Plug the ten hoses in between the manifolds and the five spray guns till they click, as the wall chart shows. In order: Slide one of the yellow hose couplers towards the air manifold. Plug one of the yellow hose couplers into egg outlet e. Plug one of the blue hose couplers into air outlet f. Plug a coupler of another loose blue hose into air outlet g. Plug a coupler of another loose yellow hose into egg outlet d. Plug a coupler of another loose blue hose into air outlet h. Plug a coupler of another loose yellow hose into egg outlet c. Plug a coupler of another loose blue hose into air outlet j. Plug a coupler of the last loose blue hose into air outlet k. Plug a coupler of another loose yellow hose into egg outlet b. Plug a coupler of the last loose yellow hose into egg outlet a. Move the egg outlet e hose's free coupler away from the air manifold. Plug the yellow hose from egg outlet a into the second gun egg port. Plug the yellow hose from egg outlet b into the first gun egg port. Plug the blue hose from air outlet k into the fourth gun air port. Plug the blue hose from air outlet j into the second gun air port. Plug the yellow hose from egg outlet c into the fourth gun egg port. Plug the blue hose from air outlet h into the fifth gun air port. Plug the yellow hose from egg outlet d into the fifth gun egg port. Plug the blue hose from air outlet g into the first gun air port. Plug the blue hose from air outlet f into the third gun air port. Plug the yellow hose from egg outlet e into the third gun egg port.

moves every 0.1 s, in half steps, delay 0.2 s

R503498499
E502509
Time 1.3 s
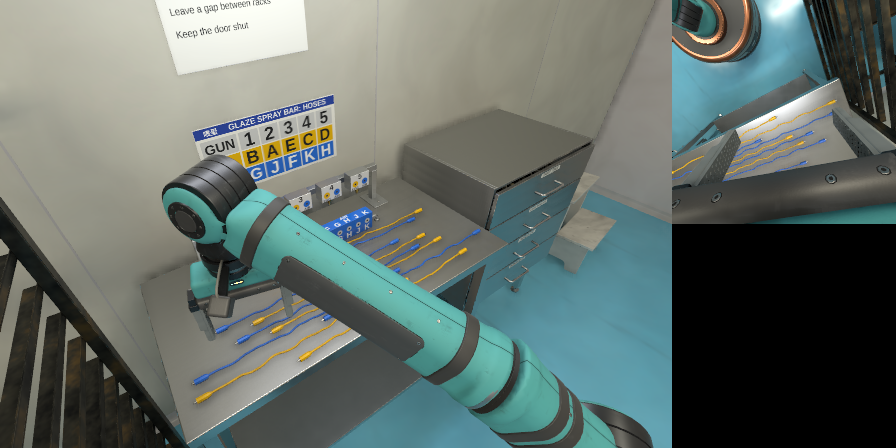C538 R462614334500600500406500466110

E508533
E517567
E525602
E531628
E534640
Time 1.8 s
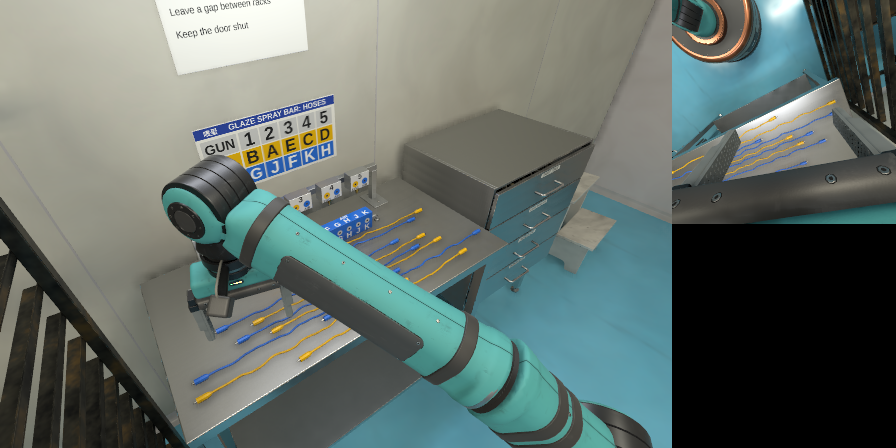C538 R461614335500600500406500466110

E533635
E528614
E520579
hold
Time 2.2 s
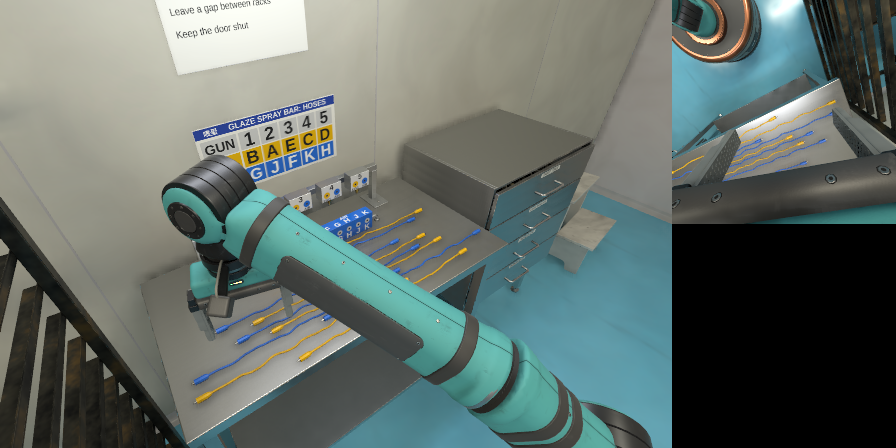C538 R461614335500600500406500466110

hold
hold
hold
hold
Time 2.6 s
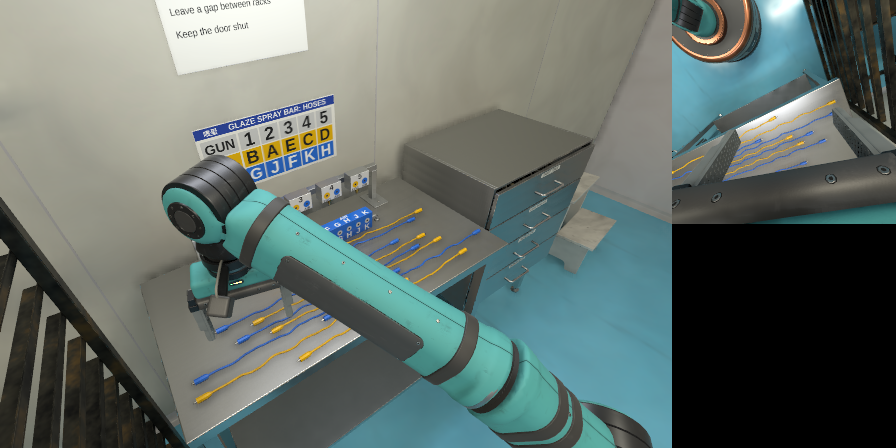C538 R461614335500600500406500466110

hold
R506496500
R521496514506498502500
R541498534511496504500
R569498563520492509500
R594498586527490512500
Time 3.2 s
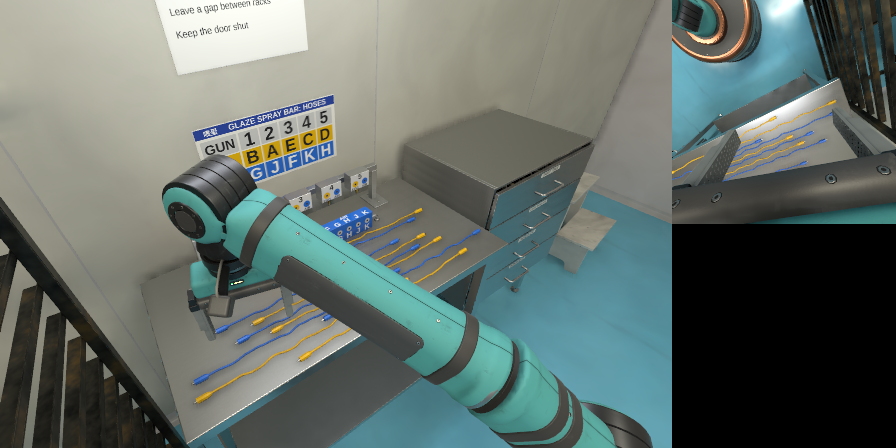C538 R462614335500600500406500466110

R610498601533488515500
R618498611537486515500
R618498613539486516500
R618498614539486517500
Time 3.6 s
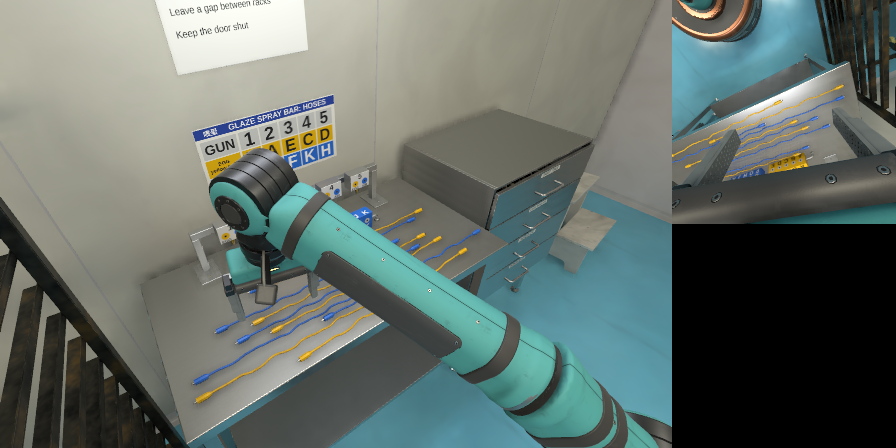C538 R473615346495599511407499462110

R620498614538486517500
R621498613538486518500
R622498613538486519500
R621498614537486520500
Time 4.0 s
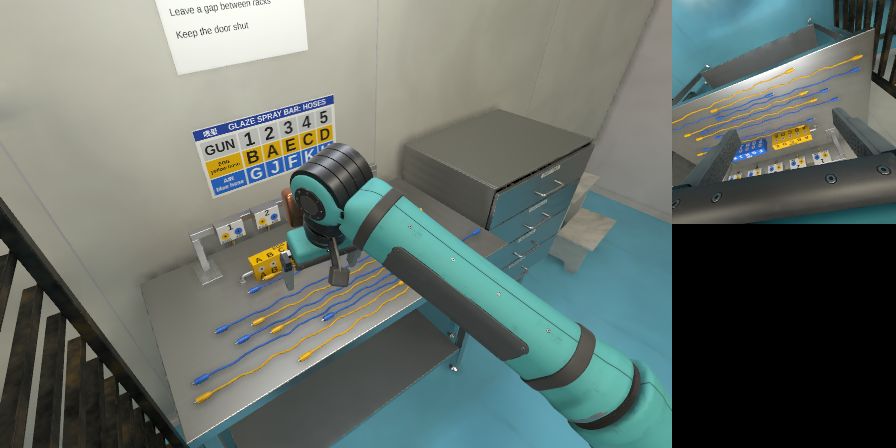C538 R490615363485595529411499455110

R620498614537488520500
R616498611535488520500
R603498597532490517500
R584498576526492514500
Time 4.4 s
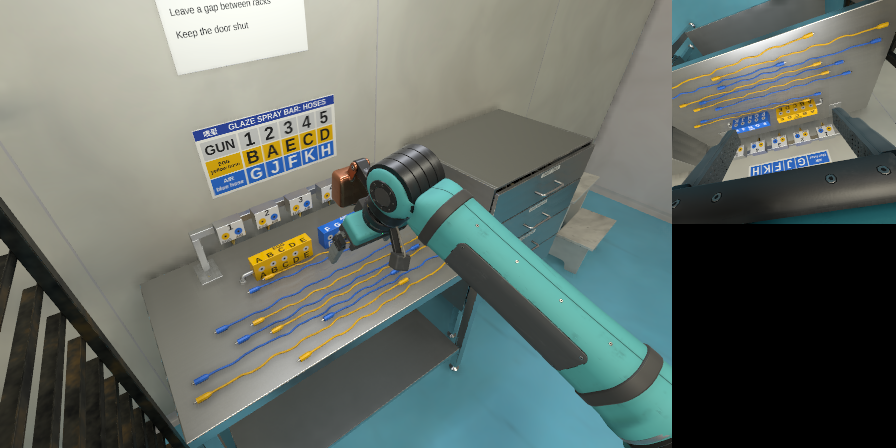C538 R508615380473586543414499448110

R556498550
hold
hold
hold
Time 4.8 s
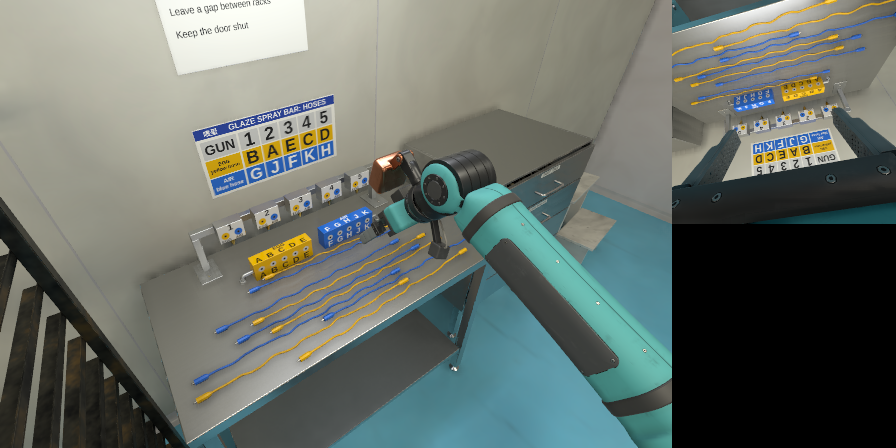C538 R521615393464576553417499444110

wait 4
R502496497
hold
hold
B504499500
B517498500
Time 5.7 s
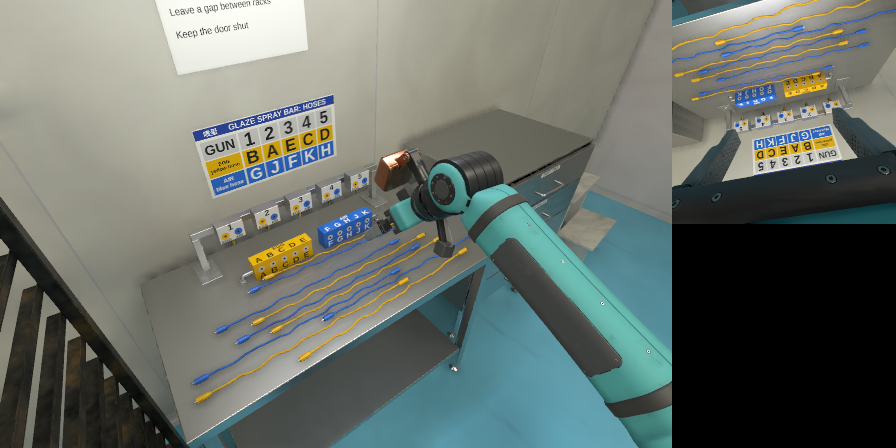C538 R523615395463575554417500444110

B533496500
B545494500
B547493500
R501498498 B539494500
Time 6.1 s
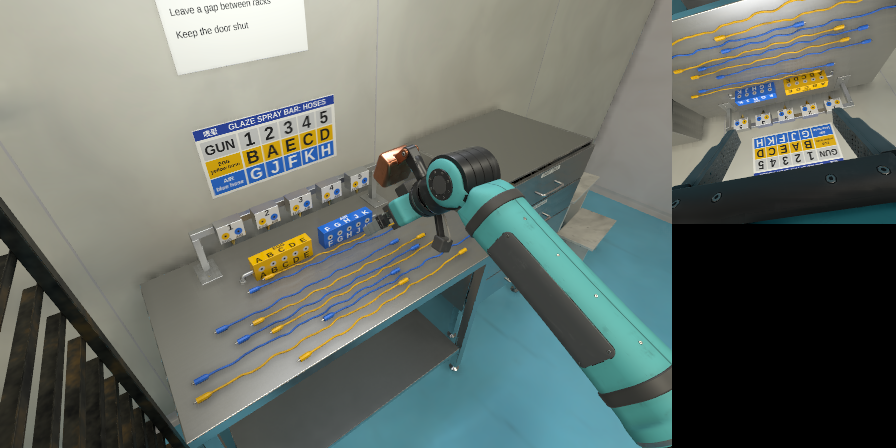C538 R522614400463575555417500444110

B522497500
hold
hold
hold
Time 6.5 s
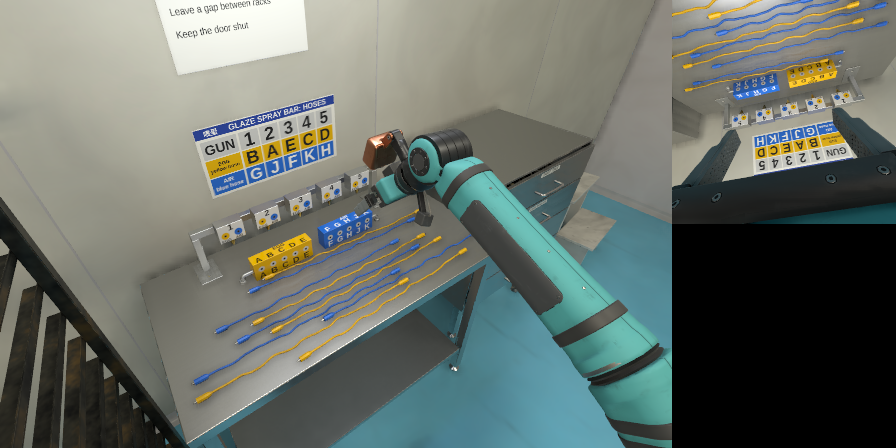C538 R519615416463576554417500444110

hold
hold
hold
hold
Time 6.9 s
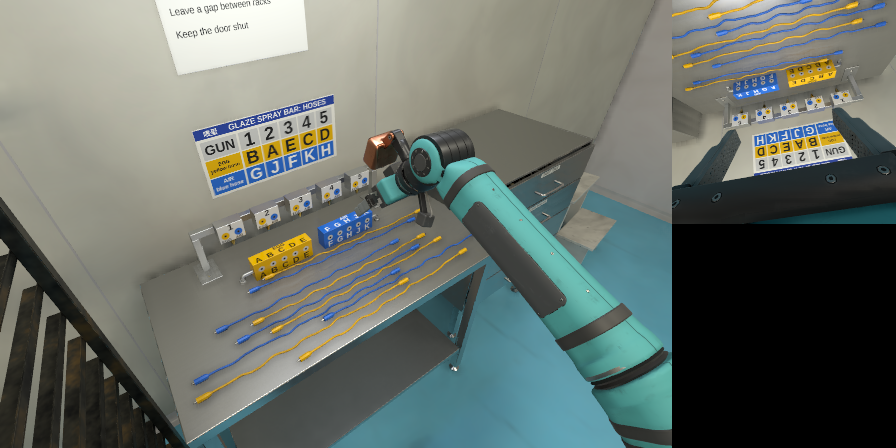C538 R519615415463575554417500444110

R509510516498494499460
R517524536497486498460
R531546567493476495460
R543562592492468494460
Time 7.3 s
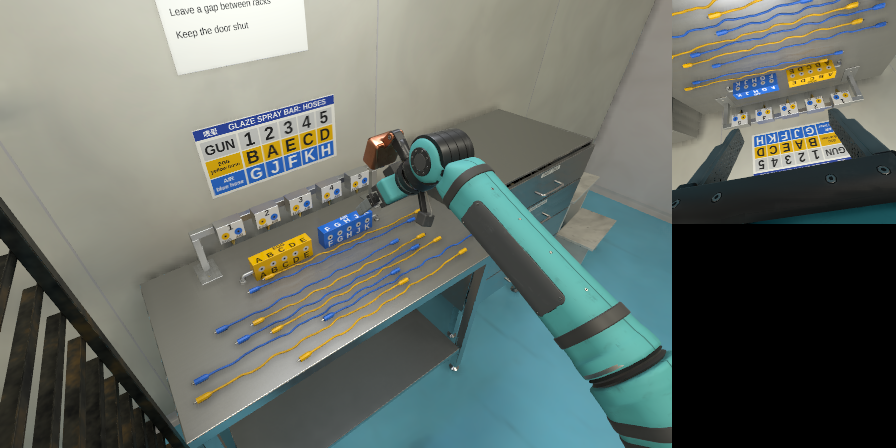C538 R519615416463576554418500443091

R552572607492464491463
R553576614492460491500
R556578616492460490500
R554578618493460490500
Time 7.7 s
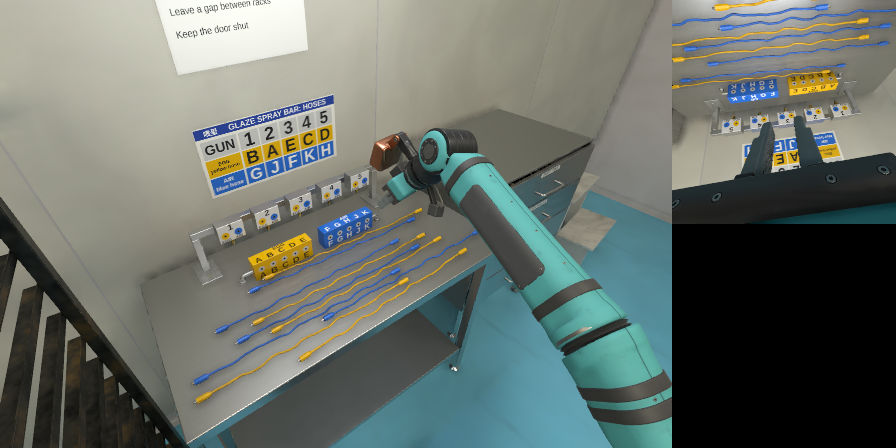C538 R525625430457579544428500431025

R555580620492460491500
R555580617491458489500
R555580618492458489500
R556580618494458487500
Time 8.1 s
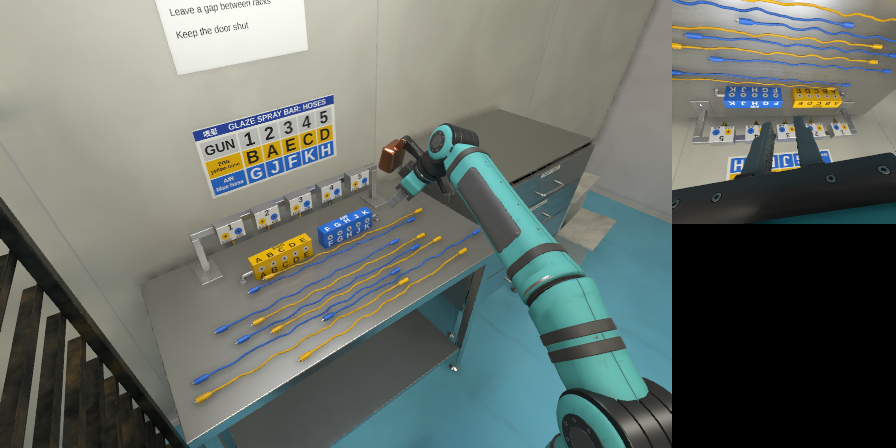C538 R533637448453583531444500417025

R554580619496458489500
R556580620497460488500
R554580618496460486500
R555580618497460486500
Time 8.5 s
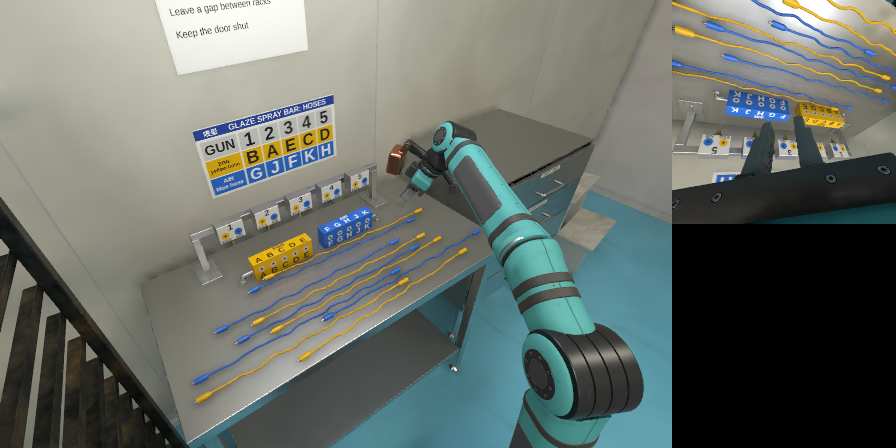C538 R541649466453587518464500407025

R553580620498458486500
R554580621497458486500
R553582620497458486500
R553582620498458486500
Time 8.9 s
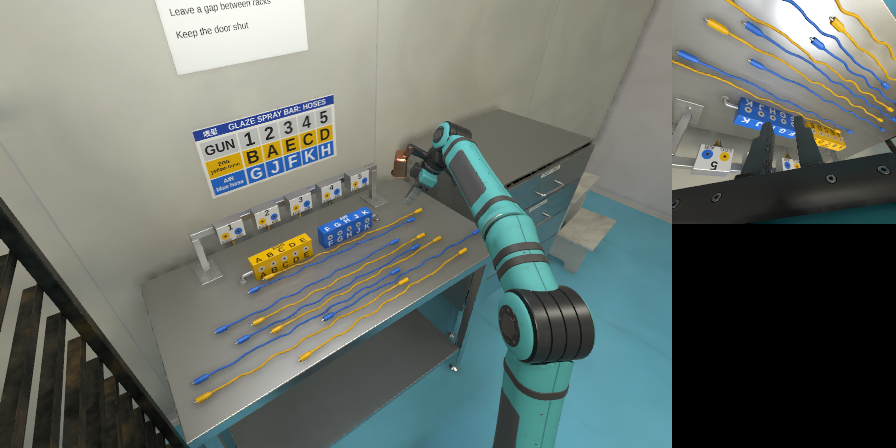C538 R549661484457590507485500401025

R555582620501458486500
R554582619502458486500
R553582620503458486500
R553582620503458486500
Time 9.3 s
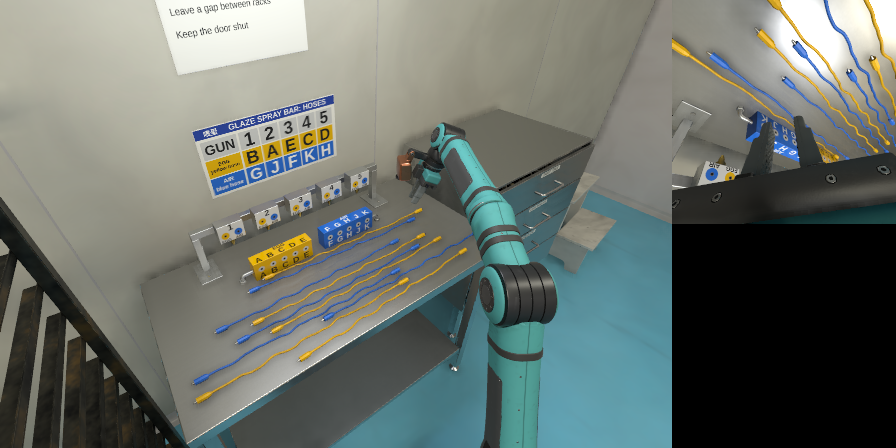C538 R558674503463593497507500400025

R554582622504458486500
R554582620505458487500
R555582620506458487500
R553580619506458487500
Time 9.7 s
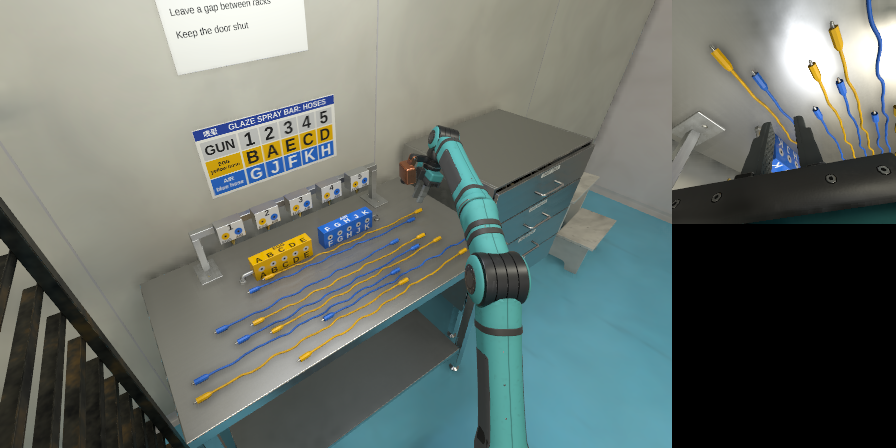C538 R566687522471595491529500404025

R546570602504464489500
R536556580504470491500
R521536550
R511516525
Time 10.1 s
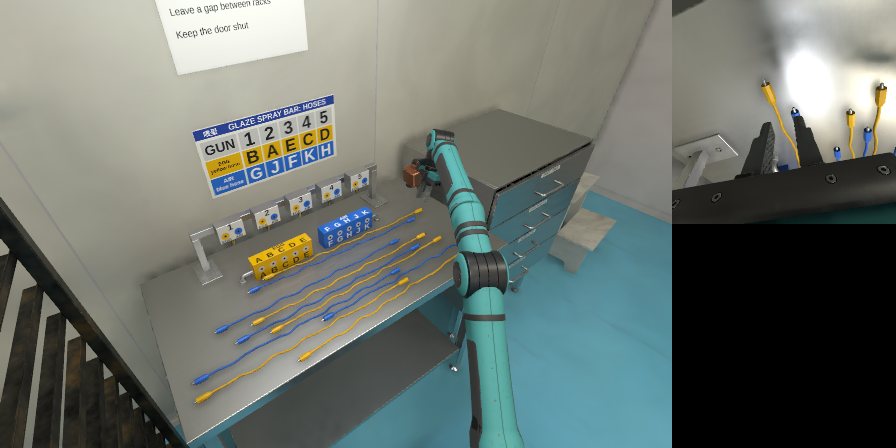C538 R573697538478597489546500411025

hold
hold
hold
hold
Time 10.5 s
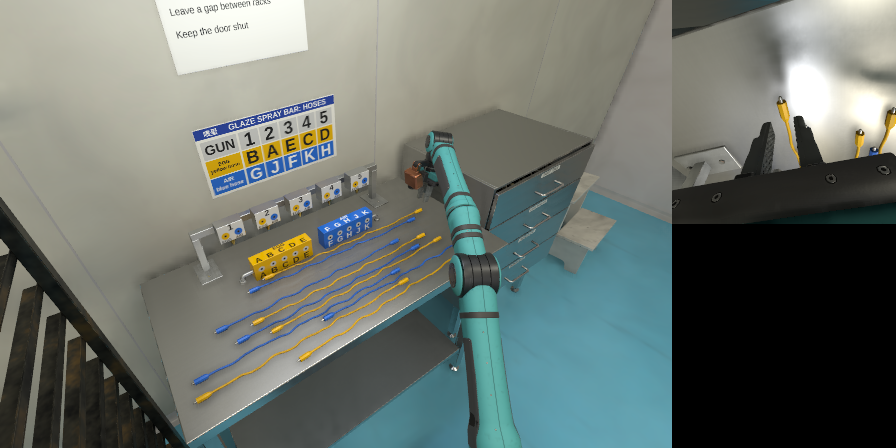C538 R576702544481597488553500415025

hold
hold
R498494496
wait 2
R498496496
hold
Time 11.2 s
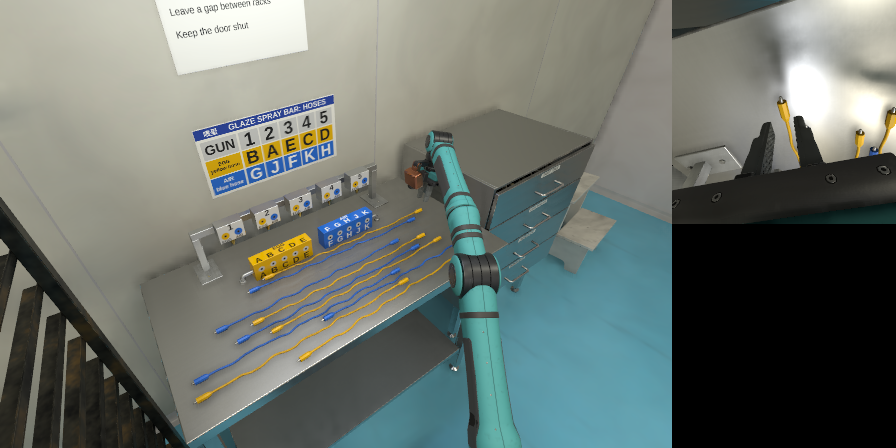C538 R576702544481597488553500415025

hold
R493514496
R490530496500502500500
R487546494
R487552494501504498500
R492550495
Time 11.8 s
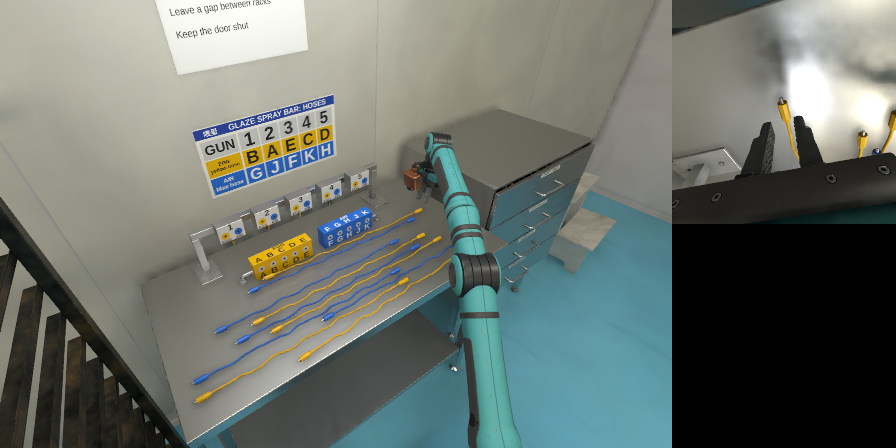C538 R575705544481597488553500415025

R493544496
R498532496
R498524496
hold
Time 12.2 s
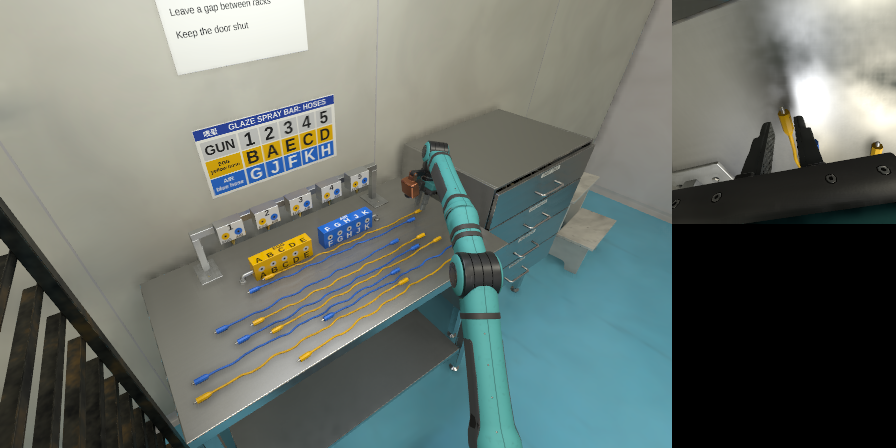C538 R574712544482598489552500414025

hold
hold
R499498497
R499498497500500500476
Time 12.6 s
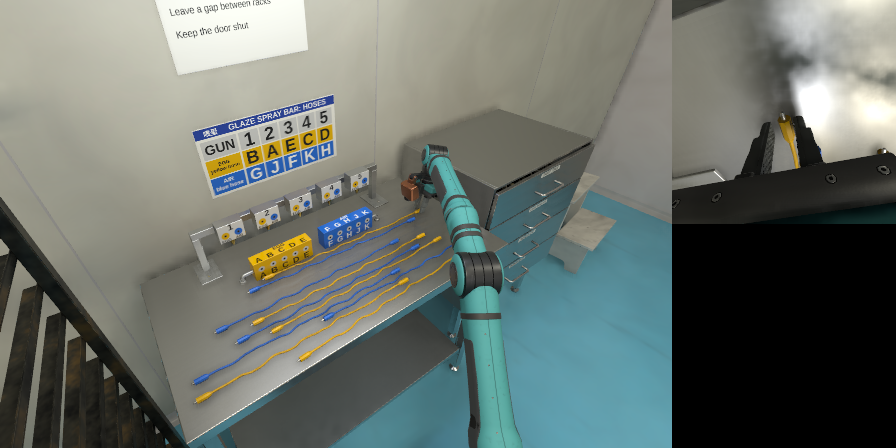C538 R574715544482598489552500414025

hold
hold
hold
hold
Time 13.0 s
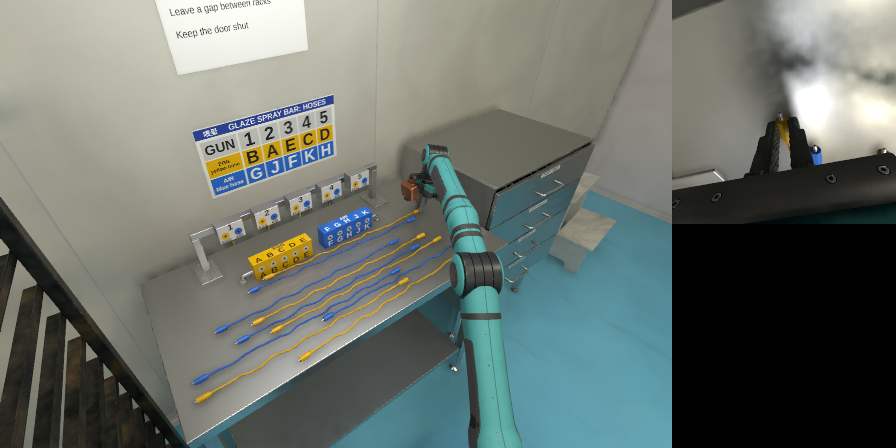C538 R574715544482598489552500414013

hold
R492492493
R482488487
R467482478
R451478468499500502500
R438480460498500503500
R427484454497498505500
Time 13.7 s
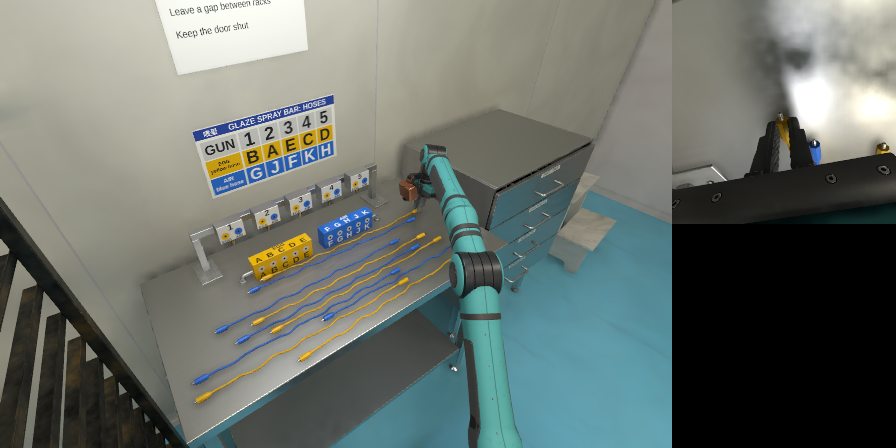C538 R571714542482598488552500414013

R421492450497498505500
R417494448497498505500
R420496447497498505500
R422498447499498506500
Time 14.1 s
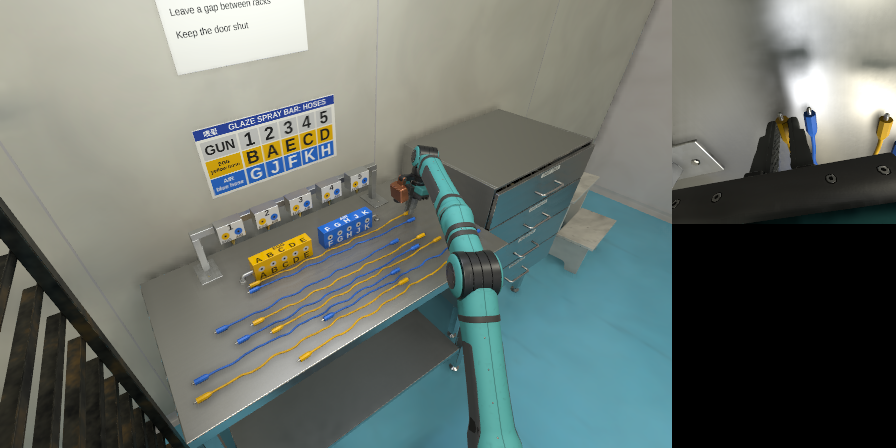C538 R561712536480597487552500415013

R429504451499498506500
R439510458
R451512465
R464512475499500502512
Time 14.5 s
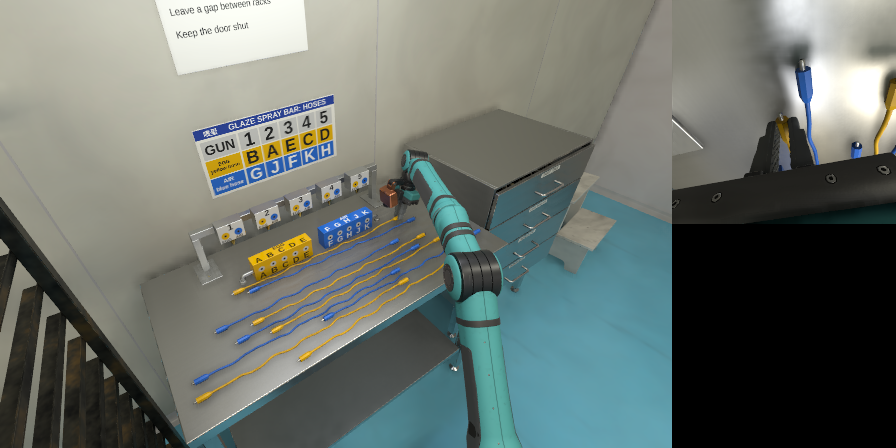C538 R550713529477596486553500415013

R479506484
R489502491500500500500
hold
hold
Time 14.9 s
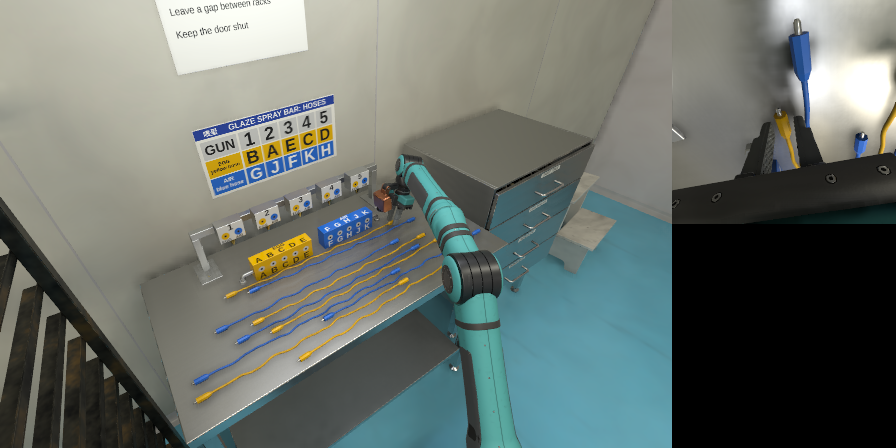C538 R544715525476596485553500415025

hold
hold
R498478496
R495456492
R482428479
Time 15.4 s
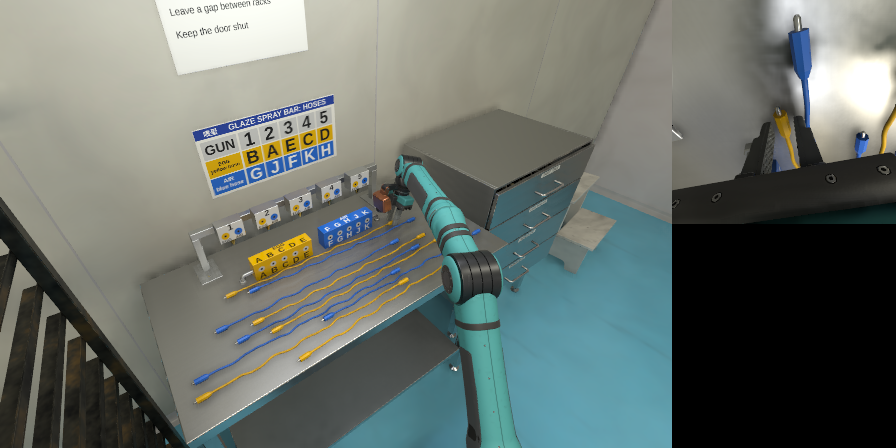C538 R544715525476596485553500415025

R463412465
R434420444
R405440429499500502500
R387462417
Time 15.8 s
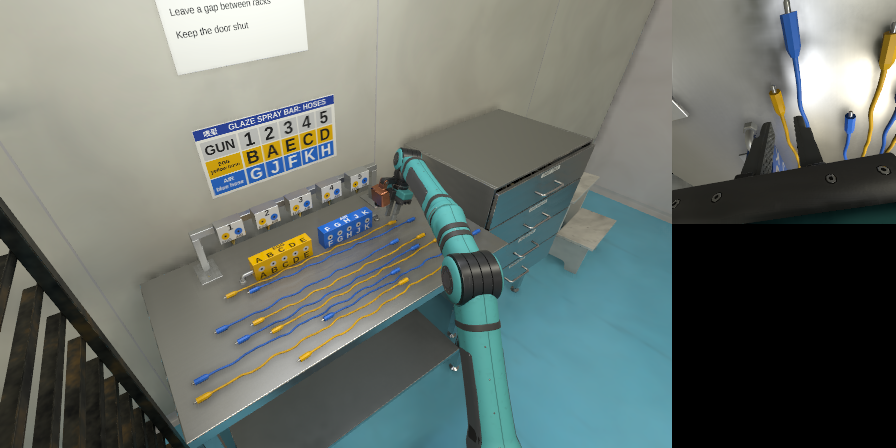C538 R541706522476596485553500415025

R377478411
R373482409499500502500
R372486408
R373486406
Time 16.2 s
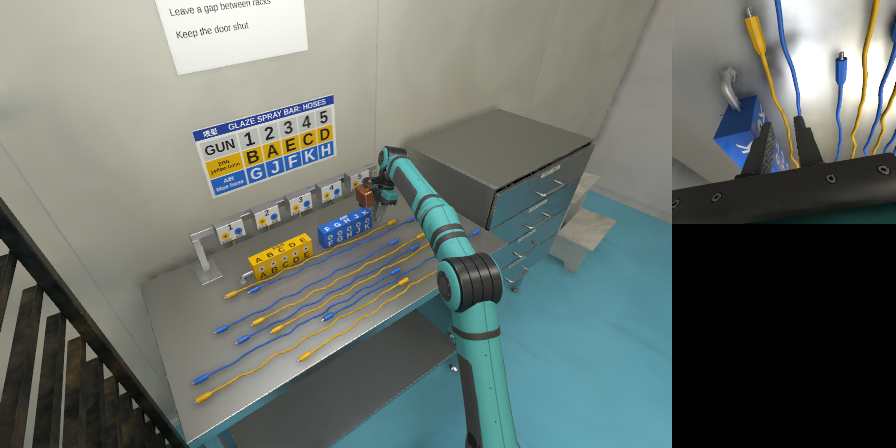C538 R524700510476596485553500415025

R372486407499500502500
R373486406
R371486408498500503500
R372488407
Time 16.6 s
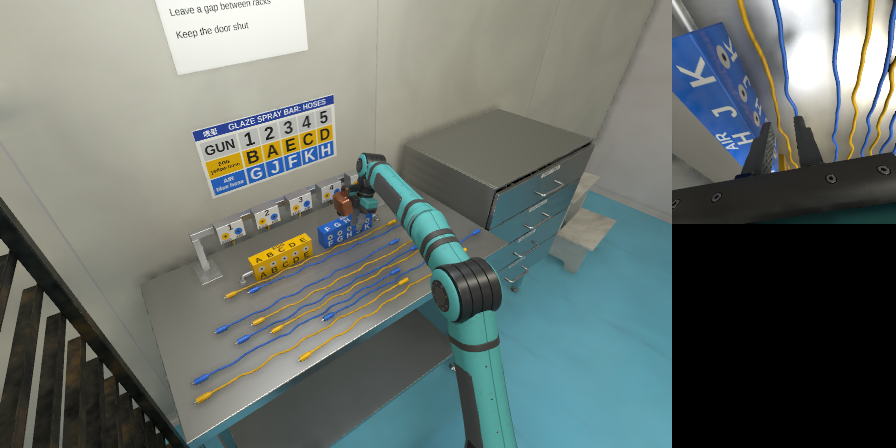C538 R505698497476596484553500415025

R372490407
R372490410
R372492410499500502500
R372494410498500503500
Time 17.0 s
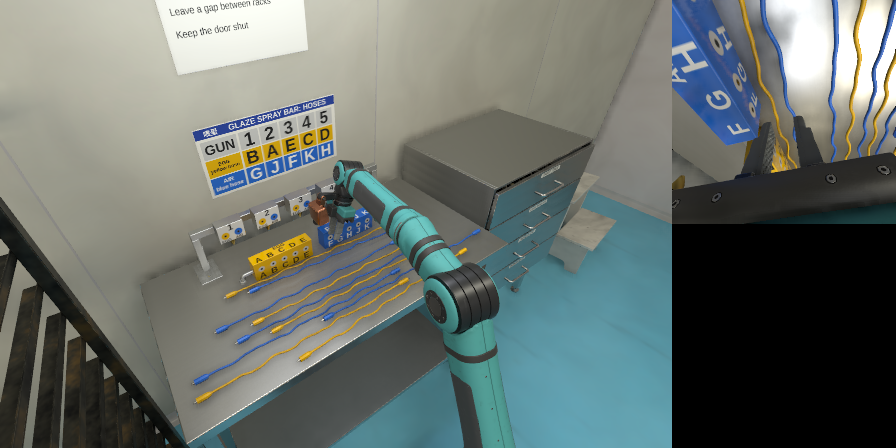C538 R486697483475595484553500415025

R371496412
R371498412
R370500414
R370502414498500503500
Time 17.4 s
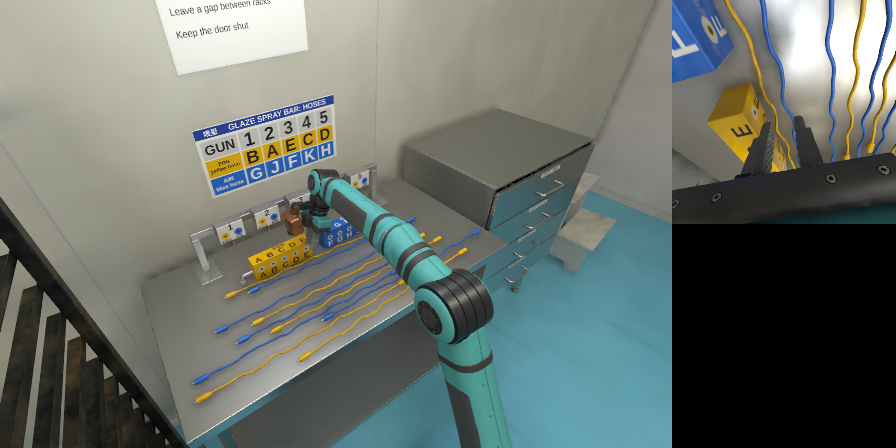C538 R466696470474595483553500415025

R369504416
R369506416
R368508417
R367510422500500504500
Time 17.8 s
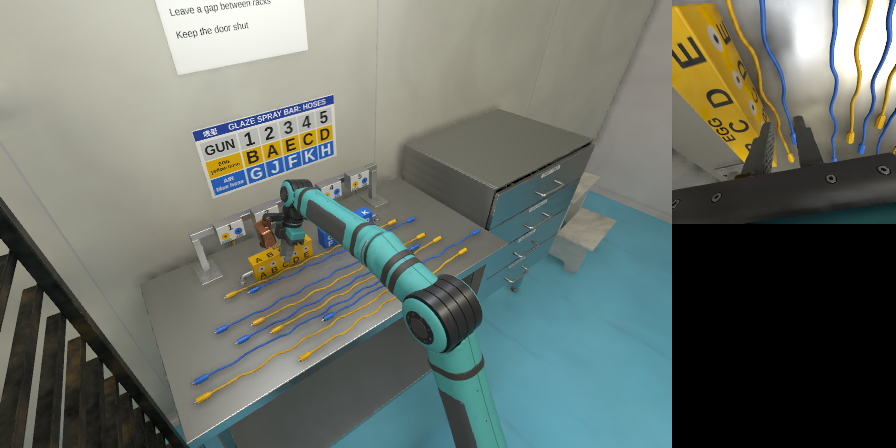C538 R446697457473595483553499415025

R367514426
R364518434
R365524441
R379526452
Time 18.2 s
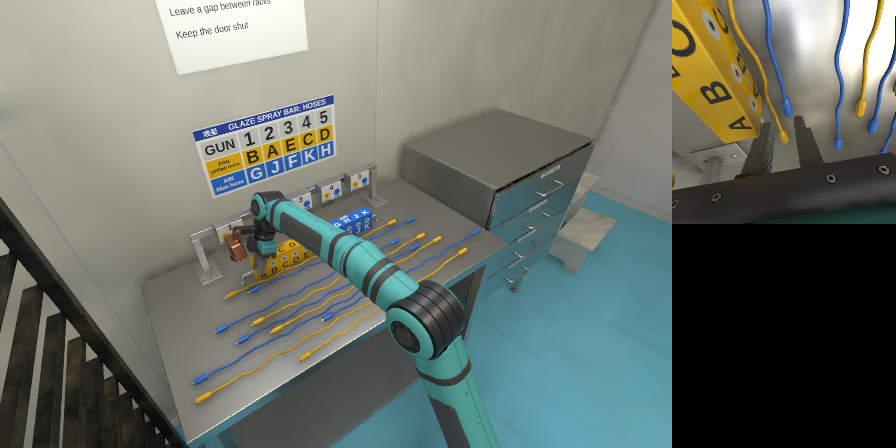C538 R426699446472594482553500415025

R403522463499500502500
R438514478
hold
hold
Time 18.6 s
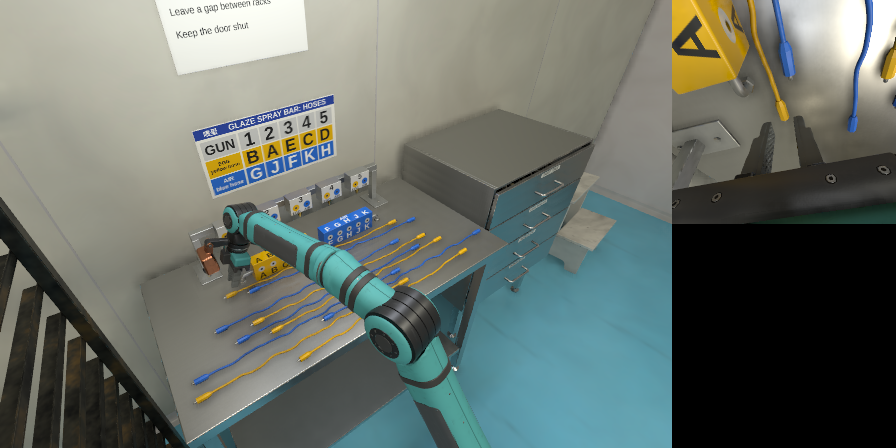C538 R407703439472594482553500415025

hold
hold
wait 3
R507496500
hold
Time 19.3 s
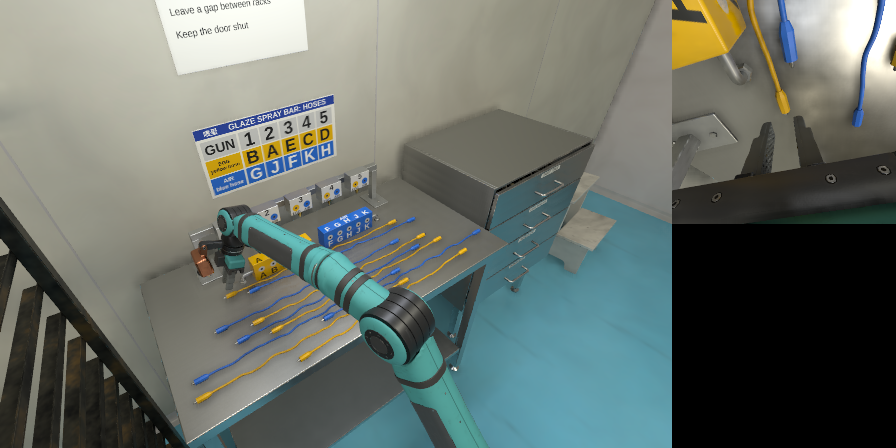C538 R405704438471594482553500415025

hold
R504496500
hold
hold
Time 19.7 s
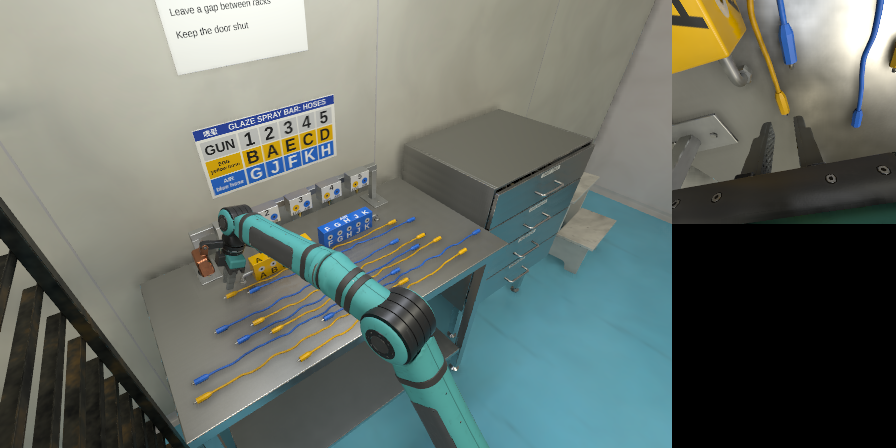C538 R405704438471594482553500415025

R501516498502496497500
R500536496505494492500
R500554496506494490500
R500556496505496492500
R502546497
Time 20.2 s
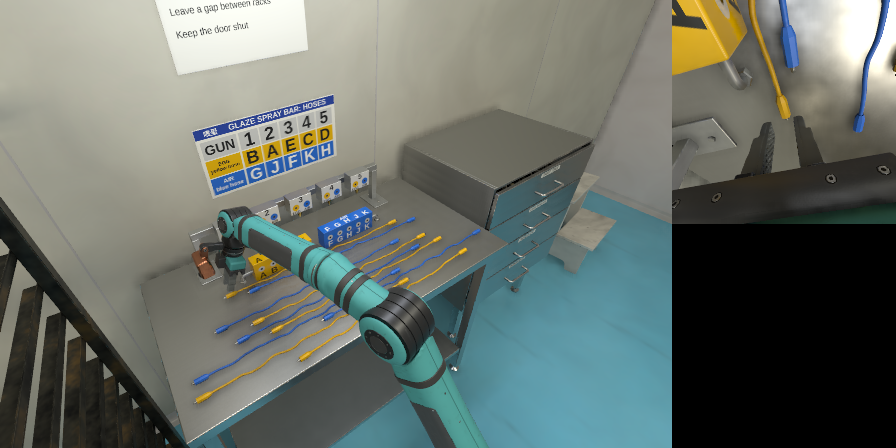C538 R405707438474595483555500416025

R504532498
R503520499
hold
hold
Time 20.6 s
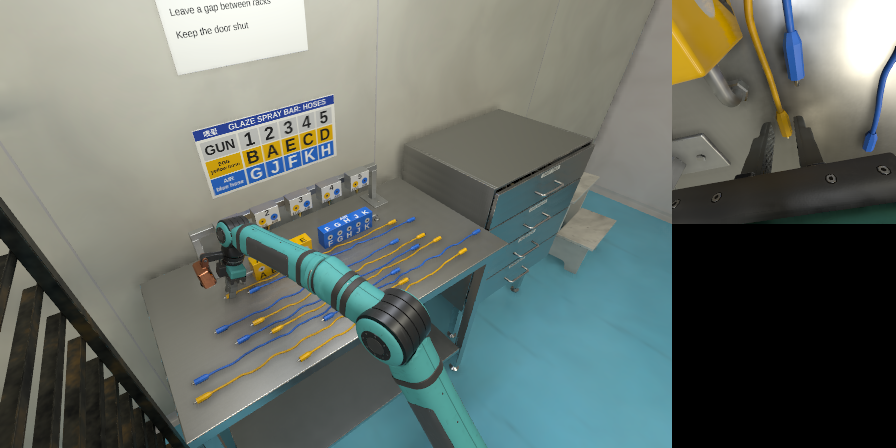C538 R405715438477596484556500417025

hold
R501496498500500500476
hold
hold
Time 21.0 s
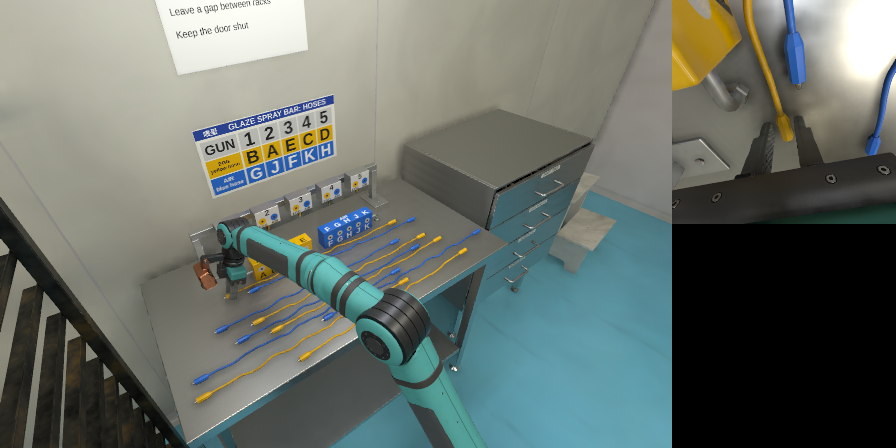C538 R405716438477596484556500417022

hold
R504496498
hold
hold
R503496499
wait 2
R503478499
R511458502501502503500
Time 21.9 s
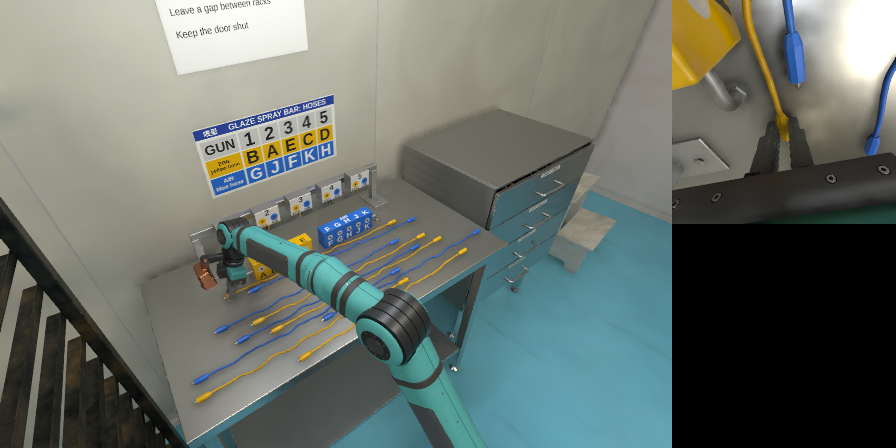C538 R405715438477596484556499417012

R538442511498510506500
R574438523495522511500
R608448535493532514500
R628464544491540518500
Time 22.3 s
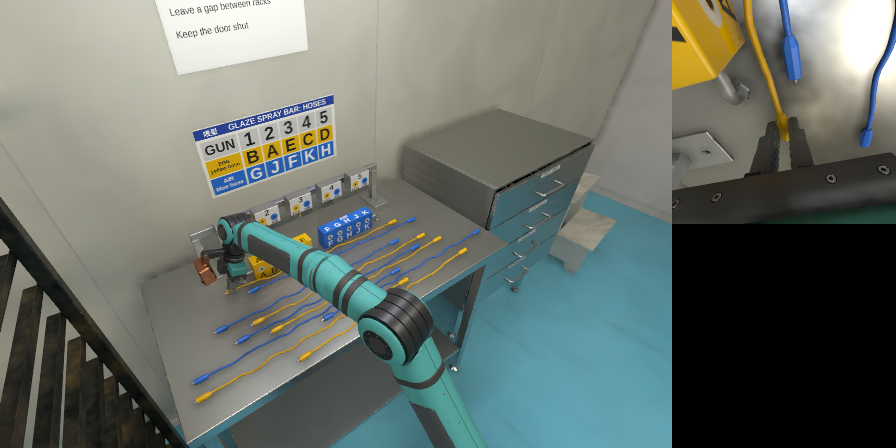C538 R407710439475596484554500416012

R632476543492546518500
R626486539493550519500
R614488533496552516500
R604490529497552514500
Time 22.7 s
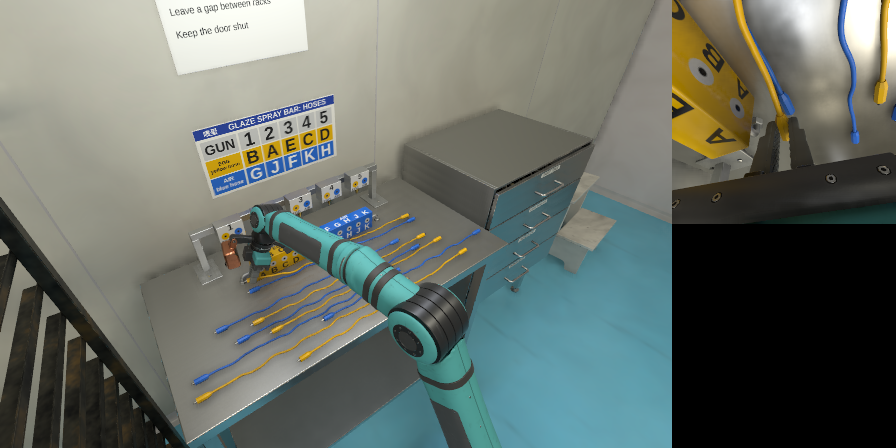C538 R425705445464592486535500406012

R595490525498552514500
R587492523499554514500
R582492520500554512500
R577492518501554512500
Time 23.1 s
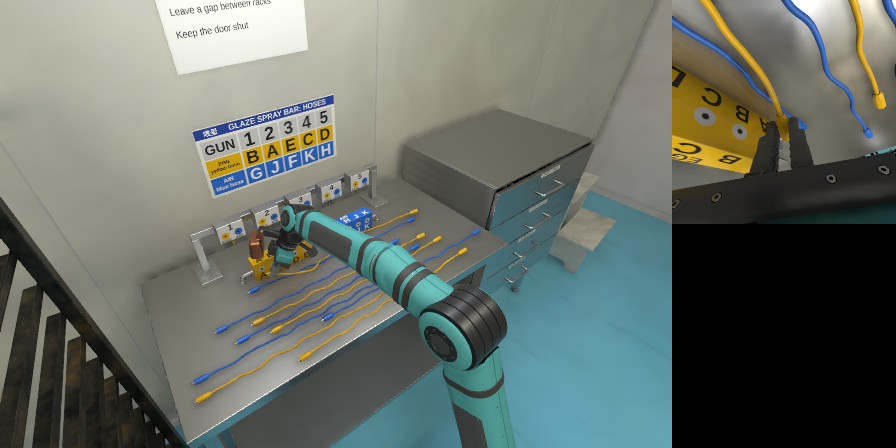C538 R440704449454589496509500400012

R574492517502554510500
R574492516503554510500
R571492515504554510500
R569494515504554509500
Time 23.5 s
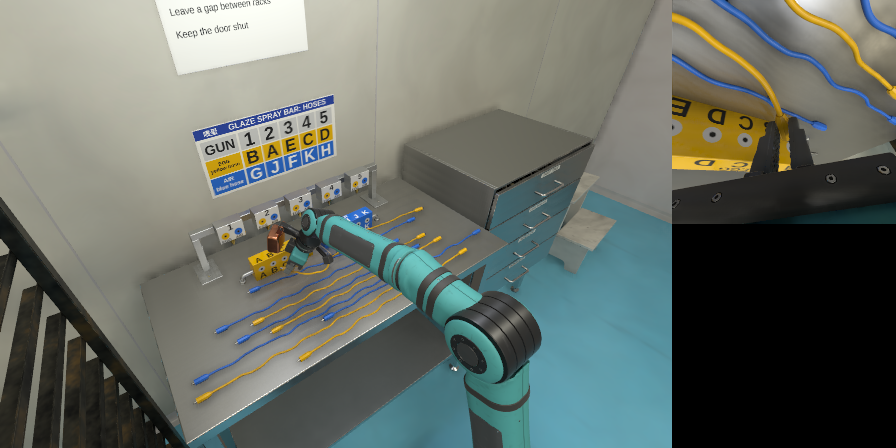C538 R452703452449585510481499402012

R567494515505556509500
R565494513505556509500
R563494512506554508500
R563494513508554507500
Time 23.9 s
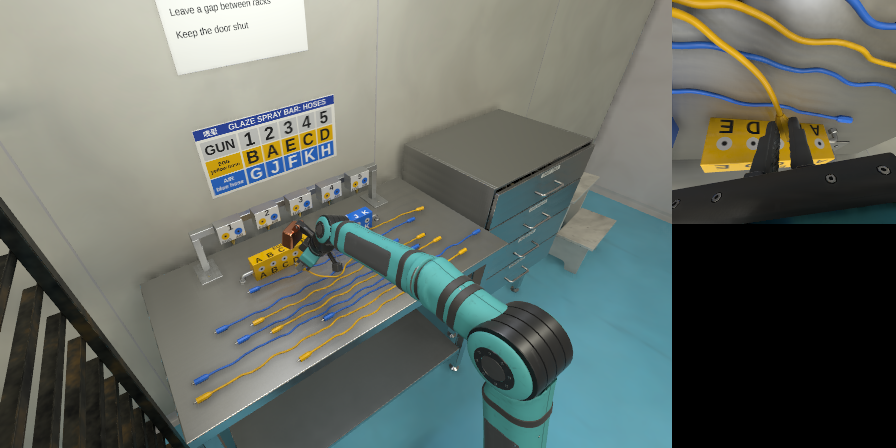C538 R462703455450583526454499411012

R562494514509554506500
R563494512508554507500
R555494510507546505500
R544494506504538504500
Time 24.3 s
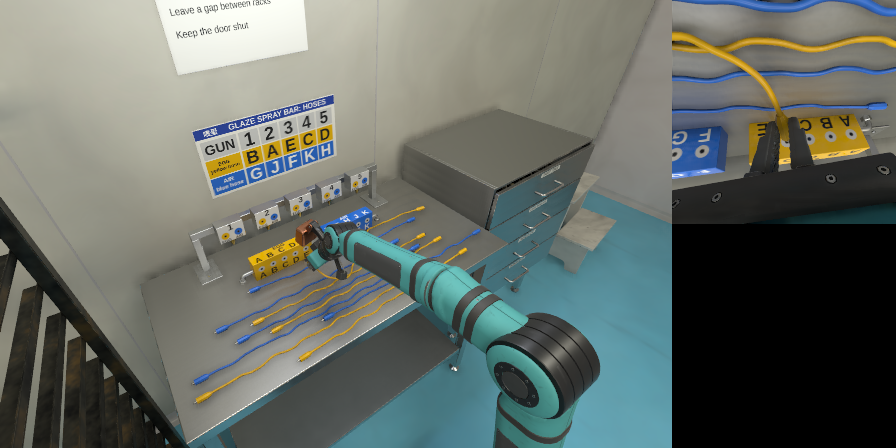C538 R471702457456580542431500428013

R529494503504524501500
R516496502
R507498500502506501500
hold
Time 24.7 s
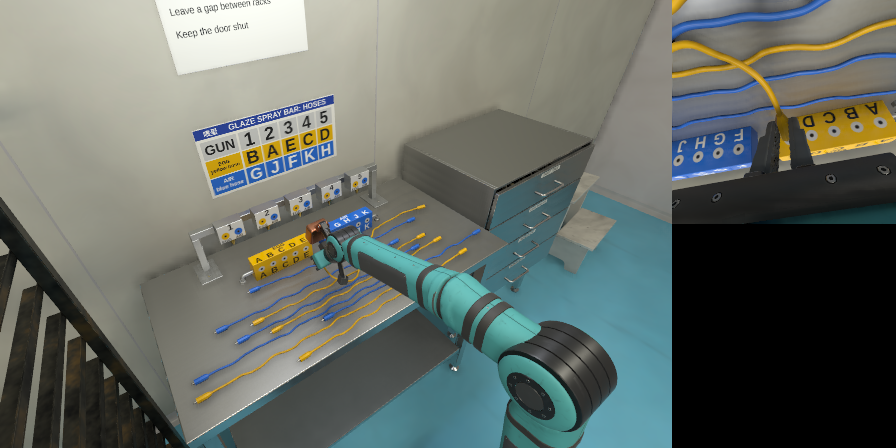C538 R478702458464578552418500443013

hold
hold
hold
hold
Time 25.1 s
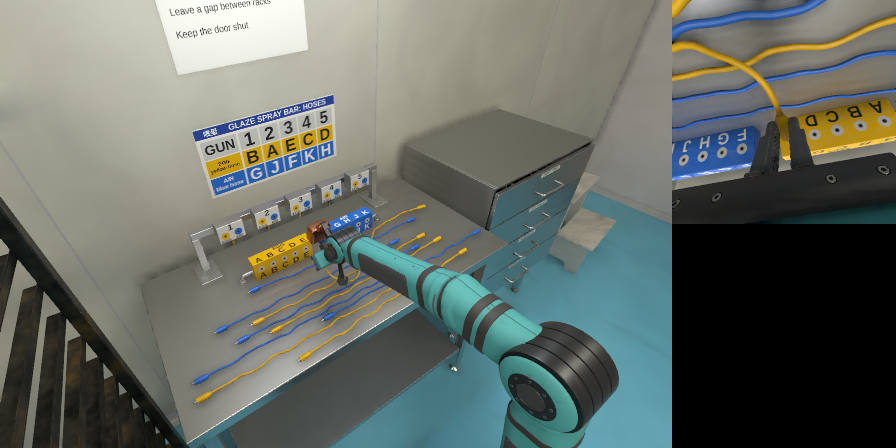C538 R478702458464577553417500444013

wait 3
R494502508493500496500
R488506518485500490500
R478514533475500483500
R471518543467500478500
R466516550464500475500
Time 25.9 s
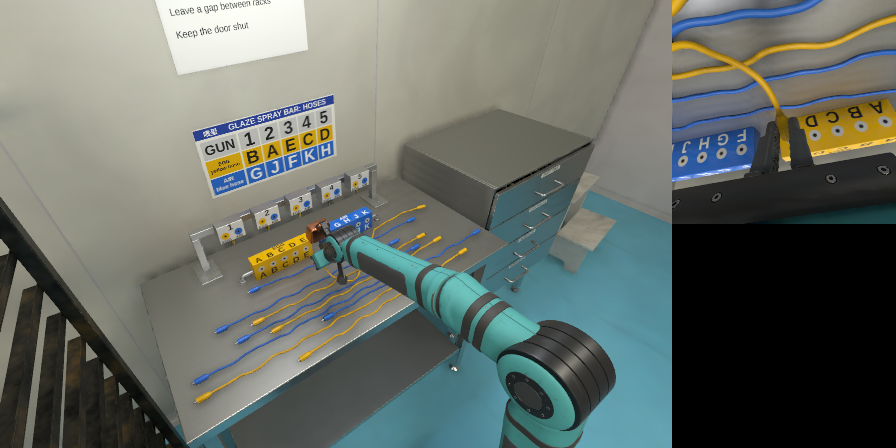C538 R477702459465579551417500444013

R464514553462500474500
R464508553465500476500
R466502550472500481500
R471498543482500488500
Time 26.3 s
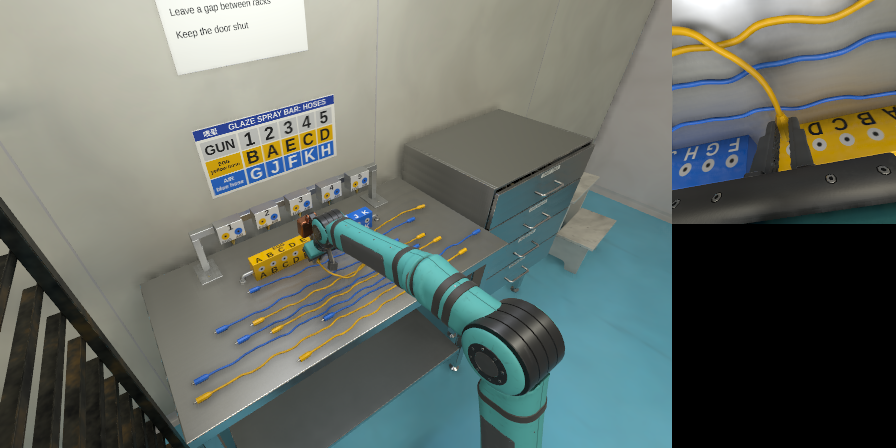C538 R473705466476590536417500444013

R478496536
R481498531498500499500
R485498526503500502500
R486500524505500503500
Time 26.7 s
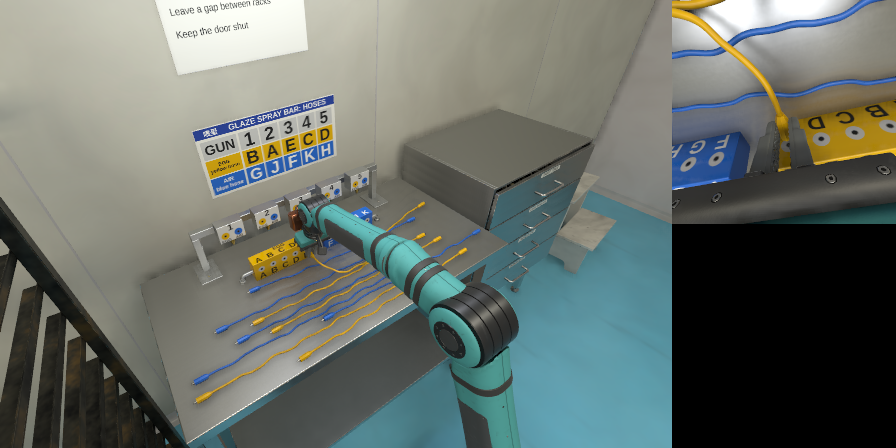C538 R467706474484596524417500444013

R485500522507500504500
R487500520
R488500518
hold
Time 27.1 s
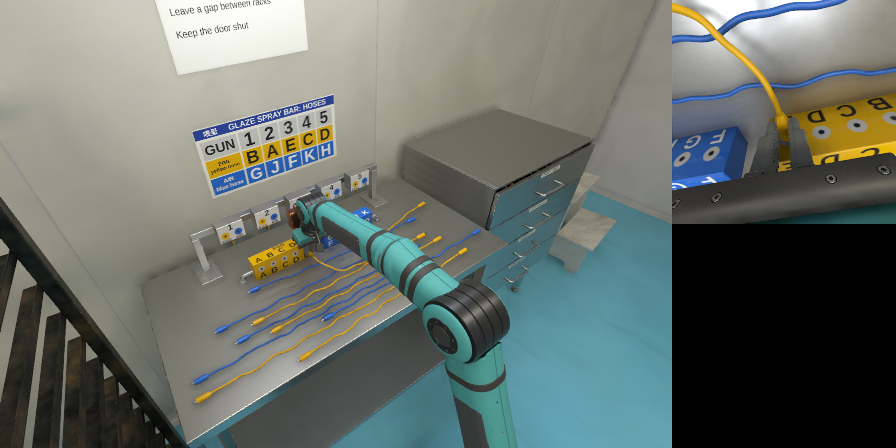C538 R466706476484596524417500444013

hold
R498498503503500502500
R502496497500500500500
R503496495
hold
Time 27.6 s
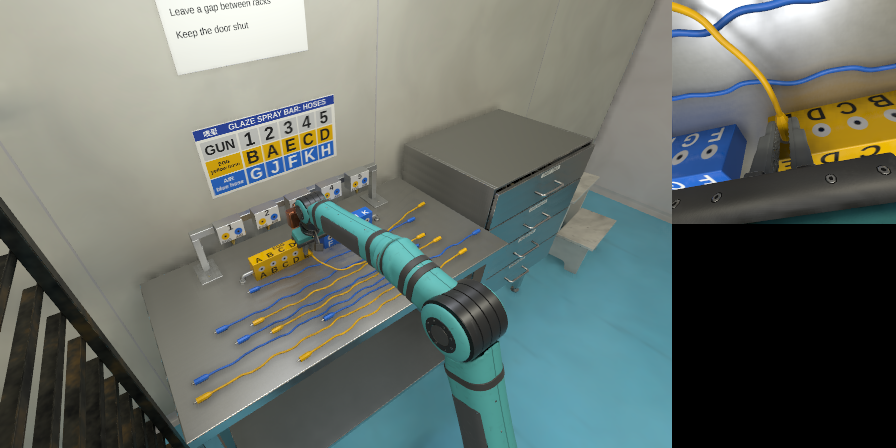C538 R466706477484596524417500444012

R503496495
hold
hold
R503496495500500500512
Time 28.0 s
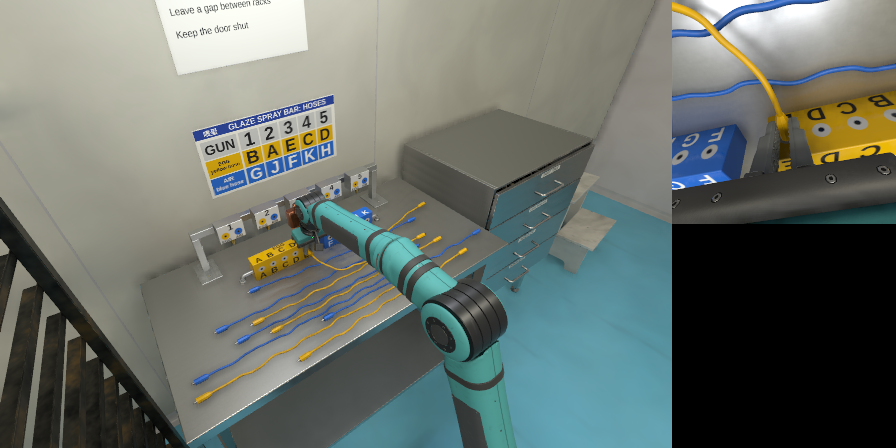C538 R466706477484596524417500444012

hold
hold
hold
hold
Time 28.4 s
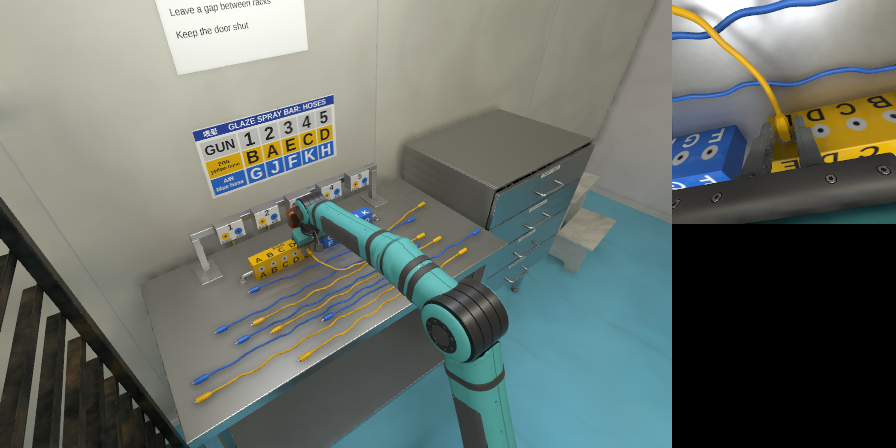C538 R466706476484596524417500444024

hold
R506480494
R516462491500502500500
R540444498500512500500
R570438511500526500500
R593452533502538501500
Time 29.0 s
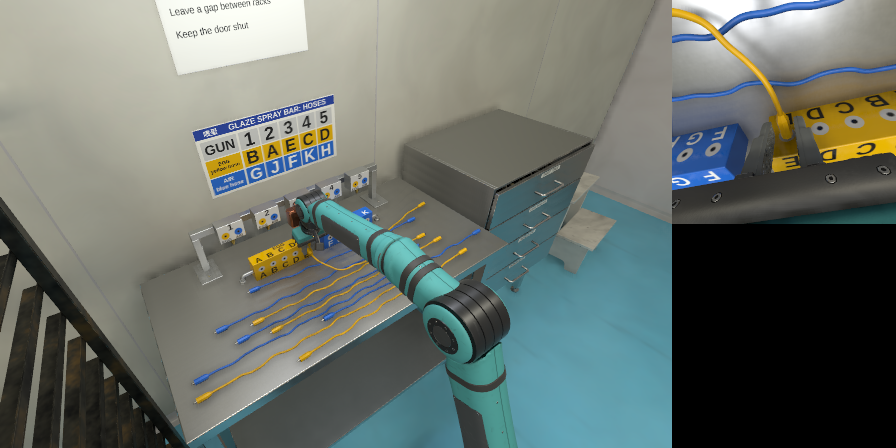C538 R467703476484596524417500444024

R609470548502548501500
R614486558502552501500
R614494562502554501500
R617496564502554501500
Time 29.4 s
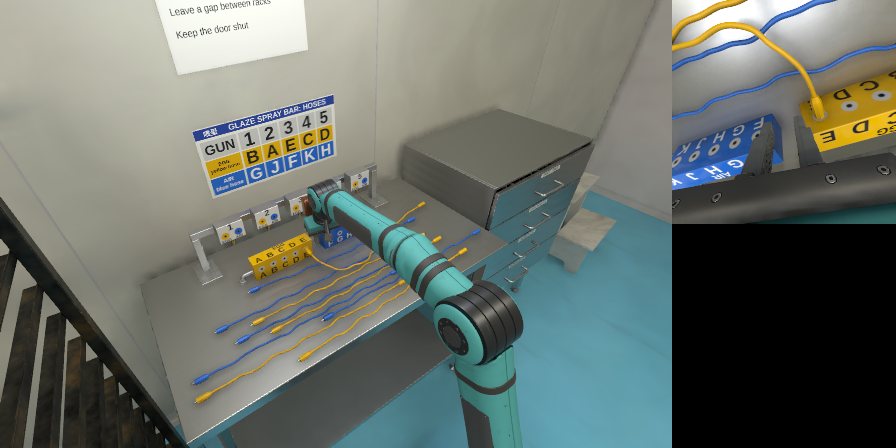C538 R480697480489596527408500461024

R616496565502554499500
R617496564504554499500
R617496565504554499500
R617498564504554498500
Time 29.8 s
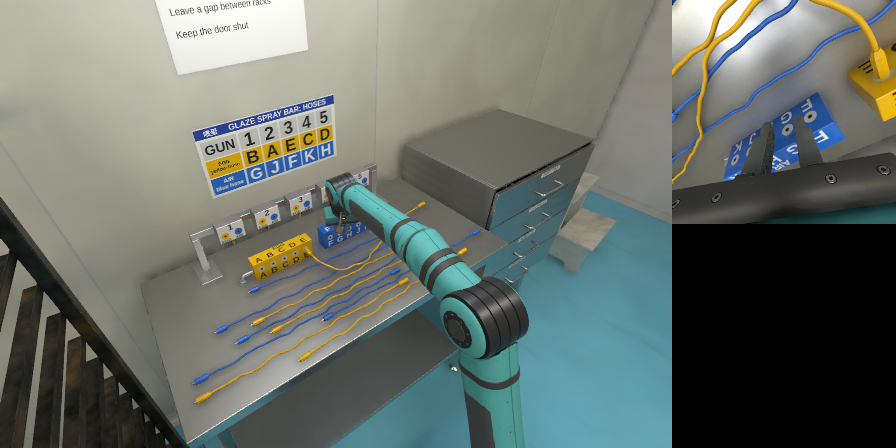C538 R497696490496595529401500488024

R617498565502556498500
R616498565502556498500
R616498565502556500500
R616496564504554499500
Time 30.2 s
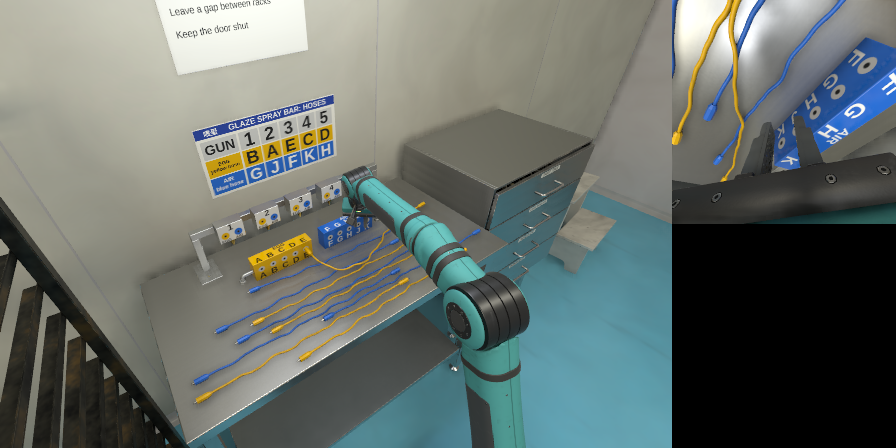C538 R514696500505595531401500517024

R616498562504554499500
R615498564503554497500
R614498565501554497500
R614500564501554497500
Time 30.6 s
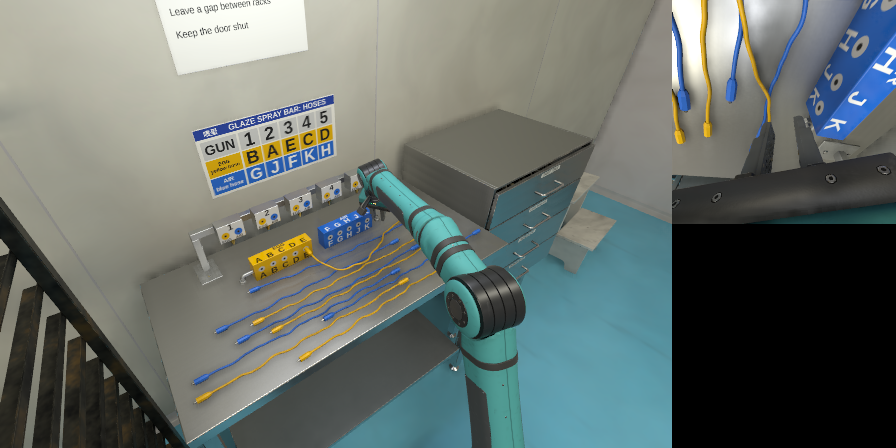C538 R531696510514595529410499544024

R612504562501554497500
R608514559503554498500
R599524555503554497500
R580536545503546497500
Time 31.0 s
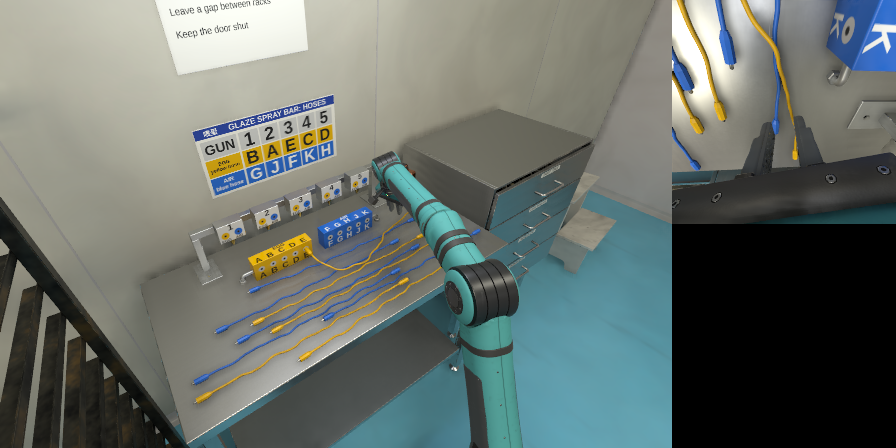C538 R549697520522594524426500568024

R557540532501538499500
R535530517501524498500
hold
hold
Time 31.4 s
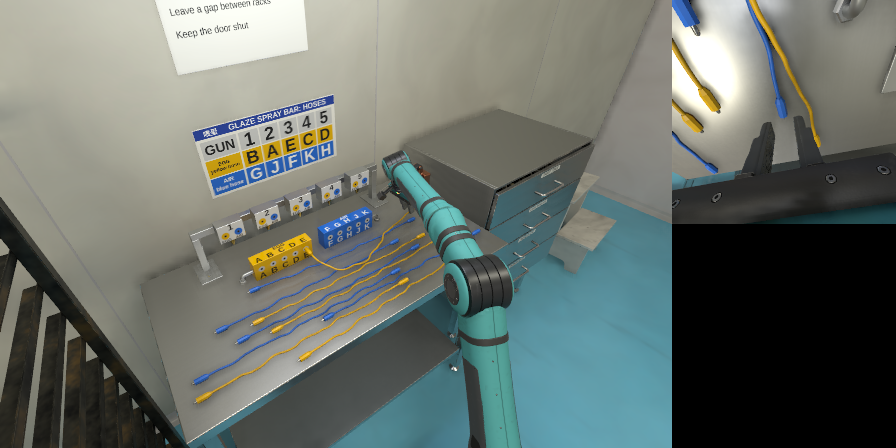C538 R560702526528594520443500582024

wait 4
R497496498
hold
hold
R503518499500498500500
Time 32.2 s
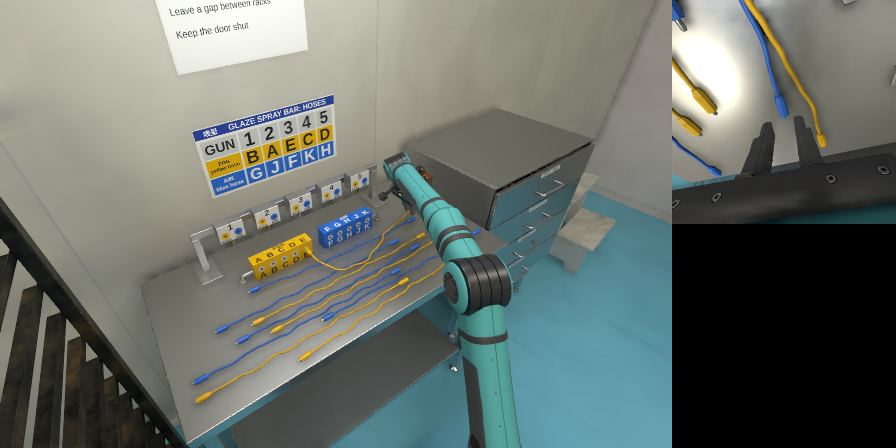C538 R562704528529594518448500585024

R509536501500496500500
R511554502
R509556501500496500500
R504546500
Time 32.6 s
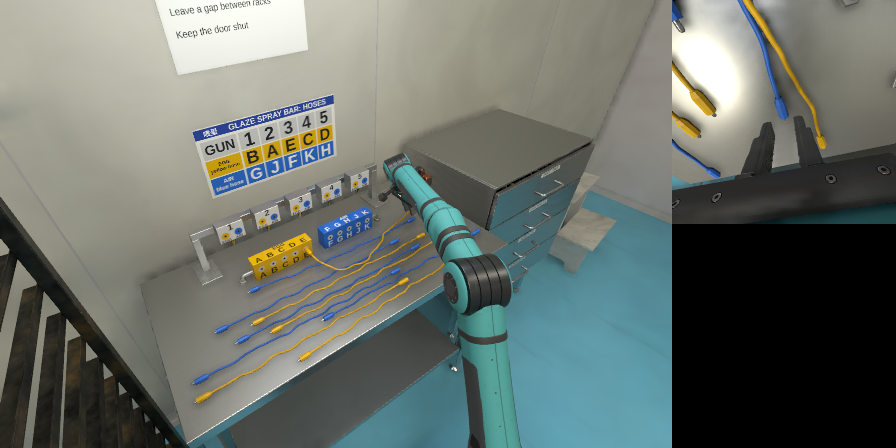C538 R562706528529594518447500585024

R503534499
R501518498
hold
hold
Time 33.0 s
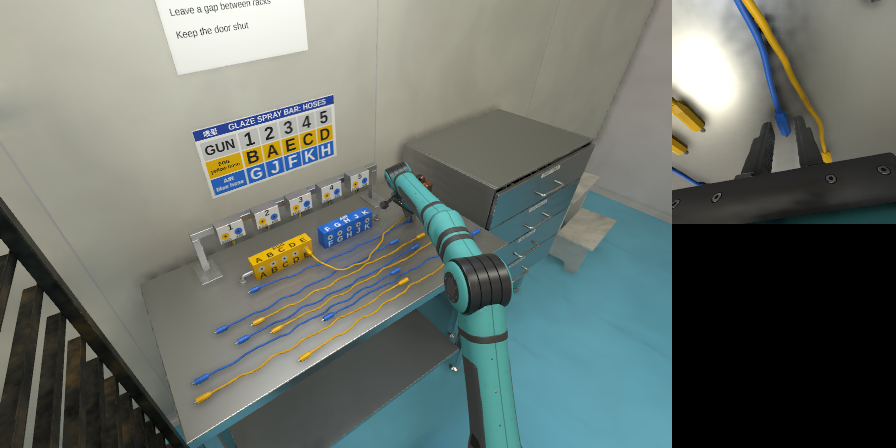C538 R563714528529594519446500584024

hold
R498496499500500500476
hold
hold
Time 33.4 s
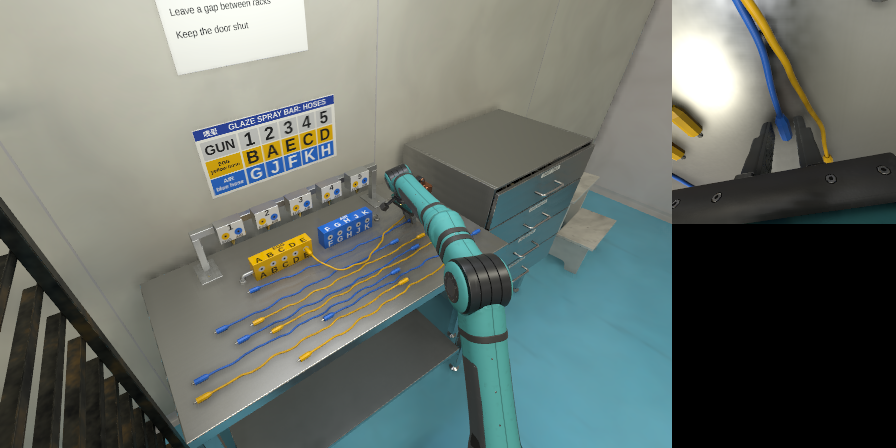C538 R564715528529594519445500584024

hold
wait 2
R499478497
R493460493501498498500
R467446474503492495500
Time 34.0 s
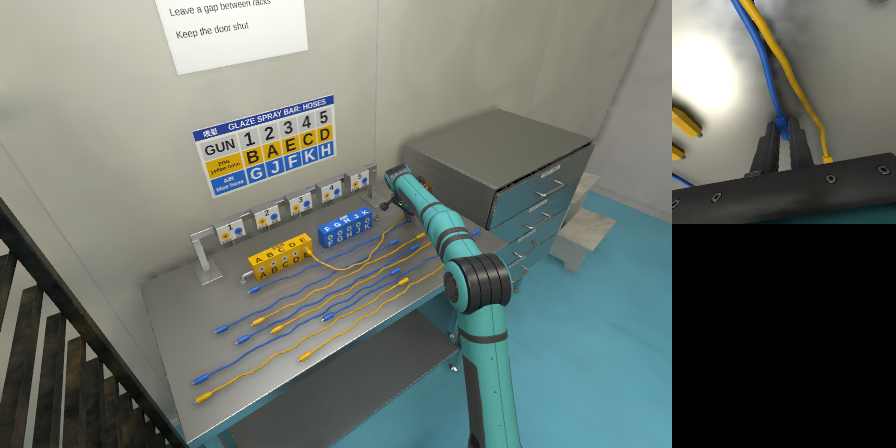C538 R563715528529594519445500584013

R436446451504486493500
R405460430507480490500
R386478416508474488500
R377490410511470488500
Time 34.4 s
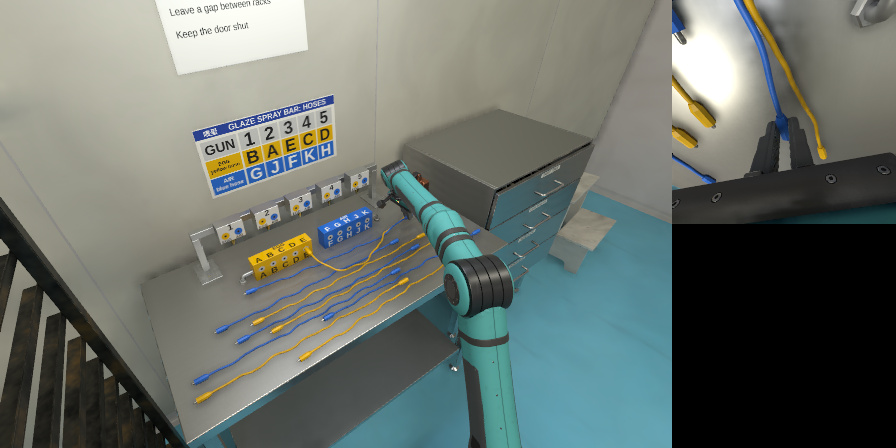C538 R558709525530593521442500582013

R375498407511468489500
R379498408511462491500
R386496411511456491500
R400494419510450493500
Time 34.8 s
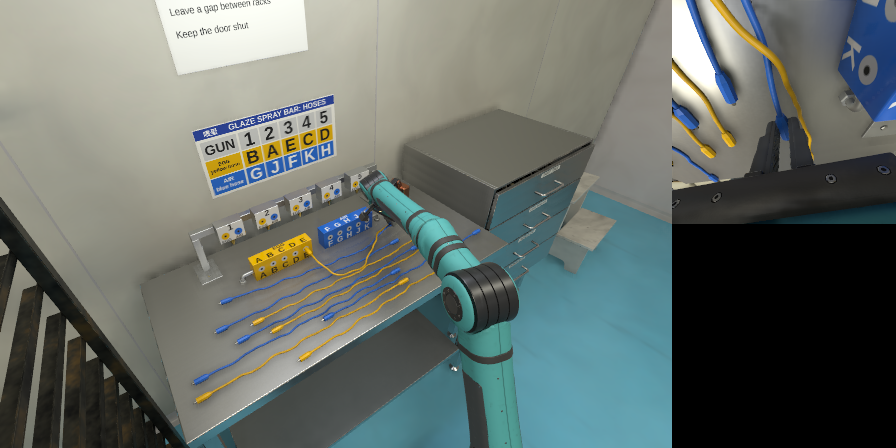C538 R540707512532590531431500572013

R413494425510448494500
R425492432509446496500
R433492439508446497500
R440490442508446498500
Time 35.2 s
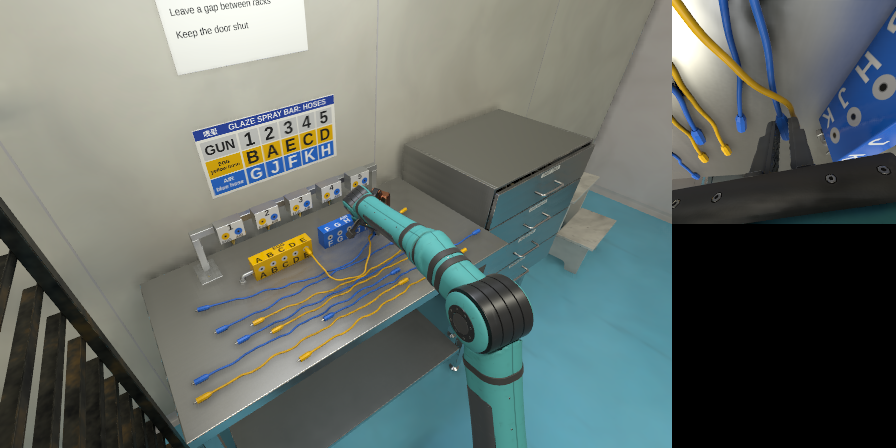C538 R525707500527586543415500552013

R446490446506446499500
R450490449508444499500
R454488452506444500500
R456490453506444501500
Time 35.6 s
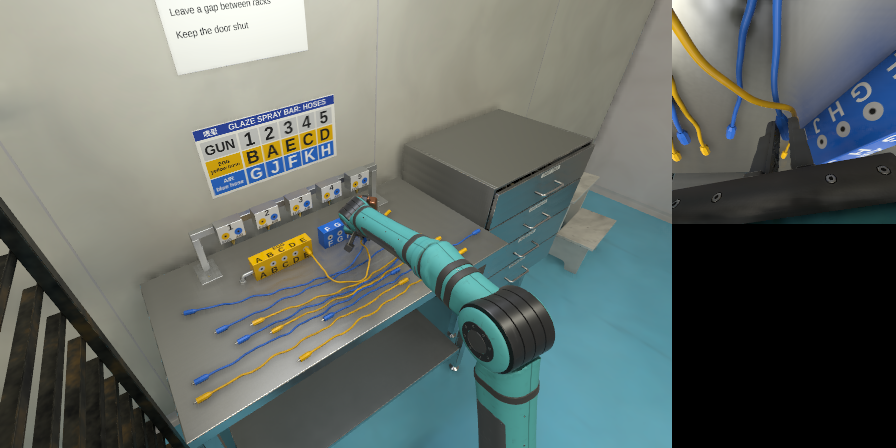C538 R516706491515584552404500526013

R458490454506446501500
R460490457506446502500
R464488458506446502500
R464488460506444502500
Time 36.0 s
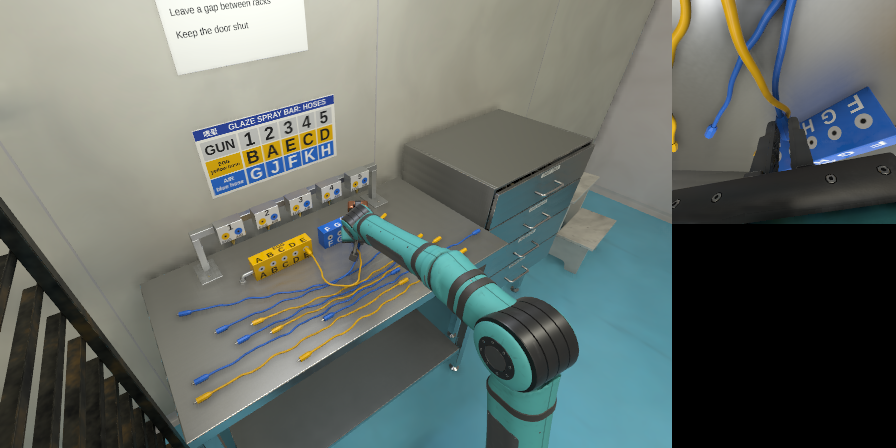C538 R509705484499582557400500498013

R467488459506444503500
R468488459505444503500
R468488460505446504500
R472488464505454504500
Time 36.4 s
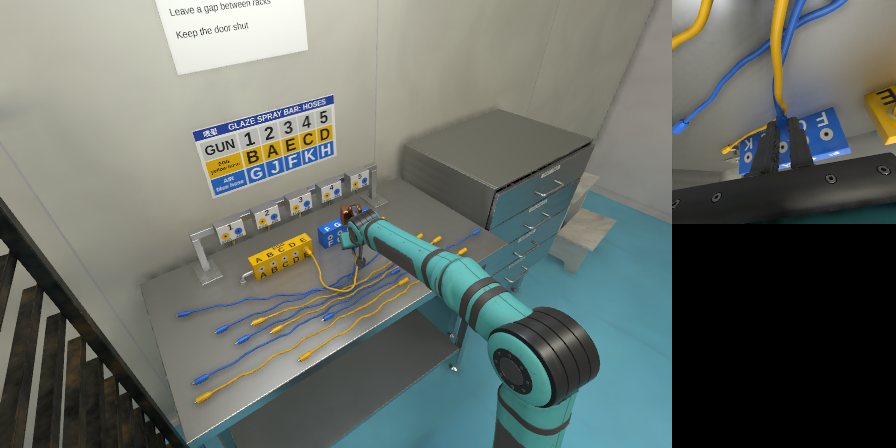C538 R503703478482580557405500469013

R477492472504462502500
R486494484504476502500
R492494490502486501500
hold
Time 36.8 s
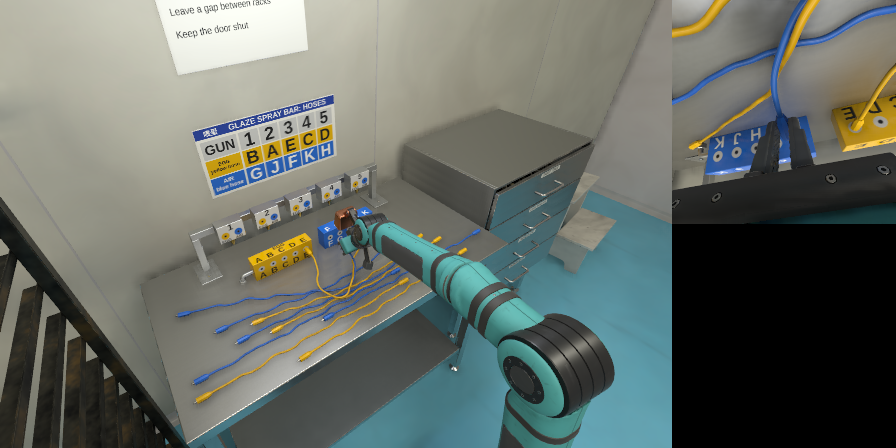C538 R499702473468579553415500448013

hold
hold
hold
hold
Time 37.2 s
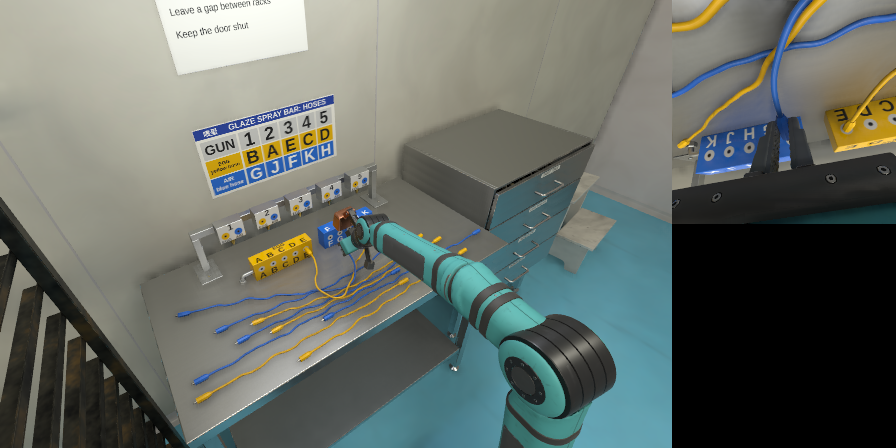C538 R498702473465578552417500444013

hold
R504498498
hold
hold
hold
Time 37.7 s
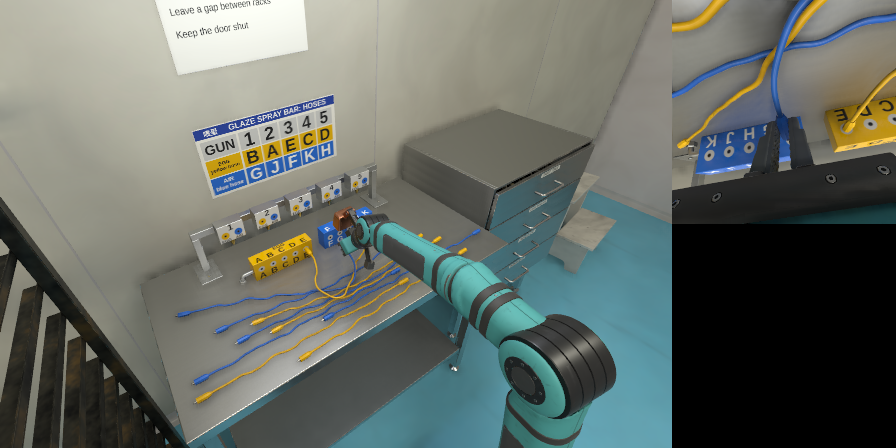C538 R498702473465578552417500444013

hold
R492504512492500494500
R482510527483500489500
R469518546472500481500
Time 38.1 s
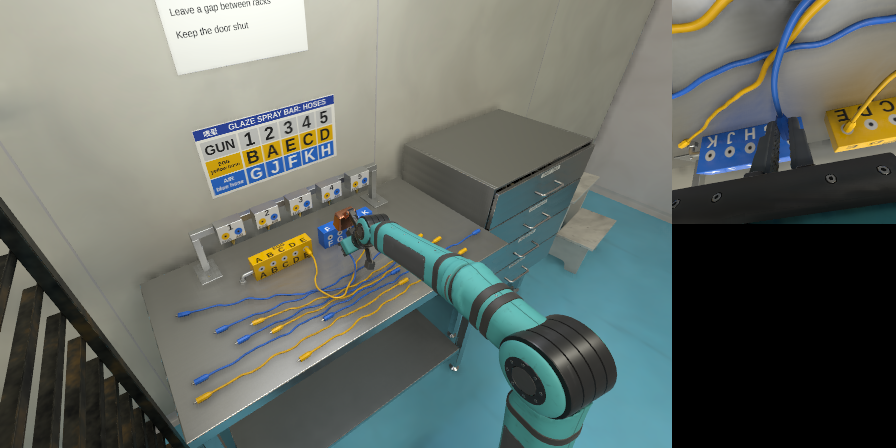C538 R499702473465578552417500444013

R460522560465500477500
R458516566464500475500
R458508566467500478500
R465502556477500484500
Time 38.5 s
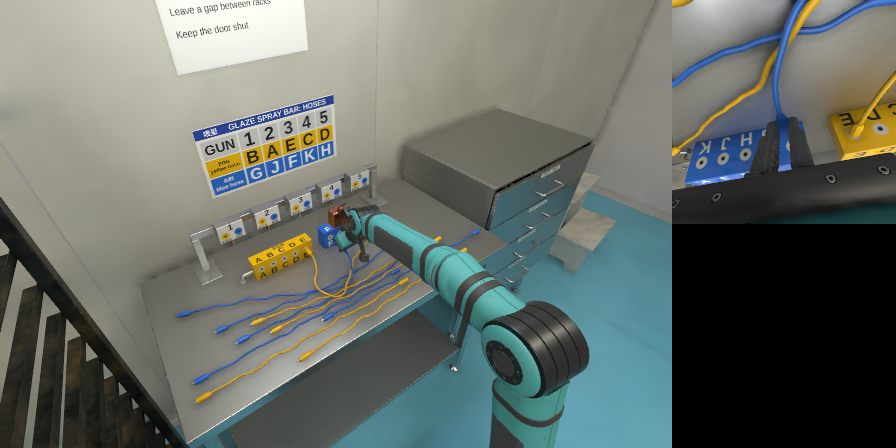C538 R495704478471586542417500444013

R470498545
R477498535497500498500
R481498528503500502500
R484500523505500503500
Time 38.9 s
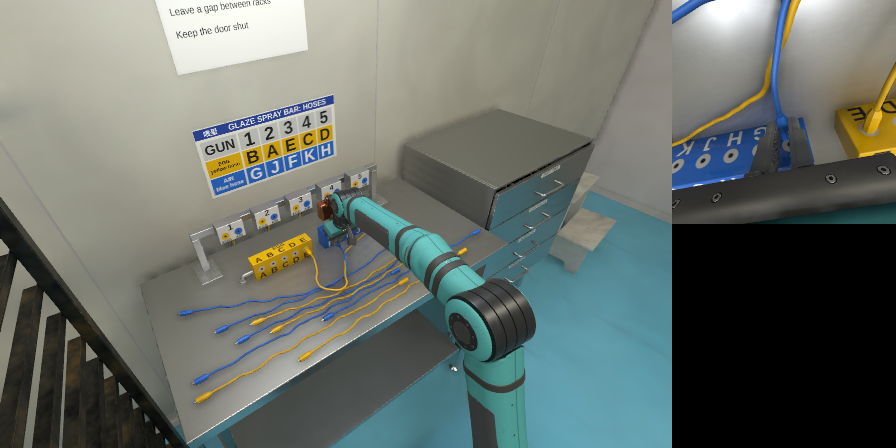C538 R489706488480594529417500444013

R484500523507500504500
R485500522
R487500520508500506500
hold
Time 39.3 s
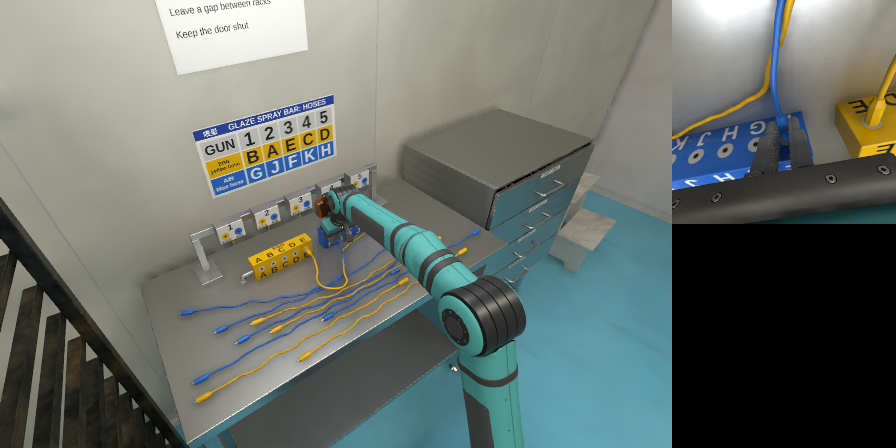C538 R487706490481594528417500444013

hold
hold
hold
hold
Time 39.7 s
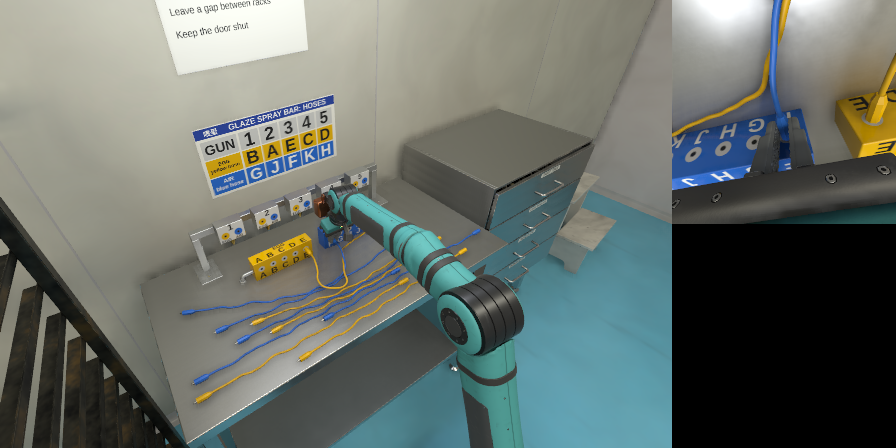C538 R487706491480594529417500444013

R497498505503500502500
R502498497500500500500
R503496495
hold
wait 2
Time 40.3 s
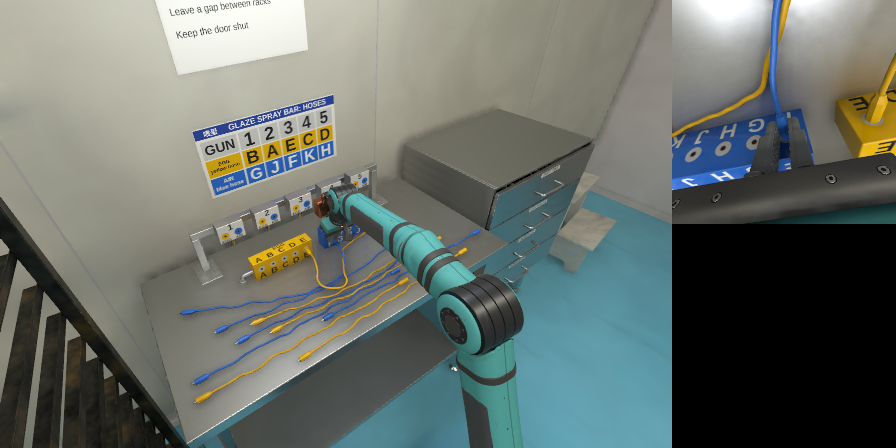C538 R487706491480594528417500444013

R502498497500500500512
hold
hold
hold
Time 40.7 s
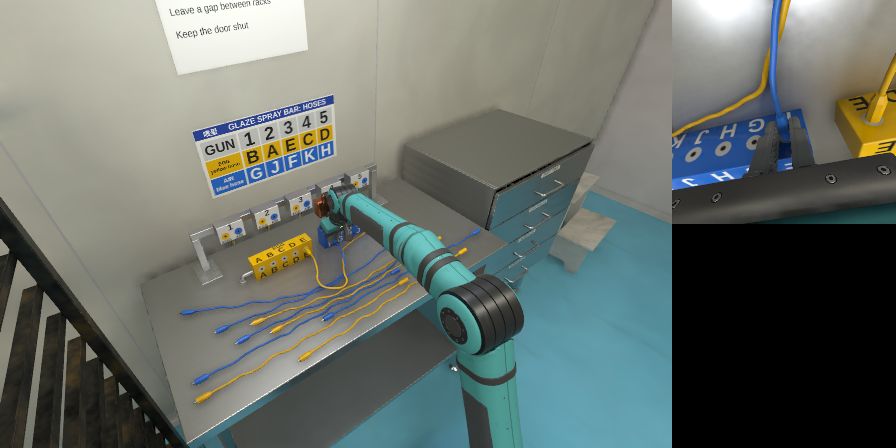C538 R487706491480594529417500444024

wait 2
R504480493
R513462487500504500500
R530446484500514500500
R549440485500528500500
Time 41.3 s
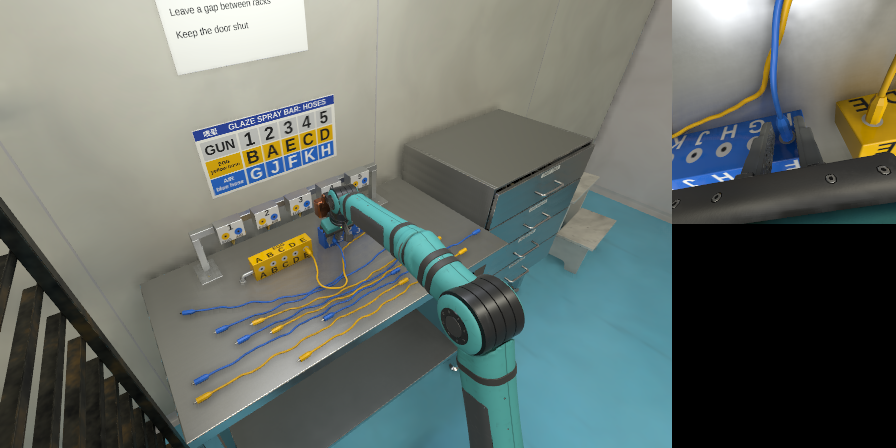C538 R487706490481594529417500444025

R563454491500540500500
R568468499500548500500
R570486505500552500500
R567494508501552498500
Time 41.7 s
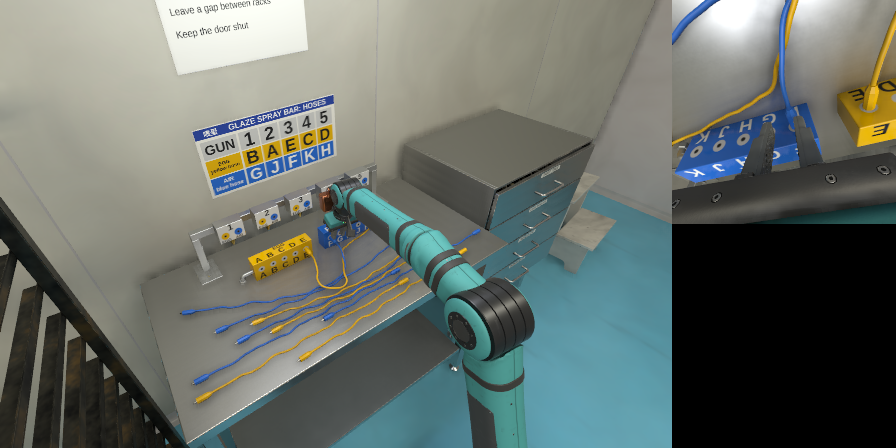C538 R493698488484594530412500453025

R567496508501552498500
R567496507501552498500
R568496509500552500500
R568498508500552500500
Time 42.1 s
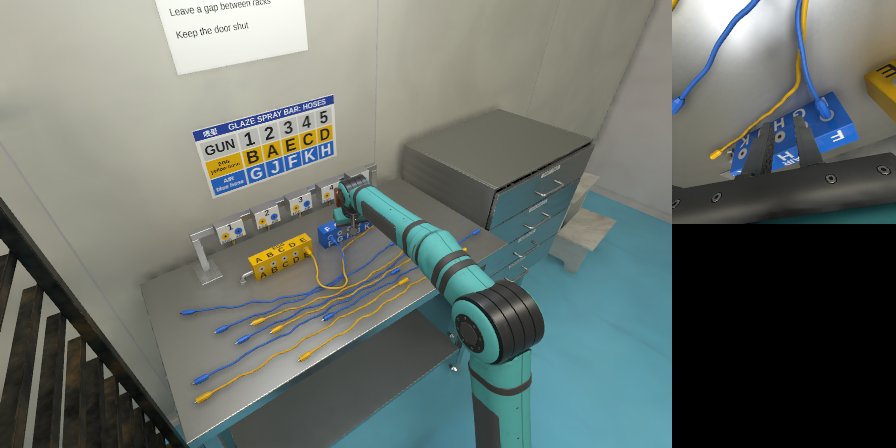C538 R503697490492594534402500478025

R567498509500552500500
R568498509500552498500
R567496508500554498500
R565496508500554498500
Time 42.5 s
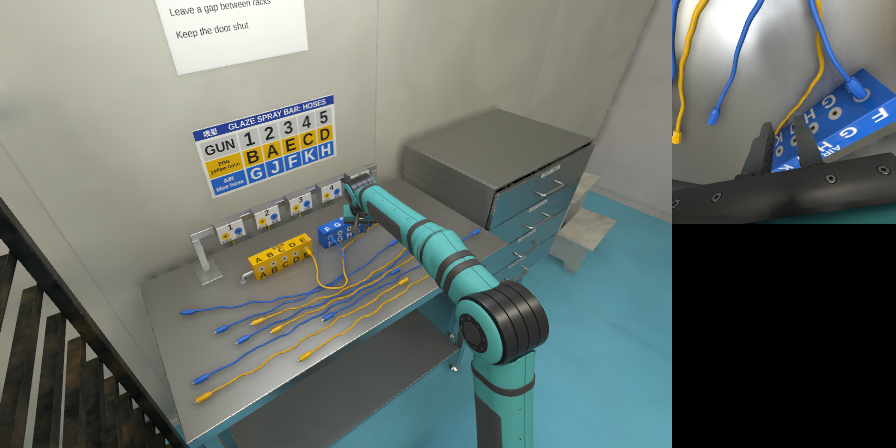C538 R513697491501594534400500506025

R567498507500554500500
R566500507500552500500
R564502507500552500500
R562504508500552500500
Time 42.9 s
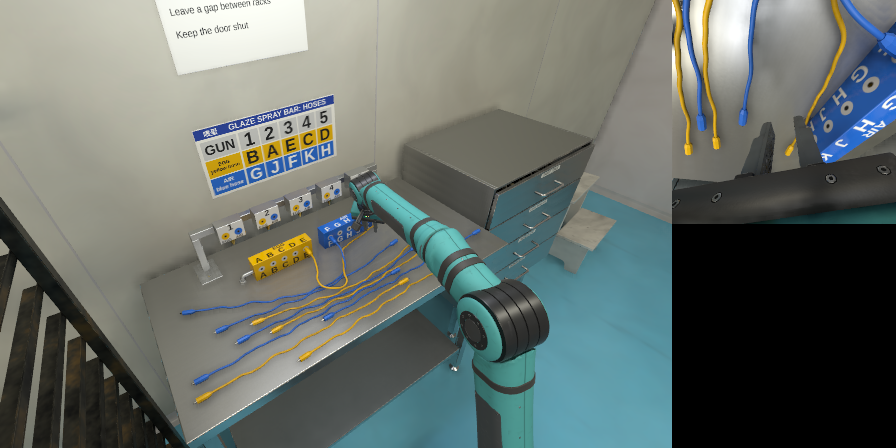C538 R522696493511594532406500533025

R560508507499552498500
R558514507499552498500
R553522507500552497500
R546528506502550499500
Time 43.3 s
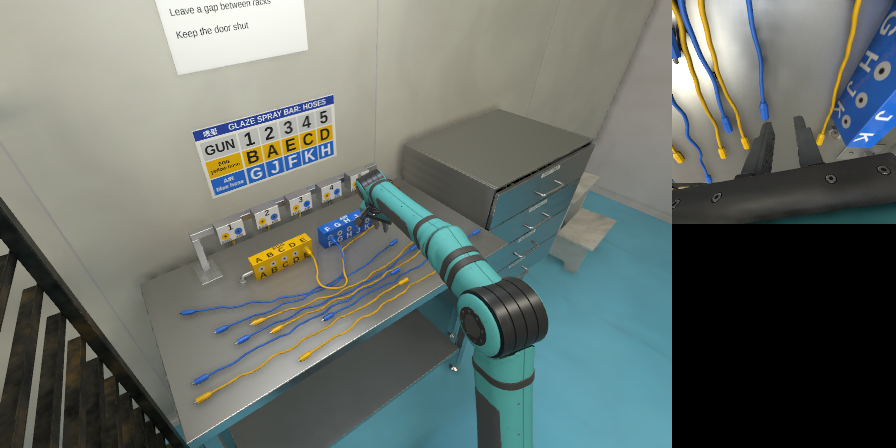C538 R531697494518594529416500555025

R539530504500544500500
R530526503500536500500
R520518501500524500500
hold
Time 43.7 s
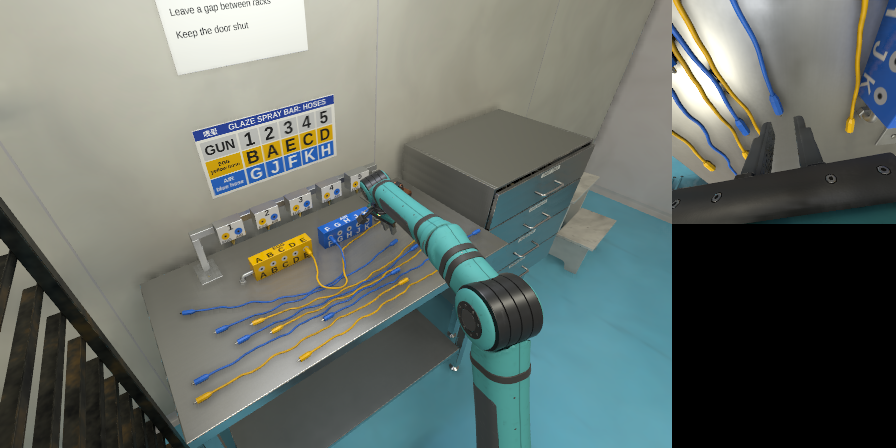C538 R539701495526594522436500577025

hold
hold
hold
R501508498500490500500
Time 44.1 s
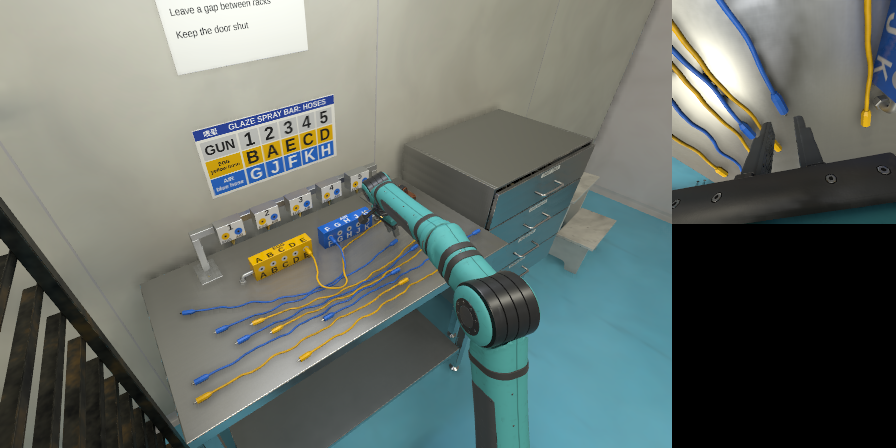C538 R542704496528594519444500583025

R502520497500480500500
R505534496500472500500
R505542496500470500500
R504546495500478500500
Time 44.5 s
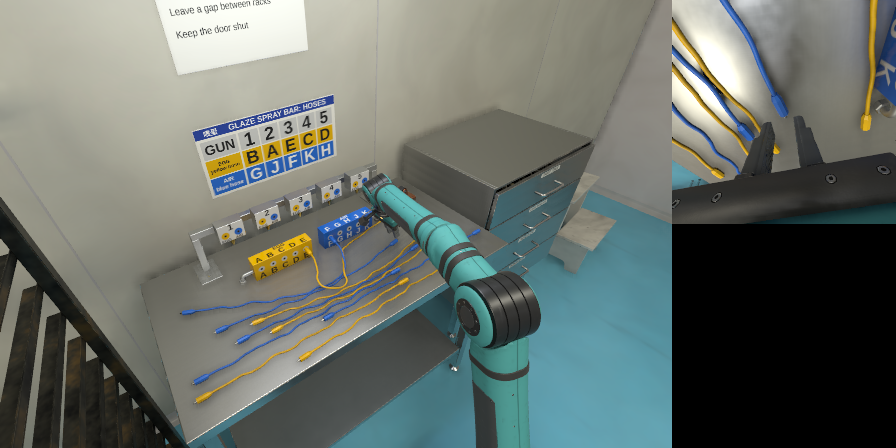C538 R542706496527594520440500580025

R503542497500486500500
R500532497
R500524497
hold
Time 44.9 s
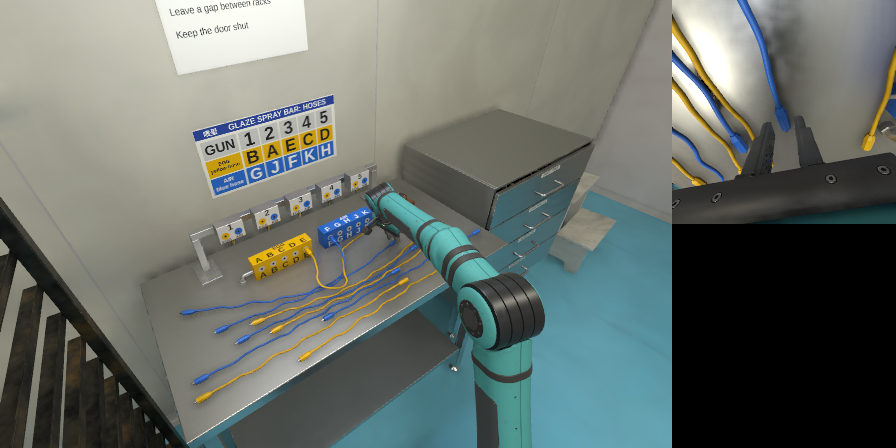C538 R543713495525594523431500573025

hold
hold
hold
R501498499500500500476
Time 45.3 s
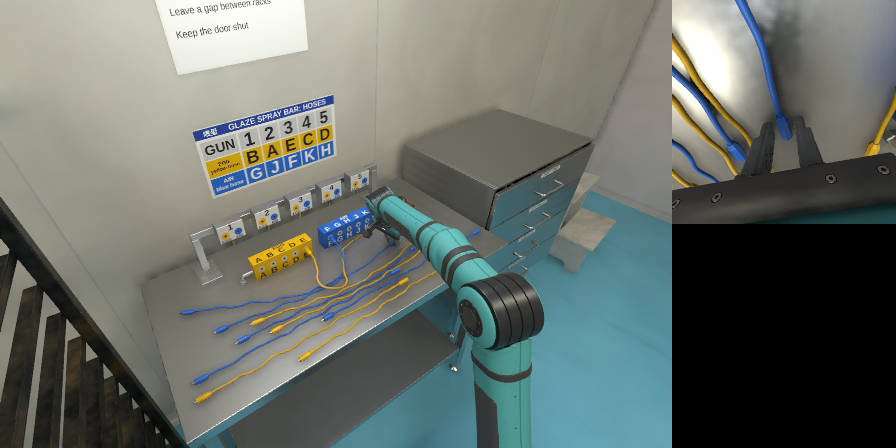C538 R543715495525594523431500572025

hold
hold
hold
hold
hold
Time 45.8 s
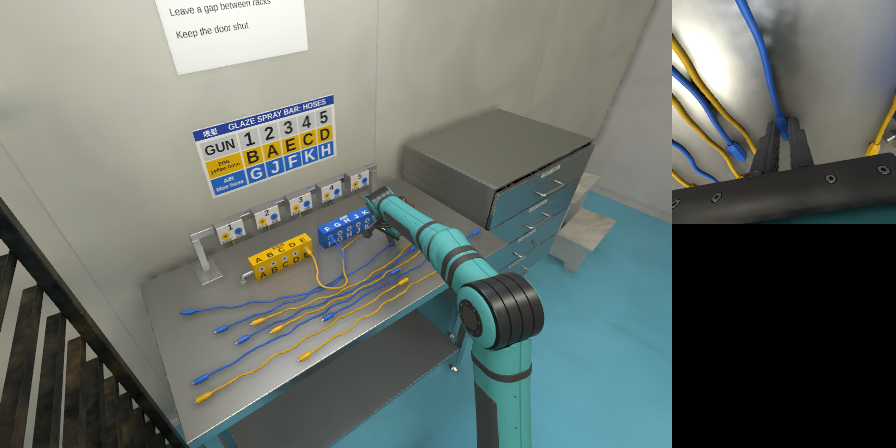C538 R543715495525594523431500572013

R500480497
R497460497501496499500
R487440493504484499500
R476430488507470496500
R467436482508458494500
R461448479510452493500
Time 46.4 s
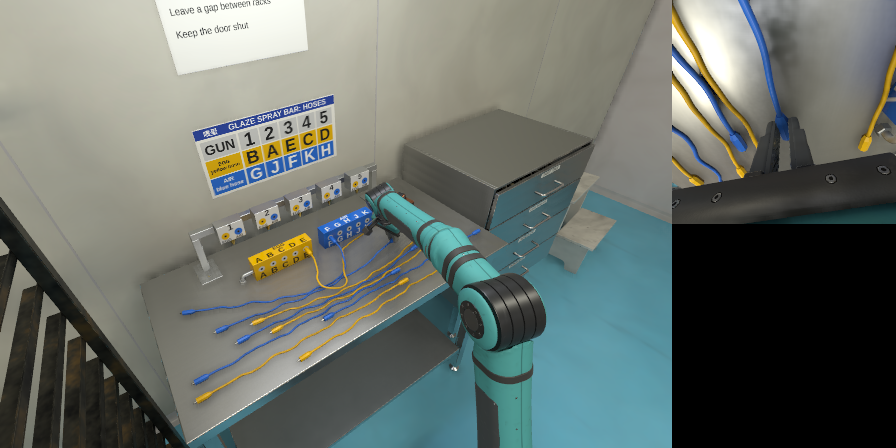C538 R542712495525594524429501571013

R459462479511450494500
R460470479511450495500
R458476479510450496500
R458480477510450497500
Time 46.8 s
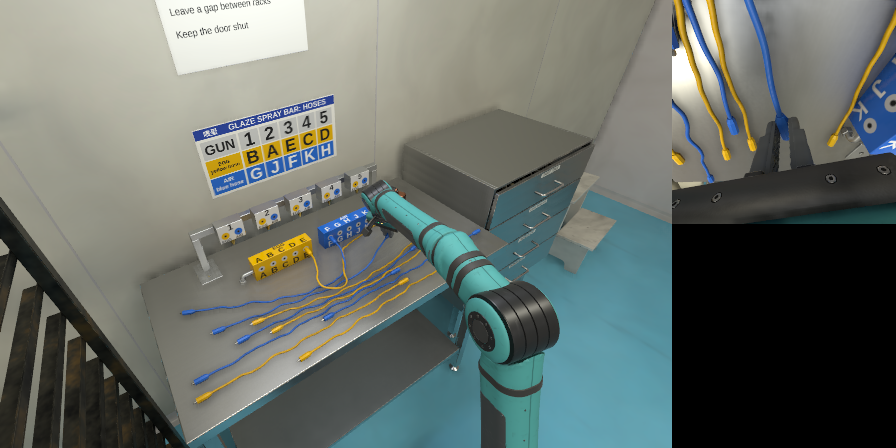C538 R536703492520591535414500550013

R457486478510450498500
R457490478512450498500
R458494477512450498500
R456496478512450499500
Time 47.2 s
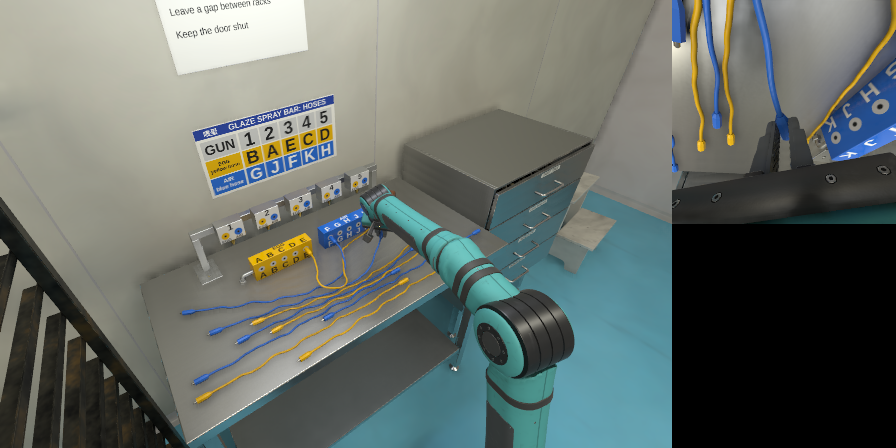C538 R530700489512589544403500526013

R456496477512450500500
R455498476512448501500
R455500477512448502500
R455502476512448502500
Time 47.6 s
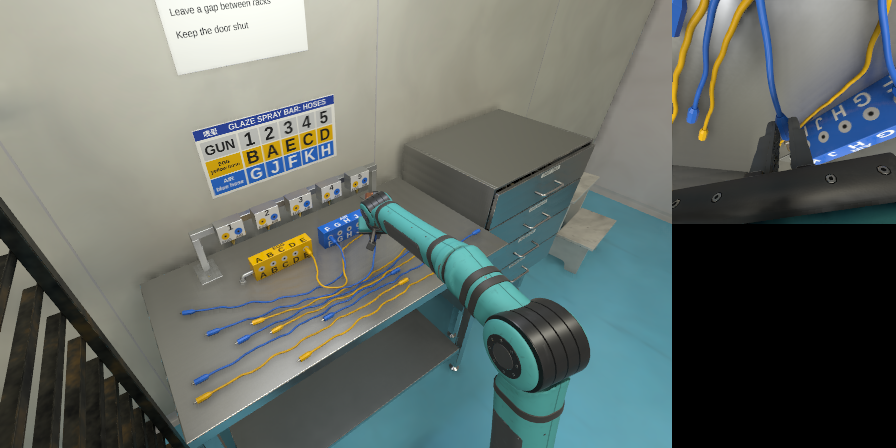C538 R523700486500586551400500500013

R454504477512450503500
R455506478511450504500
R456504477511450505500
R457504478511450505500
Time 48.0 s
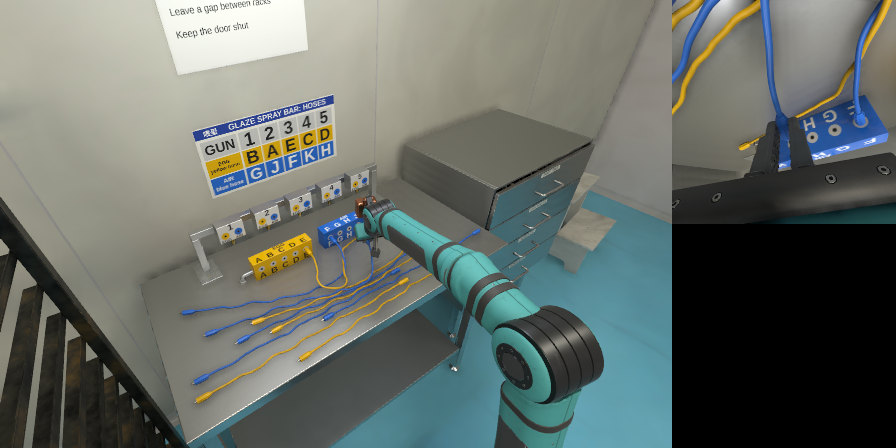C538 R516701483486583554404501473013

R463504479509456505500
R468504483506466505500
R479502489505478503500
hold
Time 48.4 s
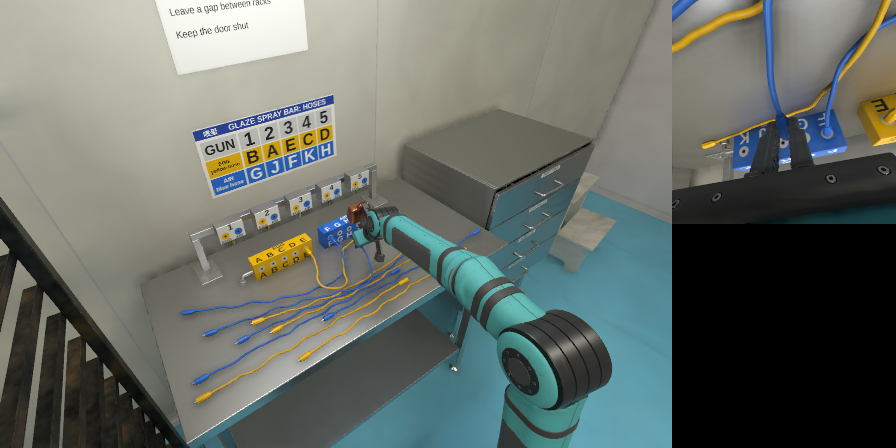C538 R510702480470580553413500450013

hold
hold
hold
hold
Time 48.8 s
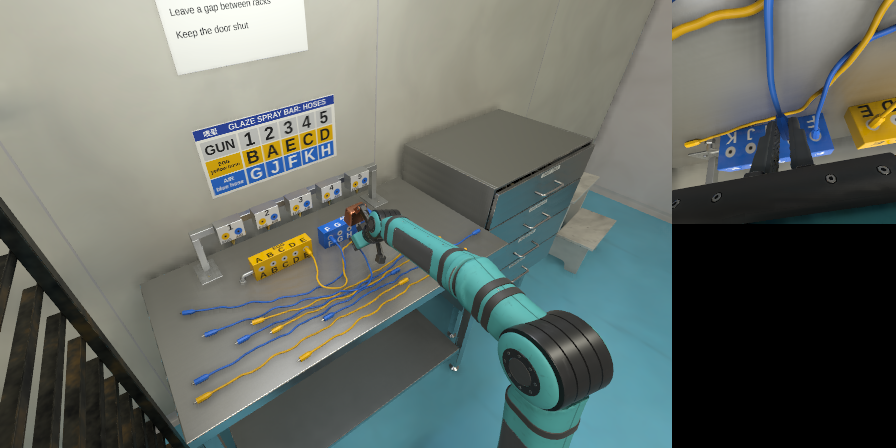C538 R508702479466578552417501444013

R492504512492500494500
R482510527482500491500
R469518547471500483500
R458520559464500478500
R455516564463500475500
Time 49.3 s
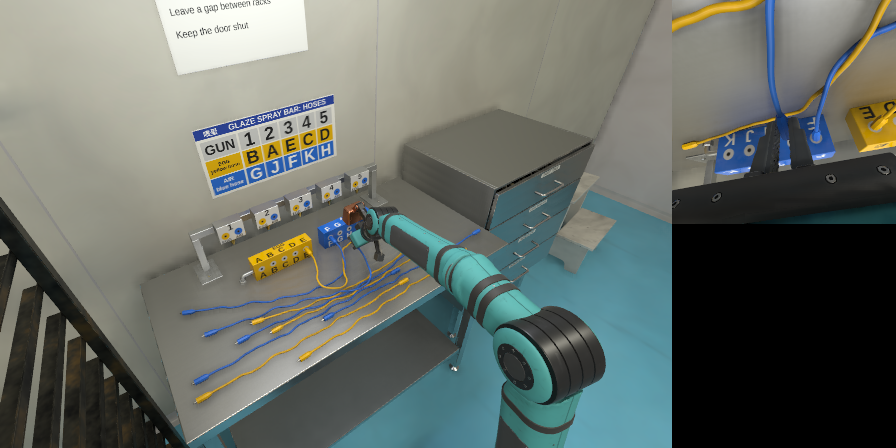C538 R506703481468582548417500444013

R456510565467500478500
R463502555477500484500
R470498545
R475498534497500498500
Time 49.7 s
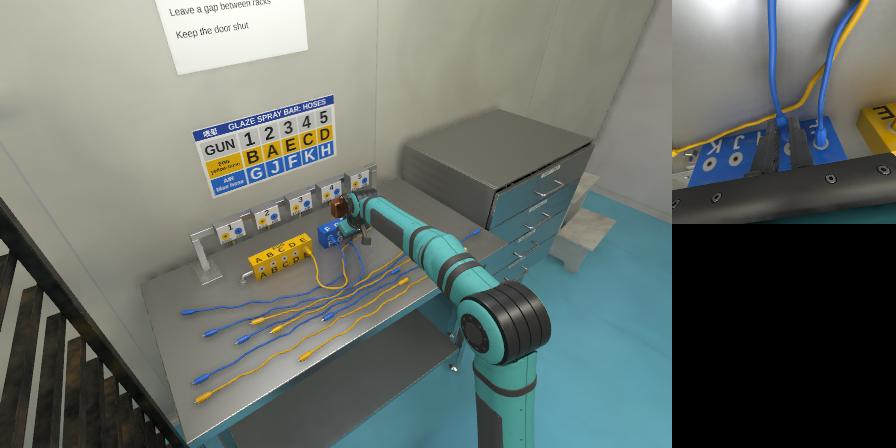C538 R500706491478592532417500444013

R481498528503500502500
R484500523
R486500522507498504500
R487500520
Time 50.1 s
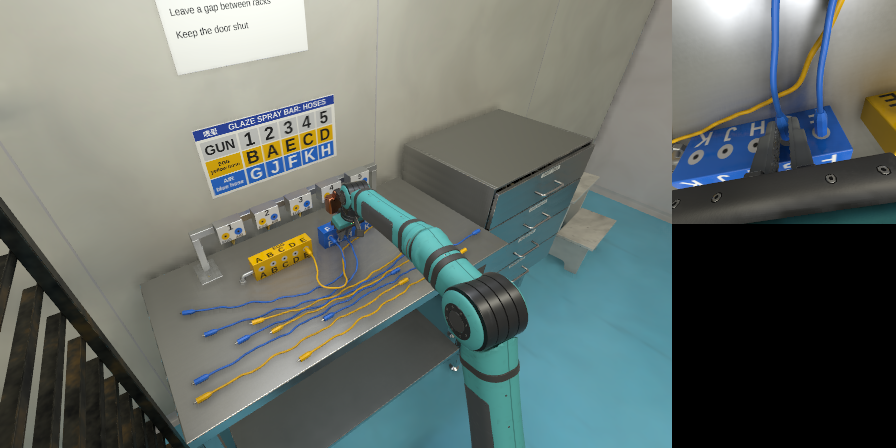C538 R496706496481594529417500444013

hold
hold
hold
R498500503502500501500
R502498497500500500500
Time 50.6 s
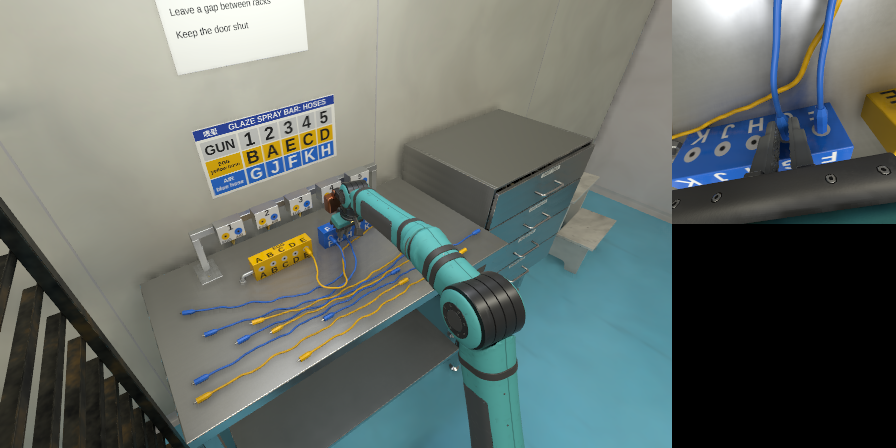C538 R495706497480594528417500444013

R503498495
R503498495500500500500
hold
hold
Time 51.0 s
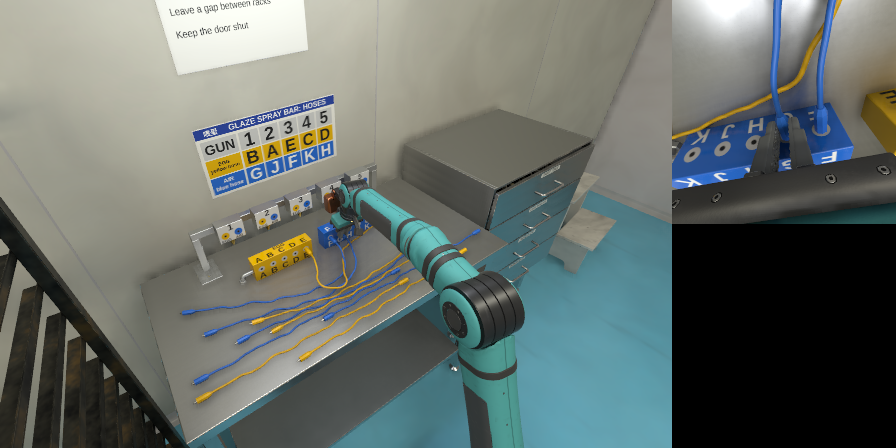C538 R495706497480594528417500444013

hold
R501498496500500500512
hold
hold
hold
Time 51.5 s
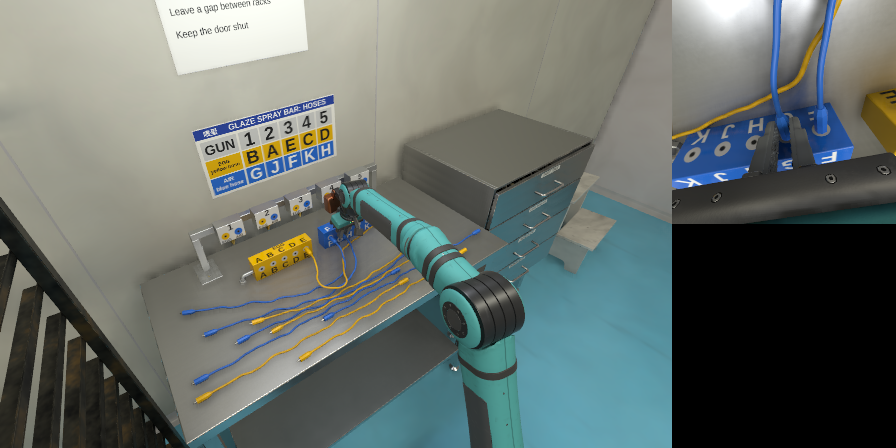C538 R495706497480594528417500444015

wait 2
R506480492
R507462483500498500500
R497444459500488500500
R479436435500476500500
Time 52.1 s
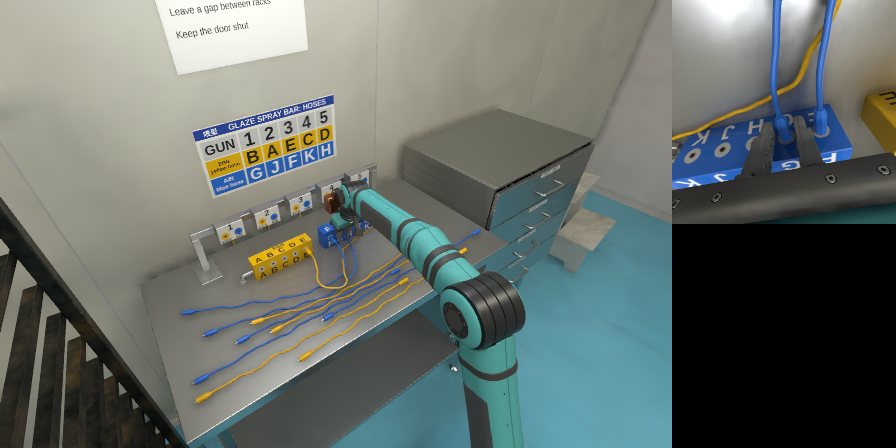C538 R496706496480594528417500444025

R456450416500464500500
R439470405500454500500
R429486400500450500500
R424496400500448500500
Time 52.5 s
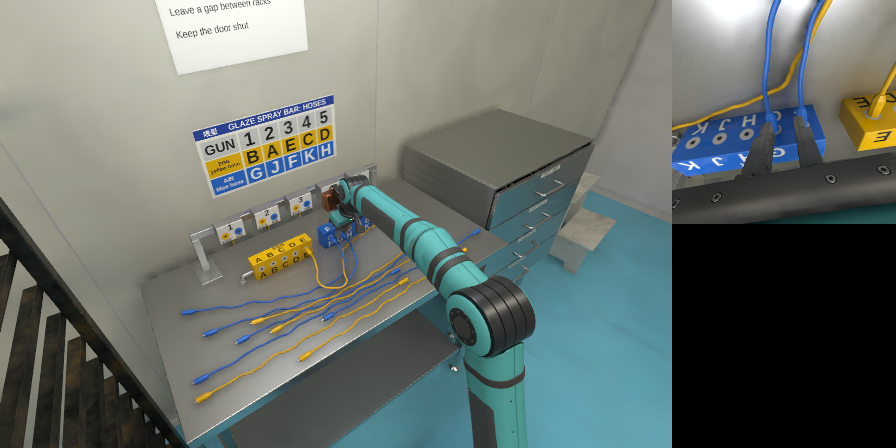C538 R494698489478594526423500436025

R424496399500446500500
R422496398500446500500
R424496400498446501500
R423496400498446501500
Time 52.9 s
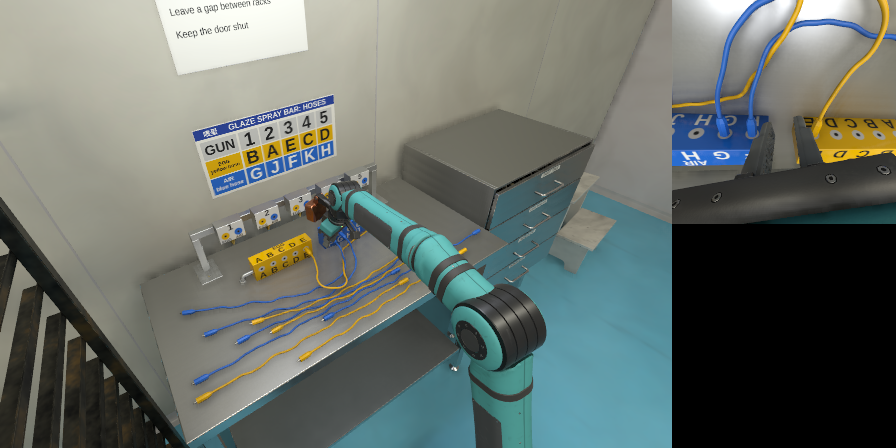C538 R482697474472594520442500419025

R424498400498446501500
R422498399498446501500
R423498400498446501500
R423496398501446502500
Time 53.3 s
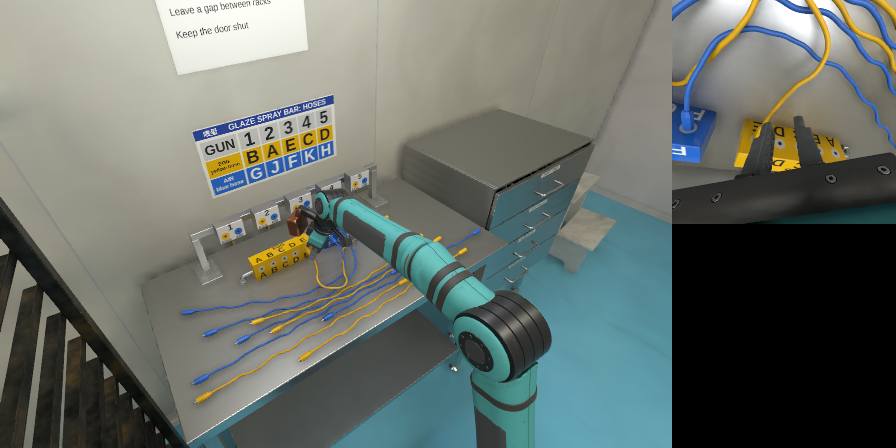C538 R471696459468594511467500406025

R423496399500446502500
R423496399500446502500
R423496400498448500500
R424498400498448500500
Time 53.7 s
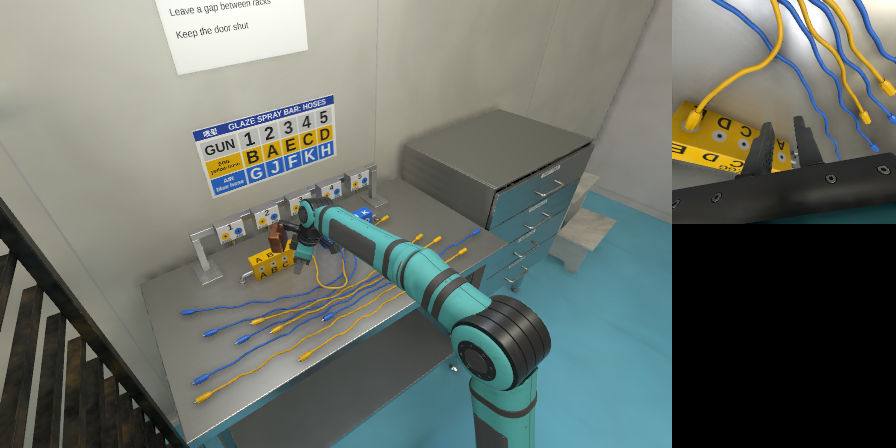C538 R459697444466594502495500400025

R425500401498448500500
R426504401500446502500
R429514406500446502500
R436526414499446502500
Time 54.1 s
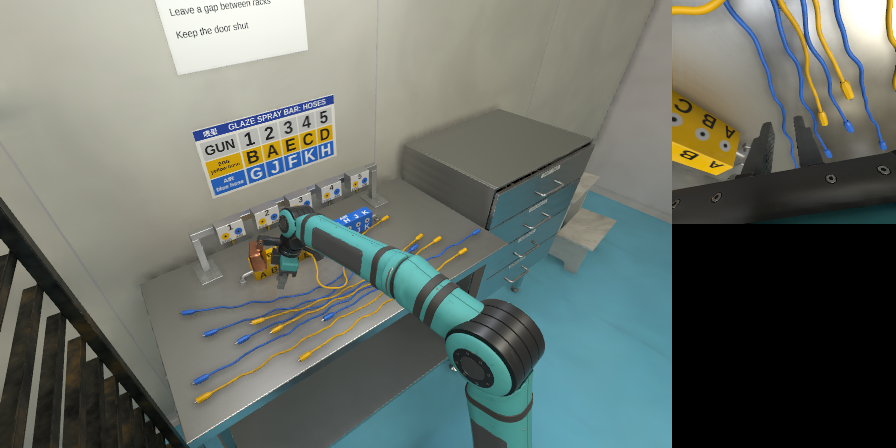C538 R447697429467594493522500403025

R449536431498454499500
R464540450498464499500
R479528468498476499500
hold
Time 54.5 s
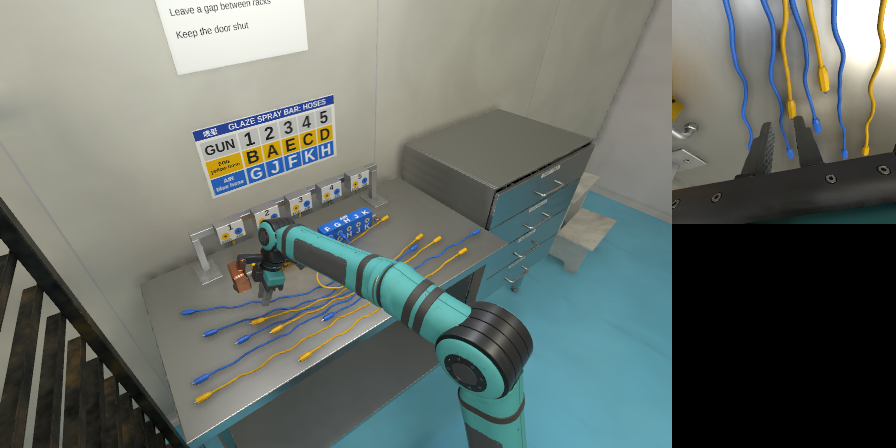C538 R436700416470594484548500412025

hold
hold
hold
R498508499500512503494
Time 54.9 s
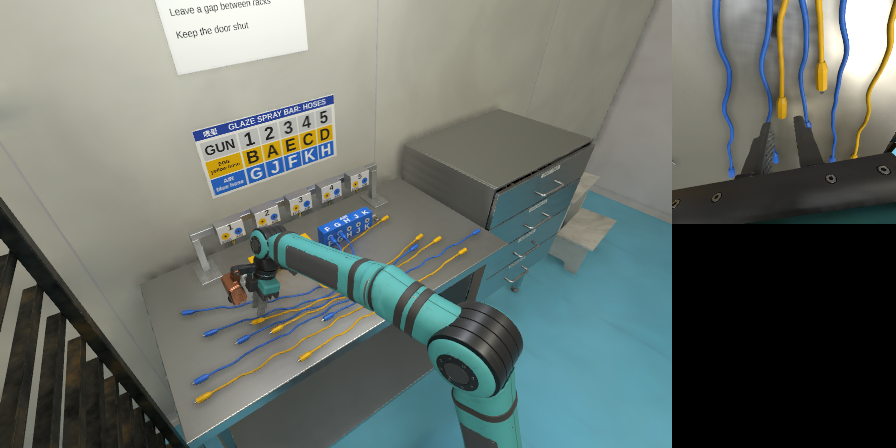C538 R434704412473594481557500418025

R493518495500522503500
R491532492501534503500
R489540491500538500500
R493544492500532500500
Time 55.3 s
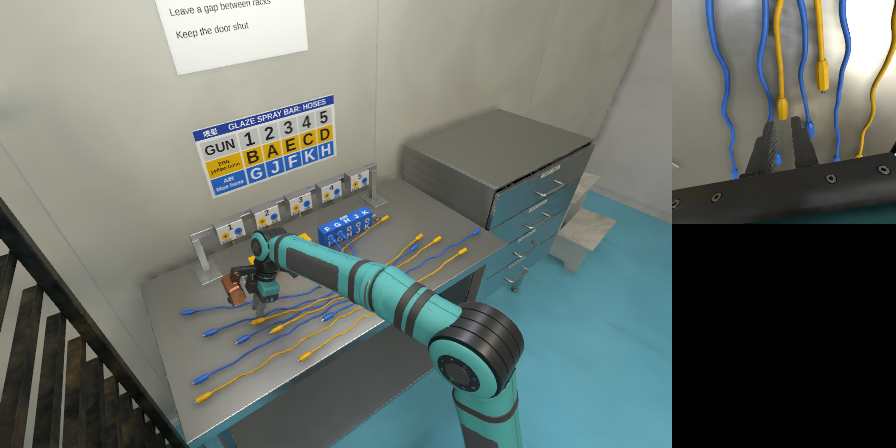C538 R433706412471594482552500415019

R496540494500522500500
R501530492
R505516489
R506512490
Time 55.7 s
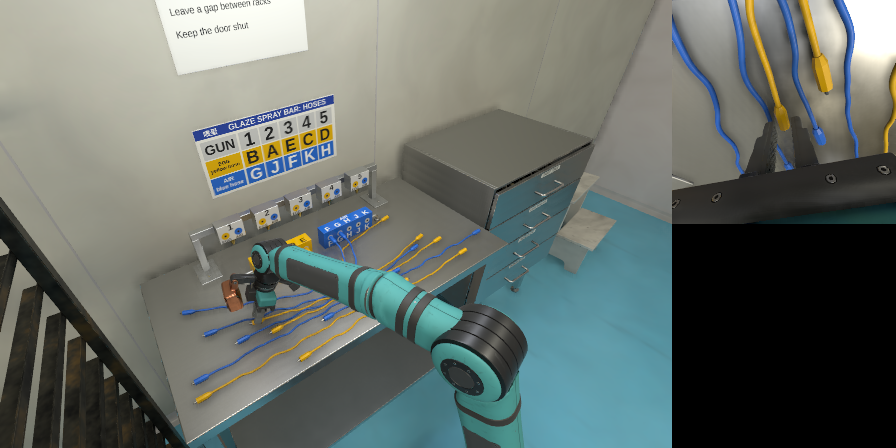C538 R431712411468594487538500407019

R506510491
hold
hold
R503500499
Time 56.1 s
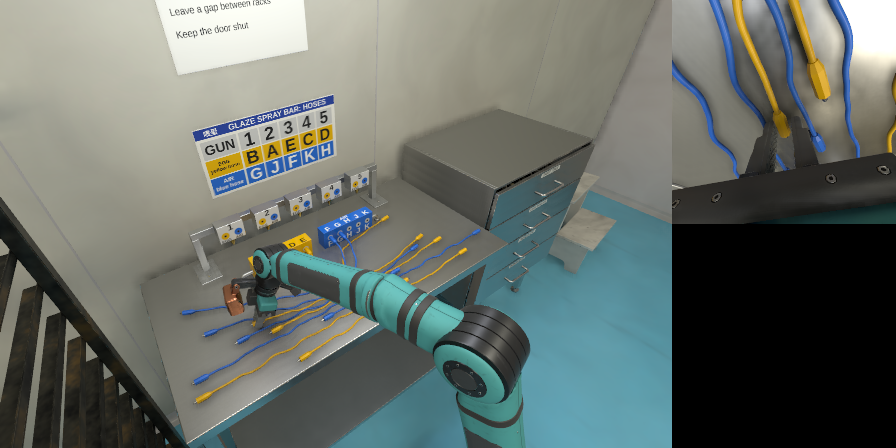C538 R432715410468594487537500407019

R503498499500500500482
hold
hold
hold
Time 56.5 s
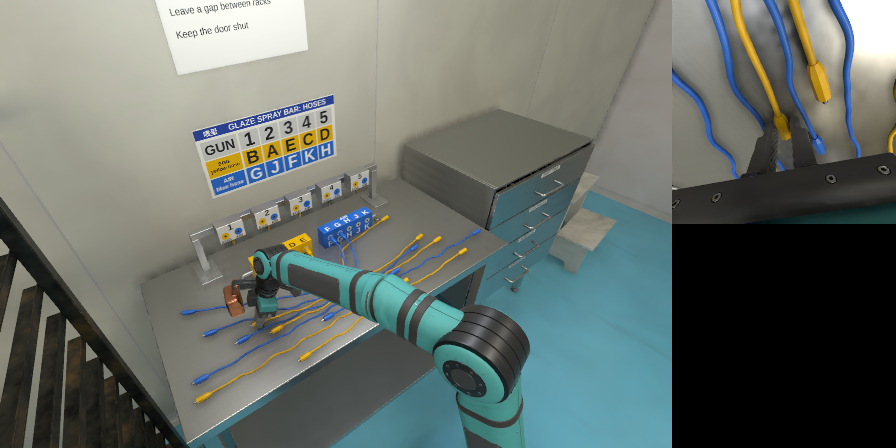C538 R432715409468594487537500407017

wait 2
R502478501
R505458504499504502500
R517436517500516504500
R531428531499530508500
R543434546498544512500
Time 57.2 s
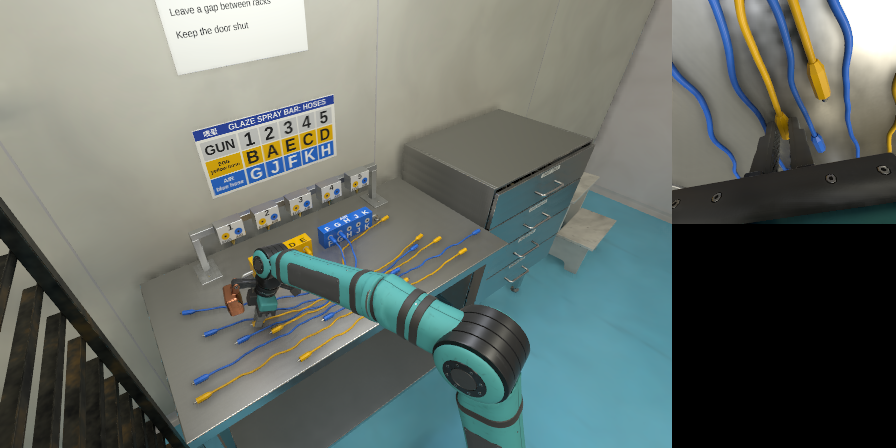C538 R432714410468594487537500407013

R548448552498550514500
R552460555498554514500
R552470557500554512500
R553476559501554512500
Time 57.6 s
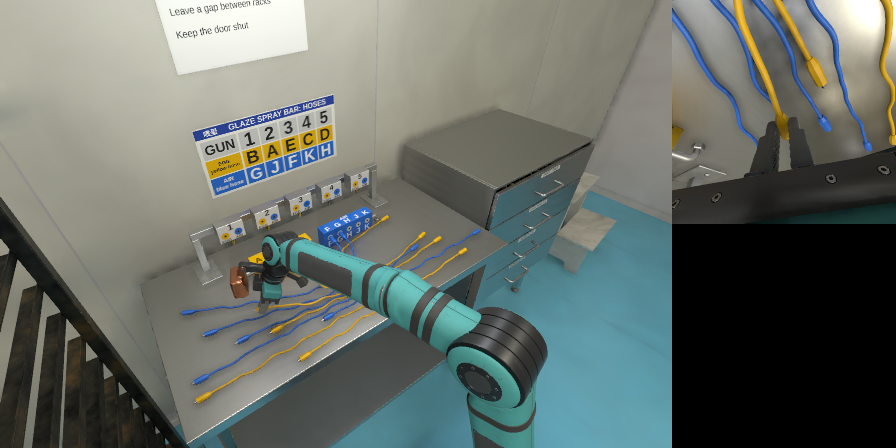C538 R437704415462592492519500402013

R555482559501554514500
R555488559502554514500
R556490559505554514500
R554494560506554513500
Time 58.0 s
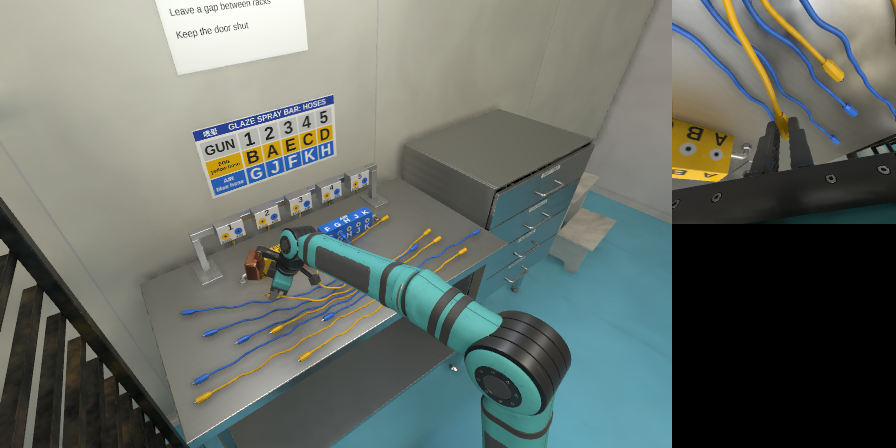C538 R444701424455589504491500400013

R556496561507556513500
R555498561506556513500
R556500560507556512500
R556504560508554512500
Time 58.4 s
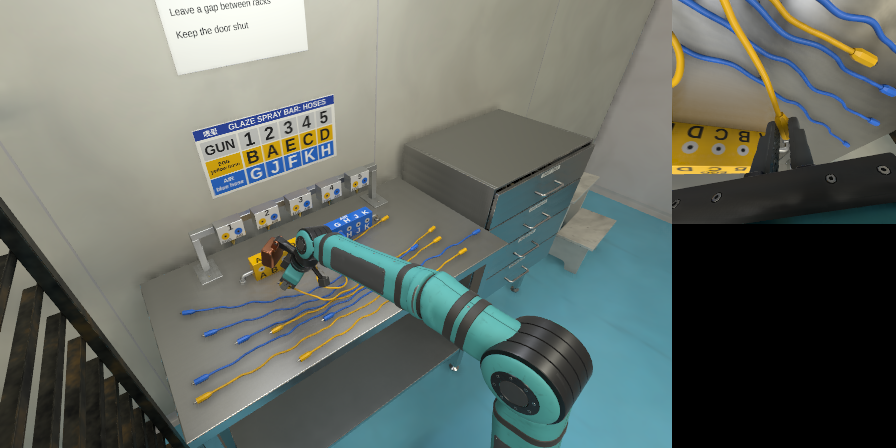C538 R451700432452586517467500406013

R556506560509554511500
R555506560511554509500
R554506559510554510500
R547504552510546508500
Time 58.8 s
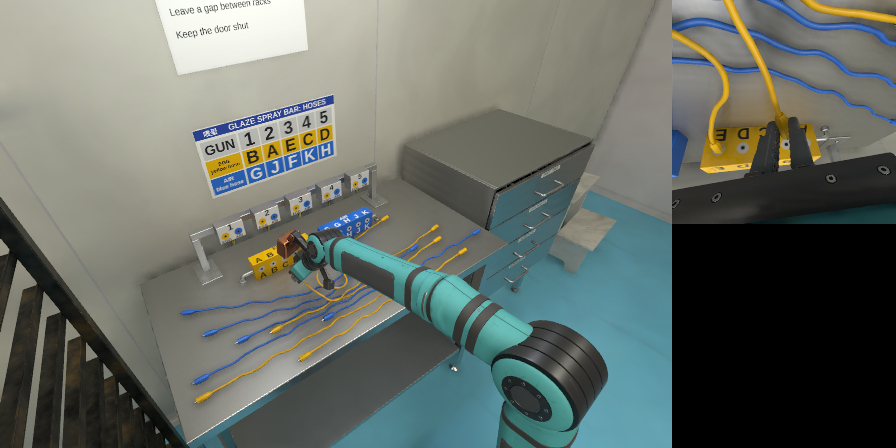C538 R460701443454582535438500421013

R539504543509538505500
R525502526506524502500
R515500514
hold
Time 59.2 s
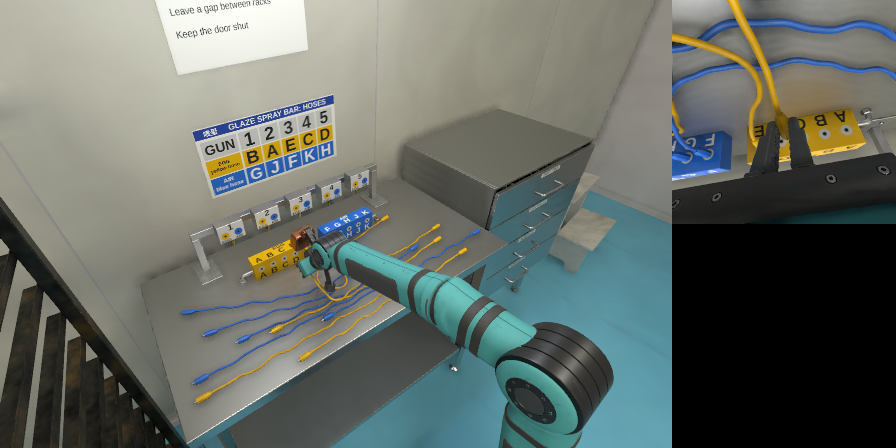C538 R467702451462578550420500439013

hold
hold
hold
R494502513492500494500
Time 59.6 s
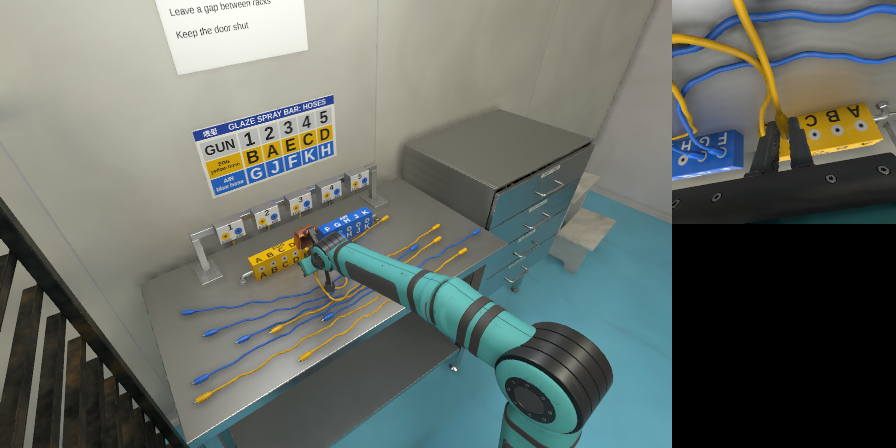C538 R469702453465577553417500444013

R485508526483500489500
R470516548472500481500
R460520560464500475500
R455516566462500474500
R456510565463500475500
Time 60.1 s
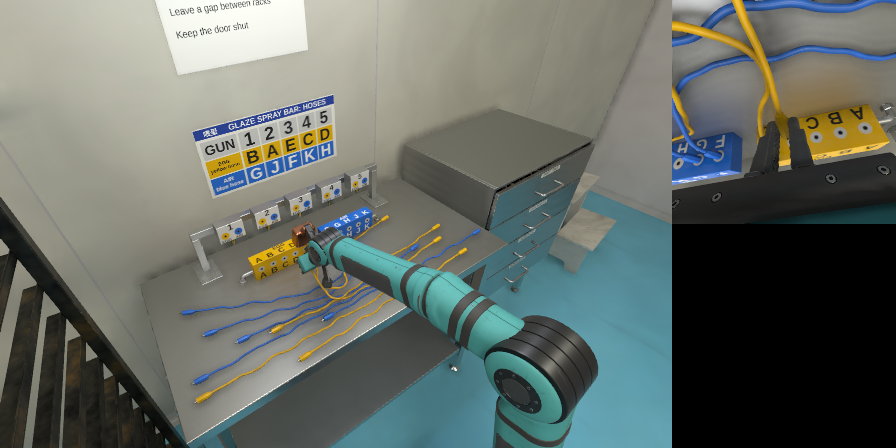C538 R468703455467580550417500444013

R462502556475500483500
R470498545
R477498535496500499500
R483498529502500504500
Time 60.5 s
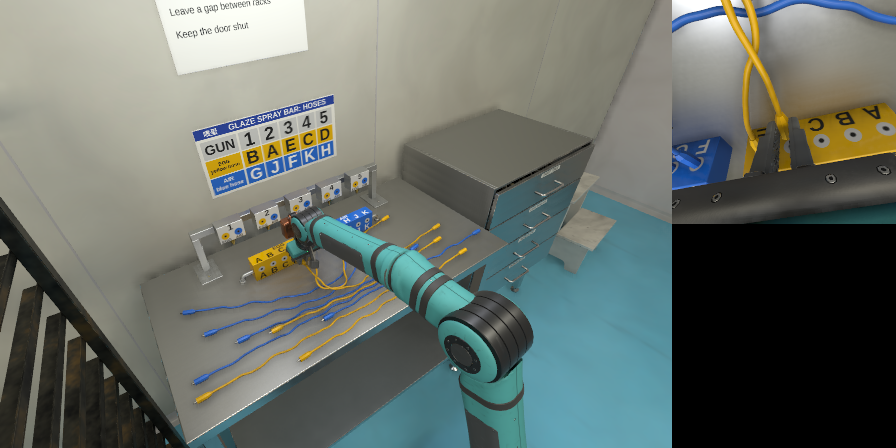C538 R460706466479593531417500444013

R486500524505500503500
R486500524507500504500
hold
hold
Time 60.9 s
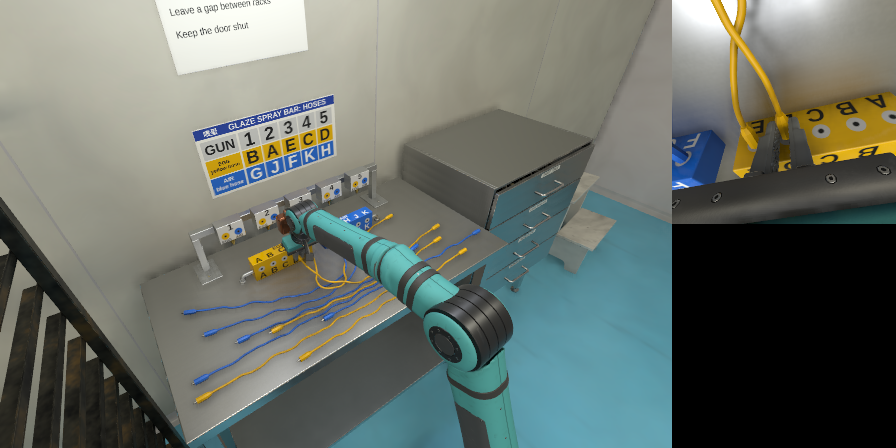C538 R457706470480594529417500444013

R489500519
hold
hold
R499498504503500502500
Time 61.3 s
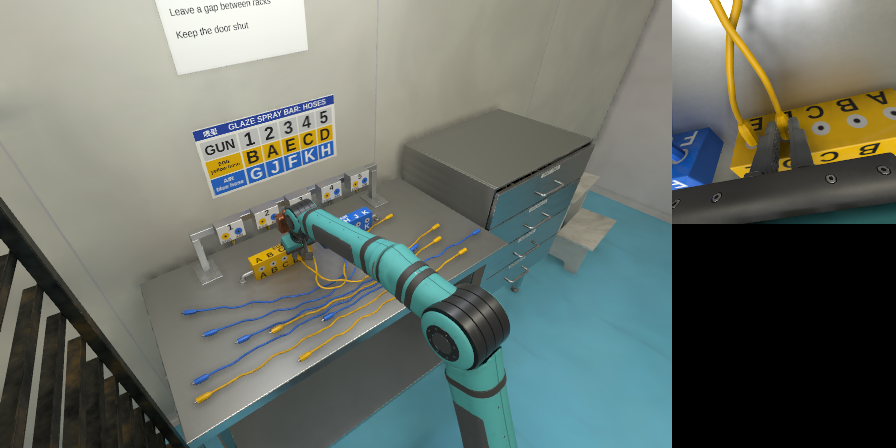C538 R457706471480594529417500444013

R504496498500500500500
R505496496
hold
hold
hold
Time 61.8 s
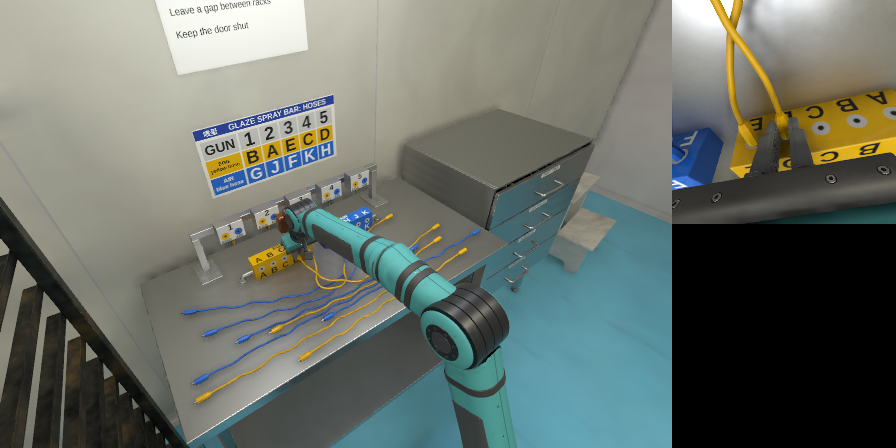C538 R457706471480594528417500444012

R504496498500500500512
hold
hold
hold
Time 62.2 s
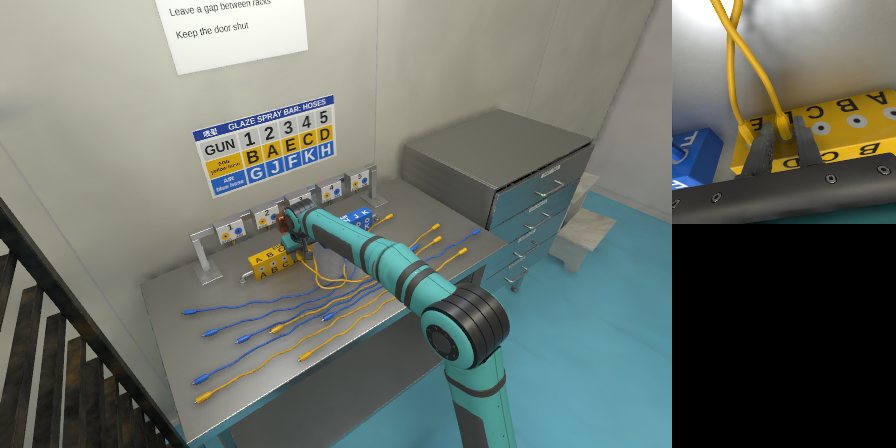C538 R457706471480594528417500444024

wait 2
R507480493
R516464487500504500500
R543446486500512500500
R574440490500524500500
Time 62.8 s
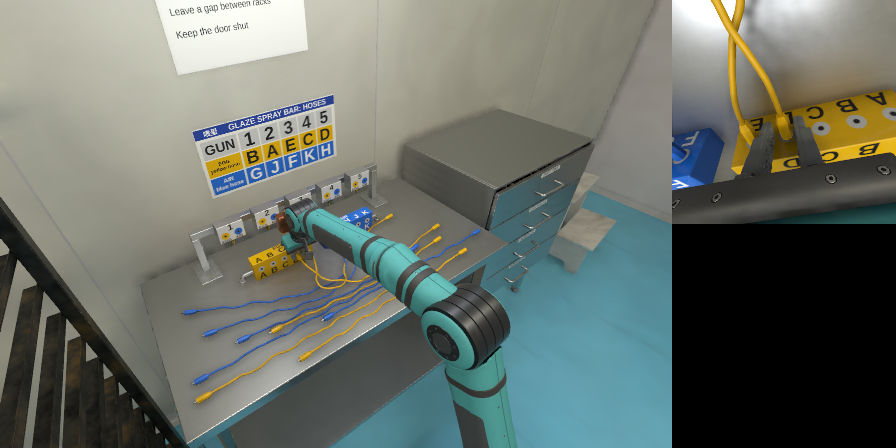C538 R457705471480594528417500444024

R604452501500536500500
R622470511500546500500
R631486519500550500500
R634494521500552500500
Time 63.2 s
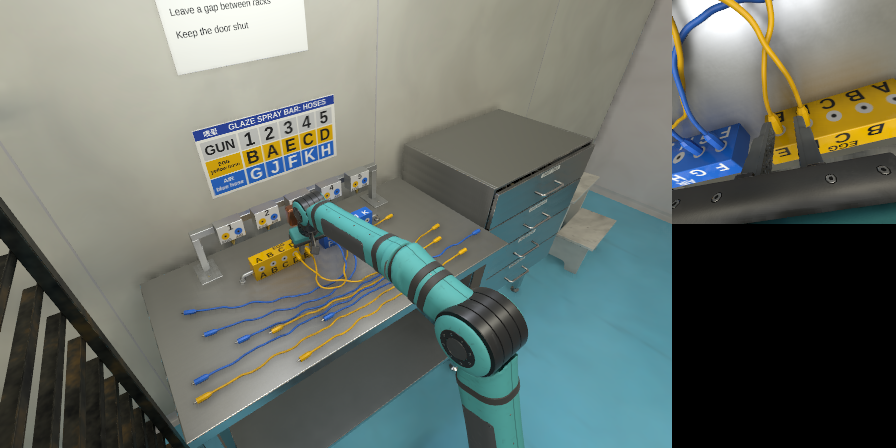C538 R468697470484594530411500454024

R637496524501554498500
R638496523501554498500
R636496523500554498500
R636498523500554498500
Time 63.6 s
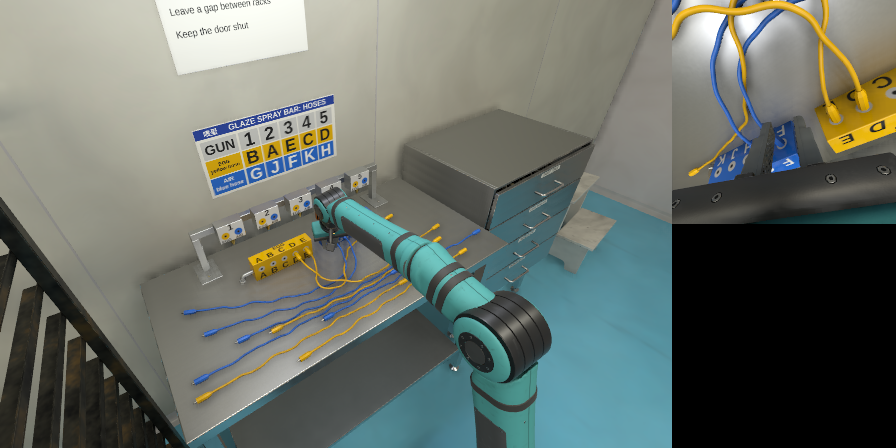C538 R487696473492594534402499480024

R636496523500554500500
R637498523500554500500
R637498524500554500500
R636498522500552498500
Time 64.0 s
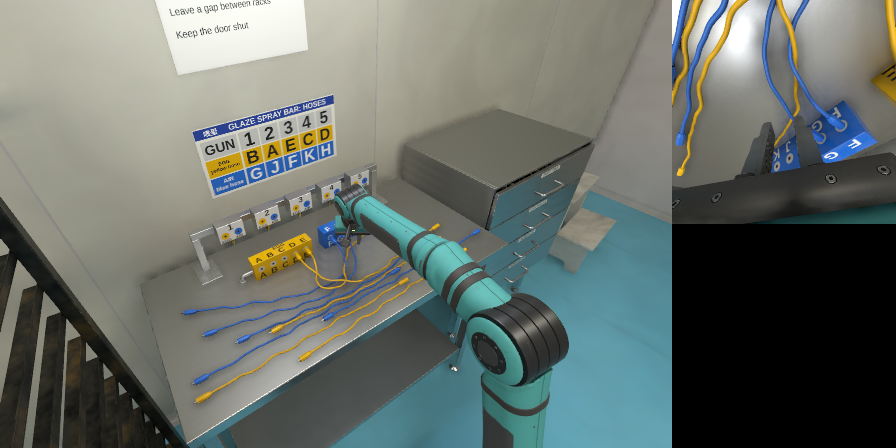C538 R508696477502594534400499508024

R635496523502552498500
R634496523501554498500
R634498523501554497500
R632502521499554498500
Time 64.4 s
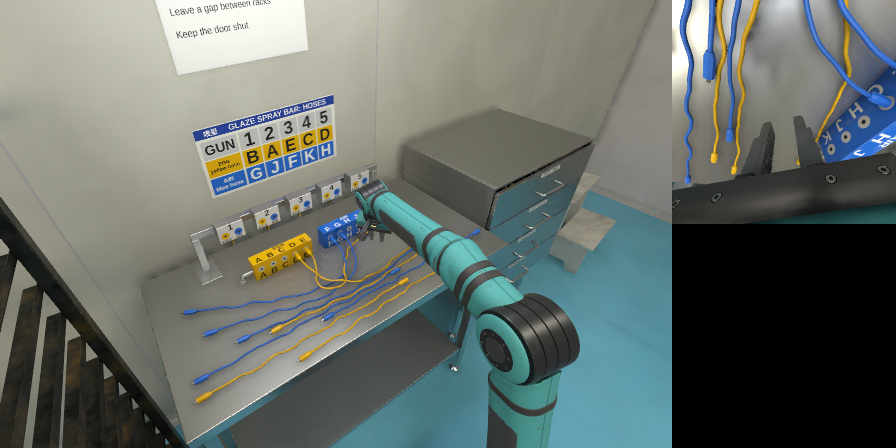C538 R528697480511594532406499535024

R627512521499554498500
R616524520500552500500
R595536517500546500500
R568542512502536499500
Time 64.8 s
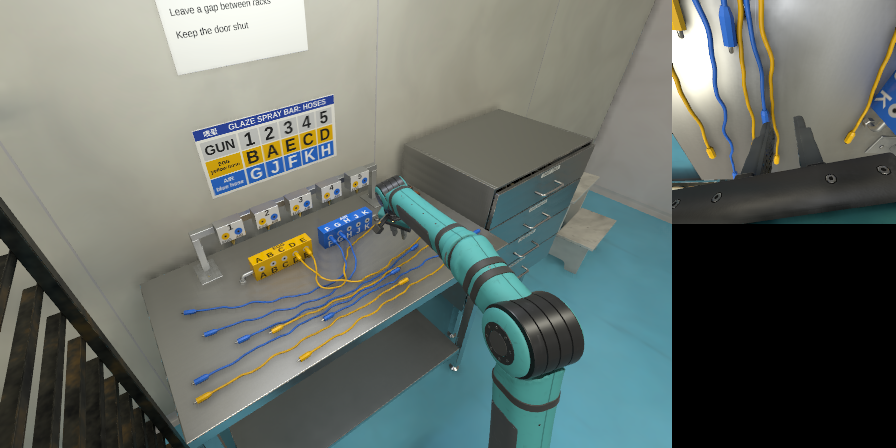C538 R548698484520594527420500560024

R542532505500524497500
R520518500
hold
hold
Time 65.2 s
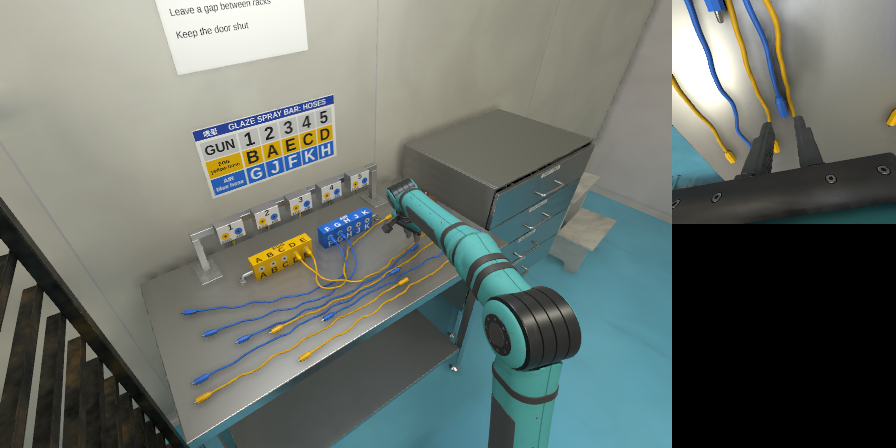C538 R558704486525594523433500574024

R501498499500500500500
hold
R501500501500500500482
R513506512
R527516524500498500500
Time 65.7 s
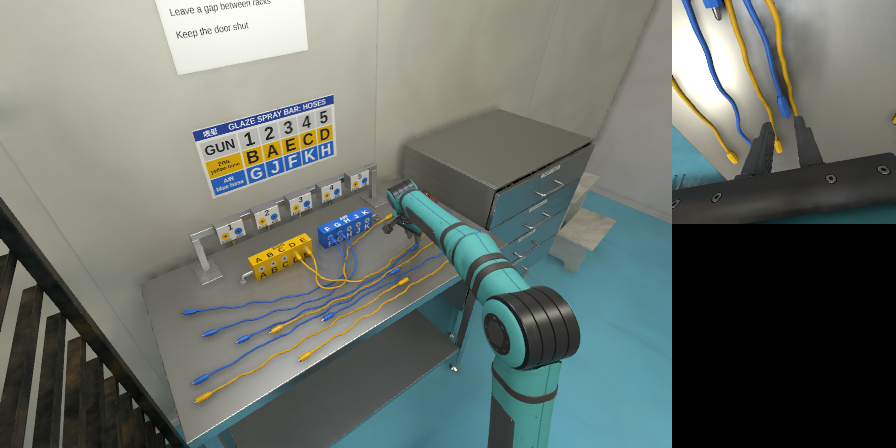C538 R559704486526594523434500575024

R542526537
R549536544500496500500
R540542539
R530544527
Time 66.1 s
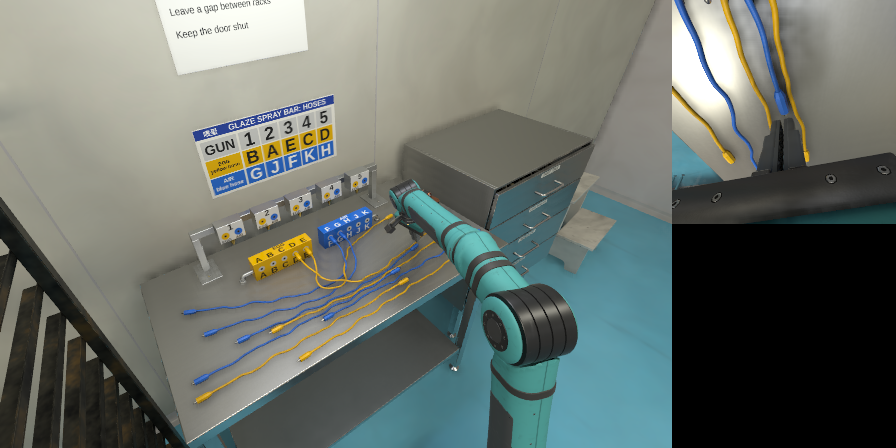C538 R562706489526594523433500574003

R515538514
R506530503
R501518499
R500508497501500501516
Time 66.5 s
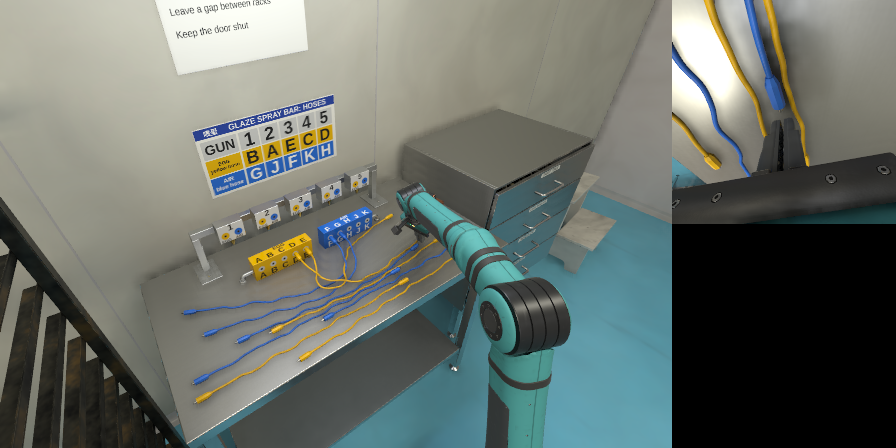C538 R567713494525594523432500573003

hold
hold
hold
hold
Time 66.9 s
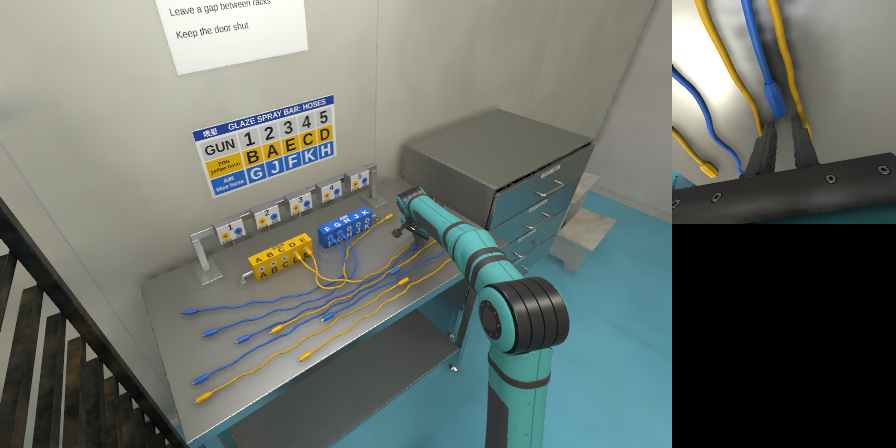C538 R567715494525594523432500573019

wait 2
R491496492
R482498481
R472498471
R466498466
R466498466
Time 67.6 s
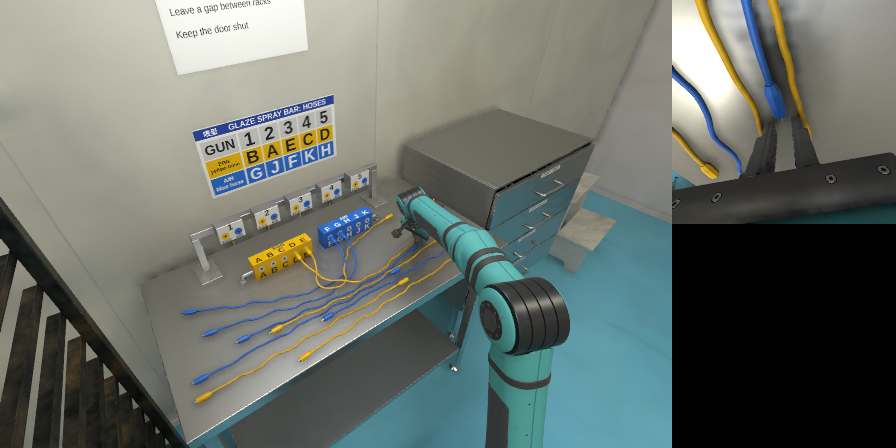C538 R567715494525594524432500574019

R471498470
R481496480
hold
R494498495
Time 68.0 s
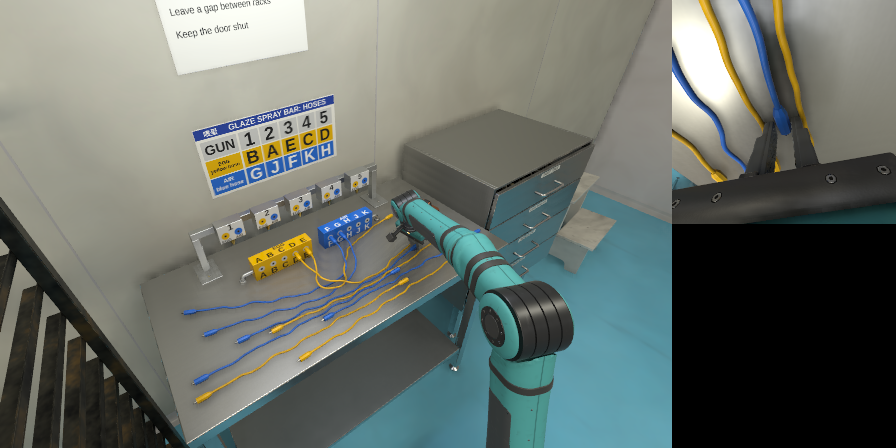C538 R562716489525594524432500574019

hold
R499498499500500500481
hold
hold
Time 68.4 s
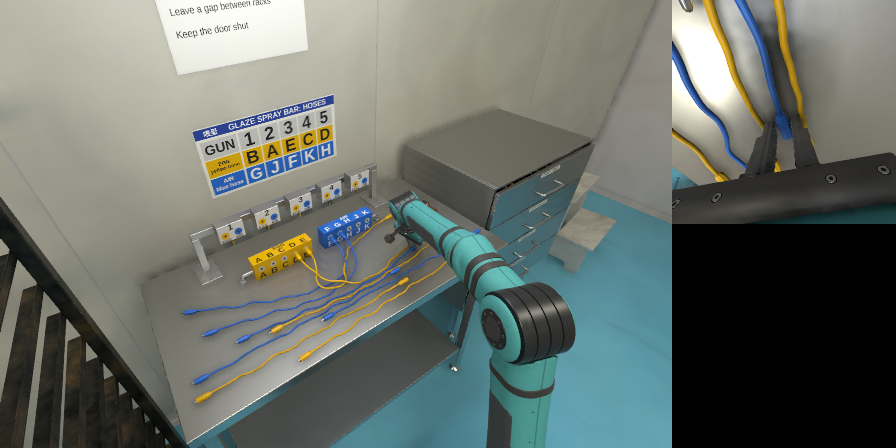C538 R560715488525594524432500574019

hold
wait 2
R500478497500498500500
R497460497500496500500
R484438496503484497500
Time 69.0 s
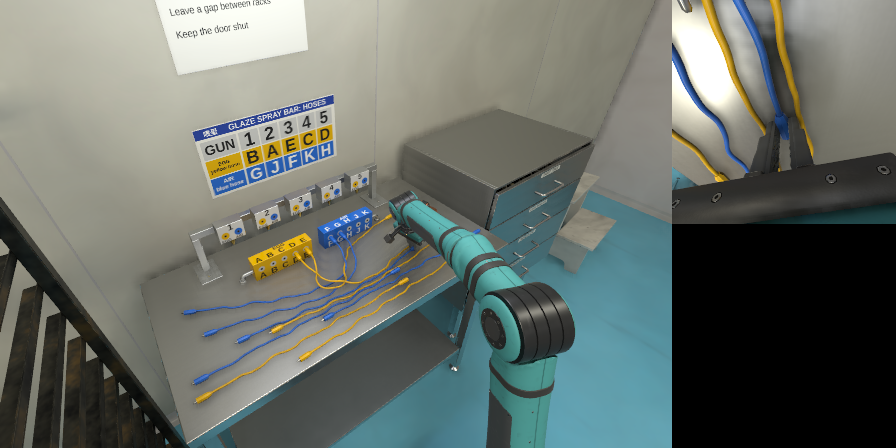C538 R560715488525594524432500573013

R470430497504470496500
R457436495507460493500
R451450495510452493500
R448462495510450494500
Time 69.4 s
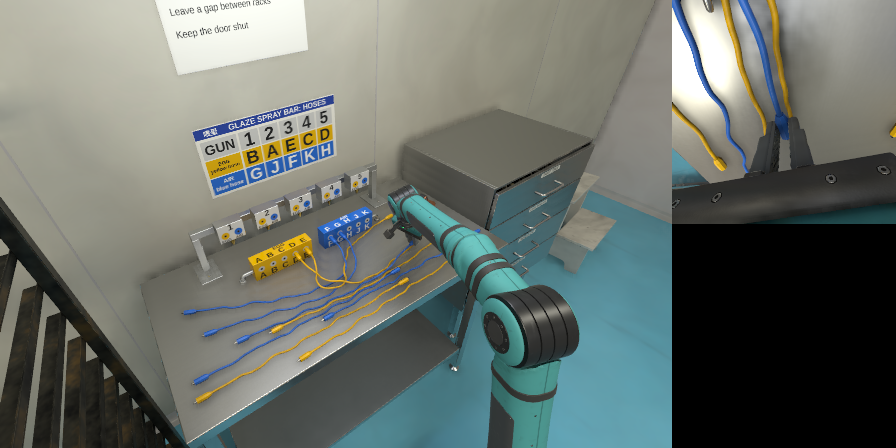C538 R558707488524593527426500567013

R446470495511448494500
R446476495511448495500
R447480495511448496500
R445486495512450497500
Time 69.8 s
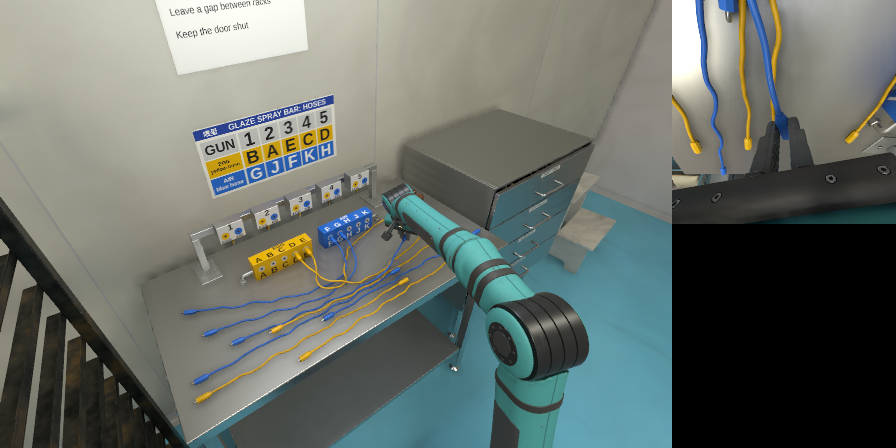C538 R551702487520591535413500549013

R444490494512450497500
R444494495512450498500
R445494493512448499500
R444498494512448500500
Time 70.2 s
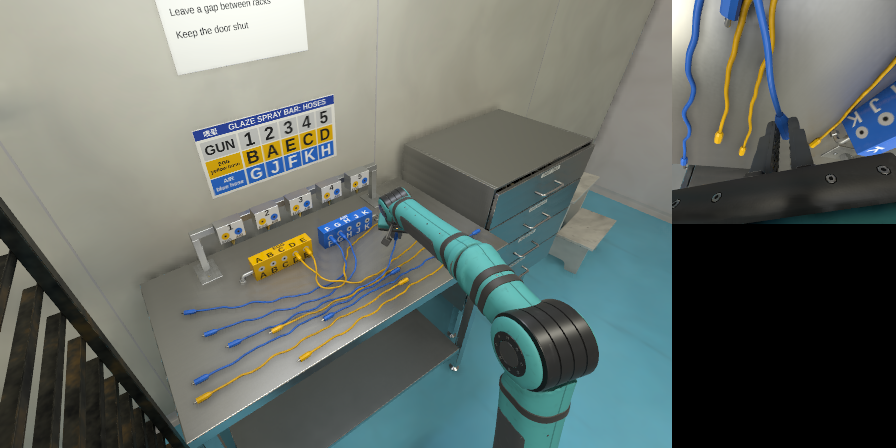C538 R542700487510588546402500521013

R443500494512448501500
R444500496512448504500
R444502494512448504500
R444504495512448503500
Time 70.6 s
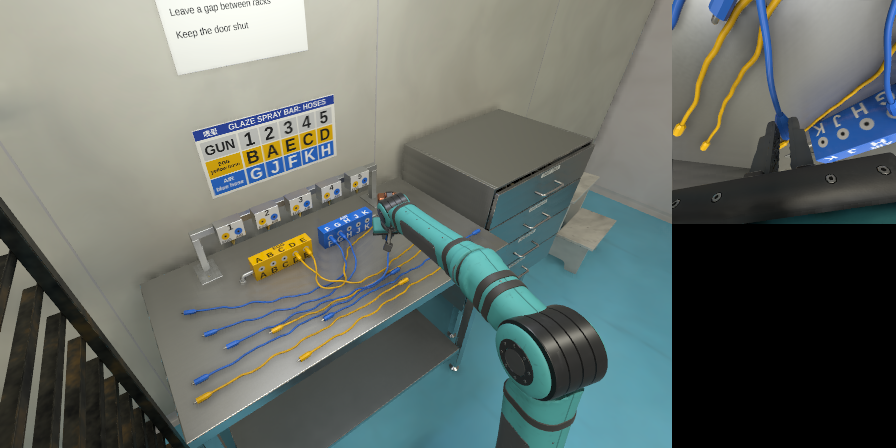C538 R533700486497585552400501494013

R444504495512450504500
R442504494511450505500
R443506495511450505500
R450504496509456505500
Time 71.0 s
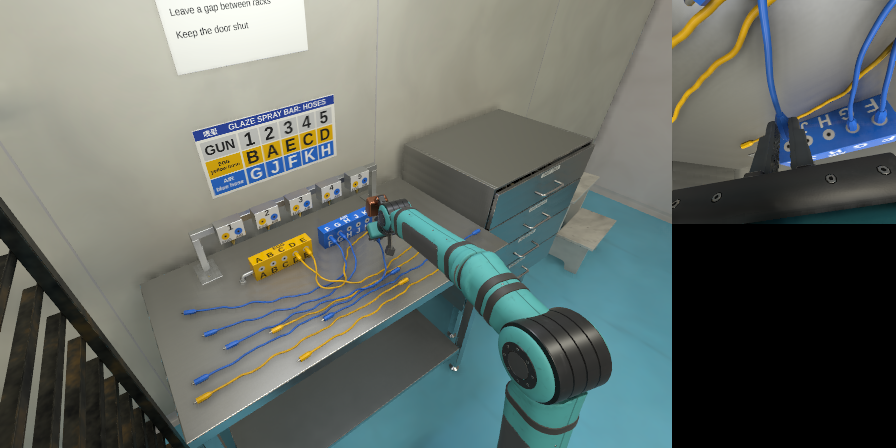C538 R525701486482582554405500468013

R462504496506464505500
R477500497505476503500
R488498497
hold
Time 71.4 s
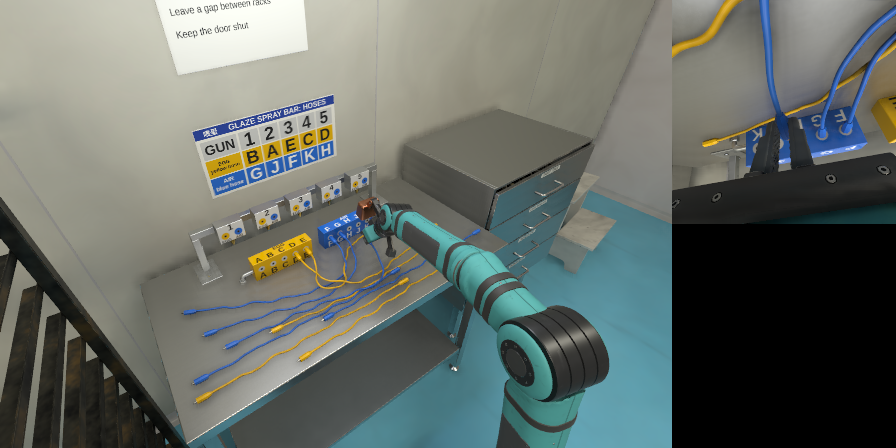C538 R517702485468579552415500447013

hold
hold
hold
R490504510492500494500
R480512525482500490500
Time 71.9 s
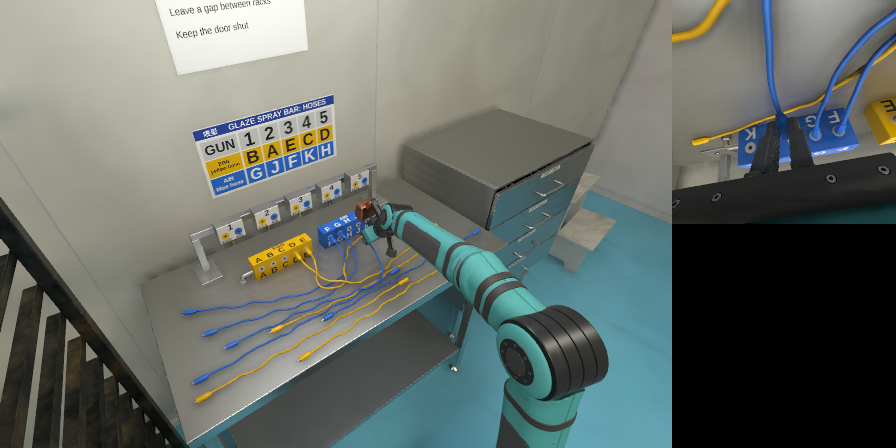C538 R516702485465578552417500444013

R467520545471500483500
R457524560464500478500
R453516565464500475500
R456508565467500478500
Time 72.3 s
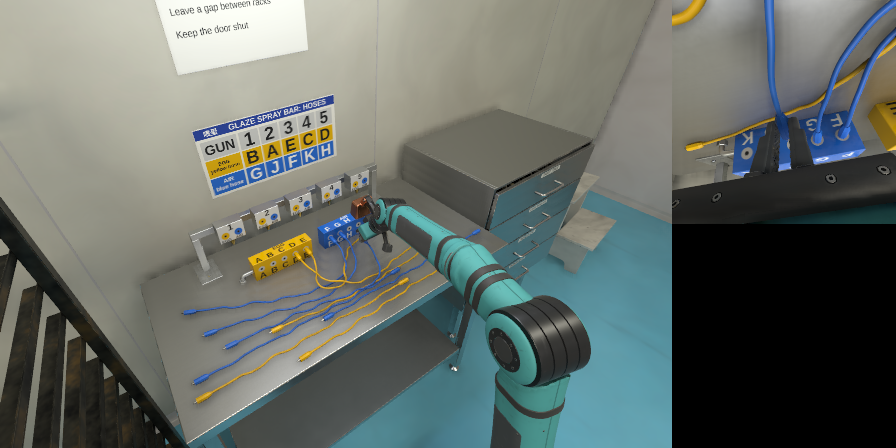C538 R513704489469584544417499444013

R463502555478500483500
R470498545
R475498534497500498500
R481498528503500502500
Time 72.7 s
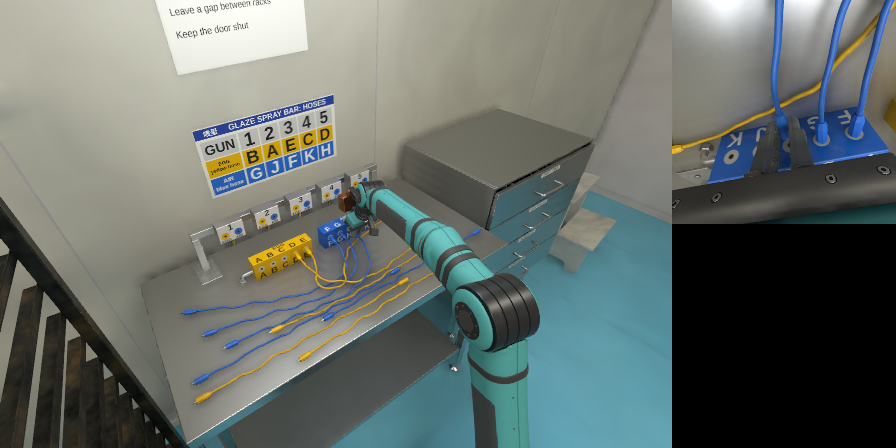C538 R507706499480593529417500444013

R484500523505500503500
R485502522507500504500
R487502520
hold
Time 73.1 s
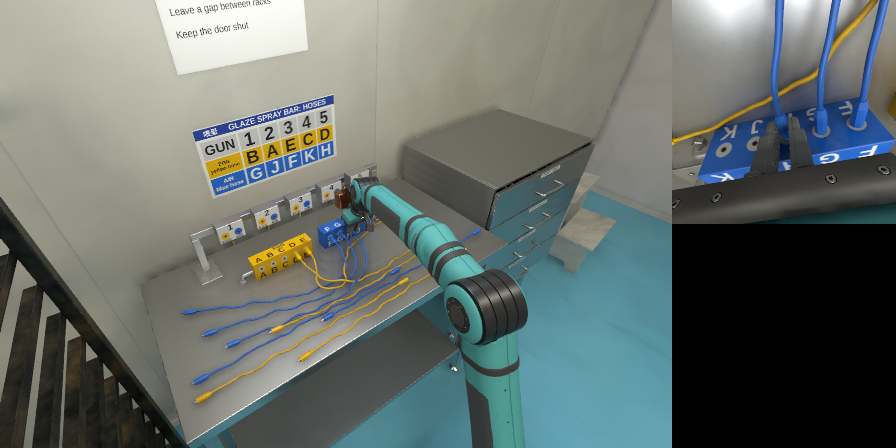C538 R504706502480594529417500444013

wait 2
R498500503503500502500
R502500497500500500500
R503498495
hold
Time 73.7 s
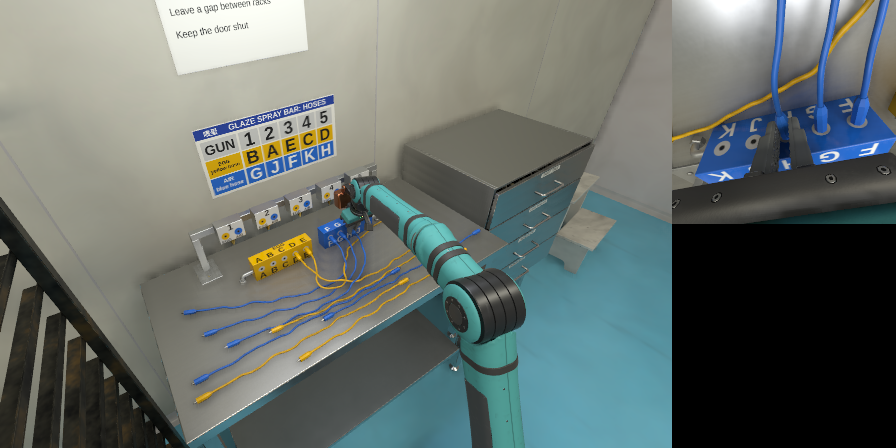C538 R504706503480594529417499444013

hold
hold
R502500497500500500512
hold
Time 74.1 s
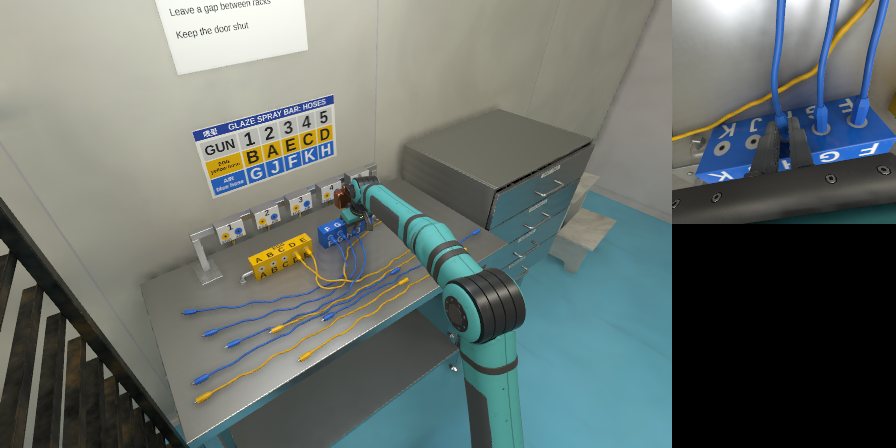C538 R504706503480594529417500444013

R502498497
hold
hold
hold
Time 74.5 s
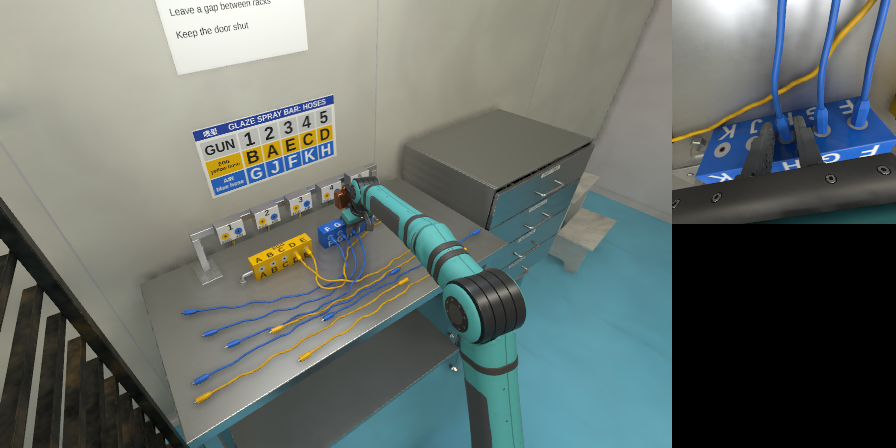C538 R504706503480594529417500444025

R503480492
R505462482500498500500
R496444456500490500500
R483436428500478500500
R463450406500464500500
R448468392500454500500
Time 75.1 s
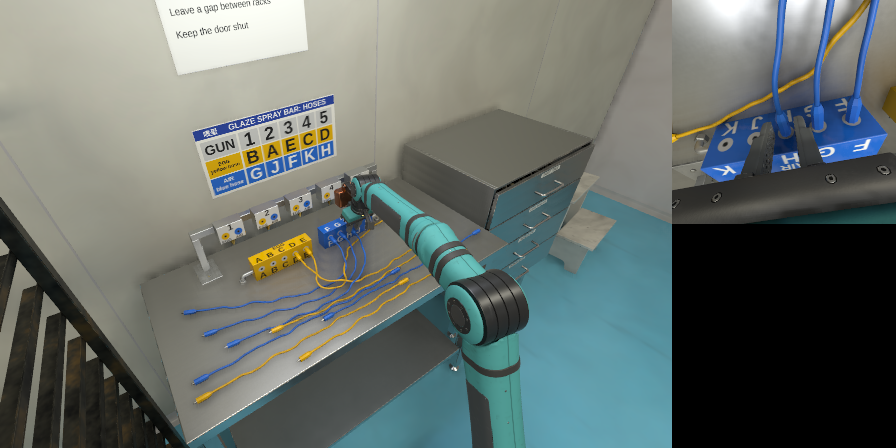C538 R505703501480594528418499443025

R435486386500448500500
R431496383500448500500
R431496381500446500500
R430496381500446500500
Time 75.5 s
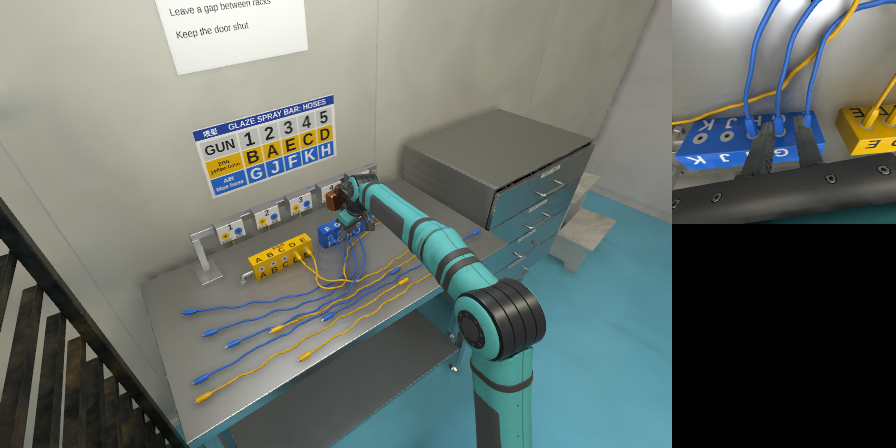C538 R498697486475594524431500428025

R430496383498446501500
R430498383498446501500
R430498383498446501500
R431498382498446501500
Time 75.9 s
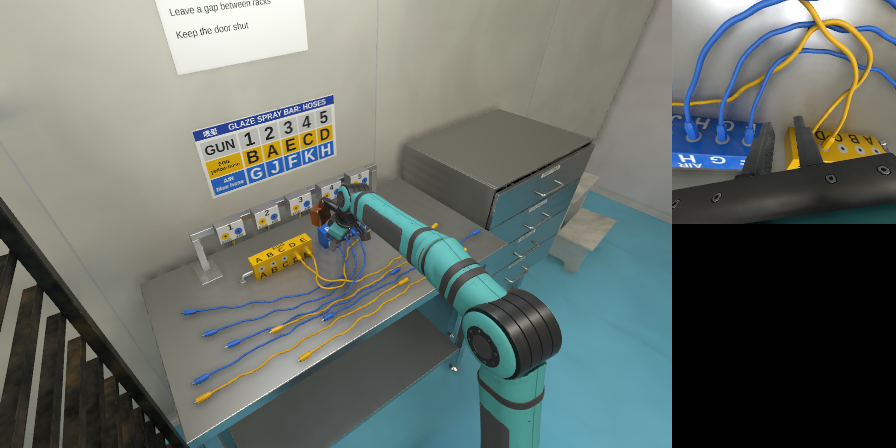C538 R489696471470594518451501413025

R428498381498446501500
R430496382500446500500
R429498382500446500500
R430498382500446500500
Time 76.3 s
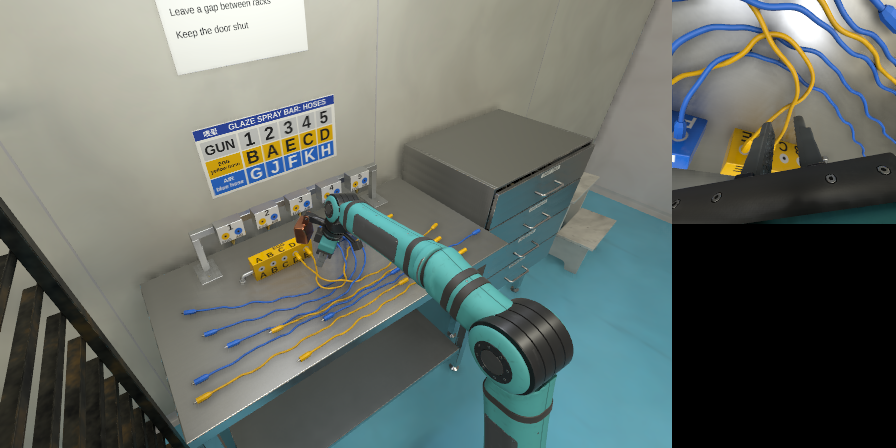C538 R477697451466594507480500402025

R431496382498446500500
R431498383498446500500
R431498384498446500500
R430502386498446502500
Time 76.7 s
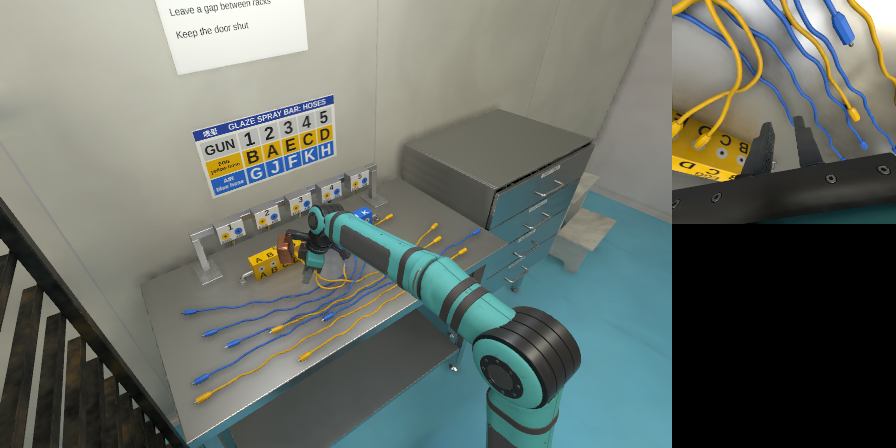C538 R466697434466594498508501400025

R435514391498446502500
R441526399499448502500
R452538418500454500500
R464542439500462500500
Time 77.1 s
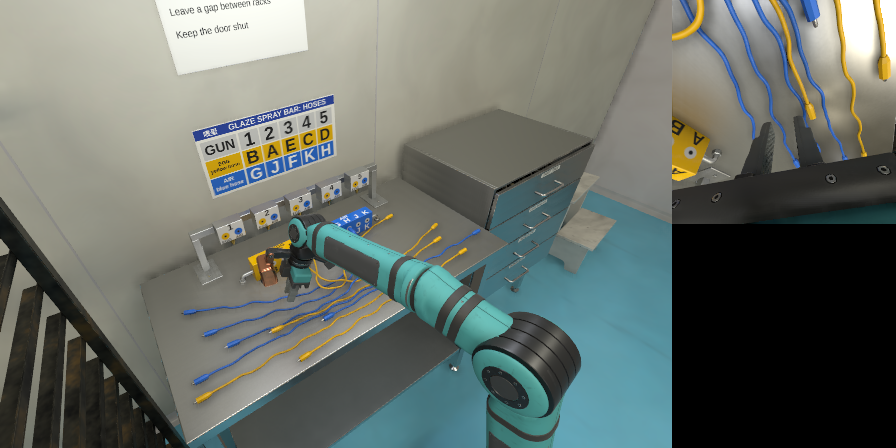C538 R455697417468594488536500407025

R481532464
hold
hold
R501498496499498502500
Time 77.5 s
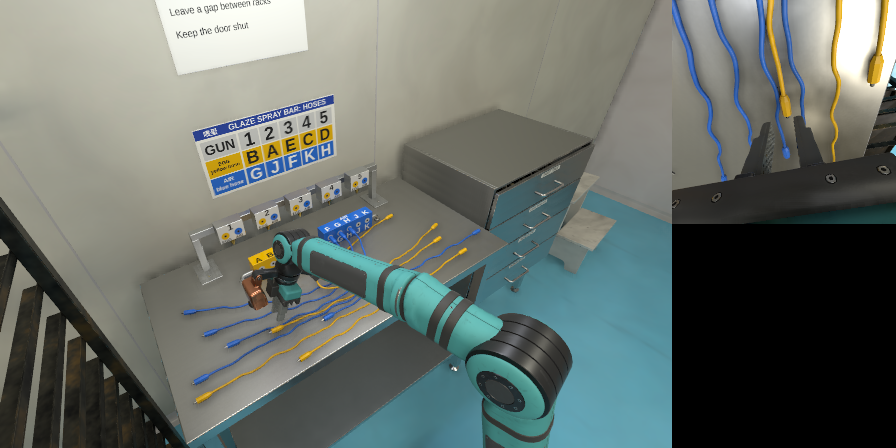C538 R448703406472594482555500416025

hold
hold
hold
R488506489500504500482
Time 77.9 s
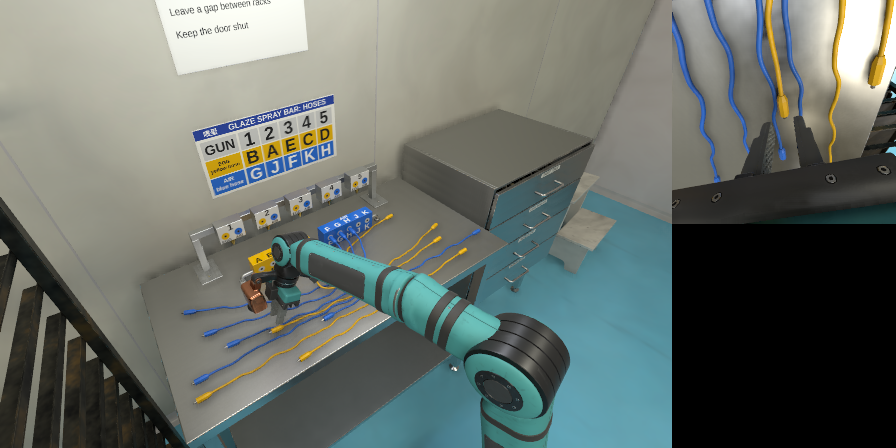C538 R448704405472594481557500418025

R470516480500510500500
R453526470500514500500
R444534465500516500500
R455540471500514500500
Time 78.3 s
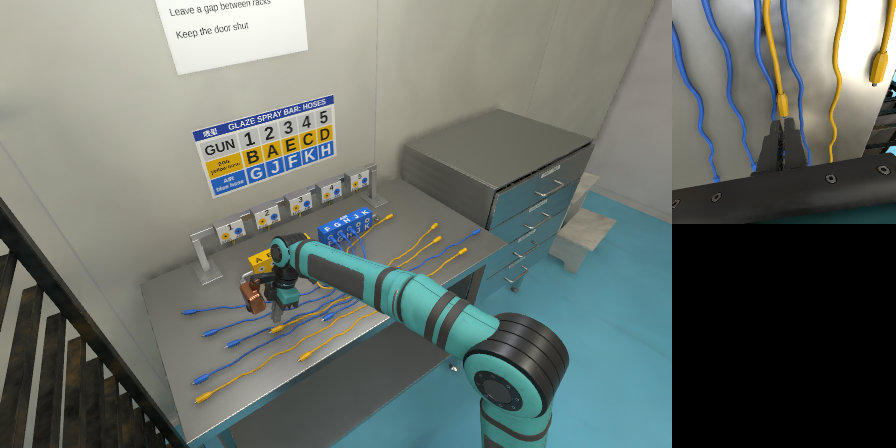C538 R446705404472594481556500417003

R469542478
R485538489
R496528495
R499518497
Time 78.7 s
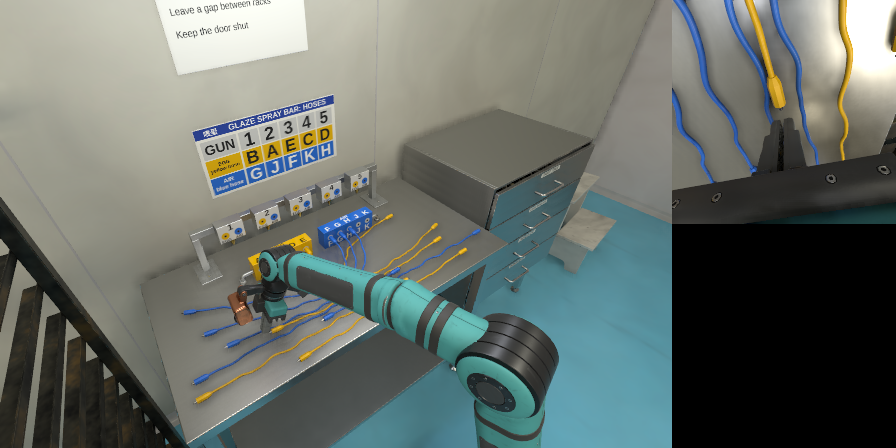C538 R439711400471594483549500413003

R502508497500500500516
hold
hold
R503496499
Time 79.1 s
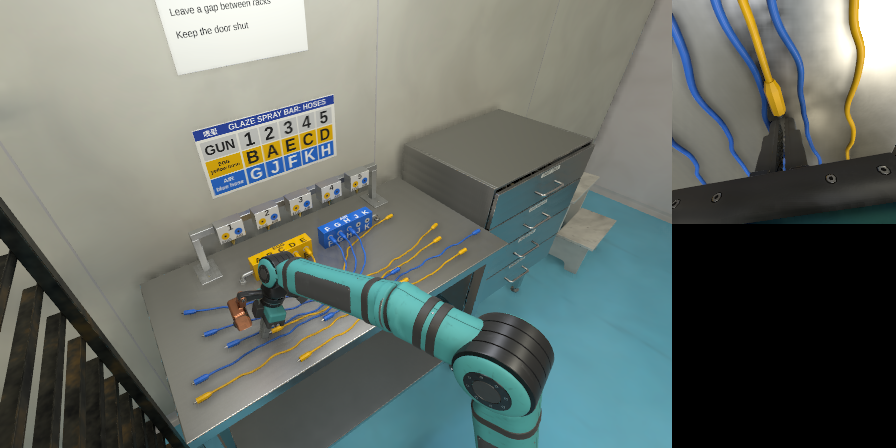C538 R438715399470594483549500413016

hold
hold
R504496500
R513498505
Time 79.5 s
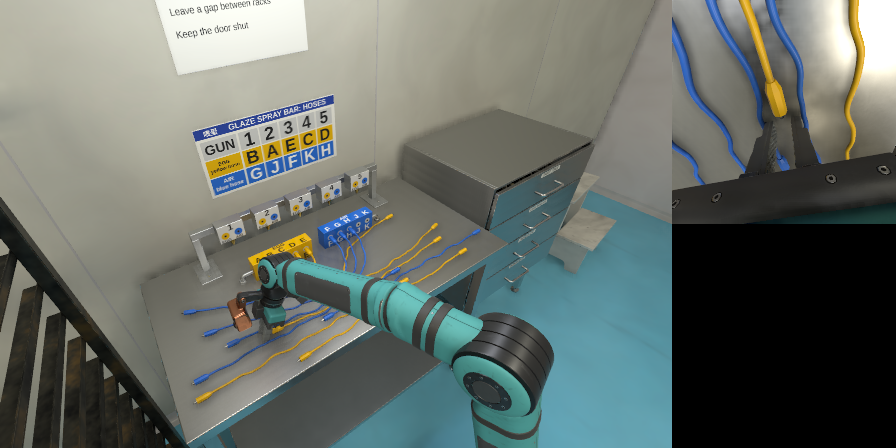C538 R438715399471594483549499413019

R524498511
R536498518
R543498522
R543498522
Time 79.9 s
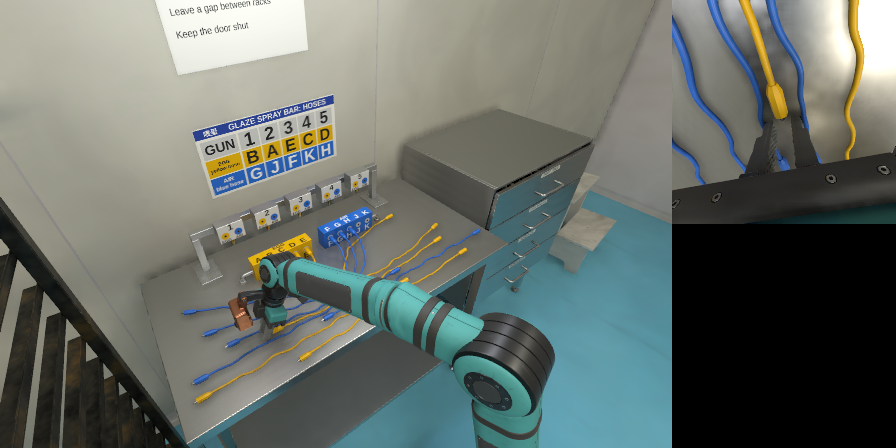C538 R439715400471594483549499413019

R538498519
R525498512
hold
hold
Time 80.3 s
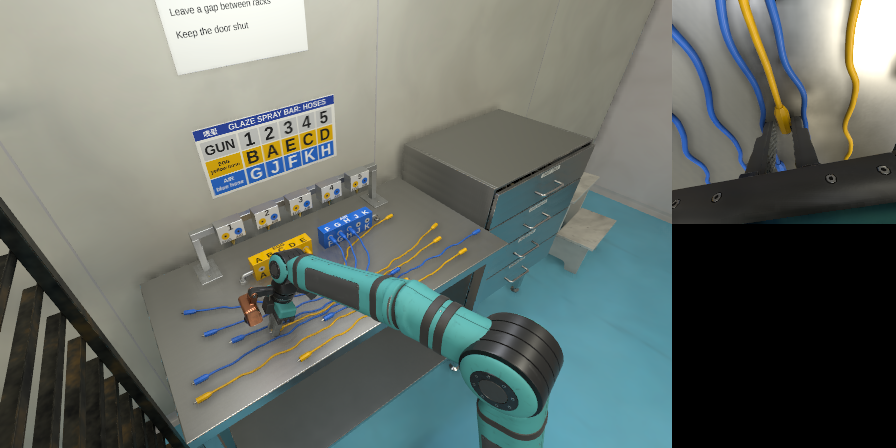C538 R445715403470594483549500413019

hold
R503496499500500500481
hold
hold
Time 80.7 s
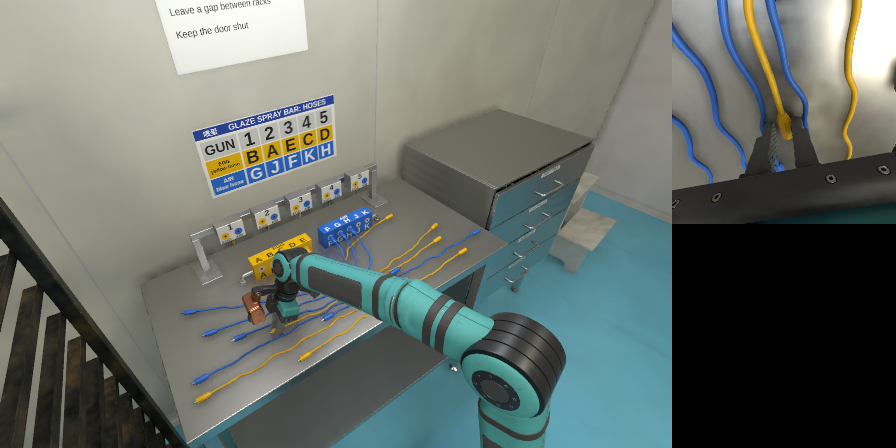C538 R446715404470594483549499413019

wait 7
R504478500502502501500
R505458503501506503500
R510436515500518504500
R514430528496532507500
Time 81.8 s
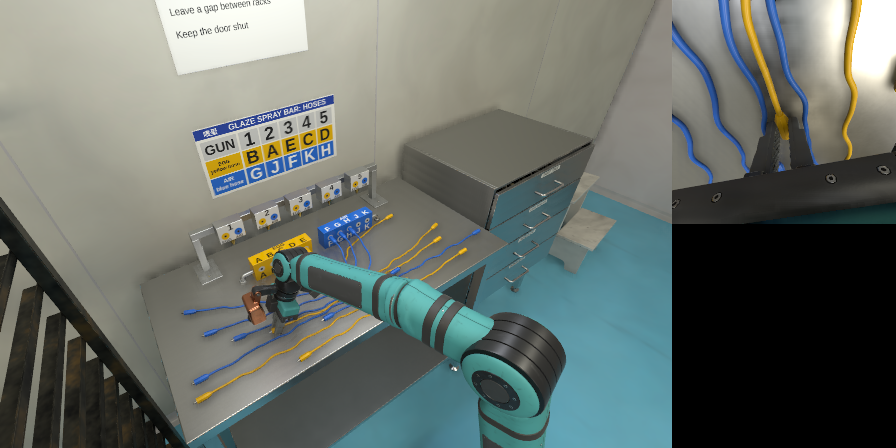C538 R447715404471594483549499413013

R514436541495542509500
R517450548497550512500
R517464550497552512500
R519470551498554512500
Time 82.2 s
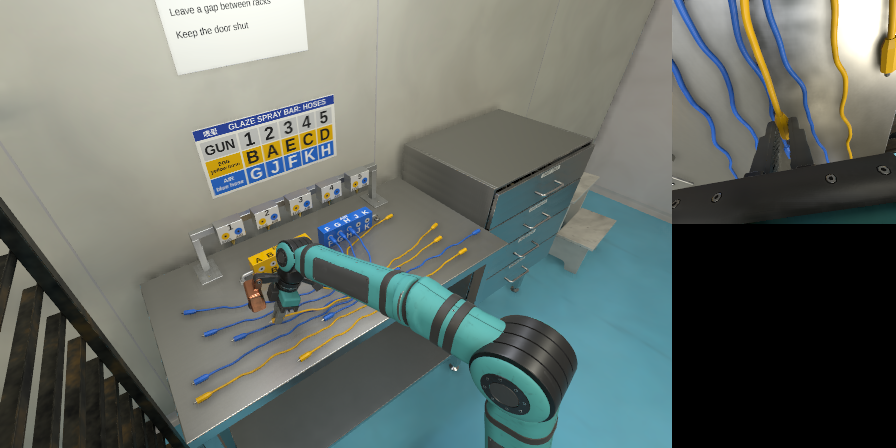C538 R448706407466593486537500407013

R520476551499554512500
R521480553500554512500
R520486553501554512500
R518490553502554512500
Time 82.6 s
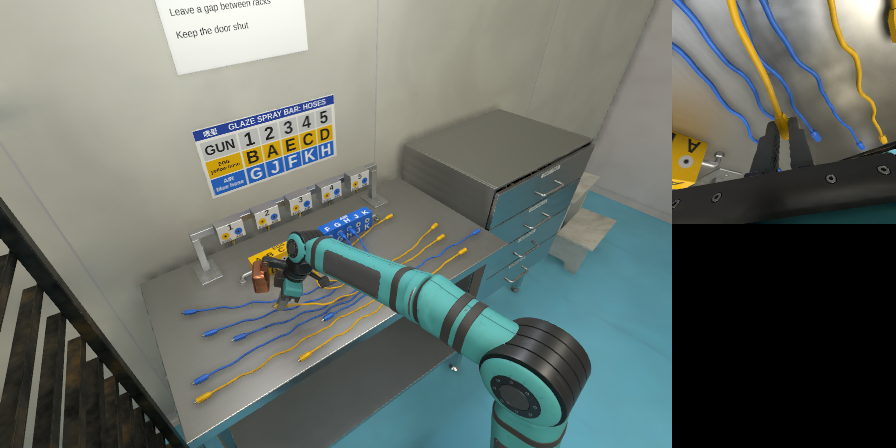C538 R450701415458591495511499401013

R520492553504554512500
R520494554505554512500
R520496553506554513500
R520498555505554513500
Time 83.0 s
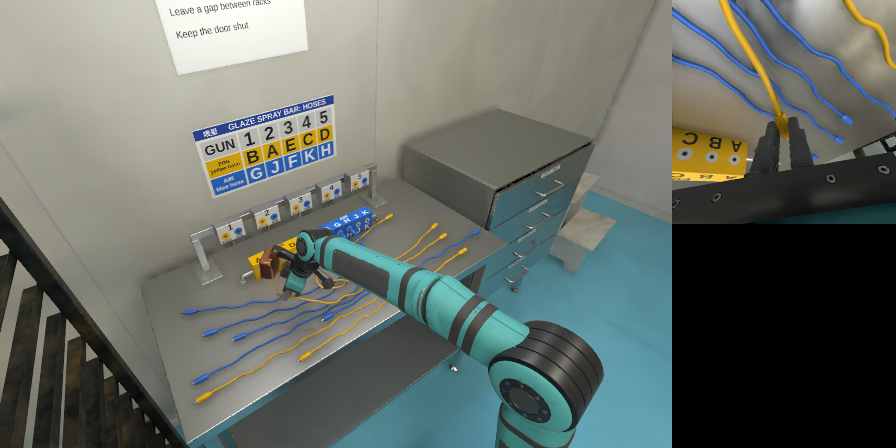C538 R452700422453588506486499401013

R520500554506554513500
R520502554506554510500
R520502555507554510500
R520502553508554509500
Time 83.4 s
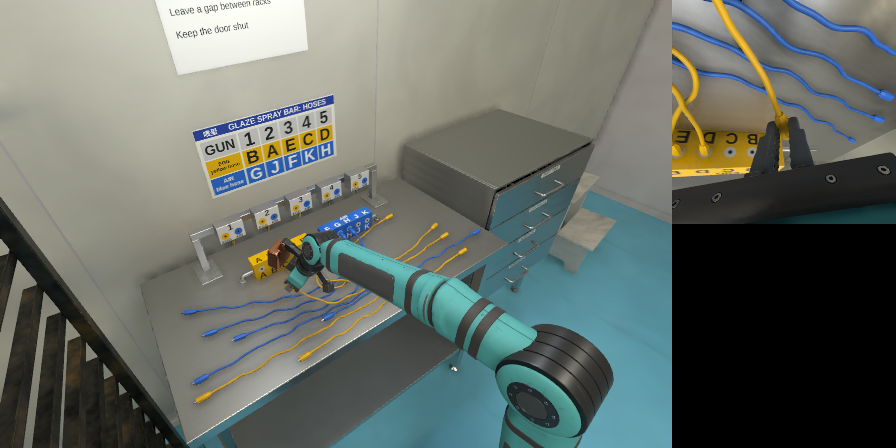C538 R456700432452584523456499410013

R520504554508554509500
R519504553509552508500
R516504547510546507500
R514502538509536505500
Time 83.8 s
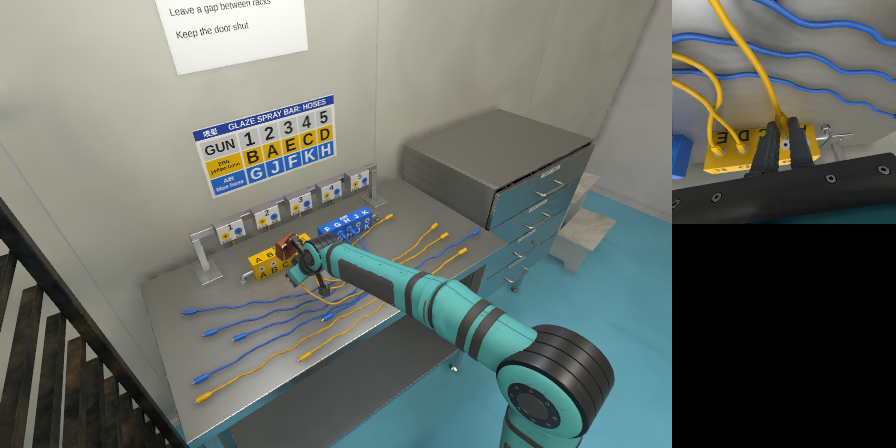C538 R458701440456581539432499426013

R509500523507524504500
hold
R505498503502506501500
hold
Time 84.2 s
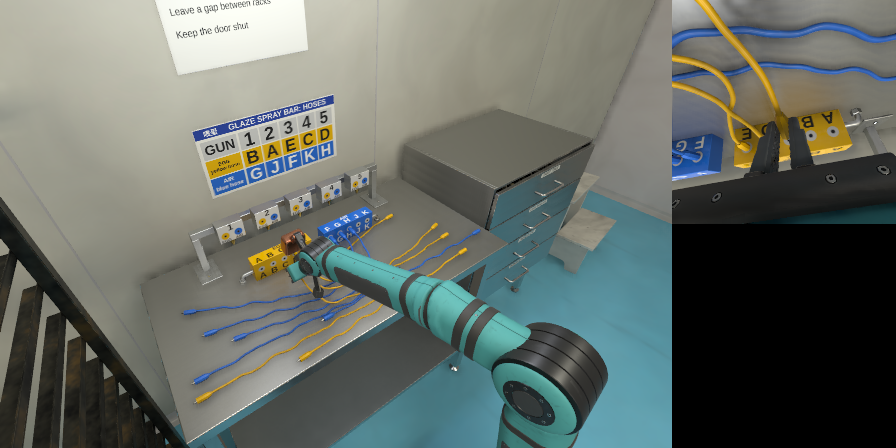C538 R460702447464578551418500442013

hold
hold
R494504513492500494500
R484510528483500489500
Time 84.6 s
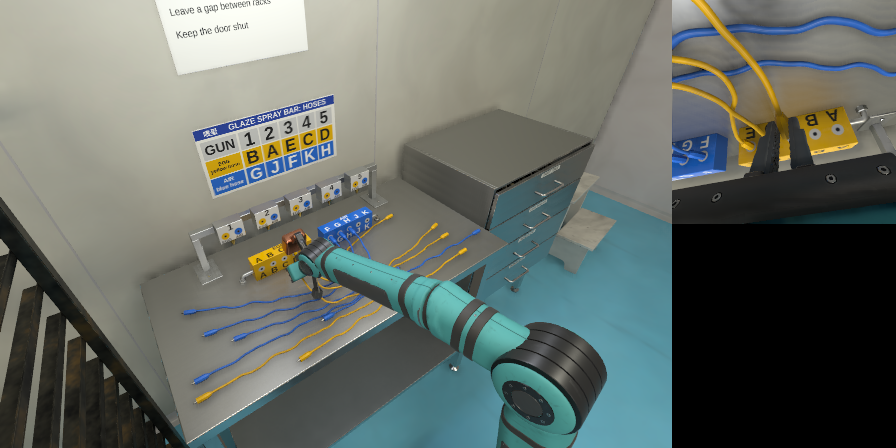C538 R460702447465577553417500444013

R469518546470500480500
R459522561463500476500
R455516566460500473500
R456510567463500476500
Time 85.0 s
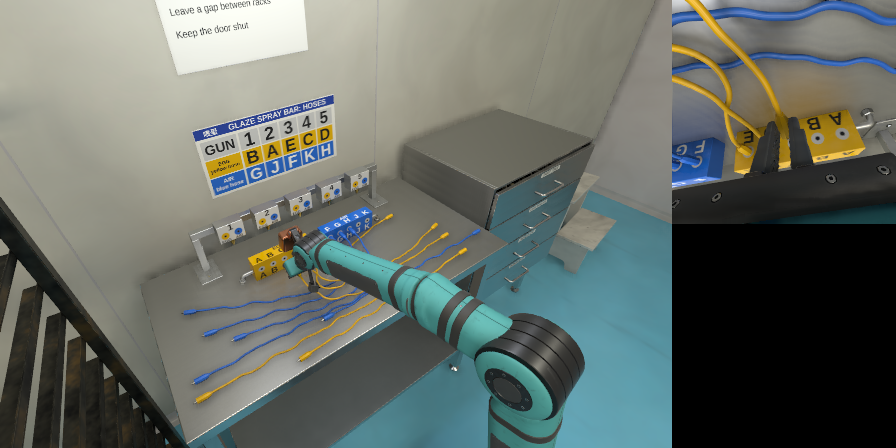C538 R458704451470584546417500444013

R462502557475500483500
R469498547
R478498536497500498500
R483498529503500502500
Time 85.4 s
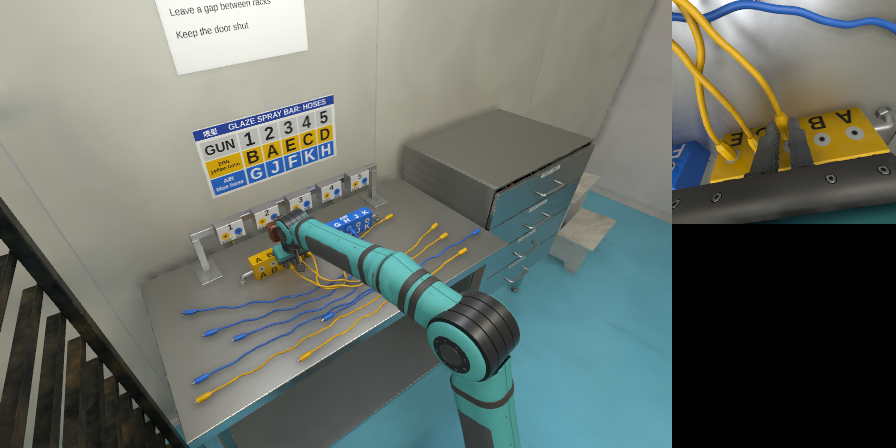C538 R451706461480594529417500444013

R486498524505500503500
R486500524507500504500
hold
hold
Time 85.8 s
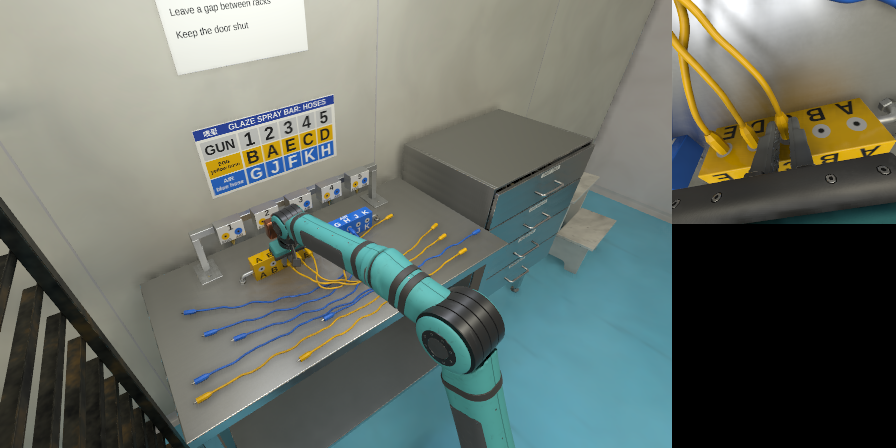C538 R449706464481594528417500444013

R489500519508500506500
hold
hold
hold
R499498504503500502500
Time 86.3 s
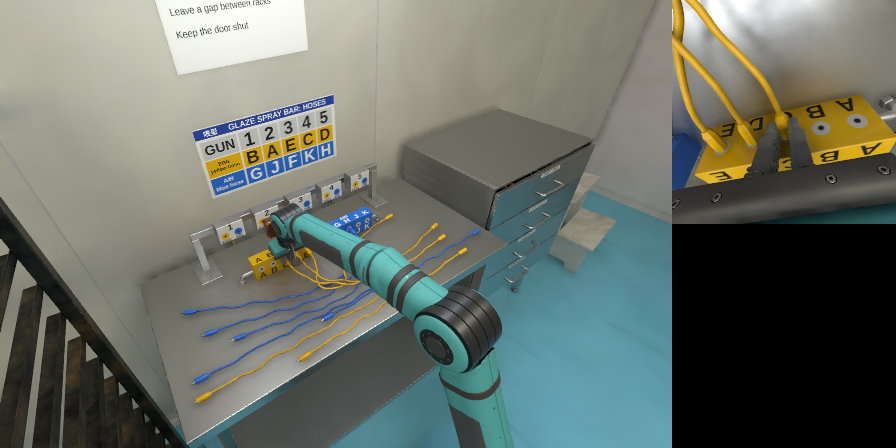C538 R448706465481594528417500444012

R504496498500500500500
R505496496
hold
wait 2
R506496499500500500512
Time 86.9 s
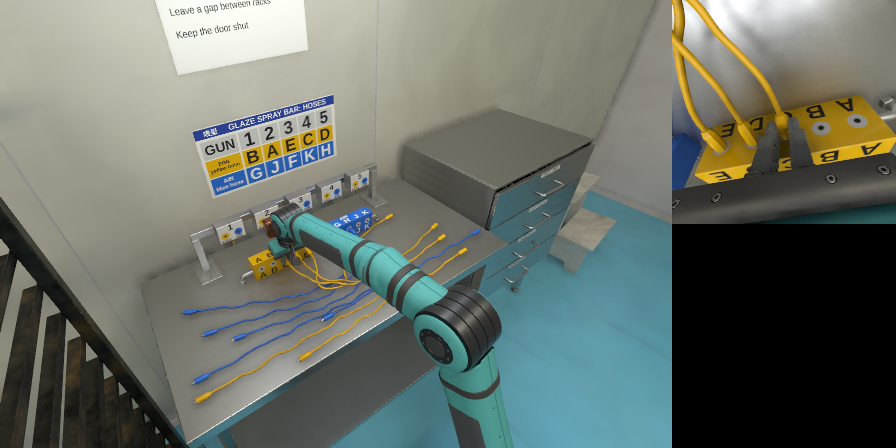C538 R448706465481594528417500444012

hold
hold
hold
hold
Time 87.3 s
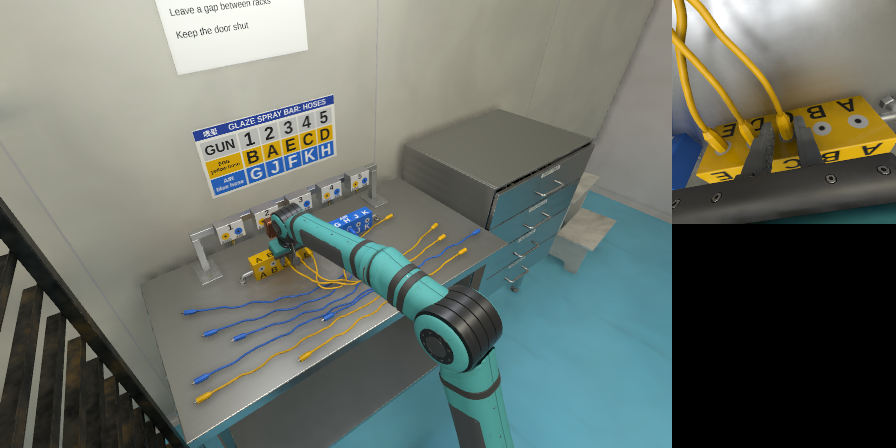C538 R448706465481594528417500444024

hold
R507480493
R515462486500504500500
R541444479500514500500
R566440477500526500500
R590454480500538500500
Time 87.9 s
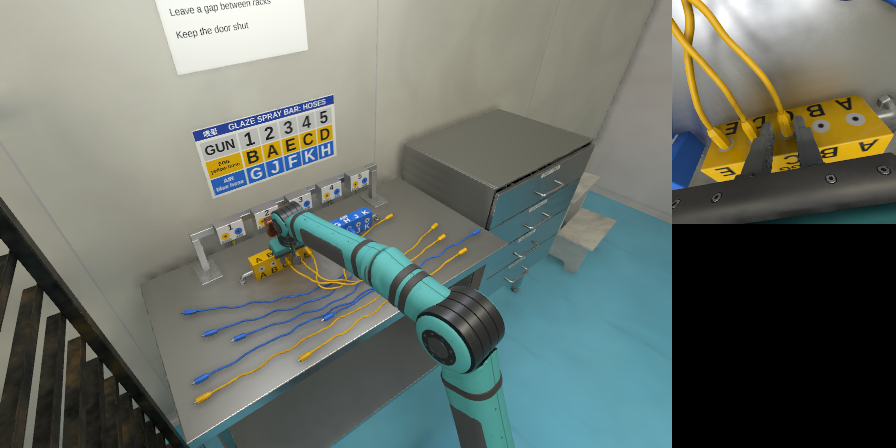C538 R449703464481594528417500445024

R603470485500546500500
R608486490500550500500
R607494492500552500500
R610496493500554500500
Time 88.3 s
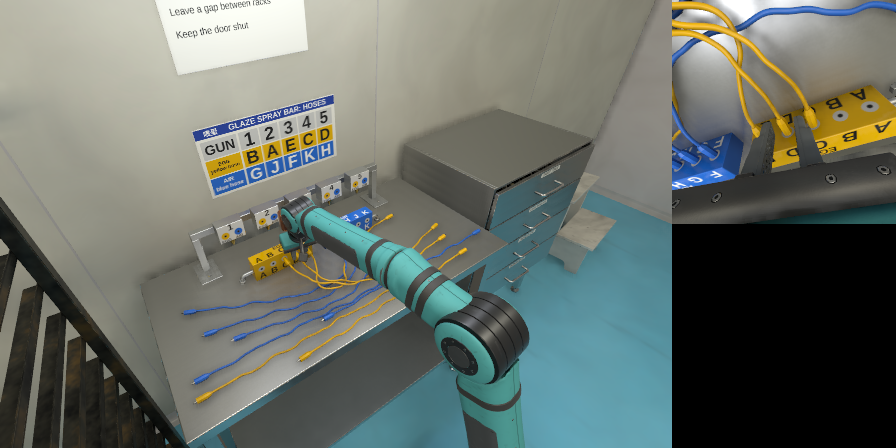C538 R462697462487594531408500461024

R611496494500554500500
R610498493500554498500
R610496493500552498500
R609498493500552498500
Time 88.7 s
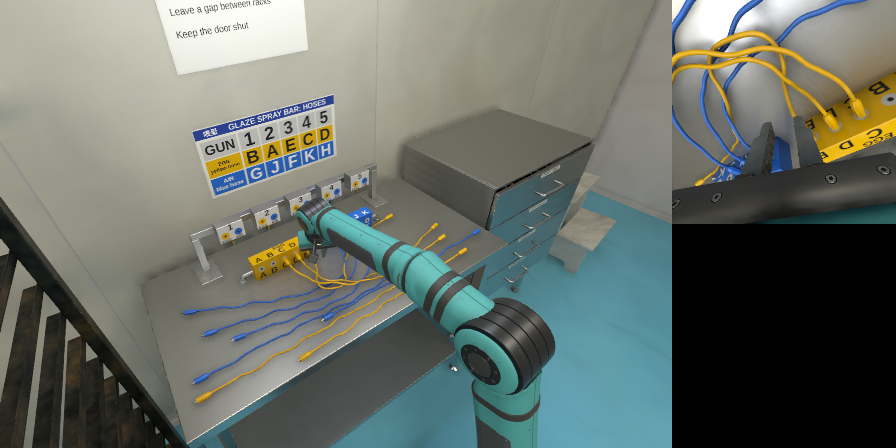C538 R478697461495594534401499488024

R608496494500552500500
R610498494500554500500
R610496493500554500500
R610496491500554498500
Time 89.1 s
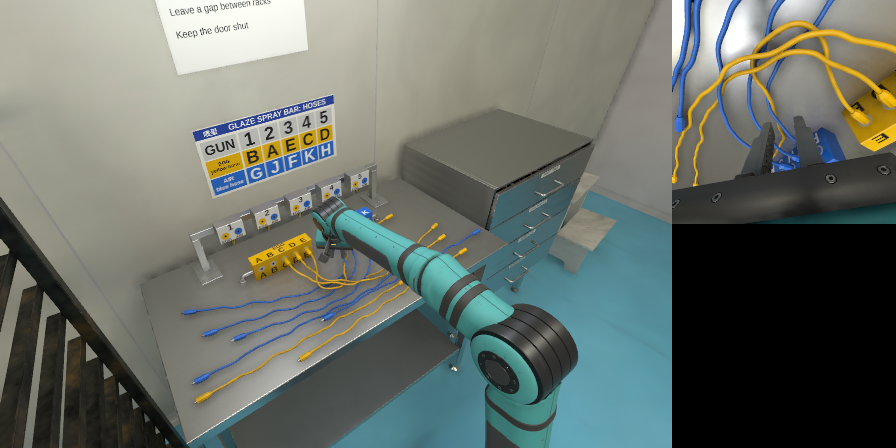C538 R492697460504594534401500512024

R610496493501554498500
R607498493499554498500
R608498493501554497500
R606502493500552500500
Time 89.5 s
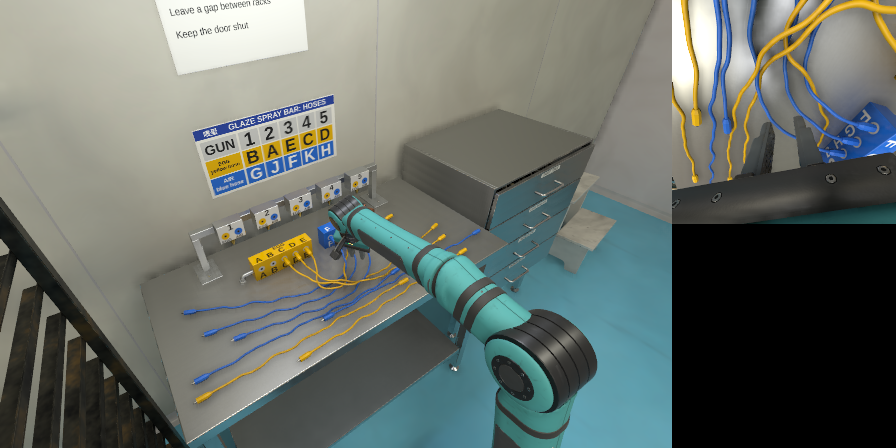C538 R510696459514594531409500543024

R604506493500552500500
R599518494500552500500
R590528494499552498500
R572536495500546497500
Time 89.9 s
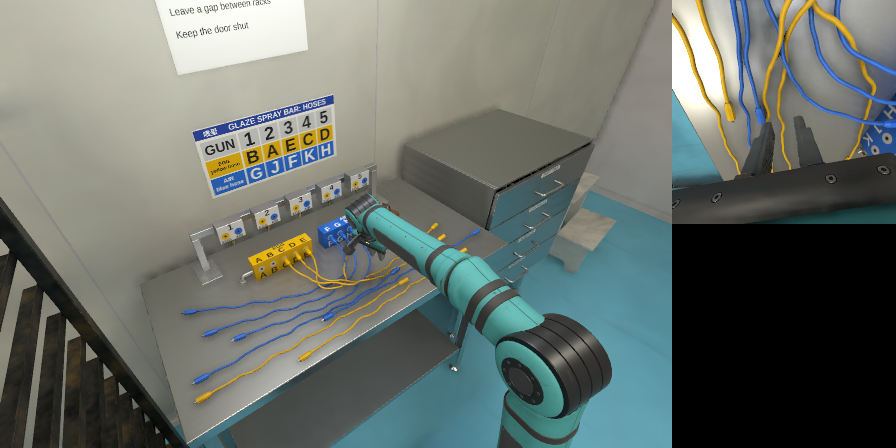C538 R526697458522594526425499566024

R554536495500538497500
R531528497
hold
R507504497500504500500
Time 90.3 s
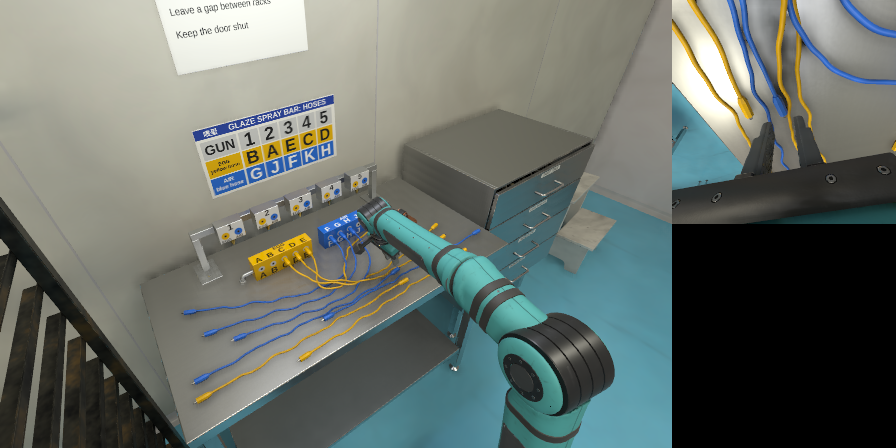C538 R537703458528594520442500582024

hold
R501498498
hold
hold
hold
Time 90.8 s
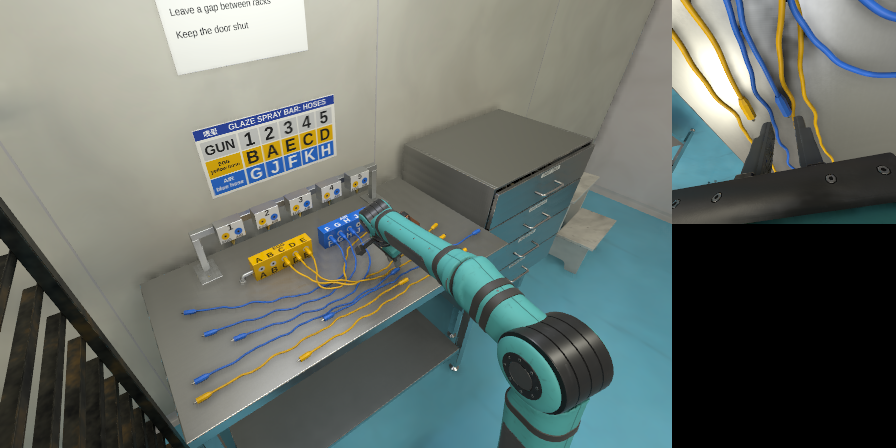C538 R538704458529594519445500583024

hold
R498498499
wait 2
R516506508500494500482
R534516518500486500500
R552528530500480500500
R558536533500476500500
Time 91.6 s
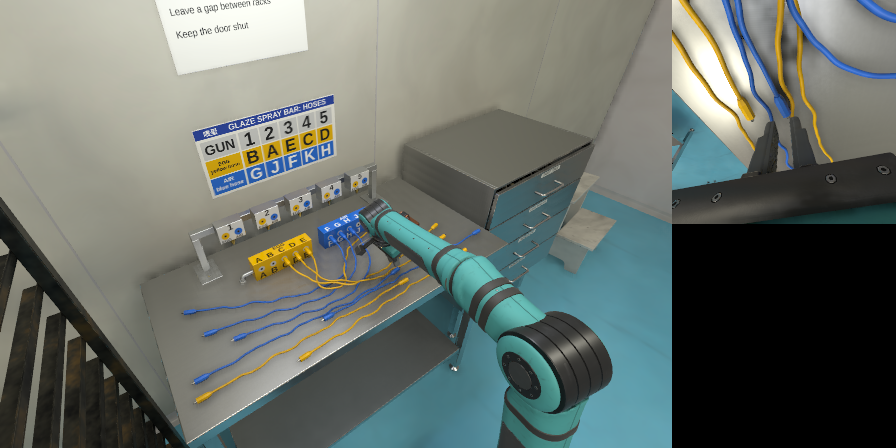C538 R539704458528594519444500583005

R549542528500480500500
R534544519500484500500
R519538508
R509530502
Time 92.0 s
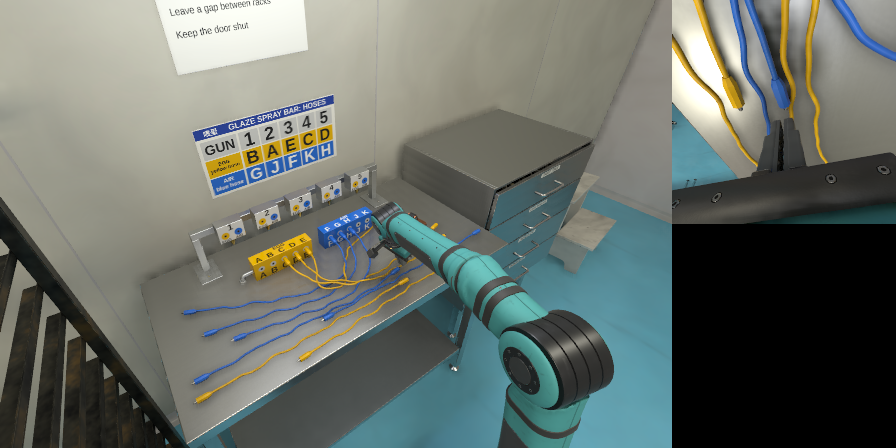C538 R546710463526594522435500576003

R503518500
R500508500503500500516
R494504503
R490504508
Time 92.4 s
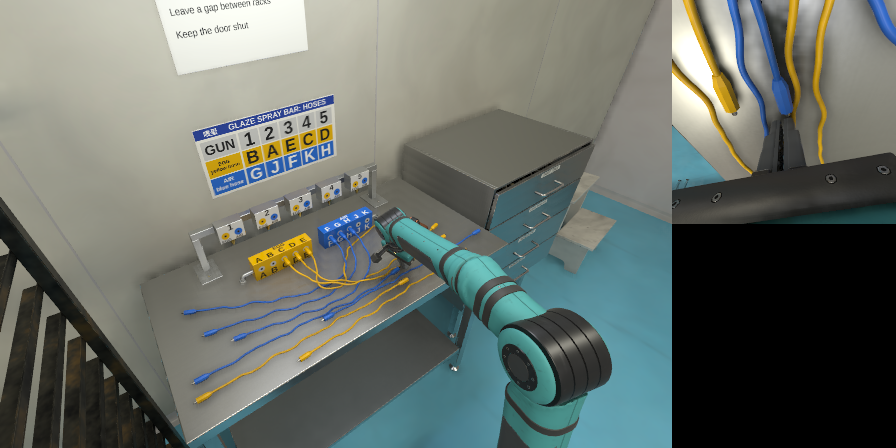C538 R548715464525594523433500574003

R489504509
hold
R488502495
R481504485
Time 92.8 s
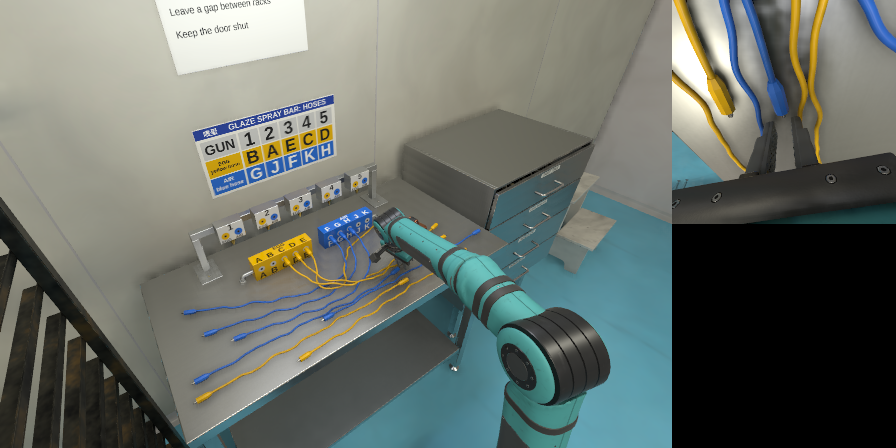C538 R547715465525594524433500574019

R470504473
R463504467
R464504465
R469504469497500500500
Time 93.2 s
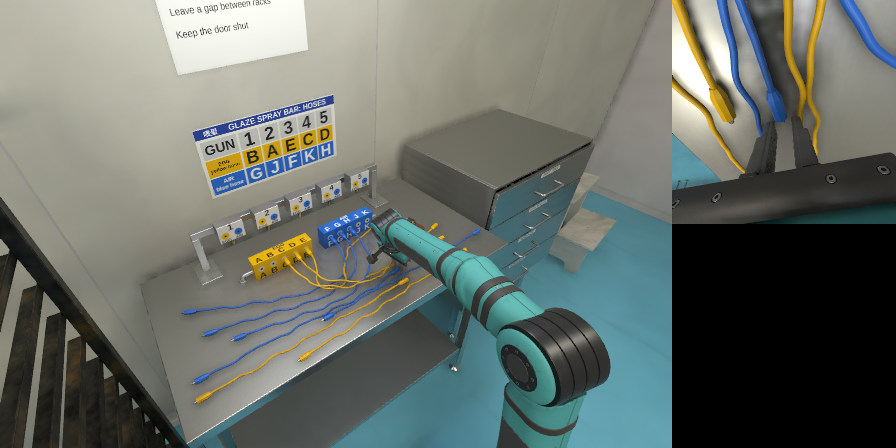C538 R544715463525594524433499574019

R479504478
R488504486497500500481
hold
hold
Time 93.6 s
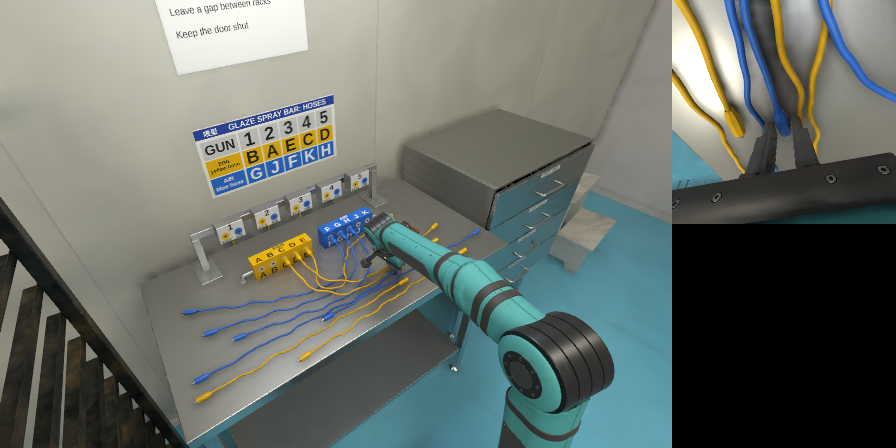C538 R540715460526594524433499574019

hold
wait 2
R500486497
R499466499499496499500
R495446509500484497500
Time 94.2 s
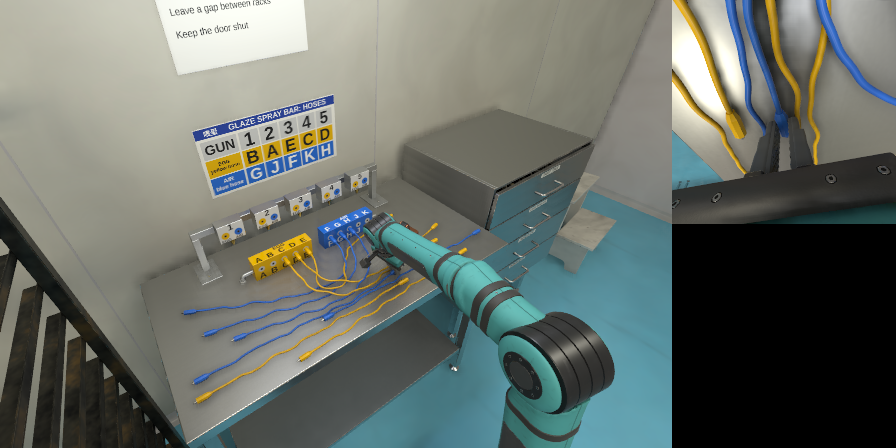C538 R539715459525594524433499574012

R491432519504470496500
R488436527507458496500
R486448531509452494500
R485460534509450495500
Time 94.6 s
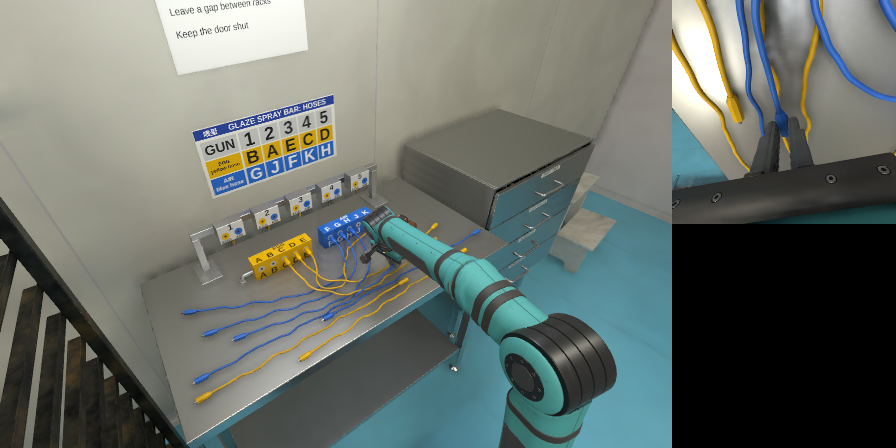C538 R538708461525593526427500568012

R482468536509448495500
R484476537509448496500
R484480537510448497500
R484486537510448497500
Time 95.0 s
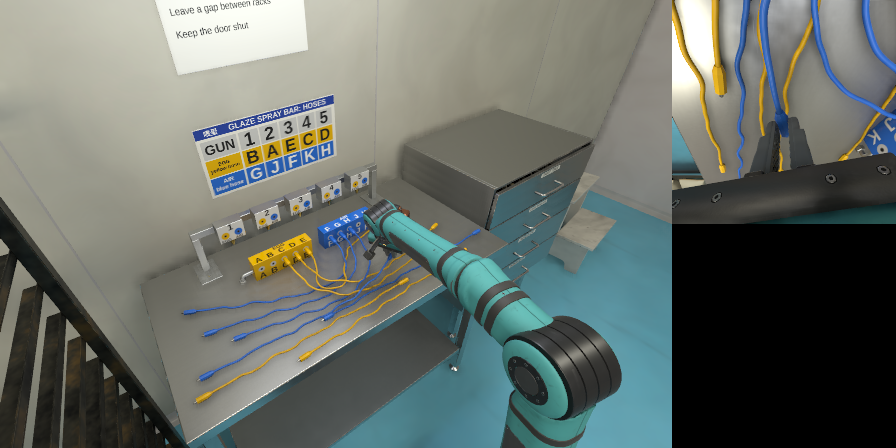C538 R536702466519592535412500547012

R483488537510448498500
R481492540510448499500
R481494540510448499500
R483496540510448500500
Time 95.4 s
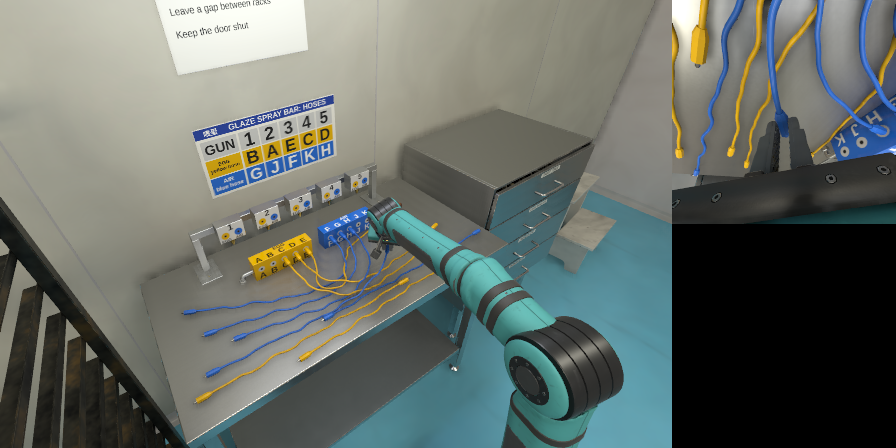C538 R533700472510589544402500521012

R482496540510448501500
R484498539510450502500
R481500540510450502500
R482502541512448503500
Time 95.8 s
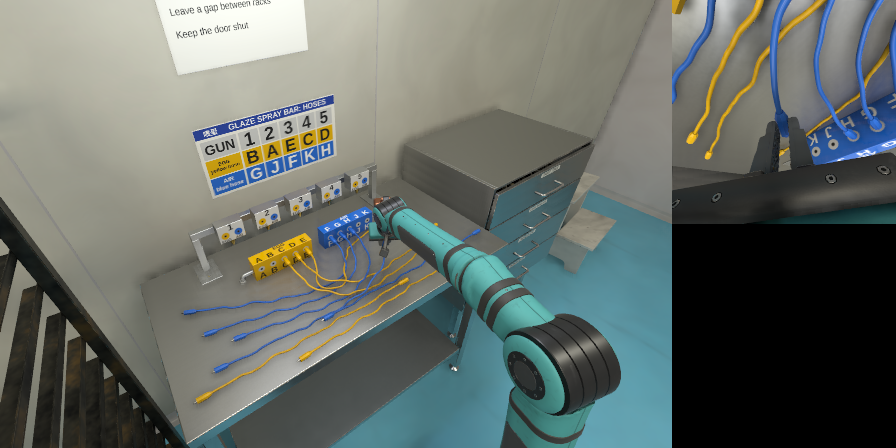C538 R530700478497587549400500494012

R481502542512448504500
R482504543511448505500
R482504540509450505500
R485502535509456504500
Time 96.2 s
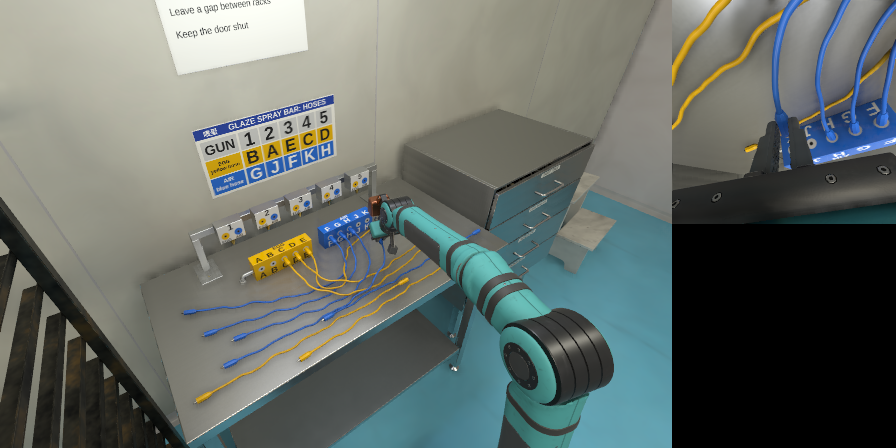C538 R528700485483584551405500468012

R488502527507464503500
R492500516505476503500
hold
hold
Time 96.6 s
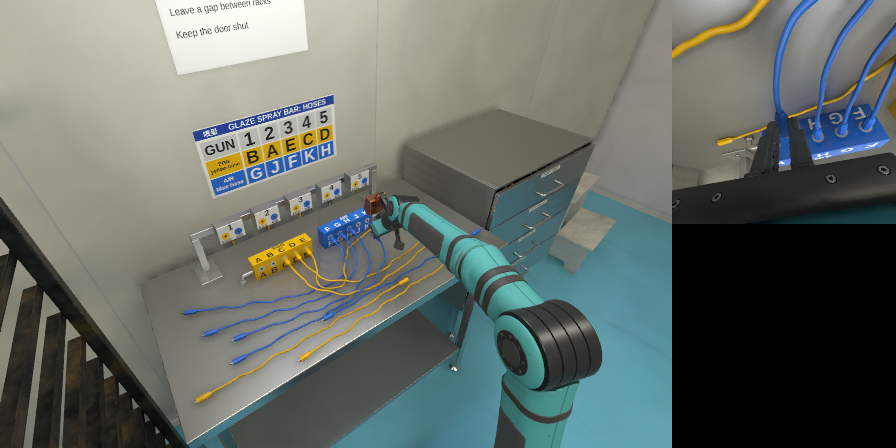C538 R525701490470582549415500448012

hold
hold
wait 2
R491506513492500494500
R478512529483500489500
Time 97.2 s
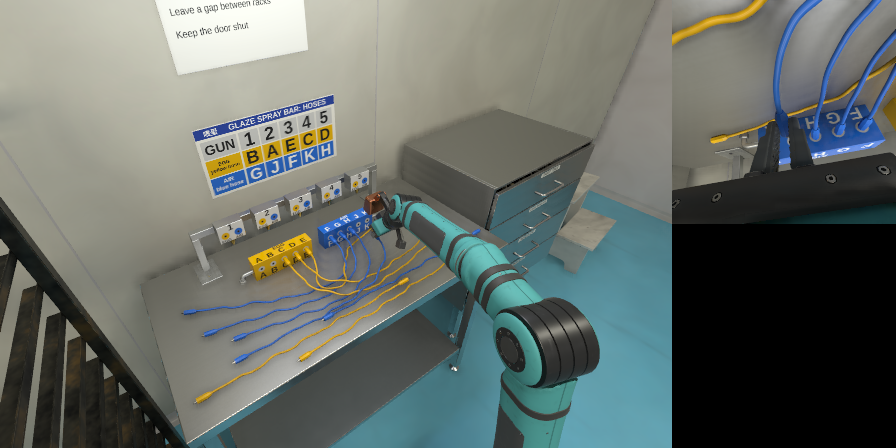C538 R525701491467581548417500444012

R464522550475500483500
R455524564468500479500
R454518568470500480500
R458508563475500483500
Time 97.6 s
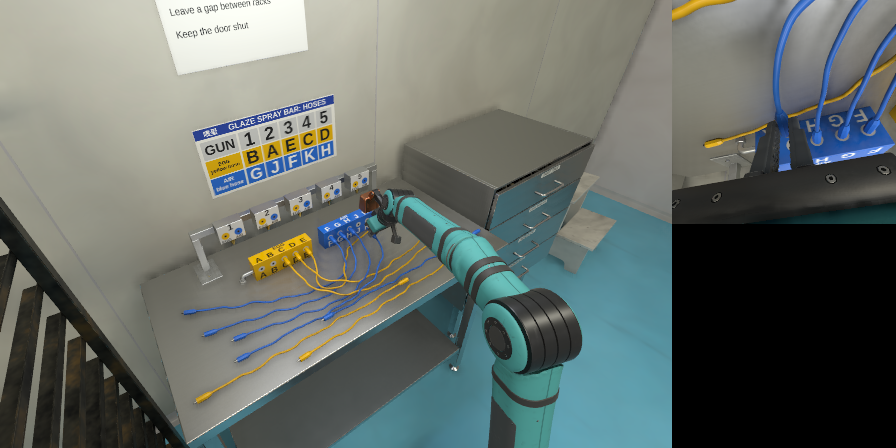C538 R522703494471585543417500444012

R464502553483500489500
R472498542
R478498533498500499500
R481498525503500502500
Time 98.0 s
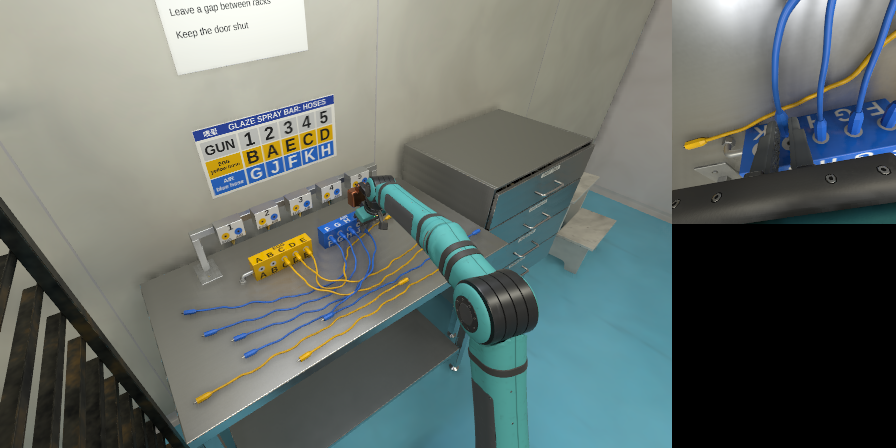C538 R515706505480593529417500444012

R483500522506500502500
R484502523508500503500
hold
hold
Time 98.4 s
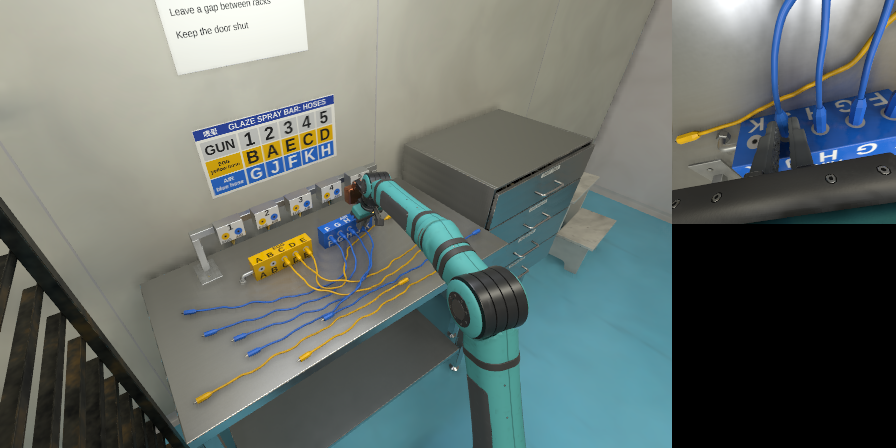C538 R513705508480594529417500444012

R491502513507500504500
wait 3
R497500505503500502500
R502498497500500500500
R503498495
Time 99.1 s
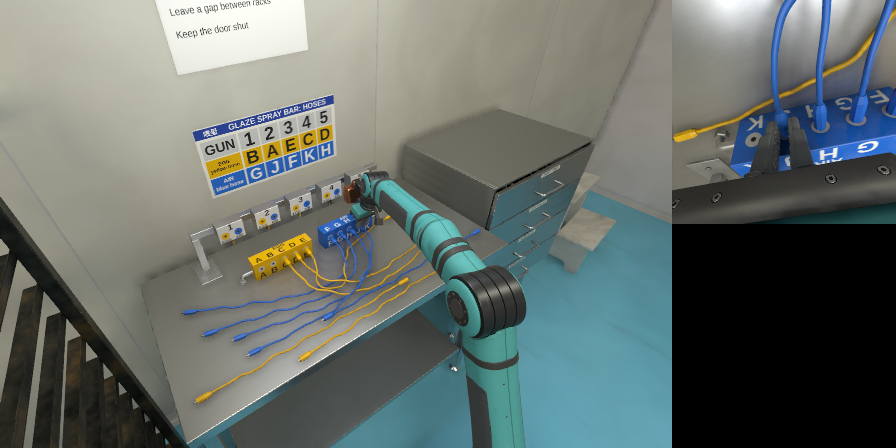C538 R513705509480594529417500444012

hold
hold
hold
R501498496500500500512
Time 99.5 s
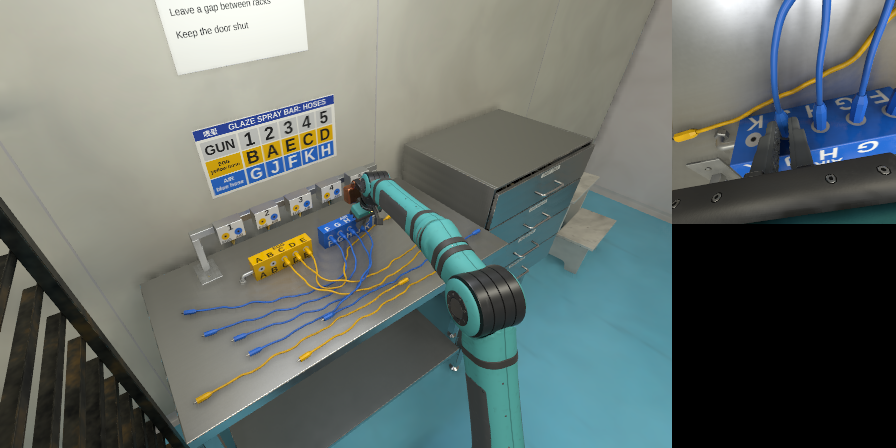C538 R513705509480594529417499444012

hold
hold
hold
hold
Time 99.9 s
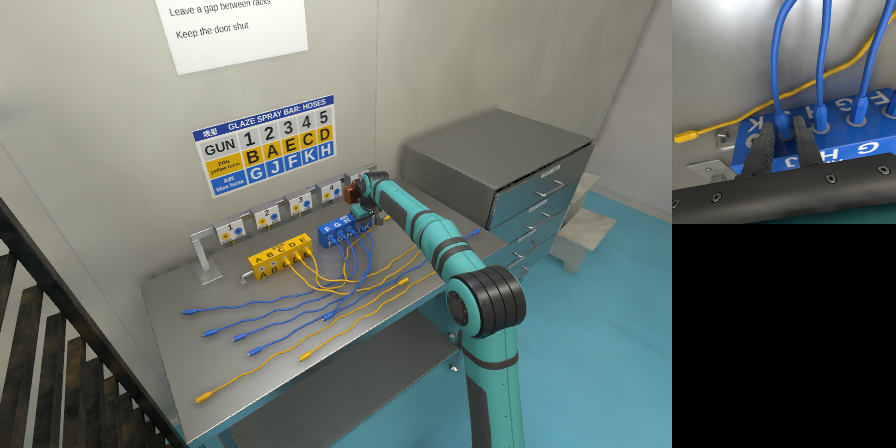C538 R513705509480594528417499444024

hold
R506480492
R515464486500504500500
R542448480501514498500
R572444479501526498500
R601456485500538500500
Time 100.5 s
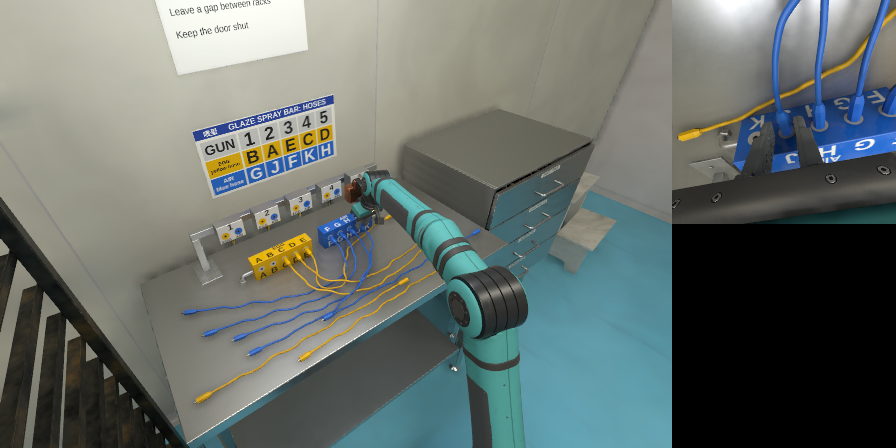C538 R513704508480594528417499444024

R617474491500546500500
R625486495500550500500
R627496497500552500500
R627496497500552500500
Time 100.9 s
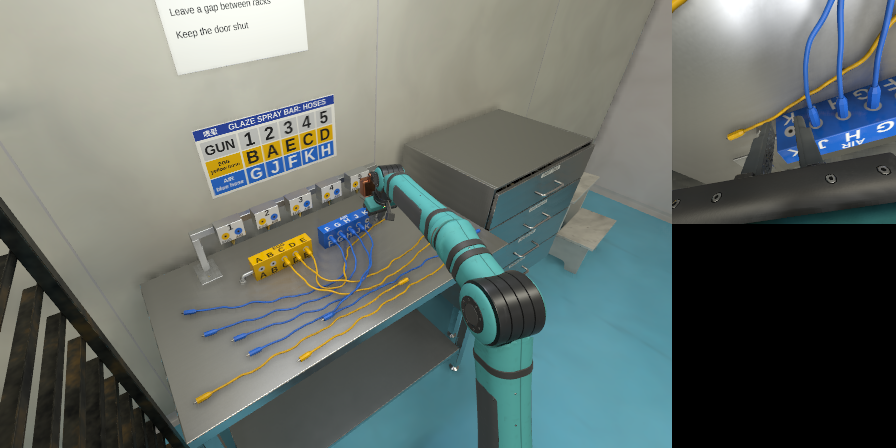C538 R528697506486594532408499461024

R626496497501552498500
R626498497500552498500
R626498496500554498500
R627496498500554498500
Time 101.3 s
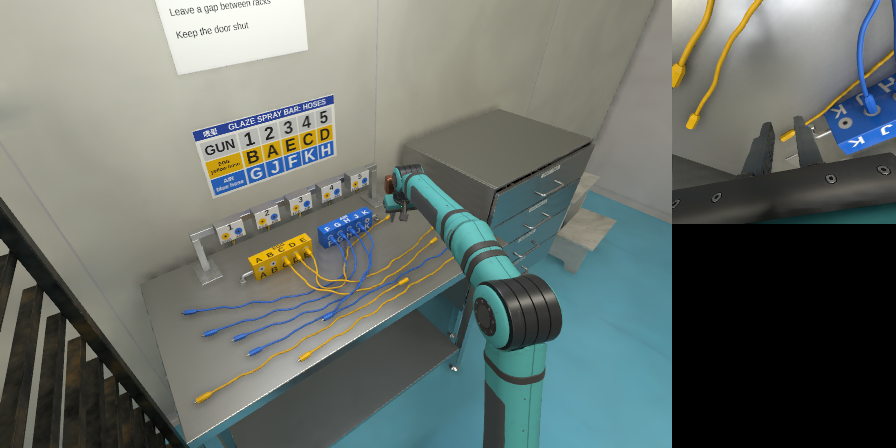C538 R547697506495594534401499487024

R628496497500554498500
R626498498500552498500
R627498497500552498500
R628498496500552500500
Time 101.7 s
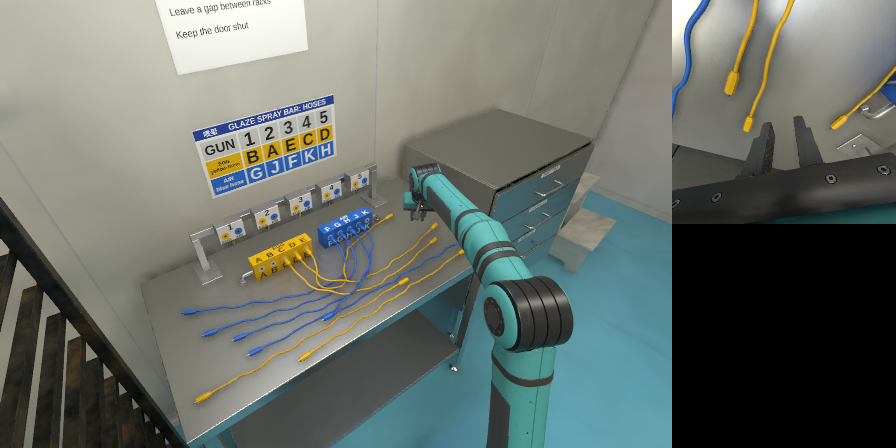C538 R566697506505594534401500515024

R628496498500552500500
R628496497500554500500
R625498498499554498500
R623500497499554498500
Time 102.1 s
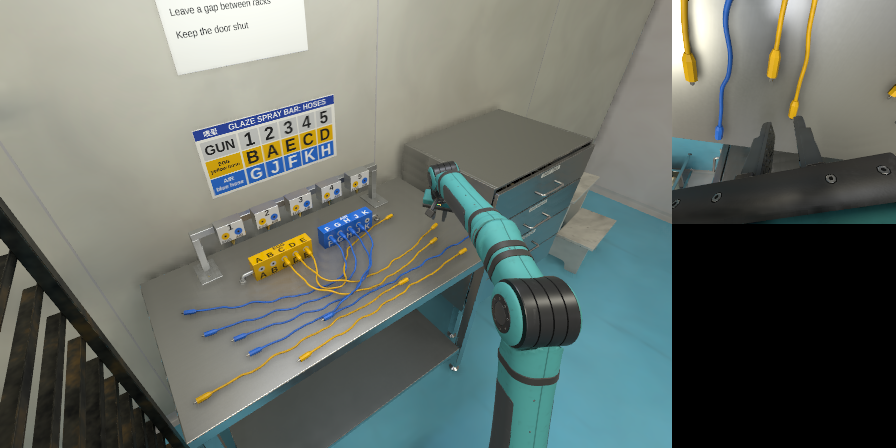C538 R585697506513594532409499541024

R622502498499552498500
R617514497499552498500
R608526498499552498500
R587536497499546499500
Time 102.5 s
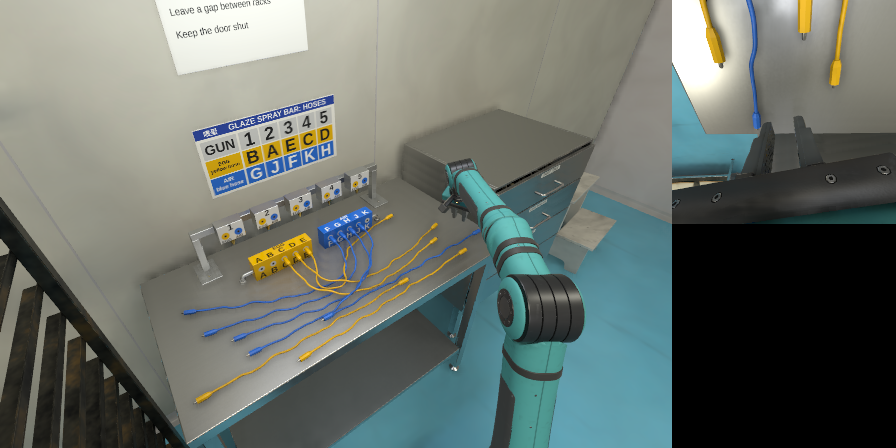C538 R604697505522594526424499565024

R564538497501536499500
R537528497501522498500
R518516496501512498500
hold
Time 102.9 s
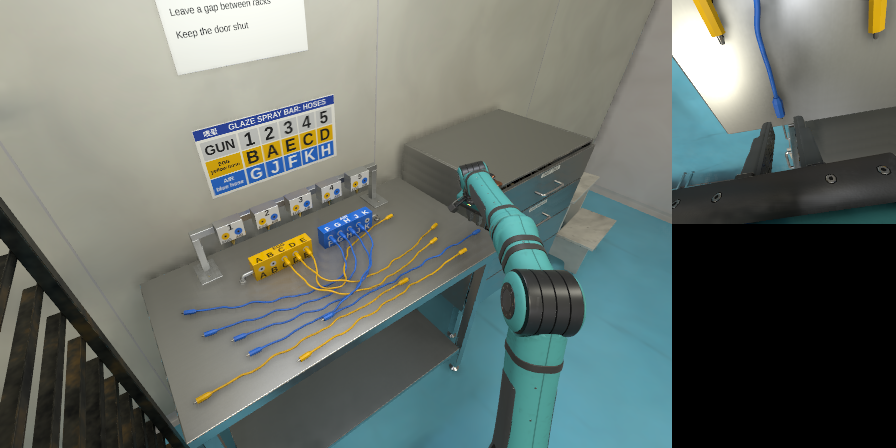C538 R618703506527594520441500581024

hold
hold
hold
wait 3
R497496498
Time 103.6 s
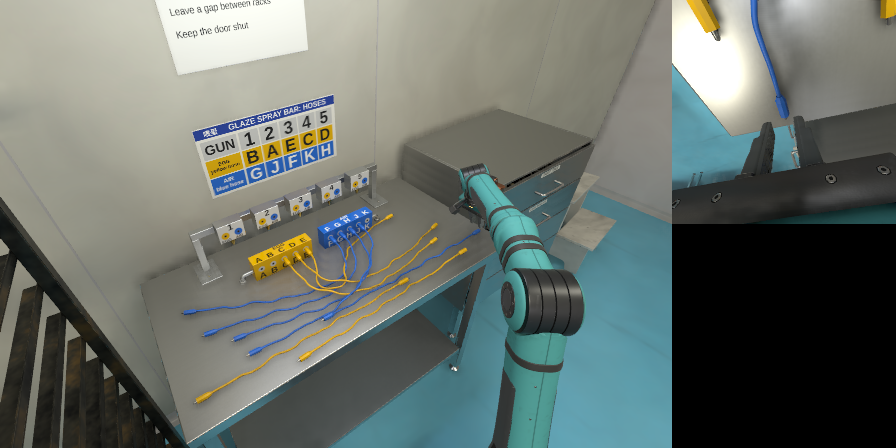C538 R619704505528594519444500583024

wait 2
R504516501
R511536502
R512552503
R508554503
R502544501
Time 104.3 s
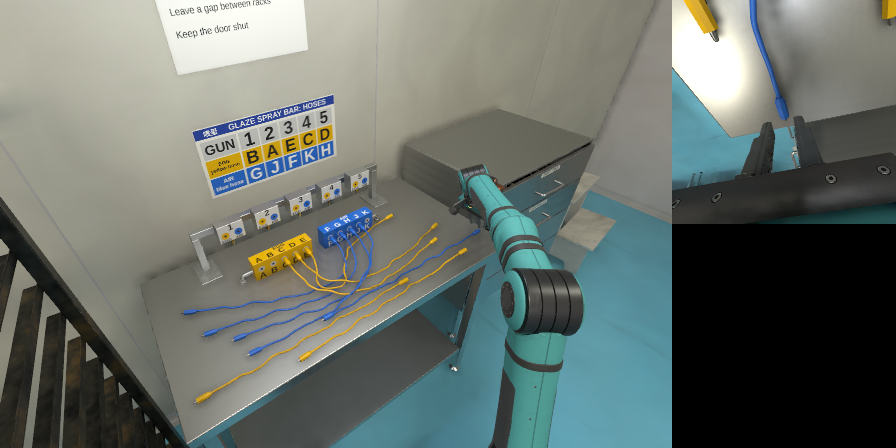C538 R619706506528594519444500583024

R501532498
R499520497
hold
hold
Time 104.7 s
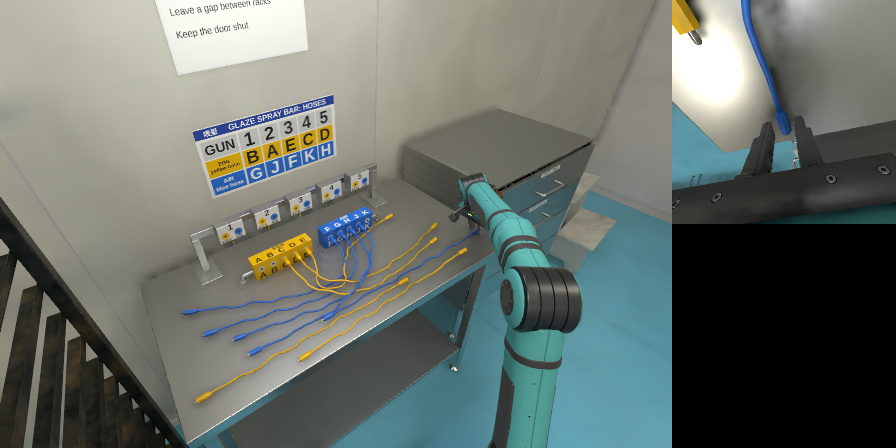C538 R620714506528594519444500583024

hold
R498496499500500500476
hold
hold
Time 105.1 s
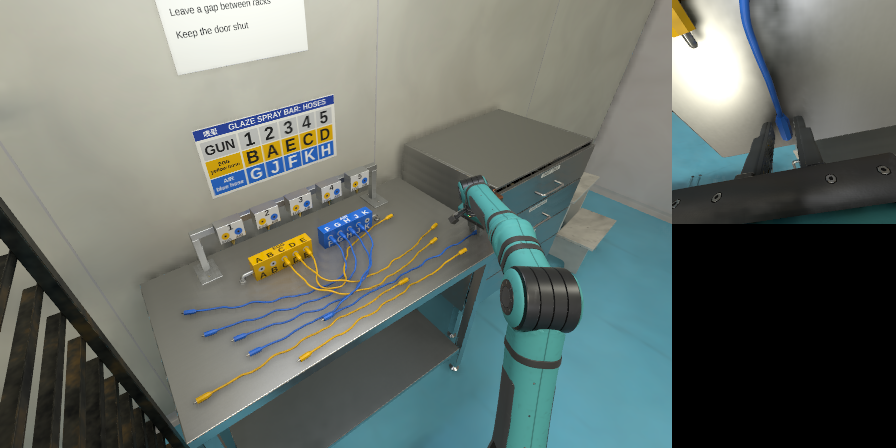C538 R621715506528594519444500583024

hold
hold
hold
R498478496
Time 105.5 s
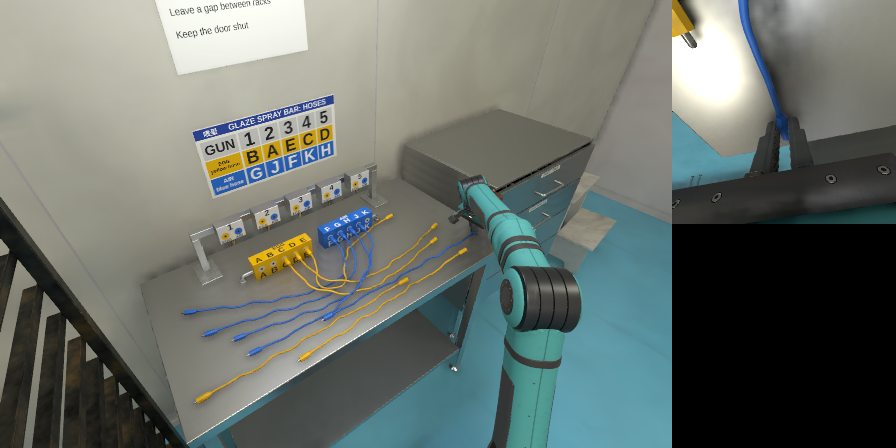C538 R620715506528594519444500583012

R492460494
R465446481502492497500
R433446467504486493500
R400460448507478490500
R380476438510472490500
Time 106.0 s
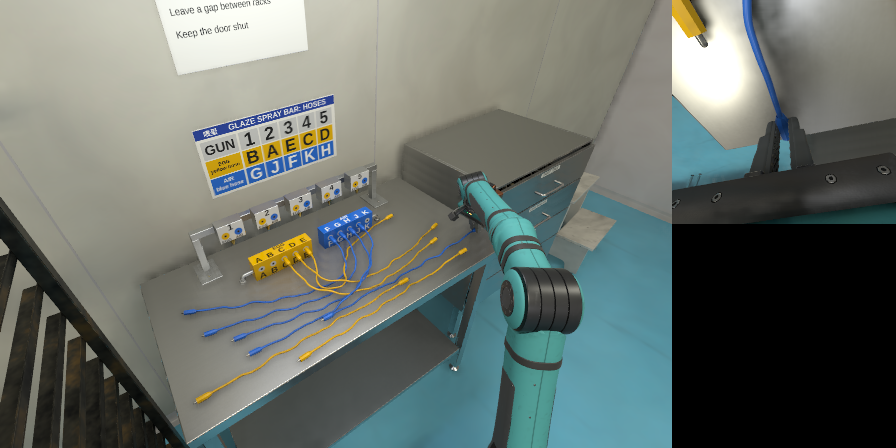C538 R618711505528594520443500582012

R367492434510468490500
R363498437510464490500
R365498447509458492500
R371496457510454493500
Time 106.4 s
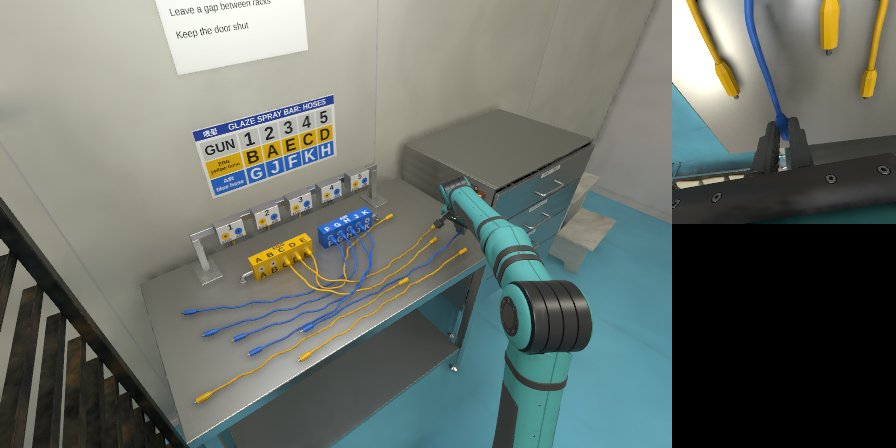C538 R604707498530591527433500575012

R381494468510450493500
R390492478509448495500
R399492486509448496500
R407490493508446498500
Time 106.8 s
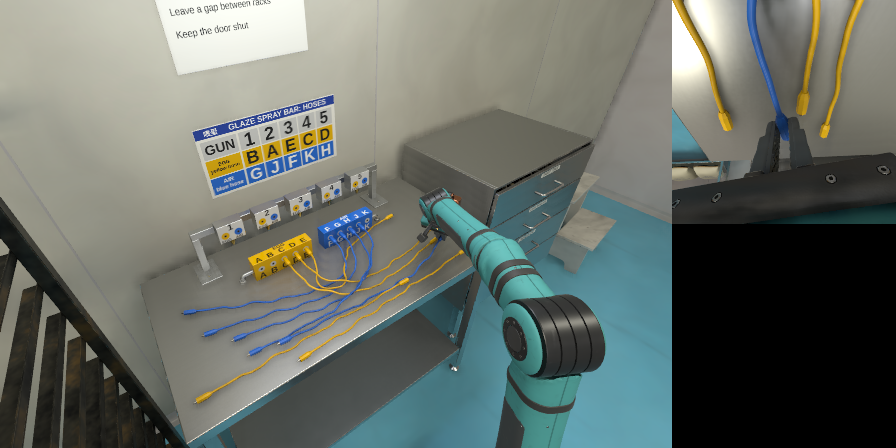C538 R582707491527588540417500555012

R414490499508448498500
R418488503508446499500
R422490506508446499500
R425490508508446500500
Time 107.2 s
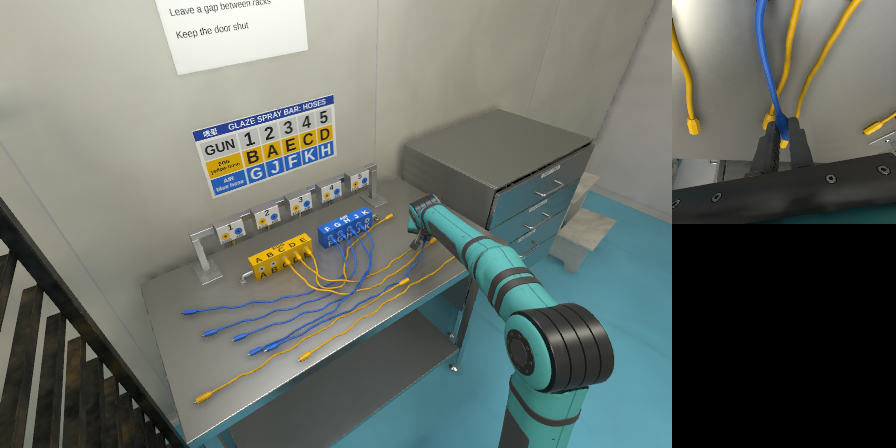C538 R568706490516586549405501530012

R429488510508448500500
R431488511508448501500
R431488512508448502500
R432488514508446502500
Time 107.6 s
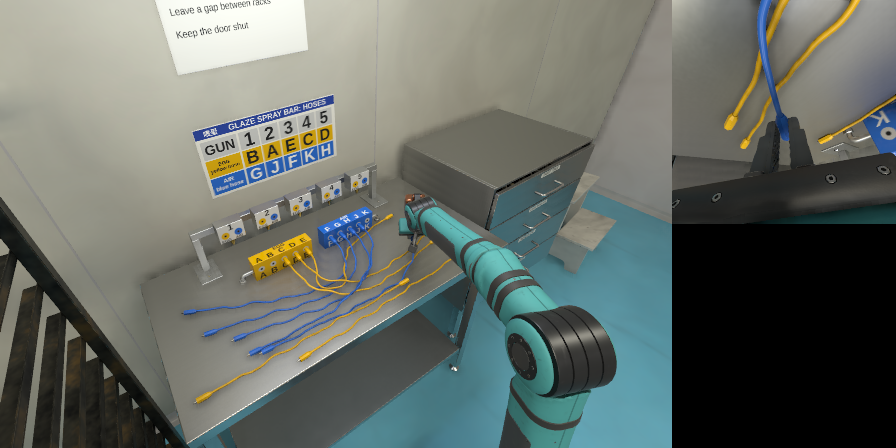C538 R556705491502584555400501503012

R431488513508446503500
R431488514508446503500
R431490514507446504500
R434490512507448504500
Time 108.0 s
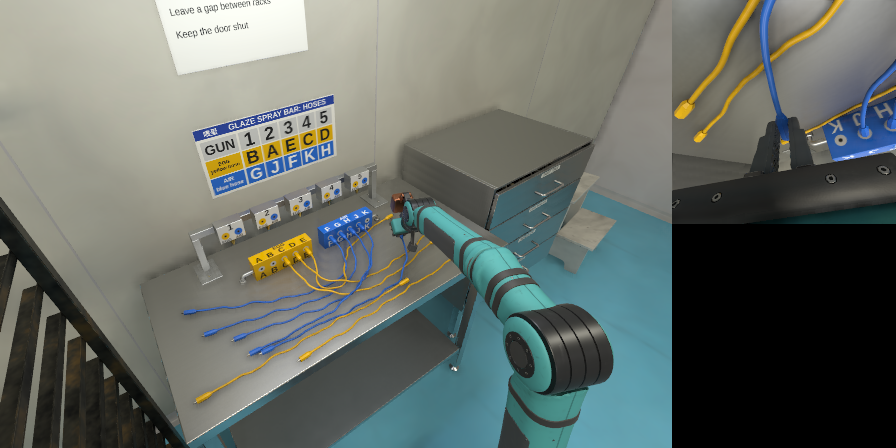C538 R547704493488582556402501479012

R443490511505454504500
R453490507505462504500
R470492505
hold
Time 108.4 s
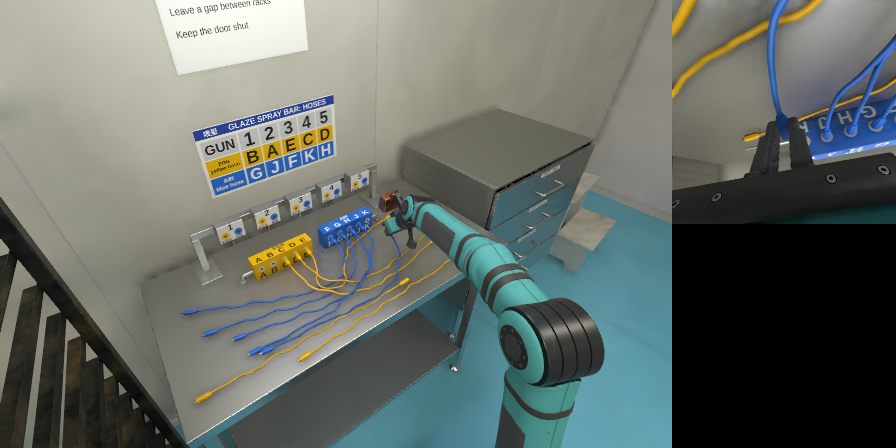C538 R536702496470579553413500451012

hold
R498496499500498500500
hold
hold
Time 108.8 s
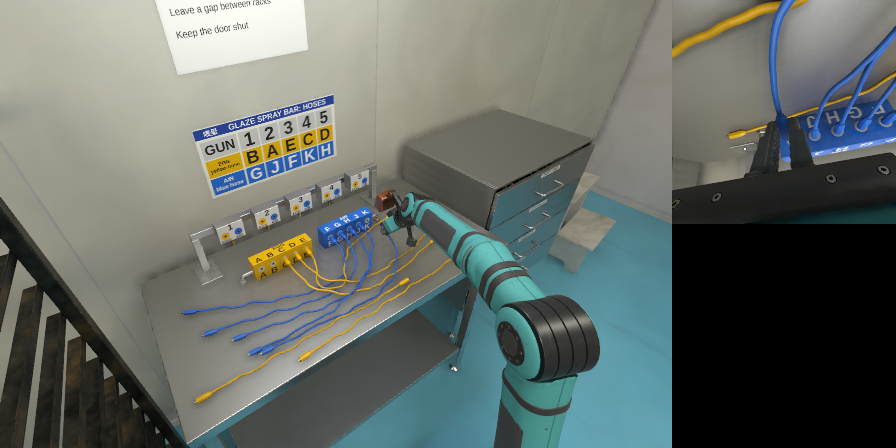C538 R534702496465579551417500444012

R491504510492500494500
R480510525483500489500
R467520545472500481500
R460524560465500477500
R456518565465500474500
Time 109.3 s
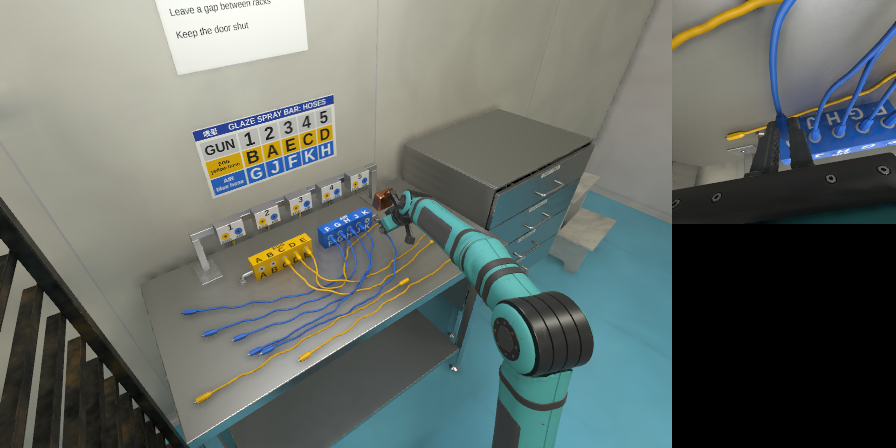C538 R532703498468582547417500444012

R456510565468500476500
R461502554
R470498545488500492500
R475498534498500499500
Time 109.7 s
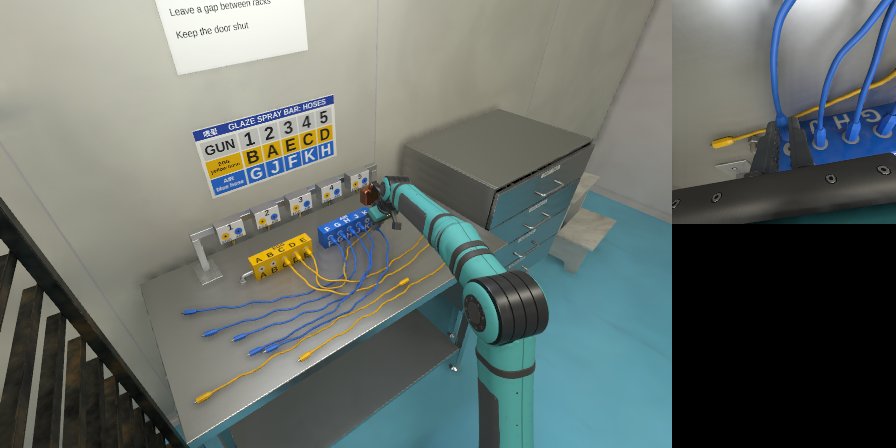C538 R526706508479592532417500444012

R481498528503500502500
R484498523505500503500
R483500522507500504500
R484500520
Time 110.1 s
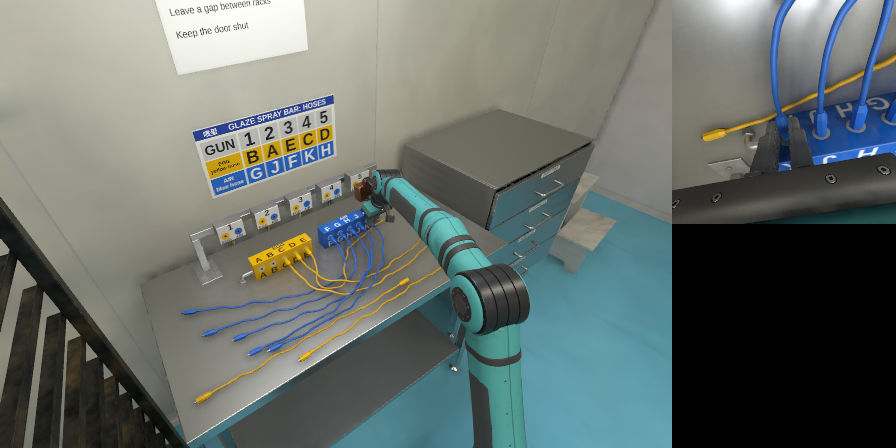C538 R522706513481594529417500444012

hold
hold
hold
R489500512
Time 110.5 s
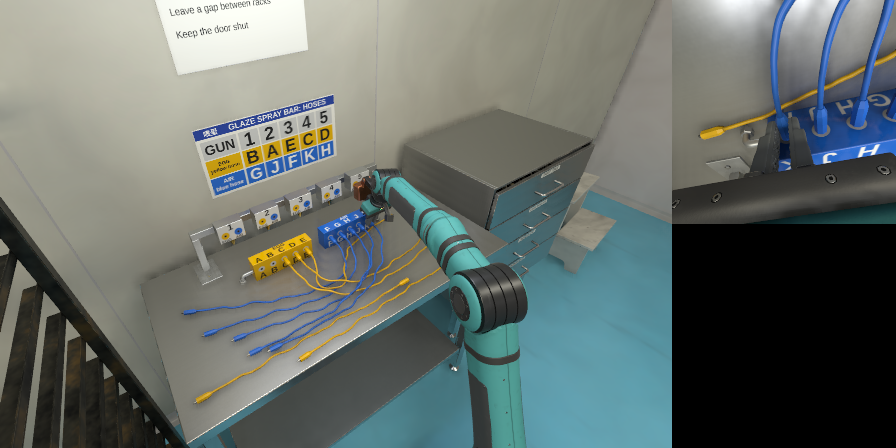C538 R522706514481594529417500444012

hold
R491500510
R495500504503500502500
R501498496500500500500
hold
R501498496
hold
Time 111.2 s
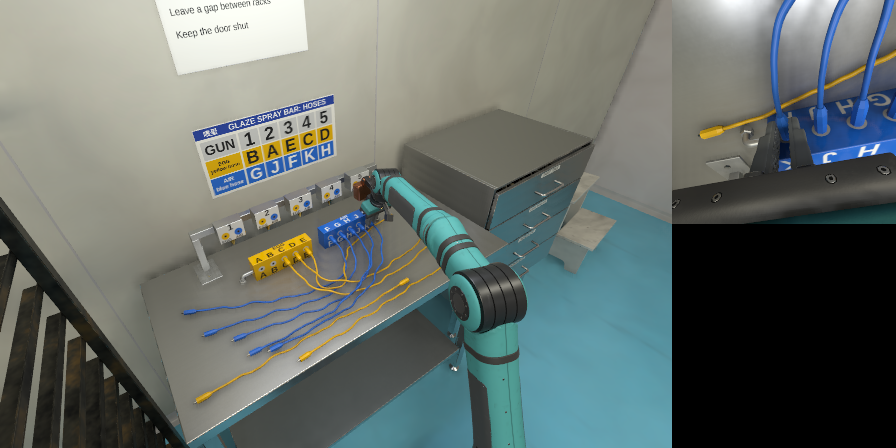C538 R522706514481594529417500444012

hold
R499498494500500500512
hold
hold
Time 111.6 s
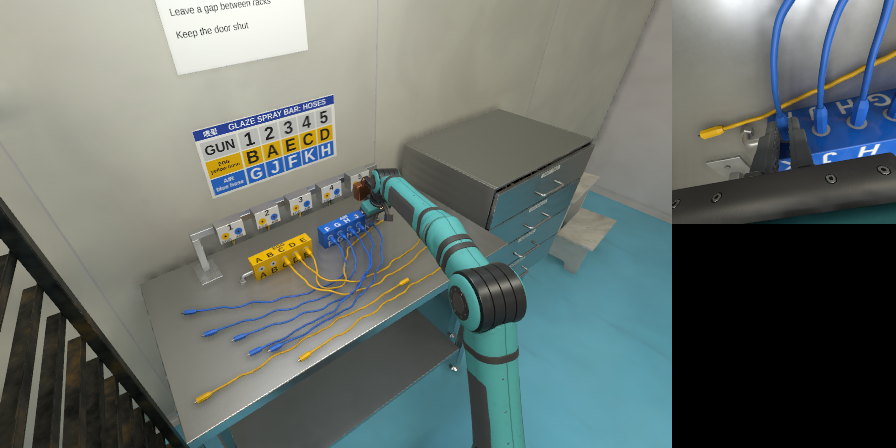C538 R522706514481594529417500444015

hold
R501496498
hold
hold
hold
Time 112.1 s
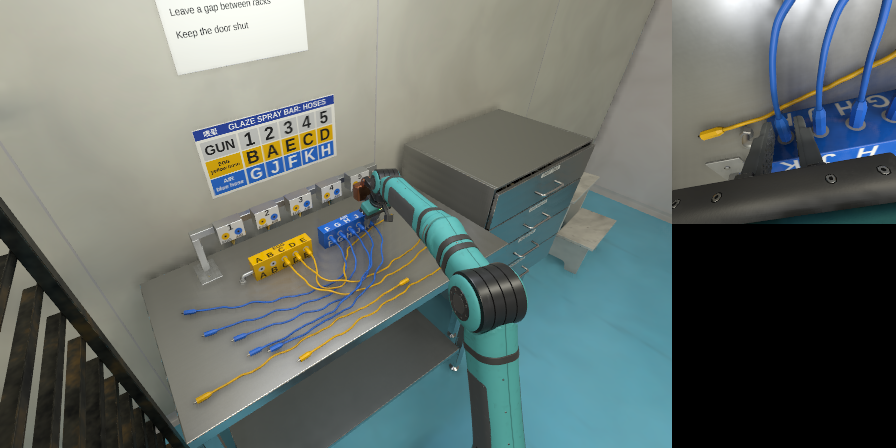C538 R522706514481594528417500444024

hold
R501498498
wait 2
R506480492
R505462482500498500500
R492444454500492500500
R473438426500484500500
R446452398500476500500
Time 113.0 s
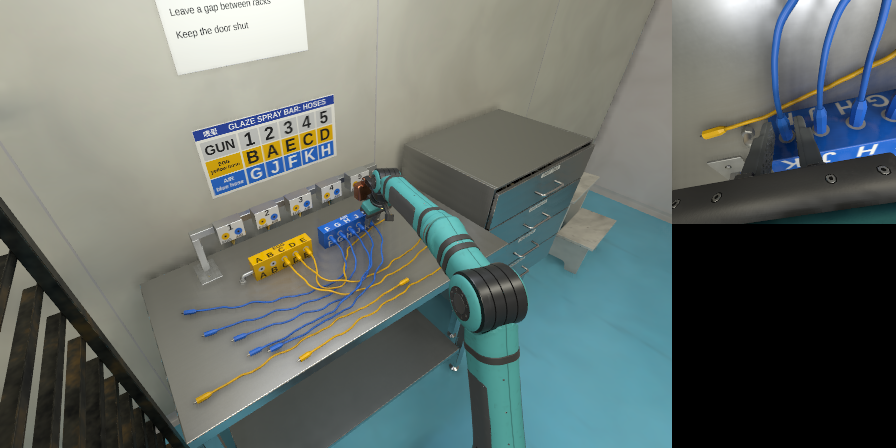C538 R522705513481594528417500444024

R427468382500470500500
R413488373500466500500
R407496371500464500500
R405496370500464500500
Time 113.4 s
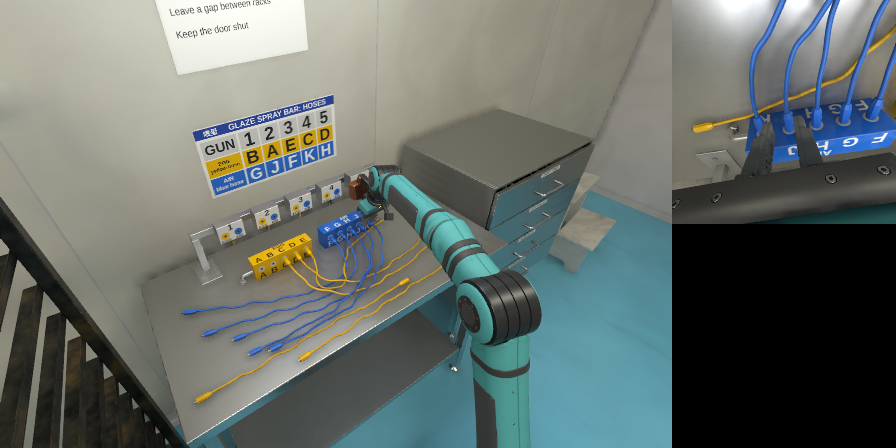C538 R516697501478594526423500436024

R405496369499464501500
R406496370499464501500
R406498368498464501500
R406498368498464501500
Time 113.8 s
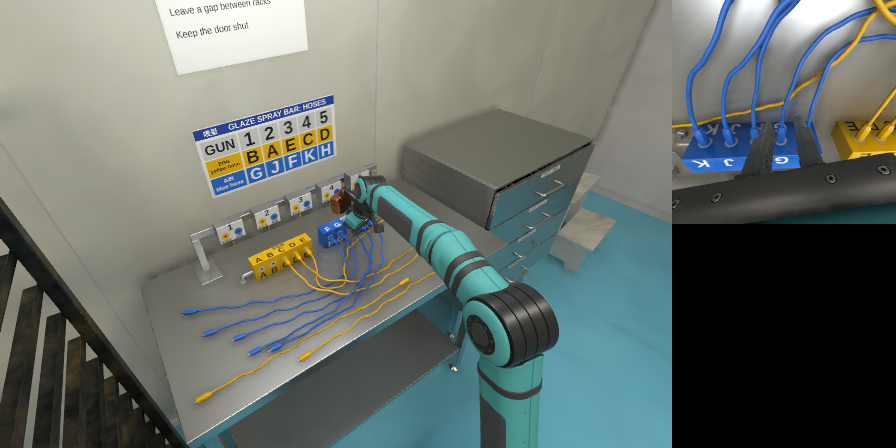C538 R502697482474594522436501423024

R407498370498464501500
R406498370498462501500
R408498370498462501500
R407498370498464501500
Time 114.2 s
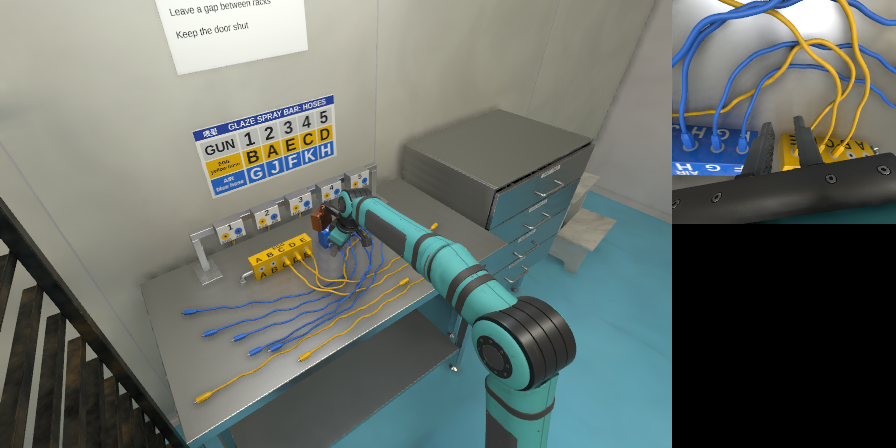C538 R488697462470594517452500413024

R406496368500464500500
R406496369500464500500
R406496371500464500500
R407496370499464502500
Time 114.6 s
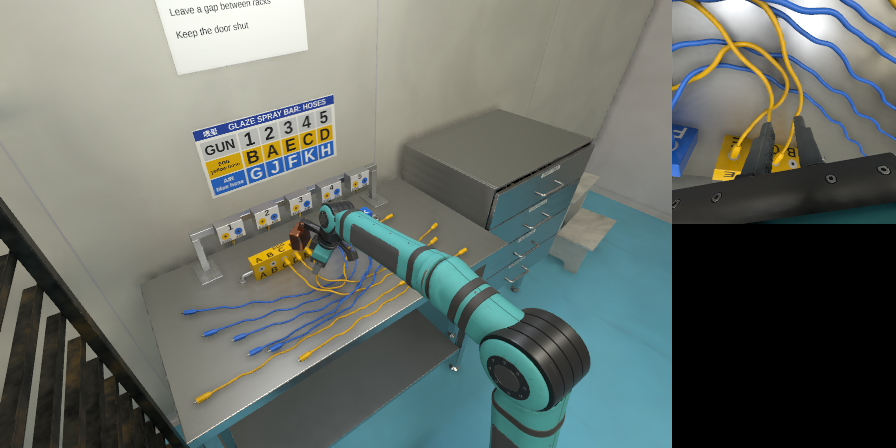C538 R474697443468594511469500405024

R406496371498464502500
R406498370498462502500
R407498371498462500500
R406498369498464500500
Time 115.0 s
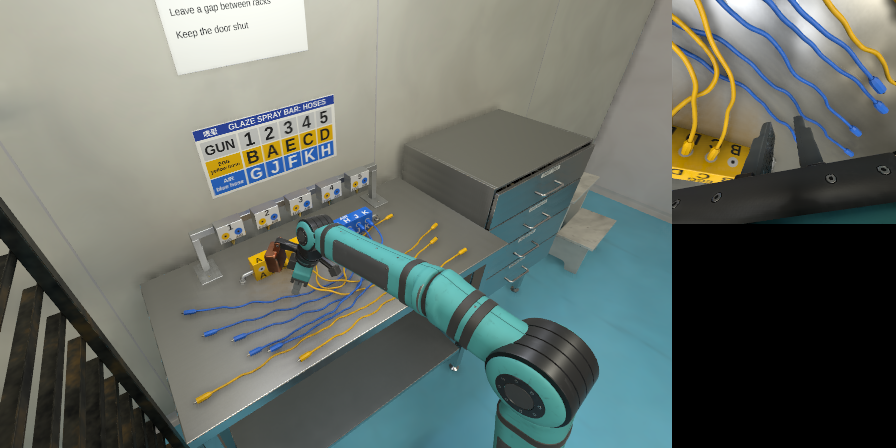C538 R459697424466594505487500401024

R407496370498464500500
R407496370498464502500
R406496370500464502500
R406498371500464502500
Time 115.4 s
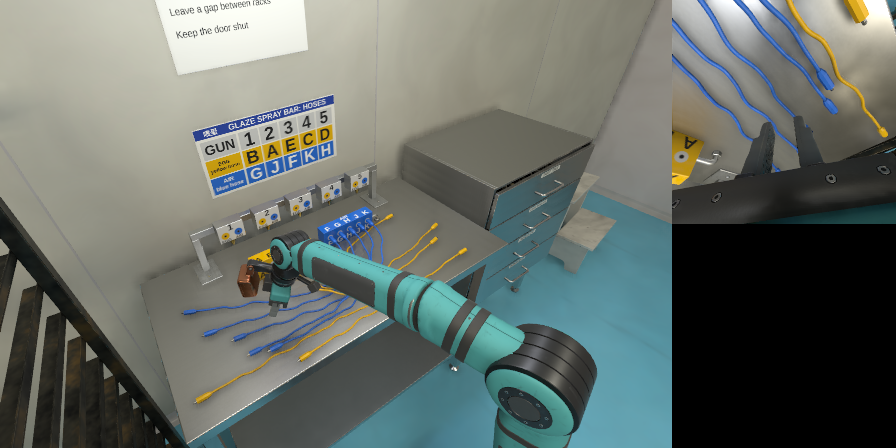C538 R445697404467594498507500400024

R406498369500464502500
R407498370498462502500
R405498372498462501500
R408508373497462501500
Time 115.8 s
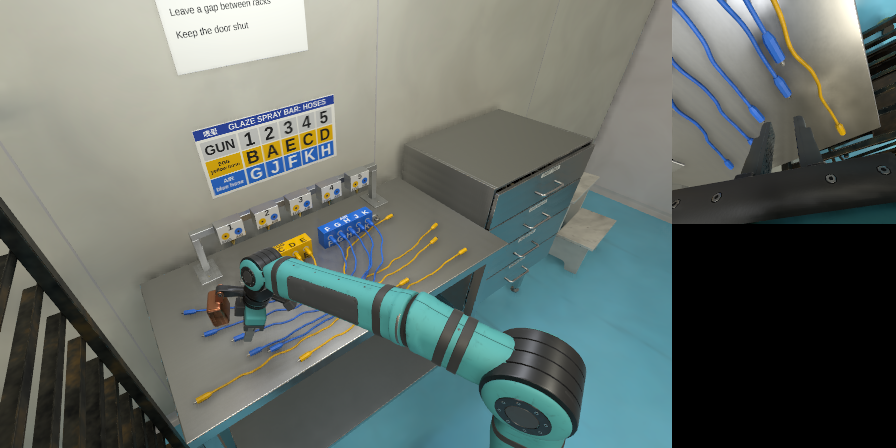C538 R431697385467594492525500403024

R411520377500464500500
R426536399500468500500
R445542425500474500500
R469534456499482502500
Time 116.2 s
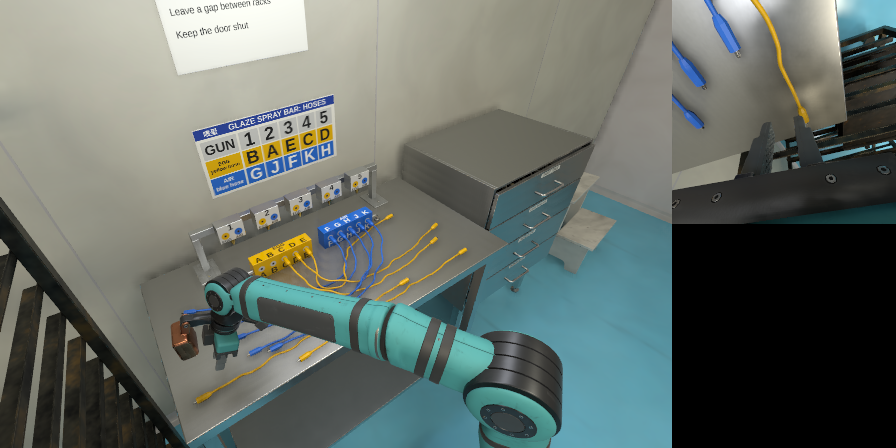C538 R417698366469594485544500410024

R485522478
R496506491
hold
hold
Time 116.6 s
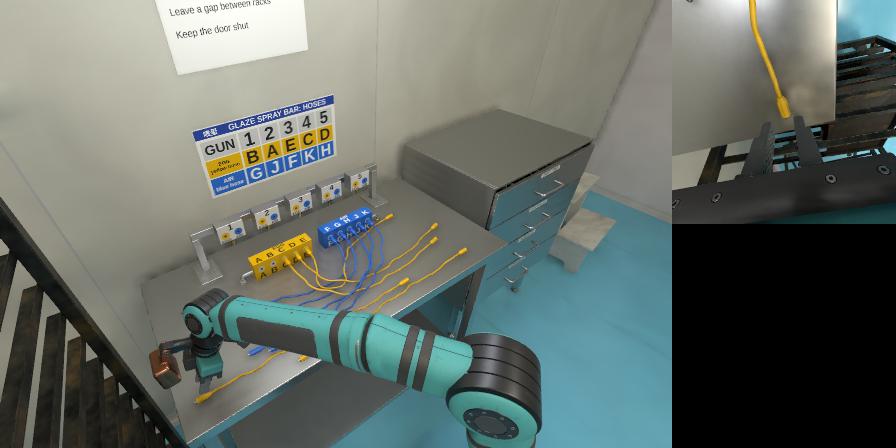C538 R410704357472594482553500415024

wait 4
R504496500
hold
hold
R497518498500498500500
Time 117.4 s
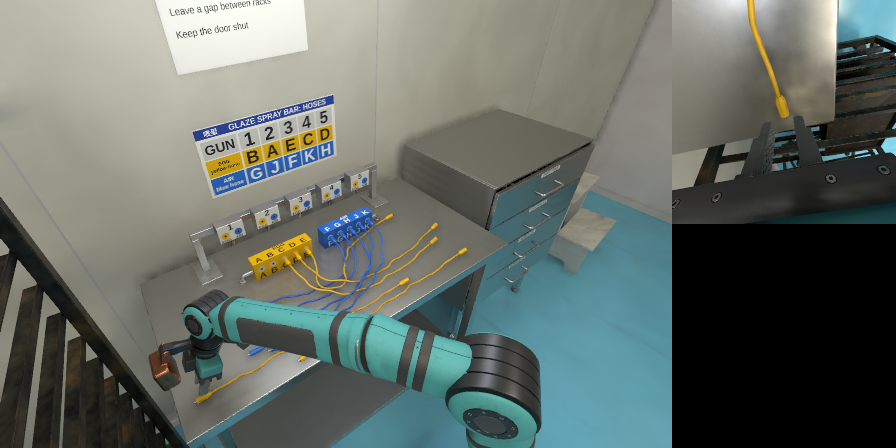C538 R409704356471594481554500416024

R492538495500496500500
R490554493
R493556493500496500500
R498546496
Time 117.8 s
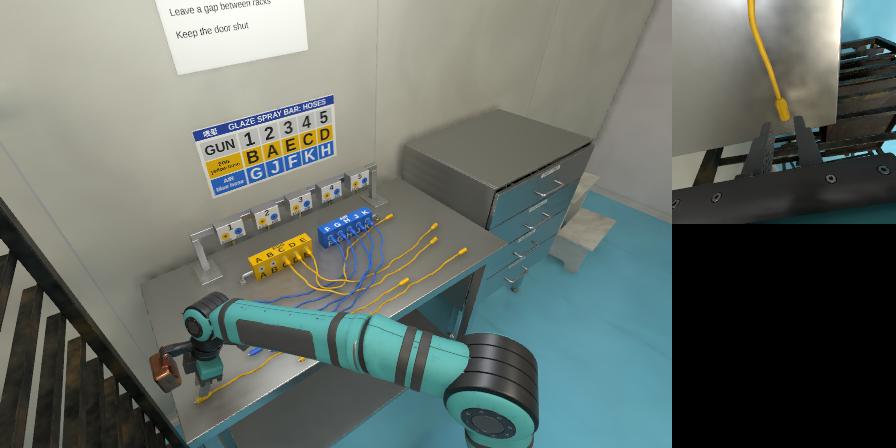C538 R409707356471594481555500417024

R499534497
hold
R503508499
hold
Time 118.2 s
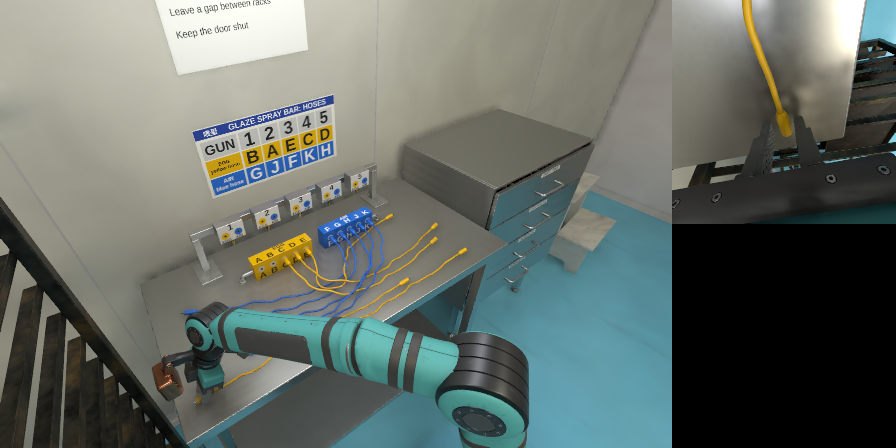C538 R408714355472594481556500417024

hold
R503498499500500500476
hold
hold
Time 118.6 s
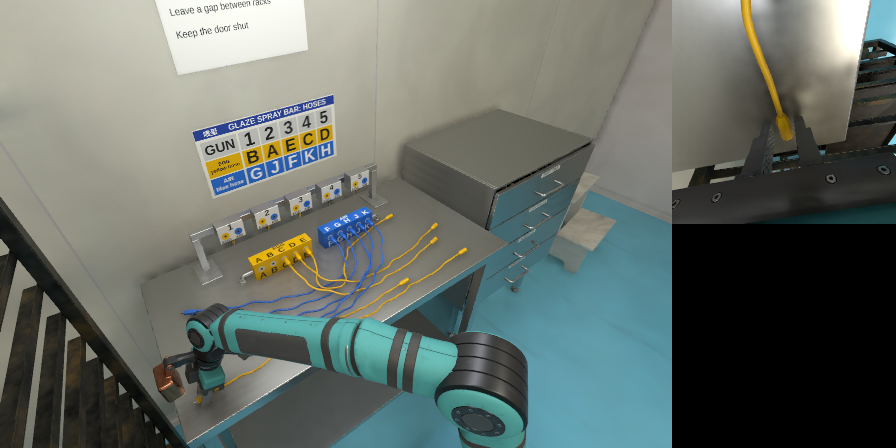C538 R408715355472594481556500417022

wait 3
R503478499
R509458504
R532444524498506503500
R560446551495514507500
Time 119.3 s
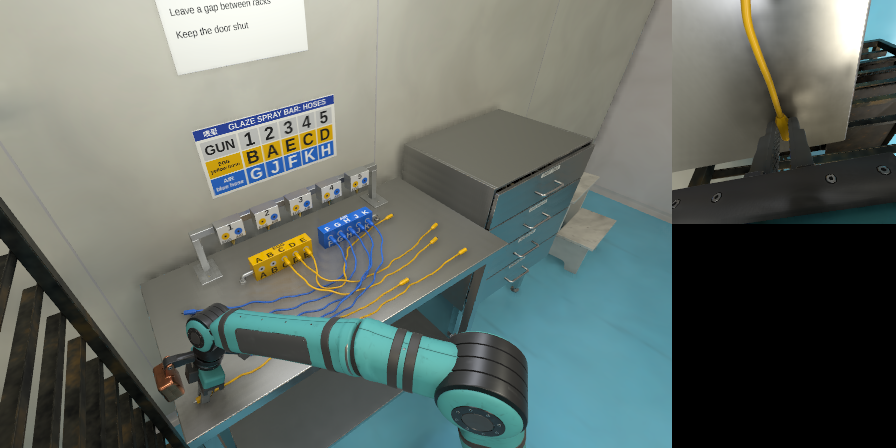C538 R408715355472594481556500417012

R588462577493522510500
R606478593492526512500
R616492601494528513500
R618496605495530513500
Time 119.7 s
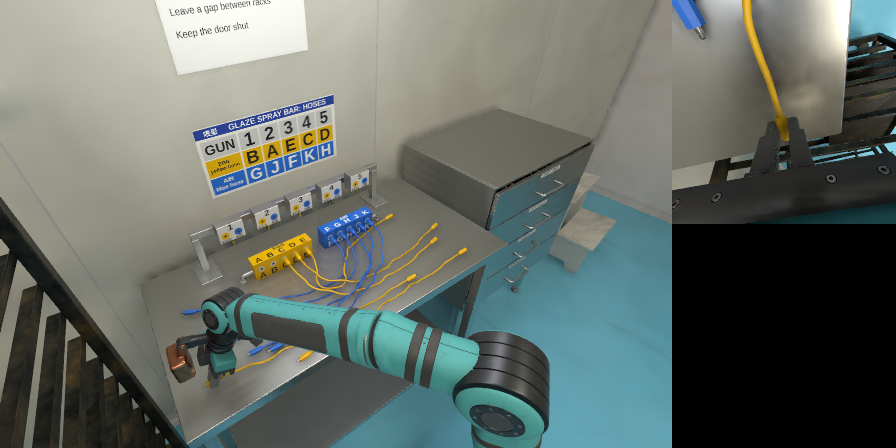C538 R416707363467592480550499414012

R612498610495538513500
R604496613496544514500
R590496613497548512500
R575494608498552512500
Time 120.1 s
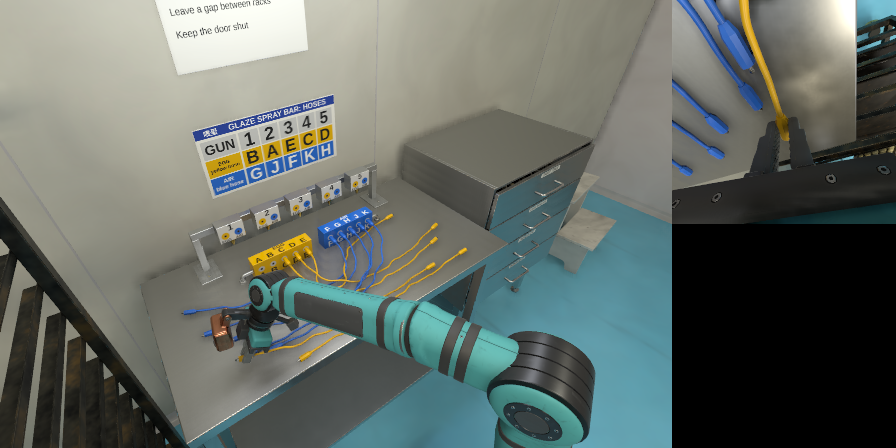C538 R433707379458589483536499407012

R558492603501554511500
R547492598502556511500
R536490592503556510500
R529490588501556508500
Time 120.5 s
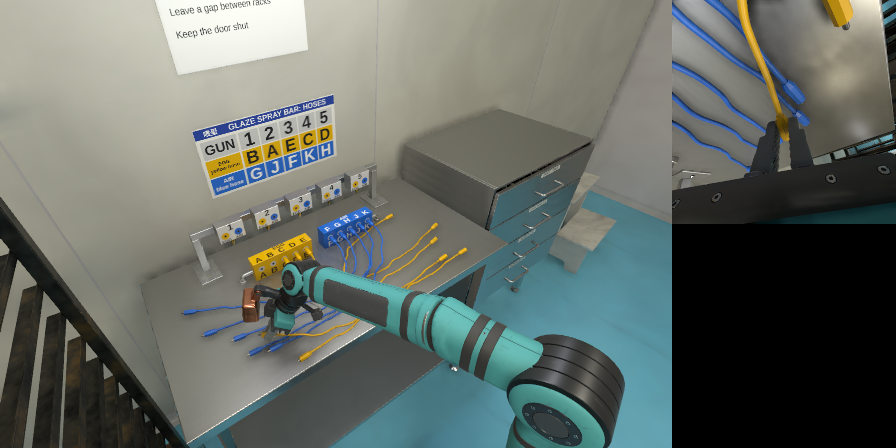C538 R444707395449586494510499400012

R523488584502556508500
R517488581503554508500
R514488579503554508500
R512488579504556507500
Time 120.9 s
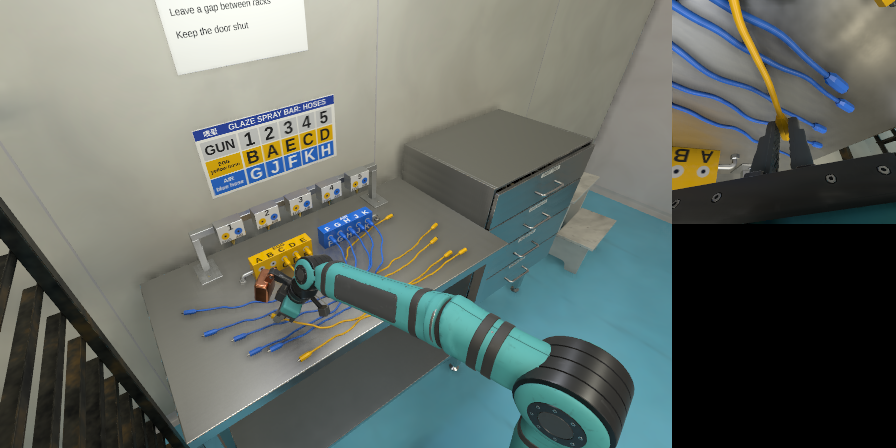C538 R448706409446584510481499402012

R509488579504556507500
R509488578505556507500
R507488576505556506500
R508488576506556506500
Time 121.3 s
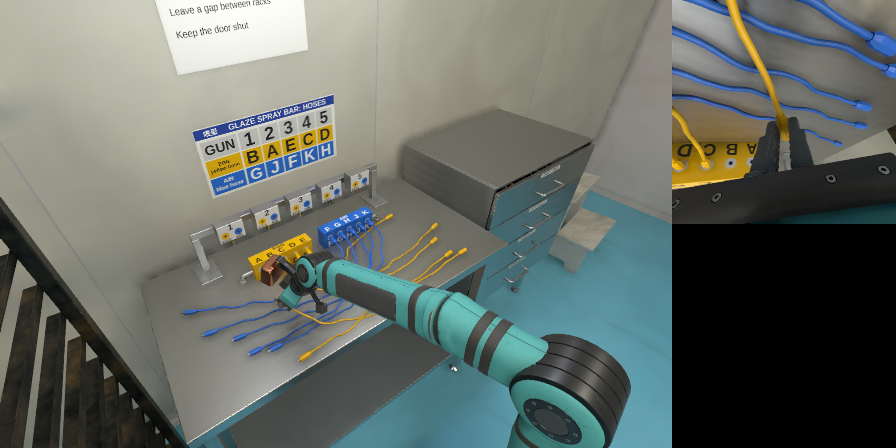C538 R450704421448581526454499411012

R508488577506556506500
R508488575506554505500
R507488564507546505500
R505490552507538504500
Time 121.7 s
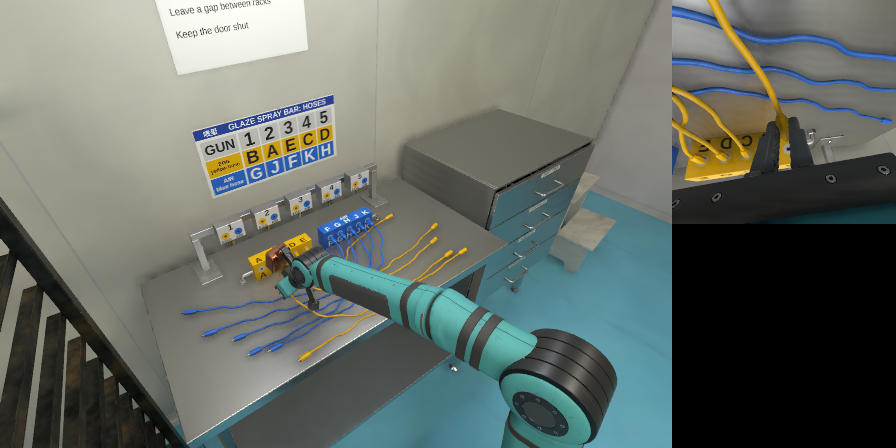C538 R451703433456579542430499428012

R504492532506524502500
R504494518
R503494507502506501500
hold
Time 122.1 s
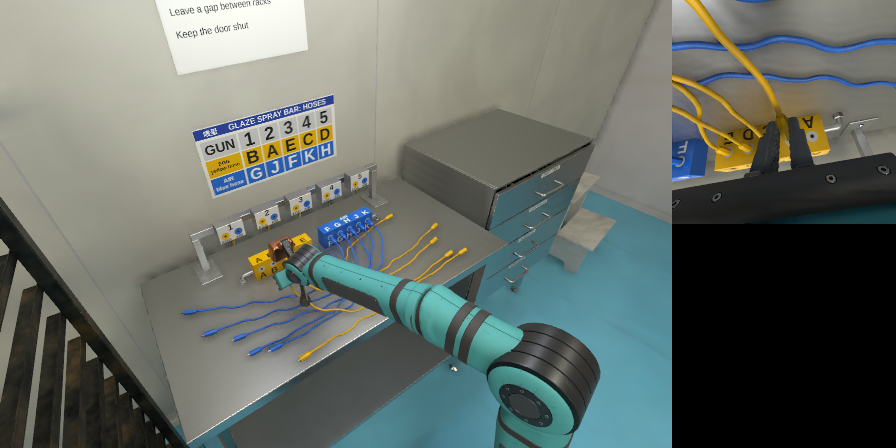C538 R452702441464577552418500443012

R503496499
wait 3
R493504510492500494500
R483510525483500489500
R470518545470500480500
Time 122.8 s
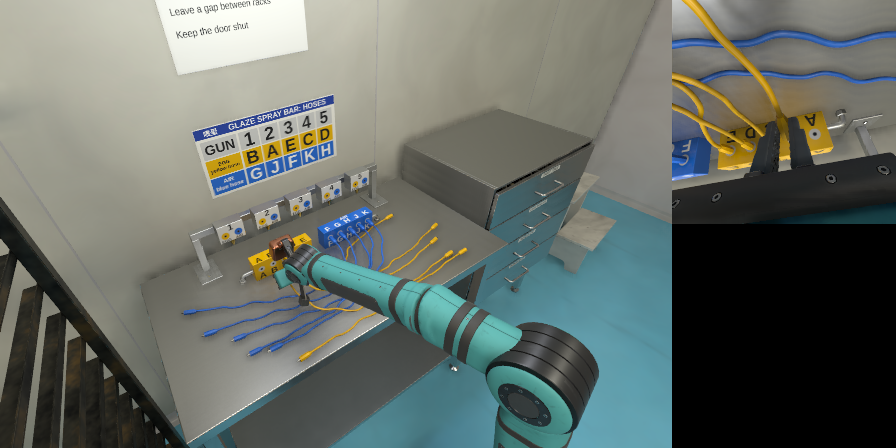C538 R452702441464577553417500444012

R460522560464500475500
R457516567460500473500
R456508565463500475500
R462502556475500483500
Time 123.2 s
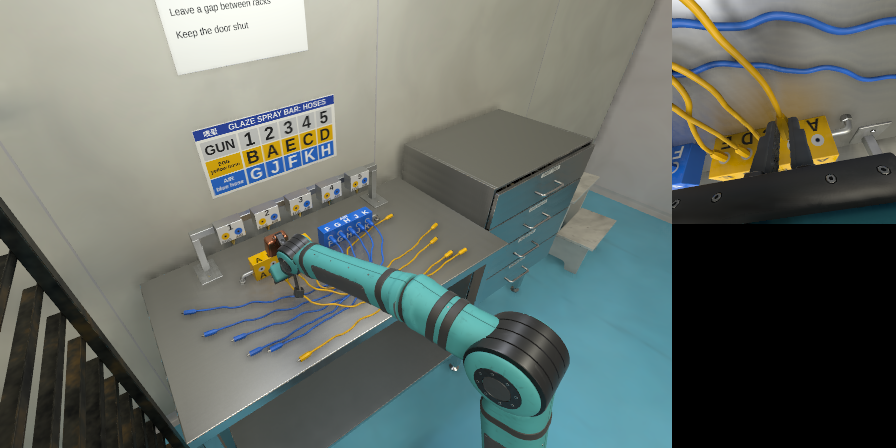C538 R448704446471585544417500444012

R470498545
R478498536497500498500
R483498529502500501500
R486498524505500503500
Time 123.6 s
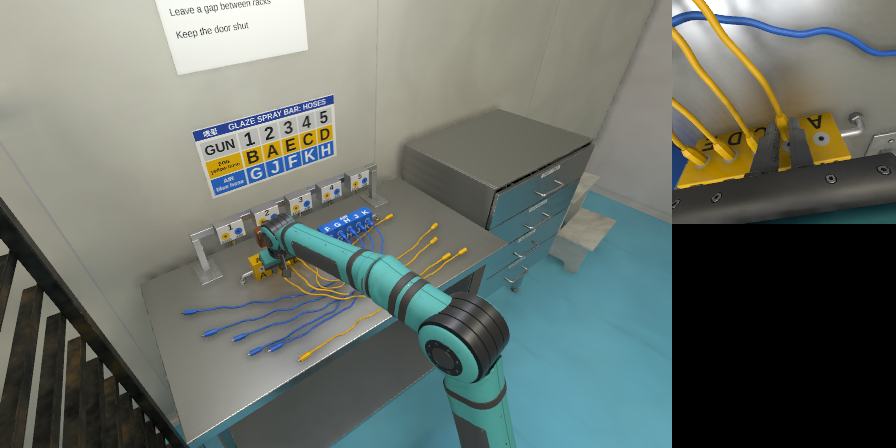C538 R442706456480594529417500444012

R487500523507500504500
R488500521
hold
hold
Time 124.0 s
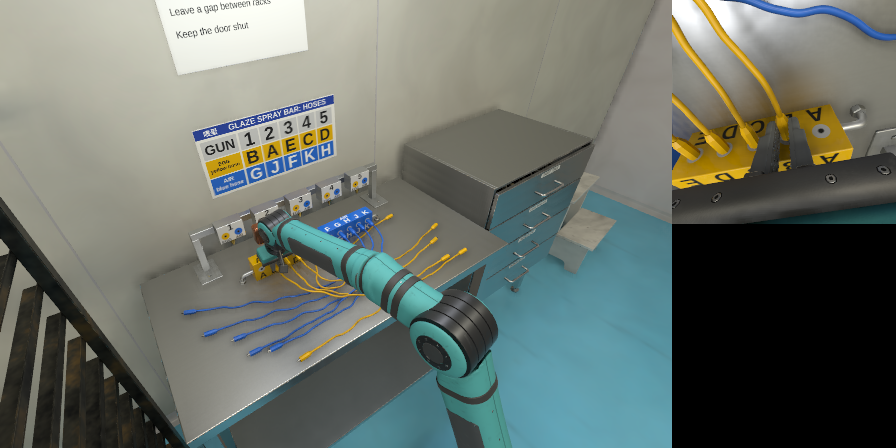C538 R440706459481594529417500444012

hold
R499498504503500502500
R504498498500500500500
R505496496
hold
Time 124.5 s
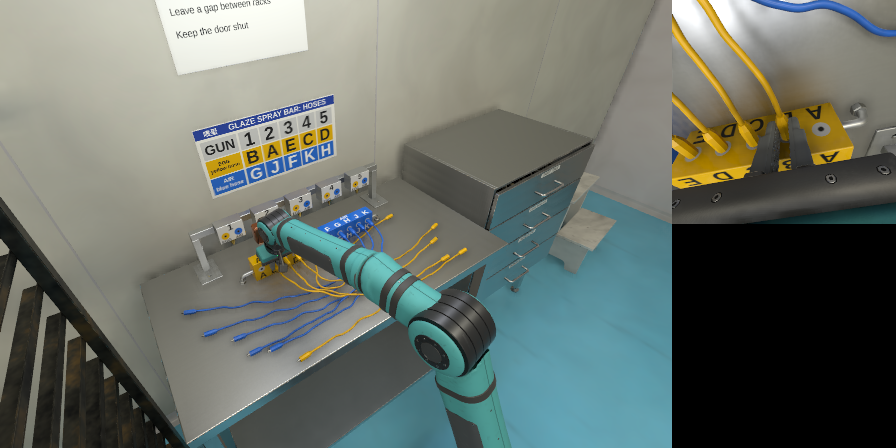C538 R439706459481594529417500444012

hold
hold
R504498498500500500512
hold
hold
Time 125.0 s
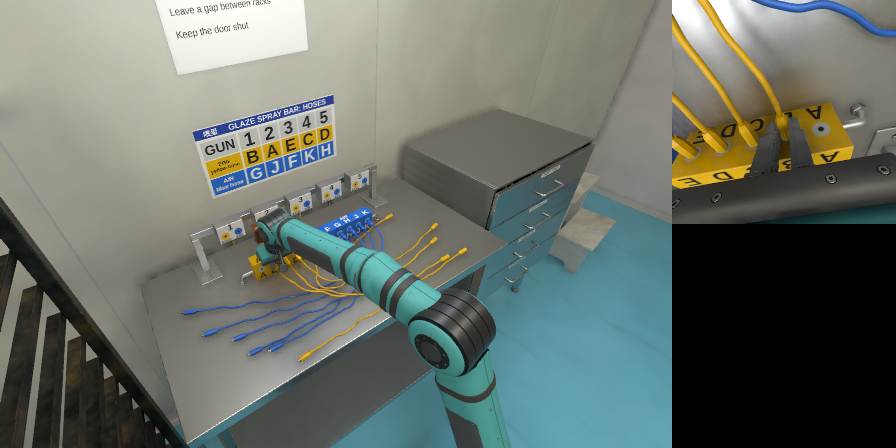C538 R439706459481594529417500444012

hold
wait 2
R507478493
R512462482500498500500
R524444458500486500500
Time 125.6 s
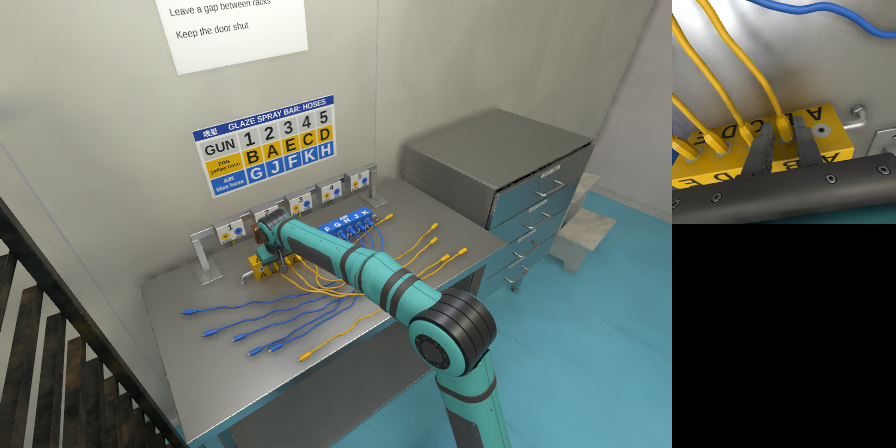C538 R440706459481594528417500444024

R532440435499474502500
R539452420499460502500
R540468413499452502500
R539486410500448500500
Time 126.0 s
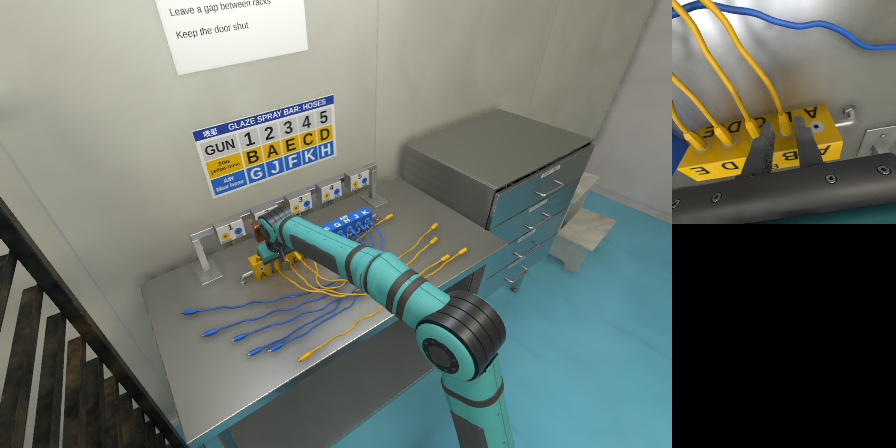C538 R442700454480594527420500440024

R539494410500446500500
R538496408500446500500
R538496409500446500500
R537498409500446500500
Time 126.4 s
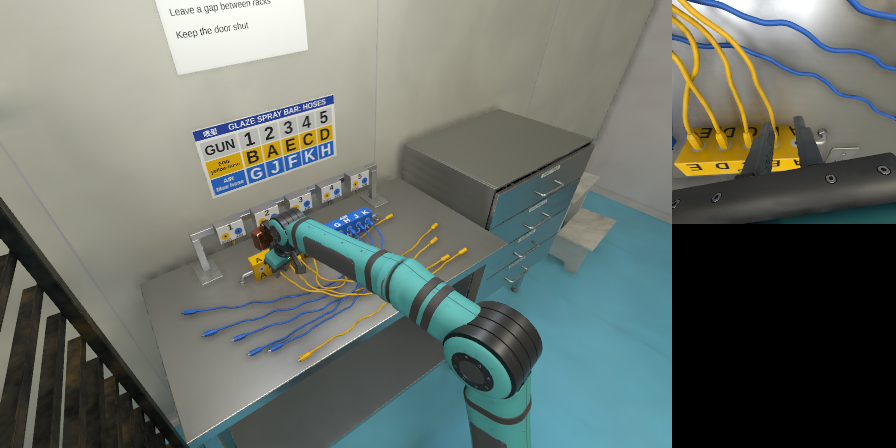C538 R448697441473594521438500422024

R537498409498446501500
R538496410498446501500
R539496409498446501500
R538496410500446500500
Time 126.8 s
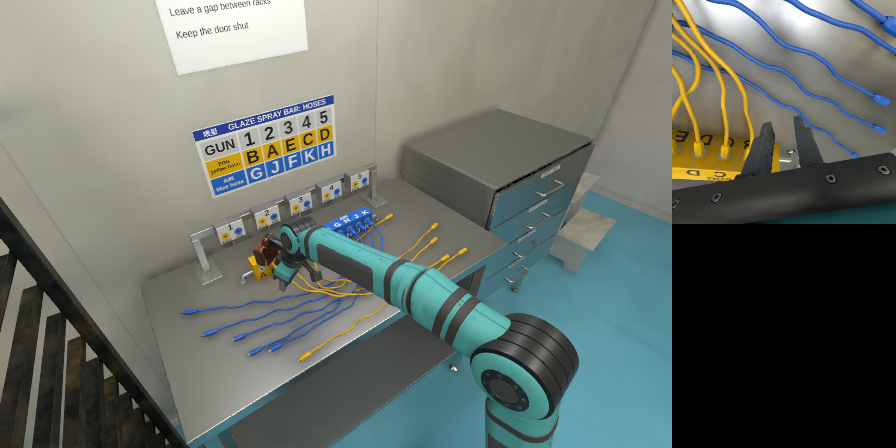C538 R453697428468594513462501407024

R537498410500446500500
R537496410500446500500
R539498410498446500500
R539498409498446500500
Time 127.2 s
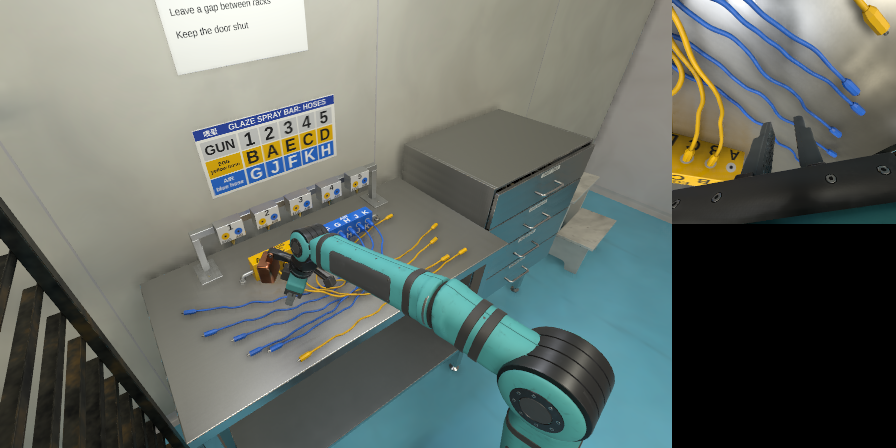C538 R458697414466594504490501401024

R538498409498446500500
R536502413498446500500
R534508415500446500500
R533520420500444500500
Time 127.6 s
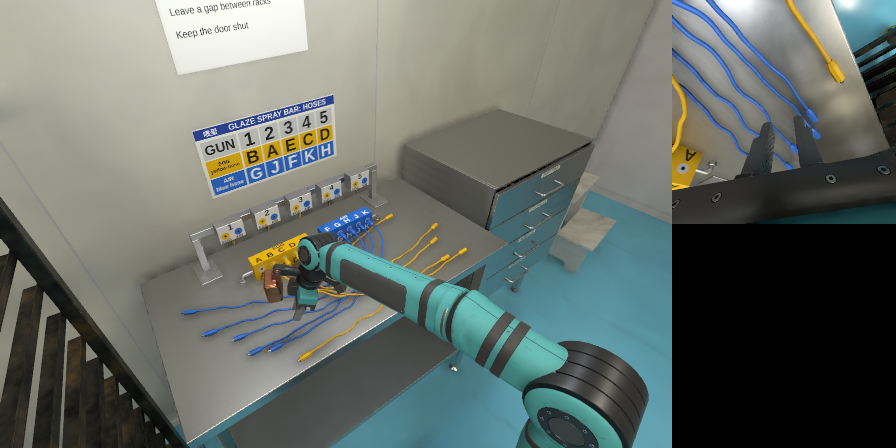C538 R464697401466594494518500402024

R530530428500446500500
R527534442498454499500
R519534458498464499500
R514526473498476499500
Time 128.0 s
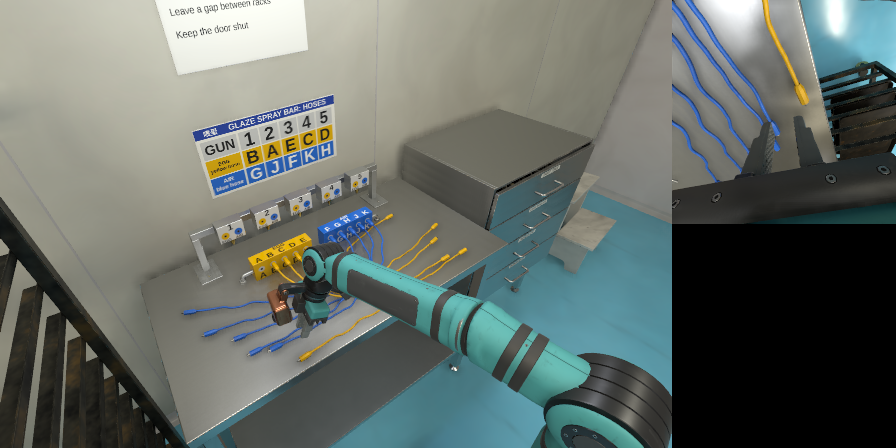C538 R469699389469594485545501411024

R507514486
hold
hold
hold
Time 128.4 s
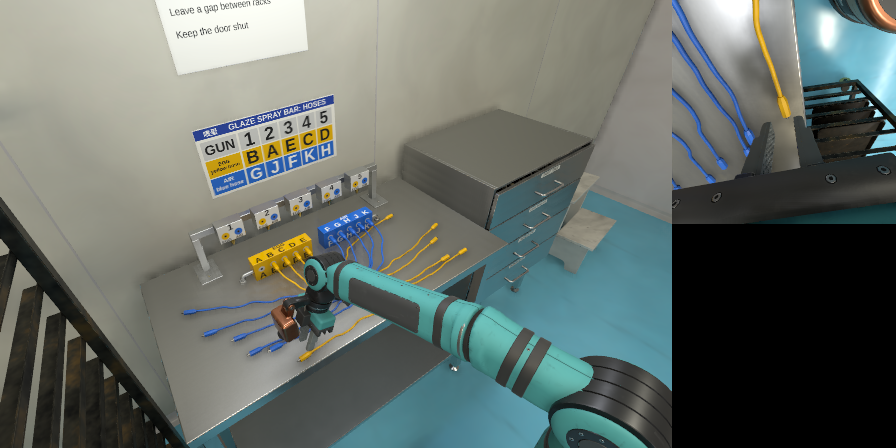C538 R471704383472594480559500419024

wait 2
R496516495
R490536490500498500500
R488552489
R492556491
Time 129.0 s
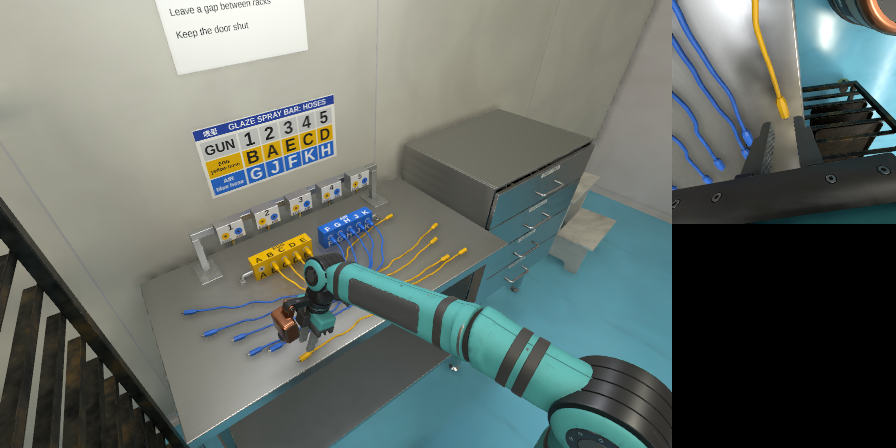C538 R471704383473594479560500420024

R496546495
R500534497
R501520498
R501508498
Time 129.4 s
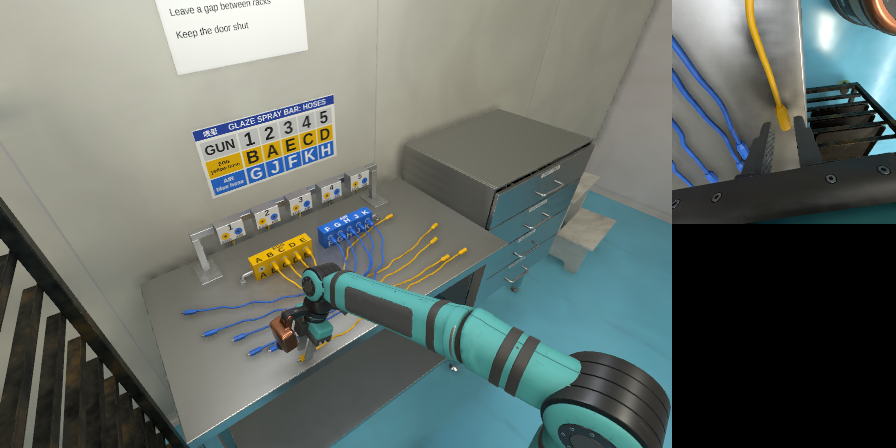C538 R469713382473594479560499420024

hold
hold
R501498498502500501476
hold
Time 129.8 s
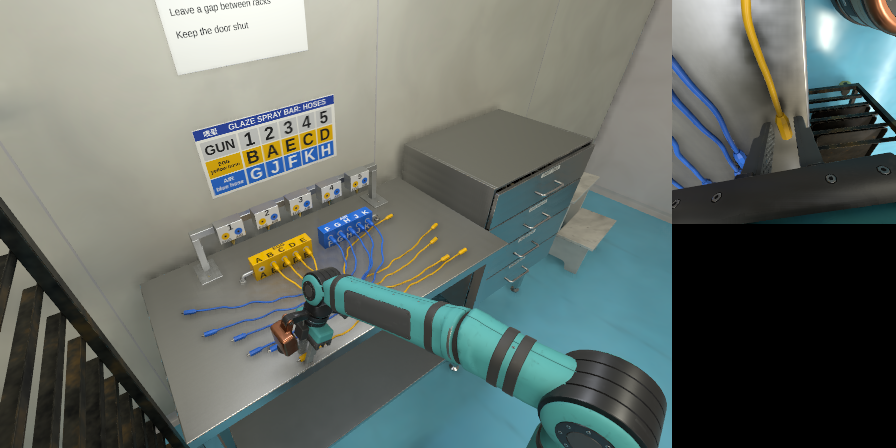C538 R469715382473594479560499420024

hold
R503498500500500500500
hold
hold
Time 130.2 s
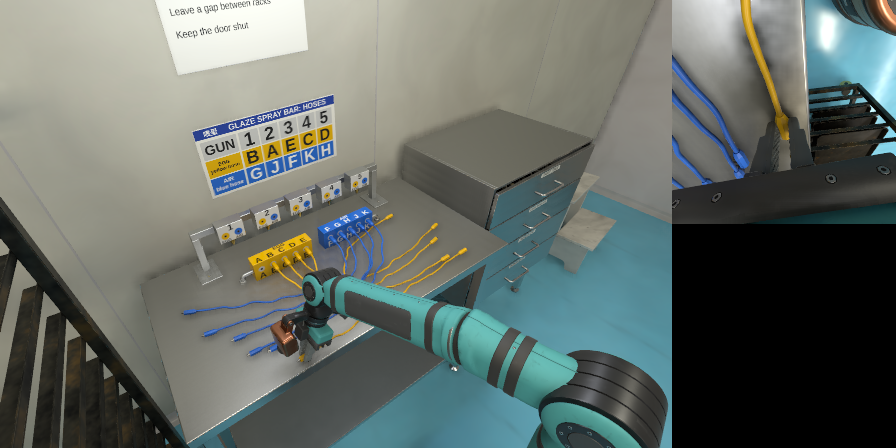C538 R469715382473594479560500420013

hold
R501478498
R500458503500504500500
R492438517498516503500
R486430532496530505500
R479440546496544509500
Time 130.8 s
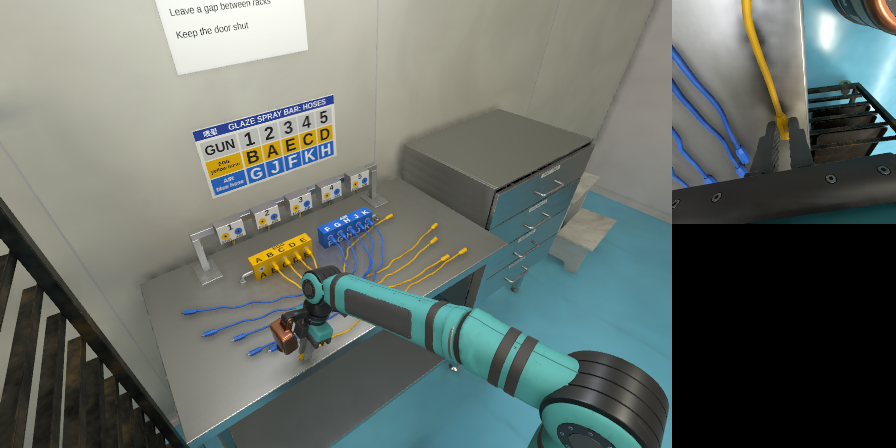C538 R469712382473594479560500420013

R475452555496550509500
R474464556496552511500
R472470560496554512500
R473476560497554512500
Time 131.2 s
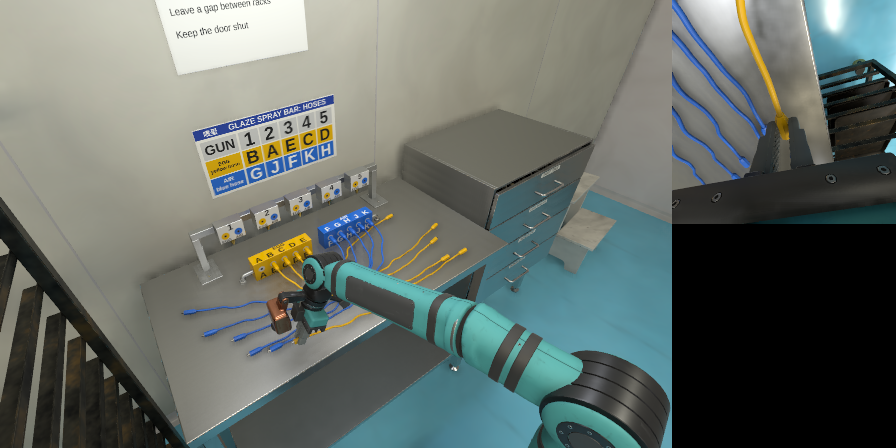C538 R465704389465592484542499409013

R474480559498554512500
R472486559499554512500
R473488560502554513500
R473490561503554512500
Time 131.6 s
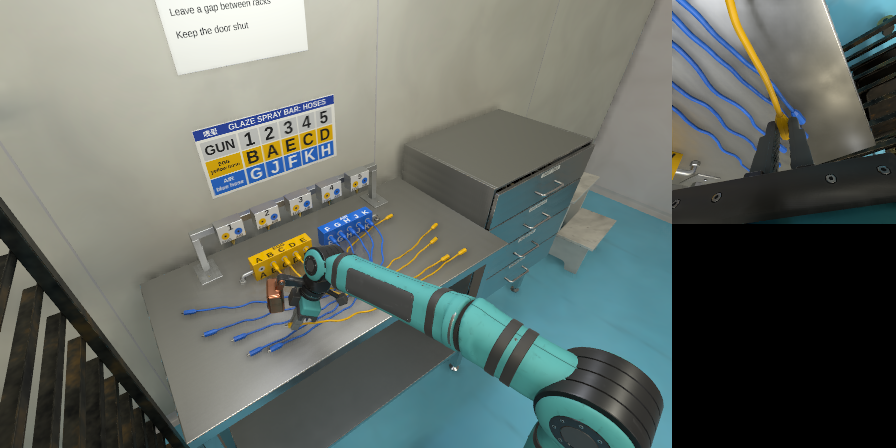C538 R461701398457590493515499401013

R473492561503554512500
R472494561502554512500
R472496561503554512500
R472498560504554511500
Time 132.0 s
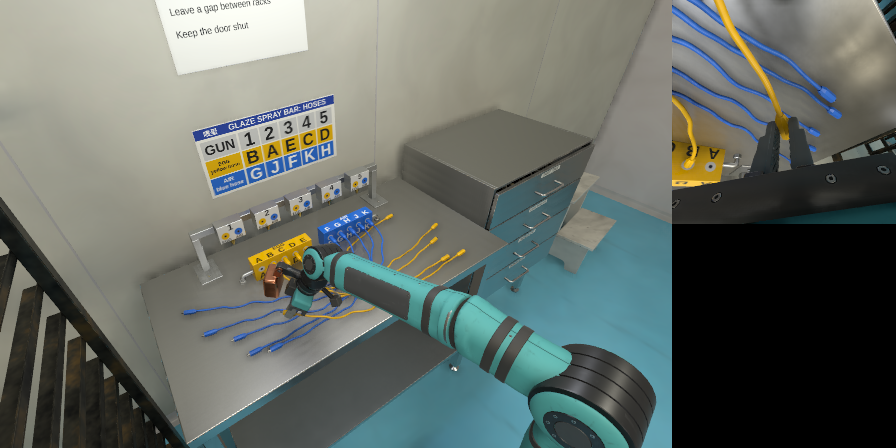C538 R457700407451587506487500401013

R472500561505554511500
R471502560506554511500
R471504561506554510500
R473504562507554510500
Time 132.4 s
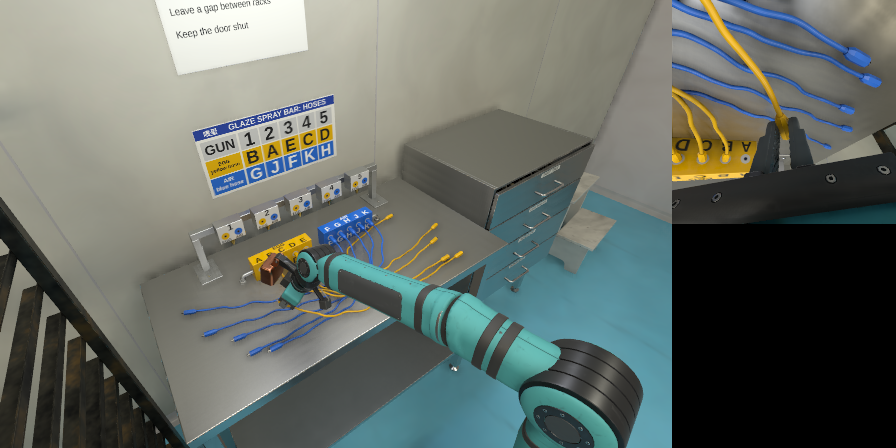C538 R452700417450584522459499409013

R471504563508554509500
R471504561508554509500
R471504561509554508500
R476502551510546508500
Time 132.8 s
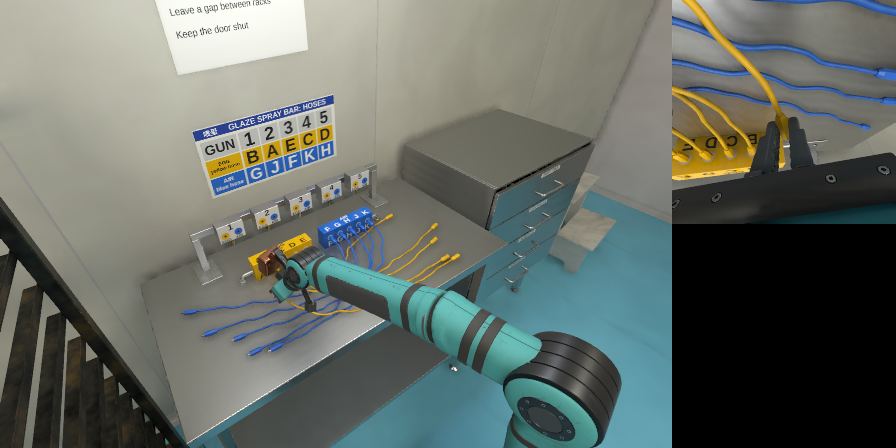C538 R448701426455581537436500424013

R482502541509538505500
R488498527
R495496514503514502500
hold
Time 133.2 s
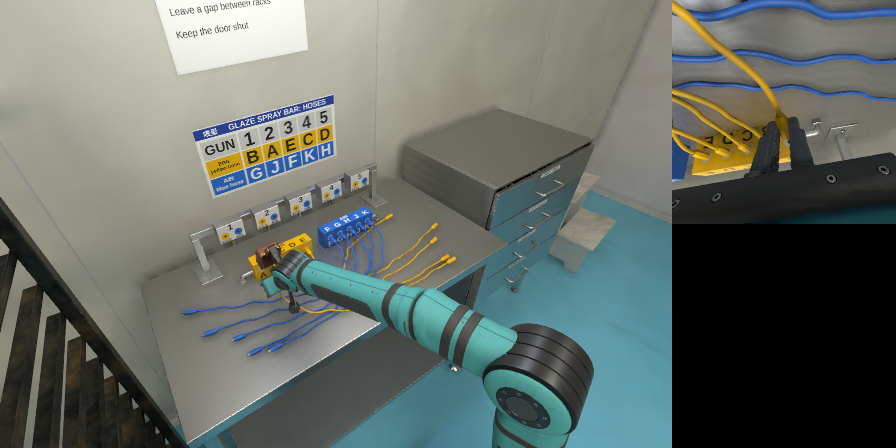C538 R444702433462578550421500439013

hold
hold
hold
R494504513492500494500
R485510526483500489500
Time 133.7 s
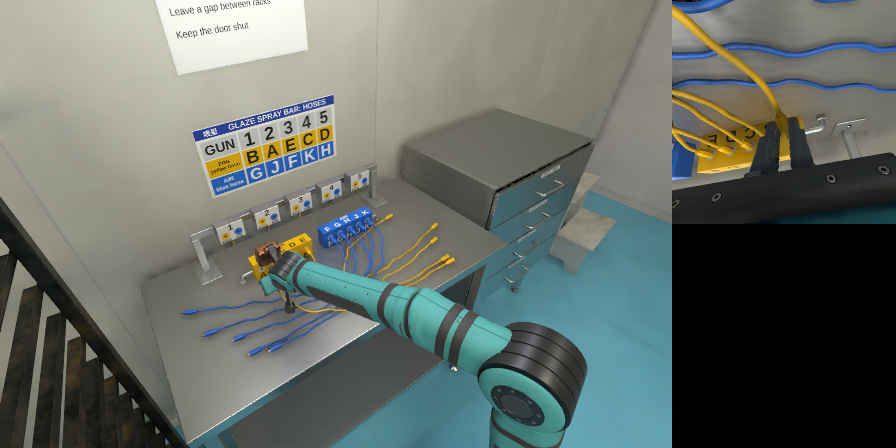C538 R443702435464577553417500444013

R470518548470500480500
R460520560463500475500
R455516566460500473500
R457510565463500475500
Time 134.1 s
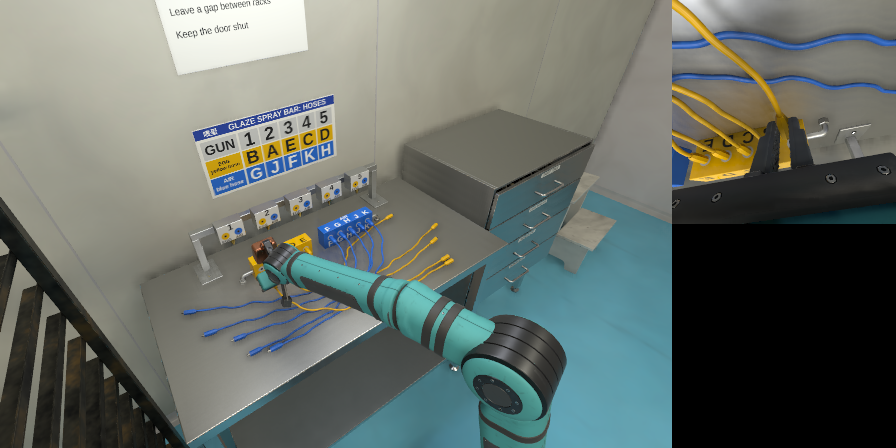C538 R440704439470584546417500444013

R462502556474500485500
R470498548
R477496538497500498500
R483496529503500502500
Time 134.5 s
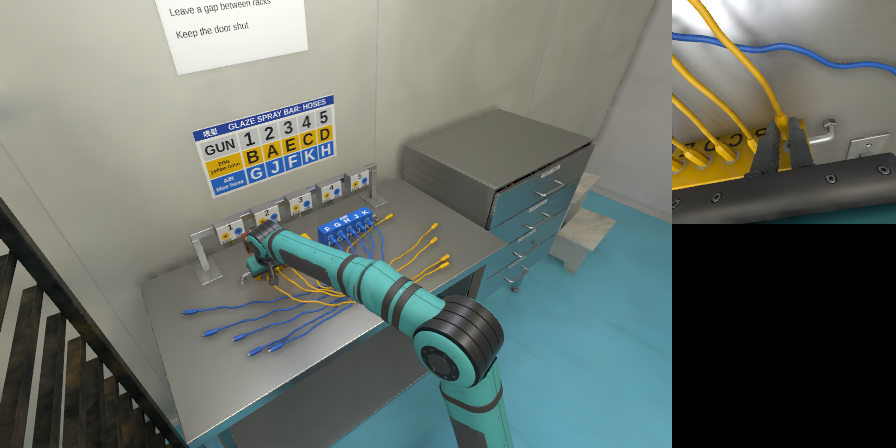C538 R433706449480593530417500444013

R484498523505500503500
R487500523507500504500
hold
R489500519
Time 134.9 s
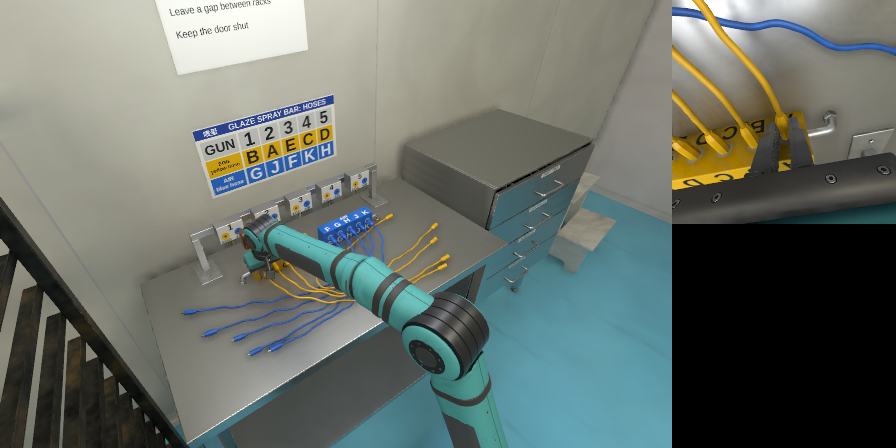C538 R431706453481594528417500444013

hold
hold
R499498504503500502500
R504498498500500500500
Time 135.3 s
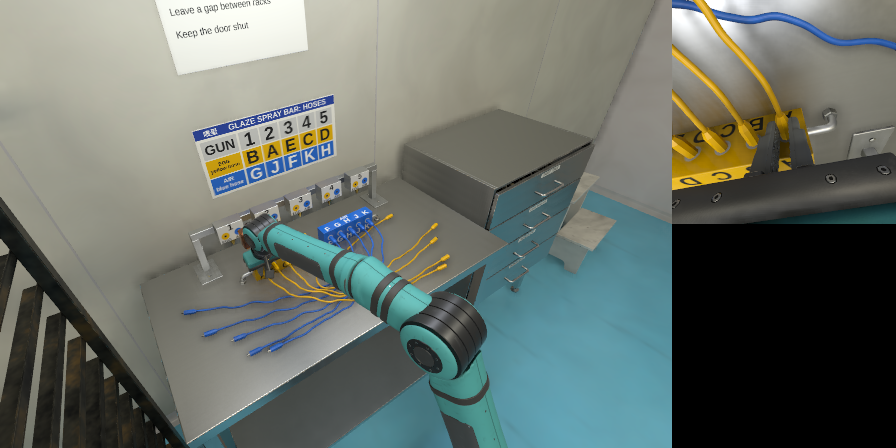C538 R431706453481594529417500444013

R505496496
hold
R505496496
hold
hold
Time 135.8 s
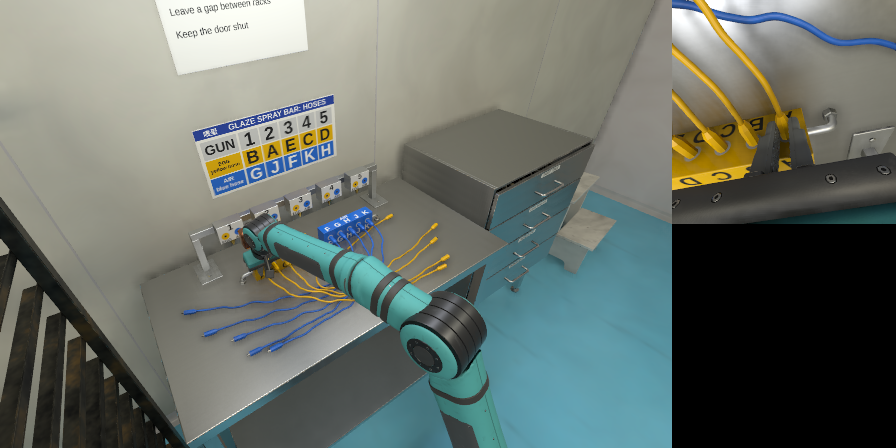C538 R431706453481594528417500444013

R504498498500500500512
hold
hold
hold
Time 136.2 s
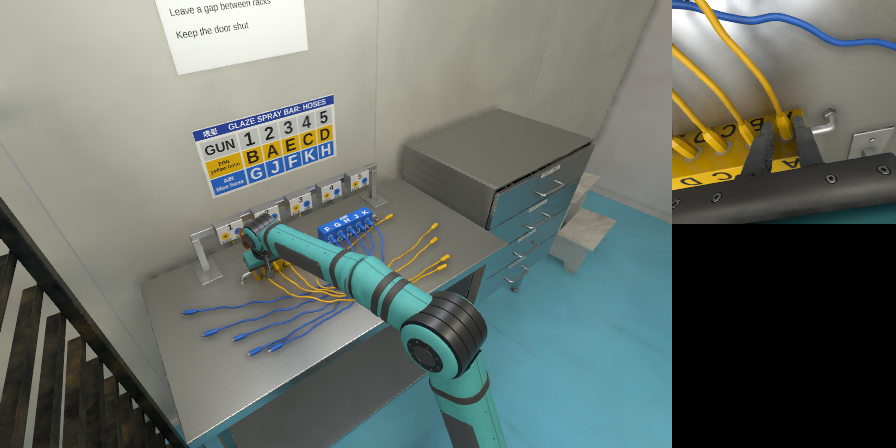C538 R431706453481594528417500444025

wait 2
R507478493
R513458487
R529428479
R549406470502500501500
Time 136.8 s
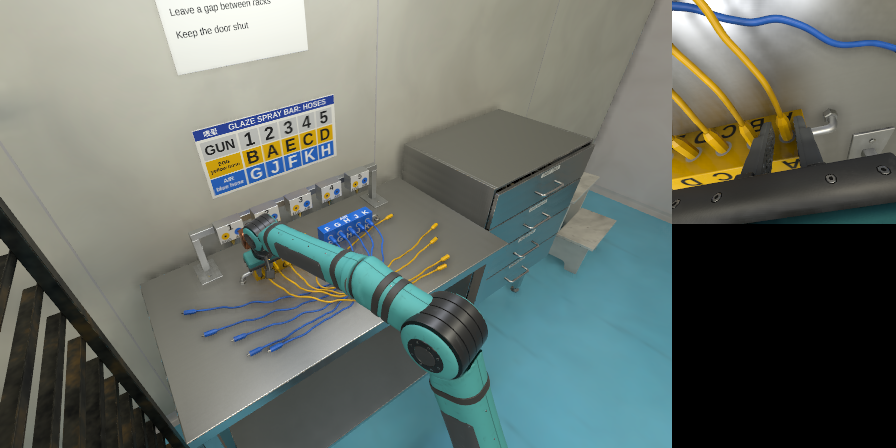C538 R431705453481594528417500444025

R575398464503500502500
R596398461505500503500
R613404461507500504500
R622408462507500504500
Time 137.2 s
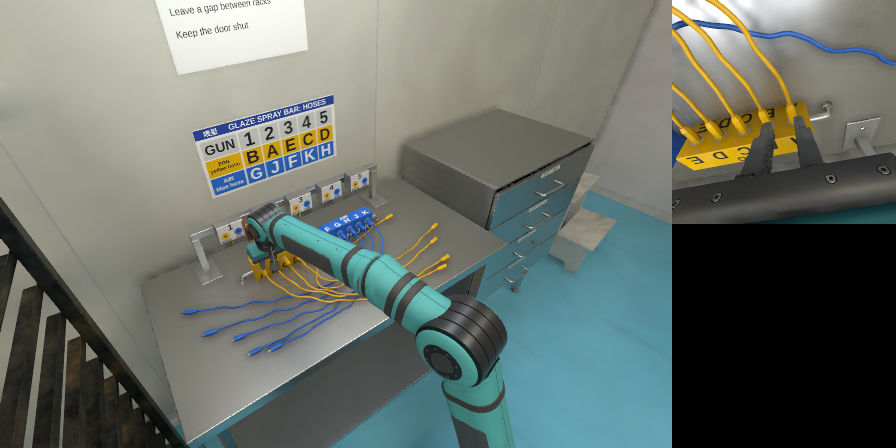C538 R438693449480594529417500444025

R625410462507500504500
R626412460507500504500
R625412462507500504500
R626412460507500504500
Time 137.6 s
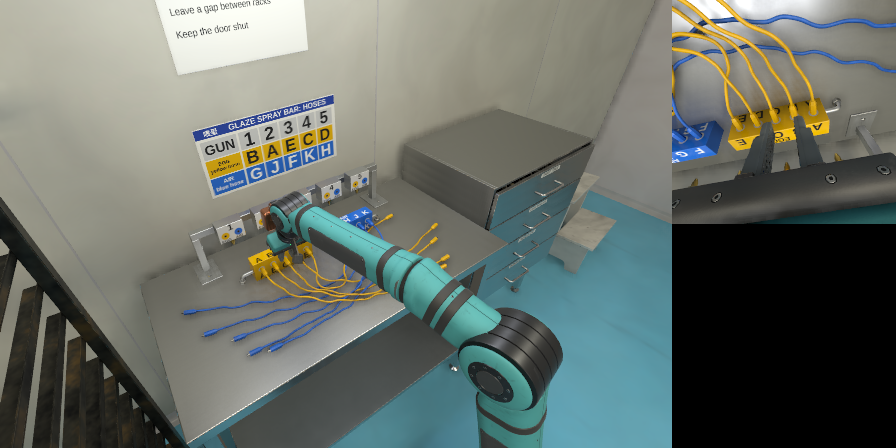C538 R453681444478592532417500444025

R626410460507500504500
R626412460507500504500
R628410461509502504500
R626412460508500503500
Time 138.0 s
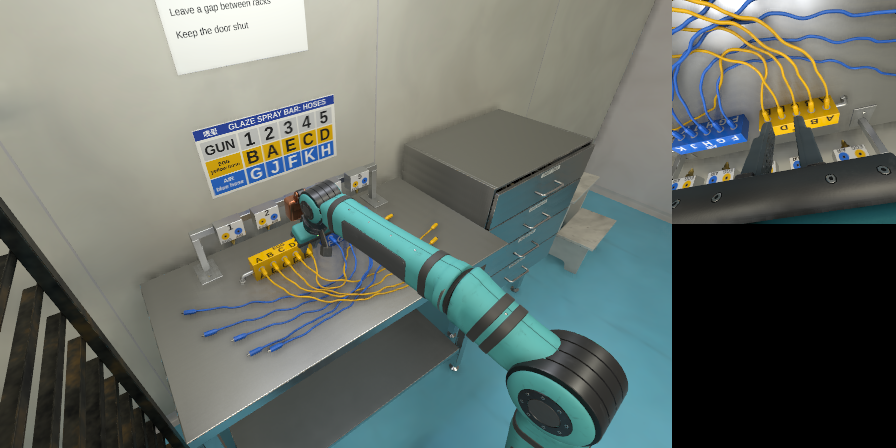C538 R474666437475590535417499444025

R626412460508500503500
R625412461507500504500
R625412462507500504500
R622414462507500505500
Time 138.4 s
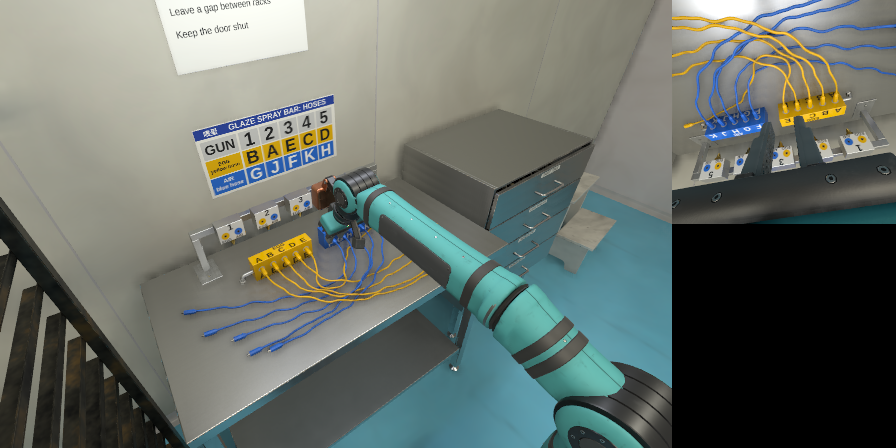C538 R493653432473588539417500444025

R607424467507500504500
R587440472
R557462481
R530478489
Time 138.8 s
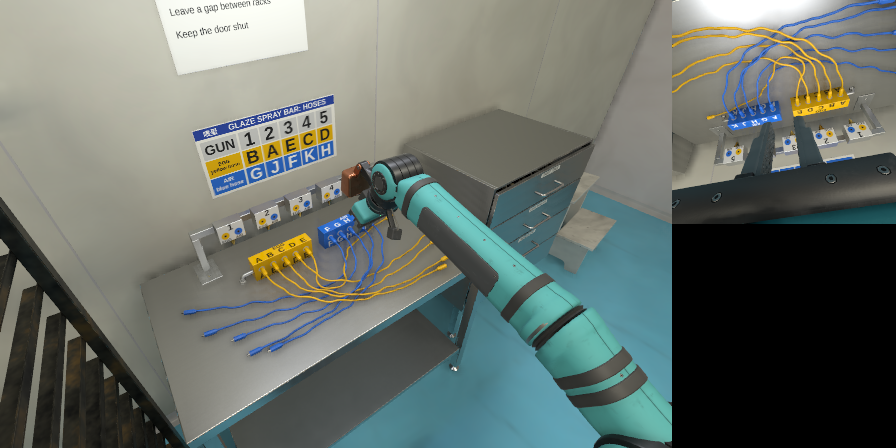C538 R511641427471586542417499444025

hold
hold
hold
hold
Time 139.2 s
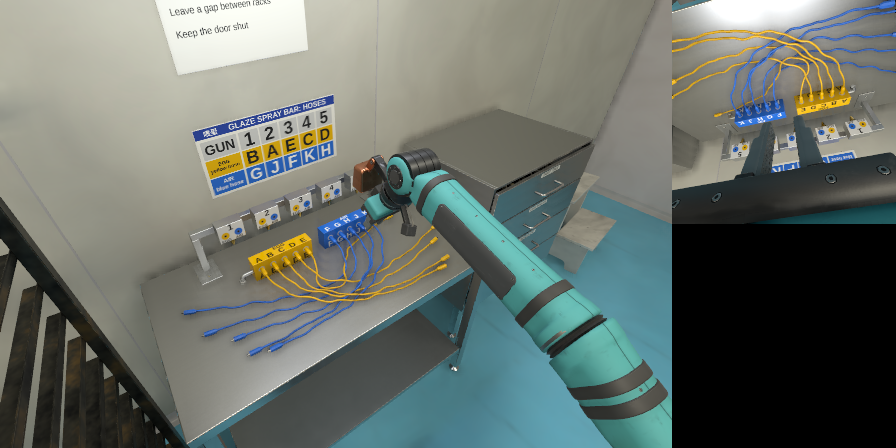C538 R516637425470586543417499444025

R501498498
hold
R501500498
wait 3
R506510516500508500500
R510524538498516499500
R519544573497530498500
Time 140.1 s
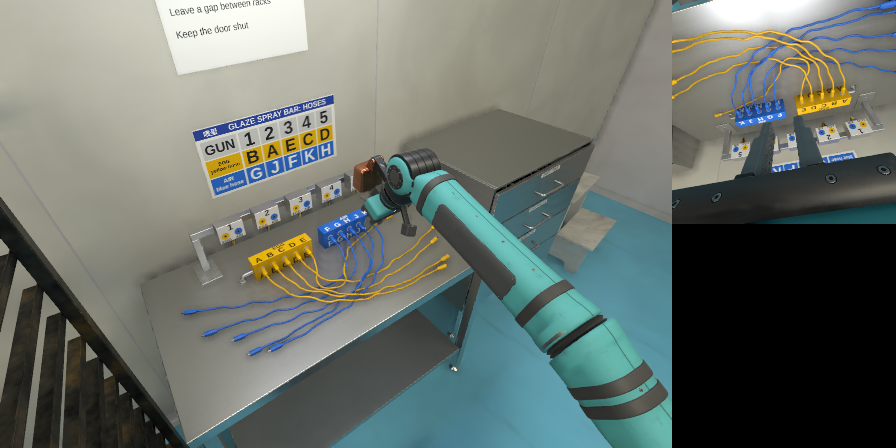C538 R516637425471586543417500444025

R523562601497540498500
R527572619495548497500
R531576627495550497500
R533578628495552498500
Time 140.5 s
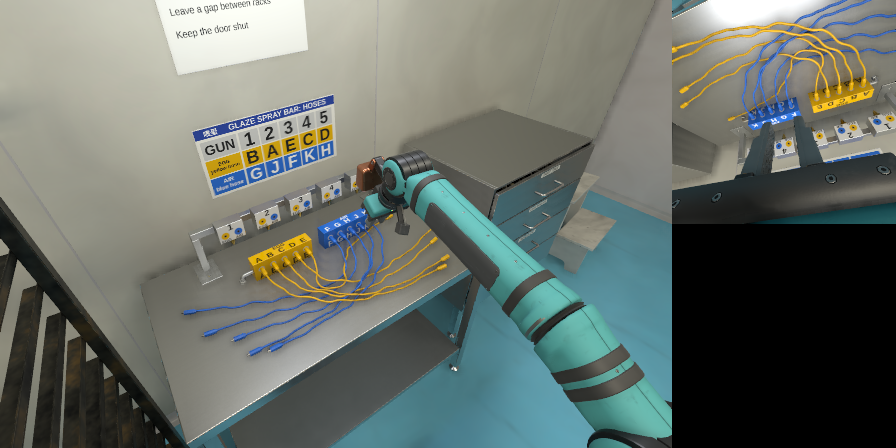C538 R518644436478586545410499457025

R532578629494550498500
R531578630494552498500
R533578630495552497500
R533580630494552497500
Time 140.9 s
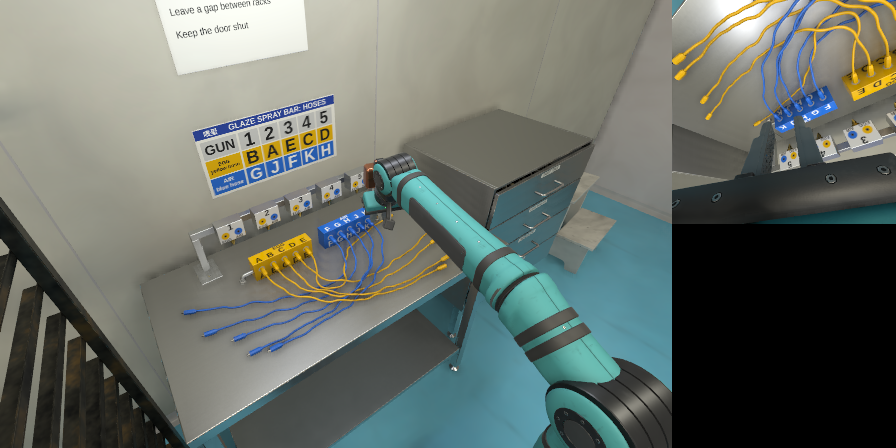C538 R523656455491588546402499482025

R532578629494550498500
R532580628494550500500
R533578630496550500500
R531580629496552500500
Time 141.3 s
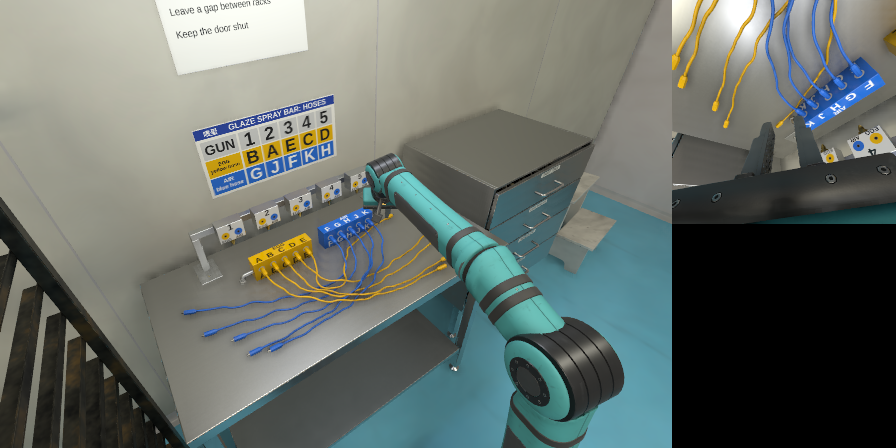C538 R528668475504590543400500509025

R532578628496552501500
R531578628494552501500
R532578628494550502500
R531578628494550502500
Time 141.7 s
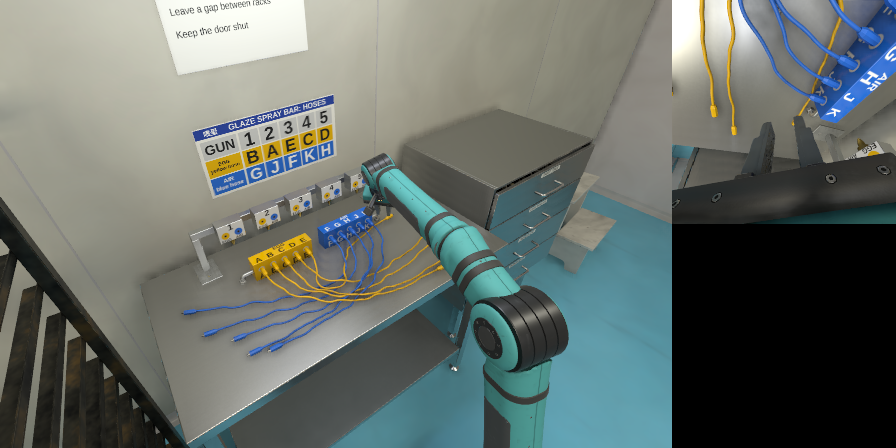C538 R532680495514591538406500535025

R532578629495550503500
R531576627495550503500
R530576624495548503500
R527566608497542502500
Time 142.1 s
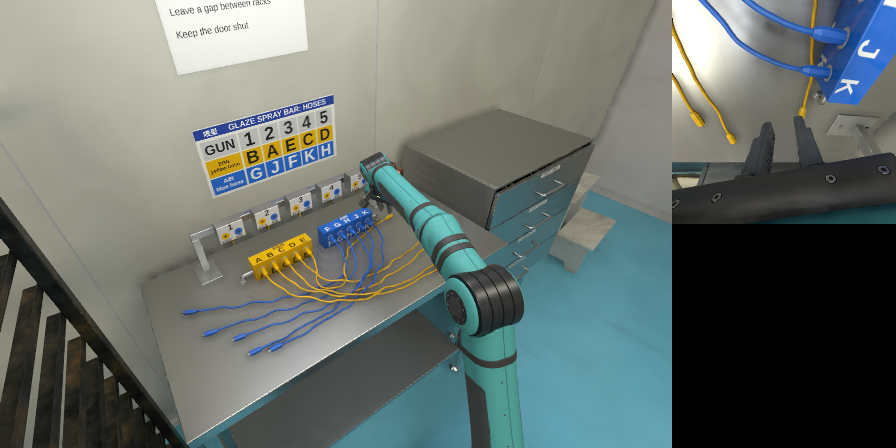C538 R537692515522593530419500558025

R522552587498534501500
R514532554500522503500
hold
hold
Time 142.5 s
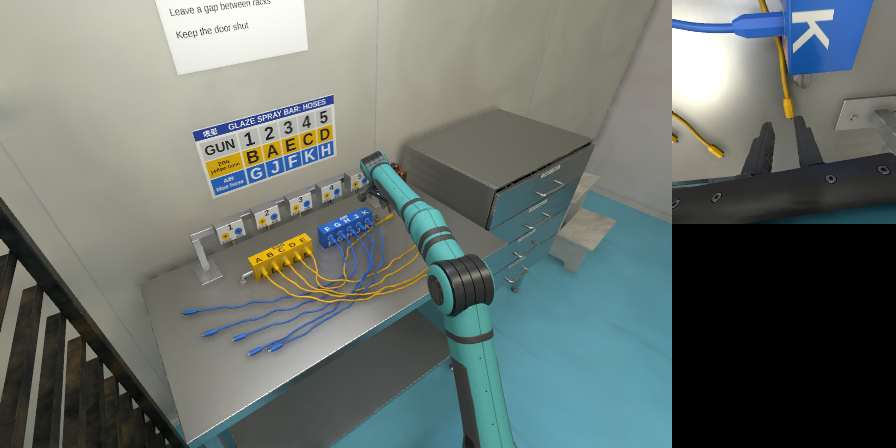C538 R541703531526594523433501574025

hold
R500498500
hold
R500500500
R504516501496500505500
R507536504494500508500
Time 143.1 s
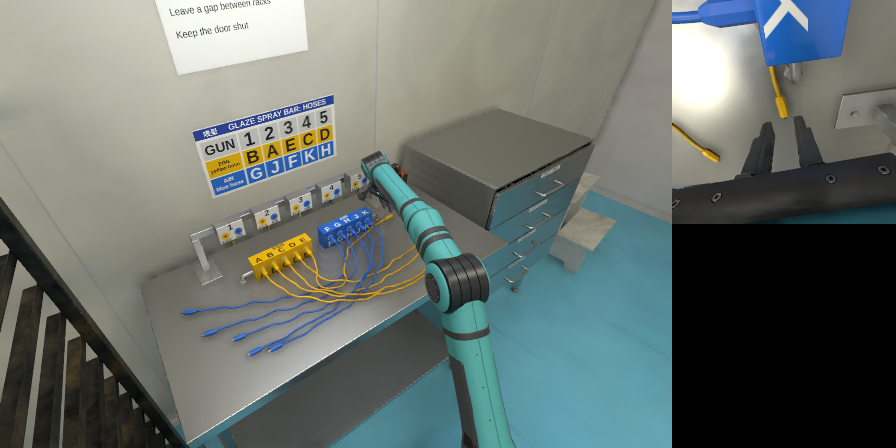C538 R541704534526594522436500577025

R510550503492502509500
R507554504494500508500
R503546500
R501534498
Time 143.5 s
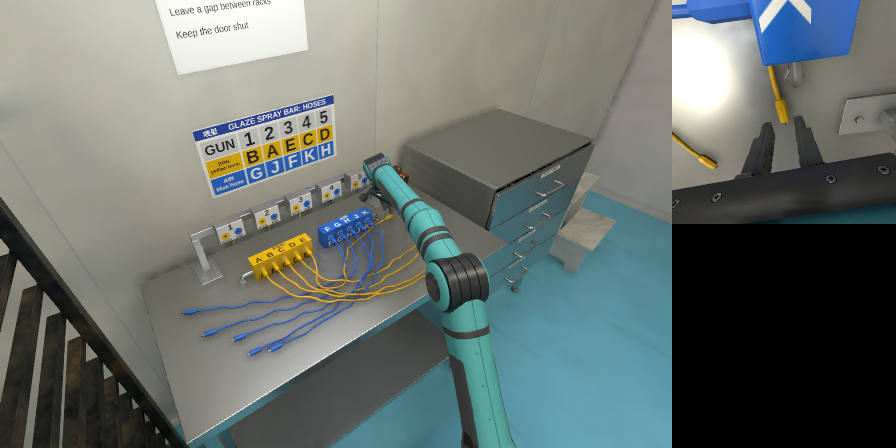C538 R542709534524595520436500577025

R500520497
hold
hold
hold
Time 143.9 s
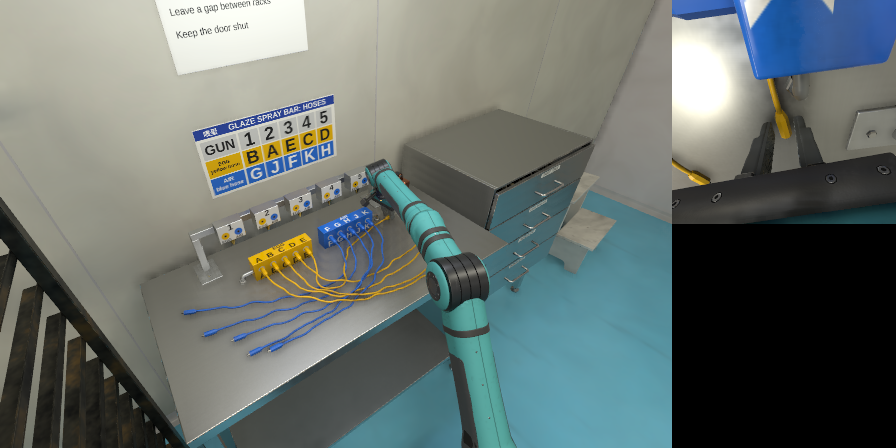C538 R543715535522596518436500577025

R498498499500500500476
hold
hold
hold
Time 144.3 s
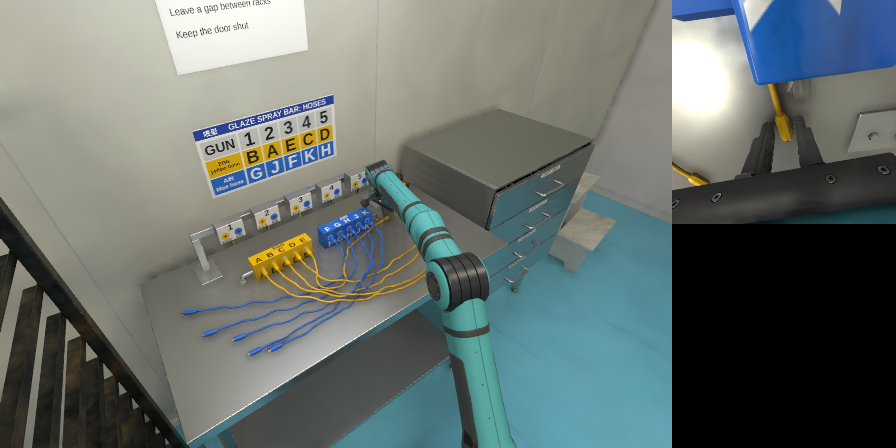C538 R543715534522596518436500577018

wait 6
R506486500
R517476501500502500500
R543466505500504500500
R567466507500506500500
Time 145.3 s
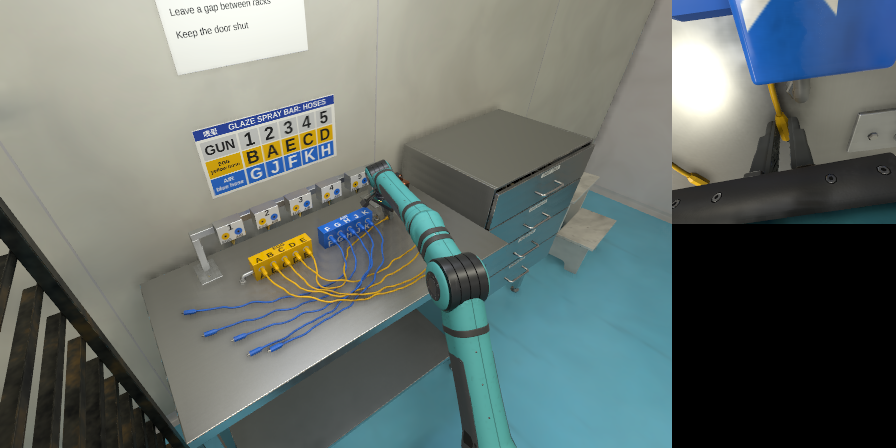C538 R543715535522596518436500577013

R589474509500508500500
R600484510500508500500
R605492510500510500500
R607496510500510500500
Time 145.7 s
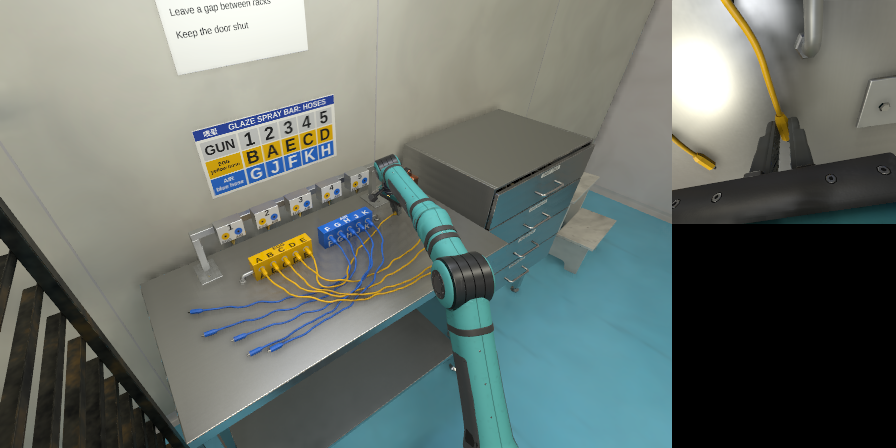C538 R552711536522596517438500579013

R607498508501512498500
R604502507501510498500
R593510508501508498500
R579518509
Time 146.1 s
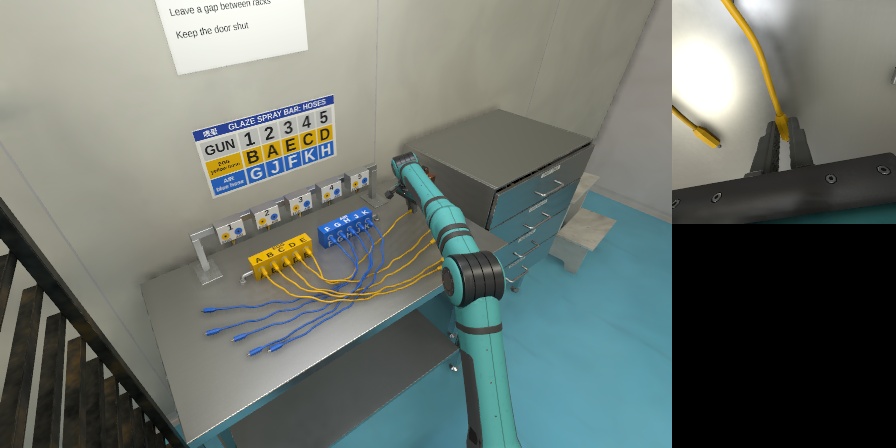C538 R568711538523596516442500582012

R558522508500504500500
R539522507500502500512
R522514503
hold
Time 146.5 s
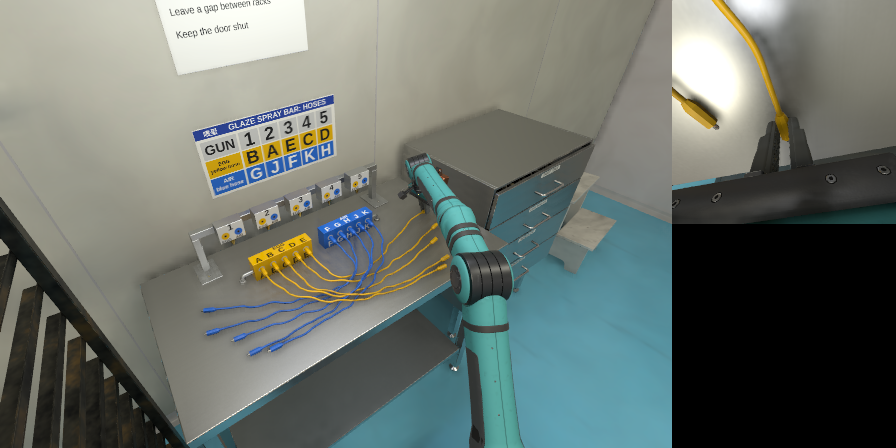C538 R580714539523596515445500583012

hold
hold
hold
hold
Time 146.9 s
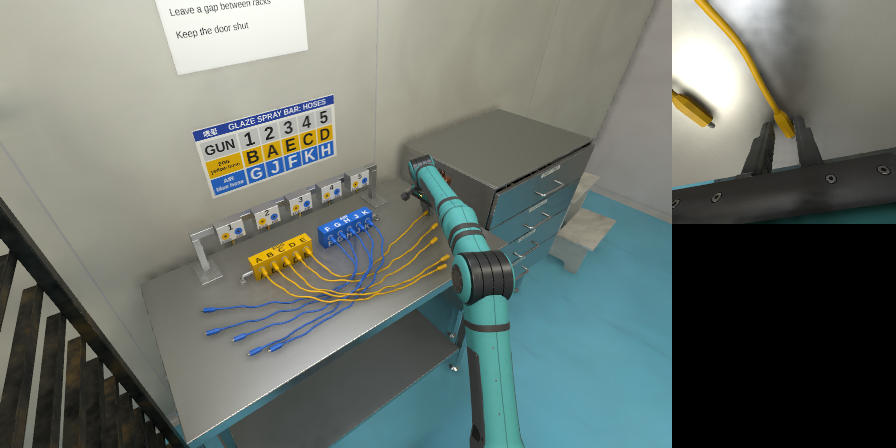C538 R583715540523596515445500584024

hold
R497478498
R497458493
R494430480
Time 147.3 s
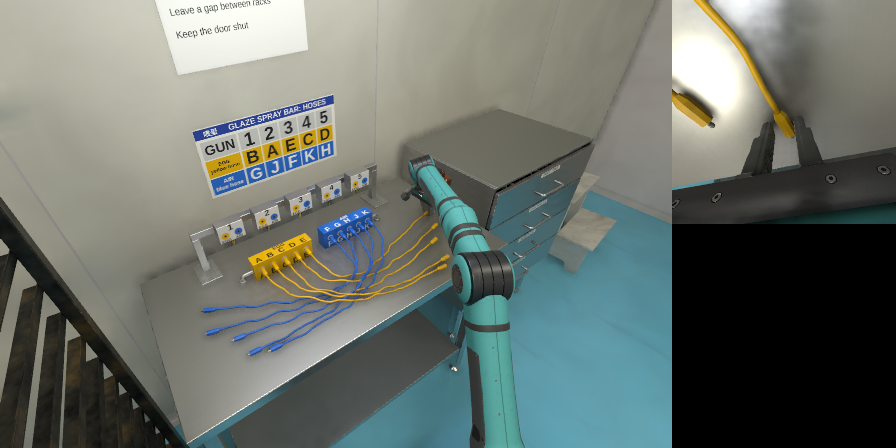C538 R583715540523596515445500584024

R494416458
R492426421501502498500
R491448386502502497500
R490470362502504497500
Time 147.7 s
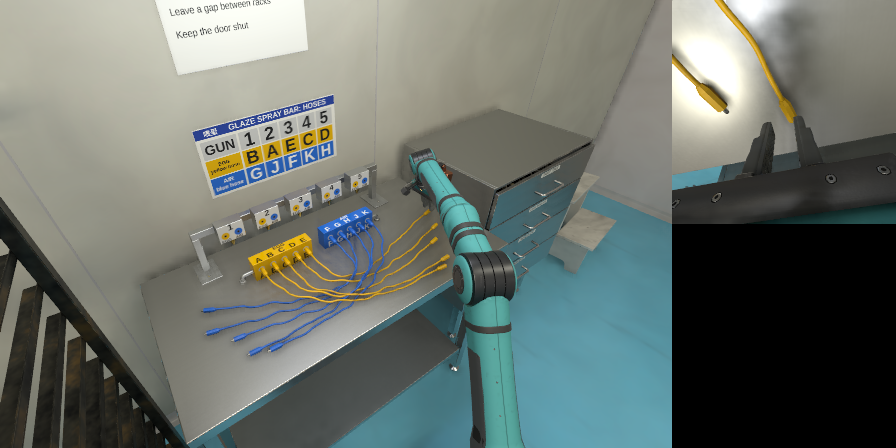C538 R582708538523596515445500584024

R490482350
R489488348502504497500
R489494346
R487496345502502497500
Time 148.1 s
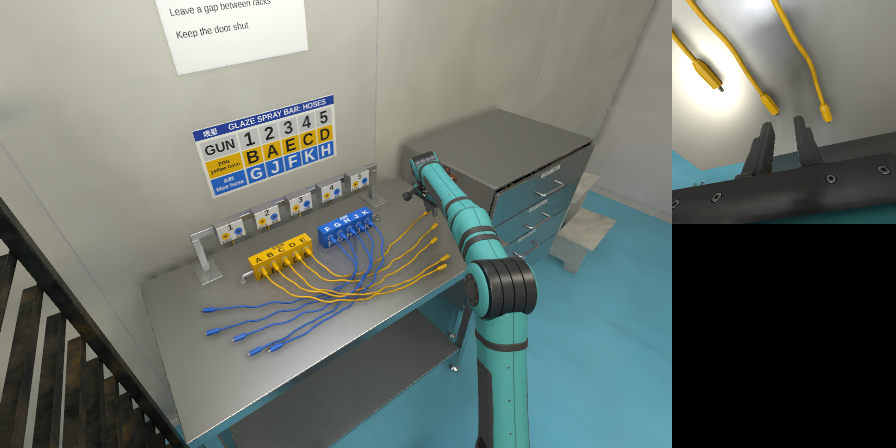C538 R581701517525595516446500584024

R489500344500502496500
R489504344500504496500
R488506344
R487508346502504497500
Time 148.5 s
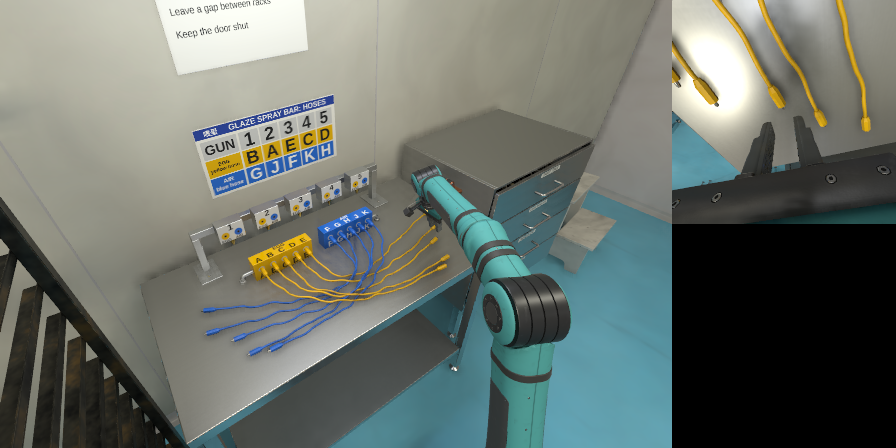C538 R579701495527595517447500585024

R488510350
R491508368
R494508394501502498500
R494504431
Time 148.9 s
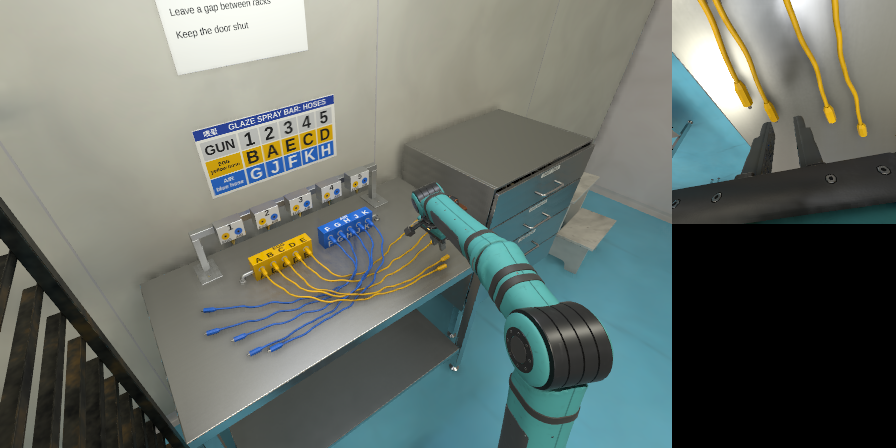C538 R578703472529594518449500586024

hold
hold
hold
hold
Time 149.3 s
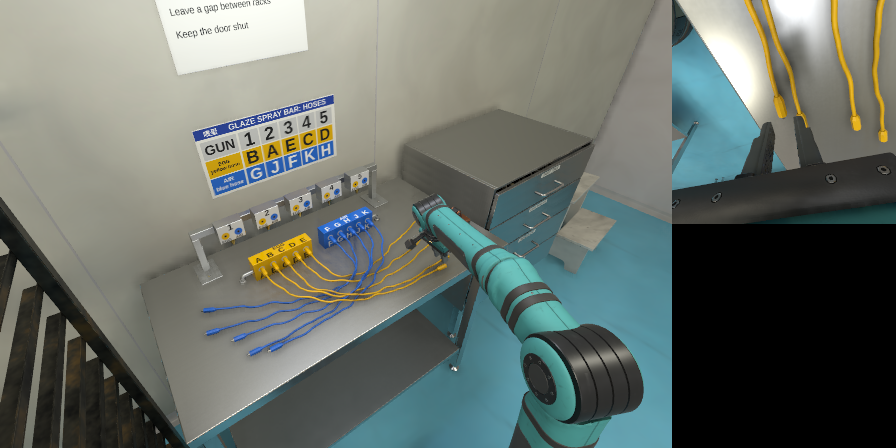C538 R577704461530594518450500586024

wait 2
R507518500500502500494
R512538503
R512554503
R511556502
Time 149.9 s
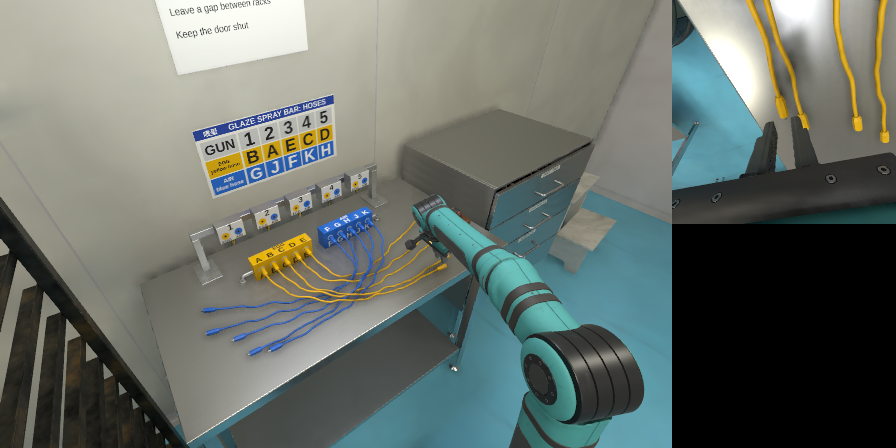C538 R577705461530594517450500587018

R505546499
R504534498
R501520498
hold
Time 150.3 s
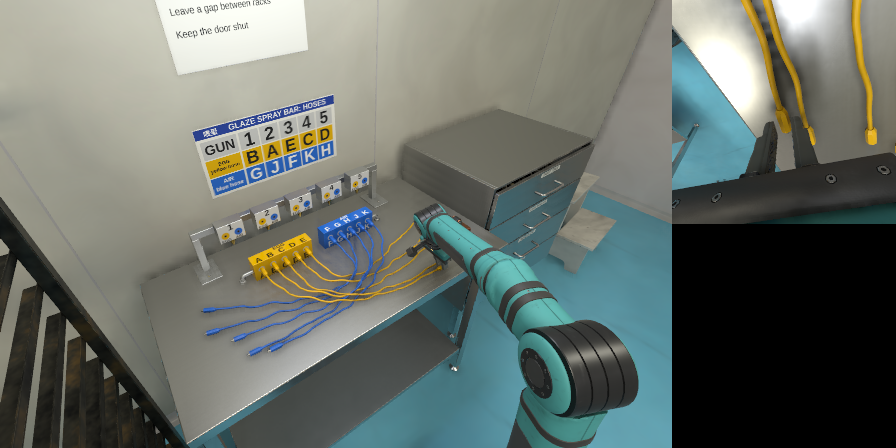C538 R579713461530594517450500587018

hold
hold
R498498499500500500482
hold
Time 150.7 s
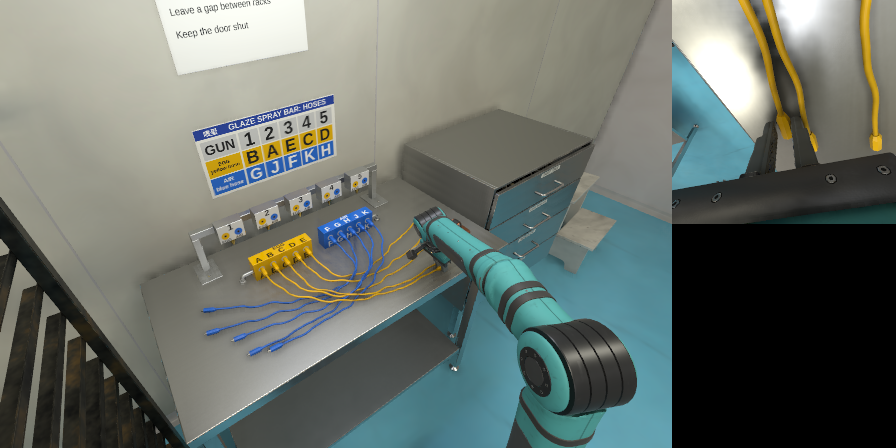C538 R579715461530594517450500587018

hold
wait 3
R501480498
R499458497
R485428498500494500500
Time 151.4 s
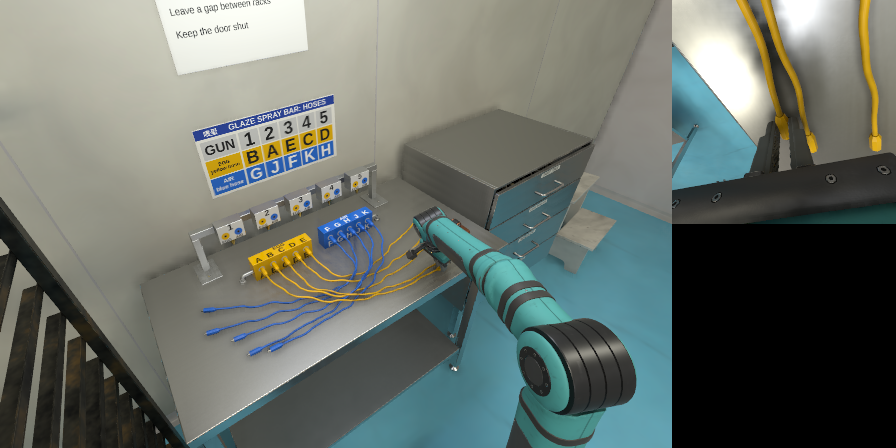C538 R579715462530594517450500587013

R464408498501488498500
R427408499503474495500
R394422502504462493500
R369436501507454493500
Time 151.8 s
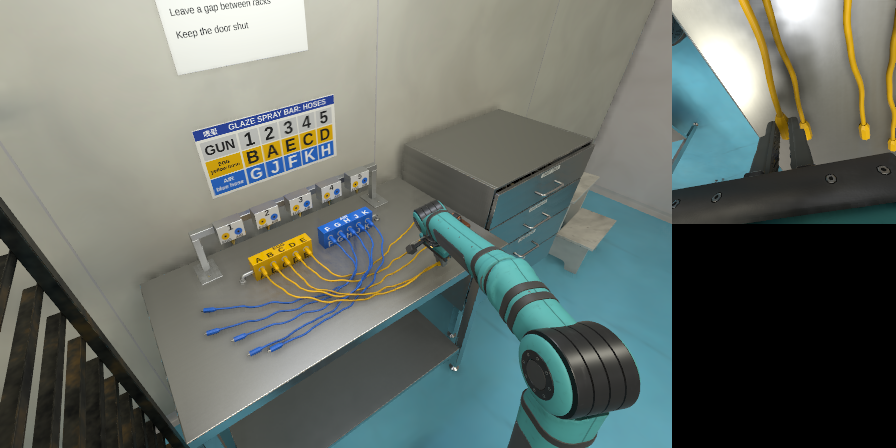C538 R577708462530594518449500586013

R356446502507450493500
R351448502508448494500
R351450501507448496500
R351452502507446496500
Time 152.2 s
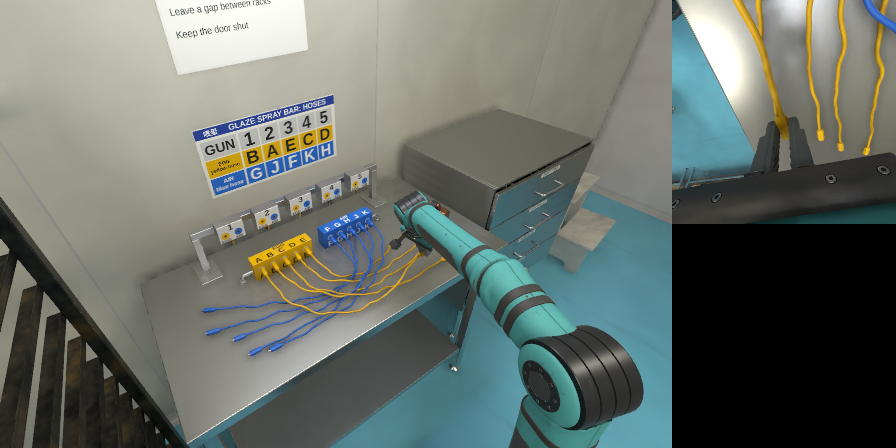C538 R560697462529592526432501573013

R350452503507446496500
R350452503510446497500
R349452503511446498500
R350454501511446499500
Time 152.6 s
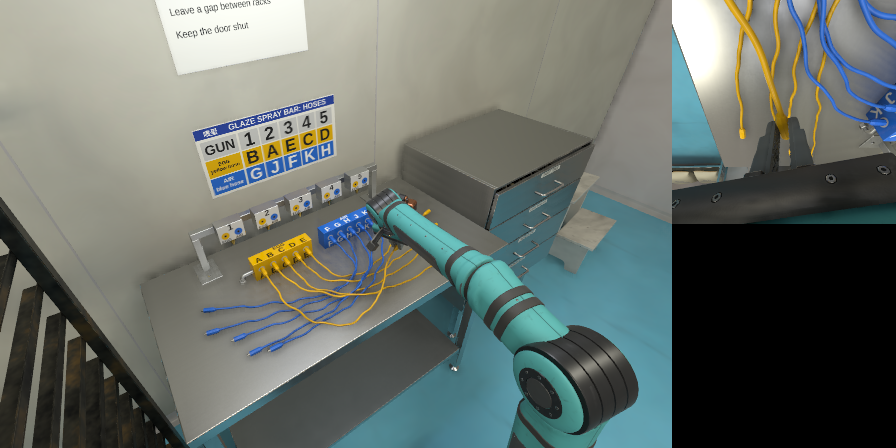C538 R538690463523590537415501552013

R348458502510446498500
R348464502510448499500
R347470502510448499500
R348474504511448502500
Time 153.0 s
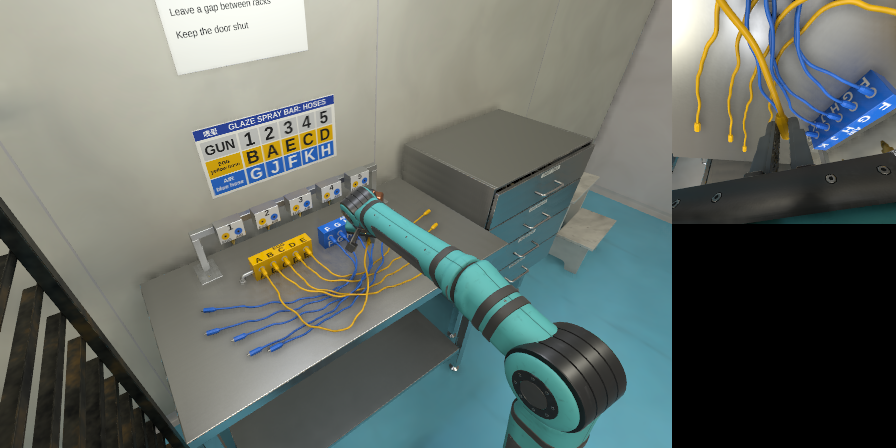C538 R515683463513588546404501526013

R347478504510446503500
R346480504510446503500
R346486503510446504500
R343488504512446505500
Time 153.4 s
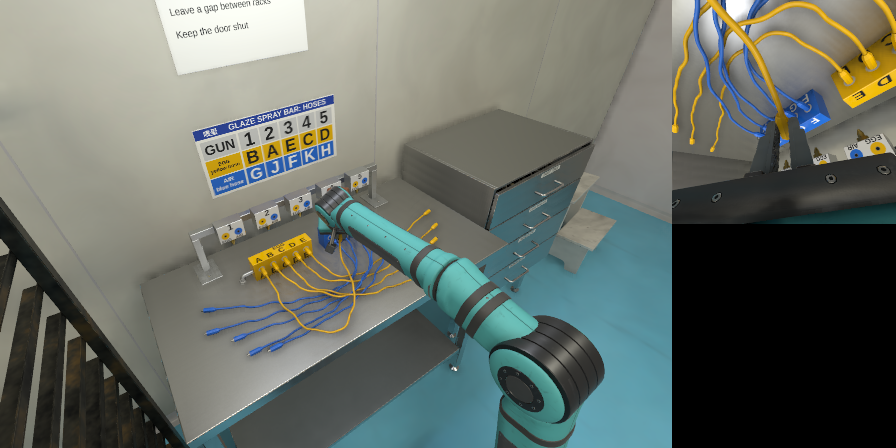C538 R492679464501585553400501500013

R344490504511446506500
R343490505511446505500
R349490504511448505500
R369490503509454505500
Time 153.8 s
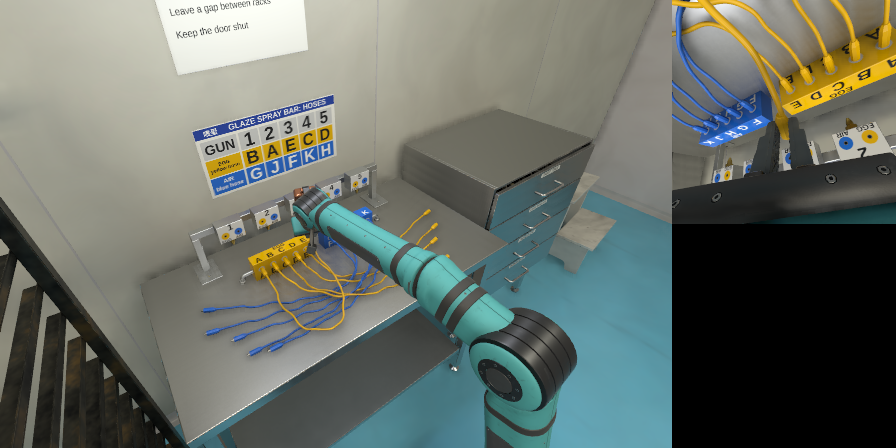C538 R468677465484582555404501472013

R395492503506462505500
R434494501
hold
hold
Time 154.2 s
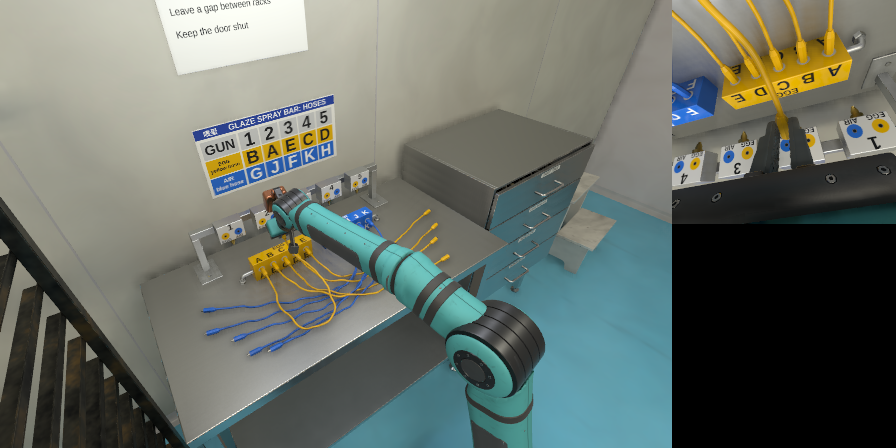C538 R447676465470579553414501449013

R498496499501498503500
hold
hold
hold
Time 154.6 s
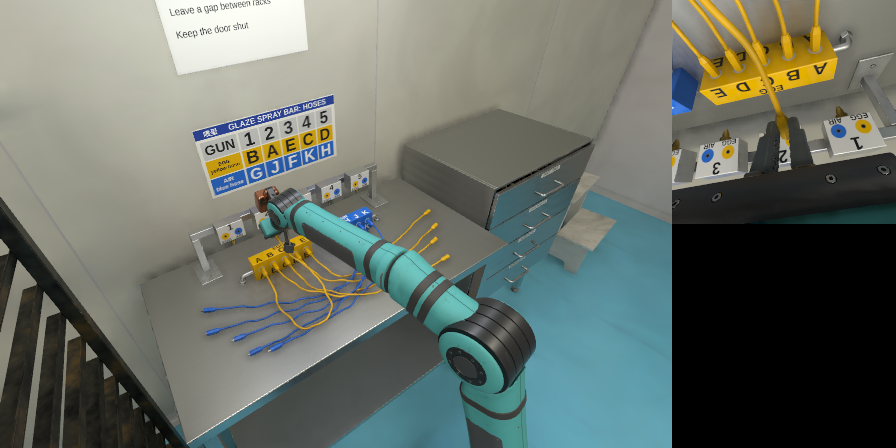C538 R442676465466578552417501444013

R503498499
hold
R504498501
hold
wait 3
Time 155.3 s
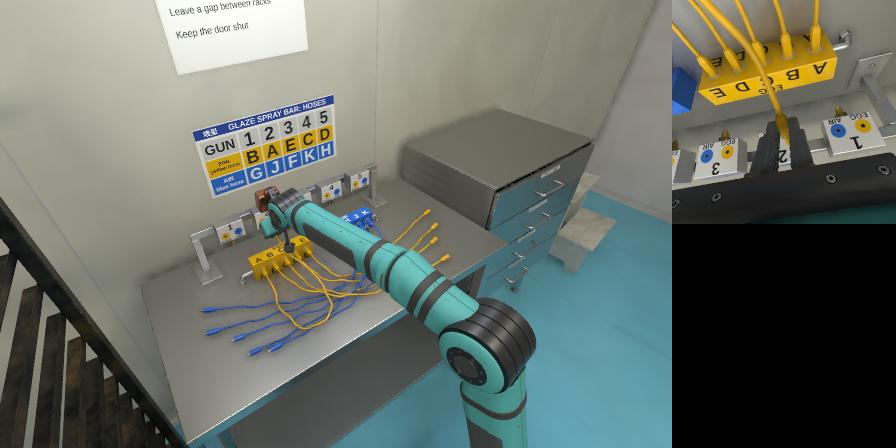C538 R443676465465578552417500444013

R495502511492500494500
R487510527483500489500
R472518549472500481500
R462522564465500477500
R457516567464500475500
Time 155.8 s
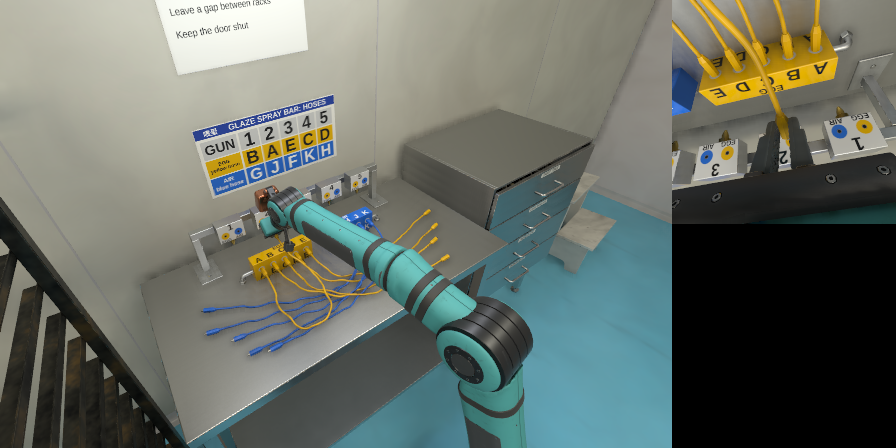C538 R442676467467580550417500444013

R458508566467500478500
R464502553477500484500
R471498543
R478498533497500498500
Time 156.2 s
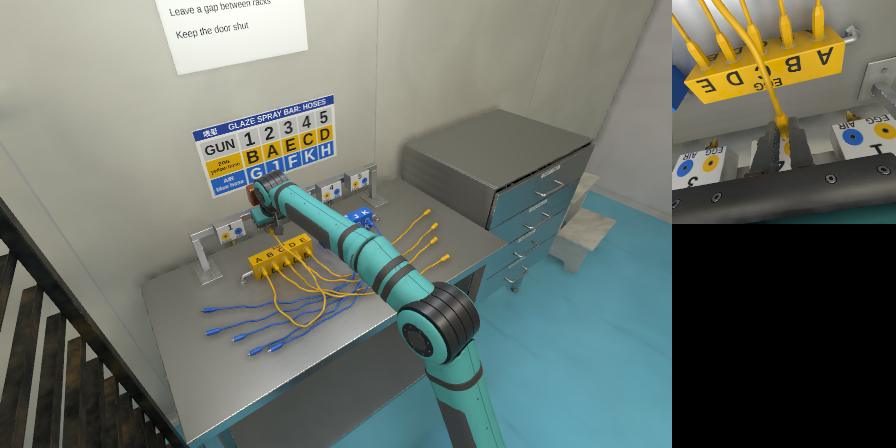C538 R436680477477591534417500444013

R483496529503500502500
R486498524505500503500
R489500524507500504500
hold
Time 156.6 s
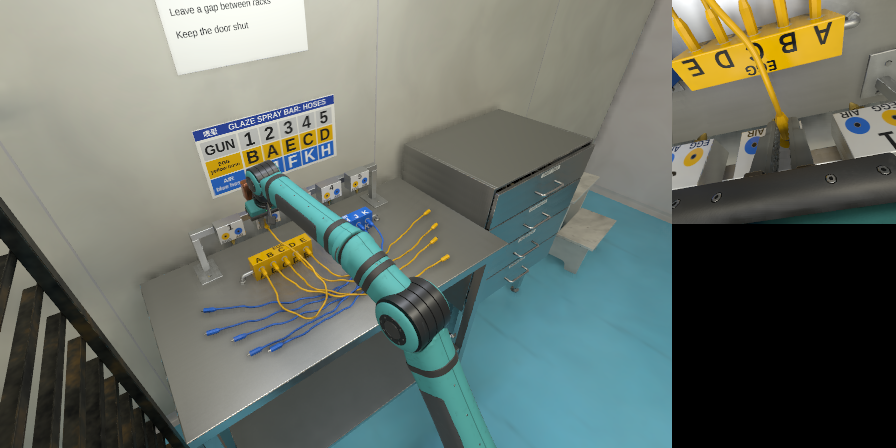C538 R431680482481594529417500444013

hold
hold
hold
R499498504503500502500
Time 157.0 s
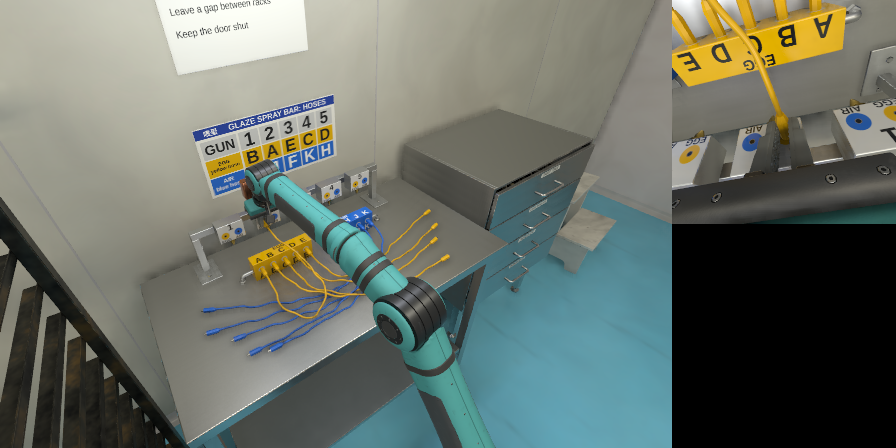C538 R431680484480594529417500444013

R504498498500500500500
R505498496
R507498497500502500500
hold
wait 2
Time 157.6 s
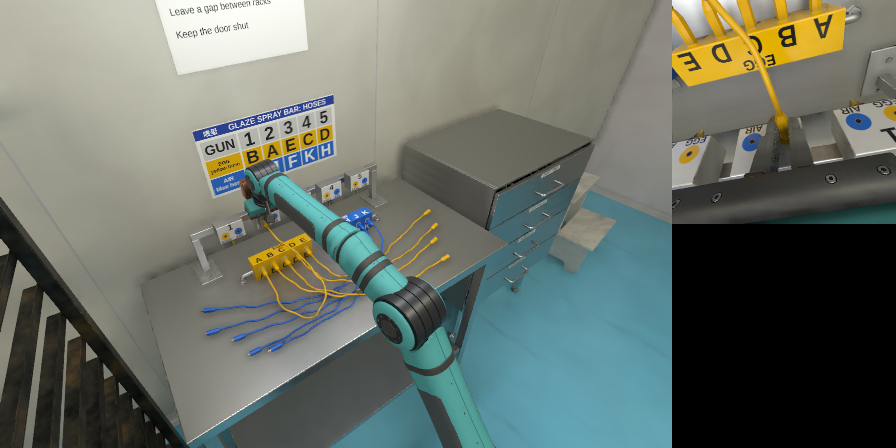C538 R431680484480594529417500444013

R506498499500500500512
hold
hold
hold
R502496497
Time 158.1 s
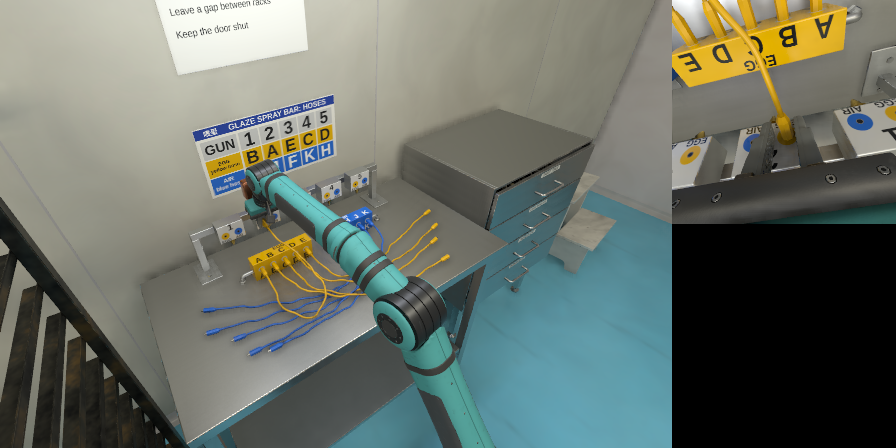C538 R431680484480594529417500444025

hold
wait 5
R504478493
R513460487500502500500
R538440480500508500500
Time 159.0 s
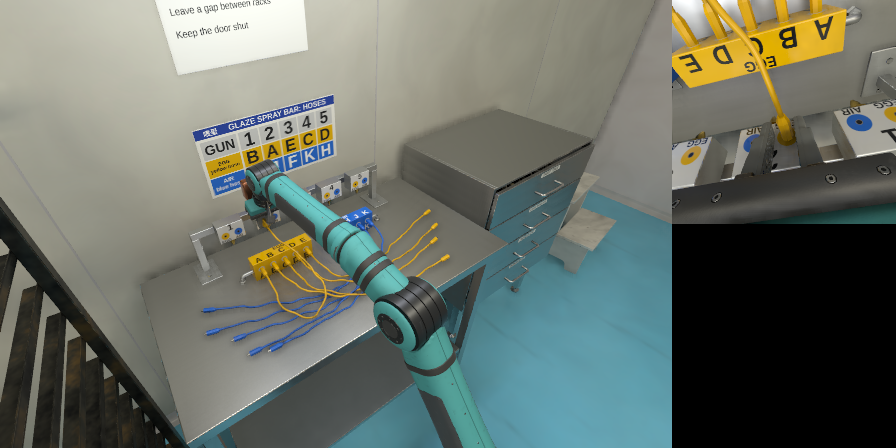C538 R431680483480594529417500444025

R568436474500516500500
R604458478500526500500
R629486483500536500500
R644512488500542500500
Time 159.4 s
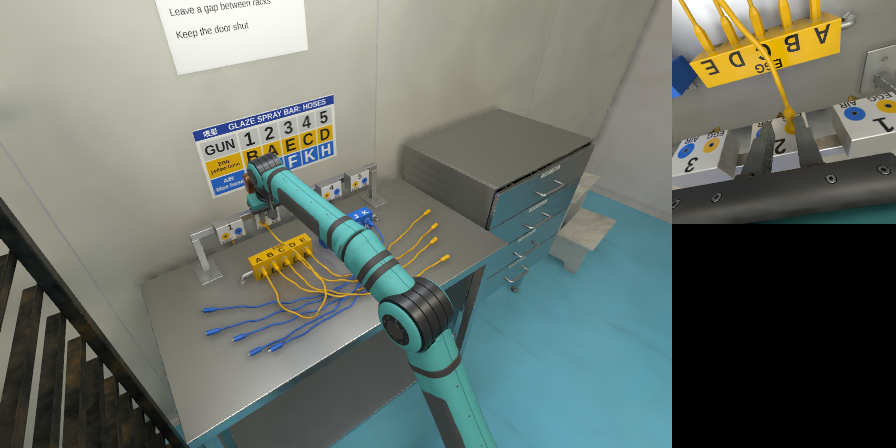C538 R436672481482594530415500448025

R651526489500544500500
R655530488500544500500
R657530488500544500500
R655530487501544498500
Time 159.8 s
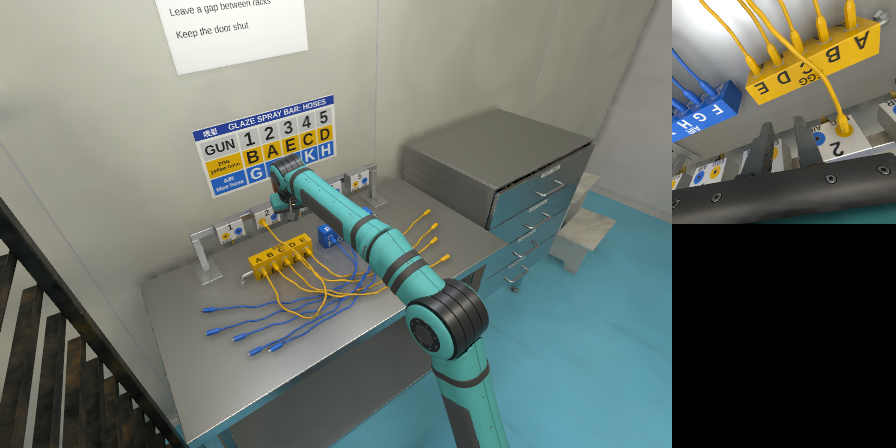C538 R457674479488594533406500467025

R654530489499546498500
R655530490498546498500
R655530490498546500500
R655530490500544500500
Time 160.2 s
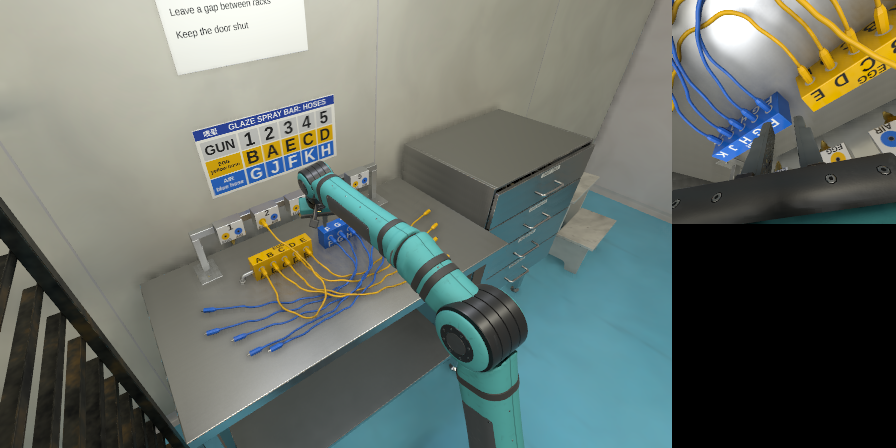C538 R480679477496594535401500489025

R654532489500544498500
R654532490500544498500
R654534489500546498500
R654534488500546500500
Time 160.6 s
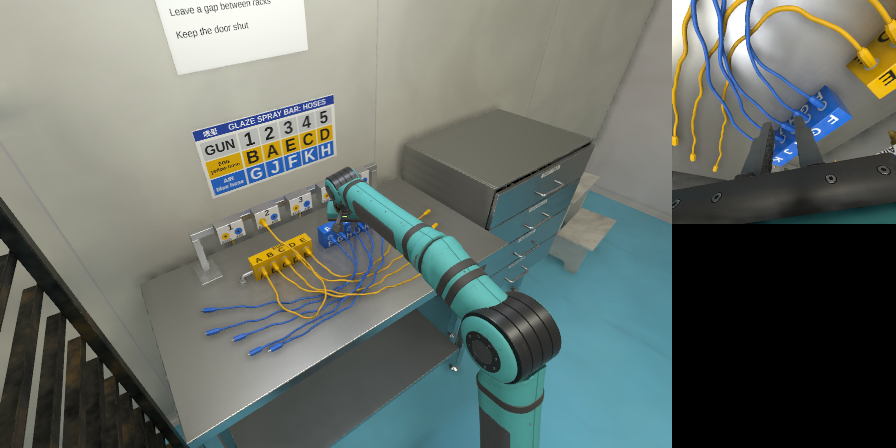C538 R503684476504594534401500513025

R653534487500546500500
R653534488499544498500
R653536489499544498500
R652536491499544498500
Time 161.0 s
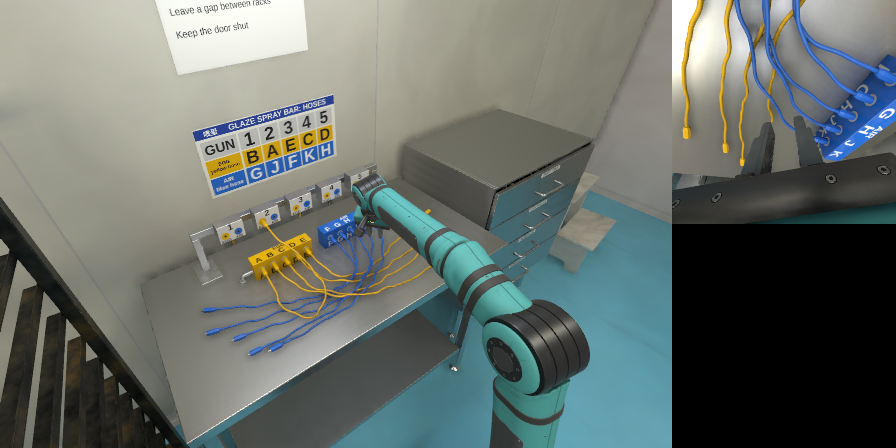C538 R526689475512594532407499536025

R653538490499546498500
R652536489499546498500
R652536489502546499500
R651536489502544499500
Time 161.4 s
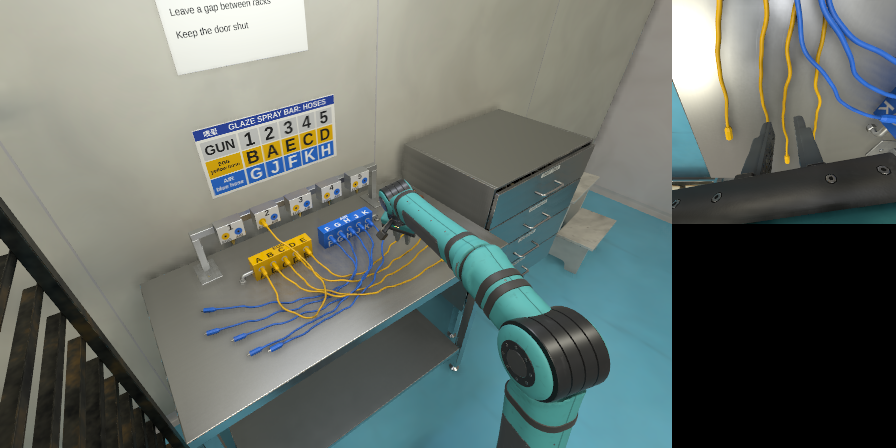C538 R549695474519594528417500556025

R647536490502544499500
R629532492499538499500
R605524493499532499500
R568514495
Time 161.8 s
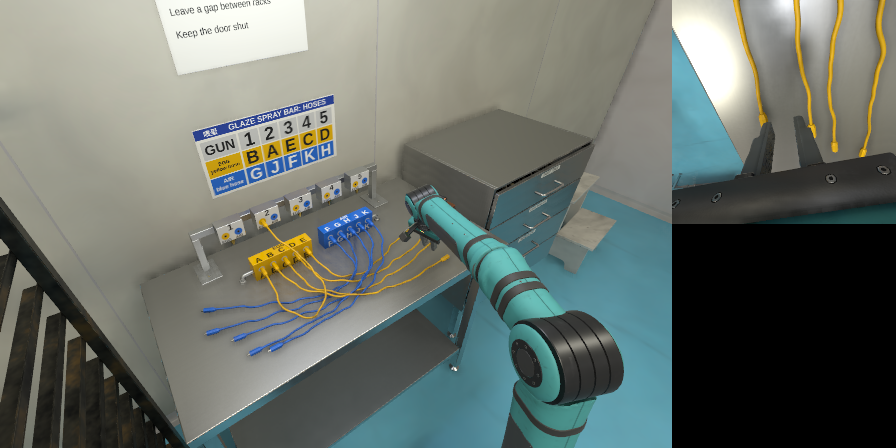C538 R572701472525594523433499574025

hold
hold
hold
R500498497
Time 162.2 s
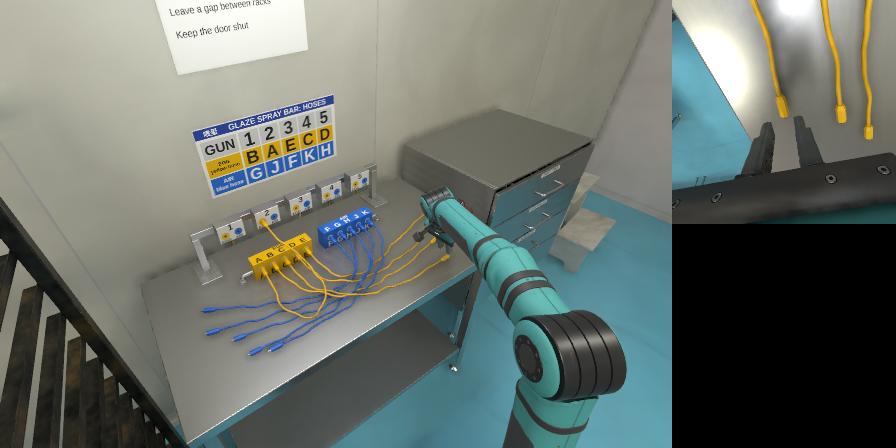C538 R583704472527594520441500581025

R500498497
hold
hold
R498498499
R497498498
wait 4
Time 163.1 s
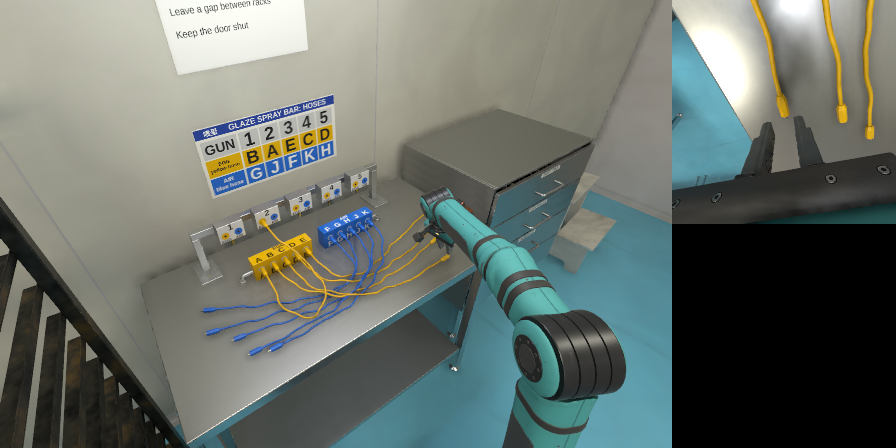C538 R582704472528594520441500581025

R504518501500502500500
R506538505
R508554506
R506556505500502500500
R504546501
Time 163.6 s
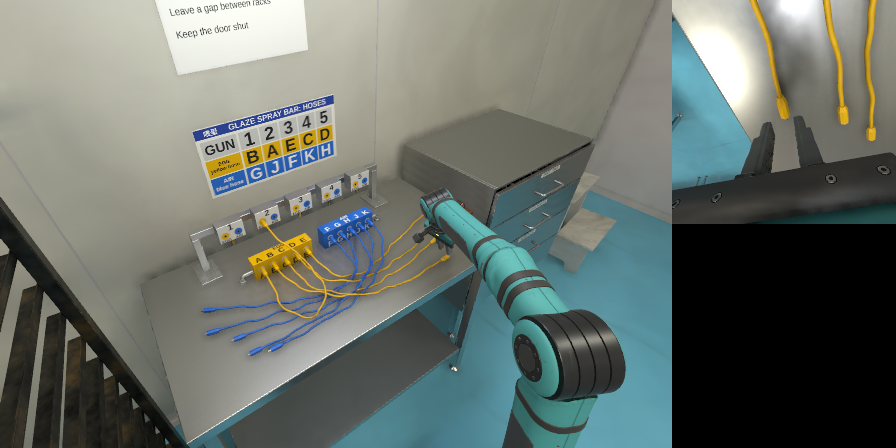C538 R583706472528594520442500581025

R502534497
R501518498
hold
hold
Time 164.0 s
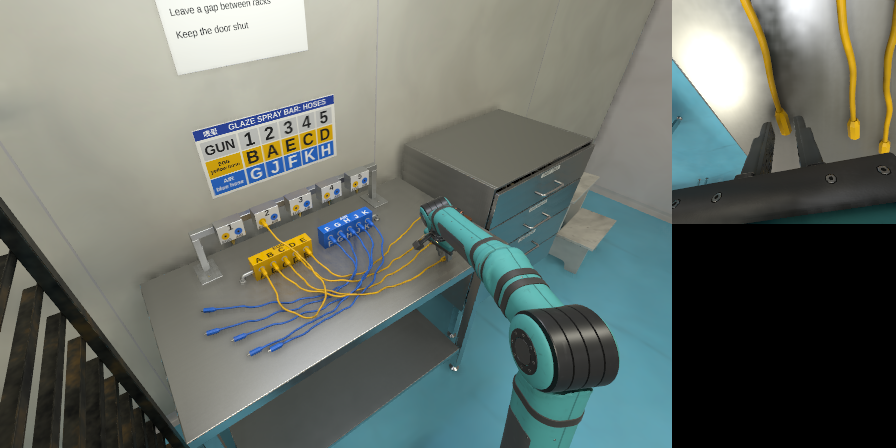C538 R584714473528594519442500582025

hold
R500498497502500501476
hold
hold
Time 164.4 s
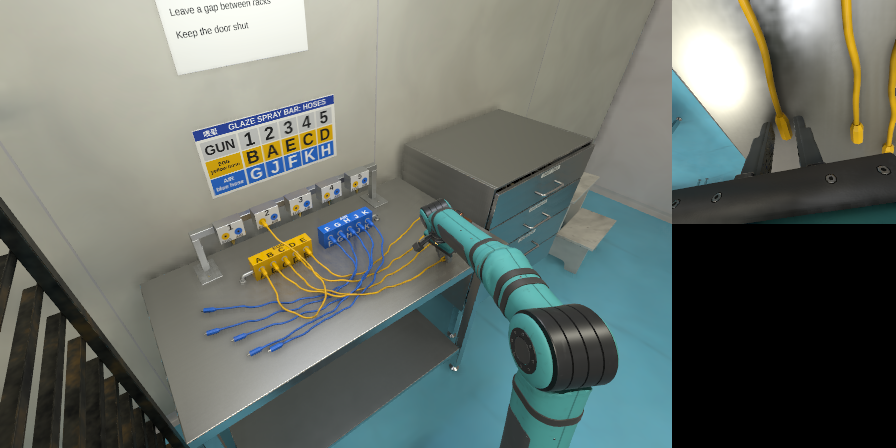C538 R584715473528594519442500582025

hold
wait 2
R498480499
R497458498
R483428496501496498500
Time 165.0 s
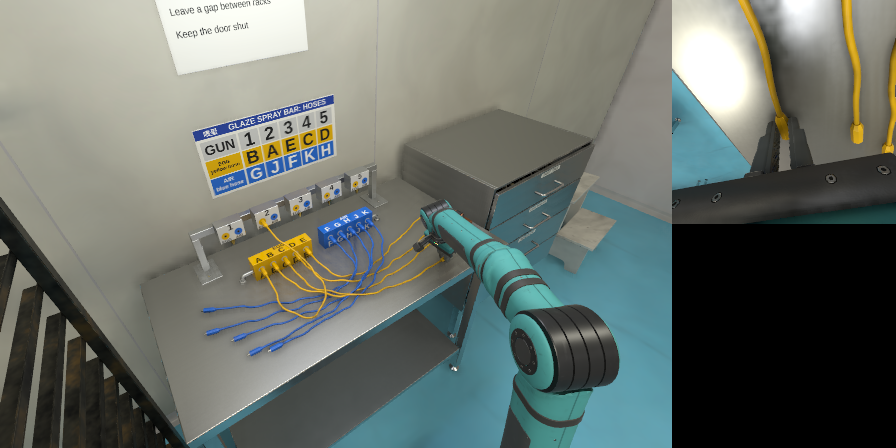C538 R584715472528594520442500582012

R464410492502490497500
R428412488503480495500
R394428482504472495500
R370446479504466495500
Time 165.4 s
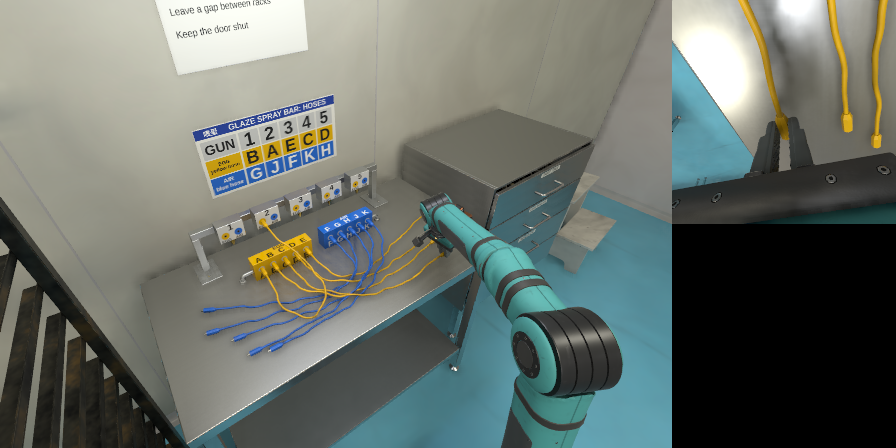C538 R582708472528594521441500581012

R356456477504462495500
R353458475507460495500
R353458475507460496500
R353460474507460496500
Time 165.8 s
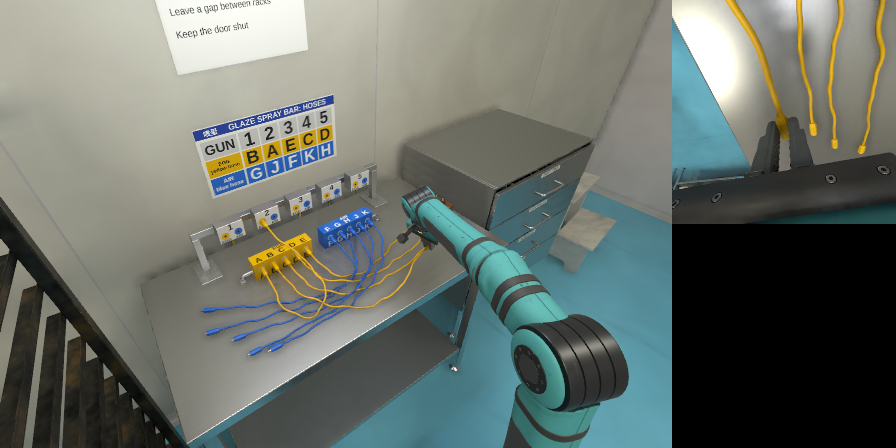C538 R565698470527593526429500571012

R352460476506460498500
R352460477506460498500
R352460477508460497500
R353460477508460498500
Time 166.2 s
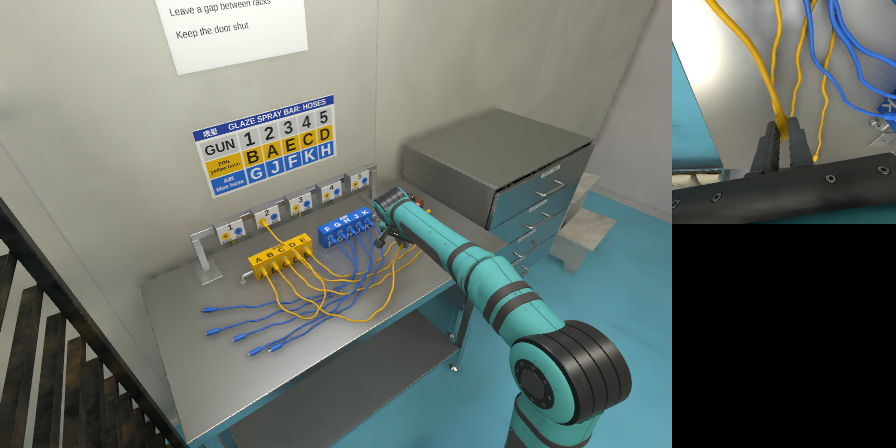C538 R543692466523591535416501555012

R353460476508460498500
R353462476508460499500
R351462476508460499500
R351466475508460499500
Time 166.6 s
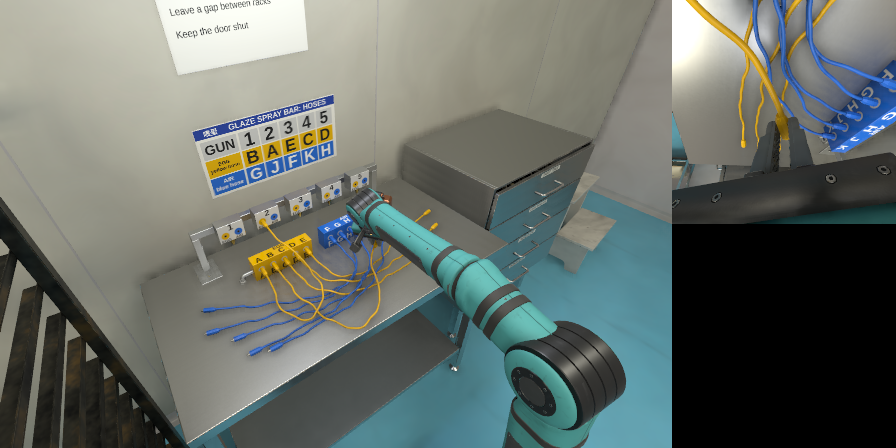C538 R521686463517589543407501536012

R351470476506460500500
R350472477506460501500
R350476475508460501500
R351480476508460501500
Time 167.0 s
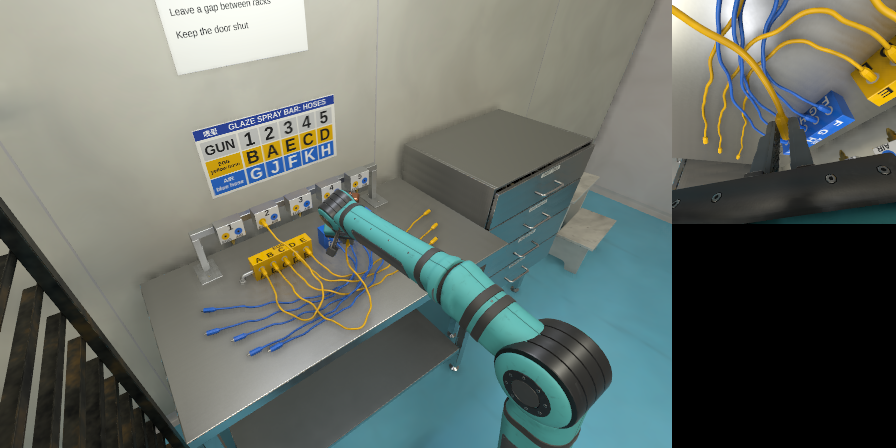C538 R498681460509587549401501516012

R350484474508460502500
R350486476508460504500
R349488477508460504500
R350490477508460505500
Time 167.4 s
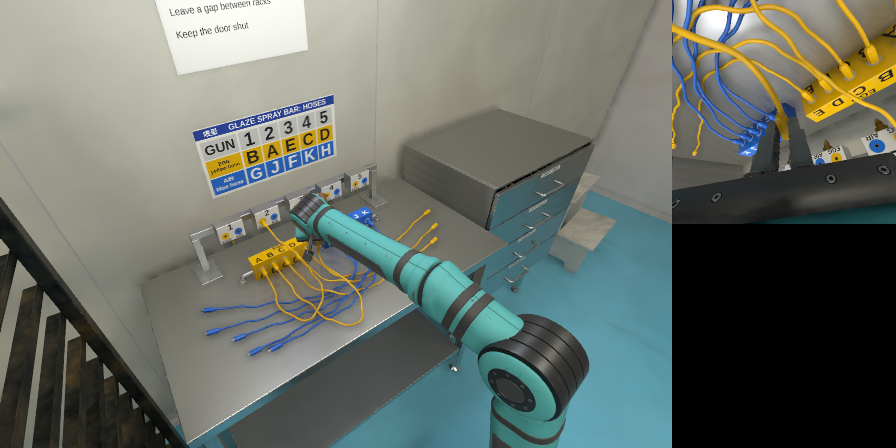C538 R475678456498585553400501495012

R350492477508460503500
R350492475507460504500
R351492477507460504500
R350490477509460505500
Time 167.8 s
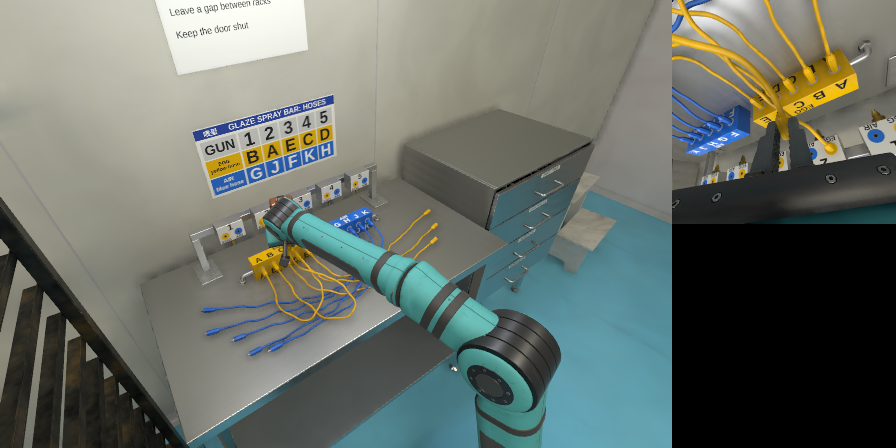C538 R452677453486583554403500475012

R353490477509460505500
R372490479507466505500
R397492482504472504500
R437494490503482504500
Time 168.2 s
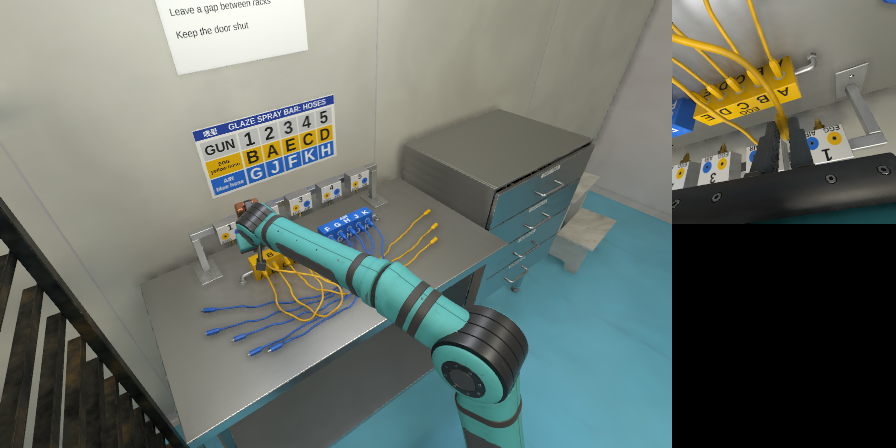C538 R432676450475581554409501458013

R468496495
hold
R498496499
hold
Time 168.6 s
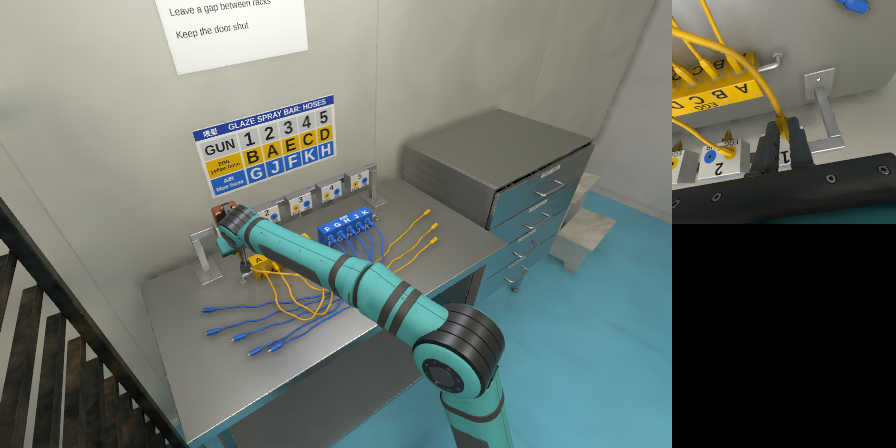C538 R416676447466579551417500445013

hold
hold
hold
R506496499
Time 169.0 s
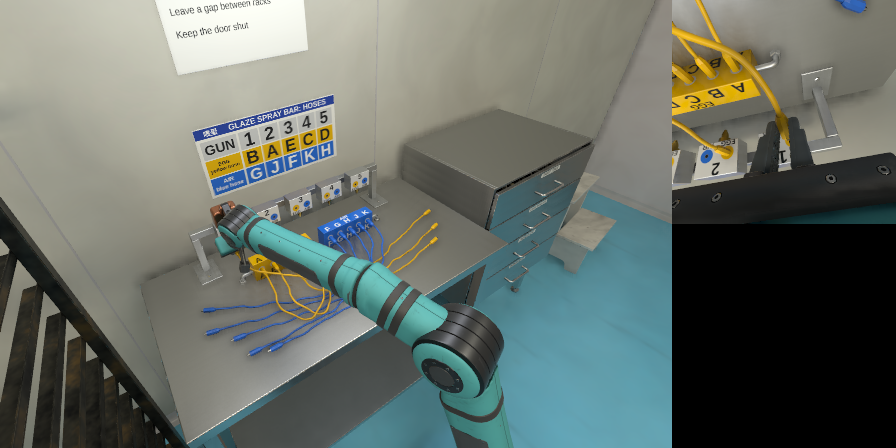C538 R415676447466579551417500444013

hold
hold
R495502514492500494500
R485510529483500489500
R472518549472500481500
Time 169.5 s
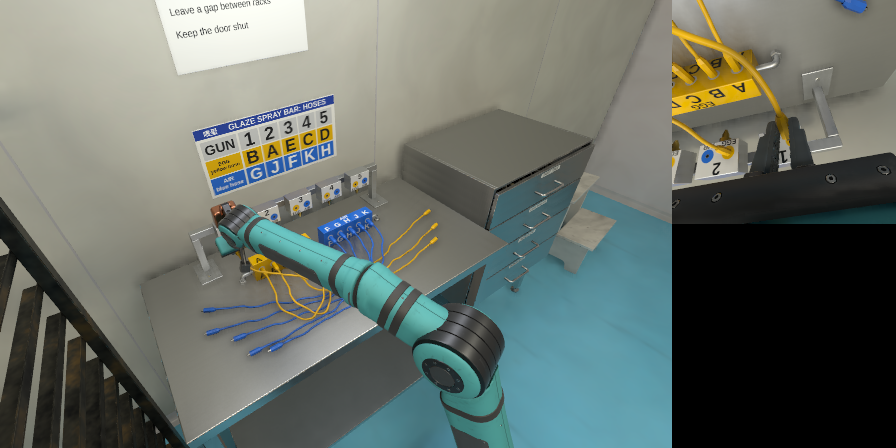C538 R416676447466579551417500444013

R460522562465500477500
R458516566462500477500
R459508564466500479500
R466502554
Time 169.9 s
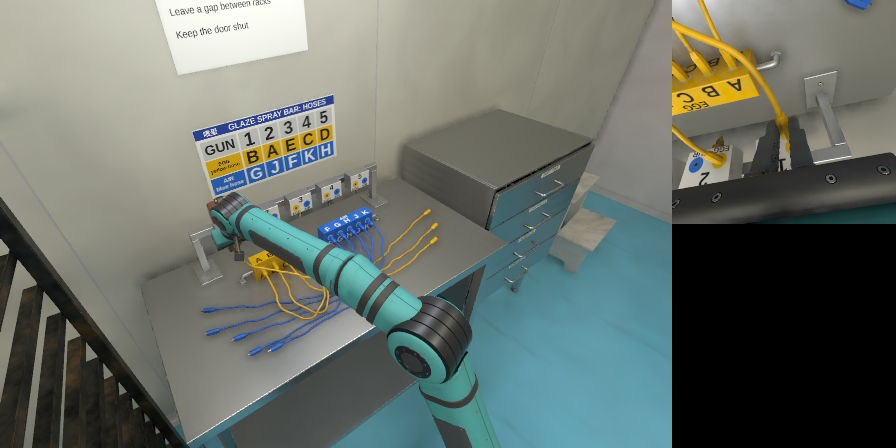C538 R411678454473588540417500444013

R473498544488500492500
R479498534498500499500
R483496529
R486498524505500503500
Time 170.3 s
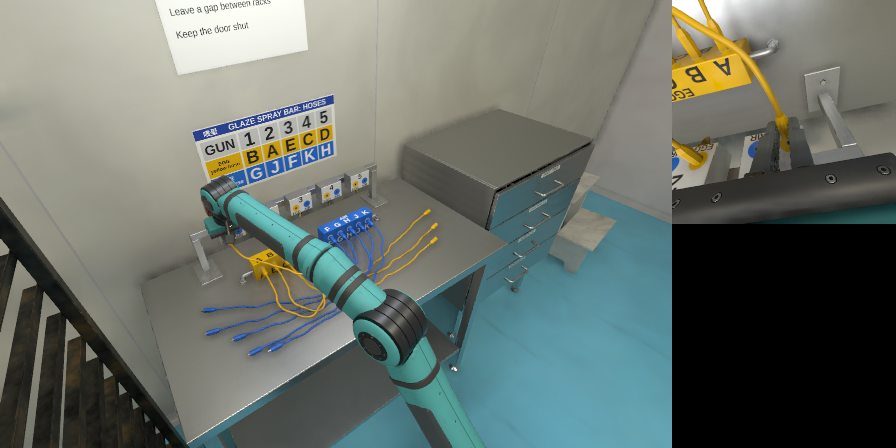C538 R406680463480594529417500444013

R487500523507500504500
R488500521
hold
hold
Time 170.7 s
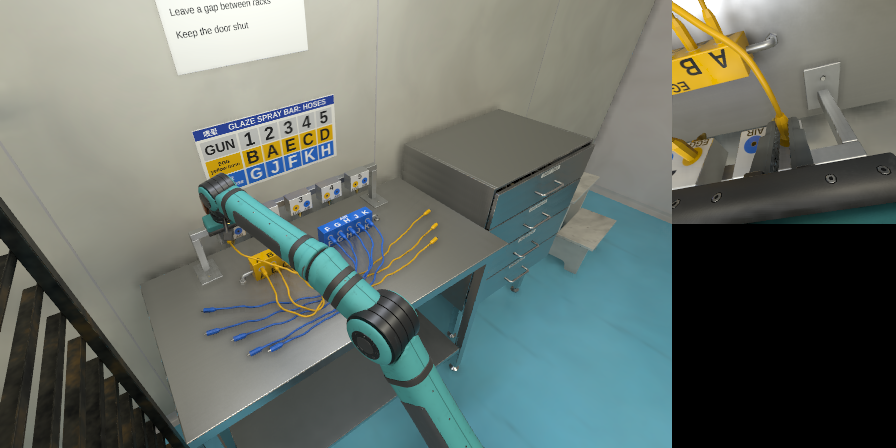C538 R404680464481594528417500444013

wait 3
R501498506503500502500
R506496499500500500500
R507496497
hold
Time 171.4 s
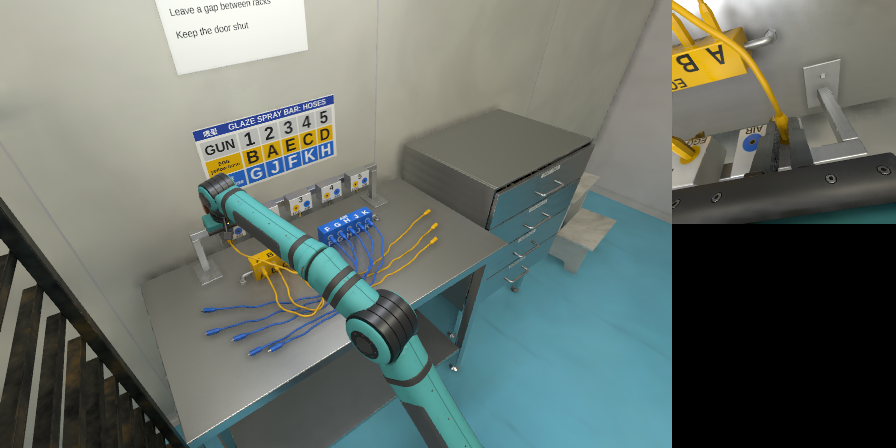C538 R404680465480594529417500444013

R507496497
hold
hold
R507496497500502500512
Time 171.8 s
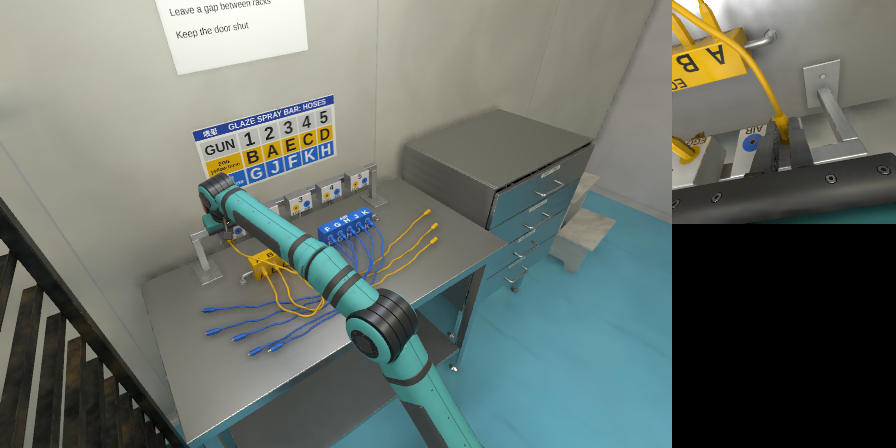C538 R404680465480594528417499444013

hold
hold
hold
R501498498
hold
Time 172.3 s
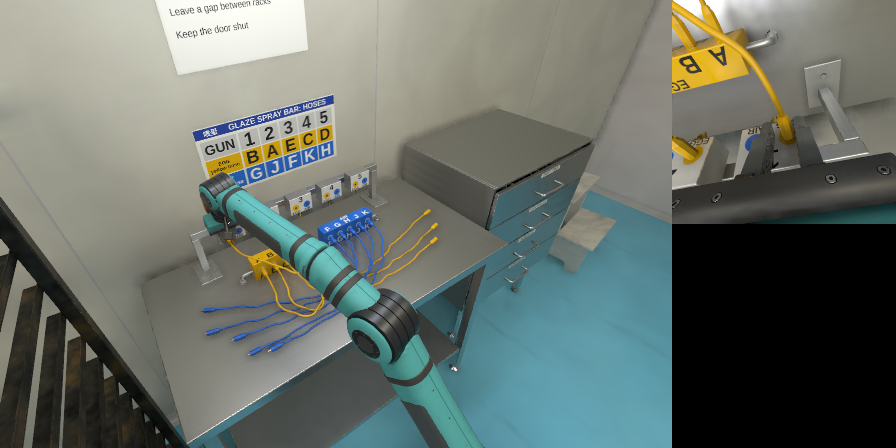C538 R404679465480594528417499445025

hold
R506478494
R512460486500498500500
R525444462500488500500
R541440438500476500500
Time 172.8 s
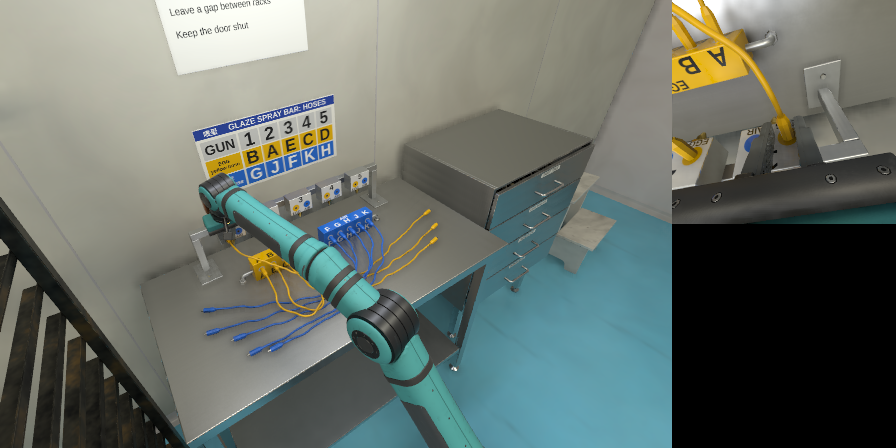C538 R404680465481594528417500445025

R554462418500462500500
R560488408500454500500
R561514403500448500500
R561528401500444500500
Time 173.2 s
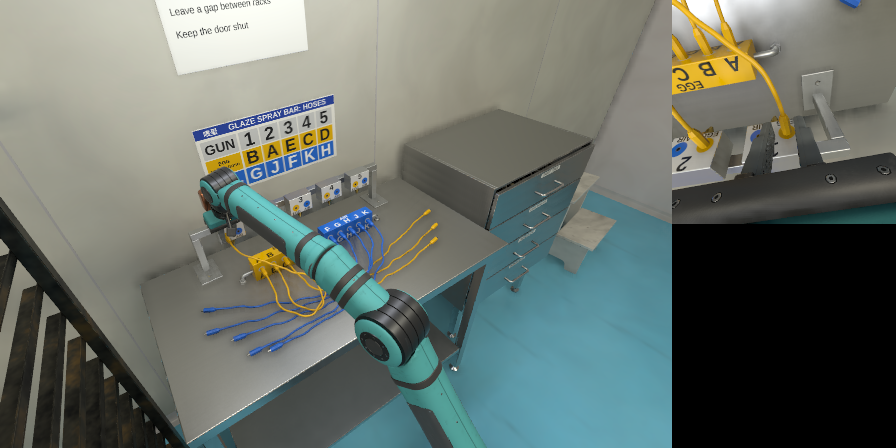C538 R407673460479594527421500439025

R562532403500444500500
R562534402500444500500
R562536403500444500500
R561538403498444501500
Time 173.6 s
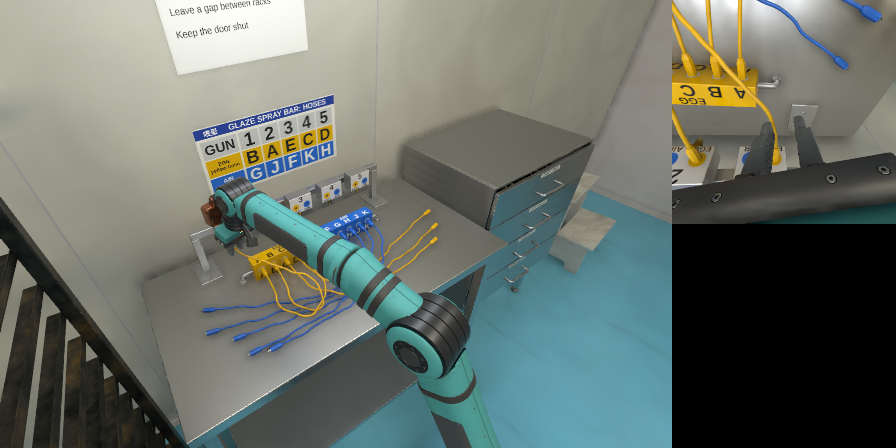C538 R417675444472594520443500418025

R561538402498444501500
R560540404498444501500
R559542405500444500500
R559546405500444500500
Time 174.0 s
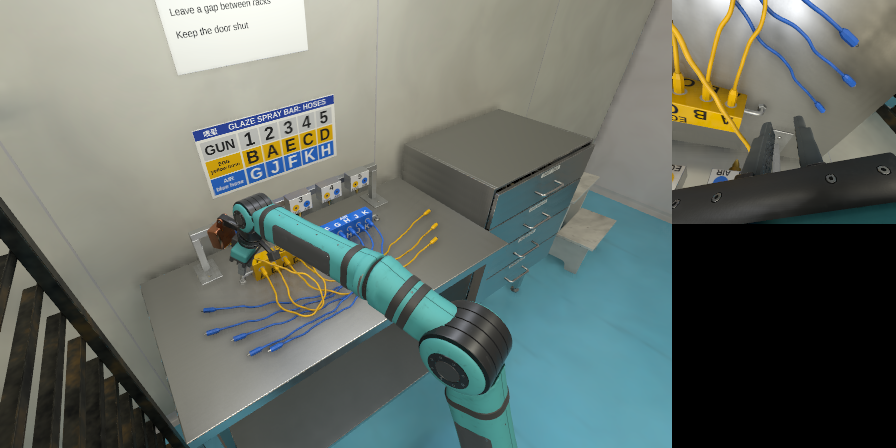C538 R426681429467594511469500405025

R559548407500444500500
R558550408498444500500
R558550409498444500500
R557554409498444500500
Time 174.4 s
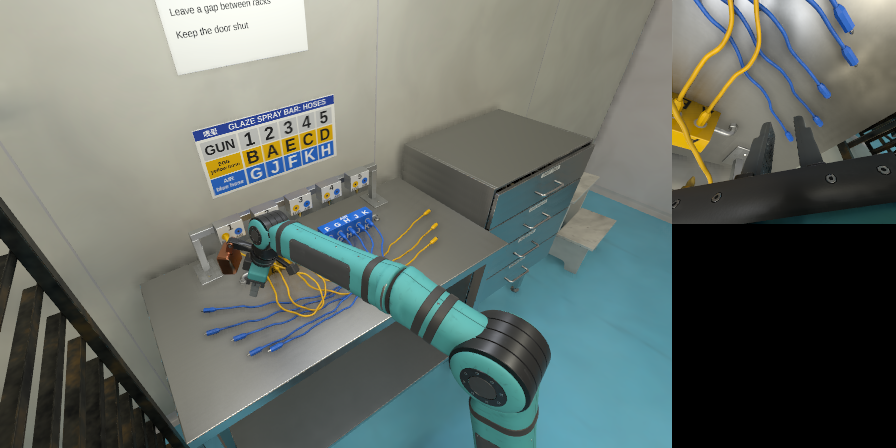C538 R435688415466594501498500400025

R558554409500444500500
R557554411500446500500
R549546422500452500500
R539536440498462499500
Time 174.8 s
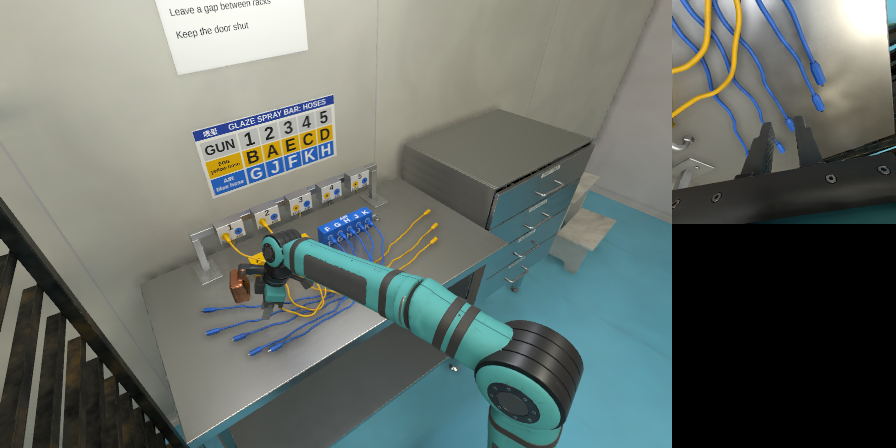C538 R443697402467594491527500404025

R526522461498474499500
hold
R507502490
hold
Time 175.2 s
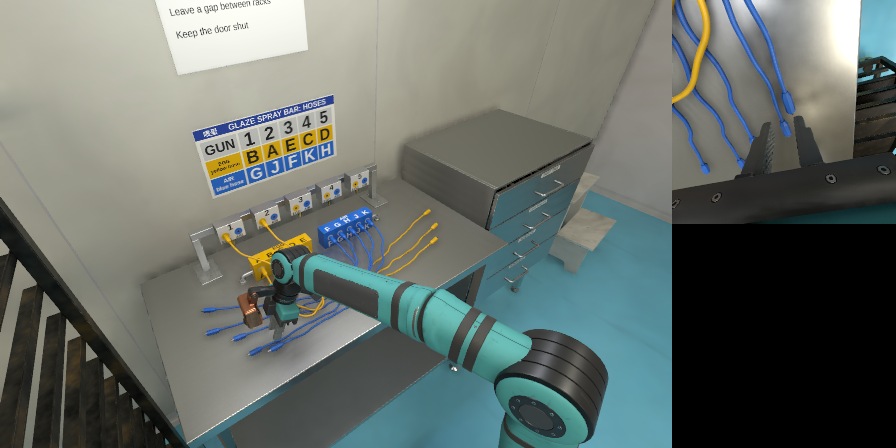C538 R449703392469594484546500411025

hold
hold
R499516495500498500494
R493534492500496500500
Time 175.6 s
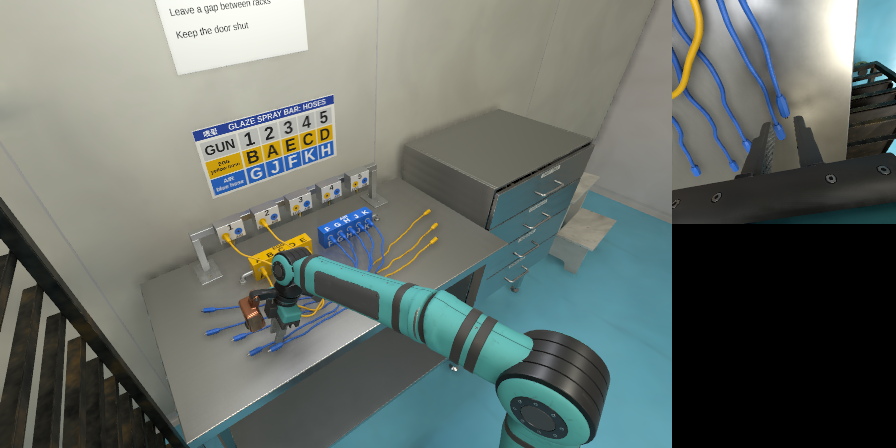C538 R450704390470594482550500413025

R493550489
R493552491500496500500
R499540490
R503528490
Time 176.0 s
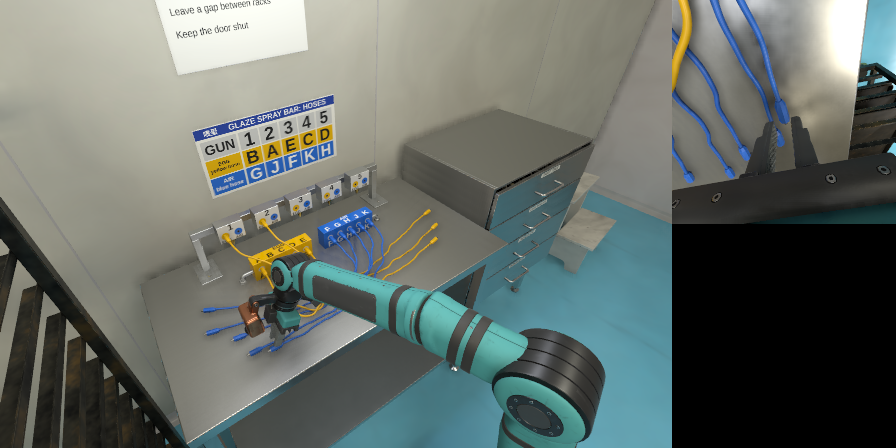C538 R449709389471594482551500414019

R505518491
R506514494
R504510498
hold
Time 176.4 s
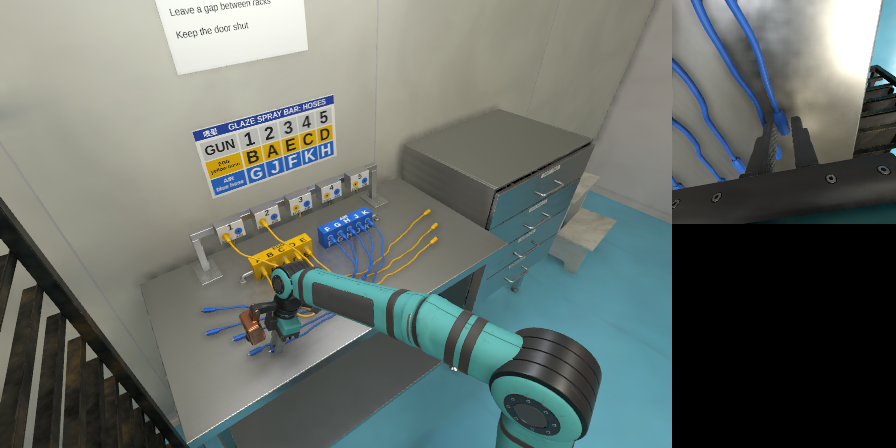C538 R449714388471594482552500415019

hold
hold
R503498499500500500482
hold
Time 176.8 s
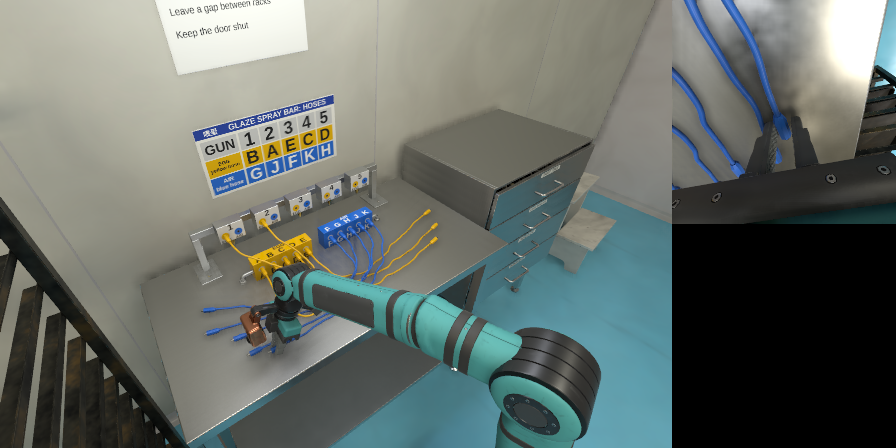C538 R449715388471594482552500415019

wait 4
R501480498
R502458501
R509428512502506501500
R517408529501512503500
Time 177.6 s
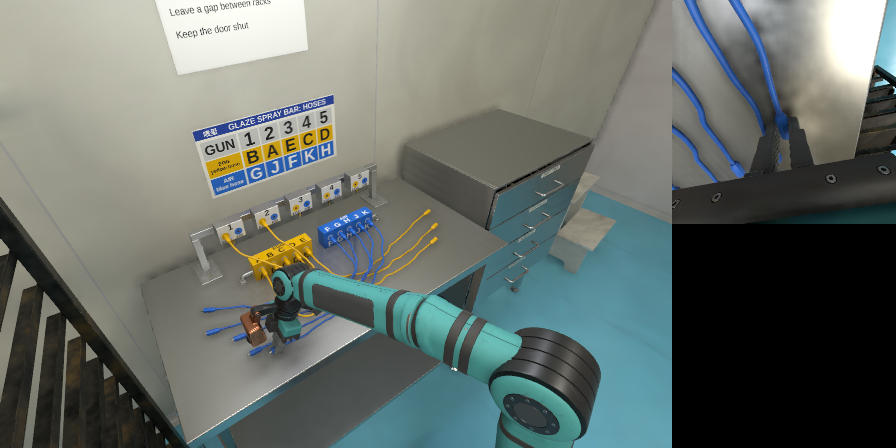C538 R449715388471594482552499415013

R533410562499524506500
R546422592496534507500
R557436613495542509500
R562444624497546510500
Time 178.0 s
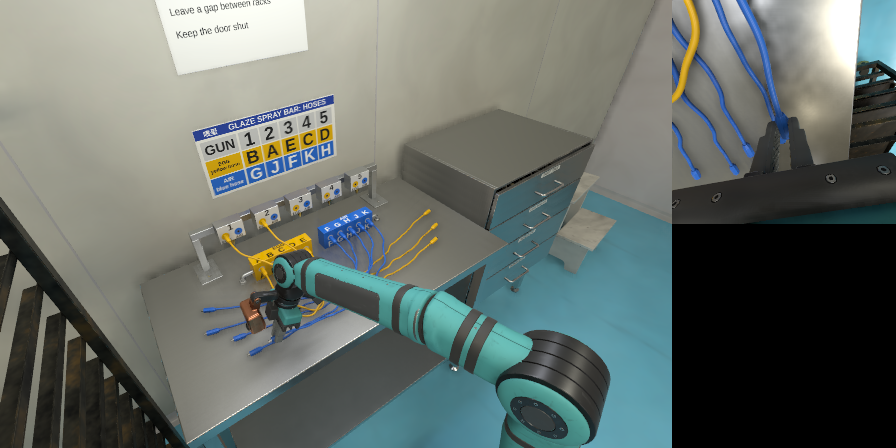C538 R450704391469594483548500412013

R564448627498548510500
R565450629499550510500
R565450631499550510500
R566450631500550510500
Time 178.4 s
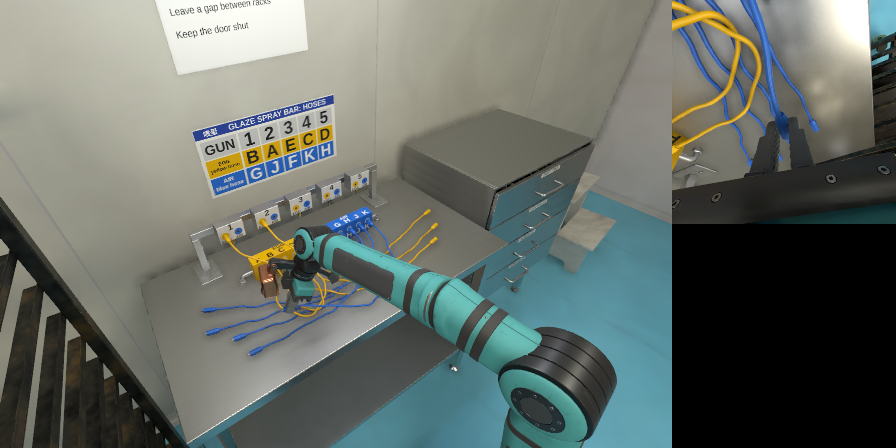C538 R459695409461592488527499404013

R566450631503550510500
R566452632503550510500
R566456631504550512500
R567460633503550512500
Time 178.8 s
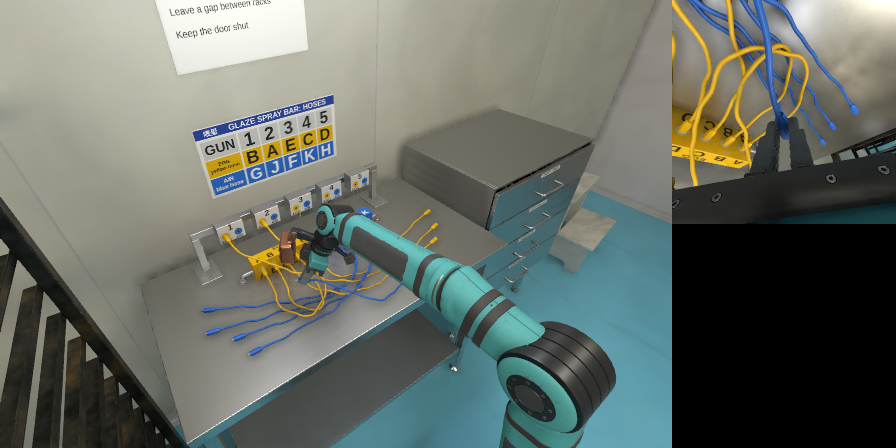C538 R468688429455589498502499400013

R566464633503550512500
R567468634504550509500
R567472636504550509500
R566476634507550508500
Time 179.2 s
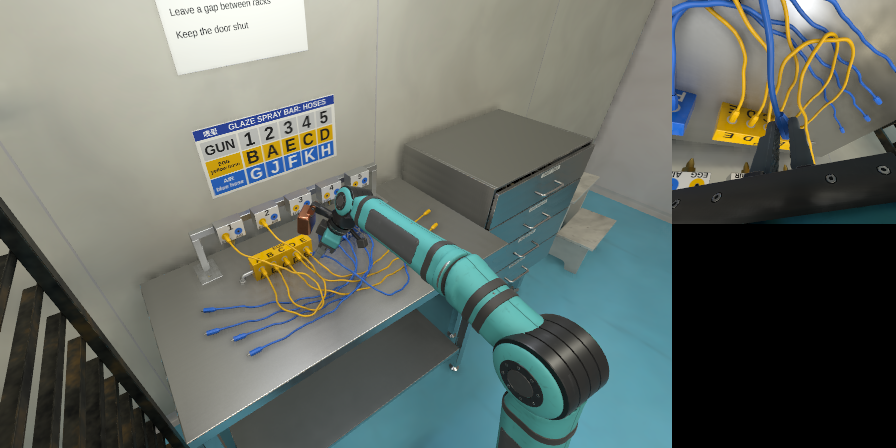C538 R478682449451586512476499403013

R566480635508550510500
R566486637509550509500
R566488637508550510500
R567490638508548509500
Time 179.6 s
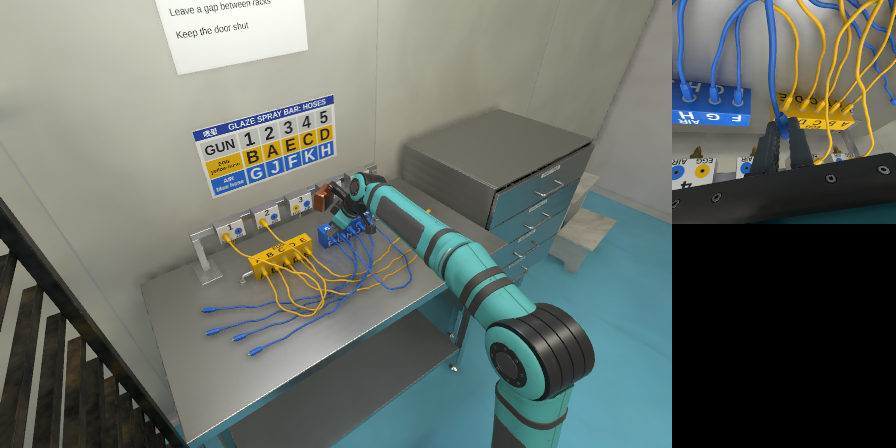C538 R488678469452584526452499412013

R568490636509550509500
R565490634511548507500
R557490616510542505500
R544492593507534504500
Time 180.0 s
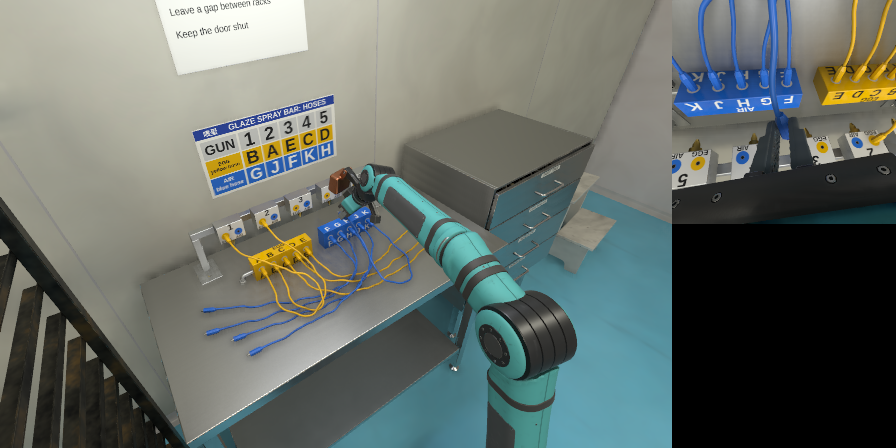C538 R498677490456580541431499427013

R528494560506522502500
hold
hold
hold
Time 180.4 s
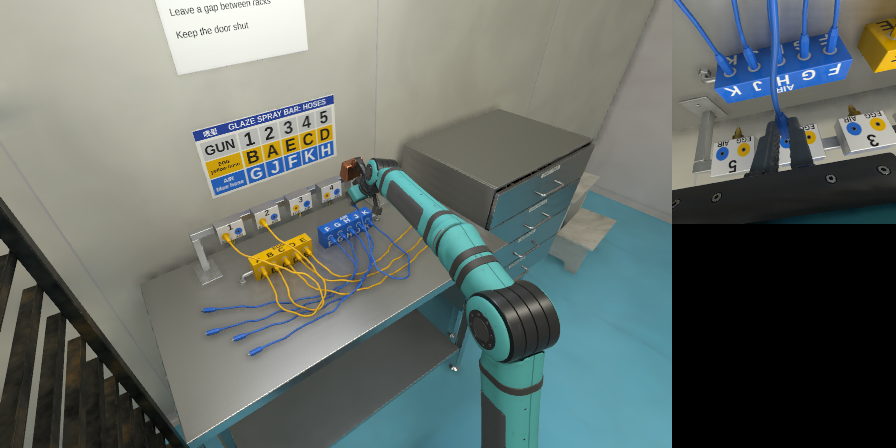C538 R505676506463577551418499442013

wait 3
R499498497
R498498496
hold
hold
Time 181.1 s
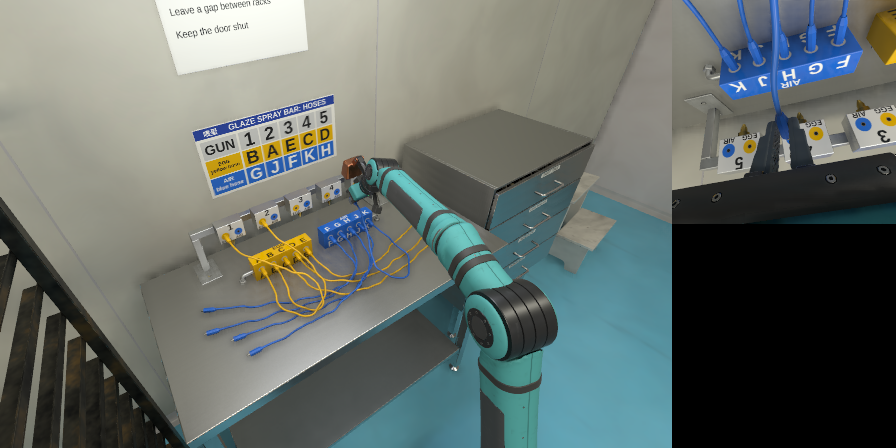C538 R506676508464577553417500444013

hold
hold
R492504512492500494500
R482510527482500488500
R469518546470500480500
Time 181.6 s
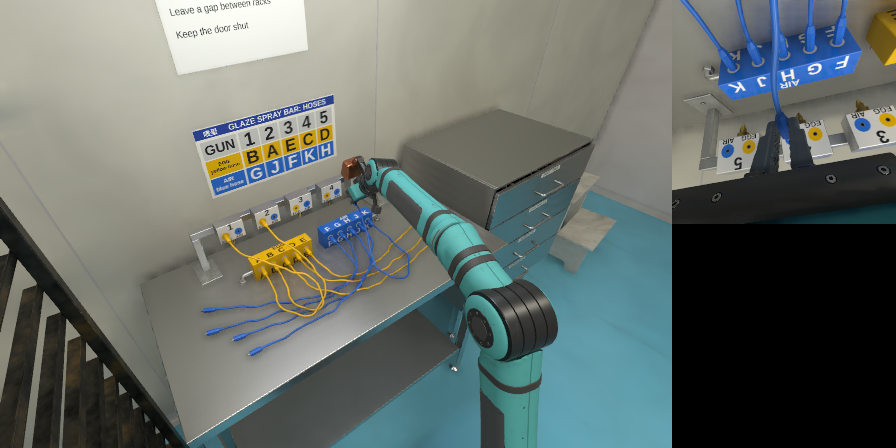C538 R506676508464577553417500444013

R458522559464500475500
R455516563462500474500
R455510563464500475500
R462502556474500482500
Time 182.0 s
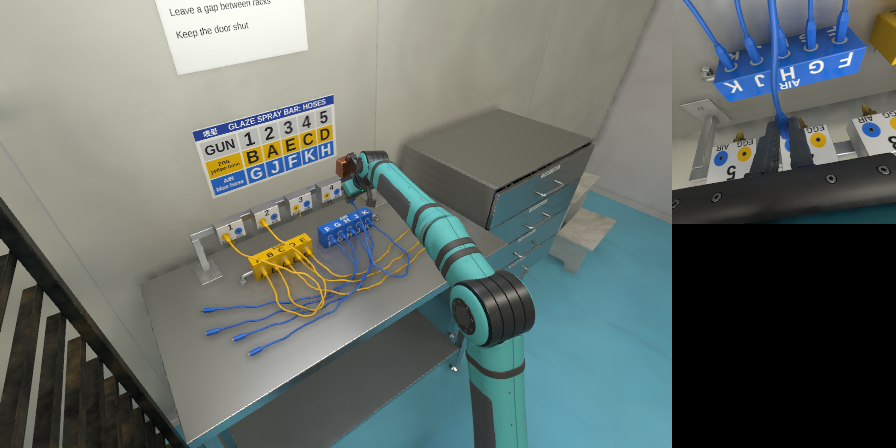C538 R502678513470585543417500444013

R469500546
R476498535497500498500
R481498528503500502500
R484498523505500503500
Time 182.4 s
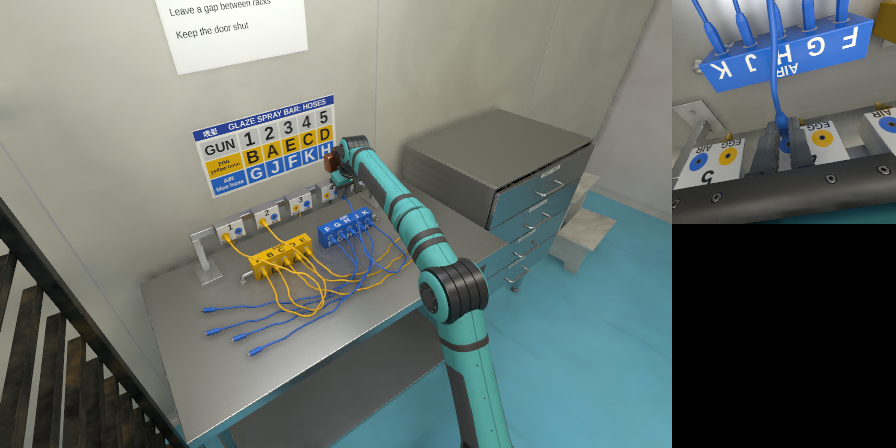C538 R496680523480594529417500444013

R484502520507500504500
R485502519
hold
hold
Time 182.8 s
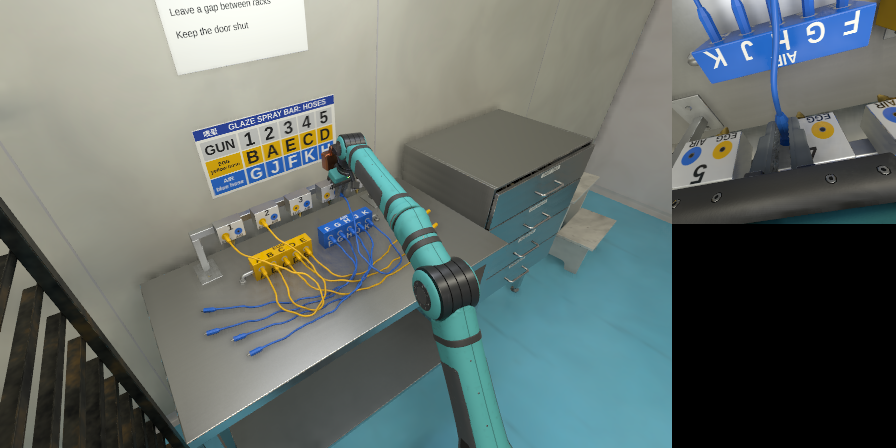C538 R494680526480594529417500444013

hold
R496500502503500502500
R501498496500500500500
R502498494
hold
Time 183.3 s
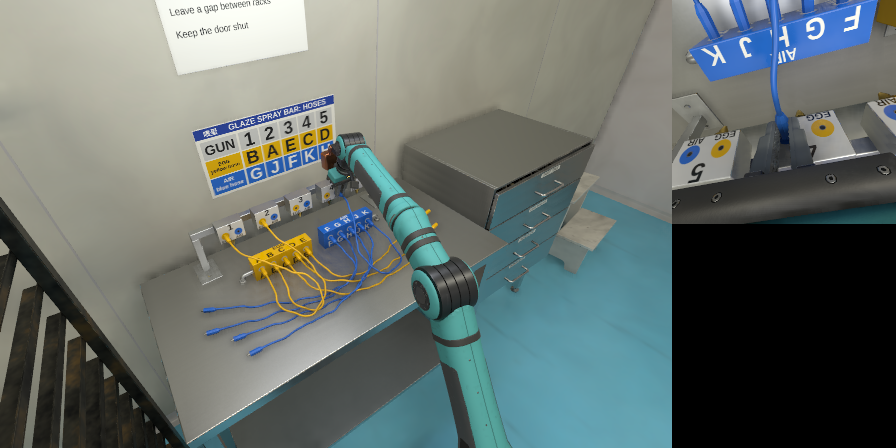C538 R494680526480594529417500444013

R502498494500500500500
hold
R501498496
hold
R501498496500500500512
hold
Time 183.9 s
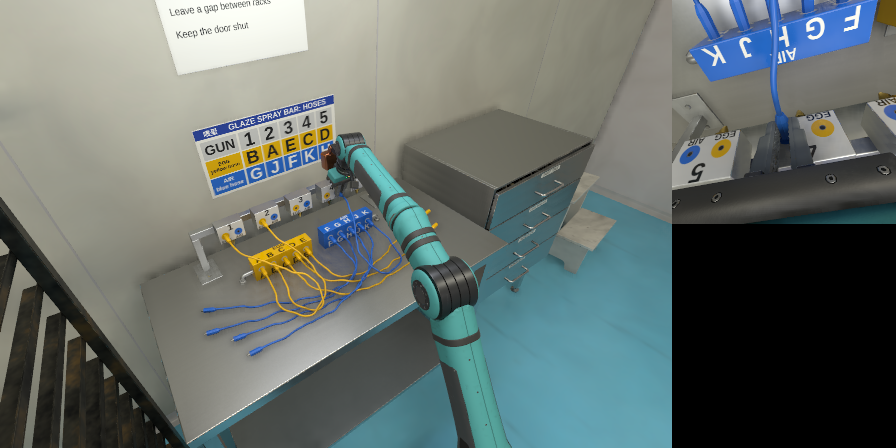C538 R494680526481594529417500444013

hold
hold
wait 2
R504480493
R507462483500498500500
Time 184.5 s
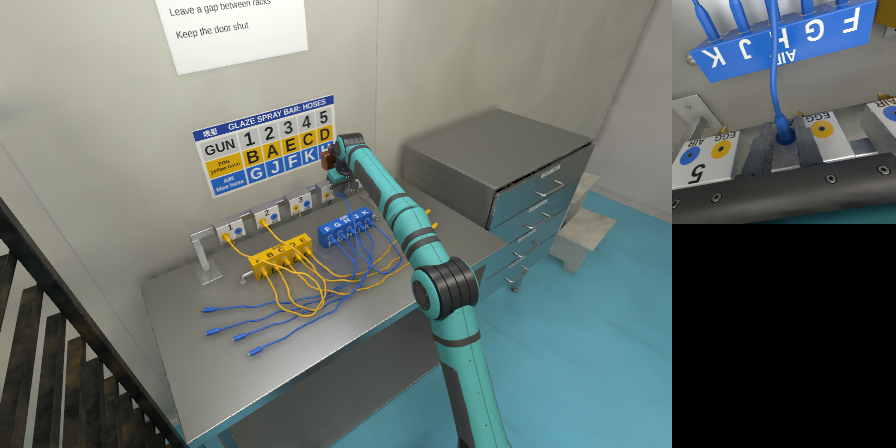C538 R494680526481594529417500445025

R503442459500492500500
R493434431500484500500
R475454401500474500500
R458482379500466500500
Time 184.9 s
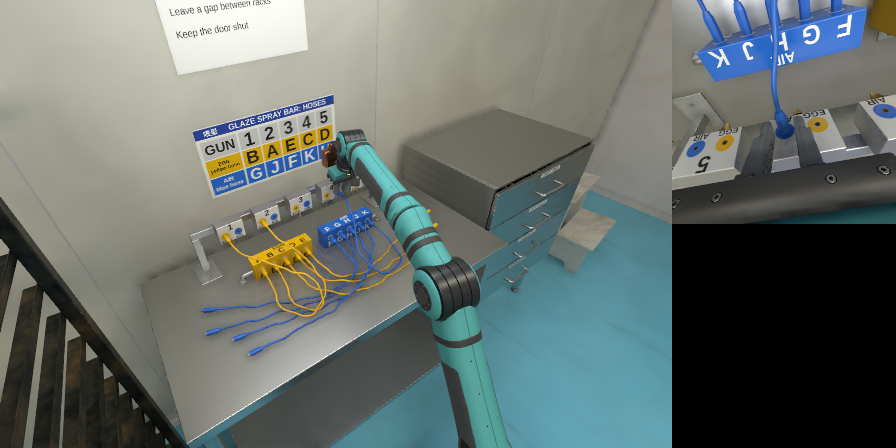C538 R494675523480594528418500443025

R446508366500460500500
R442518360500458500500
R441522358500456500500
R441522357500456500500
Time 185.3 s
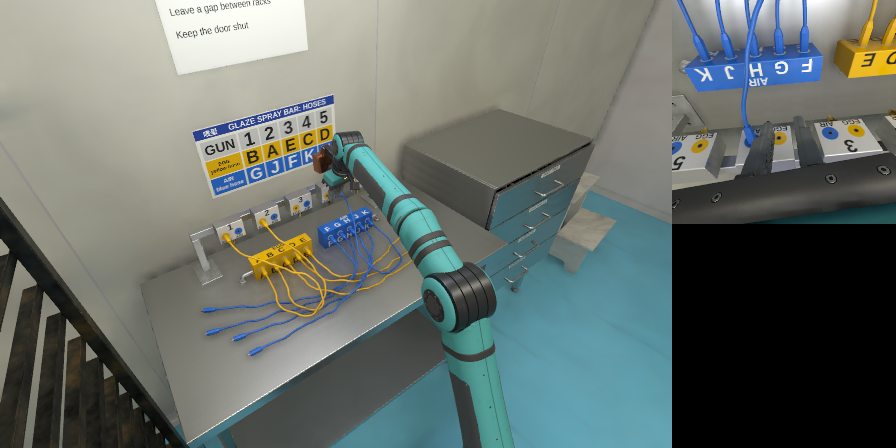C538 R489671508477594526427500432025

R440524359498456501500
R440524358498456501500
R440526357498456501500
R441524358498456501500
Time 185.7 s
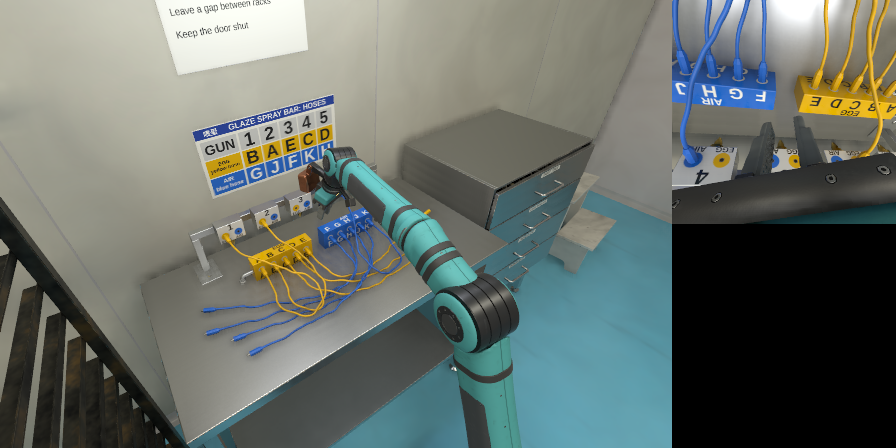C538 R479676485471594519446501416025

R440526358500454500500
R442528360500454500500
R441530360498456501500
R442532361498456501500
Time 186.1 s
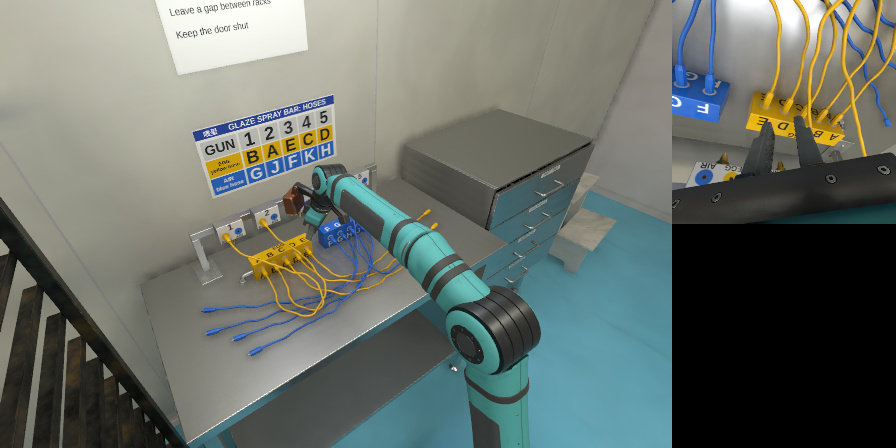C538 R471679466468594513465500406025

R441534362498456500500
R442536362498456500500
R442538362500456500500
R442540362500456500500
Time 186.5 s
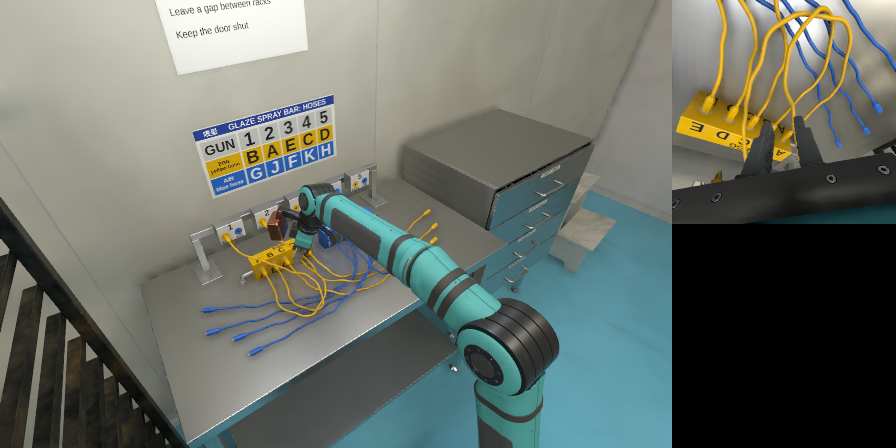C538 R460685443466594504490500400025

R442542363500456500500
R442544363498456500500
R444544363498456500500
R443542363498454500500
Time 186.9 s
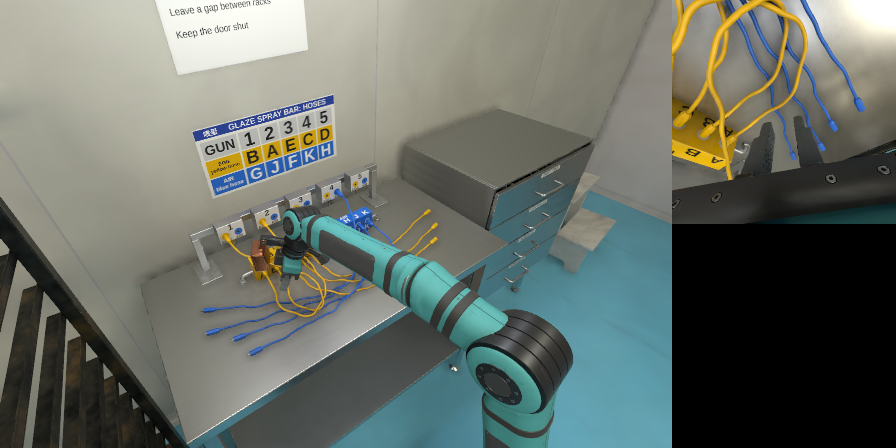C538 R451692422466594496513501401025

R442542364498454500500
R444542368498456501500
R452538383499462502500
R462528406499470502500
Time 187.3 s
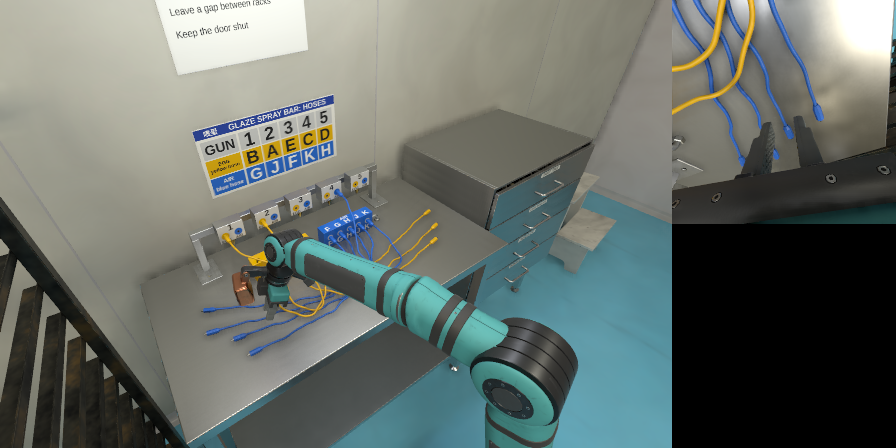C538 R442699402469594488536500407025

R476516439
hold
hold
R500498496500498500500
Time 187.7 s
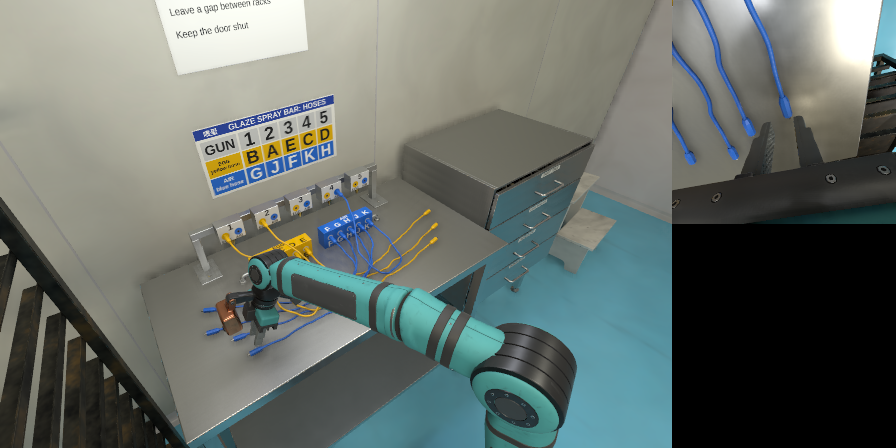C538 R436704388471594483550500413025

hold
hold
R498512496
R496526495499498502500
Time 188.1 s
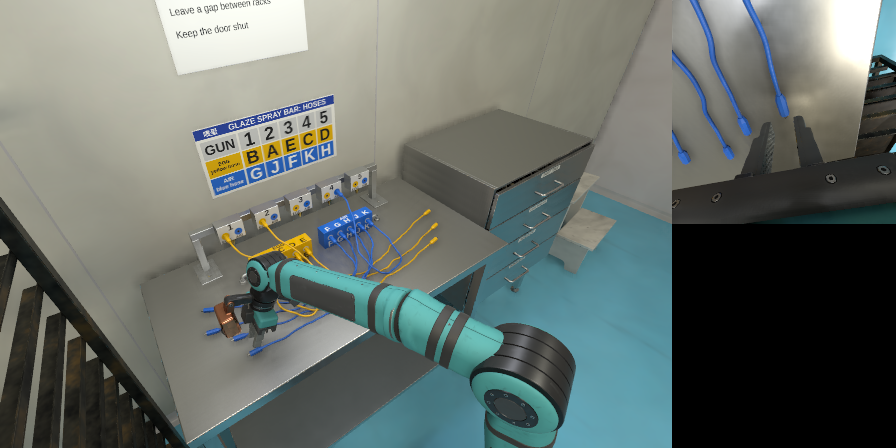C538 R436704387471594483551500414025

R492540493
R494546494
R496544495
R499538497
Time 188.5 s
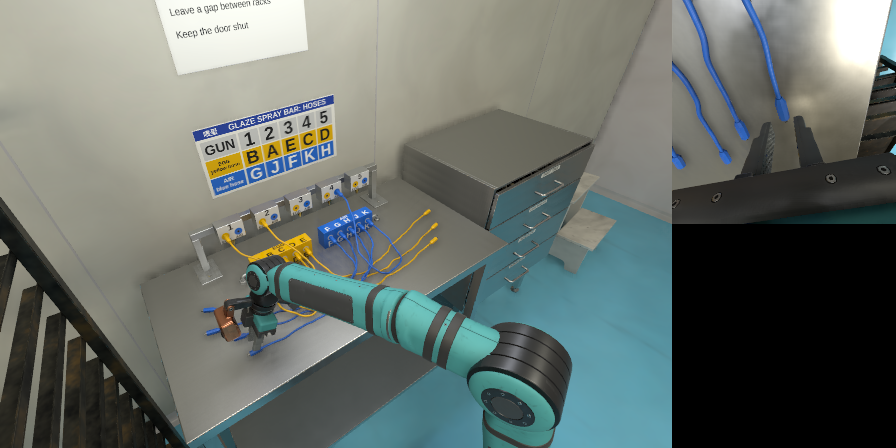C538 R435708387471594482552500414025

R501528498
R503520499500500500500
R503512499
hold
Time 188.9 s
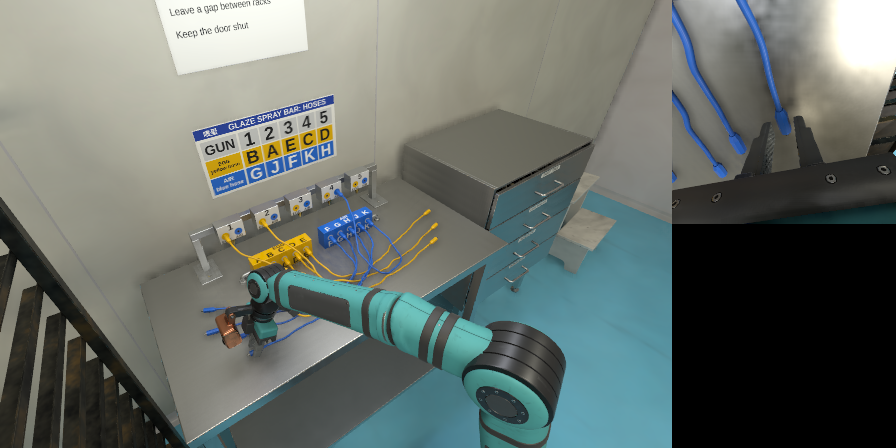C538 R434714386470594482552500414025

hold
hold
R503496499500500500476
hold
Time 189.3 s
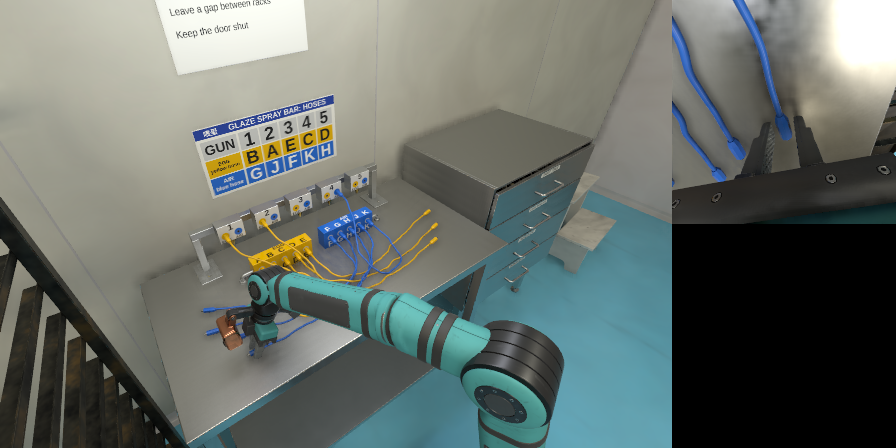C538 R434715386471594482552500414025

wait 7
R503496499
hold
hold
R504478498
R507458497
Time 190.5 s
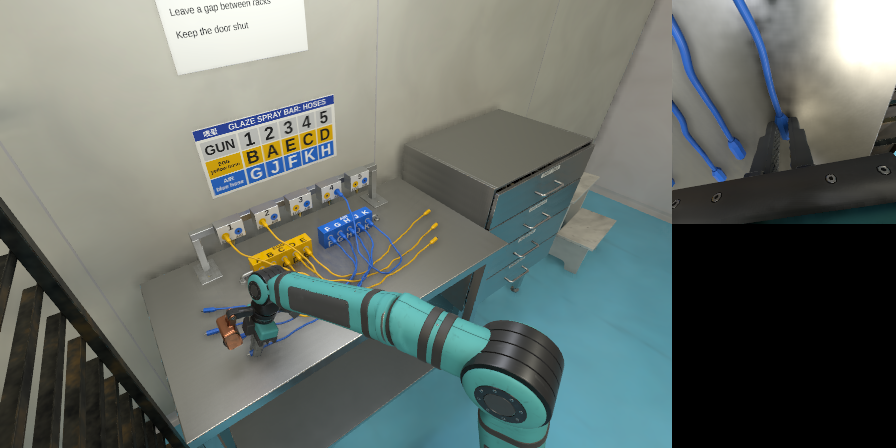C538 R434715386471594482552500414013

R519430488
R536414475499500502500
R567424452498502503500
R594444433497502505500
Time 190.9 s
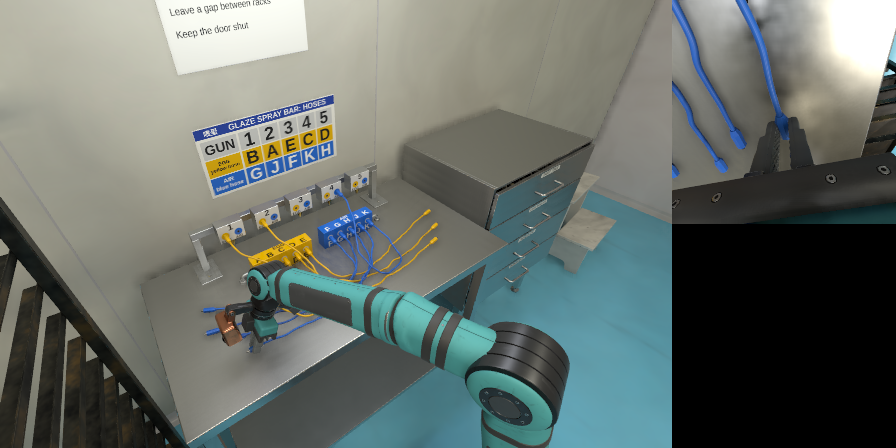C538 R435711386471594482552500415013

R618466421497504505500
R629476421497504505500
R637480437497508505500
R644478456497510505500
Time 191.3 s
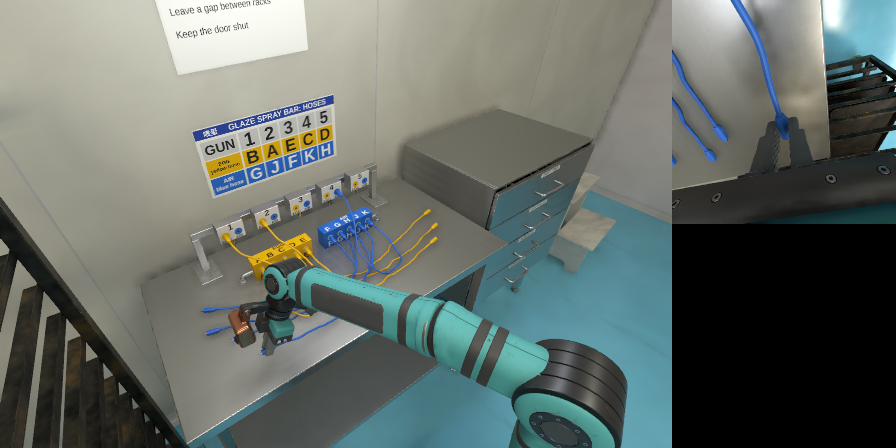C538 R449701377468593481551500414013

R650476484497516505500
R651476504497518505500
R651474523497522505500
R649474538497524505500
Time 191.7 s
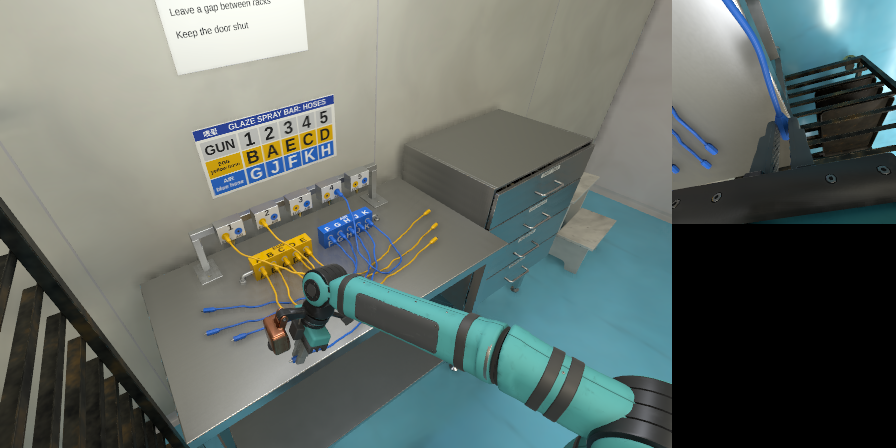C538 R470698370464591482546500411013

R644474551497526505500
R642474560498526506500
R639474569499528504500
R635474574499530504500
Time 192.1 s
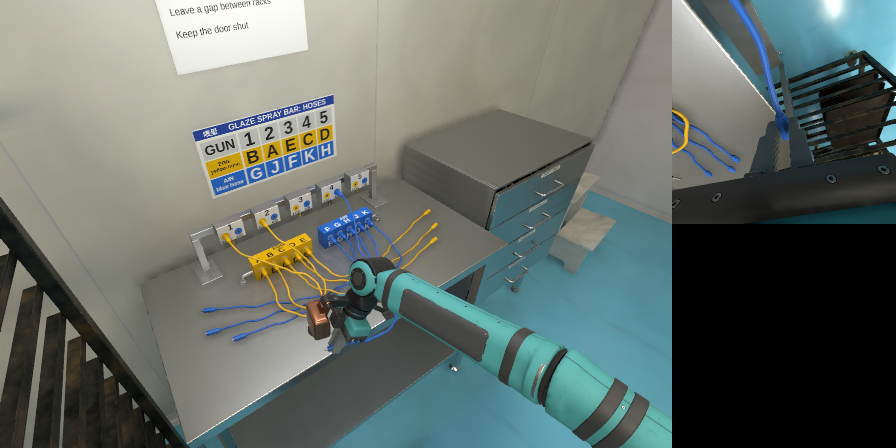C538 R492694376458590485534500406013

R629472584499532504500
R620472594500536506500
R596470610501542506500
R568468622501548508500
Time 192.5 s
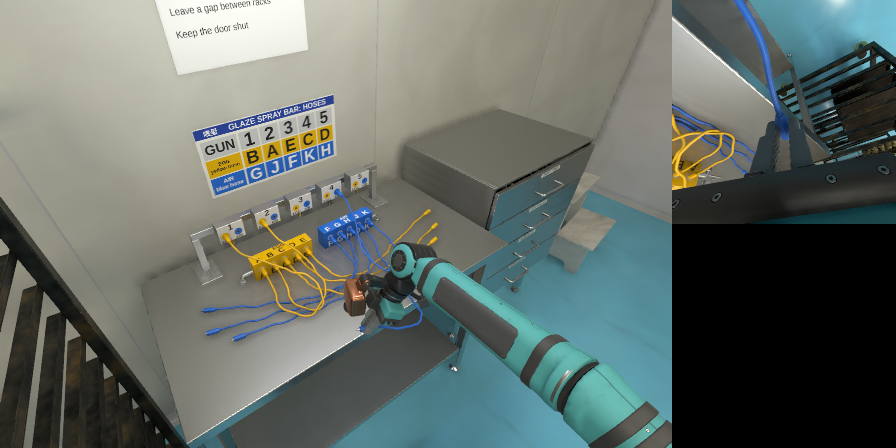C538 R512691387454588490520499402012

R526468630501550508500
R488470634502552508500
R451474630502550508500
R421476624503550508500
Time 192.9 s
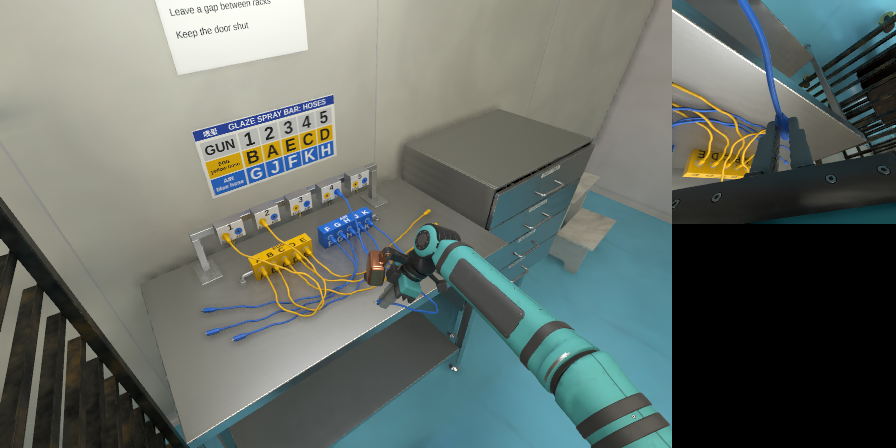C538 R522686405449586501496499400012

R399478615503546508500
R385480609504544507500
R379480603506542507500
R376480602505542509500
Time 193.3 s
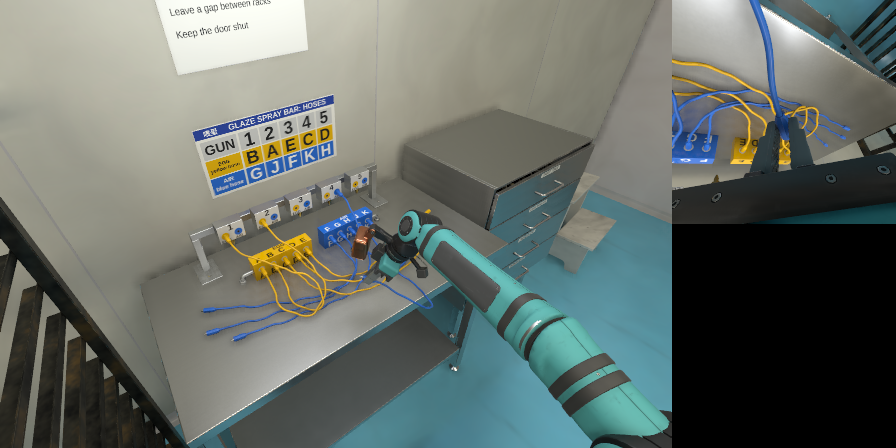C538 R511683423448584515471499404012

R376482600506542509500
R376482600506540508500
R374484600505540506500
R374482601506540506500
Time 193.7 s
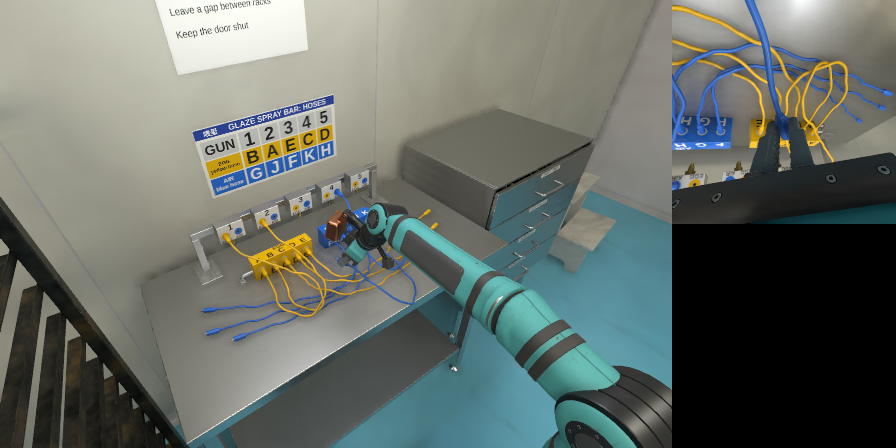C538 R493681438450582527451499413012

R374482600506540506500
R374482598508540507500
R374482599508540506500
R378482595507540507500
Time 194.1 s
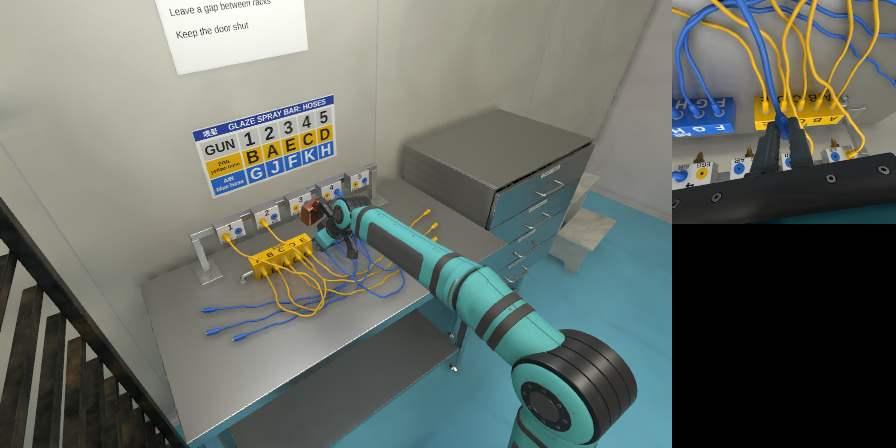C538 R475679453455580539434500425012

R393484583506536506500
R415486566504528504500
R446490542
R472492521503510502500
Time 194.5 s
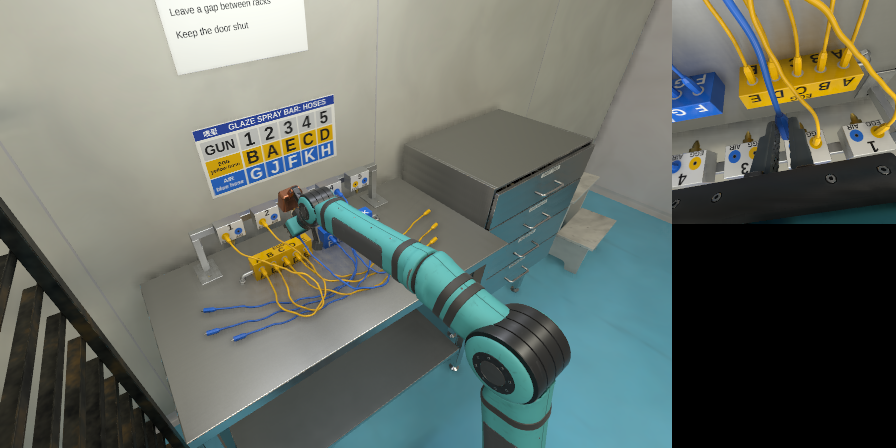C538 R457677467462578549420500439012

R491496509502504501500
hold
hold
hold
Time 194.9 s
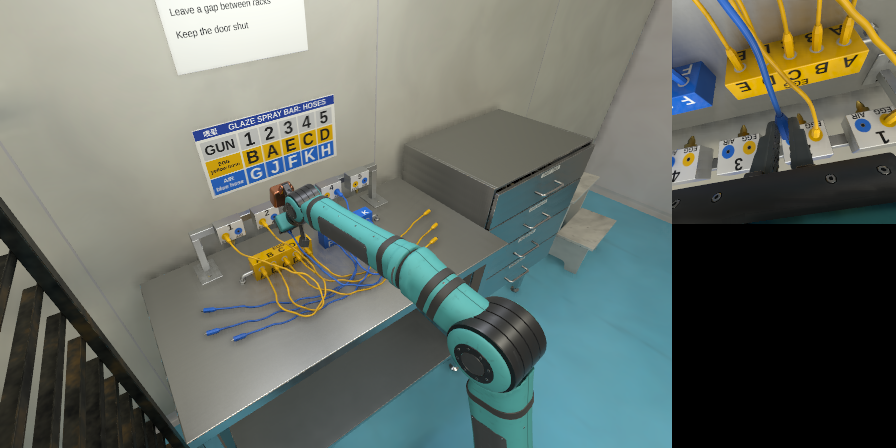C538 R452676471464577553417500444012

hold
R494502513493500496500
R484508528483500489500
R470518548472500481500
R459524561464500475500
R455518566462500474500
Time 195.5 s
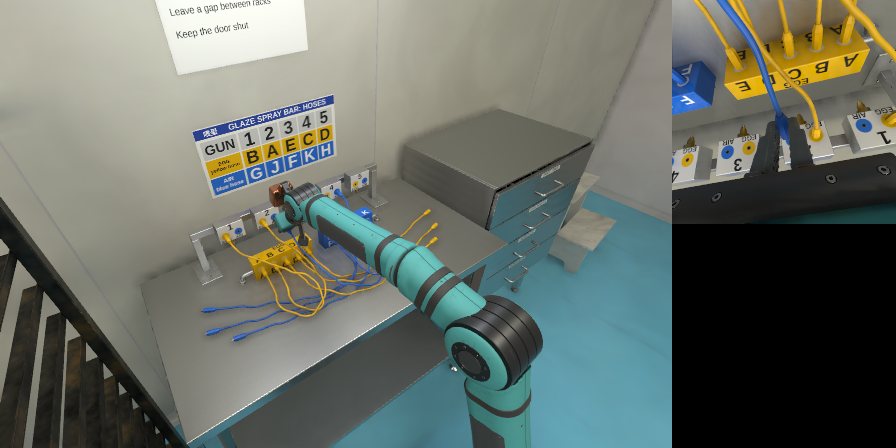C538 R451676473466579551417500444012

R455510566465500477500
R464502557475500483500
R471498546
R478496536497500498500
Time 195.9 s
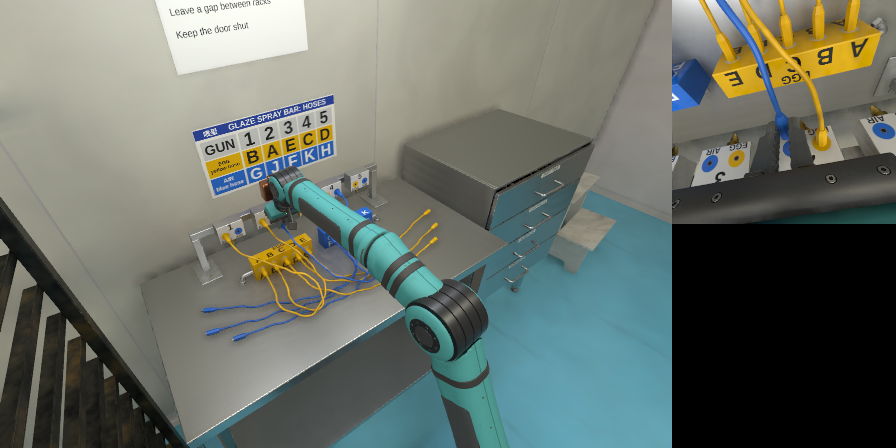C538 R444680482477591535417500444012

R484496528502500501500
R486500524505500503500
R487500523507500504500
R488500521
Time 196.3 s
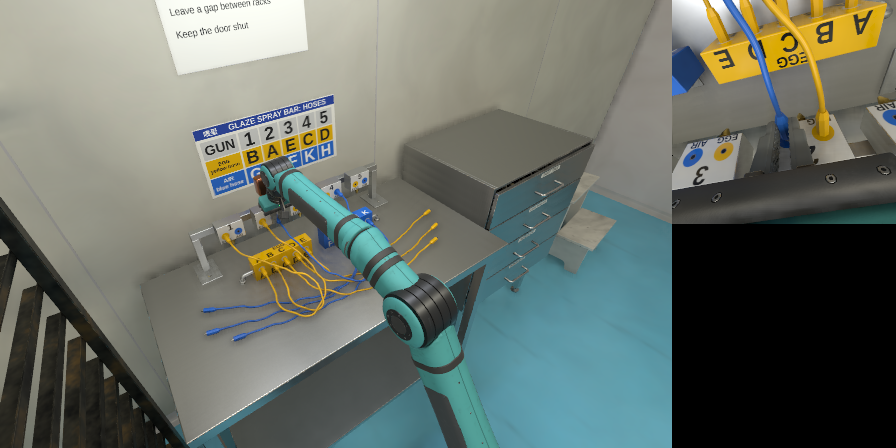C538 R440680489481594529417500444012

hold
hold
hold
hold
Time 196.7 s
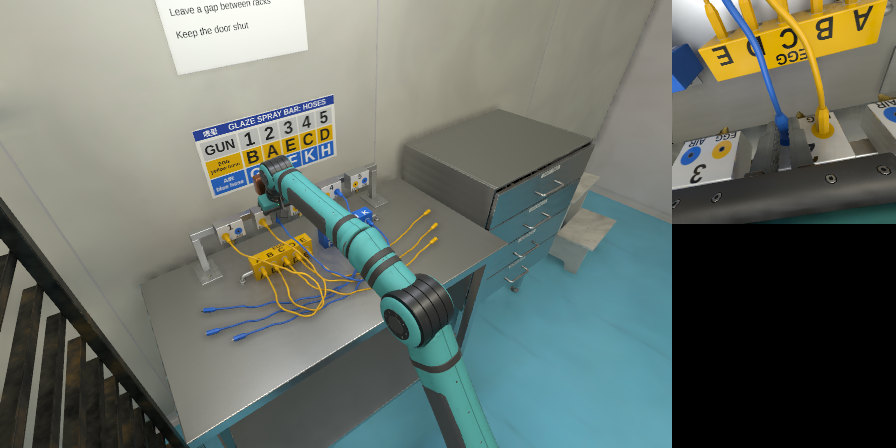C538 R440680490480594529417500444013

R499498504503500502500
R504498498500500500500
R505498496
R505498496498500499500
hold
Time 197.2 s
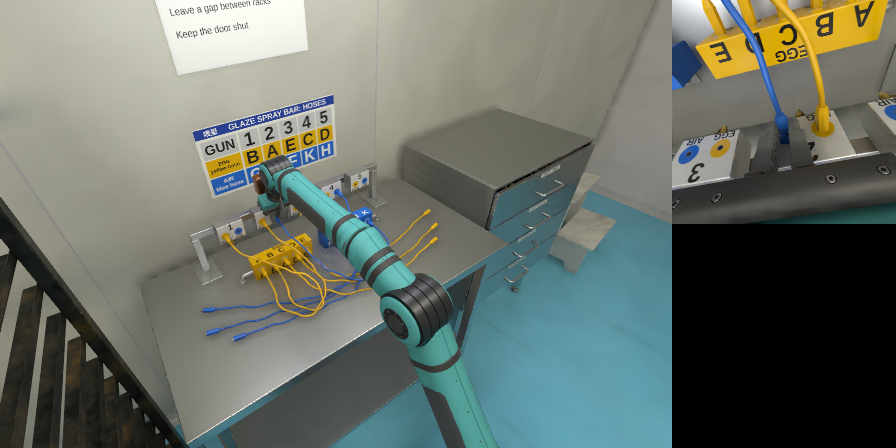C538 R439680490480594529417500444013

hold
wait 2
R505498496500500500512
hold
hold
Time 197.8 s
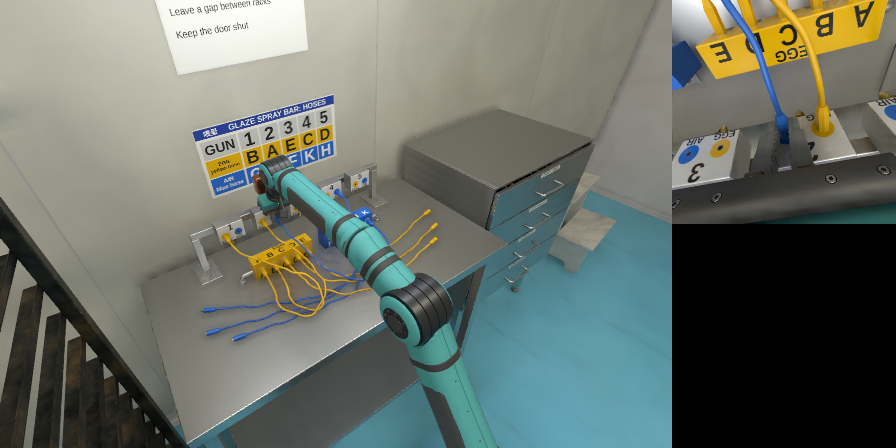C538 R439680490480594529417500444013

hold
hold
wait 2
R506478494
R512460489500502500500
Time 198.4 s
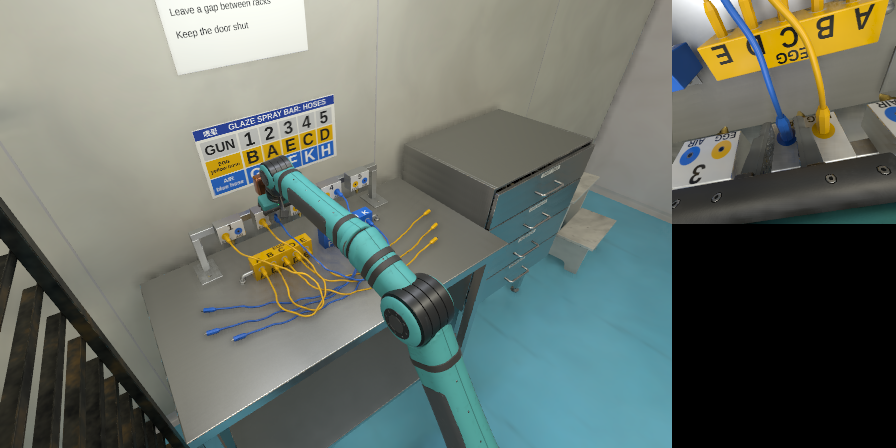C538 R440680490480594529417500444025

R537440484500508500500
R566432482500514500500
R603452487500524500500
R629476495500534500500
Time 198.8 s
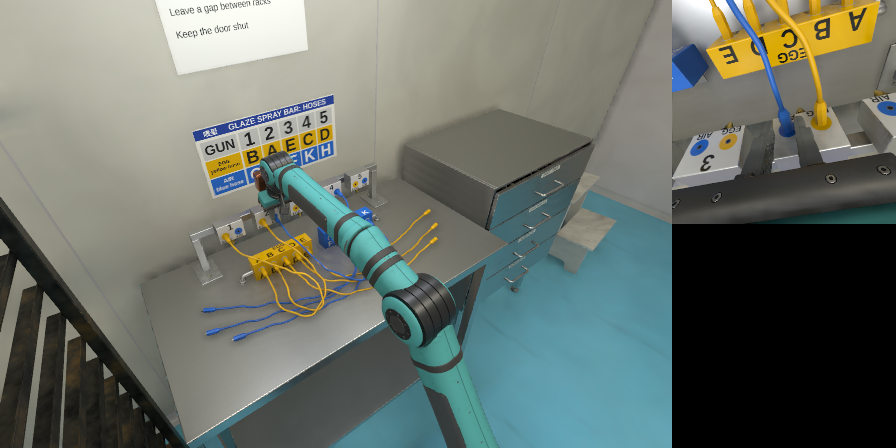C538 R442675488481594529416500445025

R648500502500540500500
R656512507500542500500
R656516507500544500500
R657518507500544500500
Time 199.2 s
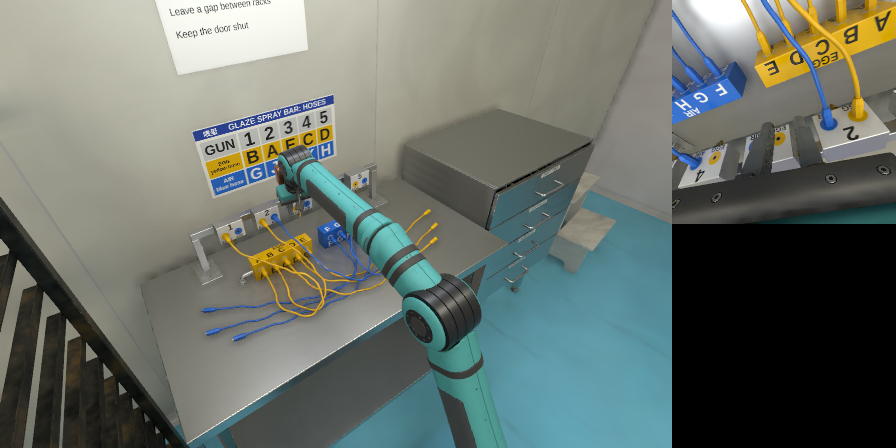C538 R460671488486594532408500460025

R656518507500544500500
R656520506500544500500
R656520507500544498500
R657522506500544498500
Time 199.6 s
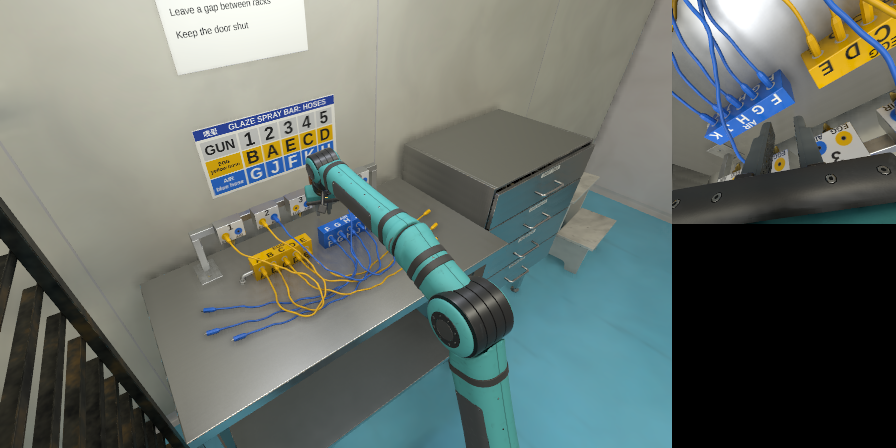C538 R484674489493594534402499482025

R654526507500544498500
R654530506500544498500
R652536507500544500500
R651538506500544498500
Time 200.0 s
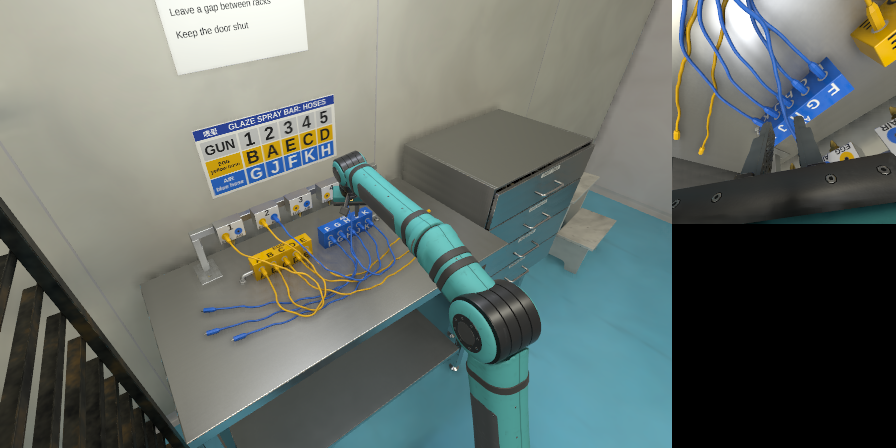C538 R507678490501594535400499505025

R650544506500544500500
R648548506500544498500
R648550506500544498500
R645552507499542498500
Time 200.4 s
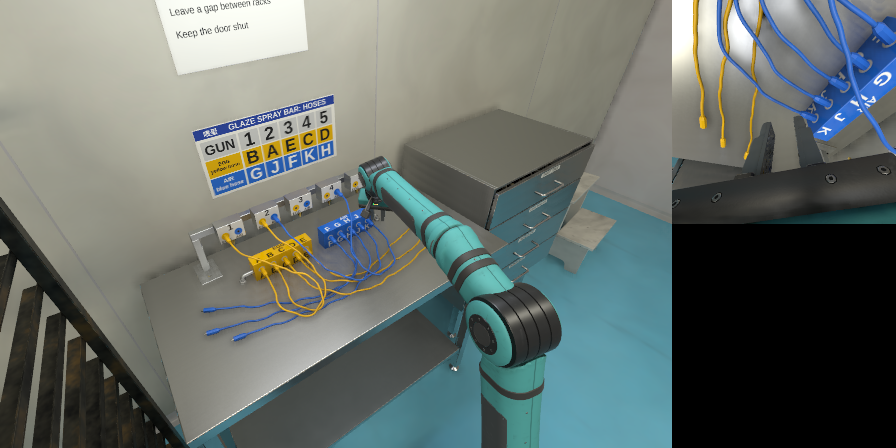C538 R527684492508594534403499525025

R644556507499542498500
R645556505500542500500
R645556507500544500500
R642554505500544500500
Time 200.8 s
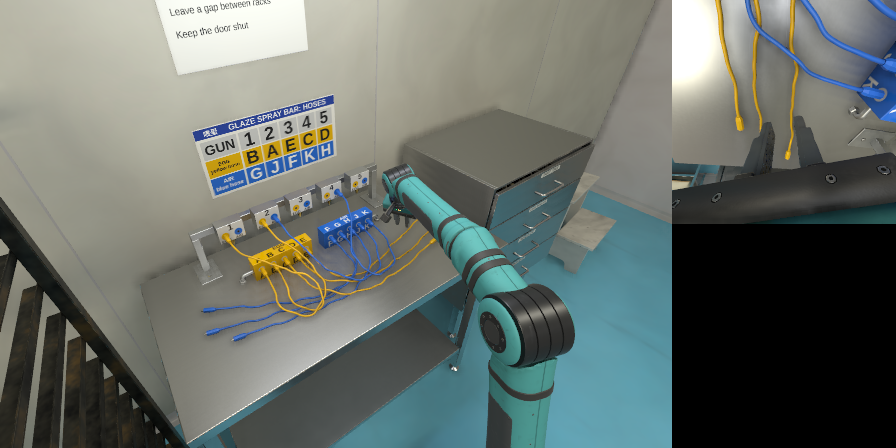C538 R551693493516594530412500548025

R623546505499538498500
R600538503500530497500
R564522501
R533510500501510499500
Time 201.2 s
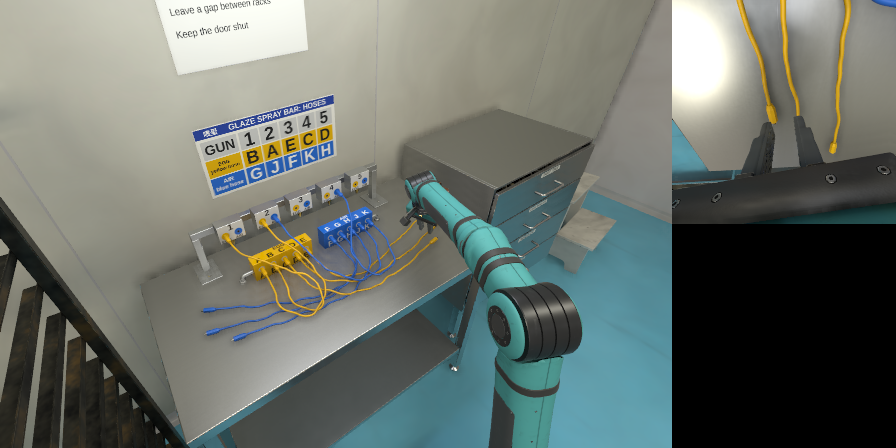C538 R572701494522594526425500566025

hold
hold
R500498497
hold
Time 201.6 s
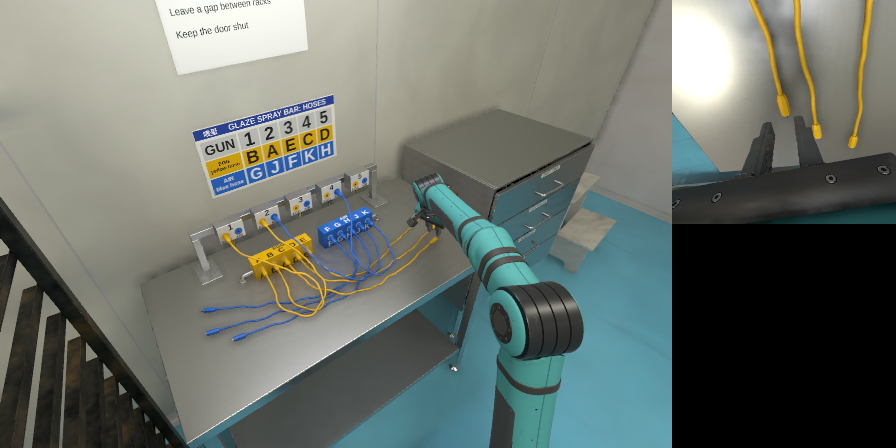C538 R578704494524594525429500570025

hold
hold
R497496497
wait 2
R499512501
R503528506
R504542507
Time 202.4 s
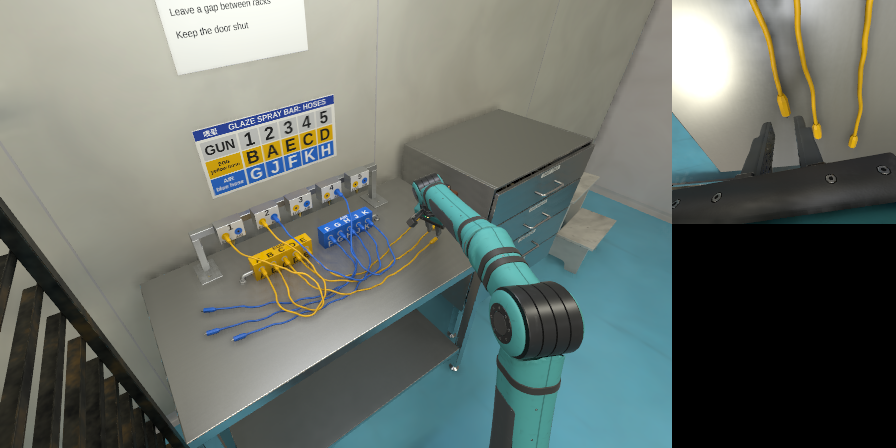C538 R578704494524594525429500571025

R506546506
R503542503
R501536501500500500500
R500530500
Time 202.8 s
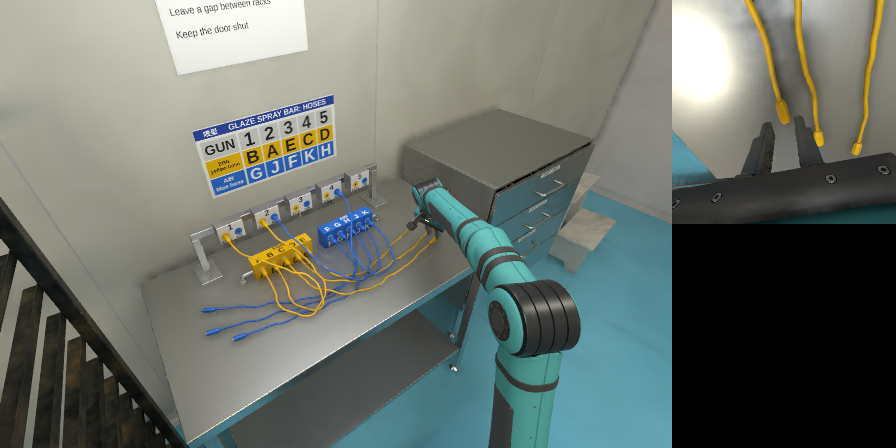C538 R578709495524594525429500571025

R500522500
hold
R500506497
hold
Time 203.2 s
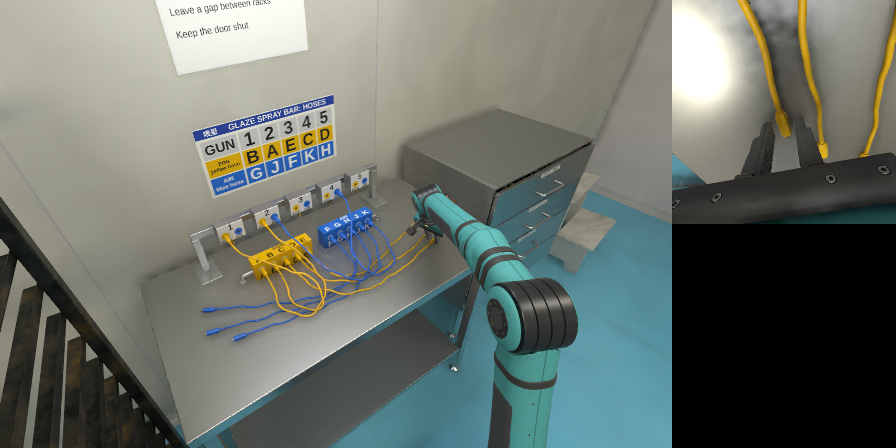C538 R579714496524594524429500571025

R500498497500500500476
hold
hold
hold
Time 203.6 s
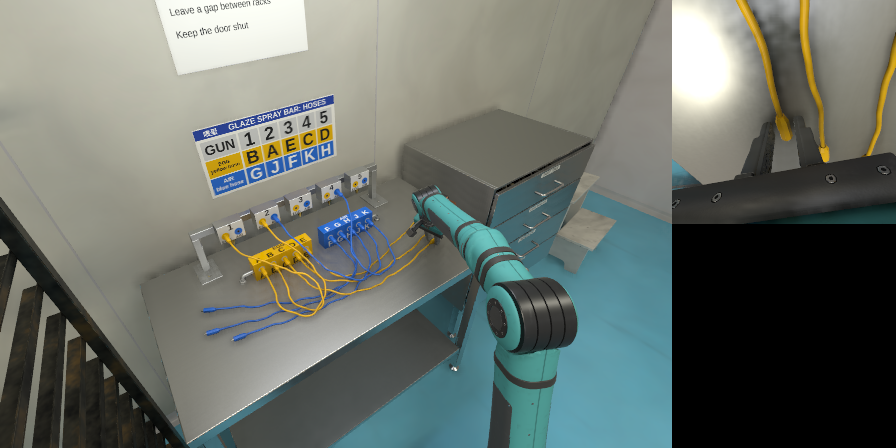C538 R579715496524594524429500571023

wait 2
R499478499
R497458497
R484426499501494499500
R469404500503486497500
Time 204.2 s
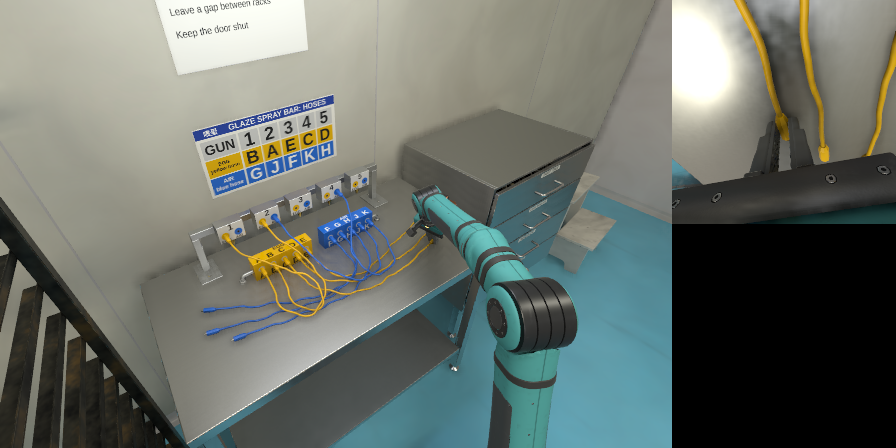C538 R579715496524594524429500571013

R443404502504472496500
R421414504509460495500
R406428503510452494500
R398436504511448494500
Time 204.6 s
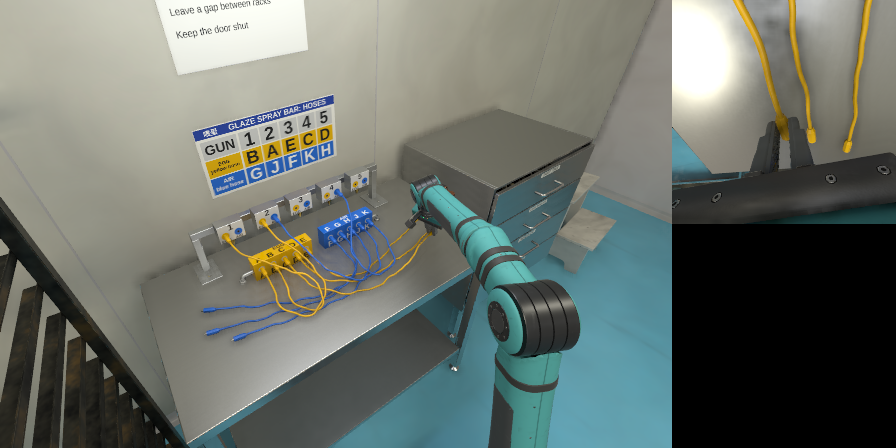C538 R575703496524593526425500566013

R396440504511448495500
R395444504511448496500
R394446504512448496500
R393446504512448497500
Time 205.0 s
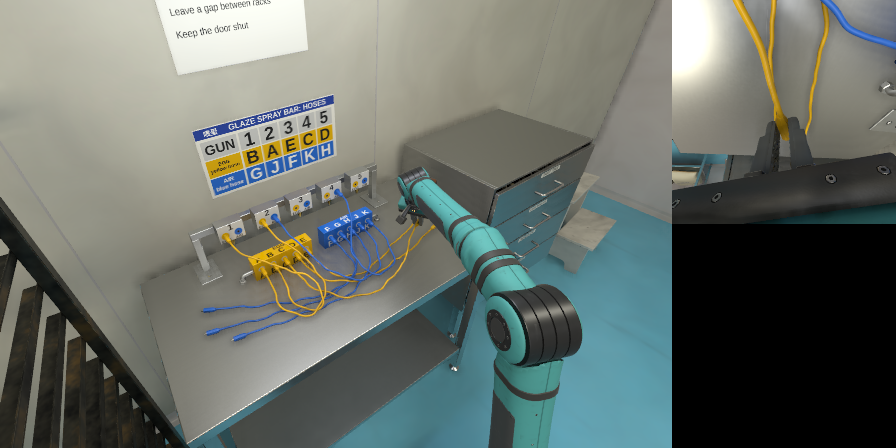C538 R563694497520591535413500548013

R392450506512446498500
R392454507512446499500
R391460506513446502500
R390464506514448502500
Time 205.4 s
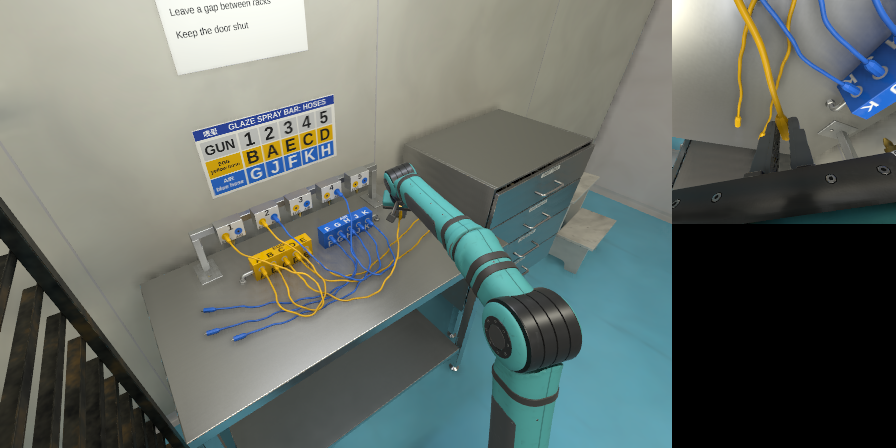C538 R545686498510588546402501520013

R388468506514448503500
R388472506514448502500
R387476505512446503500
R386480505512446504500
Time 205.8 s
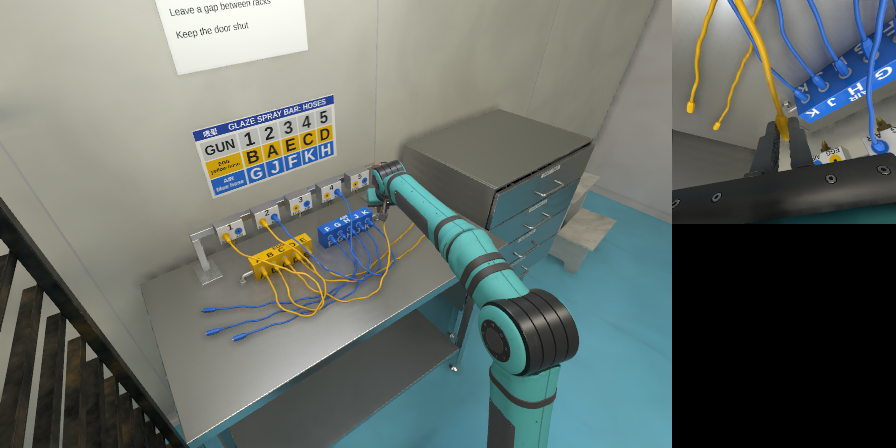C538 R529680499496585552400500492013

R386482506511446506500
R386484506510448507500
R402488506511456506500
R421492506508464506500
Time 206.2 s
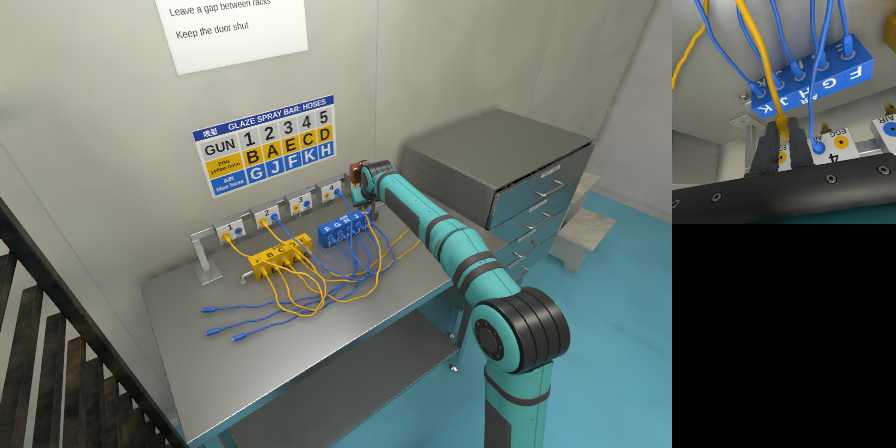C538 R511677500480582554406501465013

R449494502
R472494500502486504500
hold
hold
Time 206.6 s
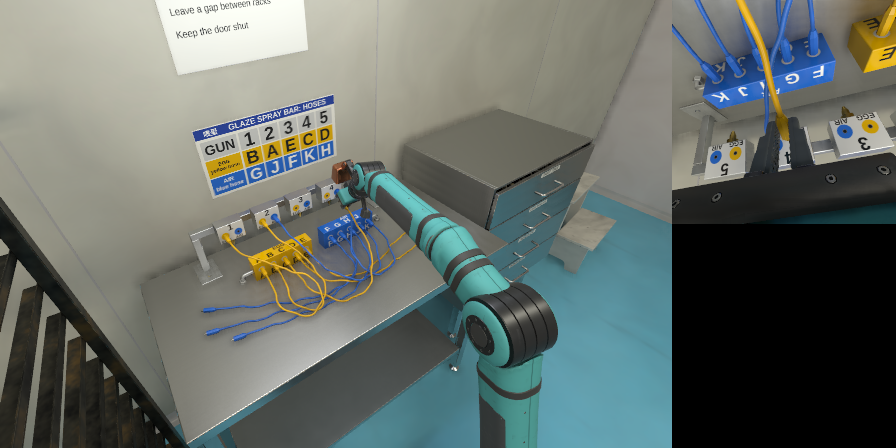C538 R498676502467579552416500446013

hold
hold
hold
hold
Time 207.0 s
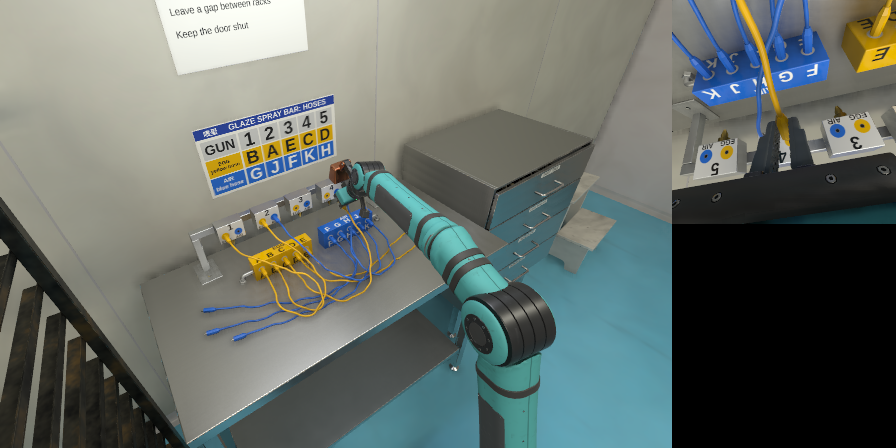C538 R496676502465578551417500444013

hold
R504498498
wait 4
R492502512492500494500
R482510526483500489500
R469518546472500481500
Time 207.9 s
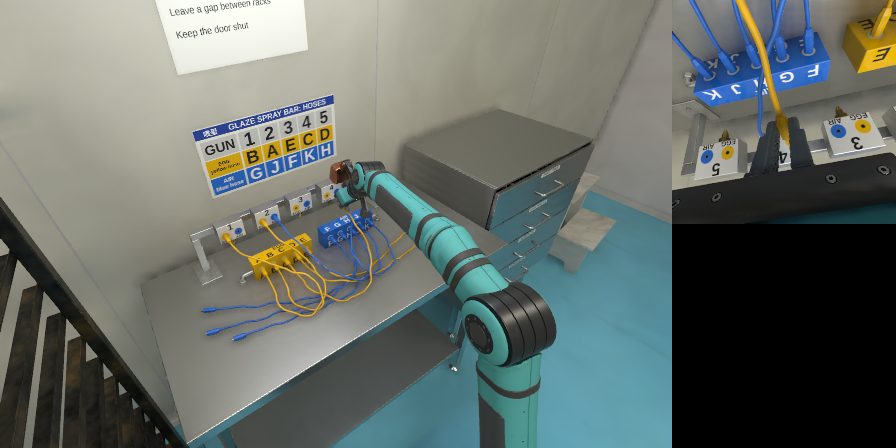C538 R497676502465578551417500444013

R460522562465500476500
R458516566464500475500
R457510563467500478500
R464502553
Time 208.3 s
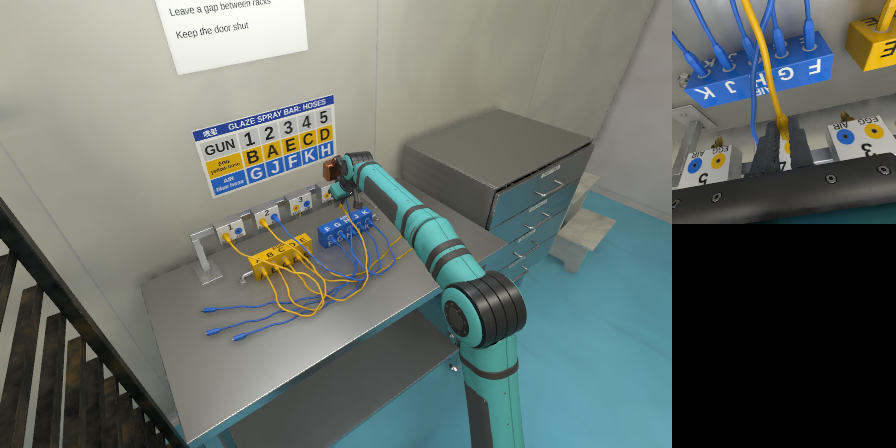C538 R492679508473587540417500444013

R469498542
R478498533
R481498528502500501500
R483500525505500503500
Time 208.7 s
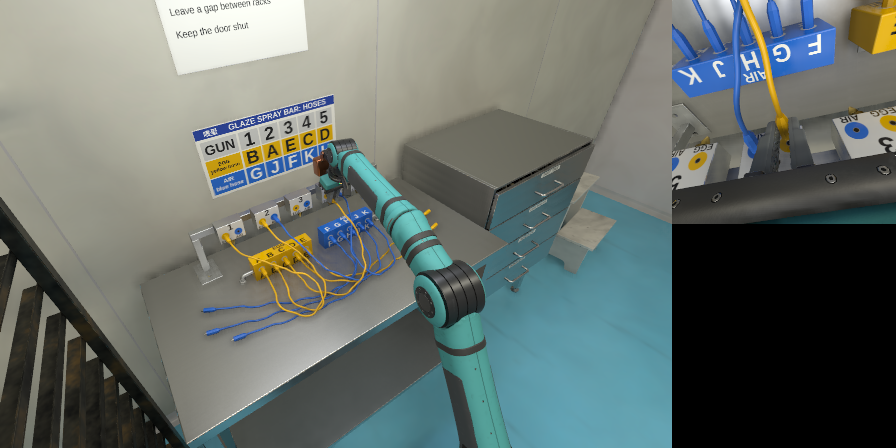C538 R486680517480594529417500444013

R484500523
hold
hold
hold
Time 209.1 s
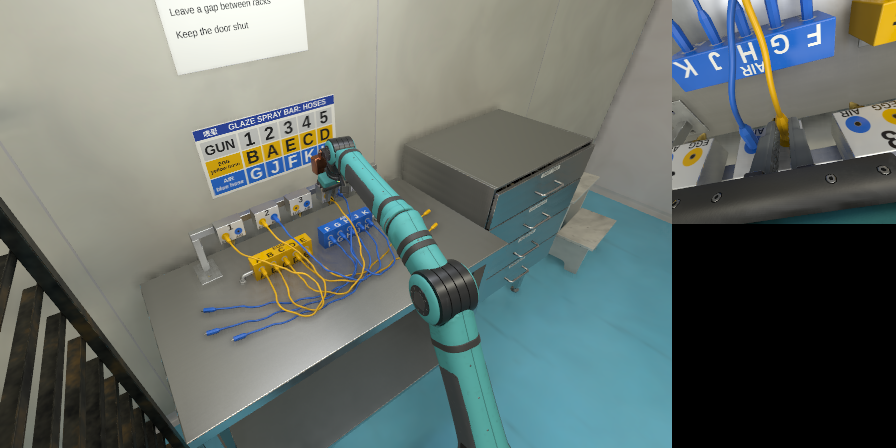C538 R485680519481594528417500444013

R490500515509502504500
hold
hold
hold
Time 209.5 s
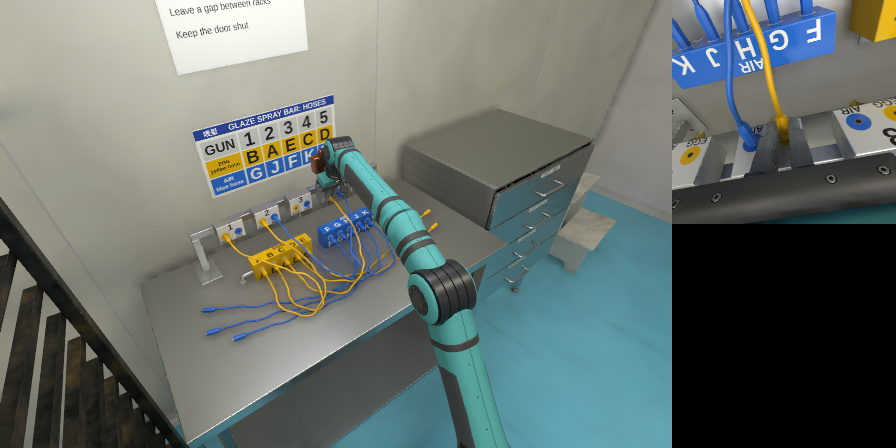C538 R485680520480594529417500444013

R498498503503500502500
R502498497500500500500
R503498495
hold
hold
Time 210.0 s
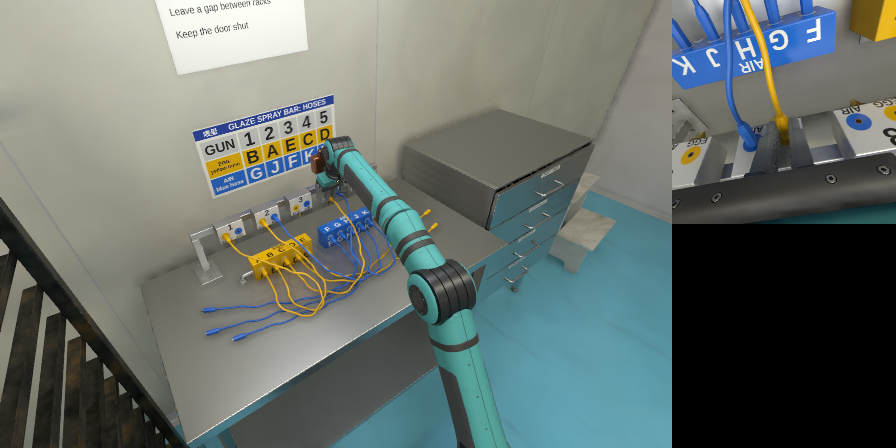C538 R485680520481594529417500445013

hold
R502498497500500500512
hold
hold
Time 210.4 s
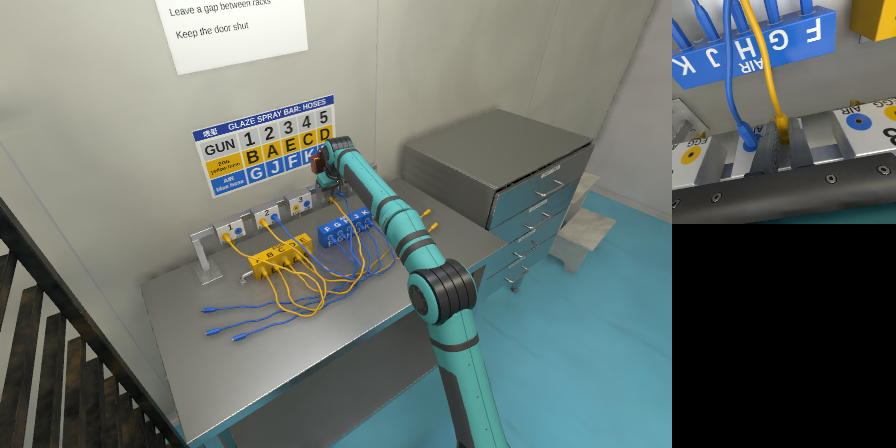C538 R485680520481594529417500445014

hold
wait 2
R504480493
R506460484500498500500
R501438460500492500500
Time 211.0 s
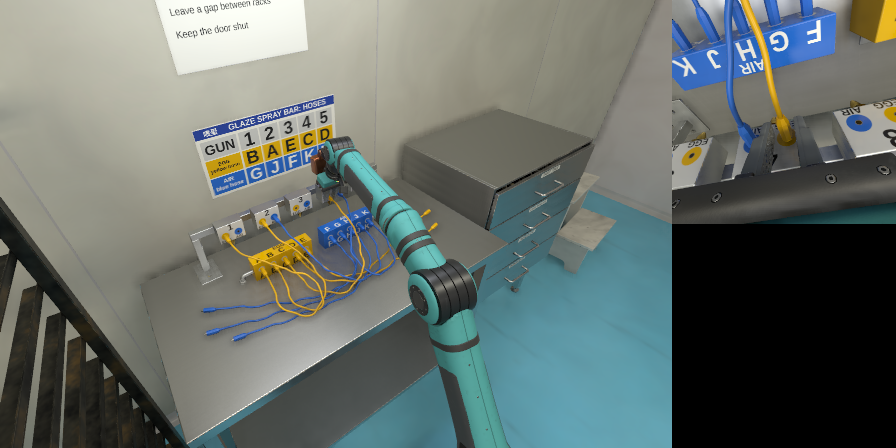C538 R485680519481594529417500445025

R491430434500484500500
R470446405500474500500
R450470384500466500500
R435496370500460500500
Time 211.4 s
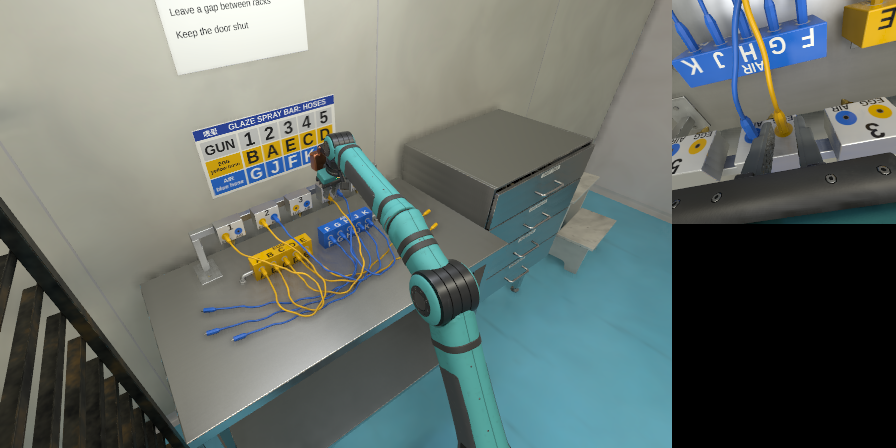C538 R485673515480594528418500442025

R428508365500458500500
R428510363499456501500
R429510363499456501500
R430512363498456501500
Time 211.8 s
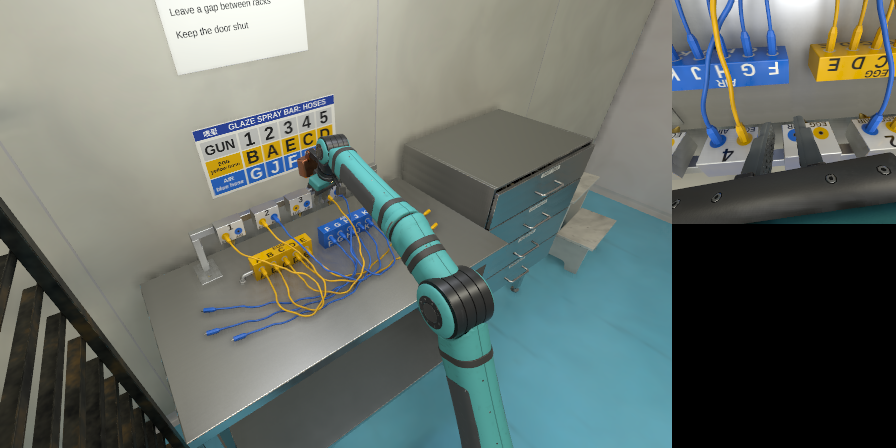C538 R477671498476594524431501428025

R429512363498456501500
R427514363500454500500
R428518364500454500500
R427524364500454500500
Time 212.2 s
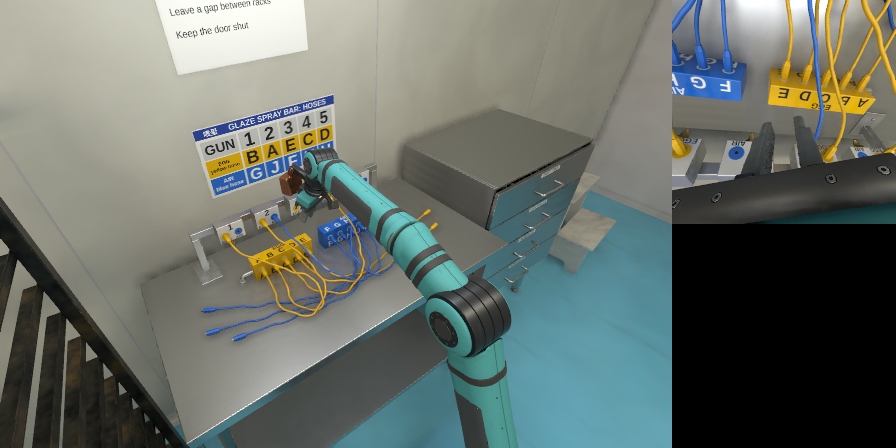C538 R465673477471594518449500414025

R429530365498456501500
R431536366498456501500
R432542368498456501500
R433546370498454500500
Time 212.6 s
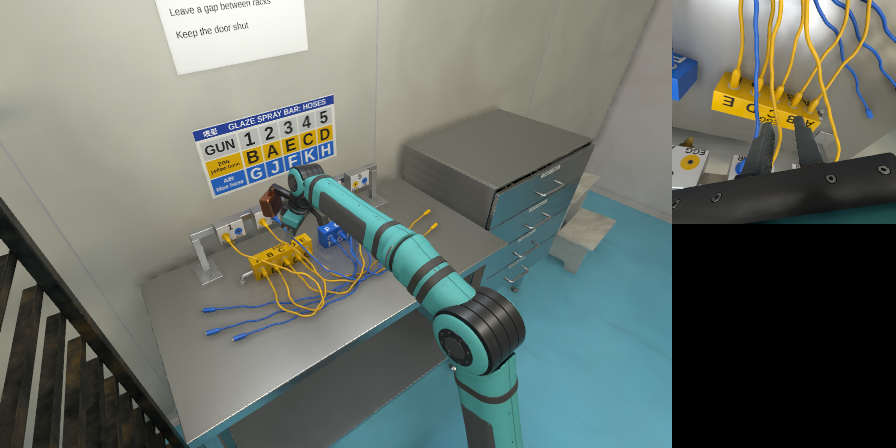C538 R454676457467594511471501404025

R434552374498454500500
R434556375498454502500
R434560376498456502500
R436562374498456502500
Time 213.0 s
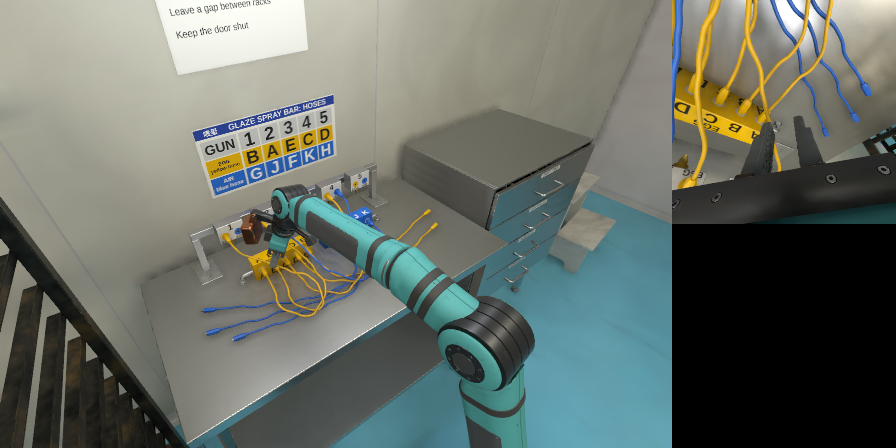C538 R444683437466594503494500400025

R435564376500456500500
R436564376500456500500
R438562380500456500500
R446554395500462500500
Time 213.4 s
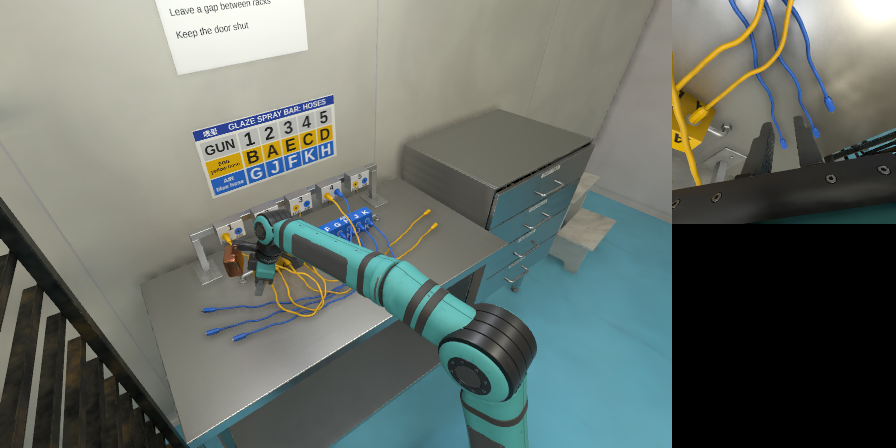C538 R433693419466594494517500401025

R456542414498470501500
R473526444497480501500
hold
hold
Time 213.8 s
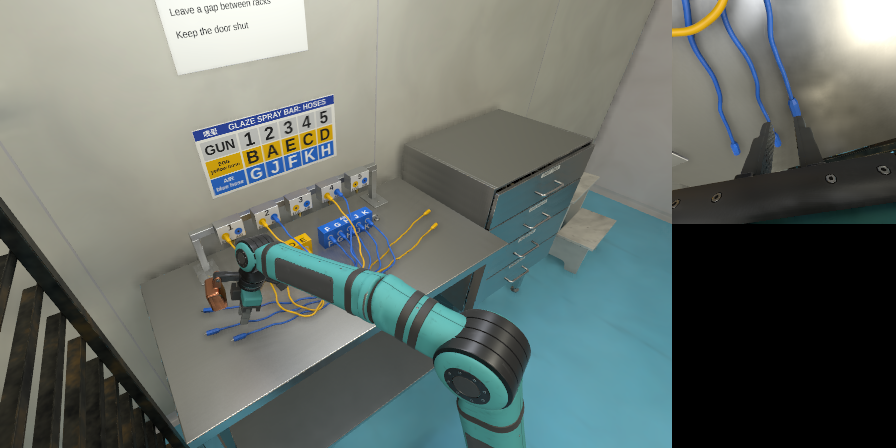C538 R424702402468594488537500407025

hold
R501496498500500500500
hold
R501500498
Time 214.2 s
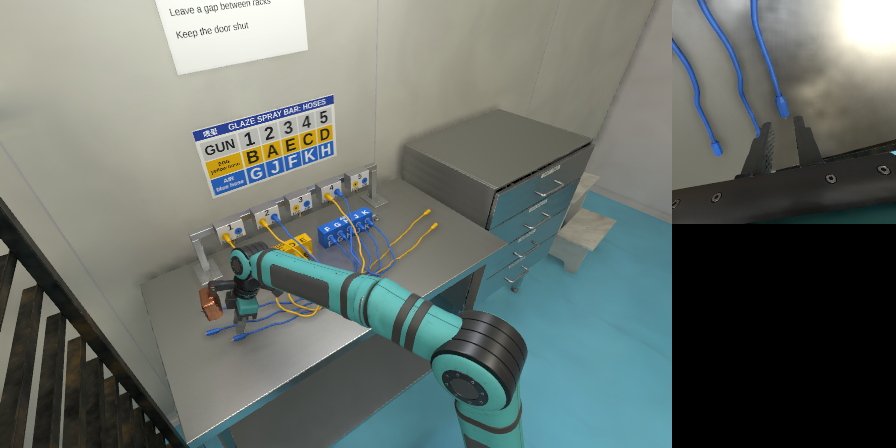C538 R422704399469594485541500409025

R497518497
R492536494
R492550494
R494554495
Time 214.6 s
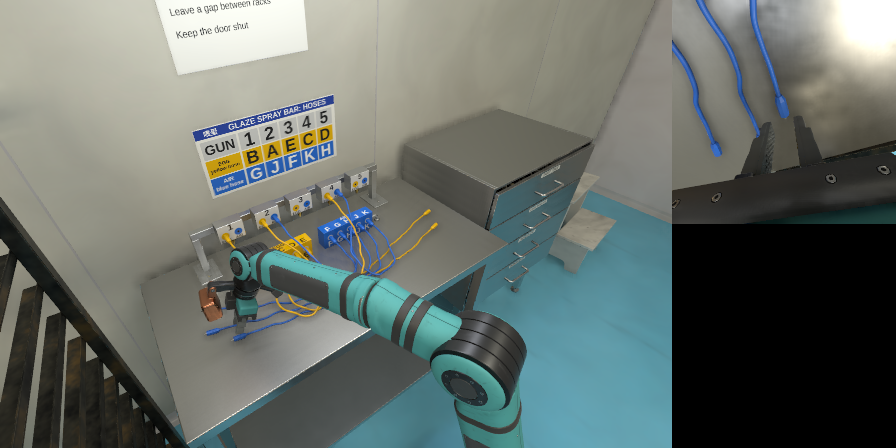C538 R422705398469594485541500409025

R497546497
R501534498
hold
R503508499
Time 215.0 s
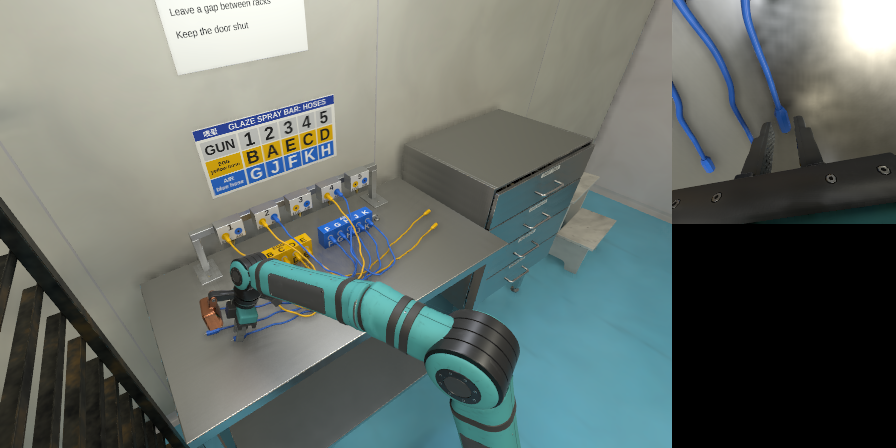C538 R420713398469594485541500409025

hold
hold
R503498499500498500476
hold
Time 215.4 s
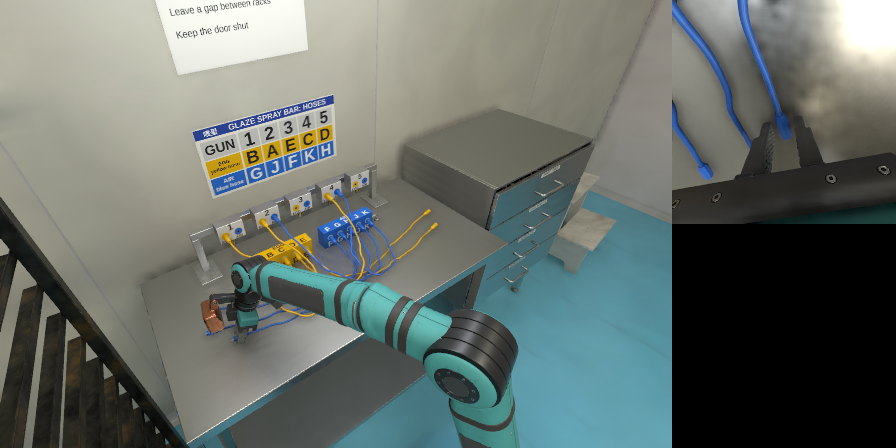C538 R420715398469594485541500409025

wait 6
R503496499
hold
hold
R503478499
R505456498
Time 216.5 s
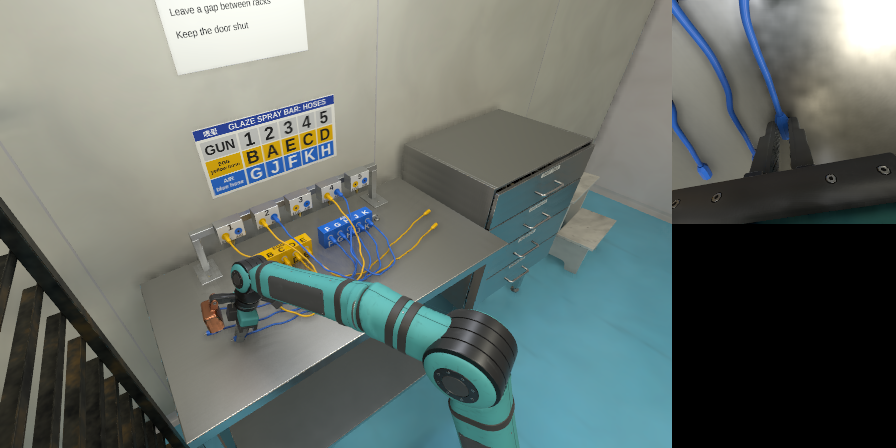C538 R421715398469594485542499409013

R519428487
R539414472501498503500
R570426449500498504500
R598448427498496504500
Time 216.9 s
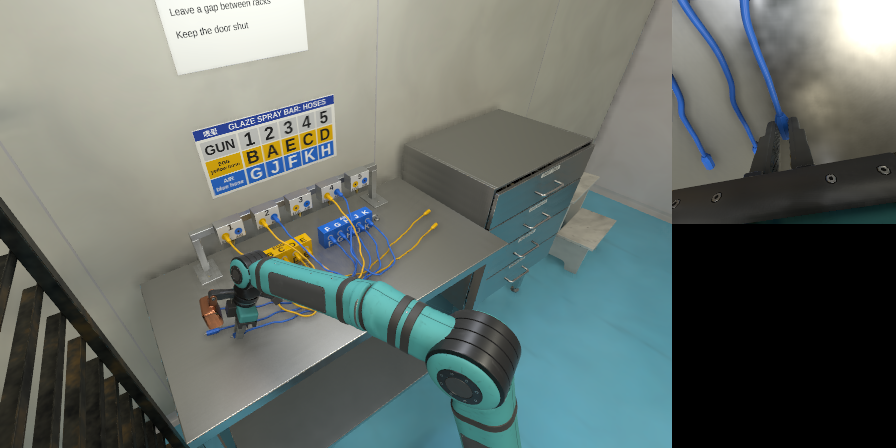C538 R421710397469594485542499409013

R617470412497494505500
R626480407497494505500
R631484408497494505500
R636486416
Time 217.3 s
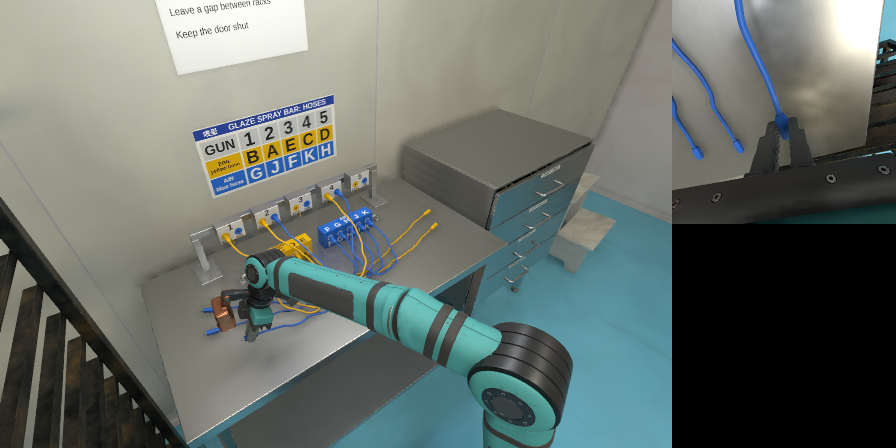C538 R435702387467593484544500410013

R642484428496498504500
R647482445495502504500
R654480467495508504500
R656478486497512505500
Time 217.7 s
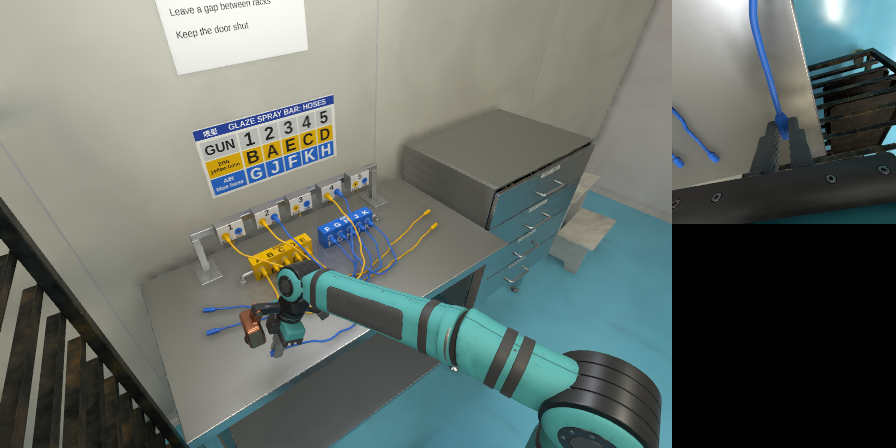C538 R455700375465592482546500411013

R656476506497516505500
R655476523497518505500
R651474540498522504500
R647474552498524504500
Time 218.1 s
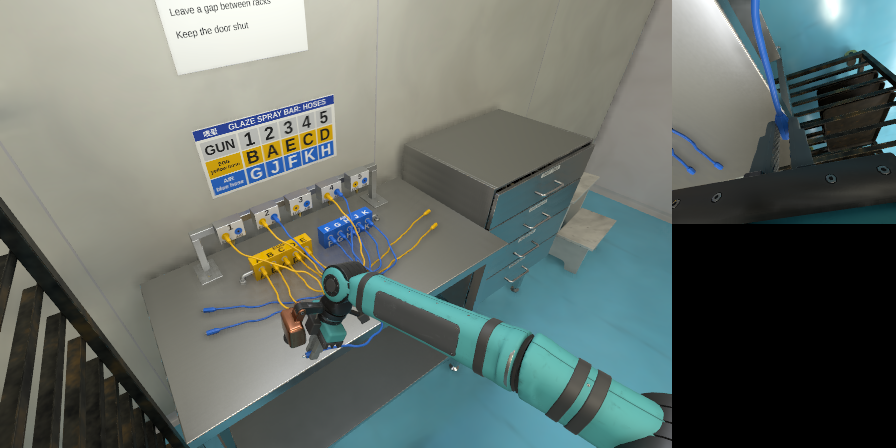C538 R478697372460590482540500409013

R645474564499526504500
R641474570499528504500
R636474580501530504500
R631474589501532504500
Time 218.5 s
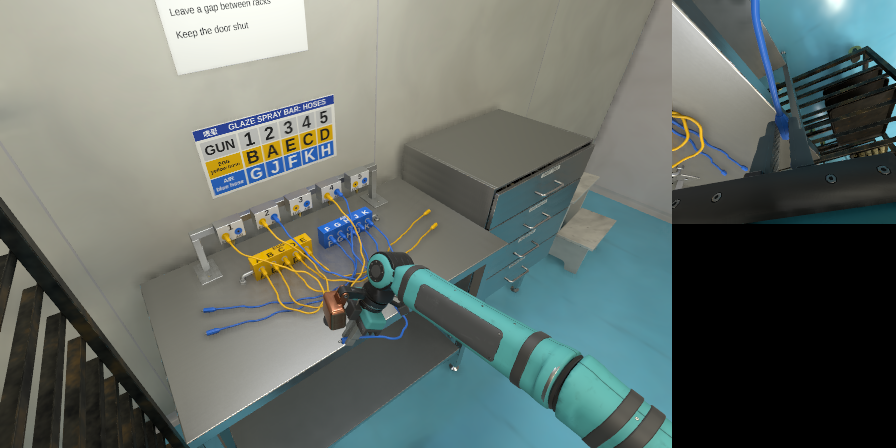C538 R500693380456588486529500404013

R622474600501534504500
R615474610501534504500
R600474623499536504500
R588476632500538504500
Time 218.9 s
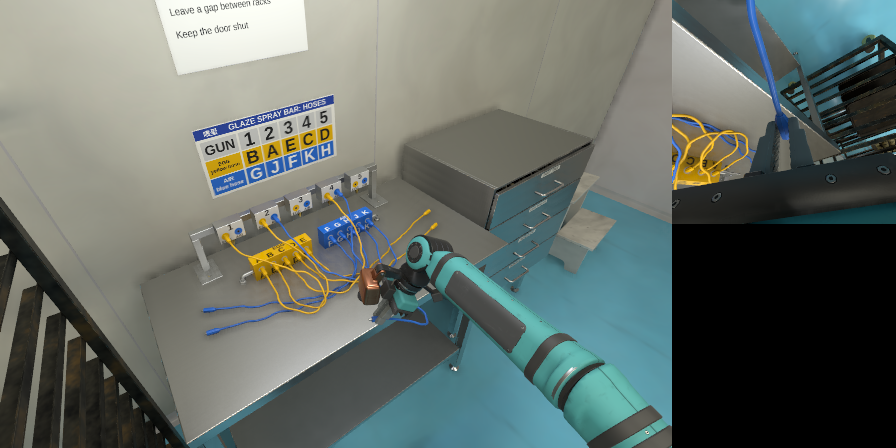C538 R520689393451587494513500401013

R571476643500540506500
R558478649502540506500
R540480655502538506500
R526482658503538506500
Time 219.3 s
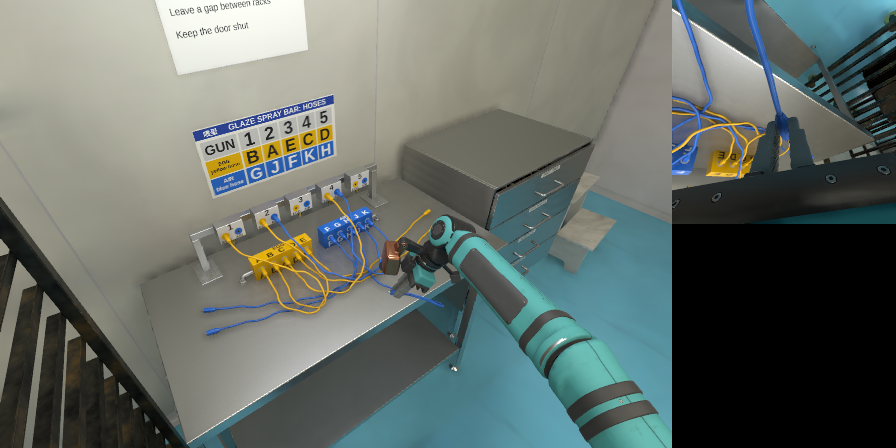C538 R533686413448585503494499400013

R512484662503538506500
R502484662503538506500
R498484663503538505500
R493484662504538505500
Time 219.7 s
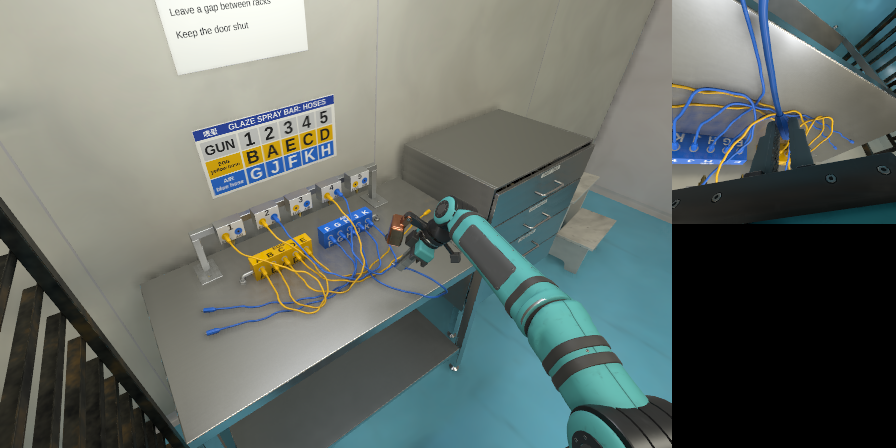C538 R537683436447584513474499403013

R492484663504538505500
R491484663504538505500
R491484663507538506500
R491484662507538505500
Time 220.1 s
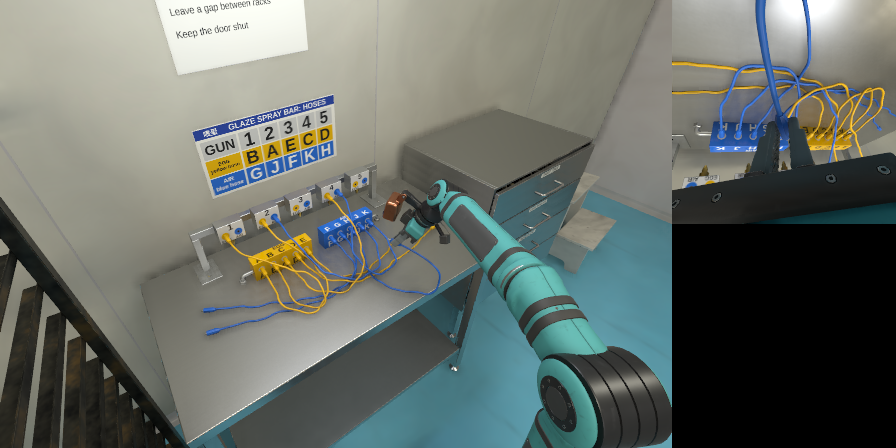C538 R536681460449583524456499410013

R492484662506538506500
R490484661505538504500
R490484662505538504500
R490484661505536503500
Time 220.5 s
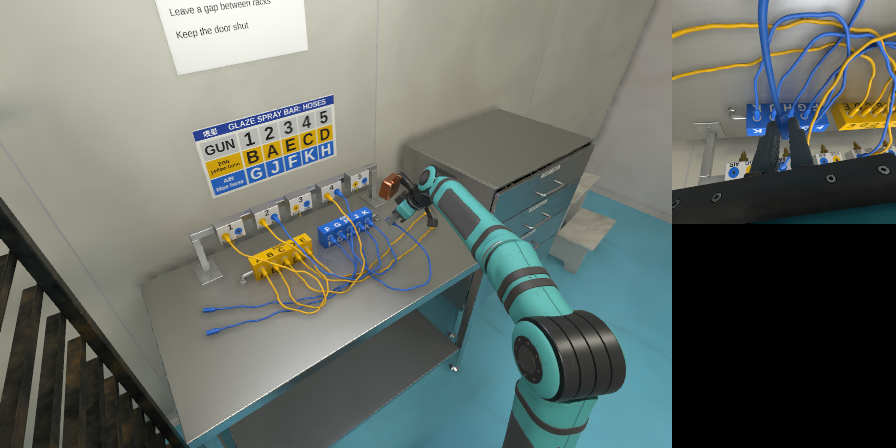C538 R535679484452581535440499420013

R490484662507536505500
R491484658507536504500
R492488639507532504500
R492488610506526502500
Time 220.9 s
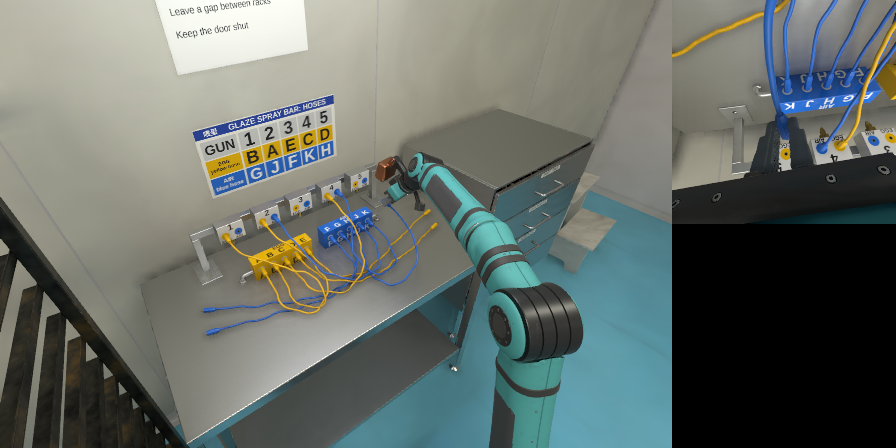C538 R534677508459579545426499433013

R494492572504518501500
hold
R497496515
hold
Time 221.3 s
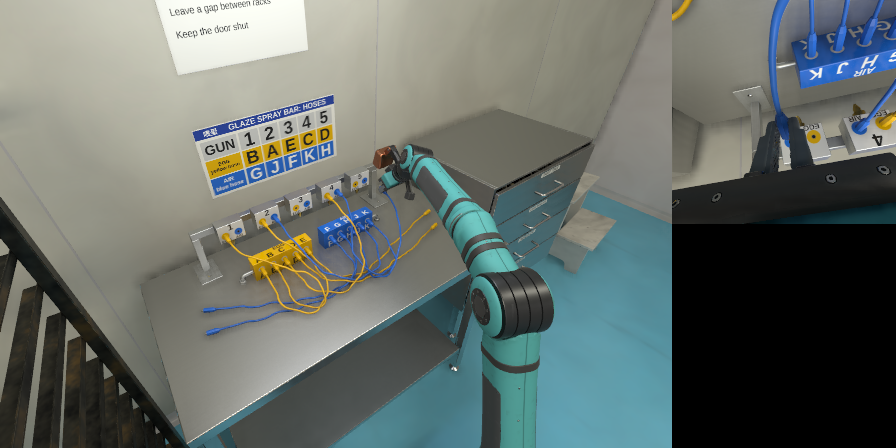C538 R534676525464578552418500443013

R498496499502500501500
hold
hold
hold
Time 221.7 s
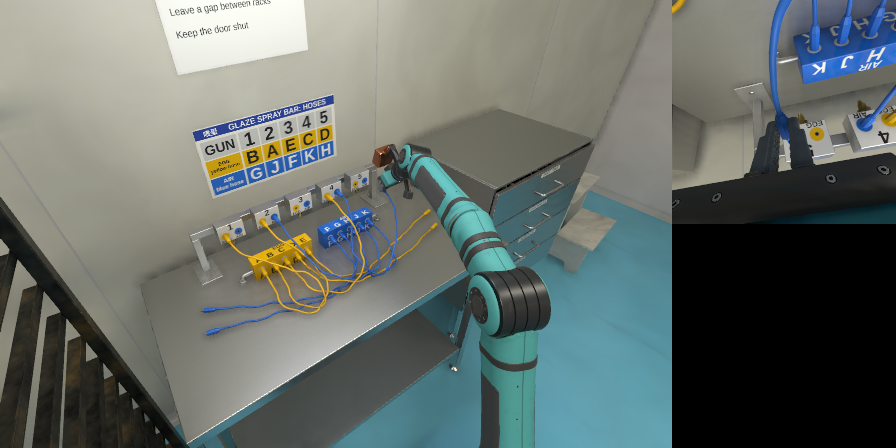C538 R533676526465577553417500444013

R499498497
hold
R498498496
hold
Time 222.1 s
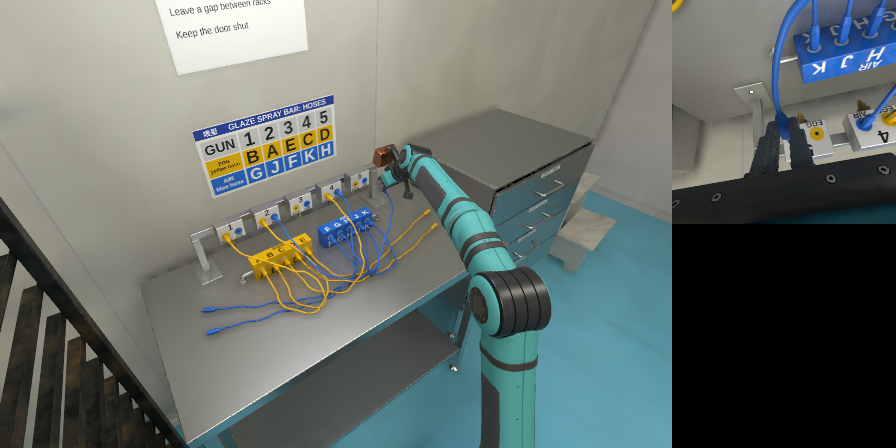C538 R533676526464577553417500444013

hold
R497498498
hold
hold
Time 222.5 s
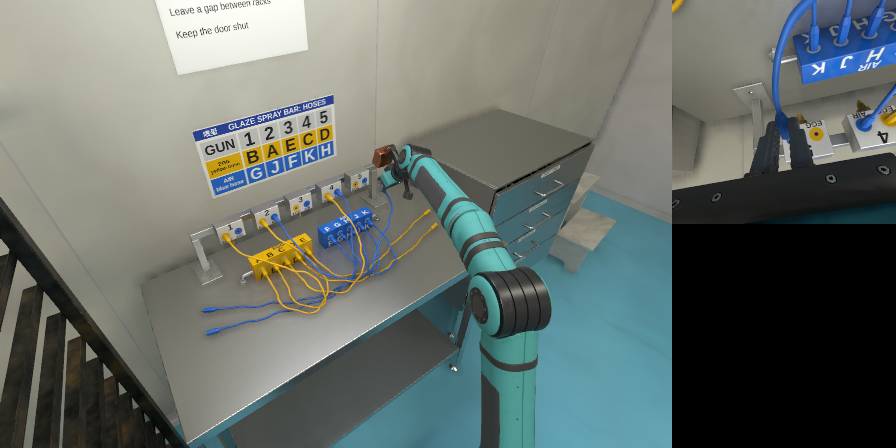C538 R533676526464577553417500444013

R491502510492500494500
R480508525483500489500
R465516544470500480500
R455522559464500475500
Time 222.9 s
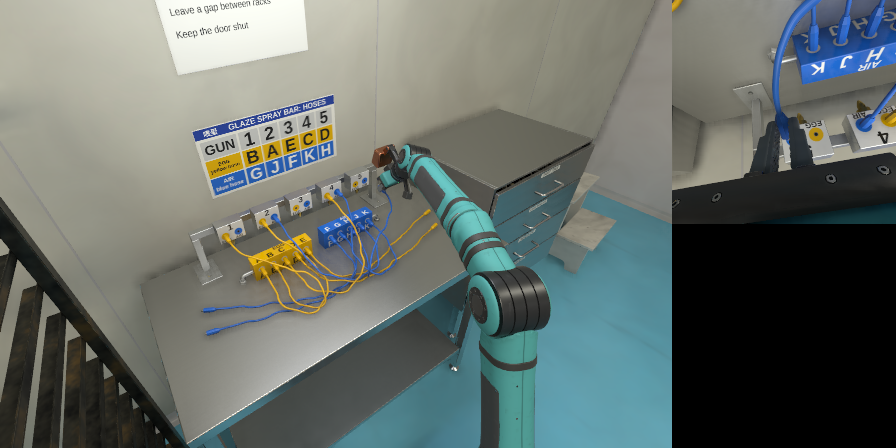C538 R533676526465578552417500444013

R452516564460500473500
R452510564464500475500
R460504555476500482500
R468500544
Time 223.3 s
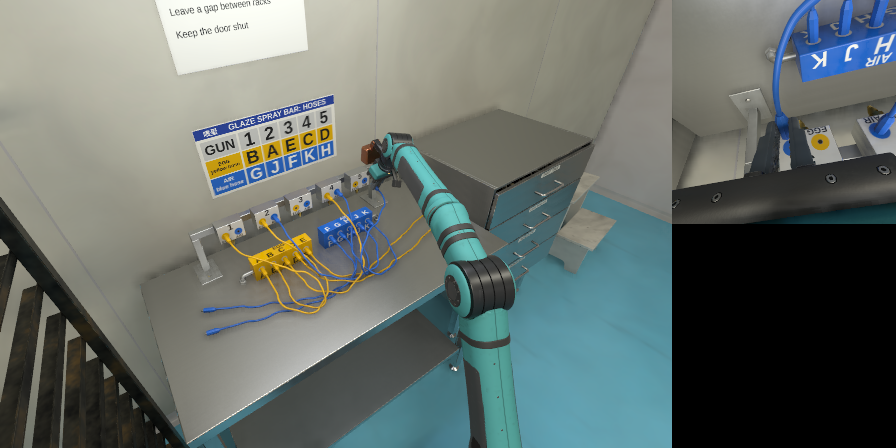C538 R526679535475590536417500444013

R475498534497500498500
R479496527502500501500
R484500523505500503500
R484500520507500504500
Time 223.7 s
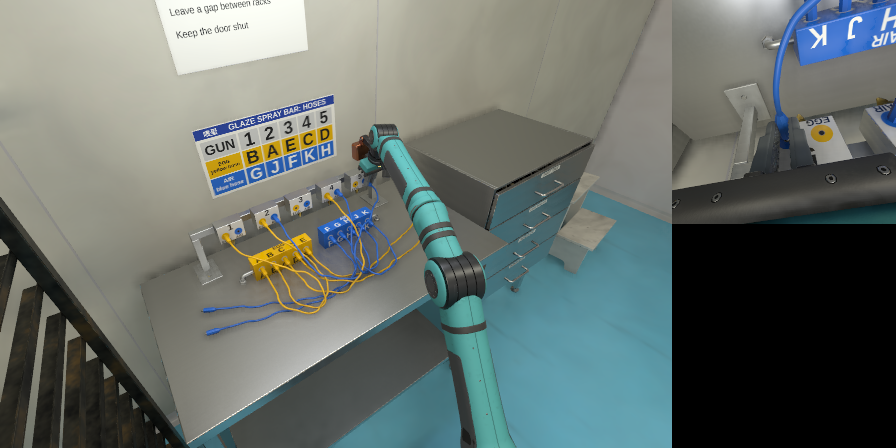C538 R522680543481594529417500444013

R485500519
hold
hold
hold
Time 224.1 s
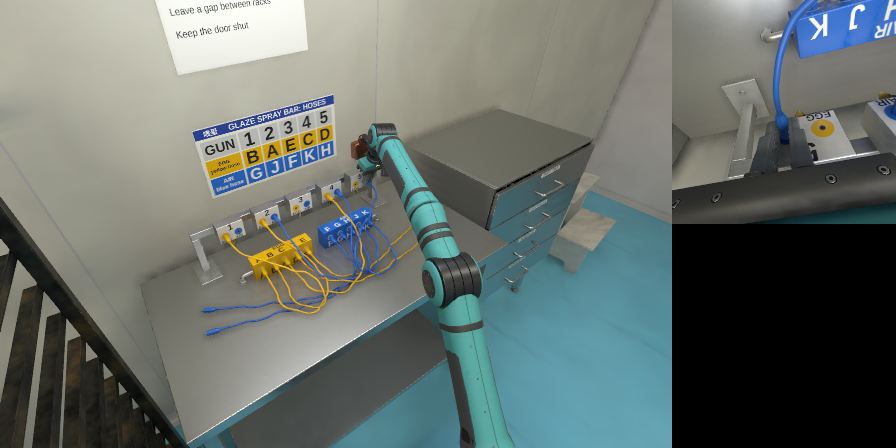C538 R520680544480594529417500444013

R496498502503500502500
R501498496500500500500
R502496494
hold
hold
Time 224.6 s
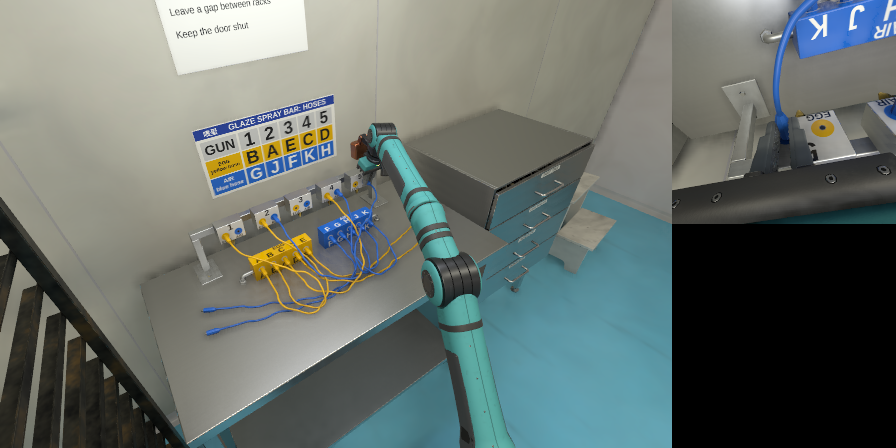C538 R520680544480594529417500444013

hold
R499498494500500500512
hold
hold
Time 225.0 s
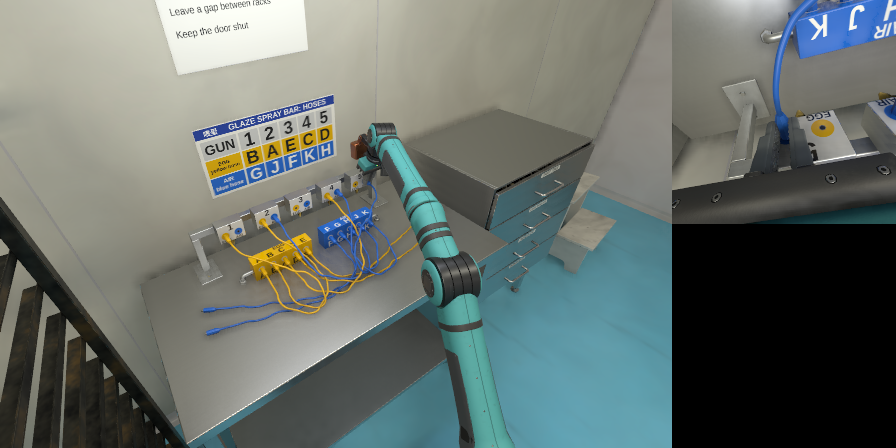C538 R520680544481594529417500444013

hold
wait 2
R503478492
R509460487
R531442472500510500500
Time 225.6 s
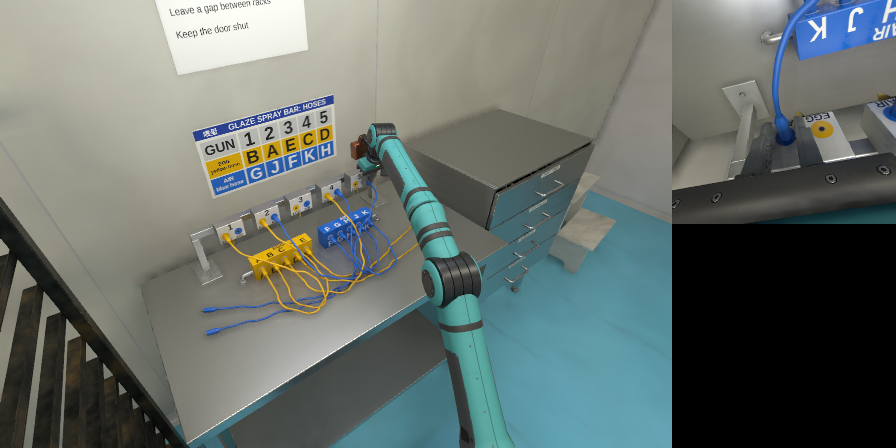C538 R520680544481594529417500444025

R553438461500522500500
R576458454500536500500
R588482453500546500500
R591510455500552500500
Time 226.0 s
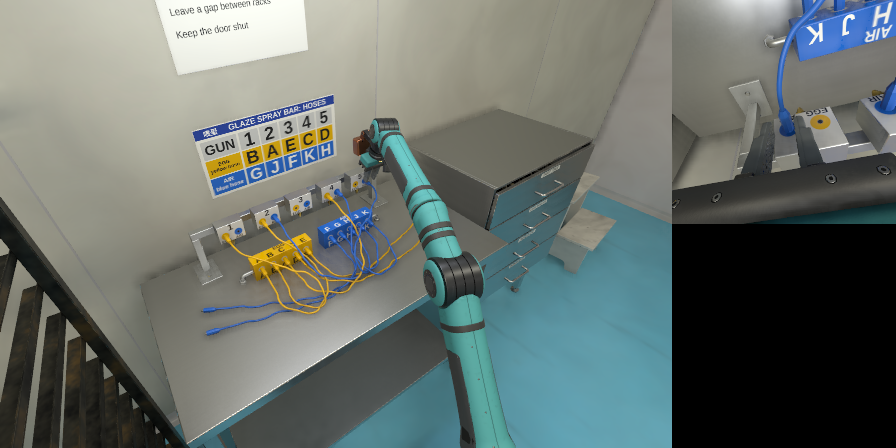C538 R524674541482594529415500447025

R591526457501554498500
R592534457501554498500
R591540457501554498500
R588544459500554500500
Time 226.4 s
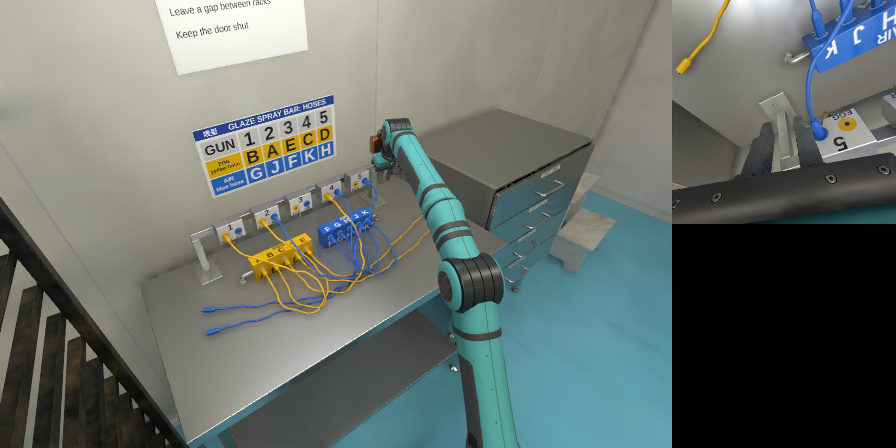C538 R537673535489594533405499470025

R586550459500554500500
R584552462500554498500
R583554462500554498500
R580556462500554498500
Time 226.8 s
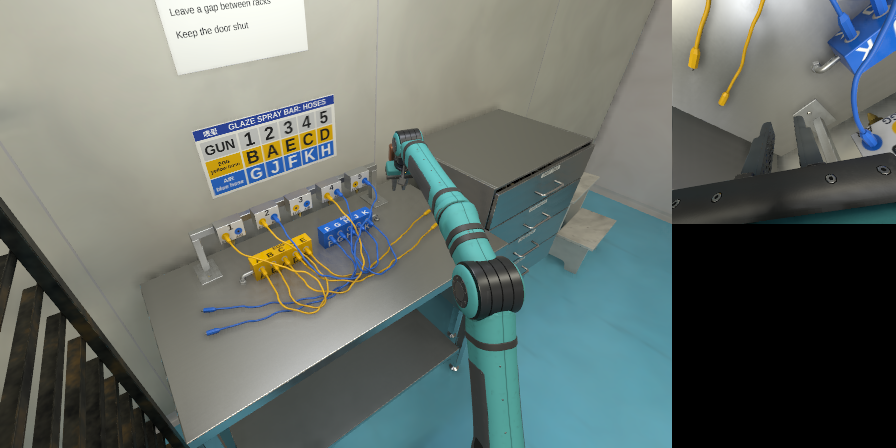C538 R551680529499594534400499498025

R582558462500556500500
R582560462500556500500
R581560463500556500500
R578560464499554498500
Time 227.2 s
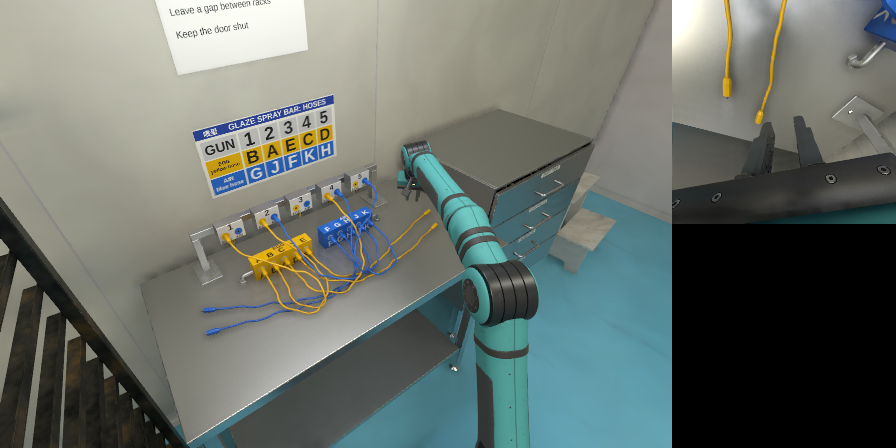C538 R563689524509594533404500526025

R576558464499552498500
R567552469499546498500
R554542474499538498500
R536524482
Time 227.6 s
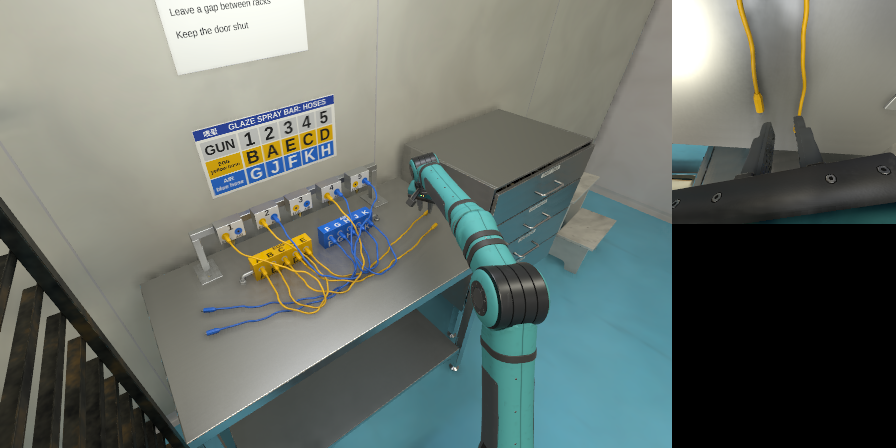C538 R575698518518594529415500553025

R517512489500514500500
R508502494
R502498496500502500500
hold
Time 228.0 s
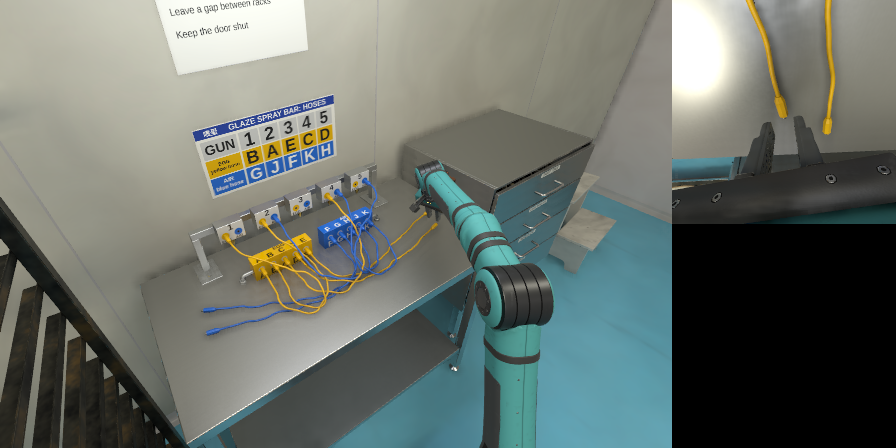C538 R582704515523594526425500566025

hold
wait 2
R503518503
R507538507
R508554509500498500500
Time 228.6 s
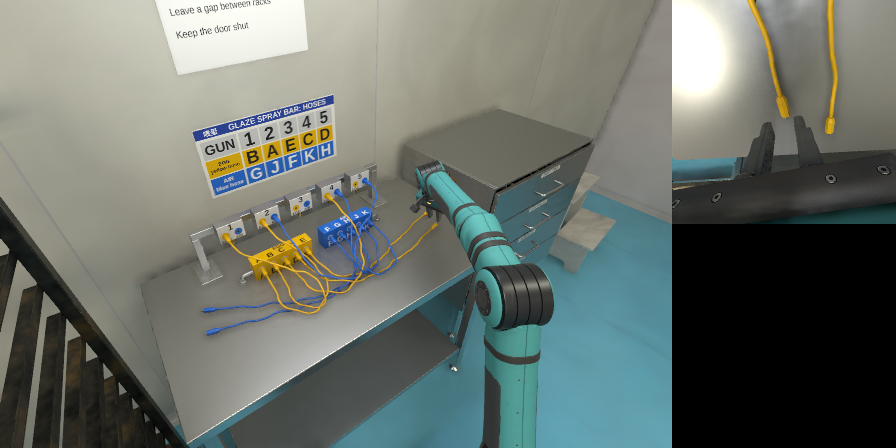C538 R583704515523594525425500566025

R505556506
R503544503
R500534500
hold
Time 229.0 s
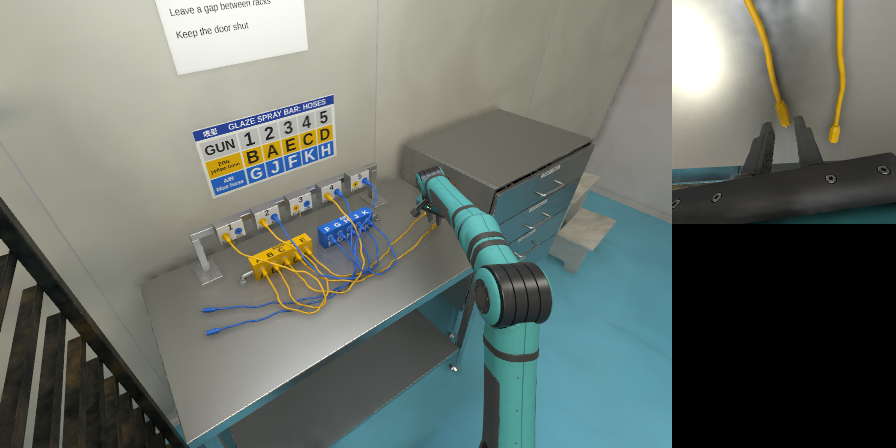C538 R584711517523594525425500566025

R499508498
hold
hold
R499496496502500499476
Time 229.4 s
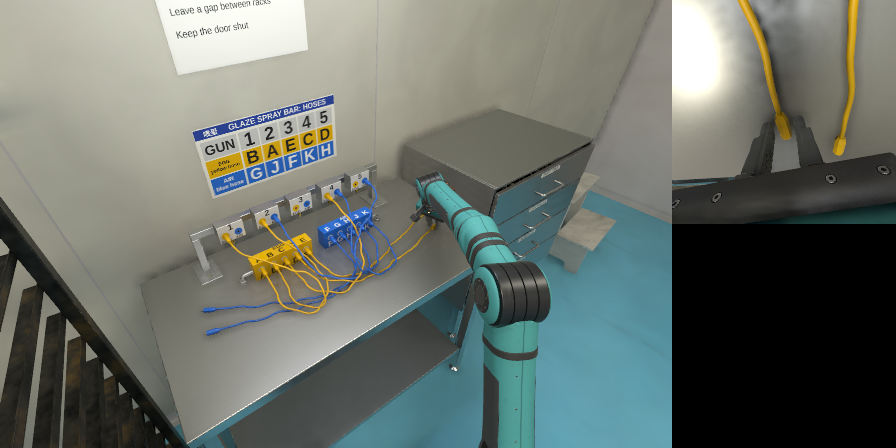C538 R584715517522594525425500566025

hold
hold
R499498498
R499498498
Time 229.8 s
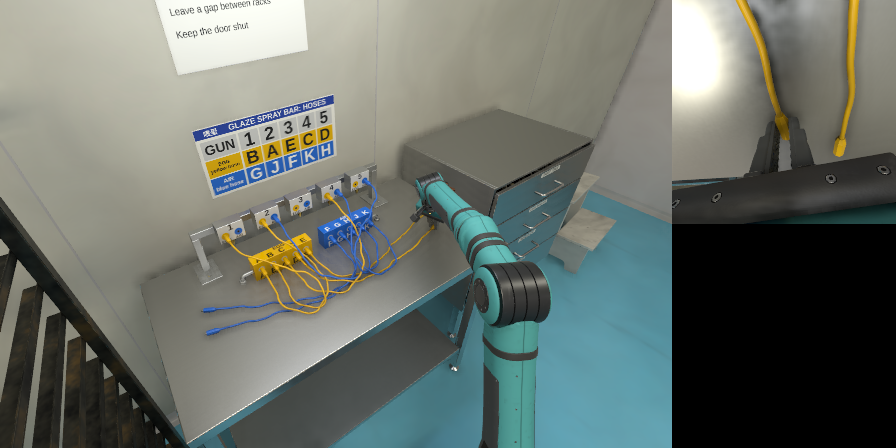C538 R584715517523594526425500566013

hold
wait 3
R499478498
R497458497
R489426499502494499500
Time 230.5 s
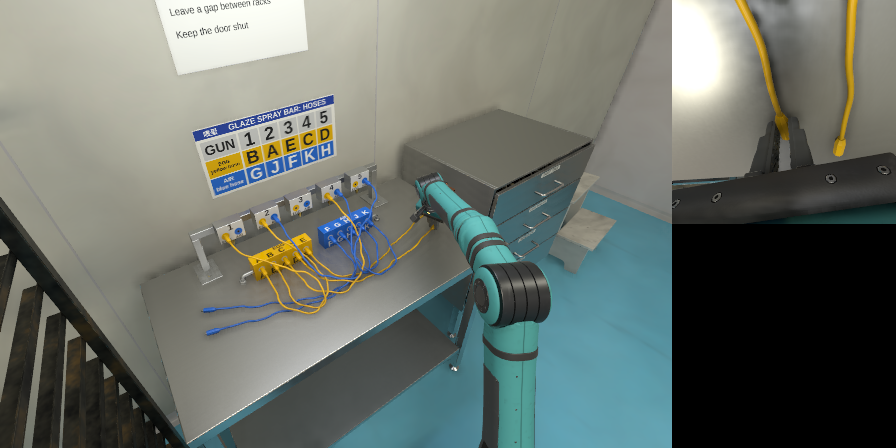C538 R584715517523594526425500566013

R477406498503486497500
R457406500505472496500
R443418501507462496500
R430432501509454495500
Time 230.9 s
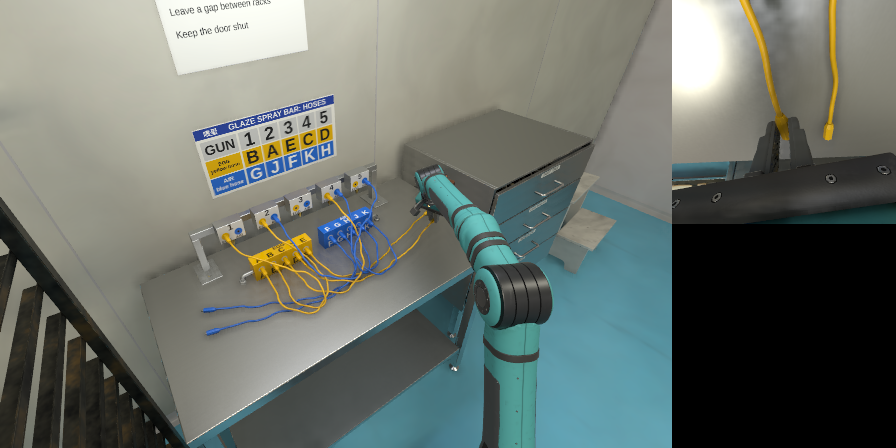C538 R583708517523594527423500564013

R425440501511452495500
R423444500513450494500
R421446501513450495500
R422446502512450497500
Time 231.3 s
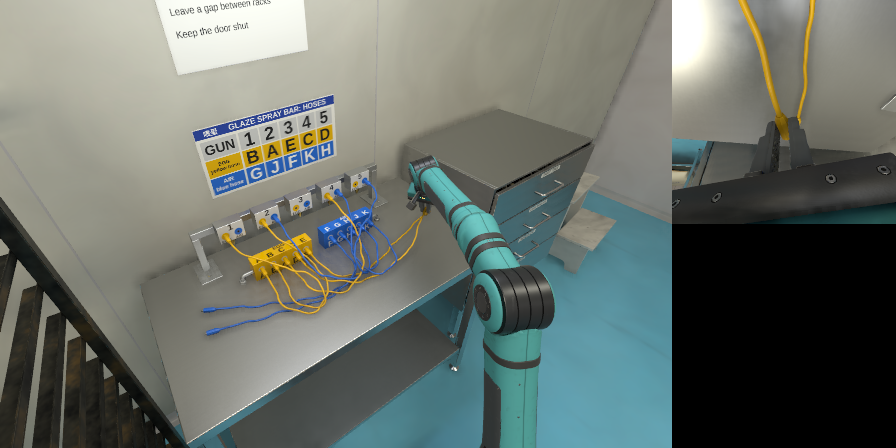C538 R572695517518592536410500544013

R422446501512450498500
R423450502512450499500
R420452502512450499500
R421454500514450500500
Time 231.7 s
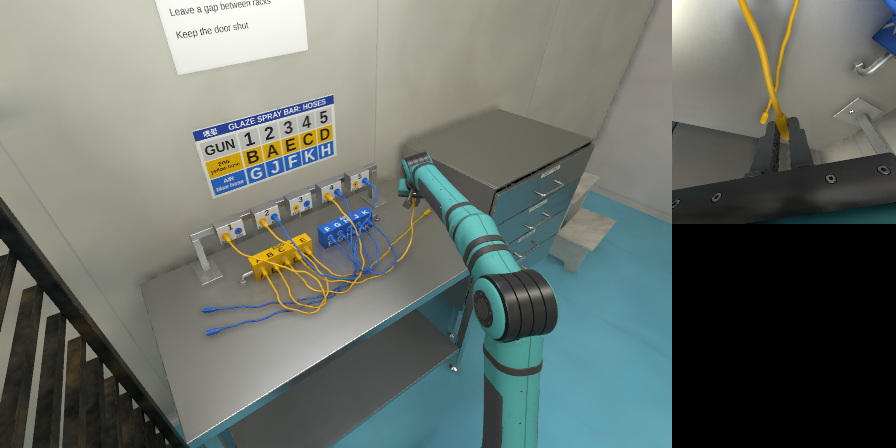C538 R561688518509589545402501519013

R420456501514450501500
R420460502514450502500
R418464501512450502500
R417468501512450505500
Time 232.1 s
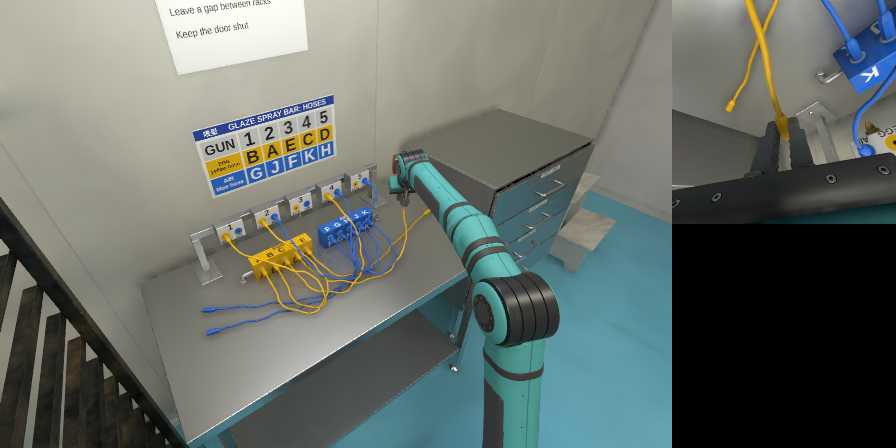C538 R549681519497586552400501493013

R416474502511448506500
R415478502513450505500
R415484503513450506500
R425490501510458506500
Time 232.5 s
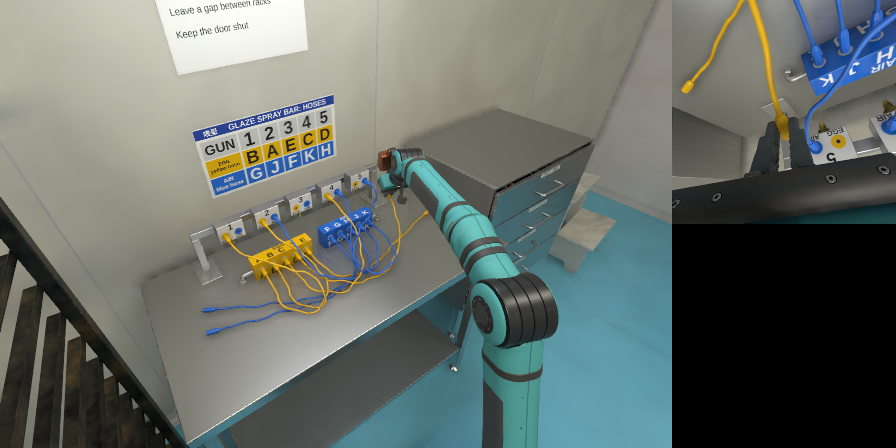C538 R536677519481582554406500467013

R438494500508464506500
R460496499
hold
hold
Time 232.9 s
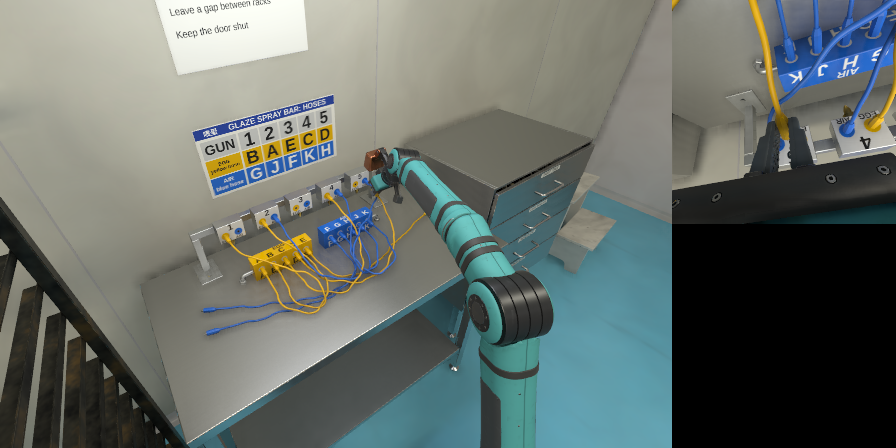C538 R525676520467579553415500447013

R498498499500498500500
hold
hold
R491504510492500494500
R480510525483500489500
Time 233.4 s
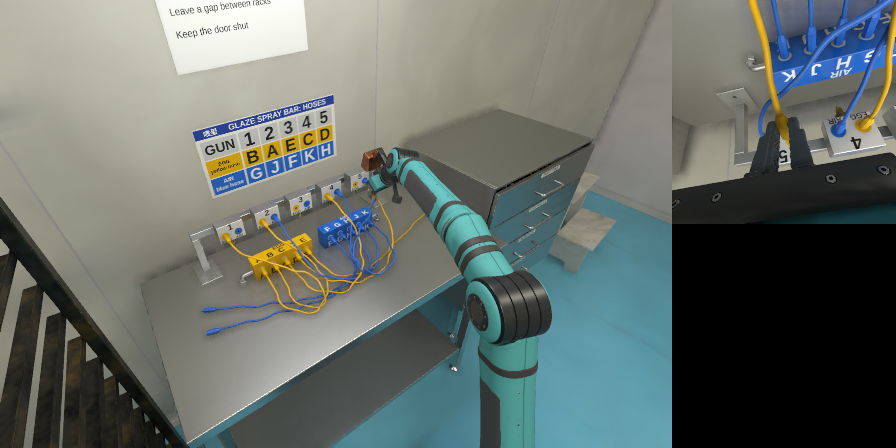C538 R524676520465578552417500444013

R467518545472500481500
R459522561465500476500
R455518566464500475500
R456510565467500478500
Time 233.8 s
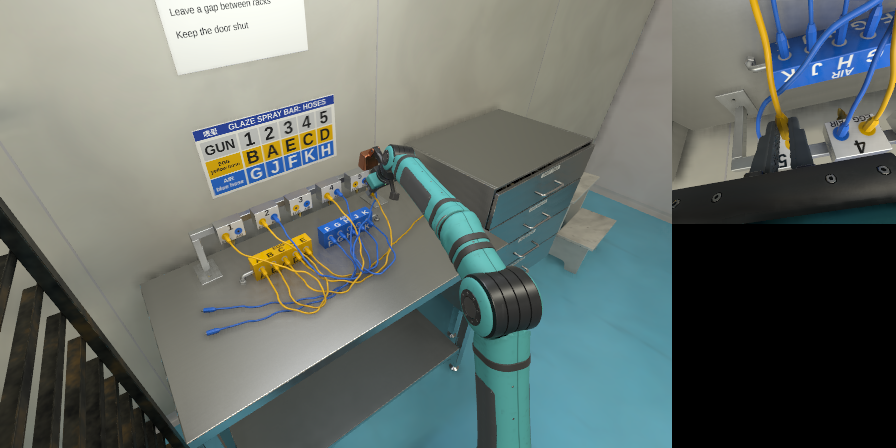C538 R521677523468583547417500444013

R461502553477500484500
R469498542
R478498533497500498500
R481498528503500502500
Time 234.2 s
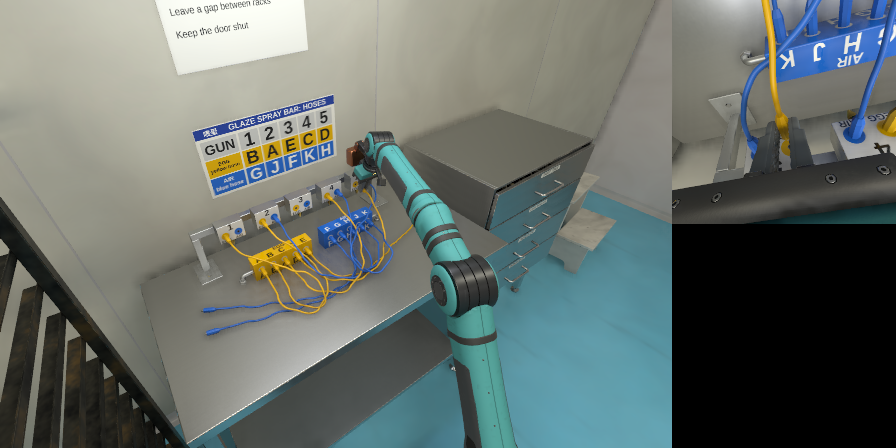C538 R515680533479593531417500444013

R484500523505500503500
R483502522507500504500
hold
hold
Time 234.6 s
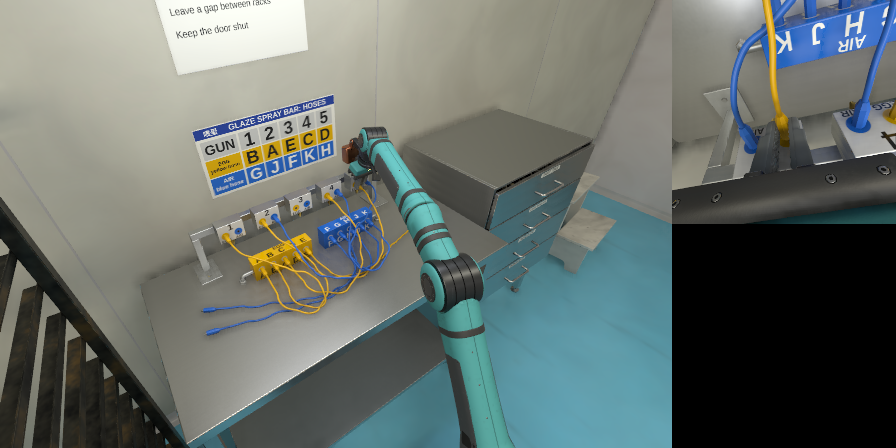C538 R512680537480594529417500444013

hold
hold
R498500503504500501500
R502498497501500498500
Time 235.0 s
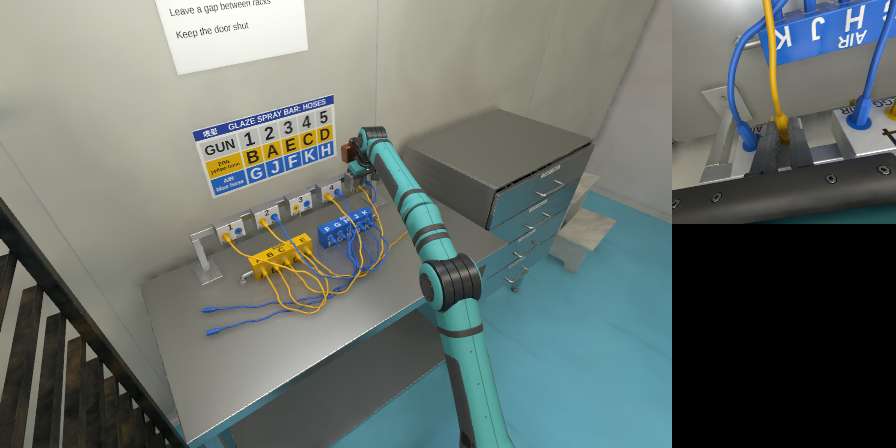C538 R512680538480594529417499444013

R503498495
hold
R501498496500500500500
hold
hold
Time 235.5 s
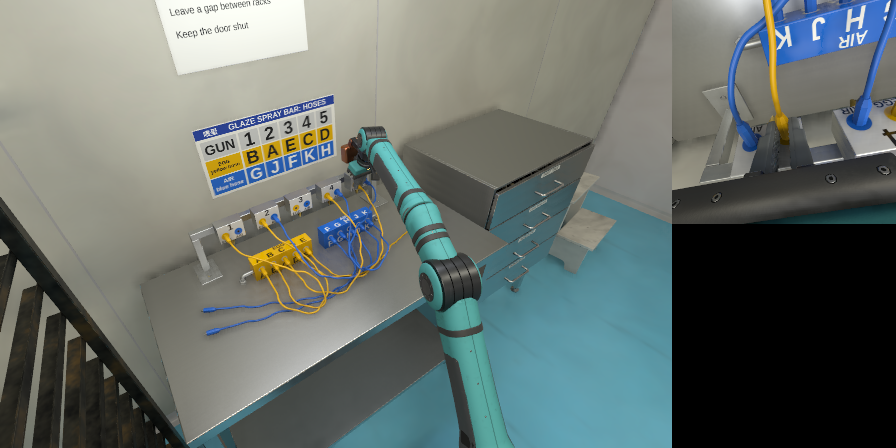C538 R512680538480594529417500444013

hold
R501498496500500500512
hold
hold
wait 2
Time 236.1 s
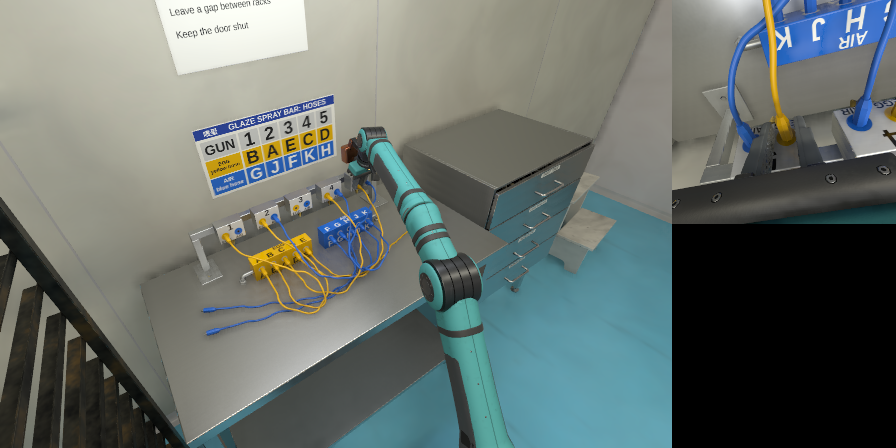C538 R512680538480594529417500444025

hold
R503480492
R504460483
R495440461500496500500
R482430434500490500500
R456448408500480500500
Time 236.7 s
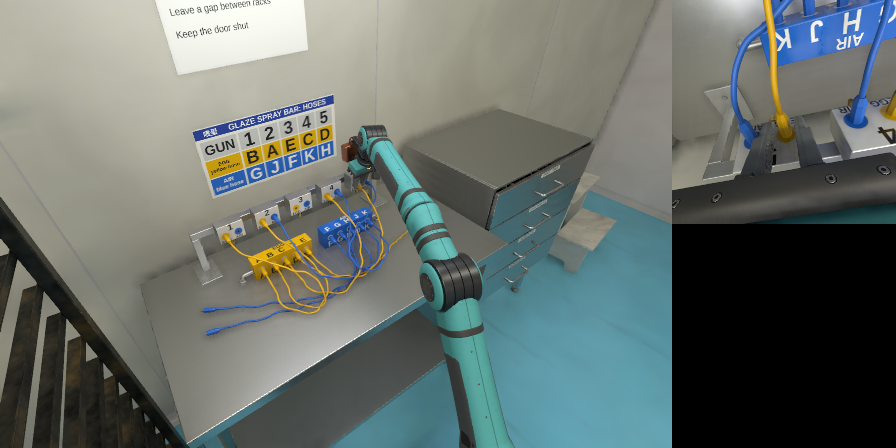C538 R512677537480594529417500444025

R434472388500474500500
R417494377500468500500
R410506372500468500500
R408508371500466500500
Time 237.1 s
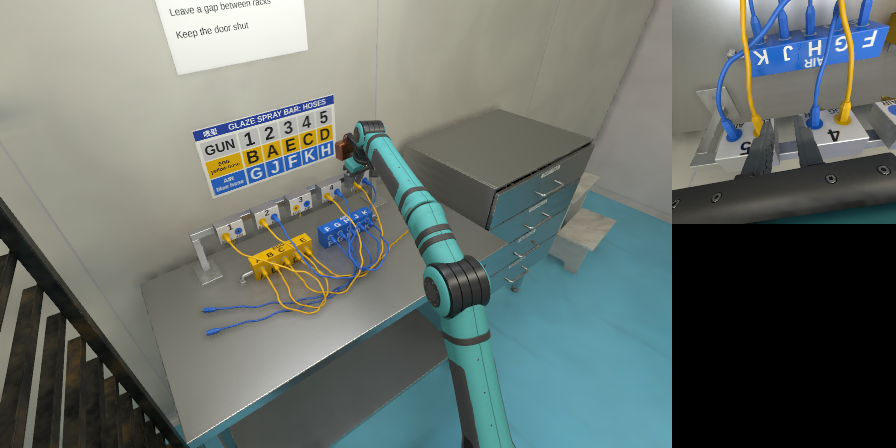C538 R507670526478594528422500438025

R408510370499468499500
R410510370499466501500
R408510370499466501500
R409510370498466501500
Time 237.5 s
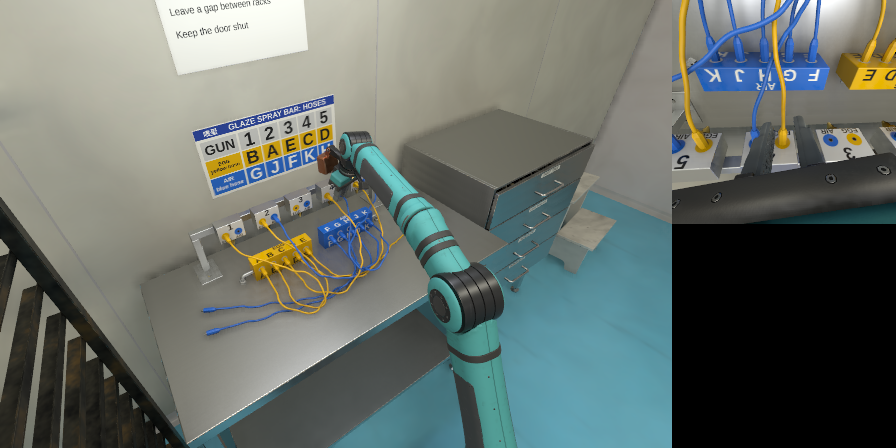C538 R492672505474594523435501424025

R409510371500468500500
R407512370500468500500
R408510371500468500500
R408510370498466501500
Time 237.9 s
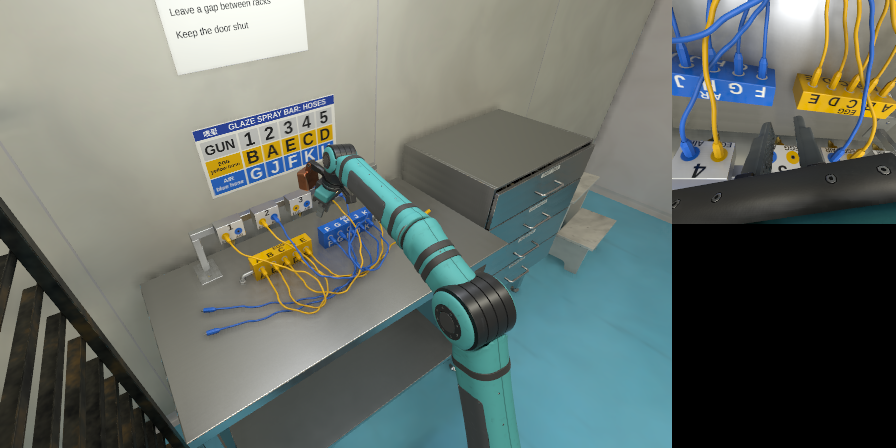C538 R478674486470594518449500414025

R410510371498466501500
R409510372498466501500
R409510371498466501500
R409512373498466501500
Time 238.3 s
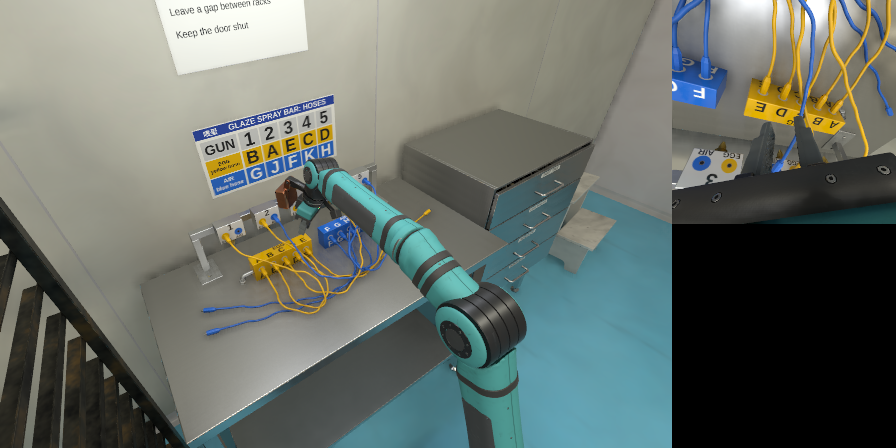C538 R464676466468594513465500406025

R407516373498466501500
R405522378500466500500
R402530381500466500500
R399536387500466500500
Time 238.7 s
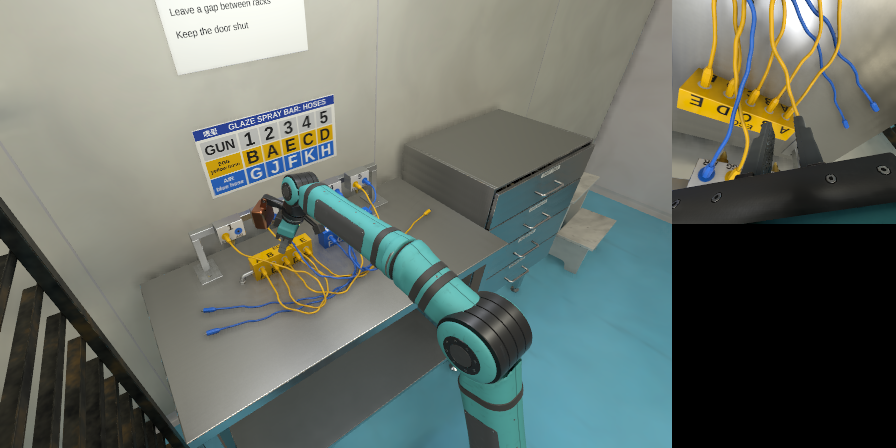C538 R449678447466594506482500402025

R397544391498466500500
R394550397498468502500
R393556401498468502500
R394562406500468502500
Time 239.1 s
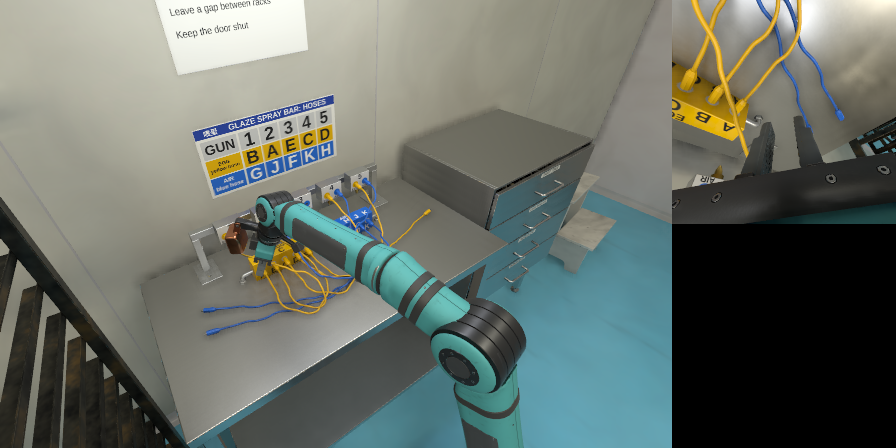C538 R434684430466594501499500400025

R393566408500466500500
R392568411500466500500
R395566412500468500500
R409558424500472502500
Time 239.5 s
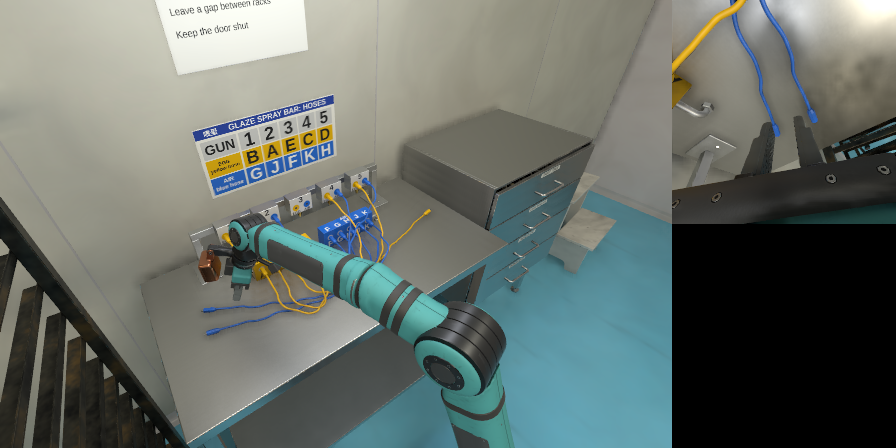C538 R417694416467594495516500401025

R426544437500478502500
R453526460498484501500
R475512478
hold
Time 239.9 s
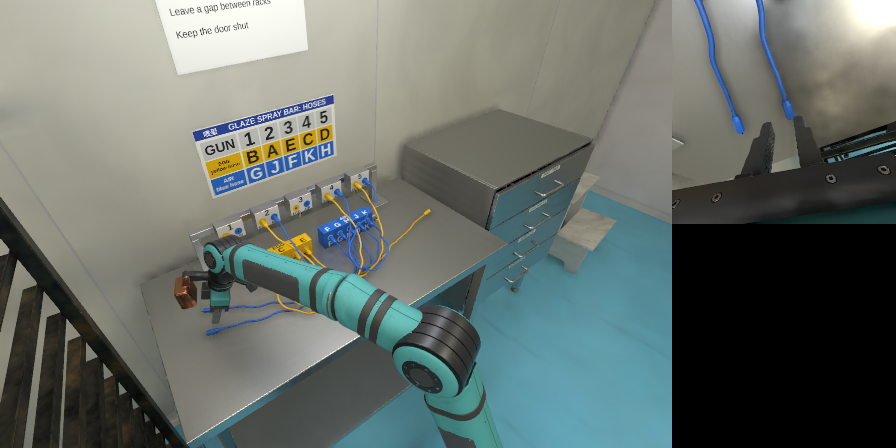C538 R403703405468594490530500405025

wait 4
R504496499
R506496500
R506494500
hold
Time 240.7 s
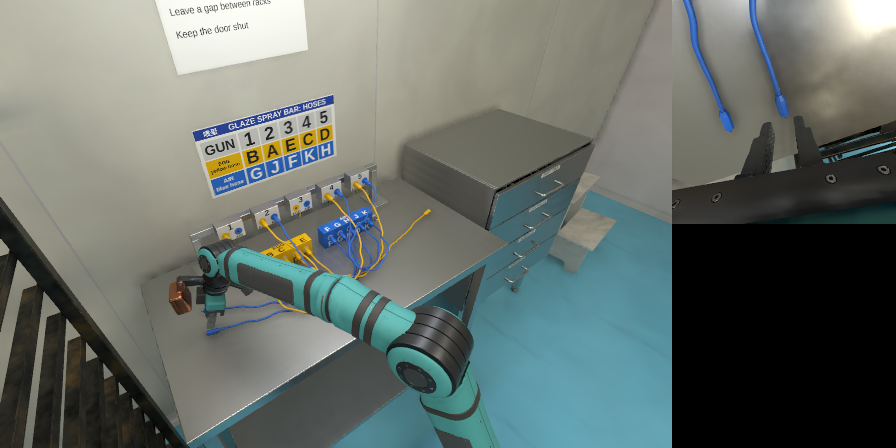C538 R401704403468594488533499406025

hold
hold
R497516497502500501500
R493536495
R491552495
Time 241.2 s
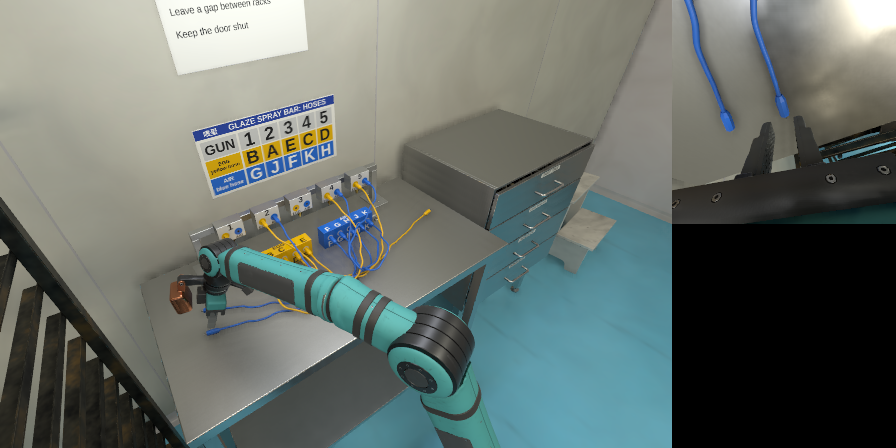C538 R401704404468594488533499406025

R494556498
R498544499
R501532498
R501518498
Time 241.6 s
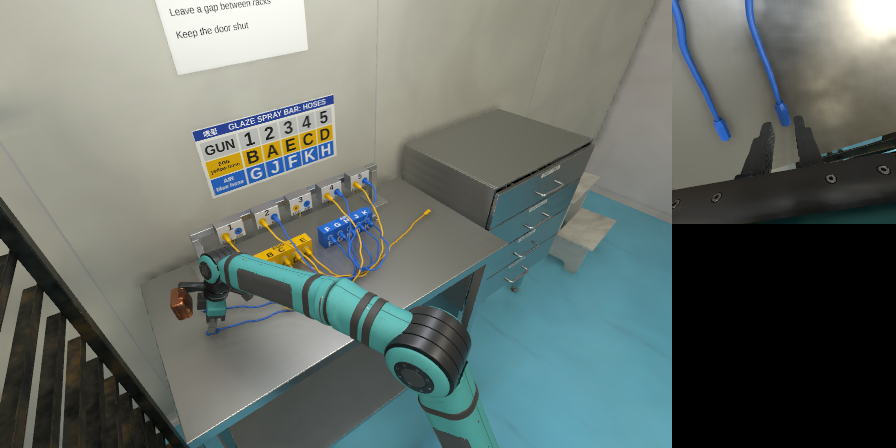C538 R400711403468594489533500406025

hold
hold
hold
R503496499500500500476
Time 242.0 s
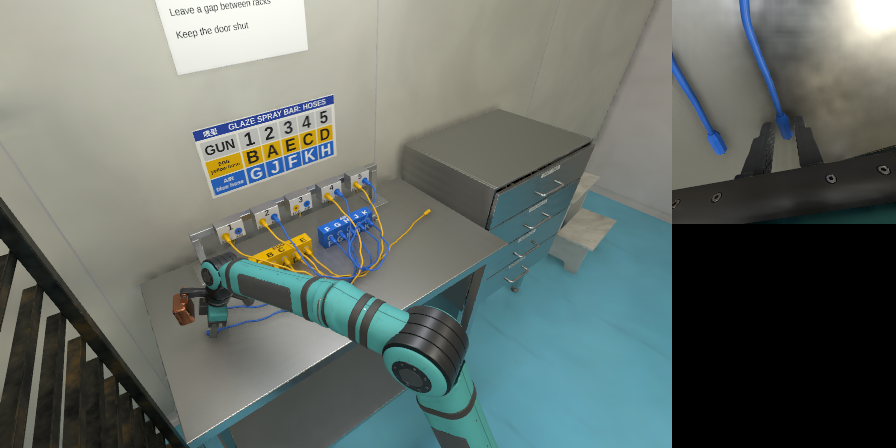C538 R400715403468594489533500406025

hold
hold
hold
hold
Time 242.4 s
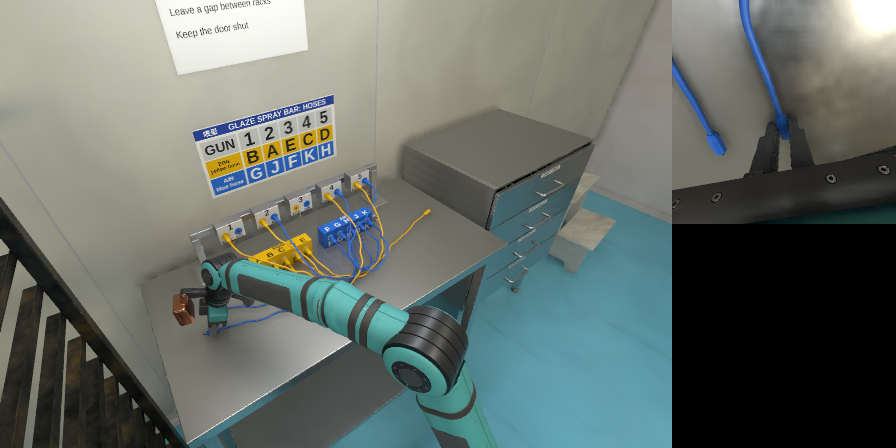C538 R400715403468594489533500406013

hold
R503478499
R504458501
R506426506499506502500
R511404517499514504500
R519400530497526508500
R526410544499538510500
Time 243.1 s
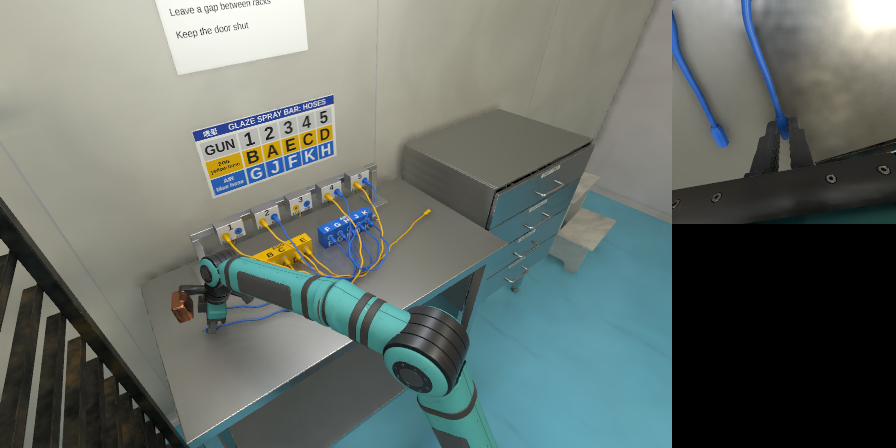C538 R400711403468594489533500406012

R530424553499546512500
R530432556499550512500
R533434556500550512500
R532438558500550514500
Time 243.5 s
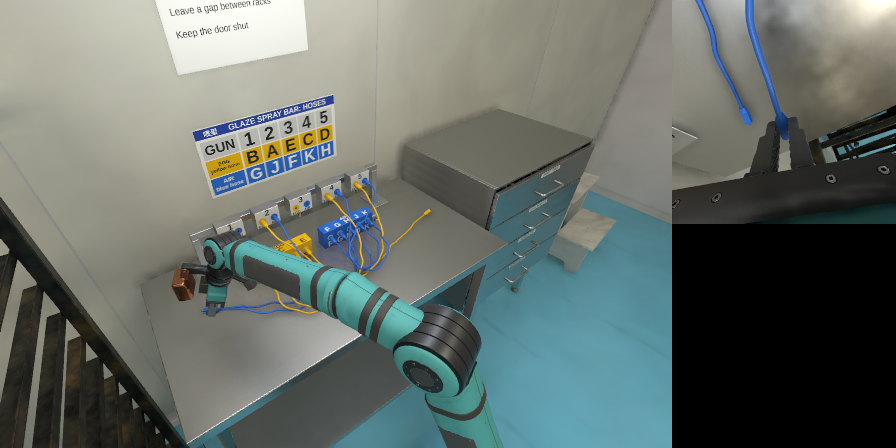C538 R403698409462592493517500401012

R534440559501550514500
R533442559502550514500
R534446561503550514500
R534452563504550512500
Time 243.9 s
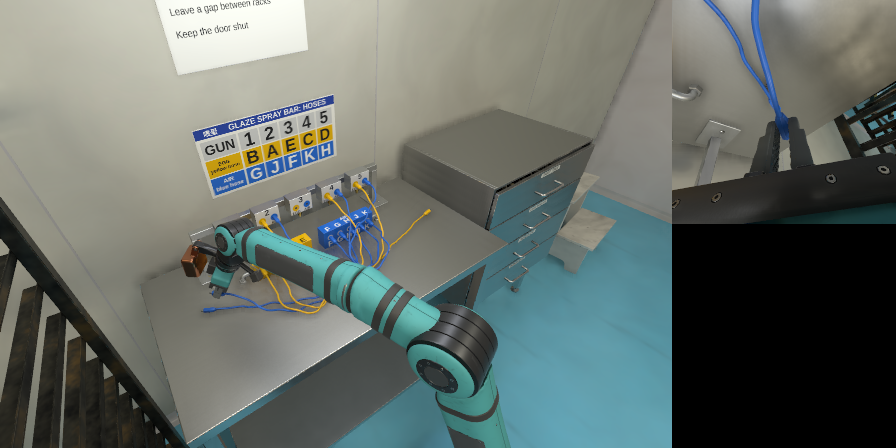C538 R407688418456590504491500400012

R535458564507550513500
R536462565508550512500
R537466567509552512500
R540472570507552510500
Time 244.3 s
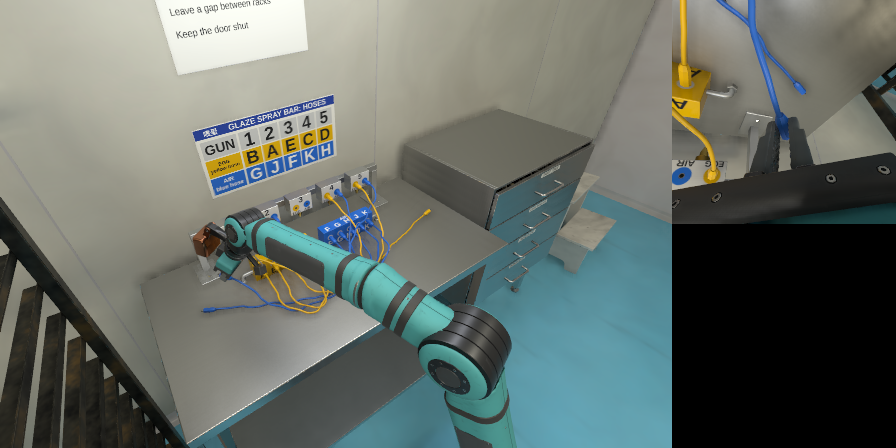C538 R412681427453586517465499406012

R540478572507552510500
R540482572509550511500
R540486572510550510500
R540490573510548510500
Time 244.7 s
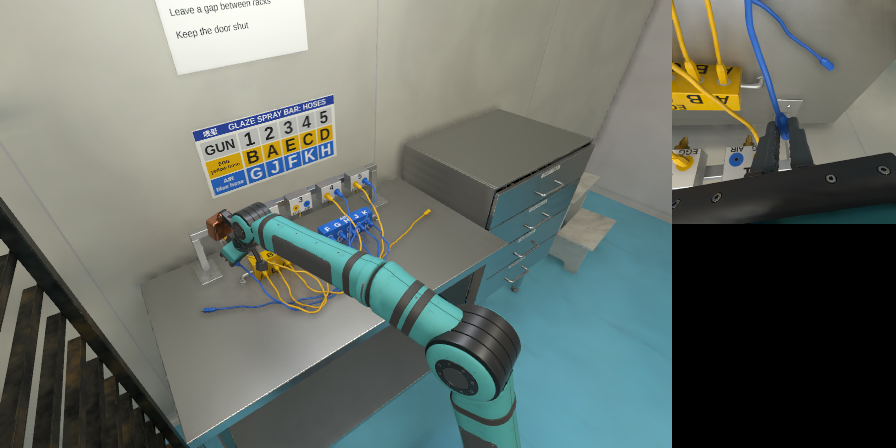C538 R417677438455583533442500419012

R536494565510544507500
R530496553509536505500
R522498534
R512496517
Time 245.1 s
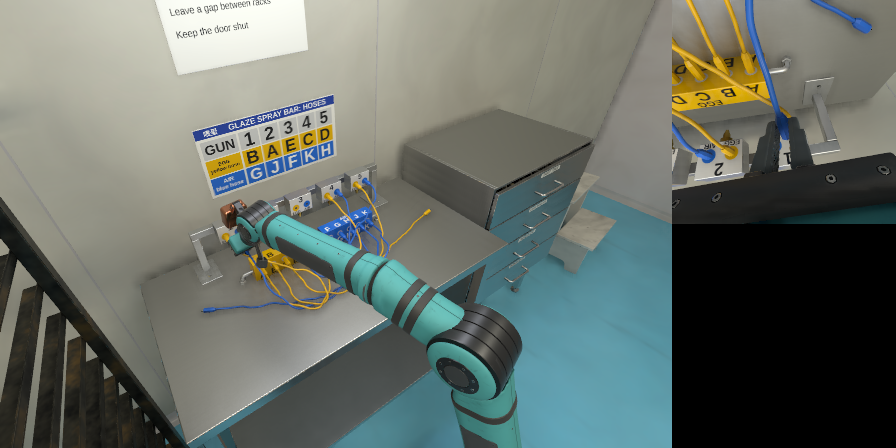C538 R423676449461579547423500436013

hold
hold
hold
R494504513492500494500
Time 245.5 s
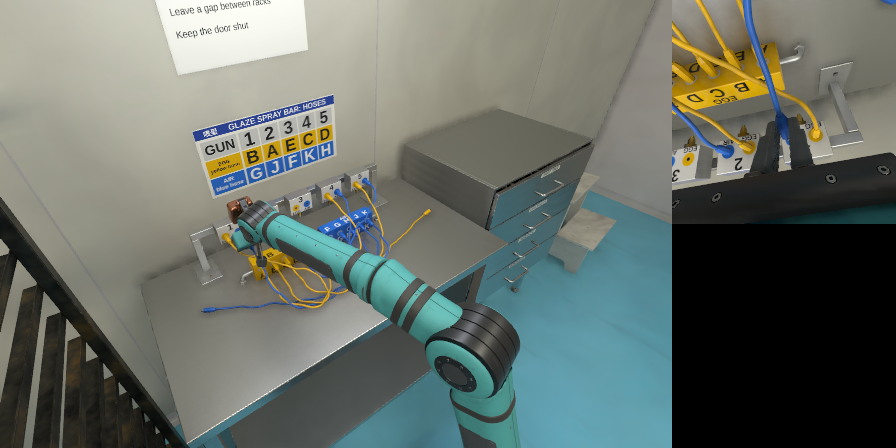C538 R425676453465577553417500444013

R484510528483500489500
R470518547472502481500
R461520561464502475500
R456516565460500473500
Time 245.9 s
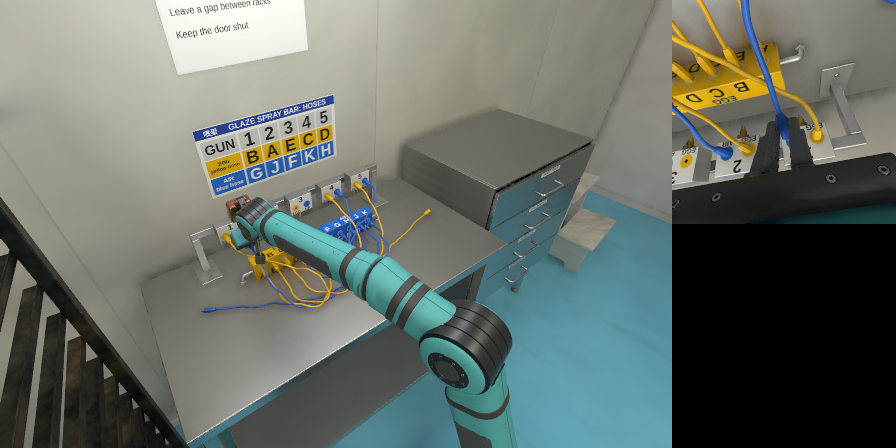C538 R424677455467581549417500444013

R457508565463500476500
R464502558474500485500
R472498546
R478496536497500498500
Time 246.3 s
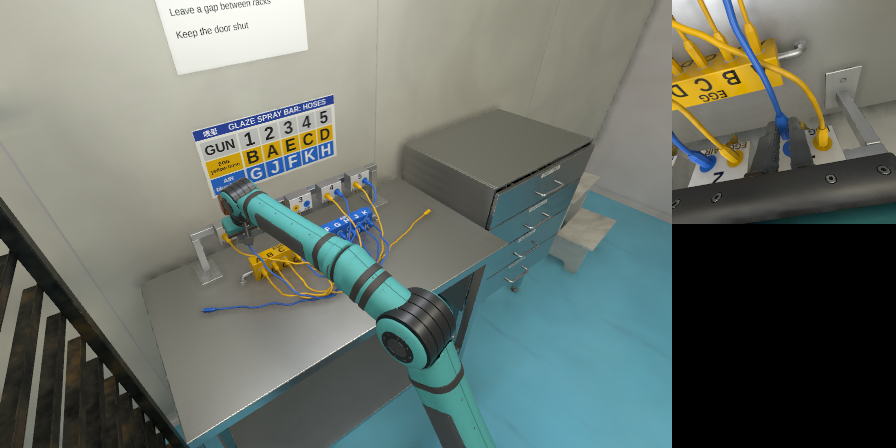C538 R417680465479592533417501444013

R481496528503500502500
R484498523
R487500523507500504500
hold
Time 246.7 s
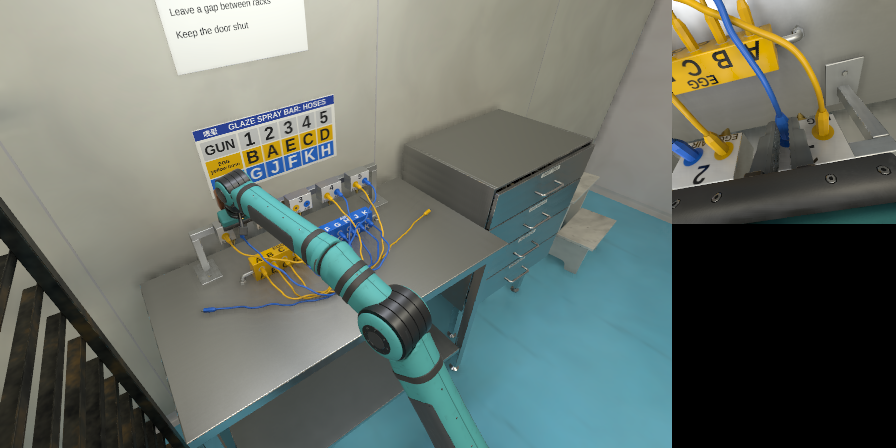C538 R413680470481594529417500444012

hold
hold
hold
R499500504502500501500
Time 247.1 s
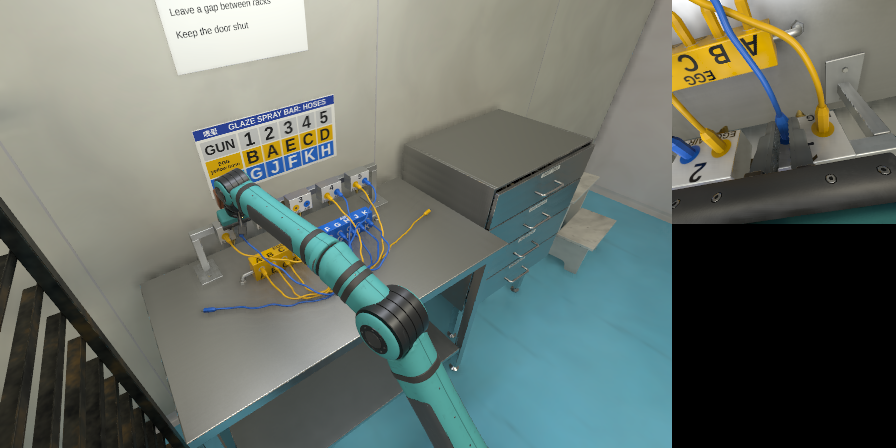C538 R413680472481594529417500444012

R505498496500500500500
R505498496498500499500
hold
R505498496
hold
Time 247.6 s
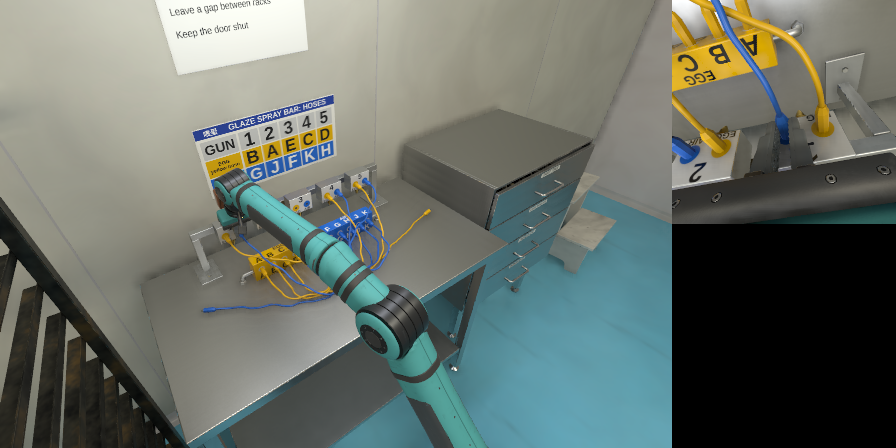C538 R413680472481594529417500444012

hold
R505498496500500500512
hold
hold
hold
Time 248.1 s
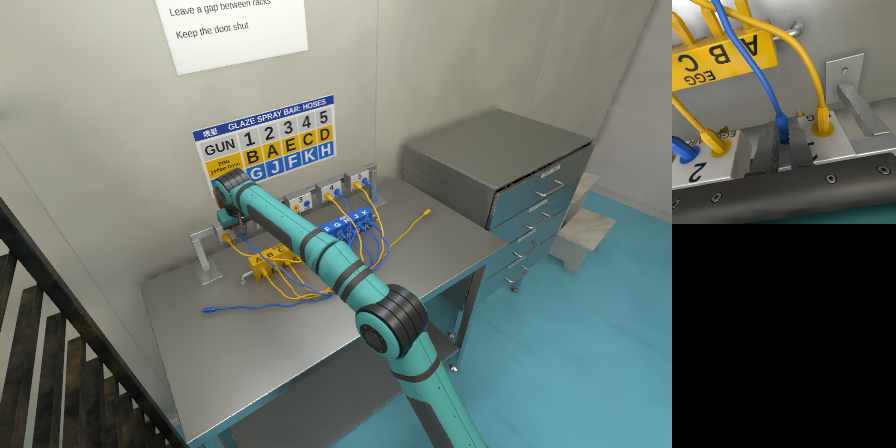C538 R413680472481594529417500444012

R503496499
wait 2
R506480494
R507462486
R500440464500492500500
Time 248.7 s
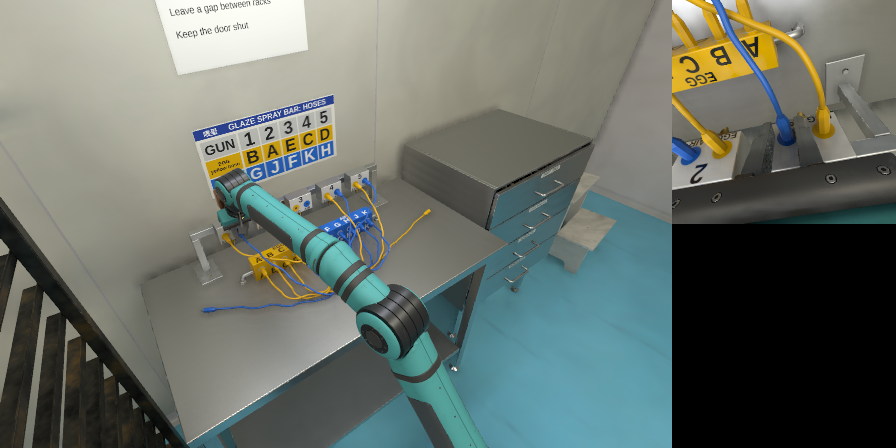C538 R413680471481594529417500444024

R488430443500480500500
R467446424500468500500
R449470414500458500500
R438496408500452500500
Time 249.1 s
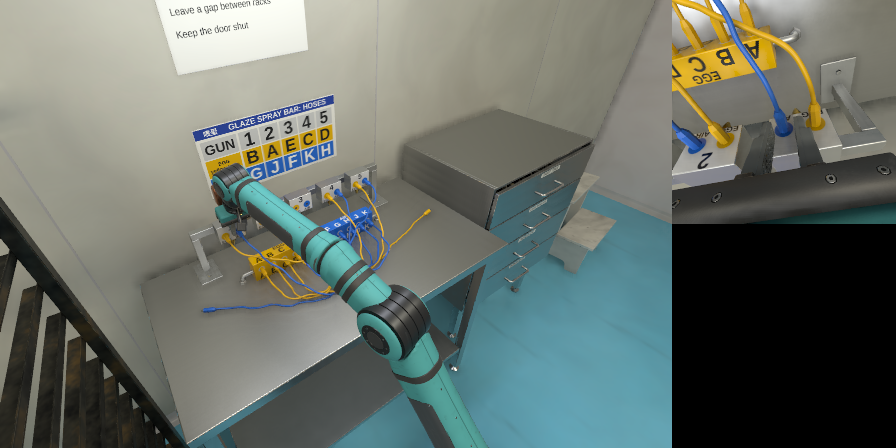C538 R413673468480594528419500442024

R432510408500448500500
R433522408499446501500
R438532414498446501500
R440546417498448501500
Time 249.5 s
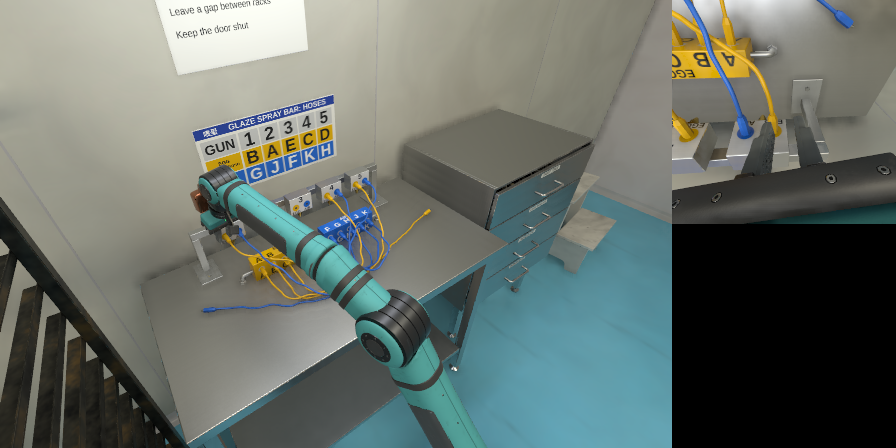C538 R404671455475594523434501425024

R443554423498448501500
R446564427500448500500
R447570430500448500500
R451578433500448500500
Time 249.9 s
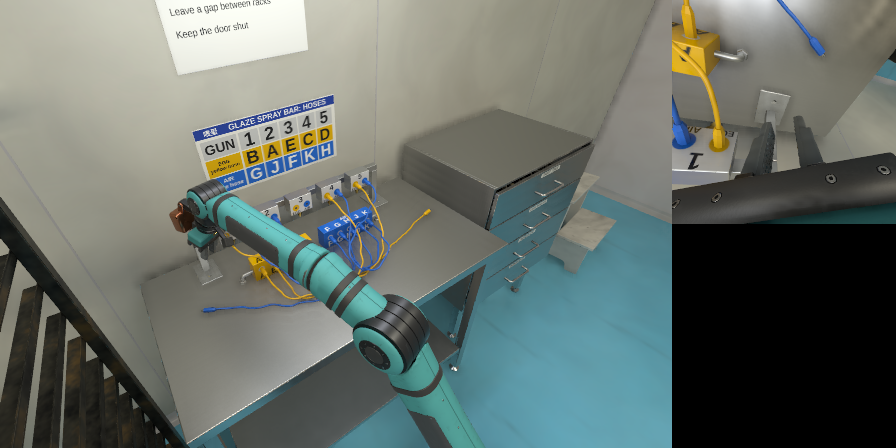C538 R395677442469594515457500410024

R453582435498448501500
R452588437499446502500
R456588440498448502500
R461576448500454502500
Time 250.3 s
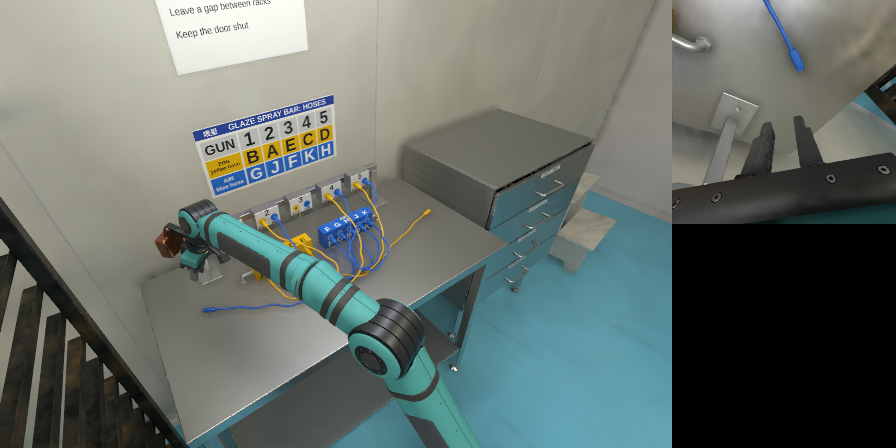C538 R386689432467594506484501401024

R469560455500464500500
R481536471500476500500
hold
R499506494
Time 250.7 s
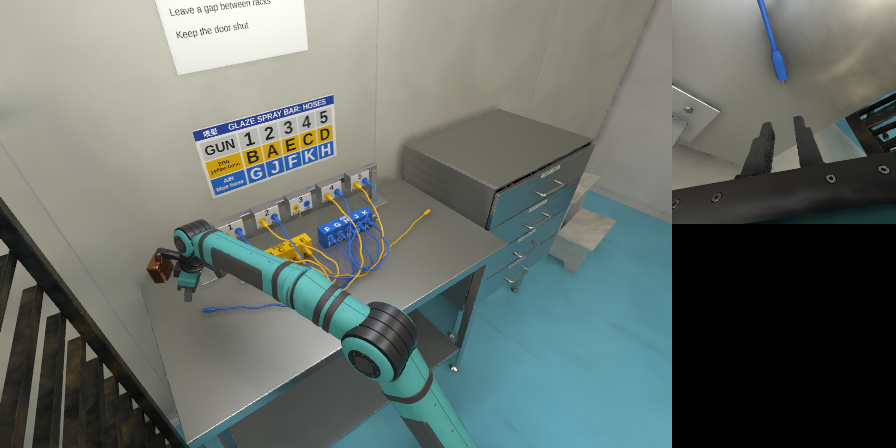C538 R380701424466594497509500400024

hold
hold
hold
R524504501500502500500
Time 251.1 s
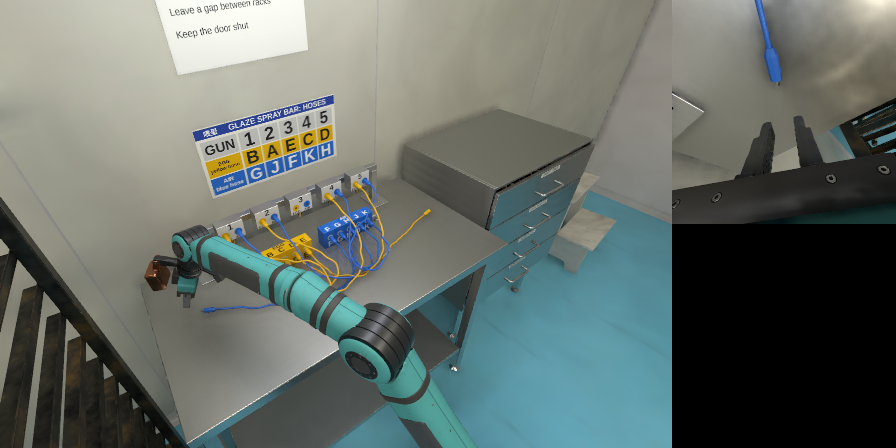C538 R378704422466594495514500401024

R544514502500504500500
R568524506500506500500
R578530505500508500500
R566538505
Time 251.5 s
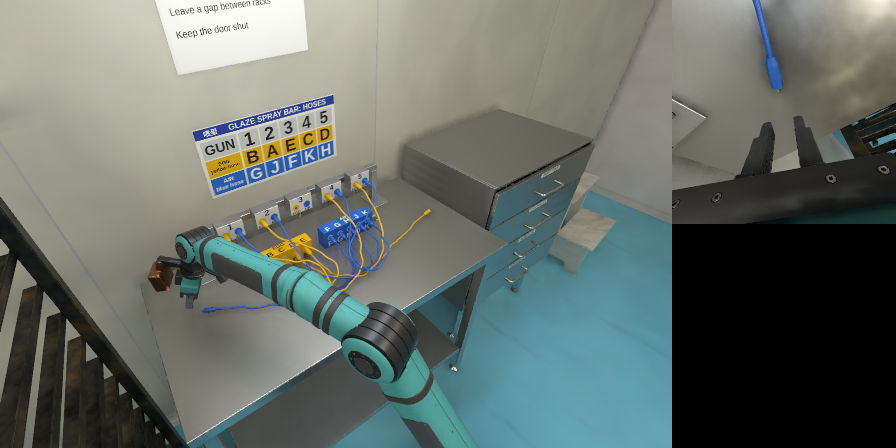C538 R381705422466594496513500401024

R548542502500506500500
R526540501
R514532499
R506520499
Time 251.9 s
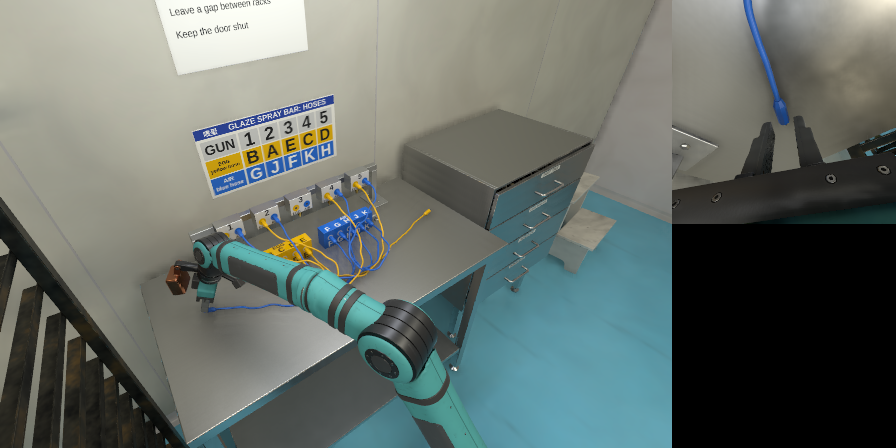C538 R390710423466594497510500401024

hold
hold
hold
R502496500500500500476
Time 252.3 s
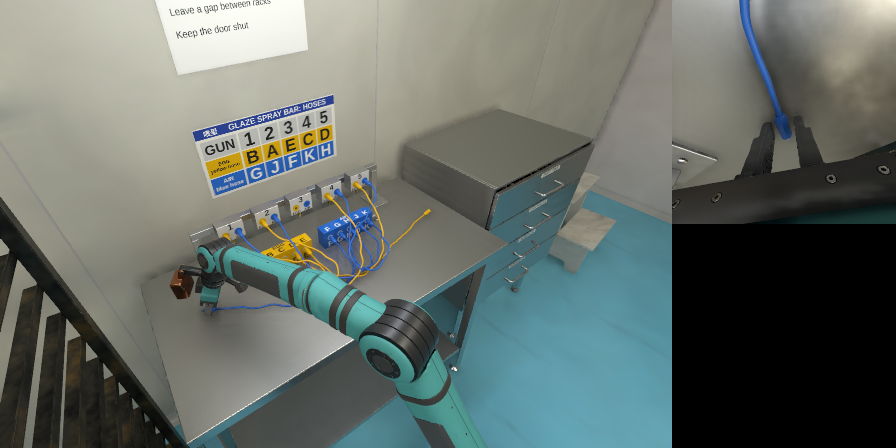C538 R392715423466594497509500400024

hold
hold
hold
hold
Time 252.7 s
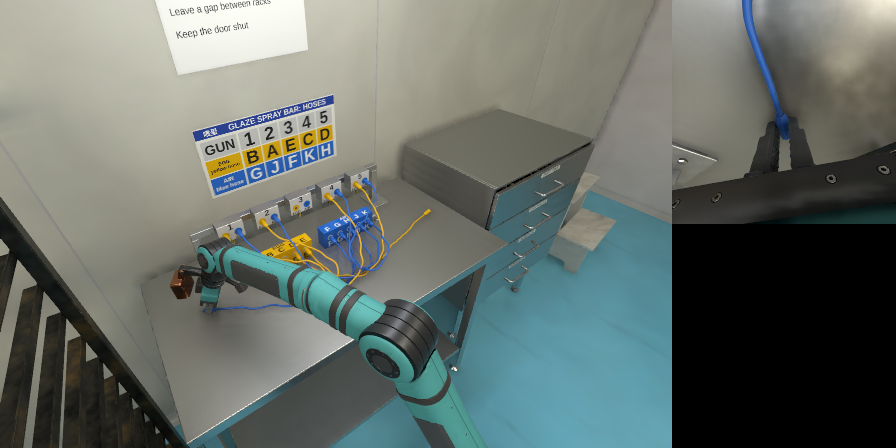C538 R391715423466594497509500400013

hold
R502478498
R506456497
R519430486500498502500
R539416472500494502500
R569426448500490504500
R596450427500486504500
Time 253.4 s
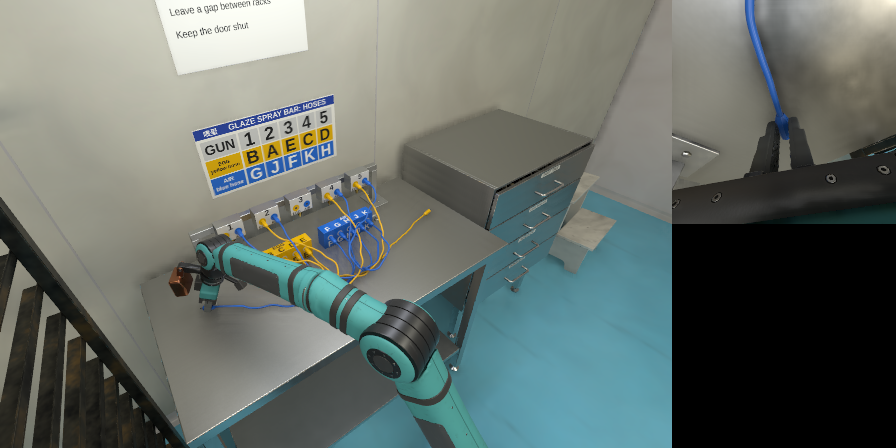C538 R392711423466594497509500400013

R615472413499484506500
R624484406499482506500
R627488402497482506500
R627490401497482504500
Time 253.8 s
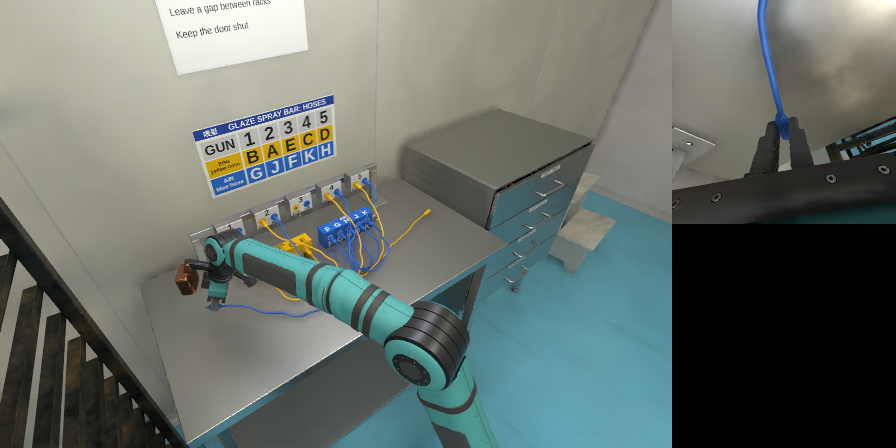C538 R403702414464593495515500401013

R628492402497482504500
R627492402499480504500
R629490405499482506500
R632490408498482506500
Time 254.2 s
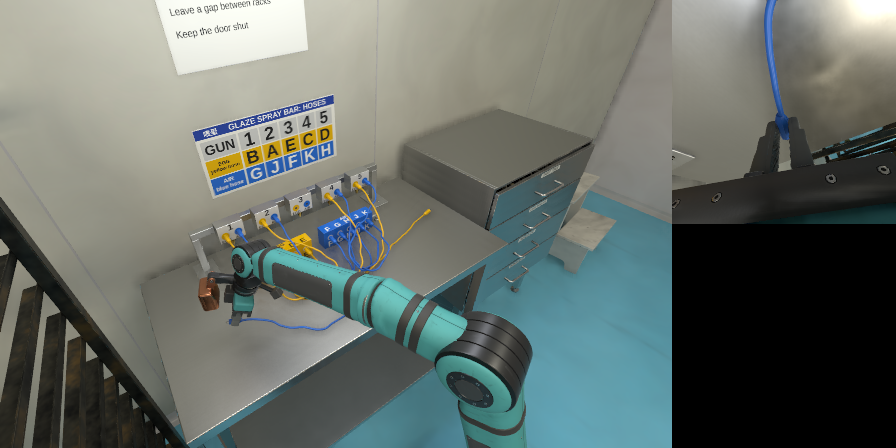C538 R422701399462592490524500403013

R635488414496486505500
R641488424497488503500
R645484439496492505500
R650482453498496506500
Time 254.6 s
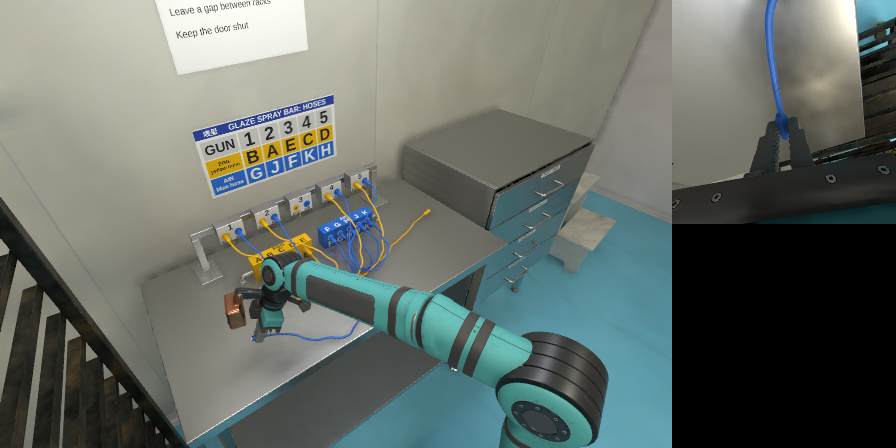C538 R441700385460591486533500406013

R654480471498502506500
R655478487498508506500
R654478506499512504500
R652476523499518504500
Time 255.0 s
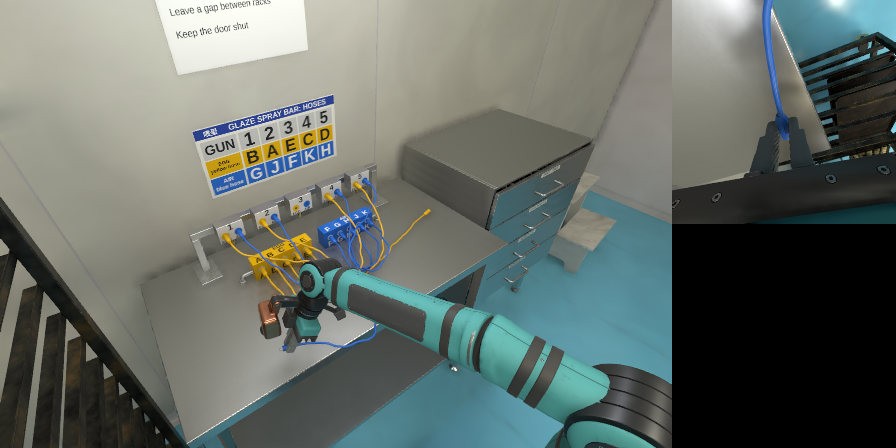C538 R463698377458589484536500407013

R650476539499522504500
R645474553499526504500
R641472566499528504500
R635470577499532504500
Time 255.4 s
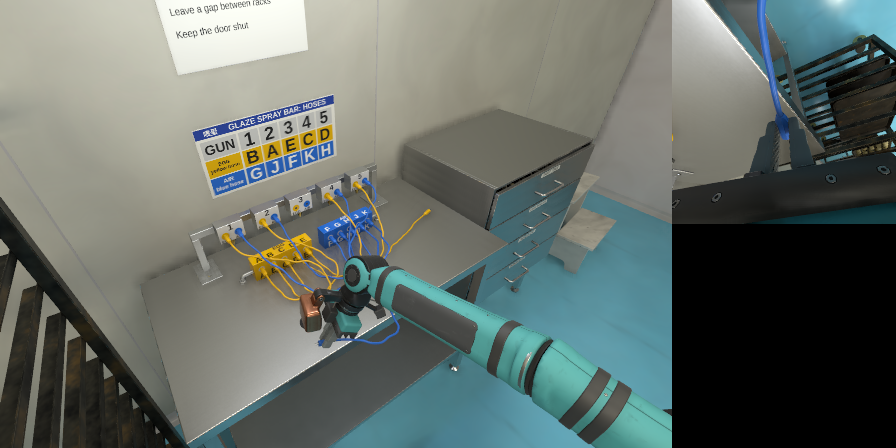C538 R483695379454588485530500405013

R625470592499536504500
R612470607501540506500
R590470624501544506500
R566470636501548506500
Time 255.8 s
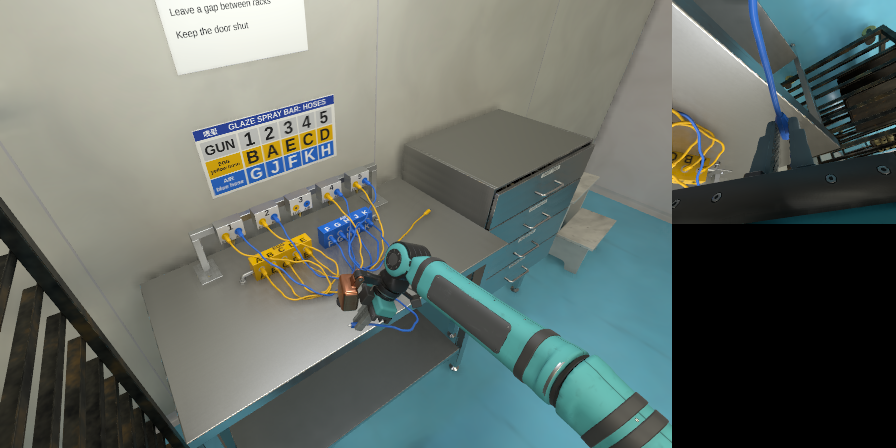C538 R504691388450586491516499401013

R533468647502550506500
R506470652502552506500
R476472653503550506500
R455476649503548506500
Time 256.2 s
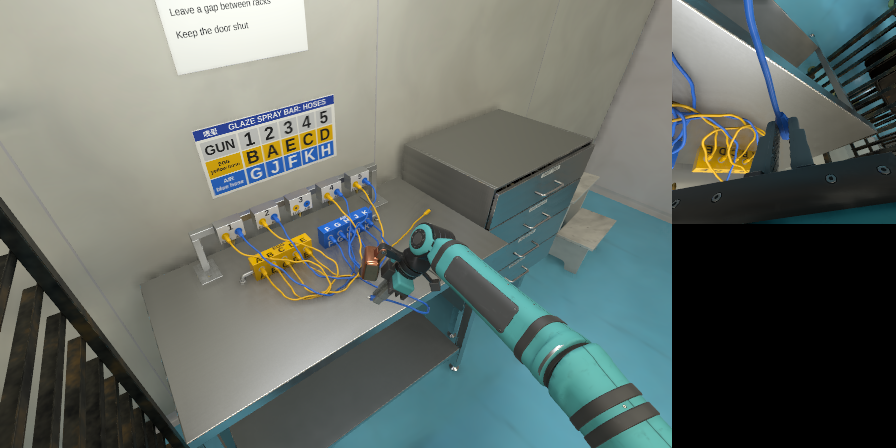C538 R518686409446584504491499400013

R437478646503546505500
R426480640504544505500
R420480639505544507500
R418480639505544507500
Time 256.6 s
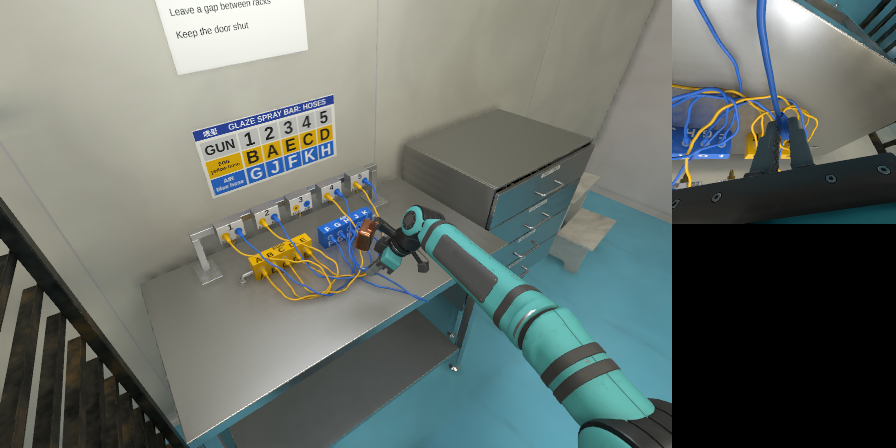C538 R514683431447583518466499406013

R416480639505544506500
R415480639506544506500
R415480638506544506500
R415480638506544505500
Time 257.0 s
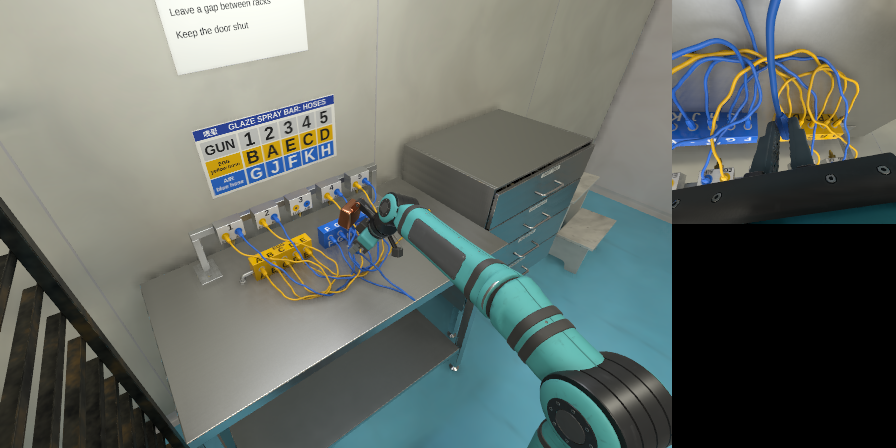C538 R504681449450581529448499414013

R415480636507542505500
R417480635507542505500
R427484617507536504500
R440486594506530502500
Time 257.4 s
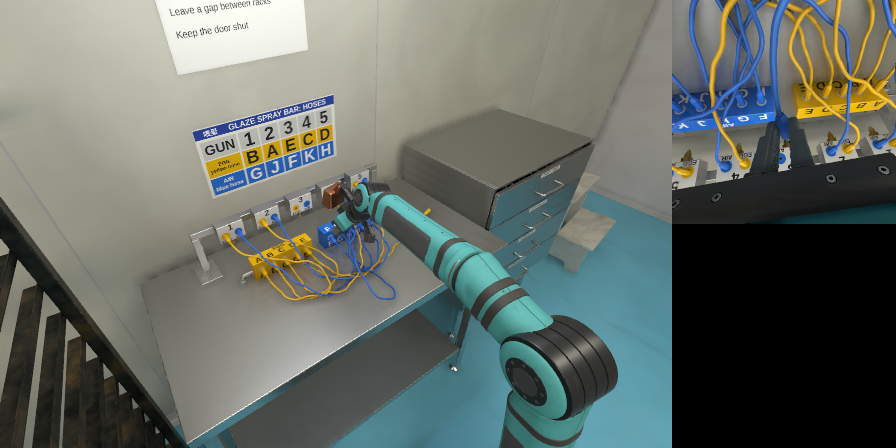C538 R490678472457579543429499430013

R461490558
R479492532503510502500
hold
hold
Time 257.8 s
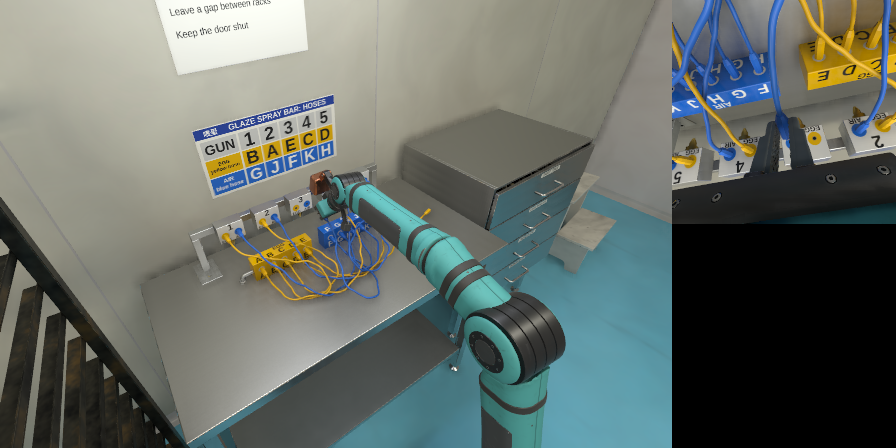C538 R480676488464578552418500443013

hold
hold
hold
R493502510492500494500
R483508525482500488500
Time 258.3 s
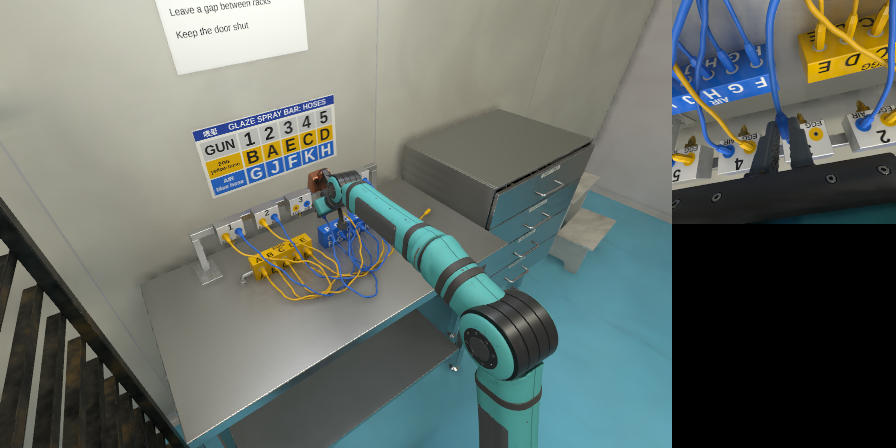C538 R479676490464577553417500444013

R469518546470500480500
R460524560463500475500
R455518566462500474500
R457510565463500475500
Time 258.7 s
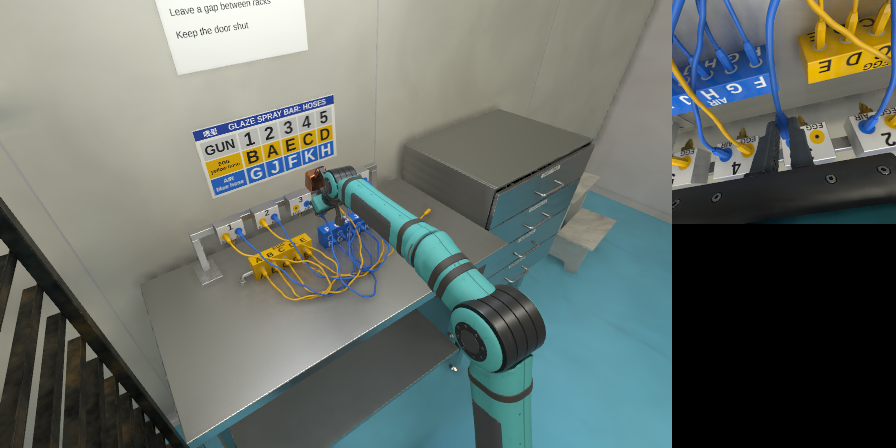C538 R477677493468582547417500444013

R462502556473500482500
R469498547
R477498535497500498500
R483496529503500502500
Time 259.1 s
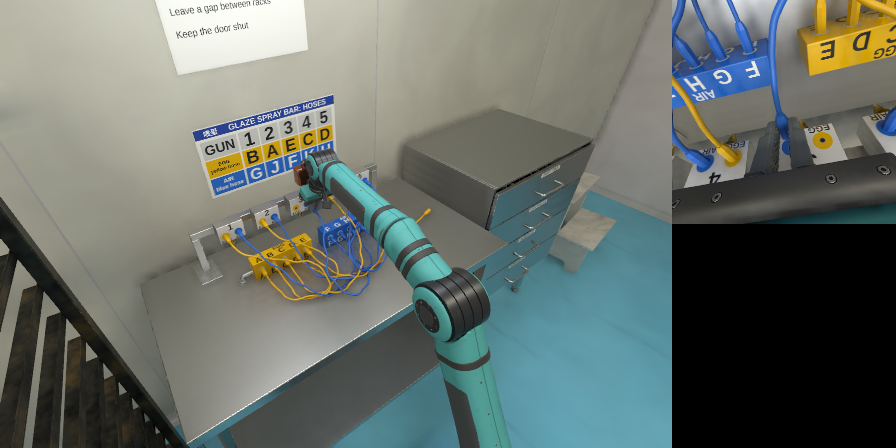C538 R470680503479593531417500444013

R486498524507500504500
R487500523
R488500521
hold
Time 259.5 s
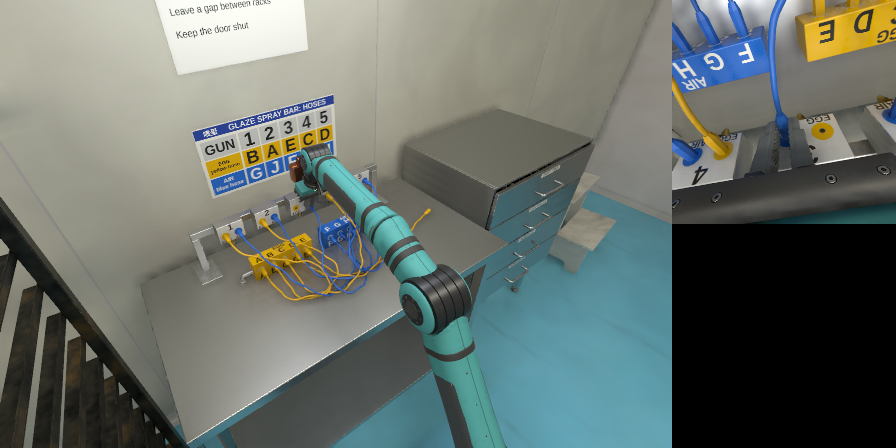C538 R467680507481594528417500444013

hold
hold
R499500504503500502500
R505498496500500500500
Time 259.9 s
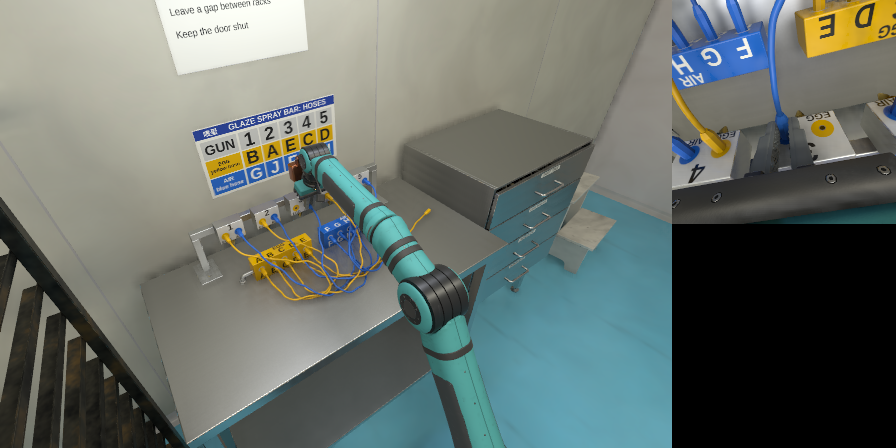C538 R467680508481594528417500444013

hold
R505498496
hold
hold
R505498496500502500512
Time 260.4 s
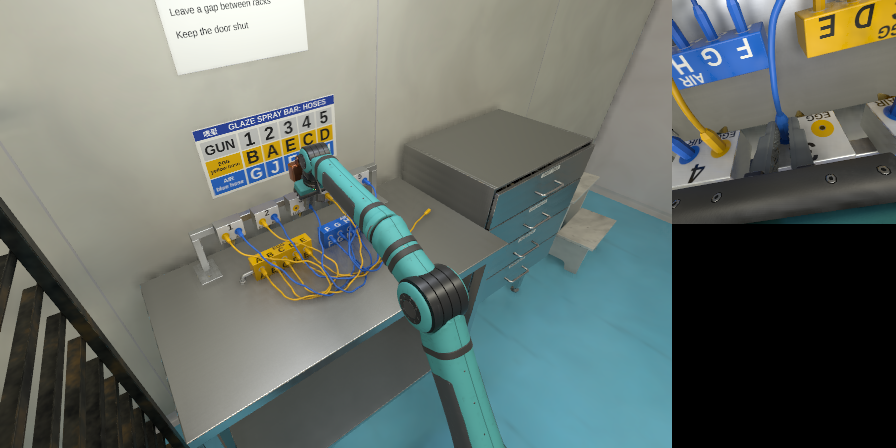C538 R467680508481594528417500444013

hold
hold
hold
hold
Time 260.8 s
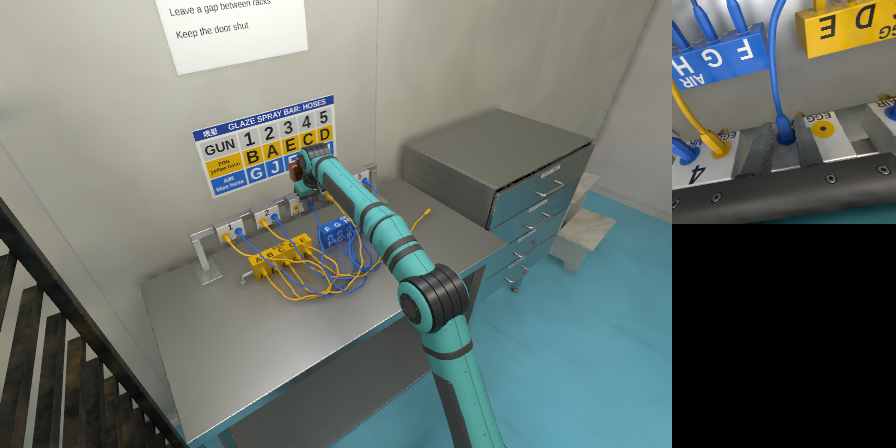C538 R467680508481594528417500444025

hold
R504480493
R512460489
R534438484500506500500
R562428486500514500500
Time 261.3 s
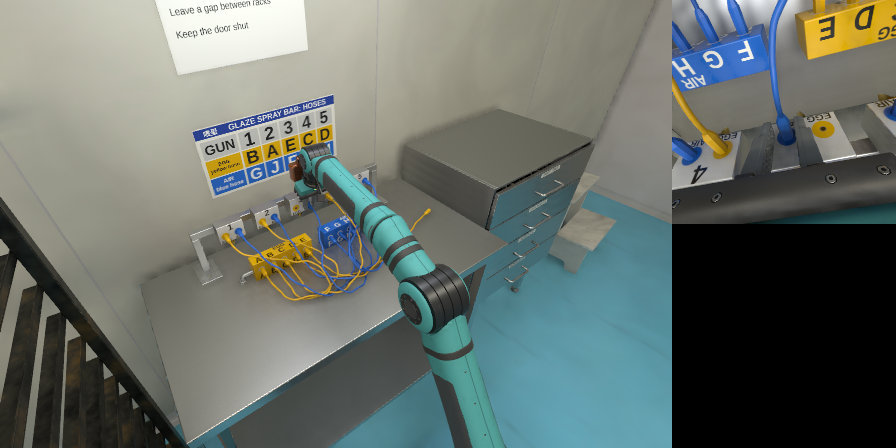C538 R467679507481594528417500445025

R596444496500526500500
R623466507500536500500
R641486516500542500500
R650498520501546498500
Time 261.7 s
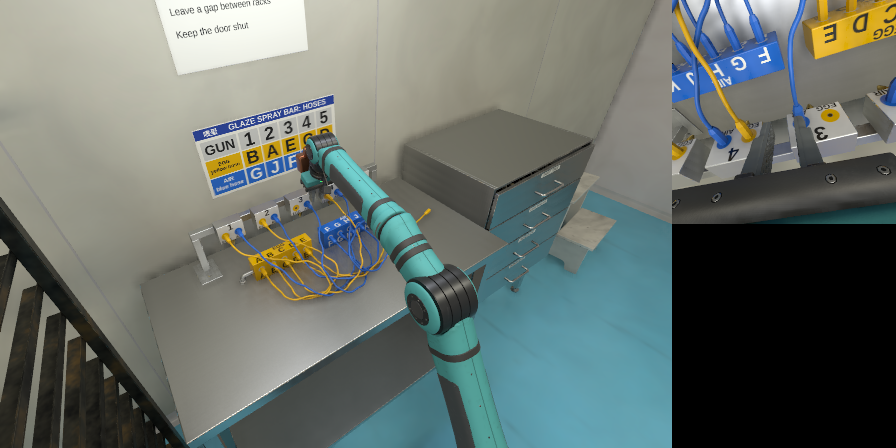C538 R474671506483594529414500449025

R651502521501546498500
R653504520501548498500
R652506523500548500500
R651508523502548500500
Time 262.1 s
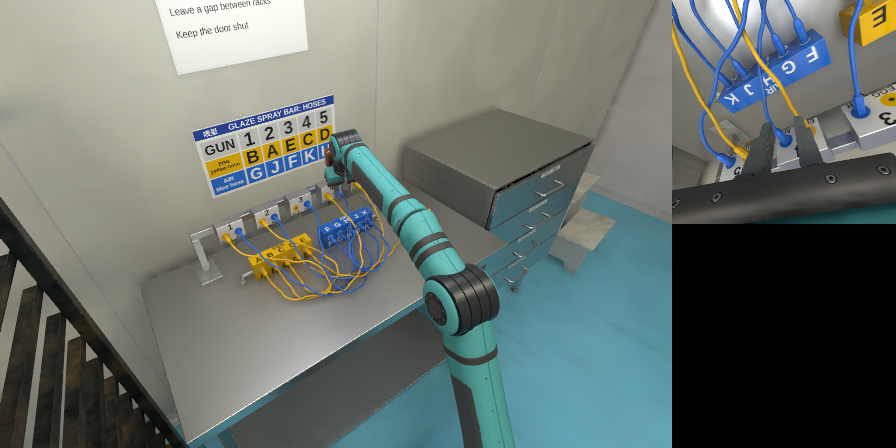C538 R495669508490594532405500470025

R649516528502548500500
R648522530502548498500
R644530534500550498500
R640538539500550498500
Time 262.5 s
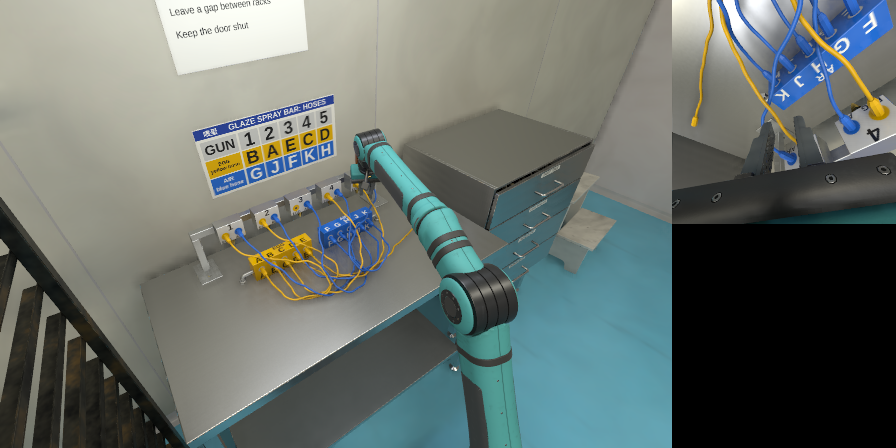C538 R521672513498594534400499498025

R635548543500550498500
R630556547500548498500
R625564550500548498500
R619572555499548498500
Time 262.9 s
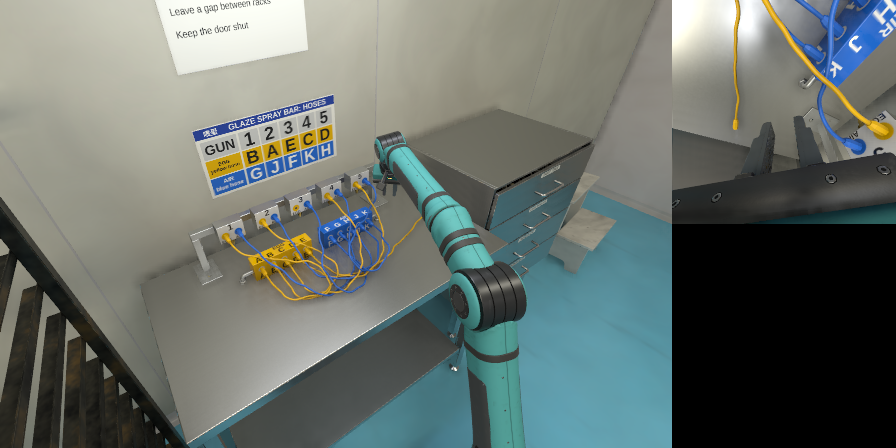C538 R542678519508594533403500523025

R615578558501548497500
R612578557502548499500
R612580556502548499500
R610576555500546500500
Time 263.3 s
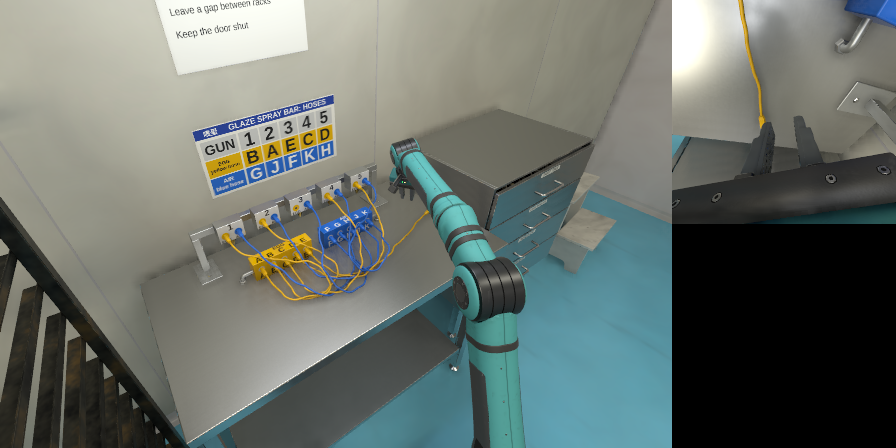C538 R560689528516594530412500547025

R597568549500540500500
R577554540499532498500
R551532523502520499500
R525514510
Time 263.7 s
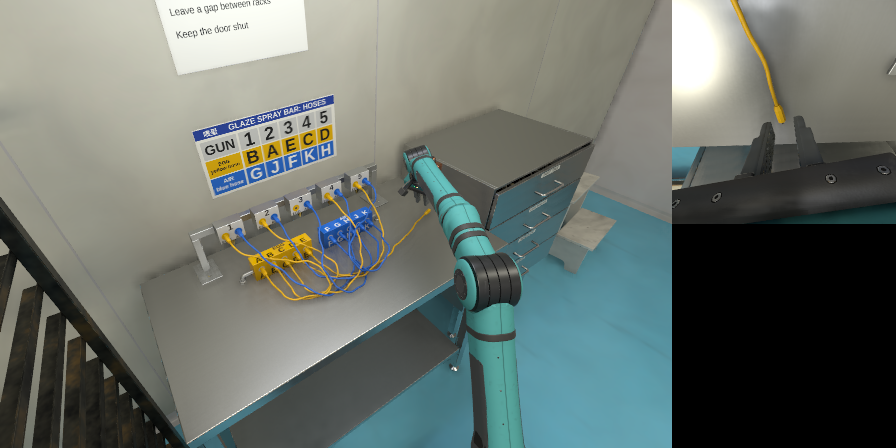C538 R576701536522594525425500566025

R510504502501504499500
R501498499
hold
hold
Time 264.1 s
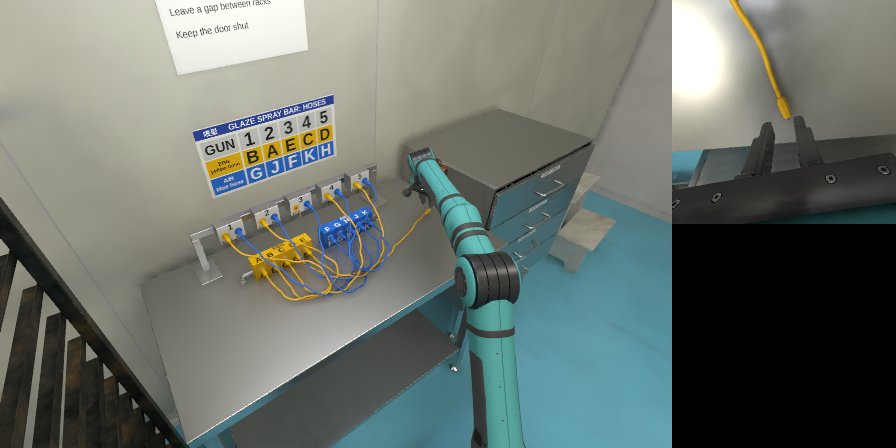C538 R581704538524594524429500571025

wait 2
R497496497
R496496496
hold
R496496496
hold
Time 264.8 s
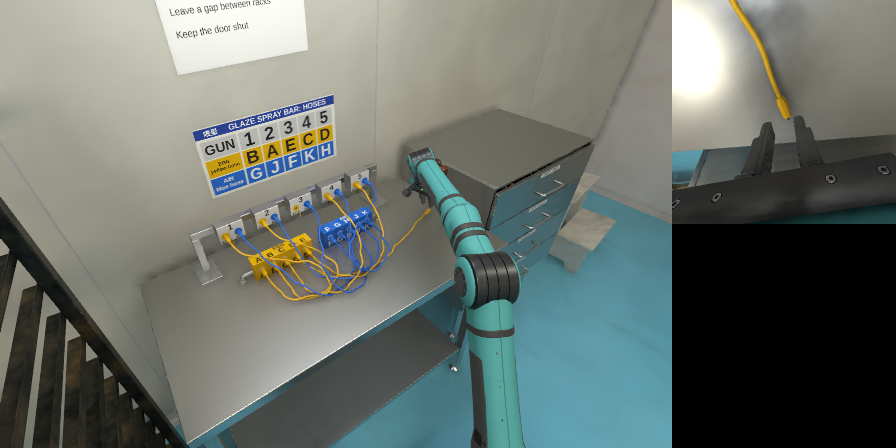C538 R581704538524594524430500571025

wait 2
R503510503500494500500
R507524507500488500500
R510538510500484500500
R510544510500484500500
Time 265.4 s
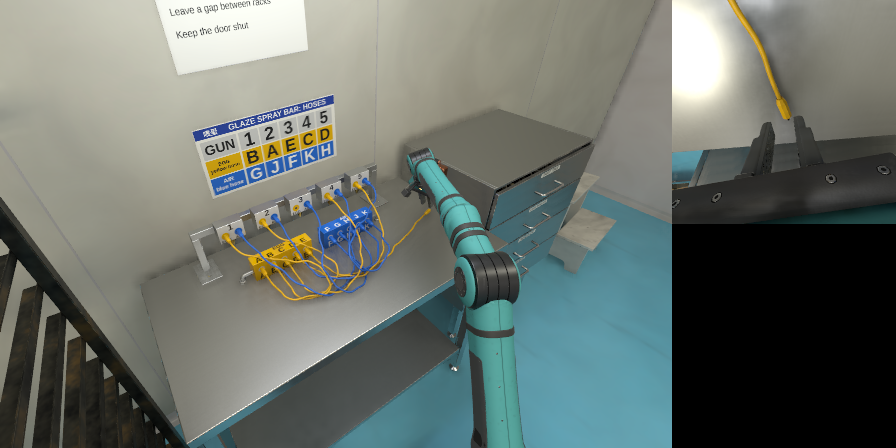C538 R580704538524594524429500571025

R505540506
R503536503
R500528500
R499520498
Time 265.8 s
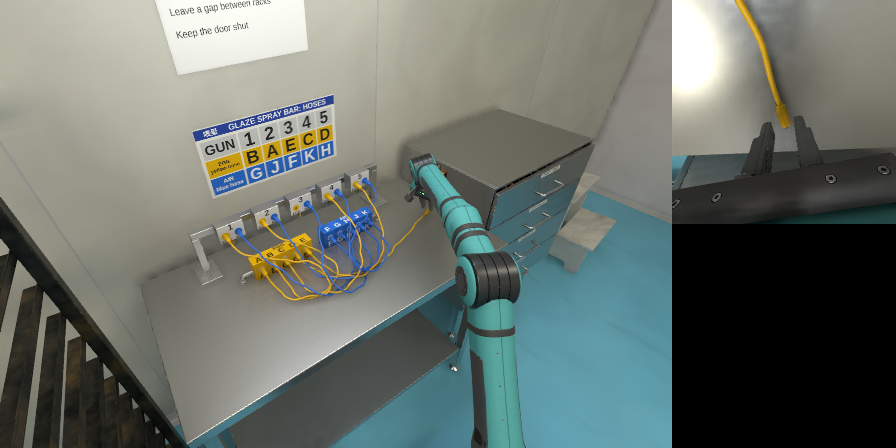C538 R582711540522594526424500565025

R500512497
hold
hold
hold
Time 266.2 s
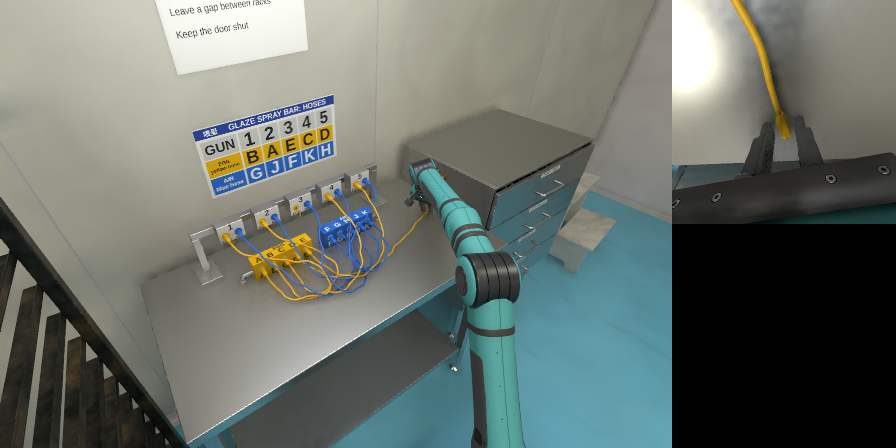C538 R582715540522594526423500564025

R499496498500500500476
hold
hold
hold
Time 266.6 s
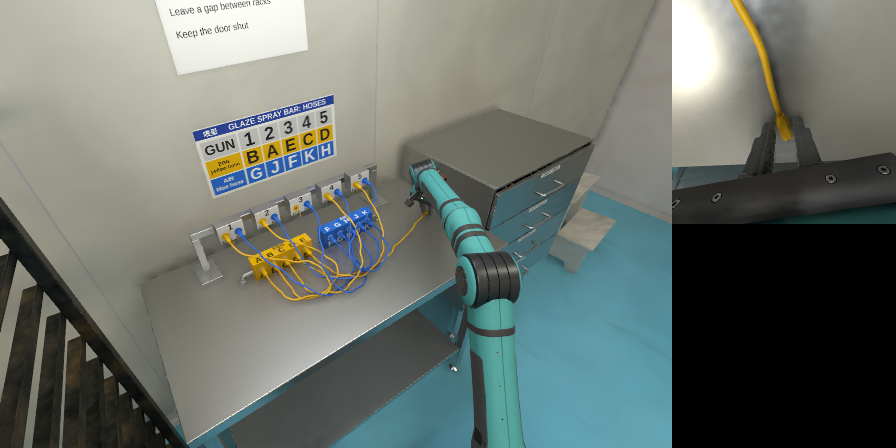C538 R582715540522594526423500564014

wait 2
R499478496
R499458493
R501430476502500499500
R504416452502502499500
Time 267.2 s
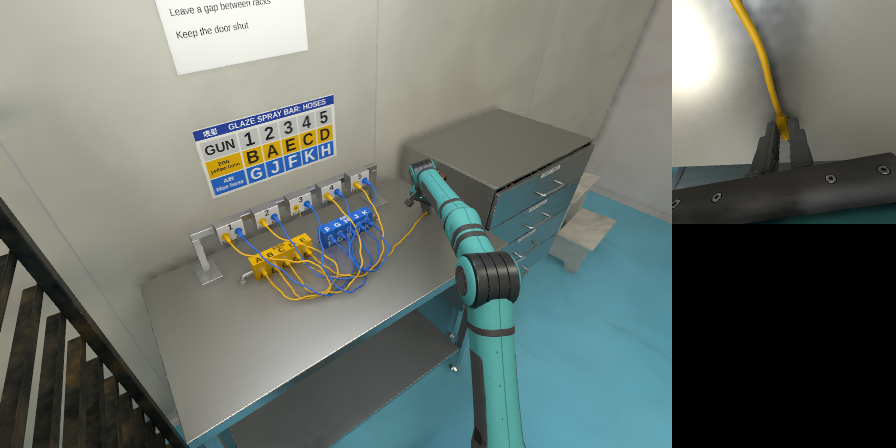C538 R582715541522594526423500564013

R508426415503506497500
R512450380503508497500
R513474355503510497500
R515484344503510497500
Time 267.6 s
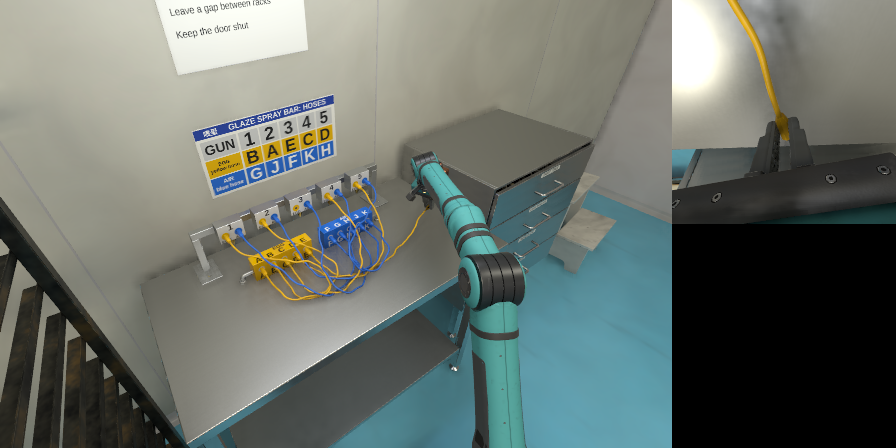C538 R582705535523594526424500565013

R515488339503510497500
R515490339503510497500
R516492339502510496500
R514492339503510494500
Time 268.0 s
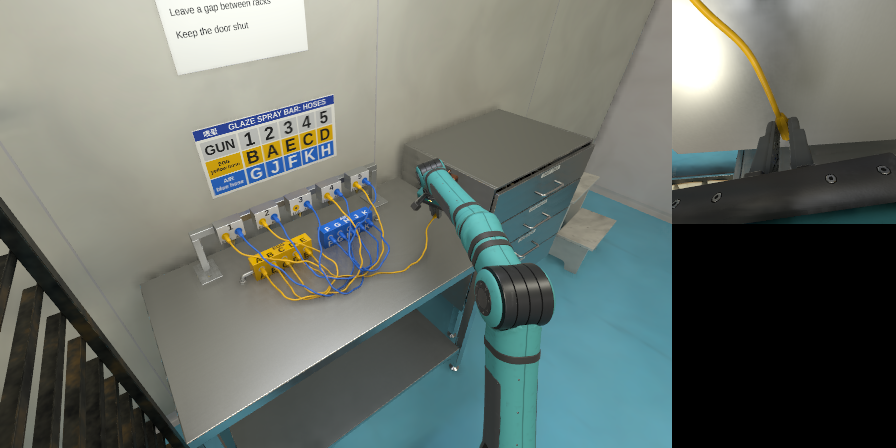C538 R585701514525593527427500569013

R515492339503510494500
R513490339504510496500
R505488339503508497500
R496488340503506497500
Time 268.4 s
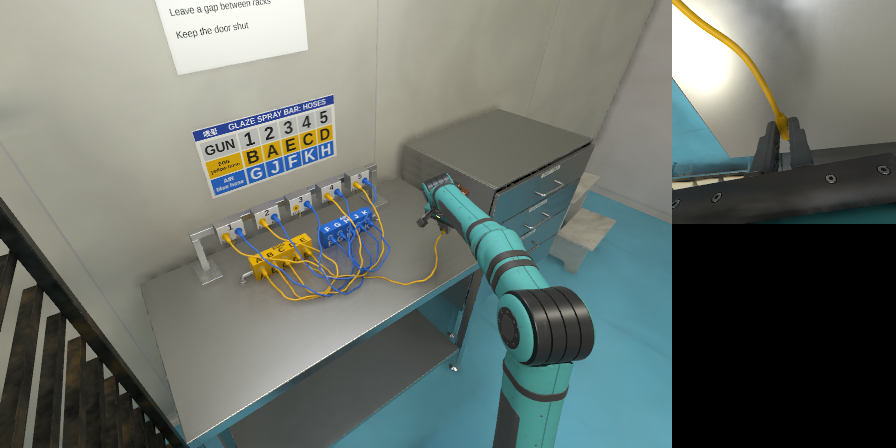C538 R587701490529592528431500572013

R483486341503502497500
R472486343501500496500
R459482348501496496500
R447482353503492497500
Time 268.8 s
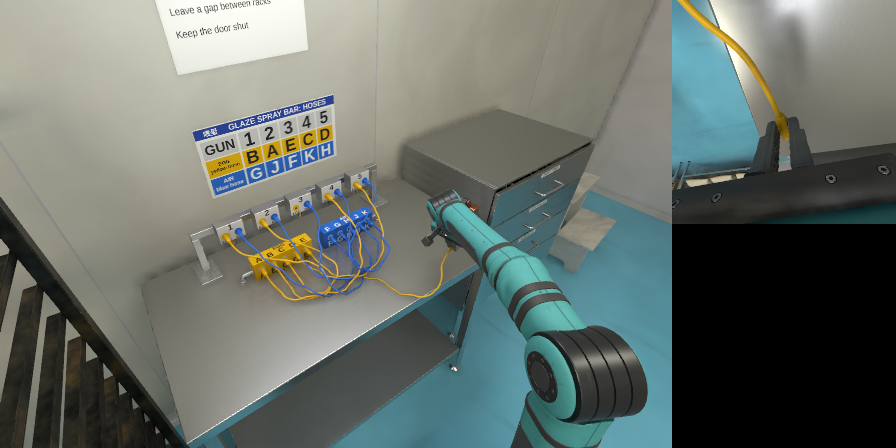C538 R588699469531591528433500574013

R434480359503488497500
R421478364503484497500
R408476373503480497500
R398476381503478497500
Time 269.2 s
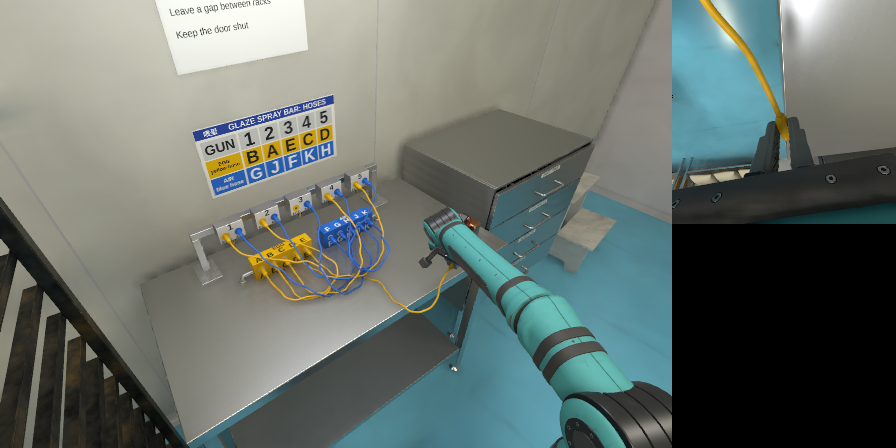C538 R582697446533589531432500573013

R389476390503476497500
R384474395503474497500
R375472404504470499500
R370472414504466499500
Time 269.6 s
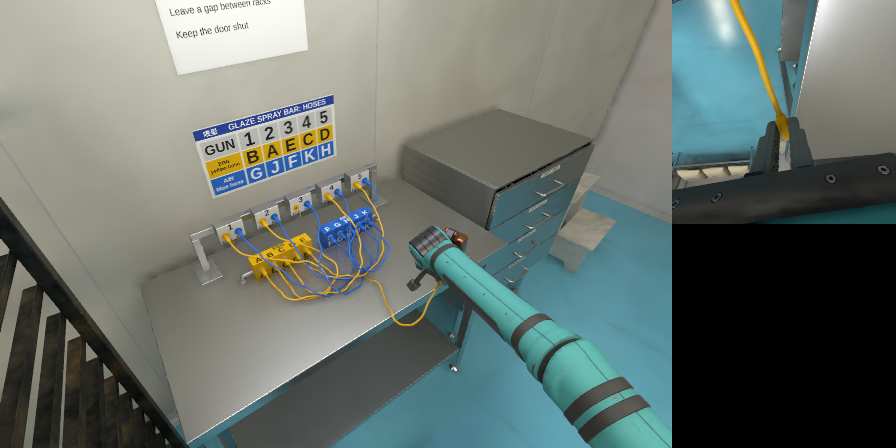C538 R566694425531588536424501565013

R362472433504462499500
R354470454504458499500
R349470486506454499500
R350470516506450499500
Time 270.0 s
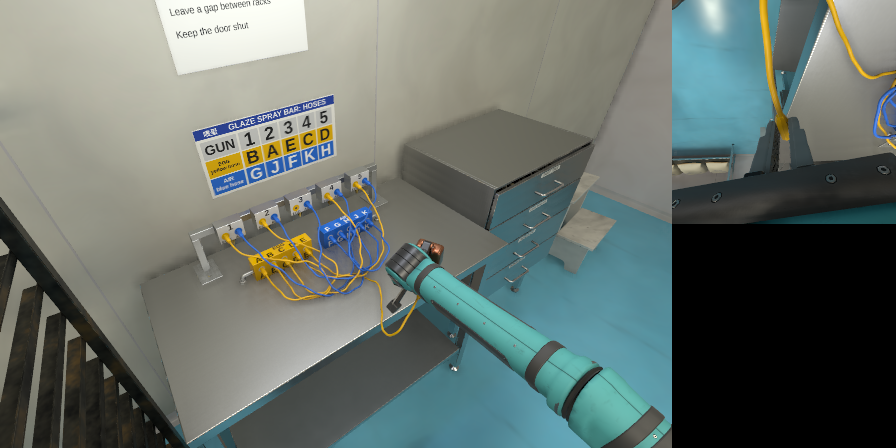C538 R547690412526586543414500552013

R358472550506448499500
R366472575506448500500
R380476600506452500500
R391476614506454501500
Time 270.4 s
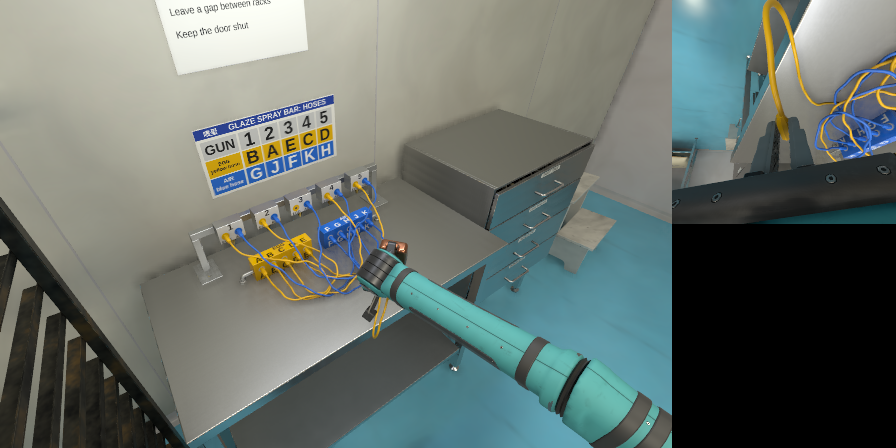C538 R525686412516585551404500529013

R400480626506454501500
R406480631506456501500
R409482635506456502500
R411482635506456502500
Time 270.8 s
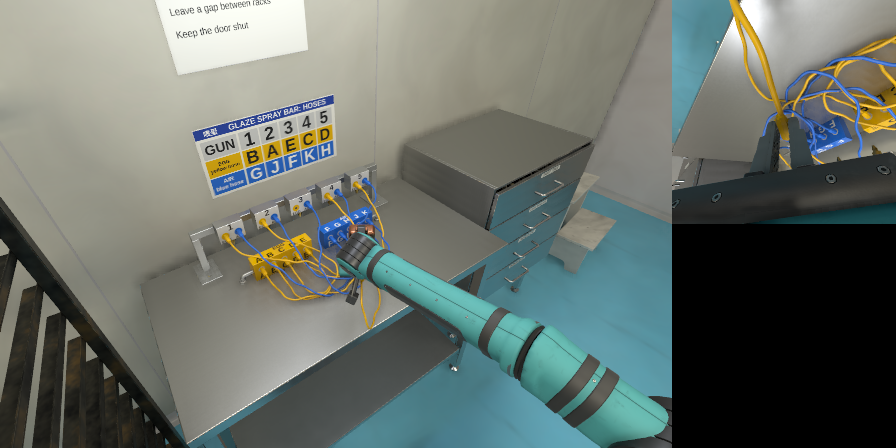C538 R508682427503583555400501505013

R411482635508456502500
R411480636508456503500
R411480634508456503500
R412480637507458504500
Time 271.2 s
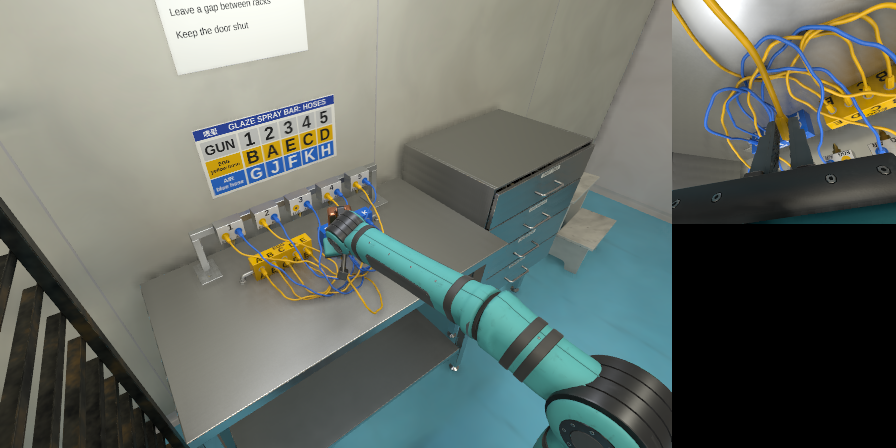C538 R494680446490582556402501482013

R411482636507458504500
R414482633505458504500
R425484616505462504500
R439486593505470503500
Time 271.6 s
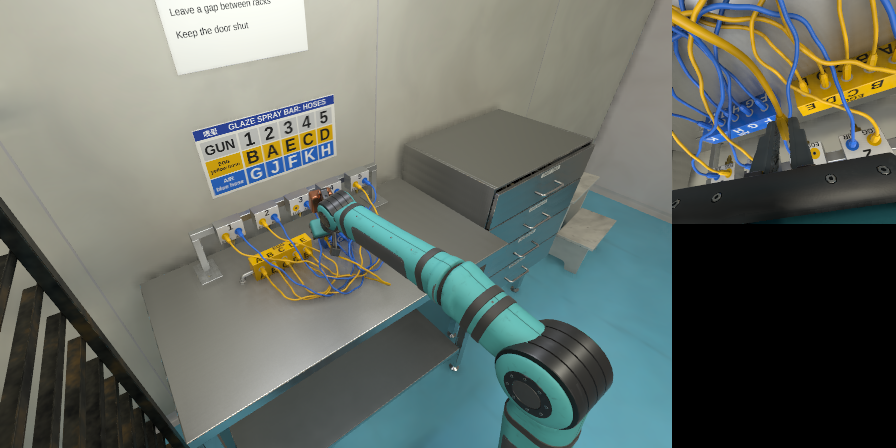C538 R481678466477580555408500461013

R462490559
R481492531503490502500
hold
hold
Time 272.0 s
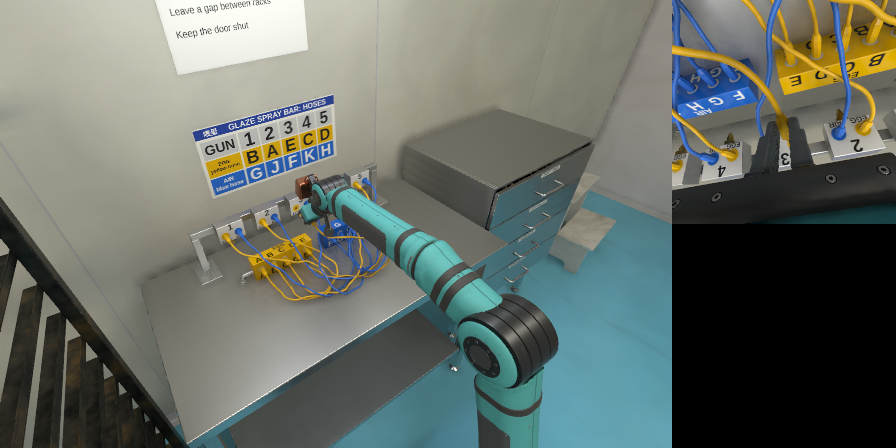C538 R470676482467579552416500446013

hold
R503498499
hold
hold
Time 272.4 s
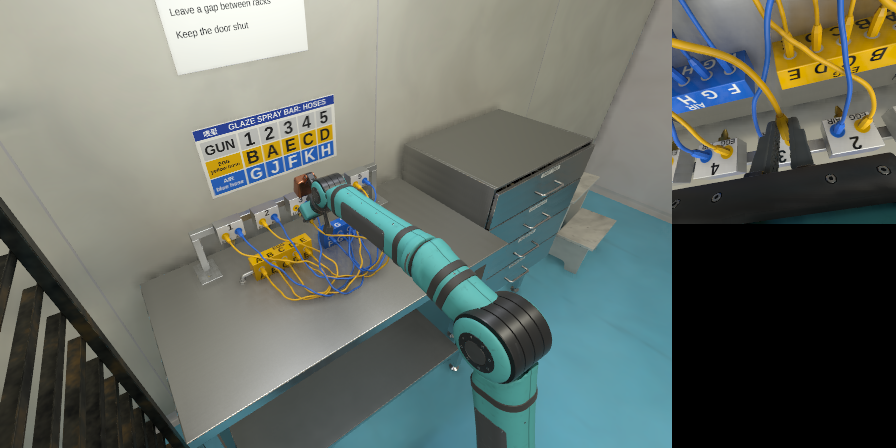C538 R469676483466578552417500444013

hold
R493504510492500494500
R485510526483500489500
R472518546472500481500
R461522561465500477500
R458516566464500475500
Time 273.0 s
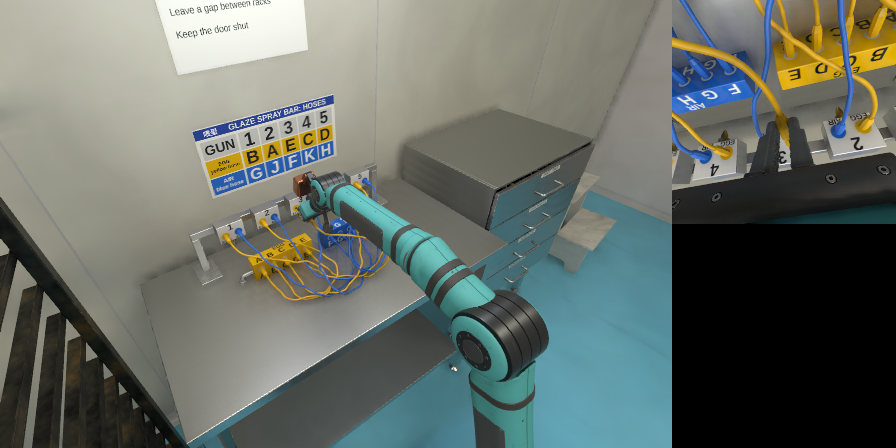C538 R469676484467580549417500444013

R458510566467500478500
R465502556477500484500
R471500543
R478498533497500498500
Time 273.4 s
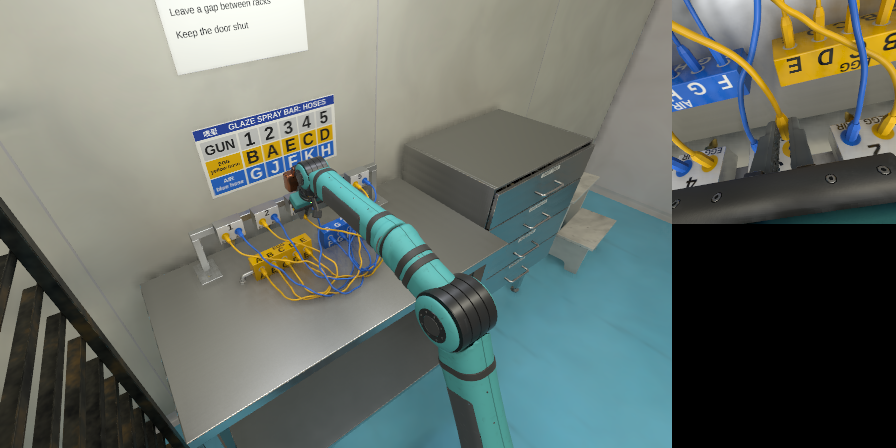C538 R462679494478591534417500444013

R482498527503500502500
R486500524504500505500
R486500522506500506500
R487500520
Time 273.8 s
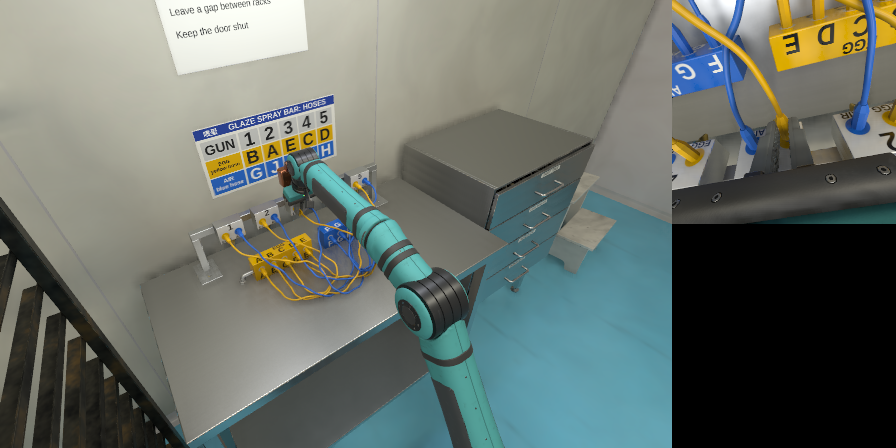C538 R459680500481594529417500444013

R490500515507500504500
hold
hold
hold
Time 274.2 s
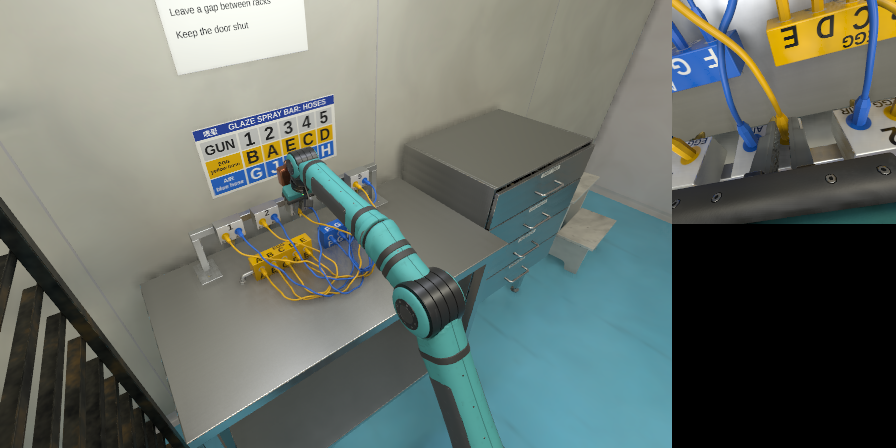C538 R458680501481594528417500444013

R498500503503500502500
R502498497500500500500
R503498495
hold
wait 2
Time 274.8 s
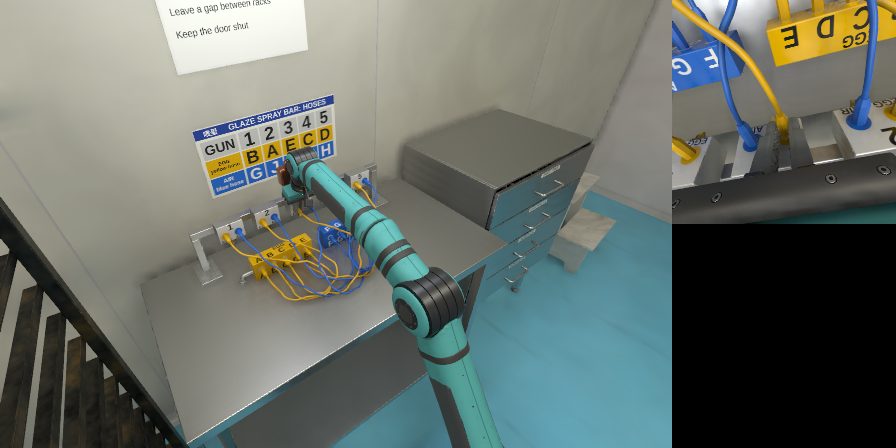C538 R458680501481594528417500444013

R501498496500500500512
hold
hold
R504496498
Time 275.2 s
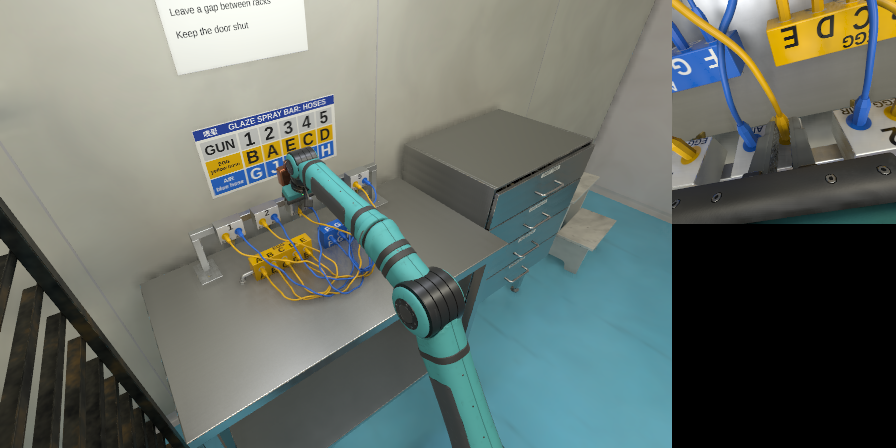C538 R458680501481594529417500445015

hold
hold
hold
hold
R506498499
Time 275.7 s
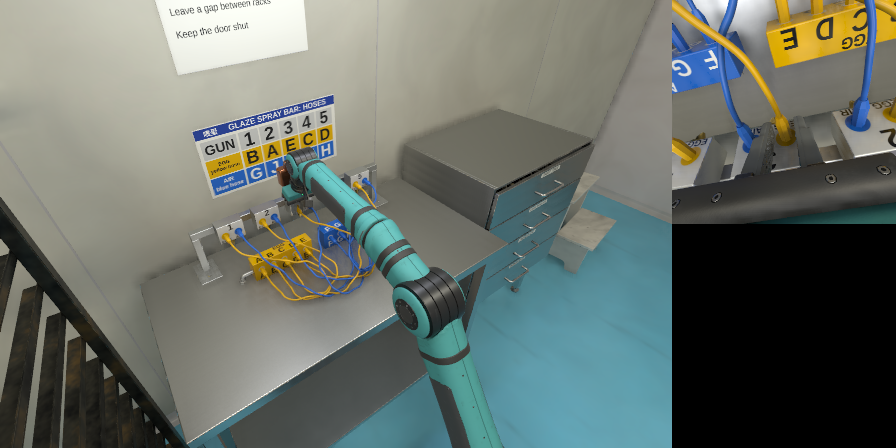C538 R458680501481594528417500445025

R507498500
hold
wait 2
R506478494
R511458488
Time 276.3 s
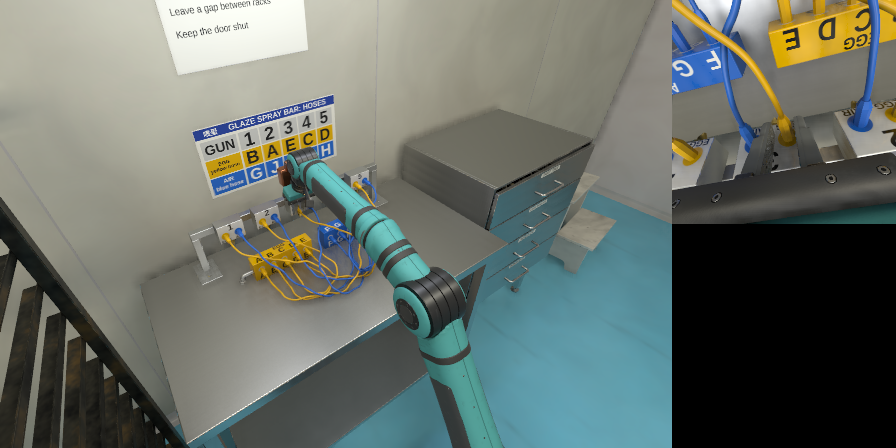C538 R458680501481594528417500445025

R523428470502500501500
R535408451503500502540
R555402428507500504540
R570408410510500507540
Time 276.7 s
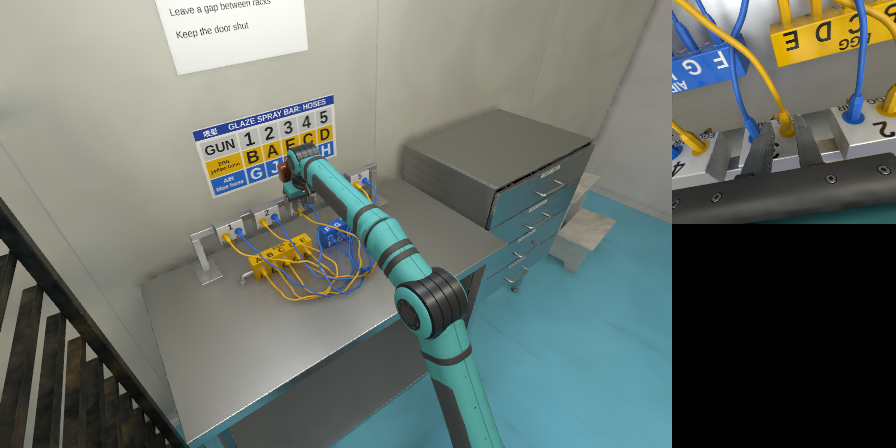C538 R460674499481594529417500445025

R581420397512500508540
R586426389513500509540
R588432386513500509525
R591434385513500509500
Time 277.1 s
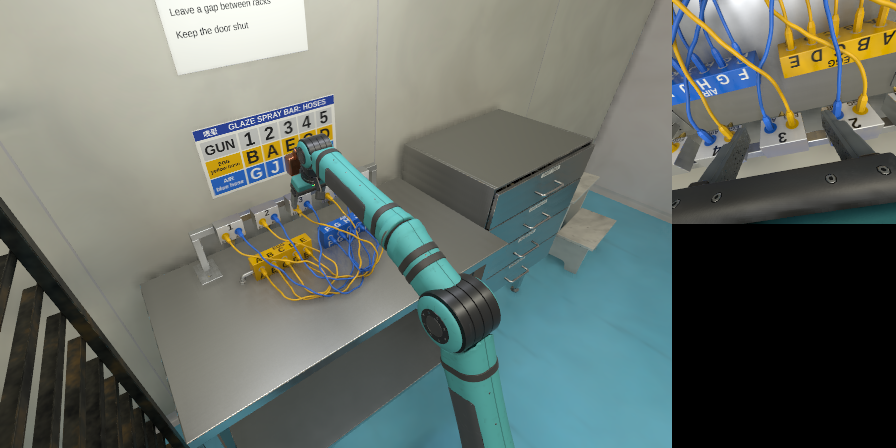C538 R469661486478592533417500444096

R591434385512500508500
R589436389512500508500
R576442401510500507500
R562454419508500506500
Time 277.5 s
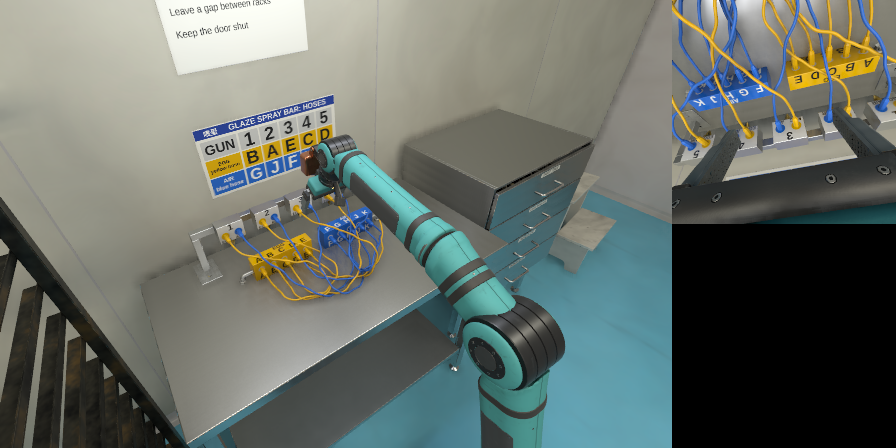C538 R483651469474588539417500444110

R540470447
hold
hold
hold
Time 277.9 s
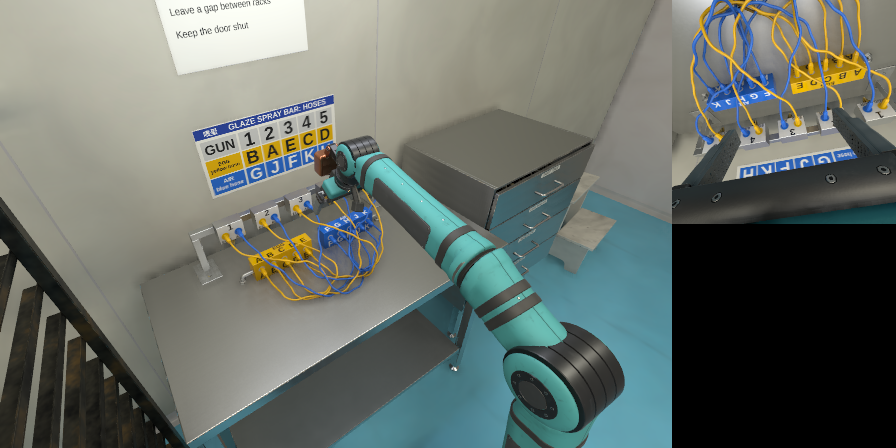C538 R492644458471585543417500444110

hold
hold
hold
R501496496
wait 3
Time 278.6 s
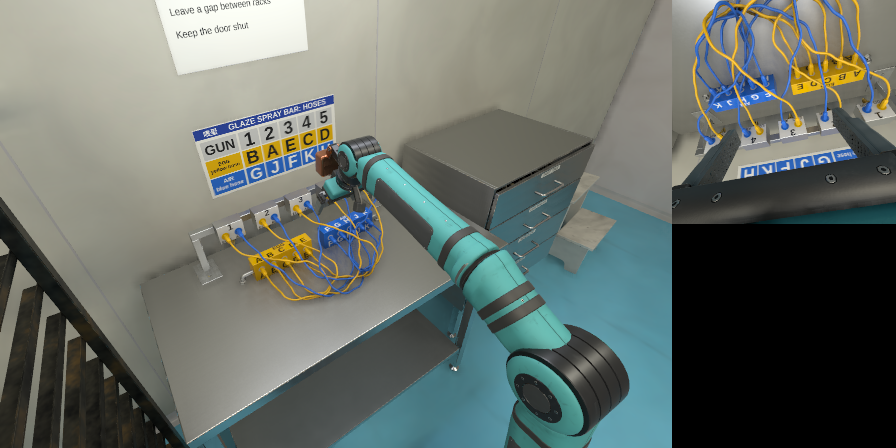C538 R492644457471586543417500445110

hold
hold
hold
hold
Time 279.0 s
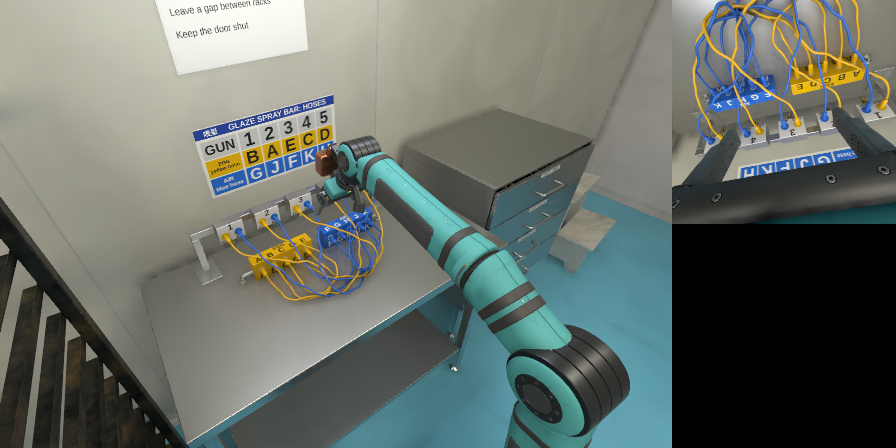C538 R492644457471586543417500445110

hold
hold
hold
hold
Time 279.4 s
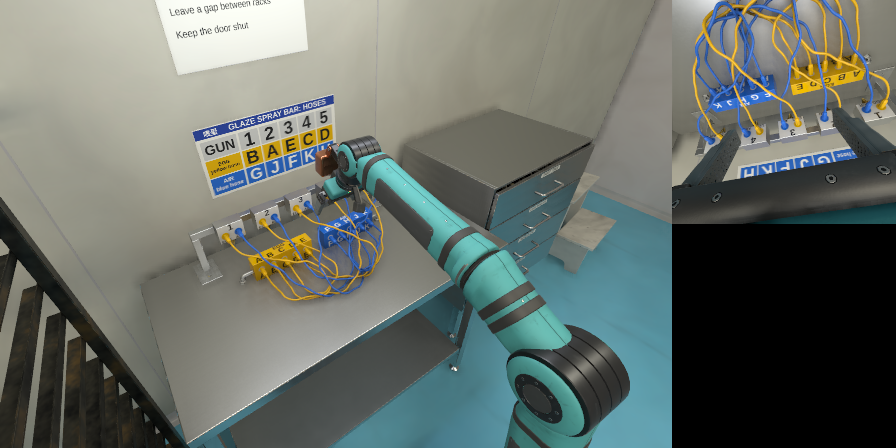C538 R492644457471586543417500444110

done
